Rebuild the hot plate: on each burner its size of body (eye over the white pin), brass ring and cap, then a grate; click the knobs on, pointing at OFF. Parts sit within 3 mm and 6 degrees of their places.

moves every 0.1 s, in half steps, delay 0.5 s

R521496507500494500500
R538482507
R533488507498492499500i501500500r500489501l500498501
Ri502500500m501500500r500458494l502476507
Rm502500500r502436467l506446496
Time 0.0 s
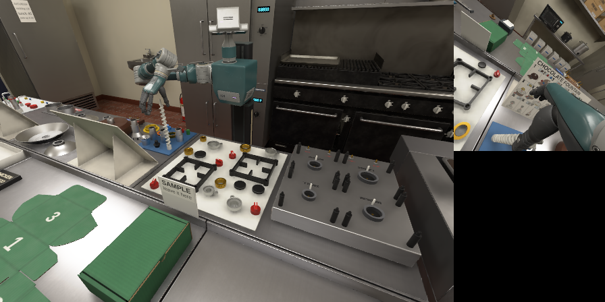C532 R419585477496600502444499417096t515488623i521606624m504606625r487607622l472604602e388562566

R521496507i502500500m502500500r503448447l507438468
Rr502477454l504461454
Rr501497475
Rr500500493l500501484
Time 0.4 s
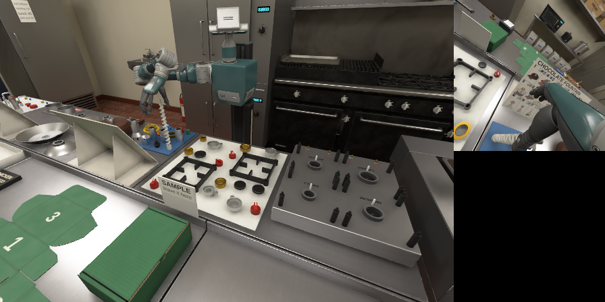C532 R421584477497600501446500416096t515488623i522606624m504606625r488600622l472603603e388561565

Rr500500498
R520484509r500500498l501499497
R521464507r500500499l501500498
R521432507
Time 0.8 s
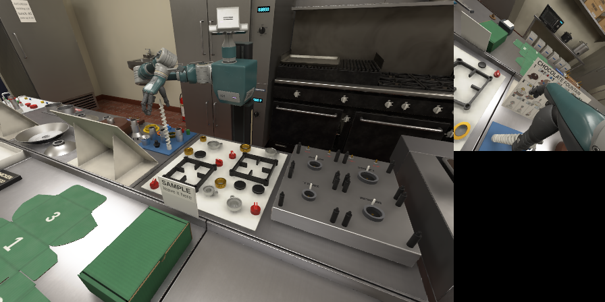C532 R421584477497600501446500416096t515488623i524605624m506606625r490540571l478538570e388561565

R521400507
R513376511498496499500e513446450
R503364516e515426467
R480368529e515432488
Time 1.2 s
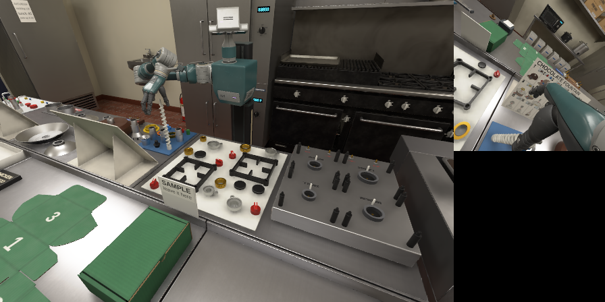C532 R421582477497600501446500416096t515488623i524605624m506606625r490540567l479539561e388561565

R453382543e510458497
R426418555501502498500e502482518
R406460565499508497500e496508530
R395498572498516499500e492530535
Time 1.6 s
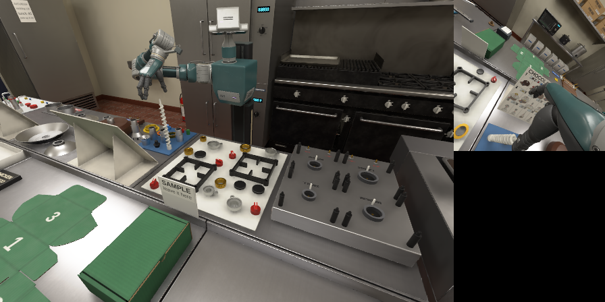C532 R420563477497600501446499416096t515488623i524605624m506606625r490540566l479539560e389552561

R394522574497522501500
R402538576500530500500
R407544580500536500500
R414546589500540500500
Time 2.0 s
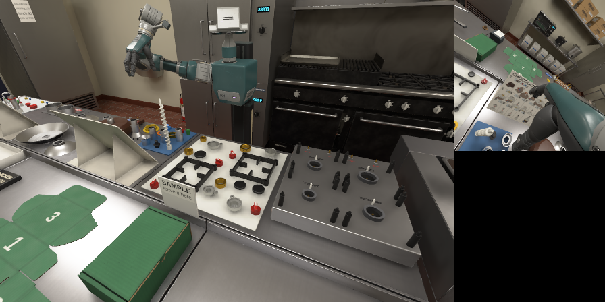C532 R407543485497600502444500417096t515488623i524605624m506606625r490540566l479539560e391540571

R420548597500544500500
R432550606500544500500
R443548611500544500500
R455546618498544499500
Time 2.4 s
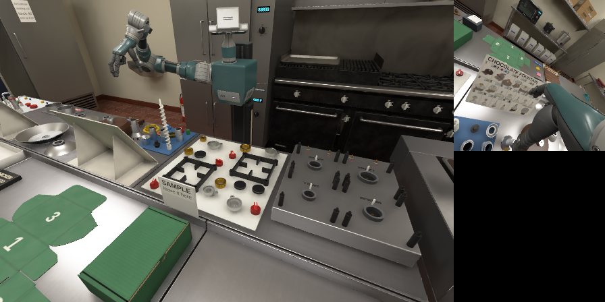C532 R385549500498600502430500428096t515488623i524605624m506606625r490540566l479539560e390548590

R464546623498544499500
R474548626498542499500
R477548628500538500500
R480548620500532500500
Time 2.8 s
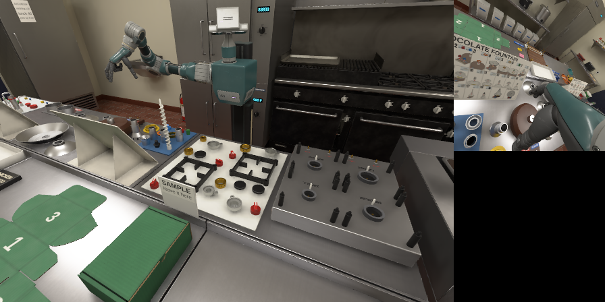C532 R368561522498600503411499455096t515488623i524605624m506606625r490540566l479539560e396559612

R482546608500526500500e503500503
R485542586499520502500e487500487
R489536564497512501500e473492474
R493526540498506499500e459478465
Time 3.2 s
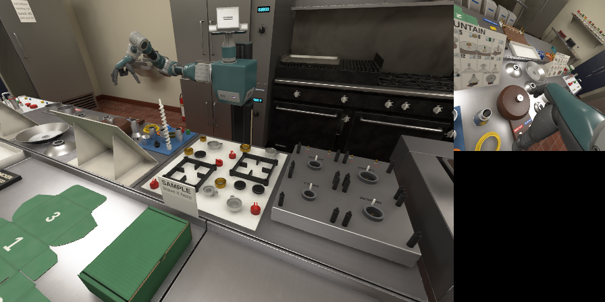C532 R362570543499600503402499480096t515488623i524605624m506606625r490540566l479539560e405564626

R496516524
R501506511
R502502507500500500500
hold
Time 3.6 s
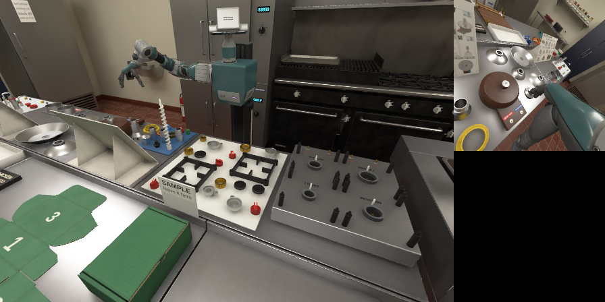C532 R358580563498600503400498497096t515488623i524605624m506606625r490540566l479539560e421571641

hold
R501498504
B500502501
B499508503
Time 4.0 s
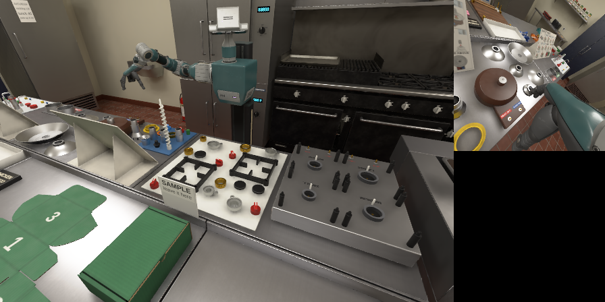C532 R358583565499600503400499498096t515488623i524605624m506606625r490540566l479539560e423571643

B498518506
B497528509
B496537512
B494545515
R500496506 B493553517
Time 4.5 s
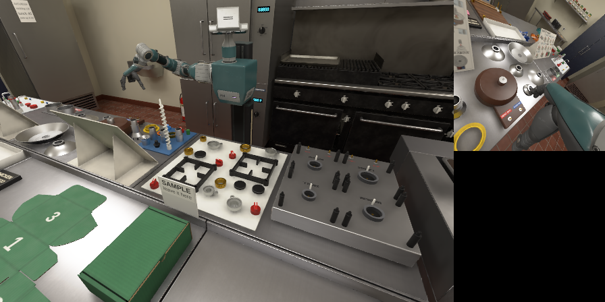C532 R358583564499600503400499498096t515488623i524605624m506606625r490540566l479539560e423571643

B492559519
B492564520
B491569522
B491572524
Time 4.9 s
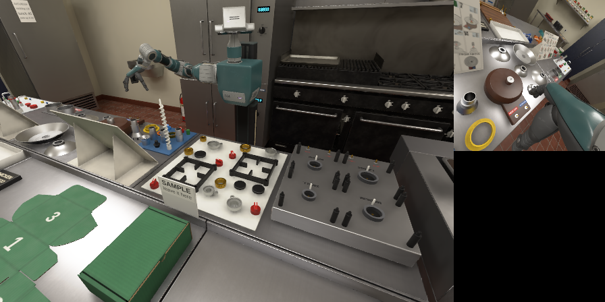C532 R367583557499600503400499496096t515488623i524605624m506606625r490540566l479539560e430571637

B490575525
B490576525
B490576525
B490575525
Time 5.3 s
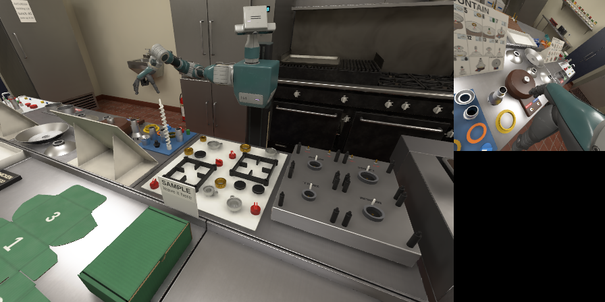C532 R389583541499600503400499491096t515488623i524605624m506606625r490540566l479539560e448571624

B490572524
B491569522
B492564521
B493559519
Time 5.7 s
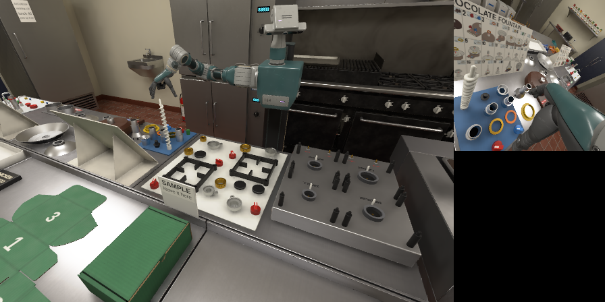C532 R419583521499600503401499484096t515488623i524605624m506606625r490540566l479539560e472571609

B494552518
B494545515
R497498508 B495537512
B496528509
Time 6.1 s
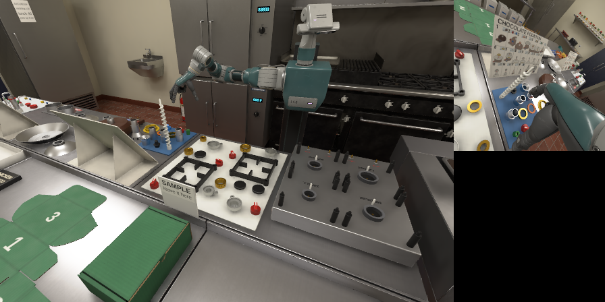C532 R453583503498600503403499477096t515488623i524605624m506606625r490540566l479539560e503571592

B498519506
B499509503
hold
hold
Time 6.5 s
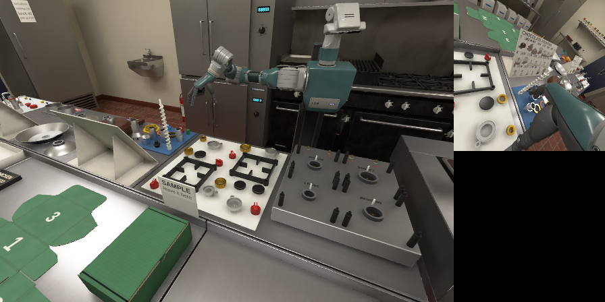C532 R473583493498600503404499473096t515488623i524605624m506606625r490540566l479539560e516571586

hold
hold
hold
hold
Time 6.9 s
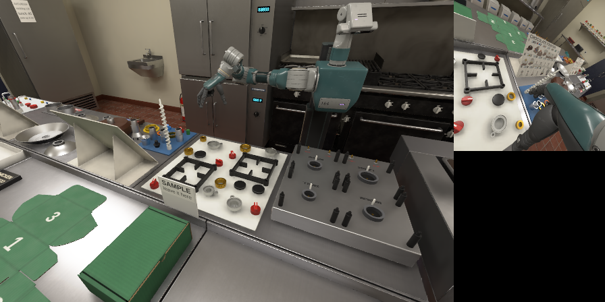C532 R483583489498600503404499471096t515488623i524605624m506606625r490540566l479539560e524571583

hold
hold
R507502504500500500500
R505500504503496499500
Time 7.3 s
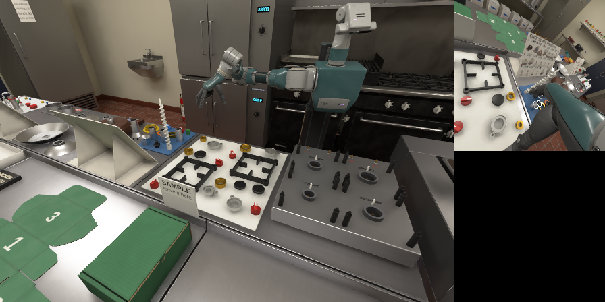C532 R482583489498600503404499471096t515488623i524605624m506606625r490540566l479539560e523571583

R501492509503490497500
R493478514505480491500e446454424
R490468516506470489500e446442429
R490458516506458487500
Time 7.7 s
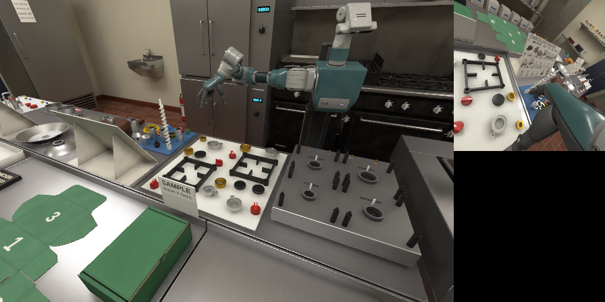C532 R482583489498600503404499471096t515488623i524605624m506606625r490540566l479539560e523571583

R491448514504450489500
R492432512501444490500
R492422510498440495500
R497416508492440499500
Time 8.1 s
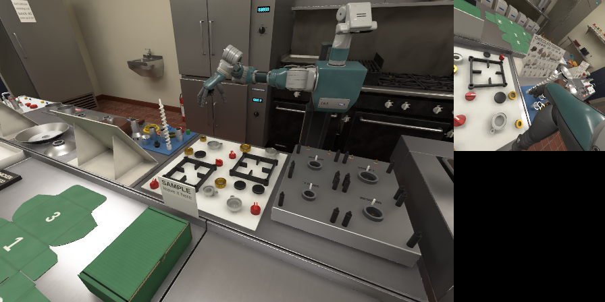C532 R483581490501600507407504463096t515488623i524605624m506606625r490540566l479539560e523570583

R501416503488442504500
R503422497487448506500
R504434493487456506500
R504450495488468504500
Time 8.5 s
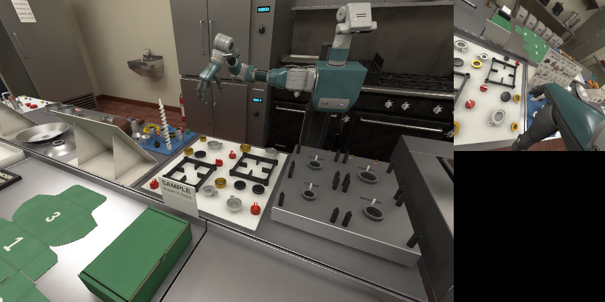C532 R482571491506599511426512434096t515488623i524605624m506606625r490540566l479539560e522566581

R504470499492480504500
R503486503495492502500
R501494504
hold
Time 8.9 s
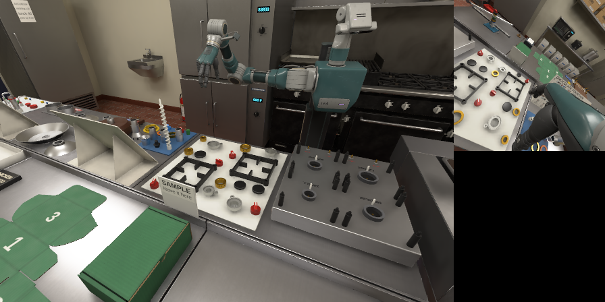C532 R482555490500600506456505410096t515488623i524605624m506606625r490540566l479539560e518566575

hold
hold
hold
hold
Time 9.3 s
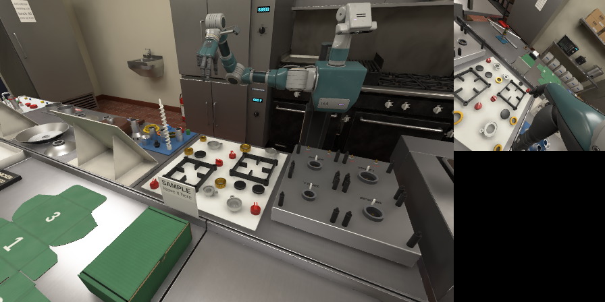C532 R482550488498600501468500405096t515488623i524605624m506606625r490540566l479539560e515565571

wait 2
R500498506
R502502507
R502504507
hold
Re505392498
Re513378506
hold
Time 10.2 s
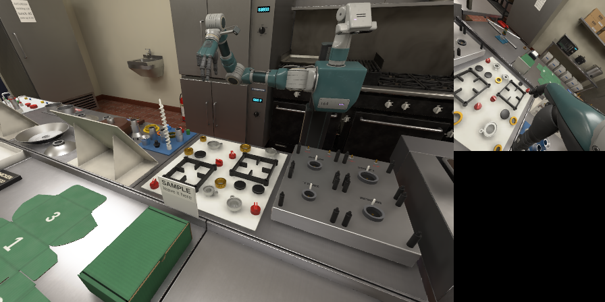C532 R482550488498600501467501406096t515488623i524605624m506606625r490540566l479539560e515565571

hold
R499498502e449482419
R499520504e439518412
R500538506e441532412
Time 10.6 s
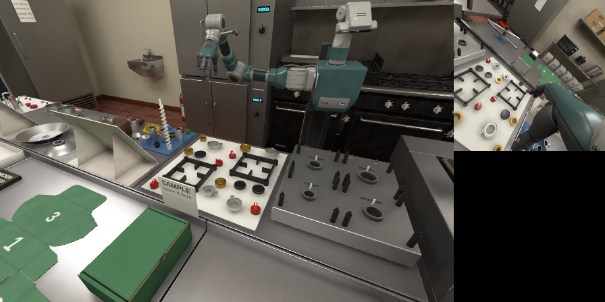C532 R482550488498600501468501405096t515488623i524605624m506606625r490540566l479539560e517563574

R504544508e441540414
R504546508e442538417
R502536507e443530415
R502522507e440524410
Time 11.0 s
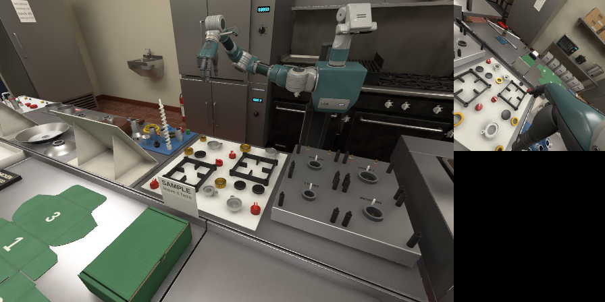C532 R482553488500600501467500406096t515488623i524605624m506606625r490540566l479539560e525551584

hold
hold
hold
R502496507
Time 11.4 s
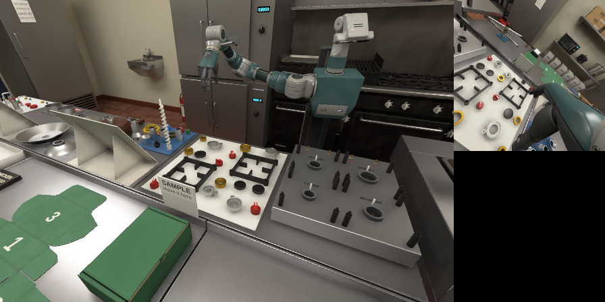C532 R482564488500600501467501406096t515488623i524605624m506606625r490540566l479539560e525562584

hold
R500500506501498503500t500503501i500494501m500497500
R499518508501492503500t500508501i500489501m500492500
R499540508501484503500t500512501m500488500
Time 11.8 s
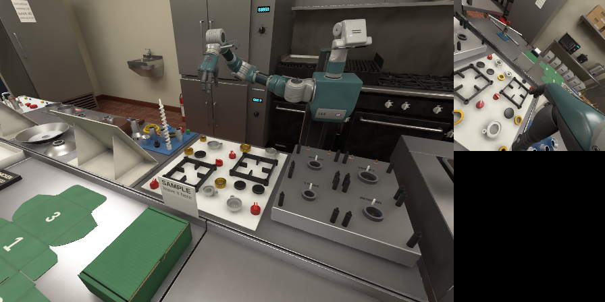C532 R482565488500600501467501406096t515488623i524605624m506606625r490540566l479539560e525564583

R499572510501468503500t500506500m500489500
R497598509499452502500t500504500i500496500m500495500
R495614509499438502500t500505501m500498500
R495616509499430502500t500520501i499490501m500492500r500500498l500500498
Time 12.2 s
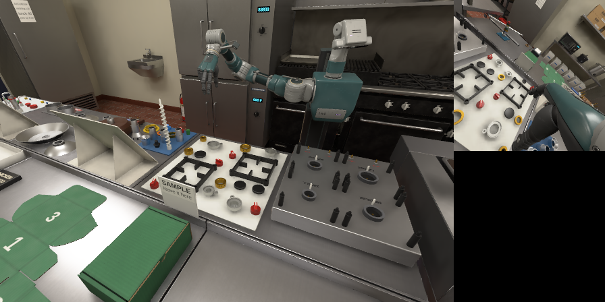C532 R482565488500600501468501405096t515489623i524602625m506605625r490540566l479539560e525564583

R495614509501424504500t500505500i500498500m500497500r500500499l500500499
R495614509501424504500t500514499i500493500m500492499r500500498l500500498
R495616509499426502500t500491499i500505499m500503500r500500501l500500501
R495616509499430502500
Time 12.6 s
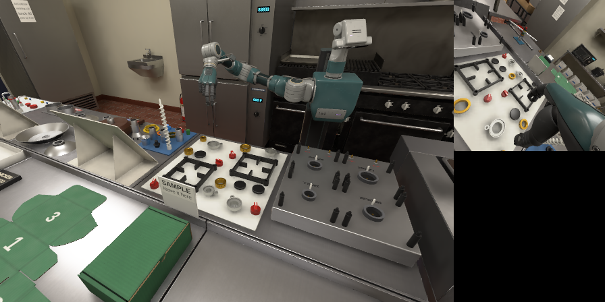C532 R482581489500600500492500400080t515498624i524593625m506593625r490540566l479539560e527567586

R497608509499440502500
R497596509501454503500
R497574509501470503500
R497554508499482502500
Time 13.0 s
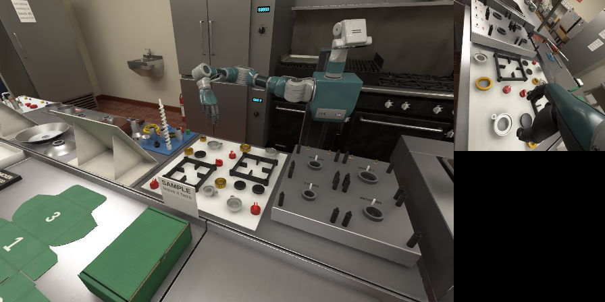C532 R481605490500600500542501409060t515512625i524586626m506587625r490540565l479539558e524571584

R497530508
R500516506
hold
hold
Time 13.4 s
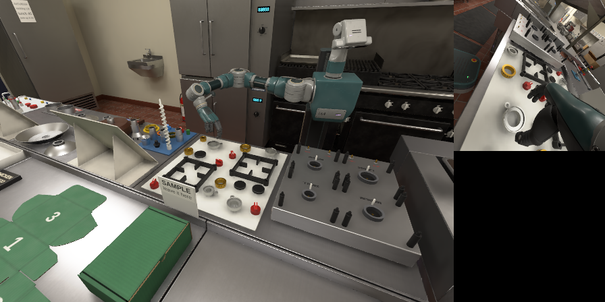C532 R481625491500600501573500432074t515502624i523592625m506591625r490540566l478539560e519572577

hold
hold
hold
R497498508
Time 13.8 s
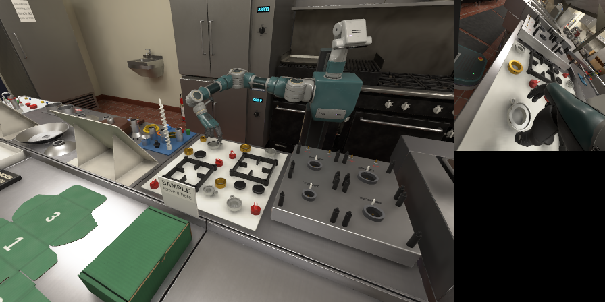C532 R481631491500600500576500436074t515502624i523592625m506591625r490540566l478539560e518572574

R497496508
hold
hold
R500500506
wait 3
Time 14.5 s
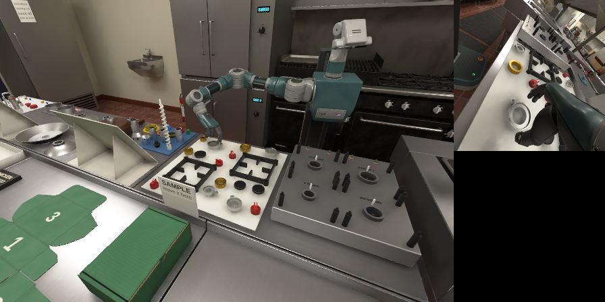C532 R480630491500600500576500435075t515502624i523592625m506591625r490540566l478539560e518572575

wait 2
R501516504502500501500
R502530505504498499500
R502538505
R501536504t500503500i500496500m500497500
R500528506t500506500i500494500m500495500
R501520504i500494500
Rt500505500i500494500m500495500
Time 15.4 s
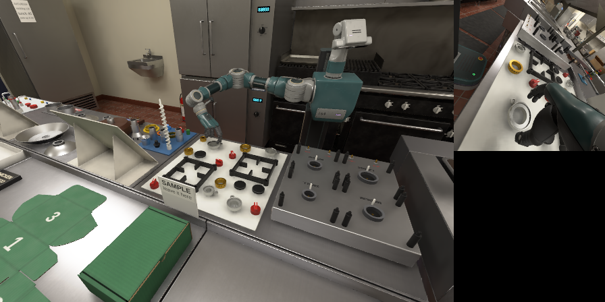C532 R480632491500600501576501435075t515502624i523592625m506591625r490540566l478539560e518572574

Rt500505500i500494500m500495500
R500502506i500494500m500495500
Rt500506500i500497500m500498499
Rt501520499i499491500m500492499r500500498l500500498
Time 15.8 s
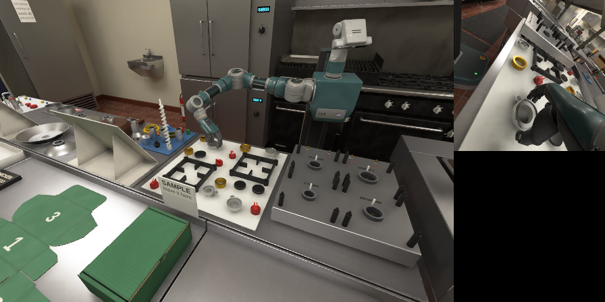C532 R481638491500600502577501436065t515507624i523587625m506587625r490540566l478539560e516571572

Rt502534494i499485499m500486497r500500497l501500497
Rt503537492i499482498m500483496
R500500506t503537492i498480498m500481496r500500497l501501497
R500490506i498479497r500500497
R500478506l500500498
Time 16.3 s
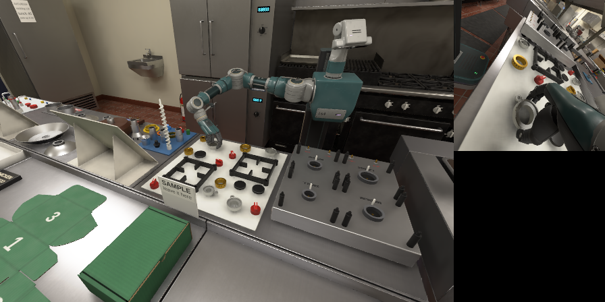C532 R481639491500600502577501436061t515508624i524583625m506584625r490540566l478539560e516571572

R501464504t503537491r500500497l500500498
R501458504
R501466504r500501497l500501498
R500480506
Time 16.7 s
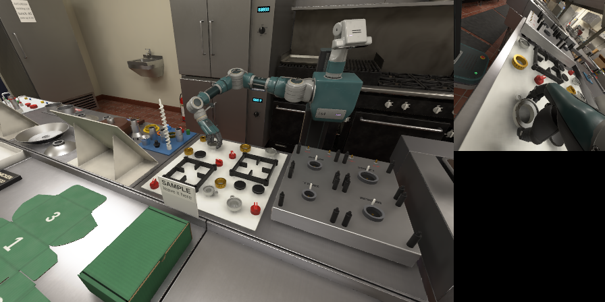C532 R481639491500600502577501436057t515511625i524583625m506583625r490540562l479540556e516571573

Rl500501498
hold
Rr500501499l500501498
hold
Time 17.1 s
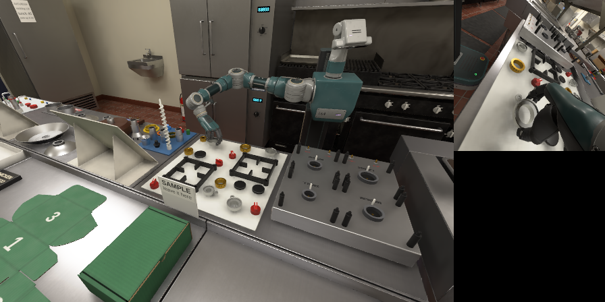C532 R481633491500600502577501436057t515511625i524583625m506583625r490540559l479540554e517571574

hold
R516496495r499501499
R537490483500496500500
R569482466500494500500
R590478453500490500500
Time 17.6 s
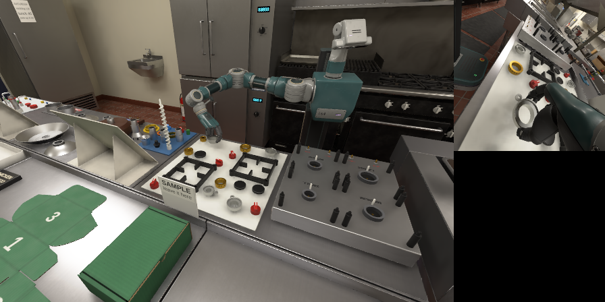C532 R481630491500600502577501436057t515511625i525583625m506583625r490541557l478542551e517571574

R609474442500488500500
R616472438500484500500
R619470437500482500500
R619470437498482499500
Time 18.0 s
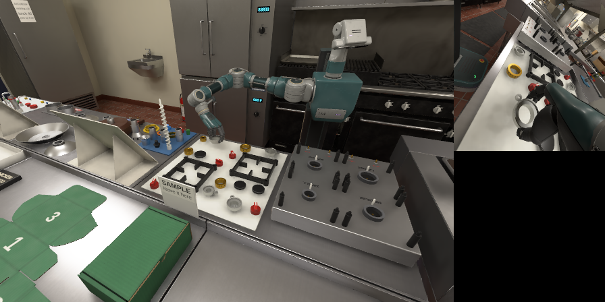C532 R486629488500600502578501437057t515511625i525583625m506583625r490542556l478542551e518571574

R618470435498482499500
R619468437500480500500
R619468437500478500500
R622468440498476499500e450530312
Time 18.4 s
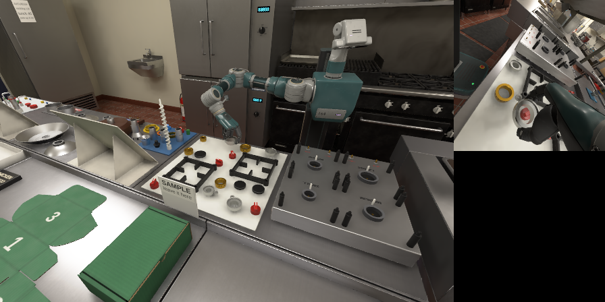C532 R507624476499600503583502445057t515511625i525583625m506583625r490542556l478542551e517571574

R624468439499476497500
R628468440500474500500
R632468442500472500500
R635468445500472500500
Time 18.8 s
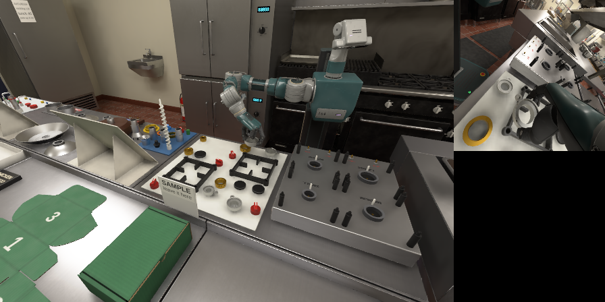C532 R531618462498600504590503456057t515511625i525583625m506583625r490542556l478542551e512572563

R636470447500470500500
R638470450499470502500
R639470453499470502500
R640470455497470501500
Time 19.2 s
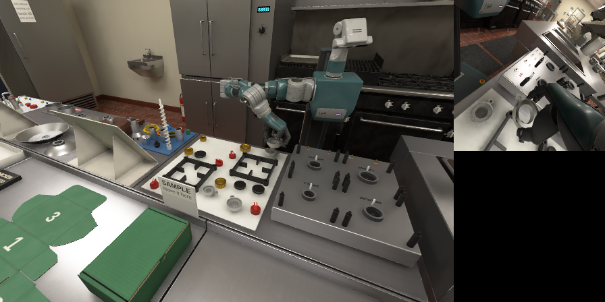C532 R555612449497600504596503471057t515511625i525583625m506583625r490542556l478542551e505575541

R640472457497470503500
R639472459497470503500
R641478459497470503500
R641486464497470503500
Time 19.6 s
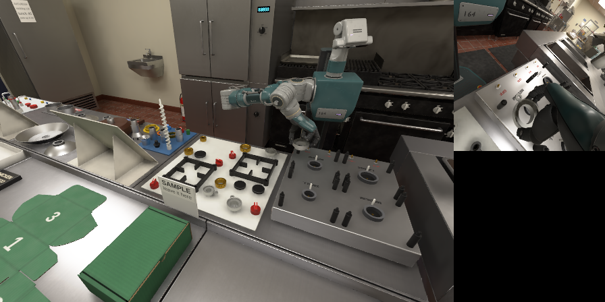C532 R578606435497600504599504486057t515511625i525583625m506583625r490542556l478542551e508578509

R643504466497472503500
R636522473495472502500
R614550488495474502500
R585564504495476502500
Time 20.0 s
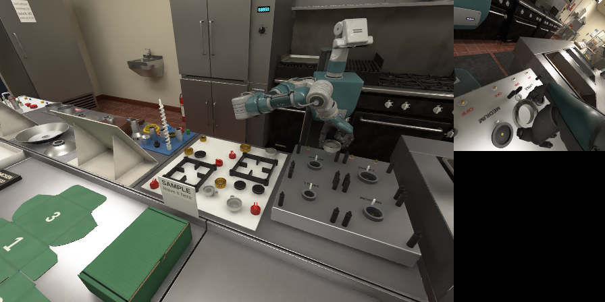C532 R605600419496600504600504502057t515511625i525583625m506583625r490542556l478542551e526575473

R556564521494480500500
R539550534494480500500e539490479
R529528544e530478485
R523506544e531488483
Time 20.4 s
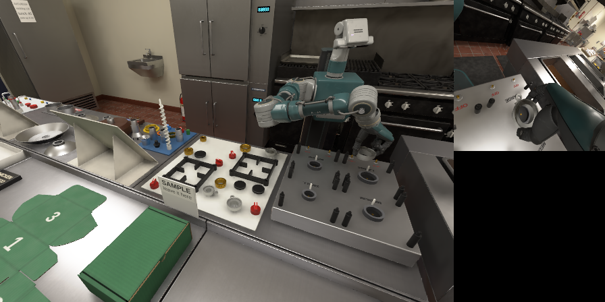C532 R628604406494600505599505513057t515511625i525583625m506583625r490542556l478542551e547575456

Rt504537491i496480497m501483497r500501500e539524479
R527500550
hold
hold
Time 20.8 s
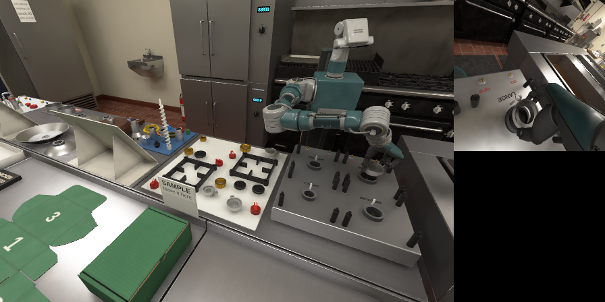C532 R632615403494600504599505516057t515511625i525583625m506583625r490542556l478542551e550573455

hold
hold
R526498553t501537491
hold
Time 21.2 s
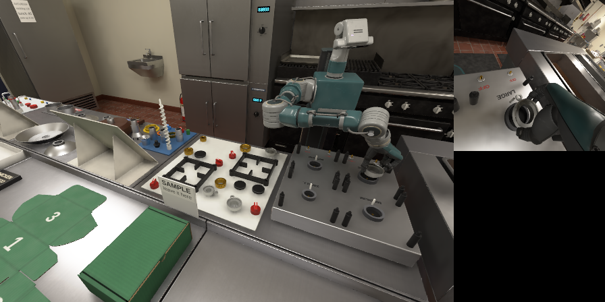C532 R632616403495600504599505516057t517511625i523583625m506583625r490543556l478542551e550573455

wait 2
R526500553497480503500
R525500557495478502500
R523500556495478502500
R523500556495478502500
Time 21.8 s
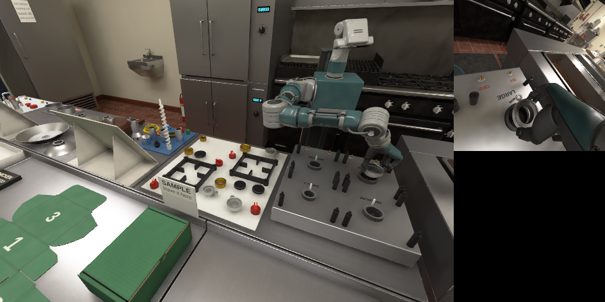C532 R632616403495600504599504516057t517511625i523583625m506583625r490543556l478542551e549573455

R524502555495478502500t500537491i499480497
R524506553495478502500
R525508551
R525512551
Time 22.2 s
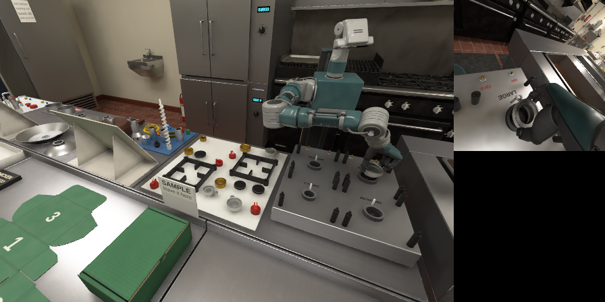C532 R632616404495600503598505518057t516511625i523583625m506583626r490543556l478542551e549573455

R526516549
R526520549t504537491i497480497m500482496
R526522549
R524520548
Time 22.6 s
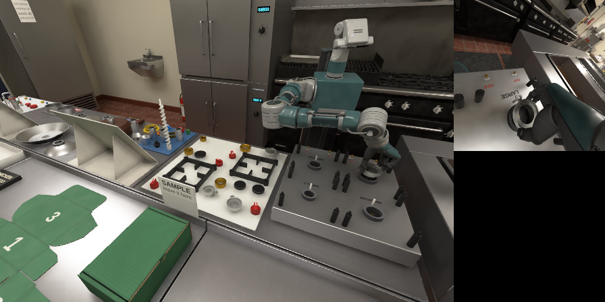C532 R631617404494600501598505521057t514511624i524583625m506583626r490543556l478542551e549574455

R524514548
Rt505533492
hold
R524504546
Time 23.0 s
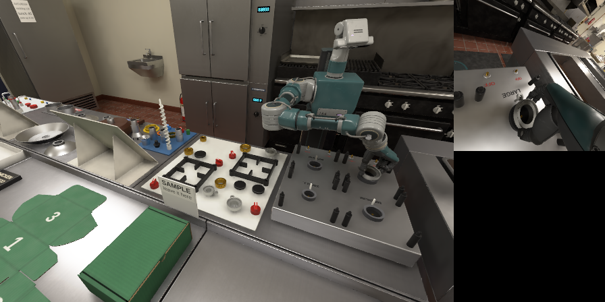C532 R631620405494600501598505521057t513510624i524582625m506583626r490543556l478542551e549576455

hold
R524498548
R524486548
R524474548
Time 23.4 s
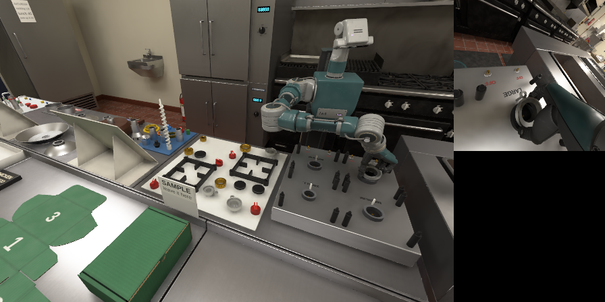C532 R631622405495600501598505522051t515514624i523580625m507580625r490543556l478542551e549577456

R524464546
R526462549495484502500
R527466550
R526482549490486509500e538500481
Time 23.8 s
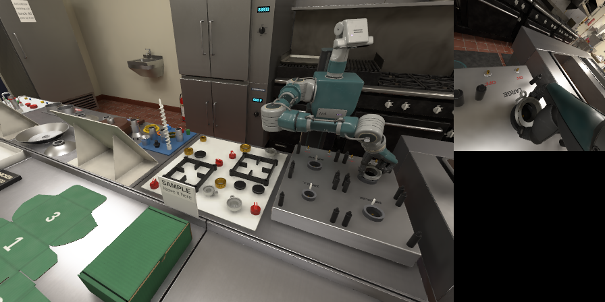C532 R631622405495600501598505522051t516514624i523580625m507580625r490543556l478542551e549577456

R522502546480490521500e536490483
R520514545472492526500
R519518543473492529500
R519516538480492521500
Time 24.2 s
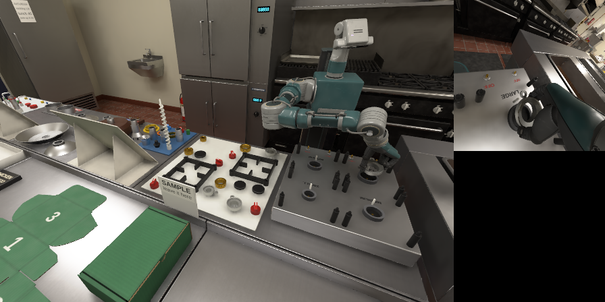C532 R631615405494600501598505521051t516514624i523580625m507580625r490543556l478542551e549575455

R517508536490492511500
hold
hold
R520502534
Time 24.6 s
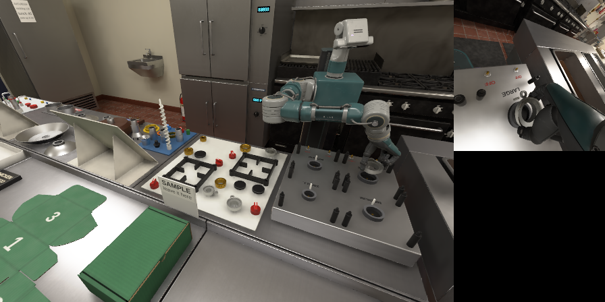C532 R631616405483598489597519518051t516514624i523580625m507580625r490543556l478542551e549568456

hold
hold
hold
hold
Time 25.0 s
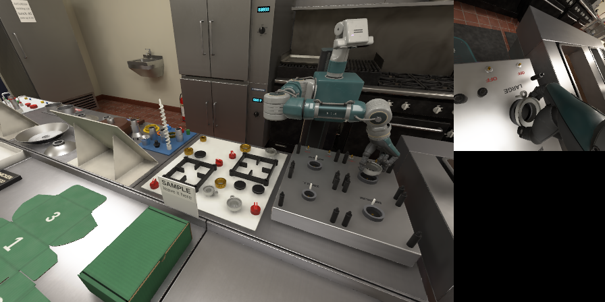C532 R630617405476596483595527515051t516514624i523580625m507580625r490543556l478542551e550566456

R518504534497488503500
R517508529497486503500
R517512531
R519516532499488502500
R519520536
R520524534
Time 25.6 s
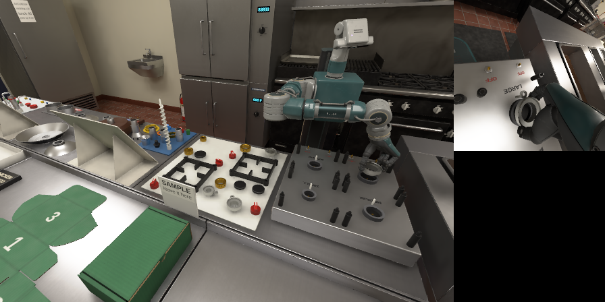C532 R630617405476596483595526515051t516514624i523580625m507580625r490543556l478542551e550566455

R518534534t502534492m500487497
R516540533i500485498m499487496
R512540532
hold
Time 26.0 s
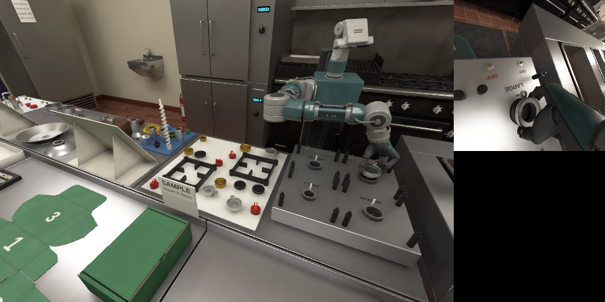C532 R630619405476595481595527517051t516513624i523579625m507580625r490543556l478542551e550567455

Rt503529490i500485499m500487497
Rt501514495i500491499m500491500
R512514532i500491499m500492501
R512506532t501507498i500491498m500493500
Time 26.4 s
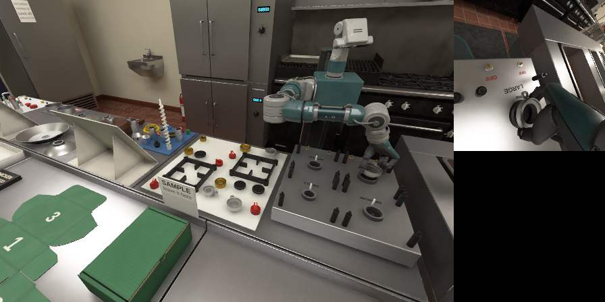C532 R632620405479596481595525517043t514515624i522574623m506574624r490543556l478542551e550568455

R512494532t501509497i499489497m500494500
R514482532t501511496i499488497m500493499
R518468534t501512495i498487496m500493498
R521466537t498483507i501505502m501508505r500499502l501499502e534504482
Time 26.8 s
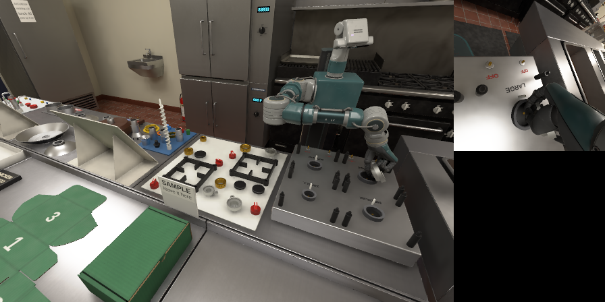C532 R631623405478596481595525517000t517550616i522558622m505557619r490543556l478542551e550570455

R521478537t498489507i500500502m501503505r500497510l501497509
hold
Rt499499502i500496500m500497501
R516500533t500504501i500494500m500495500
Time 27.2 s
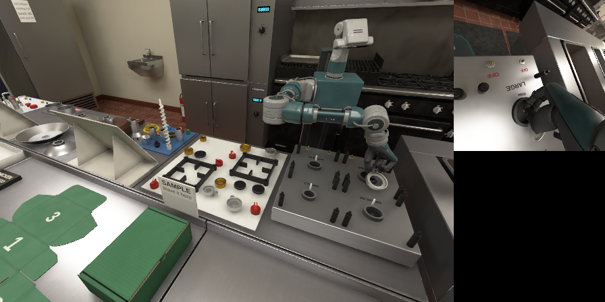C532 R630621404476595482595527517000t517551617i523557624m506552620r490543556l478542551e550569455

Ri500494500m500495500
Rt500503499i500497499m500498499
Rt501517493i498492496m499491495r500500498l500501499
Rt501513496i499495498m499493497r500500497l501500497
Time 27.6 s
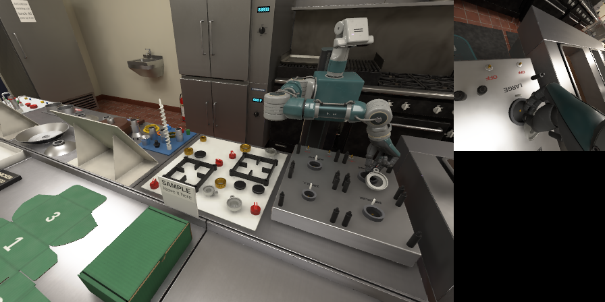C532 R630617405476595482595527517001t515540624i523557626m507555625r490540565l479539559e550565455

Rt500505498i500498499m500497499l501501497
Rt500504499i500498500r500500497
Rt500503499r500500497l500500498
Rt500505499r500501497l500500498
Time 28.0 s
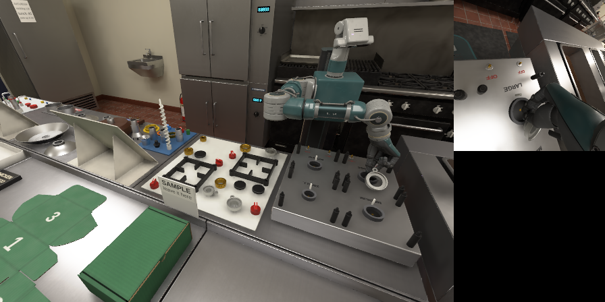C532 R630617404476595482595527517000t515542625i524552625m507552625r490540566l479539560e550565455

Rt500504499i499498499r500501499
Rt500499499i500502500m499502500r500500501l500500501
Rt500492499i500507500m500508500r500500504l500500503
Rt500489500i501508500m500510500r500500505l500500503
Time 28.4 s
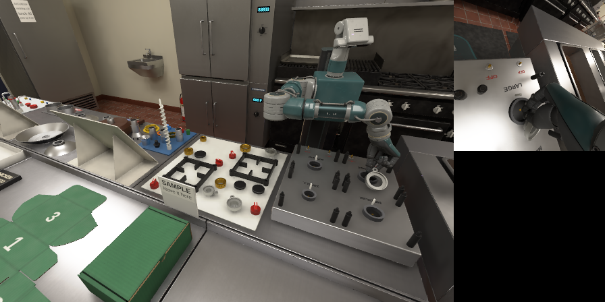C532 R630617404476595482595527517000t515543624i524552625m507551625r490540562l479540556e550565455

Rt500491500i500507500m500507500r500500504l500500503
hold
hold
hold
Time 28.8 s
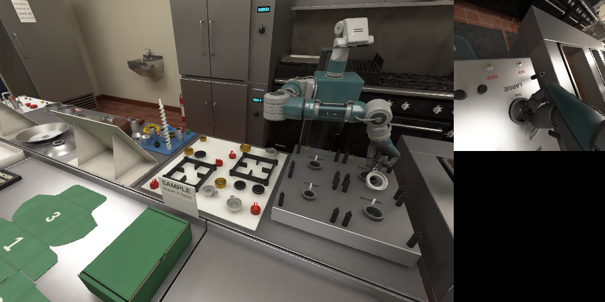C532 R630617404476595482595527517000t515542624i524553626m506552625r490540561l479540556e550565455

Rt500497500i500503500m500503500
R519502536
hold
hold
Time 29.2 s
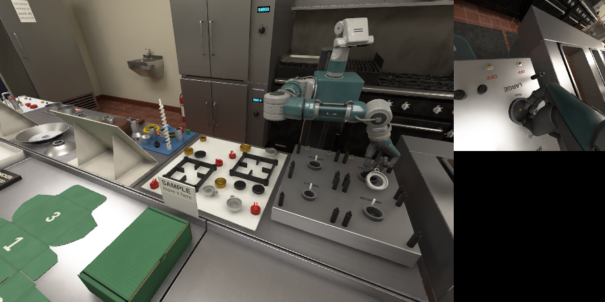C532 R630617404476595482595527517013t515533624i524561625m506561625r490540566l478540559e550565455

R519500536t500497500i500503500m500503500
Rm500503500
hold
hold
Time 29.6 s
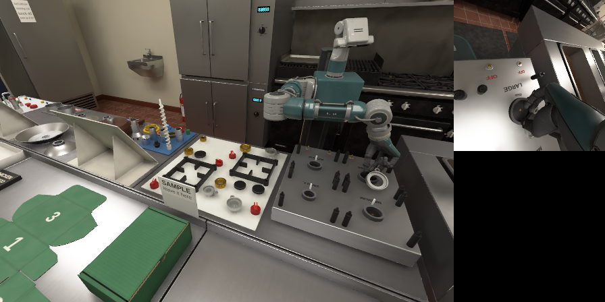C532 R630617404476595482595527517018t515530624i524563625m506563625r490540566l478540559e550565455

Rt500496500i500504500m500503500
Ri500503500m500503500
hold
hold
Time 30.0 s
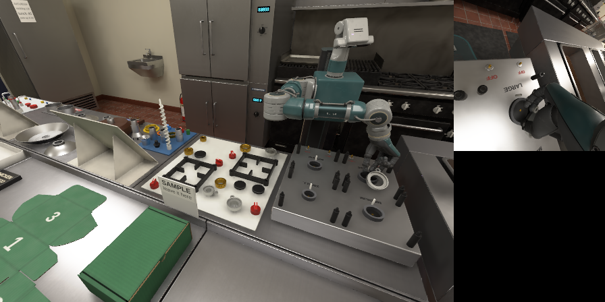C532 R630617405476595482595527517023t515528624i524566625m506566625r490540566l478540559e550565455

Rt500497500i500503500m500503500
Rm500503500
hold
hold
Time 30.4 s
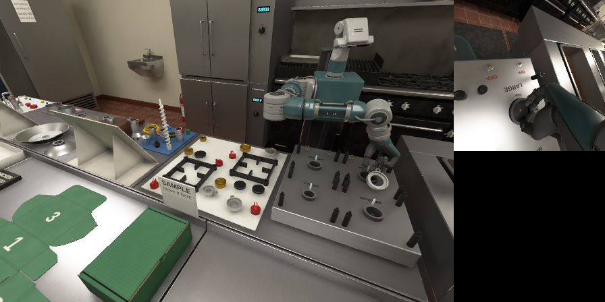C532 R630617405476595482595527517030t515524624i524569626m506569625r490540566l478540559e550565455

Rt500496501i500504500m500503500
hold
Rt500497500
hold
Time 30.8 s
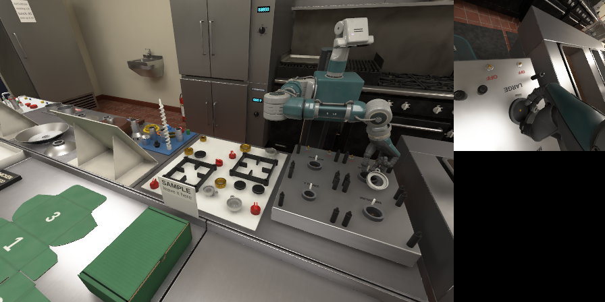C532 R630617405476595482595527517035t515522624i524572626m506572626r490540566l478540559e550565455

R519496536t500497500i500502500m500503500
R519480536i500503500
R520466534502492501500t500497500m500504500
R519460530509494499500t500496500i500504500m500504500
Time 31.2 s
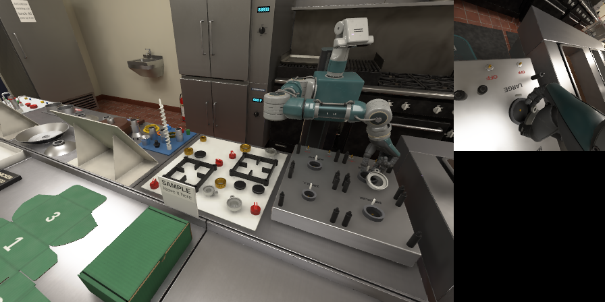C532 R630617405476595482595527517042t515518625i524575626m507575626r490540566l478540559e550565455

R519468524516498497500
R521480518523502493500t500495500i500505500m500505500
R522494516530504491500t501497500i500503500m500503500
R525504519534502488500t501494500i500505500m500505500
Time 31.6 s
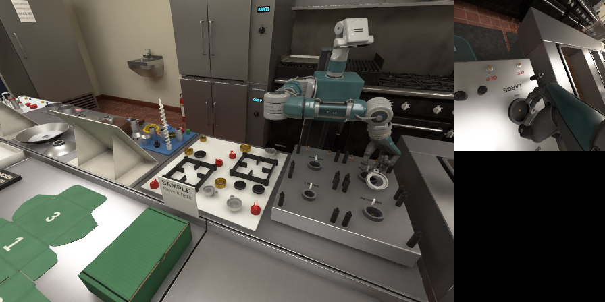C532 R630615405476595482595527517047t515516625i524578626m507578626r490540566l478540559e550565455

R530506525532500488500t500497500i500503500m500503500
R533506533530498487500t500494500i500506500m500506500
R539502541528494486500t500497500i500503500m500503500
R545502547526490486500t500494500i500506500m500506500
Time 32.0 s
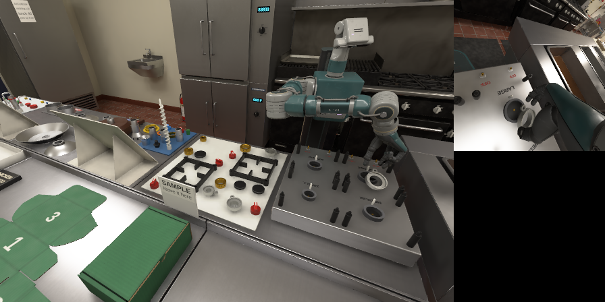C532 R630609401480598497597520511056t514511625i524582626m507583626r490540566l478540559e552564455

R555502557522486486500
R560504567517480489500
R564504579509476492500
hold
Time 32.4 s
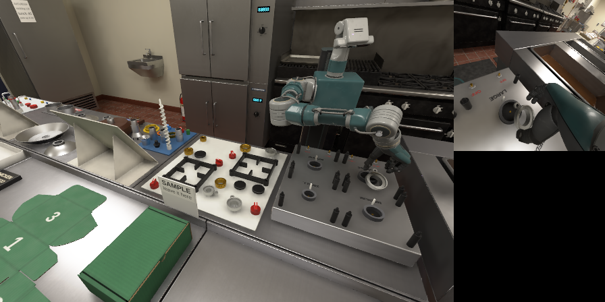C532 R629609395493597523600507499066t515506625i524588626m507588626r490540566l478540559e556569452

hold
hold
hold
hold
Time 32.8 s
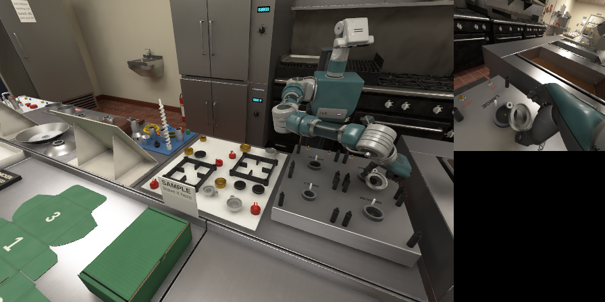C532 R629612389509591541599496487076t515502625i524592626m507592626r490540566l478540559e559576451

hold
hold
R572484599
R574484599
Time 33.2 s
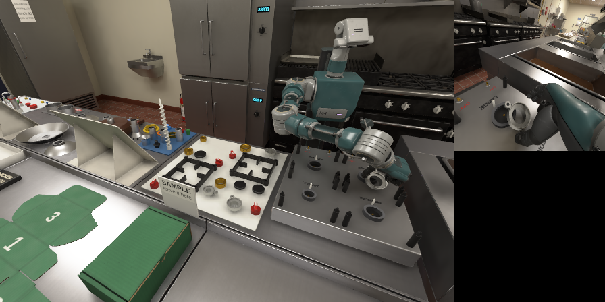C532 R629612389512590542599495484076t515501625i524592626m507593626r490540566l478540559e559577451

hold
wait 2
R572500603494458513500
R577512609495454521500
R577520613495454520500
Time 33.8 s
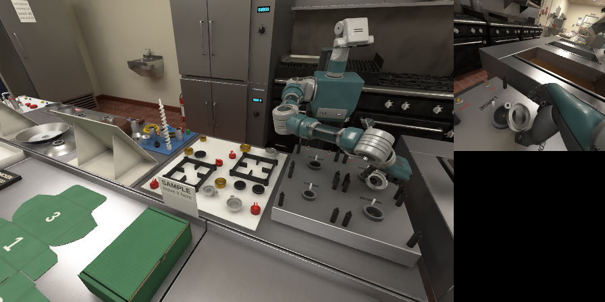C532 R629612389511590542599495485076t515501625i524592626m507593626r490540566l478540559e560577450

R570520611t500501500i500498500m500498500e581516479
R563516606492464504500t500504500i500496500m500495500e568520481
R560506601e565516482
Ri500496500m500495500
Rt500503500i500496500m500495500
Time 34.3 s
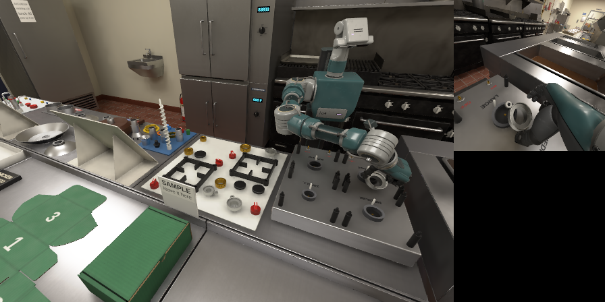C532 R630614390505590543599500487076t515501625i524592626m507593626r490540566l478540559e562577449

Rt500503500i500496500m500495500
Rt500504500i500496500m500495500
Rt500499500i500496500m500499500
Ri500496500
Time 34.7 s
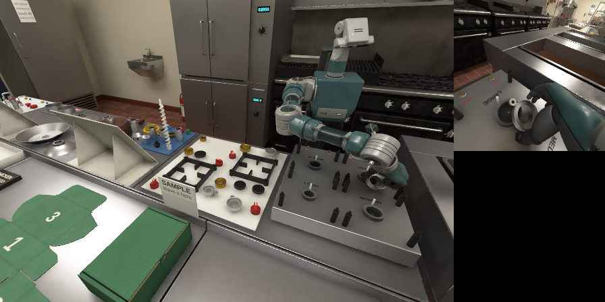C532 R631620393501590543599504489070t515504625i524589626m507589626r490540566l478540559e561578450

Ri500495500
Ri499500500m500499500
R559484594t501515499i499495499m500493498r500500499l501500499
R559474594t502529497i499489499m499486497r500500497l501500498
R557462592489468502500t502538493i499483497m499482495
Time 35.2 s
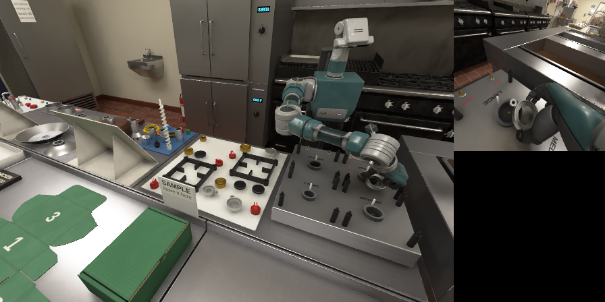C532 R631620393501590543599504489063t515506625i524583626m507584626r490540566l478540559e561577450

R554456590482472504500t502536494r500500497l501500497
R549460593471478505500t502537493i498480497m500480495r500500497
R543468595465486505500t502537492l500500498
R537482595460490505500r500500497l500500498e485500506
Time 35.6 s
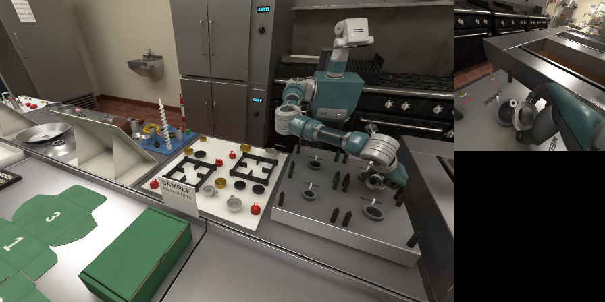C532 R631620393501590543599504489061t515506625i523582626m507583625r490540566l478540559e561577450

R534492592460494505500e480502510
R531498589461496508500r500501497l500501498
R528504586466498507500
R525508574477496505500
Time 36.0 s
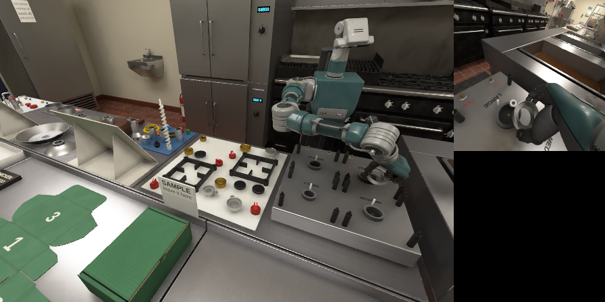C532 R631613394501595532599504486058t515508625i524580625m506582625r490540562l479540556e554573453

R524514565r500501498l500501498
R522512552497492501500
hold
Rr499501499
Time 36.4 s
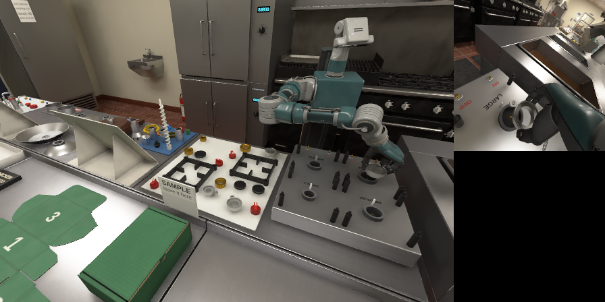C532 R631612400500599511598502478058t515508624i524580625m506582625r490540559l479540554e545569458

hold
hold
hold
R521500537
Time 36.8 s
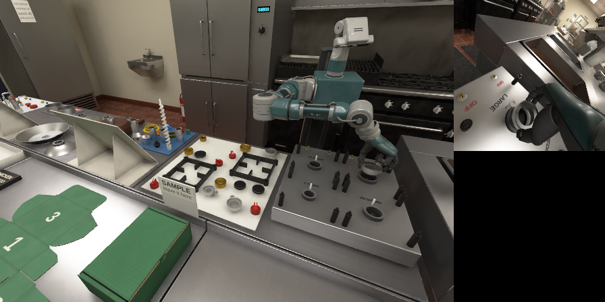C532 R632614405499600500597501475058t515508624i524580625m506582625r490542557l478541551e540568461

R520502534
R518504534499490504500
hold
hold
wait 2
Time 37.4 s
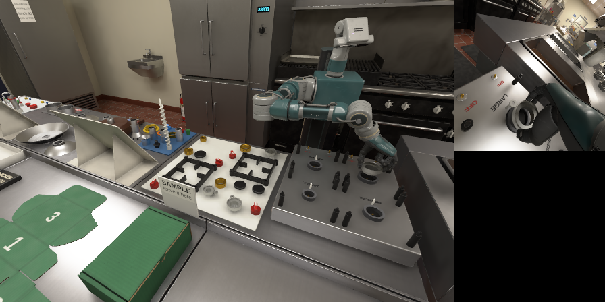C532 R631614405499600500597501475058t515508624i524580625m506582625r490542556l478541551e540569461

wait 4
R522498539
hold
hold
R522500539
hold
Rt501538493i499481497r500501499
hold
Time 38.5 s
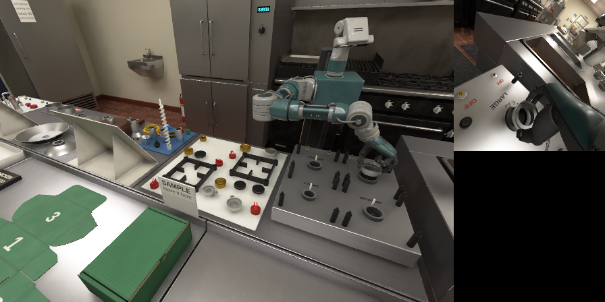C532 R631614404499600500597501475058t515508624i524580625m506582625r490542556l478541551e540569461

hold
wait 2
R524506540511488499500
R528512541518484498500
R528512541516484497500t504538492i497482497
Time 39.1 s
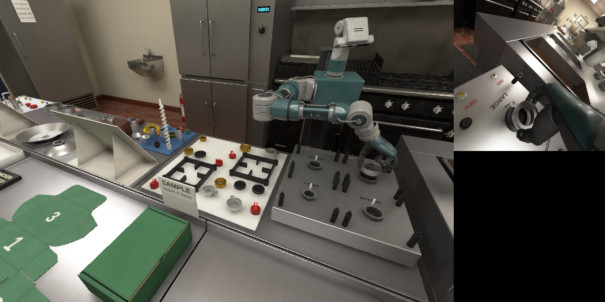C532 R631614404499600500597501475058t514508624i525580625m506582625r490543556l478541551e540569461

R526504543
hold
hold
hold
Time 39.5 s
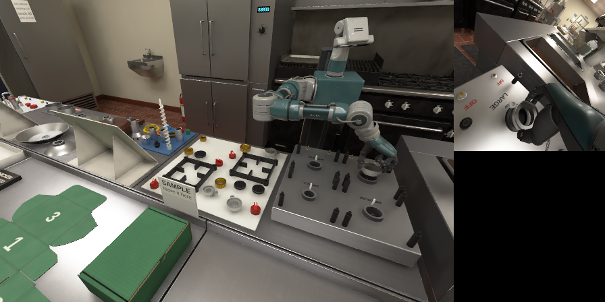C532 R631614404499600502597501475058t513508624i525579625m506581625r490543556l478541551e541569461

R523500544498492506500
R524500542500496506500
R524502542
R522504541499492504500t505538492m499481496
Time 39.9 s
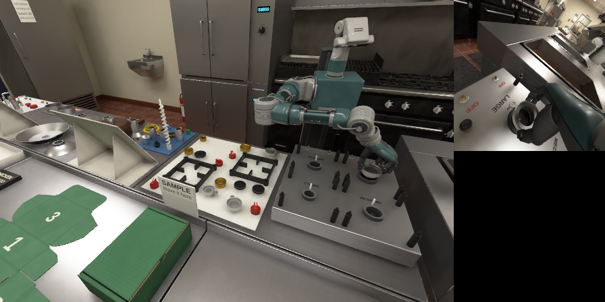C532 R632616405502599510597501477058t513508624i524580625m506582625r490543556l478541551e542572460

R521508543
R523506544
R523506544
R524504542
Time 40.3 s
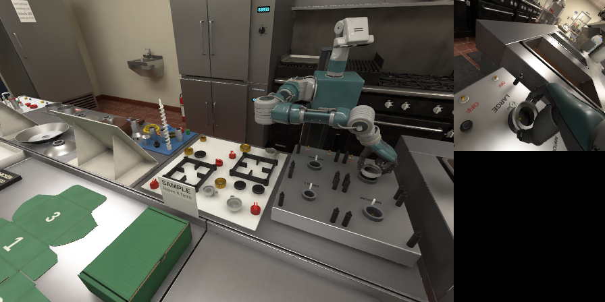C532 R632616405500599511596503474058t514508624i524580625m506582625r490543556l478541551e542571460

hold
Rt501538492m501481495
hold
hold
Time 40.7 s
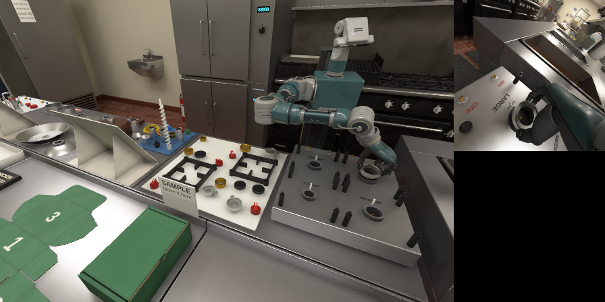C532 R632617405500599510596503473057t516508625i524580626m505581625r490543556l478541551e542571460

R524500542497484501500
R523500544496480501500
R523502544496480501500
R523502544
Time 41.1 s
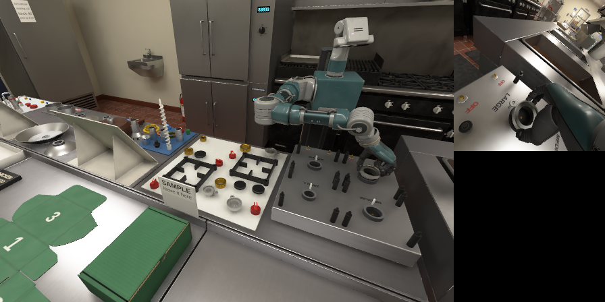C532 R632618405500599510596503473058t516508625i524580626m506581625r490543556l478541551e542572460

R524506542
R524508542
R524510542
R524510542e532528479
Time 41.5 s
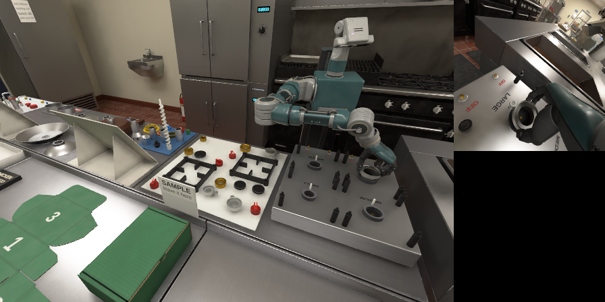C532 R632618405500600509597502476058t515508624i524580626m507581625r490543556l478541551e542573460

R523508544
R523506544
hold
R524504542499488502500
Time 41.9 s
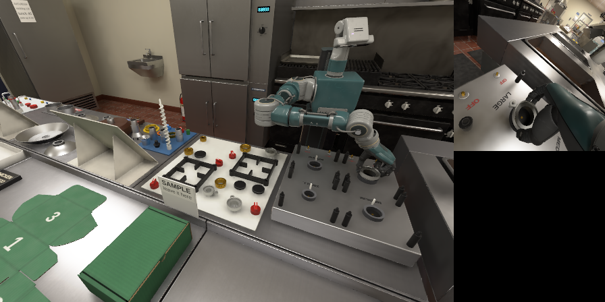C532 R632620405500600509597502477058t515508624i524580626m507581625r490543556l478541551e542573460

hold
hold
R524506542t500520498i499491499m500490498
R524506540t501500500i500499500m500499500
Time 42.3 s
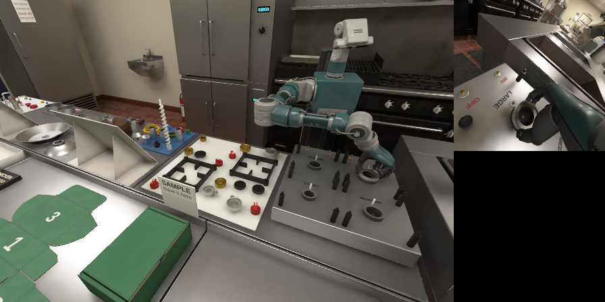C532 R632621405500600509597502477058t515508624i524580626m507581625r490543556l478541551e542573460

Rt500499500i500501500m500501500
Rt500499500i500502500m500502500
Rt500499500i500503500m500503500
R524500542t500499500i500503500m500503500
Rt500495500i500508500m500508500r500498504l500500502
Ri500509500m500508500r500499504l500499503
Rt500498500r500498507l501498506
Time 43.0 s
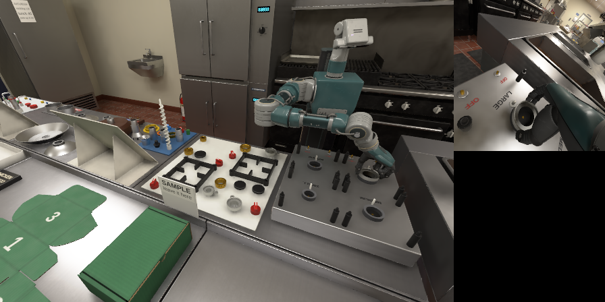C532 R632622405500600509597502477061t516505624i524581626m507582625r490543556l478541551e542574460

R521492543i500503500l501498505
R520474545r500500504l500500503
R512450553497484501500t500504500i500497500m500496500r500500504l500500503
R491426571497478503500t500506500i500496500m500495500
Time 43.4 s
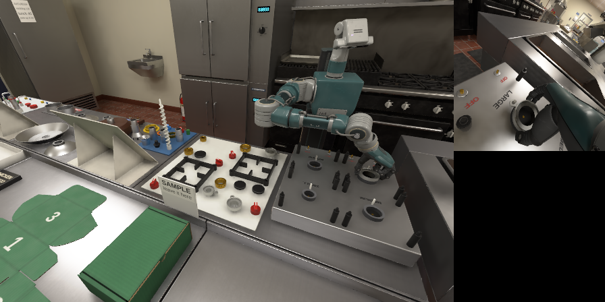C532 R632622404500600509597502477068t515503624i524585626m507586626r490543556l478541551e542574460

R463422591497470503500r500499502l501499502e486494510
R437438610495464502500i500499500m500499500
R419468625495458502500t500512500i500495500m500494499r500500498l501500499
R411496630497456503500t500501500i500498500m500499500r501500500l501500500
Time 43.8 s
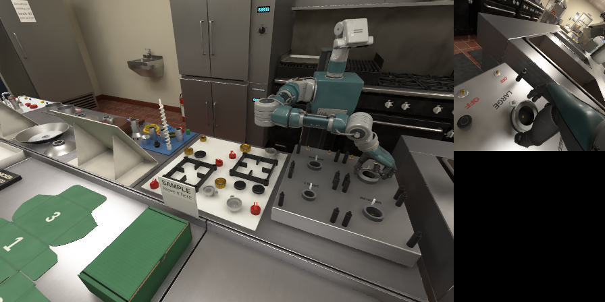C532 R632621405500600509597502477076t515501624i524592626m507592625r490541563l478539557e542573460

R409510630497452503500r500500501l500500501e450540555
R410522628497450503500r500500501l500500501
R408526625495450502500
R407528623497450501500
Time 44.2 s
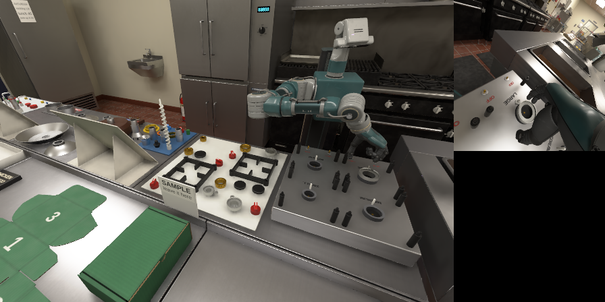C532 R619606415500600507599501489066t515507624i524588626m507588625r490540566l479539560e529569471

R406528620497452501500e470532562
R407530618497452501500e478524558
R405534616497454501500e482518559
R405542609498458499500
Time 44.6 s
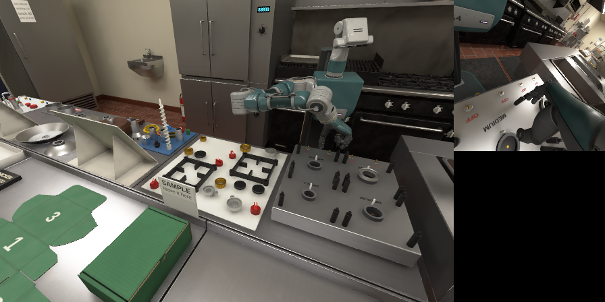C532 R600607431498600504599501511063t515508624i524586626m507586625r490540566l479539560e518572485

R408550602498464499500
R421558587498470499500
R441560568500478500500
R465556547502484501500
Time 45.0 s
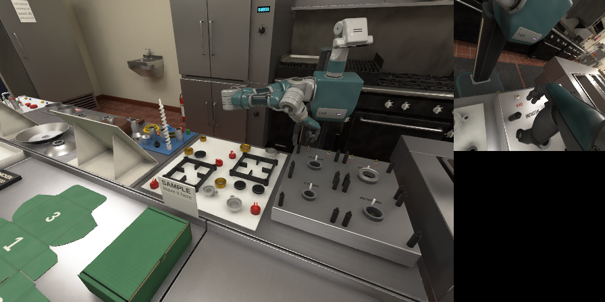C532 R579612450498600502593501537064t515507624i524586626m507586625r490540566l479539560e508576507

R484544528
R499528516500494500500
R505514510
hold
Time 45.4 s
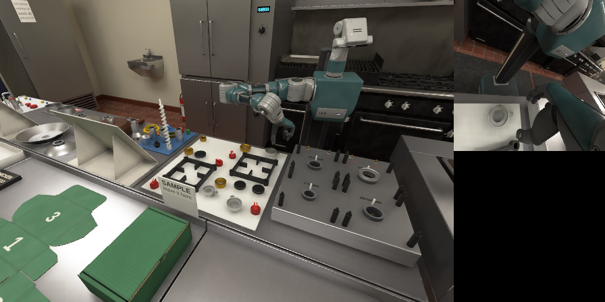C532 R559621467500600500583501556064t515507624i524586626m507586625r490540566l479539560e505577532

hold
hold
R505514510497496501500
R503528510
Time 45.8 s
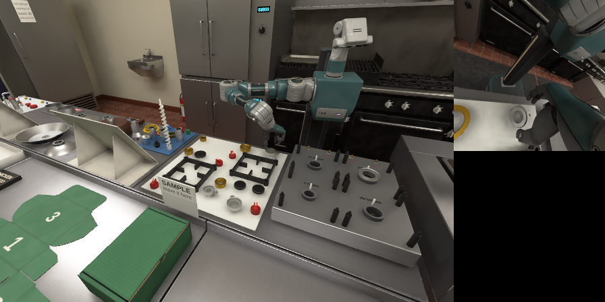C532 R554629472500600501580499560064t515507624i524586626m507586625r490540566l479539560e505577538

R503538510
R504538508499498502500t500504500i500498500m500497500
R506530508t500506500i500496500m500495500
R506520508m500495500
R506510508t500505500i500496500m500495500
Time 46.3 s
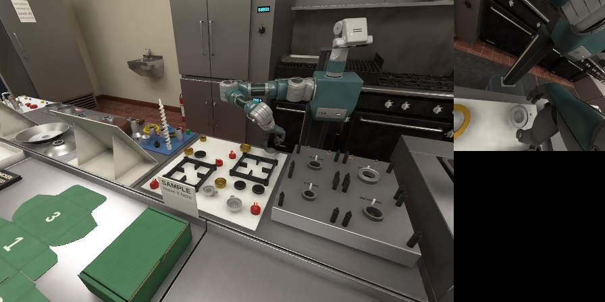C532 R553632472500600500580500561064t515507624i524586626m507586625r490540566l479539560e505578538

Rt500504500i500495500m500495500
Rt500504500m500495500
Rt499499500i500495500m500500499
Rt500512498i499495499m500494498r500500499l500500499
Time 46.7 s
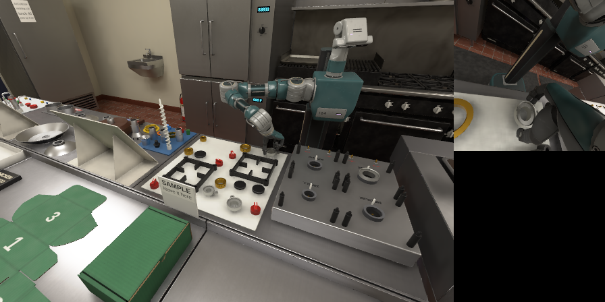C532 R553638472499600500580501560057t515511624i524584626m507583625r490540566l479539560e505579537

Rt502526495i499489498m499488497r500500497l500500497
Rt503538490i498484497m499483496l501500497
R505498510t503535490r500500497
R492486510500498500500t503536490i498482497m500481495r500500497l501501497
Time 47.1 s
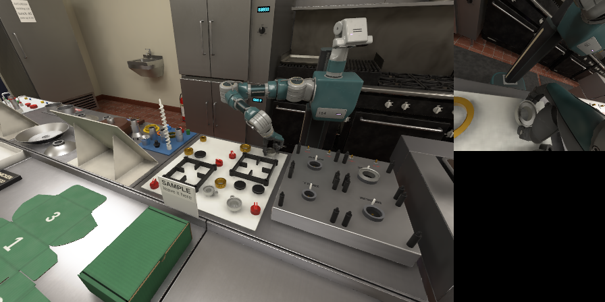C532 R553639472499600500580501560051t515513624i524579626m507579626r490540566l479539560e505579537

R473472512498502499500
R436462514498514499500r500500497
R401462519498526499500r500500497l500500498
R376464521500538500500
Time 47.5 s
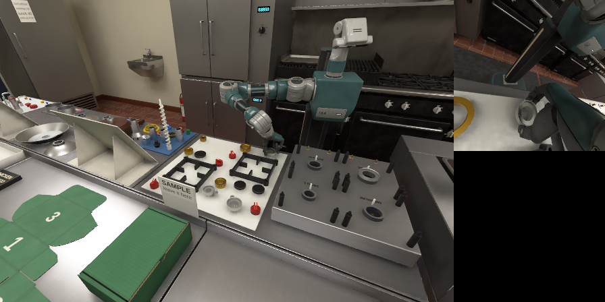C532 R553639472499600500580501560047t515516624i524579625m506579625r490540563l479539557e505579537

R366470520500546500500r500501497l500500498
R363476518500552500500
R361482518499554502500
R360494520499554502500r499501499l500501499
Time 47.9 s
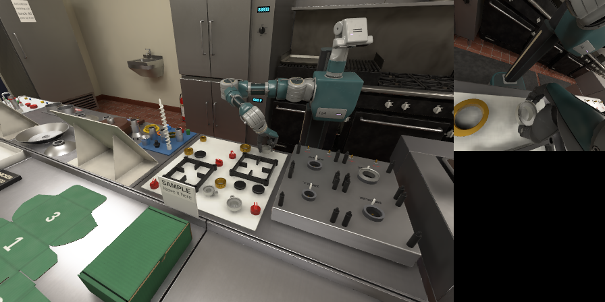C532 R544634473499600500584501554047t515516624i524578625m506578625r490540560l479540555e506577542

R364508519499550502500
R386534518499542502500
R413552513501532503500r500501499l500501499
R448560510501520503500
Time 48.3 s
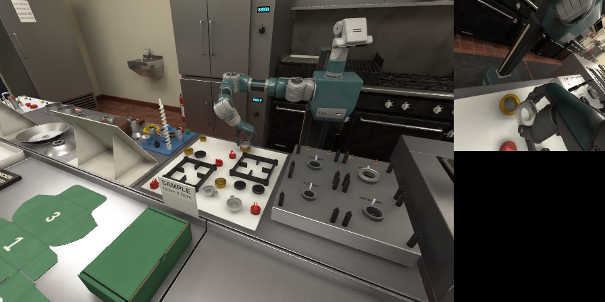C532 R517628475500600501597500524047t515516624i524578625m506578625r490541557l479540552e509572555

R475554506499510502500
R494538506499504502500
R501522504
hold
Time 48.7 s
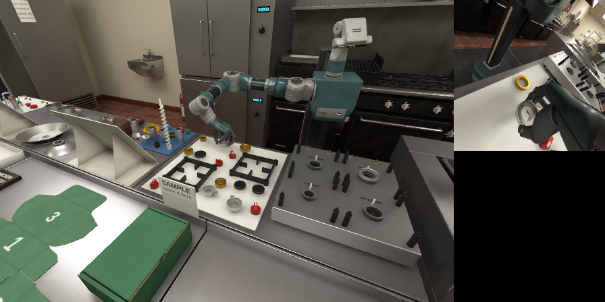C532 R493631478500600501600500492047t515516624i524578625m506578625r490542557l478541552e510571558

hold
hold
R508504503t501519497i499491499m500490498
Rt499500500i500499500m500499500
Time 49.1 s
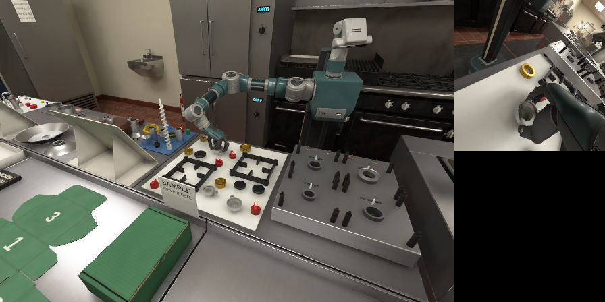C532 R487639478500600502599500484047t515516624i524578625m506578625r490542556l478542551e509571555

R508502503t500499500i500501500m500501500
R505498504t500499500i500502500m500502500
R505498504t500499500i500503500m500502500
Rt500498500i500503500m500503500
Rt500491500i500508500m500508500r500500503l500499503
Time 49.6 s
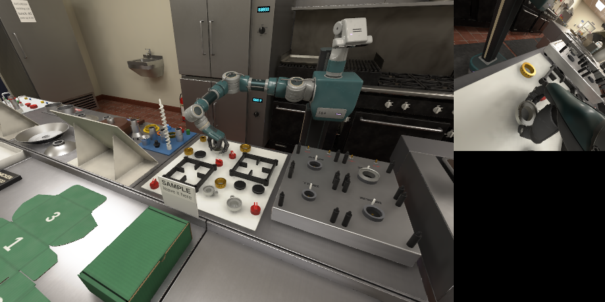C532 R487640478500600502599501484049t515515624i524579625m506579625r490542556l478542551e509572555

R507502504t500493500r500499504
Rt500496500i500504500m500504500r500497504l501498506
Ri500499500r500499505
R505492504i500499500m500499500l500500503
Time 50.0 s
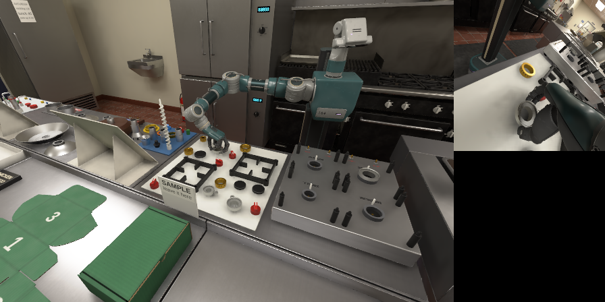C532 R487639478500600502599500484053t515513624i524581625m506581625r490542556l478542551e509572555

R503474503i500499500r500500504l500500502
R492456499497502501500r500500502l500500502
R475446492497510501500r500500502l501499502
R464454488500530500500r500500502
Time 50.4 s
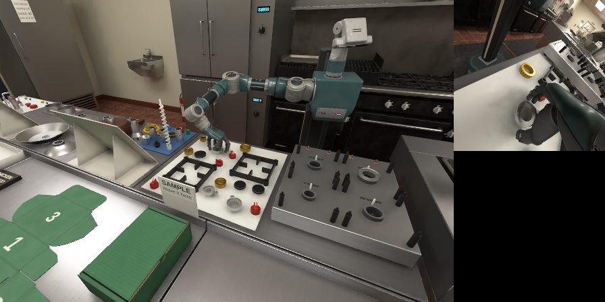C532 R487639478500600502599500484067t515506625i524588626m506588625r490540560l478540555e509571555

R465472490500556500500
R469490498499576502500
R476498502499582502500
R478502501499582502500
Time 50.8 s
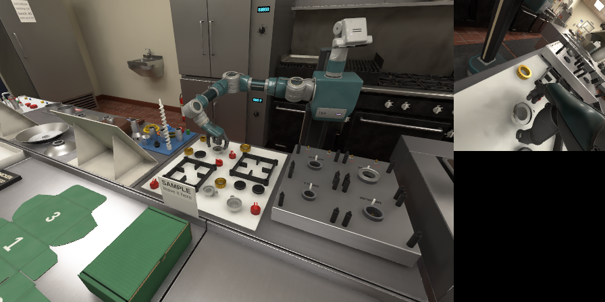C532 R486633477500600502598501482065t515506625i524587626m506587625r490540565l478540559e509571555

R479502499499582502500e487526470
R479502499499582502500e486530472
R482500498499580504500
R487502500499580504500
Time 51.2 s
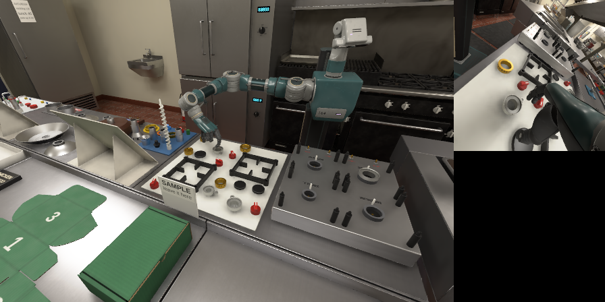C532 R478628474500600503579502439065t515506625i524587626m506587625r490540566l479539559e510569560

R498508506499582502500
R508506509497580501500
R513504511499578502500
R517502512499574502500e473490450
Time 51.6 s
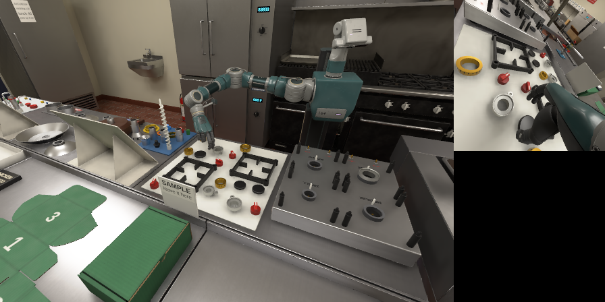C532 R474628473501600503534503406065t515506625i524587626m506587625r490540566l479539559e515568570

R517504512500572500500e465496442
R517502512497572501500e457510434
R514502515499576502500e449524427
R512502519501580503500e442538423
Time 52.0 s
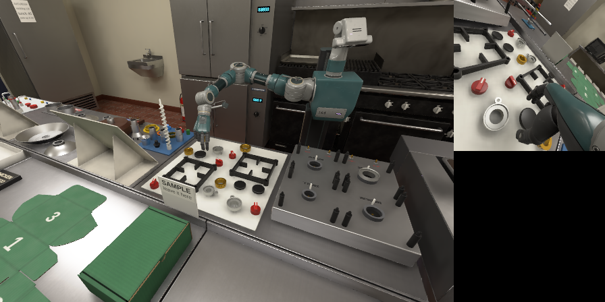C532 R475629472501600503486503401065t515506625i524587626m506587625r490540566l479539559e519564576

R512502521501582503500e434548410
R515500518499578504500e429556404
R515498518499570504500
R515500518499556502500
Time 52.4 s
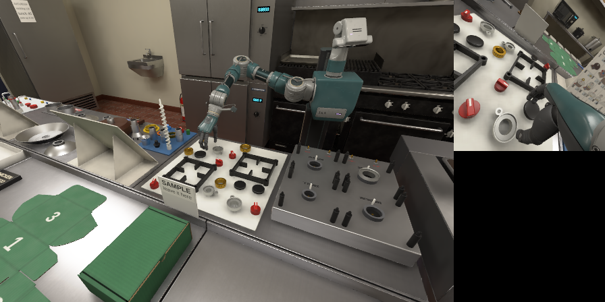C532 R479630473502600502440502420065t515506625i524587626m506587625r490540566l479539559e523556579

R518502521501534503500
R519502524501514503500
R514500522
R504498518
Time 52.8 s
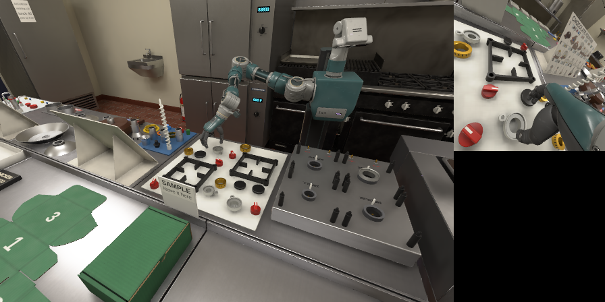C532 R484630476501600501406501467065t515506625i524587626m506587625r490540566l479539559e521558576

hold
hold
R492498510
hold
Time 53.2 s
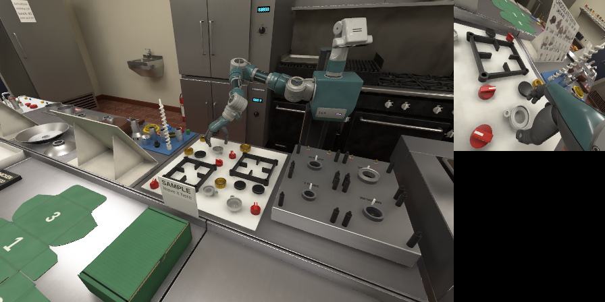C532 R488630478501600501402501482065t515506625i524587626m506587625r490540566l479539559e520558575

hold
hold
hold
R493498508
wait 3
R491514508499498502500
R487528506499496502500
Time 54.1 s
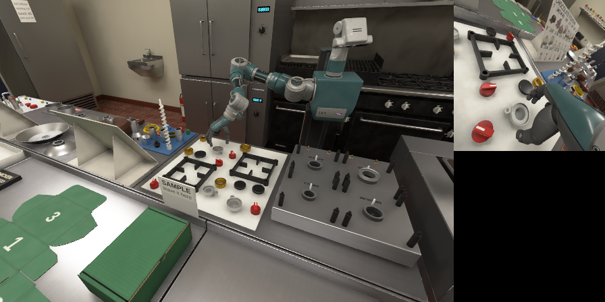C532 R489630478501600501402501481065t515506625i524587626m506587625r490540566l479539559e520558575

R490538503499496502500
R496538501t500502500i500498500m500497500
R499532502t500505500i500495500m500495500
R496520505m500495500
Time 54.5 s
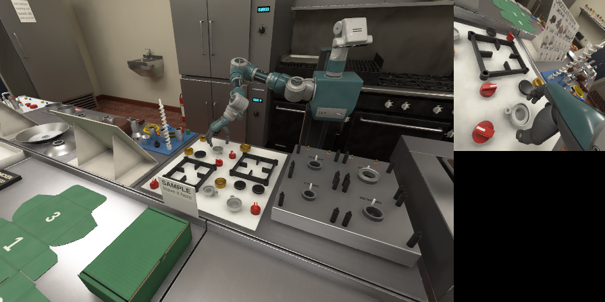C532 R489630478501600501402501481065t515506625i524587626m506587625r490540566l479539559e520558575

R496510507t500504500i500495500m500495500
Rt500504500i500495500m500501500
Rt500504500i500495500
Rt500504500i500495500
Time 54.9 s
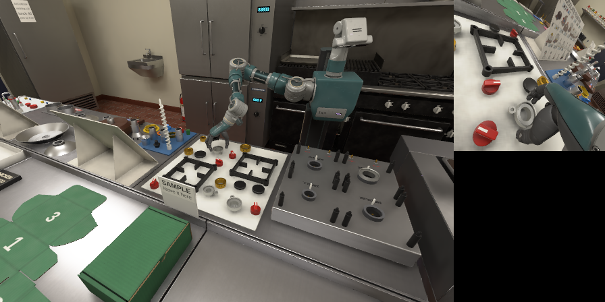C532 R488637477501600501402501480063t515507625i524586626m506586625r490540566l479539559e518559573

Rt499500500i500499500m500499500
Rt501513498i499494499m500492499r500500498l500500499
Rt502526495i499487498m500486497r500500497l500500497
R495498509t503536490i498482496m500483495
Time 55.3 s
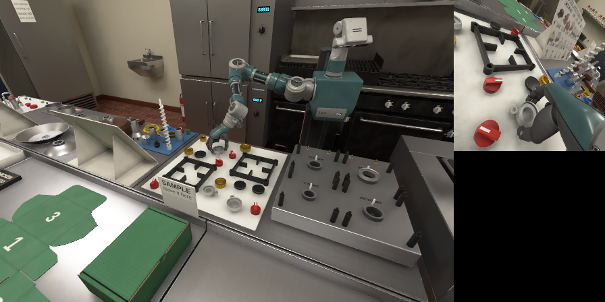C532 R489639477501600501402501480053t515512625i524579626m506582625r490540566l479539559e518559572

R495488509t503533491m500484496r500500497
R496476507t503535490i498479496m500482496r500500497l501501497
R492464510
R491458514i498480496r500500497
R491464514r500500497l500500498
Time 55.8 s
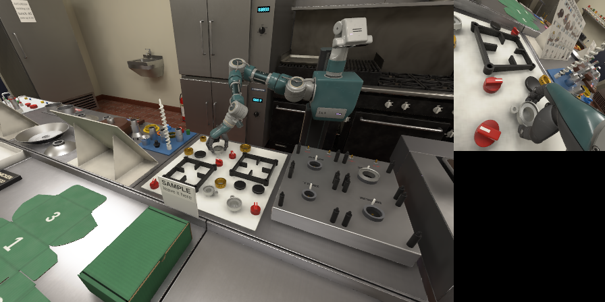C532 R488639477501600501402501480047t515517624i524577625m506580625r490540564l479539557e518559572

R492478510
R493490508r500501497l500500498
hold
hold
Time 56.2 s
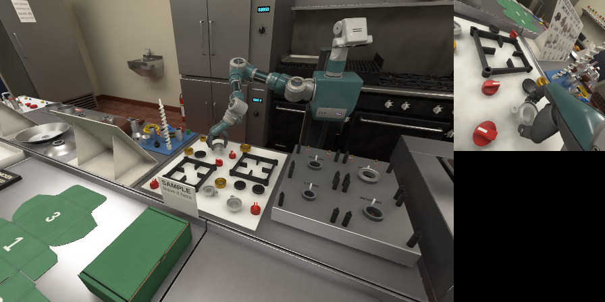C532 R488634477501600501402501480046t515516624i525576626m506579625r490540561l479540555e519558573

Rr499501499l500501499
hold
hold
Rr500502499l500501499
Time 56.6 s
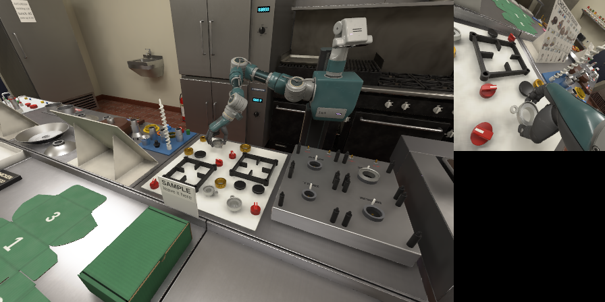C532 R488630477501600501402501479046t515516624i525576626m506579625r490541557l479540552e520558575

R492498512
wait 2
R506494500499494504500
R524488485499486504500
R548482464499474504500
R564480448499462502500
R578478440499448502500
R583476436499440502500
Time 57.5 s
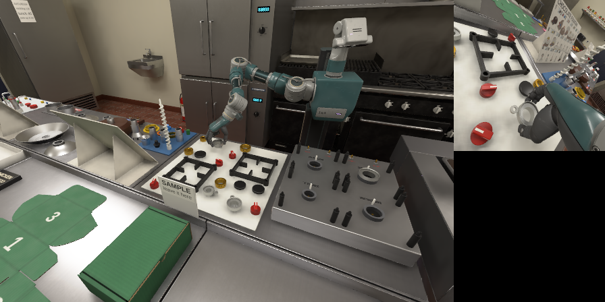C532 R488630477501600501402501479046t515516624i525576626m506579625r490543556l478542550e520558575

R585474438499434502500
R584476440497430501500
R583478444497428501500
R586480445497428501500
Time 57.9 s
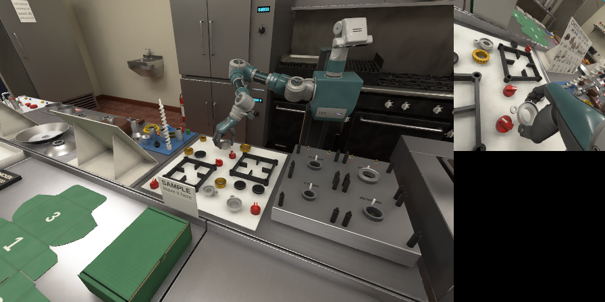C532 R500628468501600501409501459046t515516624i525576626m506579625r490543556l478542550e518559572

R587480450498428499500
R586478453496428499500
R586476458496426499500
R591476462496426499500
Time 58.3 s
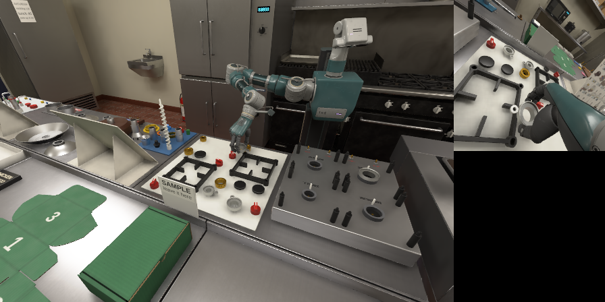C532 R518623454500600501437501422046t515516624i525576626m506579625r490543556l478542550e514563566

R596478465496426499500e475576339
R604478468496426499500e484574332
R611478472498426499500e494568320
R618478477498428499500e503564317
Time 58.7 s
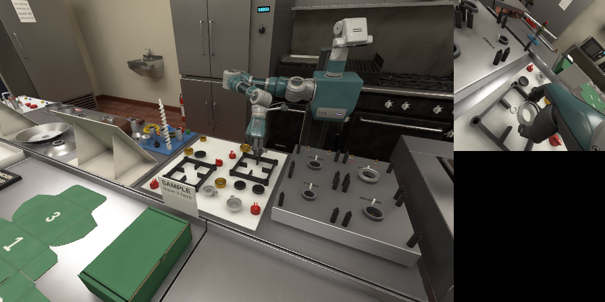C532 R536620443500600501482501402046t515516624i525576626m506579625r490543556l478542550e509569556

R623480481498430499500
R626480484498436499500
R619486486498446499500
R606494492498456499500t504536489
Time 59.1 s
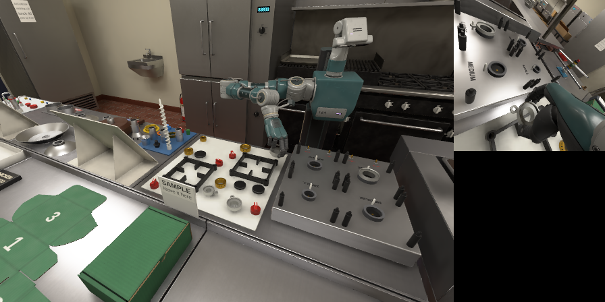C532 R555616435501600501532500405046t515516624i525576626m506579625r490543556l478542550e506576541

R582504501498470499500
R559508507498482499500
R538510513
hold
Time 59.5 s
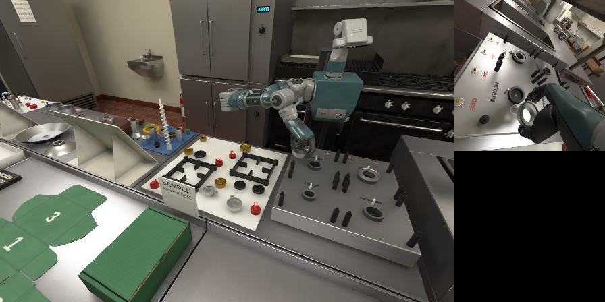C532 R579612428501600501571500430046t515516624i525576626m506579625r490543556l478542550e507584511

R519502519497494501500
hold
hold
hold
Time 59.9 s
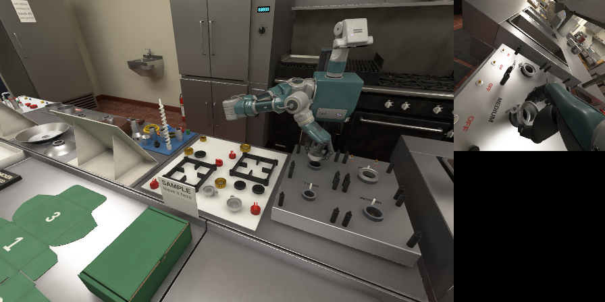C532 R588614425502600502579500439046t516517624i525576626m506579625r490543556l478542550e511587501

hold
hold
hold
R517502518496490499500
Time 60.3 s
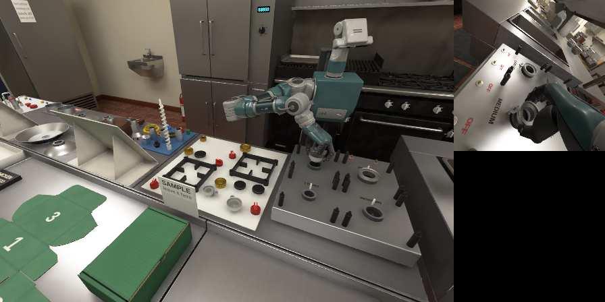C532 R589615425502600501579500439046t516517624i525576626m506579625r490543556l478542550e511587500

R517506518494488498500
R517508518
R517506518
R519506519
R517506518
hold
R517500518
hold
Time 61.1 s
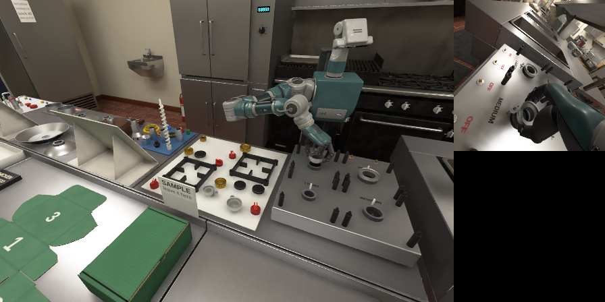C532 R589616425503600500581498441046t516517624i525576626m506579625r490543556l478542550e511589501

hold
hold
hold
hold
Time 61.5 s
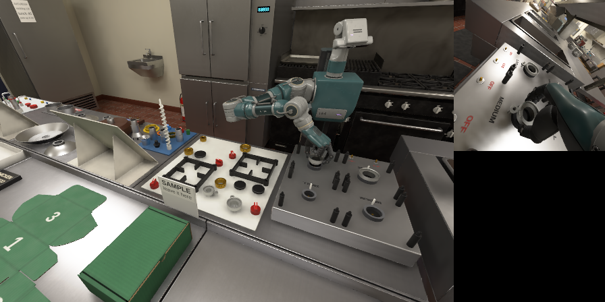C532 R589618425503600500581498441046t516517624i525576626m506579625r490543556l478542550e511589502

R518496521
R520496522
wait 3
R517498518496494501500
R517500518
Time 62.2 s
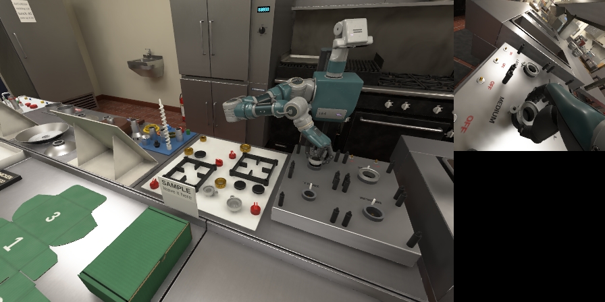C532 R589618425503600500581498441046t516517624i525576626m506579625r490543556l478542550e511589502

R516504520
R517506518
R517510518t502535490i497480495
R517512518
R517510518
R517506518
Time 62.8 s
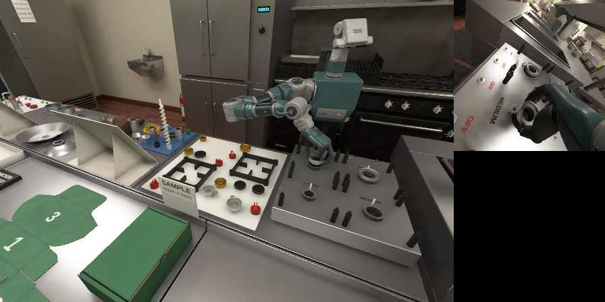C532 R589618425503600499581497441046t516517624i525576626m506579625r490543556l478542550e511589502

R517502518
hold
hold
R517496518
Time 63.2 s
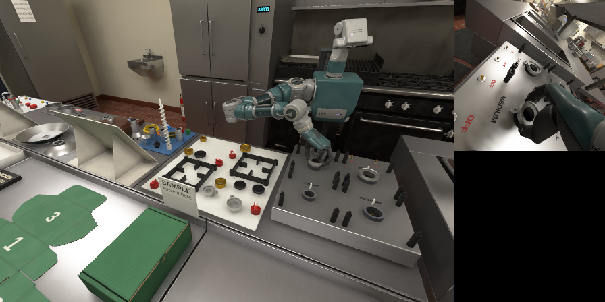C532 R589621425503600499581497441046t515517624i524576625m506580625r490543556l478542550e511591503

hold
hold
Rt502518497i498490498m500491498
R518494517t500499500i500499500m500499500
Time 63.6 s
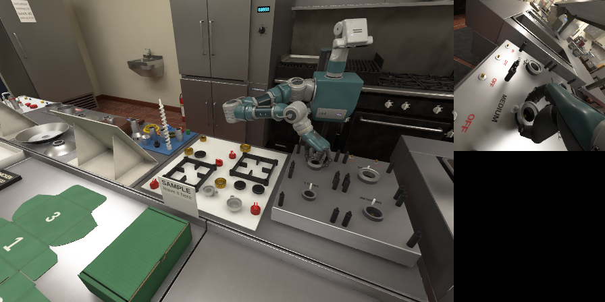C532 R589622425503600499581497441046t515517624i524576625m506580625r490543556l478542550e511591503

Ri500501500m500501500
Rt500499500i500502500m500502500
Rt500500499i500502500m500503500
R517494518t500499500i500503500m500503500
R519486519t500491500i500508500m500508500r500498504l500499503
R519476519t500491500i500508500
R519460519t500494500m500504500r500498507l501498506
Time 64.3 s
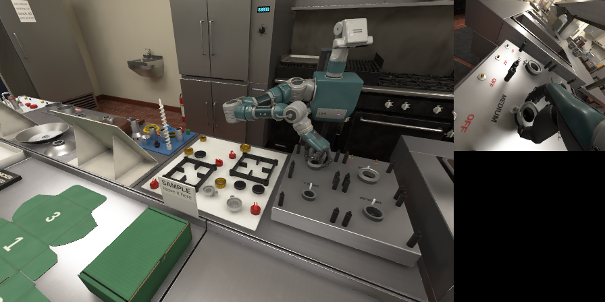C532 R589622425503600499581497441050t515514624i524577626m506580626r490543556l478542550e511591503

R517448518t500499500i499502500m500499500r500500504l501499503
R517446518r500500504
R517456518r500500502l500500502
R517470518r500500502
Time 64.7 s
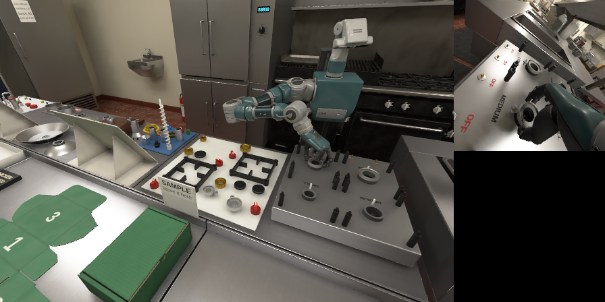C532 R589621425503600499581497441056t515512624i524581626m506585626r490543556l478542551e511591503

R517482518r500500502
Rl500500502
Rr500499501
Rr500499501
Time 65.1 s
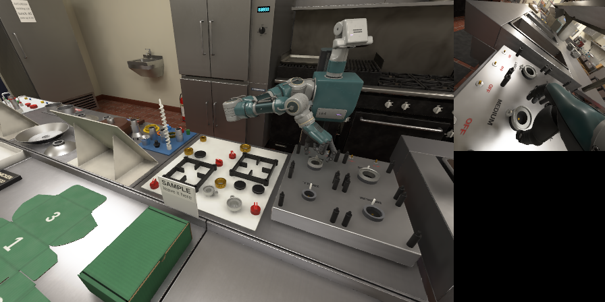C532 R589613425503600499581497441066t515506624i524587626m506588626r490541563l479540556e511588501

hold
Rl501499501
hold
hold
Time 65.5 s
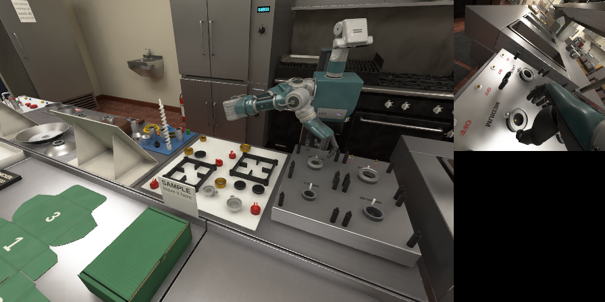C532 R590609425503600499581497441066t515506624i523587626m506587626r490541565l478540558e511586499

hold
R515496518
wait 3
B499497504
B497490517
B493479537
B490468555
B488461565
B488459568
R516498522 B489462564
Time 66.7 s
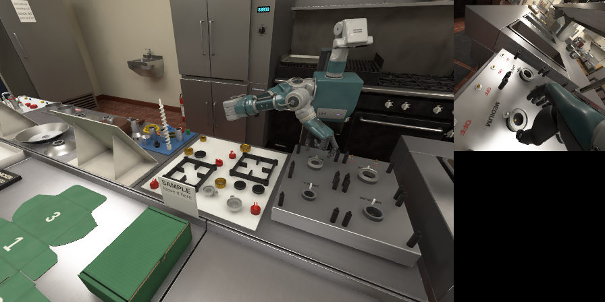C532 R590609425503600499581497441066t515506624i523587626m506587626r490540566l479539560e511586499

B491469553
R515498518 B494479537
B495492520
R517498512
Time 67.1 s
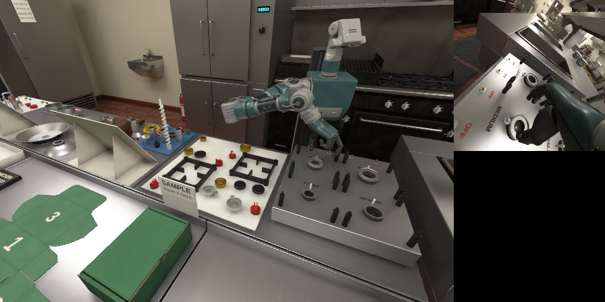C532 R594609426503600499588497452066t515506624i523587626m506587626r490540566l479539560e507586490

R513498511
hold
hold
hold
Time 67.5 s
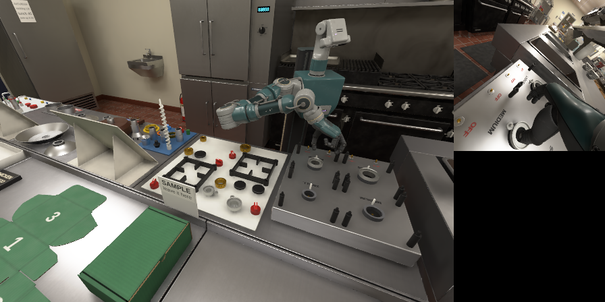C532 R597609428504600499594496466066t515506624i523587626m506587626r490540566l479539560e503587476

R510496514
hold
hold
R508498513
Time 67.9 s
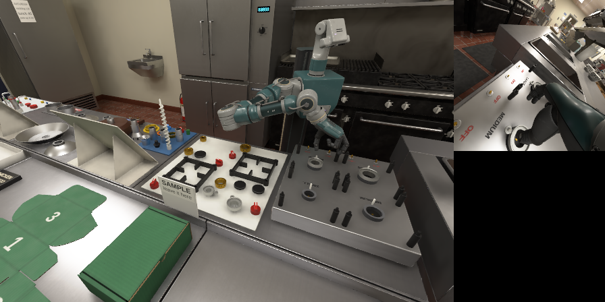C532 R599610428503600499594497467066t515506624i523587626m506587626r490540566l479539560e504587475

hold
R504490514t500505500i500496500m500495500 B500500500
R494474513497500501500
R464466507497508501500t500505500i500496500m500495500
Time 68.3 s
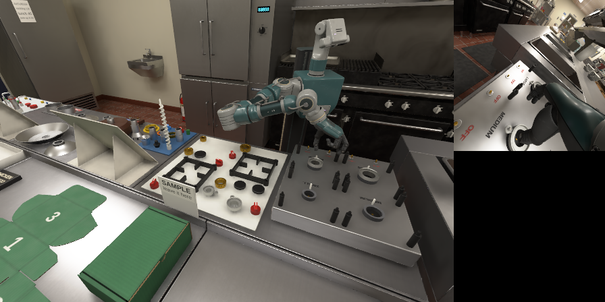C532 R599609428503600499594497467066t515506624i523587626m506587626r490540566l479539560e504587475

R426470500497514501500t500504500i500499500m500498499l500500499
R394484493497520501500t501515499i500493500m500493499r500501498l500501498
R379496490499526502500t500503500i500498500m500498500r500501500l500501500
R373506488499532502500t500497500m500501500l500500501
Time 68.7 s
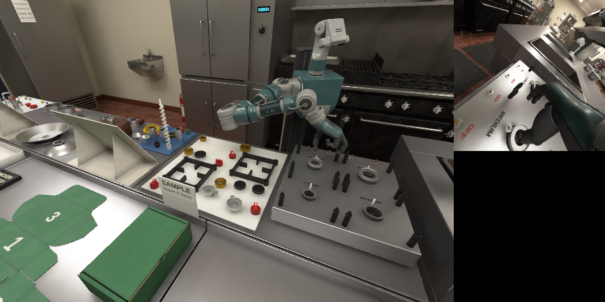C532 R598609428503600500594497466064t515507624i523587626m506586626r490540566l479539560e504587476

R374512486499536502500r500500501
R372516484497538501500e487496532
R373518482497540501500i500501500
R371516481499542502500
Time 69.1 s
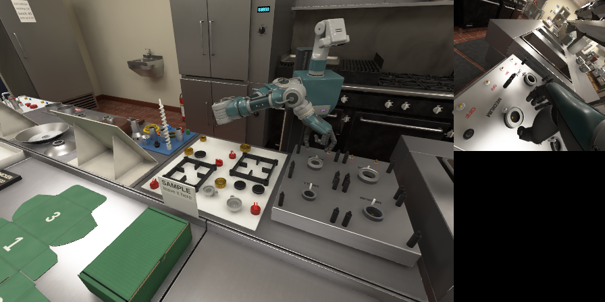C532 R583604425503600499590497456051t515515624i523582626m506581625r490540566l479539559e496584486

R373518482501542503500
R371520481499542502500
R372520479499540502500
R372520479499540502500
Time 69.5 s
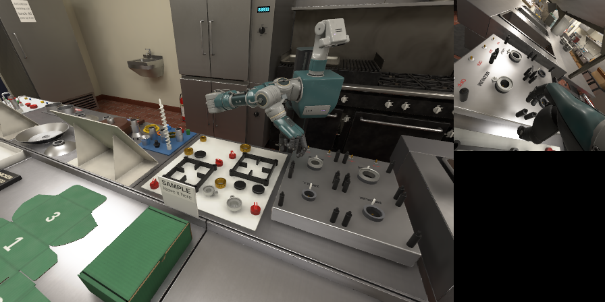C532 R557607419502600499576498435054t515512624i523581626m506581625r490541566l479539560e488579507

R376522479499538502500
R378528479499534502500
R382536481499530502500
R398544484499524504500
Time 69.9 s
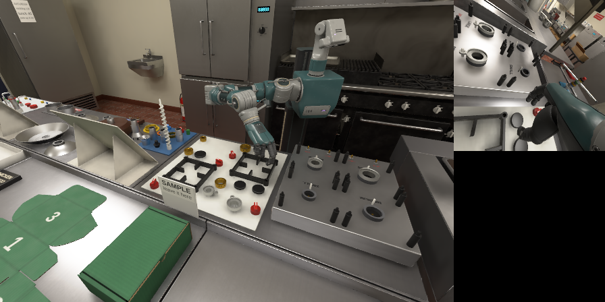C532 R531611414501600500552499415054t515512624i523582626m506582625r490541566l479539560e485575520

R422552488499518504500
R456550493497510501500
R484544499497502501500
R505530504497498503500
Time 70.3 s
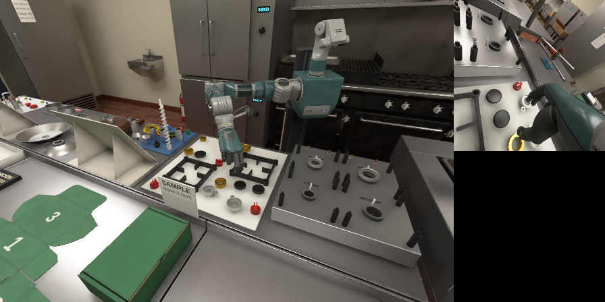C532 R504616408501600501527500404054t515512624i523582626m506582625r490541566l479539560e485574523

R517514506
R523502508
hold
hold
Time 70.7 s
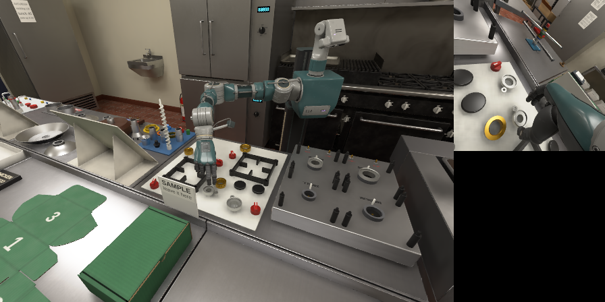C532 R483627404501600502509502400054t515512624i523582626m506582625r490541566l479539560e485576521

hold
hold
hold
R525492507
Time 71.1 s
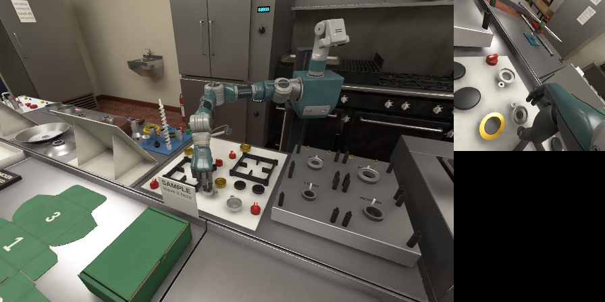C532 R482631403500600502508502400054t515512624i523582626m506582625r490541566l479539560e485576520

R526492505497492501500
R526492505
hold
hold
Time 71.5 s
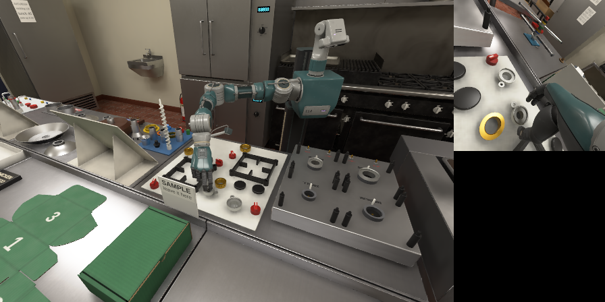C532 R482631403500600502508502400054t515512624i523582626m506582625r490541566l479539560e485576520

hold
hold
hold
hold
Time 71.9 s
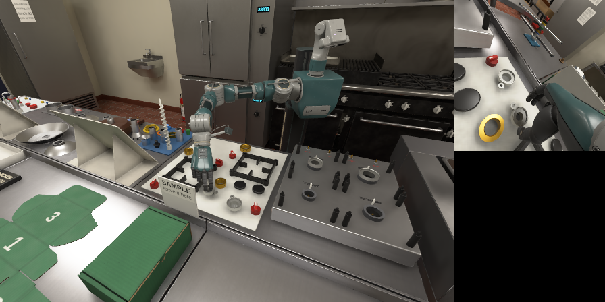C532 R482630403500600502508502400054t515512624i523582626m506582625r490541566l479539560e485576520

hold
hold
R524496510
hold
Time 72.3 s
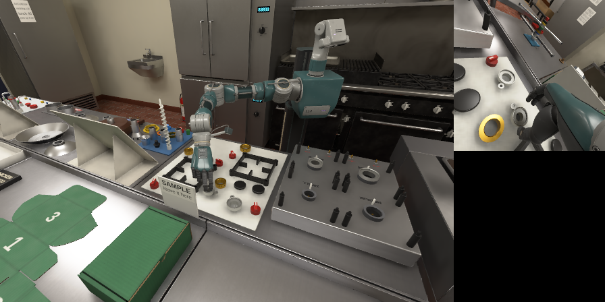C532 R482630403500600502508502400054t515512624i523582626m506582625r490541566l479539560e485576520

hold
hold
hold
hold
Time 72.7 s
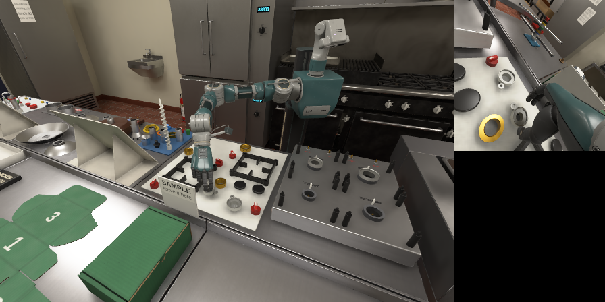C532 R482630403500600502508502400054t515512624i523582626m506582625r490541566l479539560e485576520

hold
R523510508
R521526507
R523536508
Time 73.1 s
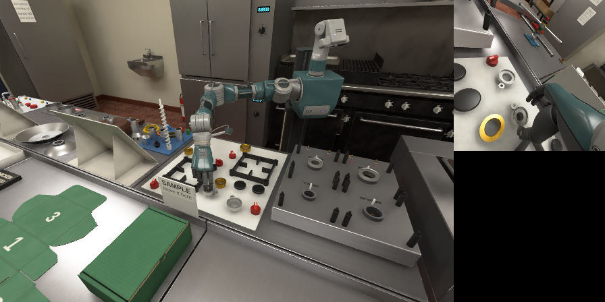C532 R482630403500600502508502400054t515512624i523582626m506582625r490541566l479539560e485576520

R523534506t500503500i500497500m500498500
R525526507t500506500i500495500m500495500
R527516507
R527506507t500504500i500495500m500495500
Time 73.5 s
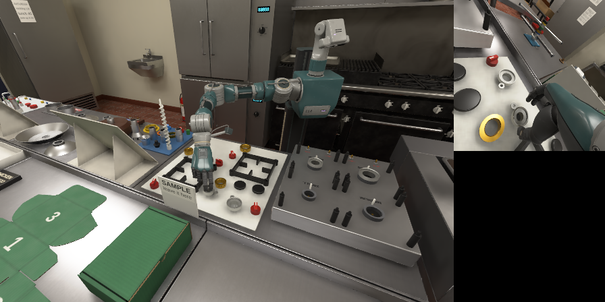C532 R482631403500600502508502400054t515512624i523582626m506582625r490541566l479539560e485576520

Rt500504500i500495500m500496500
Ri500494500m500496500
Rt500499500i500499500m500496500
Rt500505499i500496499m500498499l500500499
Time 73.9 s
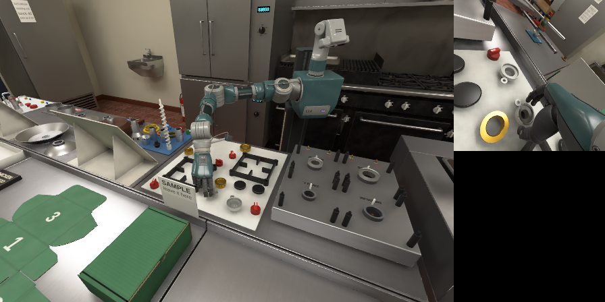C532 R482638403500600502508502400050t515514624i523579626m506580625r490541566l479539560e485578519

Rt501520496i499490498m500493498r500500498l500500498
Rt503533491i499484496m500488496r500500497l501500497
R526494509t503536489i498483496m500485495
R526484509t503535488i498481495m500483494r500500497l501501497
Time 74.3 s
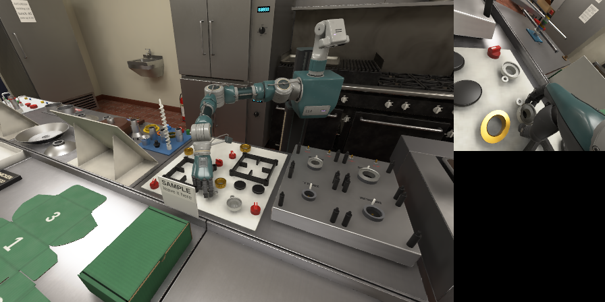C532 R482640403500600502508502400042t515518625i524574626m506575625r490541566l479539560e485578519

R526472509r500500497e516538421
R526458509l501500498e516536421
R527450507r500500497l500500498e517538419
R532462507
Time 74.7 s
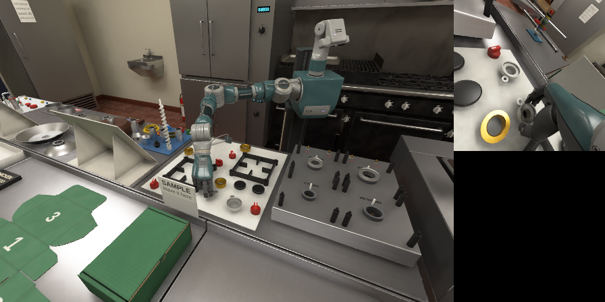C532 R482640403500600502508502400038t515520624i524573625m506573625r490541564l479539558e485578519

R529478508t504534488r500500497l500500498
R529490508497492501500
R527492507r500501498l500501498
hold
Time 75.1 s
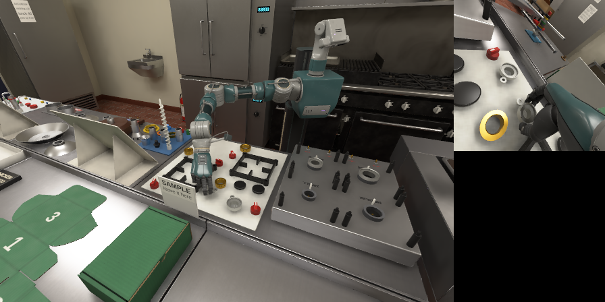C532 R481636403500600501508501400037t515521624i525573625m507573625r490541561l479540555e485576520

R527496507
Rr499501499l500501499
hold
hold
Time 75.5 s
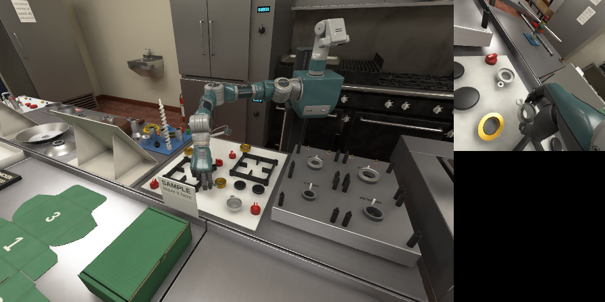C532 R481631403500600501508501400037t515521624i525573625m507573625r490540558l479540553e485576520

R530498506r500501499
R532498505
hold
hold
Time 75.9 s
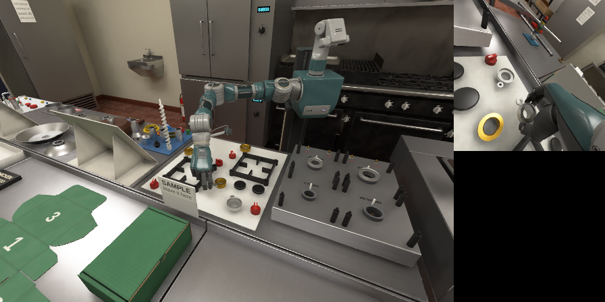C532 R481631403500600501508501400037t516521624i525573625m507573625r490541557l478541551e485576520

hold
R547492504497486501500
R573486497497476501500
R610478487497462501500
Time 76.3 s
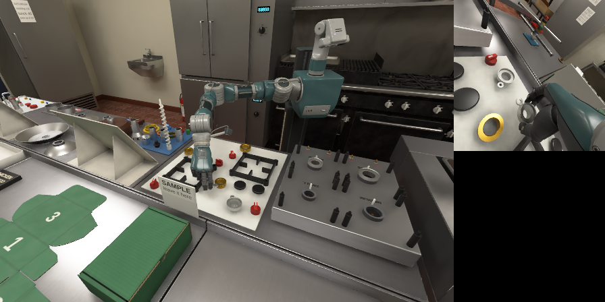C532 R482631403500600501508501400037t516521624i525573625m507573625r490542556l478542551e485576520

R635472483497448501500
R654468481497436501500
R660466483497426503500
R664464484497418503500
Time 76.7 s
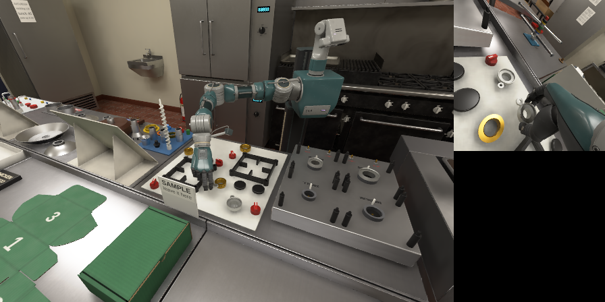C532 R483631402500600501509501400037t516521624i525573625m507573625r490543556l478542551e485576520

R663464488497414503500
R666462491495412502500
R666460496492412504500e592530331
R671458500492410506500t505534489i497480495e605516331
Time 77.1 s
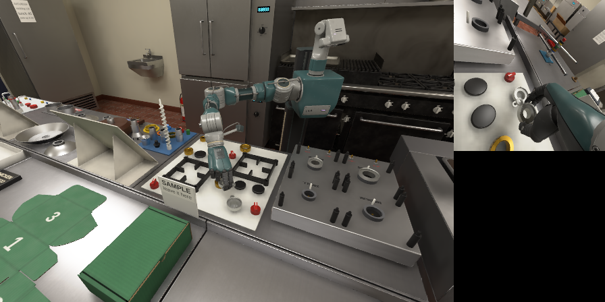C532 R500627398499600501534502406037t516521624i525573625m507573625r490543556l478542551e486579513

R675456503491410508500
R680458505489410507500
R683460510489414507500
R674466515487424506500
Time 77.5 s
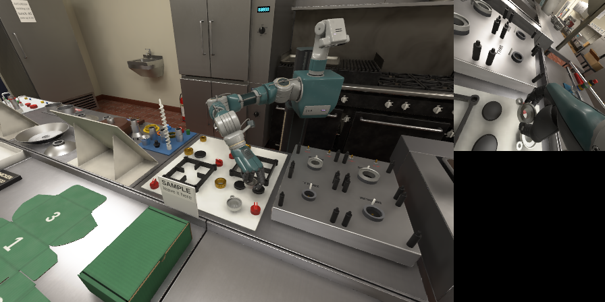C532 R524621392498600501574502432037t516521624i525573625m507573625r490543556l478542551e492585496

R659470523487436506500t502535488m499484495
R634476529485450506500
R610482536485460506500
R589484541
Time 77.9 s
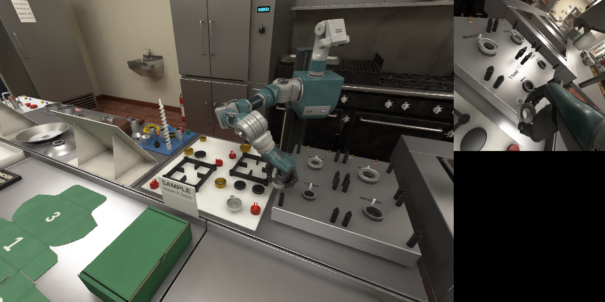C532 R547616386497600499596503474037t518520624i524573626m507572624r490543556l478542551e504585476

R576482545
Rt501535488
R569476547
hold
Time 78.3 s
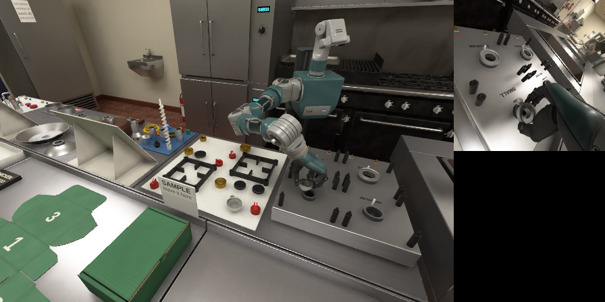C532 R566614381497600499600504501037t518520624i524573626m506572625r490543556l478542551e517585462

hold
hold
hold
hold
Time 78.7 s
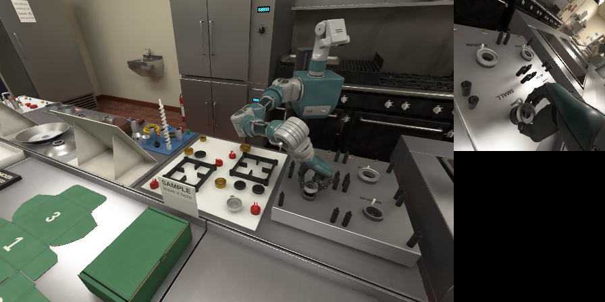C532 R568616381496600499600504503037t517520624i524573626m506572625r490543556l478542551e519585461

R570472549
Rt501535488
hold
hold
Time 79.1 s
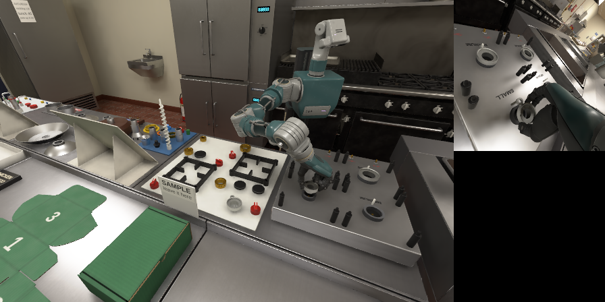C532 R568616380496600499600504503037t517520624i524573626m506572625r490543556l478542551e519585461

R572476550484466503500
R573478552484462503500
R573480552486462504500
R570480549
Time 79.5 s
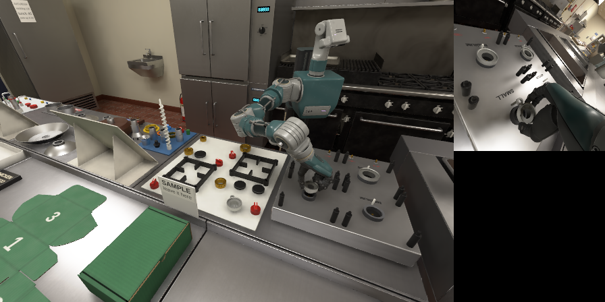C532 R568616381496600499600504503037t516520624i524573626m506573625r490543556l478542551e519585461

R568482549
R568482549
R568480549
hold
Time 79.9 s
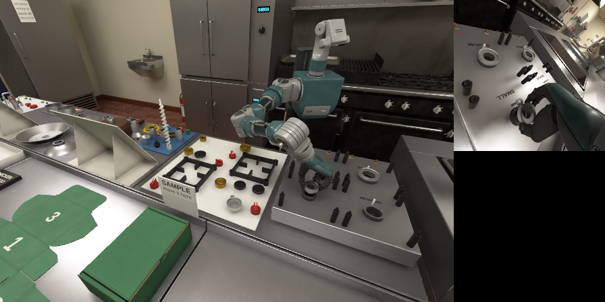C532 R569616381497600498600503506037t515520624i524572626m506573625r490543556l478542551e519586461

R570474547
hold
hold
hold
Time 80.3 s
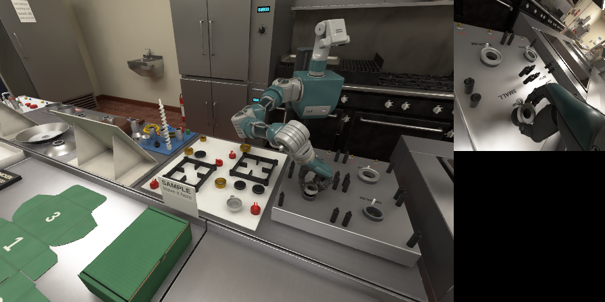C532 R569618381497600499600504508037t515520624i524572626m506573625r490543556l478542551e520586461

R568474549484474503500
R568476549482476502500
R568480549
R569482547
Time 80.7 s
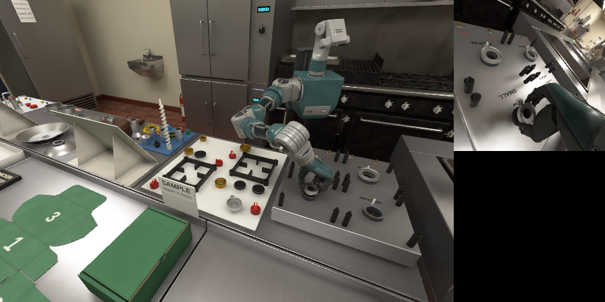C532 R569618381496600499600504508037t515520624i524572626m506573625r490543556l478542551e520587461

R567486546e569496452
R567486546e569496452
R567484546487472502500e569496454
R568484549
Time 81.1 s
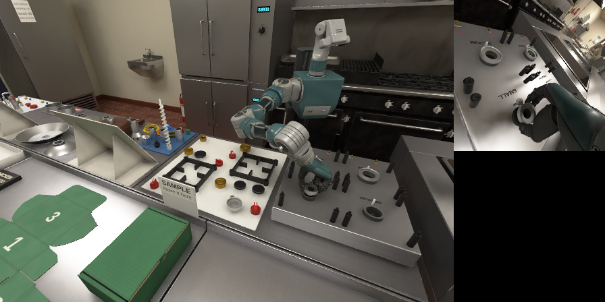C532 R569619381497600498600504506037t515520624i524572626m506573625r490543556l478542551e519587461

hold
R570476547
hold
hold
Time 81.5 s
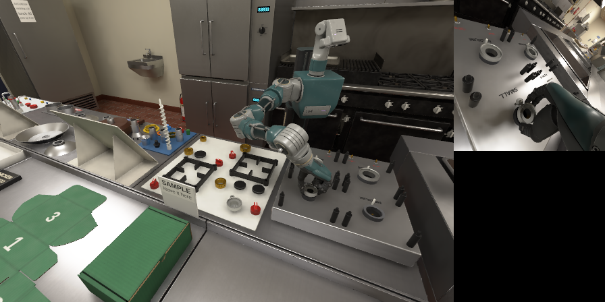C532 R569621381496600497600504506037t515520624i524572626m506573625r490543556l478542551e518588462

hold
hold
hold
R570474549
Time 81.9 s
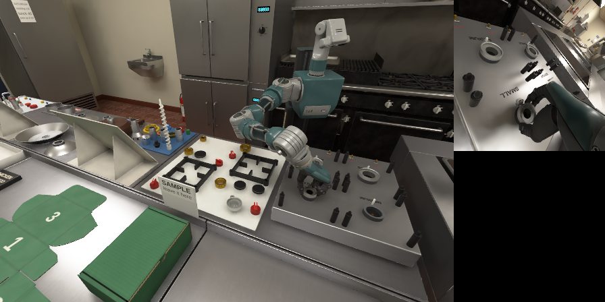C532 R569622381497600498600503506037t515520624i524572626m506573625r490543556l478542551e518588462

R571474552
hold
hold
hold
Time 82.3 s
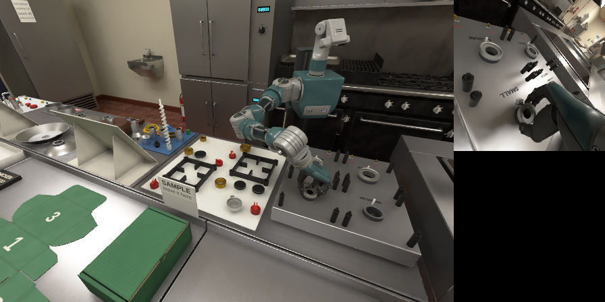C532 R569622381497600498600503506037t515520624i524572626m506573625r490543556l478542551e518588462

R570472549t502522495i498488497m500490497
R572470550t500504500i500498500m500498500
Rt500499500i500501500m500501500
R570472547t500499500i500502500m500502500
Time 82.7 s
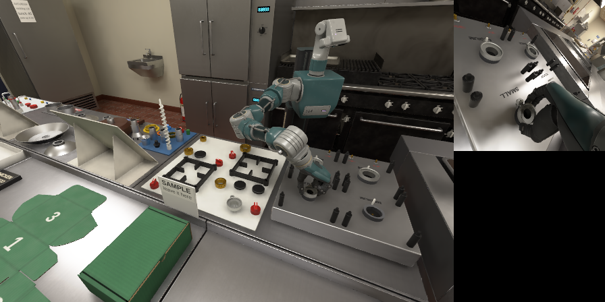C532 R569622382497600498600503506037t515520624i524572626m506573625r490543556l478542551e518588462

Ri500503500m500503500
Rt500499500i500503500m500503500
Rt501494499i500507500m500507500r500499502l500499502
Rt501493499i500507500m500507500r500499504l500499503
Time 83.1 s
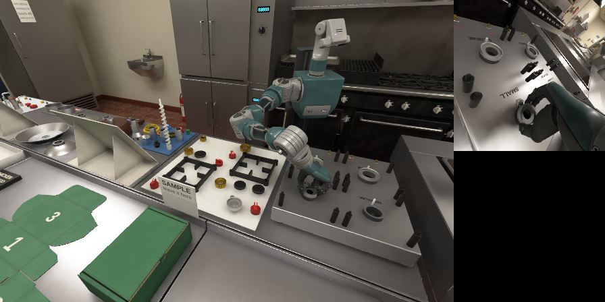C532 R569622382497600498600503506039t514519624i524572626m506573625r490543556l478542551e518588462

Rt501495500m501504500r500497505l501497504
R566470548t500499500r500499506l501499505
R564456547t500501501r500500504
R560436548486474504500t500499500i500503500m500503500r500501503l500500503
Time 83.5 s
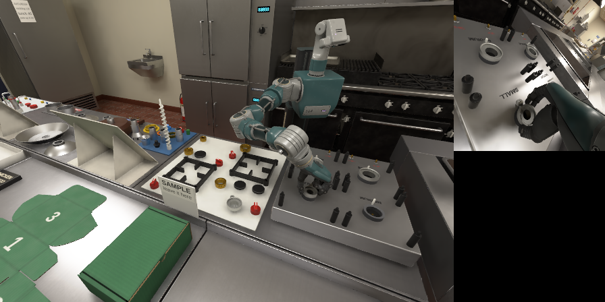C532 R570622382497600498600503506044t514516625i524575626m506576625r490543556l478542551e518588462

R539412547486482504500t500496500i500505500m500505500r500500502
R511400548486492504500m500505500r500500502l500500502
R476416547486502504500
R453446545488508504500t500499500r500500501e512480489
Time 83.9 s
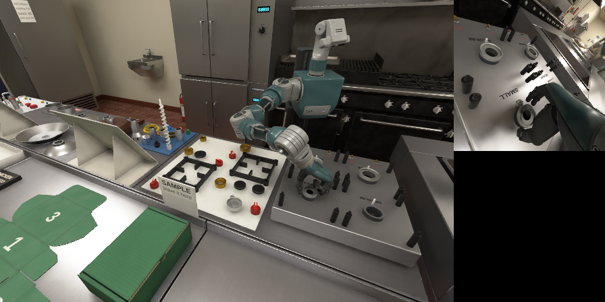C532 R570621382497600498600503506056t515510624i524582626m506582625r490540562l479539556e518588462

R439480542490514505500e506492496
R438498538490518505500e506498496
R442514535488520504500
R447522531489518502500
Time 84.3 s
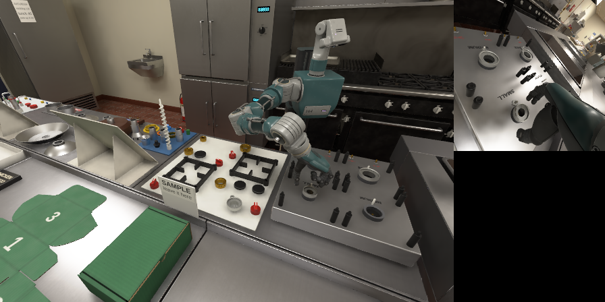C532 R565611382497600498600503499063t515508624i524586626m506586625r490541565l478539558e516584463

R452532528490516503500
R458538524492514504500
R478540522490506505500
R504540520490498505500
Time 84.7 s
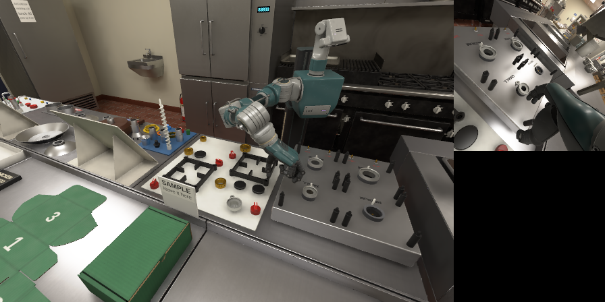C532 R541608383497600500596503473065t515507624i524587626m506587625r490541566l478539559e505582474

R532532517490488505500
R552518514490482505500e553516425
R565500514
R569484513487476506500
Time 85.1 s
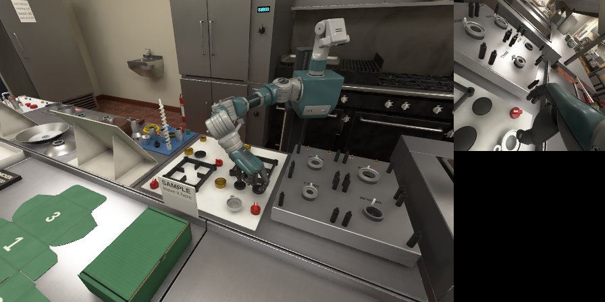C532 R517618385499600502584502446065t515507624i524587626m506587625r490541566l478539559e497584485

R573478515
hold
hold
hold
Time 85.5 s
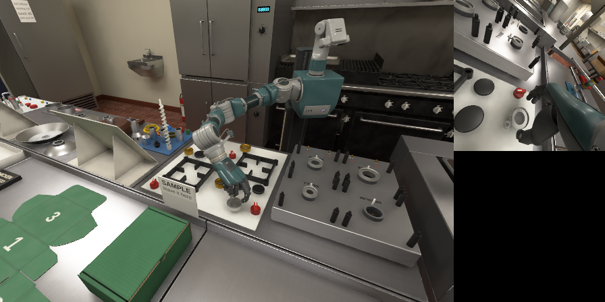C532 R507629386500600503578501437065t515507624i524587626m506587625r490541566l478539559e495587489

hold
hold
R574472513
hold
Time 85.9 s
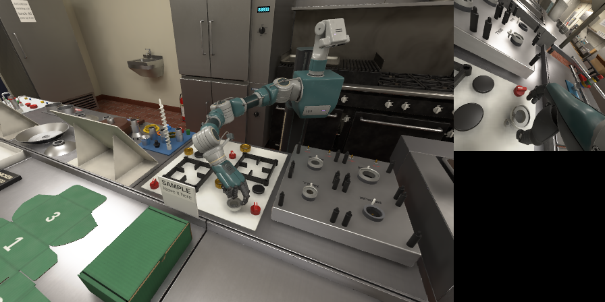C532 R506631385500600502577501436065t515507624i524587626m506587625r490541566l478539559e495587489

hold
hold
R575486515
R575500515487474506500
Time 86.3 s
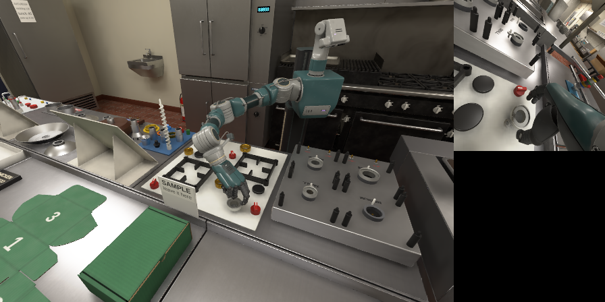C532 R506631385500600502577501436065t515507624i524587626m506587625r490541566l478539559e495587489

R576510513
R576506513t500504500i500498500m500497500
R578500514t500506500i500496500m500495500
R577490516m500495500
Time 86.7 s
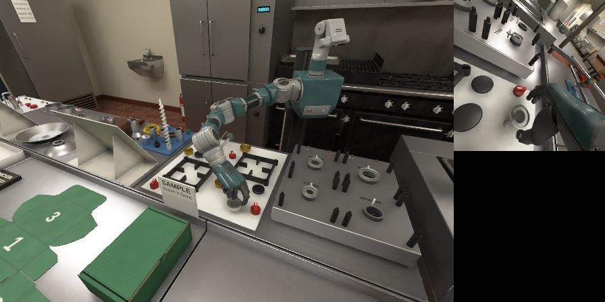C532 R506631385500600502577501436065t515507624i524587626m506587625r490541566l478539559e496587489

Rt500505500i500496500m500495500
R578474514t500504500i500495500m500495500
Rt500504500i500495500m500495500
Rt500499500i500495500m500501500
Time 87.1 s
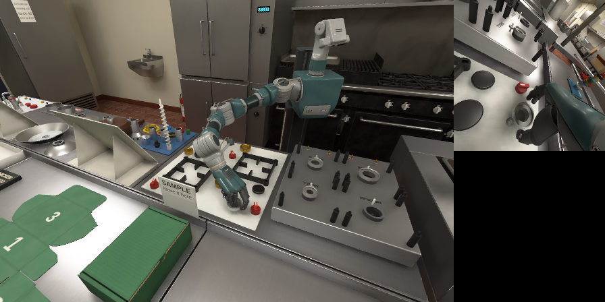C532 R506637384499600501577501436064t515507624i524586626m506586625r490541566l478539559e496589489

Rt500505500i500497500m500497500
Rt501520497i499492499m500491498r500500498l501500498
Rt503534492i498486497m499484495r500500497
Rt503537490i498483496m499483494l501500497
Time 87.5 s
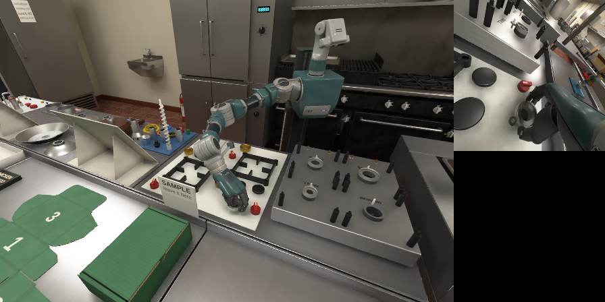C532 R506639384499600501577501436053t515513624i524581626m506580625r490541566l478539559e496590489

R577460516t503537490i498481496m499481495r500500497
R575448515r500500497l500500498
R575434515l500500498
R575430515r500500497l500500498
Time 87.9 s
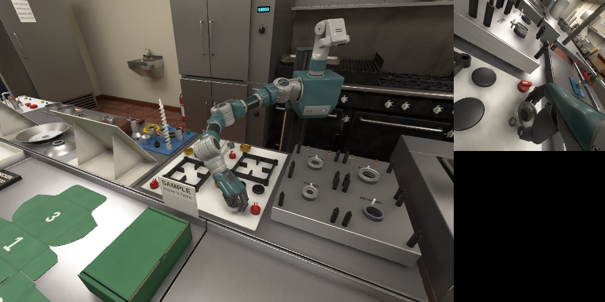C532 R506639384499600501577501436050t515513624i524578626m506579625r490541565l479539559e496590489

R575438515
R574452517r500501497l500501498
R574464517489474507500
hold
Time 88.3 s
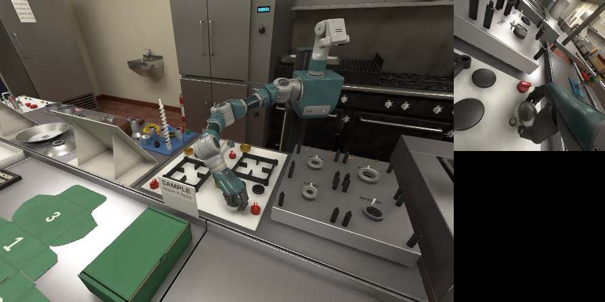C532 R506636384499600501577501436048t515515624i523578625m505578625r490540561l479539556e496589489

Rr499501498l500501498
hold
hold
hold
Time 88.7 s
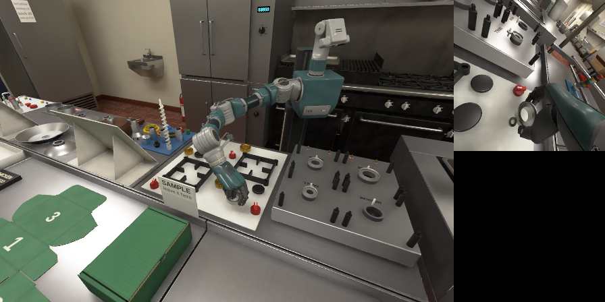C532 R506631384500600501577501436048t515515624i523578625m505578625r490541558l479540553e496588489

hold
R573472515
hold
hold
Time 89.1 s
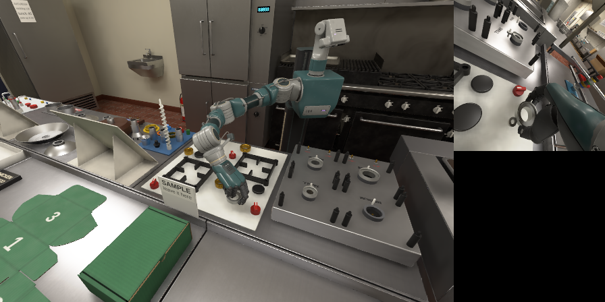C532 R506630384499600501577502436048t515515624i523578625m505578625r490542556l478541551e496587489

hold
R575454515
R580432515489478507500
R595400513489482507500
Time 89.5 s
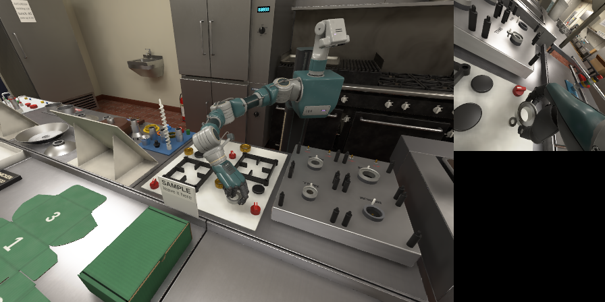C532 R506630384499600501577502436048t515515624i523578625m505578625r490542556l478541551e496587489

R615382510489486507500
R645382503489490507500e561472402
R667398500491496508500e566476400
R685422498491500508500
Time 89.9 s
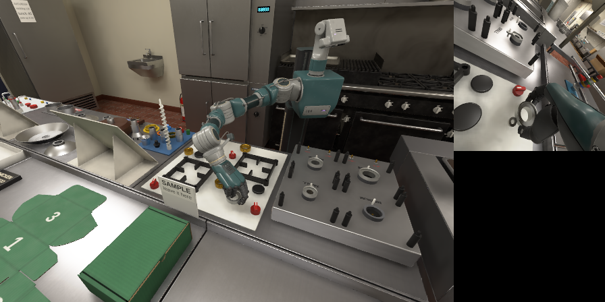C532 R506628384499600501577501436048t515515624i523578625m505578625r490542556l478541551e496586489

R695446499492500506500
R695470499492502504500t502537489r500501500
R694482503492504504500
R691488504492508504500
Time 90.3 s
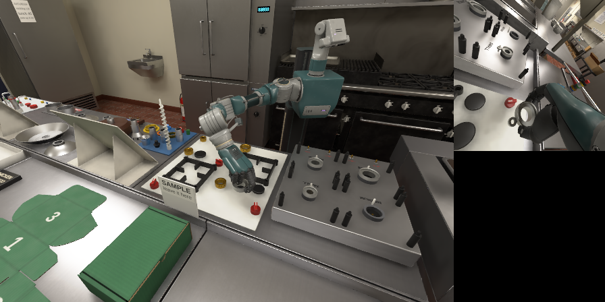C532 R513613383499600501572502431048t515515624i523578625m505578625r490542556l478541551e496582487

R690488506492508504500
R688492507495508502500e612498395
R685492510495506502500e622496396
R684492512495506502500
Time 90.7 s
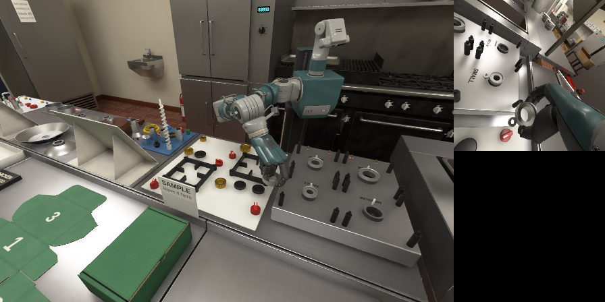C532 R538604377498600501561502421048t515515624i523578625m505578625r490542556l478541551e500580480

R686496513495504502500
R685502515496500501500
R679504519494498500500
R662510526494494500500
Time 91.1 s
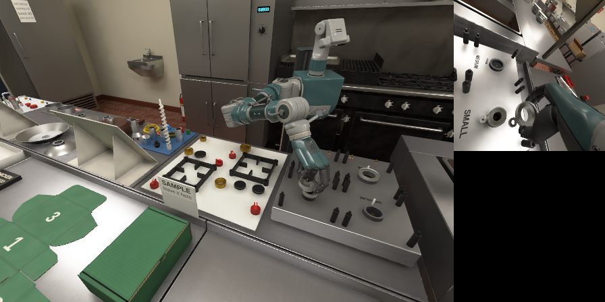C532 R566605371497600501547502412048t513515624i524578625m505578625r490543556l478541551e511579467

R641514532494490500500e626514454
R612516538e600514467
R589510543494482500500
R570502549
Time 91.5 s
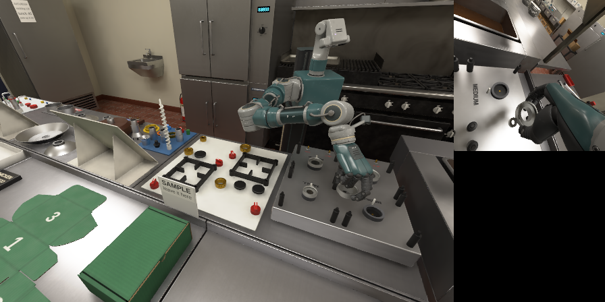C532 R592606366497600501533502406048t513515624i524578625m505578625r490543556l478541551e528577454

R565494552
R560490554
hold
Rt505536489m501481494
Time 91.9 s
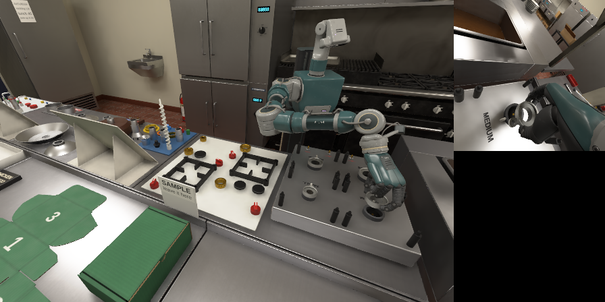C532 R611612362497600501526502403048t513515624i524578625m505578625r490543556l478541551e543577448

hold
hold
R561486557496478501500
hold
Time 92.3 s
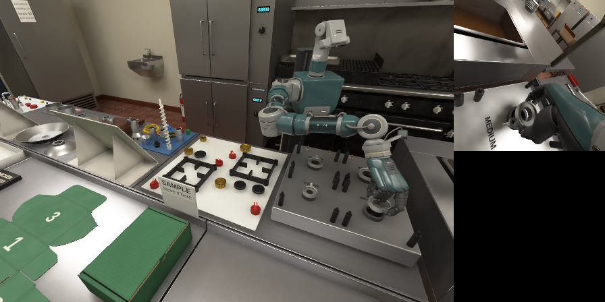C532 R612614361497600501525502403048t513515624i524578625m505578625r490543556l478541551e544578447

hold
R562482555
hold
hold
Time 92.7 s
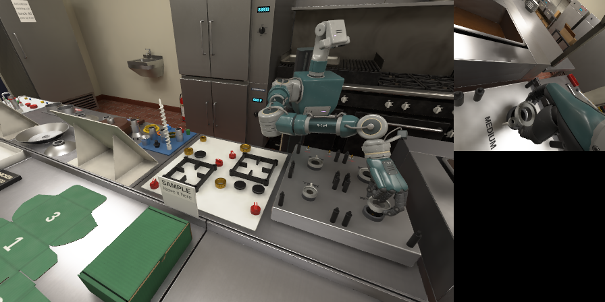C532 R612614361497600501525502403048t515515624i524578625m507578625r490543556l478541551e544578447

hold
R561488557493478502500
R560492559490480503500
R561496557
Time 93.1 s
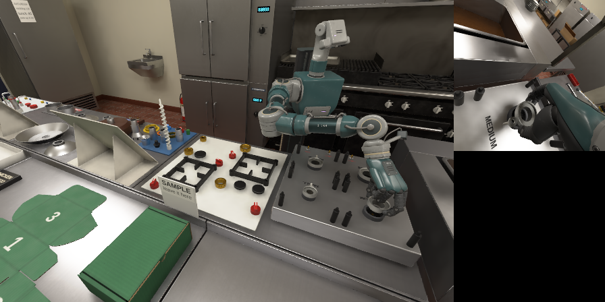C532 R612615361497600501525502403048t515515624i524578625m507578625r490543556l478541551e544578447

R562494555
R560492554
R558492554
R558490554
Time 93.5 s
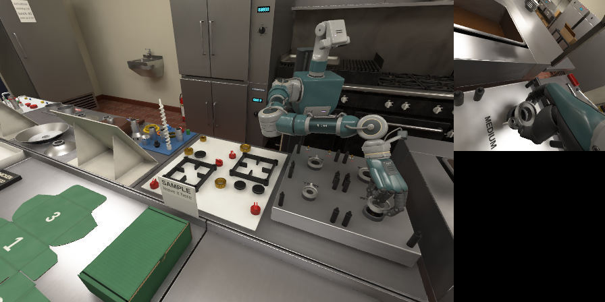C532 R612615361497600501525502403048t515515624i524578625m507578625r490543556l478541551e544578447

R558490554
R560486554
hold
hold
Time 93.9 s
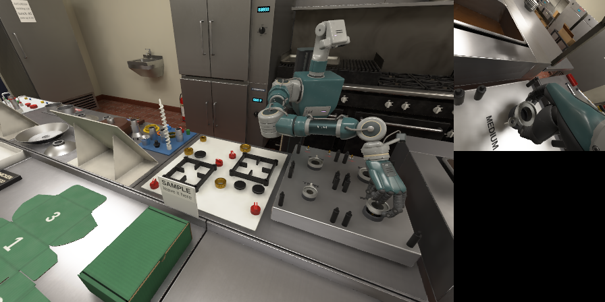C532 R612617361496600499524500403048t515515624i524578625m507578625r490543556l478541551e544579448

R560484554
R560488554
R560492554
R560494554
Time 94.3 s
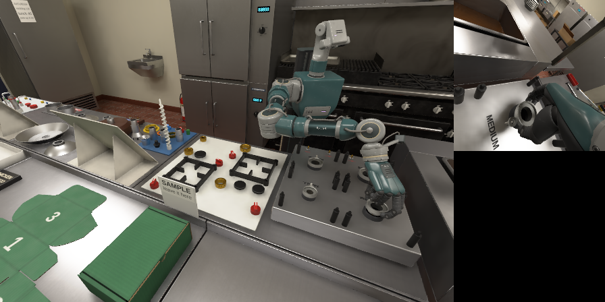C532 R612618361496600499524500403048t515515624i524578625m507578625r490543556l478541551e544580448

R558496554
R558496554496478499500
R558496554
R560492552
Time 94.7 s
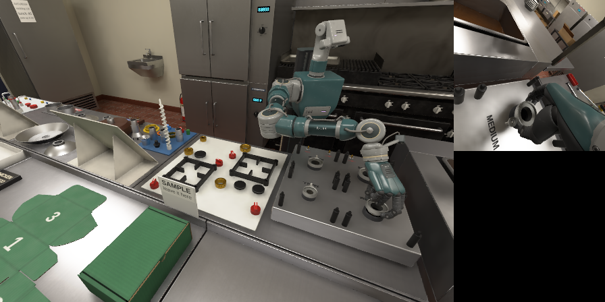C532 R612618361496600499524500403048t515515624i524578625m507578625r490543556l478541551e544580448

R560490552
hold
hold
Rt502519497i499491499m499490498
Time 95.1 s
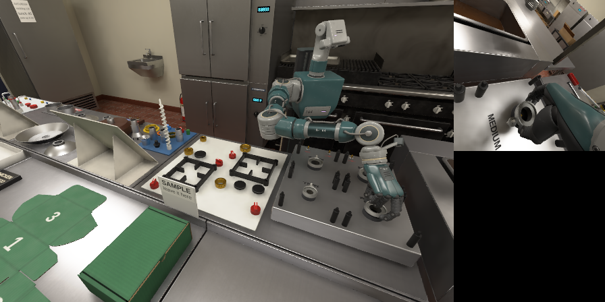C532 R612621361496600499524500403048t515515624i524578625m507578625r490543556l478541551e543581448

R558484552t500499500i500499500m500499500
Ri500501500m500501500
R558484552t500499500i500502500m500502500
Rt500499500i500502500m500502500
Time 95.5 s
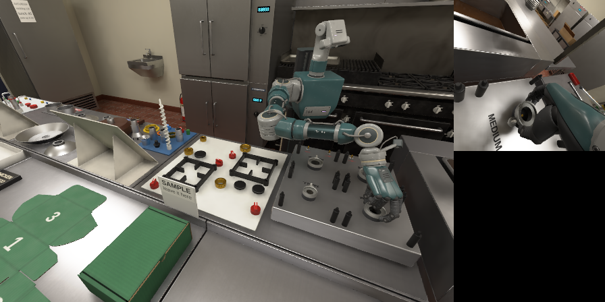C532 R612622361496600499524500403048t515515624i524578625m507578625r490543556l478541551e543582448

Rt500499500i500503500m500503500
Rt500492500i500508500m500508500r500500503l500500502
Rt500493500i500507500m500506500r500499504l500499503
R560482554t500496500i500504500r500498507l501498506
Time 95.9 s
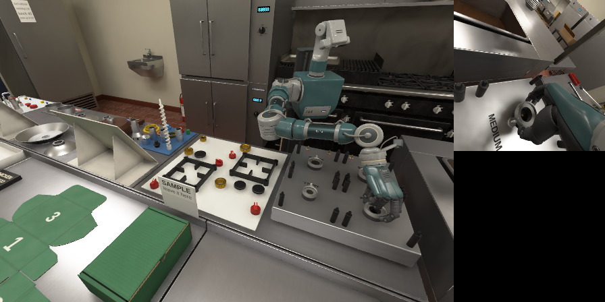C532 R612622361496600499524500403051t515512624i524579625m507579626r490543556l478541551e544582448

R561482557
R560482559t500501500r500500503l500500503
Rr500500502l500500502
Rr500500502l500500502
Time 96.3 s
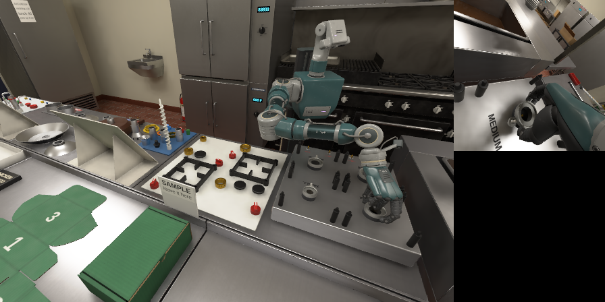C532 R612622361496600500524501403058t515510624i524583625m507583626r490543557l478541551e544582448

R560484554
Rr500500502
Rl501500501
R554468552
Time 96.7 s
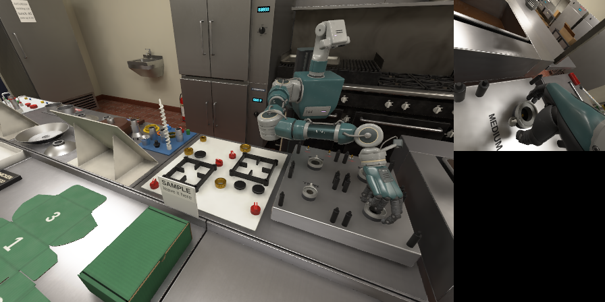C532 R612622362496600500524500403066t515506624i524587625m507587626r490541563l479539557e543582448

R549450555t500502500i500498500m500498500
R520430564496480501500t500504500
R486426578t501514500i499493500m499493499r500500498l500500498
R449438588496482501500t500503500i500497500m500497500r500499500l500499500e456498517
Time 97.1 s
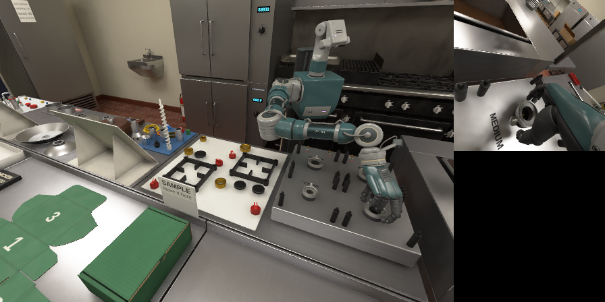C532 R612622362496600499524500403065t515506624i524587625m507587626r490541566l478539559e543582448

R430462594t501512499i500493500m500493499r500500499l500500499e440508528
R419484595497484501500t500496500i500501500m500501500r500500501l500500501e435518537
R415500594e436528544
R416510592497486501500i500503500e439528549
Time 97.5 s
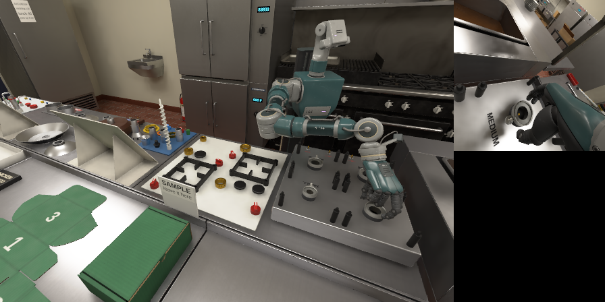C532 R610616363496600500524501403063t515508624i524586625m507586626r490541566l479539560e541580448

R414516589498486499500
R411518588
R408516583500488500500
R407518580
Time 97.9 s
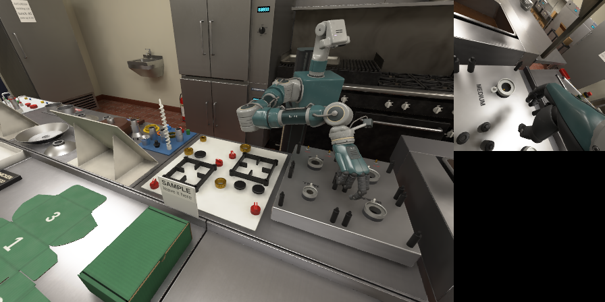C532 R588609372497600499524500403047t516518624i524580625m506580625r490540565l479539559e521578459

R404518577500490500500
R403520574e478506545
R399520571500492500500e485504537
R396522570500494500500e490502530
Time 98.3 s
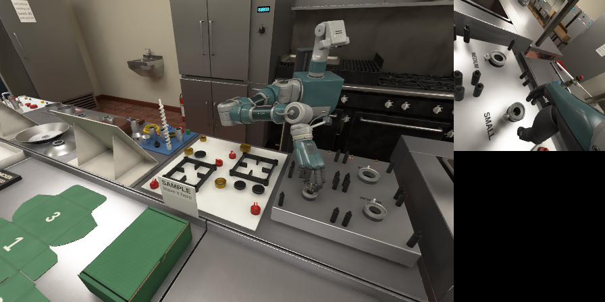C532 R560614386498600499525500403056t515511624i524582625m506583625r490541566l479539560e498582483

R392524569e495506521
R393526565e497504509
R394528561500496500500
R408530553
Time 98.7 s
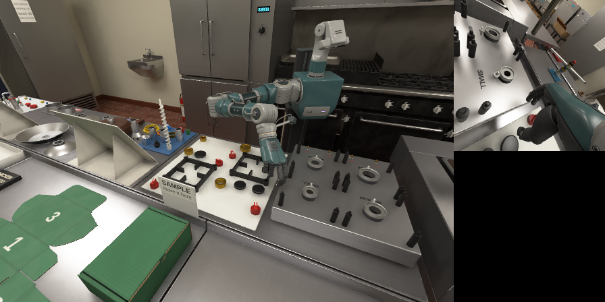C532 R535618397498600500525501403056t515511624i524582625m506583625r490541566l479539560e488580505

R426530544
R451528532500496500500
R469522521
R489516513
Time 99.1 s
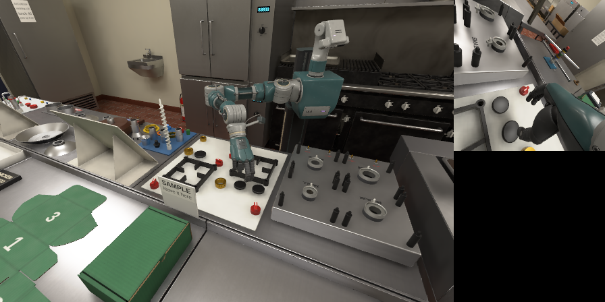C532 R511624409499600501526501403056t515511624i524582625m506583625r490541566l479539560e485575525

R499510508
hold
hold
hold
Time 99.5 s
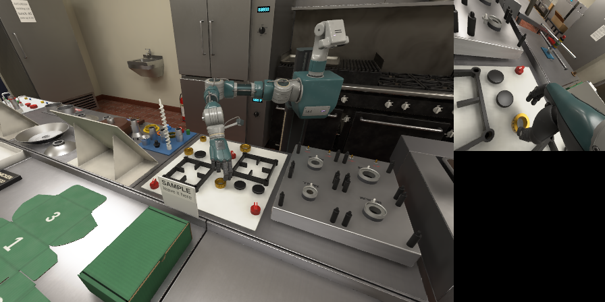C532 R496629415500600502526502403056t515511624i524582625m506583625r490541566l479539560e485573531

hold
hold
hold
R507514504
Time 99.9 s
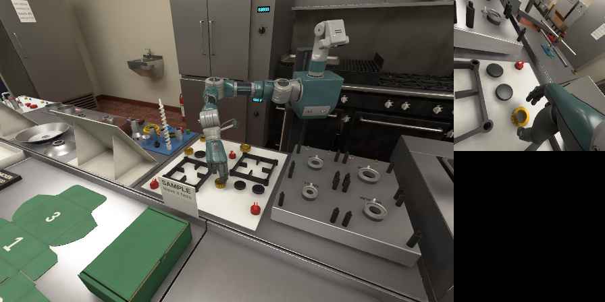C532 R494631416500600502526502403056t515511624i524582625m506583625r490541566l479539560e485572532

R504528501
R504540501
R506538502t500504500i500497500m500497500
R509530505t500506500i500495500m500495500
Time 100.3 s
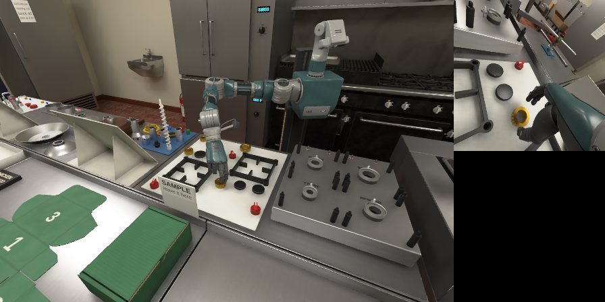C532 R494631416500600502526502403056t515511624i524582625m506583625r490541566l479539560e485572532

R511520506i500495500
R511508506t500505500i500495500m500495500
Rt500504500i500495500m500495500
Ri500495500m500495500
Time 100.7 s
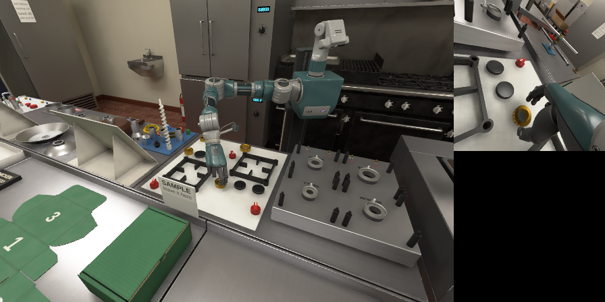C532 R493636415500600502526502403056t515511624i524582625m506583625r490541566l479539560e485573530

Rt499500500i500499500m501500500
Rt501511498i500495499m500496499r500500499l500500499
Rt502522495i499491498m500492497r500500497l501500497
Rt503530492i499486497m499487496
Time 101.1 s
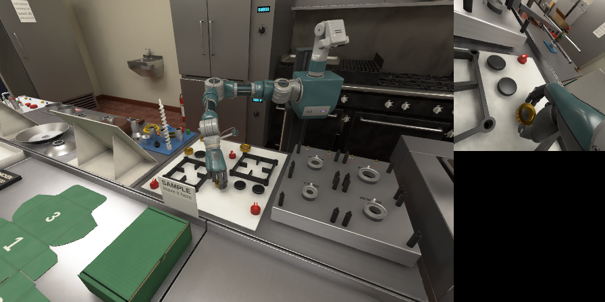C532 R493640415500600502526502403045t515517624i524577625m506577625r490541566l479539560e485573529

R511500506t502528492r500500497
Rt502528492i498484497m499486496r500500497l501500497
hold
Rm500486496r500500497
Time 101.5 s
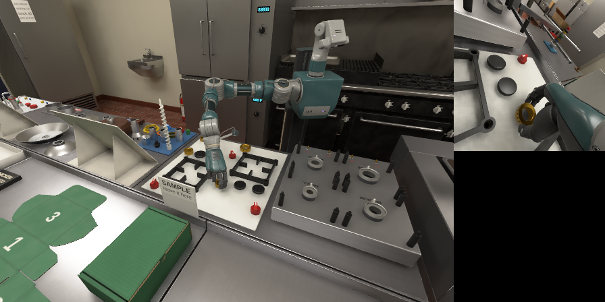C532 R493640415500600502526502403043t515517624i524575626m507575625r490541566l479539559e485573529

R513488505t503528492r500500497l500500498
R518470504
R535444495
R564422486r500501498l500501499
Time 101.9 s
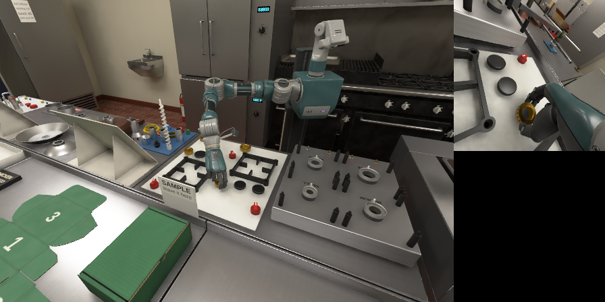C532 R493640415500600502526502403039t515520624i524575625m506574625r490540562l479539555e485573530

R596416472
R623426462497494501500
R640444457r499501499l500501499
R648458456498492499500
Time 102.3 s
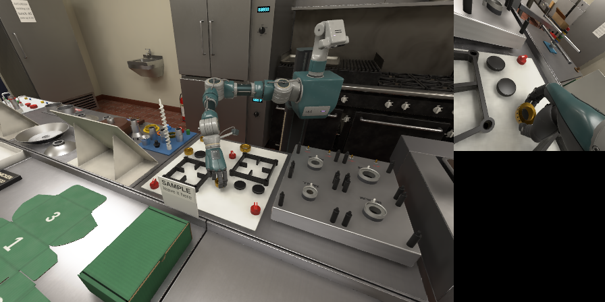C532 R493637415500600502525502403039t515520624i524575626m506574625r490540559l479539553e485573530

R652466457e543538325
R654472458498492499500r500501499l500501499e557532323
R656472458497490501500
R660476464
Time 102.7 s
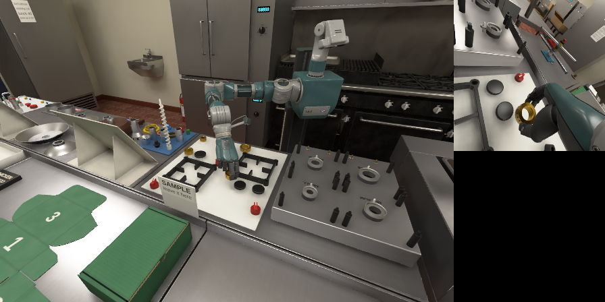C532 R507623409499600502525502403039t515520624i524574626m506574625r490541557l479540552e485575524

R662478467497490501500
R663474467
R663474469497488501500
R666474472497486501500e626506359
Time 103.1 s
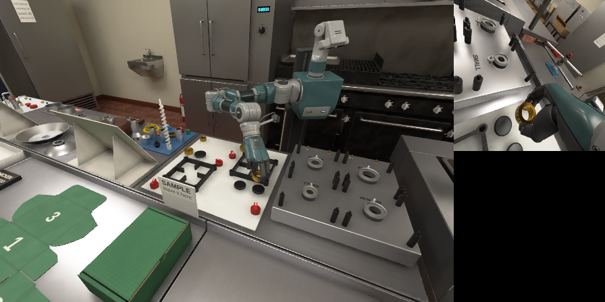C532 R532617398499600501525501403039t515520624i524574626m506574625r490542557l478541551e488579504

R667474475e635500371
R671474476496486501500e644498382
R672478481496484501500e650496395
R670482486496482501500
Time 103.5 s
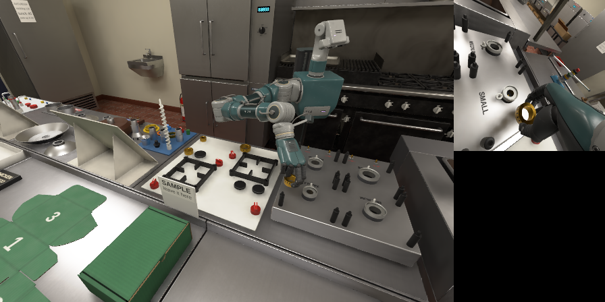C532 R557613386499600501525501403039t515520624i524574626m506574625r490542556l478542551e499581481

R661490494
R646498506494482500500
R621506518494480500500
R595510532
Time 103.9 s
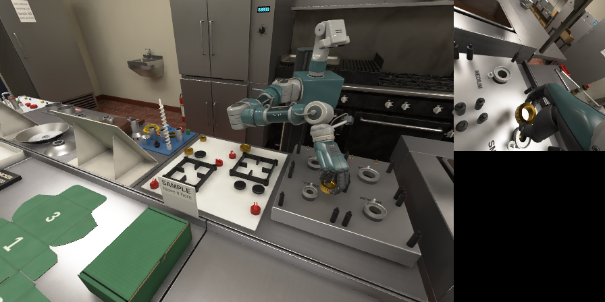C532 R583609374499600501525501403039t515520624i524574626m506574625r490542556l478542551e517579462

R574508542
R563498549
R560490552
hold
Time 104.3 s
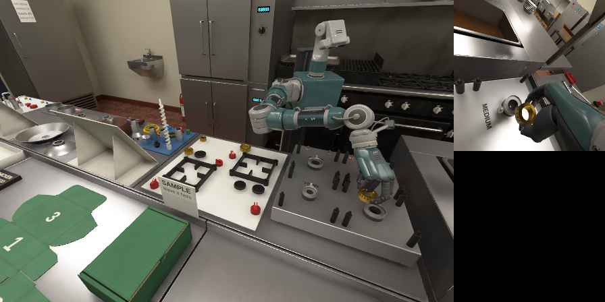C532 R606609364499600501526501403039t515520624i524574626m506574625r490542556l478542551e538576450

hold
hold
hold
hold
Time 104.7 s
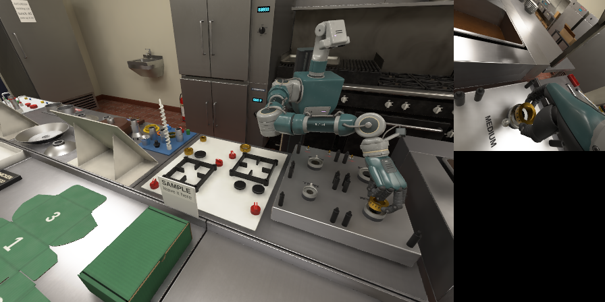C532 R611614361499600501525501403039t515520624i524574626m506574625r490542556l478542551e543578448

hold
R561486557494476500500
R562492559494474498500
R562496559
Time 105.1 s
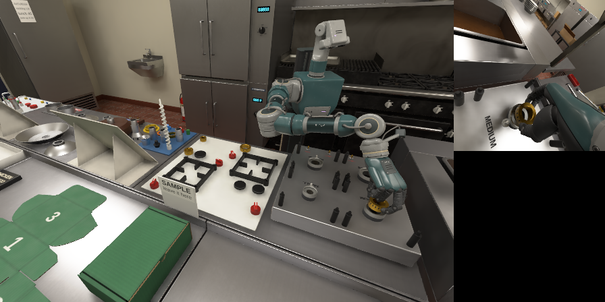C532 R611614361499600501525501403039t515520624i524574626m506574625r490542556l478542551e543578448

R561496557
R560498554
R560500554
hold
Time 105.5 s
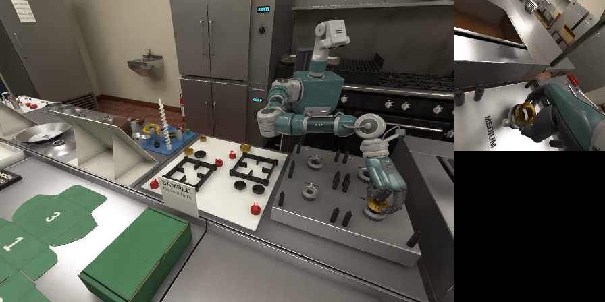C532 R611614361500600501525501403039t515520624i524574626m506574625r490542556l478542551e543579448

R560486554
hold
hold
Rt501515497i499492498m500493498
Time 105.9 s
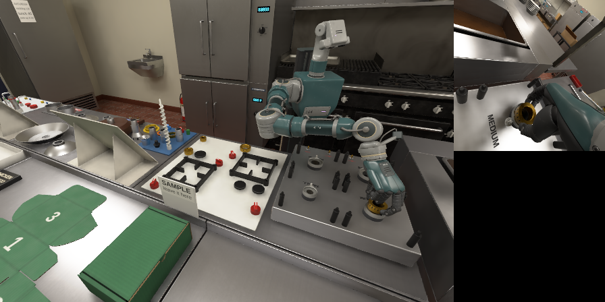C532 R612617362500600501527501404039t515520624i524574626m506574625r490542556l478542551e542581448

R558482554t500499500i500499500m500499500
Ri500501500m500501500
Rt500499500i500502500m500502500
Rt500499500i500503500m500503500
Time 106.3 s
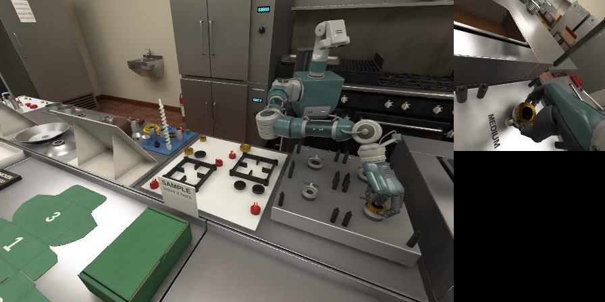C532 R612618362500600500527500404039t515520624i524574626m506574625r490542556l478542551e542581448

R560480554t500498500i500503500m500503500
R560472554t500492500i500507500m500509500r500500503l500499503
R560460554t500494500i500505500r500499504
R560440554t500496500m500504501r500497504l501498506
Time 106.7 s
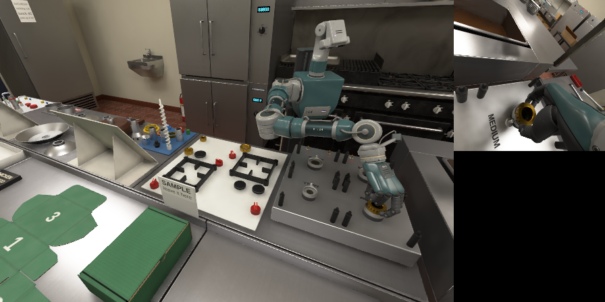C532 R612618362500600501527501404043t515517624i524575626m506574625r490542556l478542551e542581448

R560424554493478502500r500499505l500499503
R561422557l500500503e562478481
R561434557r500500504l500500502e561480483
R561454557r500500502
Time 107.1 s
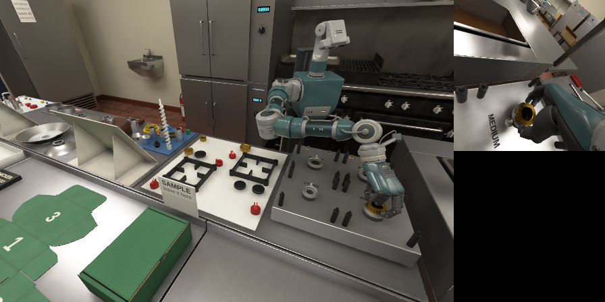C532 R612617362500600501527501404049t515514624i524579626m506579625r490542557l478542551e542581448

R561470557r500500502
R559480556r500500502l501500501
hold
hold
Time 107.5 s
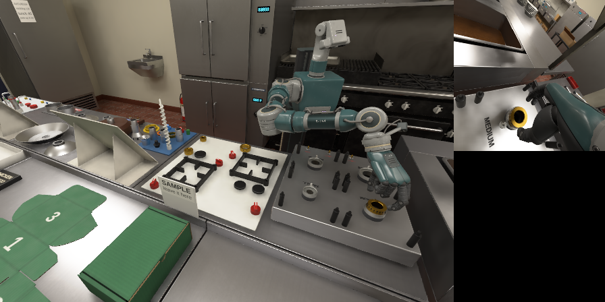C532 R612606361500600500527500404057t515510624i524583626m506583626r490541563l478540557e543574448

R559484556l500499501
hold
B499499499
B498496486
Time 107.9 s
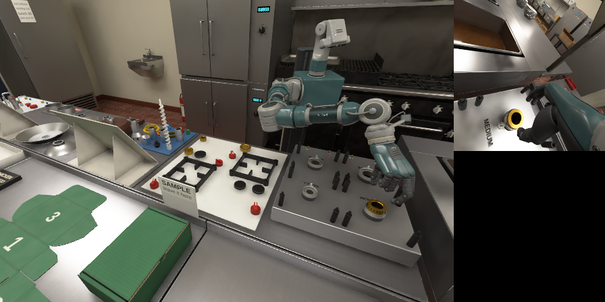C532 R612603362500600500527500404057t515510624i524583626m506583626r490540565l478540558e544573448

B496490467
R556484557 B495485448
R555482561494476500500 B495482434
R563480564 B496481428
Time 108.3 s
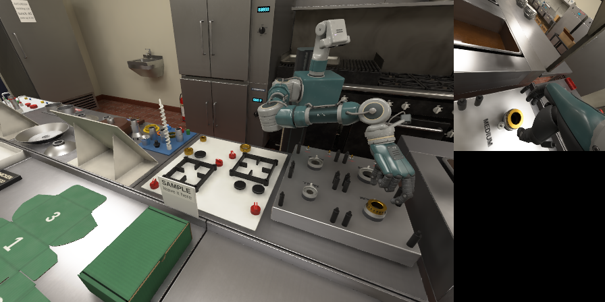C532 R612603362500600500527500404057t515510624i524583626m506583626r490540566l479539559e544573448

R576480562493472502500 B497482433
R591480556492470504500 B498485446
R594480551 B499491465
hold
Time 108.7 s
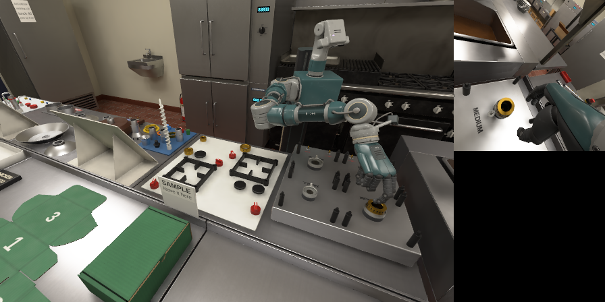C532 R597604363500600501519501402057t515510624i524583626m506583626r490540566l478539559e533573455

hold
hold
hold
hold
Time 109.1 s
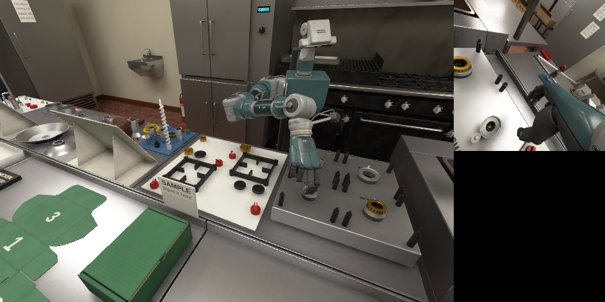C532 R552603372501600501500501400057t515510624i524583626m506583626r490540566l478539559e508573475

R579482546
hold
R588484545492472504500
hold
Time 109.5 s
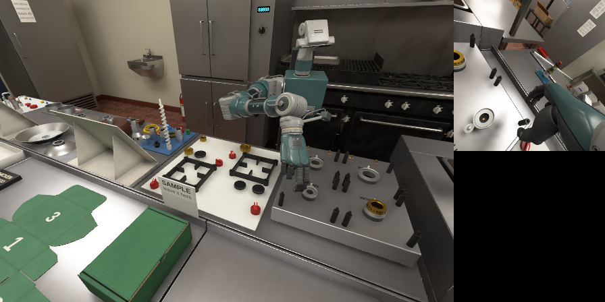C532 R552603373500600501500501400057t515510624i524583626m506583626r490540566l478539559e508573475

hold
R577484546
R563488557
R545492572494478504500
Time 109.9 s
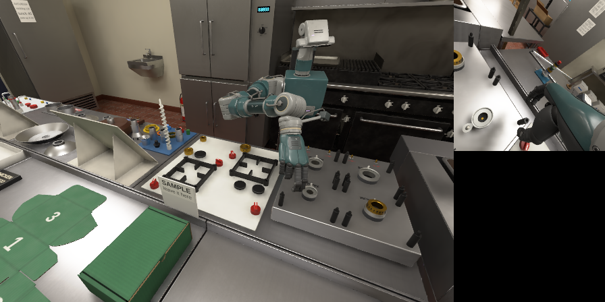C532 R551603373500600501499501400057t515510624i524583626m506583626r490540566l478539559e508573476

R514498594495480502500
R490504611495480502500
R469510622497482503500
R463512627497484503500e455534550
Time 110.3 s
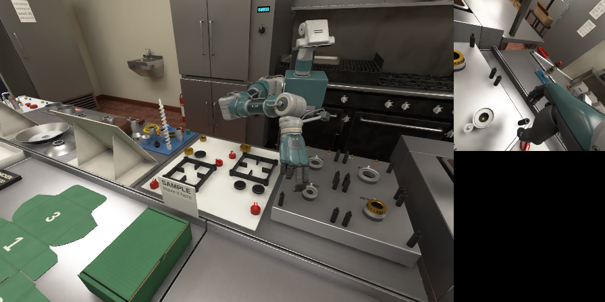C532 R551603373500600500500500400057t515510624i524583626m506583626r490540566l478539559e507573476

R457514627497486503500e458528555
R451514625497488503500e460524562
R446514621499490502500
R443516618499490502500
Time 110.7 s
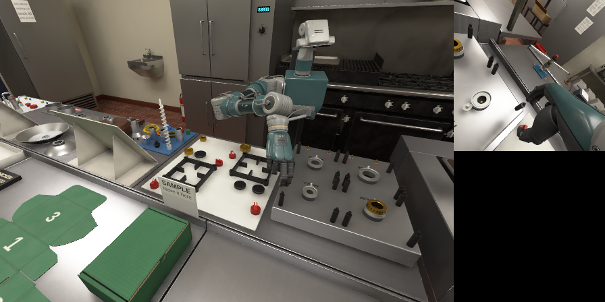C532 R541605383501600500499500400057t515510624i524583626m506583626r490540566l478539559e497577485

R439518616499492502500
R433520615499494502500
R428520611501496503500e489502556
R423520609501496503500
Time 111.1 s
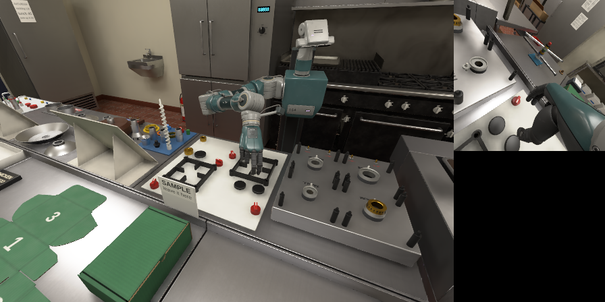C532 R522610403500600499497499400057t515510624i524583626m506583626r490540566l478539559e481580507

R416520609499498502500
R410522609500500500500
R404522609500502500500
R395522610499504502500
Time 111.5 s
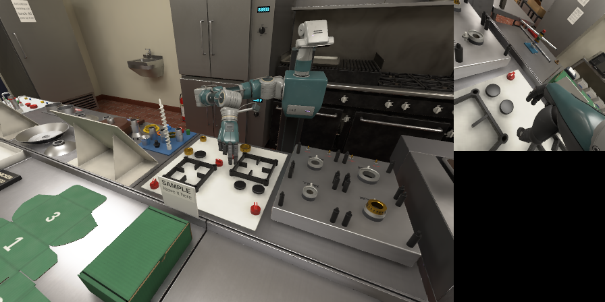C532 R501615426500600500495500400057t515510624i524583626m506583626r490540566l478539559e472580540

R395522610499504502500
R397526609
R405528598502502501500
R418530586
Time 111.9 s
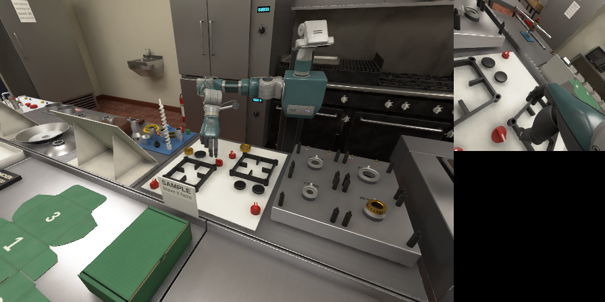C532 R482619446500600501494501400057t515510624i524583626m506583626r490540566l478539559e474574566

R441530562
R462528544
R481522525
R490514516
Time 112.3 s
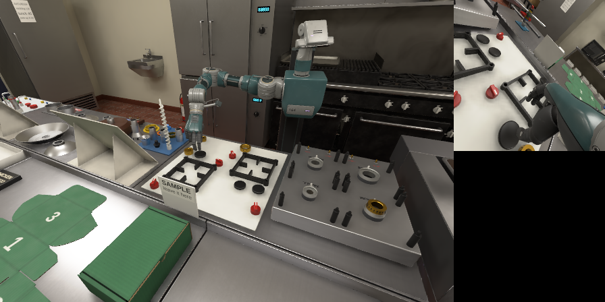C532 R465623464500600501492501400057t515510624i524583626m506583626r490540566l478539559e480569581

hold
hold
R498500506
hold
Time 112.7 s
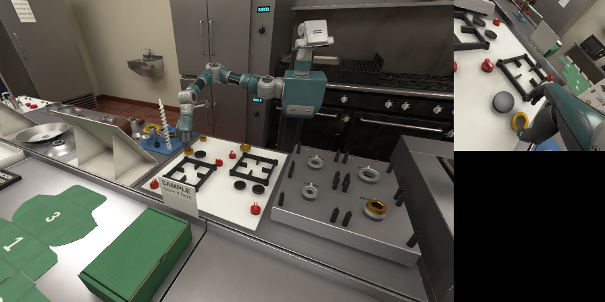C532 R452630477501600502491502400057t515510624i524583626m506583626r490540566l478539559e484566588

hold
hold
hold
hold
R496514507
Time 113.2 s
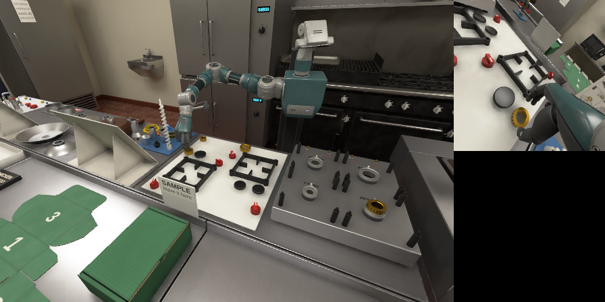C532 R451631477500600502491502400057t515510624i524583626m506583626r490540566l478539559e484566588

R491528508
R491538508
R493536508t500503500i500497500m500497500
R497530508t500505500i500495500m500495500
R497520508t500505500i500495500m500495500
R497512508t500505500i500495500m500494500
Rt500504500i500495500m500494500
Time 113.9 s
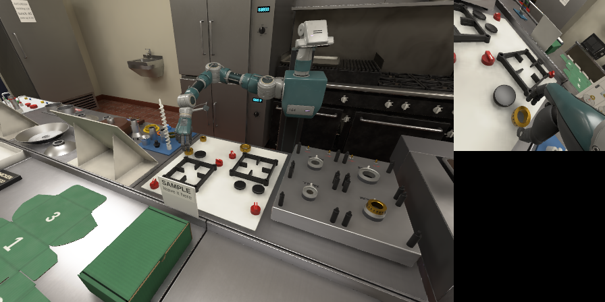C532 R450636477501600502491502400057t515510624i524583626m506583626r490540566l478539559e483566587

Rt500504500i500495500m500494500
Rt500499500i500494500m500500499
Rt501510499i499496499m500495498r500500499l501500499
Rt501522496i499492498m500491497r500500497l501500497
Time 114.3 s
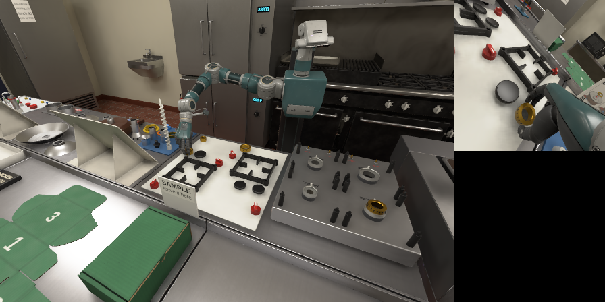C532 R450640477501600502491502400048t515515624i524578626m506578626r490540566l478539559e482566586

Rt502531492i498488497m500486496
Rr500500497
Rt502529492i499485497m500485496r500500497l501501497
Rt502525494i499487497m500486496
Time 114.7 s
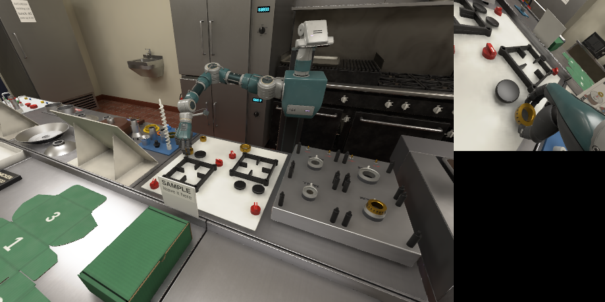C532 R450640477501600502491502400043t515515625i524573626m506574625r490540566l478539559e482566586

Rt501520496i499489498m500488497r500500497
R502490505r500500497l500500498
R508472503499498502500l500500498
R530452493r500501497l500500498
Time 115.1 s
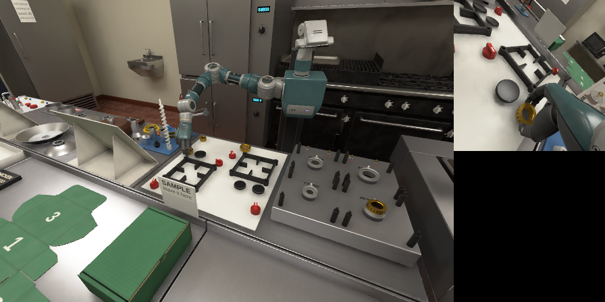C532 R450640478500600502491502400040t515519624i524574625m506574625r490540563l479539556e482566586

R559438482499496502500
R588438473499494502500t502524494i498489498m500488496l500501499
R603446470499492502500t503527493i498488497m500486496r499501499
R614460465500492500500t503530492i498486497m499485495
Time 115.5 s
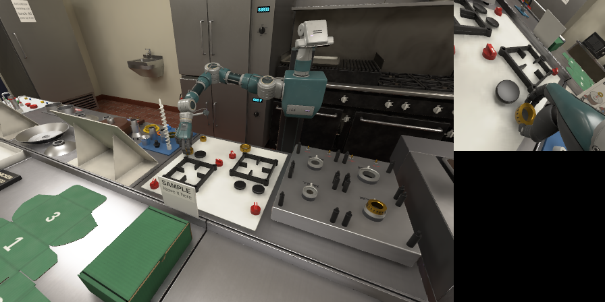C532 R451639477500600502491502400040t515518625i524573625m506573625r490540560l479540553e482566586

R619470461498492499500r500501499l500501499
R623476456498492499500r500501499
R630480454498490499500m500485495
R629480456500488500500
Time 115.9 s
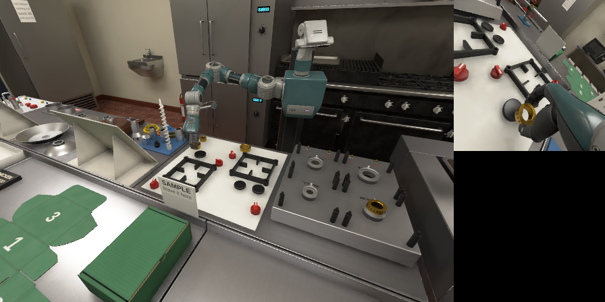C532 R464628472499600502494502400040t515518624i524573625m506573625r490541557l479540552e484565587

R631480458498488499500e447578317
R631478456498488499500e457574304
R638478456499486497500
R641478458501484498500
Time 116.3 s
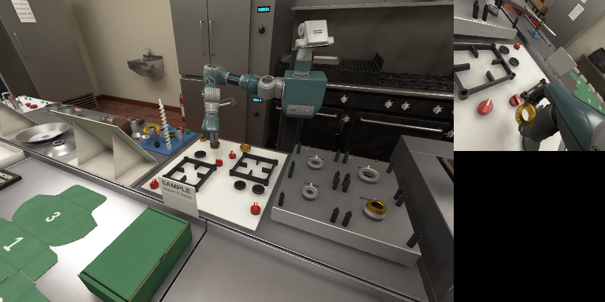C532 R492622461499600501501501400039t515518624i524573625m505573625r490542556l478542551e479568578

R645480461501484498500
R645480461500486500500
R646480463498486499500e550534293
R648480464500484500500e570524302
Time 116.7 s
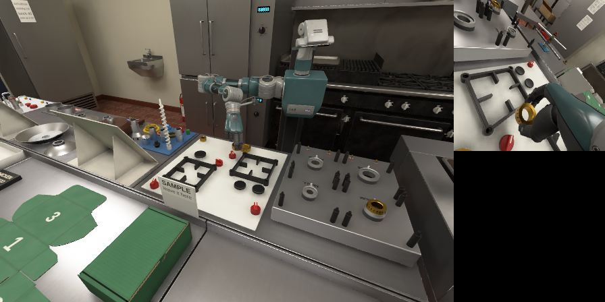C532 R517618452499600501509501400039t515518624i524573625m506573625r490542556l478542551e472577556

R648480464500484500500e581516320
R648482462501486498500
R646486463501488498500
R638488467500488500500
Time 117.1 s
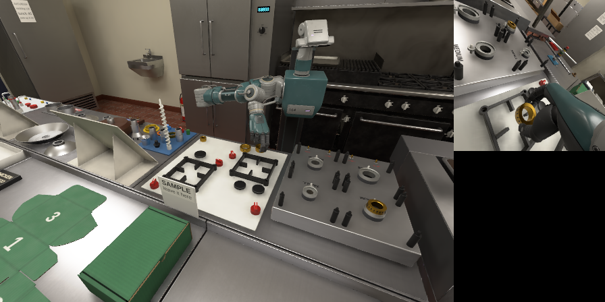C532 R543615442499600501516501401039t515518624i524573625m506573625r490542556l478542551e475583523

R626494471500490500500
R605500479500492500500
R580506487
R554508495
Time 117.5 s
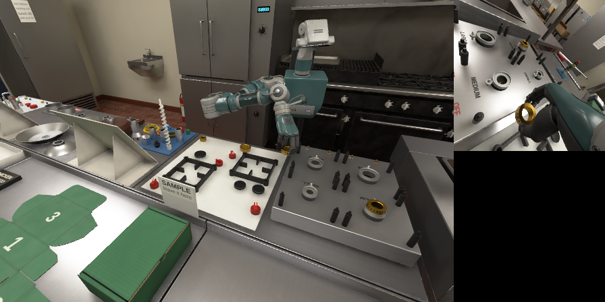C532 R565612433500600501522501402039t515518624i524573625m506573625r490542556l478542551e485583499

R534510505
R521506512500496500500
hold
hold
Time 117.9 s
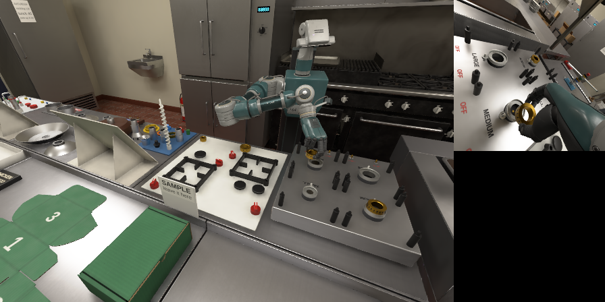C532 R586611425500600501526501403039t515518624i524573625m506573625r490542556l478542551e503582479

hold
hold
hold
Rt501529492r500501500
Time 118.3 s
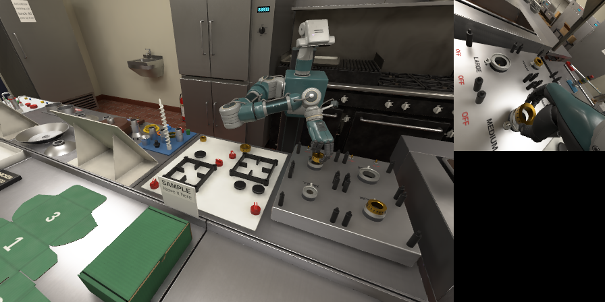C532 R590613423500600501526501403039t515518624i524573625m506573625r490542556l478542551e508583476

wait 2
R509498516499496502500
R507500517499494504500
R506504519
R511508518497494501500
R513512517497496501500e502520501
R514512515
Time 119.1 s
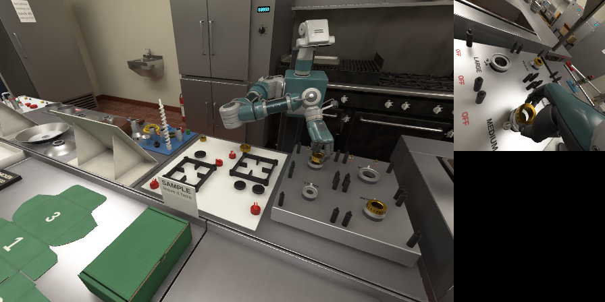C532 R590613423500600501526501403039t514518624i524573625m506573625r490543556l478542551e508583476

R514514513
R514514513
hold
R512502515
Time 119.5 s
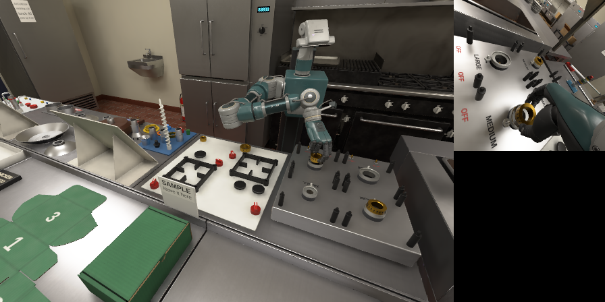C532 R589614424499600500527500404039t514518624i524573625m506573625r490543556l478542551e507584477

hold
hold
R513500513t501515497i499493499m500492498
Rt501500500i500499500m500499500
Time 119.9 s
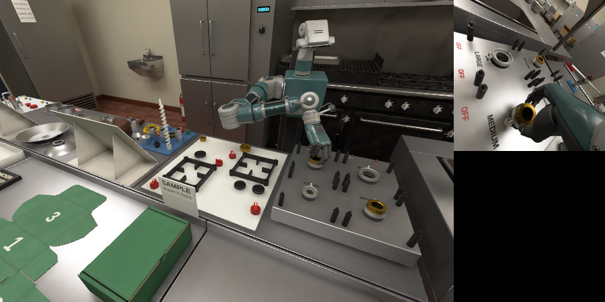C532 R589618424499600499527500404039t514518624i524573625m506573625r490543556l478542551e506585477

Rt500499500i500501500m500501500
R513500513t500499500i500502500m500502500
Rt500499500i500503500m500503500
Rt500498500i500503500m500503500
Rt500493500i500508500m500510501r500499502l500499503
Rt500494500m500511501r500498506
Rt500497500m500508500r500499505l501498506
R512492515m500501500l500499503
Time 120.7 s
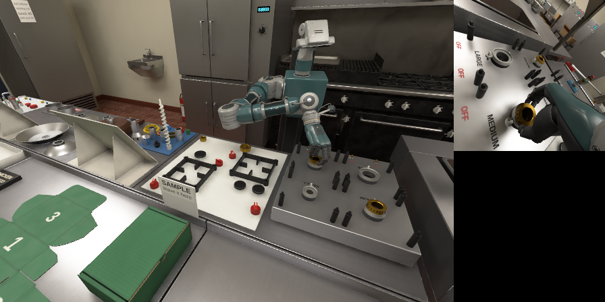C532 R589618424499600499527500404044t515515624i524575626m506574625r490543556l478542551e506585477

R511474517t500501500m500498500r500500502
R502456524500492500500t500497500i500504500m500502500r500500502l500500502
R479444548500480500500t500496500i500505500m500504500
R449446574500468500500r500500502
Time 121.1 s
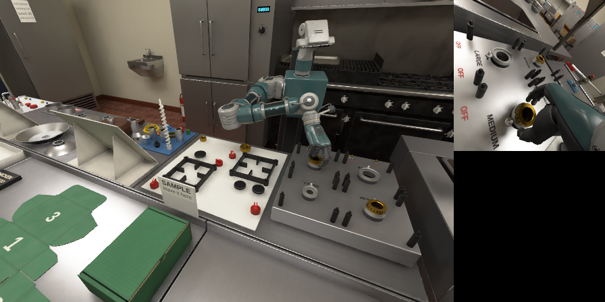C532 R589618424499600499527500404058t515510625i524582626m506584626r490541560l478541553e506585477

R427466596500456500500l500500502
R418492605500448500500r500500502e407528610
R417514607500442500500r500499501e412534626
R418524605500438500500r500499501l501500501e425532633
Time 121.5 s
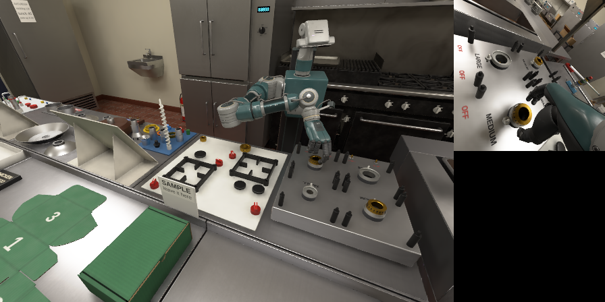C532 R586611426499600500531500405063t515508625i524586626m506586626r490541563l478540557e503582479

R418532603499436502500r500499501
R417534600499436502500
R417534600500436500500
R415538600500436500500
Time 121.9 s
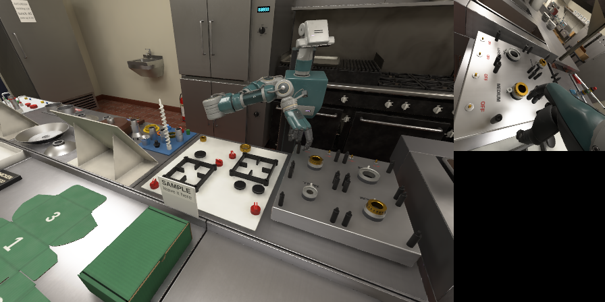C532 R570608440499600499553500415066t515506625i524588626m506588626r490541565l478539559e488582495

R411542599500440500500
R410544596500446500500
R415546587500456500500
R428544575500466500500
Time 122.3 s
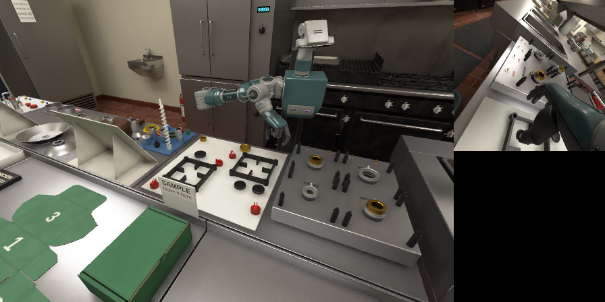C532 R550615460499600500585501448066t515506625i524588626m506588626r490540566l479539560e472583535

R444540557500478500500
R461534540500486500500
R478526522
R490516511
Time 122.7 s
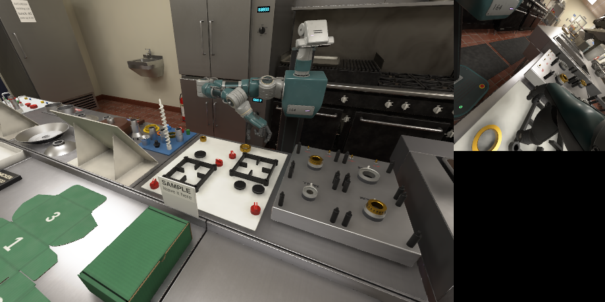C532 R534622475499600500597500477066t515506625i524588626m506588626r490540566l479539560e472578556

R496508505499500502500
hold
R496500505
hold
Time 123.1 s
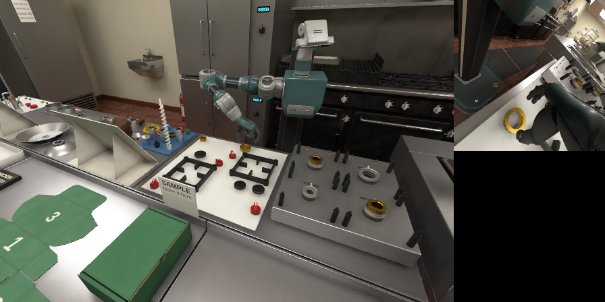C532 R525629484501600500600499491066t515506625i524588626m506588626r490540566l479539560e475571570

hold
R494510504
R492524506499500502500
R489536507
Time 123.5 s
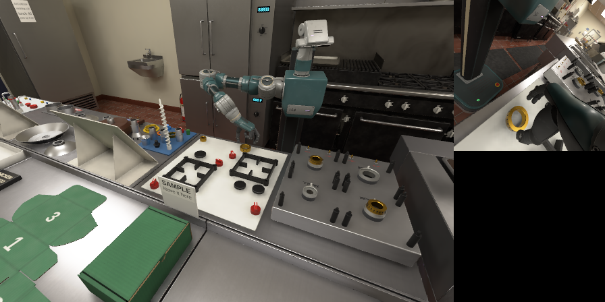C532 R524631485500600501600500491066t515506625i524588626m506588626r490540566l479539560e475570570

R492540506m500499500
R494536506t500504500i500496500m500495500
R496528505
R496516505t500504500i500496500m500495500
Rt500504500i500496500m500495500
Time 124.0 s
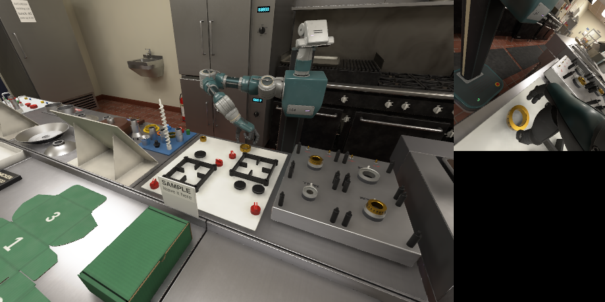C532 R524632485500600501600500491066t515506625i524588626m506588626r490540566l479539560e475571570

Rt500504500i500496500m501495500
Rt500504500i500495500m501495500
Rt500499500i500495500m500499500
Rt501506500i500498500m500497499
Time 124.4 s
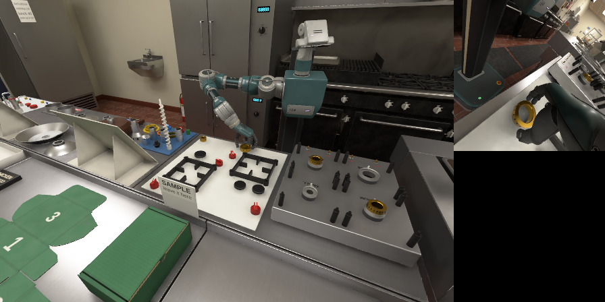C532 R523639485500600501600500491061t515509625i524585626m506584626r490540566l479539560e475571569

Rt501518498i499493499m499492498r500500497l500500498
Rt502529494i499488498m500487496
Rt502530494i499487498m500486496r500500497l501500497
Rt502530493i499484497m500484495r500500497
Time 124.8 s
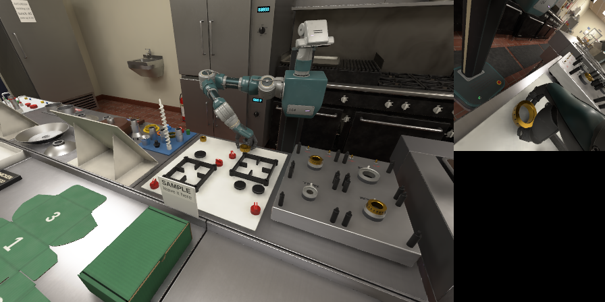C532 R523639485500600501600500491053t515511625i524580626m507579626r490540566l479539560e475571568

Rm500484496r500500497l501500498
Rr500500497l500500498
Rr500500497l500500498
R496502507
R491502508r500501497l500501498
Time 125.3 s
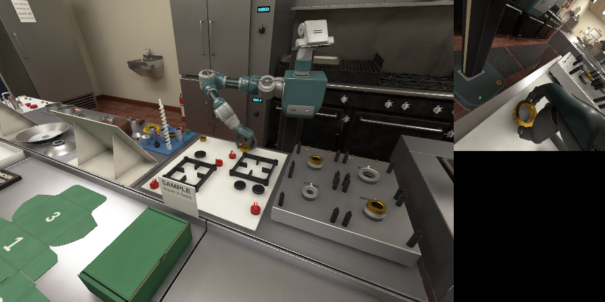C532 R523639485500600501600500491050t515514624i524580625m506579625r490540563l479539558e475571569

R489504509
R487504508
Rr499501499l500501498
hold
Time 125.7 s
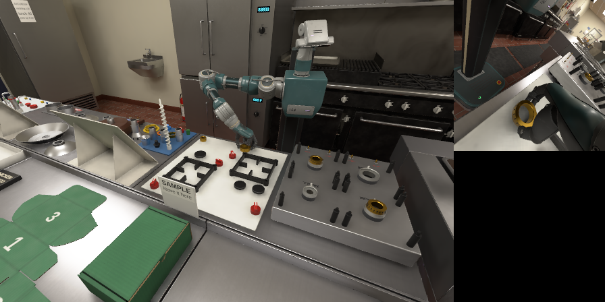C532 R523640485500600501600500491049t515514624i525579625m507578625r490540559l479540554e475571569

hold
Rr500501499
hold
R498490506
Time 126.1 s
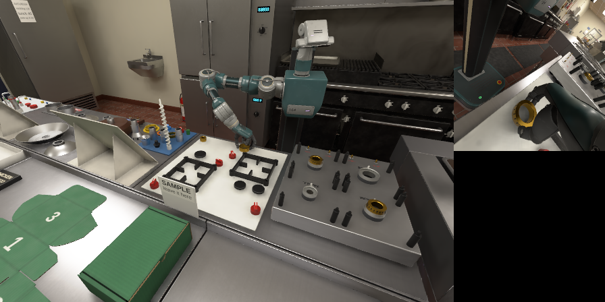C532 R522640485500600501600500491049t515514624i525579625m507578625r491541558l479541553e475571569

R499470504
R504436501497502501500
R510402497497504501500
R525380488497504501500
R544374477498506499500e468570364
R566388461498506499500e470572323
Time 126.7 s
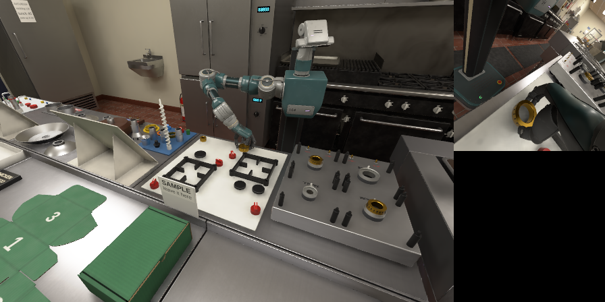C532 R521639485500600501600500491049t515514624i525579625m507578625r490542556l478541551e475571570

R588408448498506499500e481570284
R607438435498506499500
R618460428499508497500
R624482428500508500500
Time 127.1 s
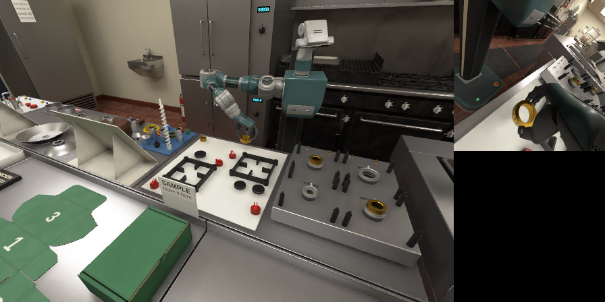C532 R525619482499600500599501489049t515514624i525579625m507578625r490542556l478541551e474572567

R628496430500508500500e559530290
R629506432498508499500
R627508432498508499500
R627508432497506501500
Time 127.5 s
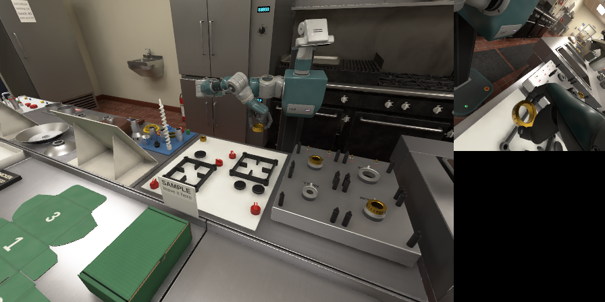C532 R539604472498600500599502484049t515514624i525579625m507578625r490542556l478541551e471578546

R627510432497506501500
R626510433497506501500
R626510433498506499500t503530493r500501499
R626510435498506499500e621508400
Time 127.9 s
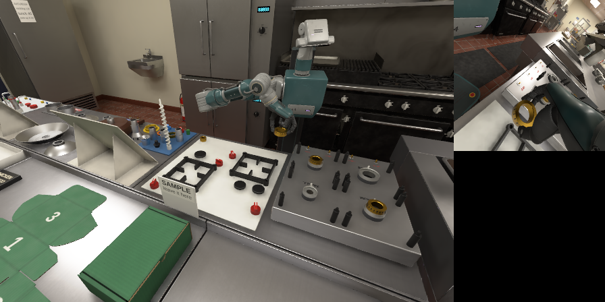C532 R561603455498600500597502477049t515514624i525579625m507578625r490542556l478541551e478582512

R628512436497504501500e620506414
R626512440497504501500
R628514442497502501500
R622516451498502499500
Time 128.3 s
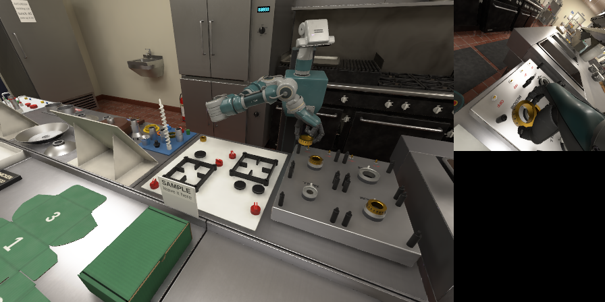C532 R584604439499600500595502470049t515514624i525579625m507578625r490542556l478541551e495582487

R612518462
R594518479498498499500
R575520496e592516479
R556516515e563508488
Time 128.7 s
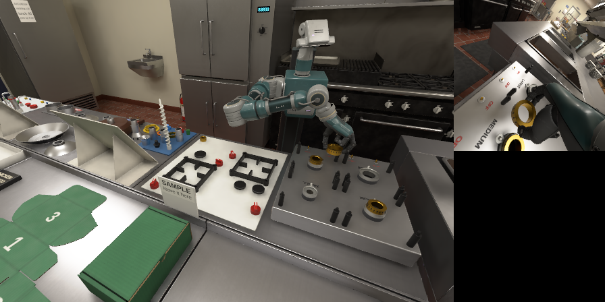C532 R610606420499600501593502463049t516514624i525579625m507577625r490543556l478541551e521578468

R538508530e542510493
R528500541e531516496
hold
R527492550
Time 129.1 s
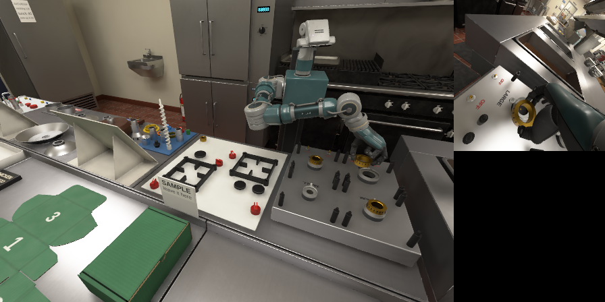C532 R626610408499600502591502460049t516514624i525579625m507577625r490543556l478541551e536578463

hold
hold
hold
hold
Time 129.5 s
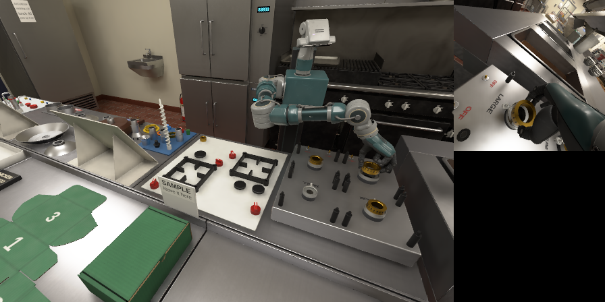C532 R630614404499600501591502458049t516514624i525579625m507577625r490543556l478541551e540576462

hold
R532496553
R534502554e534518495
R534506554e534512493
R529504550502492501500e534514495
R529508552e534526495
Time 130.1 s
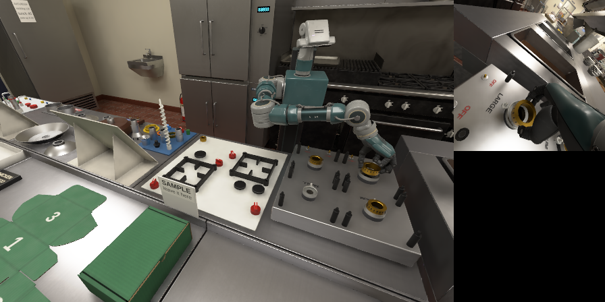C532 R630614403499600501591501458049t516514624i525579625m507577625r490543556l478541551e539575462

R528512554e532530494
R528508554503492499500e529532495
hold
R528498554
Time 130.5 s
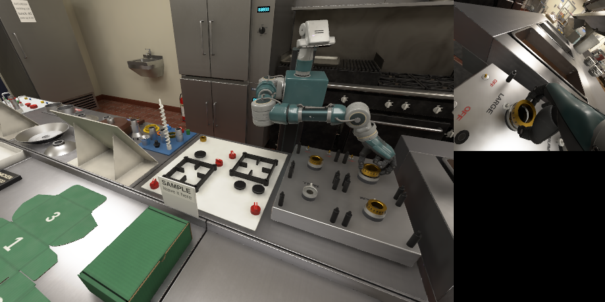C532 R631616403499600501591502459049t516514624i525579625m507577625r490543556l478541551e539573462

hold
hold
R530496555t502527494i497486498m499488497
R531496553t501512498i499494499m500494499
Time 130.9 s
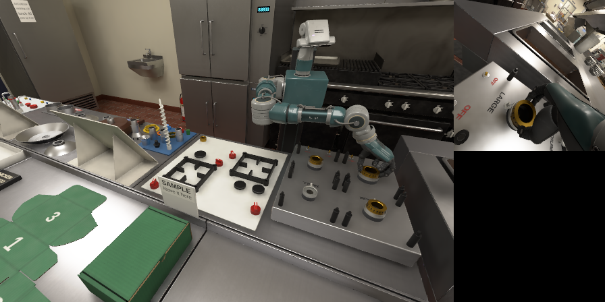C532 R631618403499600501591501459049t516514624i525579625m507577625r490543556l478541551e539572462

Rt500499500i501500500m501500500
Ri501501500m501501500
Rt500499500i500502500m500502500
Rt500499500i500503500m500503500
Rt500497500i500504500m500505500
R530496555t499492500i500508500m500511500r500498504l500500503
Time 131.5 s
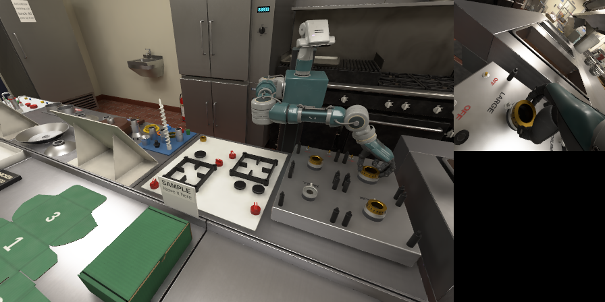C532 R631618403499600501591501459049t516514624i524579625m506577625r490543556l478541551e539572462

Rt499494500i499505500m500512500l500499503
Rt499497500m499506500r500498507l501498506
Rl500499503
R530492555t500501500m500498501r500500504l500500503
R529490552500490500500r500500502l500500502
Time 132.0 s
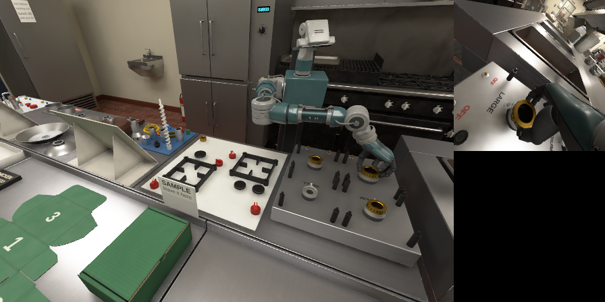C532 R631618403499600501591501459056t516510624i525583625m507579625r490543556l478541551e539572462

R529488550498490499500r500500502
R527488550498490499500r500500502
R527488550498490499500l500500501
R526488549
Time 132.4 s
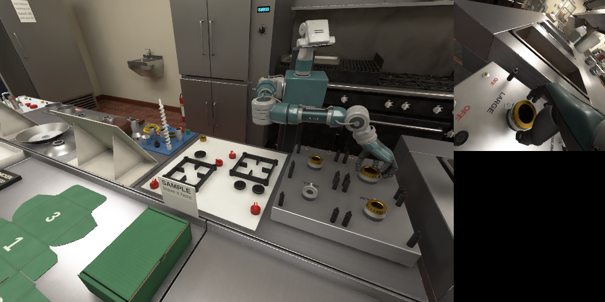C532 R631618403499600501591501459069t515505624i524588625m506589625r490540562l479540556e539572462

R526490547498492499500
R526492547498492499500
Rl501499501
hold
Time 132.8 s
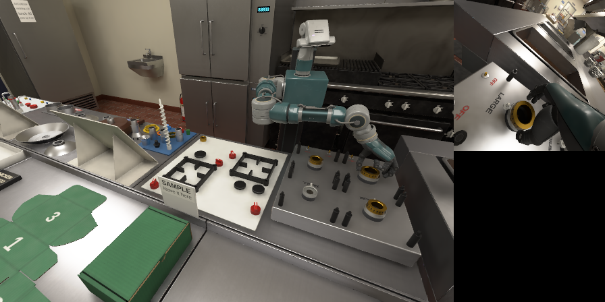C532 R631617403499600499592500460067t515505624i524588625m507588626r490540565l478540558e539572462

R530494555
hold
hold
hold
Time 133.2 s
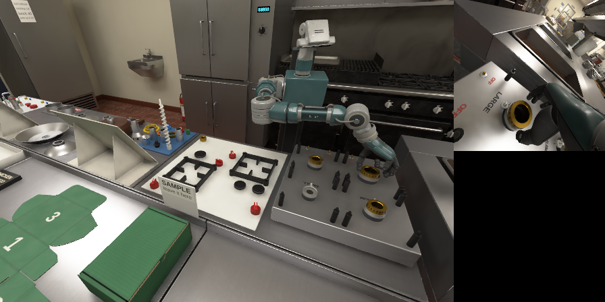C532 R631616402499600497592499461067t515505624i524588625m507588626r490541566l478540559e539572462

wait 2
R517504574512496502500
R500490580512498502500
R464472587506504500500
R433456589500512500500
R405466598501522503500e409506532
R390480604502528505500i499490501m500491500e400508544
R388494603504530506500i499489501m500489500e402512553
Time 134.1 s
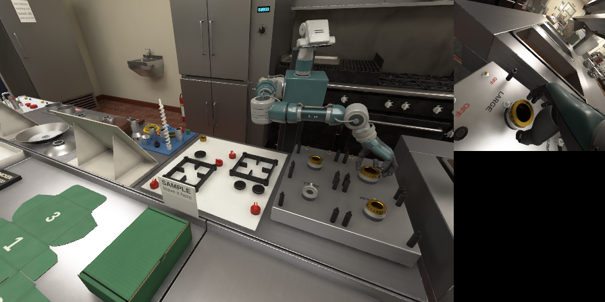C532 R629617405498600501591502459068t515505624i524588625m507588626r490541566l479539560e537572463

R402490600501526503500i499496501e413516557
R418490590501520504500i500501500m500501500
R435498579501514504500
R458506562501506504500
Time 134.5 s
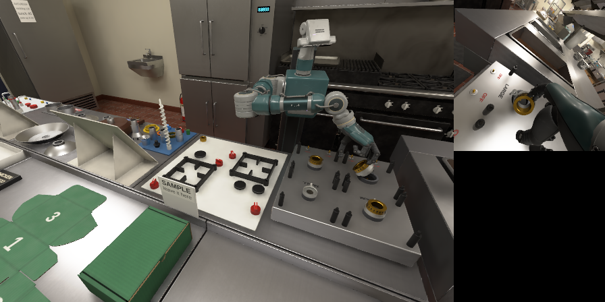C532 R613608413500600498585499447072t515505624i524592625m506593625r490541566l479539560e522568468

R476512545
R495512532501496503500
R505508523
hold
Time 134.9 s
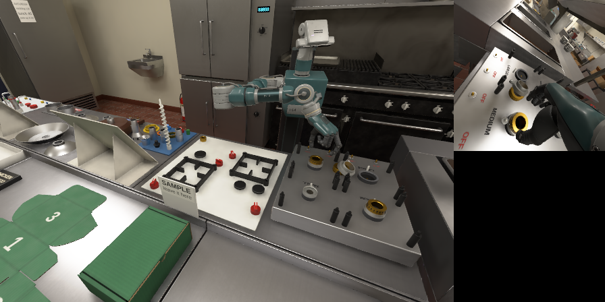C532 R590607427499600498572499431066t515506624i523586626m506586625r490541566l479539560e500565483

hold
hold
hold
hold
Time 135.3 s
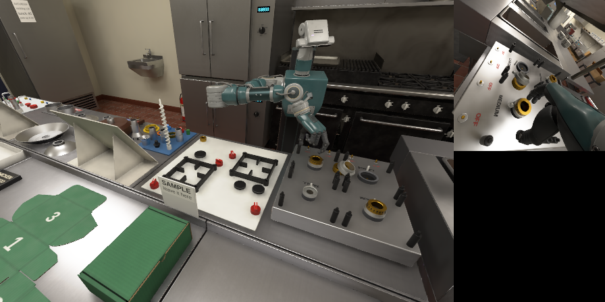C532 R583608431498600498570500429067t515506624i524587625m506588625r490541566l479539560e493566490

R517500518
hold
hold
R515502518499496502500
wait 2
B501504500
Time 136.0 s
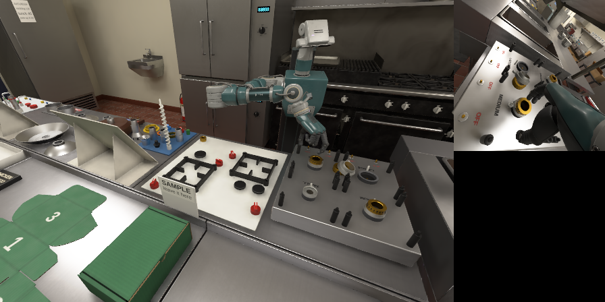C532 R583609431498600498570500429067t515506624i524587625m506588625r490541566l479539560e493567490

B503516498
B507533496
B509546494
R521500513 B510550495
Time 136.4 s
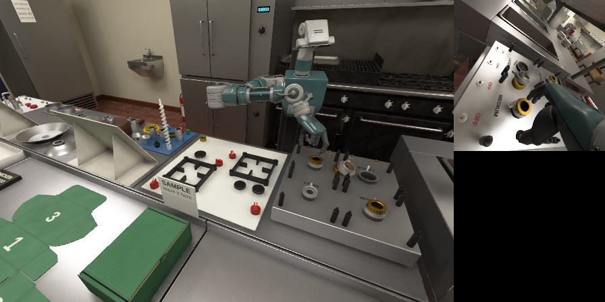C532 R584609431498600498570500428067t515506624i524587625m506588625r490541566l479539560e493567490

R513500513 B508543496
R506498515 B505527497
hold
R506500525
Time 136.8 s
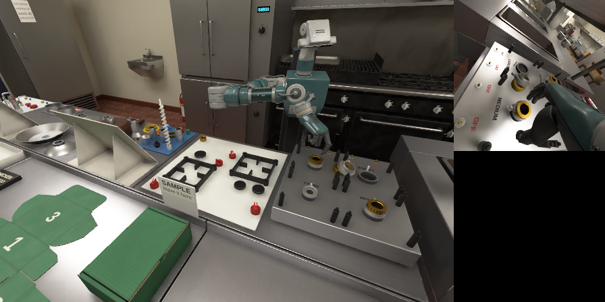C532 R589609428498600497570499428067t515506624i524587625m506588625r490541566l479539560e502567485

R509500529
hold
hold
hold
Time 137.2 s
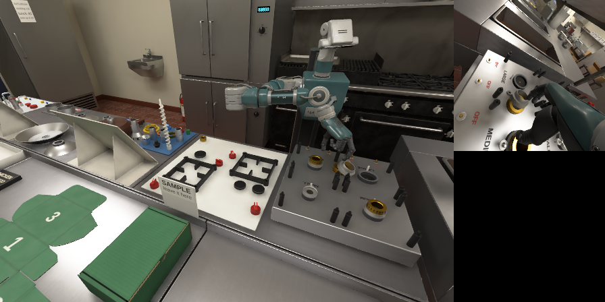C532 R604609420497600498568500427067t515506624i524587625m506588625r490541566l479539560e513567481

hold
hold
hold
hold
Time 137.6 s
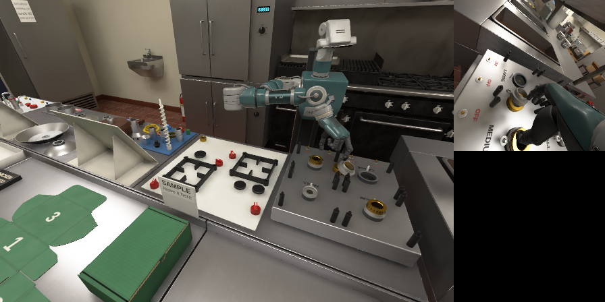C532 R601608422498600498568499427067t515506624i524587625m506588625r490541566l479539560e512567482

R498502531t500502500i500497500m500498500
R476506545t500508500i500495500m500495500
R442510565500494500500t500505500i500495500
R420512580500492500500t500505500i500495500m500495500
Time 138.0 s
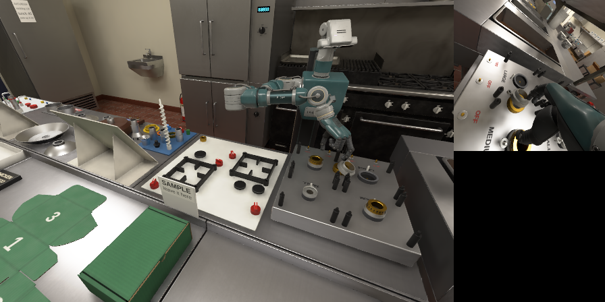C532 R602609422498600498569500427067t515506624i524587625m506588625r490541566l479539560e512567482

R401514591501490503500t500504500i500495500m500495500
R397514596501490503500i500496500m500495500e450536610
R394514595502490501500t500499500i500499500m500499500e458526621
R392514594500490500500t500507499i500496500m500496499r500500499l500500499
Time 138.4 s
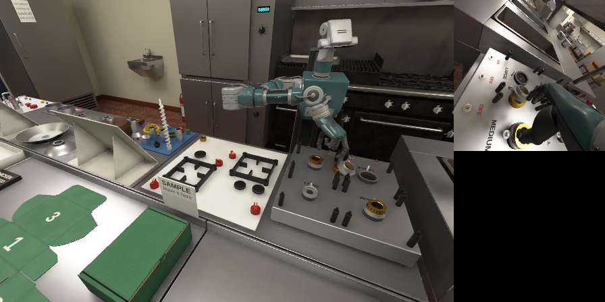C532 R597609425498600498568500427059t515510624i524584625m506585625r490541566l479539560e510567485

R386514592t500501500i500499500m500499500r500499500l500501500
R383514589502492501500t500508499i500496499m500496499r500500499l500500499
R379514588502492501500t500499500i500501500m500501500r500500501l500500501
R377516582502492501500m500501500
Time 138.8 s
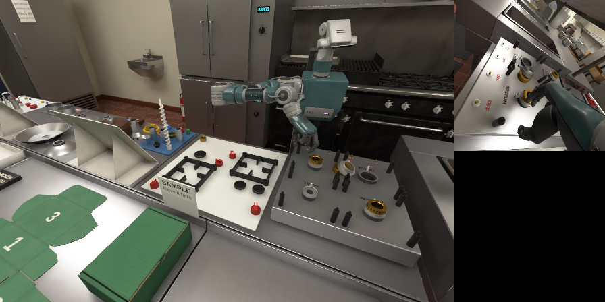C532 R572612441498600498571500429050t515514624i524579625m506579625r490541566l479539560e494573520

R377518582502494501500
R375518582502494501500
R372516585501494503500e501504504
R371514587501492503500e493508489
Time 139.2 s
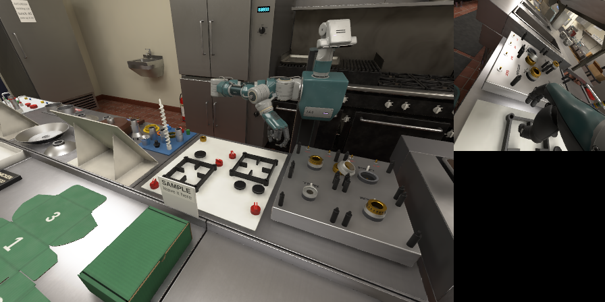C532 R551615455499600499573500432042t515518624i523576625m506576625r490540565l479539559e493575547

R373514586502492501500e483512471
R377516582502492501500
R377518582501492503500
R377518582501494503500
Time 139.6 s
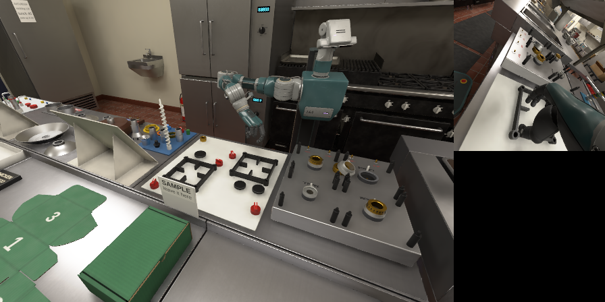C532 R525619472500600500576500435046t515516624i524578625m506578625r490540566l479539560e503573578

R377518582502494501500
R379520581502494501500
R388524574
R401526566501496503500
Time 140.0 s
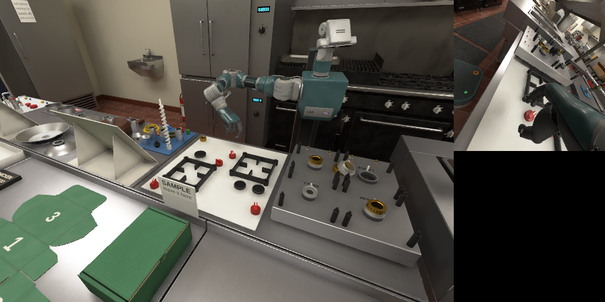C532 R504621486500600500579500438046t515516624i524578625m506578625r490540566l479539560e508575587

R426526551
R448526535
R472522520
R488516511
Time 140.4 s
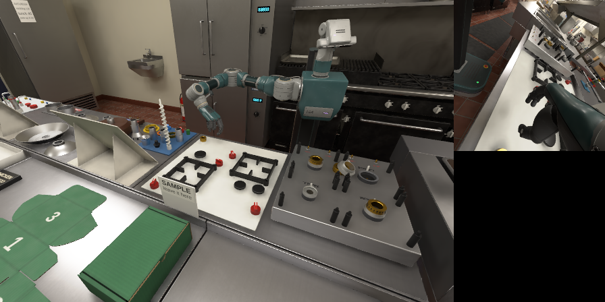C532 R477626503501600500581499441046t515516624i524578625m506578625r490540566l479539560e509574588

R498506506502498501500
hold
hold
hold
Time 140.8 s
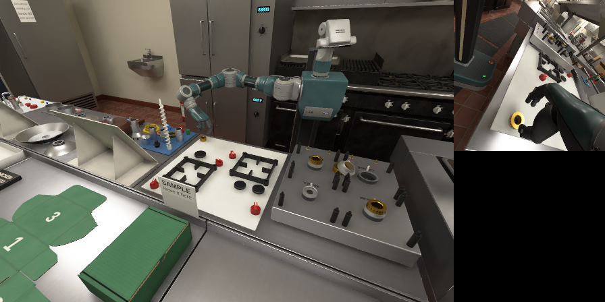C532 R465630510501600501582500442046t515516624i524578625m506578625r490540566l479539560e507573585

hold
hold
hold
R501516504499500502500
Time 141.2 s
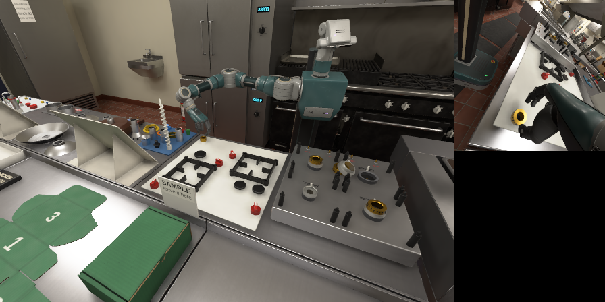C532 R465631510501600502582501443046t515516624i524578625m506578625r490540566l479539560e507573584

R498530506
R498538506
R498534506t500502500i500497500m500498500
R500528506t500505500i500495500m500496500
R502520507m500496500
Rt500504500i500495500m500496500
Rt500503500i500495500m500496500
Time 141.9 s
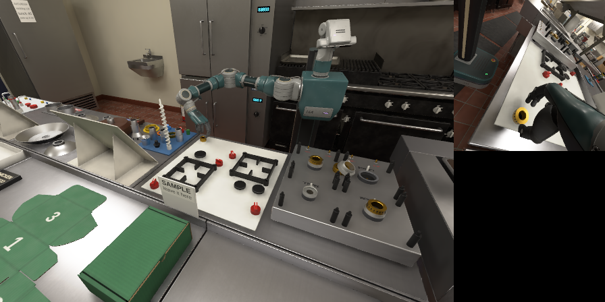C532 R465635510500600502582501443046t515516624i524578625m506578625r490540566l479539560e507573584

R501502504t500503500i500495500m500496500
Rt500503500i500498500m500496500
Rt500498500i500501500m500496500
Rt500504500i500497500m500499500l500500499
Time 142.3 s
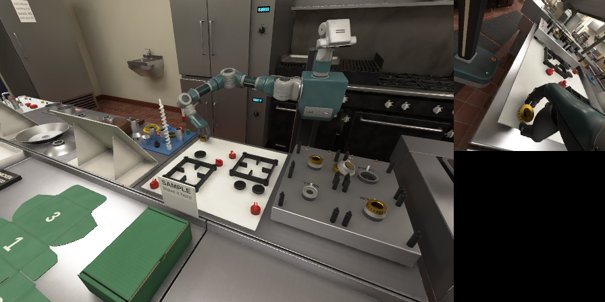C532 R465640510500600502582501443038t515520624i524573625m506574625r490540566l479539560e506573583

Rt501515497i499491498m500495498r500500498l500500498
Rt502522495i499489497m500492497r500500497l501500497
hold
Rt502520495i499489497m500491497r500500497l501501497
Rr500500497
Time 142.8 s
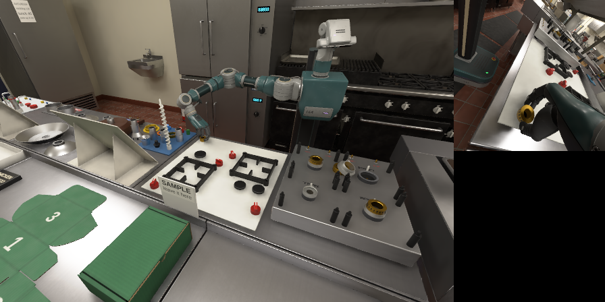C532 R465640510500600501582501443033t515521624i524570626m506570625r490540566l479539560e506573583

R506492500l501500498
R515480488r500500497l500500498
R533468465
R555462438r500500497l500500498e454516423
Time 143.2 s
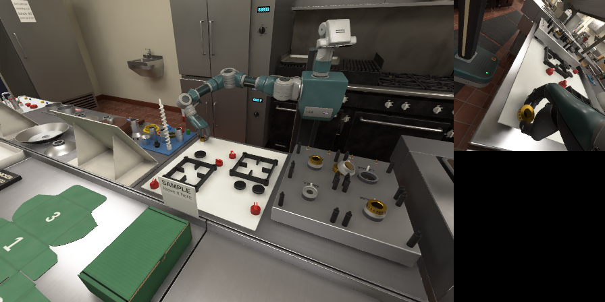C532 R465640510500600502582501443030t515524624i524568625m506569625r490540564l479539557e506573583

R571460416t502523494i498488497m500490497r500501497l500501498
R581460405t503526492i497486496m499489496
R585466400t503528491i497485496m499487496
R588470399r499501499l500501499
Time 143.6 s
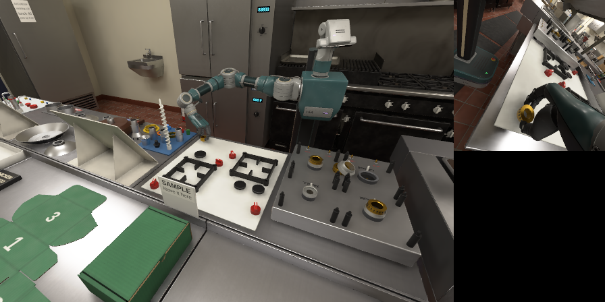C532 R467637507500600502582501443030t515523624i525568625m506569625r491540560l479540554e506573584

R588470399
R588470399r499501499l500501499
R586470398
R592470398498498499500
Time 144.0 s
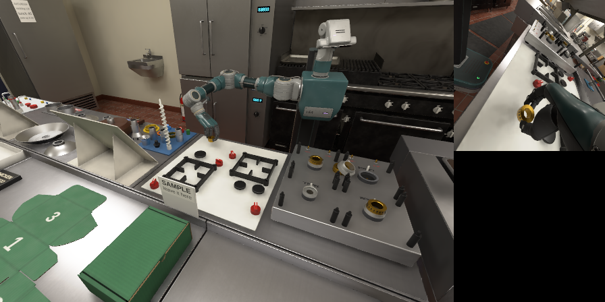C532 R483629488499600502582502443029t515524624i524568625m506568625r491541557l479541552e504574580

R596470400498496499500
R600470401498496499500
R605470403498494499500
R611470405
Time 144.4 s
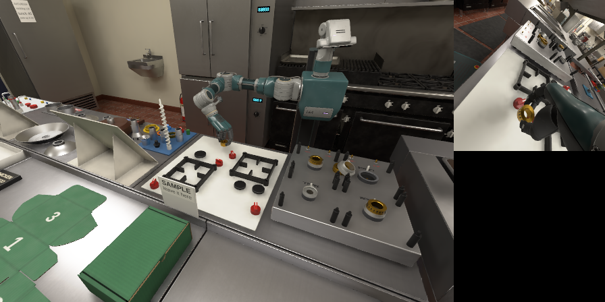C532 R498624470499600502582502443029t515524624i524568625m505568625r490542556l478542551e500575572

R612470407497492501500
R615470411
R618470414497490501500
R623470418497488501500
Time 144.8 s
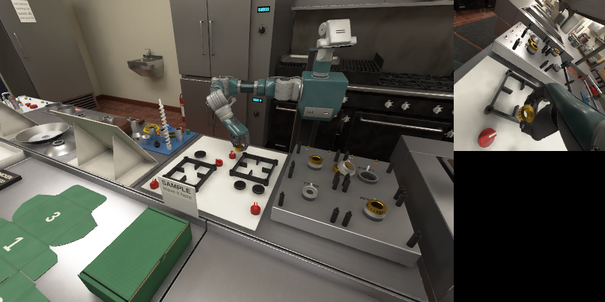C532 R515619448499600502582502443029t515524624i524568625m505568625r490542556l478542551e494576554

R627472419
R632474423499486504500
R635478426499484504500
R640484430496480505500e607462330
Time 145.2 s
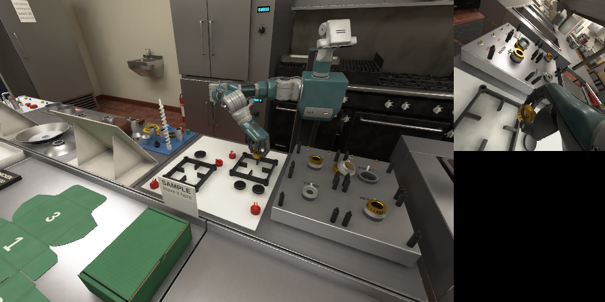C532 R533613427498600501582502443029t515524624i524568625m505568625r490542556l478542551e492576530

R638496442
R633506457494478504500
R622526485
R600540509499476504500
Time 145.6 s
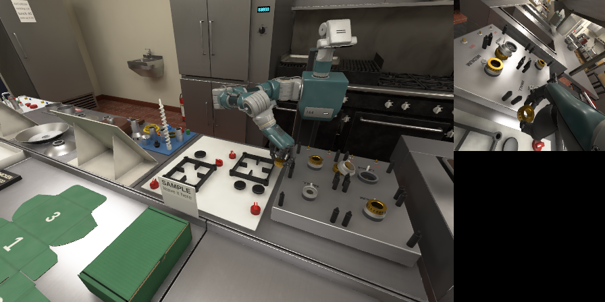C532 R550608405499600502582502443029t515524624i524568625m505568625r490542556l478542551e498574504

R584536531
R577522547
R578510556
hold
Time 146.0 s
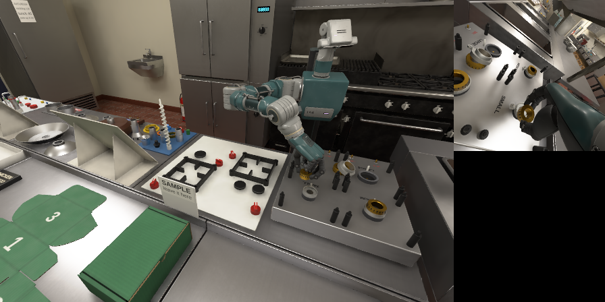C532 R566608386499600501583501444029t515524624i524568625m505568625r490542556l478542551e511566483

R577500558
hold
hold
hold
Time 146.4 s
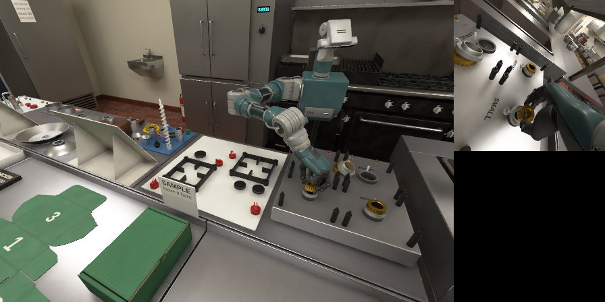C532 R569614381499600501582502442029t515524624i524568625m505568625r490542556l478542551e516569478

hold
R579498559
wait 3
R580500561497472503500
R582504562
R580508561
R577508558
R575510558
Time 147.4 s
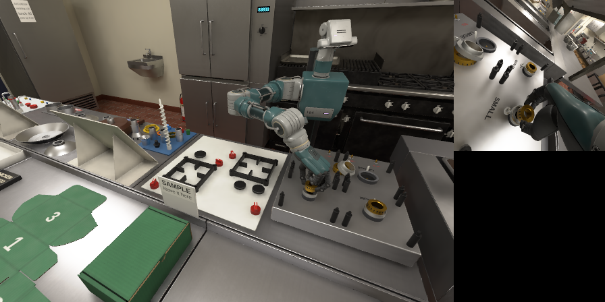C532 R569614381499600501582501443029t515524624i524568625m505568625r490542556l478542551e516570478

R575510558
R577512558e556526447
R577512558
hold
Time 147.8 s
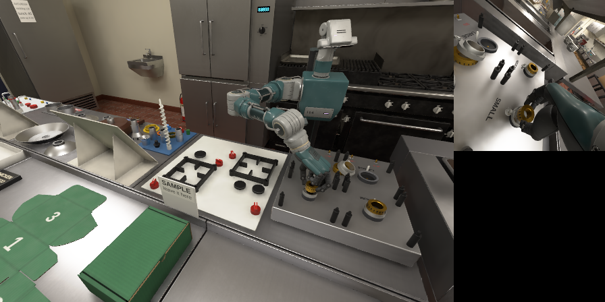C532 R570615381499600500582501443029t515524624i524568625m505568625r490542556l478542551e515570478

R575500558499474504500
hold
Rt502527491m501487495r500501500
R575500559
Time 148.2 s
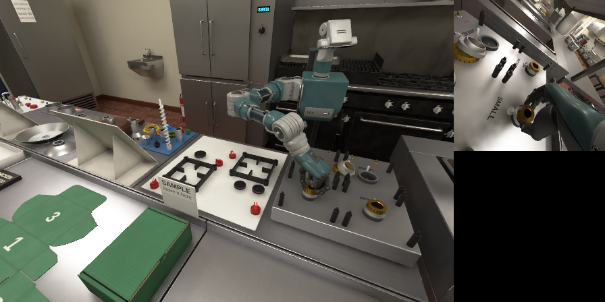C532 R570618382499600500582501443029t515524624i524568625m505568625r490542556l478542551e515571478

hold
hold
R574498557
Rt501521494i498488497m500490496
Rt500507499i499496499m500497499
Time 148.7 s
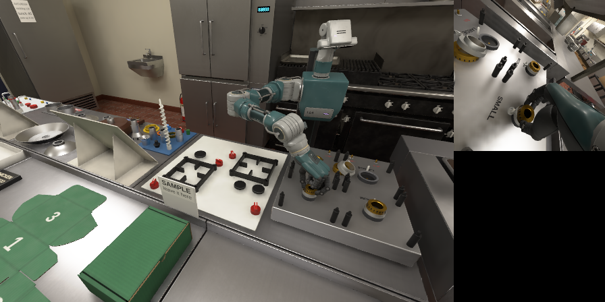C532 R570619381499600499583501444029t515524624i524568625m506568625r490542556l478542551e515571478

Rt500499500i500501500m500501500
R576498556t500499500m500501500
Rt500499500i500502500m500502500
Rt500498500i500502500m500502500
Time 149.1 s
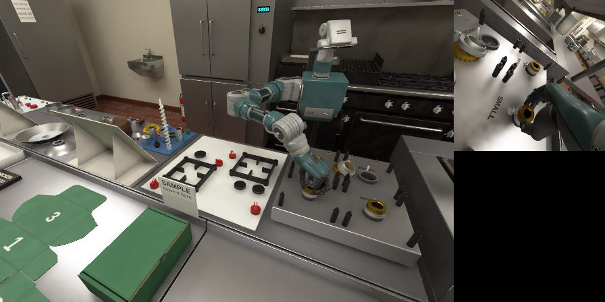C532 R570618382499600499583501444029t515524624i524568625m507568625r490543556l478542551e515571478

R575496558t500495500i500506500m500506500r500499501l500499501
R575490558t501493500i500507500m500507500r500499504l500500503
R575480558t500496500l500499504
R575472558499474504500r500499507l501497504
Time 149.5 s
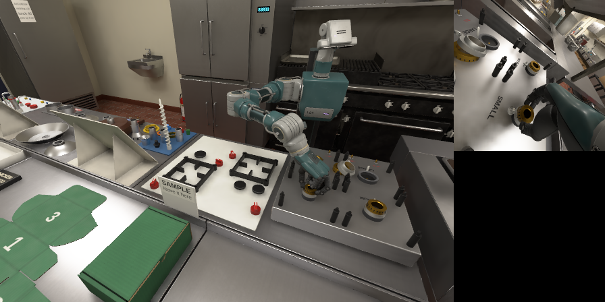C532 R570618381499600499583501444034t515521625i524570626m507570625r490543556l478542551e515571478

R575468558l501498504
R575474559r500499505l500500503
R575486559r500500502l500500503
R575494558r500500502
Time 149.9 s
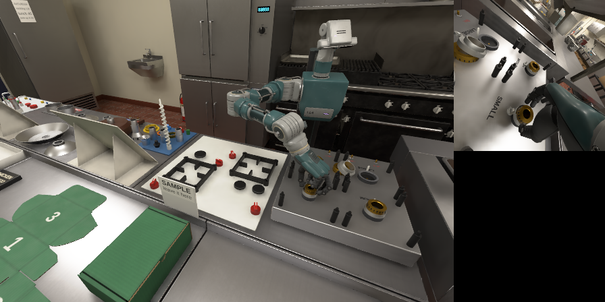C532 R569617381499600500583501444046t515515625i524577626m507577625r490542559l478541554e515570478

hold
hold
R575502558
hold
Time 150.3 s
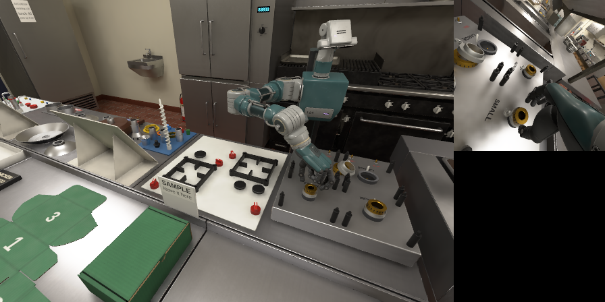C532 R569612381499600499583501444047t515516625i524578626m507578625r490540565l478540558e515568478

hold
hold
R577500560
hold
R575500559
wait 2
Ri499501500m500499500
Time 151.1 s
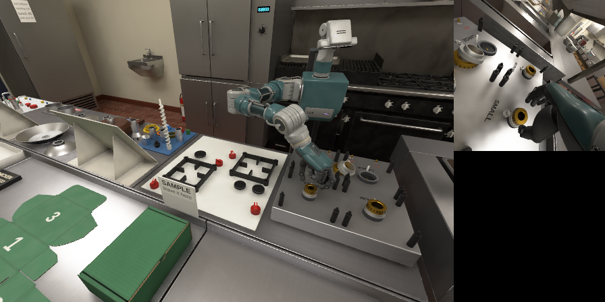C532 R570611381499600499583501444047t515516625i524578626m507578625r490541566l478539559e515568478

Rt500494501i498508501m499491497
Rt500484501i495518501m498474480
Rt500476499i494524499m499468461
Rt500478498i493519497m501477456
Rm501491473
Rm501499488
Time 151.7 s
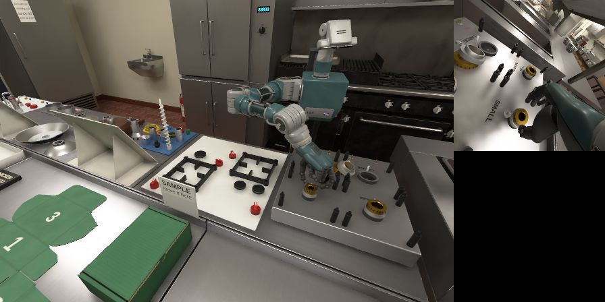C532 R570611382499600499583501444047t515516625i524578626m507578625r490541566l478539559e515568478

Rm500500495
hold
R578496563498470506500t501509501i500495501
R586484570497466509500i500489501
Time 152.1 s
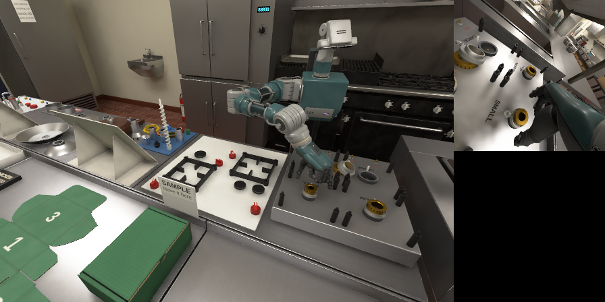C532 R570611382499600499583501444065t515493624i518602625m505545588r490541566l478539559e515568478

R602474586494458513500t500508501i500492501
R621472605488446517500t500506500i500494500e550500452
R631478619482436521500t500506501i500495501m500500499r500500499
R634482622479428524500t500515501i500486501m500500497r500500498l501500499
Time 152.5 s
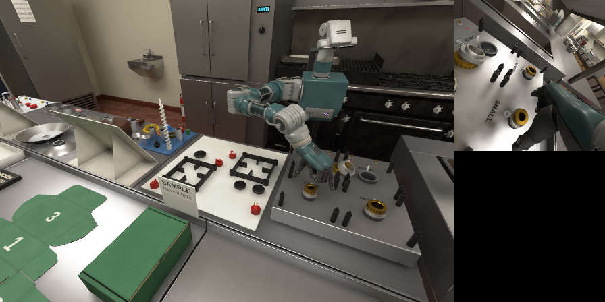C532 R570611382499600499583501444071t515488623i515605624m506544575r490541566l478539559e515568478

R630492621475424523500t500501500i500499500m501500500r500499500l501500500
R624496619473422523500m500500501r500500501
R615500614470426519500r500500501l500500501e542520457
R610506610470430513500e542526457
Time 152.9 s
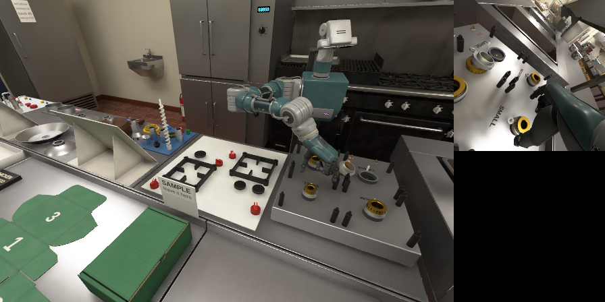C532 R576607387494600495589503454057t515498624i515595625m506544575r490541566l478539559e515565479

R599520600473440510500e540536459
R585536586481452506500e534546461
R564544566488468504500e529554465
R541544546495480502500e520558473
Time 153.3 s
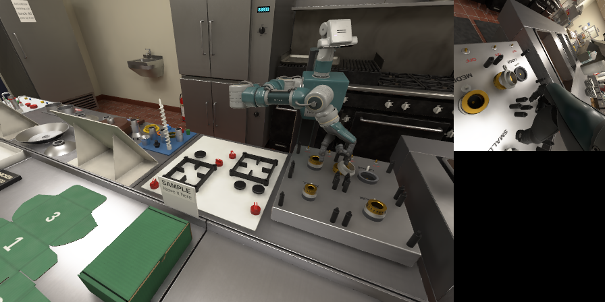C532 R597603404487595472599513497050t515503625i515591626m506544574r490540566l479539559e519561476

R523534531497490501500
R515522524
R512510521502498501500
hold
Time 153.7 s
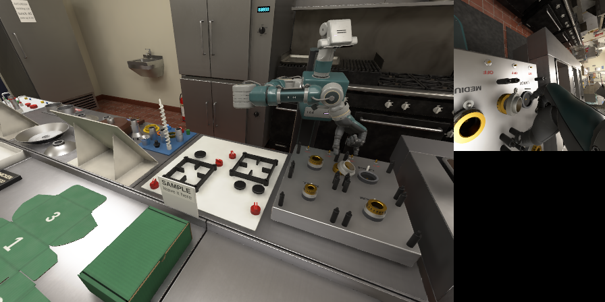C532 R611606416494588454594520526052t515501624i515592625m506544574r490540566l479539560e521562473

hold
hold
hold
hold
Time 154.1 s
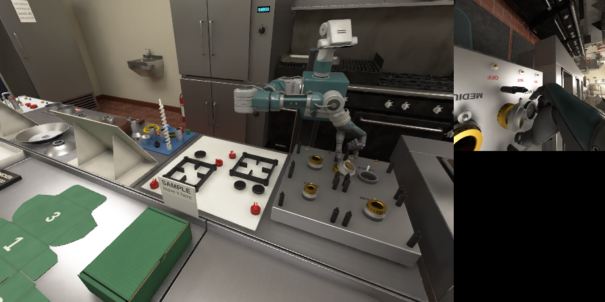C532 R615613419498587450592522534052t515501624i515592625m506544574r490540566l479539560e522565472

hold
R510502520
hold
hold
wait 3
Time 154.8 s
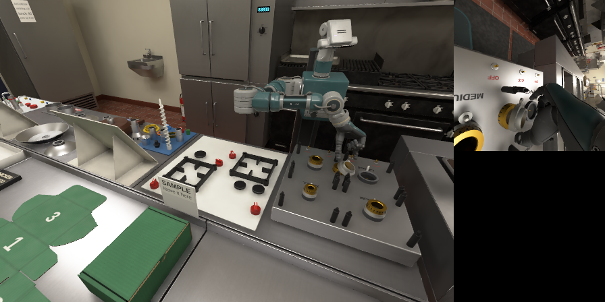C532 R615613419498587451592521533052t515501624i515592625m506544574r490540566l479539560e522566472

hold
R514512515
R513522511
R513532506
R513532506500498500500
R512528508
R513522511t500503500i500497500
R514514513t500505500i500495500
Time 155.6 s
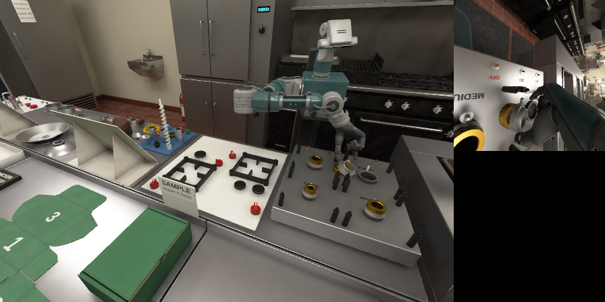C532 R615614419498587451592521533052t515501624i515592625m506544574r490540566l479539560e522567472

R515512518i500495500
Rt500505500i500495500
R514504522t500504500i500495500
Rt500504500i500495500
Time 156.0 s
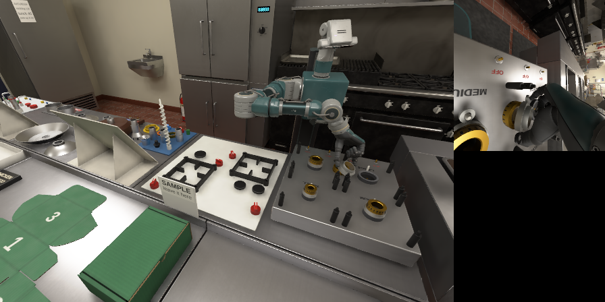C532 R615620416498587450592521533052t515501624i515592625m506544574r490540566l479539560e522570471

R515500524t500501500i500499500
Rt500509500i501491500m500500499r500500499l500500499
Rt500517499i501483499m500500497r500500497l501500497
Rt501522498i502477498
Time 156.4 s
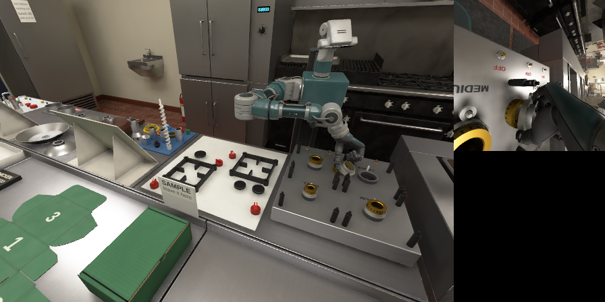C532 R615622415498587450592521533044t515506624i515587625m506544574r490540566l479539560e523572471

Rm500500497r500500497l501501497
R515492524t501523497i502477497m500500497r500500497l501501497
R515484524i501478497m500500497
R515472524m500500497r500500497l500500498
R515462524m500500497r500500497l500500498
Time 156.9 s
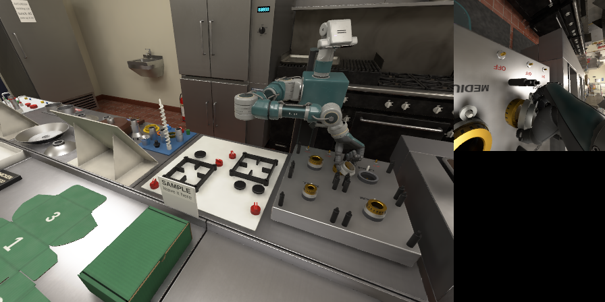C532 R615622415498587450592521533040t515509624i515584625m506544572r490540564l479539558e523572471

R515450524e520500484
R517446525i502478497m500500497r500501497l500501498
R517454525499494502500
R517468525m500500497
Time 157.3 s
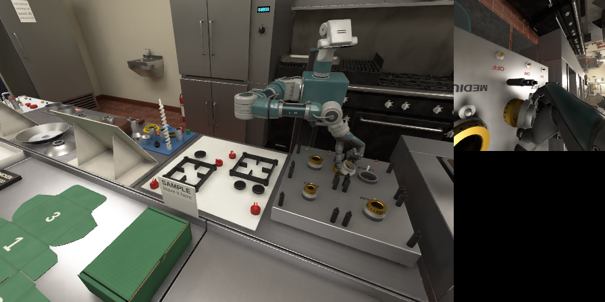C532 R615620415498587450592521533039t515509624i515583626m506544569r490540561l479540554e523571471

R513480524
R513490524m500501498r499501499l500501499
hold
R516500522
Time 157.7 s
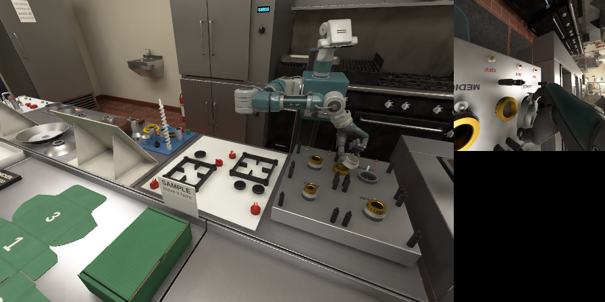C532 R615610415498587450592521532038t515510624i515583626m506544565r490541558l479540552e523565471

Rr500502499
hold
hold
R500496523
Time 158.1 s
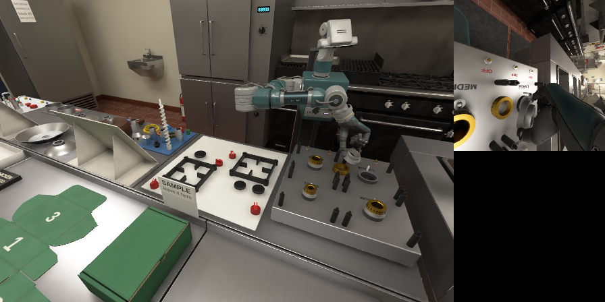C532 R615607415498587450592521533039t515510624i515583626m506545563r490542556l478542551e523563472

R484492522501496503500
R464484519505510504500
R452482517511524504500e495512502
R444478515518538504500e497502503
R442480514522546503500e500502500
R445484513525552502500e504504495
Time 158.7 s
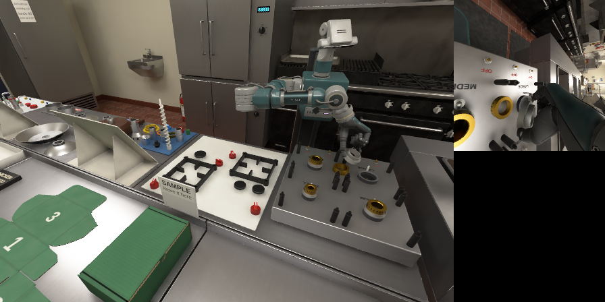C532 R614606414498587450592521533039t515510624i515583626m506545562r490543556l478542551e523563472

R451488513525554500500
R453490514526554498500
R457494515525554496500
R459496515523554493500
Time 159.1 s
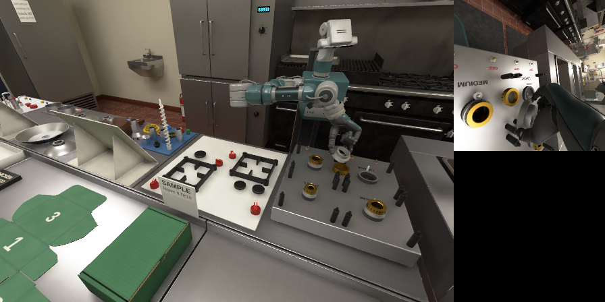C532 R602603413489590458597520517039t515510624i515583626m506545562r490543556l478542551e517561478

R463500517522554491500
R464502517521554488500e512520479
R466502518518552485500e508520482
R468502519516552484500e509520480
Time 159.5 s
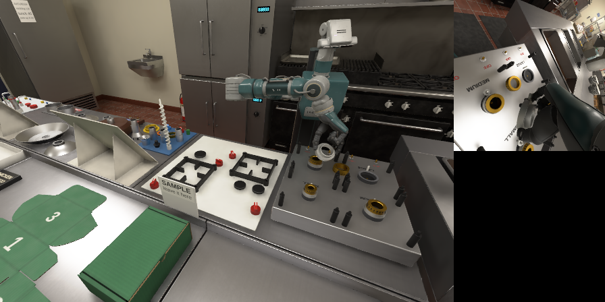C532 R587600411478596482596518479039t515510624i515583626m506545562r490543556l478542551e513557484

R472504520515552482500
R475508519511554480500
R474510521509552480500
R476510521507552479500
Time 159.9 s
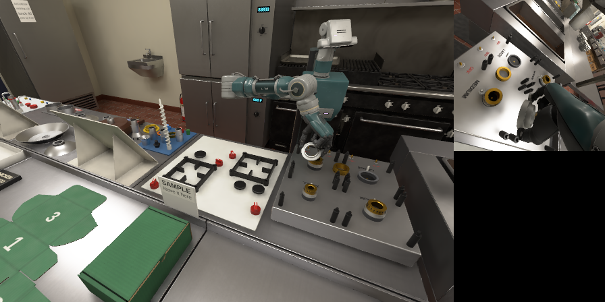C532 R572598408486599509575516436039t515510624i515583626m506545562r490543556l478542551e508556491

R476508521503552478500
R478508520500554477500e503520484
R478508520498554476500
R480508521495554477500
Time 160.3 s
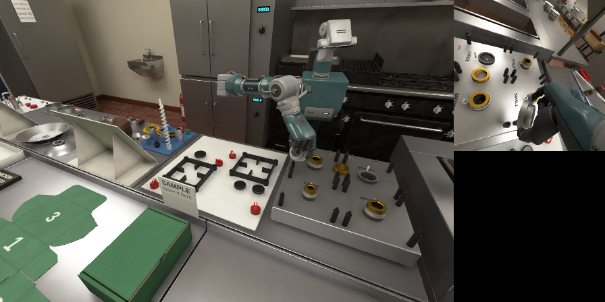C532 R562598406505598518547513413039t515510624i515583626m506545562r490543556l478542551e504558497

R479510518493554477500
R479510518491556478500
R478510516488556479500
R480510516486556480500
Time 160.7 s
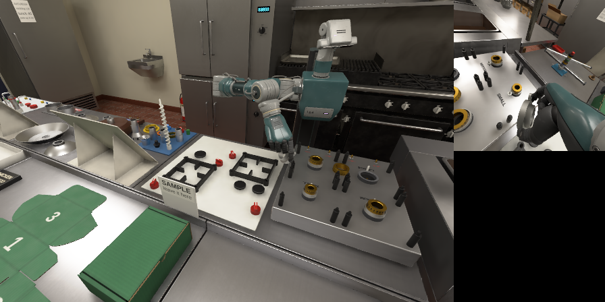C532 R550598404530595512506510401039t515510624i515583626m506545562r490543556l478542551e498561508

R478510514483556482500e507510460
R477508511481558483500e508510452
R476508509479558487500e510510440
R475510506479558488500e511510430
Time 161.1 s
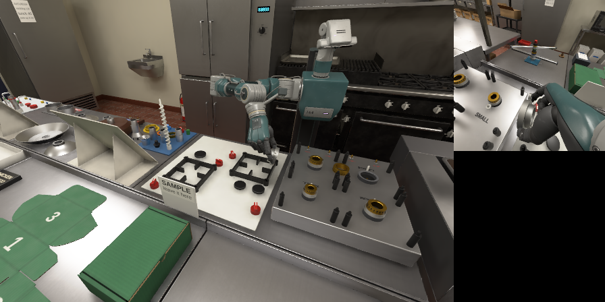C532 R538599401546588488462507408039t515510624i515583626m506545562r490543556l478542551e495564519

R473512505476556490500
R473510504475556493500
R472516501476556496500
R472520497475554498500
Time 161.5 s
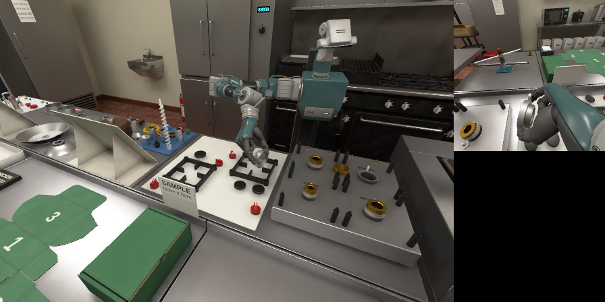C532 R527599400545578456426504433039t515510624i515583626m506545562r490543556l478542551e493567526

R470528494477552500500
R471538492478550503500
R474550489480544504500
R482568490487524502500e538574397
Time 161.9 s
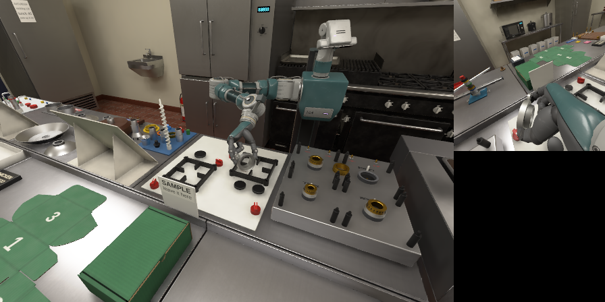C532 R514600397523565428404501471039t515510624i515583626m506545562r490543556l478542551e493570526

R490578492494504500500e533592422
R505584498499492497500e532592439
R522574497e534584438
R539554497e537574436
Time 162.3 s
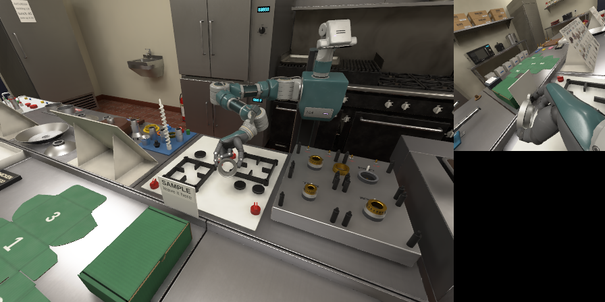C532 R499604394489551415401499512039t515510624i515583626m506545562r490543556l478542551e494574516

R547542499e537564436
R549522498497488497500e535550436
R549510498e533540435
Re532538437
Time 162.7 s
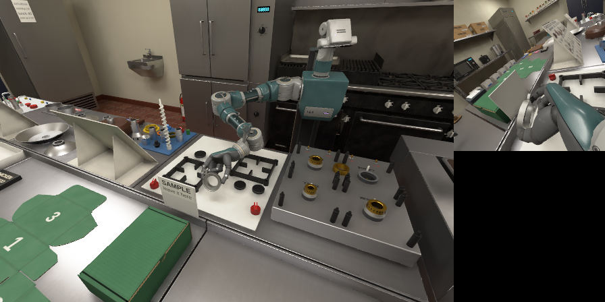C532 R487619392474546415404499528039t515510624i515583626m506545562r490543556l478542551e496586512

hold
hold
hold
hold
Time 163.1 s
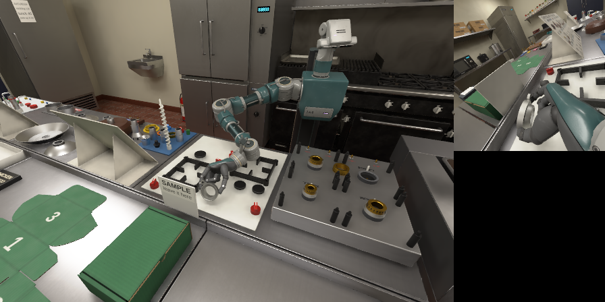C532 R485629392474546415404499528039t515510624i515583626m506545562r490543556l478542551e497594513

hold
hold
R550490496
hold
hold
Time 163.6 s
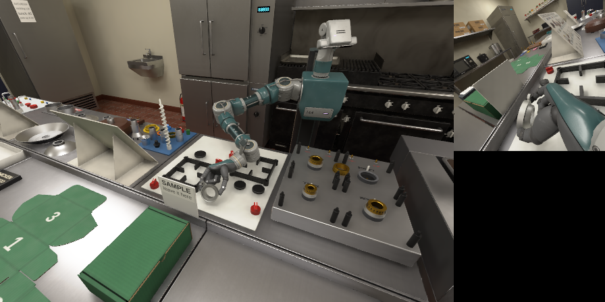C532 R485630392474546415404499528039t515510624i515583626m506545562r490543556l478542551e498596513

R551490499
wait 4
Rt503521498
hold
hold
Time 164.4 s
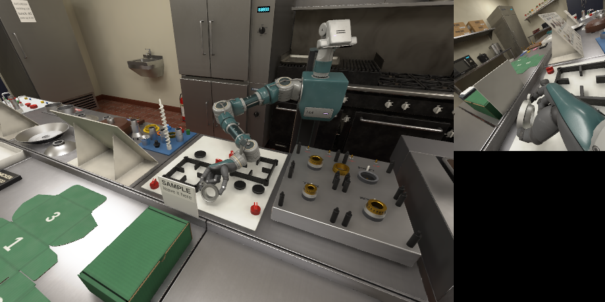C532 R486629392474546415404499528039t515510624i515583626m506545562r490543556l478542551e498596513

R549504498t501520498i501479497e536544438
R549516498i501480497e540556440
R551522499t501519498i502481498e540554440
R549510498t500518498e538546439
R547502497i502482498e536540438
R549500498495490496500e536538438
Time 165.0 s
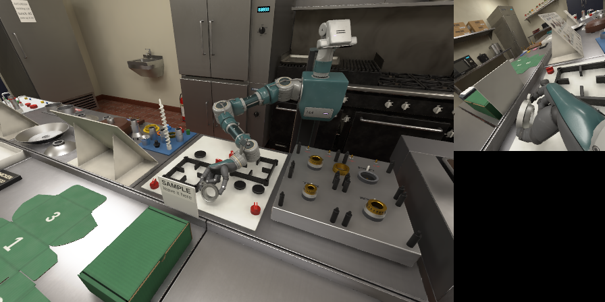C532 R486629392474545415404499528039t516510625i515583626m506545562r490543556l478542551e498597513

R549496500e535538440
R549496504e536540445
R549494506e535540448
R549494506499488497500e533534448
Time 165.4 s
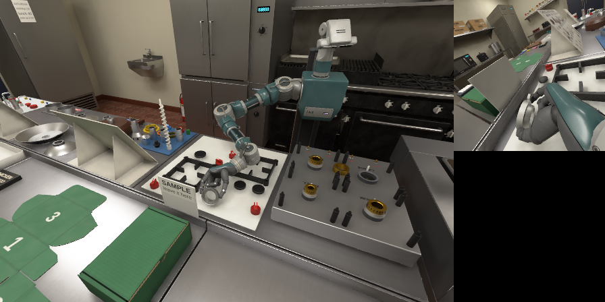C532 R486634392474546415404499528039t516510624i515583625m506545562r490543556l478542551e499603513

R549494506
R547492505499490497500
R546492507499490496500t499517498i502483498
R546492507502490494500t499513499i502487499
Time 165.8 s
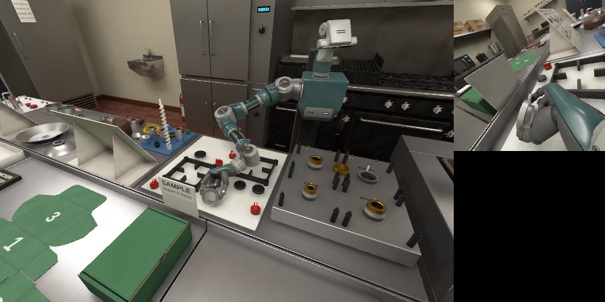C532 R486636393474545415404499529039t516510624i515583625m506545562r490543556l478542551e500605514

R545492505502490494500t499504500i500496500
R542488502501490496500t501497500i499504500
R542488500503490497500t501496500i499505500
R544488502504490495500t501495500i500505500
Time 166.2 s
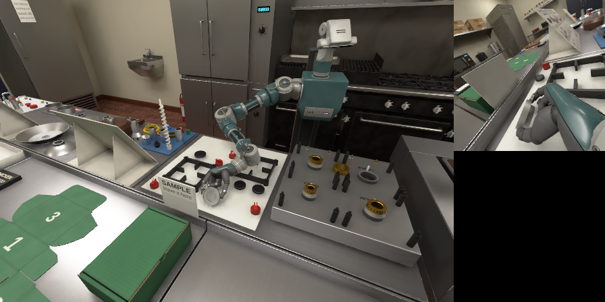C532 R486637394474547415404499529039t516510624i515583625m506545562r490543556l478542551e500606516

R544488500504490495500t500496500i500504500
R544488500504488495500t500494500i500506500m500499502r500499501l500499501
R544488500504488495500t499490500i500510500m500499506r500499502
R544488500504490495500t499490500i500510500m500498507r500498506l501498505
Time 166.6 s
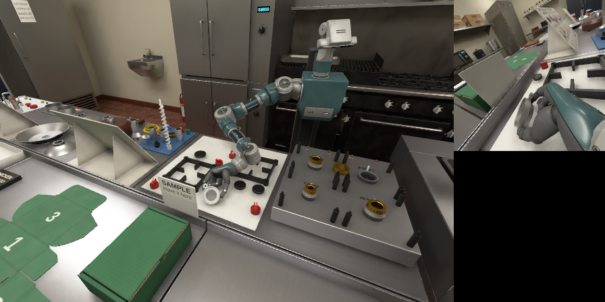C532 R487638396475550417404499529036t516512624i515581625m506545562r490543556l478542551e500606516

R544490500508490494500m500499507r500499504l501499504
R546490501511488493500m500500506r500499507l501498504
R546492501511488493500r500499505l500499505
R546492503509488492500
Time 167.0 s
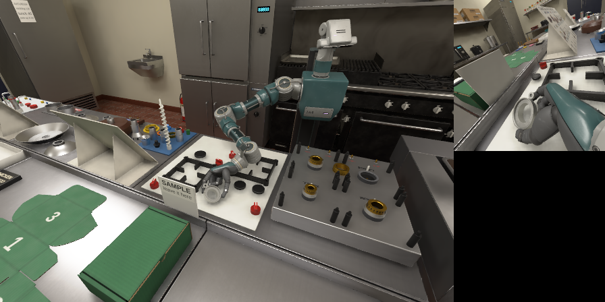C532 R487638397476556420404499528046t517505624i515588625m506544563r490543556l478541551e499605516

R546490503506490496500m500500501
R544484502m500500501r500500501
hold
hold
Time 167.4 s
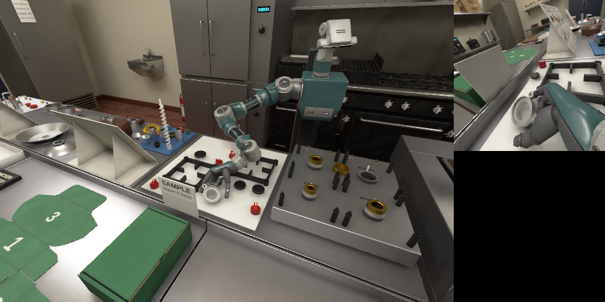C532 R488639398478562425404499528059t515496624i515597625m506543571r490541561l479540555e499604515

hold
R545486505
R546488514
R546490520
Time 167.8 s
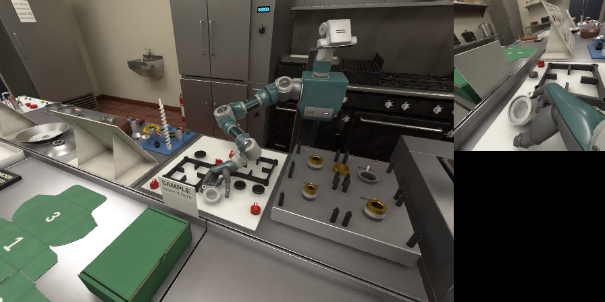C532 R488640399478567429404499528059t515496624i515597625m506543574r490540565l478539559e499604515

R545490522
R544490519
R542492519497492497500
R540492520
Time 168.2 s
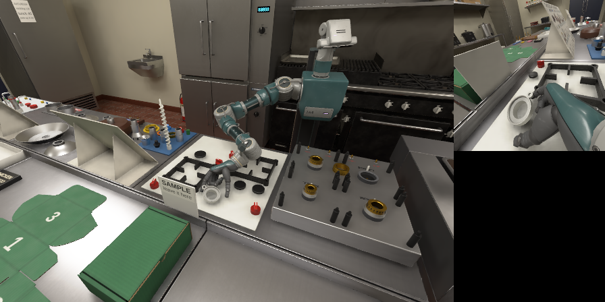C532 R488639399478567429404499528059t515496624i515597625m506543574r490540566l478539560e499603515

R538492519
R536492512
Re523522440
hold
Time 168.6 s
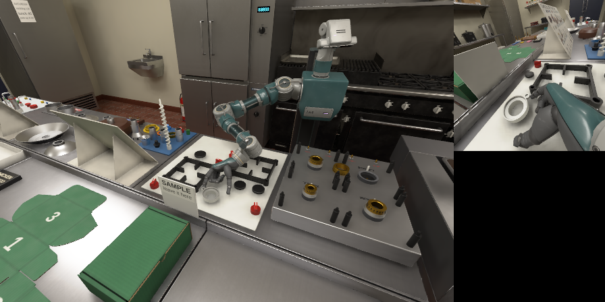C532 R489639404479567429404499528059t515496624i515597625m506543574r490540566l478539560e498603519

hold
hold
hold
hold
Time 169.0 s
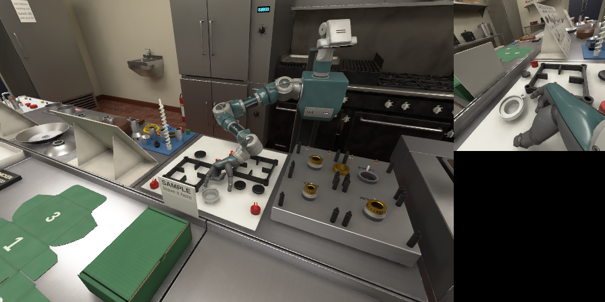C532 R490639407479567429404500528059t515496624i515597625m506543574r490540566l478539560e497602521

R531492502
R529492502
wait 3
R534478501i500501500
R534462501
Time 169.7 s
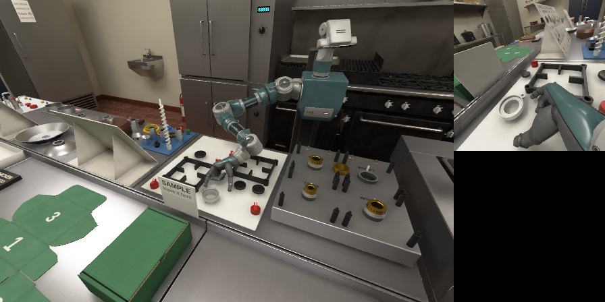C532 R490639407479567429404500528059t515496624i515597625m506543574r490540566l478539560e497602521

R532430498496492499500
R534402499496490499500t499503500i500497500e514494433
R542378502496482501500t500505500i501495500e511484438
R554368504496470501500e506480451
R573378508498454499500t500505500i500495500e505484461
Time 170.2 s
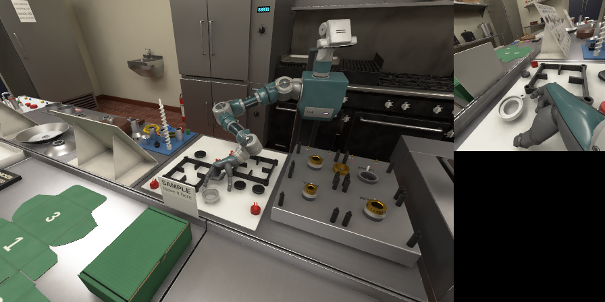C532 R490639407479567429404500528059t515496624i515597625m506543574r490540566l478539560e497601521

R592396510498442499500e502482471
R608424512497434501500t500509501i500491501m500500498r500500498l501501499
R614446512497430501500t500502500i500497500m501500500r499500500l501500500
R619466511499428502500t500499500i500501500m500500501r500500501
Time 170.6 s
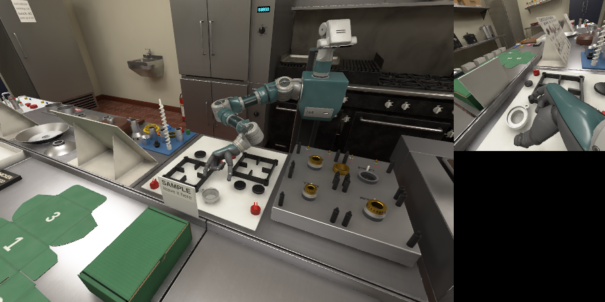C532 R491623407480567428404499526055t515499624i515595625m506543574r490540566l478539560e496596521

R616478512500428500500m500500501r500500501
R614484512498426499500
R612486513498426499500
R612486513497426501500
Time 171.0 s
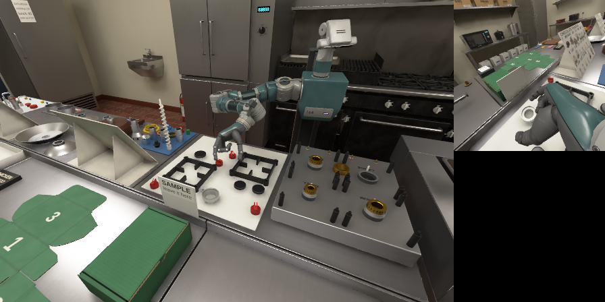C532 R503603408503567426400499495047t515504625i515589626m506543574r490540566l478539559e493588528

R612486511499426502500
R615486510499424502500
R619488511499424502500e516532387
R624488515497426501500e525536371
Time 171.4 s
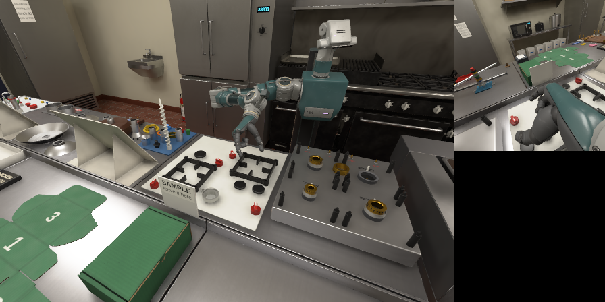C532 R526599409539568438416499446048t515504625i515590626m506543574r490540566l479539560e492584535

R630486517497426503500e531538360
R637486520497426503500e542544347
R643486521497428503500e556546337
R650488526499434504500e566542339
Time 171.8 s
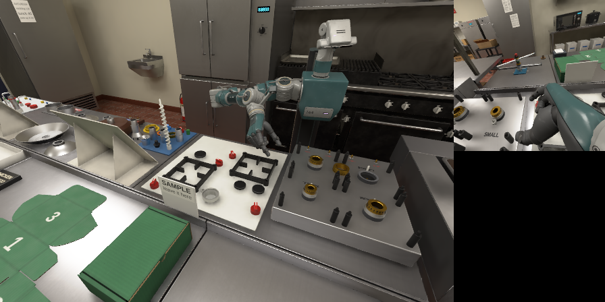C532 R544597410560569460445500416048t515504625i515590626m506543574r490540566l479539560e492585532

R653496529499440504500e577538344
R648518532497456503500e574538371
R633544533497472501500
R598576536
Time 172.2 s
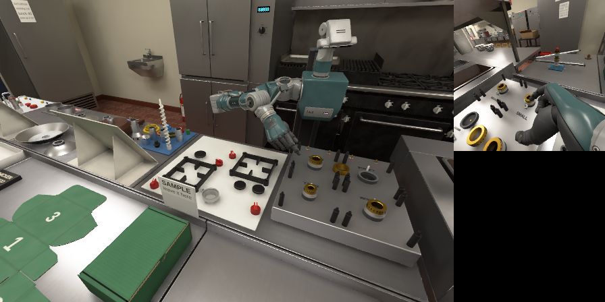C532 R565595411571570492489499401048t515504625i515590626m506543574r490540566l479539560e495587518

R562590534
R547580535
R551552536
R550524534
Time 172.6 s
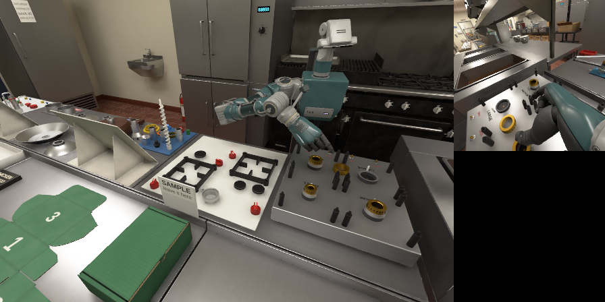C532 R589596412569570517524500403048t515504625i515590626m506543574r490540566l479539560e503592497

R538508530
R528496529
hold
hold
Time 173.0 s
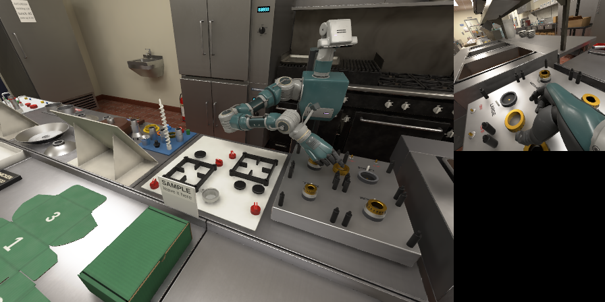C532 R600613413569570520527501404048t515504625i515590626m506543574r490540566l479539560e507600495

hold
hold
hold
R524492529
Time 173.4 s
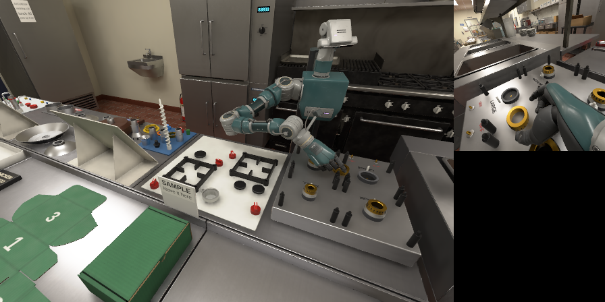C532 R604617414569570520527500404048t515504625i515590626m506543574r490540566l479539560e508602494

hold
hold
R524492527
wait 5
R532500530
R541508533497494501500
R547514535
R548516533
R545514530
R541512529
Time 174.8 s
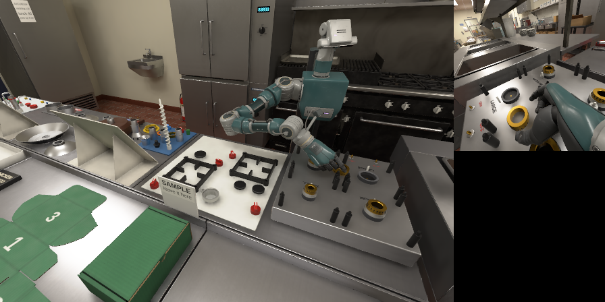C532 R604617414569570520527500404048t515504625i515590626m506543574r490540566l479539560e508602494

R535508529
R531504527
R527498526
hold
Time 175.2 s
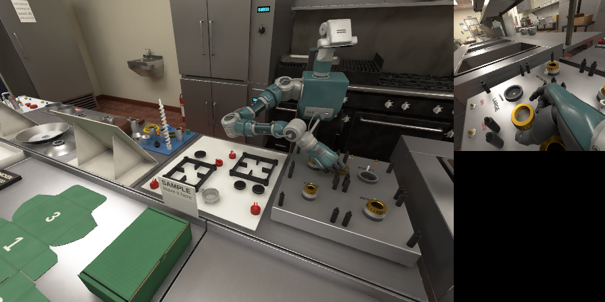C532 R609622416569570520527500404048t515504625i515590626m506543574r490540566l479539560e510605493

hold
R519492525t500501500i500499500
Rt500504500i500496500
hold
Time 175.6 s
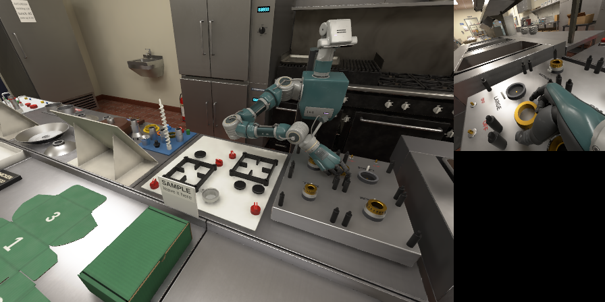C532 R611624416569570520527500404048t515504625i515590626m506543574r490540566l479539560e511607492

Ri500496500
Rt500503500i500496500
Rt500503500i500496500
Rt500503500i500496500
Rt500503500i500496500
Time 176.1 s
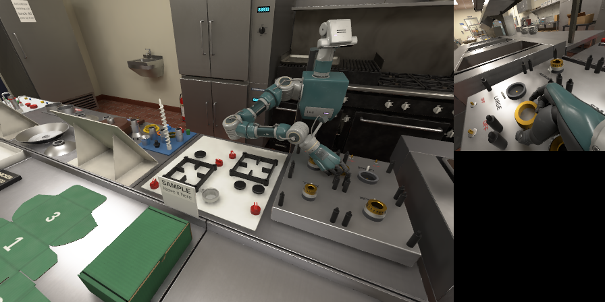C532 R611624417569570520527500404045t515506625i515588626m506543574r490540566l479539560e511607492

Rt500503500i500496500
Rt500503500i500501500
Rt500499500
Rt500506499i500492499m500500499r500500499l500500499
Rt501515498i502483497m500500497r500500497l500500498
Rt501522497i502477496l501500497
Rm500500497r500500497
Rt501523496i502478496m500500497r500500497l501501497
Rm500500497
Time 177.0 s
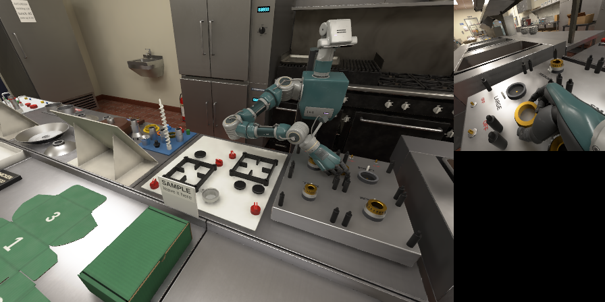C532 R611624417569570520527500404036t515511625i515581626m506543574r490540566l479539559e511607492

Rm500500497r500500497l500500498
Rm500500497r500500497l500500498
hold
Rm500500497r500501497l500501498
R521484524
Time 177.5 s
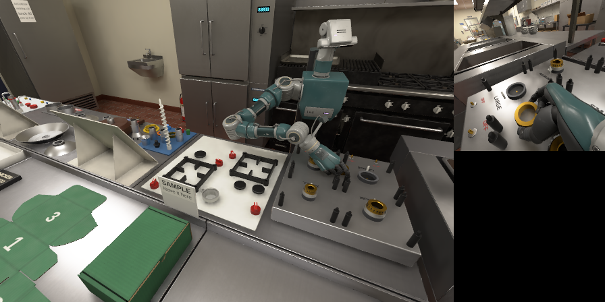C532 R611624417569570520527500404033t515513624i515578625m506544569r490540561l479540555e511607492

R521472524
R521452526m500501498r499501499l500501499
R520436528
R520430528
R521438526r500502499l500501499
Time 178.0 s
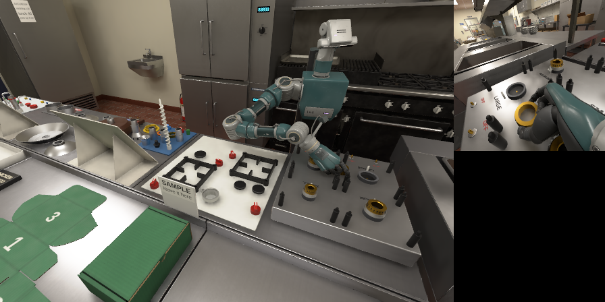C532 R611624417569570520527500404033t515513624i515579625m506544566r490540558l479540553e511607492

R523456527e524490462
R522472529
R520484528
hold
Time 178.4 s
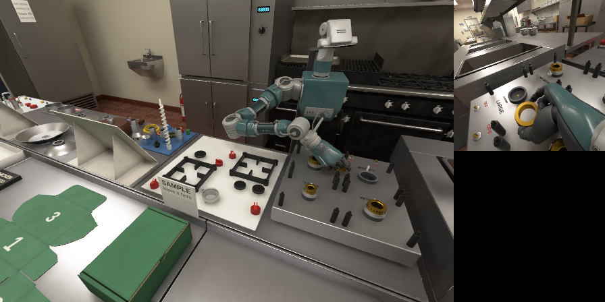C532 R611616416569570519527500404033t515513624i515579625m506545563r490541557l478541552e511603490

hold
hold
hold
hold
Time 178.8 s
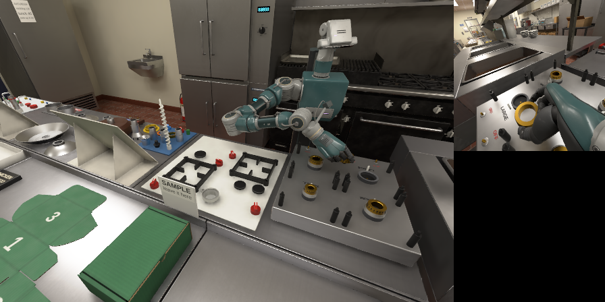C532 R611610416569570519527500404033t515513624i515579625m506545563r490543556l478542551e510599489

R522496529
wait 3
R516478527
R509464524497492503500
R488450517494486513500
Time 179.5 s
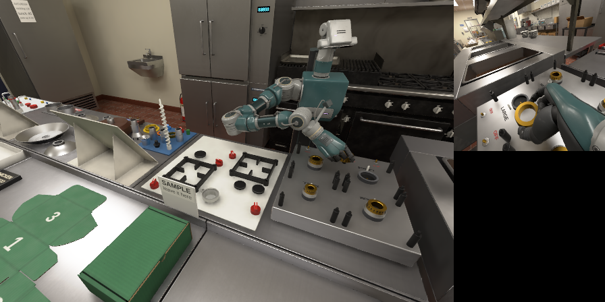C532 R611609416569570519527500404033t515513624i515579625m506545563r490543556l478542551e510599489

R470452513490478522500
R454460510486472529500
R448476510484468535500
R447486507480464540500t503522496
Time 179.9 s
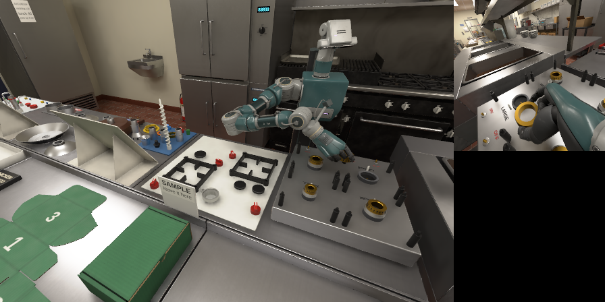C532 R610607416569570520527500404033t515513624i515579625m506545563r490543556l478542551e510598488

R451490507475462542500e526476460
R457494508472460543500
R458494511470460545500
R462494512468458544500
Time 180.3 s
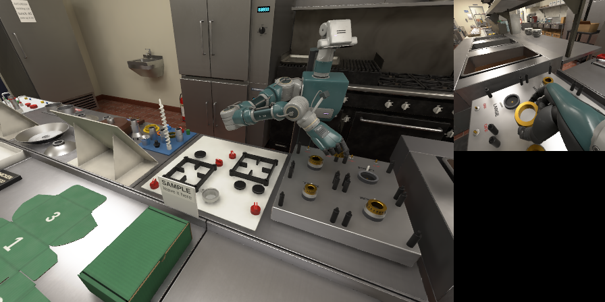C532 R599602412556580522536501407033t515513624i515579625m506545563r490543556l478542551e509592488

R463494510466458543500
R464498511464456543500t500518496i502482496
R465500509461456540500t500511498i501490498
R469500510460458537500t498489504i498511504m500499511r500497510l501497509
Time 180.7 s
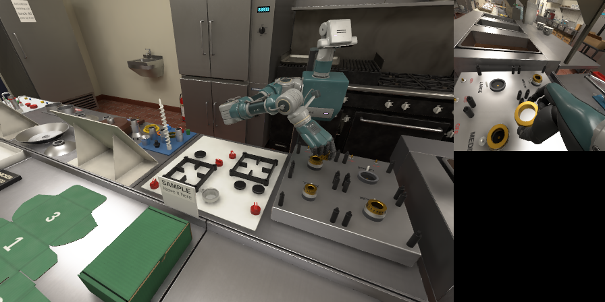C532 R582602407529594519552501415033t516513624i515579625m506545563r490543556l478542551e508585488

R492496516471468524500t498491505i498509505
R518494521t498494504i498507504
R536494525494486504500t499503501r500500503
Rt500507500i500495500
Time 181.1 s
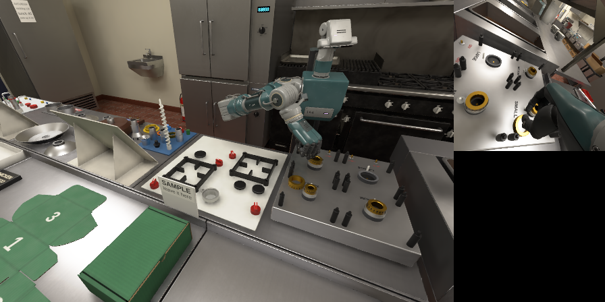C532 R567602402500600502569501428000t517537620i518554621m506545563r490543556l478542551e506581489

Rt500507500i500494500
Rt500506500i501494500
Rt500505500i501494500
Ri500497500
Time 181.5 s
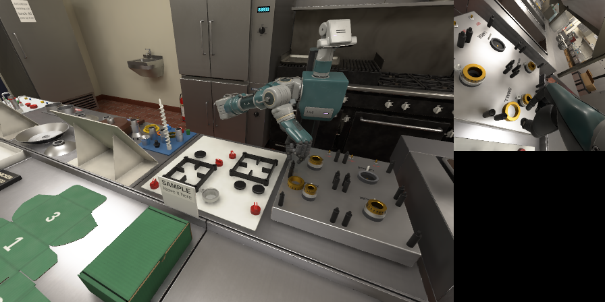C532 R559602400489599488577500436008t515530625i516562626m506543574r490540565l479539559e504582493

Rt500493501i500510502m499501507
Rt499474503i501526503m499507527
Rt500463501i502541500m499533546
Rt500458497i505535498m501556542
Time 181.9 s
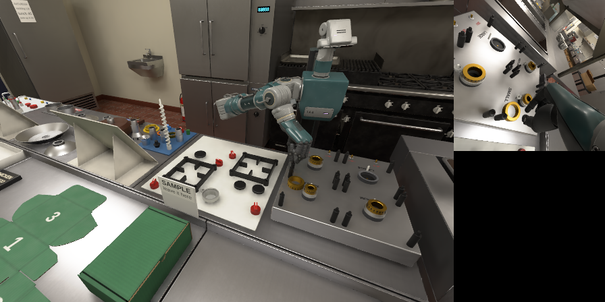C532 R559603400489599488577501436000t515538625i516556626m506544574r490540566l479539560e504582493

Rt501470496i503525496m502555524
Ri504513497m501534505
Ri504508498m500513499
hold
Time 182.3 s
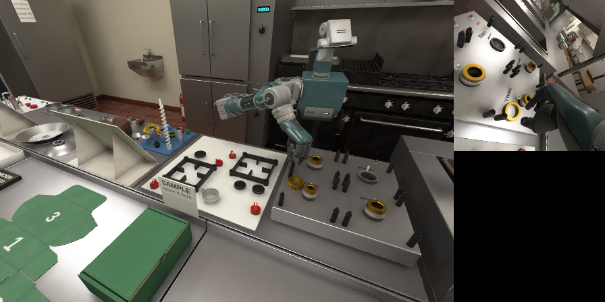C532 R559603400489599488577501436019t515524627i517571629m505546592r490540566l479539560e504582493

R531494526t500504501i501493501m500495500
R517500525497490503500t500509501i500488501m500488500
R492508523497496503500i500488500m500487500
R463516521497502501500t499506500i500496499m500494500
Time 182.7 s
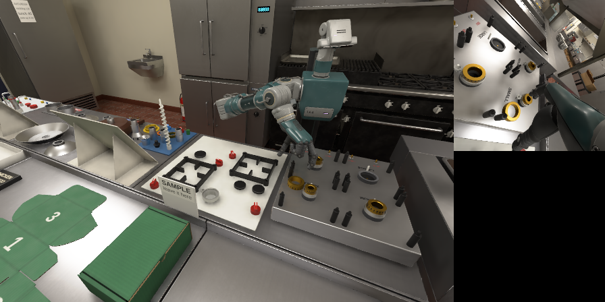C532 R559603400489599488577501436096t515489623i521603625m507604625r490540566l479539560e504582493

R443522518498508499500t499505500i500498500m500497500
R429526516501516498500i500498501m500498501
R426528513501520496500t500510501i500494501m500494500r500500498l500500499
R425528510501524496500t500502500i500499500m500499500r500500501l501500500
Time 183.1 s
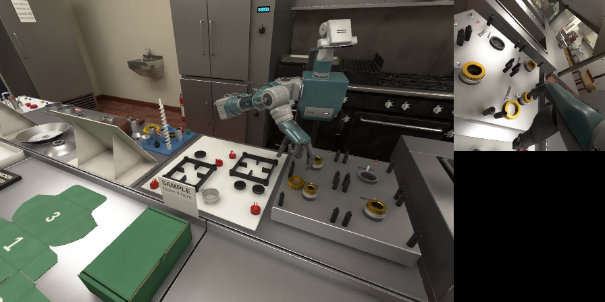C532 R556603400489599488576501435087t516494624i523596626m506597625r490540566l479539560e503582494

R430528508499524496500m500501500r500500501l501500500e521516458
R433524504499522497500r500500501e524512447
R441524501497520497500
R448524497497516497500
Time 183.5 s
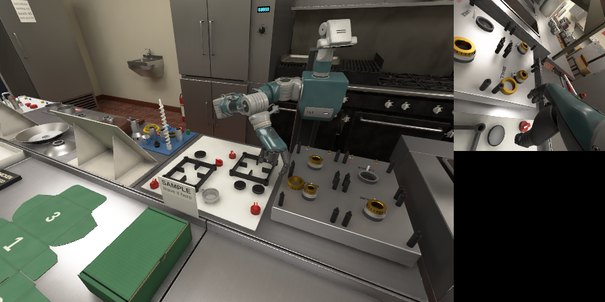C532 R536610399490599493564501423076t515500624i524592626m506592625r490540566l479539560e500584502

R464522494496508499500
R480518495494500500500
R503512497493492502500
R529502495492486506500
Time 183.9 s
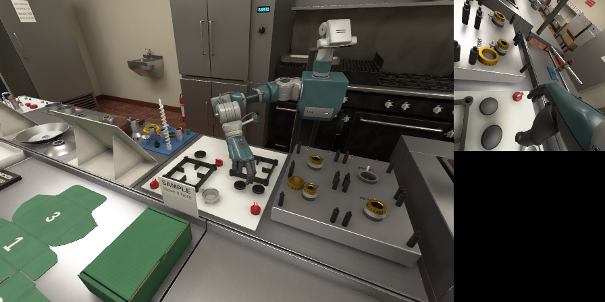C532 R511618398495600499541501409074t515502624i524591625m506592625r490540566l479539560e497585510

R555494494
R572484493
hold
R582468494
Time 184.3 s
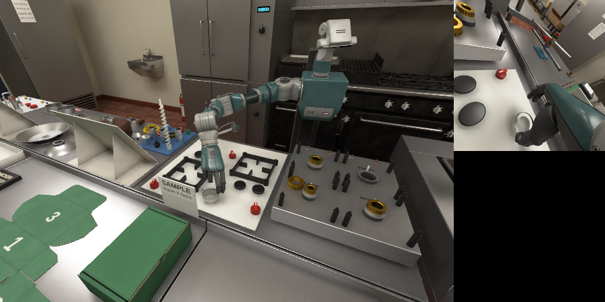C532 R489626397499600501522501402075t515502624i524591625m506592625r490540566l479539560e497587511

hold
R584466495490474505500
hold
hold
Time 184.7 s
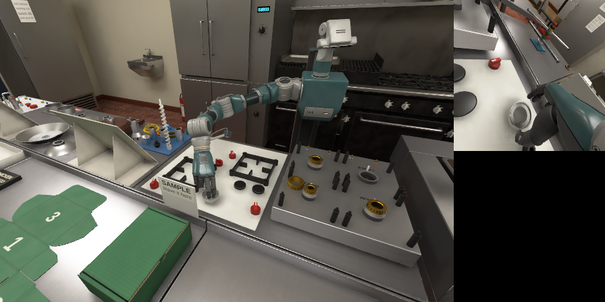C532 R484631396500600502519502402075t515502624i524591625m506592625r490540566l479539560e497589510

hold
hold
hold
R586462496
R587460494
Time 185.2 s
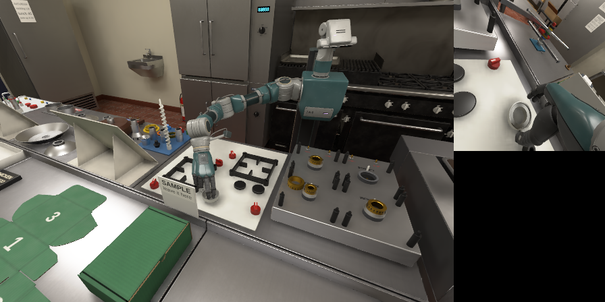C532 R484631396500600502518502402075t515502624i524591625m506592625r490540566l479539560e497589510

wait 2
R584464497
hold
R585466498
R586478496489472509500
R584492495
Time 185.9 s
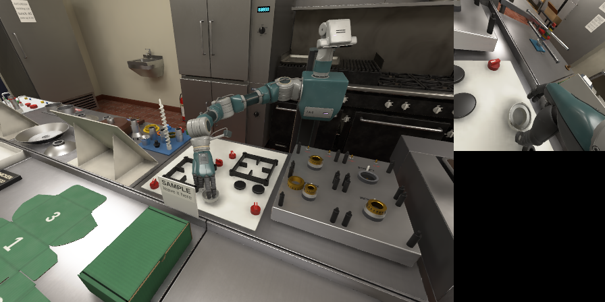C532 R484631396501600502518502402075t515502624i524591625m506592625r490540566l479539560e497589509

R584502495489472509500
R584502495t500503500i500498500m500498500
R587492494t500505500i500495500m500495500
R587484494t500505500i500495500
R587474494t500505500i500495500m500495500
Rt500505500i500495500m500495500
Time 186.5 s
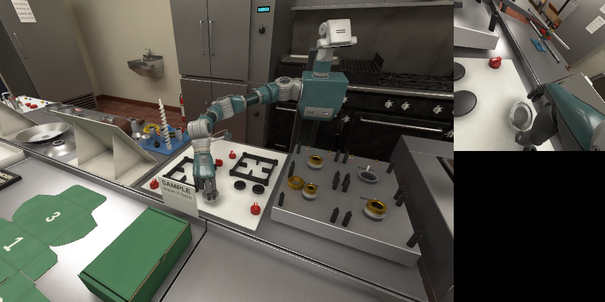C532 R484634396499600501520502402075t515502624i524591625m506592625r490540566l479539560e497590510

Rt500505500i500495500m500495500
Rt500499500i500501500m500495500
Rt501512500i500495500m500495499r500500499l500500499
Rt502526497i499488500m500490498r500500497l500500498
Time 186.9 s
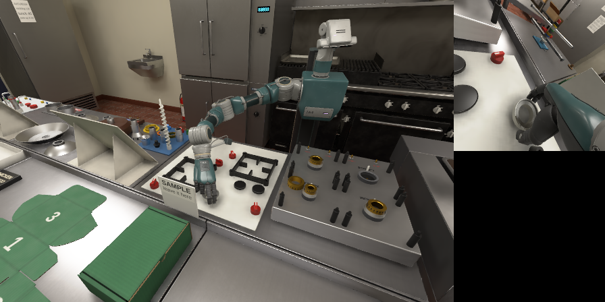C532 R484639396499600501520501402066t515506624i524587625m506587625r490540566l479539560e498592510

Rt503539492i499482498m500484496l500500497
R587462494i498482498r500500497
R587454494490480505500t502537491i498480497m500481495r500500497l501500497
R585444493490488505500r500500497e534496412
R585444493490510503500r500500497l501501498
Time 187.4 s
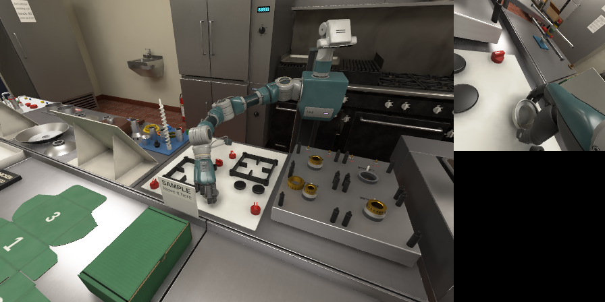C532 R484639396499600501520501402059t515510625i524584625m506584625r490540565l479539559e498592510

R585452493492534504500r500500497l500500498
R587470492495550502500
R583482492496558501500r500501497l500500498
R584490491494562498500
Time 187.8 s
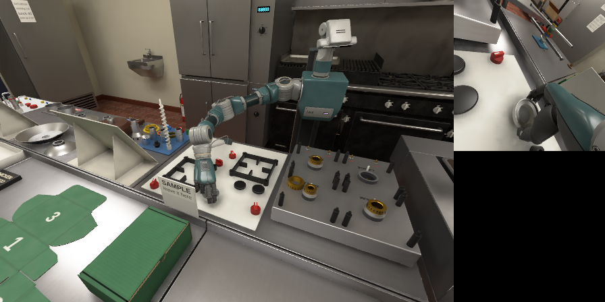C532 R484638396499600501518501402057t515511625i524584625m506583625r490540562l479539556e498592510

R584492491494562500500e546518389
R582492490494560500500r499501499l500501499e552516378
R582490488494558498500
R585492487494548498500
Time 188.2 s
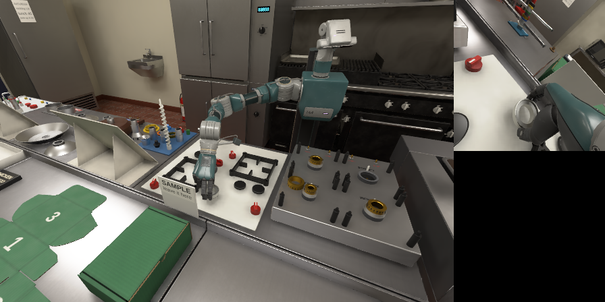C532 R484635396498600502472501404057t515511624i524583625m506583625r490540558l479539553e496589513

R587490486494534498500t503537491r500501499l500501499
R589490486496518499500
R587488486494504498500
R588486484
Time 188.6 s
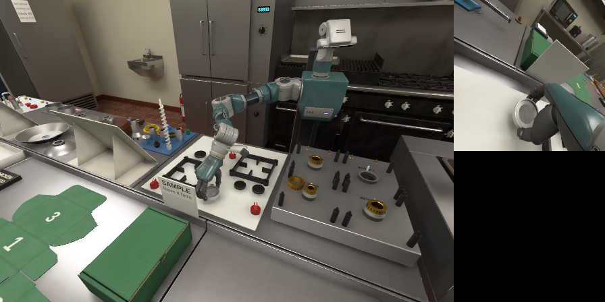C532 R484636396499600501429500430057t515511624i524583625m506583625r490541557l479540552e497589509

R588486484494478500500
hold
hold
hold
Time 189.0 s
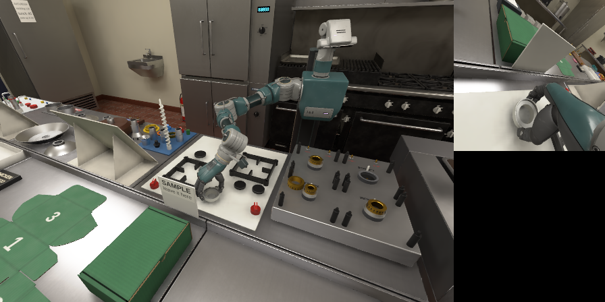C532 R485638396499600502408500461057t515511624i524583625m506583625r490542556l478541551e501590500

R586482483t501521497i499489499m500490498
Rt500502500i500499500m500499500
R586478485t500499500i500501500m500501500
R586476485t500499500i500502500m500501500
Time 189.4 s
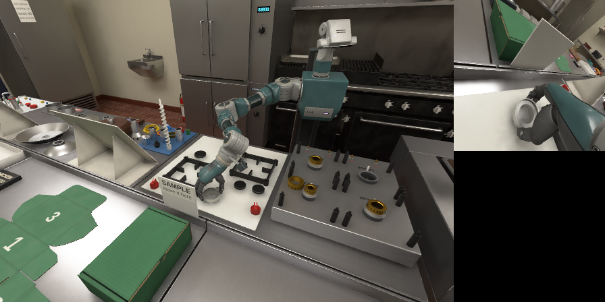C532 R485639396499600502406500465057t515511624i524584625m506583625r490542556l478541551e502591499

R586476485492474499500t500499500i500502500m500502500
R584476482t500498500i500502500m500502500
Rt500492500i500507500m500508500r500499502l500499502
Ri500508500m500508500r500498506l500498505
R588478484i500504500m500505500l500499504
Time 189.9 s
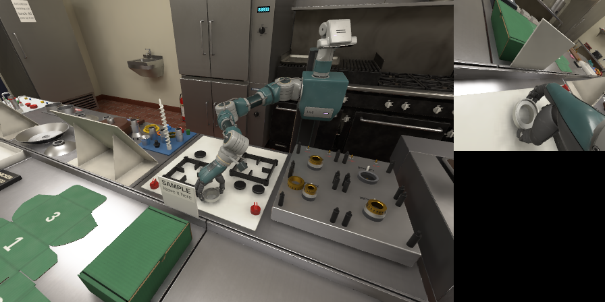C532 R485639396499600502406500465062t515508624i524585625m506585625r490542556l478541551e502591499

R588472484t500499500m500501500l501498503
R586456485m500499500r500500502l501499504
R584444484494464500500t500501500r500500502l501499504
R582450488493438502500r500500502l500501503
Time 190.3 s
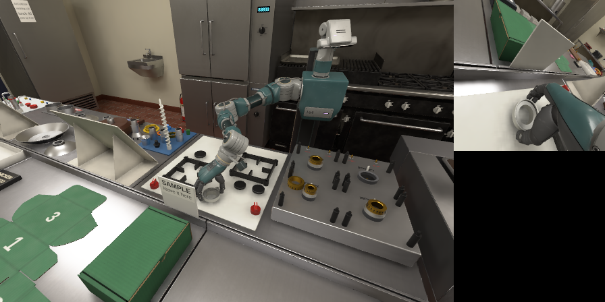C532 R484639396500600502406500465071t515503624i524590625m506590625r490541557l478541552e502591499

R580466489493414502500r500500502l500500501e518502466
R577474492493400502500r500500502l500500501
R577474492493396502500r500500502
R578476493493394502500
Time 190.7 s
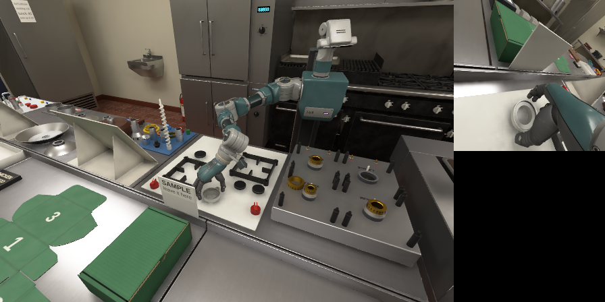C532 R484636396500600502406500465077t515501624i524592625m506593625r490540562l479539557e502590499

R578478493493394502500
R578476493493394502500
R578472495492398504500
R579468498492406506500
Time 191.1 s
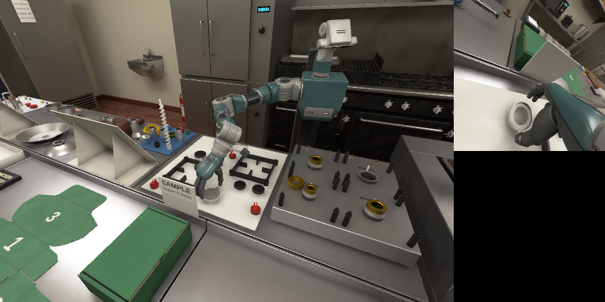C532 R485633396499600502435501424076t515501624i524592625m506592625r490540565l478539560e497588509

R584468497492418506500
R588468496492434506500
R586466496492448506500
R585462498491462508500
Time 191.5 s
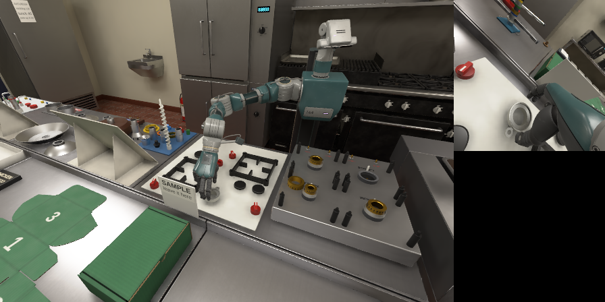C532 R485632396499600502480501402076t515501624i524592625m506592625r490540566l478539560e496588513

hold
R584464497491474508500
R584466497
hold
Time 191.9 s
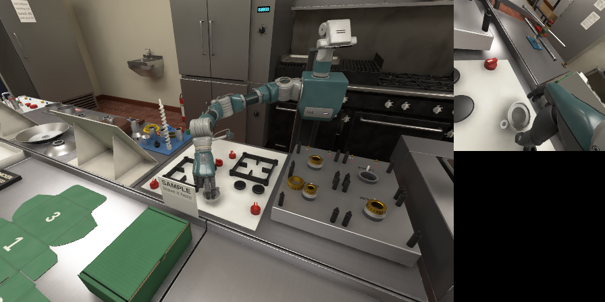C532 R484631396499600501515501401076t515501624i524592625m506592625r490540566l478539560e497589511

hold
hold
hold
hold
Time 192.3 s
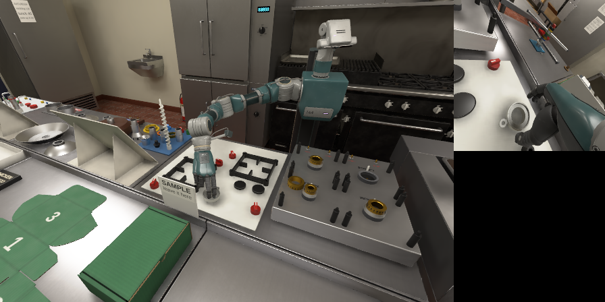C532 R484630396499600501519501402076t515501624i524592625m506592625r490540566l478539560e497589510

R582470496
hold
R584470497
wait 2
R587482498492476506500
R589496499490478505500
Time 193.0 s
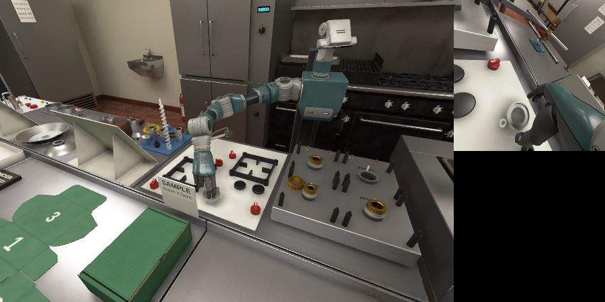C532 R484630396499600501519501402076t515501624i524592625m506592625r490540566l478539560e497589510

R590506497
R588504496t500503500i500497500m500497500
R587496494t500505500i500495500m500495500
R586488496492476504500m500495500
Rt500505500i500495500m500495500
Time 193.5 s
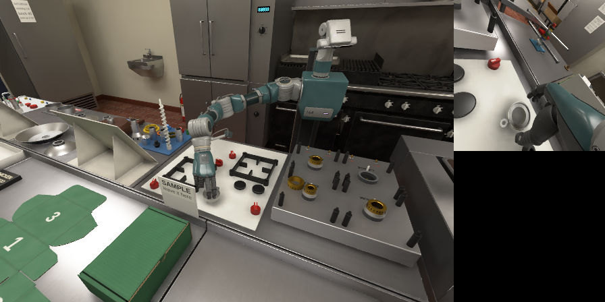C532 R484632396499600501518502402076t515501624i524592625m506592625r490540566l478539560e497589510

Rt500505500i500495500m500495500
R584468495i500495500m500500501
Rt501500500i500495500m500502500
Rt501507500i499497500m500496499
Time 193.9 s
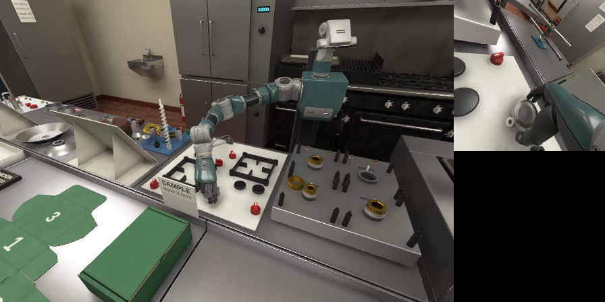C532 R485638396499600501518501402069t515504624i524589625m506589625r490540566l478539560e497592511

Rt501521498i499491499m500489498r500501498l501501498
Rt502535494i498485499m500483497r500500497
R587464494t502537493i498482498m500483497l501500497
R587456494t503537492i498480498m500481496r500500497l501500497
R584444495i498480497r500500497
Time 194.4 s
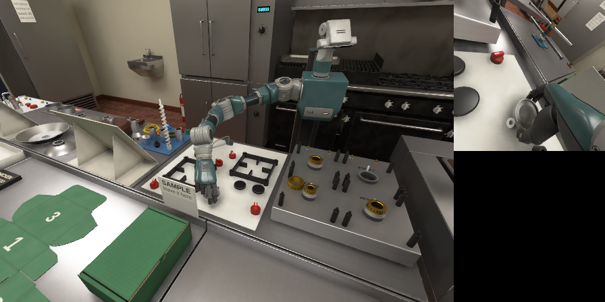C532 R485639396499600501517501401063t515507624i524584625m506587626r490540566l478539560e497592511

R584432495t503537491r500500497l500500498e537492405
R584426497r500500497l500500498
R584432497491474508500
R585448498r500501497l500501498
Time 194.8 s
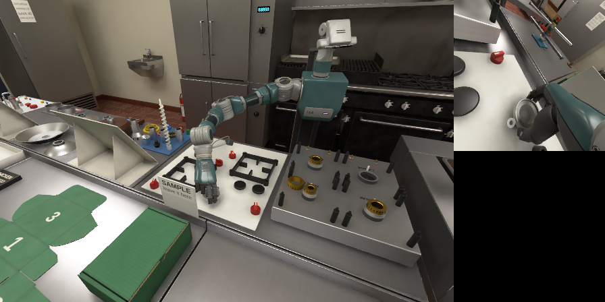C532 R485639396499600501517502401058t515511625i524583625m506584625r490540563l479539557e497592511

hold
hold
Rm499481496r499501499l500501498
hold
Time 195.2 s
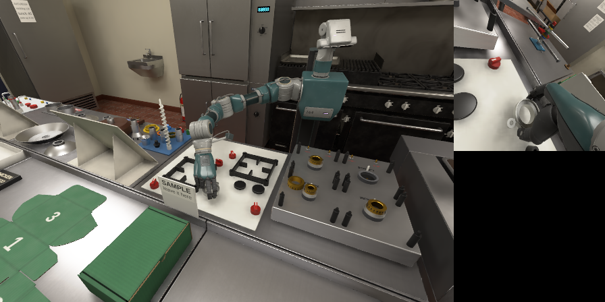C532 R485631396499600501517501401057t515511624i524583625m506584625r490540559l479540554e497588511

R583470499
Rr500501499
hold
R583472499
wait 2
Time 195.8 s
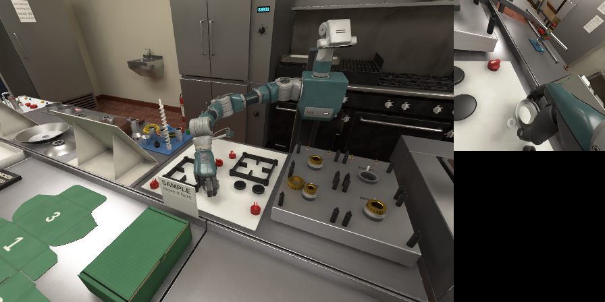C532 R485630396499600501517501402057t515511624i524583625m506583625r490541557l478541551e497588511

hold
R585448498
R589424499
R608392501
R630376504
R658378508
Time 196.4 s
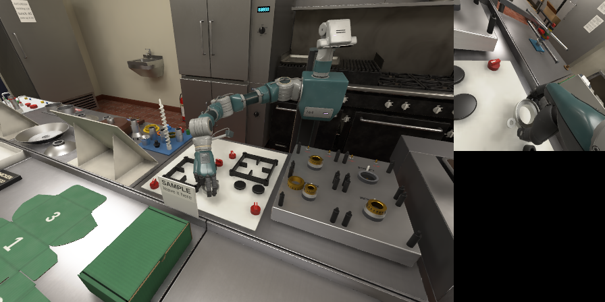C532 R485631396499600501517501402057t515511624i524583625m505583625r490542556l478541551e497588511

R677398514494476506500
R693428517496478505500e536486409
R700450522497480503500
R699470524
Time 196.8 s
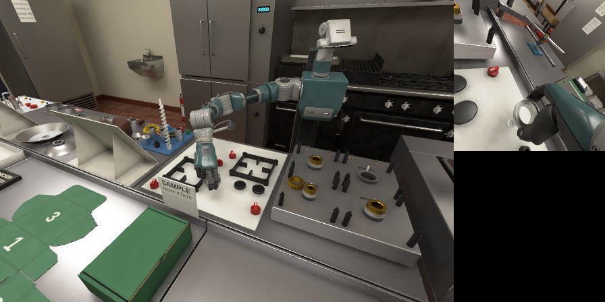C532 R488620396499600501517501402057t515511624i524583625m505583625r490542556l478541551e496586511

R698482528497482503500
R691490529
R688494531497486501500
R684494531
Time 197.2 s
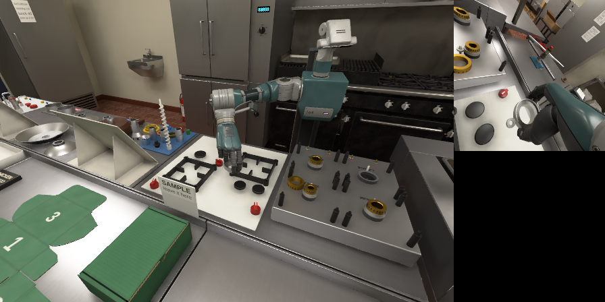C532 R513604398499600500518501402057t515511624i524583625m505583625r490542556l478541551e496580509

R681494533497486501500e566508387
R677494533498486499500e572508389
R675496533e577506391
R673498532500488500500
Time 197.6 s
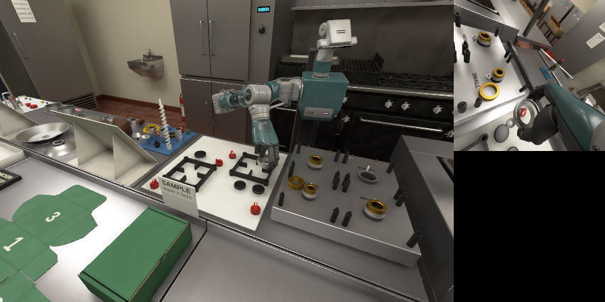C532 R542602399499600500520500402057t515511624i524583625m505583625r490542556l478541551e500580501

R671496531
R667498530500490500500
R665500529t502537491m501482496r500501499
R662506526501492498500
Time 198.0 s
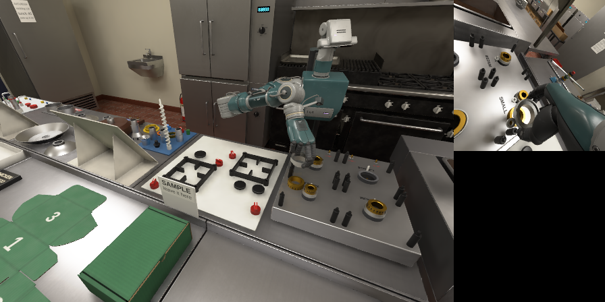C532 R567602401500600500521500402057t515511624i524583625m505583625r490542556l478541551e505579491

R659514525e611516428
R645528522
R624536521500496500500
R587544517
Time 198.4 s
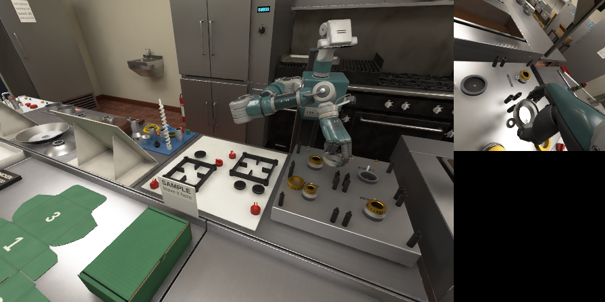C532 R596602402501600500523500403057t515511624i524583625m505583625r490542556l478541551e519577474

R554544514
R529534514
R518518515
R512506515
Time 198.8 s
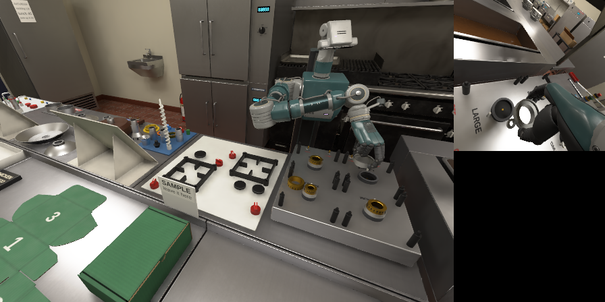C532 R626607404502600500524500403057t514511624i524583625m507583625r490543556l478541551e543577458

R510500514502496501500
R510498514
R512498515
hold
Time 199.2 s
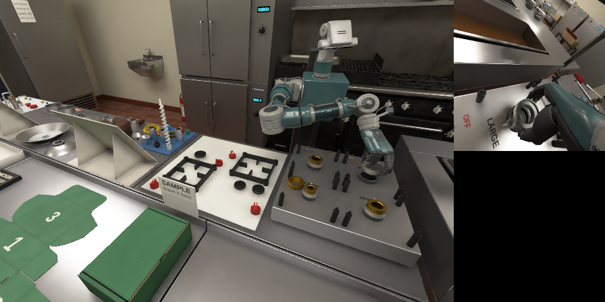C532 R632614404502600500524500403057t514511624i524582625m507583625r490543556l478541551e548580456

hold
hold
Rt504537491m499481496
hold
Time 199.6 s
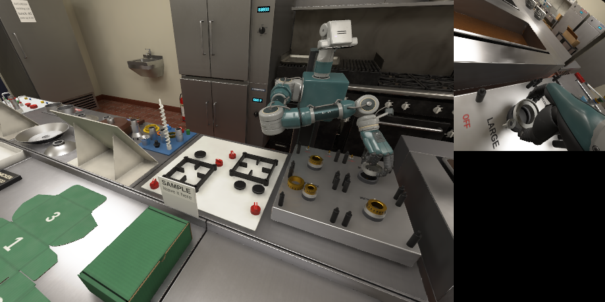C532 R632615404502600501524501403057t514511624i524582625m507583625r490543556l478541551e548581456

hold
R511504517499498504500
R509508516497502503500
R510510514
R512508515499498502500
R512508515
R512508515
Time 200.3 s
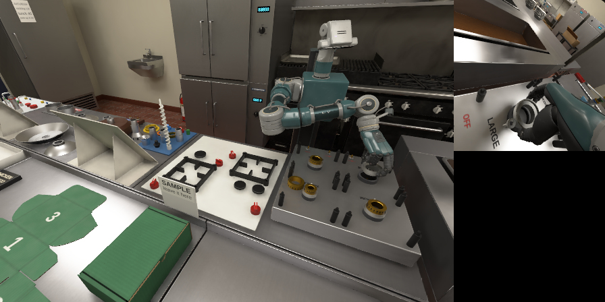C532 R632615404501600501524500403057t514511624i524583625m506583625r490543556l478541551e548581456

R513506513
R512504515
hold
hold
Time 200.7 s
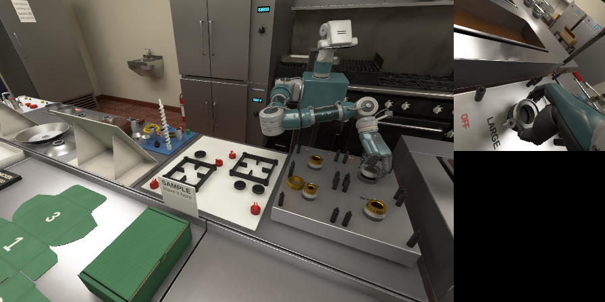C532 R632617405500600499522499403057t514511624i524583625m506583625r490543556l478541551e548582456

hold
R513500513
R513502513500496500500
R512506515
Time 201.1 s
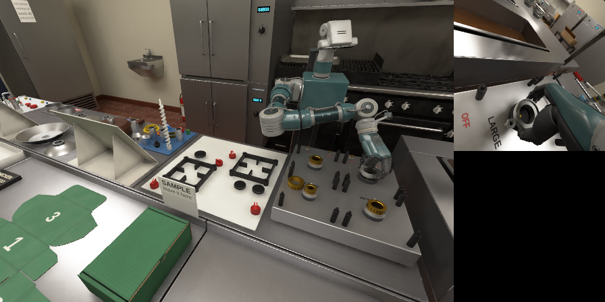C532 R632618405500600499523499403057t514511624i524583625m506583625r490543556l478541551e548583456

R510510514
R510512514
R512514515
R512512515
R513510513
hold
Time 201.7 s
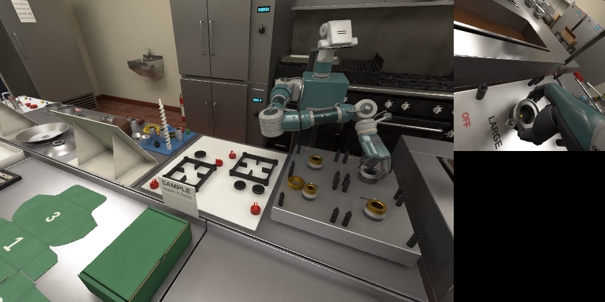C532 R632619405501600499523499403057t514511624i524583625m506583625r490543556l478541551e548583457

R512502515
hold
hold
hold
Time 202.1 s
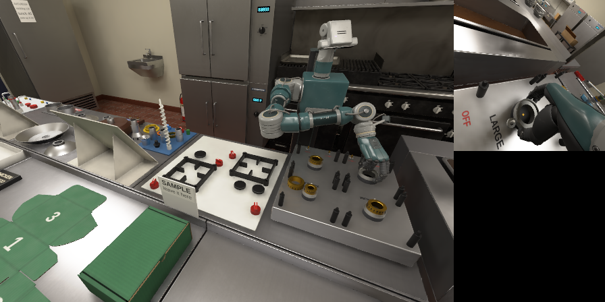C532 R632622405501600499523499403057t514511624i524583625m506584625r490543556l478541551e548585457

R513500513t502519498i499490500m500490499
Rt500501500i500500501m500499500
Rt500499500i500501500m500501500
R511500512t500499500i500501500m500502500
Rt500499500i500502500m500502500
Rt500498500i500503500m500502500
Rt500491500i500508500m500508500r500499504l500500502
Rt500492500r500499503l500499503
Rt501495500i500504500m501504500r500498507l501498506
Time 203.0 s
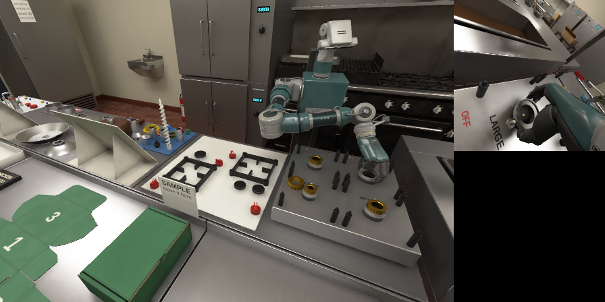C532 R632622405501600499523499403061t514508624i524585626m506585625r490543556l478541551e548585457

R514494515t501500500r500499504l500499504
R514486515
R512472515r500500502l500500502
R513458513r500500502e505488498
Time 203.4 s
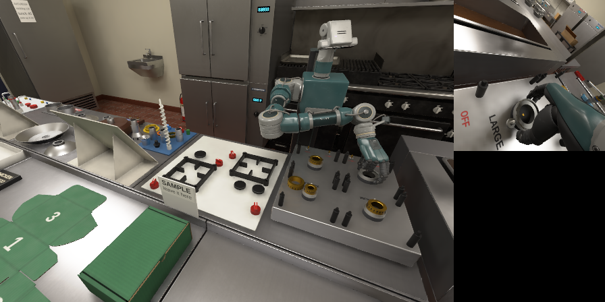C532 R631622404501600499523499403075t514501624i524592626m506592626r490542558l478541552e547585457

R508442513499492502500
R499420515499484504500r500500502l501500502
R482412517497472508500
R455428520496460511500
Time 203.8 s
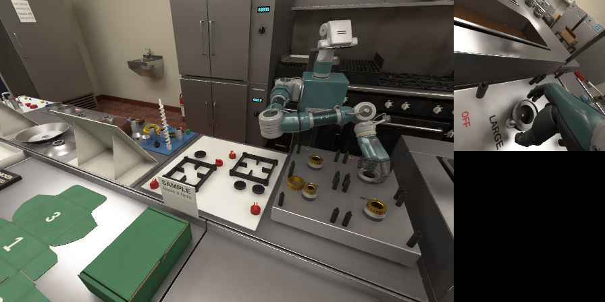C532 R632620405501600499523499403076t515501624i524592626m507593626r490541562l478540556e548585457

R432458525495448515500t500504500i500498500m500496500r500499501
R419484527492442516500i500497500
R421494528490438518500t500503500e426530542
R426498530488436517500t500505500i500499500m500498500e437534542
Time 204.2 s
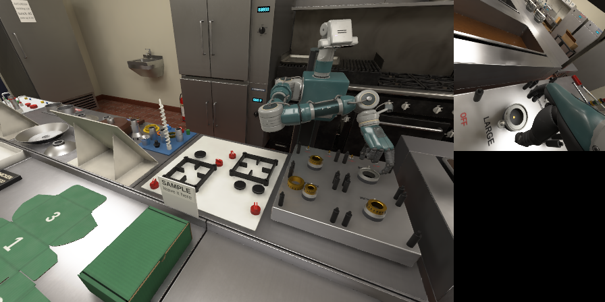C532 R630608404499600499528499404076t515501624i524592626m507592626r490541565l479539559e547578457

R432496532486434516500t499500500i500502500m500500499e446536541
R434498532485434514500t500499500i500499500e452544541
R434500532481434512500t500498500m500501500e462542538
R434498532479434512500e466544537
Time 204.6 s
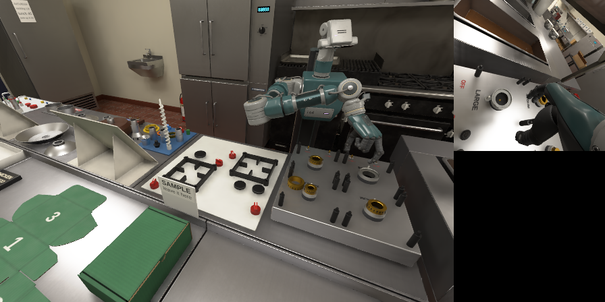C532 R613601405491599493556499417070t515504624i524590626m507589626r490540566l479539559e534574463

R433496534479432512500e478538528
R433496534480434510500e483538524
R432500532478436507500
R436516527478440507500
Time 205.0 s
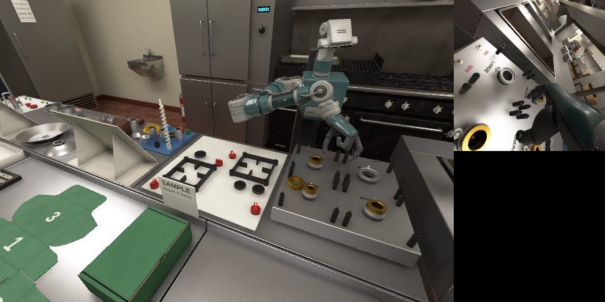C532 R595600406487597480584500445069t515505624i524590626m506589625r490540566l479539559e518576475

R449534519481446506500
R480552510487460506500
R511554506492474506500
R532542511494482504500
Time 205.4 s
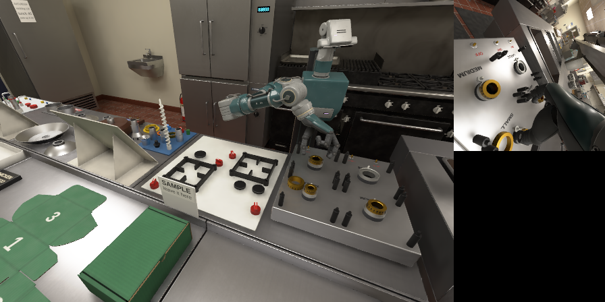C532 R576600406493593465598500481069t515505624i524589626m507589625r490540566l479539559e507581489

R539524516
R541508522
R542498525
hold
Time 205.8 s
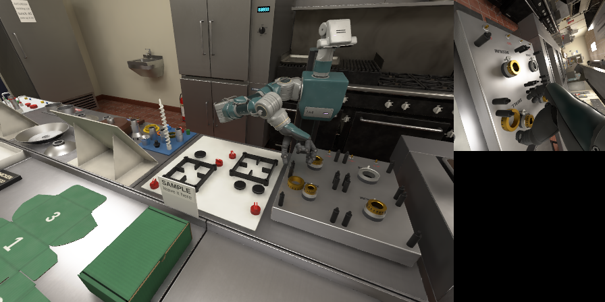C532 R562609404502590457600501505069t515505624i524589626m507589625r490540566l479539559e502587497

hold
hold
hold
hold
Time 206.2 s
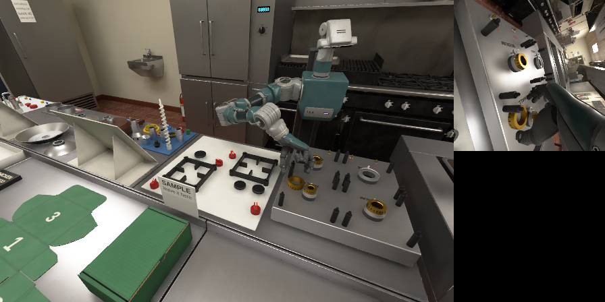C532 R561615401502590457600501506069t515505624i524589626m507589625r490540566l479539559e503591497

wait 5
R543502523
R545516516
R547526512
R546522514493486502500
R545512517
R545504522e541514442
hold
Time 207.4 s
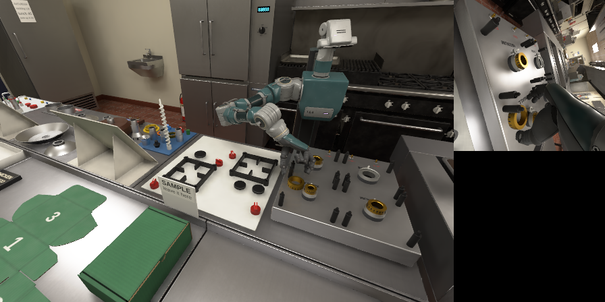C532 R562617400502590457600501506069t515505624i524589626m507589625r490540566l479539559e504592496

hold
hold
Rt500502500m500497500
Rt500505500i500497500m500495500
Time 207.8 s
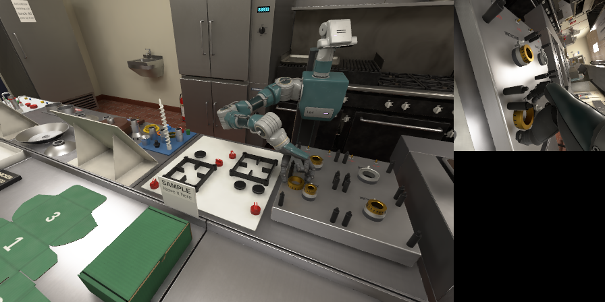C532 R562623398502590457600501506069t515505624i524589626m507589625r490540566l479539559e505595495

Rm500495500
Rt500504500m500495500
Rt500504500i500496500m500495500
Rt500504500m500495500
Rt500504500i500496500m500495500
Rt500499500i500496500m500495500
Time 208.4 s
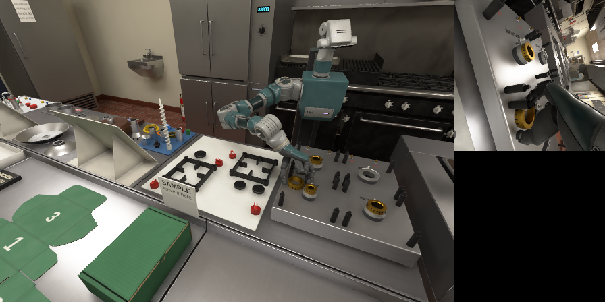C532 R562624397502590457600500506065t515508624i524589626m506586625r490540566l479539559e505594495

Ri500496500m500500499
Ri500496500
Ri501495500m500501500
hold
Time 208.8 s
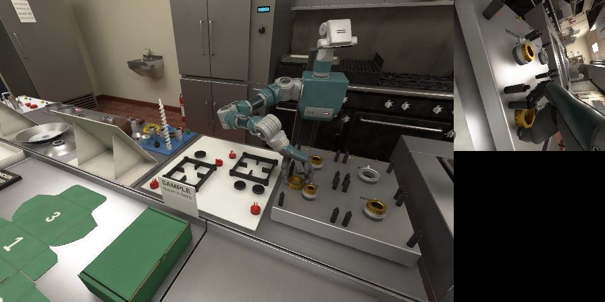C532 R562624397502590457600500506058t515511624i523587626m506581625r490540566l479539559e505594495

Ri501495500
Ri500495500
R545488530i500495500
Ri500495500
Ri500495500
hold
Rt500507500i500497500m500497500
Rt501518498i500492499m500491498r500500498l500500498
Rt502528495i499487497m499487496r500500497
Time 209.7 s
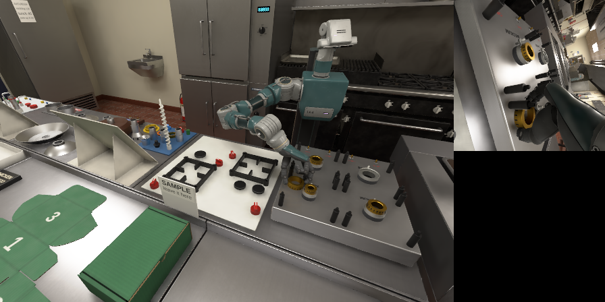C532 R562624397502590457600500506055t515510624i523579626m506580626r490540566l479539559e505594495

Rt502529494i499485497m499486496l501500497
Rt502529494i499483497m499484496r500500497
Rm500484496r500500497l501500498
Rr500500497l500500498
Rr500500497l500500498
hold
Rm500485496r500501497l500501498
R545486530
R545478530
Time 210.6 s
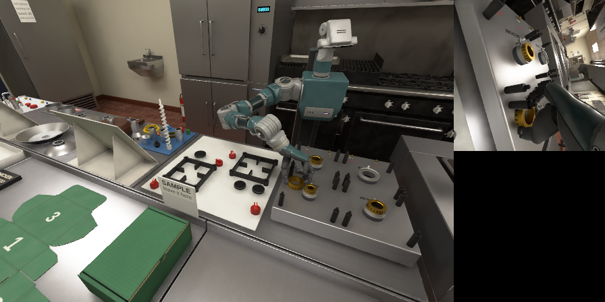C532 R562624397502590457600500506049t515513624i523578625m506578625r490540561l479540556e505594495

R545468530r499501499l500501498
R547446531
R547426531492484504500
R547420531t501530493r500501499
R547430531
R548450533
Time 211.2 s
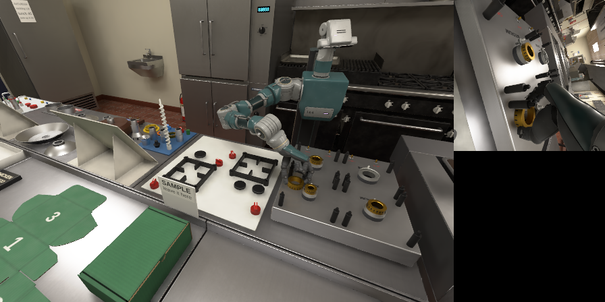C532 R562624397502590457600501506049t516513625i524577625m507578625r491541558l479541553e505594495

R546466533
R545480535
hold
R546486533
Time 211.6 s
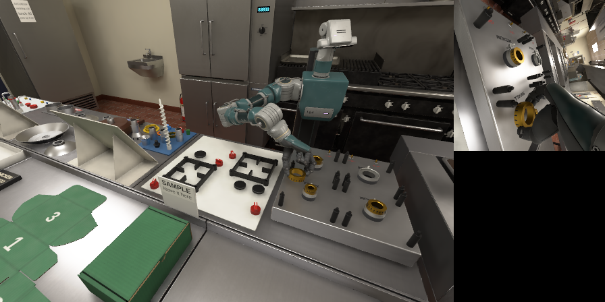C532 R562612396502590457600501506049t515513624i524577625m507578625r490542556l478541551e505589493

hold
hold
R530488536494486504500
R513488536496490505500
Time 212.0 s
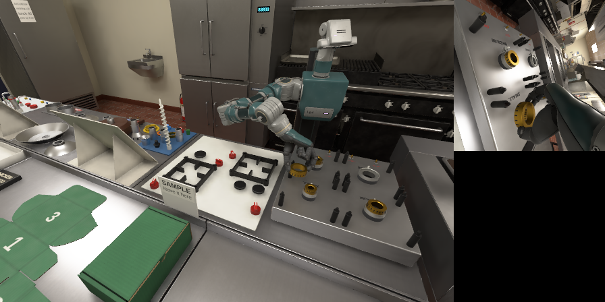C532 R562609396502590457600501506049t515513624i524577625m507578625r490542556l478541551e505588492

R491488537507502504500
R484486535520516505500e529484453
R482486534527524503500
R487488532530528500500
R495492532531528496500
R500494530532528494500
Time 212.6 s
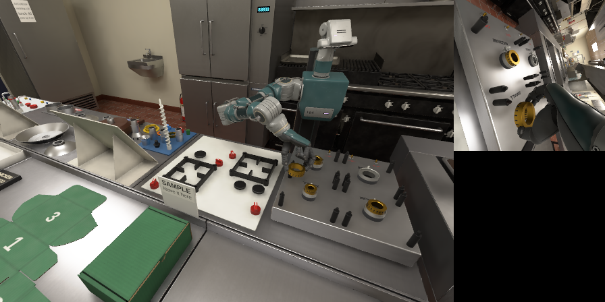C532 R559609397501590457600501505049t515513624i524577625m507578625r490542556l478541551e505588493

R505492529530526491500
R509494529529526489500
R516494529526524486500
R520494528522522484500
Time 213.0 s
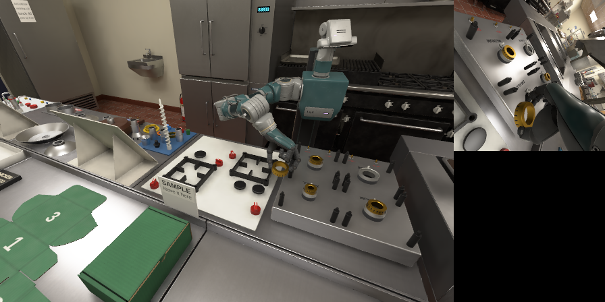C532 R545609398494597477598501479049t515513624i524577625m507578625r490542556l478541551e503584496

R524494527519522481500
R524494527517522481500t503530493r500501499
R524494529514520477500
R524494529511520474500
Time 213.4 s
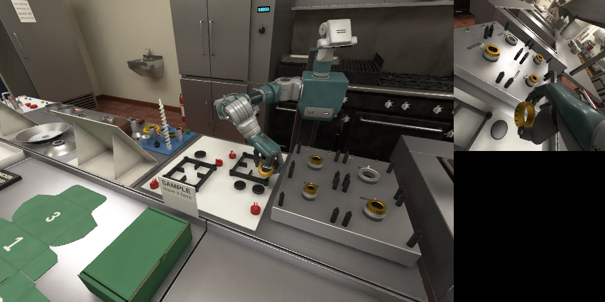C532 R532611400504600508583501444049t515513624i524577625m507578625r490542556l478541551e502583496

R525494532507520473500e535518442
R523494531503520472500e531518445
R522494533499520472500e526520448
R523496531498520470500
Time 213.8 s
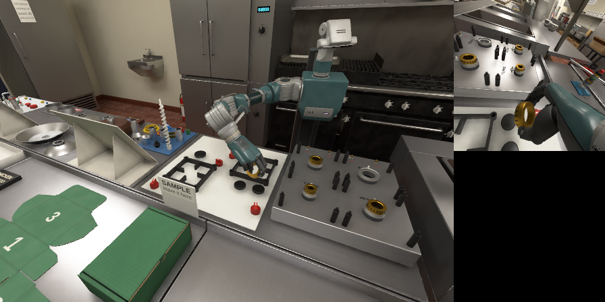C532 R523613400525595521561501421049t514513624i524577625m507578625r490542556l478541551e501584499

R523504531494520468500
R526512528491520470500t504530494
R535520527489514475500
R550520521488504481500
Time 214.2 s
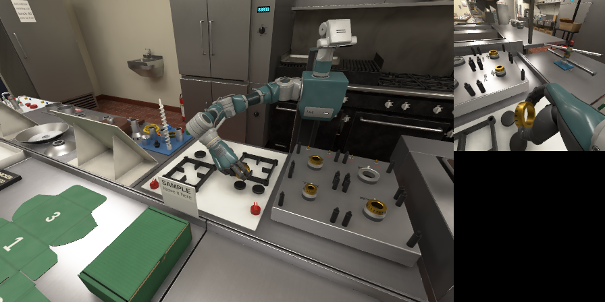C532 R512616401554582519531501405049t515513624i524577625m507578625r490543556l478541551e499588505

R567514514486490491500
R581500511
R592482508
R594470509
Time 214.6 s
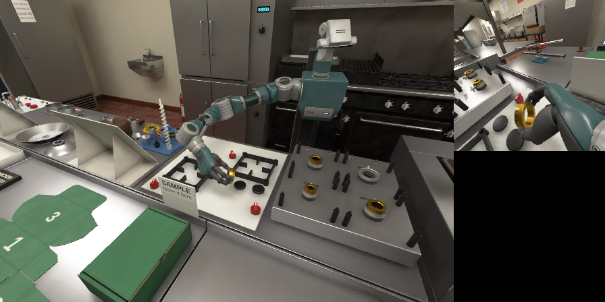C532 R500623403577564499498501400049t515513624i524577625m507578625r490543556l478541551e497594515

hold
hold
hold
R594462509486474504500
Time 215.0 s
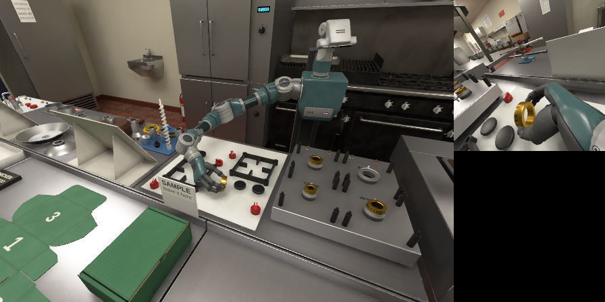C532 R495633403583555487484501401049t515513624i524577625m507578625r490543556l478541551e497599518

R596466510485472501500
R597468508
R597464506487472502500
R597460508487472502500
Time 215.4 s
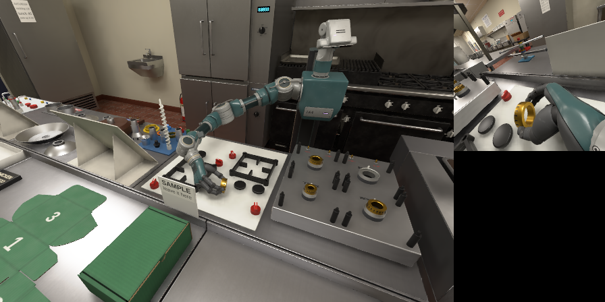C532 R495634403583555487484501401049t515513624i524577625m507578625r490543556l478541551e497600518

R599458508
hold
R599458507t502523496i498488498m500489497
Rt500508499i499496499m500496499
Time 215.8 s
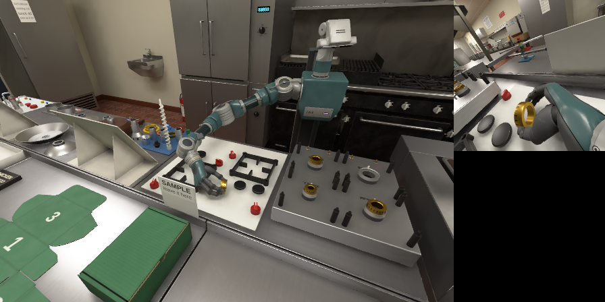C532 R495636403584553487484501401049t515513624i524577625m507578625r490543556l478541551e498601517

R597456508t499500500i500501500m500501500
Rt499499500i500501500m500502500
R597456508t499499500i500502500m500502500
Rt500499500i500502500m500502500
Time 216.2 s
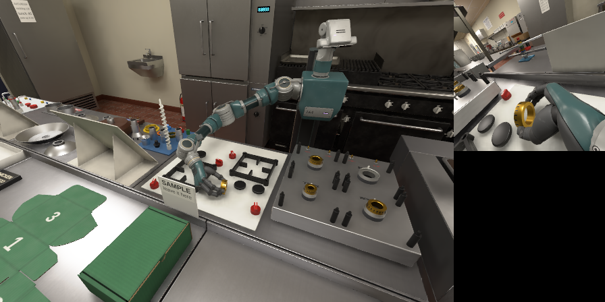C532 R495637404585552487484501401049t516513624i524577625m507578625r490543556l478541551e498602517

Rt500495500i500506500m500505500r500499501l500499501
Rt499490500i500510500m500510500r500497503l501498503
Ri500511500m500511500r500498506l500498505
Rt499495500i500507500
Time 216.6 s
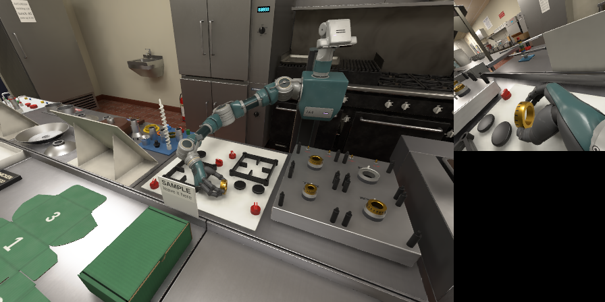C532 R495637404585552487484501401054t516510624i524579625m507579625r490543556l478541551e498602517

R599450507t500499500r500500503
Rt500501500r500500502l501500502
Rr500500502
Rr500500502l501500502
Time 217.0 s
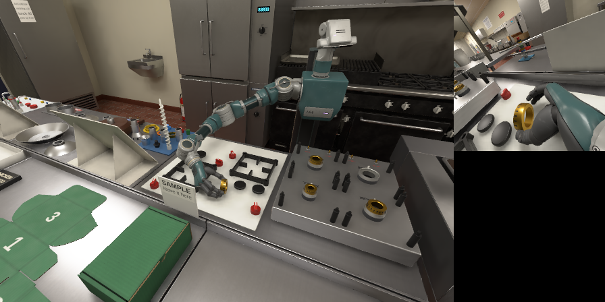C532 R495637404584552487484502401072t515502624i524589625m507589625r490540559l479539554e498602517

Rr500500502l500500502
Rr500500502
Rr500500502l500500502
hold
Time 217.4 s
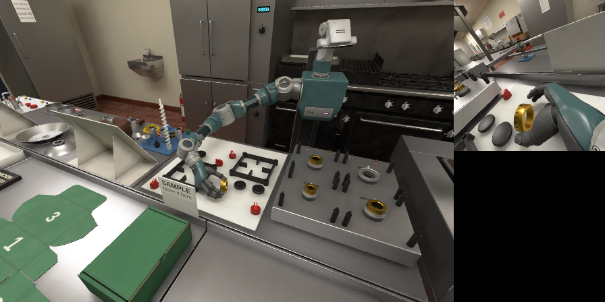C532 R495637404584552487484501401076t515501624i524592625m507592625r490540562l478539557e498602517

hold
hold
hold
R597454508486474510500t500499500i500502500m500502500
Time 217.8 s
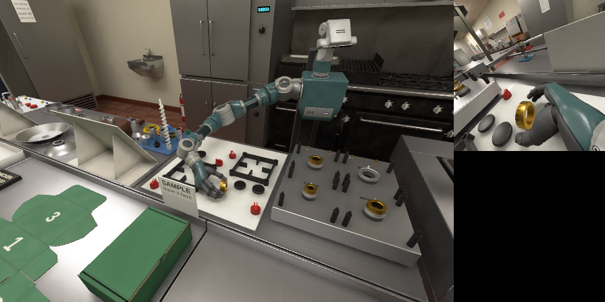C532 R495637404584552487484501401075t515501624i524592625m507592625r490540565l478539559e498602517

R595454507488474517500
R592452508490476524500
R588454507492476529500t500499500
R587456506494478536500
R585460506496480541500e516484421
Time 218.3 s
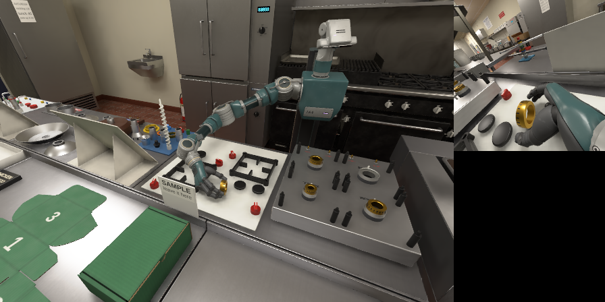C532 R495637404584552487484501401076t515501624i524592625m507592625r490540566l479539560e498602517

R583462505498480548500e516480423
R581466504500482551500e515482419
R582472503501482553500
R582476503503482554500
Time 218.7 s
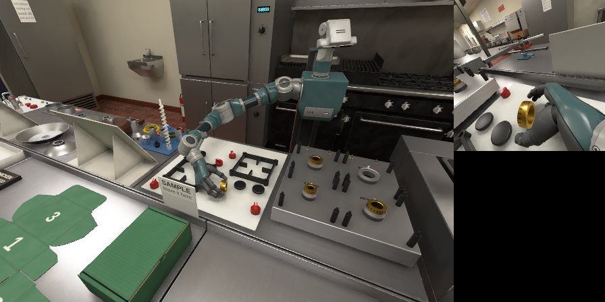C532 R496636404578562488484501401078t515500624i524593625m507594625r490540566l479539560e497599520

R580480502503482554500
R577486503505482554500
R575490503505484553500
R571492503507484553500
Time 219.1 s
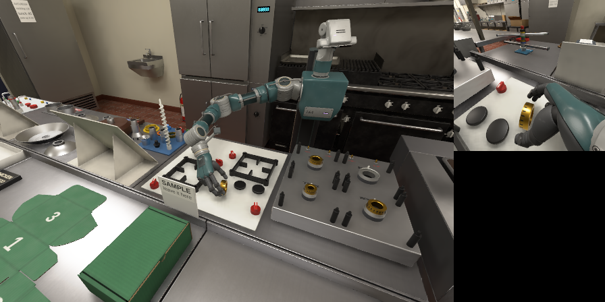C532 R496634404557582492484501401079t515500624i524593625m507594625r490540566l479539560e494591523

R568496504507484553500
R566500504507484553500
R564502505505484553500e532512395
R564504505505484553500e534514393
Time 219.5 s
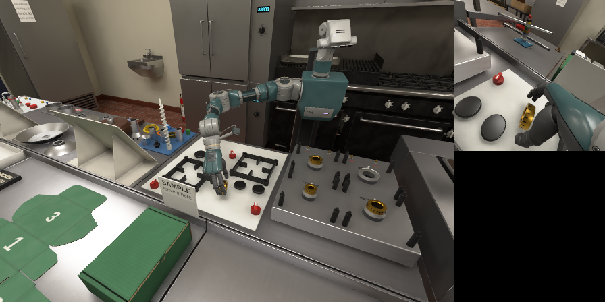C532 R498633403524597497484501401079t515500624i524593625m507594625r490540566l479539560e493586523

R562506504506486551500e538518390
R562510504508486549500e540520389
R558510503507486547500
R556510504506486544500
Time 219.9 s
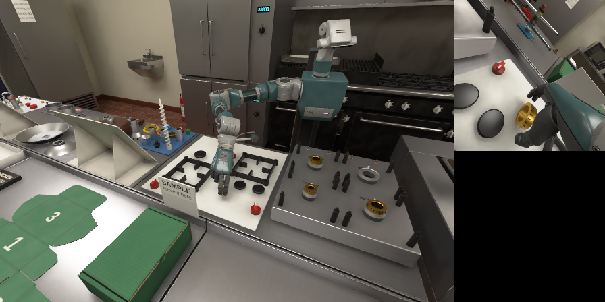C532 R498634403489599504484502401079t515500624i524593625m507594625r490540566l479539560e494584519

R553512506506486538500
R552512507505486534500
R551512505505486527500
R549510504506488521500
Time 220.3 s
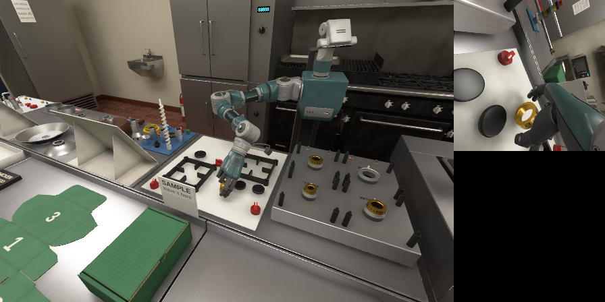C532 R499635403455589509484502401079t515500624i524593625m507594625r490540566l479539560e496584512

R547508505504488514500
R547504505501488509500
hold
R547500505501486498500
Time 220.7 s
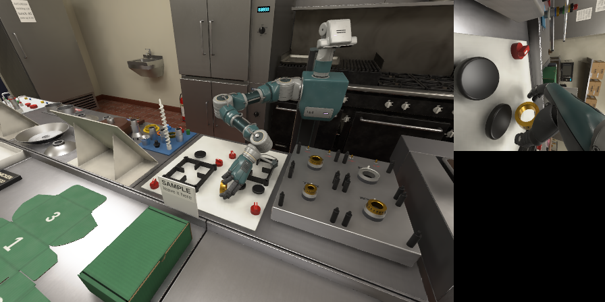C532 R499637403429570512484501401079t515500624i524593625m507594625r490540566l479539560e499586503

hold
hold
hold
hold
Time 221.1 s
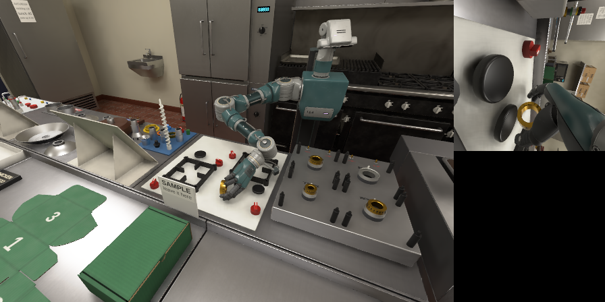C532 R499638403423562514484502401079t515500624i524593625m507594625r490540566l479539560e500587501

hold
R543500504
R543502504
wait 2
R547498505
hold
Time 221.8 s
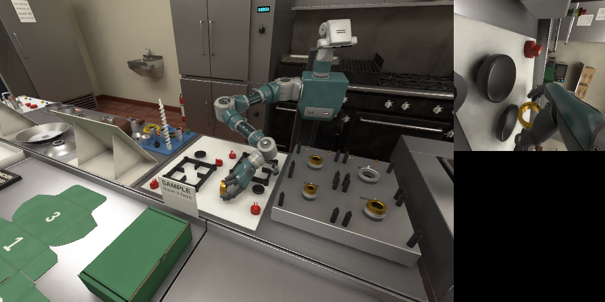C532 R499639403422561514484502401079t515500624i524593625m507594625r490540566l479539560e500587501

R545496505t500502500i500499500m499499500
R542490506t501512501i499494501m499494500r500500499l500500498
R540488505t500503500i500498500m500499500r499500500l501500500
Rt500512500i500493500m500494500r500500499l500500499
Rt500496499i500501499m500501500r500500501l500500501
R547498504i500502500
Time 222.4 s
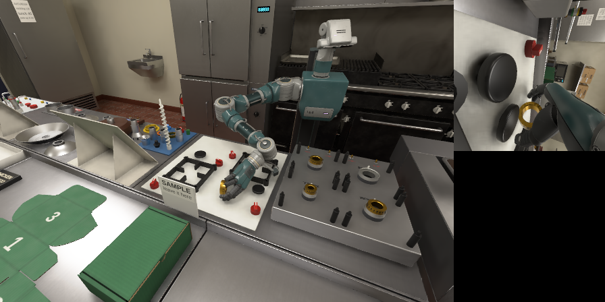C532 R499639403422561514484502401079t515500624i524593625m507594625r490540566l479539560e500587501

Rm500502500
Rt500497500
hold
Rt500502500i500498500m500498500
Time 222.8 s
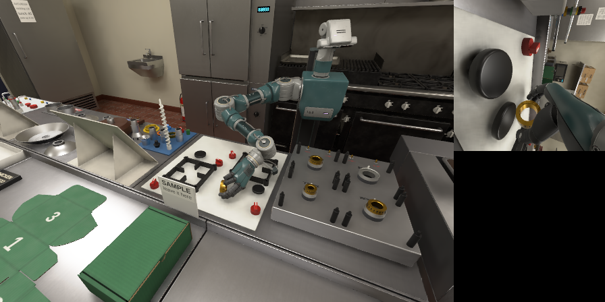C532 R498638403422561514484502401065t515509625i524588625m506589625r490540565l479539559e500586502

R547496504t500507500
R547492499t500503500i500499500
Rt500506500i500496500m500495500
Rt500505500i500496500m500495500
Ri500496500m500495500
Rt500505500i500495500m500495500
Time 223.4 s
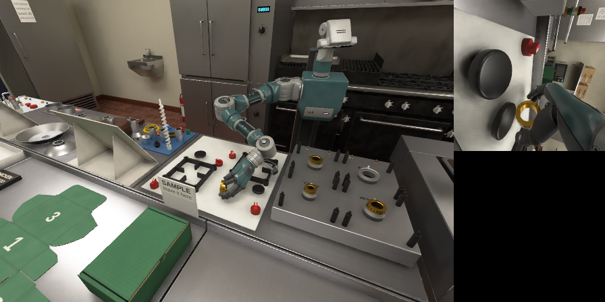C532 R498638403422561514484502401071t515504624i524590626m506590625r490540566l478539560e500586502

Rt500504500m500495500
Rt500504500i500495500m501500500
Rt500499500i500495500m500502500
Rt500504500i500498500m500497500
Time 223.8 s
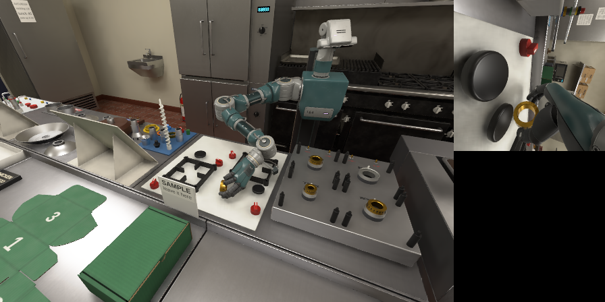C532 R498637402422561514484502401059t515511624i524586625m506585625r490540566l478539560e500586501

Rt501516498i499493499m500491498r500500497l501500498
Rt502527495i499489499m500486497
Rt502529494i499487499m500486497r500500497l501500497
Rt502529493i499485498m499485497r500500497l501500497
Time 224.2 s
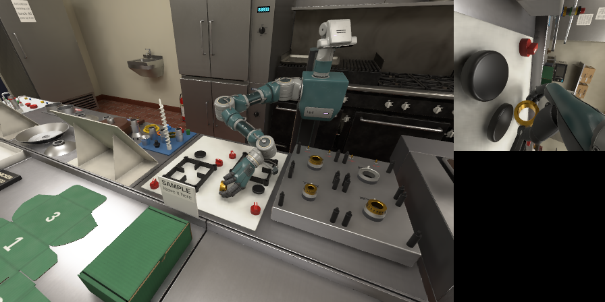C532 R498637402422561514484502401054t515513624i524582626m506583625r490540566l478539560e500586501

Rr500500497
Rr500500497l501500498
Rr500500497l500500498
hold
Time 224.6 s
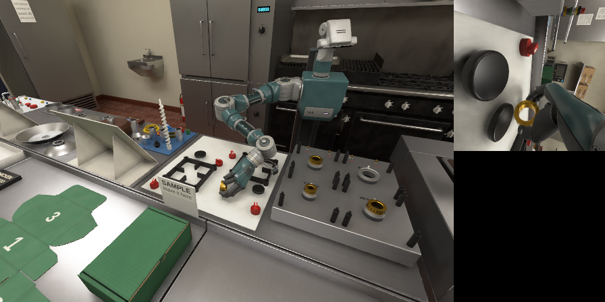C532 R498637402422561514484502401050t516515624i524581625m506581625r490540564l479539558e500586501

Rr500501497l500500498
hold
hold
R547494505r499501499l500501499
R547490505
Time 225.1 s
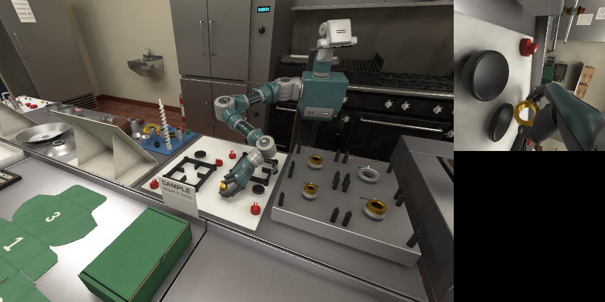C532 R498637402422561514484502401050t516516624i524581625m506581625r491540558l479539553e500586501

R547486504499488491500
R547482504497486484500r500501499l500501499
R544482502495486473500
R544482502493486464500
R542484502494486456500e516502465
R542486500492486451500
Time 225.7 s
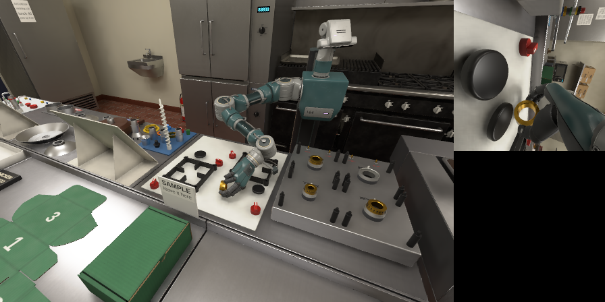C532 R498636403422561514484502401050t516516624i524581625m506581625r490541557l479540552e500586501

R540486499491486446500
R542492502492486444500
R544490500490484444500
R547490499489484446500t500529493m500485496r500501499l500501499
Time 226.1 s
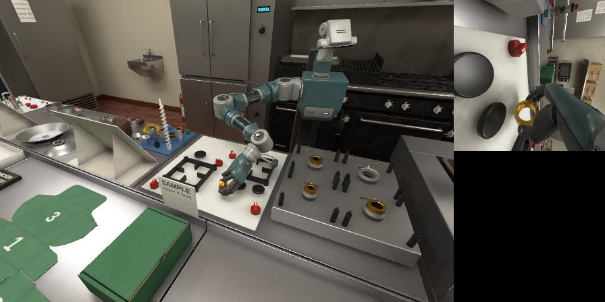C532 R497634402432573512484502401050t516516624i524581625m506581625r490542556l478541551e498585505

R549490500489484446500
R553492499489482446500
R557492500487480447500
R562492498488480449500
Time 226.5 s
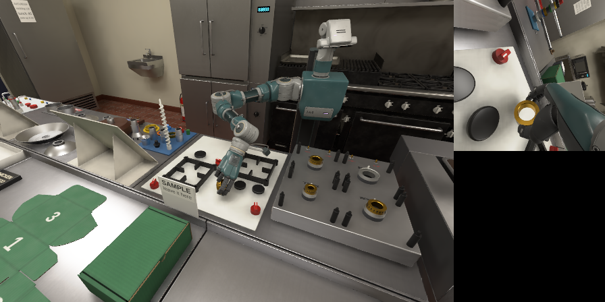C532 R496634401461592509484503401050t516516624i524581625m506581625r490542556l478541551e496583512

R563492501487480451500
R565492501488480456500
R569492502488478460500
R575490503488476466500t503529494i498485498
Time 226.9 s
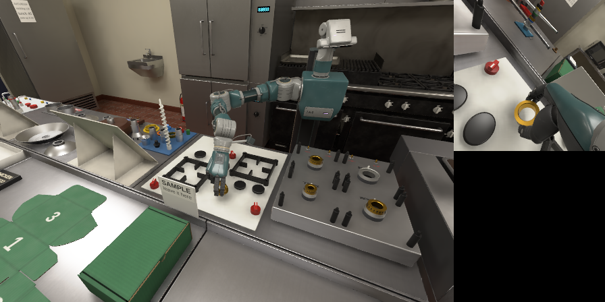C532 R494634400498600503484503401050t514516624i524581625m506581625r490543555l478542550e494584517

R579484504488476475500
R581478504489476483500
R583470503490476492500
R585468504491474497500
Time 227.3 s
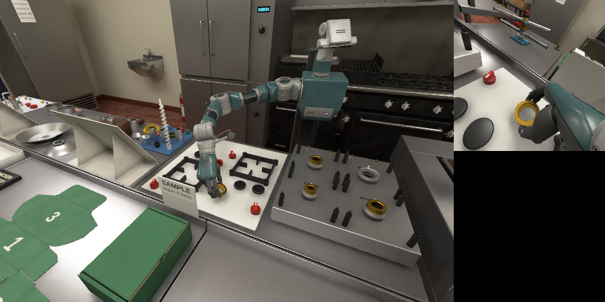C532 R492636399532595496483502401050t514516624i524581625m506581625r490543555l478542550e495588519

R585466506
hold
R587462506t504529493
hold
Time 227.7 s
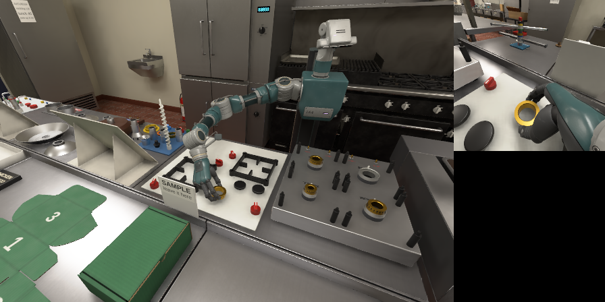C532 R491639399551586493484502401050t514515624i523580625m506581625r490543555l478542550e496593516

hold
hold
hold
R587462505
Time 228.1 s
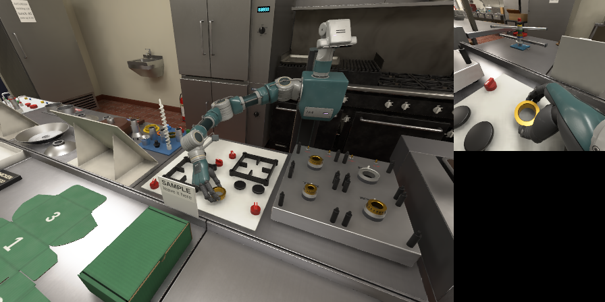C532 R491639399554584493484503401050t514515625i523580625m506581625r490543555l478542550e496594515

R587460505
hold
hold
hold
R587468506
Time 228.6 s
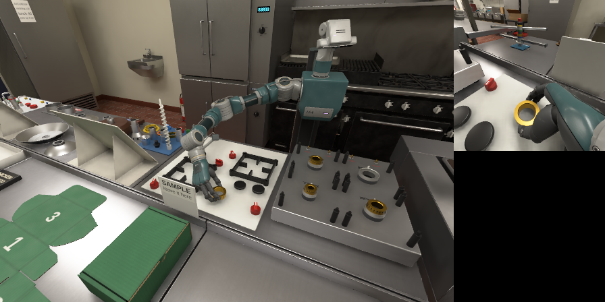C532 R491639399554584493484503401050t515515625i523581625m506580625r490543555l478542550e496594516

R587472506
R587474506
R587474506t501522496i499489499m500489498
R587470505t500508499i500496500m500496500
Rt500499500i500501500m500501500
Rt500499500i500501500m500501500
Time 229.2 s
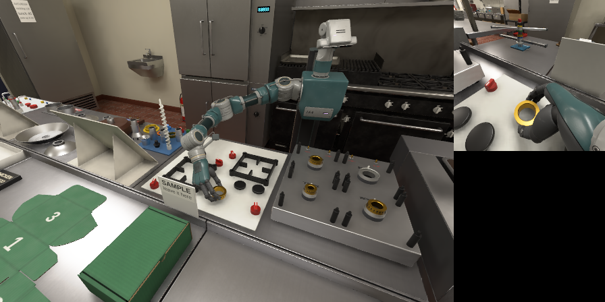C532 R492639398554584494484503401050t515515625i523581625m506580625r490543555l478542550e496594515

Rt500499500i500502500m500502500
Rt500499500i500503500m500503500
R587464505t500494500i500506500m500506500r500499502l500499501
Rt500490500i500507500m500508500l501497503
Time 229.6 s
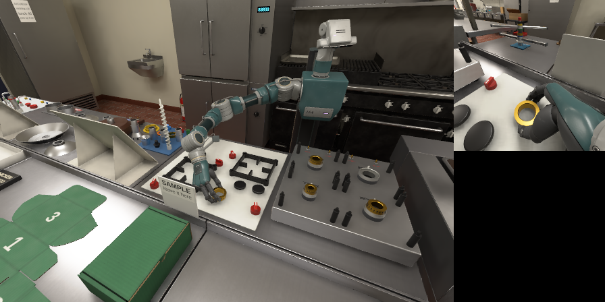C532 R492640399554584494484503401051t515515625i523581626m506581625r490543555l478542550e497594515

Rt500493500i500504500m500505500r500499505l500499504
Rm500501500r500499504l501498504
R585462506r500499506l501499505
R587448506r500499505l501499504
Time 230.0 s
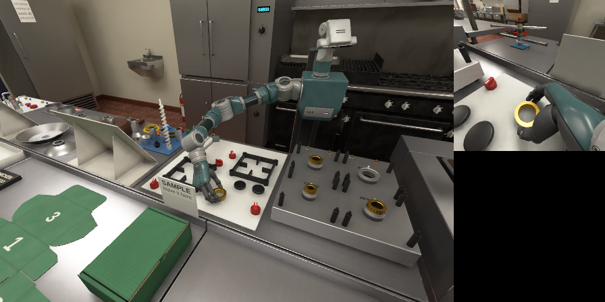C532 R492640398554584493484503401055t515512625i524583626m506583625r490543555l478542550e497595515

R587434506490474509500t500501500i500499500r500499505l500500504
R589436505492462529500t500507500i500497500m500496500r500500502l500500502e532486401
R589448505494450549500t500501500i500499500m500499500r500500501e534482395
R592456502492442561500t500508500i500496500m500495500e534482395
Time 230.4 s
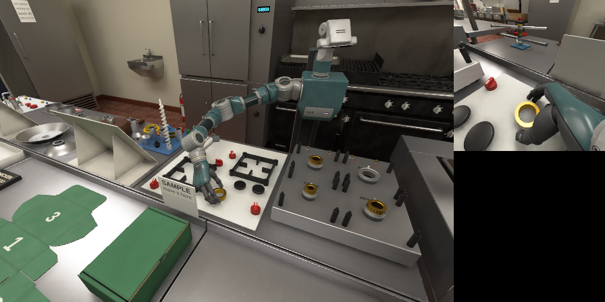C532 R492640398554584494484503401070t515504625i524589626m506589625r490541560l478540554e497594515

R592464504491442563500t500498500i500501500m501501500
R589470505489446556500
R587474505489452545500m500503500
R585478504490460530500
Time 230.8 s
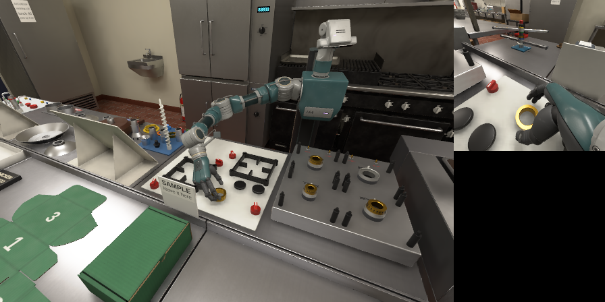C532 R492635398546589497490502401064t515507625i524587626m506587625r490540565l478539559e496590515

R585478504491466520500
R583478503
R583478503
hold
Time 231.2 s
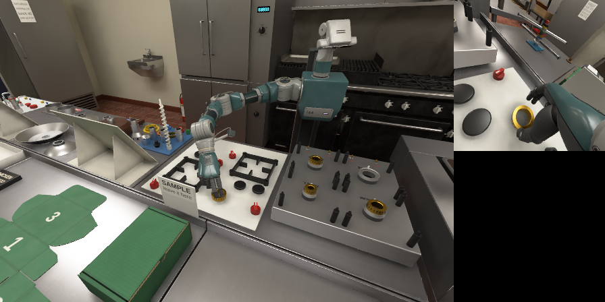C532 R492633398514599502510501400064t515508625i524587626m506586625r490540566l479539559e495586514

hold
hold
hold
hold
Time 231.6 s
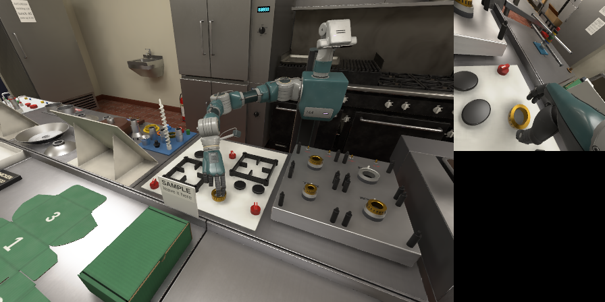C532 R492632398499600501519501402066t515506625i524588626m506588625r490540566l479539559e495585515

R580486502
R580488502
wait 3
R582496501
R582510501
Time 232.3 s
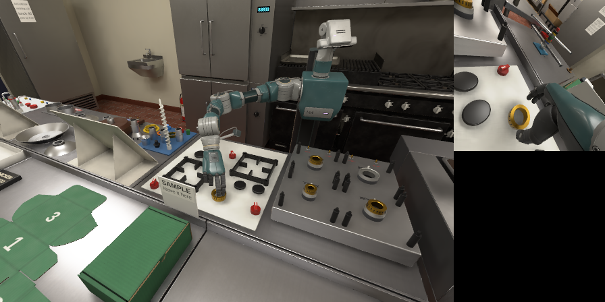C532 R492631398499600501519501402066t515506625i524588626m506588625r490540566l479539559e495585515

R582520501497476503500
R582518501t500501500i500498500m500497500
R582510501t500504500i500496500m500495500
R582500501
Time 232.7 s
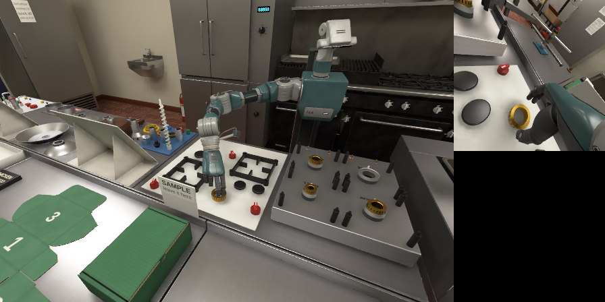C532 R492632398499600501519501402066t515506625i524588626m506588625r490540566l479539559e495586515

R582490501494478500500i500496500m500495500
R584486501t500503500i500496500m500495500
Rt500503500i500496500m500495500
Rt500503500i500495500m501500500
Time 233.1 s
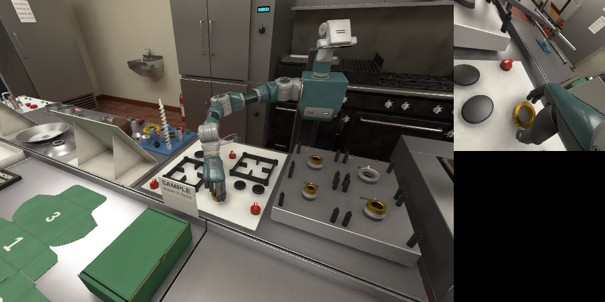C532 R492639398499600502519502402065t515507625i524587626m506587625r490540566l479539559e496587514

Rt500504500i500495500m500501500
Rt500500499i500500499m500499500
Rt501511499i500496499m500493499r500500499l500501499
Rt502522497i499490499m500488498r500500497l501500498
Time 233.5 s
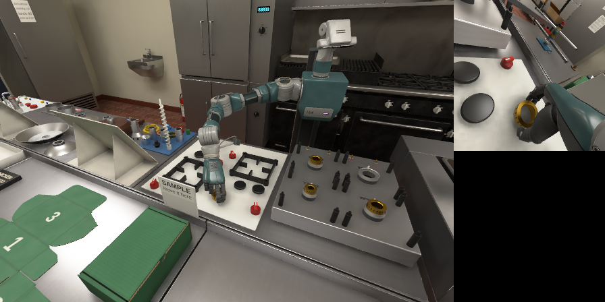C532 R492641398500600501519501402056t515511625i524582626m506581625r490540566l479539559e496588514

Rt502529494i499486498m500486496l501501497
Rr500500497
Rt502530494i498484498m500484496r500500497l501500497
Rl500500498
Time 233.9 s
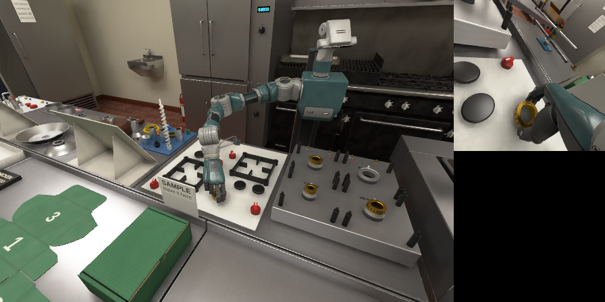C532 R492641398500600501519501402054t515511624i524580625m506581625r490540566l479539559e496588514

Rr500500497l500500498
R582478501t502530493r500500497l500500498
hold
Rr499501498l500501498
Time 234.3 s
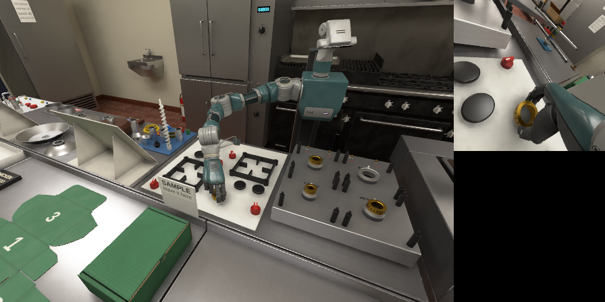C532 R492641398500600501519501402050t515514624i524579625m506579625r490540562l479540556e496588514

hold
hold
R586458502r500501499l500501499
R590434501495476502500
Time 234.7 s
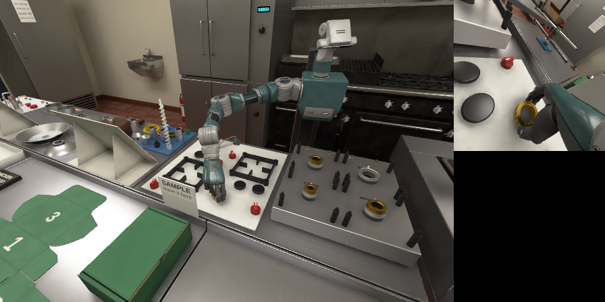C532 R492641398500600501519502402050t515513624i524578626m506579625r491540559l479540554e496588514

R602402503e531488409
R618384507496478505500r500501499e530476407
R643380513
R668394515497478503500
R686418519
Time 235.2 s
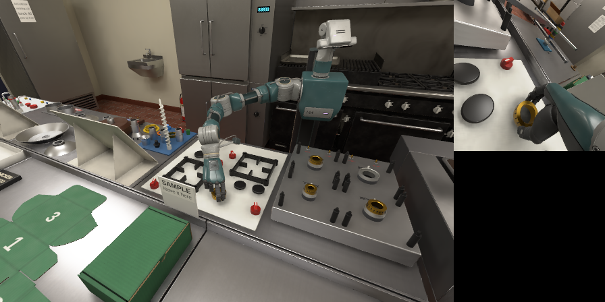C532 R492636398500600501519501402050t515514624i524578626m506579625r490541557l478541552e495587514

R691438521
R692456526499482504500
R690468527499484502500e543498392
R686476530
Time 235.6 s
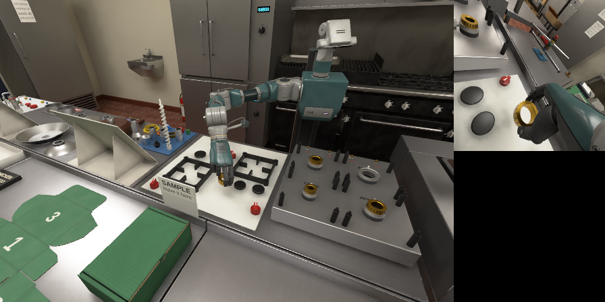C532 R502619399499600501519502402050t515514624i524578626m506579625r490542556l478541551e495582515

R684478531
R681480533
R677480531
R674480530500486500500e574500382
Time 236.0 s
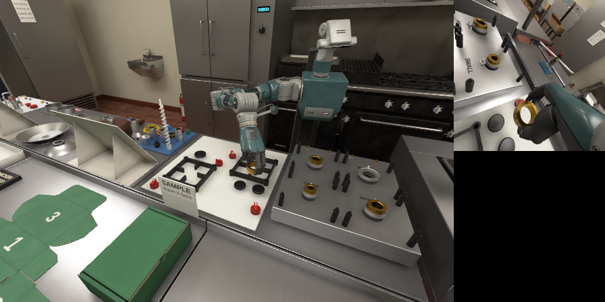C532 R528609400499600501521501402050t515514624i524578626m506579625r490542556l478541551e496578510

R671480531e581498386
R669480531e591496388
R667482530e601498391
R664482527e604496400
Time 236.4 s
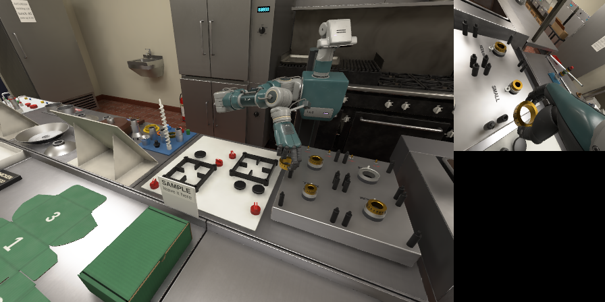C532 R557605401499600501522501402050t515514624i524578626m506579625r490542556l478541551e501576498

R662488526500490500500
R659498525500492500500
R655512523
R636532521
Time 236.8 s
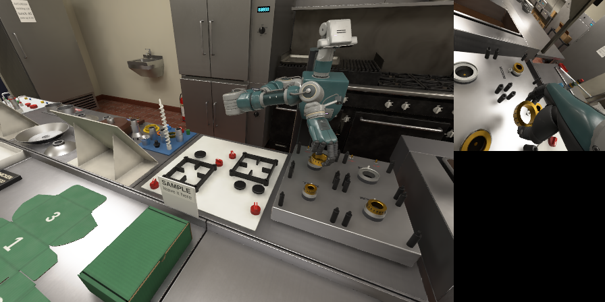C532 R585602402499600501524501403050t515514624i524578626m506579625r490542556l478541551e512572482

R612548519
R574556517
R544552515
R522536516
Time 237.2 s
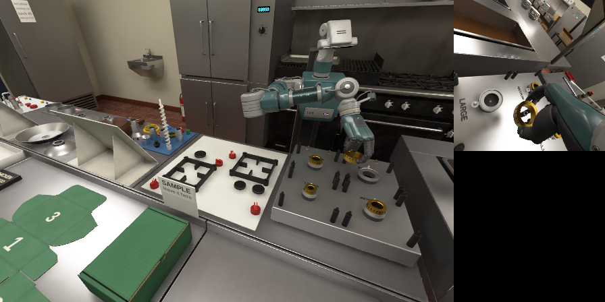C532 R617601403500600500526501403050t515514624i524578626m506579625r490542556l478541551e535567463

R514520515503496499500
hold
hold
hold
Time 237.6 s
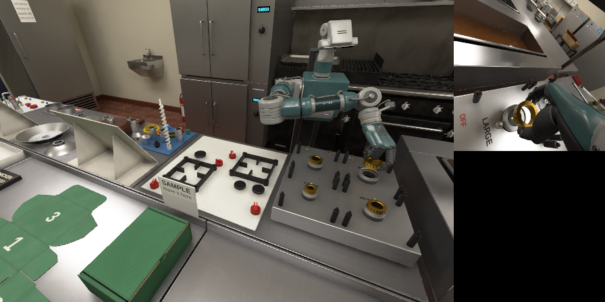C532 R631610404500600500526500404050t516514624i524578626m506579625r490542556l478541551e546570457

R512498519499496502500
hold
hold
hold
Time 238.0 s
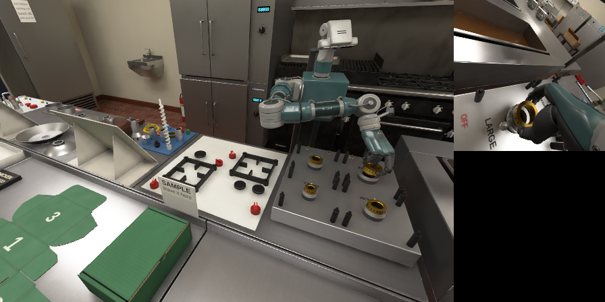C532 R632614403501600501526501404050t515514624i524578626m506579625r490542556l478541551e547574457

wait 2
R512504519500496500500
R512510519501496498500e498526499
R512516519
R511514517
R511518517t501529494r500501500
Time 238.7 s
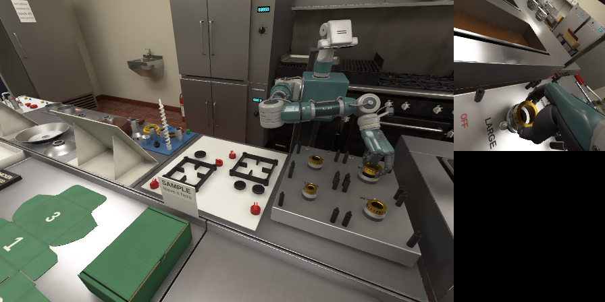C532 R631614404500600501526501404050t515514624i524578626m506579625r490542556l478541551e547574457

R511518517
R513512517
hold
hold
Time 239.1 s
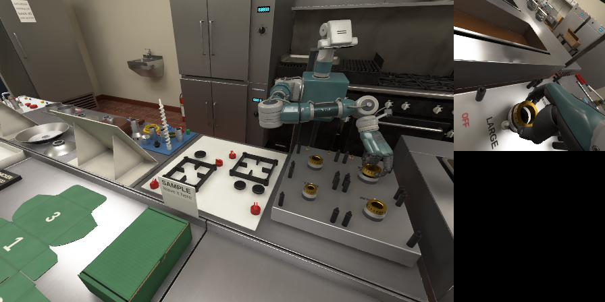C532 R632616404502600501526500404050t515514624i524578626m506579625r490542556l478541551e546574457

R513508517t500516498i499492499m500492499
R511510517t500501500i500501500m500500501
Rt500499500m500501500
Rt500499500i500502500m500502500
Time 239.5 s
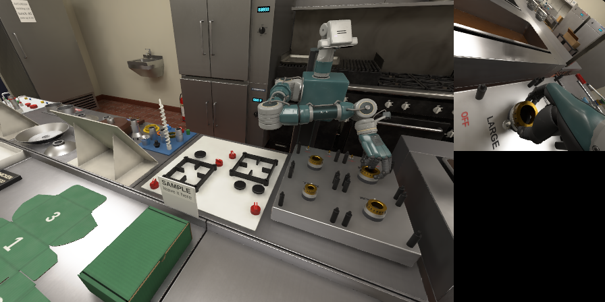C532 R631618404502600500526499404050t515513625i524578626m506578625r490543556l478541551e546576457

Ri500503500m500504501
R513508517t500499500i500504500m500505501
Rt500494500i500508500m500512502r500498503l500499501
Rm500514502r500497504l501498505
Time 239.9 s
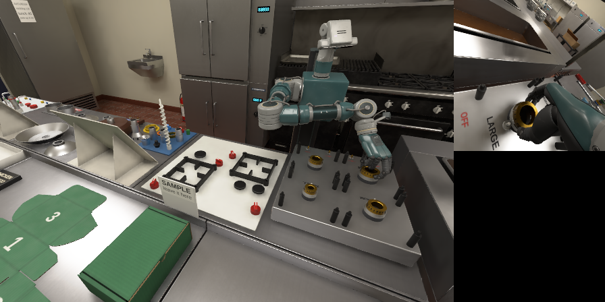C532 R631618404502600499526499404052t515511625i524578626m507578625r490543556l478541551e546576457

Rt500496500r500498507
R513498517t500500499m500501500l500499503
R513488517t500501500m500497500r500499503l500500502
R511478517r500500502l500500502
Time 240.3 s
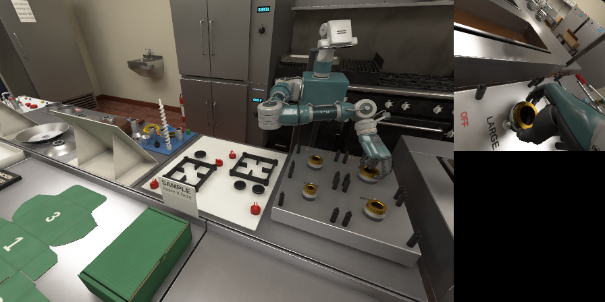C532 R631618404502600500526499404059t515508625i524583626m507581624r490543557l478541551e546576457

R509464518m500498499r500500502
R494452523i500501500m500500499l500500502
R464440536r500500502
R433440549500494500500
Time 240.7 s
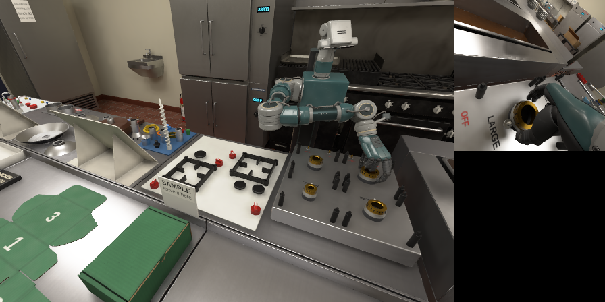C532 R631619404501600501526500404069t515505624i524588626m507591626r490540563l478539556e546576457

R403458562500492500500l501500501e407508550
R389480570499490502500
R384500572
R386512573501490503500
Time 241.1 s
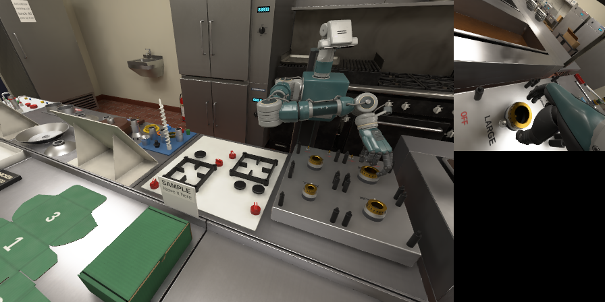C532 R629611404501600501526500403068t515505625i524588626m507588625r490540565l478539558e545573458

R389520572501490503500
R389520572501490503500e415540606
R387522571501490503500e431534609
R385520570501490503500e439530616
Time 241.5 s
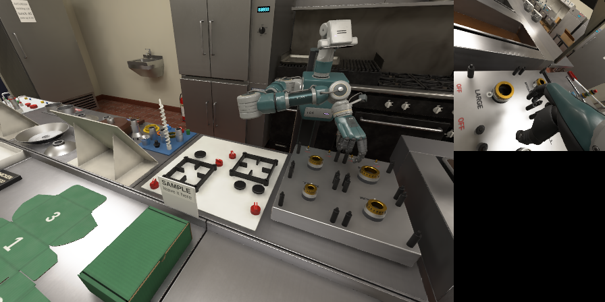C532 R607604413502600500528499404068t515505625i524588626m507589625r490540566l479539559e526570468

R386522569499490502500e455530613
R384520566499490502500e467522609
R381520565
R377520562499492502500
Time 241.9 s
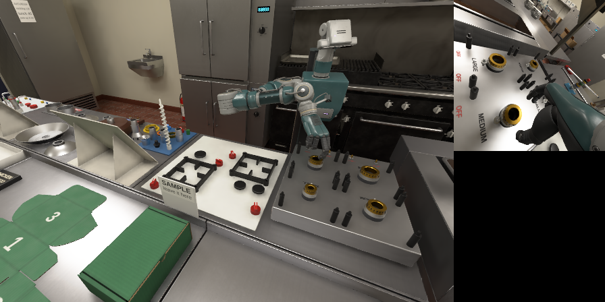C532 R581608424501600500531500405068t515505625i524588626m507589625r490540566l479539559e505575491

R376522561
R372520560499494502500
R368520558
R364520557499494502500
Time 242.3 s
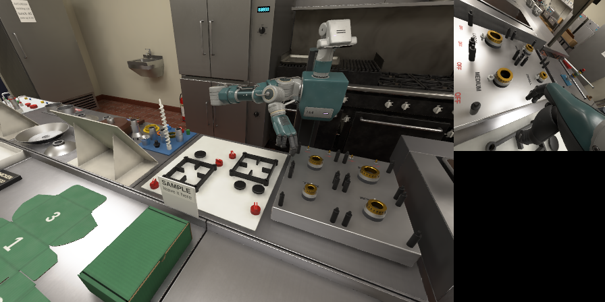C532 R556612435501600501534500406068t515505625i524588626m507589625r490540566l479539559e493577522

R365522555
R367522556499496502500
R366522558499496502500
R366522558
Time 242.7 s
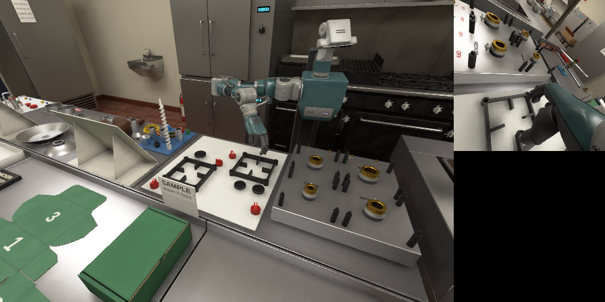C532 R527617446501600501537501407068t515505625i524588626m507589625r490540566l479539559e495575557

R367524556499496502500
R374526554501496503500
R388528550501496503500
R409528543499496502500
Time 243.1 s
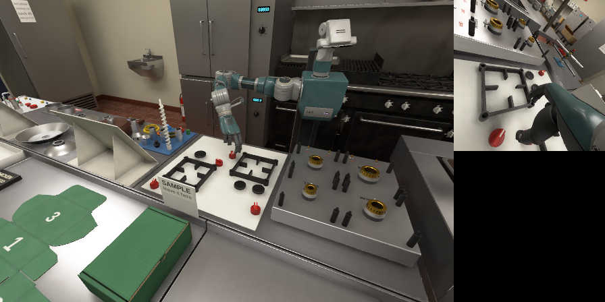C532 R504621455501600501539501408068t515505625i524588626m507589625r490540566l479539559e498571568

R434528532
R456524523
R478518514
R491510508
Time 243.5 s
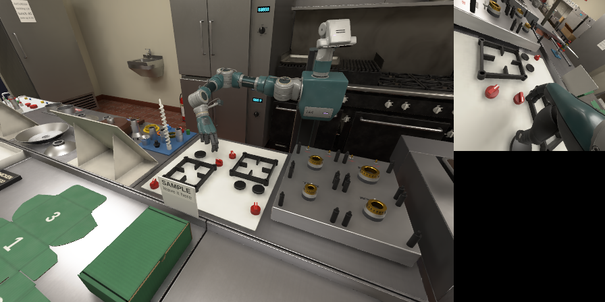C532 R478626465501600502541501409068t515505625i524588626m507589625r490540566l479539559e500569572

hold
R498502506
hold
hold
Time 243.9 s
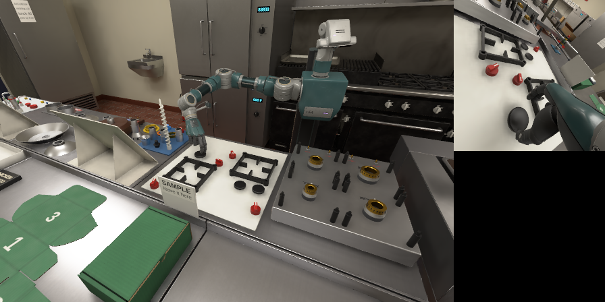C532 R466631470501600502542501409068t515505625i524588626m507589625r490540566l479539559e499570570

R499516508499498502500
R499530508
R497540508501500503500
R497538508t500502500i500499500m500497501
R497530508t500504500i500496500m500495501
R499522508m500495500
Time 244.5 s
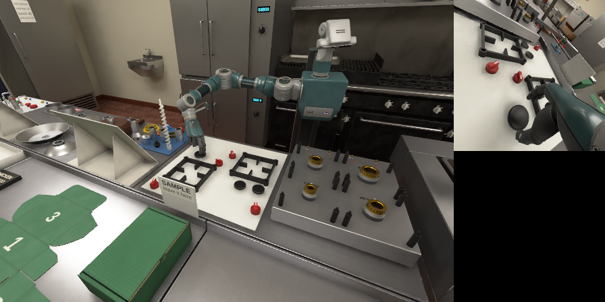C532 R465632470501600502542501409068t515505625i524588626m507589625r490540566l479539559e499570569

Rt500504500i500496500m500495500
Rt500503500i500496500m500494500
Rt500504500i500496500m500495500
Ri500495500m500501500
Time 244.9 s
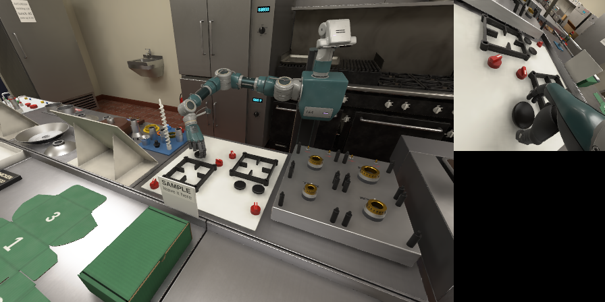C532 R465640470500600503542502409065t515507625i524587626m507586626r490540566l479539559e498570568

Rt500499500i500495500
Rt500503500i500498500m500496499
Rt501515498i499493499m500490498r500500497l500500498
Rt502527495i499489498m499485496
Rt502530495i499487498m499486497r500500497l500500497
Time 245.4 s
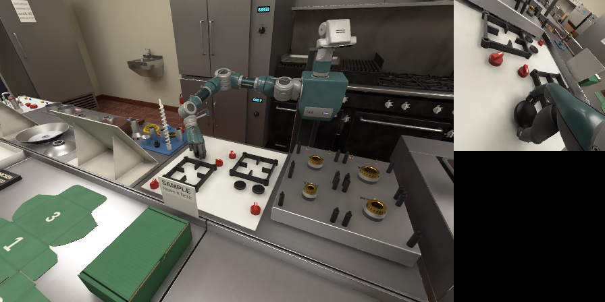C532 R465641470500600503542502409056t515510625i524582626m507581626r490540566l479539559e498570568

Rt502531494i498485498m500484497r500500497
Ri498484498r500500497l501501498
R505492504m500484496r500500497l501501498
R513476500r500500497l500501498
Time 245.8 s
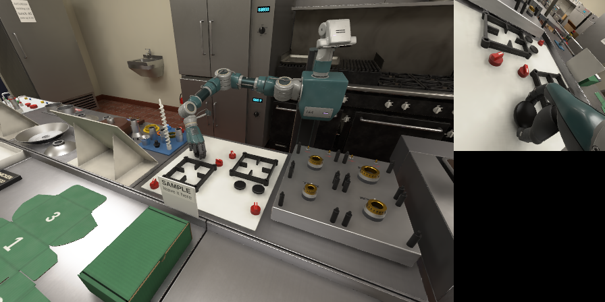C532 R465641470500600503542502409055t515510625i524580626m507580625r490540566l479539559e498570568

R537458490497498501500
R569446477r500501497l500500498
R601446465
R618452458t501531494m500485496l500501498
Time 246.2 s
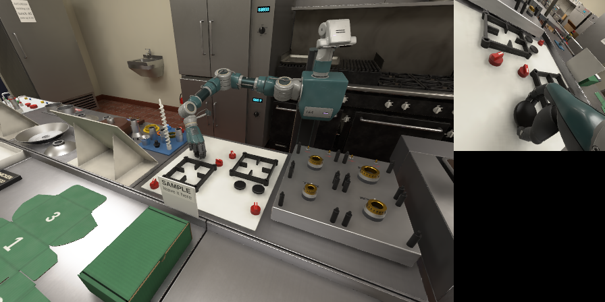C532 R465641470500600503542502409052t516512625i524579626m506579626r490540562l479540556e498570568

R624462454r499501498l500501498
R626468454
R628470455
R629470457r500502499
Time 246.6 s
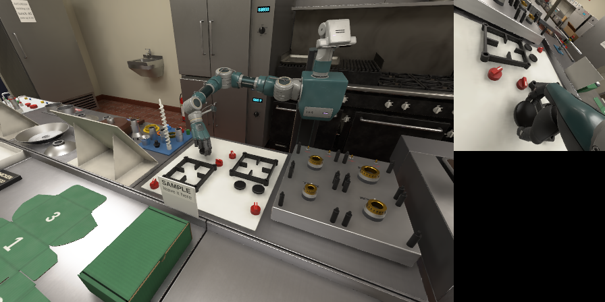C532 R478632465500600502543502410052t516512625i524579626m506579625r491541558l479540553e500569571

R631470456498498499500
R636472456
R640472455
R641470458498498499500e474542311
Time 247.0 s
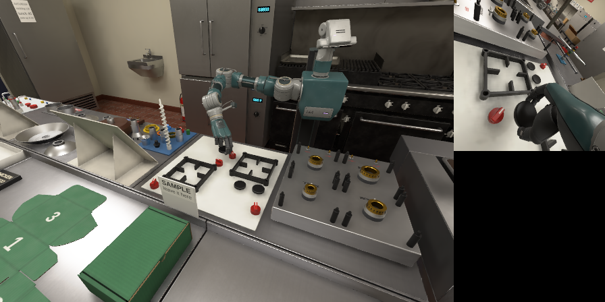C532 R500626456499600502543502410052t515512625i524579626m506579625r490541556l478541551e499569570

R643470458
R645466459500496500500
R651470461
R648470462
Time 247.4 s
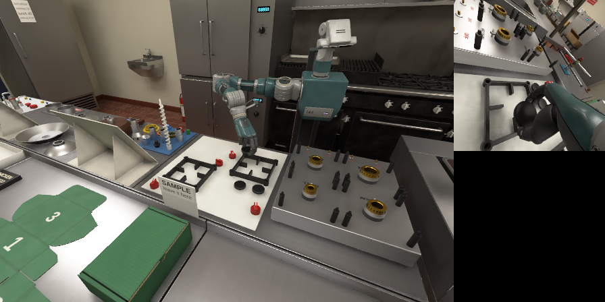C532 R526620446498600502543502410052t515512625i524579626m506579625r490543556l478541551e495573559

R650470463
R650468463e572498309
R650470463
R648470464t503531494
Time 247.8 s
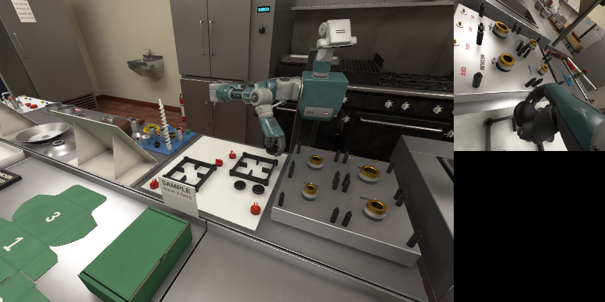C532 R551615436498600501543502410052t514512625i524579626m506579625r490543556l478541551e492578535

R648474464
R646474463
R646478463e622500385
R646484463e627500400
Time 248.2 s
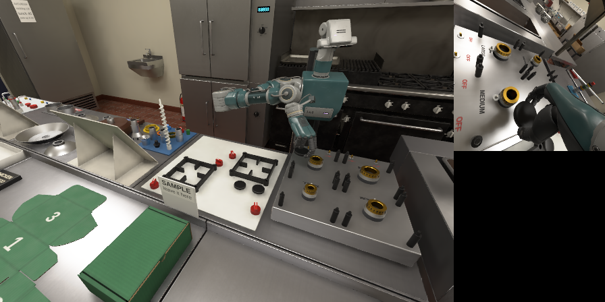C532 R580608424499600501542502409052t514512625i524579626m506579625r490543556l478541551e502575496

R638496469e623506418
R621512474500496500500
R592526483
R561534494
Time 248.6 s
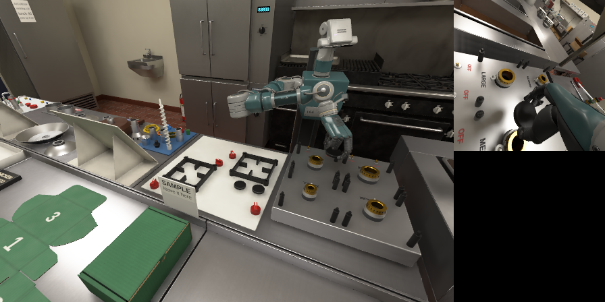C532 R603604415499600501542501409052t515512625i524579626m506579625r490543556l478541551e516572477

R536532506
R521522513
hold
R512502519
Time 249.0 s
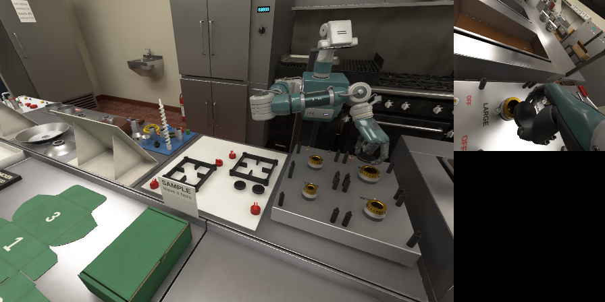C532 R628606405498600501543502410052t515512625i524579626m506579625r490543556l478541551e542568459

hold
R514498522
R516498522
hold
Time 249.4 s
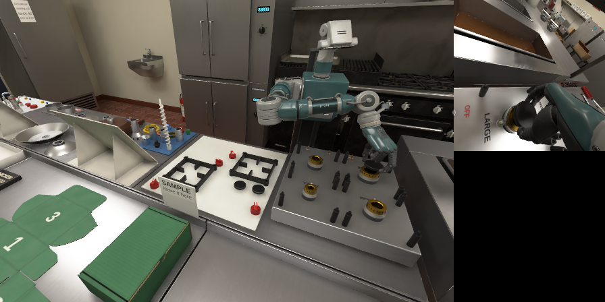C532 R631611403499600501542501409052t515512625i524579626m506579625r490543556l478541551e544571458

hold
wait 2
R515502524497494501500
R514506526
R512510525497494501500
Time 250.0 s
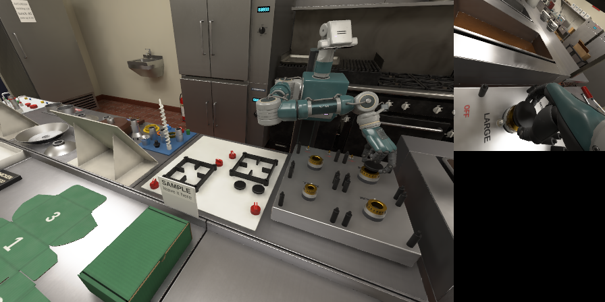C532 R631611403499600501542501409052t515512625i524579626m506579625r490543556l478541551e544572458

R514512522
R514514520
R514514520
R512514519
R512512519
R512508519
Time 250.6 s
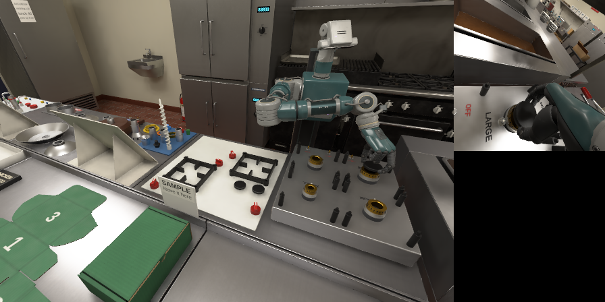C532 R631612404499600499543499410052t515512625i524579626m506579625r490543556l478541551e543573458

hold
hold
hold
R513504517t502516498i499492499m500492498
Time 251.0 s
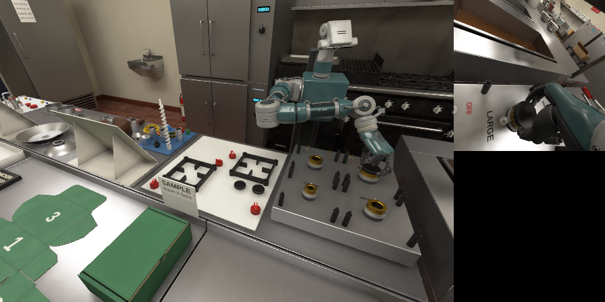C532 R631615404499600499543499410052t515512625i524579626m506579625r490543556l478541551e543574458

Rt500501500i500499500m500499500
R513502517t500499500i500501500m500501500
R513502517t500499500i500502500m500502500
Rt500499500i500502500m500502500
Rt500498500i500503500m500503500
Rt500493500i500508500m500508500r500498504l500500502
Rt500494500i500507500l500499503
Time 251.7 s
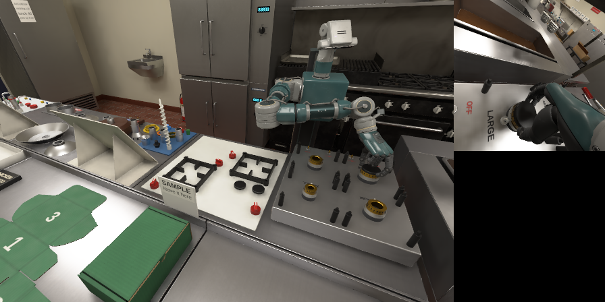C532 R631616404499600499543499410054t515510625i524580626m506579626r490543556l478541551e543575458

Rt500497500r500498507l501498506
R513498517
R513490517t500501500i499500500r500500504l500500503
R511480518r500500502l500500502
R506464519t500501500r500500502l500500502
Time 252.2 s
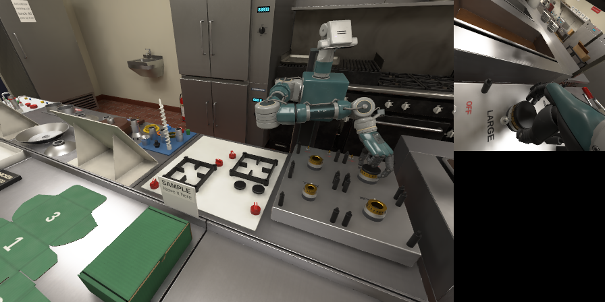C532 R631616404499600499543499410066t515505625i524586626m506586626r490542557l478541552e543575458

R489456520500494500500t500503500i500497500m500496500r500499502
R452452522t500504500i500496500m500495500e460502518
R415458526t500504500r500500501l500500501
R389470528t500501500i500500499m500499500
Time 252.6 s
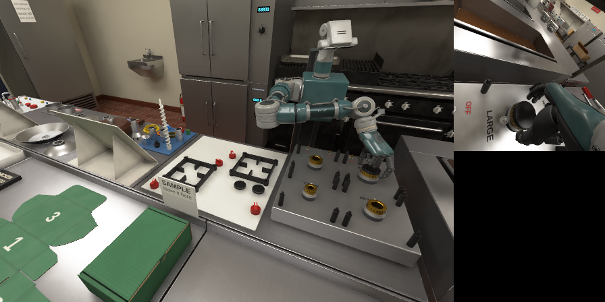C532 R631614404499600499543499410070t515504625i524589626m506589626r490541564l478540557e543574458

R381490531501492503500t500509500i500496500m500496499r500500499l500500499
R380500531499490502500t500502500i500498500m501500500r499500500l501500500
R383506532t500508499i500495500m500495499r500500499l501500499
R385510533t500497500i500501500m500501500r500500501l500500501e441534560
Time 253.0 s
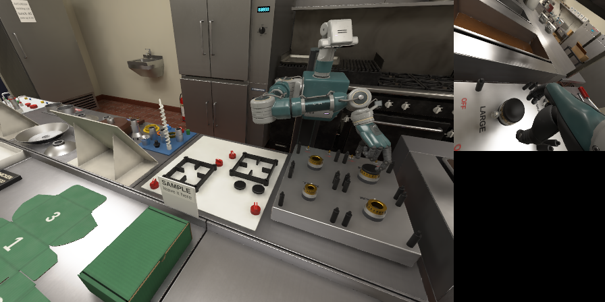C532 R623606404500600499543499410063t515507625i523586626m506585626r490540566l479539559e539571460

R388508531i500501500
R388508529499490504500t500496500
R391512528
R394526527501488503500
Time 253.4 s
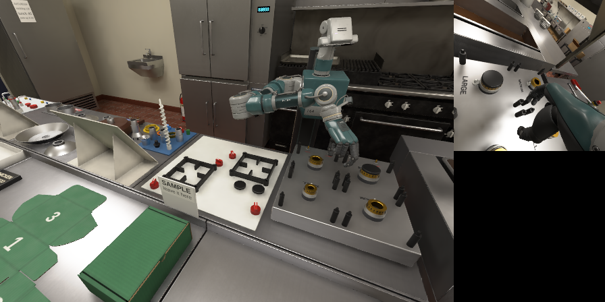C532 R595604404500600499543499410056t515512625i523583625m506583625r490540565l479539559e519572474

R400536525e492530518
R409550524
R427562522
R459576522
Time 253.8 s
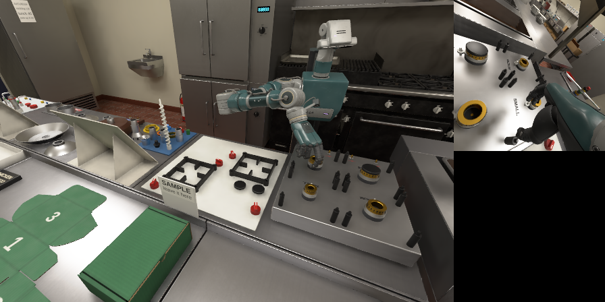C532 R567607405499600500543500410058t515510624i523583625m506583625r490540566l478539560e504576493

R491574520
R517560518
R533540515497488501500
R543520517
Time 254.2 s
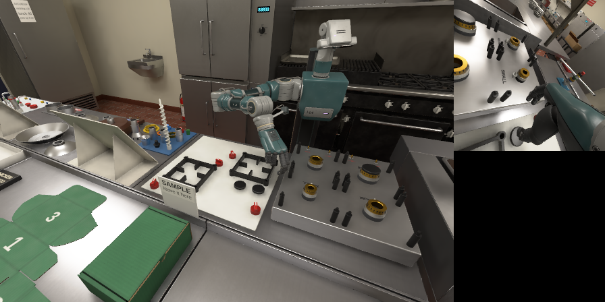C532 R541615406500600501543501410058t515510624i523583625m506583625r490540566l478539560e497579509

R545504516
hold
R547492518
hold
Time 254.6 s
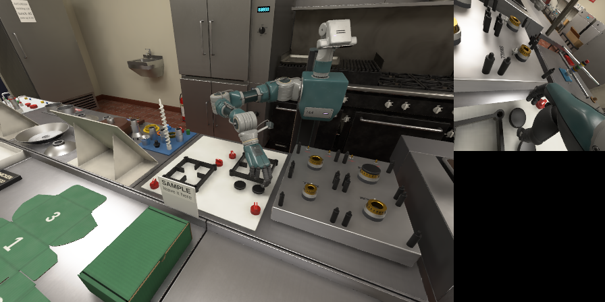C532 R531630406500600501543501410058t515510624i523583625m506583625r490540566l478539560e495584515

hold
R549506519
R548520521
R548530521
R546528520t500504500i500497500m500498500
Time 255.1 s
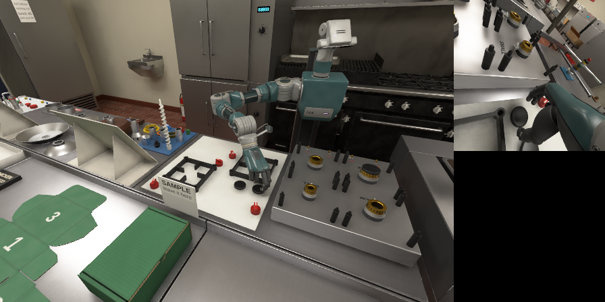C532 R531632406500600501542501409058t515510624i523583625m506583625r490540566l478539560e495586515

R547520518t500506500i500495500m500495500
R545510517
R545500517t500505500i500495500m500495500
Rt500504500i500495500m500495500
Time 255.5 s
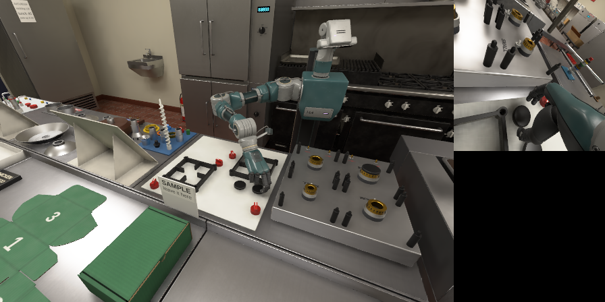C532 R531637406499600501543501410058t515510624i523583625m506583625r490540566l478539560e495587515

R547492518i500495500
Rt500504500i500498500m500498500
Rt501516497i499494499m500494498r500500497l501500498
Rt502527494i499489498m500490497
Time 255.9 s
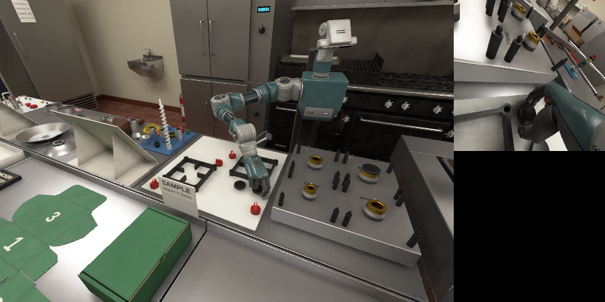C532 R531641406499600501543502410048t515515624i523579625m506579625r490540566l478539560e495589515

Rt502529492i499487497m500488496r500500497l501500497
Rt502529492i499485497m500486496r500500497l501500497
Rm500485496r500500497
Rr500500497l500500498
Rr500500497l500500498
hold
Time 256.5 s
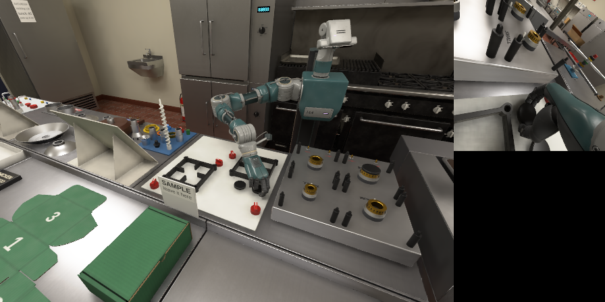C532 R531641406499600501543502410043t516518624i524576625m506576625r490540564l479539558e495589516

Rr500501497l500501498
R547492518
R547494518
Rr499501499l500501498
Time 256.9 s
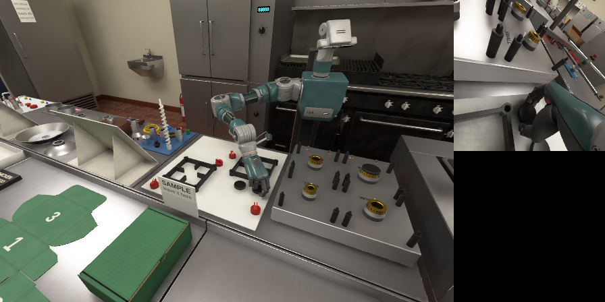C532 R531641406499600501543501410042t516518624i524576625m506576625r490540561l479540555e495589516

hold
R547494518498488499500
Ri498485497r500501499
R547482516
R549460517
R559426512e527494416
R575394504496486501500
R603382491
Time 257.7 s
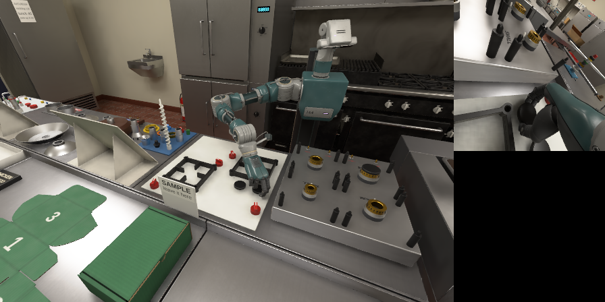C532 R531641406499600501542501409042t516518624i524576625m506576625r490541557l478541551e495589516

R634392480497484503500
R656414471
R668436467e586488341
R674456467e601490342
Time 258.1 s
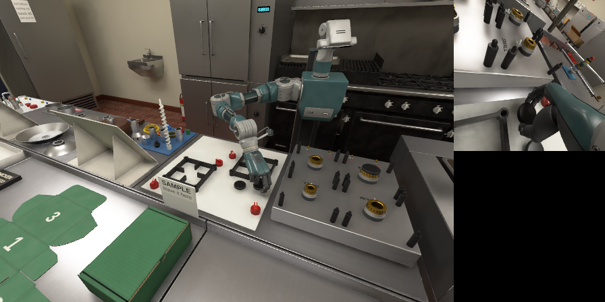C532 R533631404500600501542501409042t516518624i524576625m506576625r490542556l478541551e495585513

R678468468497484503500e613496349
R680478469497482503500e626500355
R681480471e634500368
R684482474
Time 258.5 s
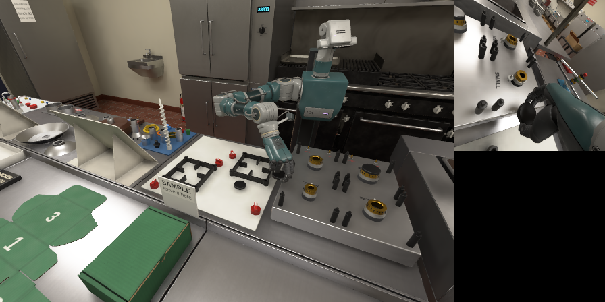C532 R550615396499600501543501410042t516518624i524576625m506576625r490542556l478541551e500581501

R689482478
R688488488496482501500
R678492498496482499500
R659494512
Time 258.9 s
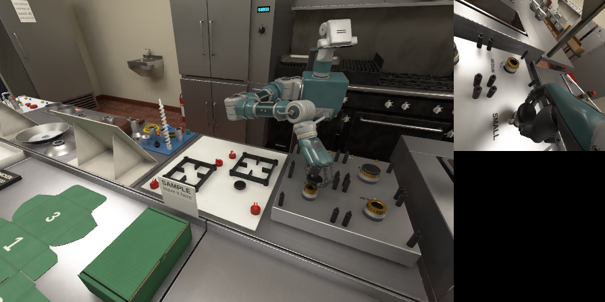C532 R575610382499600501543502410042t516518624i524576625m506576625r490542556l478541551e514576480

R638498528497480497500
R616498544
R598496555
R586488563
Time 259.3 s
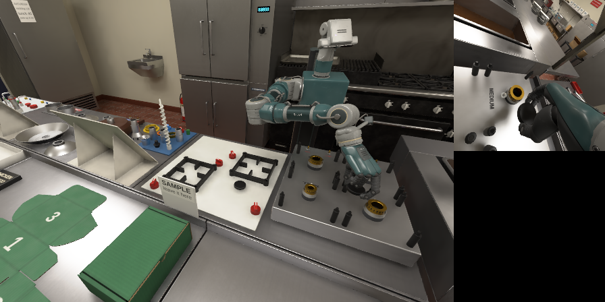C532 R603609367498600501543502410042t516518624i524576625m506576625r490542556l478541551e540572460

R587482568
R586480570
hold
hold
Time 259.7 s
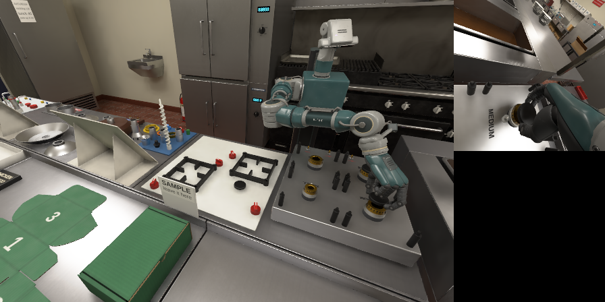C532 R612612362498600502542502409042t516518624i524576625m506576625r490542556l478541551e550573456

hold
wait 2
R592482570493478496500
R592486570492478497500e559516482
R592490570
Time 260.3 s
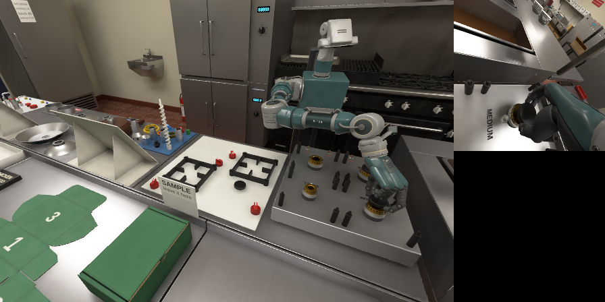C532 R611613362498600501542502409042t516518624i524576625m506576625r490542556l478541551e550573456

R587492568
R586498570
R586498570
R586492570
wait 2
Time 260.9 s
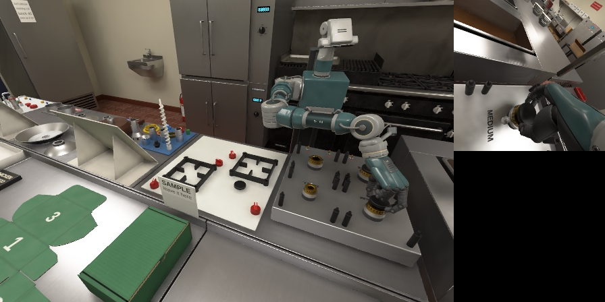C532 R612613362497600499543500410042t516518624i524576625m506576625r490542556l478541551e549573456

Rt502522495i498489498m500489497r500501500
R587480568t500507499i499496499m500496499
Rt500499500i500501500m500501500r500499500
Rt500499500r500499500
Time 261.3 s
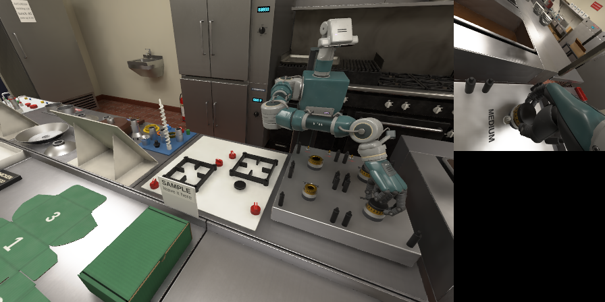C532 R612616362497600499543500410042t516518624i524576625m506576625r490542556l478541551e549574456

Rt500499500i500502500m500502500
R586480570t500499500i500502500m500503500
R586474570t500494500i500506500m500506500r500500501l500499501
R586464570t500492500i500506500m500506500r500498503l501498503
R588446570t500495500m500503500r500499506l501498505
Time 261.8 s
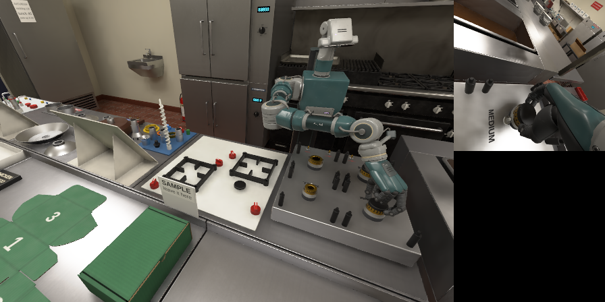C532 R612616361497600499543501410046t515516624i524577625m506577625r490542556l478541551e549574456

R587432572495478496500m500501500r500499504l500499504
R589432573t500501500r500500503
R587444572r500500502l500500502
R586460570r500500502
R584470569r500500502l501500502
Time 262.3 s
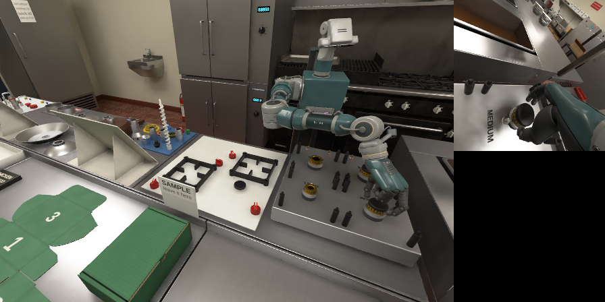C532 R612613361497600499543500410059t515509624i524583625m506584625r490540559l479539554e550573456

Rr500500502
R586482570r500500502l500500502
Rr500500502l500500502
hold
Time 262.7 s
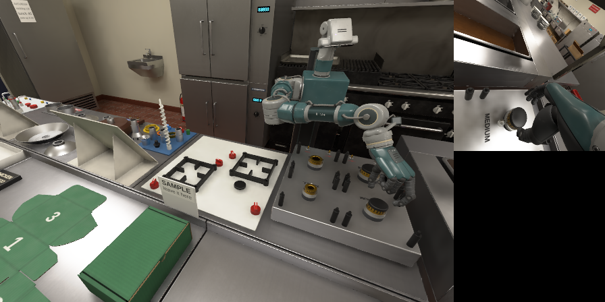C532 R613605361497600498543499410059t515510624i524584625m506584625r490540563l478539557e550569456

hold
hold
hold
R585482572
hold
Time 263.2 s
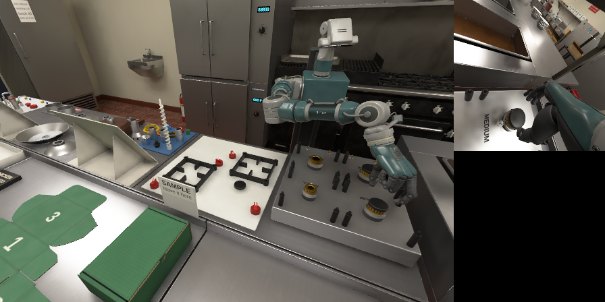C532 R613604361497600498543500410059t515510624i524584625m506584625r490540566l479539560e551568456

R585482572
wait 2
R585484572
B498494504
B495482512
B492467522
B490456530
R576482575 B488448534
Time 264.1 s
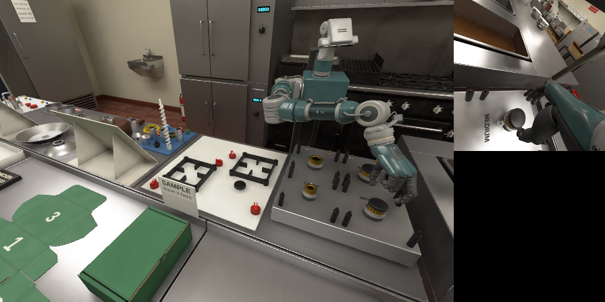C532 R613603362497600498543500410059t515510624i524584625m506584625r490540566l479539560e550568456

B487446536
R581484578 B488448535
B490456530
B493467523
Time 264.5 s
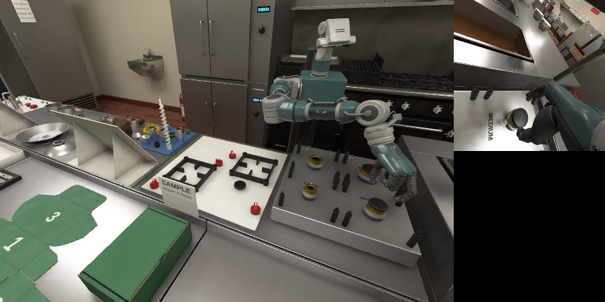C532 R614604364497600498546500411059t515510624i524584625m506584625r490540566l479539560e548568457

B496481513
R571486575
hold
hold
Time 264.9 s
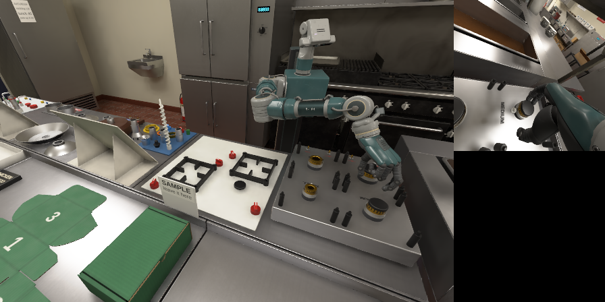C532 R611603375498600498554499416059t515510624i524584625m506584625r490540566l479539560e537568460

R563484576
hold
R567484582
R572484586
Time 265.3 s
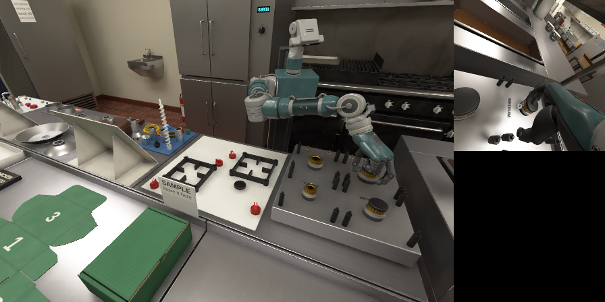C532 R610603380498600498559499419059t515510624i524584625m506584625r490540566l479539560e532568461

R574484587
hold
hold
R546488581497480497500t500502500i500497500m500498500
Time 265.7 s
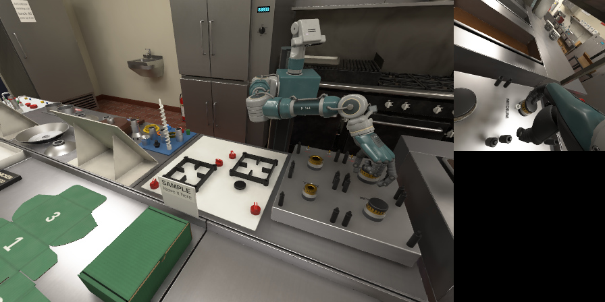C532 R610603378498600498558500418059t515510624i524584625m506584625r490540566l479539560e532568460

R518492582496482499500t500503500i500498500m500499500
R476498583496486499500t500512499i499494500m500495499r500500498l500500498
R447502586496488499500t499504500i500497500m500496500r499500500l501500500
R425506584496490499500t500510499i500494499m500494499r500500499l500500499
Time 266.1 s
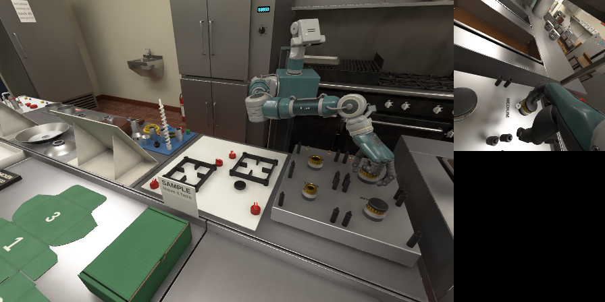C532 R610603379498600498558500418059t515510624i524584625m506584625r490540566l479539560e532568461

R417508582498490499500t500497500i500499500m500499500r500500501l500500501e445540519
R416510577497492501500e447532524
R415510575497492501500m500501501
R416512573497494501500
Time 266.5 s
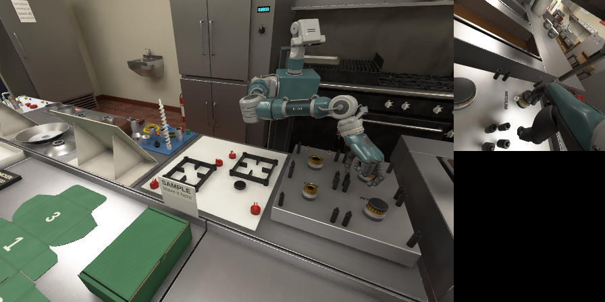C532 R601605380497600498557499418053t516514624i524581625m506582625r490540566l479539559e524570462

R415512568497496501500
R417512564497496503500
R416510560497496503500e480526521
R415510556497496501500e486520516
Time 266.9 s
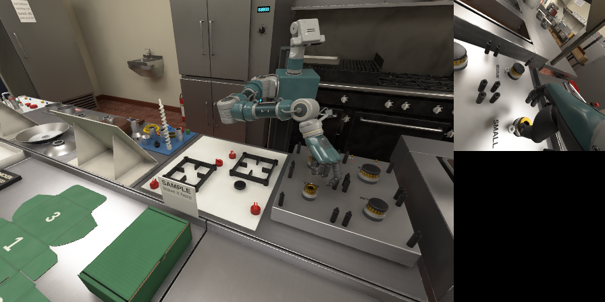C532 R573608384498600498550499413046t515517624i523578625m506578625r490540566l478539559e501575471

R414512553497498501500e492522512
R415512549497498501500e499522504
R419512546497498501500e506522494
R420510542497498501500e511520487
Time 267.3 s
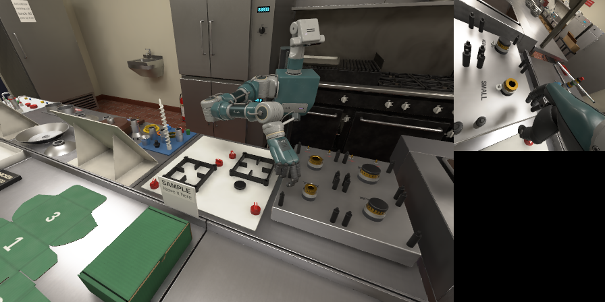C532 R545613389499600499541500409048t515515624i523578625m506578625r490540566l478539560e484579485

R421512540497498501500e515516475
R420512536497496503500
R419510533497496503500
R419510533497496503500
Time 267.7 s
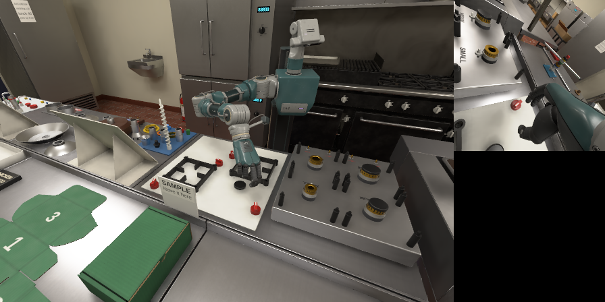C532 R516617393499600500530500405048t515515624i523578625m506578625r490540566l478539560e472581500

R422512530497494503500
R436512527495490502500
R450512521495488502500
R477510518
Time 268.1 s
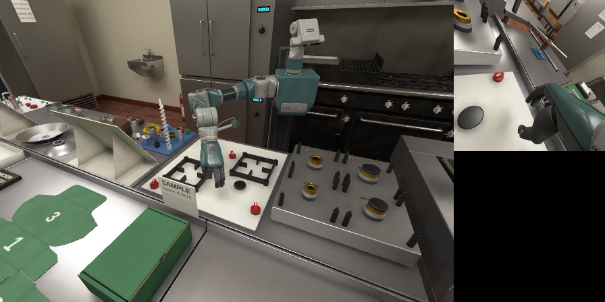C532 R488621397500600501520501402048t515515624i523578625m506578625r490540566l478539560e466581512

R506506513e543514400
R533496507e543512405
R551484505e543516407
Re542516409
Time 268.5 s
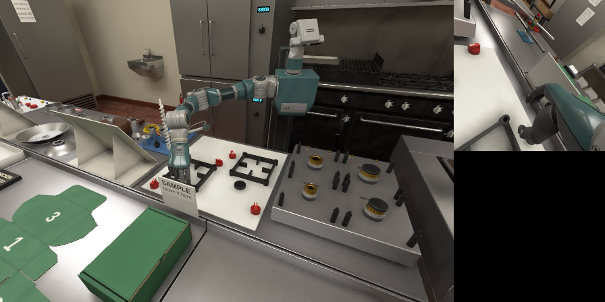C532 R459626402500600502512502401048t515515624i523578625m506578625r490540566l478539560e464582518

hold
hold
R568476504
hold
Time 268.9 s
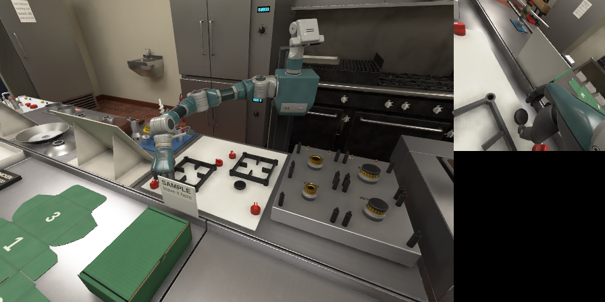C532 R446632403501600502509502400048t515515624i523578625m506578625r490540566l478539560e464583518

hold
hold
hold
hold
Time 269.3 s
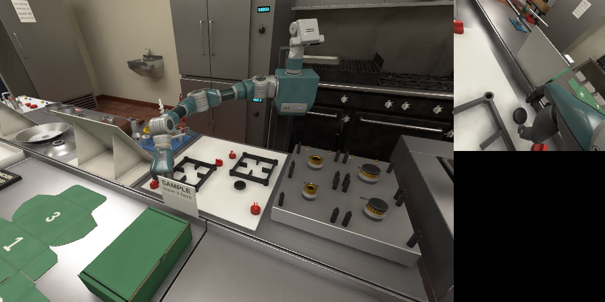C532 R445633403501600502509502400048t515515624i523578625m506578625r490540566l478539560e464583518

R571488503494478506500
R571502501
R571512501494478506500
R571510501t500503500i500497500m500497500
R571504501t500505500i500495500m500495500
R571494501m500495500
R571484503t500504500i500495500m500495500
Rt500504500i500495500m500495500
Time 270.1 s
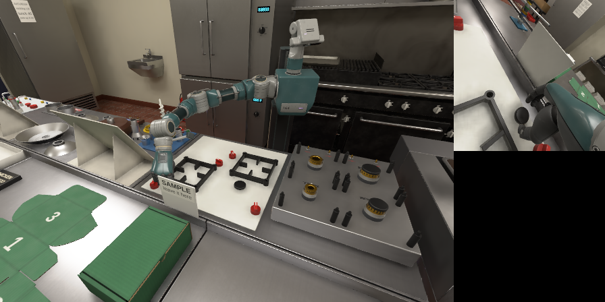C532 R445636403500600502508502400048t515515624i523578625m506578625r490540566l478539560e464584517

Rm500495500
Rt500499500i500495500m500500499
Rt500505500i500498500m500497499
R571474501t501517496i499494498m500493497r500500498l501500498
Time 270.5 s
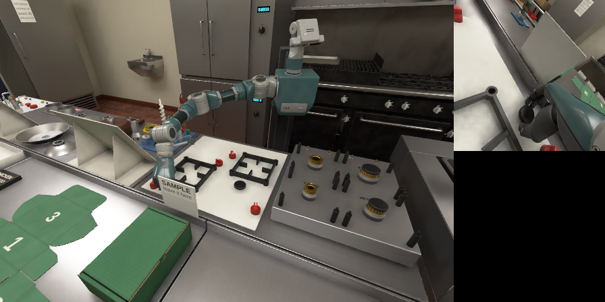C532 R446641403499600502508502400039t515519624i523574625m506574625r490540566l478539560e465586517

Rt502522495i499493498m500490497r500500497
Ri499492498l501500497
Rt501520495i499490498m500489497r500500497l501500497
Rr500500497
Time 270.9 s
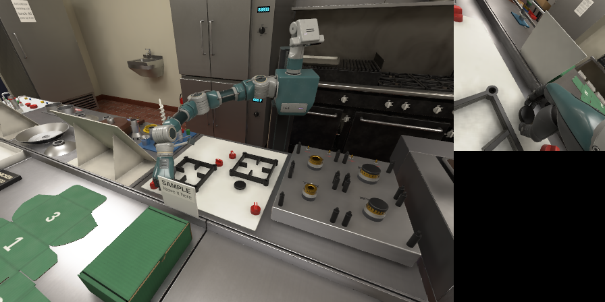C532 R446641403499600502508502400036t515519624i524569626m506571625r490540566l478539560e465586517

Rr500500497l500500498
R577464503r500500497l500500498
R586450502
R613434498r500501497l500501498
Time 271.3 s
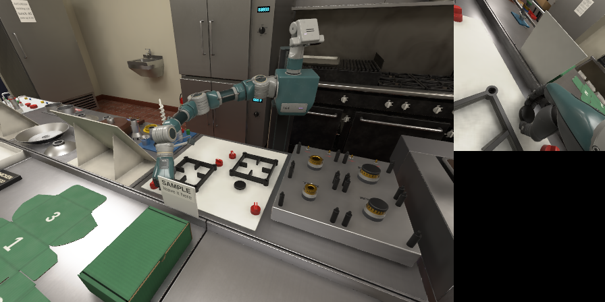C532 R446641403499600502508502400033t516522624i524570625m506570625r490540563l479539557e465586517

R649426492
R682426486495478502500t501523494i499489497m499488496l500501498
R702434485t502525493i499488497m499487495r499501499
R714446487t502528492i498487497m499485495l500501499e550506384
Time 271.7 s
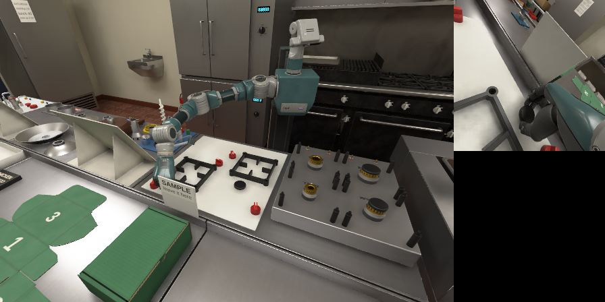C532 R447639403499600502508502400033t516522624i524569625m507570625r490540559l479539554e465585517

R713454490r500501499l500501499e555508382
R709456494497480501500i498487496r500501499e562508373
R709458495t502528491r500502499e571512366
R707460499e578510364
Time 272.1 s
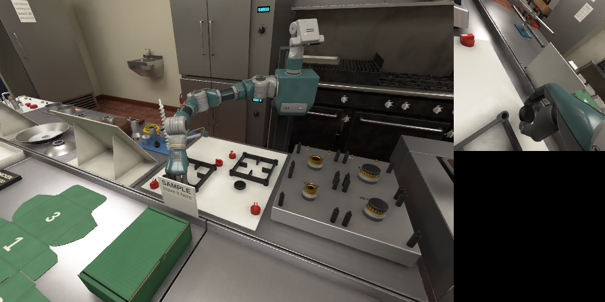C532 R463630400499600501509501400032t515522624i524569625m506570625r490541557l479540552e464583518

R706462503e584506366
R702462508
R698462509
R697460512
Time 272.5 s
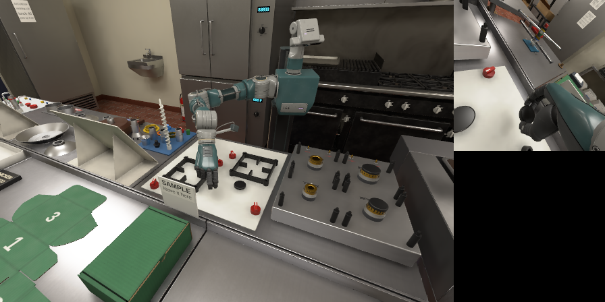C532 R490623395498600501509501400032t515522624i524568625m506569625r490542556l478541551e466581512

R696464514
R695464516497480503500e627496383
R693468517e635492390
R681472522e635496402
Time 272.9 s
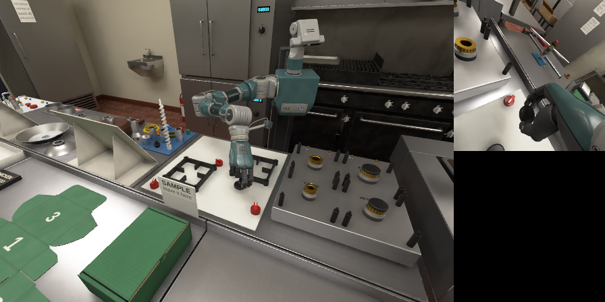C532 R522616390498600501509501400032t515522624i524569625m506570625r490543556l478541551e476579494

R664480527e627504419
R640488531
R614494537
R589500543
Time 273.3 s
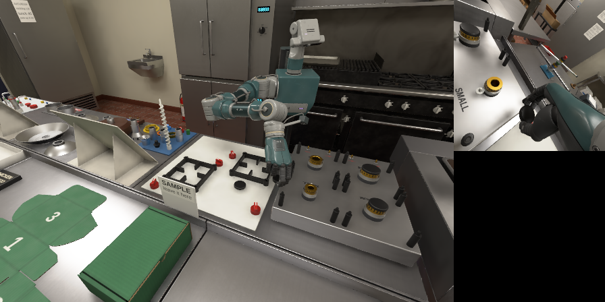C532 R550611385498600501510501400032t516522624i524569625m506570625r490543556l478541551e491575478

R570500547
R560498548
hold
hold
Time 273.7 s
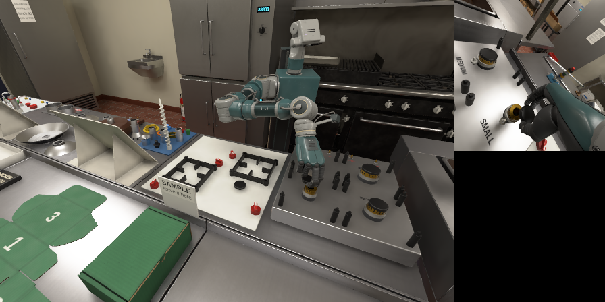C532 R567609382498600501509501400032t516522624i524569625m506570625r490543556l478541551e502573471

hold
R556490551
hold
hold
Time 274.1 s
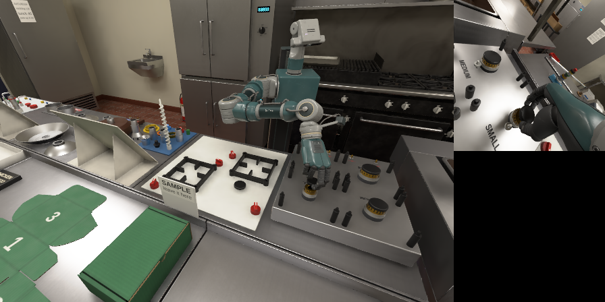C532 R570611381498600501509501400032t516522624i524569625m506570625r490543556l478541551e505574469

hold
R555492549495478502500
R553496550494478504500
R553502550
R555504550496478505500
R557504549
R557504549
R557506549
R557506549
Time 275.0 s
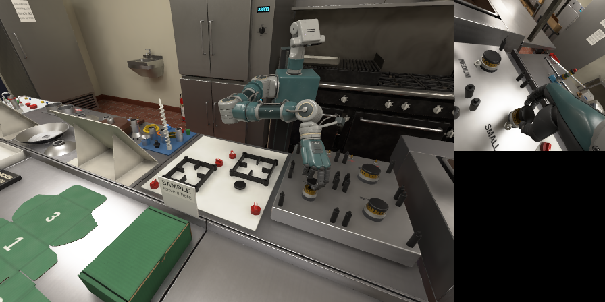C532 R570611381497600500509500400032t516522624i524569625m506570625r490543556l478541551e505574469

R557502549
hold
hold
R556494547498480499500
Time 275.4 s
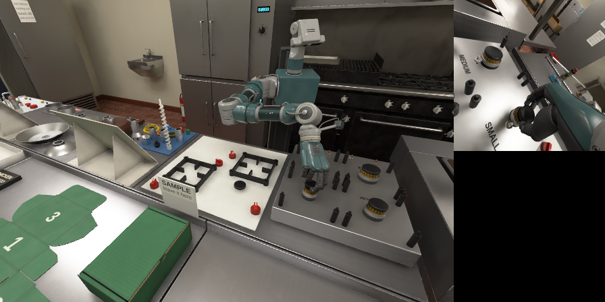C532 R570614381495600499510500400032t516522624i524569625m506570625r490543556l478541551e505576469

hold
hold
R556492547
R554490546t501521495i499490498m500489496
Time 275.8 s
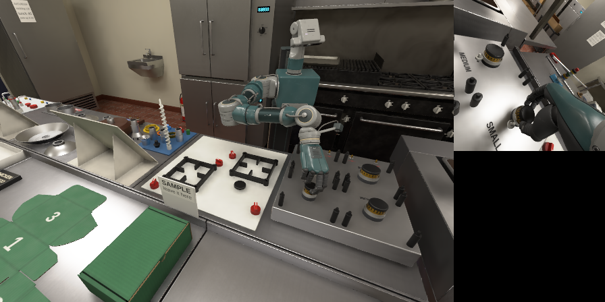C532 R570616382495600499510500400032t515522624i524569625m506570625r490543556l478541551e505577469

R555490544t500507499i499497500m500496499
Rt500499500i500501500m500501500
Rt500499500i500501500
Rt500499500i500502500m500502500
Rt500499500i500502500m500502500
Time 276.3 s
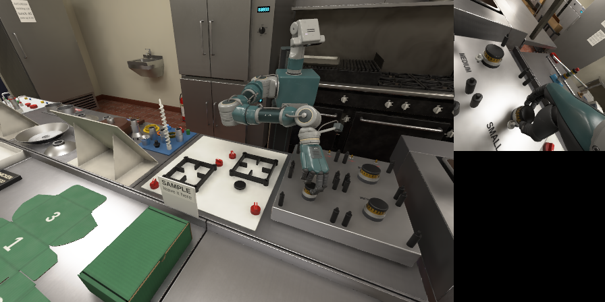C532 R570616381496600499510500400032t515522624i524569625m506570625r490543556l478541551e505577469

Rt500496500i500506500m500506500r500499501l500499501
Rt500494500i500507500m500507500r500499502l501498503
Rt500495500r500498506l501498505
Rt500498500i500503500r500499504
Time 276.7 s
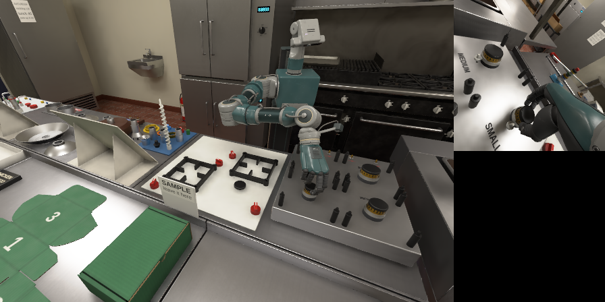C532 R570616381496600500510500400036t515519624i524570625m506571626r490543556l478541551e505577469

R558492547
R558492547496478501500t500501500r500498503l500500502
Rr500498503
Rr500499503l500500502
Rr500500502l500500502
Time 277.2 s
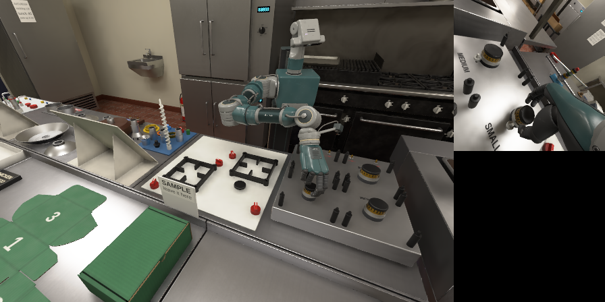C532 R569616381496600500510500400048t515514624i524577626m506578626r490542559l479539554e505577469

hold
R559484550r500501501l501500502
R559478550r500501501
R554466552
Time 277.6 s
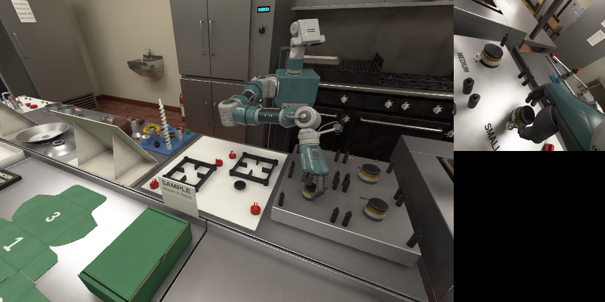C532 R569616380496600499510500401049t515515624i524578626m506579626r490539563l478539557e505577469

R544454555
R518454565497478501500t500495500i500506500m500505500e515498493
R480466584497472501500
R445492598497468501500
R430516605498462499500i500501500
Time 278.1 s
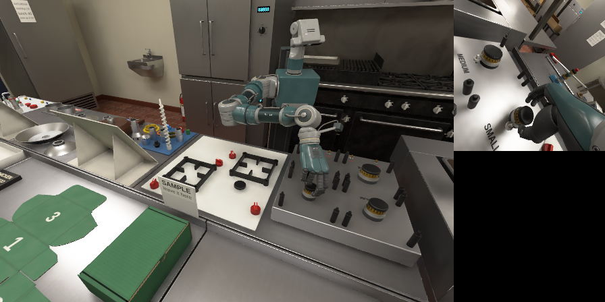C532 R569615380496600499510499400049t515515624i524578626m506579626r490540566l479539560e505577469

R428534604500460500500
R430542601501460498500e446542558
R429546596501462498500
R428550592499464497500
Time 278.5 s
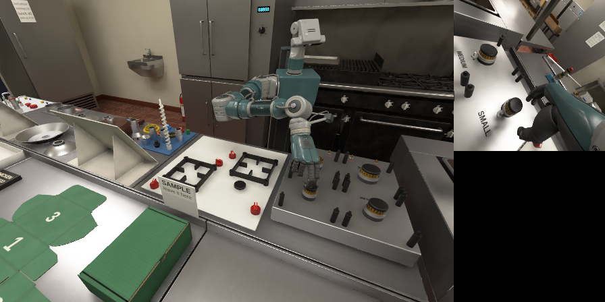C532 R557609387496600499514500401058t515511624i524584626m506584626r490540566l479539560e493575477

R438550582498466499500
R454546573500472500500
R476538557500478500500
R497530546
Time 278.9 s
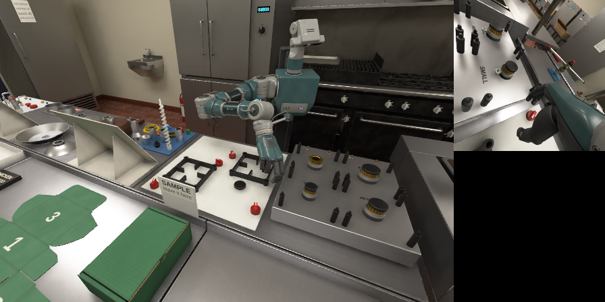C532 R536617399498600500529500404059t515510624i524584626m506584626r490540566l479539560e478580492

R514520532
R527510526
hold
hold
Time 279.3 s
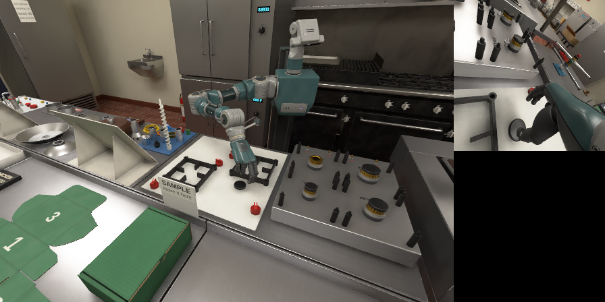C532 R517627410499600501541501409059t515510624i524584626m506584626r490540566l479539560e466583513

hold
R533508520
R531524519
R531534519500490500500
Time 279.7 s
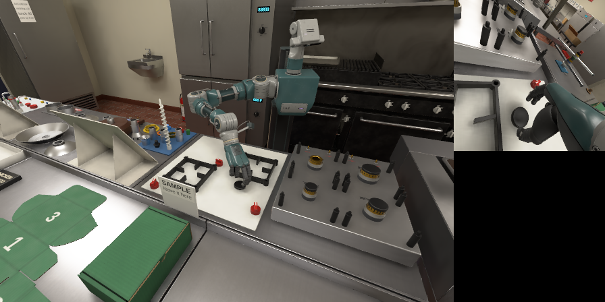C532 R513632413500600501543501409059t515510624i524584626m506584626r490540566l479539560e464584518

R534532518t500503500i500497500m500497500
R536522519t500505500i500495500m500495500
R538514519t500505500m500495500
R538502519t500505500i500495500m500495500
Rt500504500i500495500m501495500
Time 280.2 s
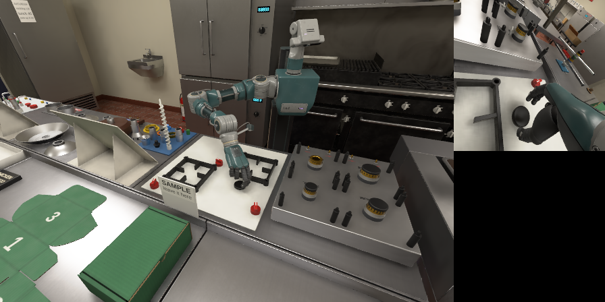C532 R513635412499600501543501410059t515510624i524584626m506584626r490540566l479539560e464585518

Rt500504500i500495500m501494500
Rt500499500i500499500m500494500
Rt500510498i499495499m500496498r500500499l500500499
Rt501521496i499491498m499492497r500500497l500500497
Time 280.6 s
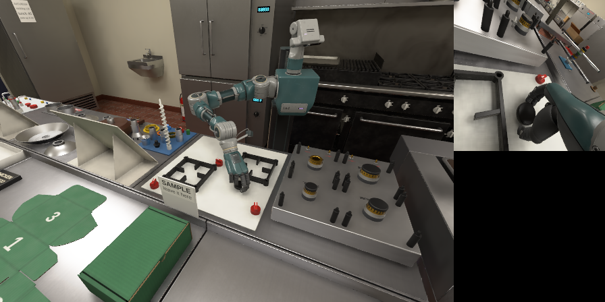C532 R512641412499600502542502409051t515514624i524579626m506580626r490540566l479539560e465587518

Rt502531492i498486497m499488495
Rt502529493r500500497l501500497
Rt502529493i498485497m500486496r500500497l501501497
Ri499485497
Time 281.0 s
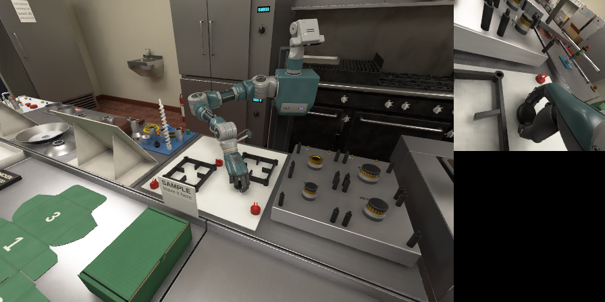C532 R513641412499600502542502409046t515515625i524576626m507576626r490540566l479539560e465587518

Rr500500497l500500498
Rr500500497l500500498
hold
R536492519r500501498l500501498
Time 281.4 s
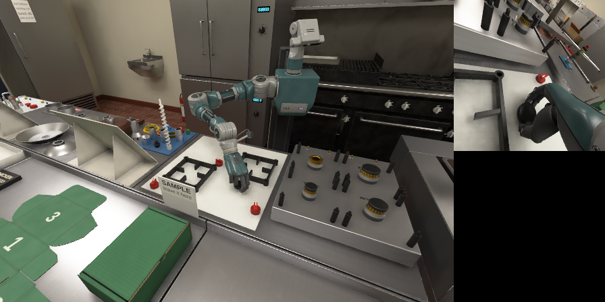C532 R513641412499600502542502409042t515518624i523575625m505575625r490540563l479539557e465587518

hold
hold
Rr499501499l500501499
hold
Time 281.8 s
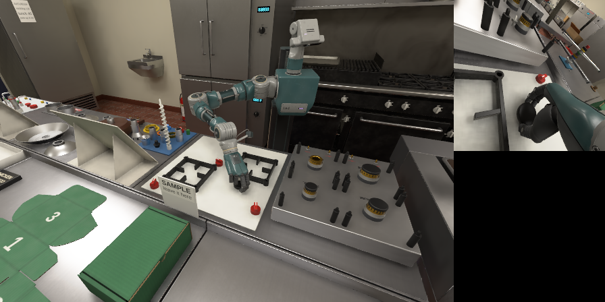C532 R513641412499600502542502409042t515518624i524575625m506575625r491540559l479540554e465587518

hold
R539472522t503529492r500501499e530512430
R541448522
R549412523
R565392526
R591380531497488501500
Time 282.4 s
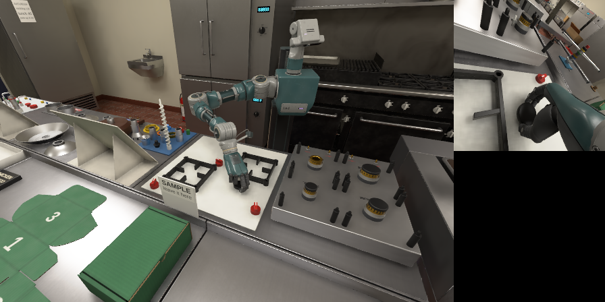C532 R512641412499600502542502409042t515518624i524575625m506575625r490541557l478541552e465587518

R614388537
R638408541e555488383
R650432545e563488378
R660458546
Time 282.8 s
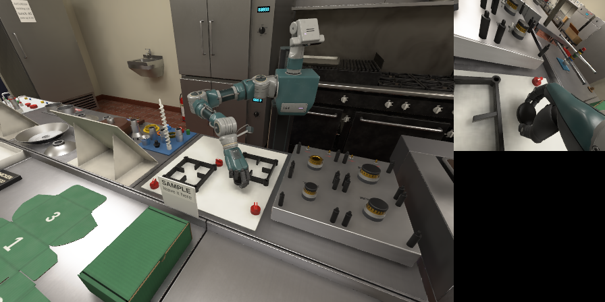C532 R513634412499600502542502409042t515518624i524575625m506575625r490542556l478542551e464584518

R661476549499490502500
R661488549
R659496548
R655502547
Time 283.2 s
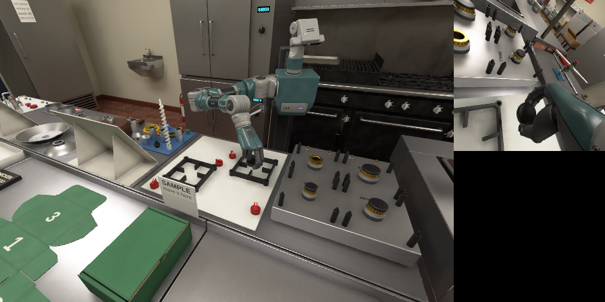C532 R527613414499600501542501409042t515518624i524575625m506575625r490542556l478542551e467579511

R648504544500494500500e604508400
R628508540
R606510536
R576514532
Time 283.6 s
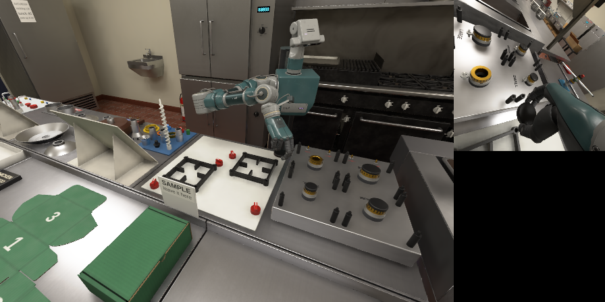C532 R557607419499600501543501410042t515518624i524575625m506575625r490542556l478542551e479576490

R554514529
R531510526
R521506524
hold
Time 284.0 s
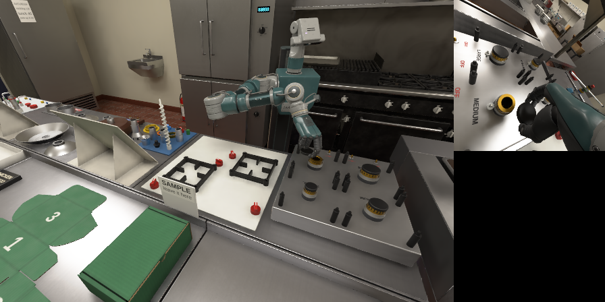C532 R581608423499600501542501409042t516518624i524575625m506575625r490542556l478542551e495575476

R516500522
hold
hold
hold
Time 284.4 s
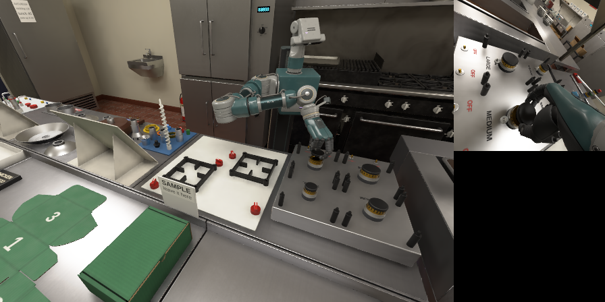C532 R589611424499600501543501410042t516518624i524575625m506575625r490542556l478542551e499576473

hold
hold
hold
hold
hold
R514498526
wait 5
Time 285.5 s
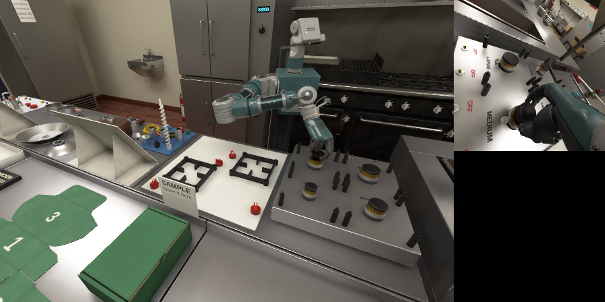C532 R589611424499600501543501410042t516518624i524575625m506575625r490542556l478542551e499576473

hold
R514504522
R514510520501494503500
R512514521
R514514522
R513516524
R516516522
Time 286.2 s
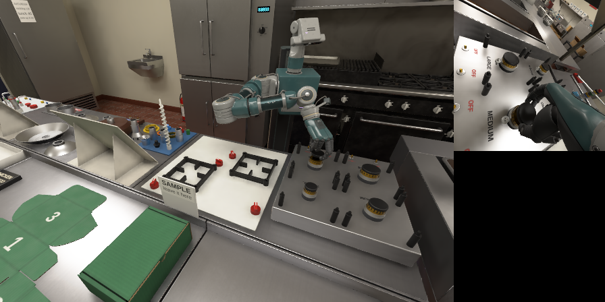C532 R589612424500600500543501410042t516518624i524575625m506575625r490542556l478542551e499576473

R516510522
hold
hold
R514488522
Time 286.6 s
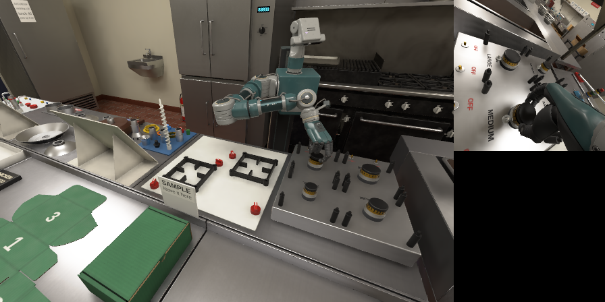C532 R589615424499600501543502410042t516518624i524575625m506575625r490542556l478542551e499578473

R514474522
R514466522
R515468524
R516484522506494500500
R516498520511492499500
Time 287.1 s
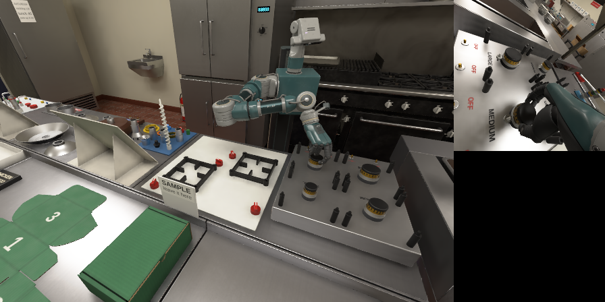C532 R589616424499600501543501410042t516518624i524575625m506575625r490542556l478542551e499579473

R514506520511492499500
hold
R514498526500494500500
hold
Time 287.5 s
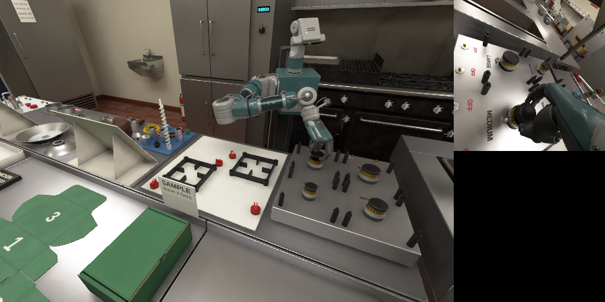C532 R588612424499600501543502410042t516518624i524575625m506575625r490542556l478542551e499576473

hold
R515496524
hold
hold
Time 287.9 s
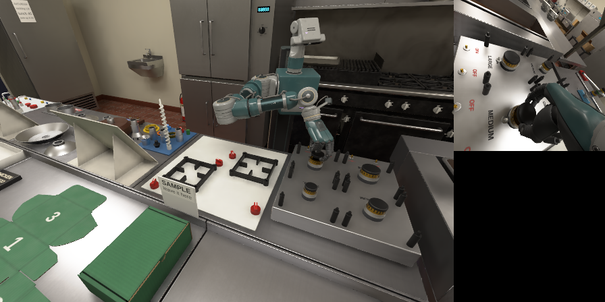C532 R589612424500600508543507410042t516518624i524575625m506575625r490542556l478542551e499577472

hold
R515500524497494501500
R515502524495494502500
R514502526494494504500
R514502526494494504500
R515502524495494502500
R515506524496494501500
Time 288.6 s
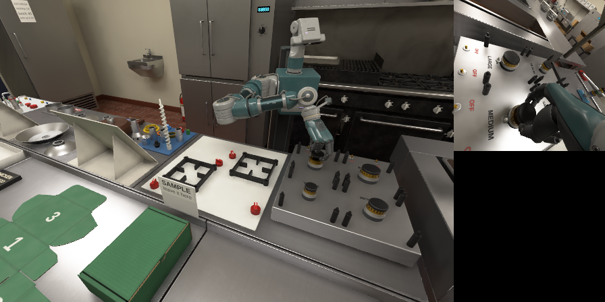C532 R589612424500600507543506410042t516518624i524575625m506575625r490542556l478542551e499577473

R514508522
R513510524
R516512522t501529493i498484497r500501499
R515514524
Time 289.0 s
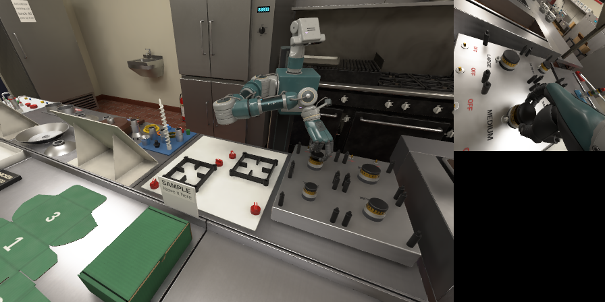C532 R588613424498600504543504410042t516518624i524575625m506575625r490542556l478542551e499577472

hold
hold
hold
hold
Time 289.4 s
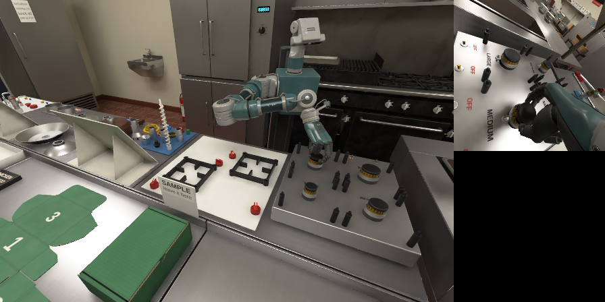C532 R588615424498600502543503410042t516518624i524575625m506575625r490542556l478542551e499578473

R514500522t501515498i499492499m500493499
R514500520t501500500i500500501m500499500
Rt500499500i500501500m500501500
Rt500499500i500502500m500502500
Rt500499500i500502500m500503500
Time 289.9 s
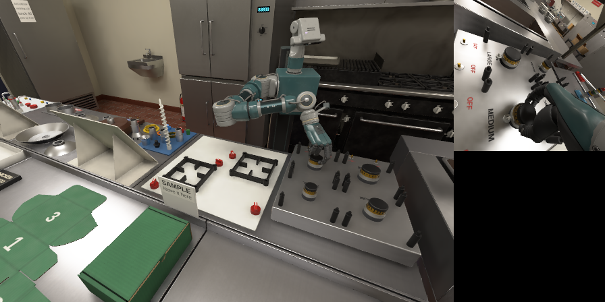C532 R588616424499600502543502410042t514518624i524575625m506575625r490543556l478542551e499579473

R516496522t500499500i500503500m500503500
R516486522t500493500i500508500m500508500r500499504l500499502
R515474524i500506500m500506500l500498505
R513464524t500496500r500498507l500499504e521494488
R515458524t501500500i499501500
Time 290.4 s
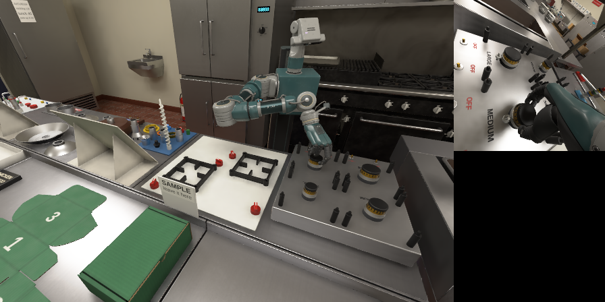C532 R588616424498600502543503410046t514514625i524576626m506576625r490543556l478542551e499579473

R516466522r500500503l500500502
R516480522r500500502
Rr500500502
R515496524l500500502
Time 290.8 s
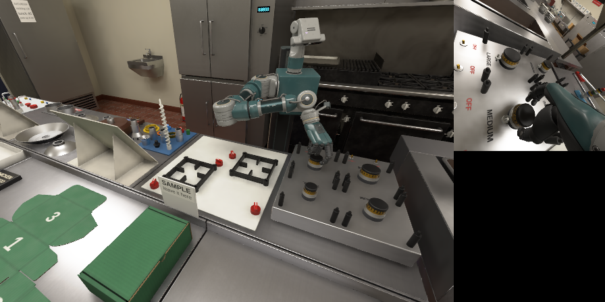C532 R588614423498600502542503410058t514509625i524583626m506583625r490542559l478540553e499578473

Rr500500502
R515498524r500499501
Rl501500501
Ri500501500m500499500
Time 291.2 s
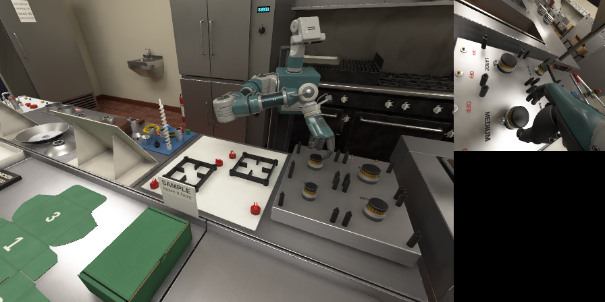C532 R588608423498600502542503409059t515509625i523584626m506584625r490541563l478540557e499574472

Rt500495500i499507500m500490497
Rt500487500i495515500m499470481
Rt500482499i493519499m500464462l500499500
Rt500483498i493515497m500472458
Rm501488472
Ri498503499
Rm500499494
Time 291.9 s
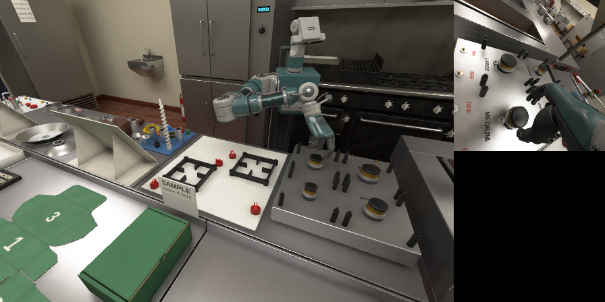C532 R588608423498600502542503410060t515509625i523585626m506581625r490540566l479540559e499574472

Rm500500495
hold
hold
R506492525500492500500t500505502i500489502
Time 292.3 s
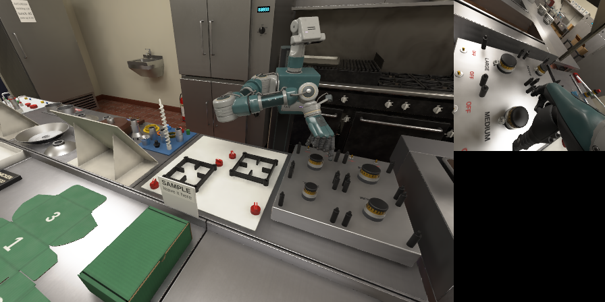C532 R588608423498600502542503410071t515488623i515605623m506543580r490540566l479539559e500574472

R495486526500490500500t500511502i500484501
R482482528500486500500t500512501i500484497
R473484531500484500500t500512500i500488490
R461486533499482497500i501488483
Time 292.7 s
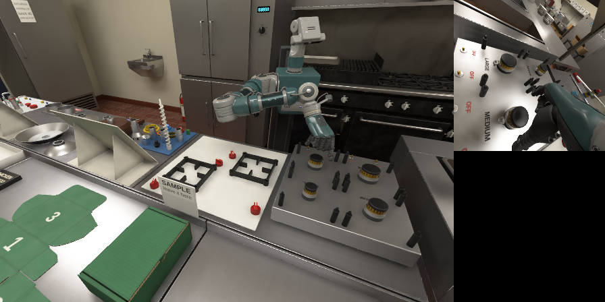C532 R588608423498600502542503410072t515487623i515606624m506543574r490540566l479539559e500574472

R450492536499478497500i501489487
R441494537501474496500t500500497i501490492
R435498537501470496500t500504493i501490498
R434500539501468496500t501511486i502489500
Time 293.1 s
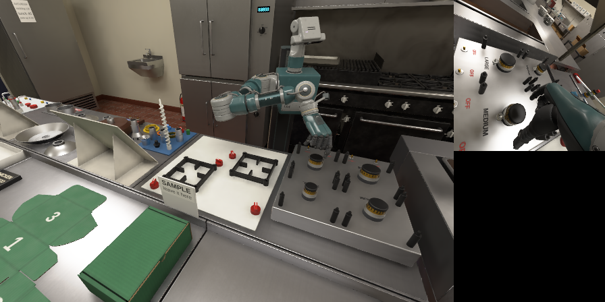C532 R584606424499600503545503411053t515497625i515588623m506543574r490540566l479539559e494574476

R434502539501468496500t501512484i501495500e474526533
R436504537501466496500t501510488i501495500e480526529
R437506536501464496500t501509494e490526518
R441514537501464496500t501509498i500498500e497526508
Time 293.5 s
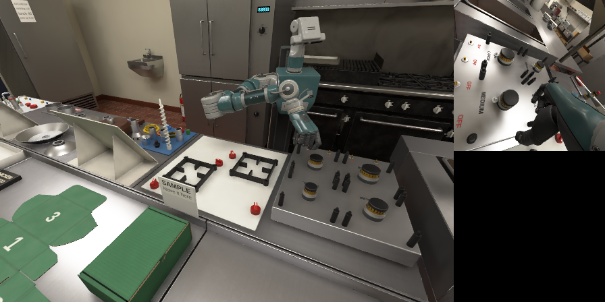C532 R572605425501600503553502415040t515504624i516575608m506543574r490540566l479539559e485575484

R443524536503466497500t500507500
R448532535503466497500t499502499i500495498m500500499r500501499
R452538534503464499500t500499500i499500500m500501500r500500501
R463548534501466498500t501503500r500500501
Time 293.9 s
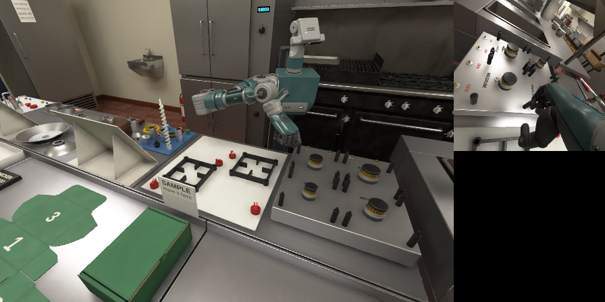C532 R556606428504600506566502425023t516517608i518566608m506543574r490540566l479539559e473578499

R474554531501468498500
R488558530501470498500t501505500m500500501
R498556529500472500500t500503498i501495498m500500499r500500499
R509550529500476500500t500508496i502491495m500500497r500500497l500501498
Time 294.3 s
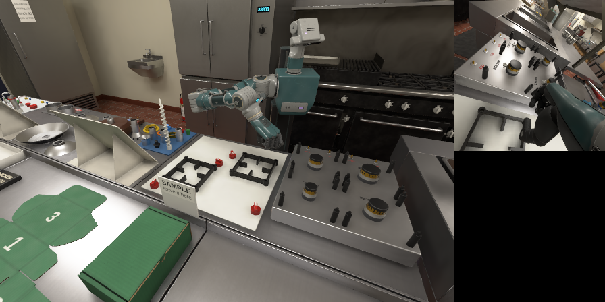C532 R540610430506599510578501438013t517525607i518564608m506543574r490540565l479539559e467580511

R516544527498480499500t500501500i500501500m500500501r499500500l500500501
R523534525498482499500i499504502m500500502r500500501
R526524524m500500502l500500501
R528512524t500498501e535524428
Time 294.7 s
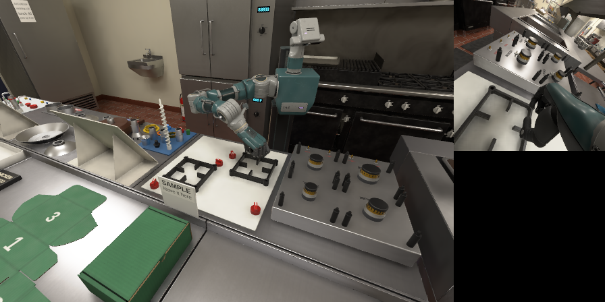C532 R529621432507599514587501451011t518528607i517565608m506544574r490540566l479539559e465584516

R530506525496488499500
R530502525
hold
hold
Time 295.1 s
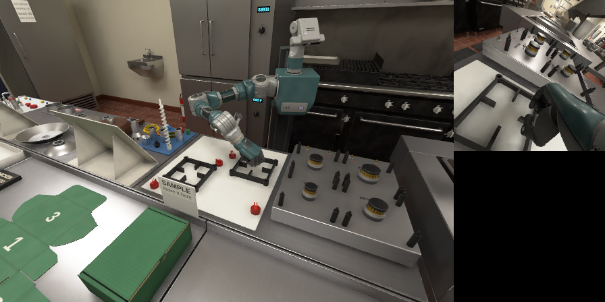C532 R526632432507598517591501458007t518531606i518563608m506543574r490540566l478539560e465588517

hold
R531494526
hold
hold
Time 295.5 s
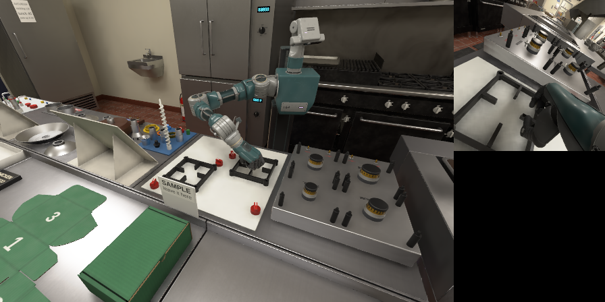C532 R526635432507598517591500458009t518530606i518564608m506544574r490540566l478539559e465588517

R530506523497488501500
R530520523
R530530523
R532528524
R532520524
R532512524
hold
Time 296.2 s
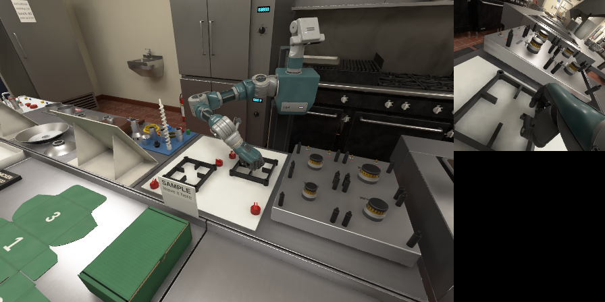C532 R526635432507598517591501458009t518530606i518564608m506544574r490540566l478539559e465588517

hold
hold
Rt500505500i501495500
R531492526
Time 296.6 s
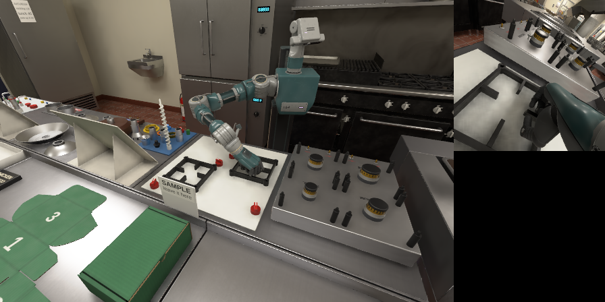C532 R526643432506598517591501459009t518530606i518564608m506544574r490540566l478539559e466591516

Ri501494500
Ri500494500
Rt500501500i500495500
Rt500501500i501494500
Rt500502500i500500499
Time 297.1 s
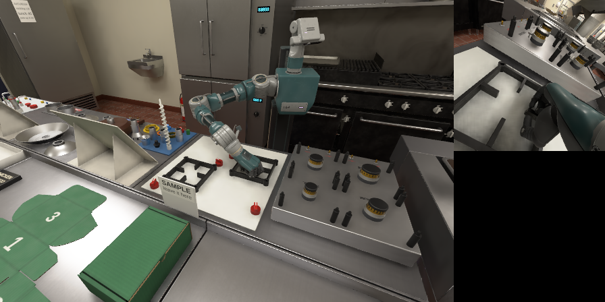C532 R526644432506598517591501459008t518531606i518564608m506544574r490540566l478539559e466591516

Rt500501500
Rt501512493i502487491m500500499r500500498l501500499
Rt503523483i505476482m500500497r500500497l501500497
Rt505530474i507470472
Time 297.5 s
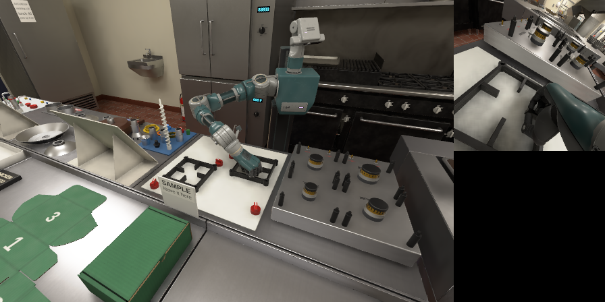C532 R526644432506598517591501459000t518535606i518557609m506543574r490540566l478539559e466591516

Rm500500497r500500497
R532488524499488497500i507470471m500500497r500500497l500500498
R534484524503488491500m500500497l500500498
R536478525508488484500m500500497r500500497l501501498
R536472525512488479500m500500497r500500497l501501498
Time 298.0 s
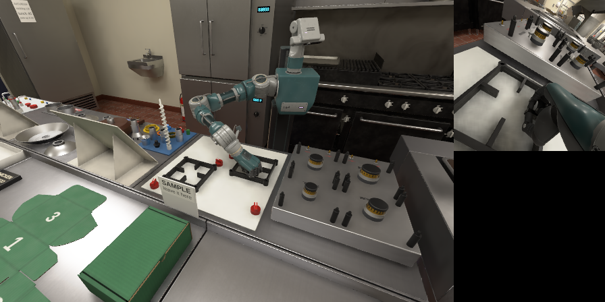C532 R526644432506598517591501459000t518537606i519555608m506544572r490540564l479539557e466591516

R537466528513488475500t506530472i509467469m500500497l500501498
R541462529515486475500
R544458532511486480500t506530471i509466466m500500497r500501498l500500498
R544458532504484489500
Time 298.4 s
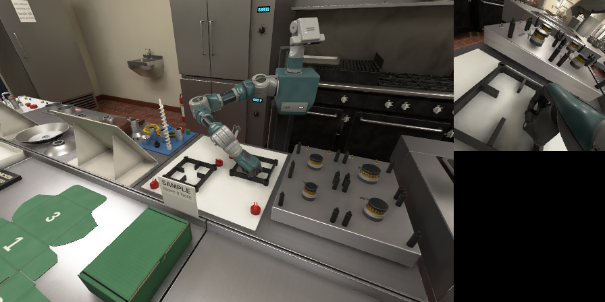C532 R526643432510597520591500458000t517538606i519557609m506544569r491540561l479540555e466591516

R543458534
R541460533m500501499r499501499l500501499
R543466534
hold
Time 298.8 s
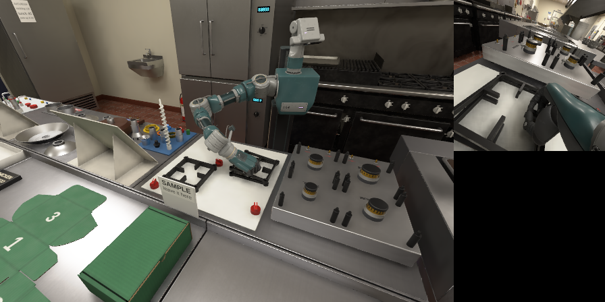C532 R526640432524592531590491456000t518540607i518557610m506544565r491540558l479541553e467593515

R545484536498482499500r500501499
hold
hold
hold
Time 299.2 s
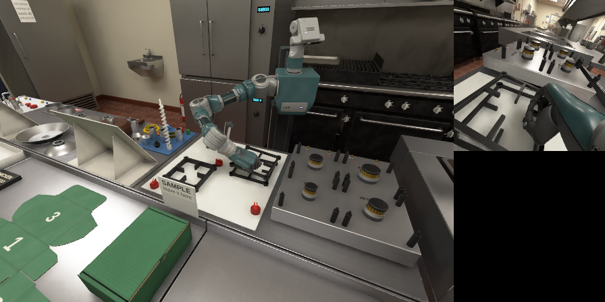C532 R526635432527591532589489456000t518540607i518557610m506544563r490541557l479541551e467592514

R543484534495484496500
R543476534
R541462533496488499500
R546440533496494499500e531502434
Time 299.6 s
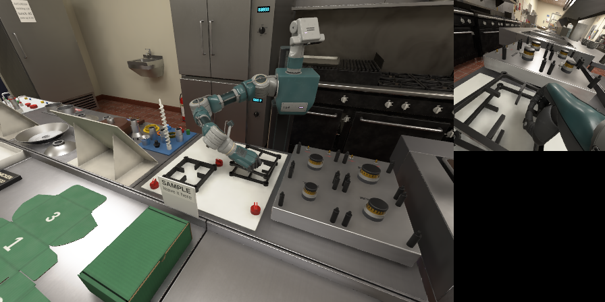C532 R526634432526590534589490456000t518540607i518557610m506545563r490542556l478541551e467592514

R553420531496502499500
R569406528494512498500
R590404522494522498500
R611414517496528499500
R624430513496534501500
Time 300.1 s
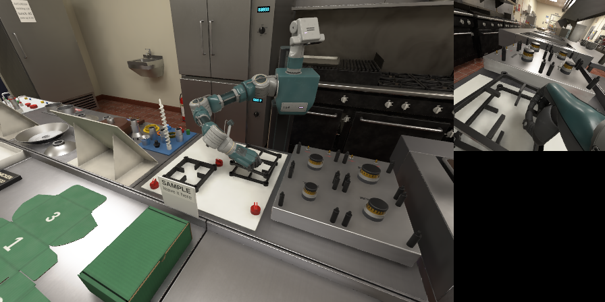C532 R526631432527590533588490454000t518540607i518557610m506545563r490542556l478541551e467590515

R632450509496538501500
R633466507496542501500
R631480507498544499500
R631488507498544499500
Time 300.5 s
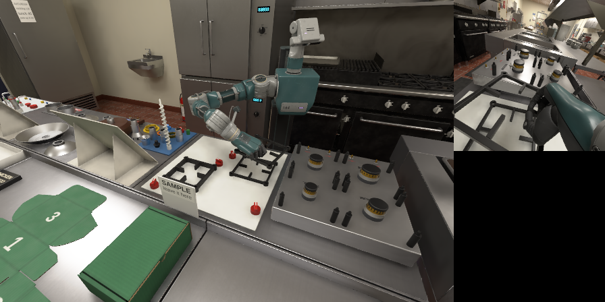C532 R532617431533591527580489441000t518540607i518557610m506545563r490542556l478541551e465586516

R630494504497546501500
R630496502497546501500e591508370
R631498500497548501500
R630500498499548502500
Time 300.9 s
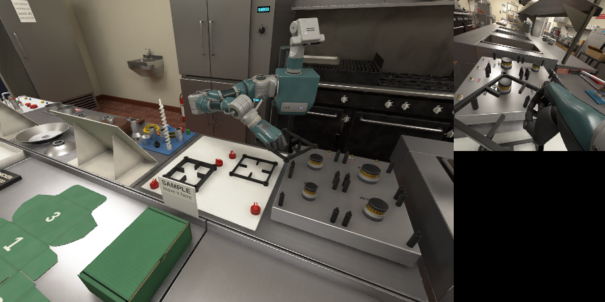C532 R552608426539591514557488419000t518540607i518557610m506545563r490542556l478541551e467583511

R630502496499546502500
R632504492499546502500
R628506491499542502500
R622506491499538502500e657510431
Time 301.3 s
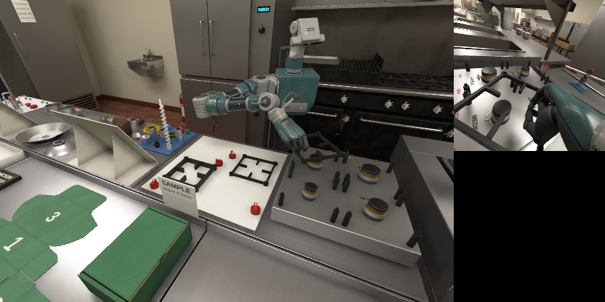C532 R577606420541591495521486403000t518540607i518557610m506545563r490542556l478541551e480580489

R606510492499530502500
R589510493499524502500
R569512496500516500500
R551514500500508500500
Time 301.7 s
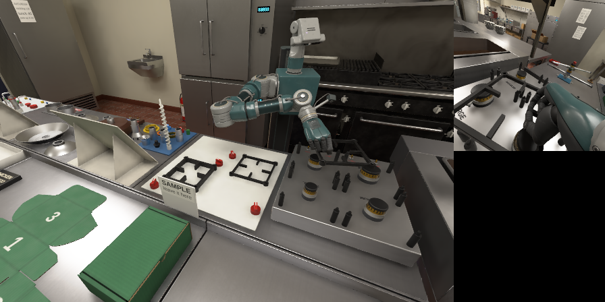C532 R596606415537591482491485402000t518540607i518557610m506545563r490542556l478541551e501581472

R534514505500504500500
R520510509
R513504511
hold
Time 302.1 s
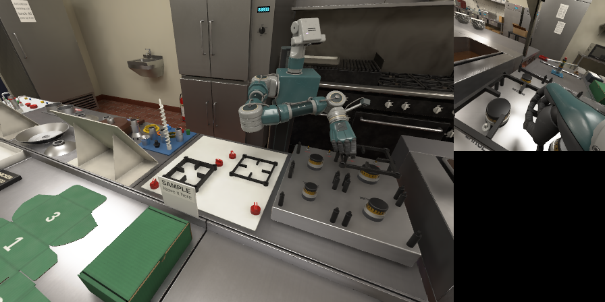C532 R617609410530592473467483407000t518540607i518557610m506545563r490542556l478541551e532580461

R507498511
hold
R507496511499498497500
hold
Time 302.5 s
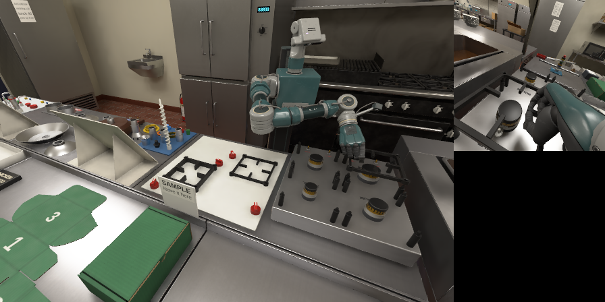C532 R622611409528592472464483408000t518540607i518557610m506545563r490542556l478541551e536581460

hold
hold
hold
hold
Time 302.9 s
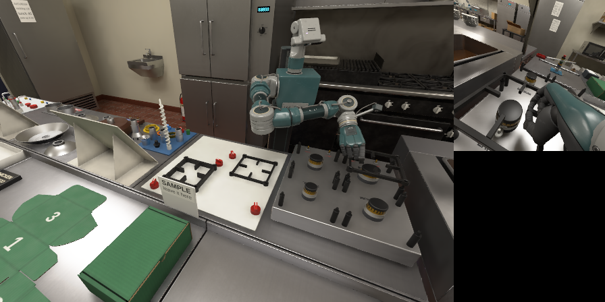C532 R622612409528592472464483408000t518540607i518557610m506545563r490542556l478541551e536582460

R510502514500496500500
R510506514500494500500
R510510514
R510508514
R510510514
R508512513
R508516513
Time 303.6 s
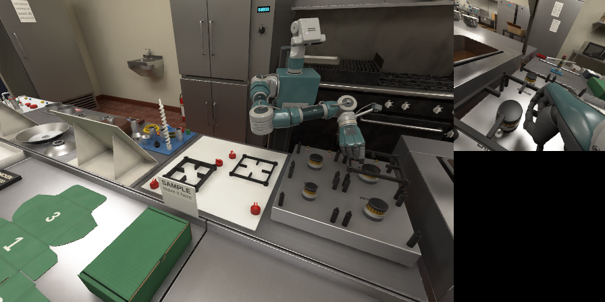C532 R622612409529591472464483408000t518540607i518557610m506545563r490542556l478541551e536582460

R508516513e497520503
R509510511
R509502511
hold
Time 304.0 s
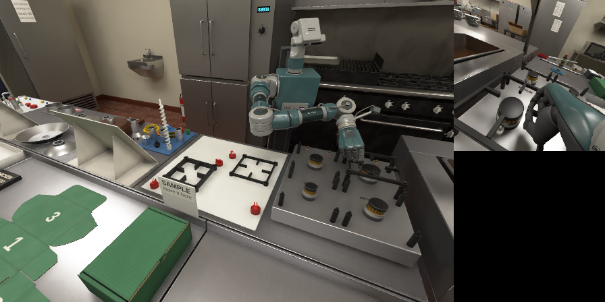C532 R622615409529591472465483408000t518540607i518557610m506545563r490542556l478541551e535583460

R509502511501496498500
hold
hold
hold
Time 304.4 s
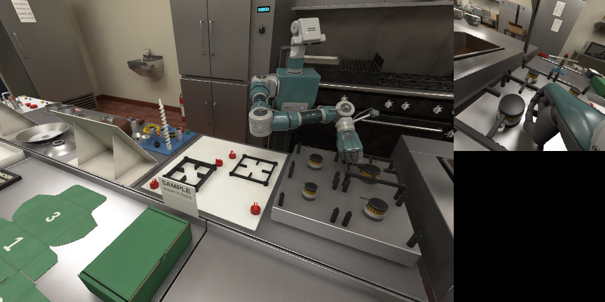C532 R622617409529591472465483408000t518540607i518557610m506545563r490542556l478541551e535584460

R511504512500498500500t502518487i505478486
R512502515t500500501i500499500
Rt500499500i500501500
Rt500498500i500502500
Rt500498499i500502499
Rt500497499i500502499
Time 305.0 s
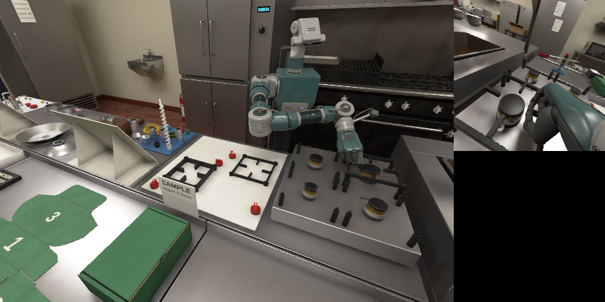C532 R622617409530591472466483408000t518540607i518557610m506545563r490542556l478541551e535584461

Rt500492499i499507498m500499504r500500503l500500502
Rt500492500i499507498m500498507r500499505l500499503
Ri500503499m500499509r500498510l501498506
R509500511t500498500r500499509l500499503
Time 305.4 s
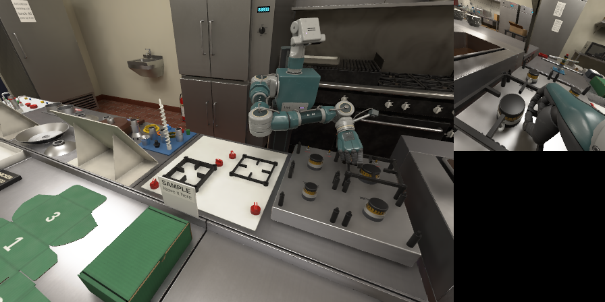C532 R622617409530591472466483408000t518538607i518559610m506545563r490542556l478541551e535585461

R509492511m500501504r500500508
R506482513i500499500r500501506l500500502
R501466515502496501500m500500502r500500502l500500502
R482456521502490501500r500500499
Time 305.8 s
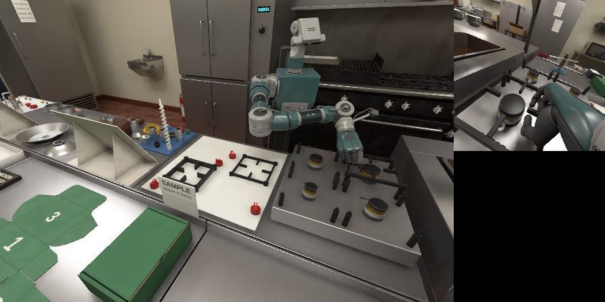C532 R622617409530591472466482408009t518530606i517566608m506543568r490541559l478541553e535585461

R443452529504478501500m500500501l500500502e419492514
R406460540505466504500r500500498e373496531
R383474546506454506500r500500498e345508552
R378490553506444506500l501499501e342516573
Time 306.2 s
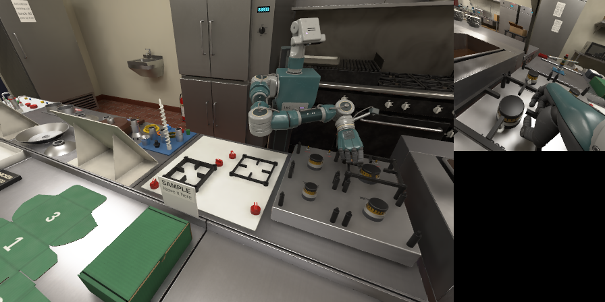C532 R622614409530591472466483408009t518529606i518565608m506543573r490540570l478540557e534583460

R379502556506436508500e349518590
R383510557506432508500e372518596
R388512557505430510500
R392514556504428512500
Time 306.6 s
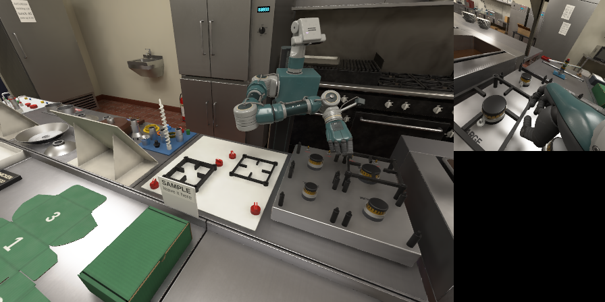C532 R607607412532592479480485403009t518530606i518565608m506543574r490540567l478540559e520579463

R395514555502428511500
R396518555500428513500
R398526558498428512500
R401536559498428512500
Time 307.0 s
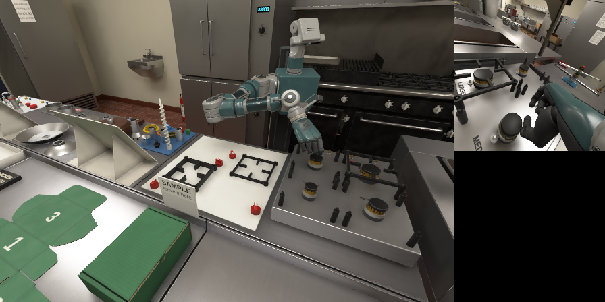C532 R577609420531595498524490404009t518530606i518565608m506543574r490540566l479539560e481579488

R410552560498430512500e508530490
R424566556496436511500
R450576548495444509500
R478578541496454507500
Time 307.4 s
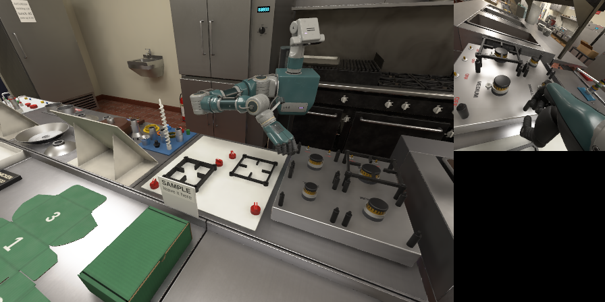C532 R554612425523597510558494419009t518530606i518565608m506543574r490540566l479539560e470580503

R503568535496466505500
R519548530497476503500
R529524527
R532506524
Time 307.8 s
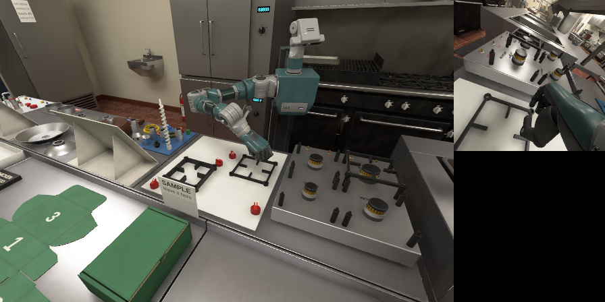C532 R531624431511598516584499446009t518530606i518565608m506543574r490540566l479539560e465582516

R532498524
R531494526
hold
hold
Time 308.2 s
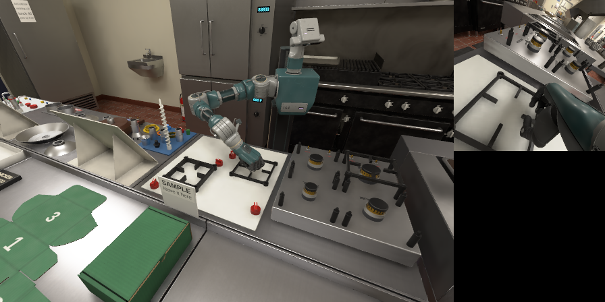C532 R526637433507598517591501459009t518530606i518565608m506543574r490540566l479539560e465586517

R530508523
R531522521
R531534521
R530530523496490499500
R532524524
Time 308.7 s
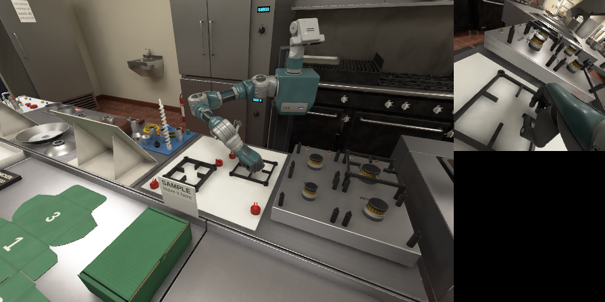C532 R526638432506598517591501459009t518530606i518565608m506543574r490540566l479539560e465587517

R531512526
R534502524e537526428
Re535520429
Rt499502501i500497501
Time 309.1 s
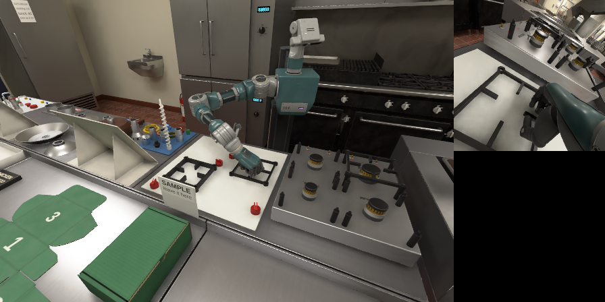C532 R526644432506598517591501459009t518530606i518565608m506543574r490540566l479539560e466589516

Rt499505500i500495500
hold
Ri501495500
Ri501495500
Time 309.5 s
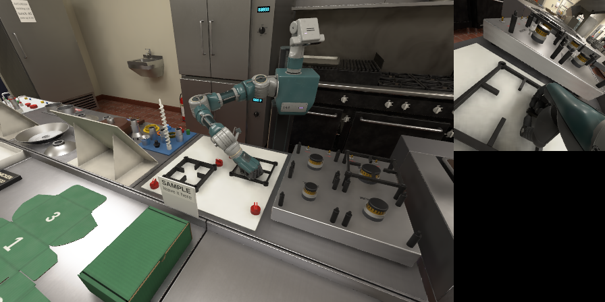C532 R526646432507598516591501458009t518530606i518565607m506543574r490540566l479539560e466589516

hold
Ri500495500
Rt500503501i500495501
Rt500503501
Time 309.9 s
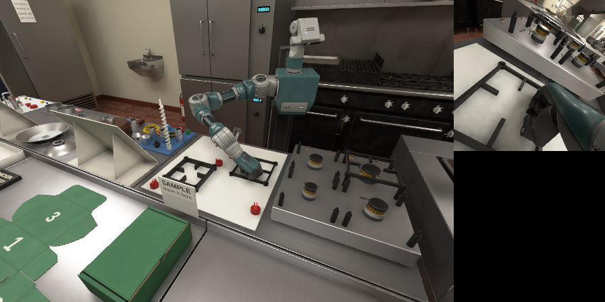C532 R526646432507599516591501458006t518531606i518561608m506543574r490540566l479539560e466589516

Rt500504500i501495500
Rt500499500i500499500
Rt501512493i502488492m500500498r500500498l500500499
Rt503524484i505478482m500500497r500500497l500500497
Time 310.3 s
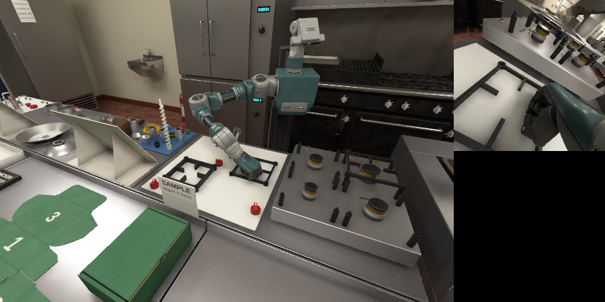C532 R526646432507599516591501458002t518533606i519557607m506543574r490540566l479539560e466589516

Rt505531476i507473474m500500497l501500497
R530498529501488498500m500500497r500500497
R531492527504488493500t505531475i507471473m500500497r500500497l501501497
R531486526508488488500m500500497
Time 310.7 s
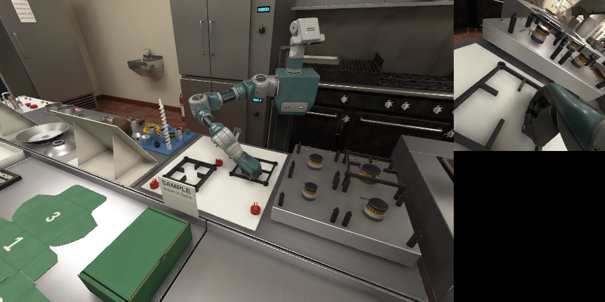C532 R526646431507599516591500458000t518534606i519555608m506543574r490540566l479539560e466589516

R535478527513488481500m500500497r500500497
R537472528514488477500t505527476i507470473m500500497r500500497l500500498
R540466531515488474500i508470472m500500497l500500498
R542464531515486475500t506528474i509469469m500500497r500501497l500500498
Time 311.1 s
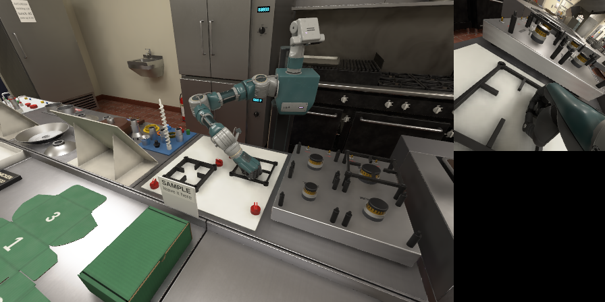C532 R526646432507598517591500458000t517537606i519556608m506543570r490540563l479539557e466589516

R544460532t506530473i509467467m500500497l500501498
R546456533503482492500m500501498
R545456535
R545462535i510466466m500501499r499501499l500501499
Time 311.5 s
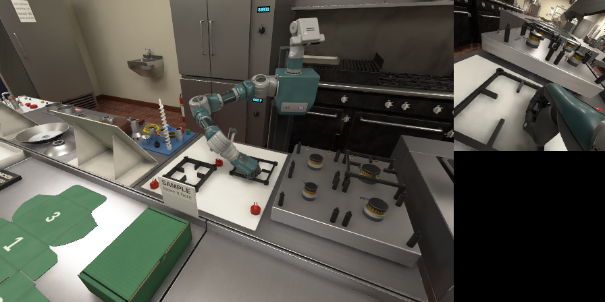C532 R526644432519594527590494457000t517539606i519557609m506544567r491540559l479540554e467590515

R546472537
R548480538497482497500
hold
Rr500501499
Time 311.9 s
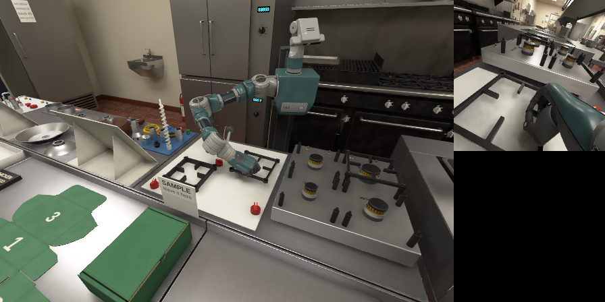C532 R525639432527590533589490455000t517539607i518557610m506544563r491541557l479541551e467591514

hold
hold
hold
R547486535
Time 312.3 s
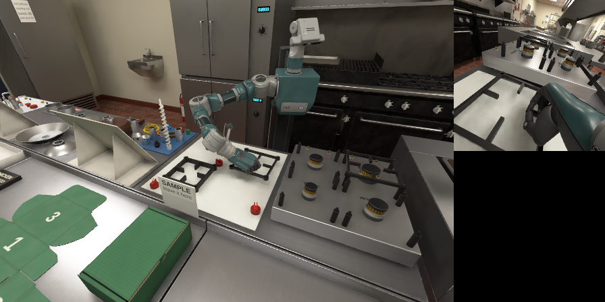C532 R526637432527590533589489455000t517539607i518557610m506545563r490542557l478542551e467590514

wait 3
R546470537
R546454537
R552430535
R559416533496480499500
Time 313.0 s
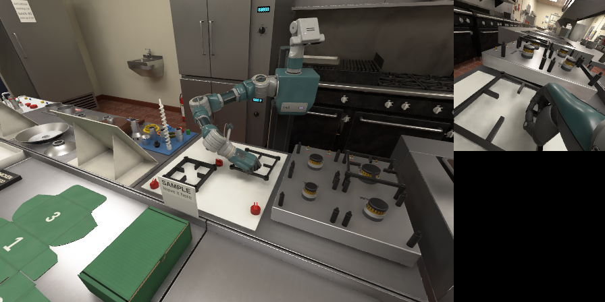C532 R526637432527590533589489455000t517539607i518557610m506545563r490543556l478542551e467590514

R579400529
R597396525496478501500t506529474i510466465e557490389
R619408522496478501500e568490375
R633426518495478502500e578496370
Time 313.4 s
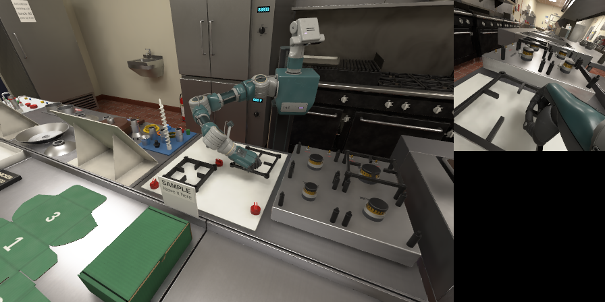C532 R526633432528590533589489455000t517539607i518557610m506545563r490543556l478542551e467589514

R646452518495478502500e590506366
R650466518495478502500e597506371
R652480520496478501500e604508375
R649484522496478501500
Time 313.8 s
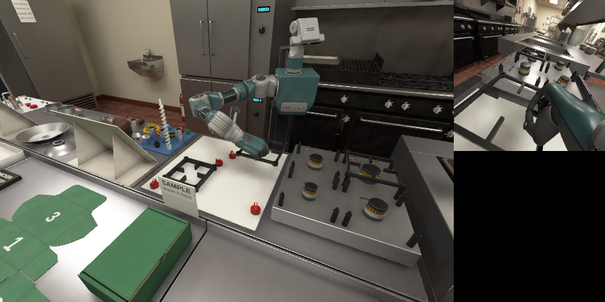C532 R536614429527591533590489457000t517539607i518557610m506545563r490543556l478542551e469584507

R641490527
R631494532495480502500
R614498539493480502500
R599498544
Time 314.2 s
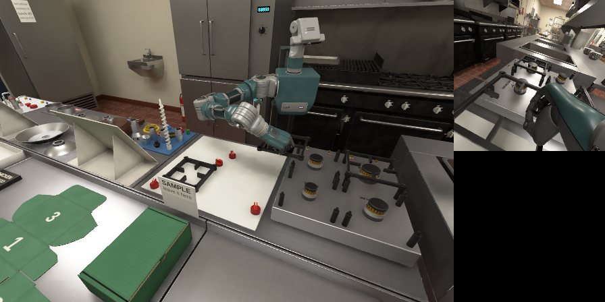C532 R556608424525591533591489460000t517540607i518558610m506545563r490543556l478542551e476582495

R580500551494480500500
R565502556
R551500560e565514459
R544496564
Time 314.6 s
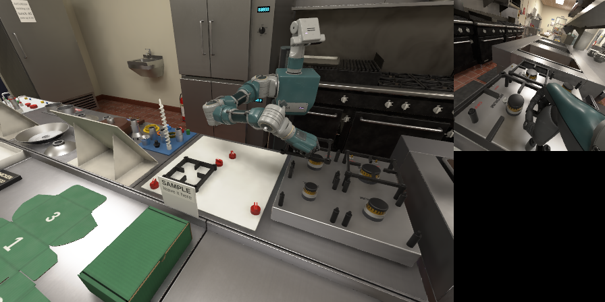C532 R576608418525591534592490461000t517540607i518558610m506545563r490543556l478542551e488582482

R541490567i510466463
hold
hold
hold
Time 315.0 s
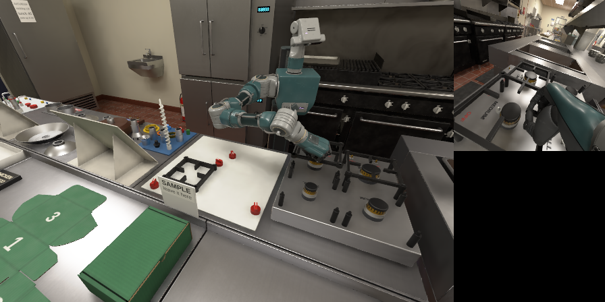C532 R584611415525591533591489461000t517540607i518558610m506545563r490543556l478542551e494583476

hold
hold
R537484570
hold
hold
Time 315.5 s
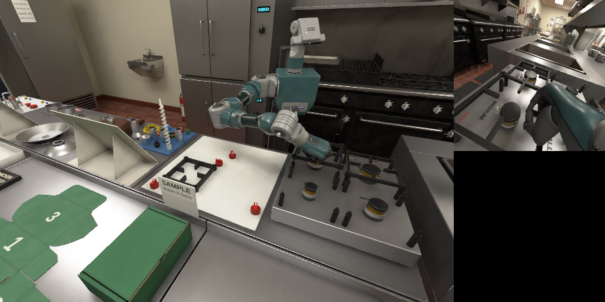C532 R584612415525591533591489461000t517540607i518558610m506545563r490543556l478542551e495583476

hold
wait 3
R541492567495474502500
R541496565
R541500567495474502500
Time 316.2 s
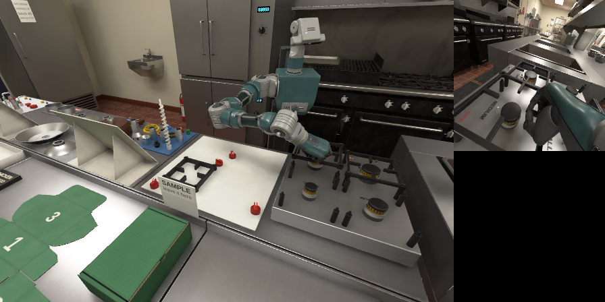C532 R584612415525591533591489461000t518540607i518558610m506545563r490543556l478542551e494583476

R540500569
R540500569t505528475
R540502569
R540504569
R540504569
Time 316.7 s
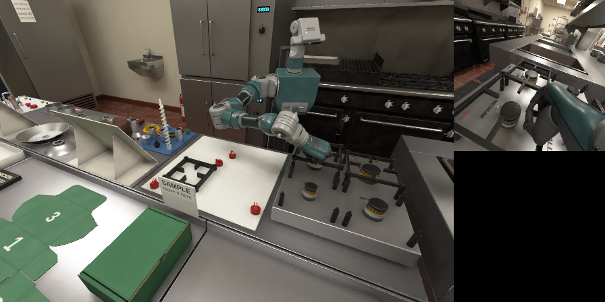C532 R584613415524591534592490462000t518540607i518558610m506545563r490543556l478542551e495583476

R542496567
hold
hold
R541492567493478502500t502517489i505478484
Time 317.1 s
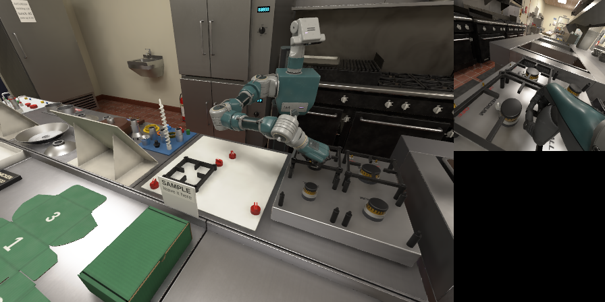C532 R584616415523591534592490463000t517540607i518558610m506545563r490543556l478542551e495585476

R539492564t500500501i500499500
R539492564496480501500t500499500i500501500
Rt500499500i500502500
Rt500498499i500503499
Rt500497500i500503500
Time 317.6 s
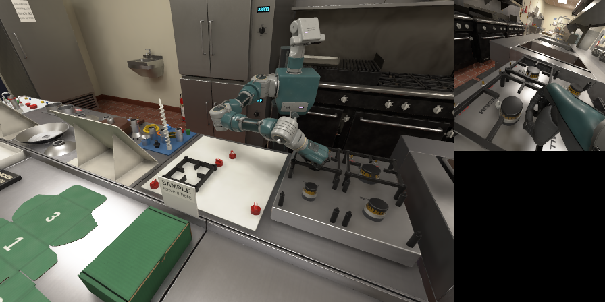C532 R584617415523591533592490463000t517540607i518558610m506545563r490543556l478542551e496586476

Rt500491500i499507499m500499504r500499502l500498502
Ri499505499m500499506r500498507l500498505
Rt500495499i499502498m500500506l500499504
Ri500500499m500500506r500499507l501499506
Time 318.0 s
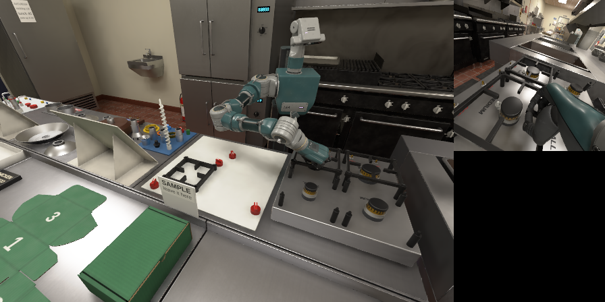C532 R584617415523591533592490463000t517538607i518559610m506545563r490543556l478542551e496586476

R539488564m500500506r500500506
R539480566r500500507l501499504
R534468567i500499500r500501507
R523452567493480502500r500501504l500500501
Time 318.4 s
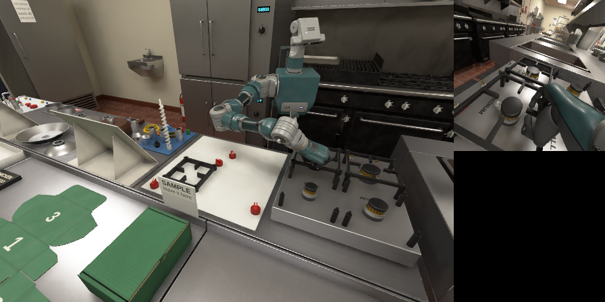C532 R584617415524591533592490463008t517531607i517565609m506544566r490541558l478540552e496586476

R494448568492486504500r500500499e523488482
R454452571492498504500r500501497e486490510
R418470573492512506500r500500498e459498534
R398486575492520506500r500500498e449508550
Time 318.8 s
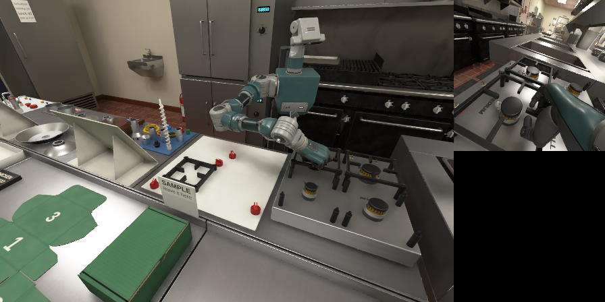C532 R584617415524591533592490463010t517530606i517565608m506544573r490540566l479539558e495586476

R395506572493528508500e450514559
R397516566493534508500e456508561
R397520560495538509500
R395522555497542509500
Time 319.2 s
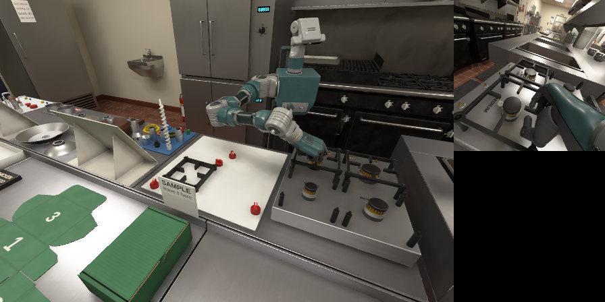C532 R576610416524592532590491458009t517530606i518564608m506544574r490540568l479539559e489582480

R392526550499546510500
R391526547499548510500
R388526542501550511500
R387526540501552511500
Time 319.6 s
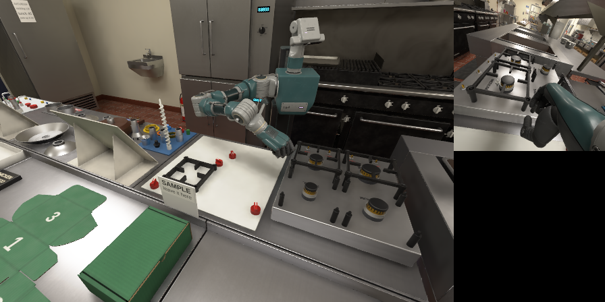C532 R549610421529593521575492434009t517530606i518564608m506544574r490540567l479539559e471580503

R384526536501554509500
R379526532501552509500
R375526531503552510500
R372528528506550508500
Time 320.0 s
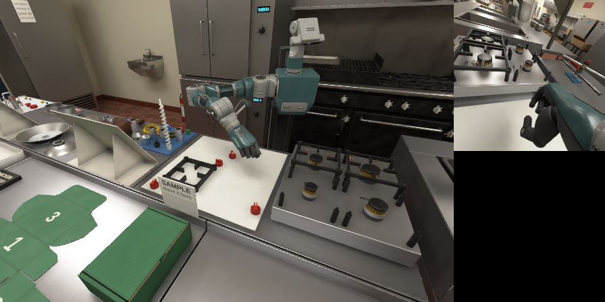C532 R522616425529595510546495411009t517530606i518564608m506544574r490540567l479539559e461578528

R370530527504548508500
R368532527504544506500
R379534526504536506500
R397534524502528505500
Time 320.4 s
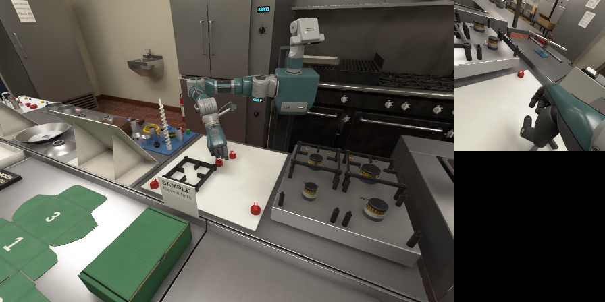C532 R496621430525597500508498400009t517530606i518564608m506544574r490540567l479539559e460574546

R424532518501518504500
R451526515501510504500
R474520508499504502500
R492514506
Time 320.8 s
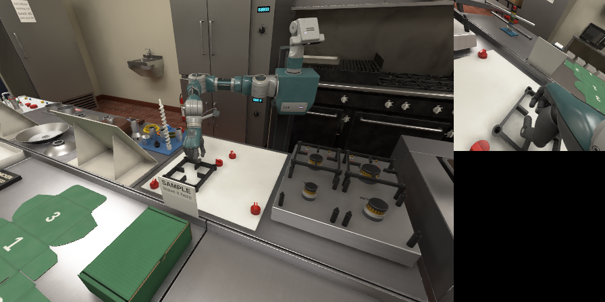C532 R469627434520598496474501403009t517530606i518564608m506544574r490540567l479539559e460572555

hold
hold
R505500504
hold
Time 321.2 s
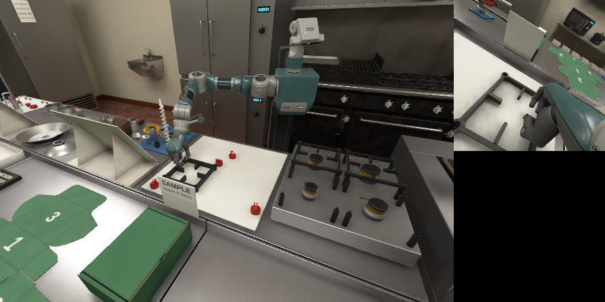C532 R451634438517598495459503409009t517530606i518564608m506544574r490540567l479539559e461571557

hold
R503514503499500502500
R503528503
R504538501
R503536503497498501500
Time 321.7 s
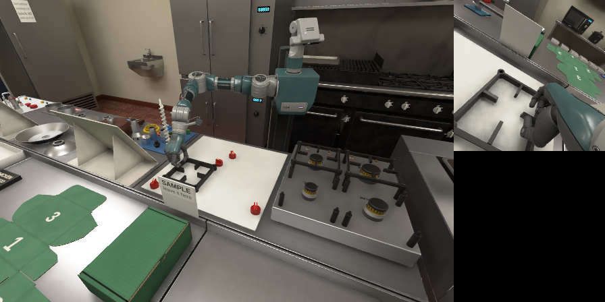C532 R450635437517598495458502409009t517530606i518564608m506544574r490540567l479539559e461571556

R505528504
R504520506
hold
R505504504
hold
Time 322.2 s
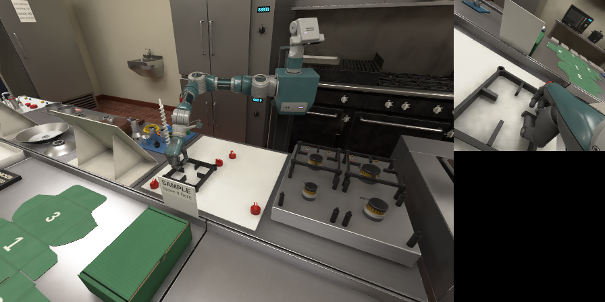C532 R450640437516599495458502409009t517530606i518564608m506544574r490540567l479539559e460572555

Rt500505500i501495500
hold
Ri501495500
Ri500495500
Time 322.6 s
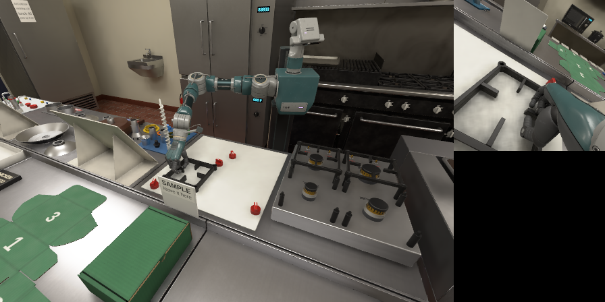C532 R449644437516599494458501409009t517530606i518564608m506544574r490540567l479539559e460572554

Rt500501500i500495500
Rt500501500i500495500
Rt500502500i500499499
Rt500503500i500500499
Rt501504497i502493496r500500499
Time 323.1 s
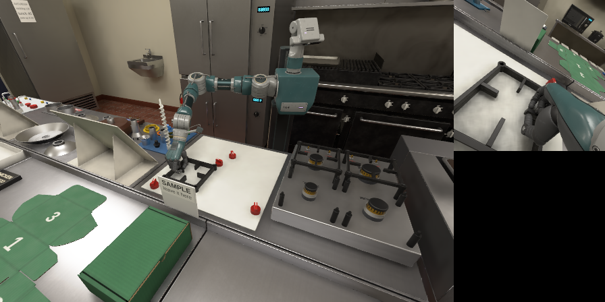C532 R449644437516599494458501409003t517534606i519560608m506544574r490540567l479539559e460572554

Rt502517489i504481488m500500498r500500497l500501498
Rt505527479i507473477m500500497l501500497
Rt505530475i507471472m500500497r500500497l501501497
R507500504496500499500t505531474m500500497r500500497l501501498
R504496506492500493500i508470471m500500497r500500497l501500498
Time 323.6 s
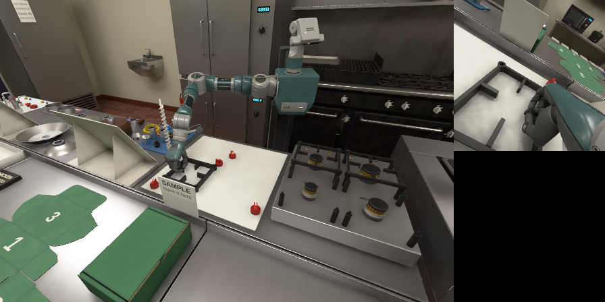C532 R449644437516599494458501409000t517536606i518557608m506544574r490540566l479539559e460572554

R502490505485500488500m500500497r500500497l500500498
R498484506480500485500m500500497r500500497l500500498
R498478506476502483500t506530473i509467469m500500497l500500498
R501476504474502483500i509467468m500500497r500501497l500501498
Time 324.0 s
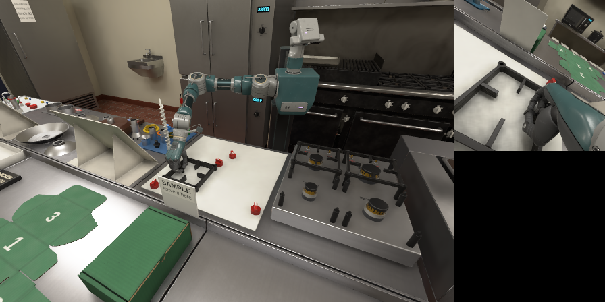C532 R449644437516599494458501409000t517537606i519556608m506544571r490540563l479540556e460572554

R501472503477500486500
R501470504i510466465m500501497l500501498
R500466506
R502470507499500497500r500501498l500501499
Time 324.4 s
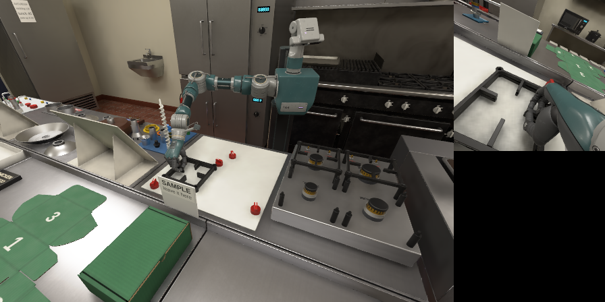C532 R449641437526595482456495410000t517539606i518557609m507544567r490540560l479540554e461570558

R500480506
hold
R501496504
hold
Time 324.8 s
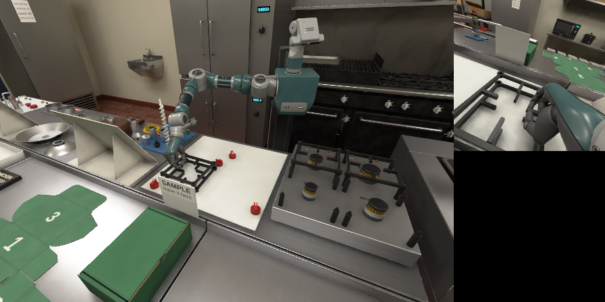C532 R450637436531591473455489411000t517540606i518558610m507544564r490541558l479541552e461569560

R500496506
R500494506
R502482505
R510468501
R527452495
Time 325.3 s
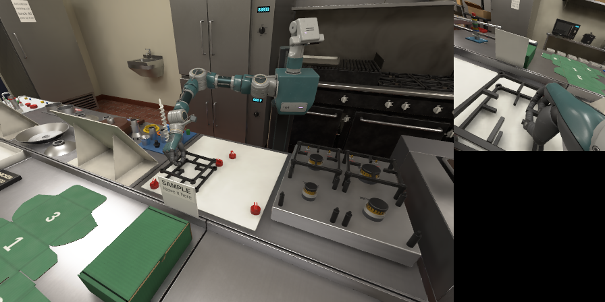C532 R450634436532591474455490411000t517540606i518558610m507545563r490542557l478542551e462568561

R549446485498498499500
R577446473496496499500
R599452464
R614460459499496497500
R618466458
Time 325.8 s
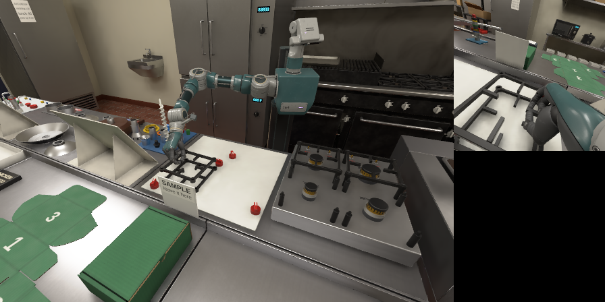C532 R451630436532591474455490411000t517540606i518558610m507545563r490542557l478542551e462568562

R624472458499496497500
R628476459
R630478460496494499500t506528474i510466464r499501499
R633478463496492499500e516558330
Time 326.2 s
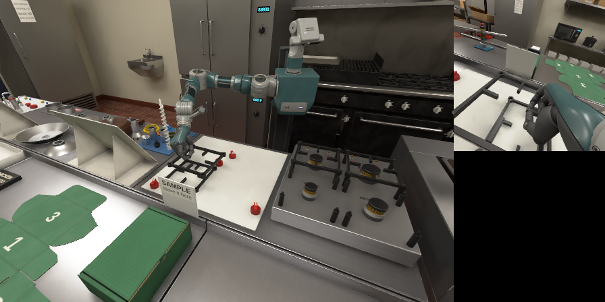C532 R466621429532591473456489411000t517540606i518558610m507545563r490542557l478542551e461569558

R634478466
R638476467499492497500
R640476468499490497500
R642478468
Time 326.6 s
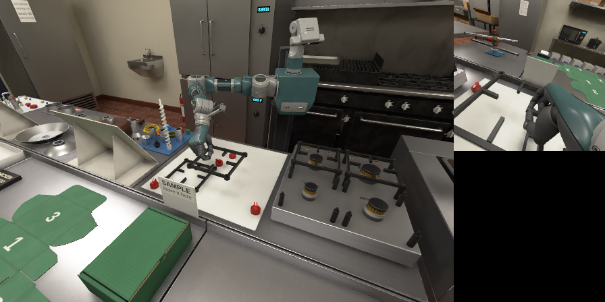C532 R485616420532591474456490411000t517540606i518558610m507545563r490542556l478542551e460574548

R643476471
R644476473498490499500
R646474476
R645474478496488501500e601516355
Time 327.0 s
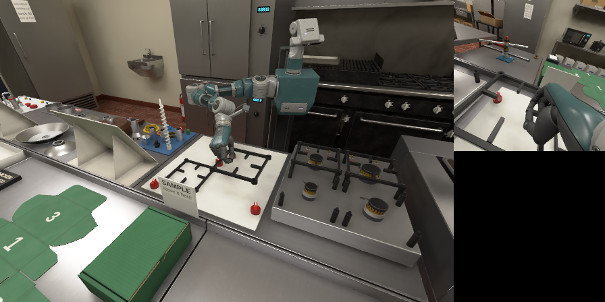C532 R507613410532591473457489411000t517540606i518558610m507545563r490543556l478542551e461580530

R647474479e608508364
R647472479496486499500e616504373
R650472482e623506382
R649470485496486499500e627506394
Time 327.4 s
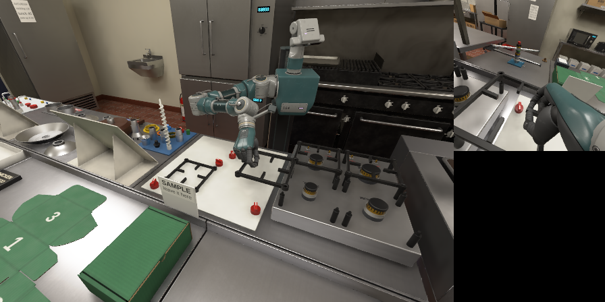C532 R531609399532591474457489410000t517540606i518558610m507545563r489543556l478542551e472584502

R652470489e632502404
R652472489496484501500e635498415
R655474492t506529474i510465463e646496421
R656478494494482498500e648500432
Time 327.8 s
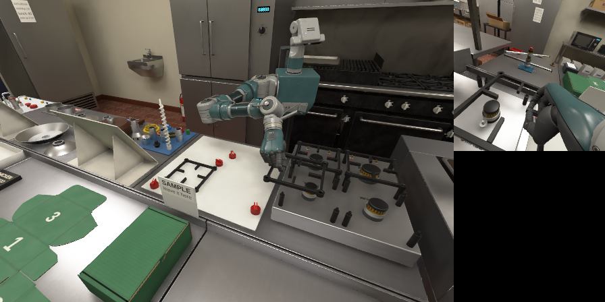C532 R551607390531591473457489410000t517540606i518558610m507545563r489543556l478542551e483583487

R654484502494482498500e645506446
R647490508494480498500e641510458
R635500521e627514469
R621508531492478497500e609520478
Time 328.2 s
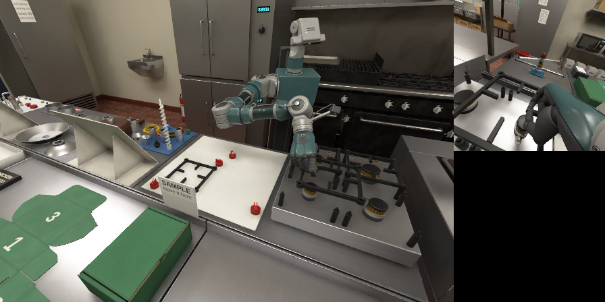C532 R573604380531591474458489410000t517540606i518558610m507545563r489543556l478542551e501581472

R600508543
R584506550
R574498557
R570488560
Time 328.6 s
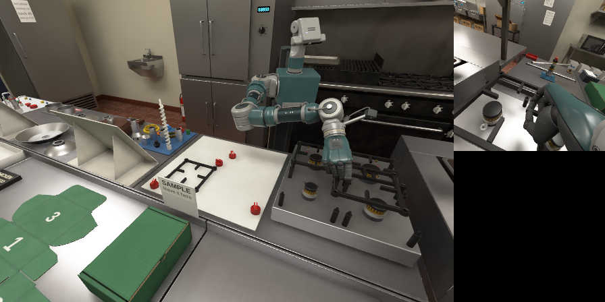C532 R595604370531592475458489410000t517540607i518558610m507545563r489543556l478542551e525579462

R572480563495476496500
hold
hold
hold
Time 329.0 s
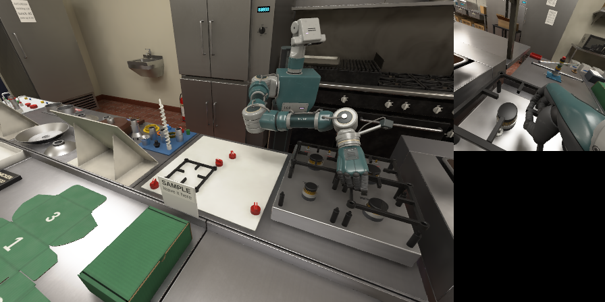C532 R601610366531591474458488410000t517540607i518558610m507545563r489543556l478542551e530580461

hold
hold
R573470565
hold
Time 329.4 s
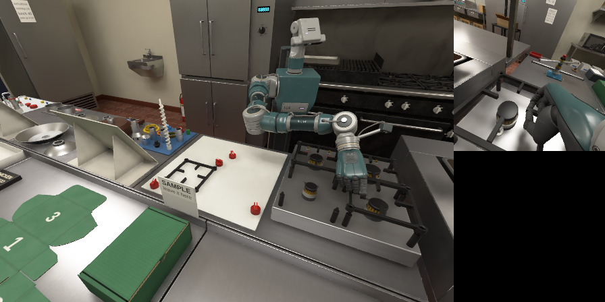C532 R601612366531592474457489410000t517540607i518558610m507545563r489543556l478542551e530582461

Rt505528475i510465462
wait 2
R573476563493474496500
R577480565493472496500
R575482564
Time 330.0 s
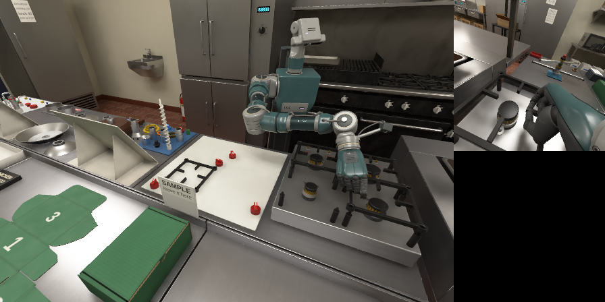C532 R602612366531591474457489410000t517540607i518558610m507545563r489543556l478542551e530581461

R573484563
R571486564
R571490564
R570490562
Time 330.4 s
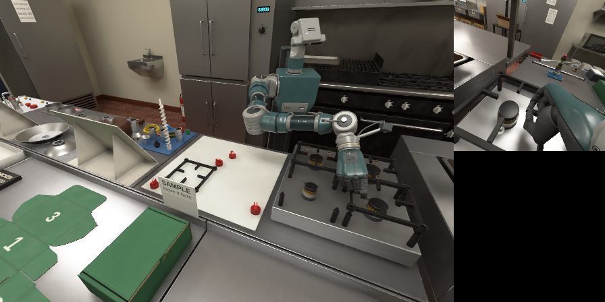C532 R602612366532591474458489410000t517540607i518558610m507545563r489543556l478542551e530582461

R570490562495476496500
R570484562
hold
hold
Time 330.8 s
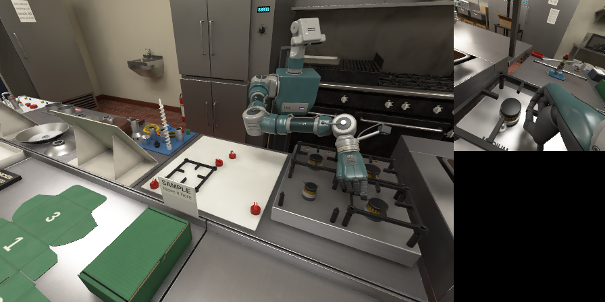C532 R603614367532591474459489409000t517540607i518558610m507545563r489543556l478542551e530583461

R572476563494476498500t502516489i505477484
R573474563494474498500t500499500i500499500
Ri500501500
Rt500498500i500502500
Rt500498500i500502499
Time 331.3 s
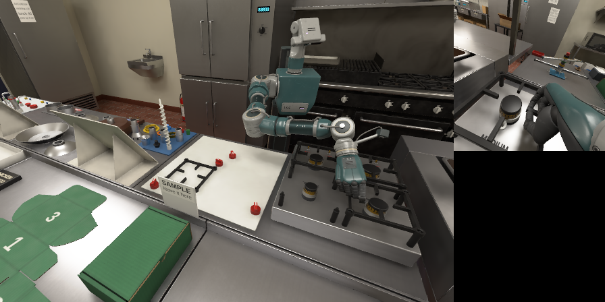C532 R603617367532591474459489409000t517541607i518559610m507545563r489543556l478542551e530585461

R573476563t500497500i500502499
Rt500491500i499507498m500499504r500499504l501498502
Rt500491501i499507497m500499506l501498503
Rt501493500i500503498m500500506r500498507l501498506
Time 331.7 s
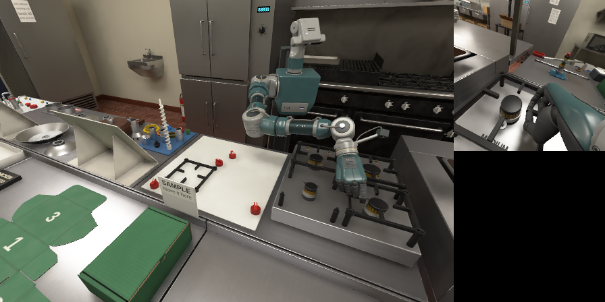C532 R603617367532591474460489409000t517540607i518561611m507545563r489543556l478542551e530585461

Ri500498499m500500506
R572472563m500500505r500500505
R572464563m500499504r500500504l500500502
R566452565i500499500m500500503r501500504l500500502
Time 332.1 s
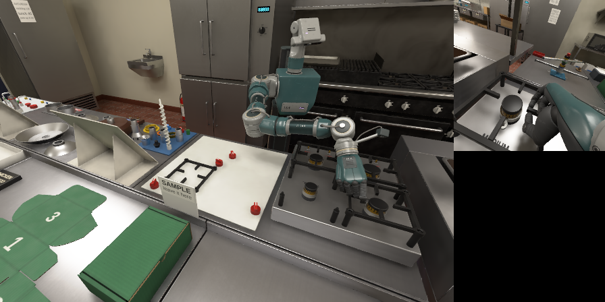C532 R603617367532591474460489409006t517534607i517565609m507544565r490542558l478541552e530585461

R558438566r500499502
R528436573496478499500e511490498
R488442585497480501500r500500499l500500501e475492504
R452456596497482501500e444506515
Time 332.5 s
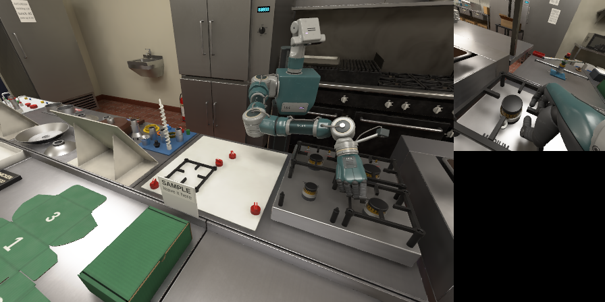C532 R603617367532591475460489409010t518529607i517565608m507544572r490541564l479539557e530585461

R431474603499482502500e428520526
R424494605501482503500e425528534
R421506602502484505500e428524539
R420512597502484505500
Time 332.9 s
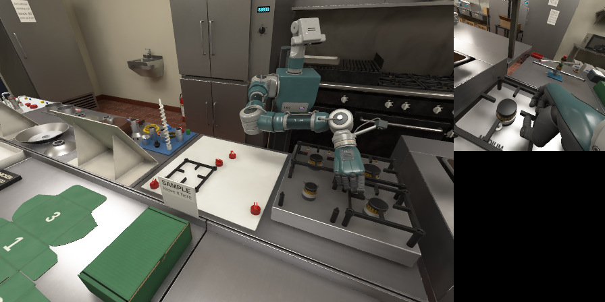C532 R598610369532591475460489409010t518529607i517565608m507544574r490540567l479539559e527582462

R419514595504484506500
R416518592504486506500
R414520589504488506500e451518551
R411520586504488506500e454512554
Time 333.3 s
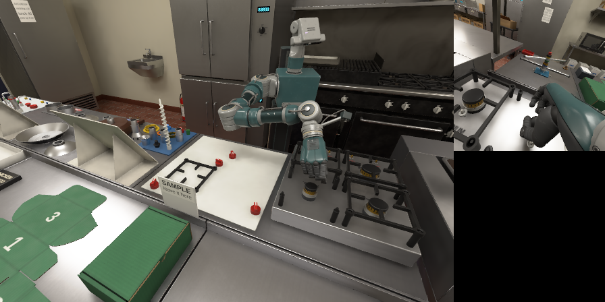C532 R574608380531592476459490409010t518529607i517565608m507544574r490540566l478539560e505582470

R410518583504488506500e461506552
R409520581504490506500e468508550
R408520578504490506500e476508545
R406520576505492504500e482506540
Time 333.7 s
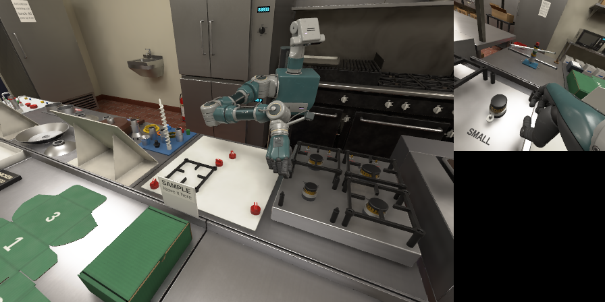C532 R546614393527594480460493409010t518529607i517565608m507544574r490540566l478539560e480585490

R403522574505492504500e488504534
R398522571504494506500e490500530
R394522569504494506500
R393522567504496506500
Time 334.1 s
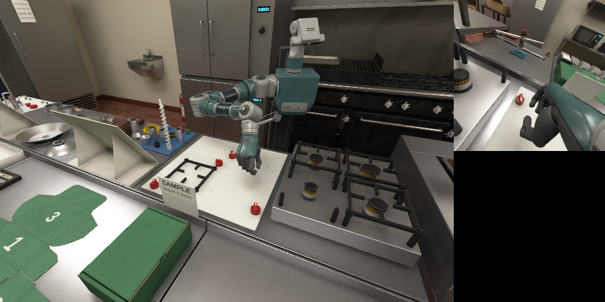C532 R521619405524596485460495409010t518529607i517565608m507544574r490540566l478539560e467583511

R389522565505496504500
R387528565505498504500
R383528564505498504500
R389530559502498505500
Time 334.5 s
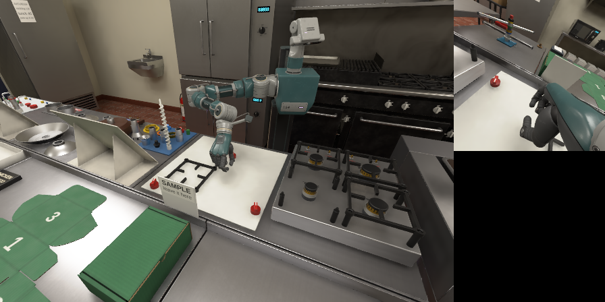C532 R499624415521597488460498409010t518529607i517565608m507544574r490540566l478539560e461580528

R400530552502500505500
R419532544
R443530531
R466526520
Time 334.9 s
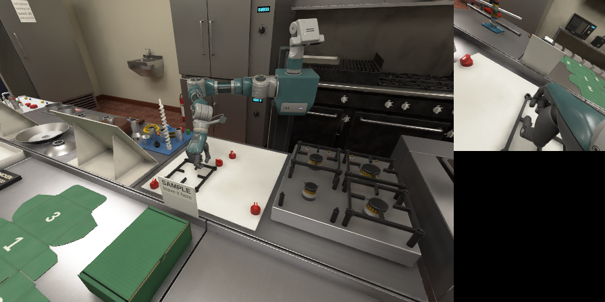C532 R473629427518598492459500409010t518529607i517565608m507544574r490540566l478539560e460576546

R485518512
R497508508
R502502505
hold
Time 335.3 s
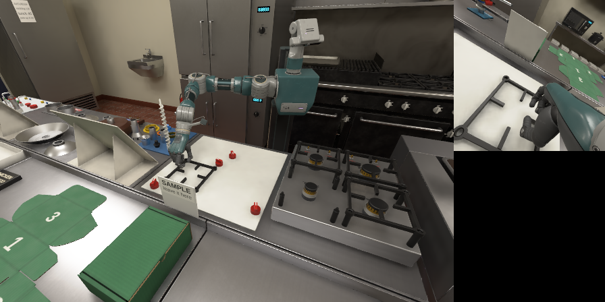C532 R453635436517598494458502409010t518529607i517565608m507544574r490540566l478539560e460572555

hold
hold
R506516502
R504532499499500502500
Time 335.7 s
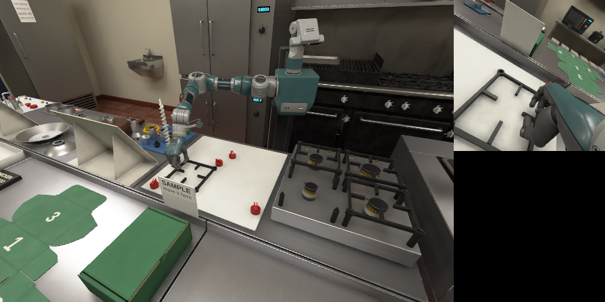C532 R450638438516598494458502409010t518529607i517565608m507544574r490540566l478539560e461571556

R504542499
R504540501
R504532506
R504522506
R504510506
Rt499501500
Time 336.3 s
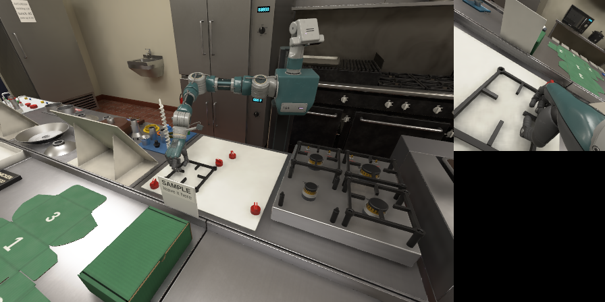C532 R450642437516599495458502409010t518529607i517565608m507544574r490540566l478539560e460572555

hold
Rt499505500i500495500
hold
hold
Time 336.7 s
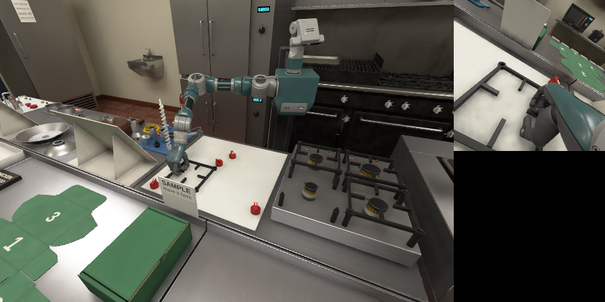C532 R450647437516599494458501409010t518529606i518565608m507544574r490540566l478539560e460573553

Ri501495500
Ri501495500
hold
Rt500504500i500495500
R502508505i499500500
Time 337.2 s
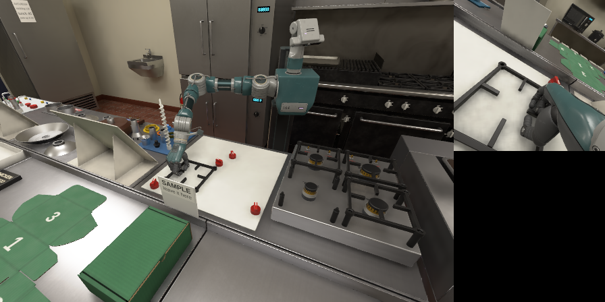C532 R450647437516599494458501409006t518531606i518561608m507544574r490540566l478539560e460573553

Rt500504500
hold
Rt500503501
Rt500503501i500501501
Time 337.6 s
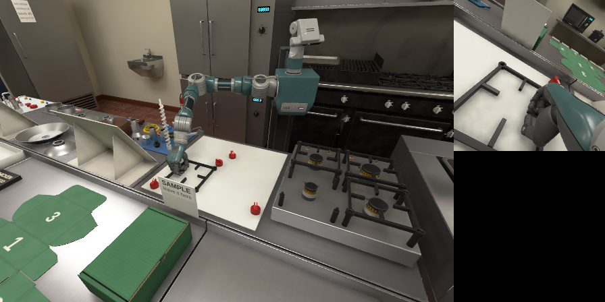C532 R450647437516599494458501409003t517533606i519557608m507544574r490540566l478539560e460573553

hold
Rt500503500
Rt501511494i502489494m500500498r500500499l501500499
Rt503522484i505478484m500500497r500500497l501500497
Rt505530475i507473475m500500497
Ri507473476m500500497r500500497
R502504505498498499500m500500497r500500497l500500498
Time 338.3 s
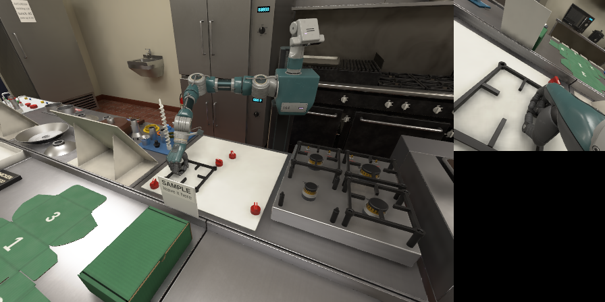C532 R450647437516599494458501409000t518537606i519558607m507544574r490540566l478539560e460573553

R501496504492500493500i507472475m500500497l501500498
R498490506485500488500m500500497r500500497l501501498
R496484505478502484500t505529474i507471474m500500497r500500497l500501498
R498476506476502483500
R500474506474502483500t506530472i508469471m500500497r500501497l500500498
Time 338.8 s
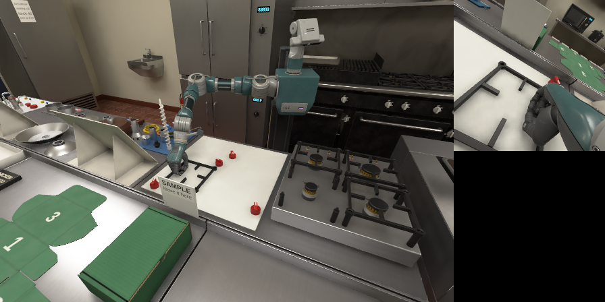C532 R450647437516599494458501409000t518538606i519557607m507544570r490540562l479539556e460573553

R501472504479500487500
R499468504488500492500t506530472i509467468m500500497l500501498
R501466504
R502468507m500501498r499501499
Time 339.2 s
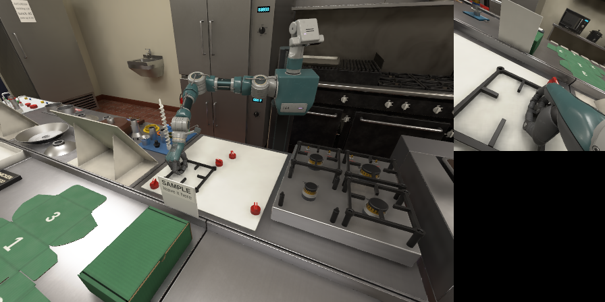C532 R450645436524596484457496410000t518539606i519557608m507544567r490540559l479540554e460572556

R502478507
hold
Ri509466466r500501499
hold
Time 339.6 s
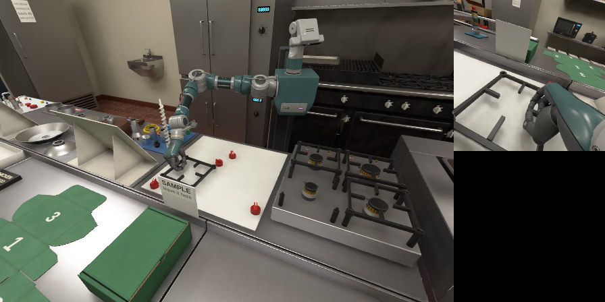C532 R450640436531591474456490411000t518541606i518558610m507544564r490541557l479541552e461569559

hold
R508486503
R520474496
R542464487496498499500t505529473
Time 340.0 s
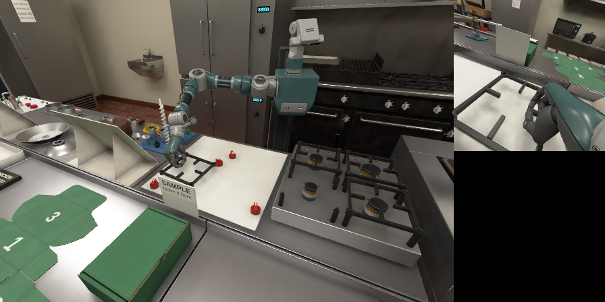C532 R450637436531591474455490411000t518541606i518559610m507545562r490542557l478541552e461569560

R564462480
R587460468498496499500
R604458462498496499500
R616460457497496497500e490562370
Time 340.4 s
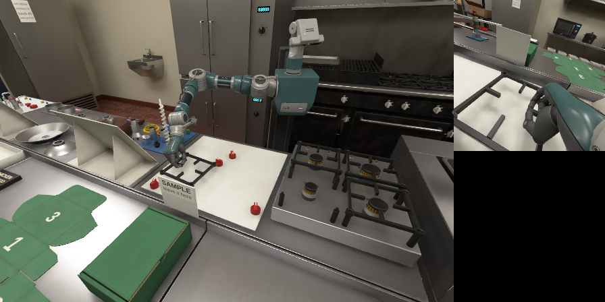C532 R452635435531591474455490411000t518541606i518559610m507545562r490542556l478541551e461568560

R622460459497494497500e493564360
R626462461e498566351
R629464462499492497500e505568345
R631462463497492497500e512558335
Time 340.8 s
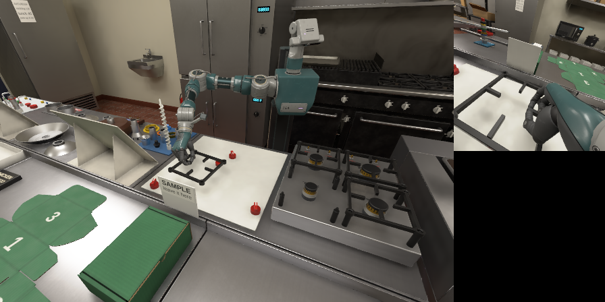C532 R464629430532591474457490410000t518542607i518559610m507545562r490543556l478541551e461569559

R635462464497490497500t505528474i510465465e522554332
R636460466496490499500
R639460470498488499500
R641462472498488499500
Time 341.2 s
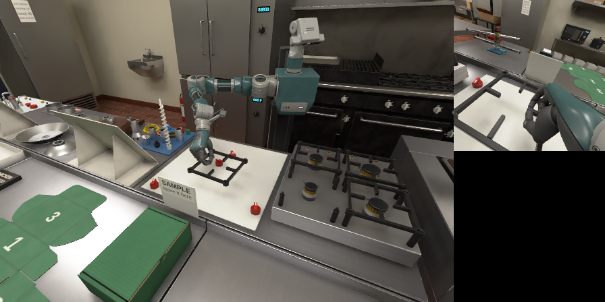C532 R488621419532591475458490410000t518542607i518560610m507545562r490543556l478541551e460575546

R641460472496488499500
R642460475496488499500
R644462475496486499500e584520341
R646464476e592510348
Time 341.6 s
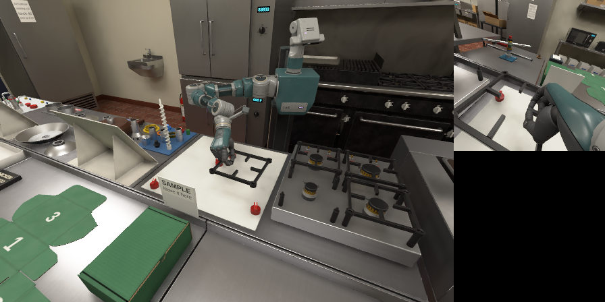C532 R510614409533591475460489409000t518542607i518560610m507545562r490542556l478541551e462580527

R646470480496486499500
R638478486
R630488492498486499500
R610502500
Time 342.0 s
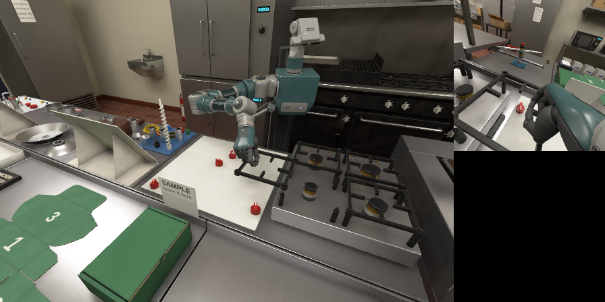C532 R529609401533591475462489408000t518542607i518560610m507545562r490542556l478541551e467583511

R594512509i510465463
R569516521
R554514529
R544506532
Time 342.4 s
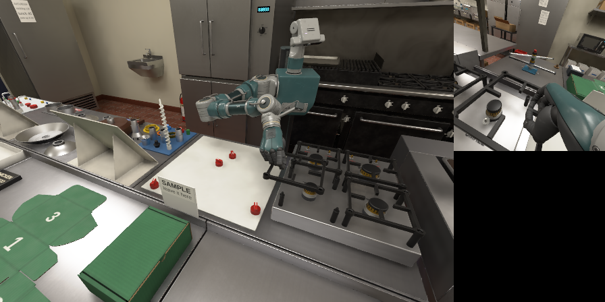C532 R550605391534591475463488408000t518542607i518560610m507545562r490542556l478541551e479582491

R543498534
hold
hold
Rt504528475
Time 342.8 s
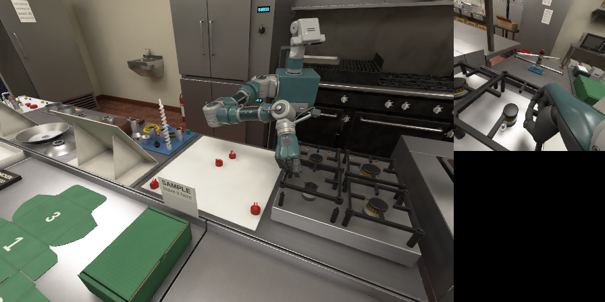C532 R560609387534591476463489408000t518542607i518560610m507545562r490542556l478541551e488584482

hold
hold
hold
R543486536
hold
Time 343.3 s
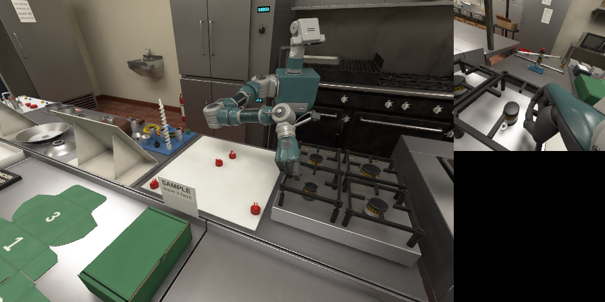C532 R560612386534591475463489408000t518542607i518560610m507545562r490542556l478541551e488586482

hold
R541490535498484499500
R543492536499482497500
R543494536501482498500
R541496535499484497500
R541498535
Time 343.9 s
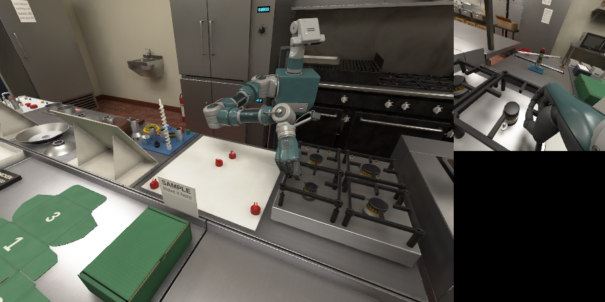C532 R560612387534591475463489408000t518542607i518560610m507545562r490543556l478541551e488586482

R543502536
R543504536e540514469
R543508536
R540502537
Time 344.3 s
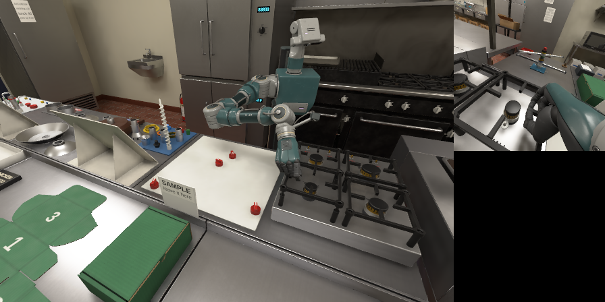C532 R561613387535591478465490407000t518542607i518560610m507545562r490543556l478541551e488586482

R542494538
Rt504527476i510464462
hold
hold
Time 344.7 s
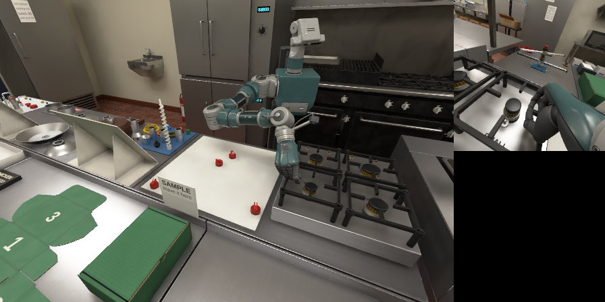C532 R561615387535591478466491407000t518542607i518560610m507545562r490542556l478541551e488587482

R545490536498486499500t501515489i505477484
Rt500500501i500499500
R545488536498486499500t500499500i500501500
Rt500499500i500502500
Rt500498499i500502499
Rt500497499i500502499
Rt500488501i499507498m500499504r500500503l500499502
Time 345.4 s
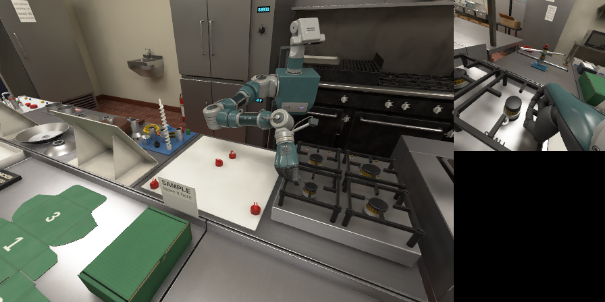C532 R561617387535591478466491407000t518542607i518560610m507545562r490542556l478541551e488588483

R543488536m500498507r500499504l500498505
R543478536t500492500i500502499m500499508r500497504
R543464536i501497500m500499507r500499505
R543446536i501495500m500500505l501500502
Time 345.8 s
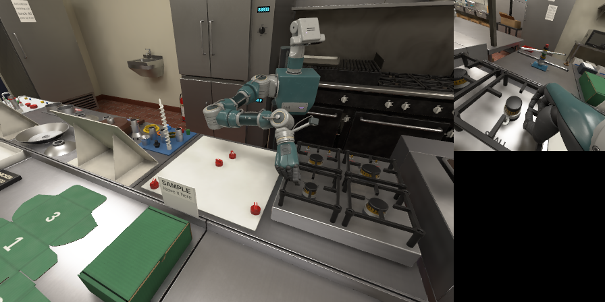C532 R561617387535591478466491406000t518541607i518563610m507545562r490542556l478541551e488587483

R542438538497486501500t500500499r500500504
R543446536r500500502l501500502
R543466536m499500501r500500502l500500502
R543482536r500500502
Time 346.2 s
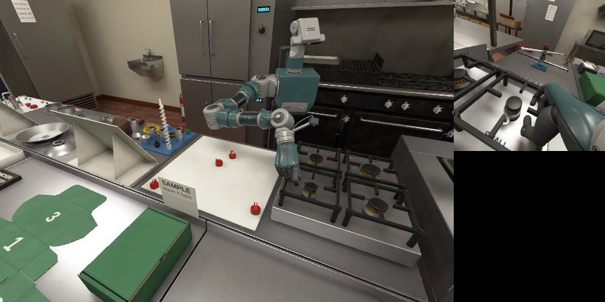C532 R561616387535591478466491406011t518530608i517569608m507543569r490541560l478539555e488587483

hold
hold
hold
hold
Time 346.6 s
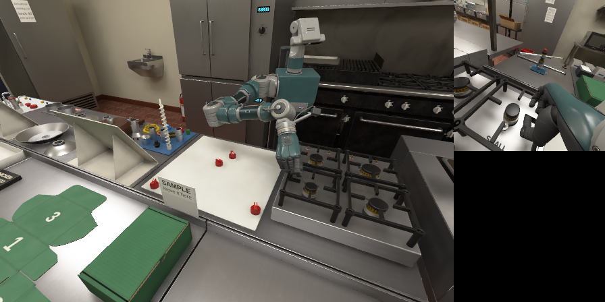C532 R561607387535591478466491406009t518529606i518564608m507543573r490540564l479539557e488583482

hold
R541492533
hold
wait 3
Rt500497505i499504506m500500505
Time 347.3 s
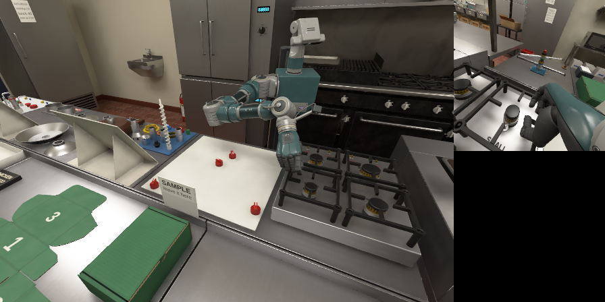C532 R561606387535591479466491406009t518530606i518564608m506543574r490540566l478539559e488583481

Rt500487514i499517515m499502521
Rt500472518i502531517m499523542
Rt500465512i503535509m500555545
Rt499472504i505521502m501555529
Rt497484499i505510498m501542509
Rm501519500
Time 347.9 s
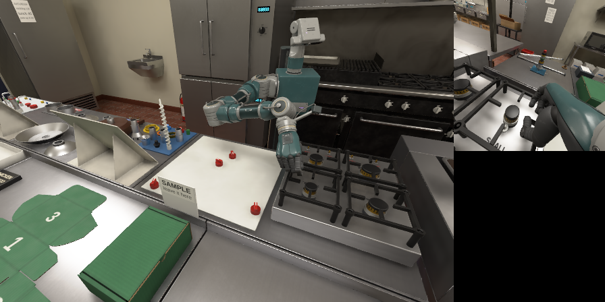C532 R561606387535591479466491406012t518528609i517567612m506543577r490540566l478539559e488583481

hold
hold
Rt500499500
R534486537t500510502i500492501m500495500
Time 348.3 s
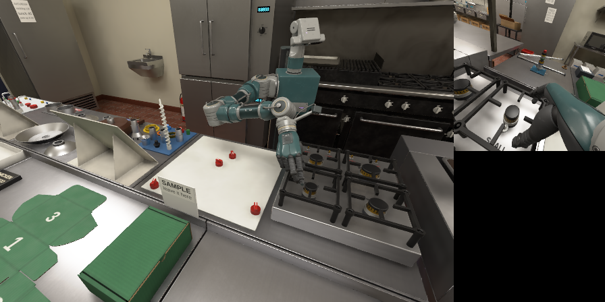C532 R561606387535591479466491406092t517491624i521603625m506594626r490540566l478539559e488583481

R518480540497490503500t500516502i500486501m500489500
R491476545499494504500t500515501i500486501m500489500
R457484551502498507500t500510500i500489500m500489500e497500503
R429494554503502510500t500509500i500489500m500488500e484500516
R414502555504506512500t500512500i500489500m500488500e483502518
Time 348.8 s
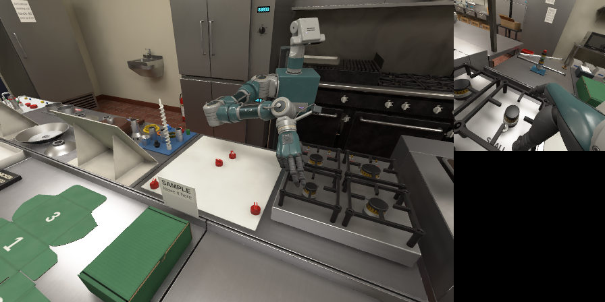C532 R561606387535591479466491406096t515488623i524605624m506606626r490540566l478539559e488583481

R412510554506510513500t500512500i500489500m500488500
R410514552508514513500t500510500i500488500m500488500
R412516548510516514500t500509500i500495500m500488500
R410516545510518514500t500502500i500494500m500494500e508508490
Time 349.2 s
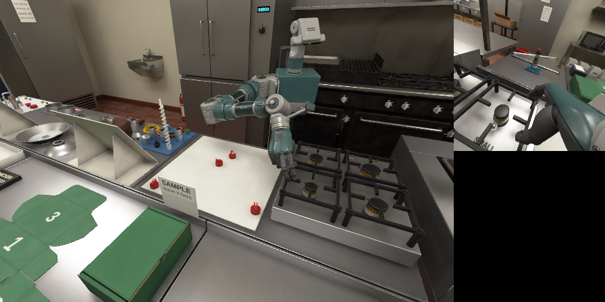C532 R551605388532592478462492408073t515504625i524590626m506595626r490540566l478539559e484581486

R411516544512518515500t500503500m500494500e513504479
R412516540513518513500t500503499i500497499m500498499e515502474
R414516536513518513500t501517496i499492498m500492497r500500498l501500499
R416514535513518513500t500503499i500498499m500498499r500499500l501500501
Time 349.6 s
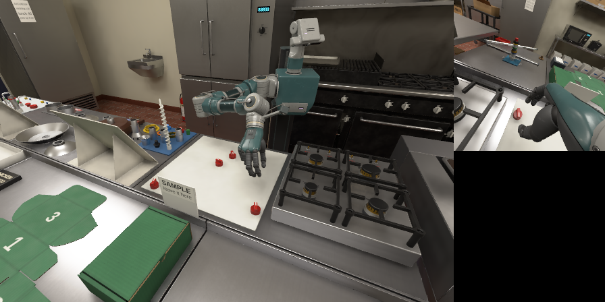C532 R521608394521596480446494416042t515518625i524574626m506577626r490540566l478539559e472580501

R417516533515516512500t501511498i499494499m500494499r500500498l500500499
R421516528516514510500t499493502i501504501m500503502r500500501l500500501
R422516524514512509500
R428516520512510508500e539508423
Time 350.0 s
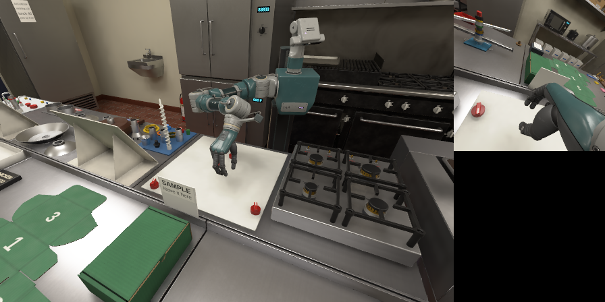C532 R498612399510598485432496427033t515522625i524570625m506571625r490540566l478539559e468578508

R429518516510506508500t500497500
R432516513508502507500
R444518510506496506500
R465516505504492506500
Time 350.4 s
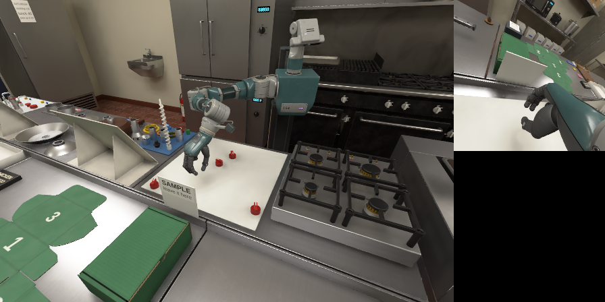C532 R471617404501600496418499443019t516531623i523565624m506566624r490540565l479539559e466578512

R491514497502486505500
R518508489
R541502486
R558494484495476502500
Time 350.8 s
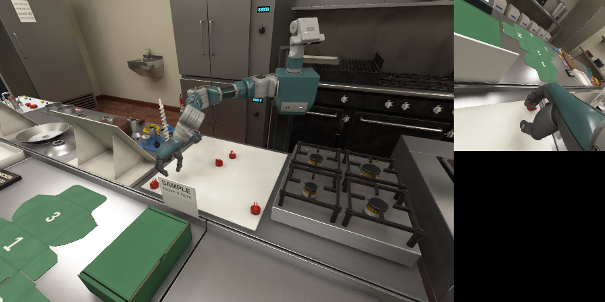C532 R443622409498600506409500459030t515524624i524570625m506570626r490540566l479539560e466578514

R565488482
hold
hold
hold
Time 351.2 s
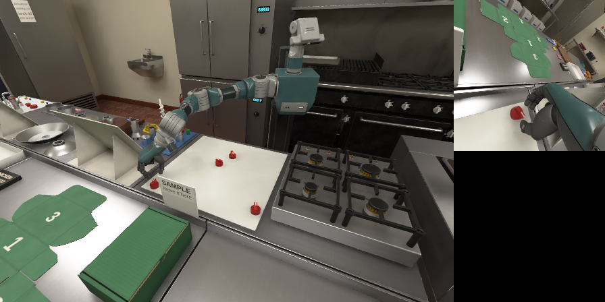C532 R426628413497599512406502467030t515524624i524570625m506570626r490540566l479539560e466579512

R571496478493472502500
R572512476490472503500
R572522476
R573516478
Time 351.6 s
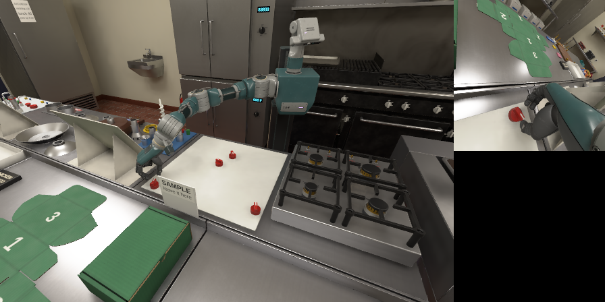C532 R425630413498599512405502468030t515524624i524570625m506570626r490540566l479539560e467580511

R575506479e549518407
R575498479e548514409
R573488478
hold
R574486481496472499500
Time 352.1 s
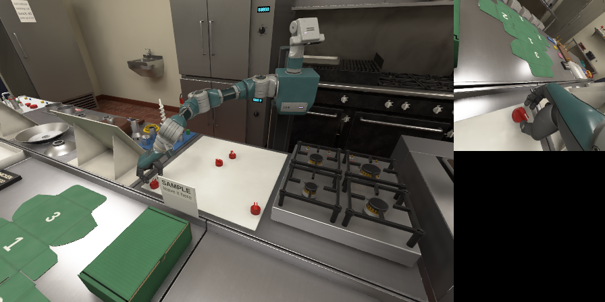C532 R424635413496599510406500467030t515524624i524570625m506570626r490540566l479539560e467582511

Rt500502500i500498500m500497500
Rt500505500i500496500m500494500
Ri500496500
Rt500504500i500495500m500494500
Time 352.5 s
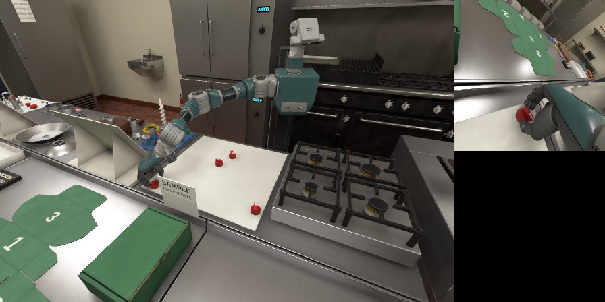C532 R424638412496599510406499467030t515524624i524570625m506570626r490540566l479539560e467582511

Rt500504500i500495500m500499499
Ri500495500m500500499
Rt500499500i500495500
Rt501505499i499498499m500497499
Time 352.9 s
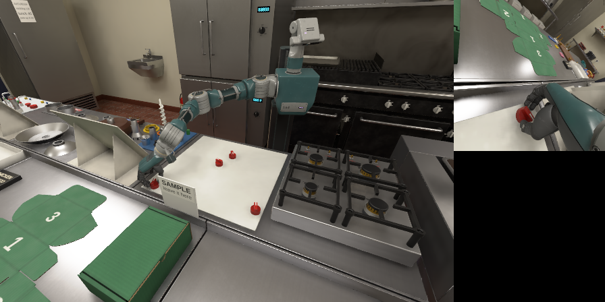C532 R424638412496599510406500467026t515526624i524568625m506567626r490540566l479539560e467582511

Rt502517495i498493497m500491497r500500498l500500498
Rt503528489i497488495m499486494r500500497
Rt504530488i498486495m499487495l501500497
Rr500500497
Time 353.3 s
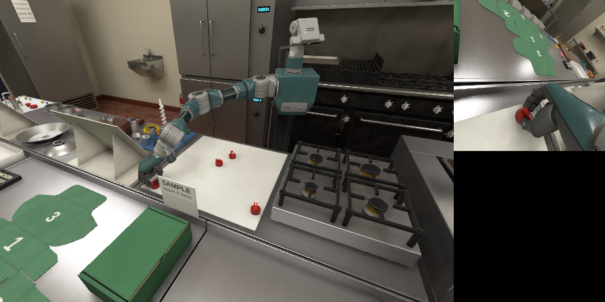C532 R424638412497599510406500467019t515530624i524562626m506565625r490540566l479539560e467582511

Rt505528488r500500497l501501498
Rl500500498
Rr500500497l500500498
hold
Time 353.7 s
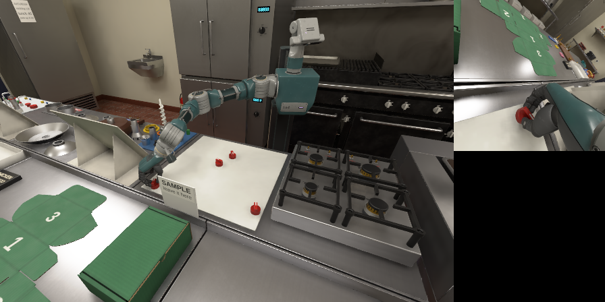C532 R425638412497599510406500467013t513532624i524563625m506557623r490540565l479539558e467582511

R582478484r500501497l500501498
R595468488
R620456495496468501500
R652450501496458501500r499501498l500501498
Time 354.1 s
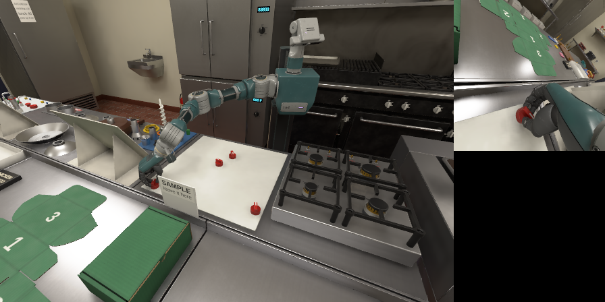C532 R424638412496599510406500467012t513533624i524563625m505557623r490540561l479540555e467582511

R678450510498450499500
R685456521498446499500
R686462526498442499500r500501499
R683466527498438499500e516506455
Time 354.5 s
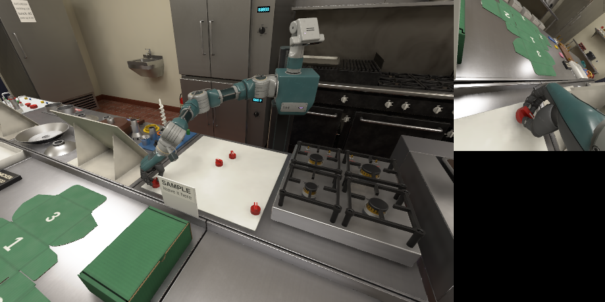C532 R429635413496599510406500465012t513533624i525563625m505557623r490541558l479541553e466581514

R678468529499436497500e516502446
R672468534499436497500
R667468536499434497500
R660468538498434499500
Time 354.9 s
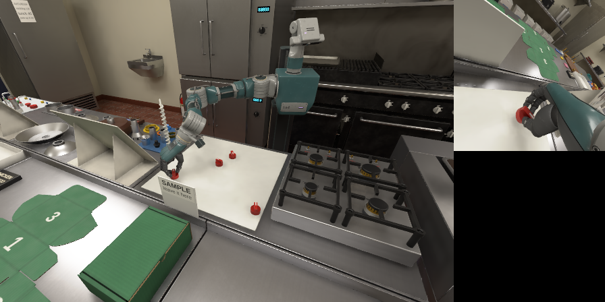C532 R449628418493599509415499448012t513533624i525563625m505557623r490541556l478541551e463580521

R656468539498434499500
R654470538498432499500
R651468539499432497500
R647470540499432497500
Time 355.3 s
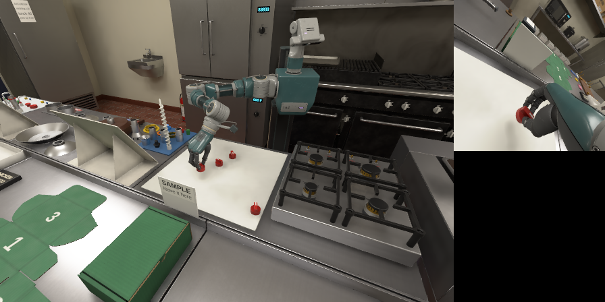C532 R476622423491599506438499422012t513533624i525563625m505557623r490542556l478541551e461577528

R645468539498432499500e529506404
R645468539498432499500
R643468540498432499500
R640470542499432497500
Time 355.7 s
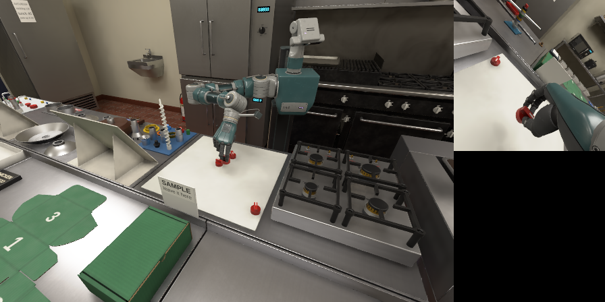C532 R502617428490599501474498403012t513533624i525563625m505557623r490542556l478541551e461577528

R640468542501434498500
R640468542500434500500e555506382
R642470542498436499500e561502384
R639470544499438497500
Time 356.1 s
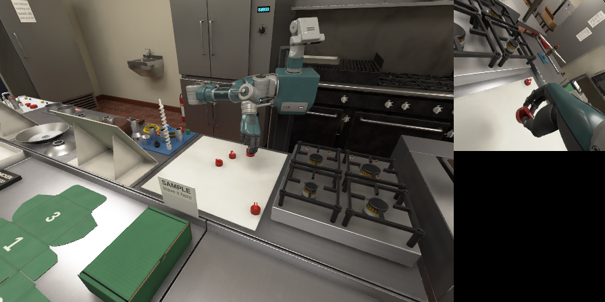C532 R527611433490599496516498401012t513533624i525563625m505557623r490542556l478541551e463576522

R639470544501440498500
R638468541500442500500
R641474540500444500500
R643480540501448498500
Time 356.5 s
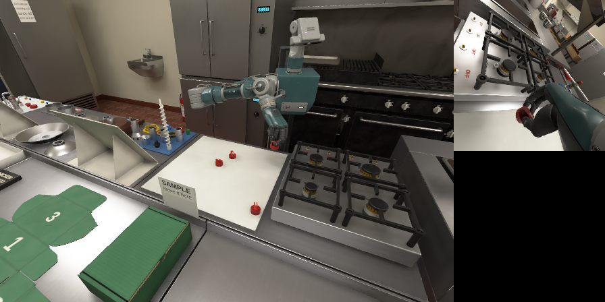C532 R552605438493599493555498417012t513533624i525563625m505557623r490542556l478541551e468575508

R643494539501452498500
R639512537501456498500e611528422
R622538531502462501500e597544440
R593560525502472501500
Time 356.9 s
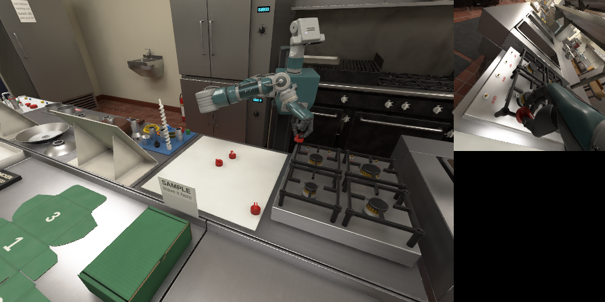C532 R581599444497600491585498447012t513533624i525563625m505557623r490542556l478541551e484571485

R561568521503480499500
R532562517501488498500
R514542513500494500500
R508524513
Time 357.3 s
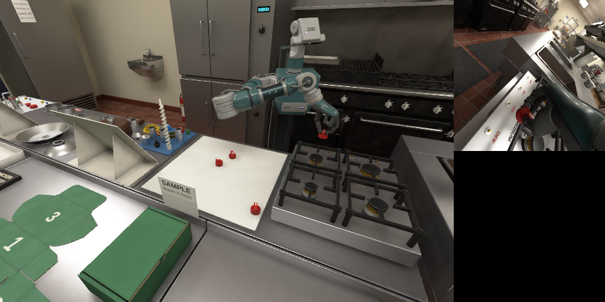C532 R604600449500600491596497472012t513533624i525563625m505557623r490542556l478541551e500571472

R506510513
hold
hold
hold
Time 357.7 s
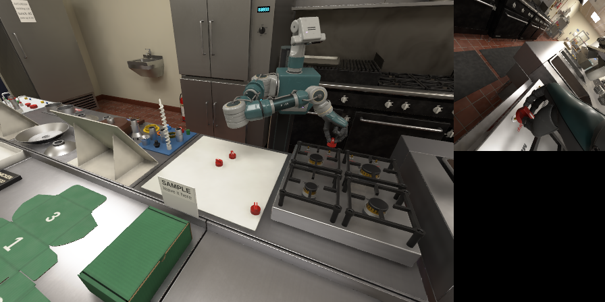C532 R614612450502600491599496485012t513533624i525563625m505557623r490542556l478541551e510578467

hold
hold
hold
R506504513
R504508512500502500500
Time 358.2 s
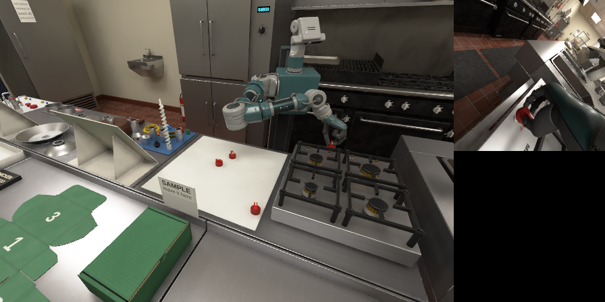C532 R614614450502600491599497486012t513533624i525563625m505557623r490542556l478541551e509580467

R504512512
R506512515
R507516515
R507518515
R508520513
R508518513
R508514513
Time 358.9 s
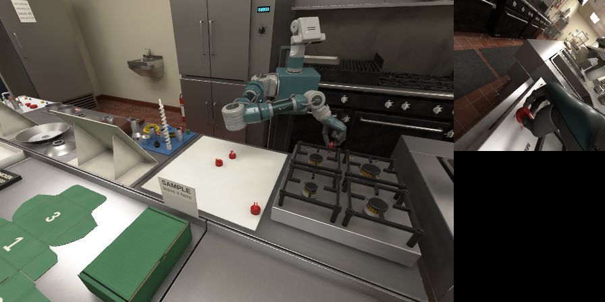C532 R613616450503599490599496485012t513533624i525563625m505557623r490542556l478541551e508581468

hold
hold
R507512515
R507518515
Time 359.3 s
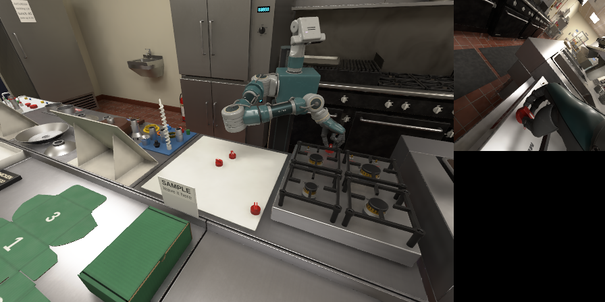C532 R613619450503599490599496485012t513533624i525563625m505557623r490542556l478541551e508584468

R507524515
R506530513
R506532513
hold
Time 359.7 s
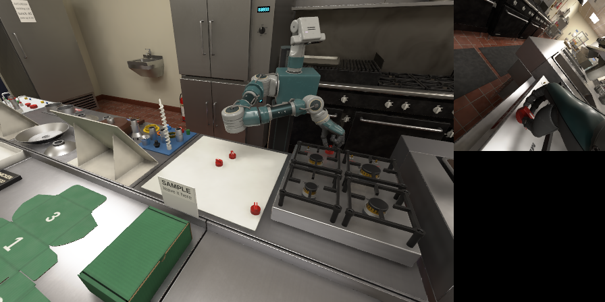C532 R613620450503599490599496485012t513533624i525563625m505557623r490542556l478541551e508585468

R506524513
R507514511
R507506511
R506500513
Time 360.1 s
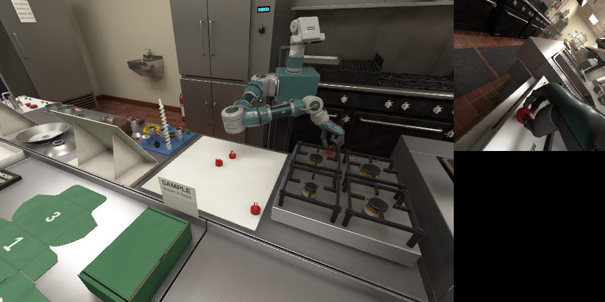C532 R613621450504599489599495485012t512533623i525563625m505557623r490542556l478541551e508586469

R506496513
R506494513
hold
hold
hold
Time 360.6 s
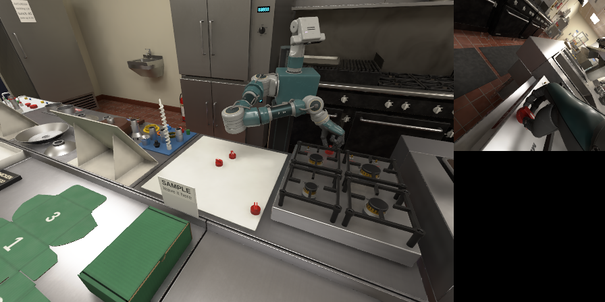C532 R613621450503599490599496485012t512533623i525563625m505557623r490542556l478541551e508585468

R507498515t506526489r500501500
R507500515t505520493i497488496m500495498r500500501l500500501
Rt503507498i498496498m501502500r500499506l501497503
Rt503497501i499501500m501506502l501498507
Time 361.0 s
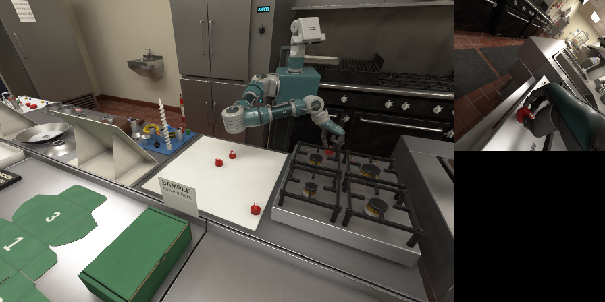C532 R613620450503600491599496485012t512533623i525563626m505557623r490542556l478541551e508585468

Rt503496501m501507502r500498508
Rt503495501r500499505l500500504
Rr500499503
R508498513t500499500l500500502
R507490515r500500501
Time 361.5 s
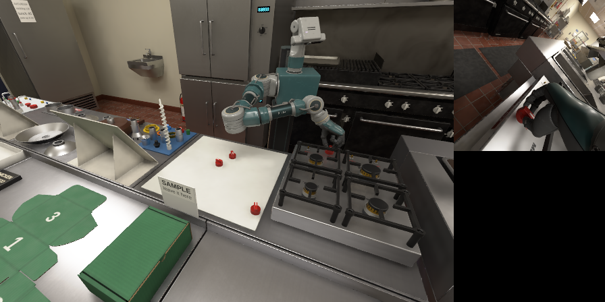C532 R613620450503599490599496485013t512533623i524564625m506559623r490541559l479540553e508585469

R507476515i499500499m500499500
R505462516
R490444518502498501500
R465426522502494501500
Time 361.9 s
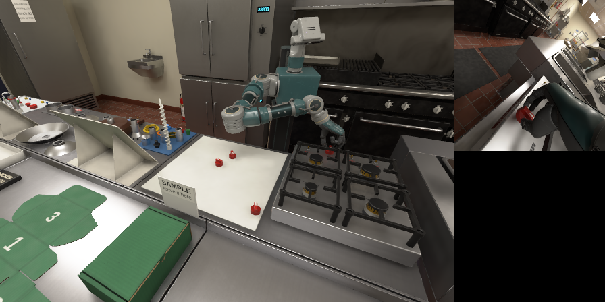C532 R613620450503599490599496485021t516529624i524565626m506565625r490540565l479539558e508585469

R433428530499490502500i501500501e443484529
R402448538499486502500e415500551
R382478542499484502500
R375502544499482502500
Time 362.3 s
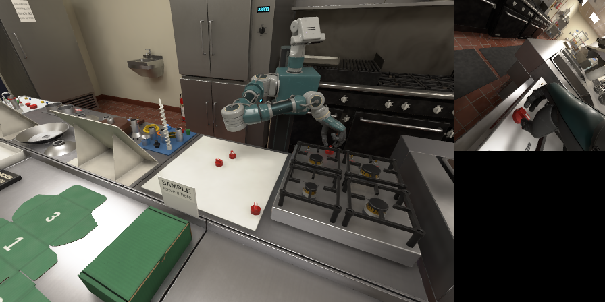C532 R613615450503599490599496485020t515529624i523565625m506564625r490540566l479539560e508582468

R377520544499480504500
R379530545498478506500
R378534543498478506500e437534591
R378536543499478504500e448526590
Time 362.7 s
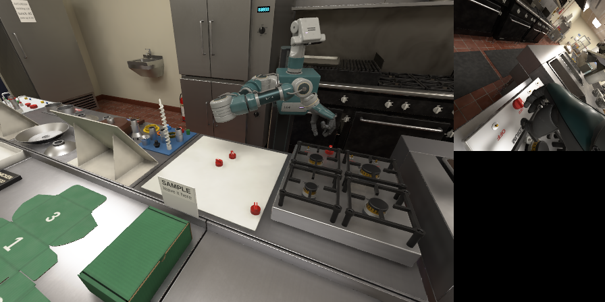C532 R596603452503599490599496491020t515529624i524565626m506564625r490540566l479539560e496575474

R376536540499478504500e459518583
R377536538497478503500e474516569
R376536536497480503500e482510557
R376536536497482503500e493504540
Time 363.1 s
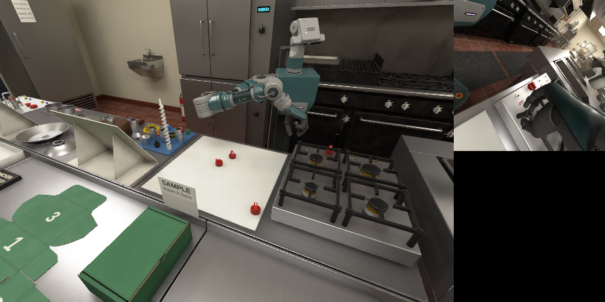C532 R570607457503599490600497501020t515529624i524565626m506564625r490540566l479539560e476580495

R376538534499482504500
R379540532497484503500
R389540528497486501500
R405538524497490501500
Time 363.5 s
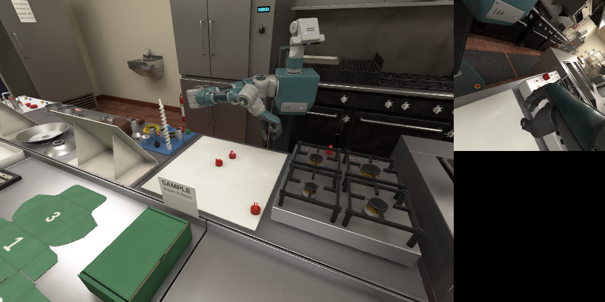C532 R545614462503599490599498512020t515529624i524565626m506564625r490540566l479539560e463581522

R430534518499492502500
R453530514
R473524510
R489516509
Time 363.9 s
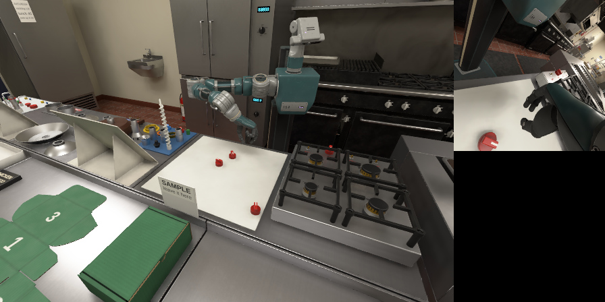C532 R520621466503599490598499521020t515529624i524565626m506564625r490540566l479539560e460575544

R499508508497498501500
hold
hold
hold
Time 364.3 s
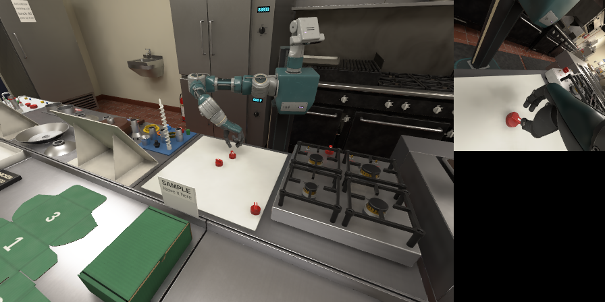C532 R506628468503600491597499525020t515529624i524565626m506564625r490540566l479539560e460571552

hold
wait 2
R502514507497496501500
R502530507499492502500
R502538507
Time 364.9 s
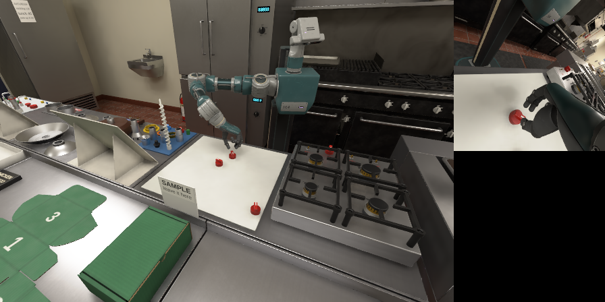C532 R505629468503600491597500525020t515529624i524565626m506564625r490540566l479539560e460571552

R502536507
R501528509
R501520509
hold
R502504507
hold
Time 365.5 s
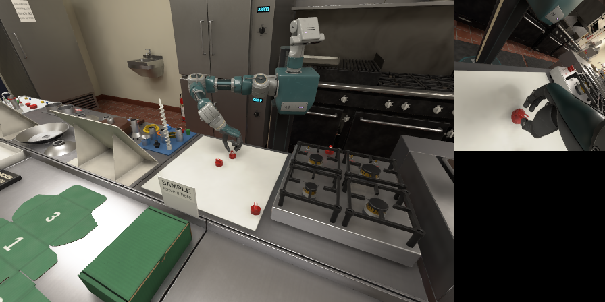C532 R505634468502600491596500527020t515529624i524565626m506564625r490540566l479539560e460572550

Rt500504500i500494500m500495500
hold
Rt500504500i500493500m500495500
R504502508t500504500i499493499m500495500
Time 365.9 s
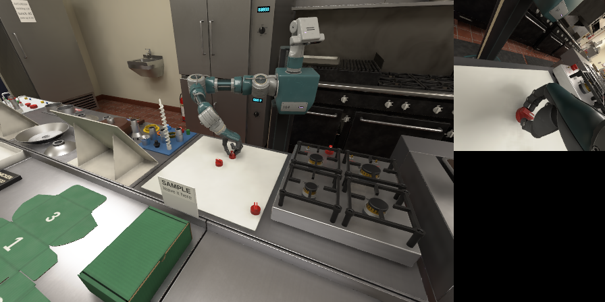C532 R505638468502600491596500527020t515529624i524565626m506564625r490540566l479539560e460573550

Rt500499500i499498499m500495500
Ri499498499m500494500
Rt500508498i499494498m500497498r500500499l500500499
Rt501512497i499493498m500497497r500500498l500500498
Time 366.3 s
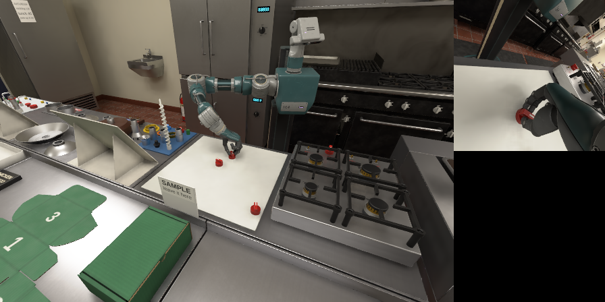C532 R505638468502600491596500527013t515532624i524560626m506560625r490540566l479539560e460573550

Rt500510498m500498498r500500497l501500497
Ri499495499
Rr500501498
Rt501508498
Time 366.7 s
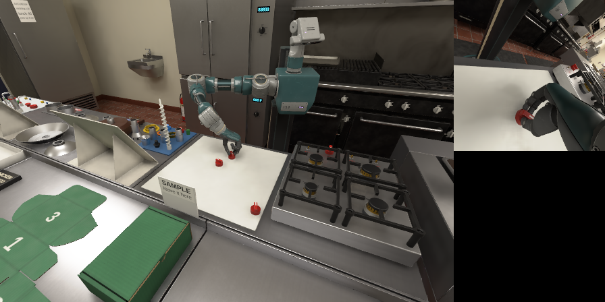C532 R505638468502600491596500527011t515530625i524558626m507556626r490540566l479539560e460573550

hold
R504500508
R508484507498500499500
R521462507498502499500
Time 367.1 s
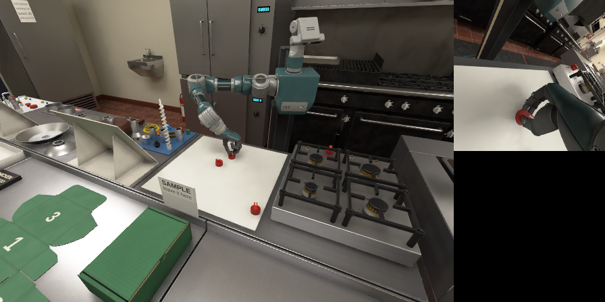C532 R505637468502600491596500527009t515532625i524557626m507556625r490540563l479539557e460573550

R551436505497508501500t501510497i499494498m499495498r500500499l500501499
R583424503497512501500t501512497
R612424500498520499500t501513496m499494497r500501498l500501498
R629432500498524499500t501514496i499493498e506556365
R638440499498528499500t501515496m500493497r500501498l500500498e514556348
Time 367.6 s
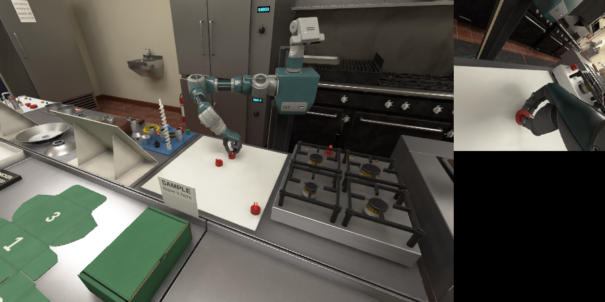C532 R506637468502600491596500527008t515533625i524556626m507556625r490541563l479539557e460573550

R642444498500530500500t501516495i498492497e522548332
R646450499501532498500t502517494m499492496
R646454499501534498500t502518494i498491496
R648456500501534498500t502519493m499491495
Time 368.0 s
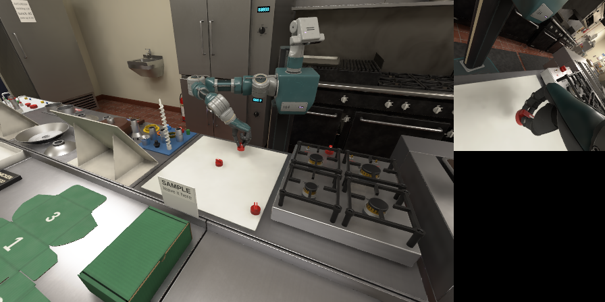C532 R519623467500600491599501517008t515533625i524556626m506556625r490541562l479540556e460574547

R651458499501534498500t502520493i498490496r499500499
R653468498501532498500t502521492i498489496m500490495
R652480495503530499500t502522492i497489496l500501499
R633508495503524499500t502523491i497488495m499489495r500500499
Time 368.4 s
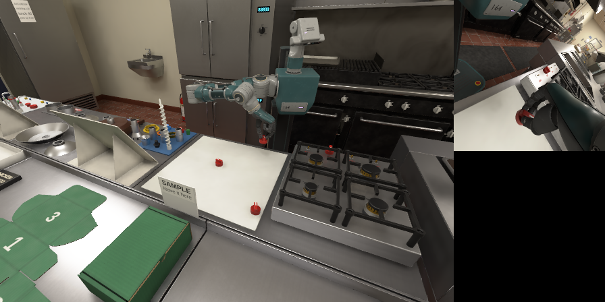C532 R545612464497600490600502495007t515534625i524555626m507556625r490542560l479540554e461578528

R609530497501520498500t503524491
R571546501501514498500t503525490i497487495m498488494e555540457
R540546505t503526490r500501499e524546485
R519534506t503527488i497486494l500500499
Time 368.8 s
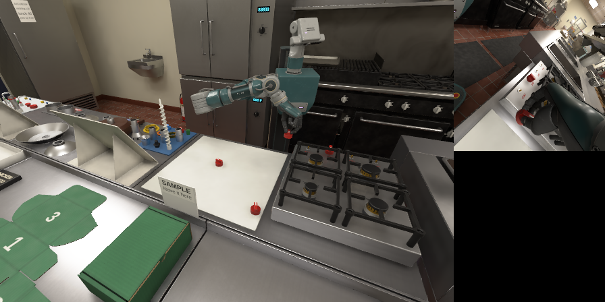C532 R573605461496599491596502472007t515534624i524555626m507556625r490542559l478540554e475577496

R512520508502502501500t503523491i498487495m500489495r500501498
Rt502522492i498488495m501490495l500500498
hold
Ri498488495
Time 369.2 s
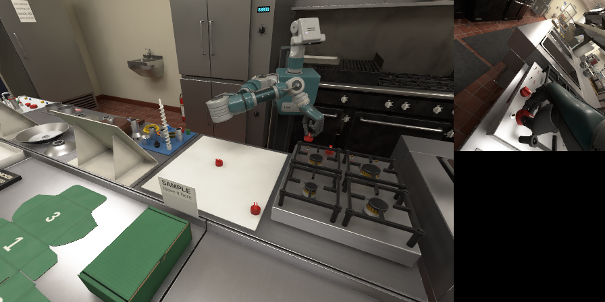C532 R593609459495600491591501458006t515534624i523555626m506556625r490542558l478541553e494577476

hold
hold
hold
hold
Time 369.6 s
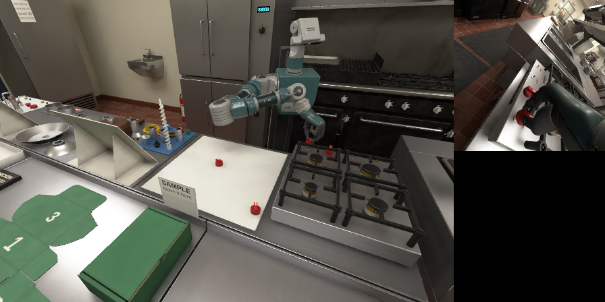C532 R594614459496600492590501457006t515534624i523555626m506555625r490543557l478541552e495580475

hold
R508502507502500501500
R506506506503502499500
R506512508503504499500
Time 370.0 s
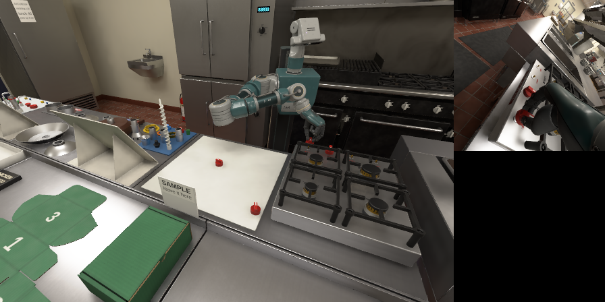C532 R594614459496600492590501457006t515534625i524555626m507555625r490543556l478541551e495580476

R506514508503502499500
R508516509
R509518510
R509520510
R510522508t503524490m498489494
R508516509t503523492i498489496m498490495l500501500
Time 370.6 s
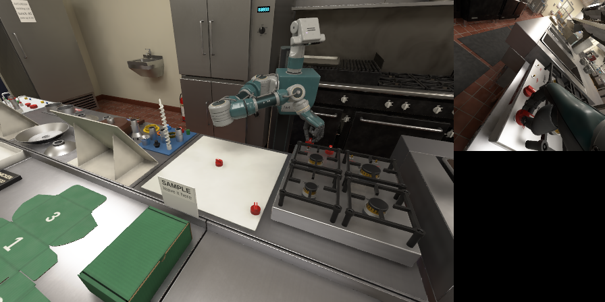C532 R594615459497600493589500455006t515534625i524555626m507555625r490543556l478541551e494581476

Rt503524491m498490495
R508510507t504527489i497487495m499488494
Rt504530487i497486494m499487493
Rt504531486i497485493m500486492l501500500
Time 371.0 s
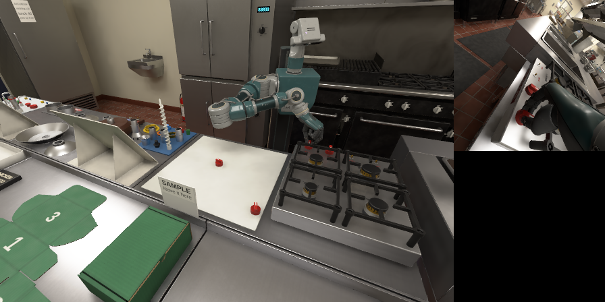C532 R594619459498600494589499455006t515534625i524555626m507555625r490543556l478541551e494584477

R508512507
R508516507
R508522509t504532486i495487494
R508528509m496488493
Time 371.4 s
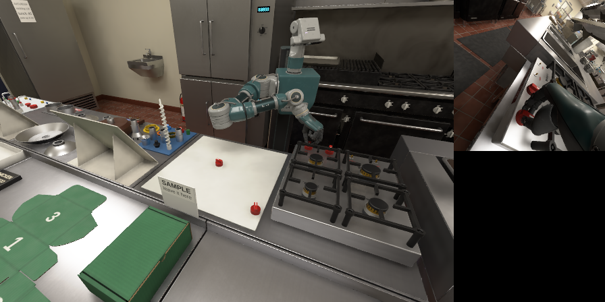C532 R594619459498600493589499455006t515533624i524554626m506555625r490543556l478542551e494585477

R508530507
R506534506
R506530506
R506520506
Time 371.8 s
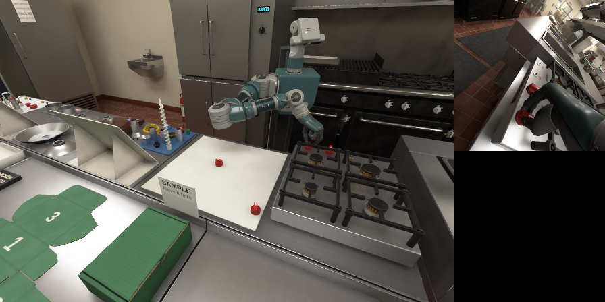C532 R594620459498600493589499455006t515533624i526553625m509554624r490543556l478542551e494585477

R506512506
R506504506
R508500507
R508496507
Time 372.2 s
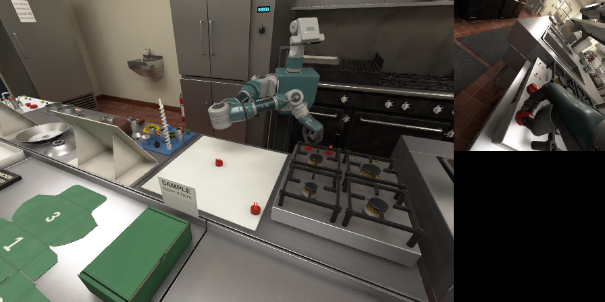C532 R594620459498600493589498455006t514533624i526553625m508555624r490543556l478542551e494585477

hold
hold
hold
hold
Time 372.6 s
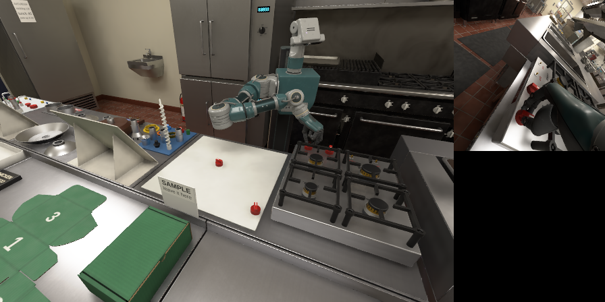C532 R594620459497600494589500455006t515533624i526553625m508555624r490543556l478542551e494585477

R508498507499512502500
R509500505499524502500
R511500506499530502500
R511500506501530503500
R511500504501520503500m497485492
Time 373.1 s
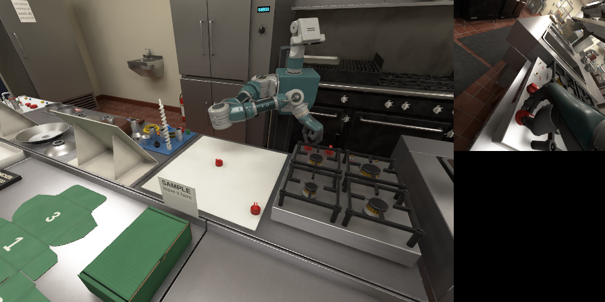C532 R594620459498600494589500455006t515533624i526553625m508555624r490543556l478542551e494585477

hold
hold
hold
Rt503516495i497494498m497492497
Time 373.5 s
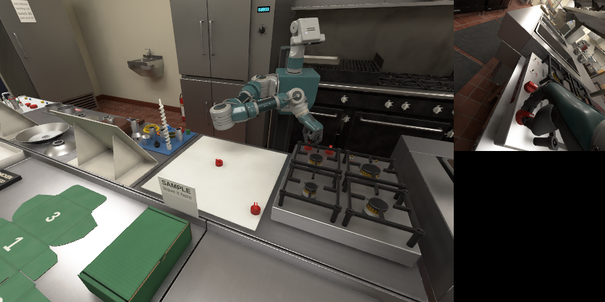C532 R594620459497600494581499442006t513534624i526552625m509557625r490543556l478542551e495585476

R509498505t500501500i499500500m500499500
Rt500499500i500501500m500501500
Rt500499500i501502500m501502500
Rt500499499i501502499m500502499
Rt500499499i501503499m500503499
Rt501495499i500509500m499506500r500499502l500498503
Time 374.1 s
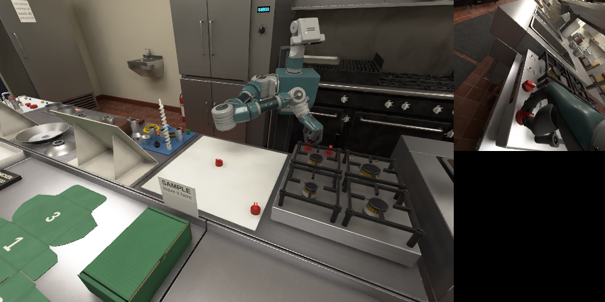C532 R594620459496600495578499437006t513533624i525552625m510557625r490543556l478542551e497585474

Rt501496500i499509501m498505501r500497504l500499503
R511502510t502499500r500498506l501498506
R513502513t501502501i498503501m497501501r500499503l500500504
Rm498500500r500500502l500500503
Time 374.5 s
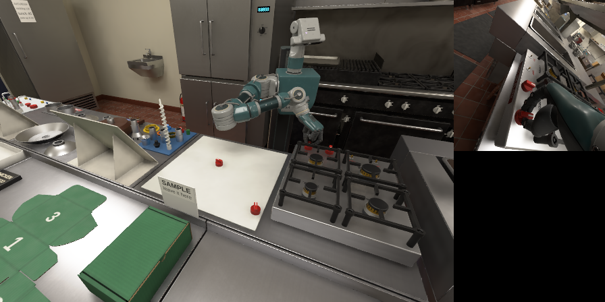C532 R594619458496600494577499437012t513530624i526555624m510560624r490543556l478542551e497585475

R511502510i499501500r500500502l500500502
hold
Rr500500502
Rr500500502l501500501
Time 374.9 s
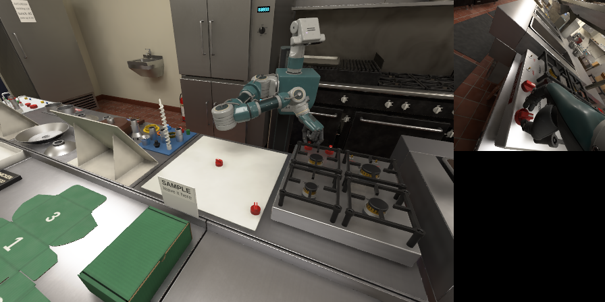C532 R594619459496600494577499437021t514528624i525563625m508565625r490541562l478540556e498585474

R510498508r500500502
R510492508r500500502l500499501
R508480507t501497499i500503500m500504500l500499501
R506466506t501495499i500505500m500505500
R496450501499504502500
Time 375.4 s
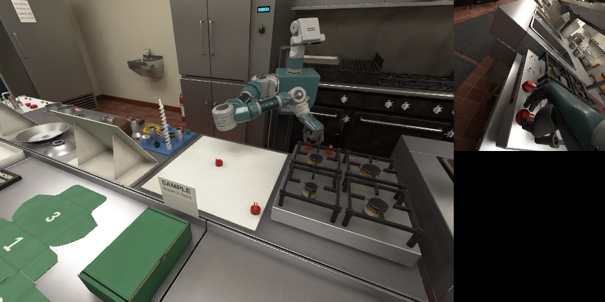C532 R595619459496600494577499437020t514529625i524564625m507564625r490540564l478540558e498585474

R470438488500510500500t500497500e461478527
R442434472502518501500e443478542
R416452461502526501500e429494558
R401480456501530503500
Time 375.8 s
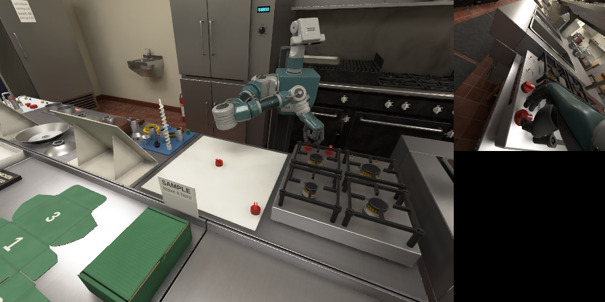C532 R594617459496600494577499437023t515528624i524566625m507566625r490540566l478539559e498584474

R394508453499534502500
R391522454499536502500
R390526462499538502500
R386528474499540504500
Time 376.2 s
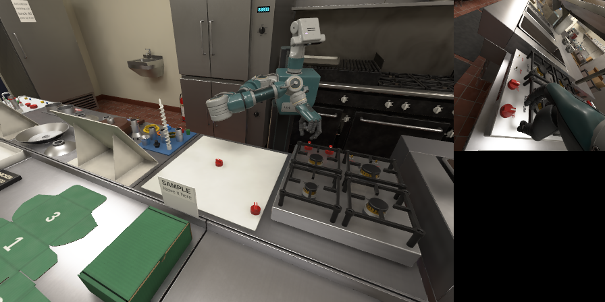C532 R585606454495600495571500430031t515524624i524569625m507569625r490540566l479539560e492576478

R386528488499542504500
R384528500499542504500
R384528513499542502500
R382528525499540502500
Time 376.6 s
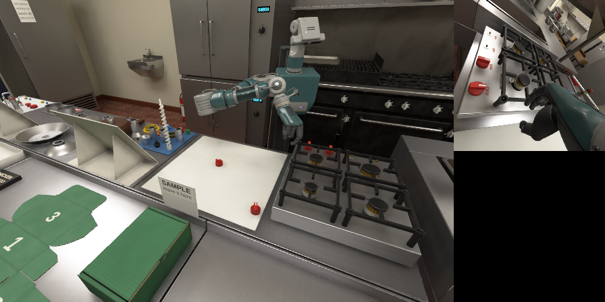C532 R562608442494600496551500414031t515523624i524569625m507569625r490540566l478539560e477577493

R383528540499540502500
R383528551499538502500
R384530555499536502500
R387530552499530502500
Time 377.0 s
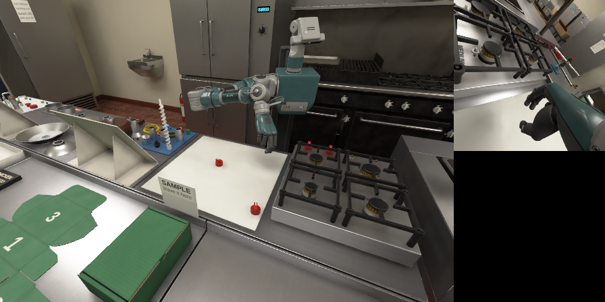C532 R537614437491600499522501403031t515523624i524569625m507569625r490540566l478539560e466579512

R402532547499524502500
R420532536499518502500
R445532525499512502500
R465526516499506502500
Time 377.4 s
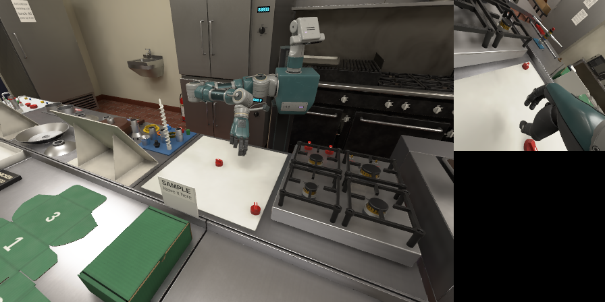C532 R512620443491600502493501400031t515523624i524569625m507569625r490540566l478539560e460577535

R482518509
R490508505
hold
hold
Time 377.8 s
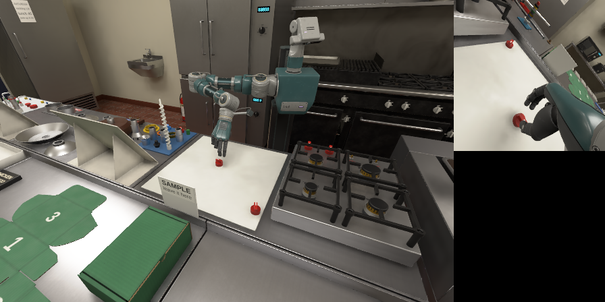C532 R494626451491599504478502403031t515523624i524569625m507569625r490540566l478539560e460570555

hold
hold
hold
hold
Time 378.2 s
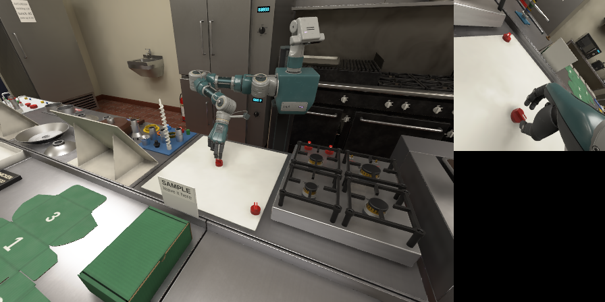C532 R491630452490599504476502403031t515523624i524569625m507569625r490540566l479539560e461569558

R493514502497502501500
R489528501
R489536501
R492534504499502502500
R494526504
R496518505
R494510504
hold
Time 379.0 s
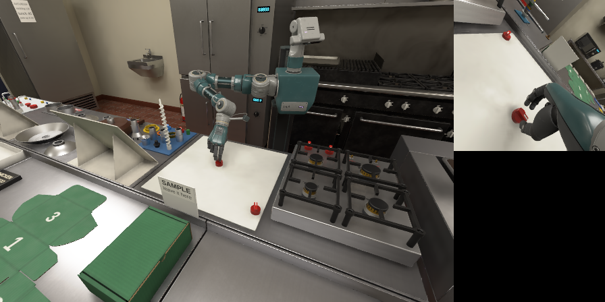C532 R491634452490599504476501403031t515523624i524569625m507569625r490540566l478539560e461569557

hold
Rt500503500i500498500m500497500
Rt500505500i500496500m500495500
Ri500496500
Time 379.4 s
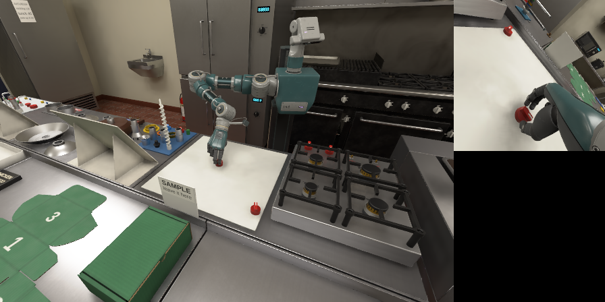C532 R490638452490599504475501403031t515523624i524569625m507569625r490540566l479539560e461570556

R496502505t500504500i500495500m500495500
Rt500504500i500495500m500495500
Ri500495500m500495500
Rt500503500i500495500m500495500
Rt500504500i500495500m500495500
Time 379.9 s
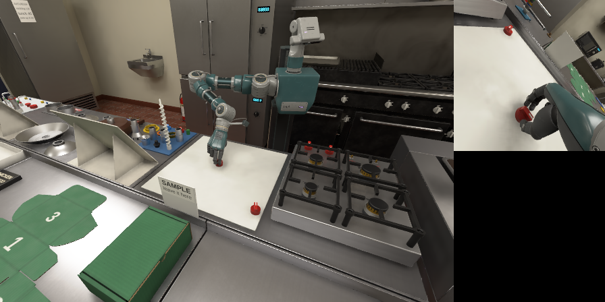C532 R490638451490599504475501403024t515527624i524567625m507566625r490540566l478539560e461570556

Rt500499500i500495500m500495500
Ri499500500m500495500
Rm500494500
Rt501509498i499495498m499497498
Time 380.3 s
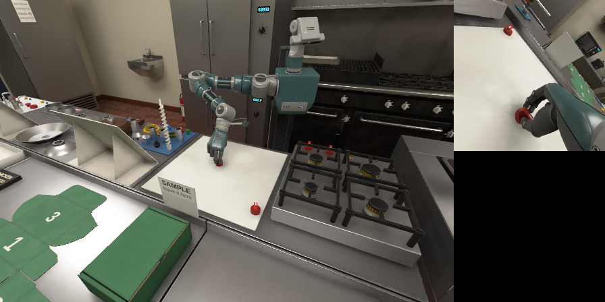C532 R490638451490599504475501403015t515531624i524561625m507560625r490540566l479539560e461570556

Rt502521494i499489497m499494496r500500497l500501498
Rt503530489i498485495m499489493l501500497
Rt502523492i498488496m499492495r500500497l501500497
Rt502523492i497487495m499490495r500500497l501501498
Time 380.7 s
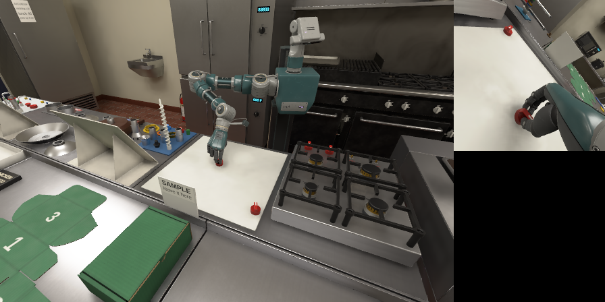C532 R490638451490599504475501403012t515530624i524559626m507554626r490540566l478539560e461570556

Rt502524491i497487495m498489494r500500497l500500498
Ri497486495l500500498
Rt503525490i496485494m499488493r500500497l500500498
Rt504527489l500501498
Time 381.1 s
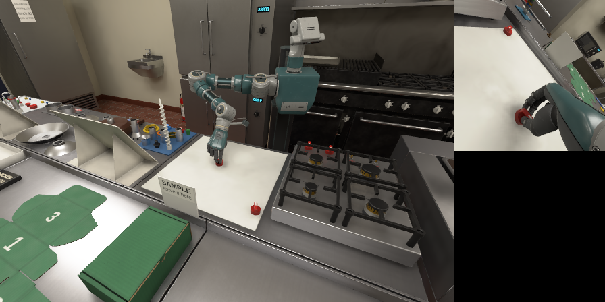C532 R490637451490599504475501403007t515533624i525558626m507553625r490540563l479539557e461570556

R498494506
R500474506500498500500t503529488i497485494m496487493r500501498l500501498
R512444502498494499500t503530487m496486492
R532414498497488501500
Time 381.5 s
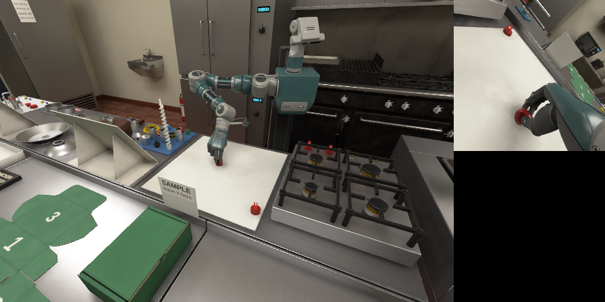C532 R490637451490599504475501403007t515533624i525557626m506554625r490540561l479540555e461570556

R563402490497482501500r500501499l500501499
R596408484498476499500
R619424480498470499500e503552319
R634442478498468499500i498485493r499501499e514540304
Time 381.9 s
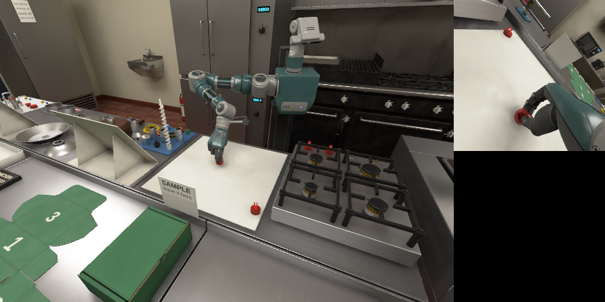C532 R491632451490599504477502403006t515533624i522556625m504553625r490541558l478541552e461569557

R641454478500464500500e531530297
R646466480500462500500
R650472482498460499500t503530487r500501499
R651476486498460499500
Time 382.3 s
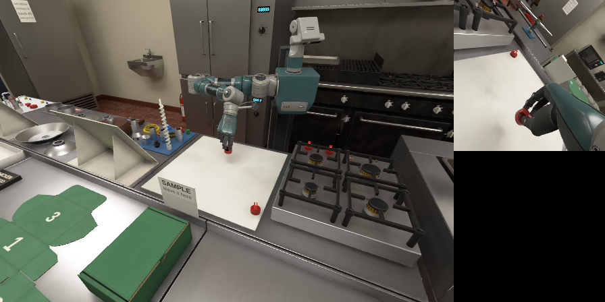C532 R504617448490599502488501401006t515533624i522556626m501552624r490542557l478542551e460572551

R651476491498458499500
R650476494500458500500t502530487
R651476499501458498500e595506370
R652476501501458498500e596504385
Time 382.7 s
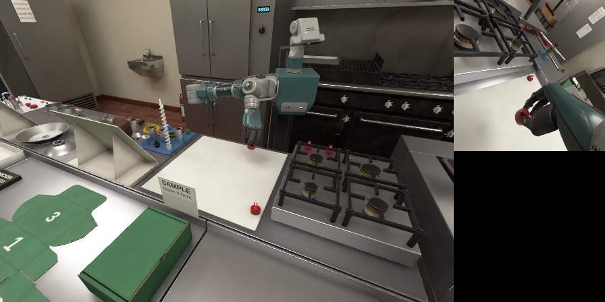C532 R530609442489599499510500401006t515533624i522556625m501552624r490542556l478542551e462576524

R652476506501458498500
R651476510500458500500
R650474513500460500500t501530487m504486492
R647476516501462498500
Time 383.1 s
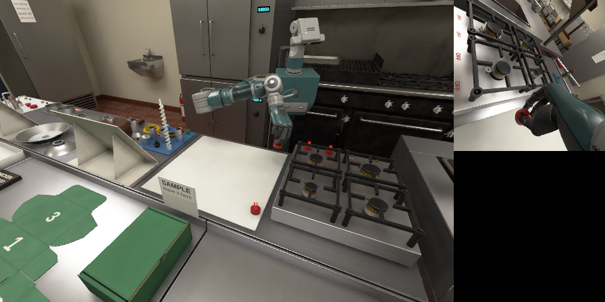C532 R557604437489599496535500406006t515533624i522556625m501552624r490543556l478542551e474576497

R644480518499466497500
R643484520499466497500
R645498520500468500500e611518460
R643516521500470500500e608524469
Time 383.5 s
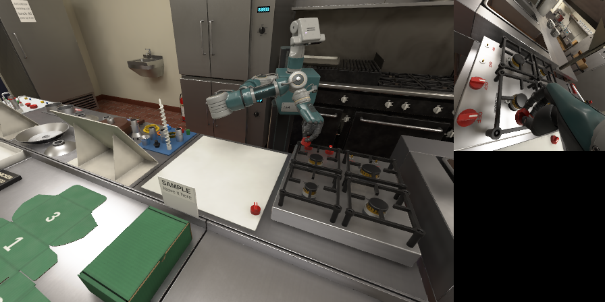C532 R584600436491599493559500419006t514533624i522556625m501552624r490543556l478542551e493572477

R625540518500476500500
R594562515501480498500
R559570512501486498500
R530566510501490498500t500529487
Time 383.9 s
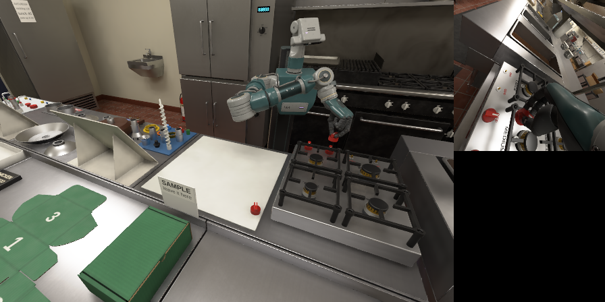C532 R612597438494599491576499435006t514533624i522556625m503553625r490543556l478542551e515570465

R514548509
R506528508
R506512508
hold
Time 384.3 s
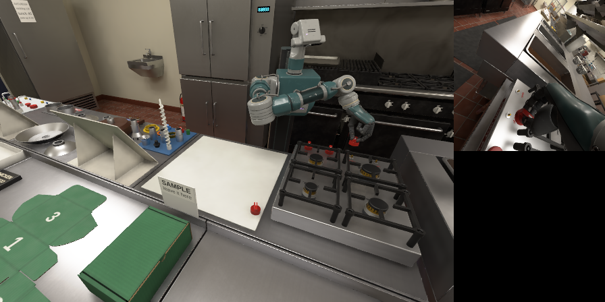C532 R634607440495599490586499449006t514533624i522556625m503553625r490543556l478542551e536574460

hold
hold
R504500506
hold
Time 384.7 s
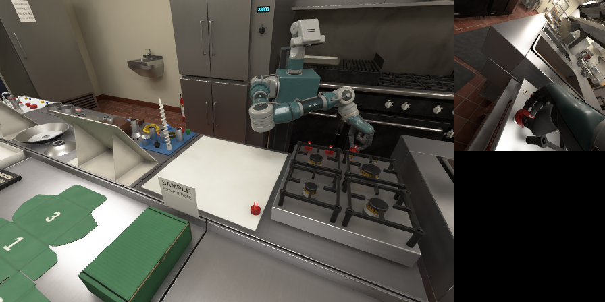C532 R635614440497599490587498451006t513533624i522556625m503553625r490543556l478542551e536579460

hold
hold
R502504505503476503500
R502506507506458502500
R502506507504464499500
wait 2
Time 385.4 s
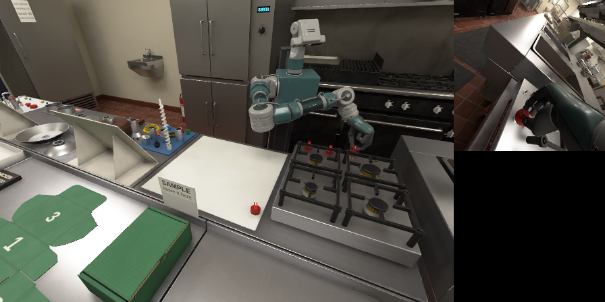C532 R635614440497599490587498451006t513533624i522556625m503553625r490543556l478542551e536579460

hold
hold
hold
hold
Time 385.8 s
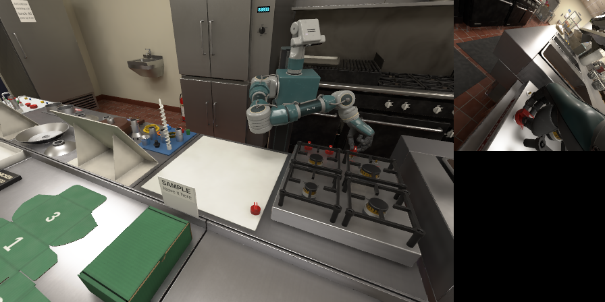C532 R635615439498600492595500468006t513533624i522556625m503553625r490543556l478542551e533581460

R506504519
R506508521
R506514519502500501500t500530487m502484491
R506516515
R506522513
R506522515501498503500m500486492
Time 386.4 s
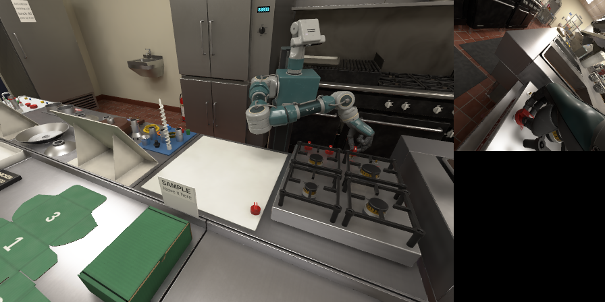C532 R635615439498600492595499469006t513533624i522556625m503553625r490543556l478542551e533581460

R506516515
hold
R506506515t503529487i498488495m497486492
hold
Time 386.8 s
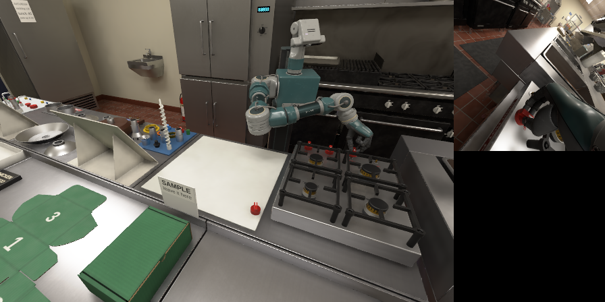C532 R635617440499600492595499469006t513533624i522555625m505554625r490543556l478542551e533583461

hold
R506512513t506529488i499490496m499483491
R506518513
R504524512
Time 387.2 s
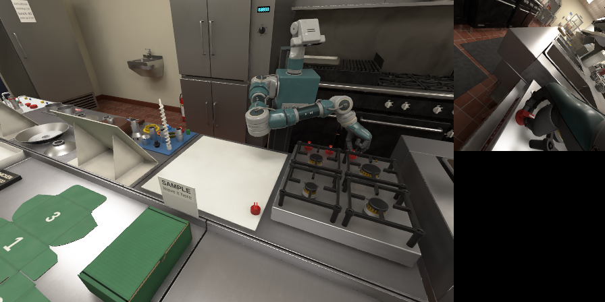C532 R635620440498600492595499469005t510534624i522553624m509555625r490543556l478542551e532584461

R505530510t508530488m500482490
R505532510t509530487i498489495m501485492
R505532510
R505524510
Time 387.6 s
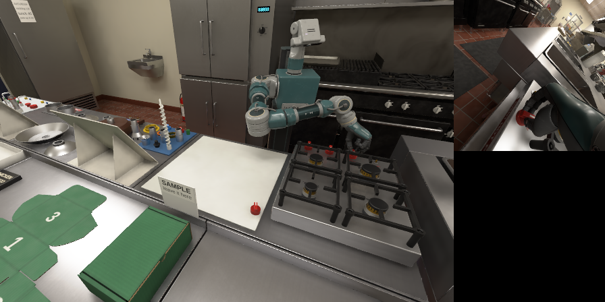C532 R635620441499600492595499469005t509534623i523553624m505556625r490543556l478542551e532585461

R504516512
R504508512
R504500512
R504498512
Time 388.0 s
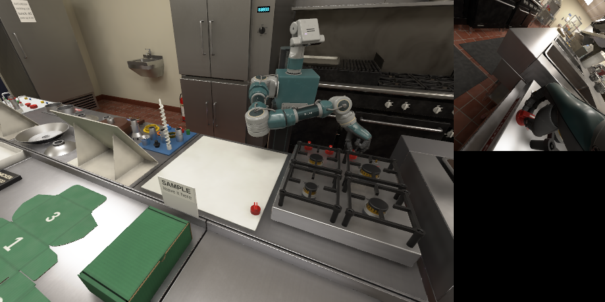C532 R635620441499600492595498469005t510534623i524553624m509555625r490543556l478542551e532585461

R506496513
R506496515
hold
hold
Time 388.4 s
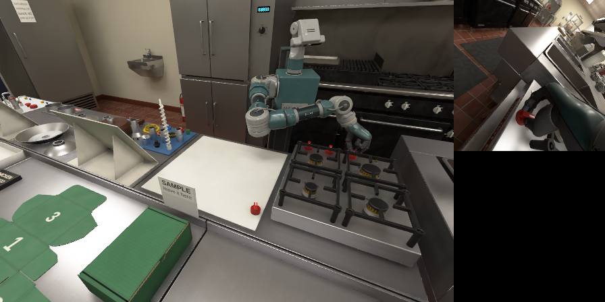C532 R635620440498600492595499469005t510534623i524553624m510555625r490543556l478542551e533585461

R506498513499524502500
R506500508499550502500
R506502508499564502500
R506502506499560502500
R504500506501540503500t509528488i497491496m495482491
R504500506501518503500
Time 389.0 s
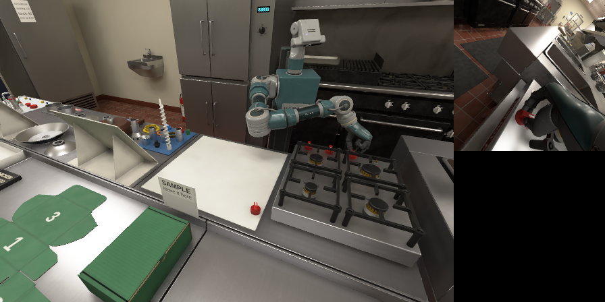C532 R635620440498600493595500469005t511534624i524553624m510555625r490543556l478542551e533585461

Rt513528488i498494497m496482491
hold
Rt518530488i499497498
hold
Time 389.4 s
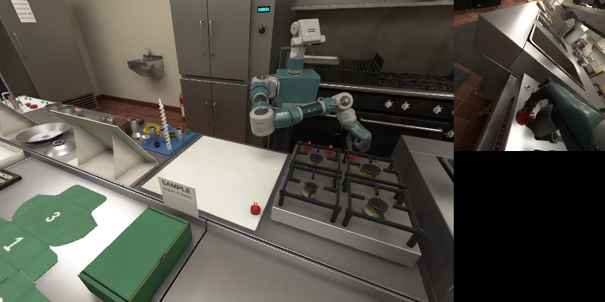C532 R635620440496600493577498437004t507535623i523550623m510557626r490543556l478542551e537583460

hold
R496502501499516504500m502481490e497508501
R496502501499530504500
R496502501501538504500
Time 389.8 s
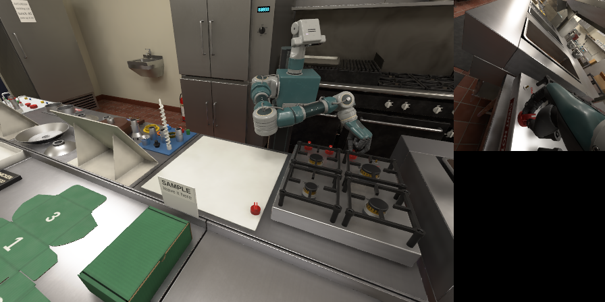C532 R636620441497600494573498431004t503534622i522548622m504558626r490543556l478542551e539583460

R496502501501536504500
R496502501501526504500
Rt520530488i500497499m502480489
hold
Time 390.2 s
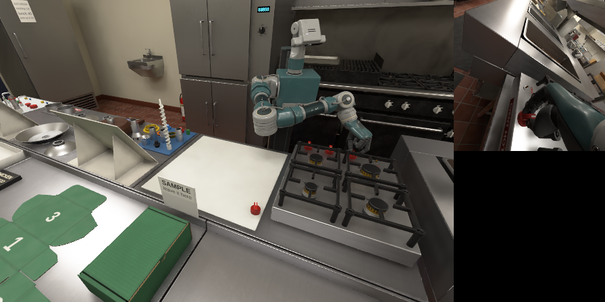C532 R636620441497600494571498430004t504534623i522549622m503558626r490543556l478542551e539583460

hold
hold
Ri499495498
hold
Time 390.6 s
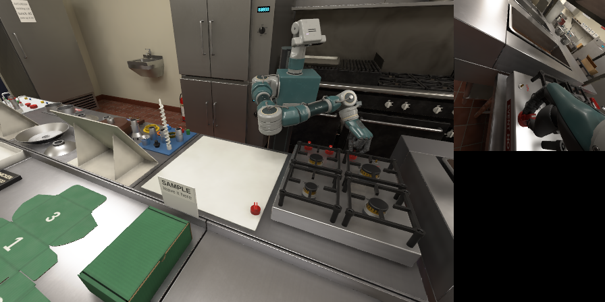C532 R637620440496600495556498417004t502534622i521548622m503558626r490543556l478542551e544582460

Rt509516496i499497499m500489495
R499500504t499500500i500499500m500499500
Rt499499500i500500499m500501500
R498500506t500498500i500501500m500502500
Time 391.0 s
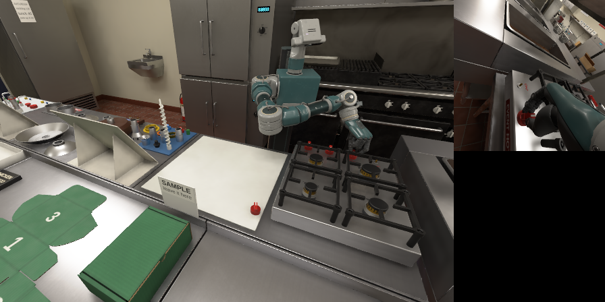C532 R636620440496600495554498416004t505534623i523549623m505558626r490543556l478542551e544582460

Rt500498499i500502499m499502499
Rt500497499i499502499m499502499
Rt504496500i500508500m500504499r500498504l501498502
Rt506497501i500511502m501504499r500499504l500499503
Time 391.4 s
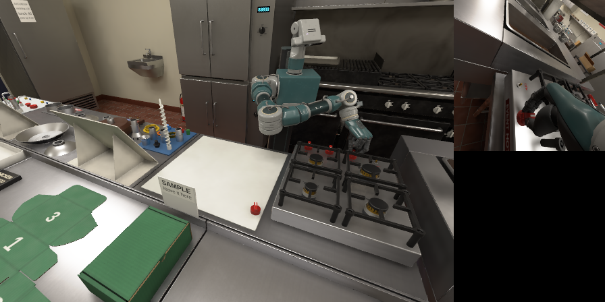C532 R636620440495600495554498416006t506534623i523551624m505558626r490543556l478542551e544582460

R504496508t507499501i501511502r500498507l501498505
R506488506t505500501i500505501m501500499l500500504
R504474506t504501501i500501501m501499500r500500504l500499502
R501460504r500500502l500500502
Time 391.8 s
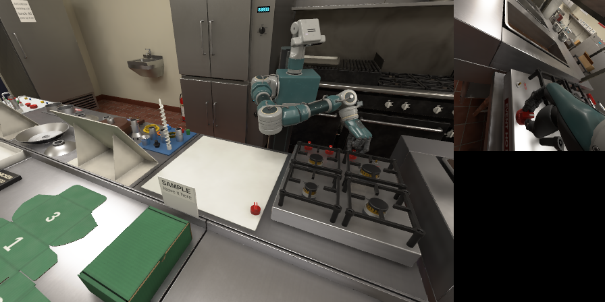C532 R635619440495600495553498415013t505530623i523554623m505563626r490543556l478542551e544582460

R477442499501504503500r500500502
R447430488501512503500t501499500i500501500m500501500e444480502
R414432475502520501500t500495500i500505500m500505500r500500502l501500501e418482506
R393448467502524501500t500495500e401498512
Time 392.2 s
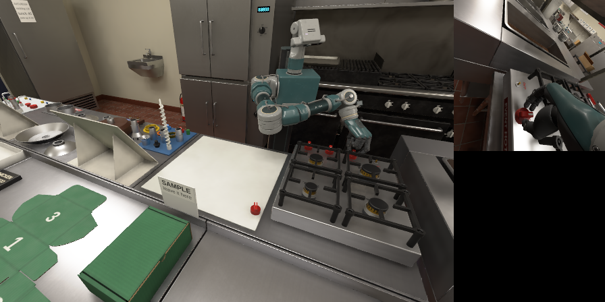C532 R635618440495600495553499415022t512528624i524565625m506566625r490541562l478540556e544581460

R385468467502526501500m500503500l500500501e397514517
R382482468501528503500l500499501e404520522
R381492470501532503500e411520526
R381498470501532503500
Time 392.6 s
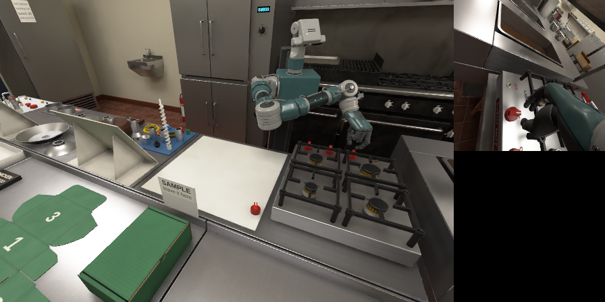C532 R629608438494600495550499413021t515529625i523565626m506565625r490541565l478540558e540575459

R385498471501532503500
R387500472501534503500
R389502472499534504500
R390500475499534504500
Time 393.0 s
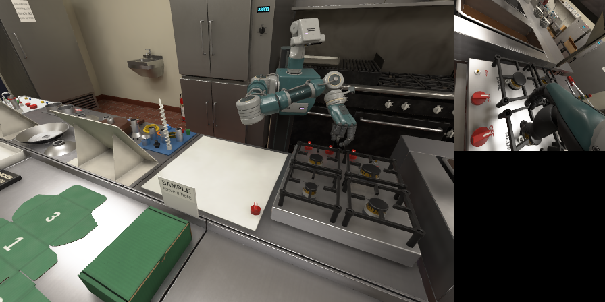C532 R606601429493600497533499406030t515524624i523569626m506570625r490541566l478540559e521571463

R392498476499532502500e465518522
R395498474499532502500e471510522
R397500473499530504500
R401498474499528504500
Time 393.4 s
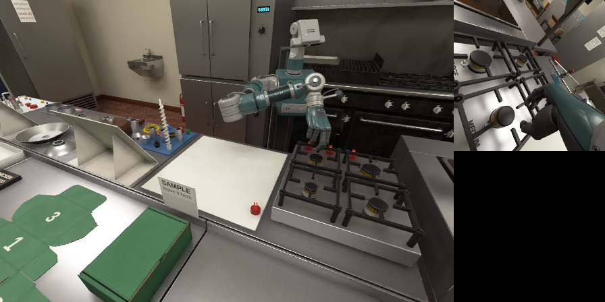C532 R580601420492600500508500400030t515524624i523569626m506570625r490541566l478539559e504573470

R403498475499524504500
R407498475497522503500
R412500472497518503500
R419500472497514503500e526510473
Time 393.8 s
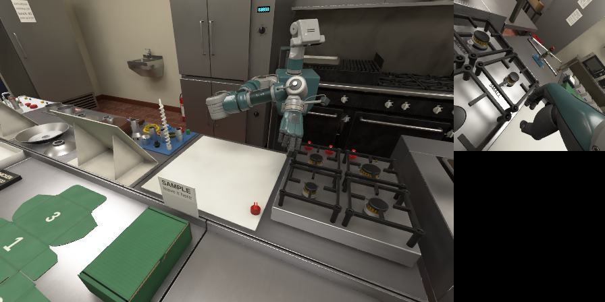C532 R554601410491600502480501402030t515524624i523569626m506570625r490541566l478539559e491573479

R431500474497508503500
R449502476495502502500
R478506484495494502500
R503506491494488504500
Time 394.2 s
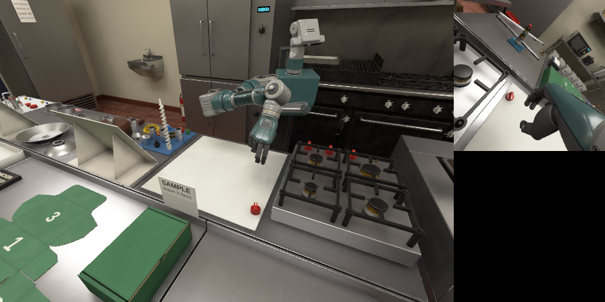C532 R528601401491599506456501410030t515524624i523569626m506570625r490541566l478539559e483573485

R532504500
R552500507
R568494511
hold
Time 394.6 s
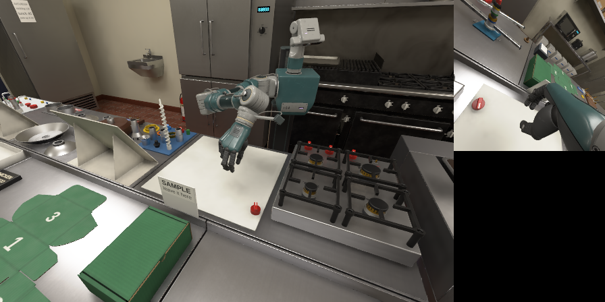C532 R504603392492599508440502420030t515524624i523569626m506570625r490541566l478539559e480574489

hold
hold
hold
B501505498
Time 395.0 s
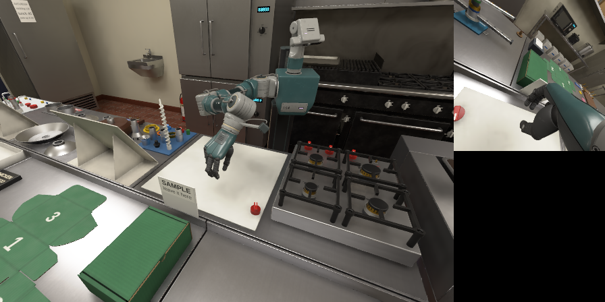C532 R494607389492599509436501423030t515524624i523569626m506570625r490541566l478539559e479575490

B504516493
B508530485
B512544479
B515555474
B516562472
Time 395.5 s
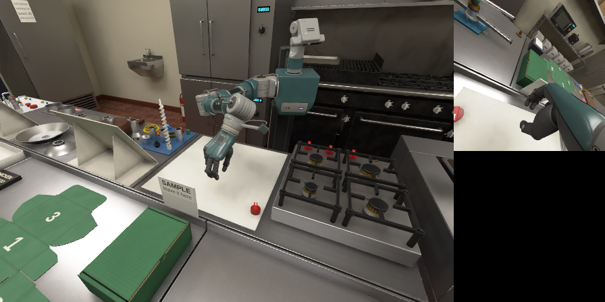C532 R494607389492599508436501423030t515524624i523569626m506570625r490541566l478539559e480575490

B517564470
B517562471
B516557472
B513548477
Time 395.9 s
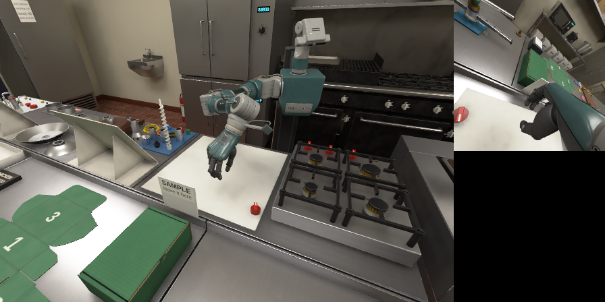C532 R498607388492599509433501425030t515524624i523569626m506570625r490541566l478539559e487575490

B509535483
R572486506 B505521490
hold
hold
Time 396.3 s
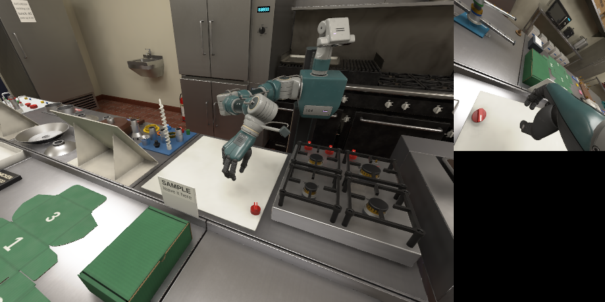C532 R509607387492599509428501431030t515524624i523569626m506570625r490541566l478539559e506575489

hold
hold
hold
hold
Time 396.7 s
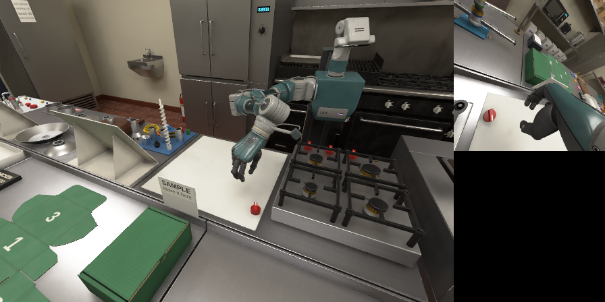C532 R516607385493599510424501435030t515524624i523569626m506570625r490541566l478539559e518575488

hold
R573486502
hold
hold
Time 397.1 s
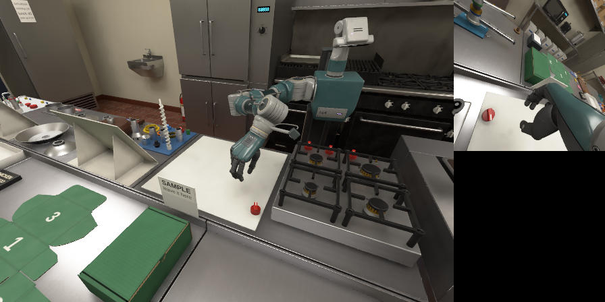C532 R515607386493599510424501435030t515524624i523569626m506570625r490541566l478539559e518575488

R583502499495480502500t500499500i500501500m500501500
R591520493495486502500t500497500i500503500m500503500
R606546488495496502500
R614558482495504502500
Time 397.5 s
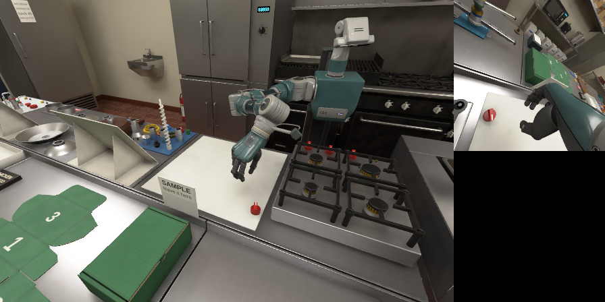C532 R516607385493599510424501435030t515524624i523569626m506570625r490541566l478539559e518575488

R618562483496504501500
R613552484494498500500
R607534490494490500500
R602518493
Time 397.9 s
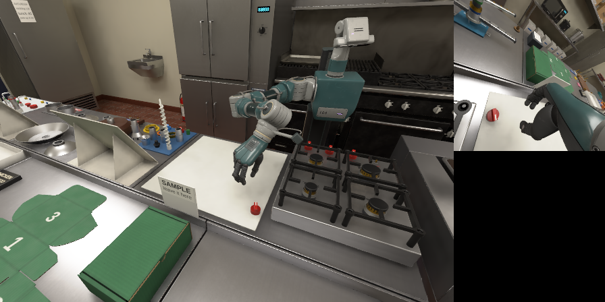C532 R518611384494599510421501439033t514523624i523571626m507571625r490541566l478539559e519576486

R596500497
R594490498
hold
R589482499
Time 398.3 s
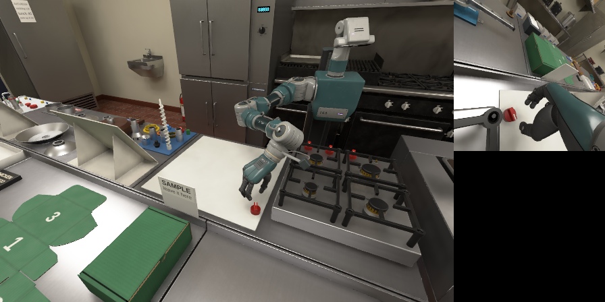C532 R524626381496599511411501454036t514521624i523572626m507572625r490541566l478539559e524583479

hold
hold
hold
hold
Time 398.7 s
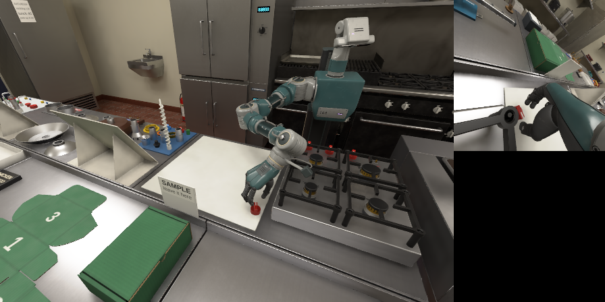C532 R526630380495599511410501456036t514521624i523572626m507572625r490541566l478539559e526585477

hold
R585478498
R584476497
hold
R587478498
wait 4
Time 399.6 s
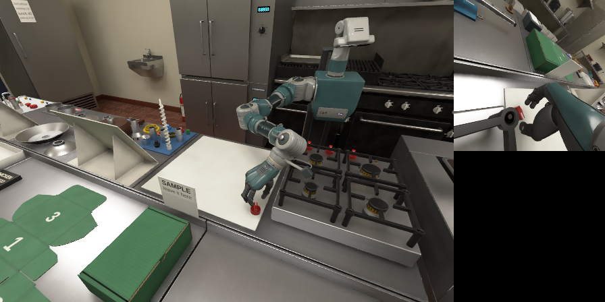C532 R526630380495599511410501456036t514521624i523572626m507572625r490541566l478539559e527585477

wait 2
R589494499492470499500
R590506497490470499500e555516445
R588514496
R588510496
R591508500
R593500500
R593490500
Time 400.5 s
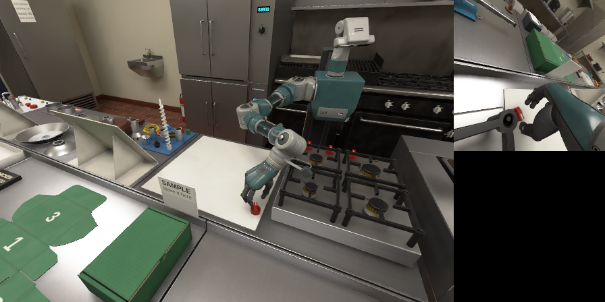C532 R525630380495599511410501456036t514521624i523572626m507572625r490541566l478539559e527585477

hold
hold
Rt501504500i500496500m500497500
Rt501506500i500494500m500495500
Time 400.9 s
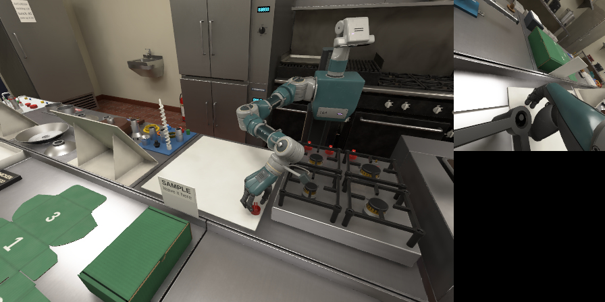C532 R525636379495599510410500456036t514521624i523572626m507572625r490541566l478539559e526587477

Ri500494500
Rt500505500i500494500m500495500
Rt500504500i500494500m500495500
Rt500504500i500494500m500495500
Rt500504500i500493500m500495500
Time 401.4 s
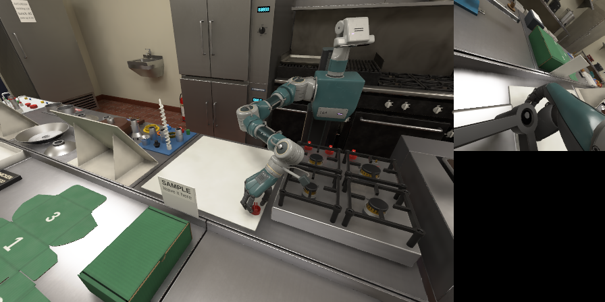C532 R525637379495599509410500456035t515522624i523572626m507572625r490541566l478539559e526588477

Rt500504500i500493500m500495500
Rt500502500i500499499m500495500
Rt500500499m500495500
Rm500495500
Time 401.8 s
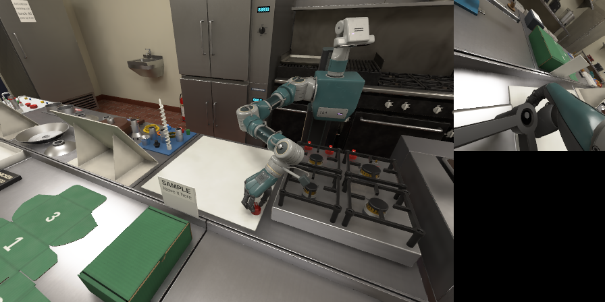C532 R525637379495599509410500456021t515529624i523564626m506566625r490541566l478539559e526588477

Rm500495500
Rm500495500
Rt500505499i500498499m500498498
Rt501517495i499493498m499494496r500500497l501501498
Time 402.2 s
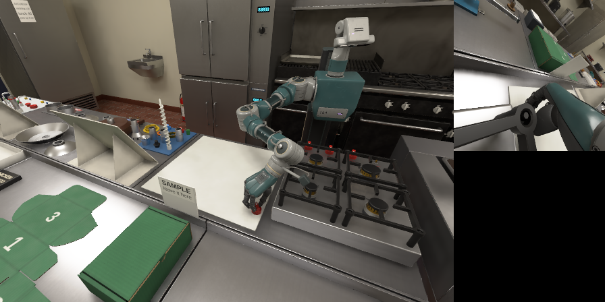C532 R525637379495599509410500456013t515531625i524559626m506559625r490541566l478539559e526588477

Rt503528489i498488495m499489493
Rt503529488i498487495m499487493r500500497l501500497
Ri498486495m498486493r500500497l500500498
Rm497485492r500500497l500500498
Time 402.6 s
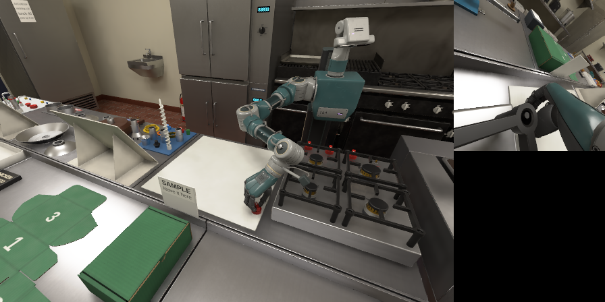C532 R525637379495599509410500456011t515530624i524560625m507554626r490541566l478539559e526588477

Ri497488495r500500497l500500498
Ri497488495r500500497l501501498
hold
Rm499486492r500501497l500501498
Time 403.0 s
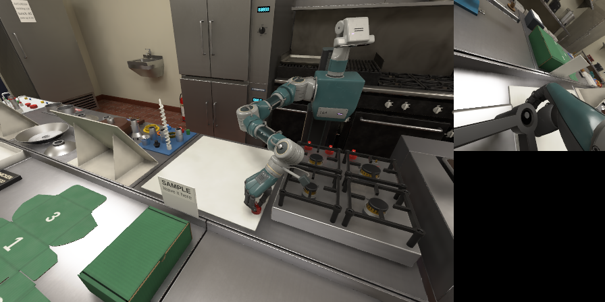C532 R525637379495599509410500456007t516534623i524558624m508554625r490541564l479540557e526588477

hold
hold
R591482500r499501498l500501498
hold
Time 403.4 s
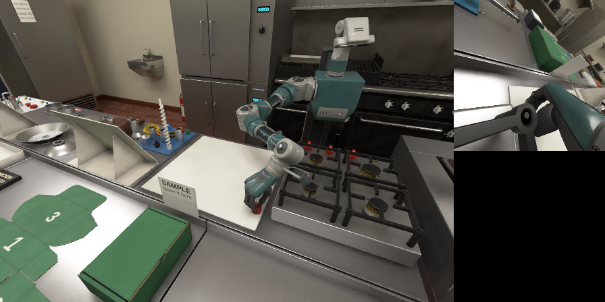C532 R525637379495599509410500456006t516534623i524557624m506554625r490541560l479540555e526588477

hold
R591462500494470498500
R592436502494466498500
R595396505494458500500
R602372512493448502500
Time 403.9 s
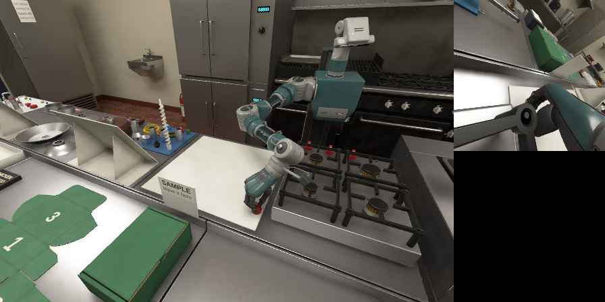C532 R525637379495599509410500456006t516534623i524557624m507554625r490542557l478541552e526588477

R617360523495438502500e531460458
R630366534497434503500e531458460
R645386546497430503500e527468465
R655410553497430501500
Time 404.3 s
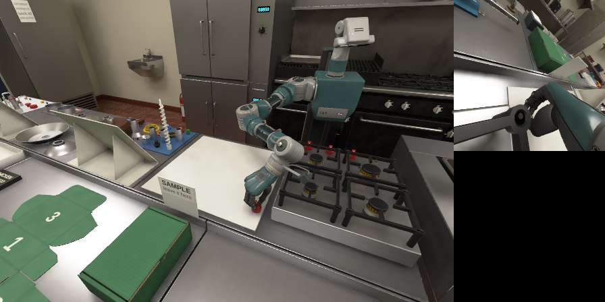C532 R525634379495599510411500454006t516534623i524557624m507554625r490542556l478542551e526586478

R663440562497428501500
R666456565499428502500
R663476568499426502500
R660488570500426500500
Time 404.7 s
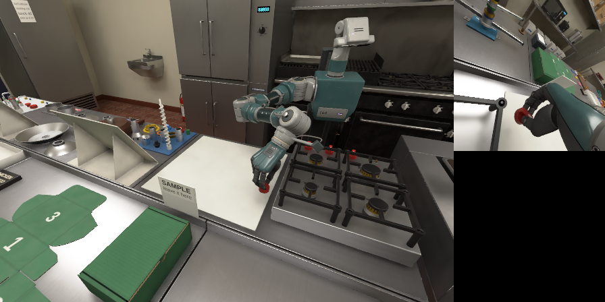C532 R532611382492599508424500435006t516534623i524557624m507554625r490542556l478542551e523577481

R656496570500428500500e528518461
R654498568500428500500
R651498566500428500500
R646498567500428500500
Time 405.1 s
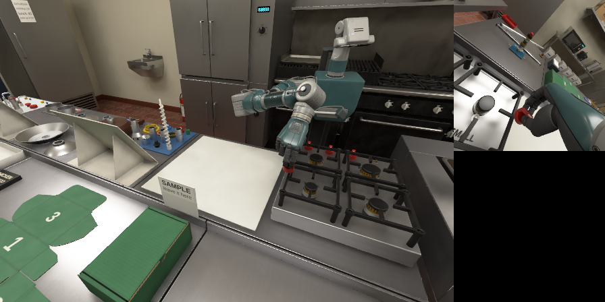C532 R554598390490599505453500412006t516534623i524557624m507554625r490542556l478542551e521573482

R644498566500430500500t502527488m498487493r500501500
R642498566500432500500
R643498564501436498500e556524443
R639498563501438498500e559524444
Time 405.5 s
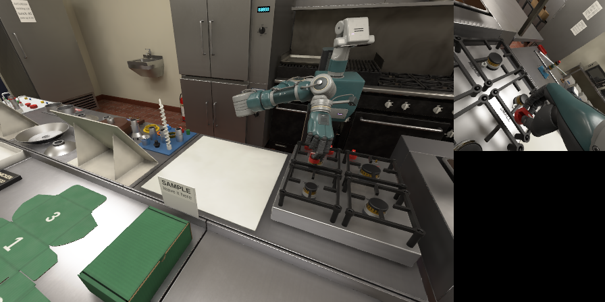C532 R579597401489599501495500400006t516534623i524557624m507554625r490542556l478542551e523573480

R640500561500440500500i497487494m504486492e566526442
R639506558500444500500e574528443
R637514556503448499500
R632528552503454499500t501527489m501487493
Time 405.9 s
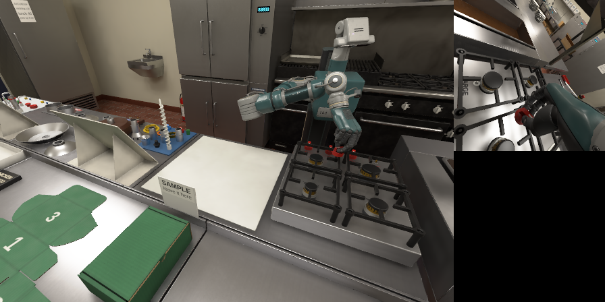C532 R607597412489599496543501410006t515534623i524557625m501553625r490543556l478542551e531574470

R615548546500460500500
R595560539500468500500
R562562528502478501500
R537554517502488501500
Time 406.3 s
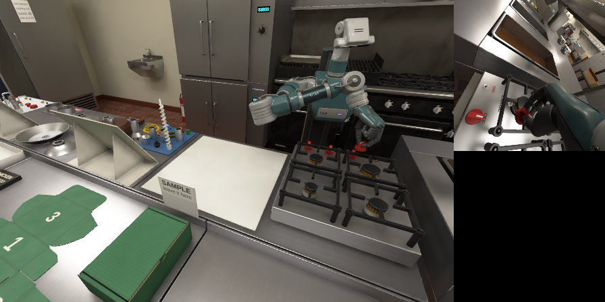C532 R629598420492599492571501430006t515534623i523557624m504554625r490543556l478542551e541574462

R516536510
R508522507
hold
hold
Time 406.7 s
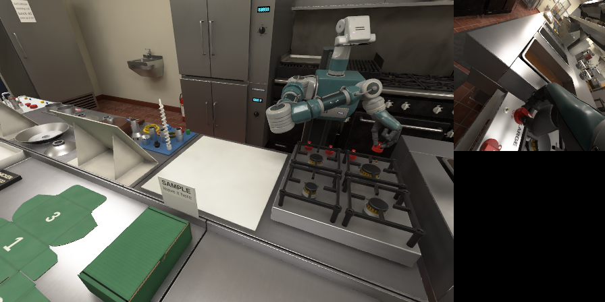C532 R651606429494599490588500453006t516534624i522556624m507554625r490543556l478542551e556579453

Rt500527488i499489496
hold
hold
hold
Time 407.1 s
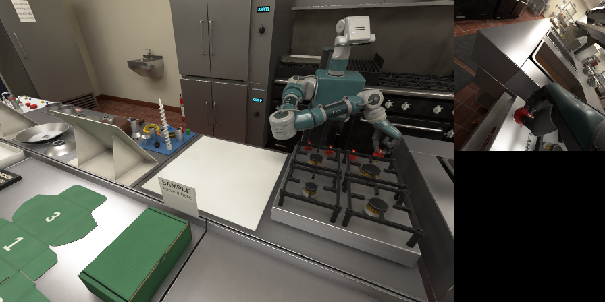C532 R655614430496599490591500458006t516534624i522556624m507554625r490543556l478542551e558585453

hold
hold
R509502505499496502500
R509502503499494502500
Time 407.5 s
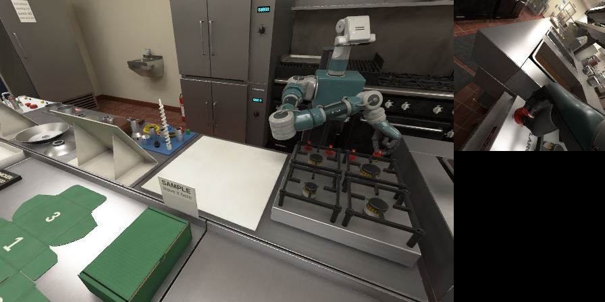C532 R655614430496599490591500458006t516534624i523556624m508555625r490543556l478542551e558585453

R509504503500492500500
R509504505500492500500
R508504507498492499500
R508504507498492499500
R509510505500494500500
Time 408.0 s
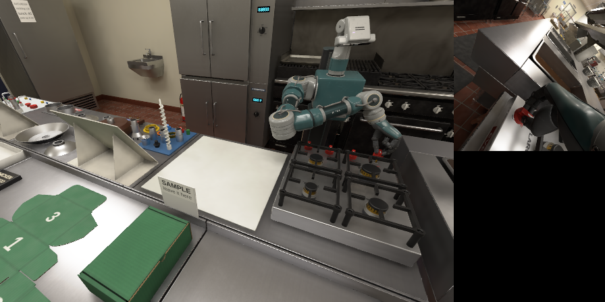C532 R655614430496599490591500459006t515534624i523556624m508555625r490543556l478542551e558585453

R509514505
R508518507501498503500
R508518507
R506522506
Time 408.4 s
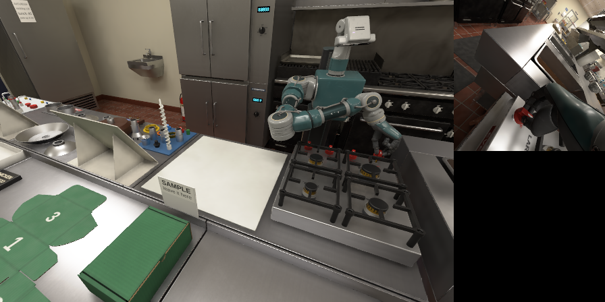C532 R655614430498599488593498464006t515534624i523556624m508555625r490543556l478542551e557586454

R507522504
R506516506
hold
hold
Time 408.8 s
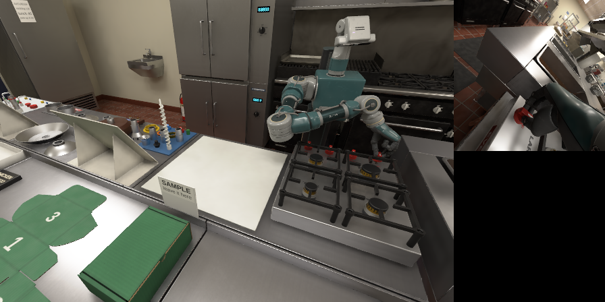C532 R655617430498599488594498467006t515534624i523556624m508555625r490543556l478542551e556588454

R507514504
R507520504
R507526504
R507532504t503527488
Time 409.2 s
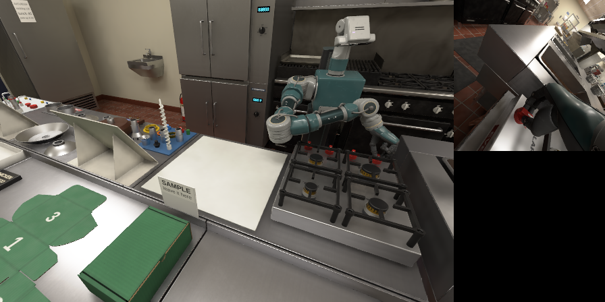C532 R655619430498599488594497467006t515534623i523556624m508555625r490543556l478542551e556590455

R507534504
hold
R507526504
R507516504
R507508504
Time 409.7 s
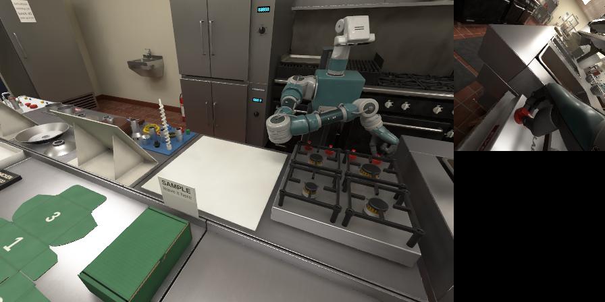C532 R655620430499599488594497467006t515534623i523556624m508555625r490543556l478542551e556591455

R507502504
R506498506499500502500
R506496506
hold
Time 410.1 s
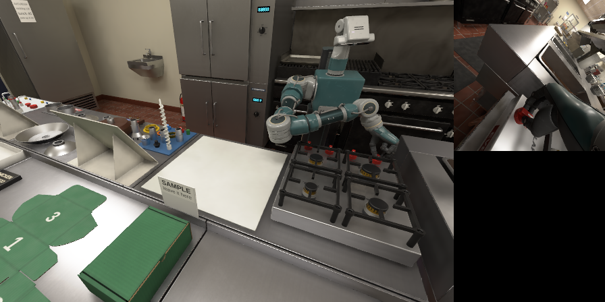C532 R655620430498599488594497466006t515534623i523556624m508554625r490543556l478542551e556591455

hold
hold
R507500504t501514495i499494498m498492496
R507502504t500499500i500499500m500499500
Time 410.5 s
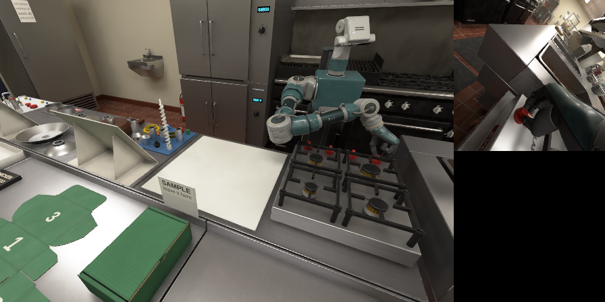C532 R655620430498599488594498467006t516534623i523556624m508555625r490543556l478542551e556590455

Ri500501500m500501500
Rt500499500i500502500m501502500
Rt500499500i500502500
R508504507t500498500i500503500m500502500
Rt499494500i500506500m500509499r500499502l500499503
Rt499496500m499508499r500498506
R508498507t499498501i500504501m499506500r500499505l501498506
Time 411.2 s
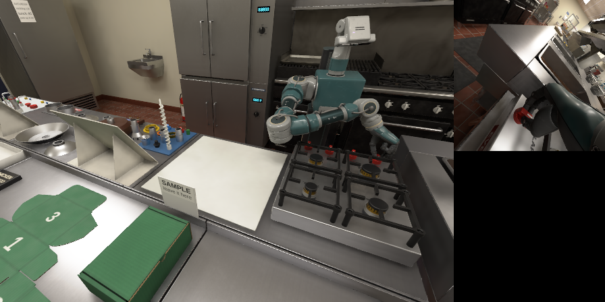C532 R655619430498599488594497467009t517532624i524557625m508556626r490543556l478542551e556590455

R508490507i500502501r500499503
R503476510r500500502l500500503
R495466513r500500502l500500502
R473458524501508503500r500500502l500500502
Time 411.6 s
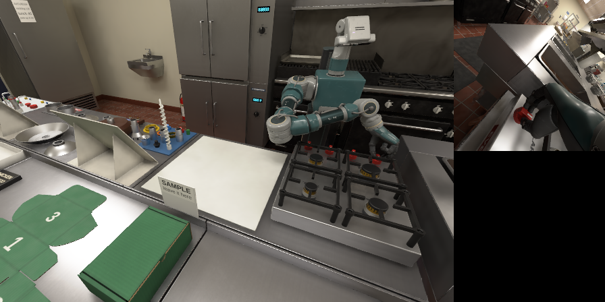C532 R655620430498599488594498466018t516528624i524562625m508562625r490542557l478541552e556590455

R447456539503518503500r500500502
R429464547505526504500r500500502
R431476548505526504500l501500501
R449494538505520504500e439510542
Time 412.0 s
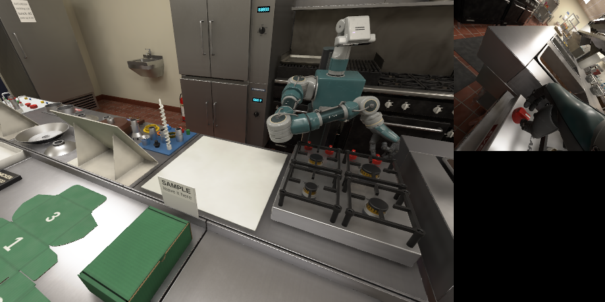C532 R654617430498599488594498467023t515527625i524565626m507566626r490541562l478540557e556589455

R470508526503512503500r500499501
R490516516
R502514511
R508508507
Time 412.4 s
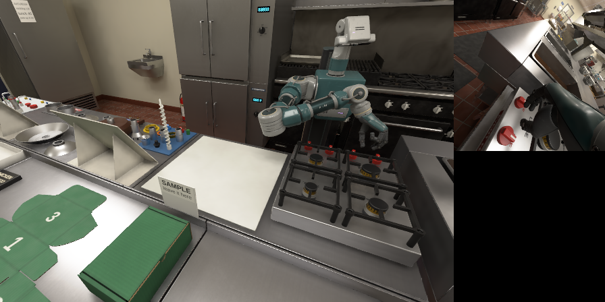C532 R642609436496599489589499455023t515528625i524565626m507565626r490541565l478540559e548584458

hold
hold
hold
hold
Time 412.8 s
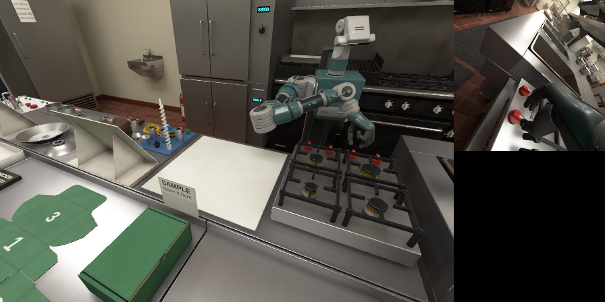C532 R634611440494599490586500449023t515528625i524565626m507565626r490540566l479539560e540583464

hold
R514500509
hold
R514500509
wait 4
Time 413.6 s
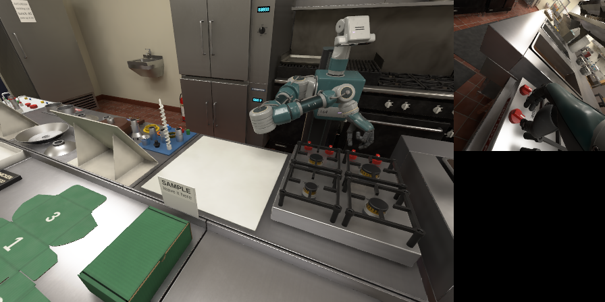C532 R634611440494599491586500449023t515528625i524565626m507565626r490540566l479539560e540584464

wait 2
R511514506
R509528505502502501500
R507538504
R507536504
R509530505
R511520506
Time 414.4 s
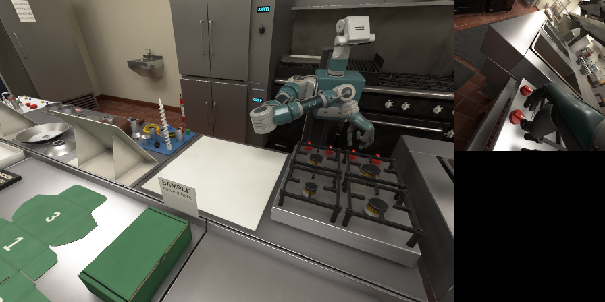C532 R634611440494599490586500449023t515528625i524565626m507565626r490540566l479539560e540584464

R511512506
R511504506
Rm499500500
Rt500504500i500497500m499497500
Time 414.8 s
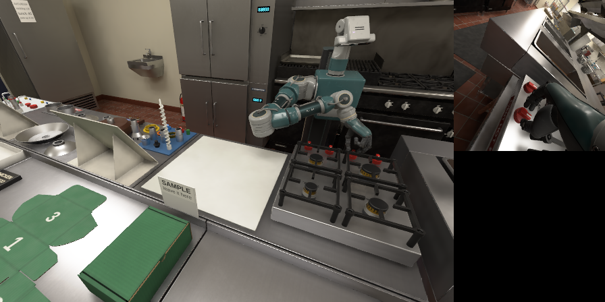C532 R634618440495599491585500448023t515528625i524565626m507565626r490540566l479539560e539588465

Rt500506500i500494500m500495500
Rm500495500
Rt500506500i500499500m500495500
Rt500505500m500494500
Rt500500499
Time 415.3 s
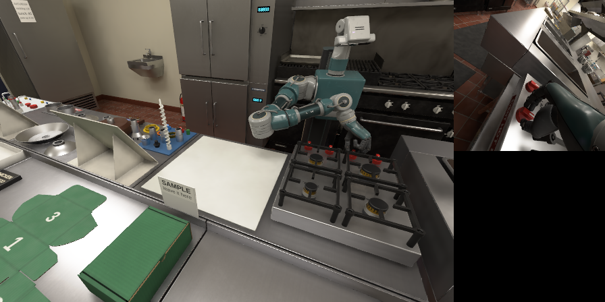C532 R634620440495599491585500448022t515528625i524565626m507565625r490540566l479539560e539590466

Rt500507497i499494498m500497498
Rt500509497i499493498m500496497r500500498l500500499
Rl500500498
Rr500500498
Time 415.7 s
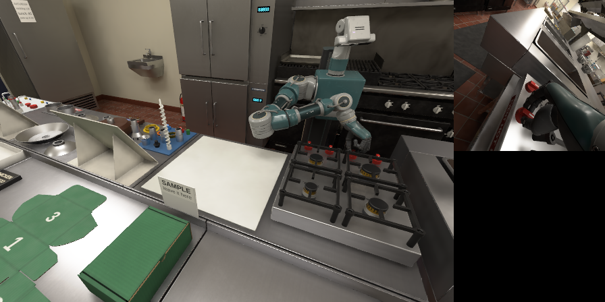C532 R634620440495599491585500448013t515533625i524562626m506560626r490540566l479539560e539590466

R508502507501498503500r500501498l500500498
R508502507501492503500t500506498
R508502507501484503500
R508502507501478503500
R510502508501476503500
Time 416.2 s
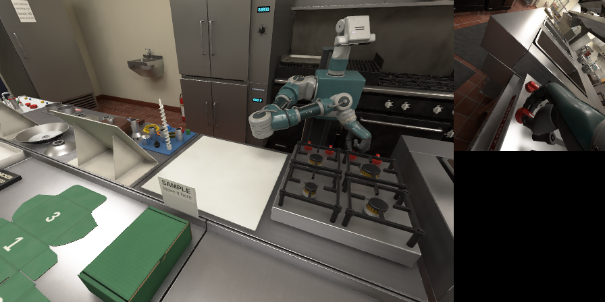C532 R634620440495599491586500448010t515535624i524562626m507559625r490540564l479539558e539590466

R510502508501478503500
R510502508501484503500
R510502508501490503500
hold
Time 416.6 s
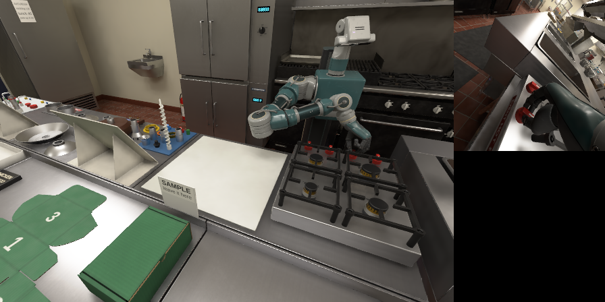C532 R634620440495599491589500454009t515535624i524561626m507558625r490541563l479540557e538590466

Rt499508498
Rt499510497i500494498r500500499l500500499
hold
Rt499512496i499493498m499497499
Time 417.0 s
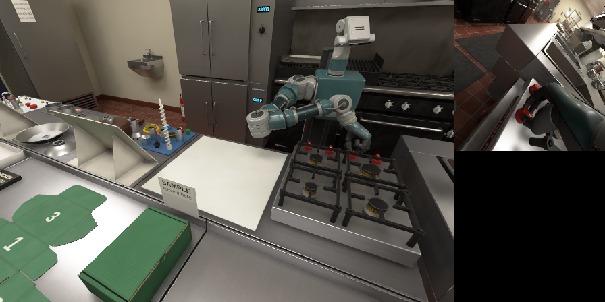C532 R634620440496599490594500466009t516535624i523561625m507557625r490541563l479539557e537590467

hold
R509502510502496501500t500514495i499492498m499496498r500501499l501501499
R509502510502488501500
R509502510501482503500t500516494i499491497m500495497r500501498
R509502510501480503500
R509502510501484503500t500518494i498489497m500494498l500500499
Rt499519493i498489496r500500499
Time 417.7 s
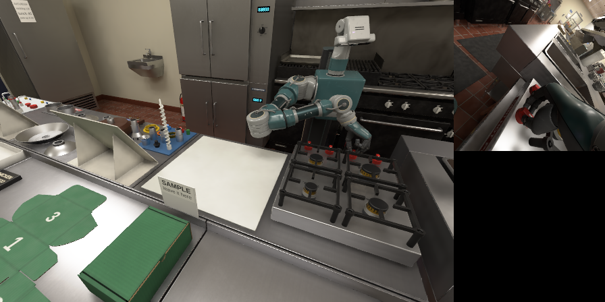C532 R634620440496599490595500468008t516536624i523560625m506557625r490541562l478540556e537590468

Rt499520492i498488496r500500499l500500499
hold
Rt499522491i499487495m500494497r500500499l500500499
Rt499523491i499486495m500493497r500501498
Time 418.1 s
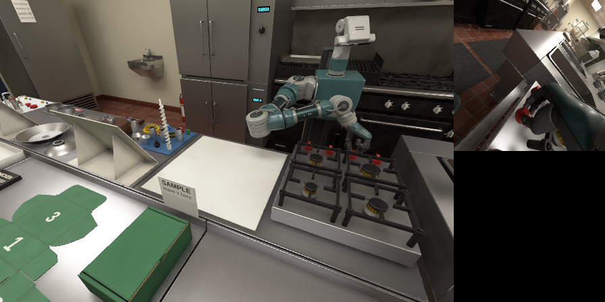C532 R634620440497599490598500478007t517536624i524561626m506556624r490542560l479541555e537590468

Rt499524490l500501499
R509502510502498501500t499525489i498485495m499492496l500501499
R509502511502492501500t500526488i497485494
R509502511501488503500t500527488m499491496l500500499
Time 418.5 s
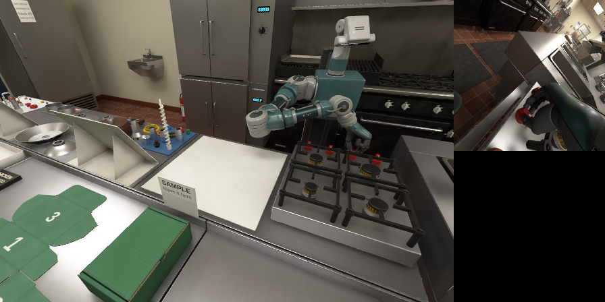C532 R634620440498599489598500480007t516536624i523561626m506556625r490542559l479541554e536590468

Rt500528487i497484493m500491495r499500499
R511502510501496503500
hold
Rt500529486r500501499l500500499
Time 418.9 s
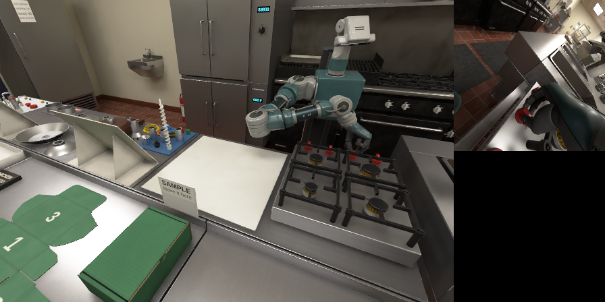C532 R634620440498599489598500481007t516536624i524560626m506556625r490543558l478541553e536590468

hold
Rt499515494i499491497m499495498
Rt500499500i499500500m500499500r500499501l500500501
Ri500501500m500501500
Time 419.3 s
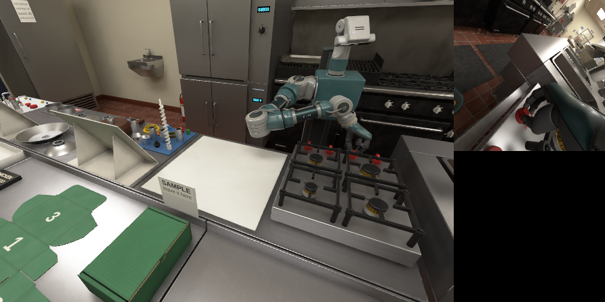C532 R634620440498599489599500486006t516536624i524560625m507556624r490542557l478541552e536591468

Rt500499500i500502500m500502500
Rt500499500i500503500m500503500
R509500510t500498500i500503500m500503500
Rt500490500i500508500m500509500r500500502l501499502
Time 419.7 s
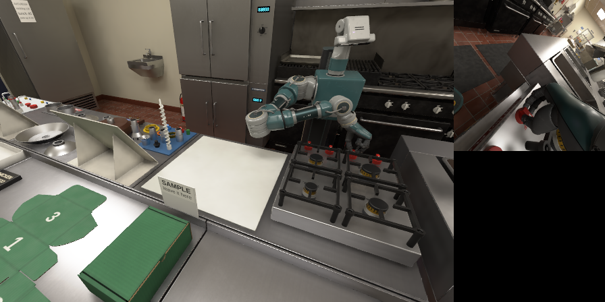C532 R634620440498599489599500486007t516536624i524560625m507556624r490543556l478541551e536591468

Rt500487500i500508500m500511500l501499503
Rt499491500i500505500r500498506l501498505
Rm500505501l501499504
Rt499500500r500500504l501499504
Rr500500502
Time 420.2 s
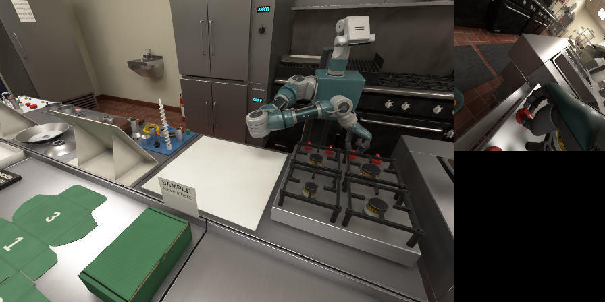C532 R634620441498599490599501486014t516533624i524564625m507560625r490542557l477541552e536591468

R509494510t500499500i500501500m500501500r500500502
R509484510t500499500l500500501
R510458508t500495500i500506500m500506500r500500502
R510430508t500490500i500511500m499511500r500500501
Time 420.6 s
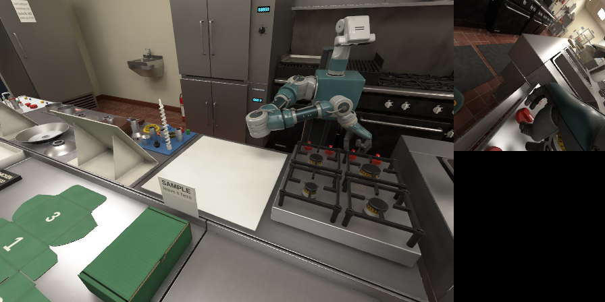C532 R635620441498599490599500486033t515522624i524571625m507570625r490540563l478539557e536591468

R510396508502500501500t500485500i500515500m499515500e505452485
R510372508t500486500i500514500m500514500
R510364508
R511376510t500495500
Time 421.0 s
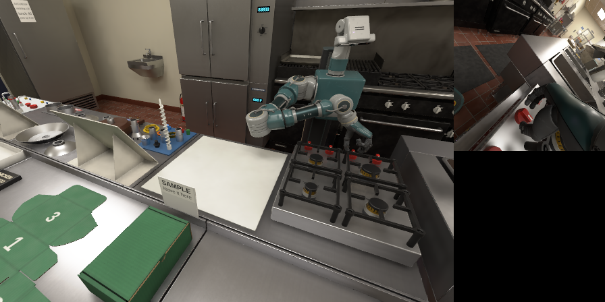C532 R634618441498599489599500486034t515522624i524571625m507571625r490540565l479539559e536590468

R510402508500500500500i500501500
R507426504
R505450504
R507470504
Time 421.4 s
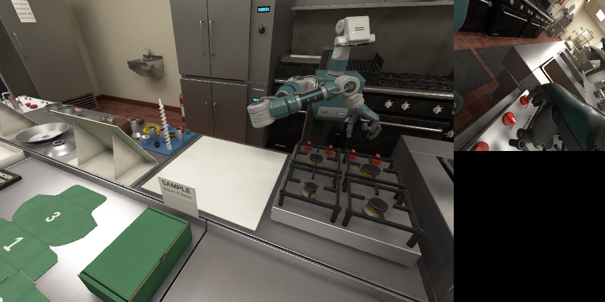C532 R634597440498599490599501486066t515507624i524588626m506588626r490540566l478539559e538577465

R509484505
hold
hold
hold
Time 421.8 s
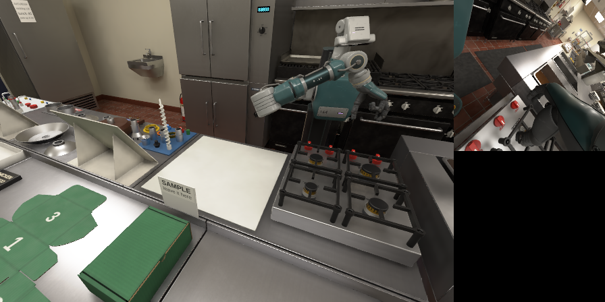C532 R634580440498599489599501486071t515503624i524590626m507590626r490540566l478539559e541564463

hold
hold
R511492504
hold
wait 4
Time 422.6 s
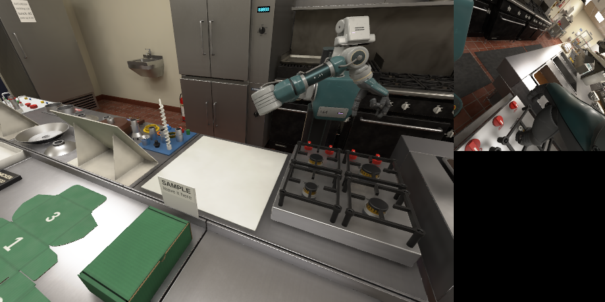C532 R634578440497599490599501486071t515503624i524590626m507590626r490540566l478539559e542562463

hold
hold
hold
hold
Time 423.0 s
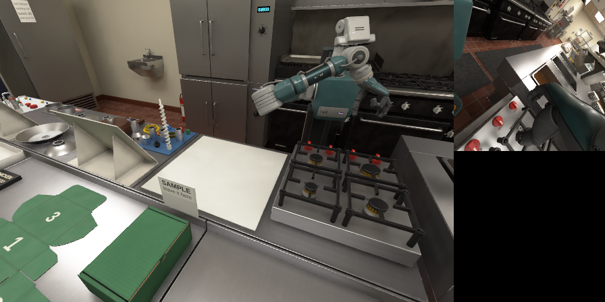C532 R634577440497599490599501486071t515503624i524590626m507590626r490540566l478539559e542562463

hold
hold
hold
hold
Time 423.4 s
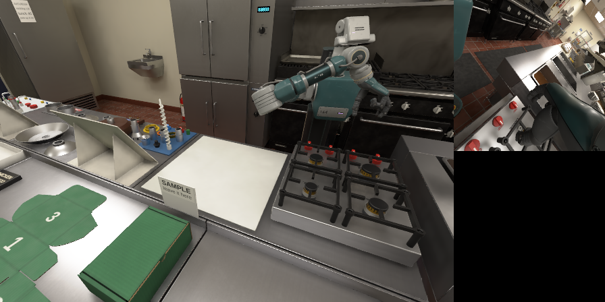C532 R634577440497599489599501486071t515503624i524590626m507590626r490540566l478539559e542562463

hold
hold
hold
hold
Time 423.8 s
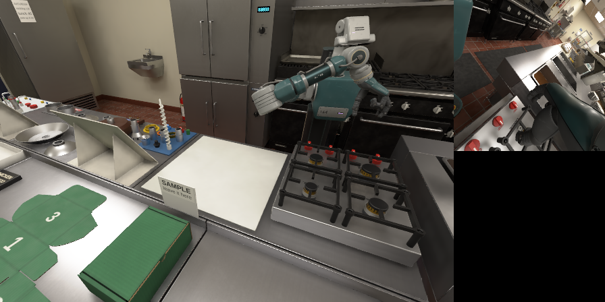C532 R634577440497599489599501486071t515503624i524590626m507590626r490540566l478539559e542562463

done
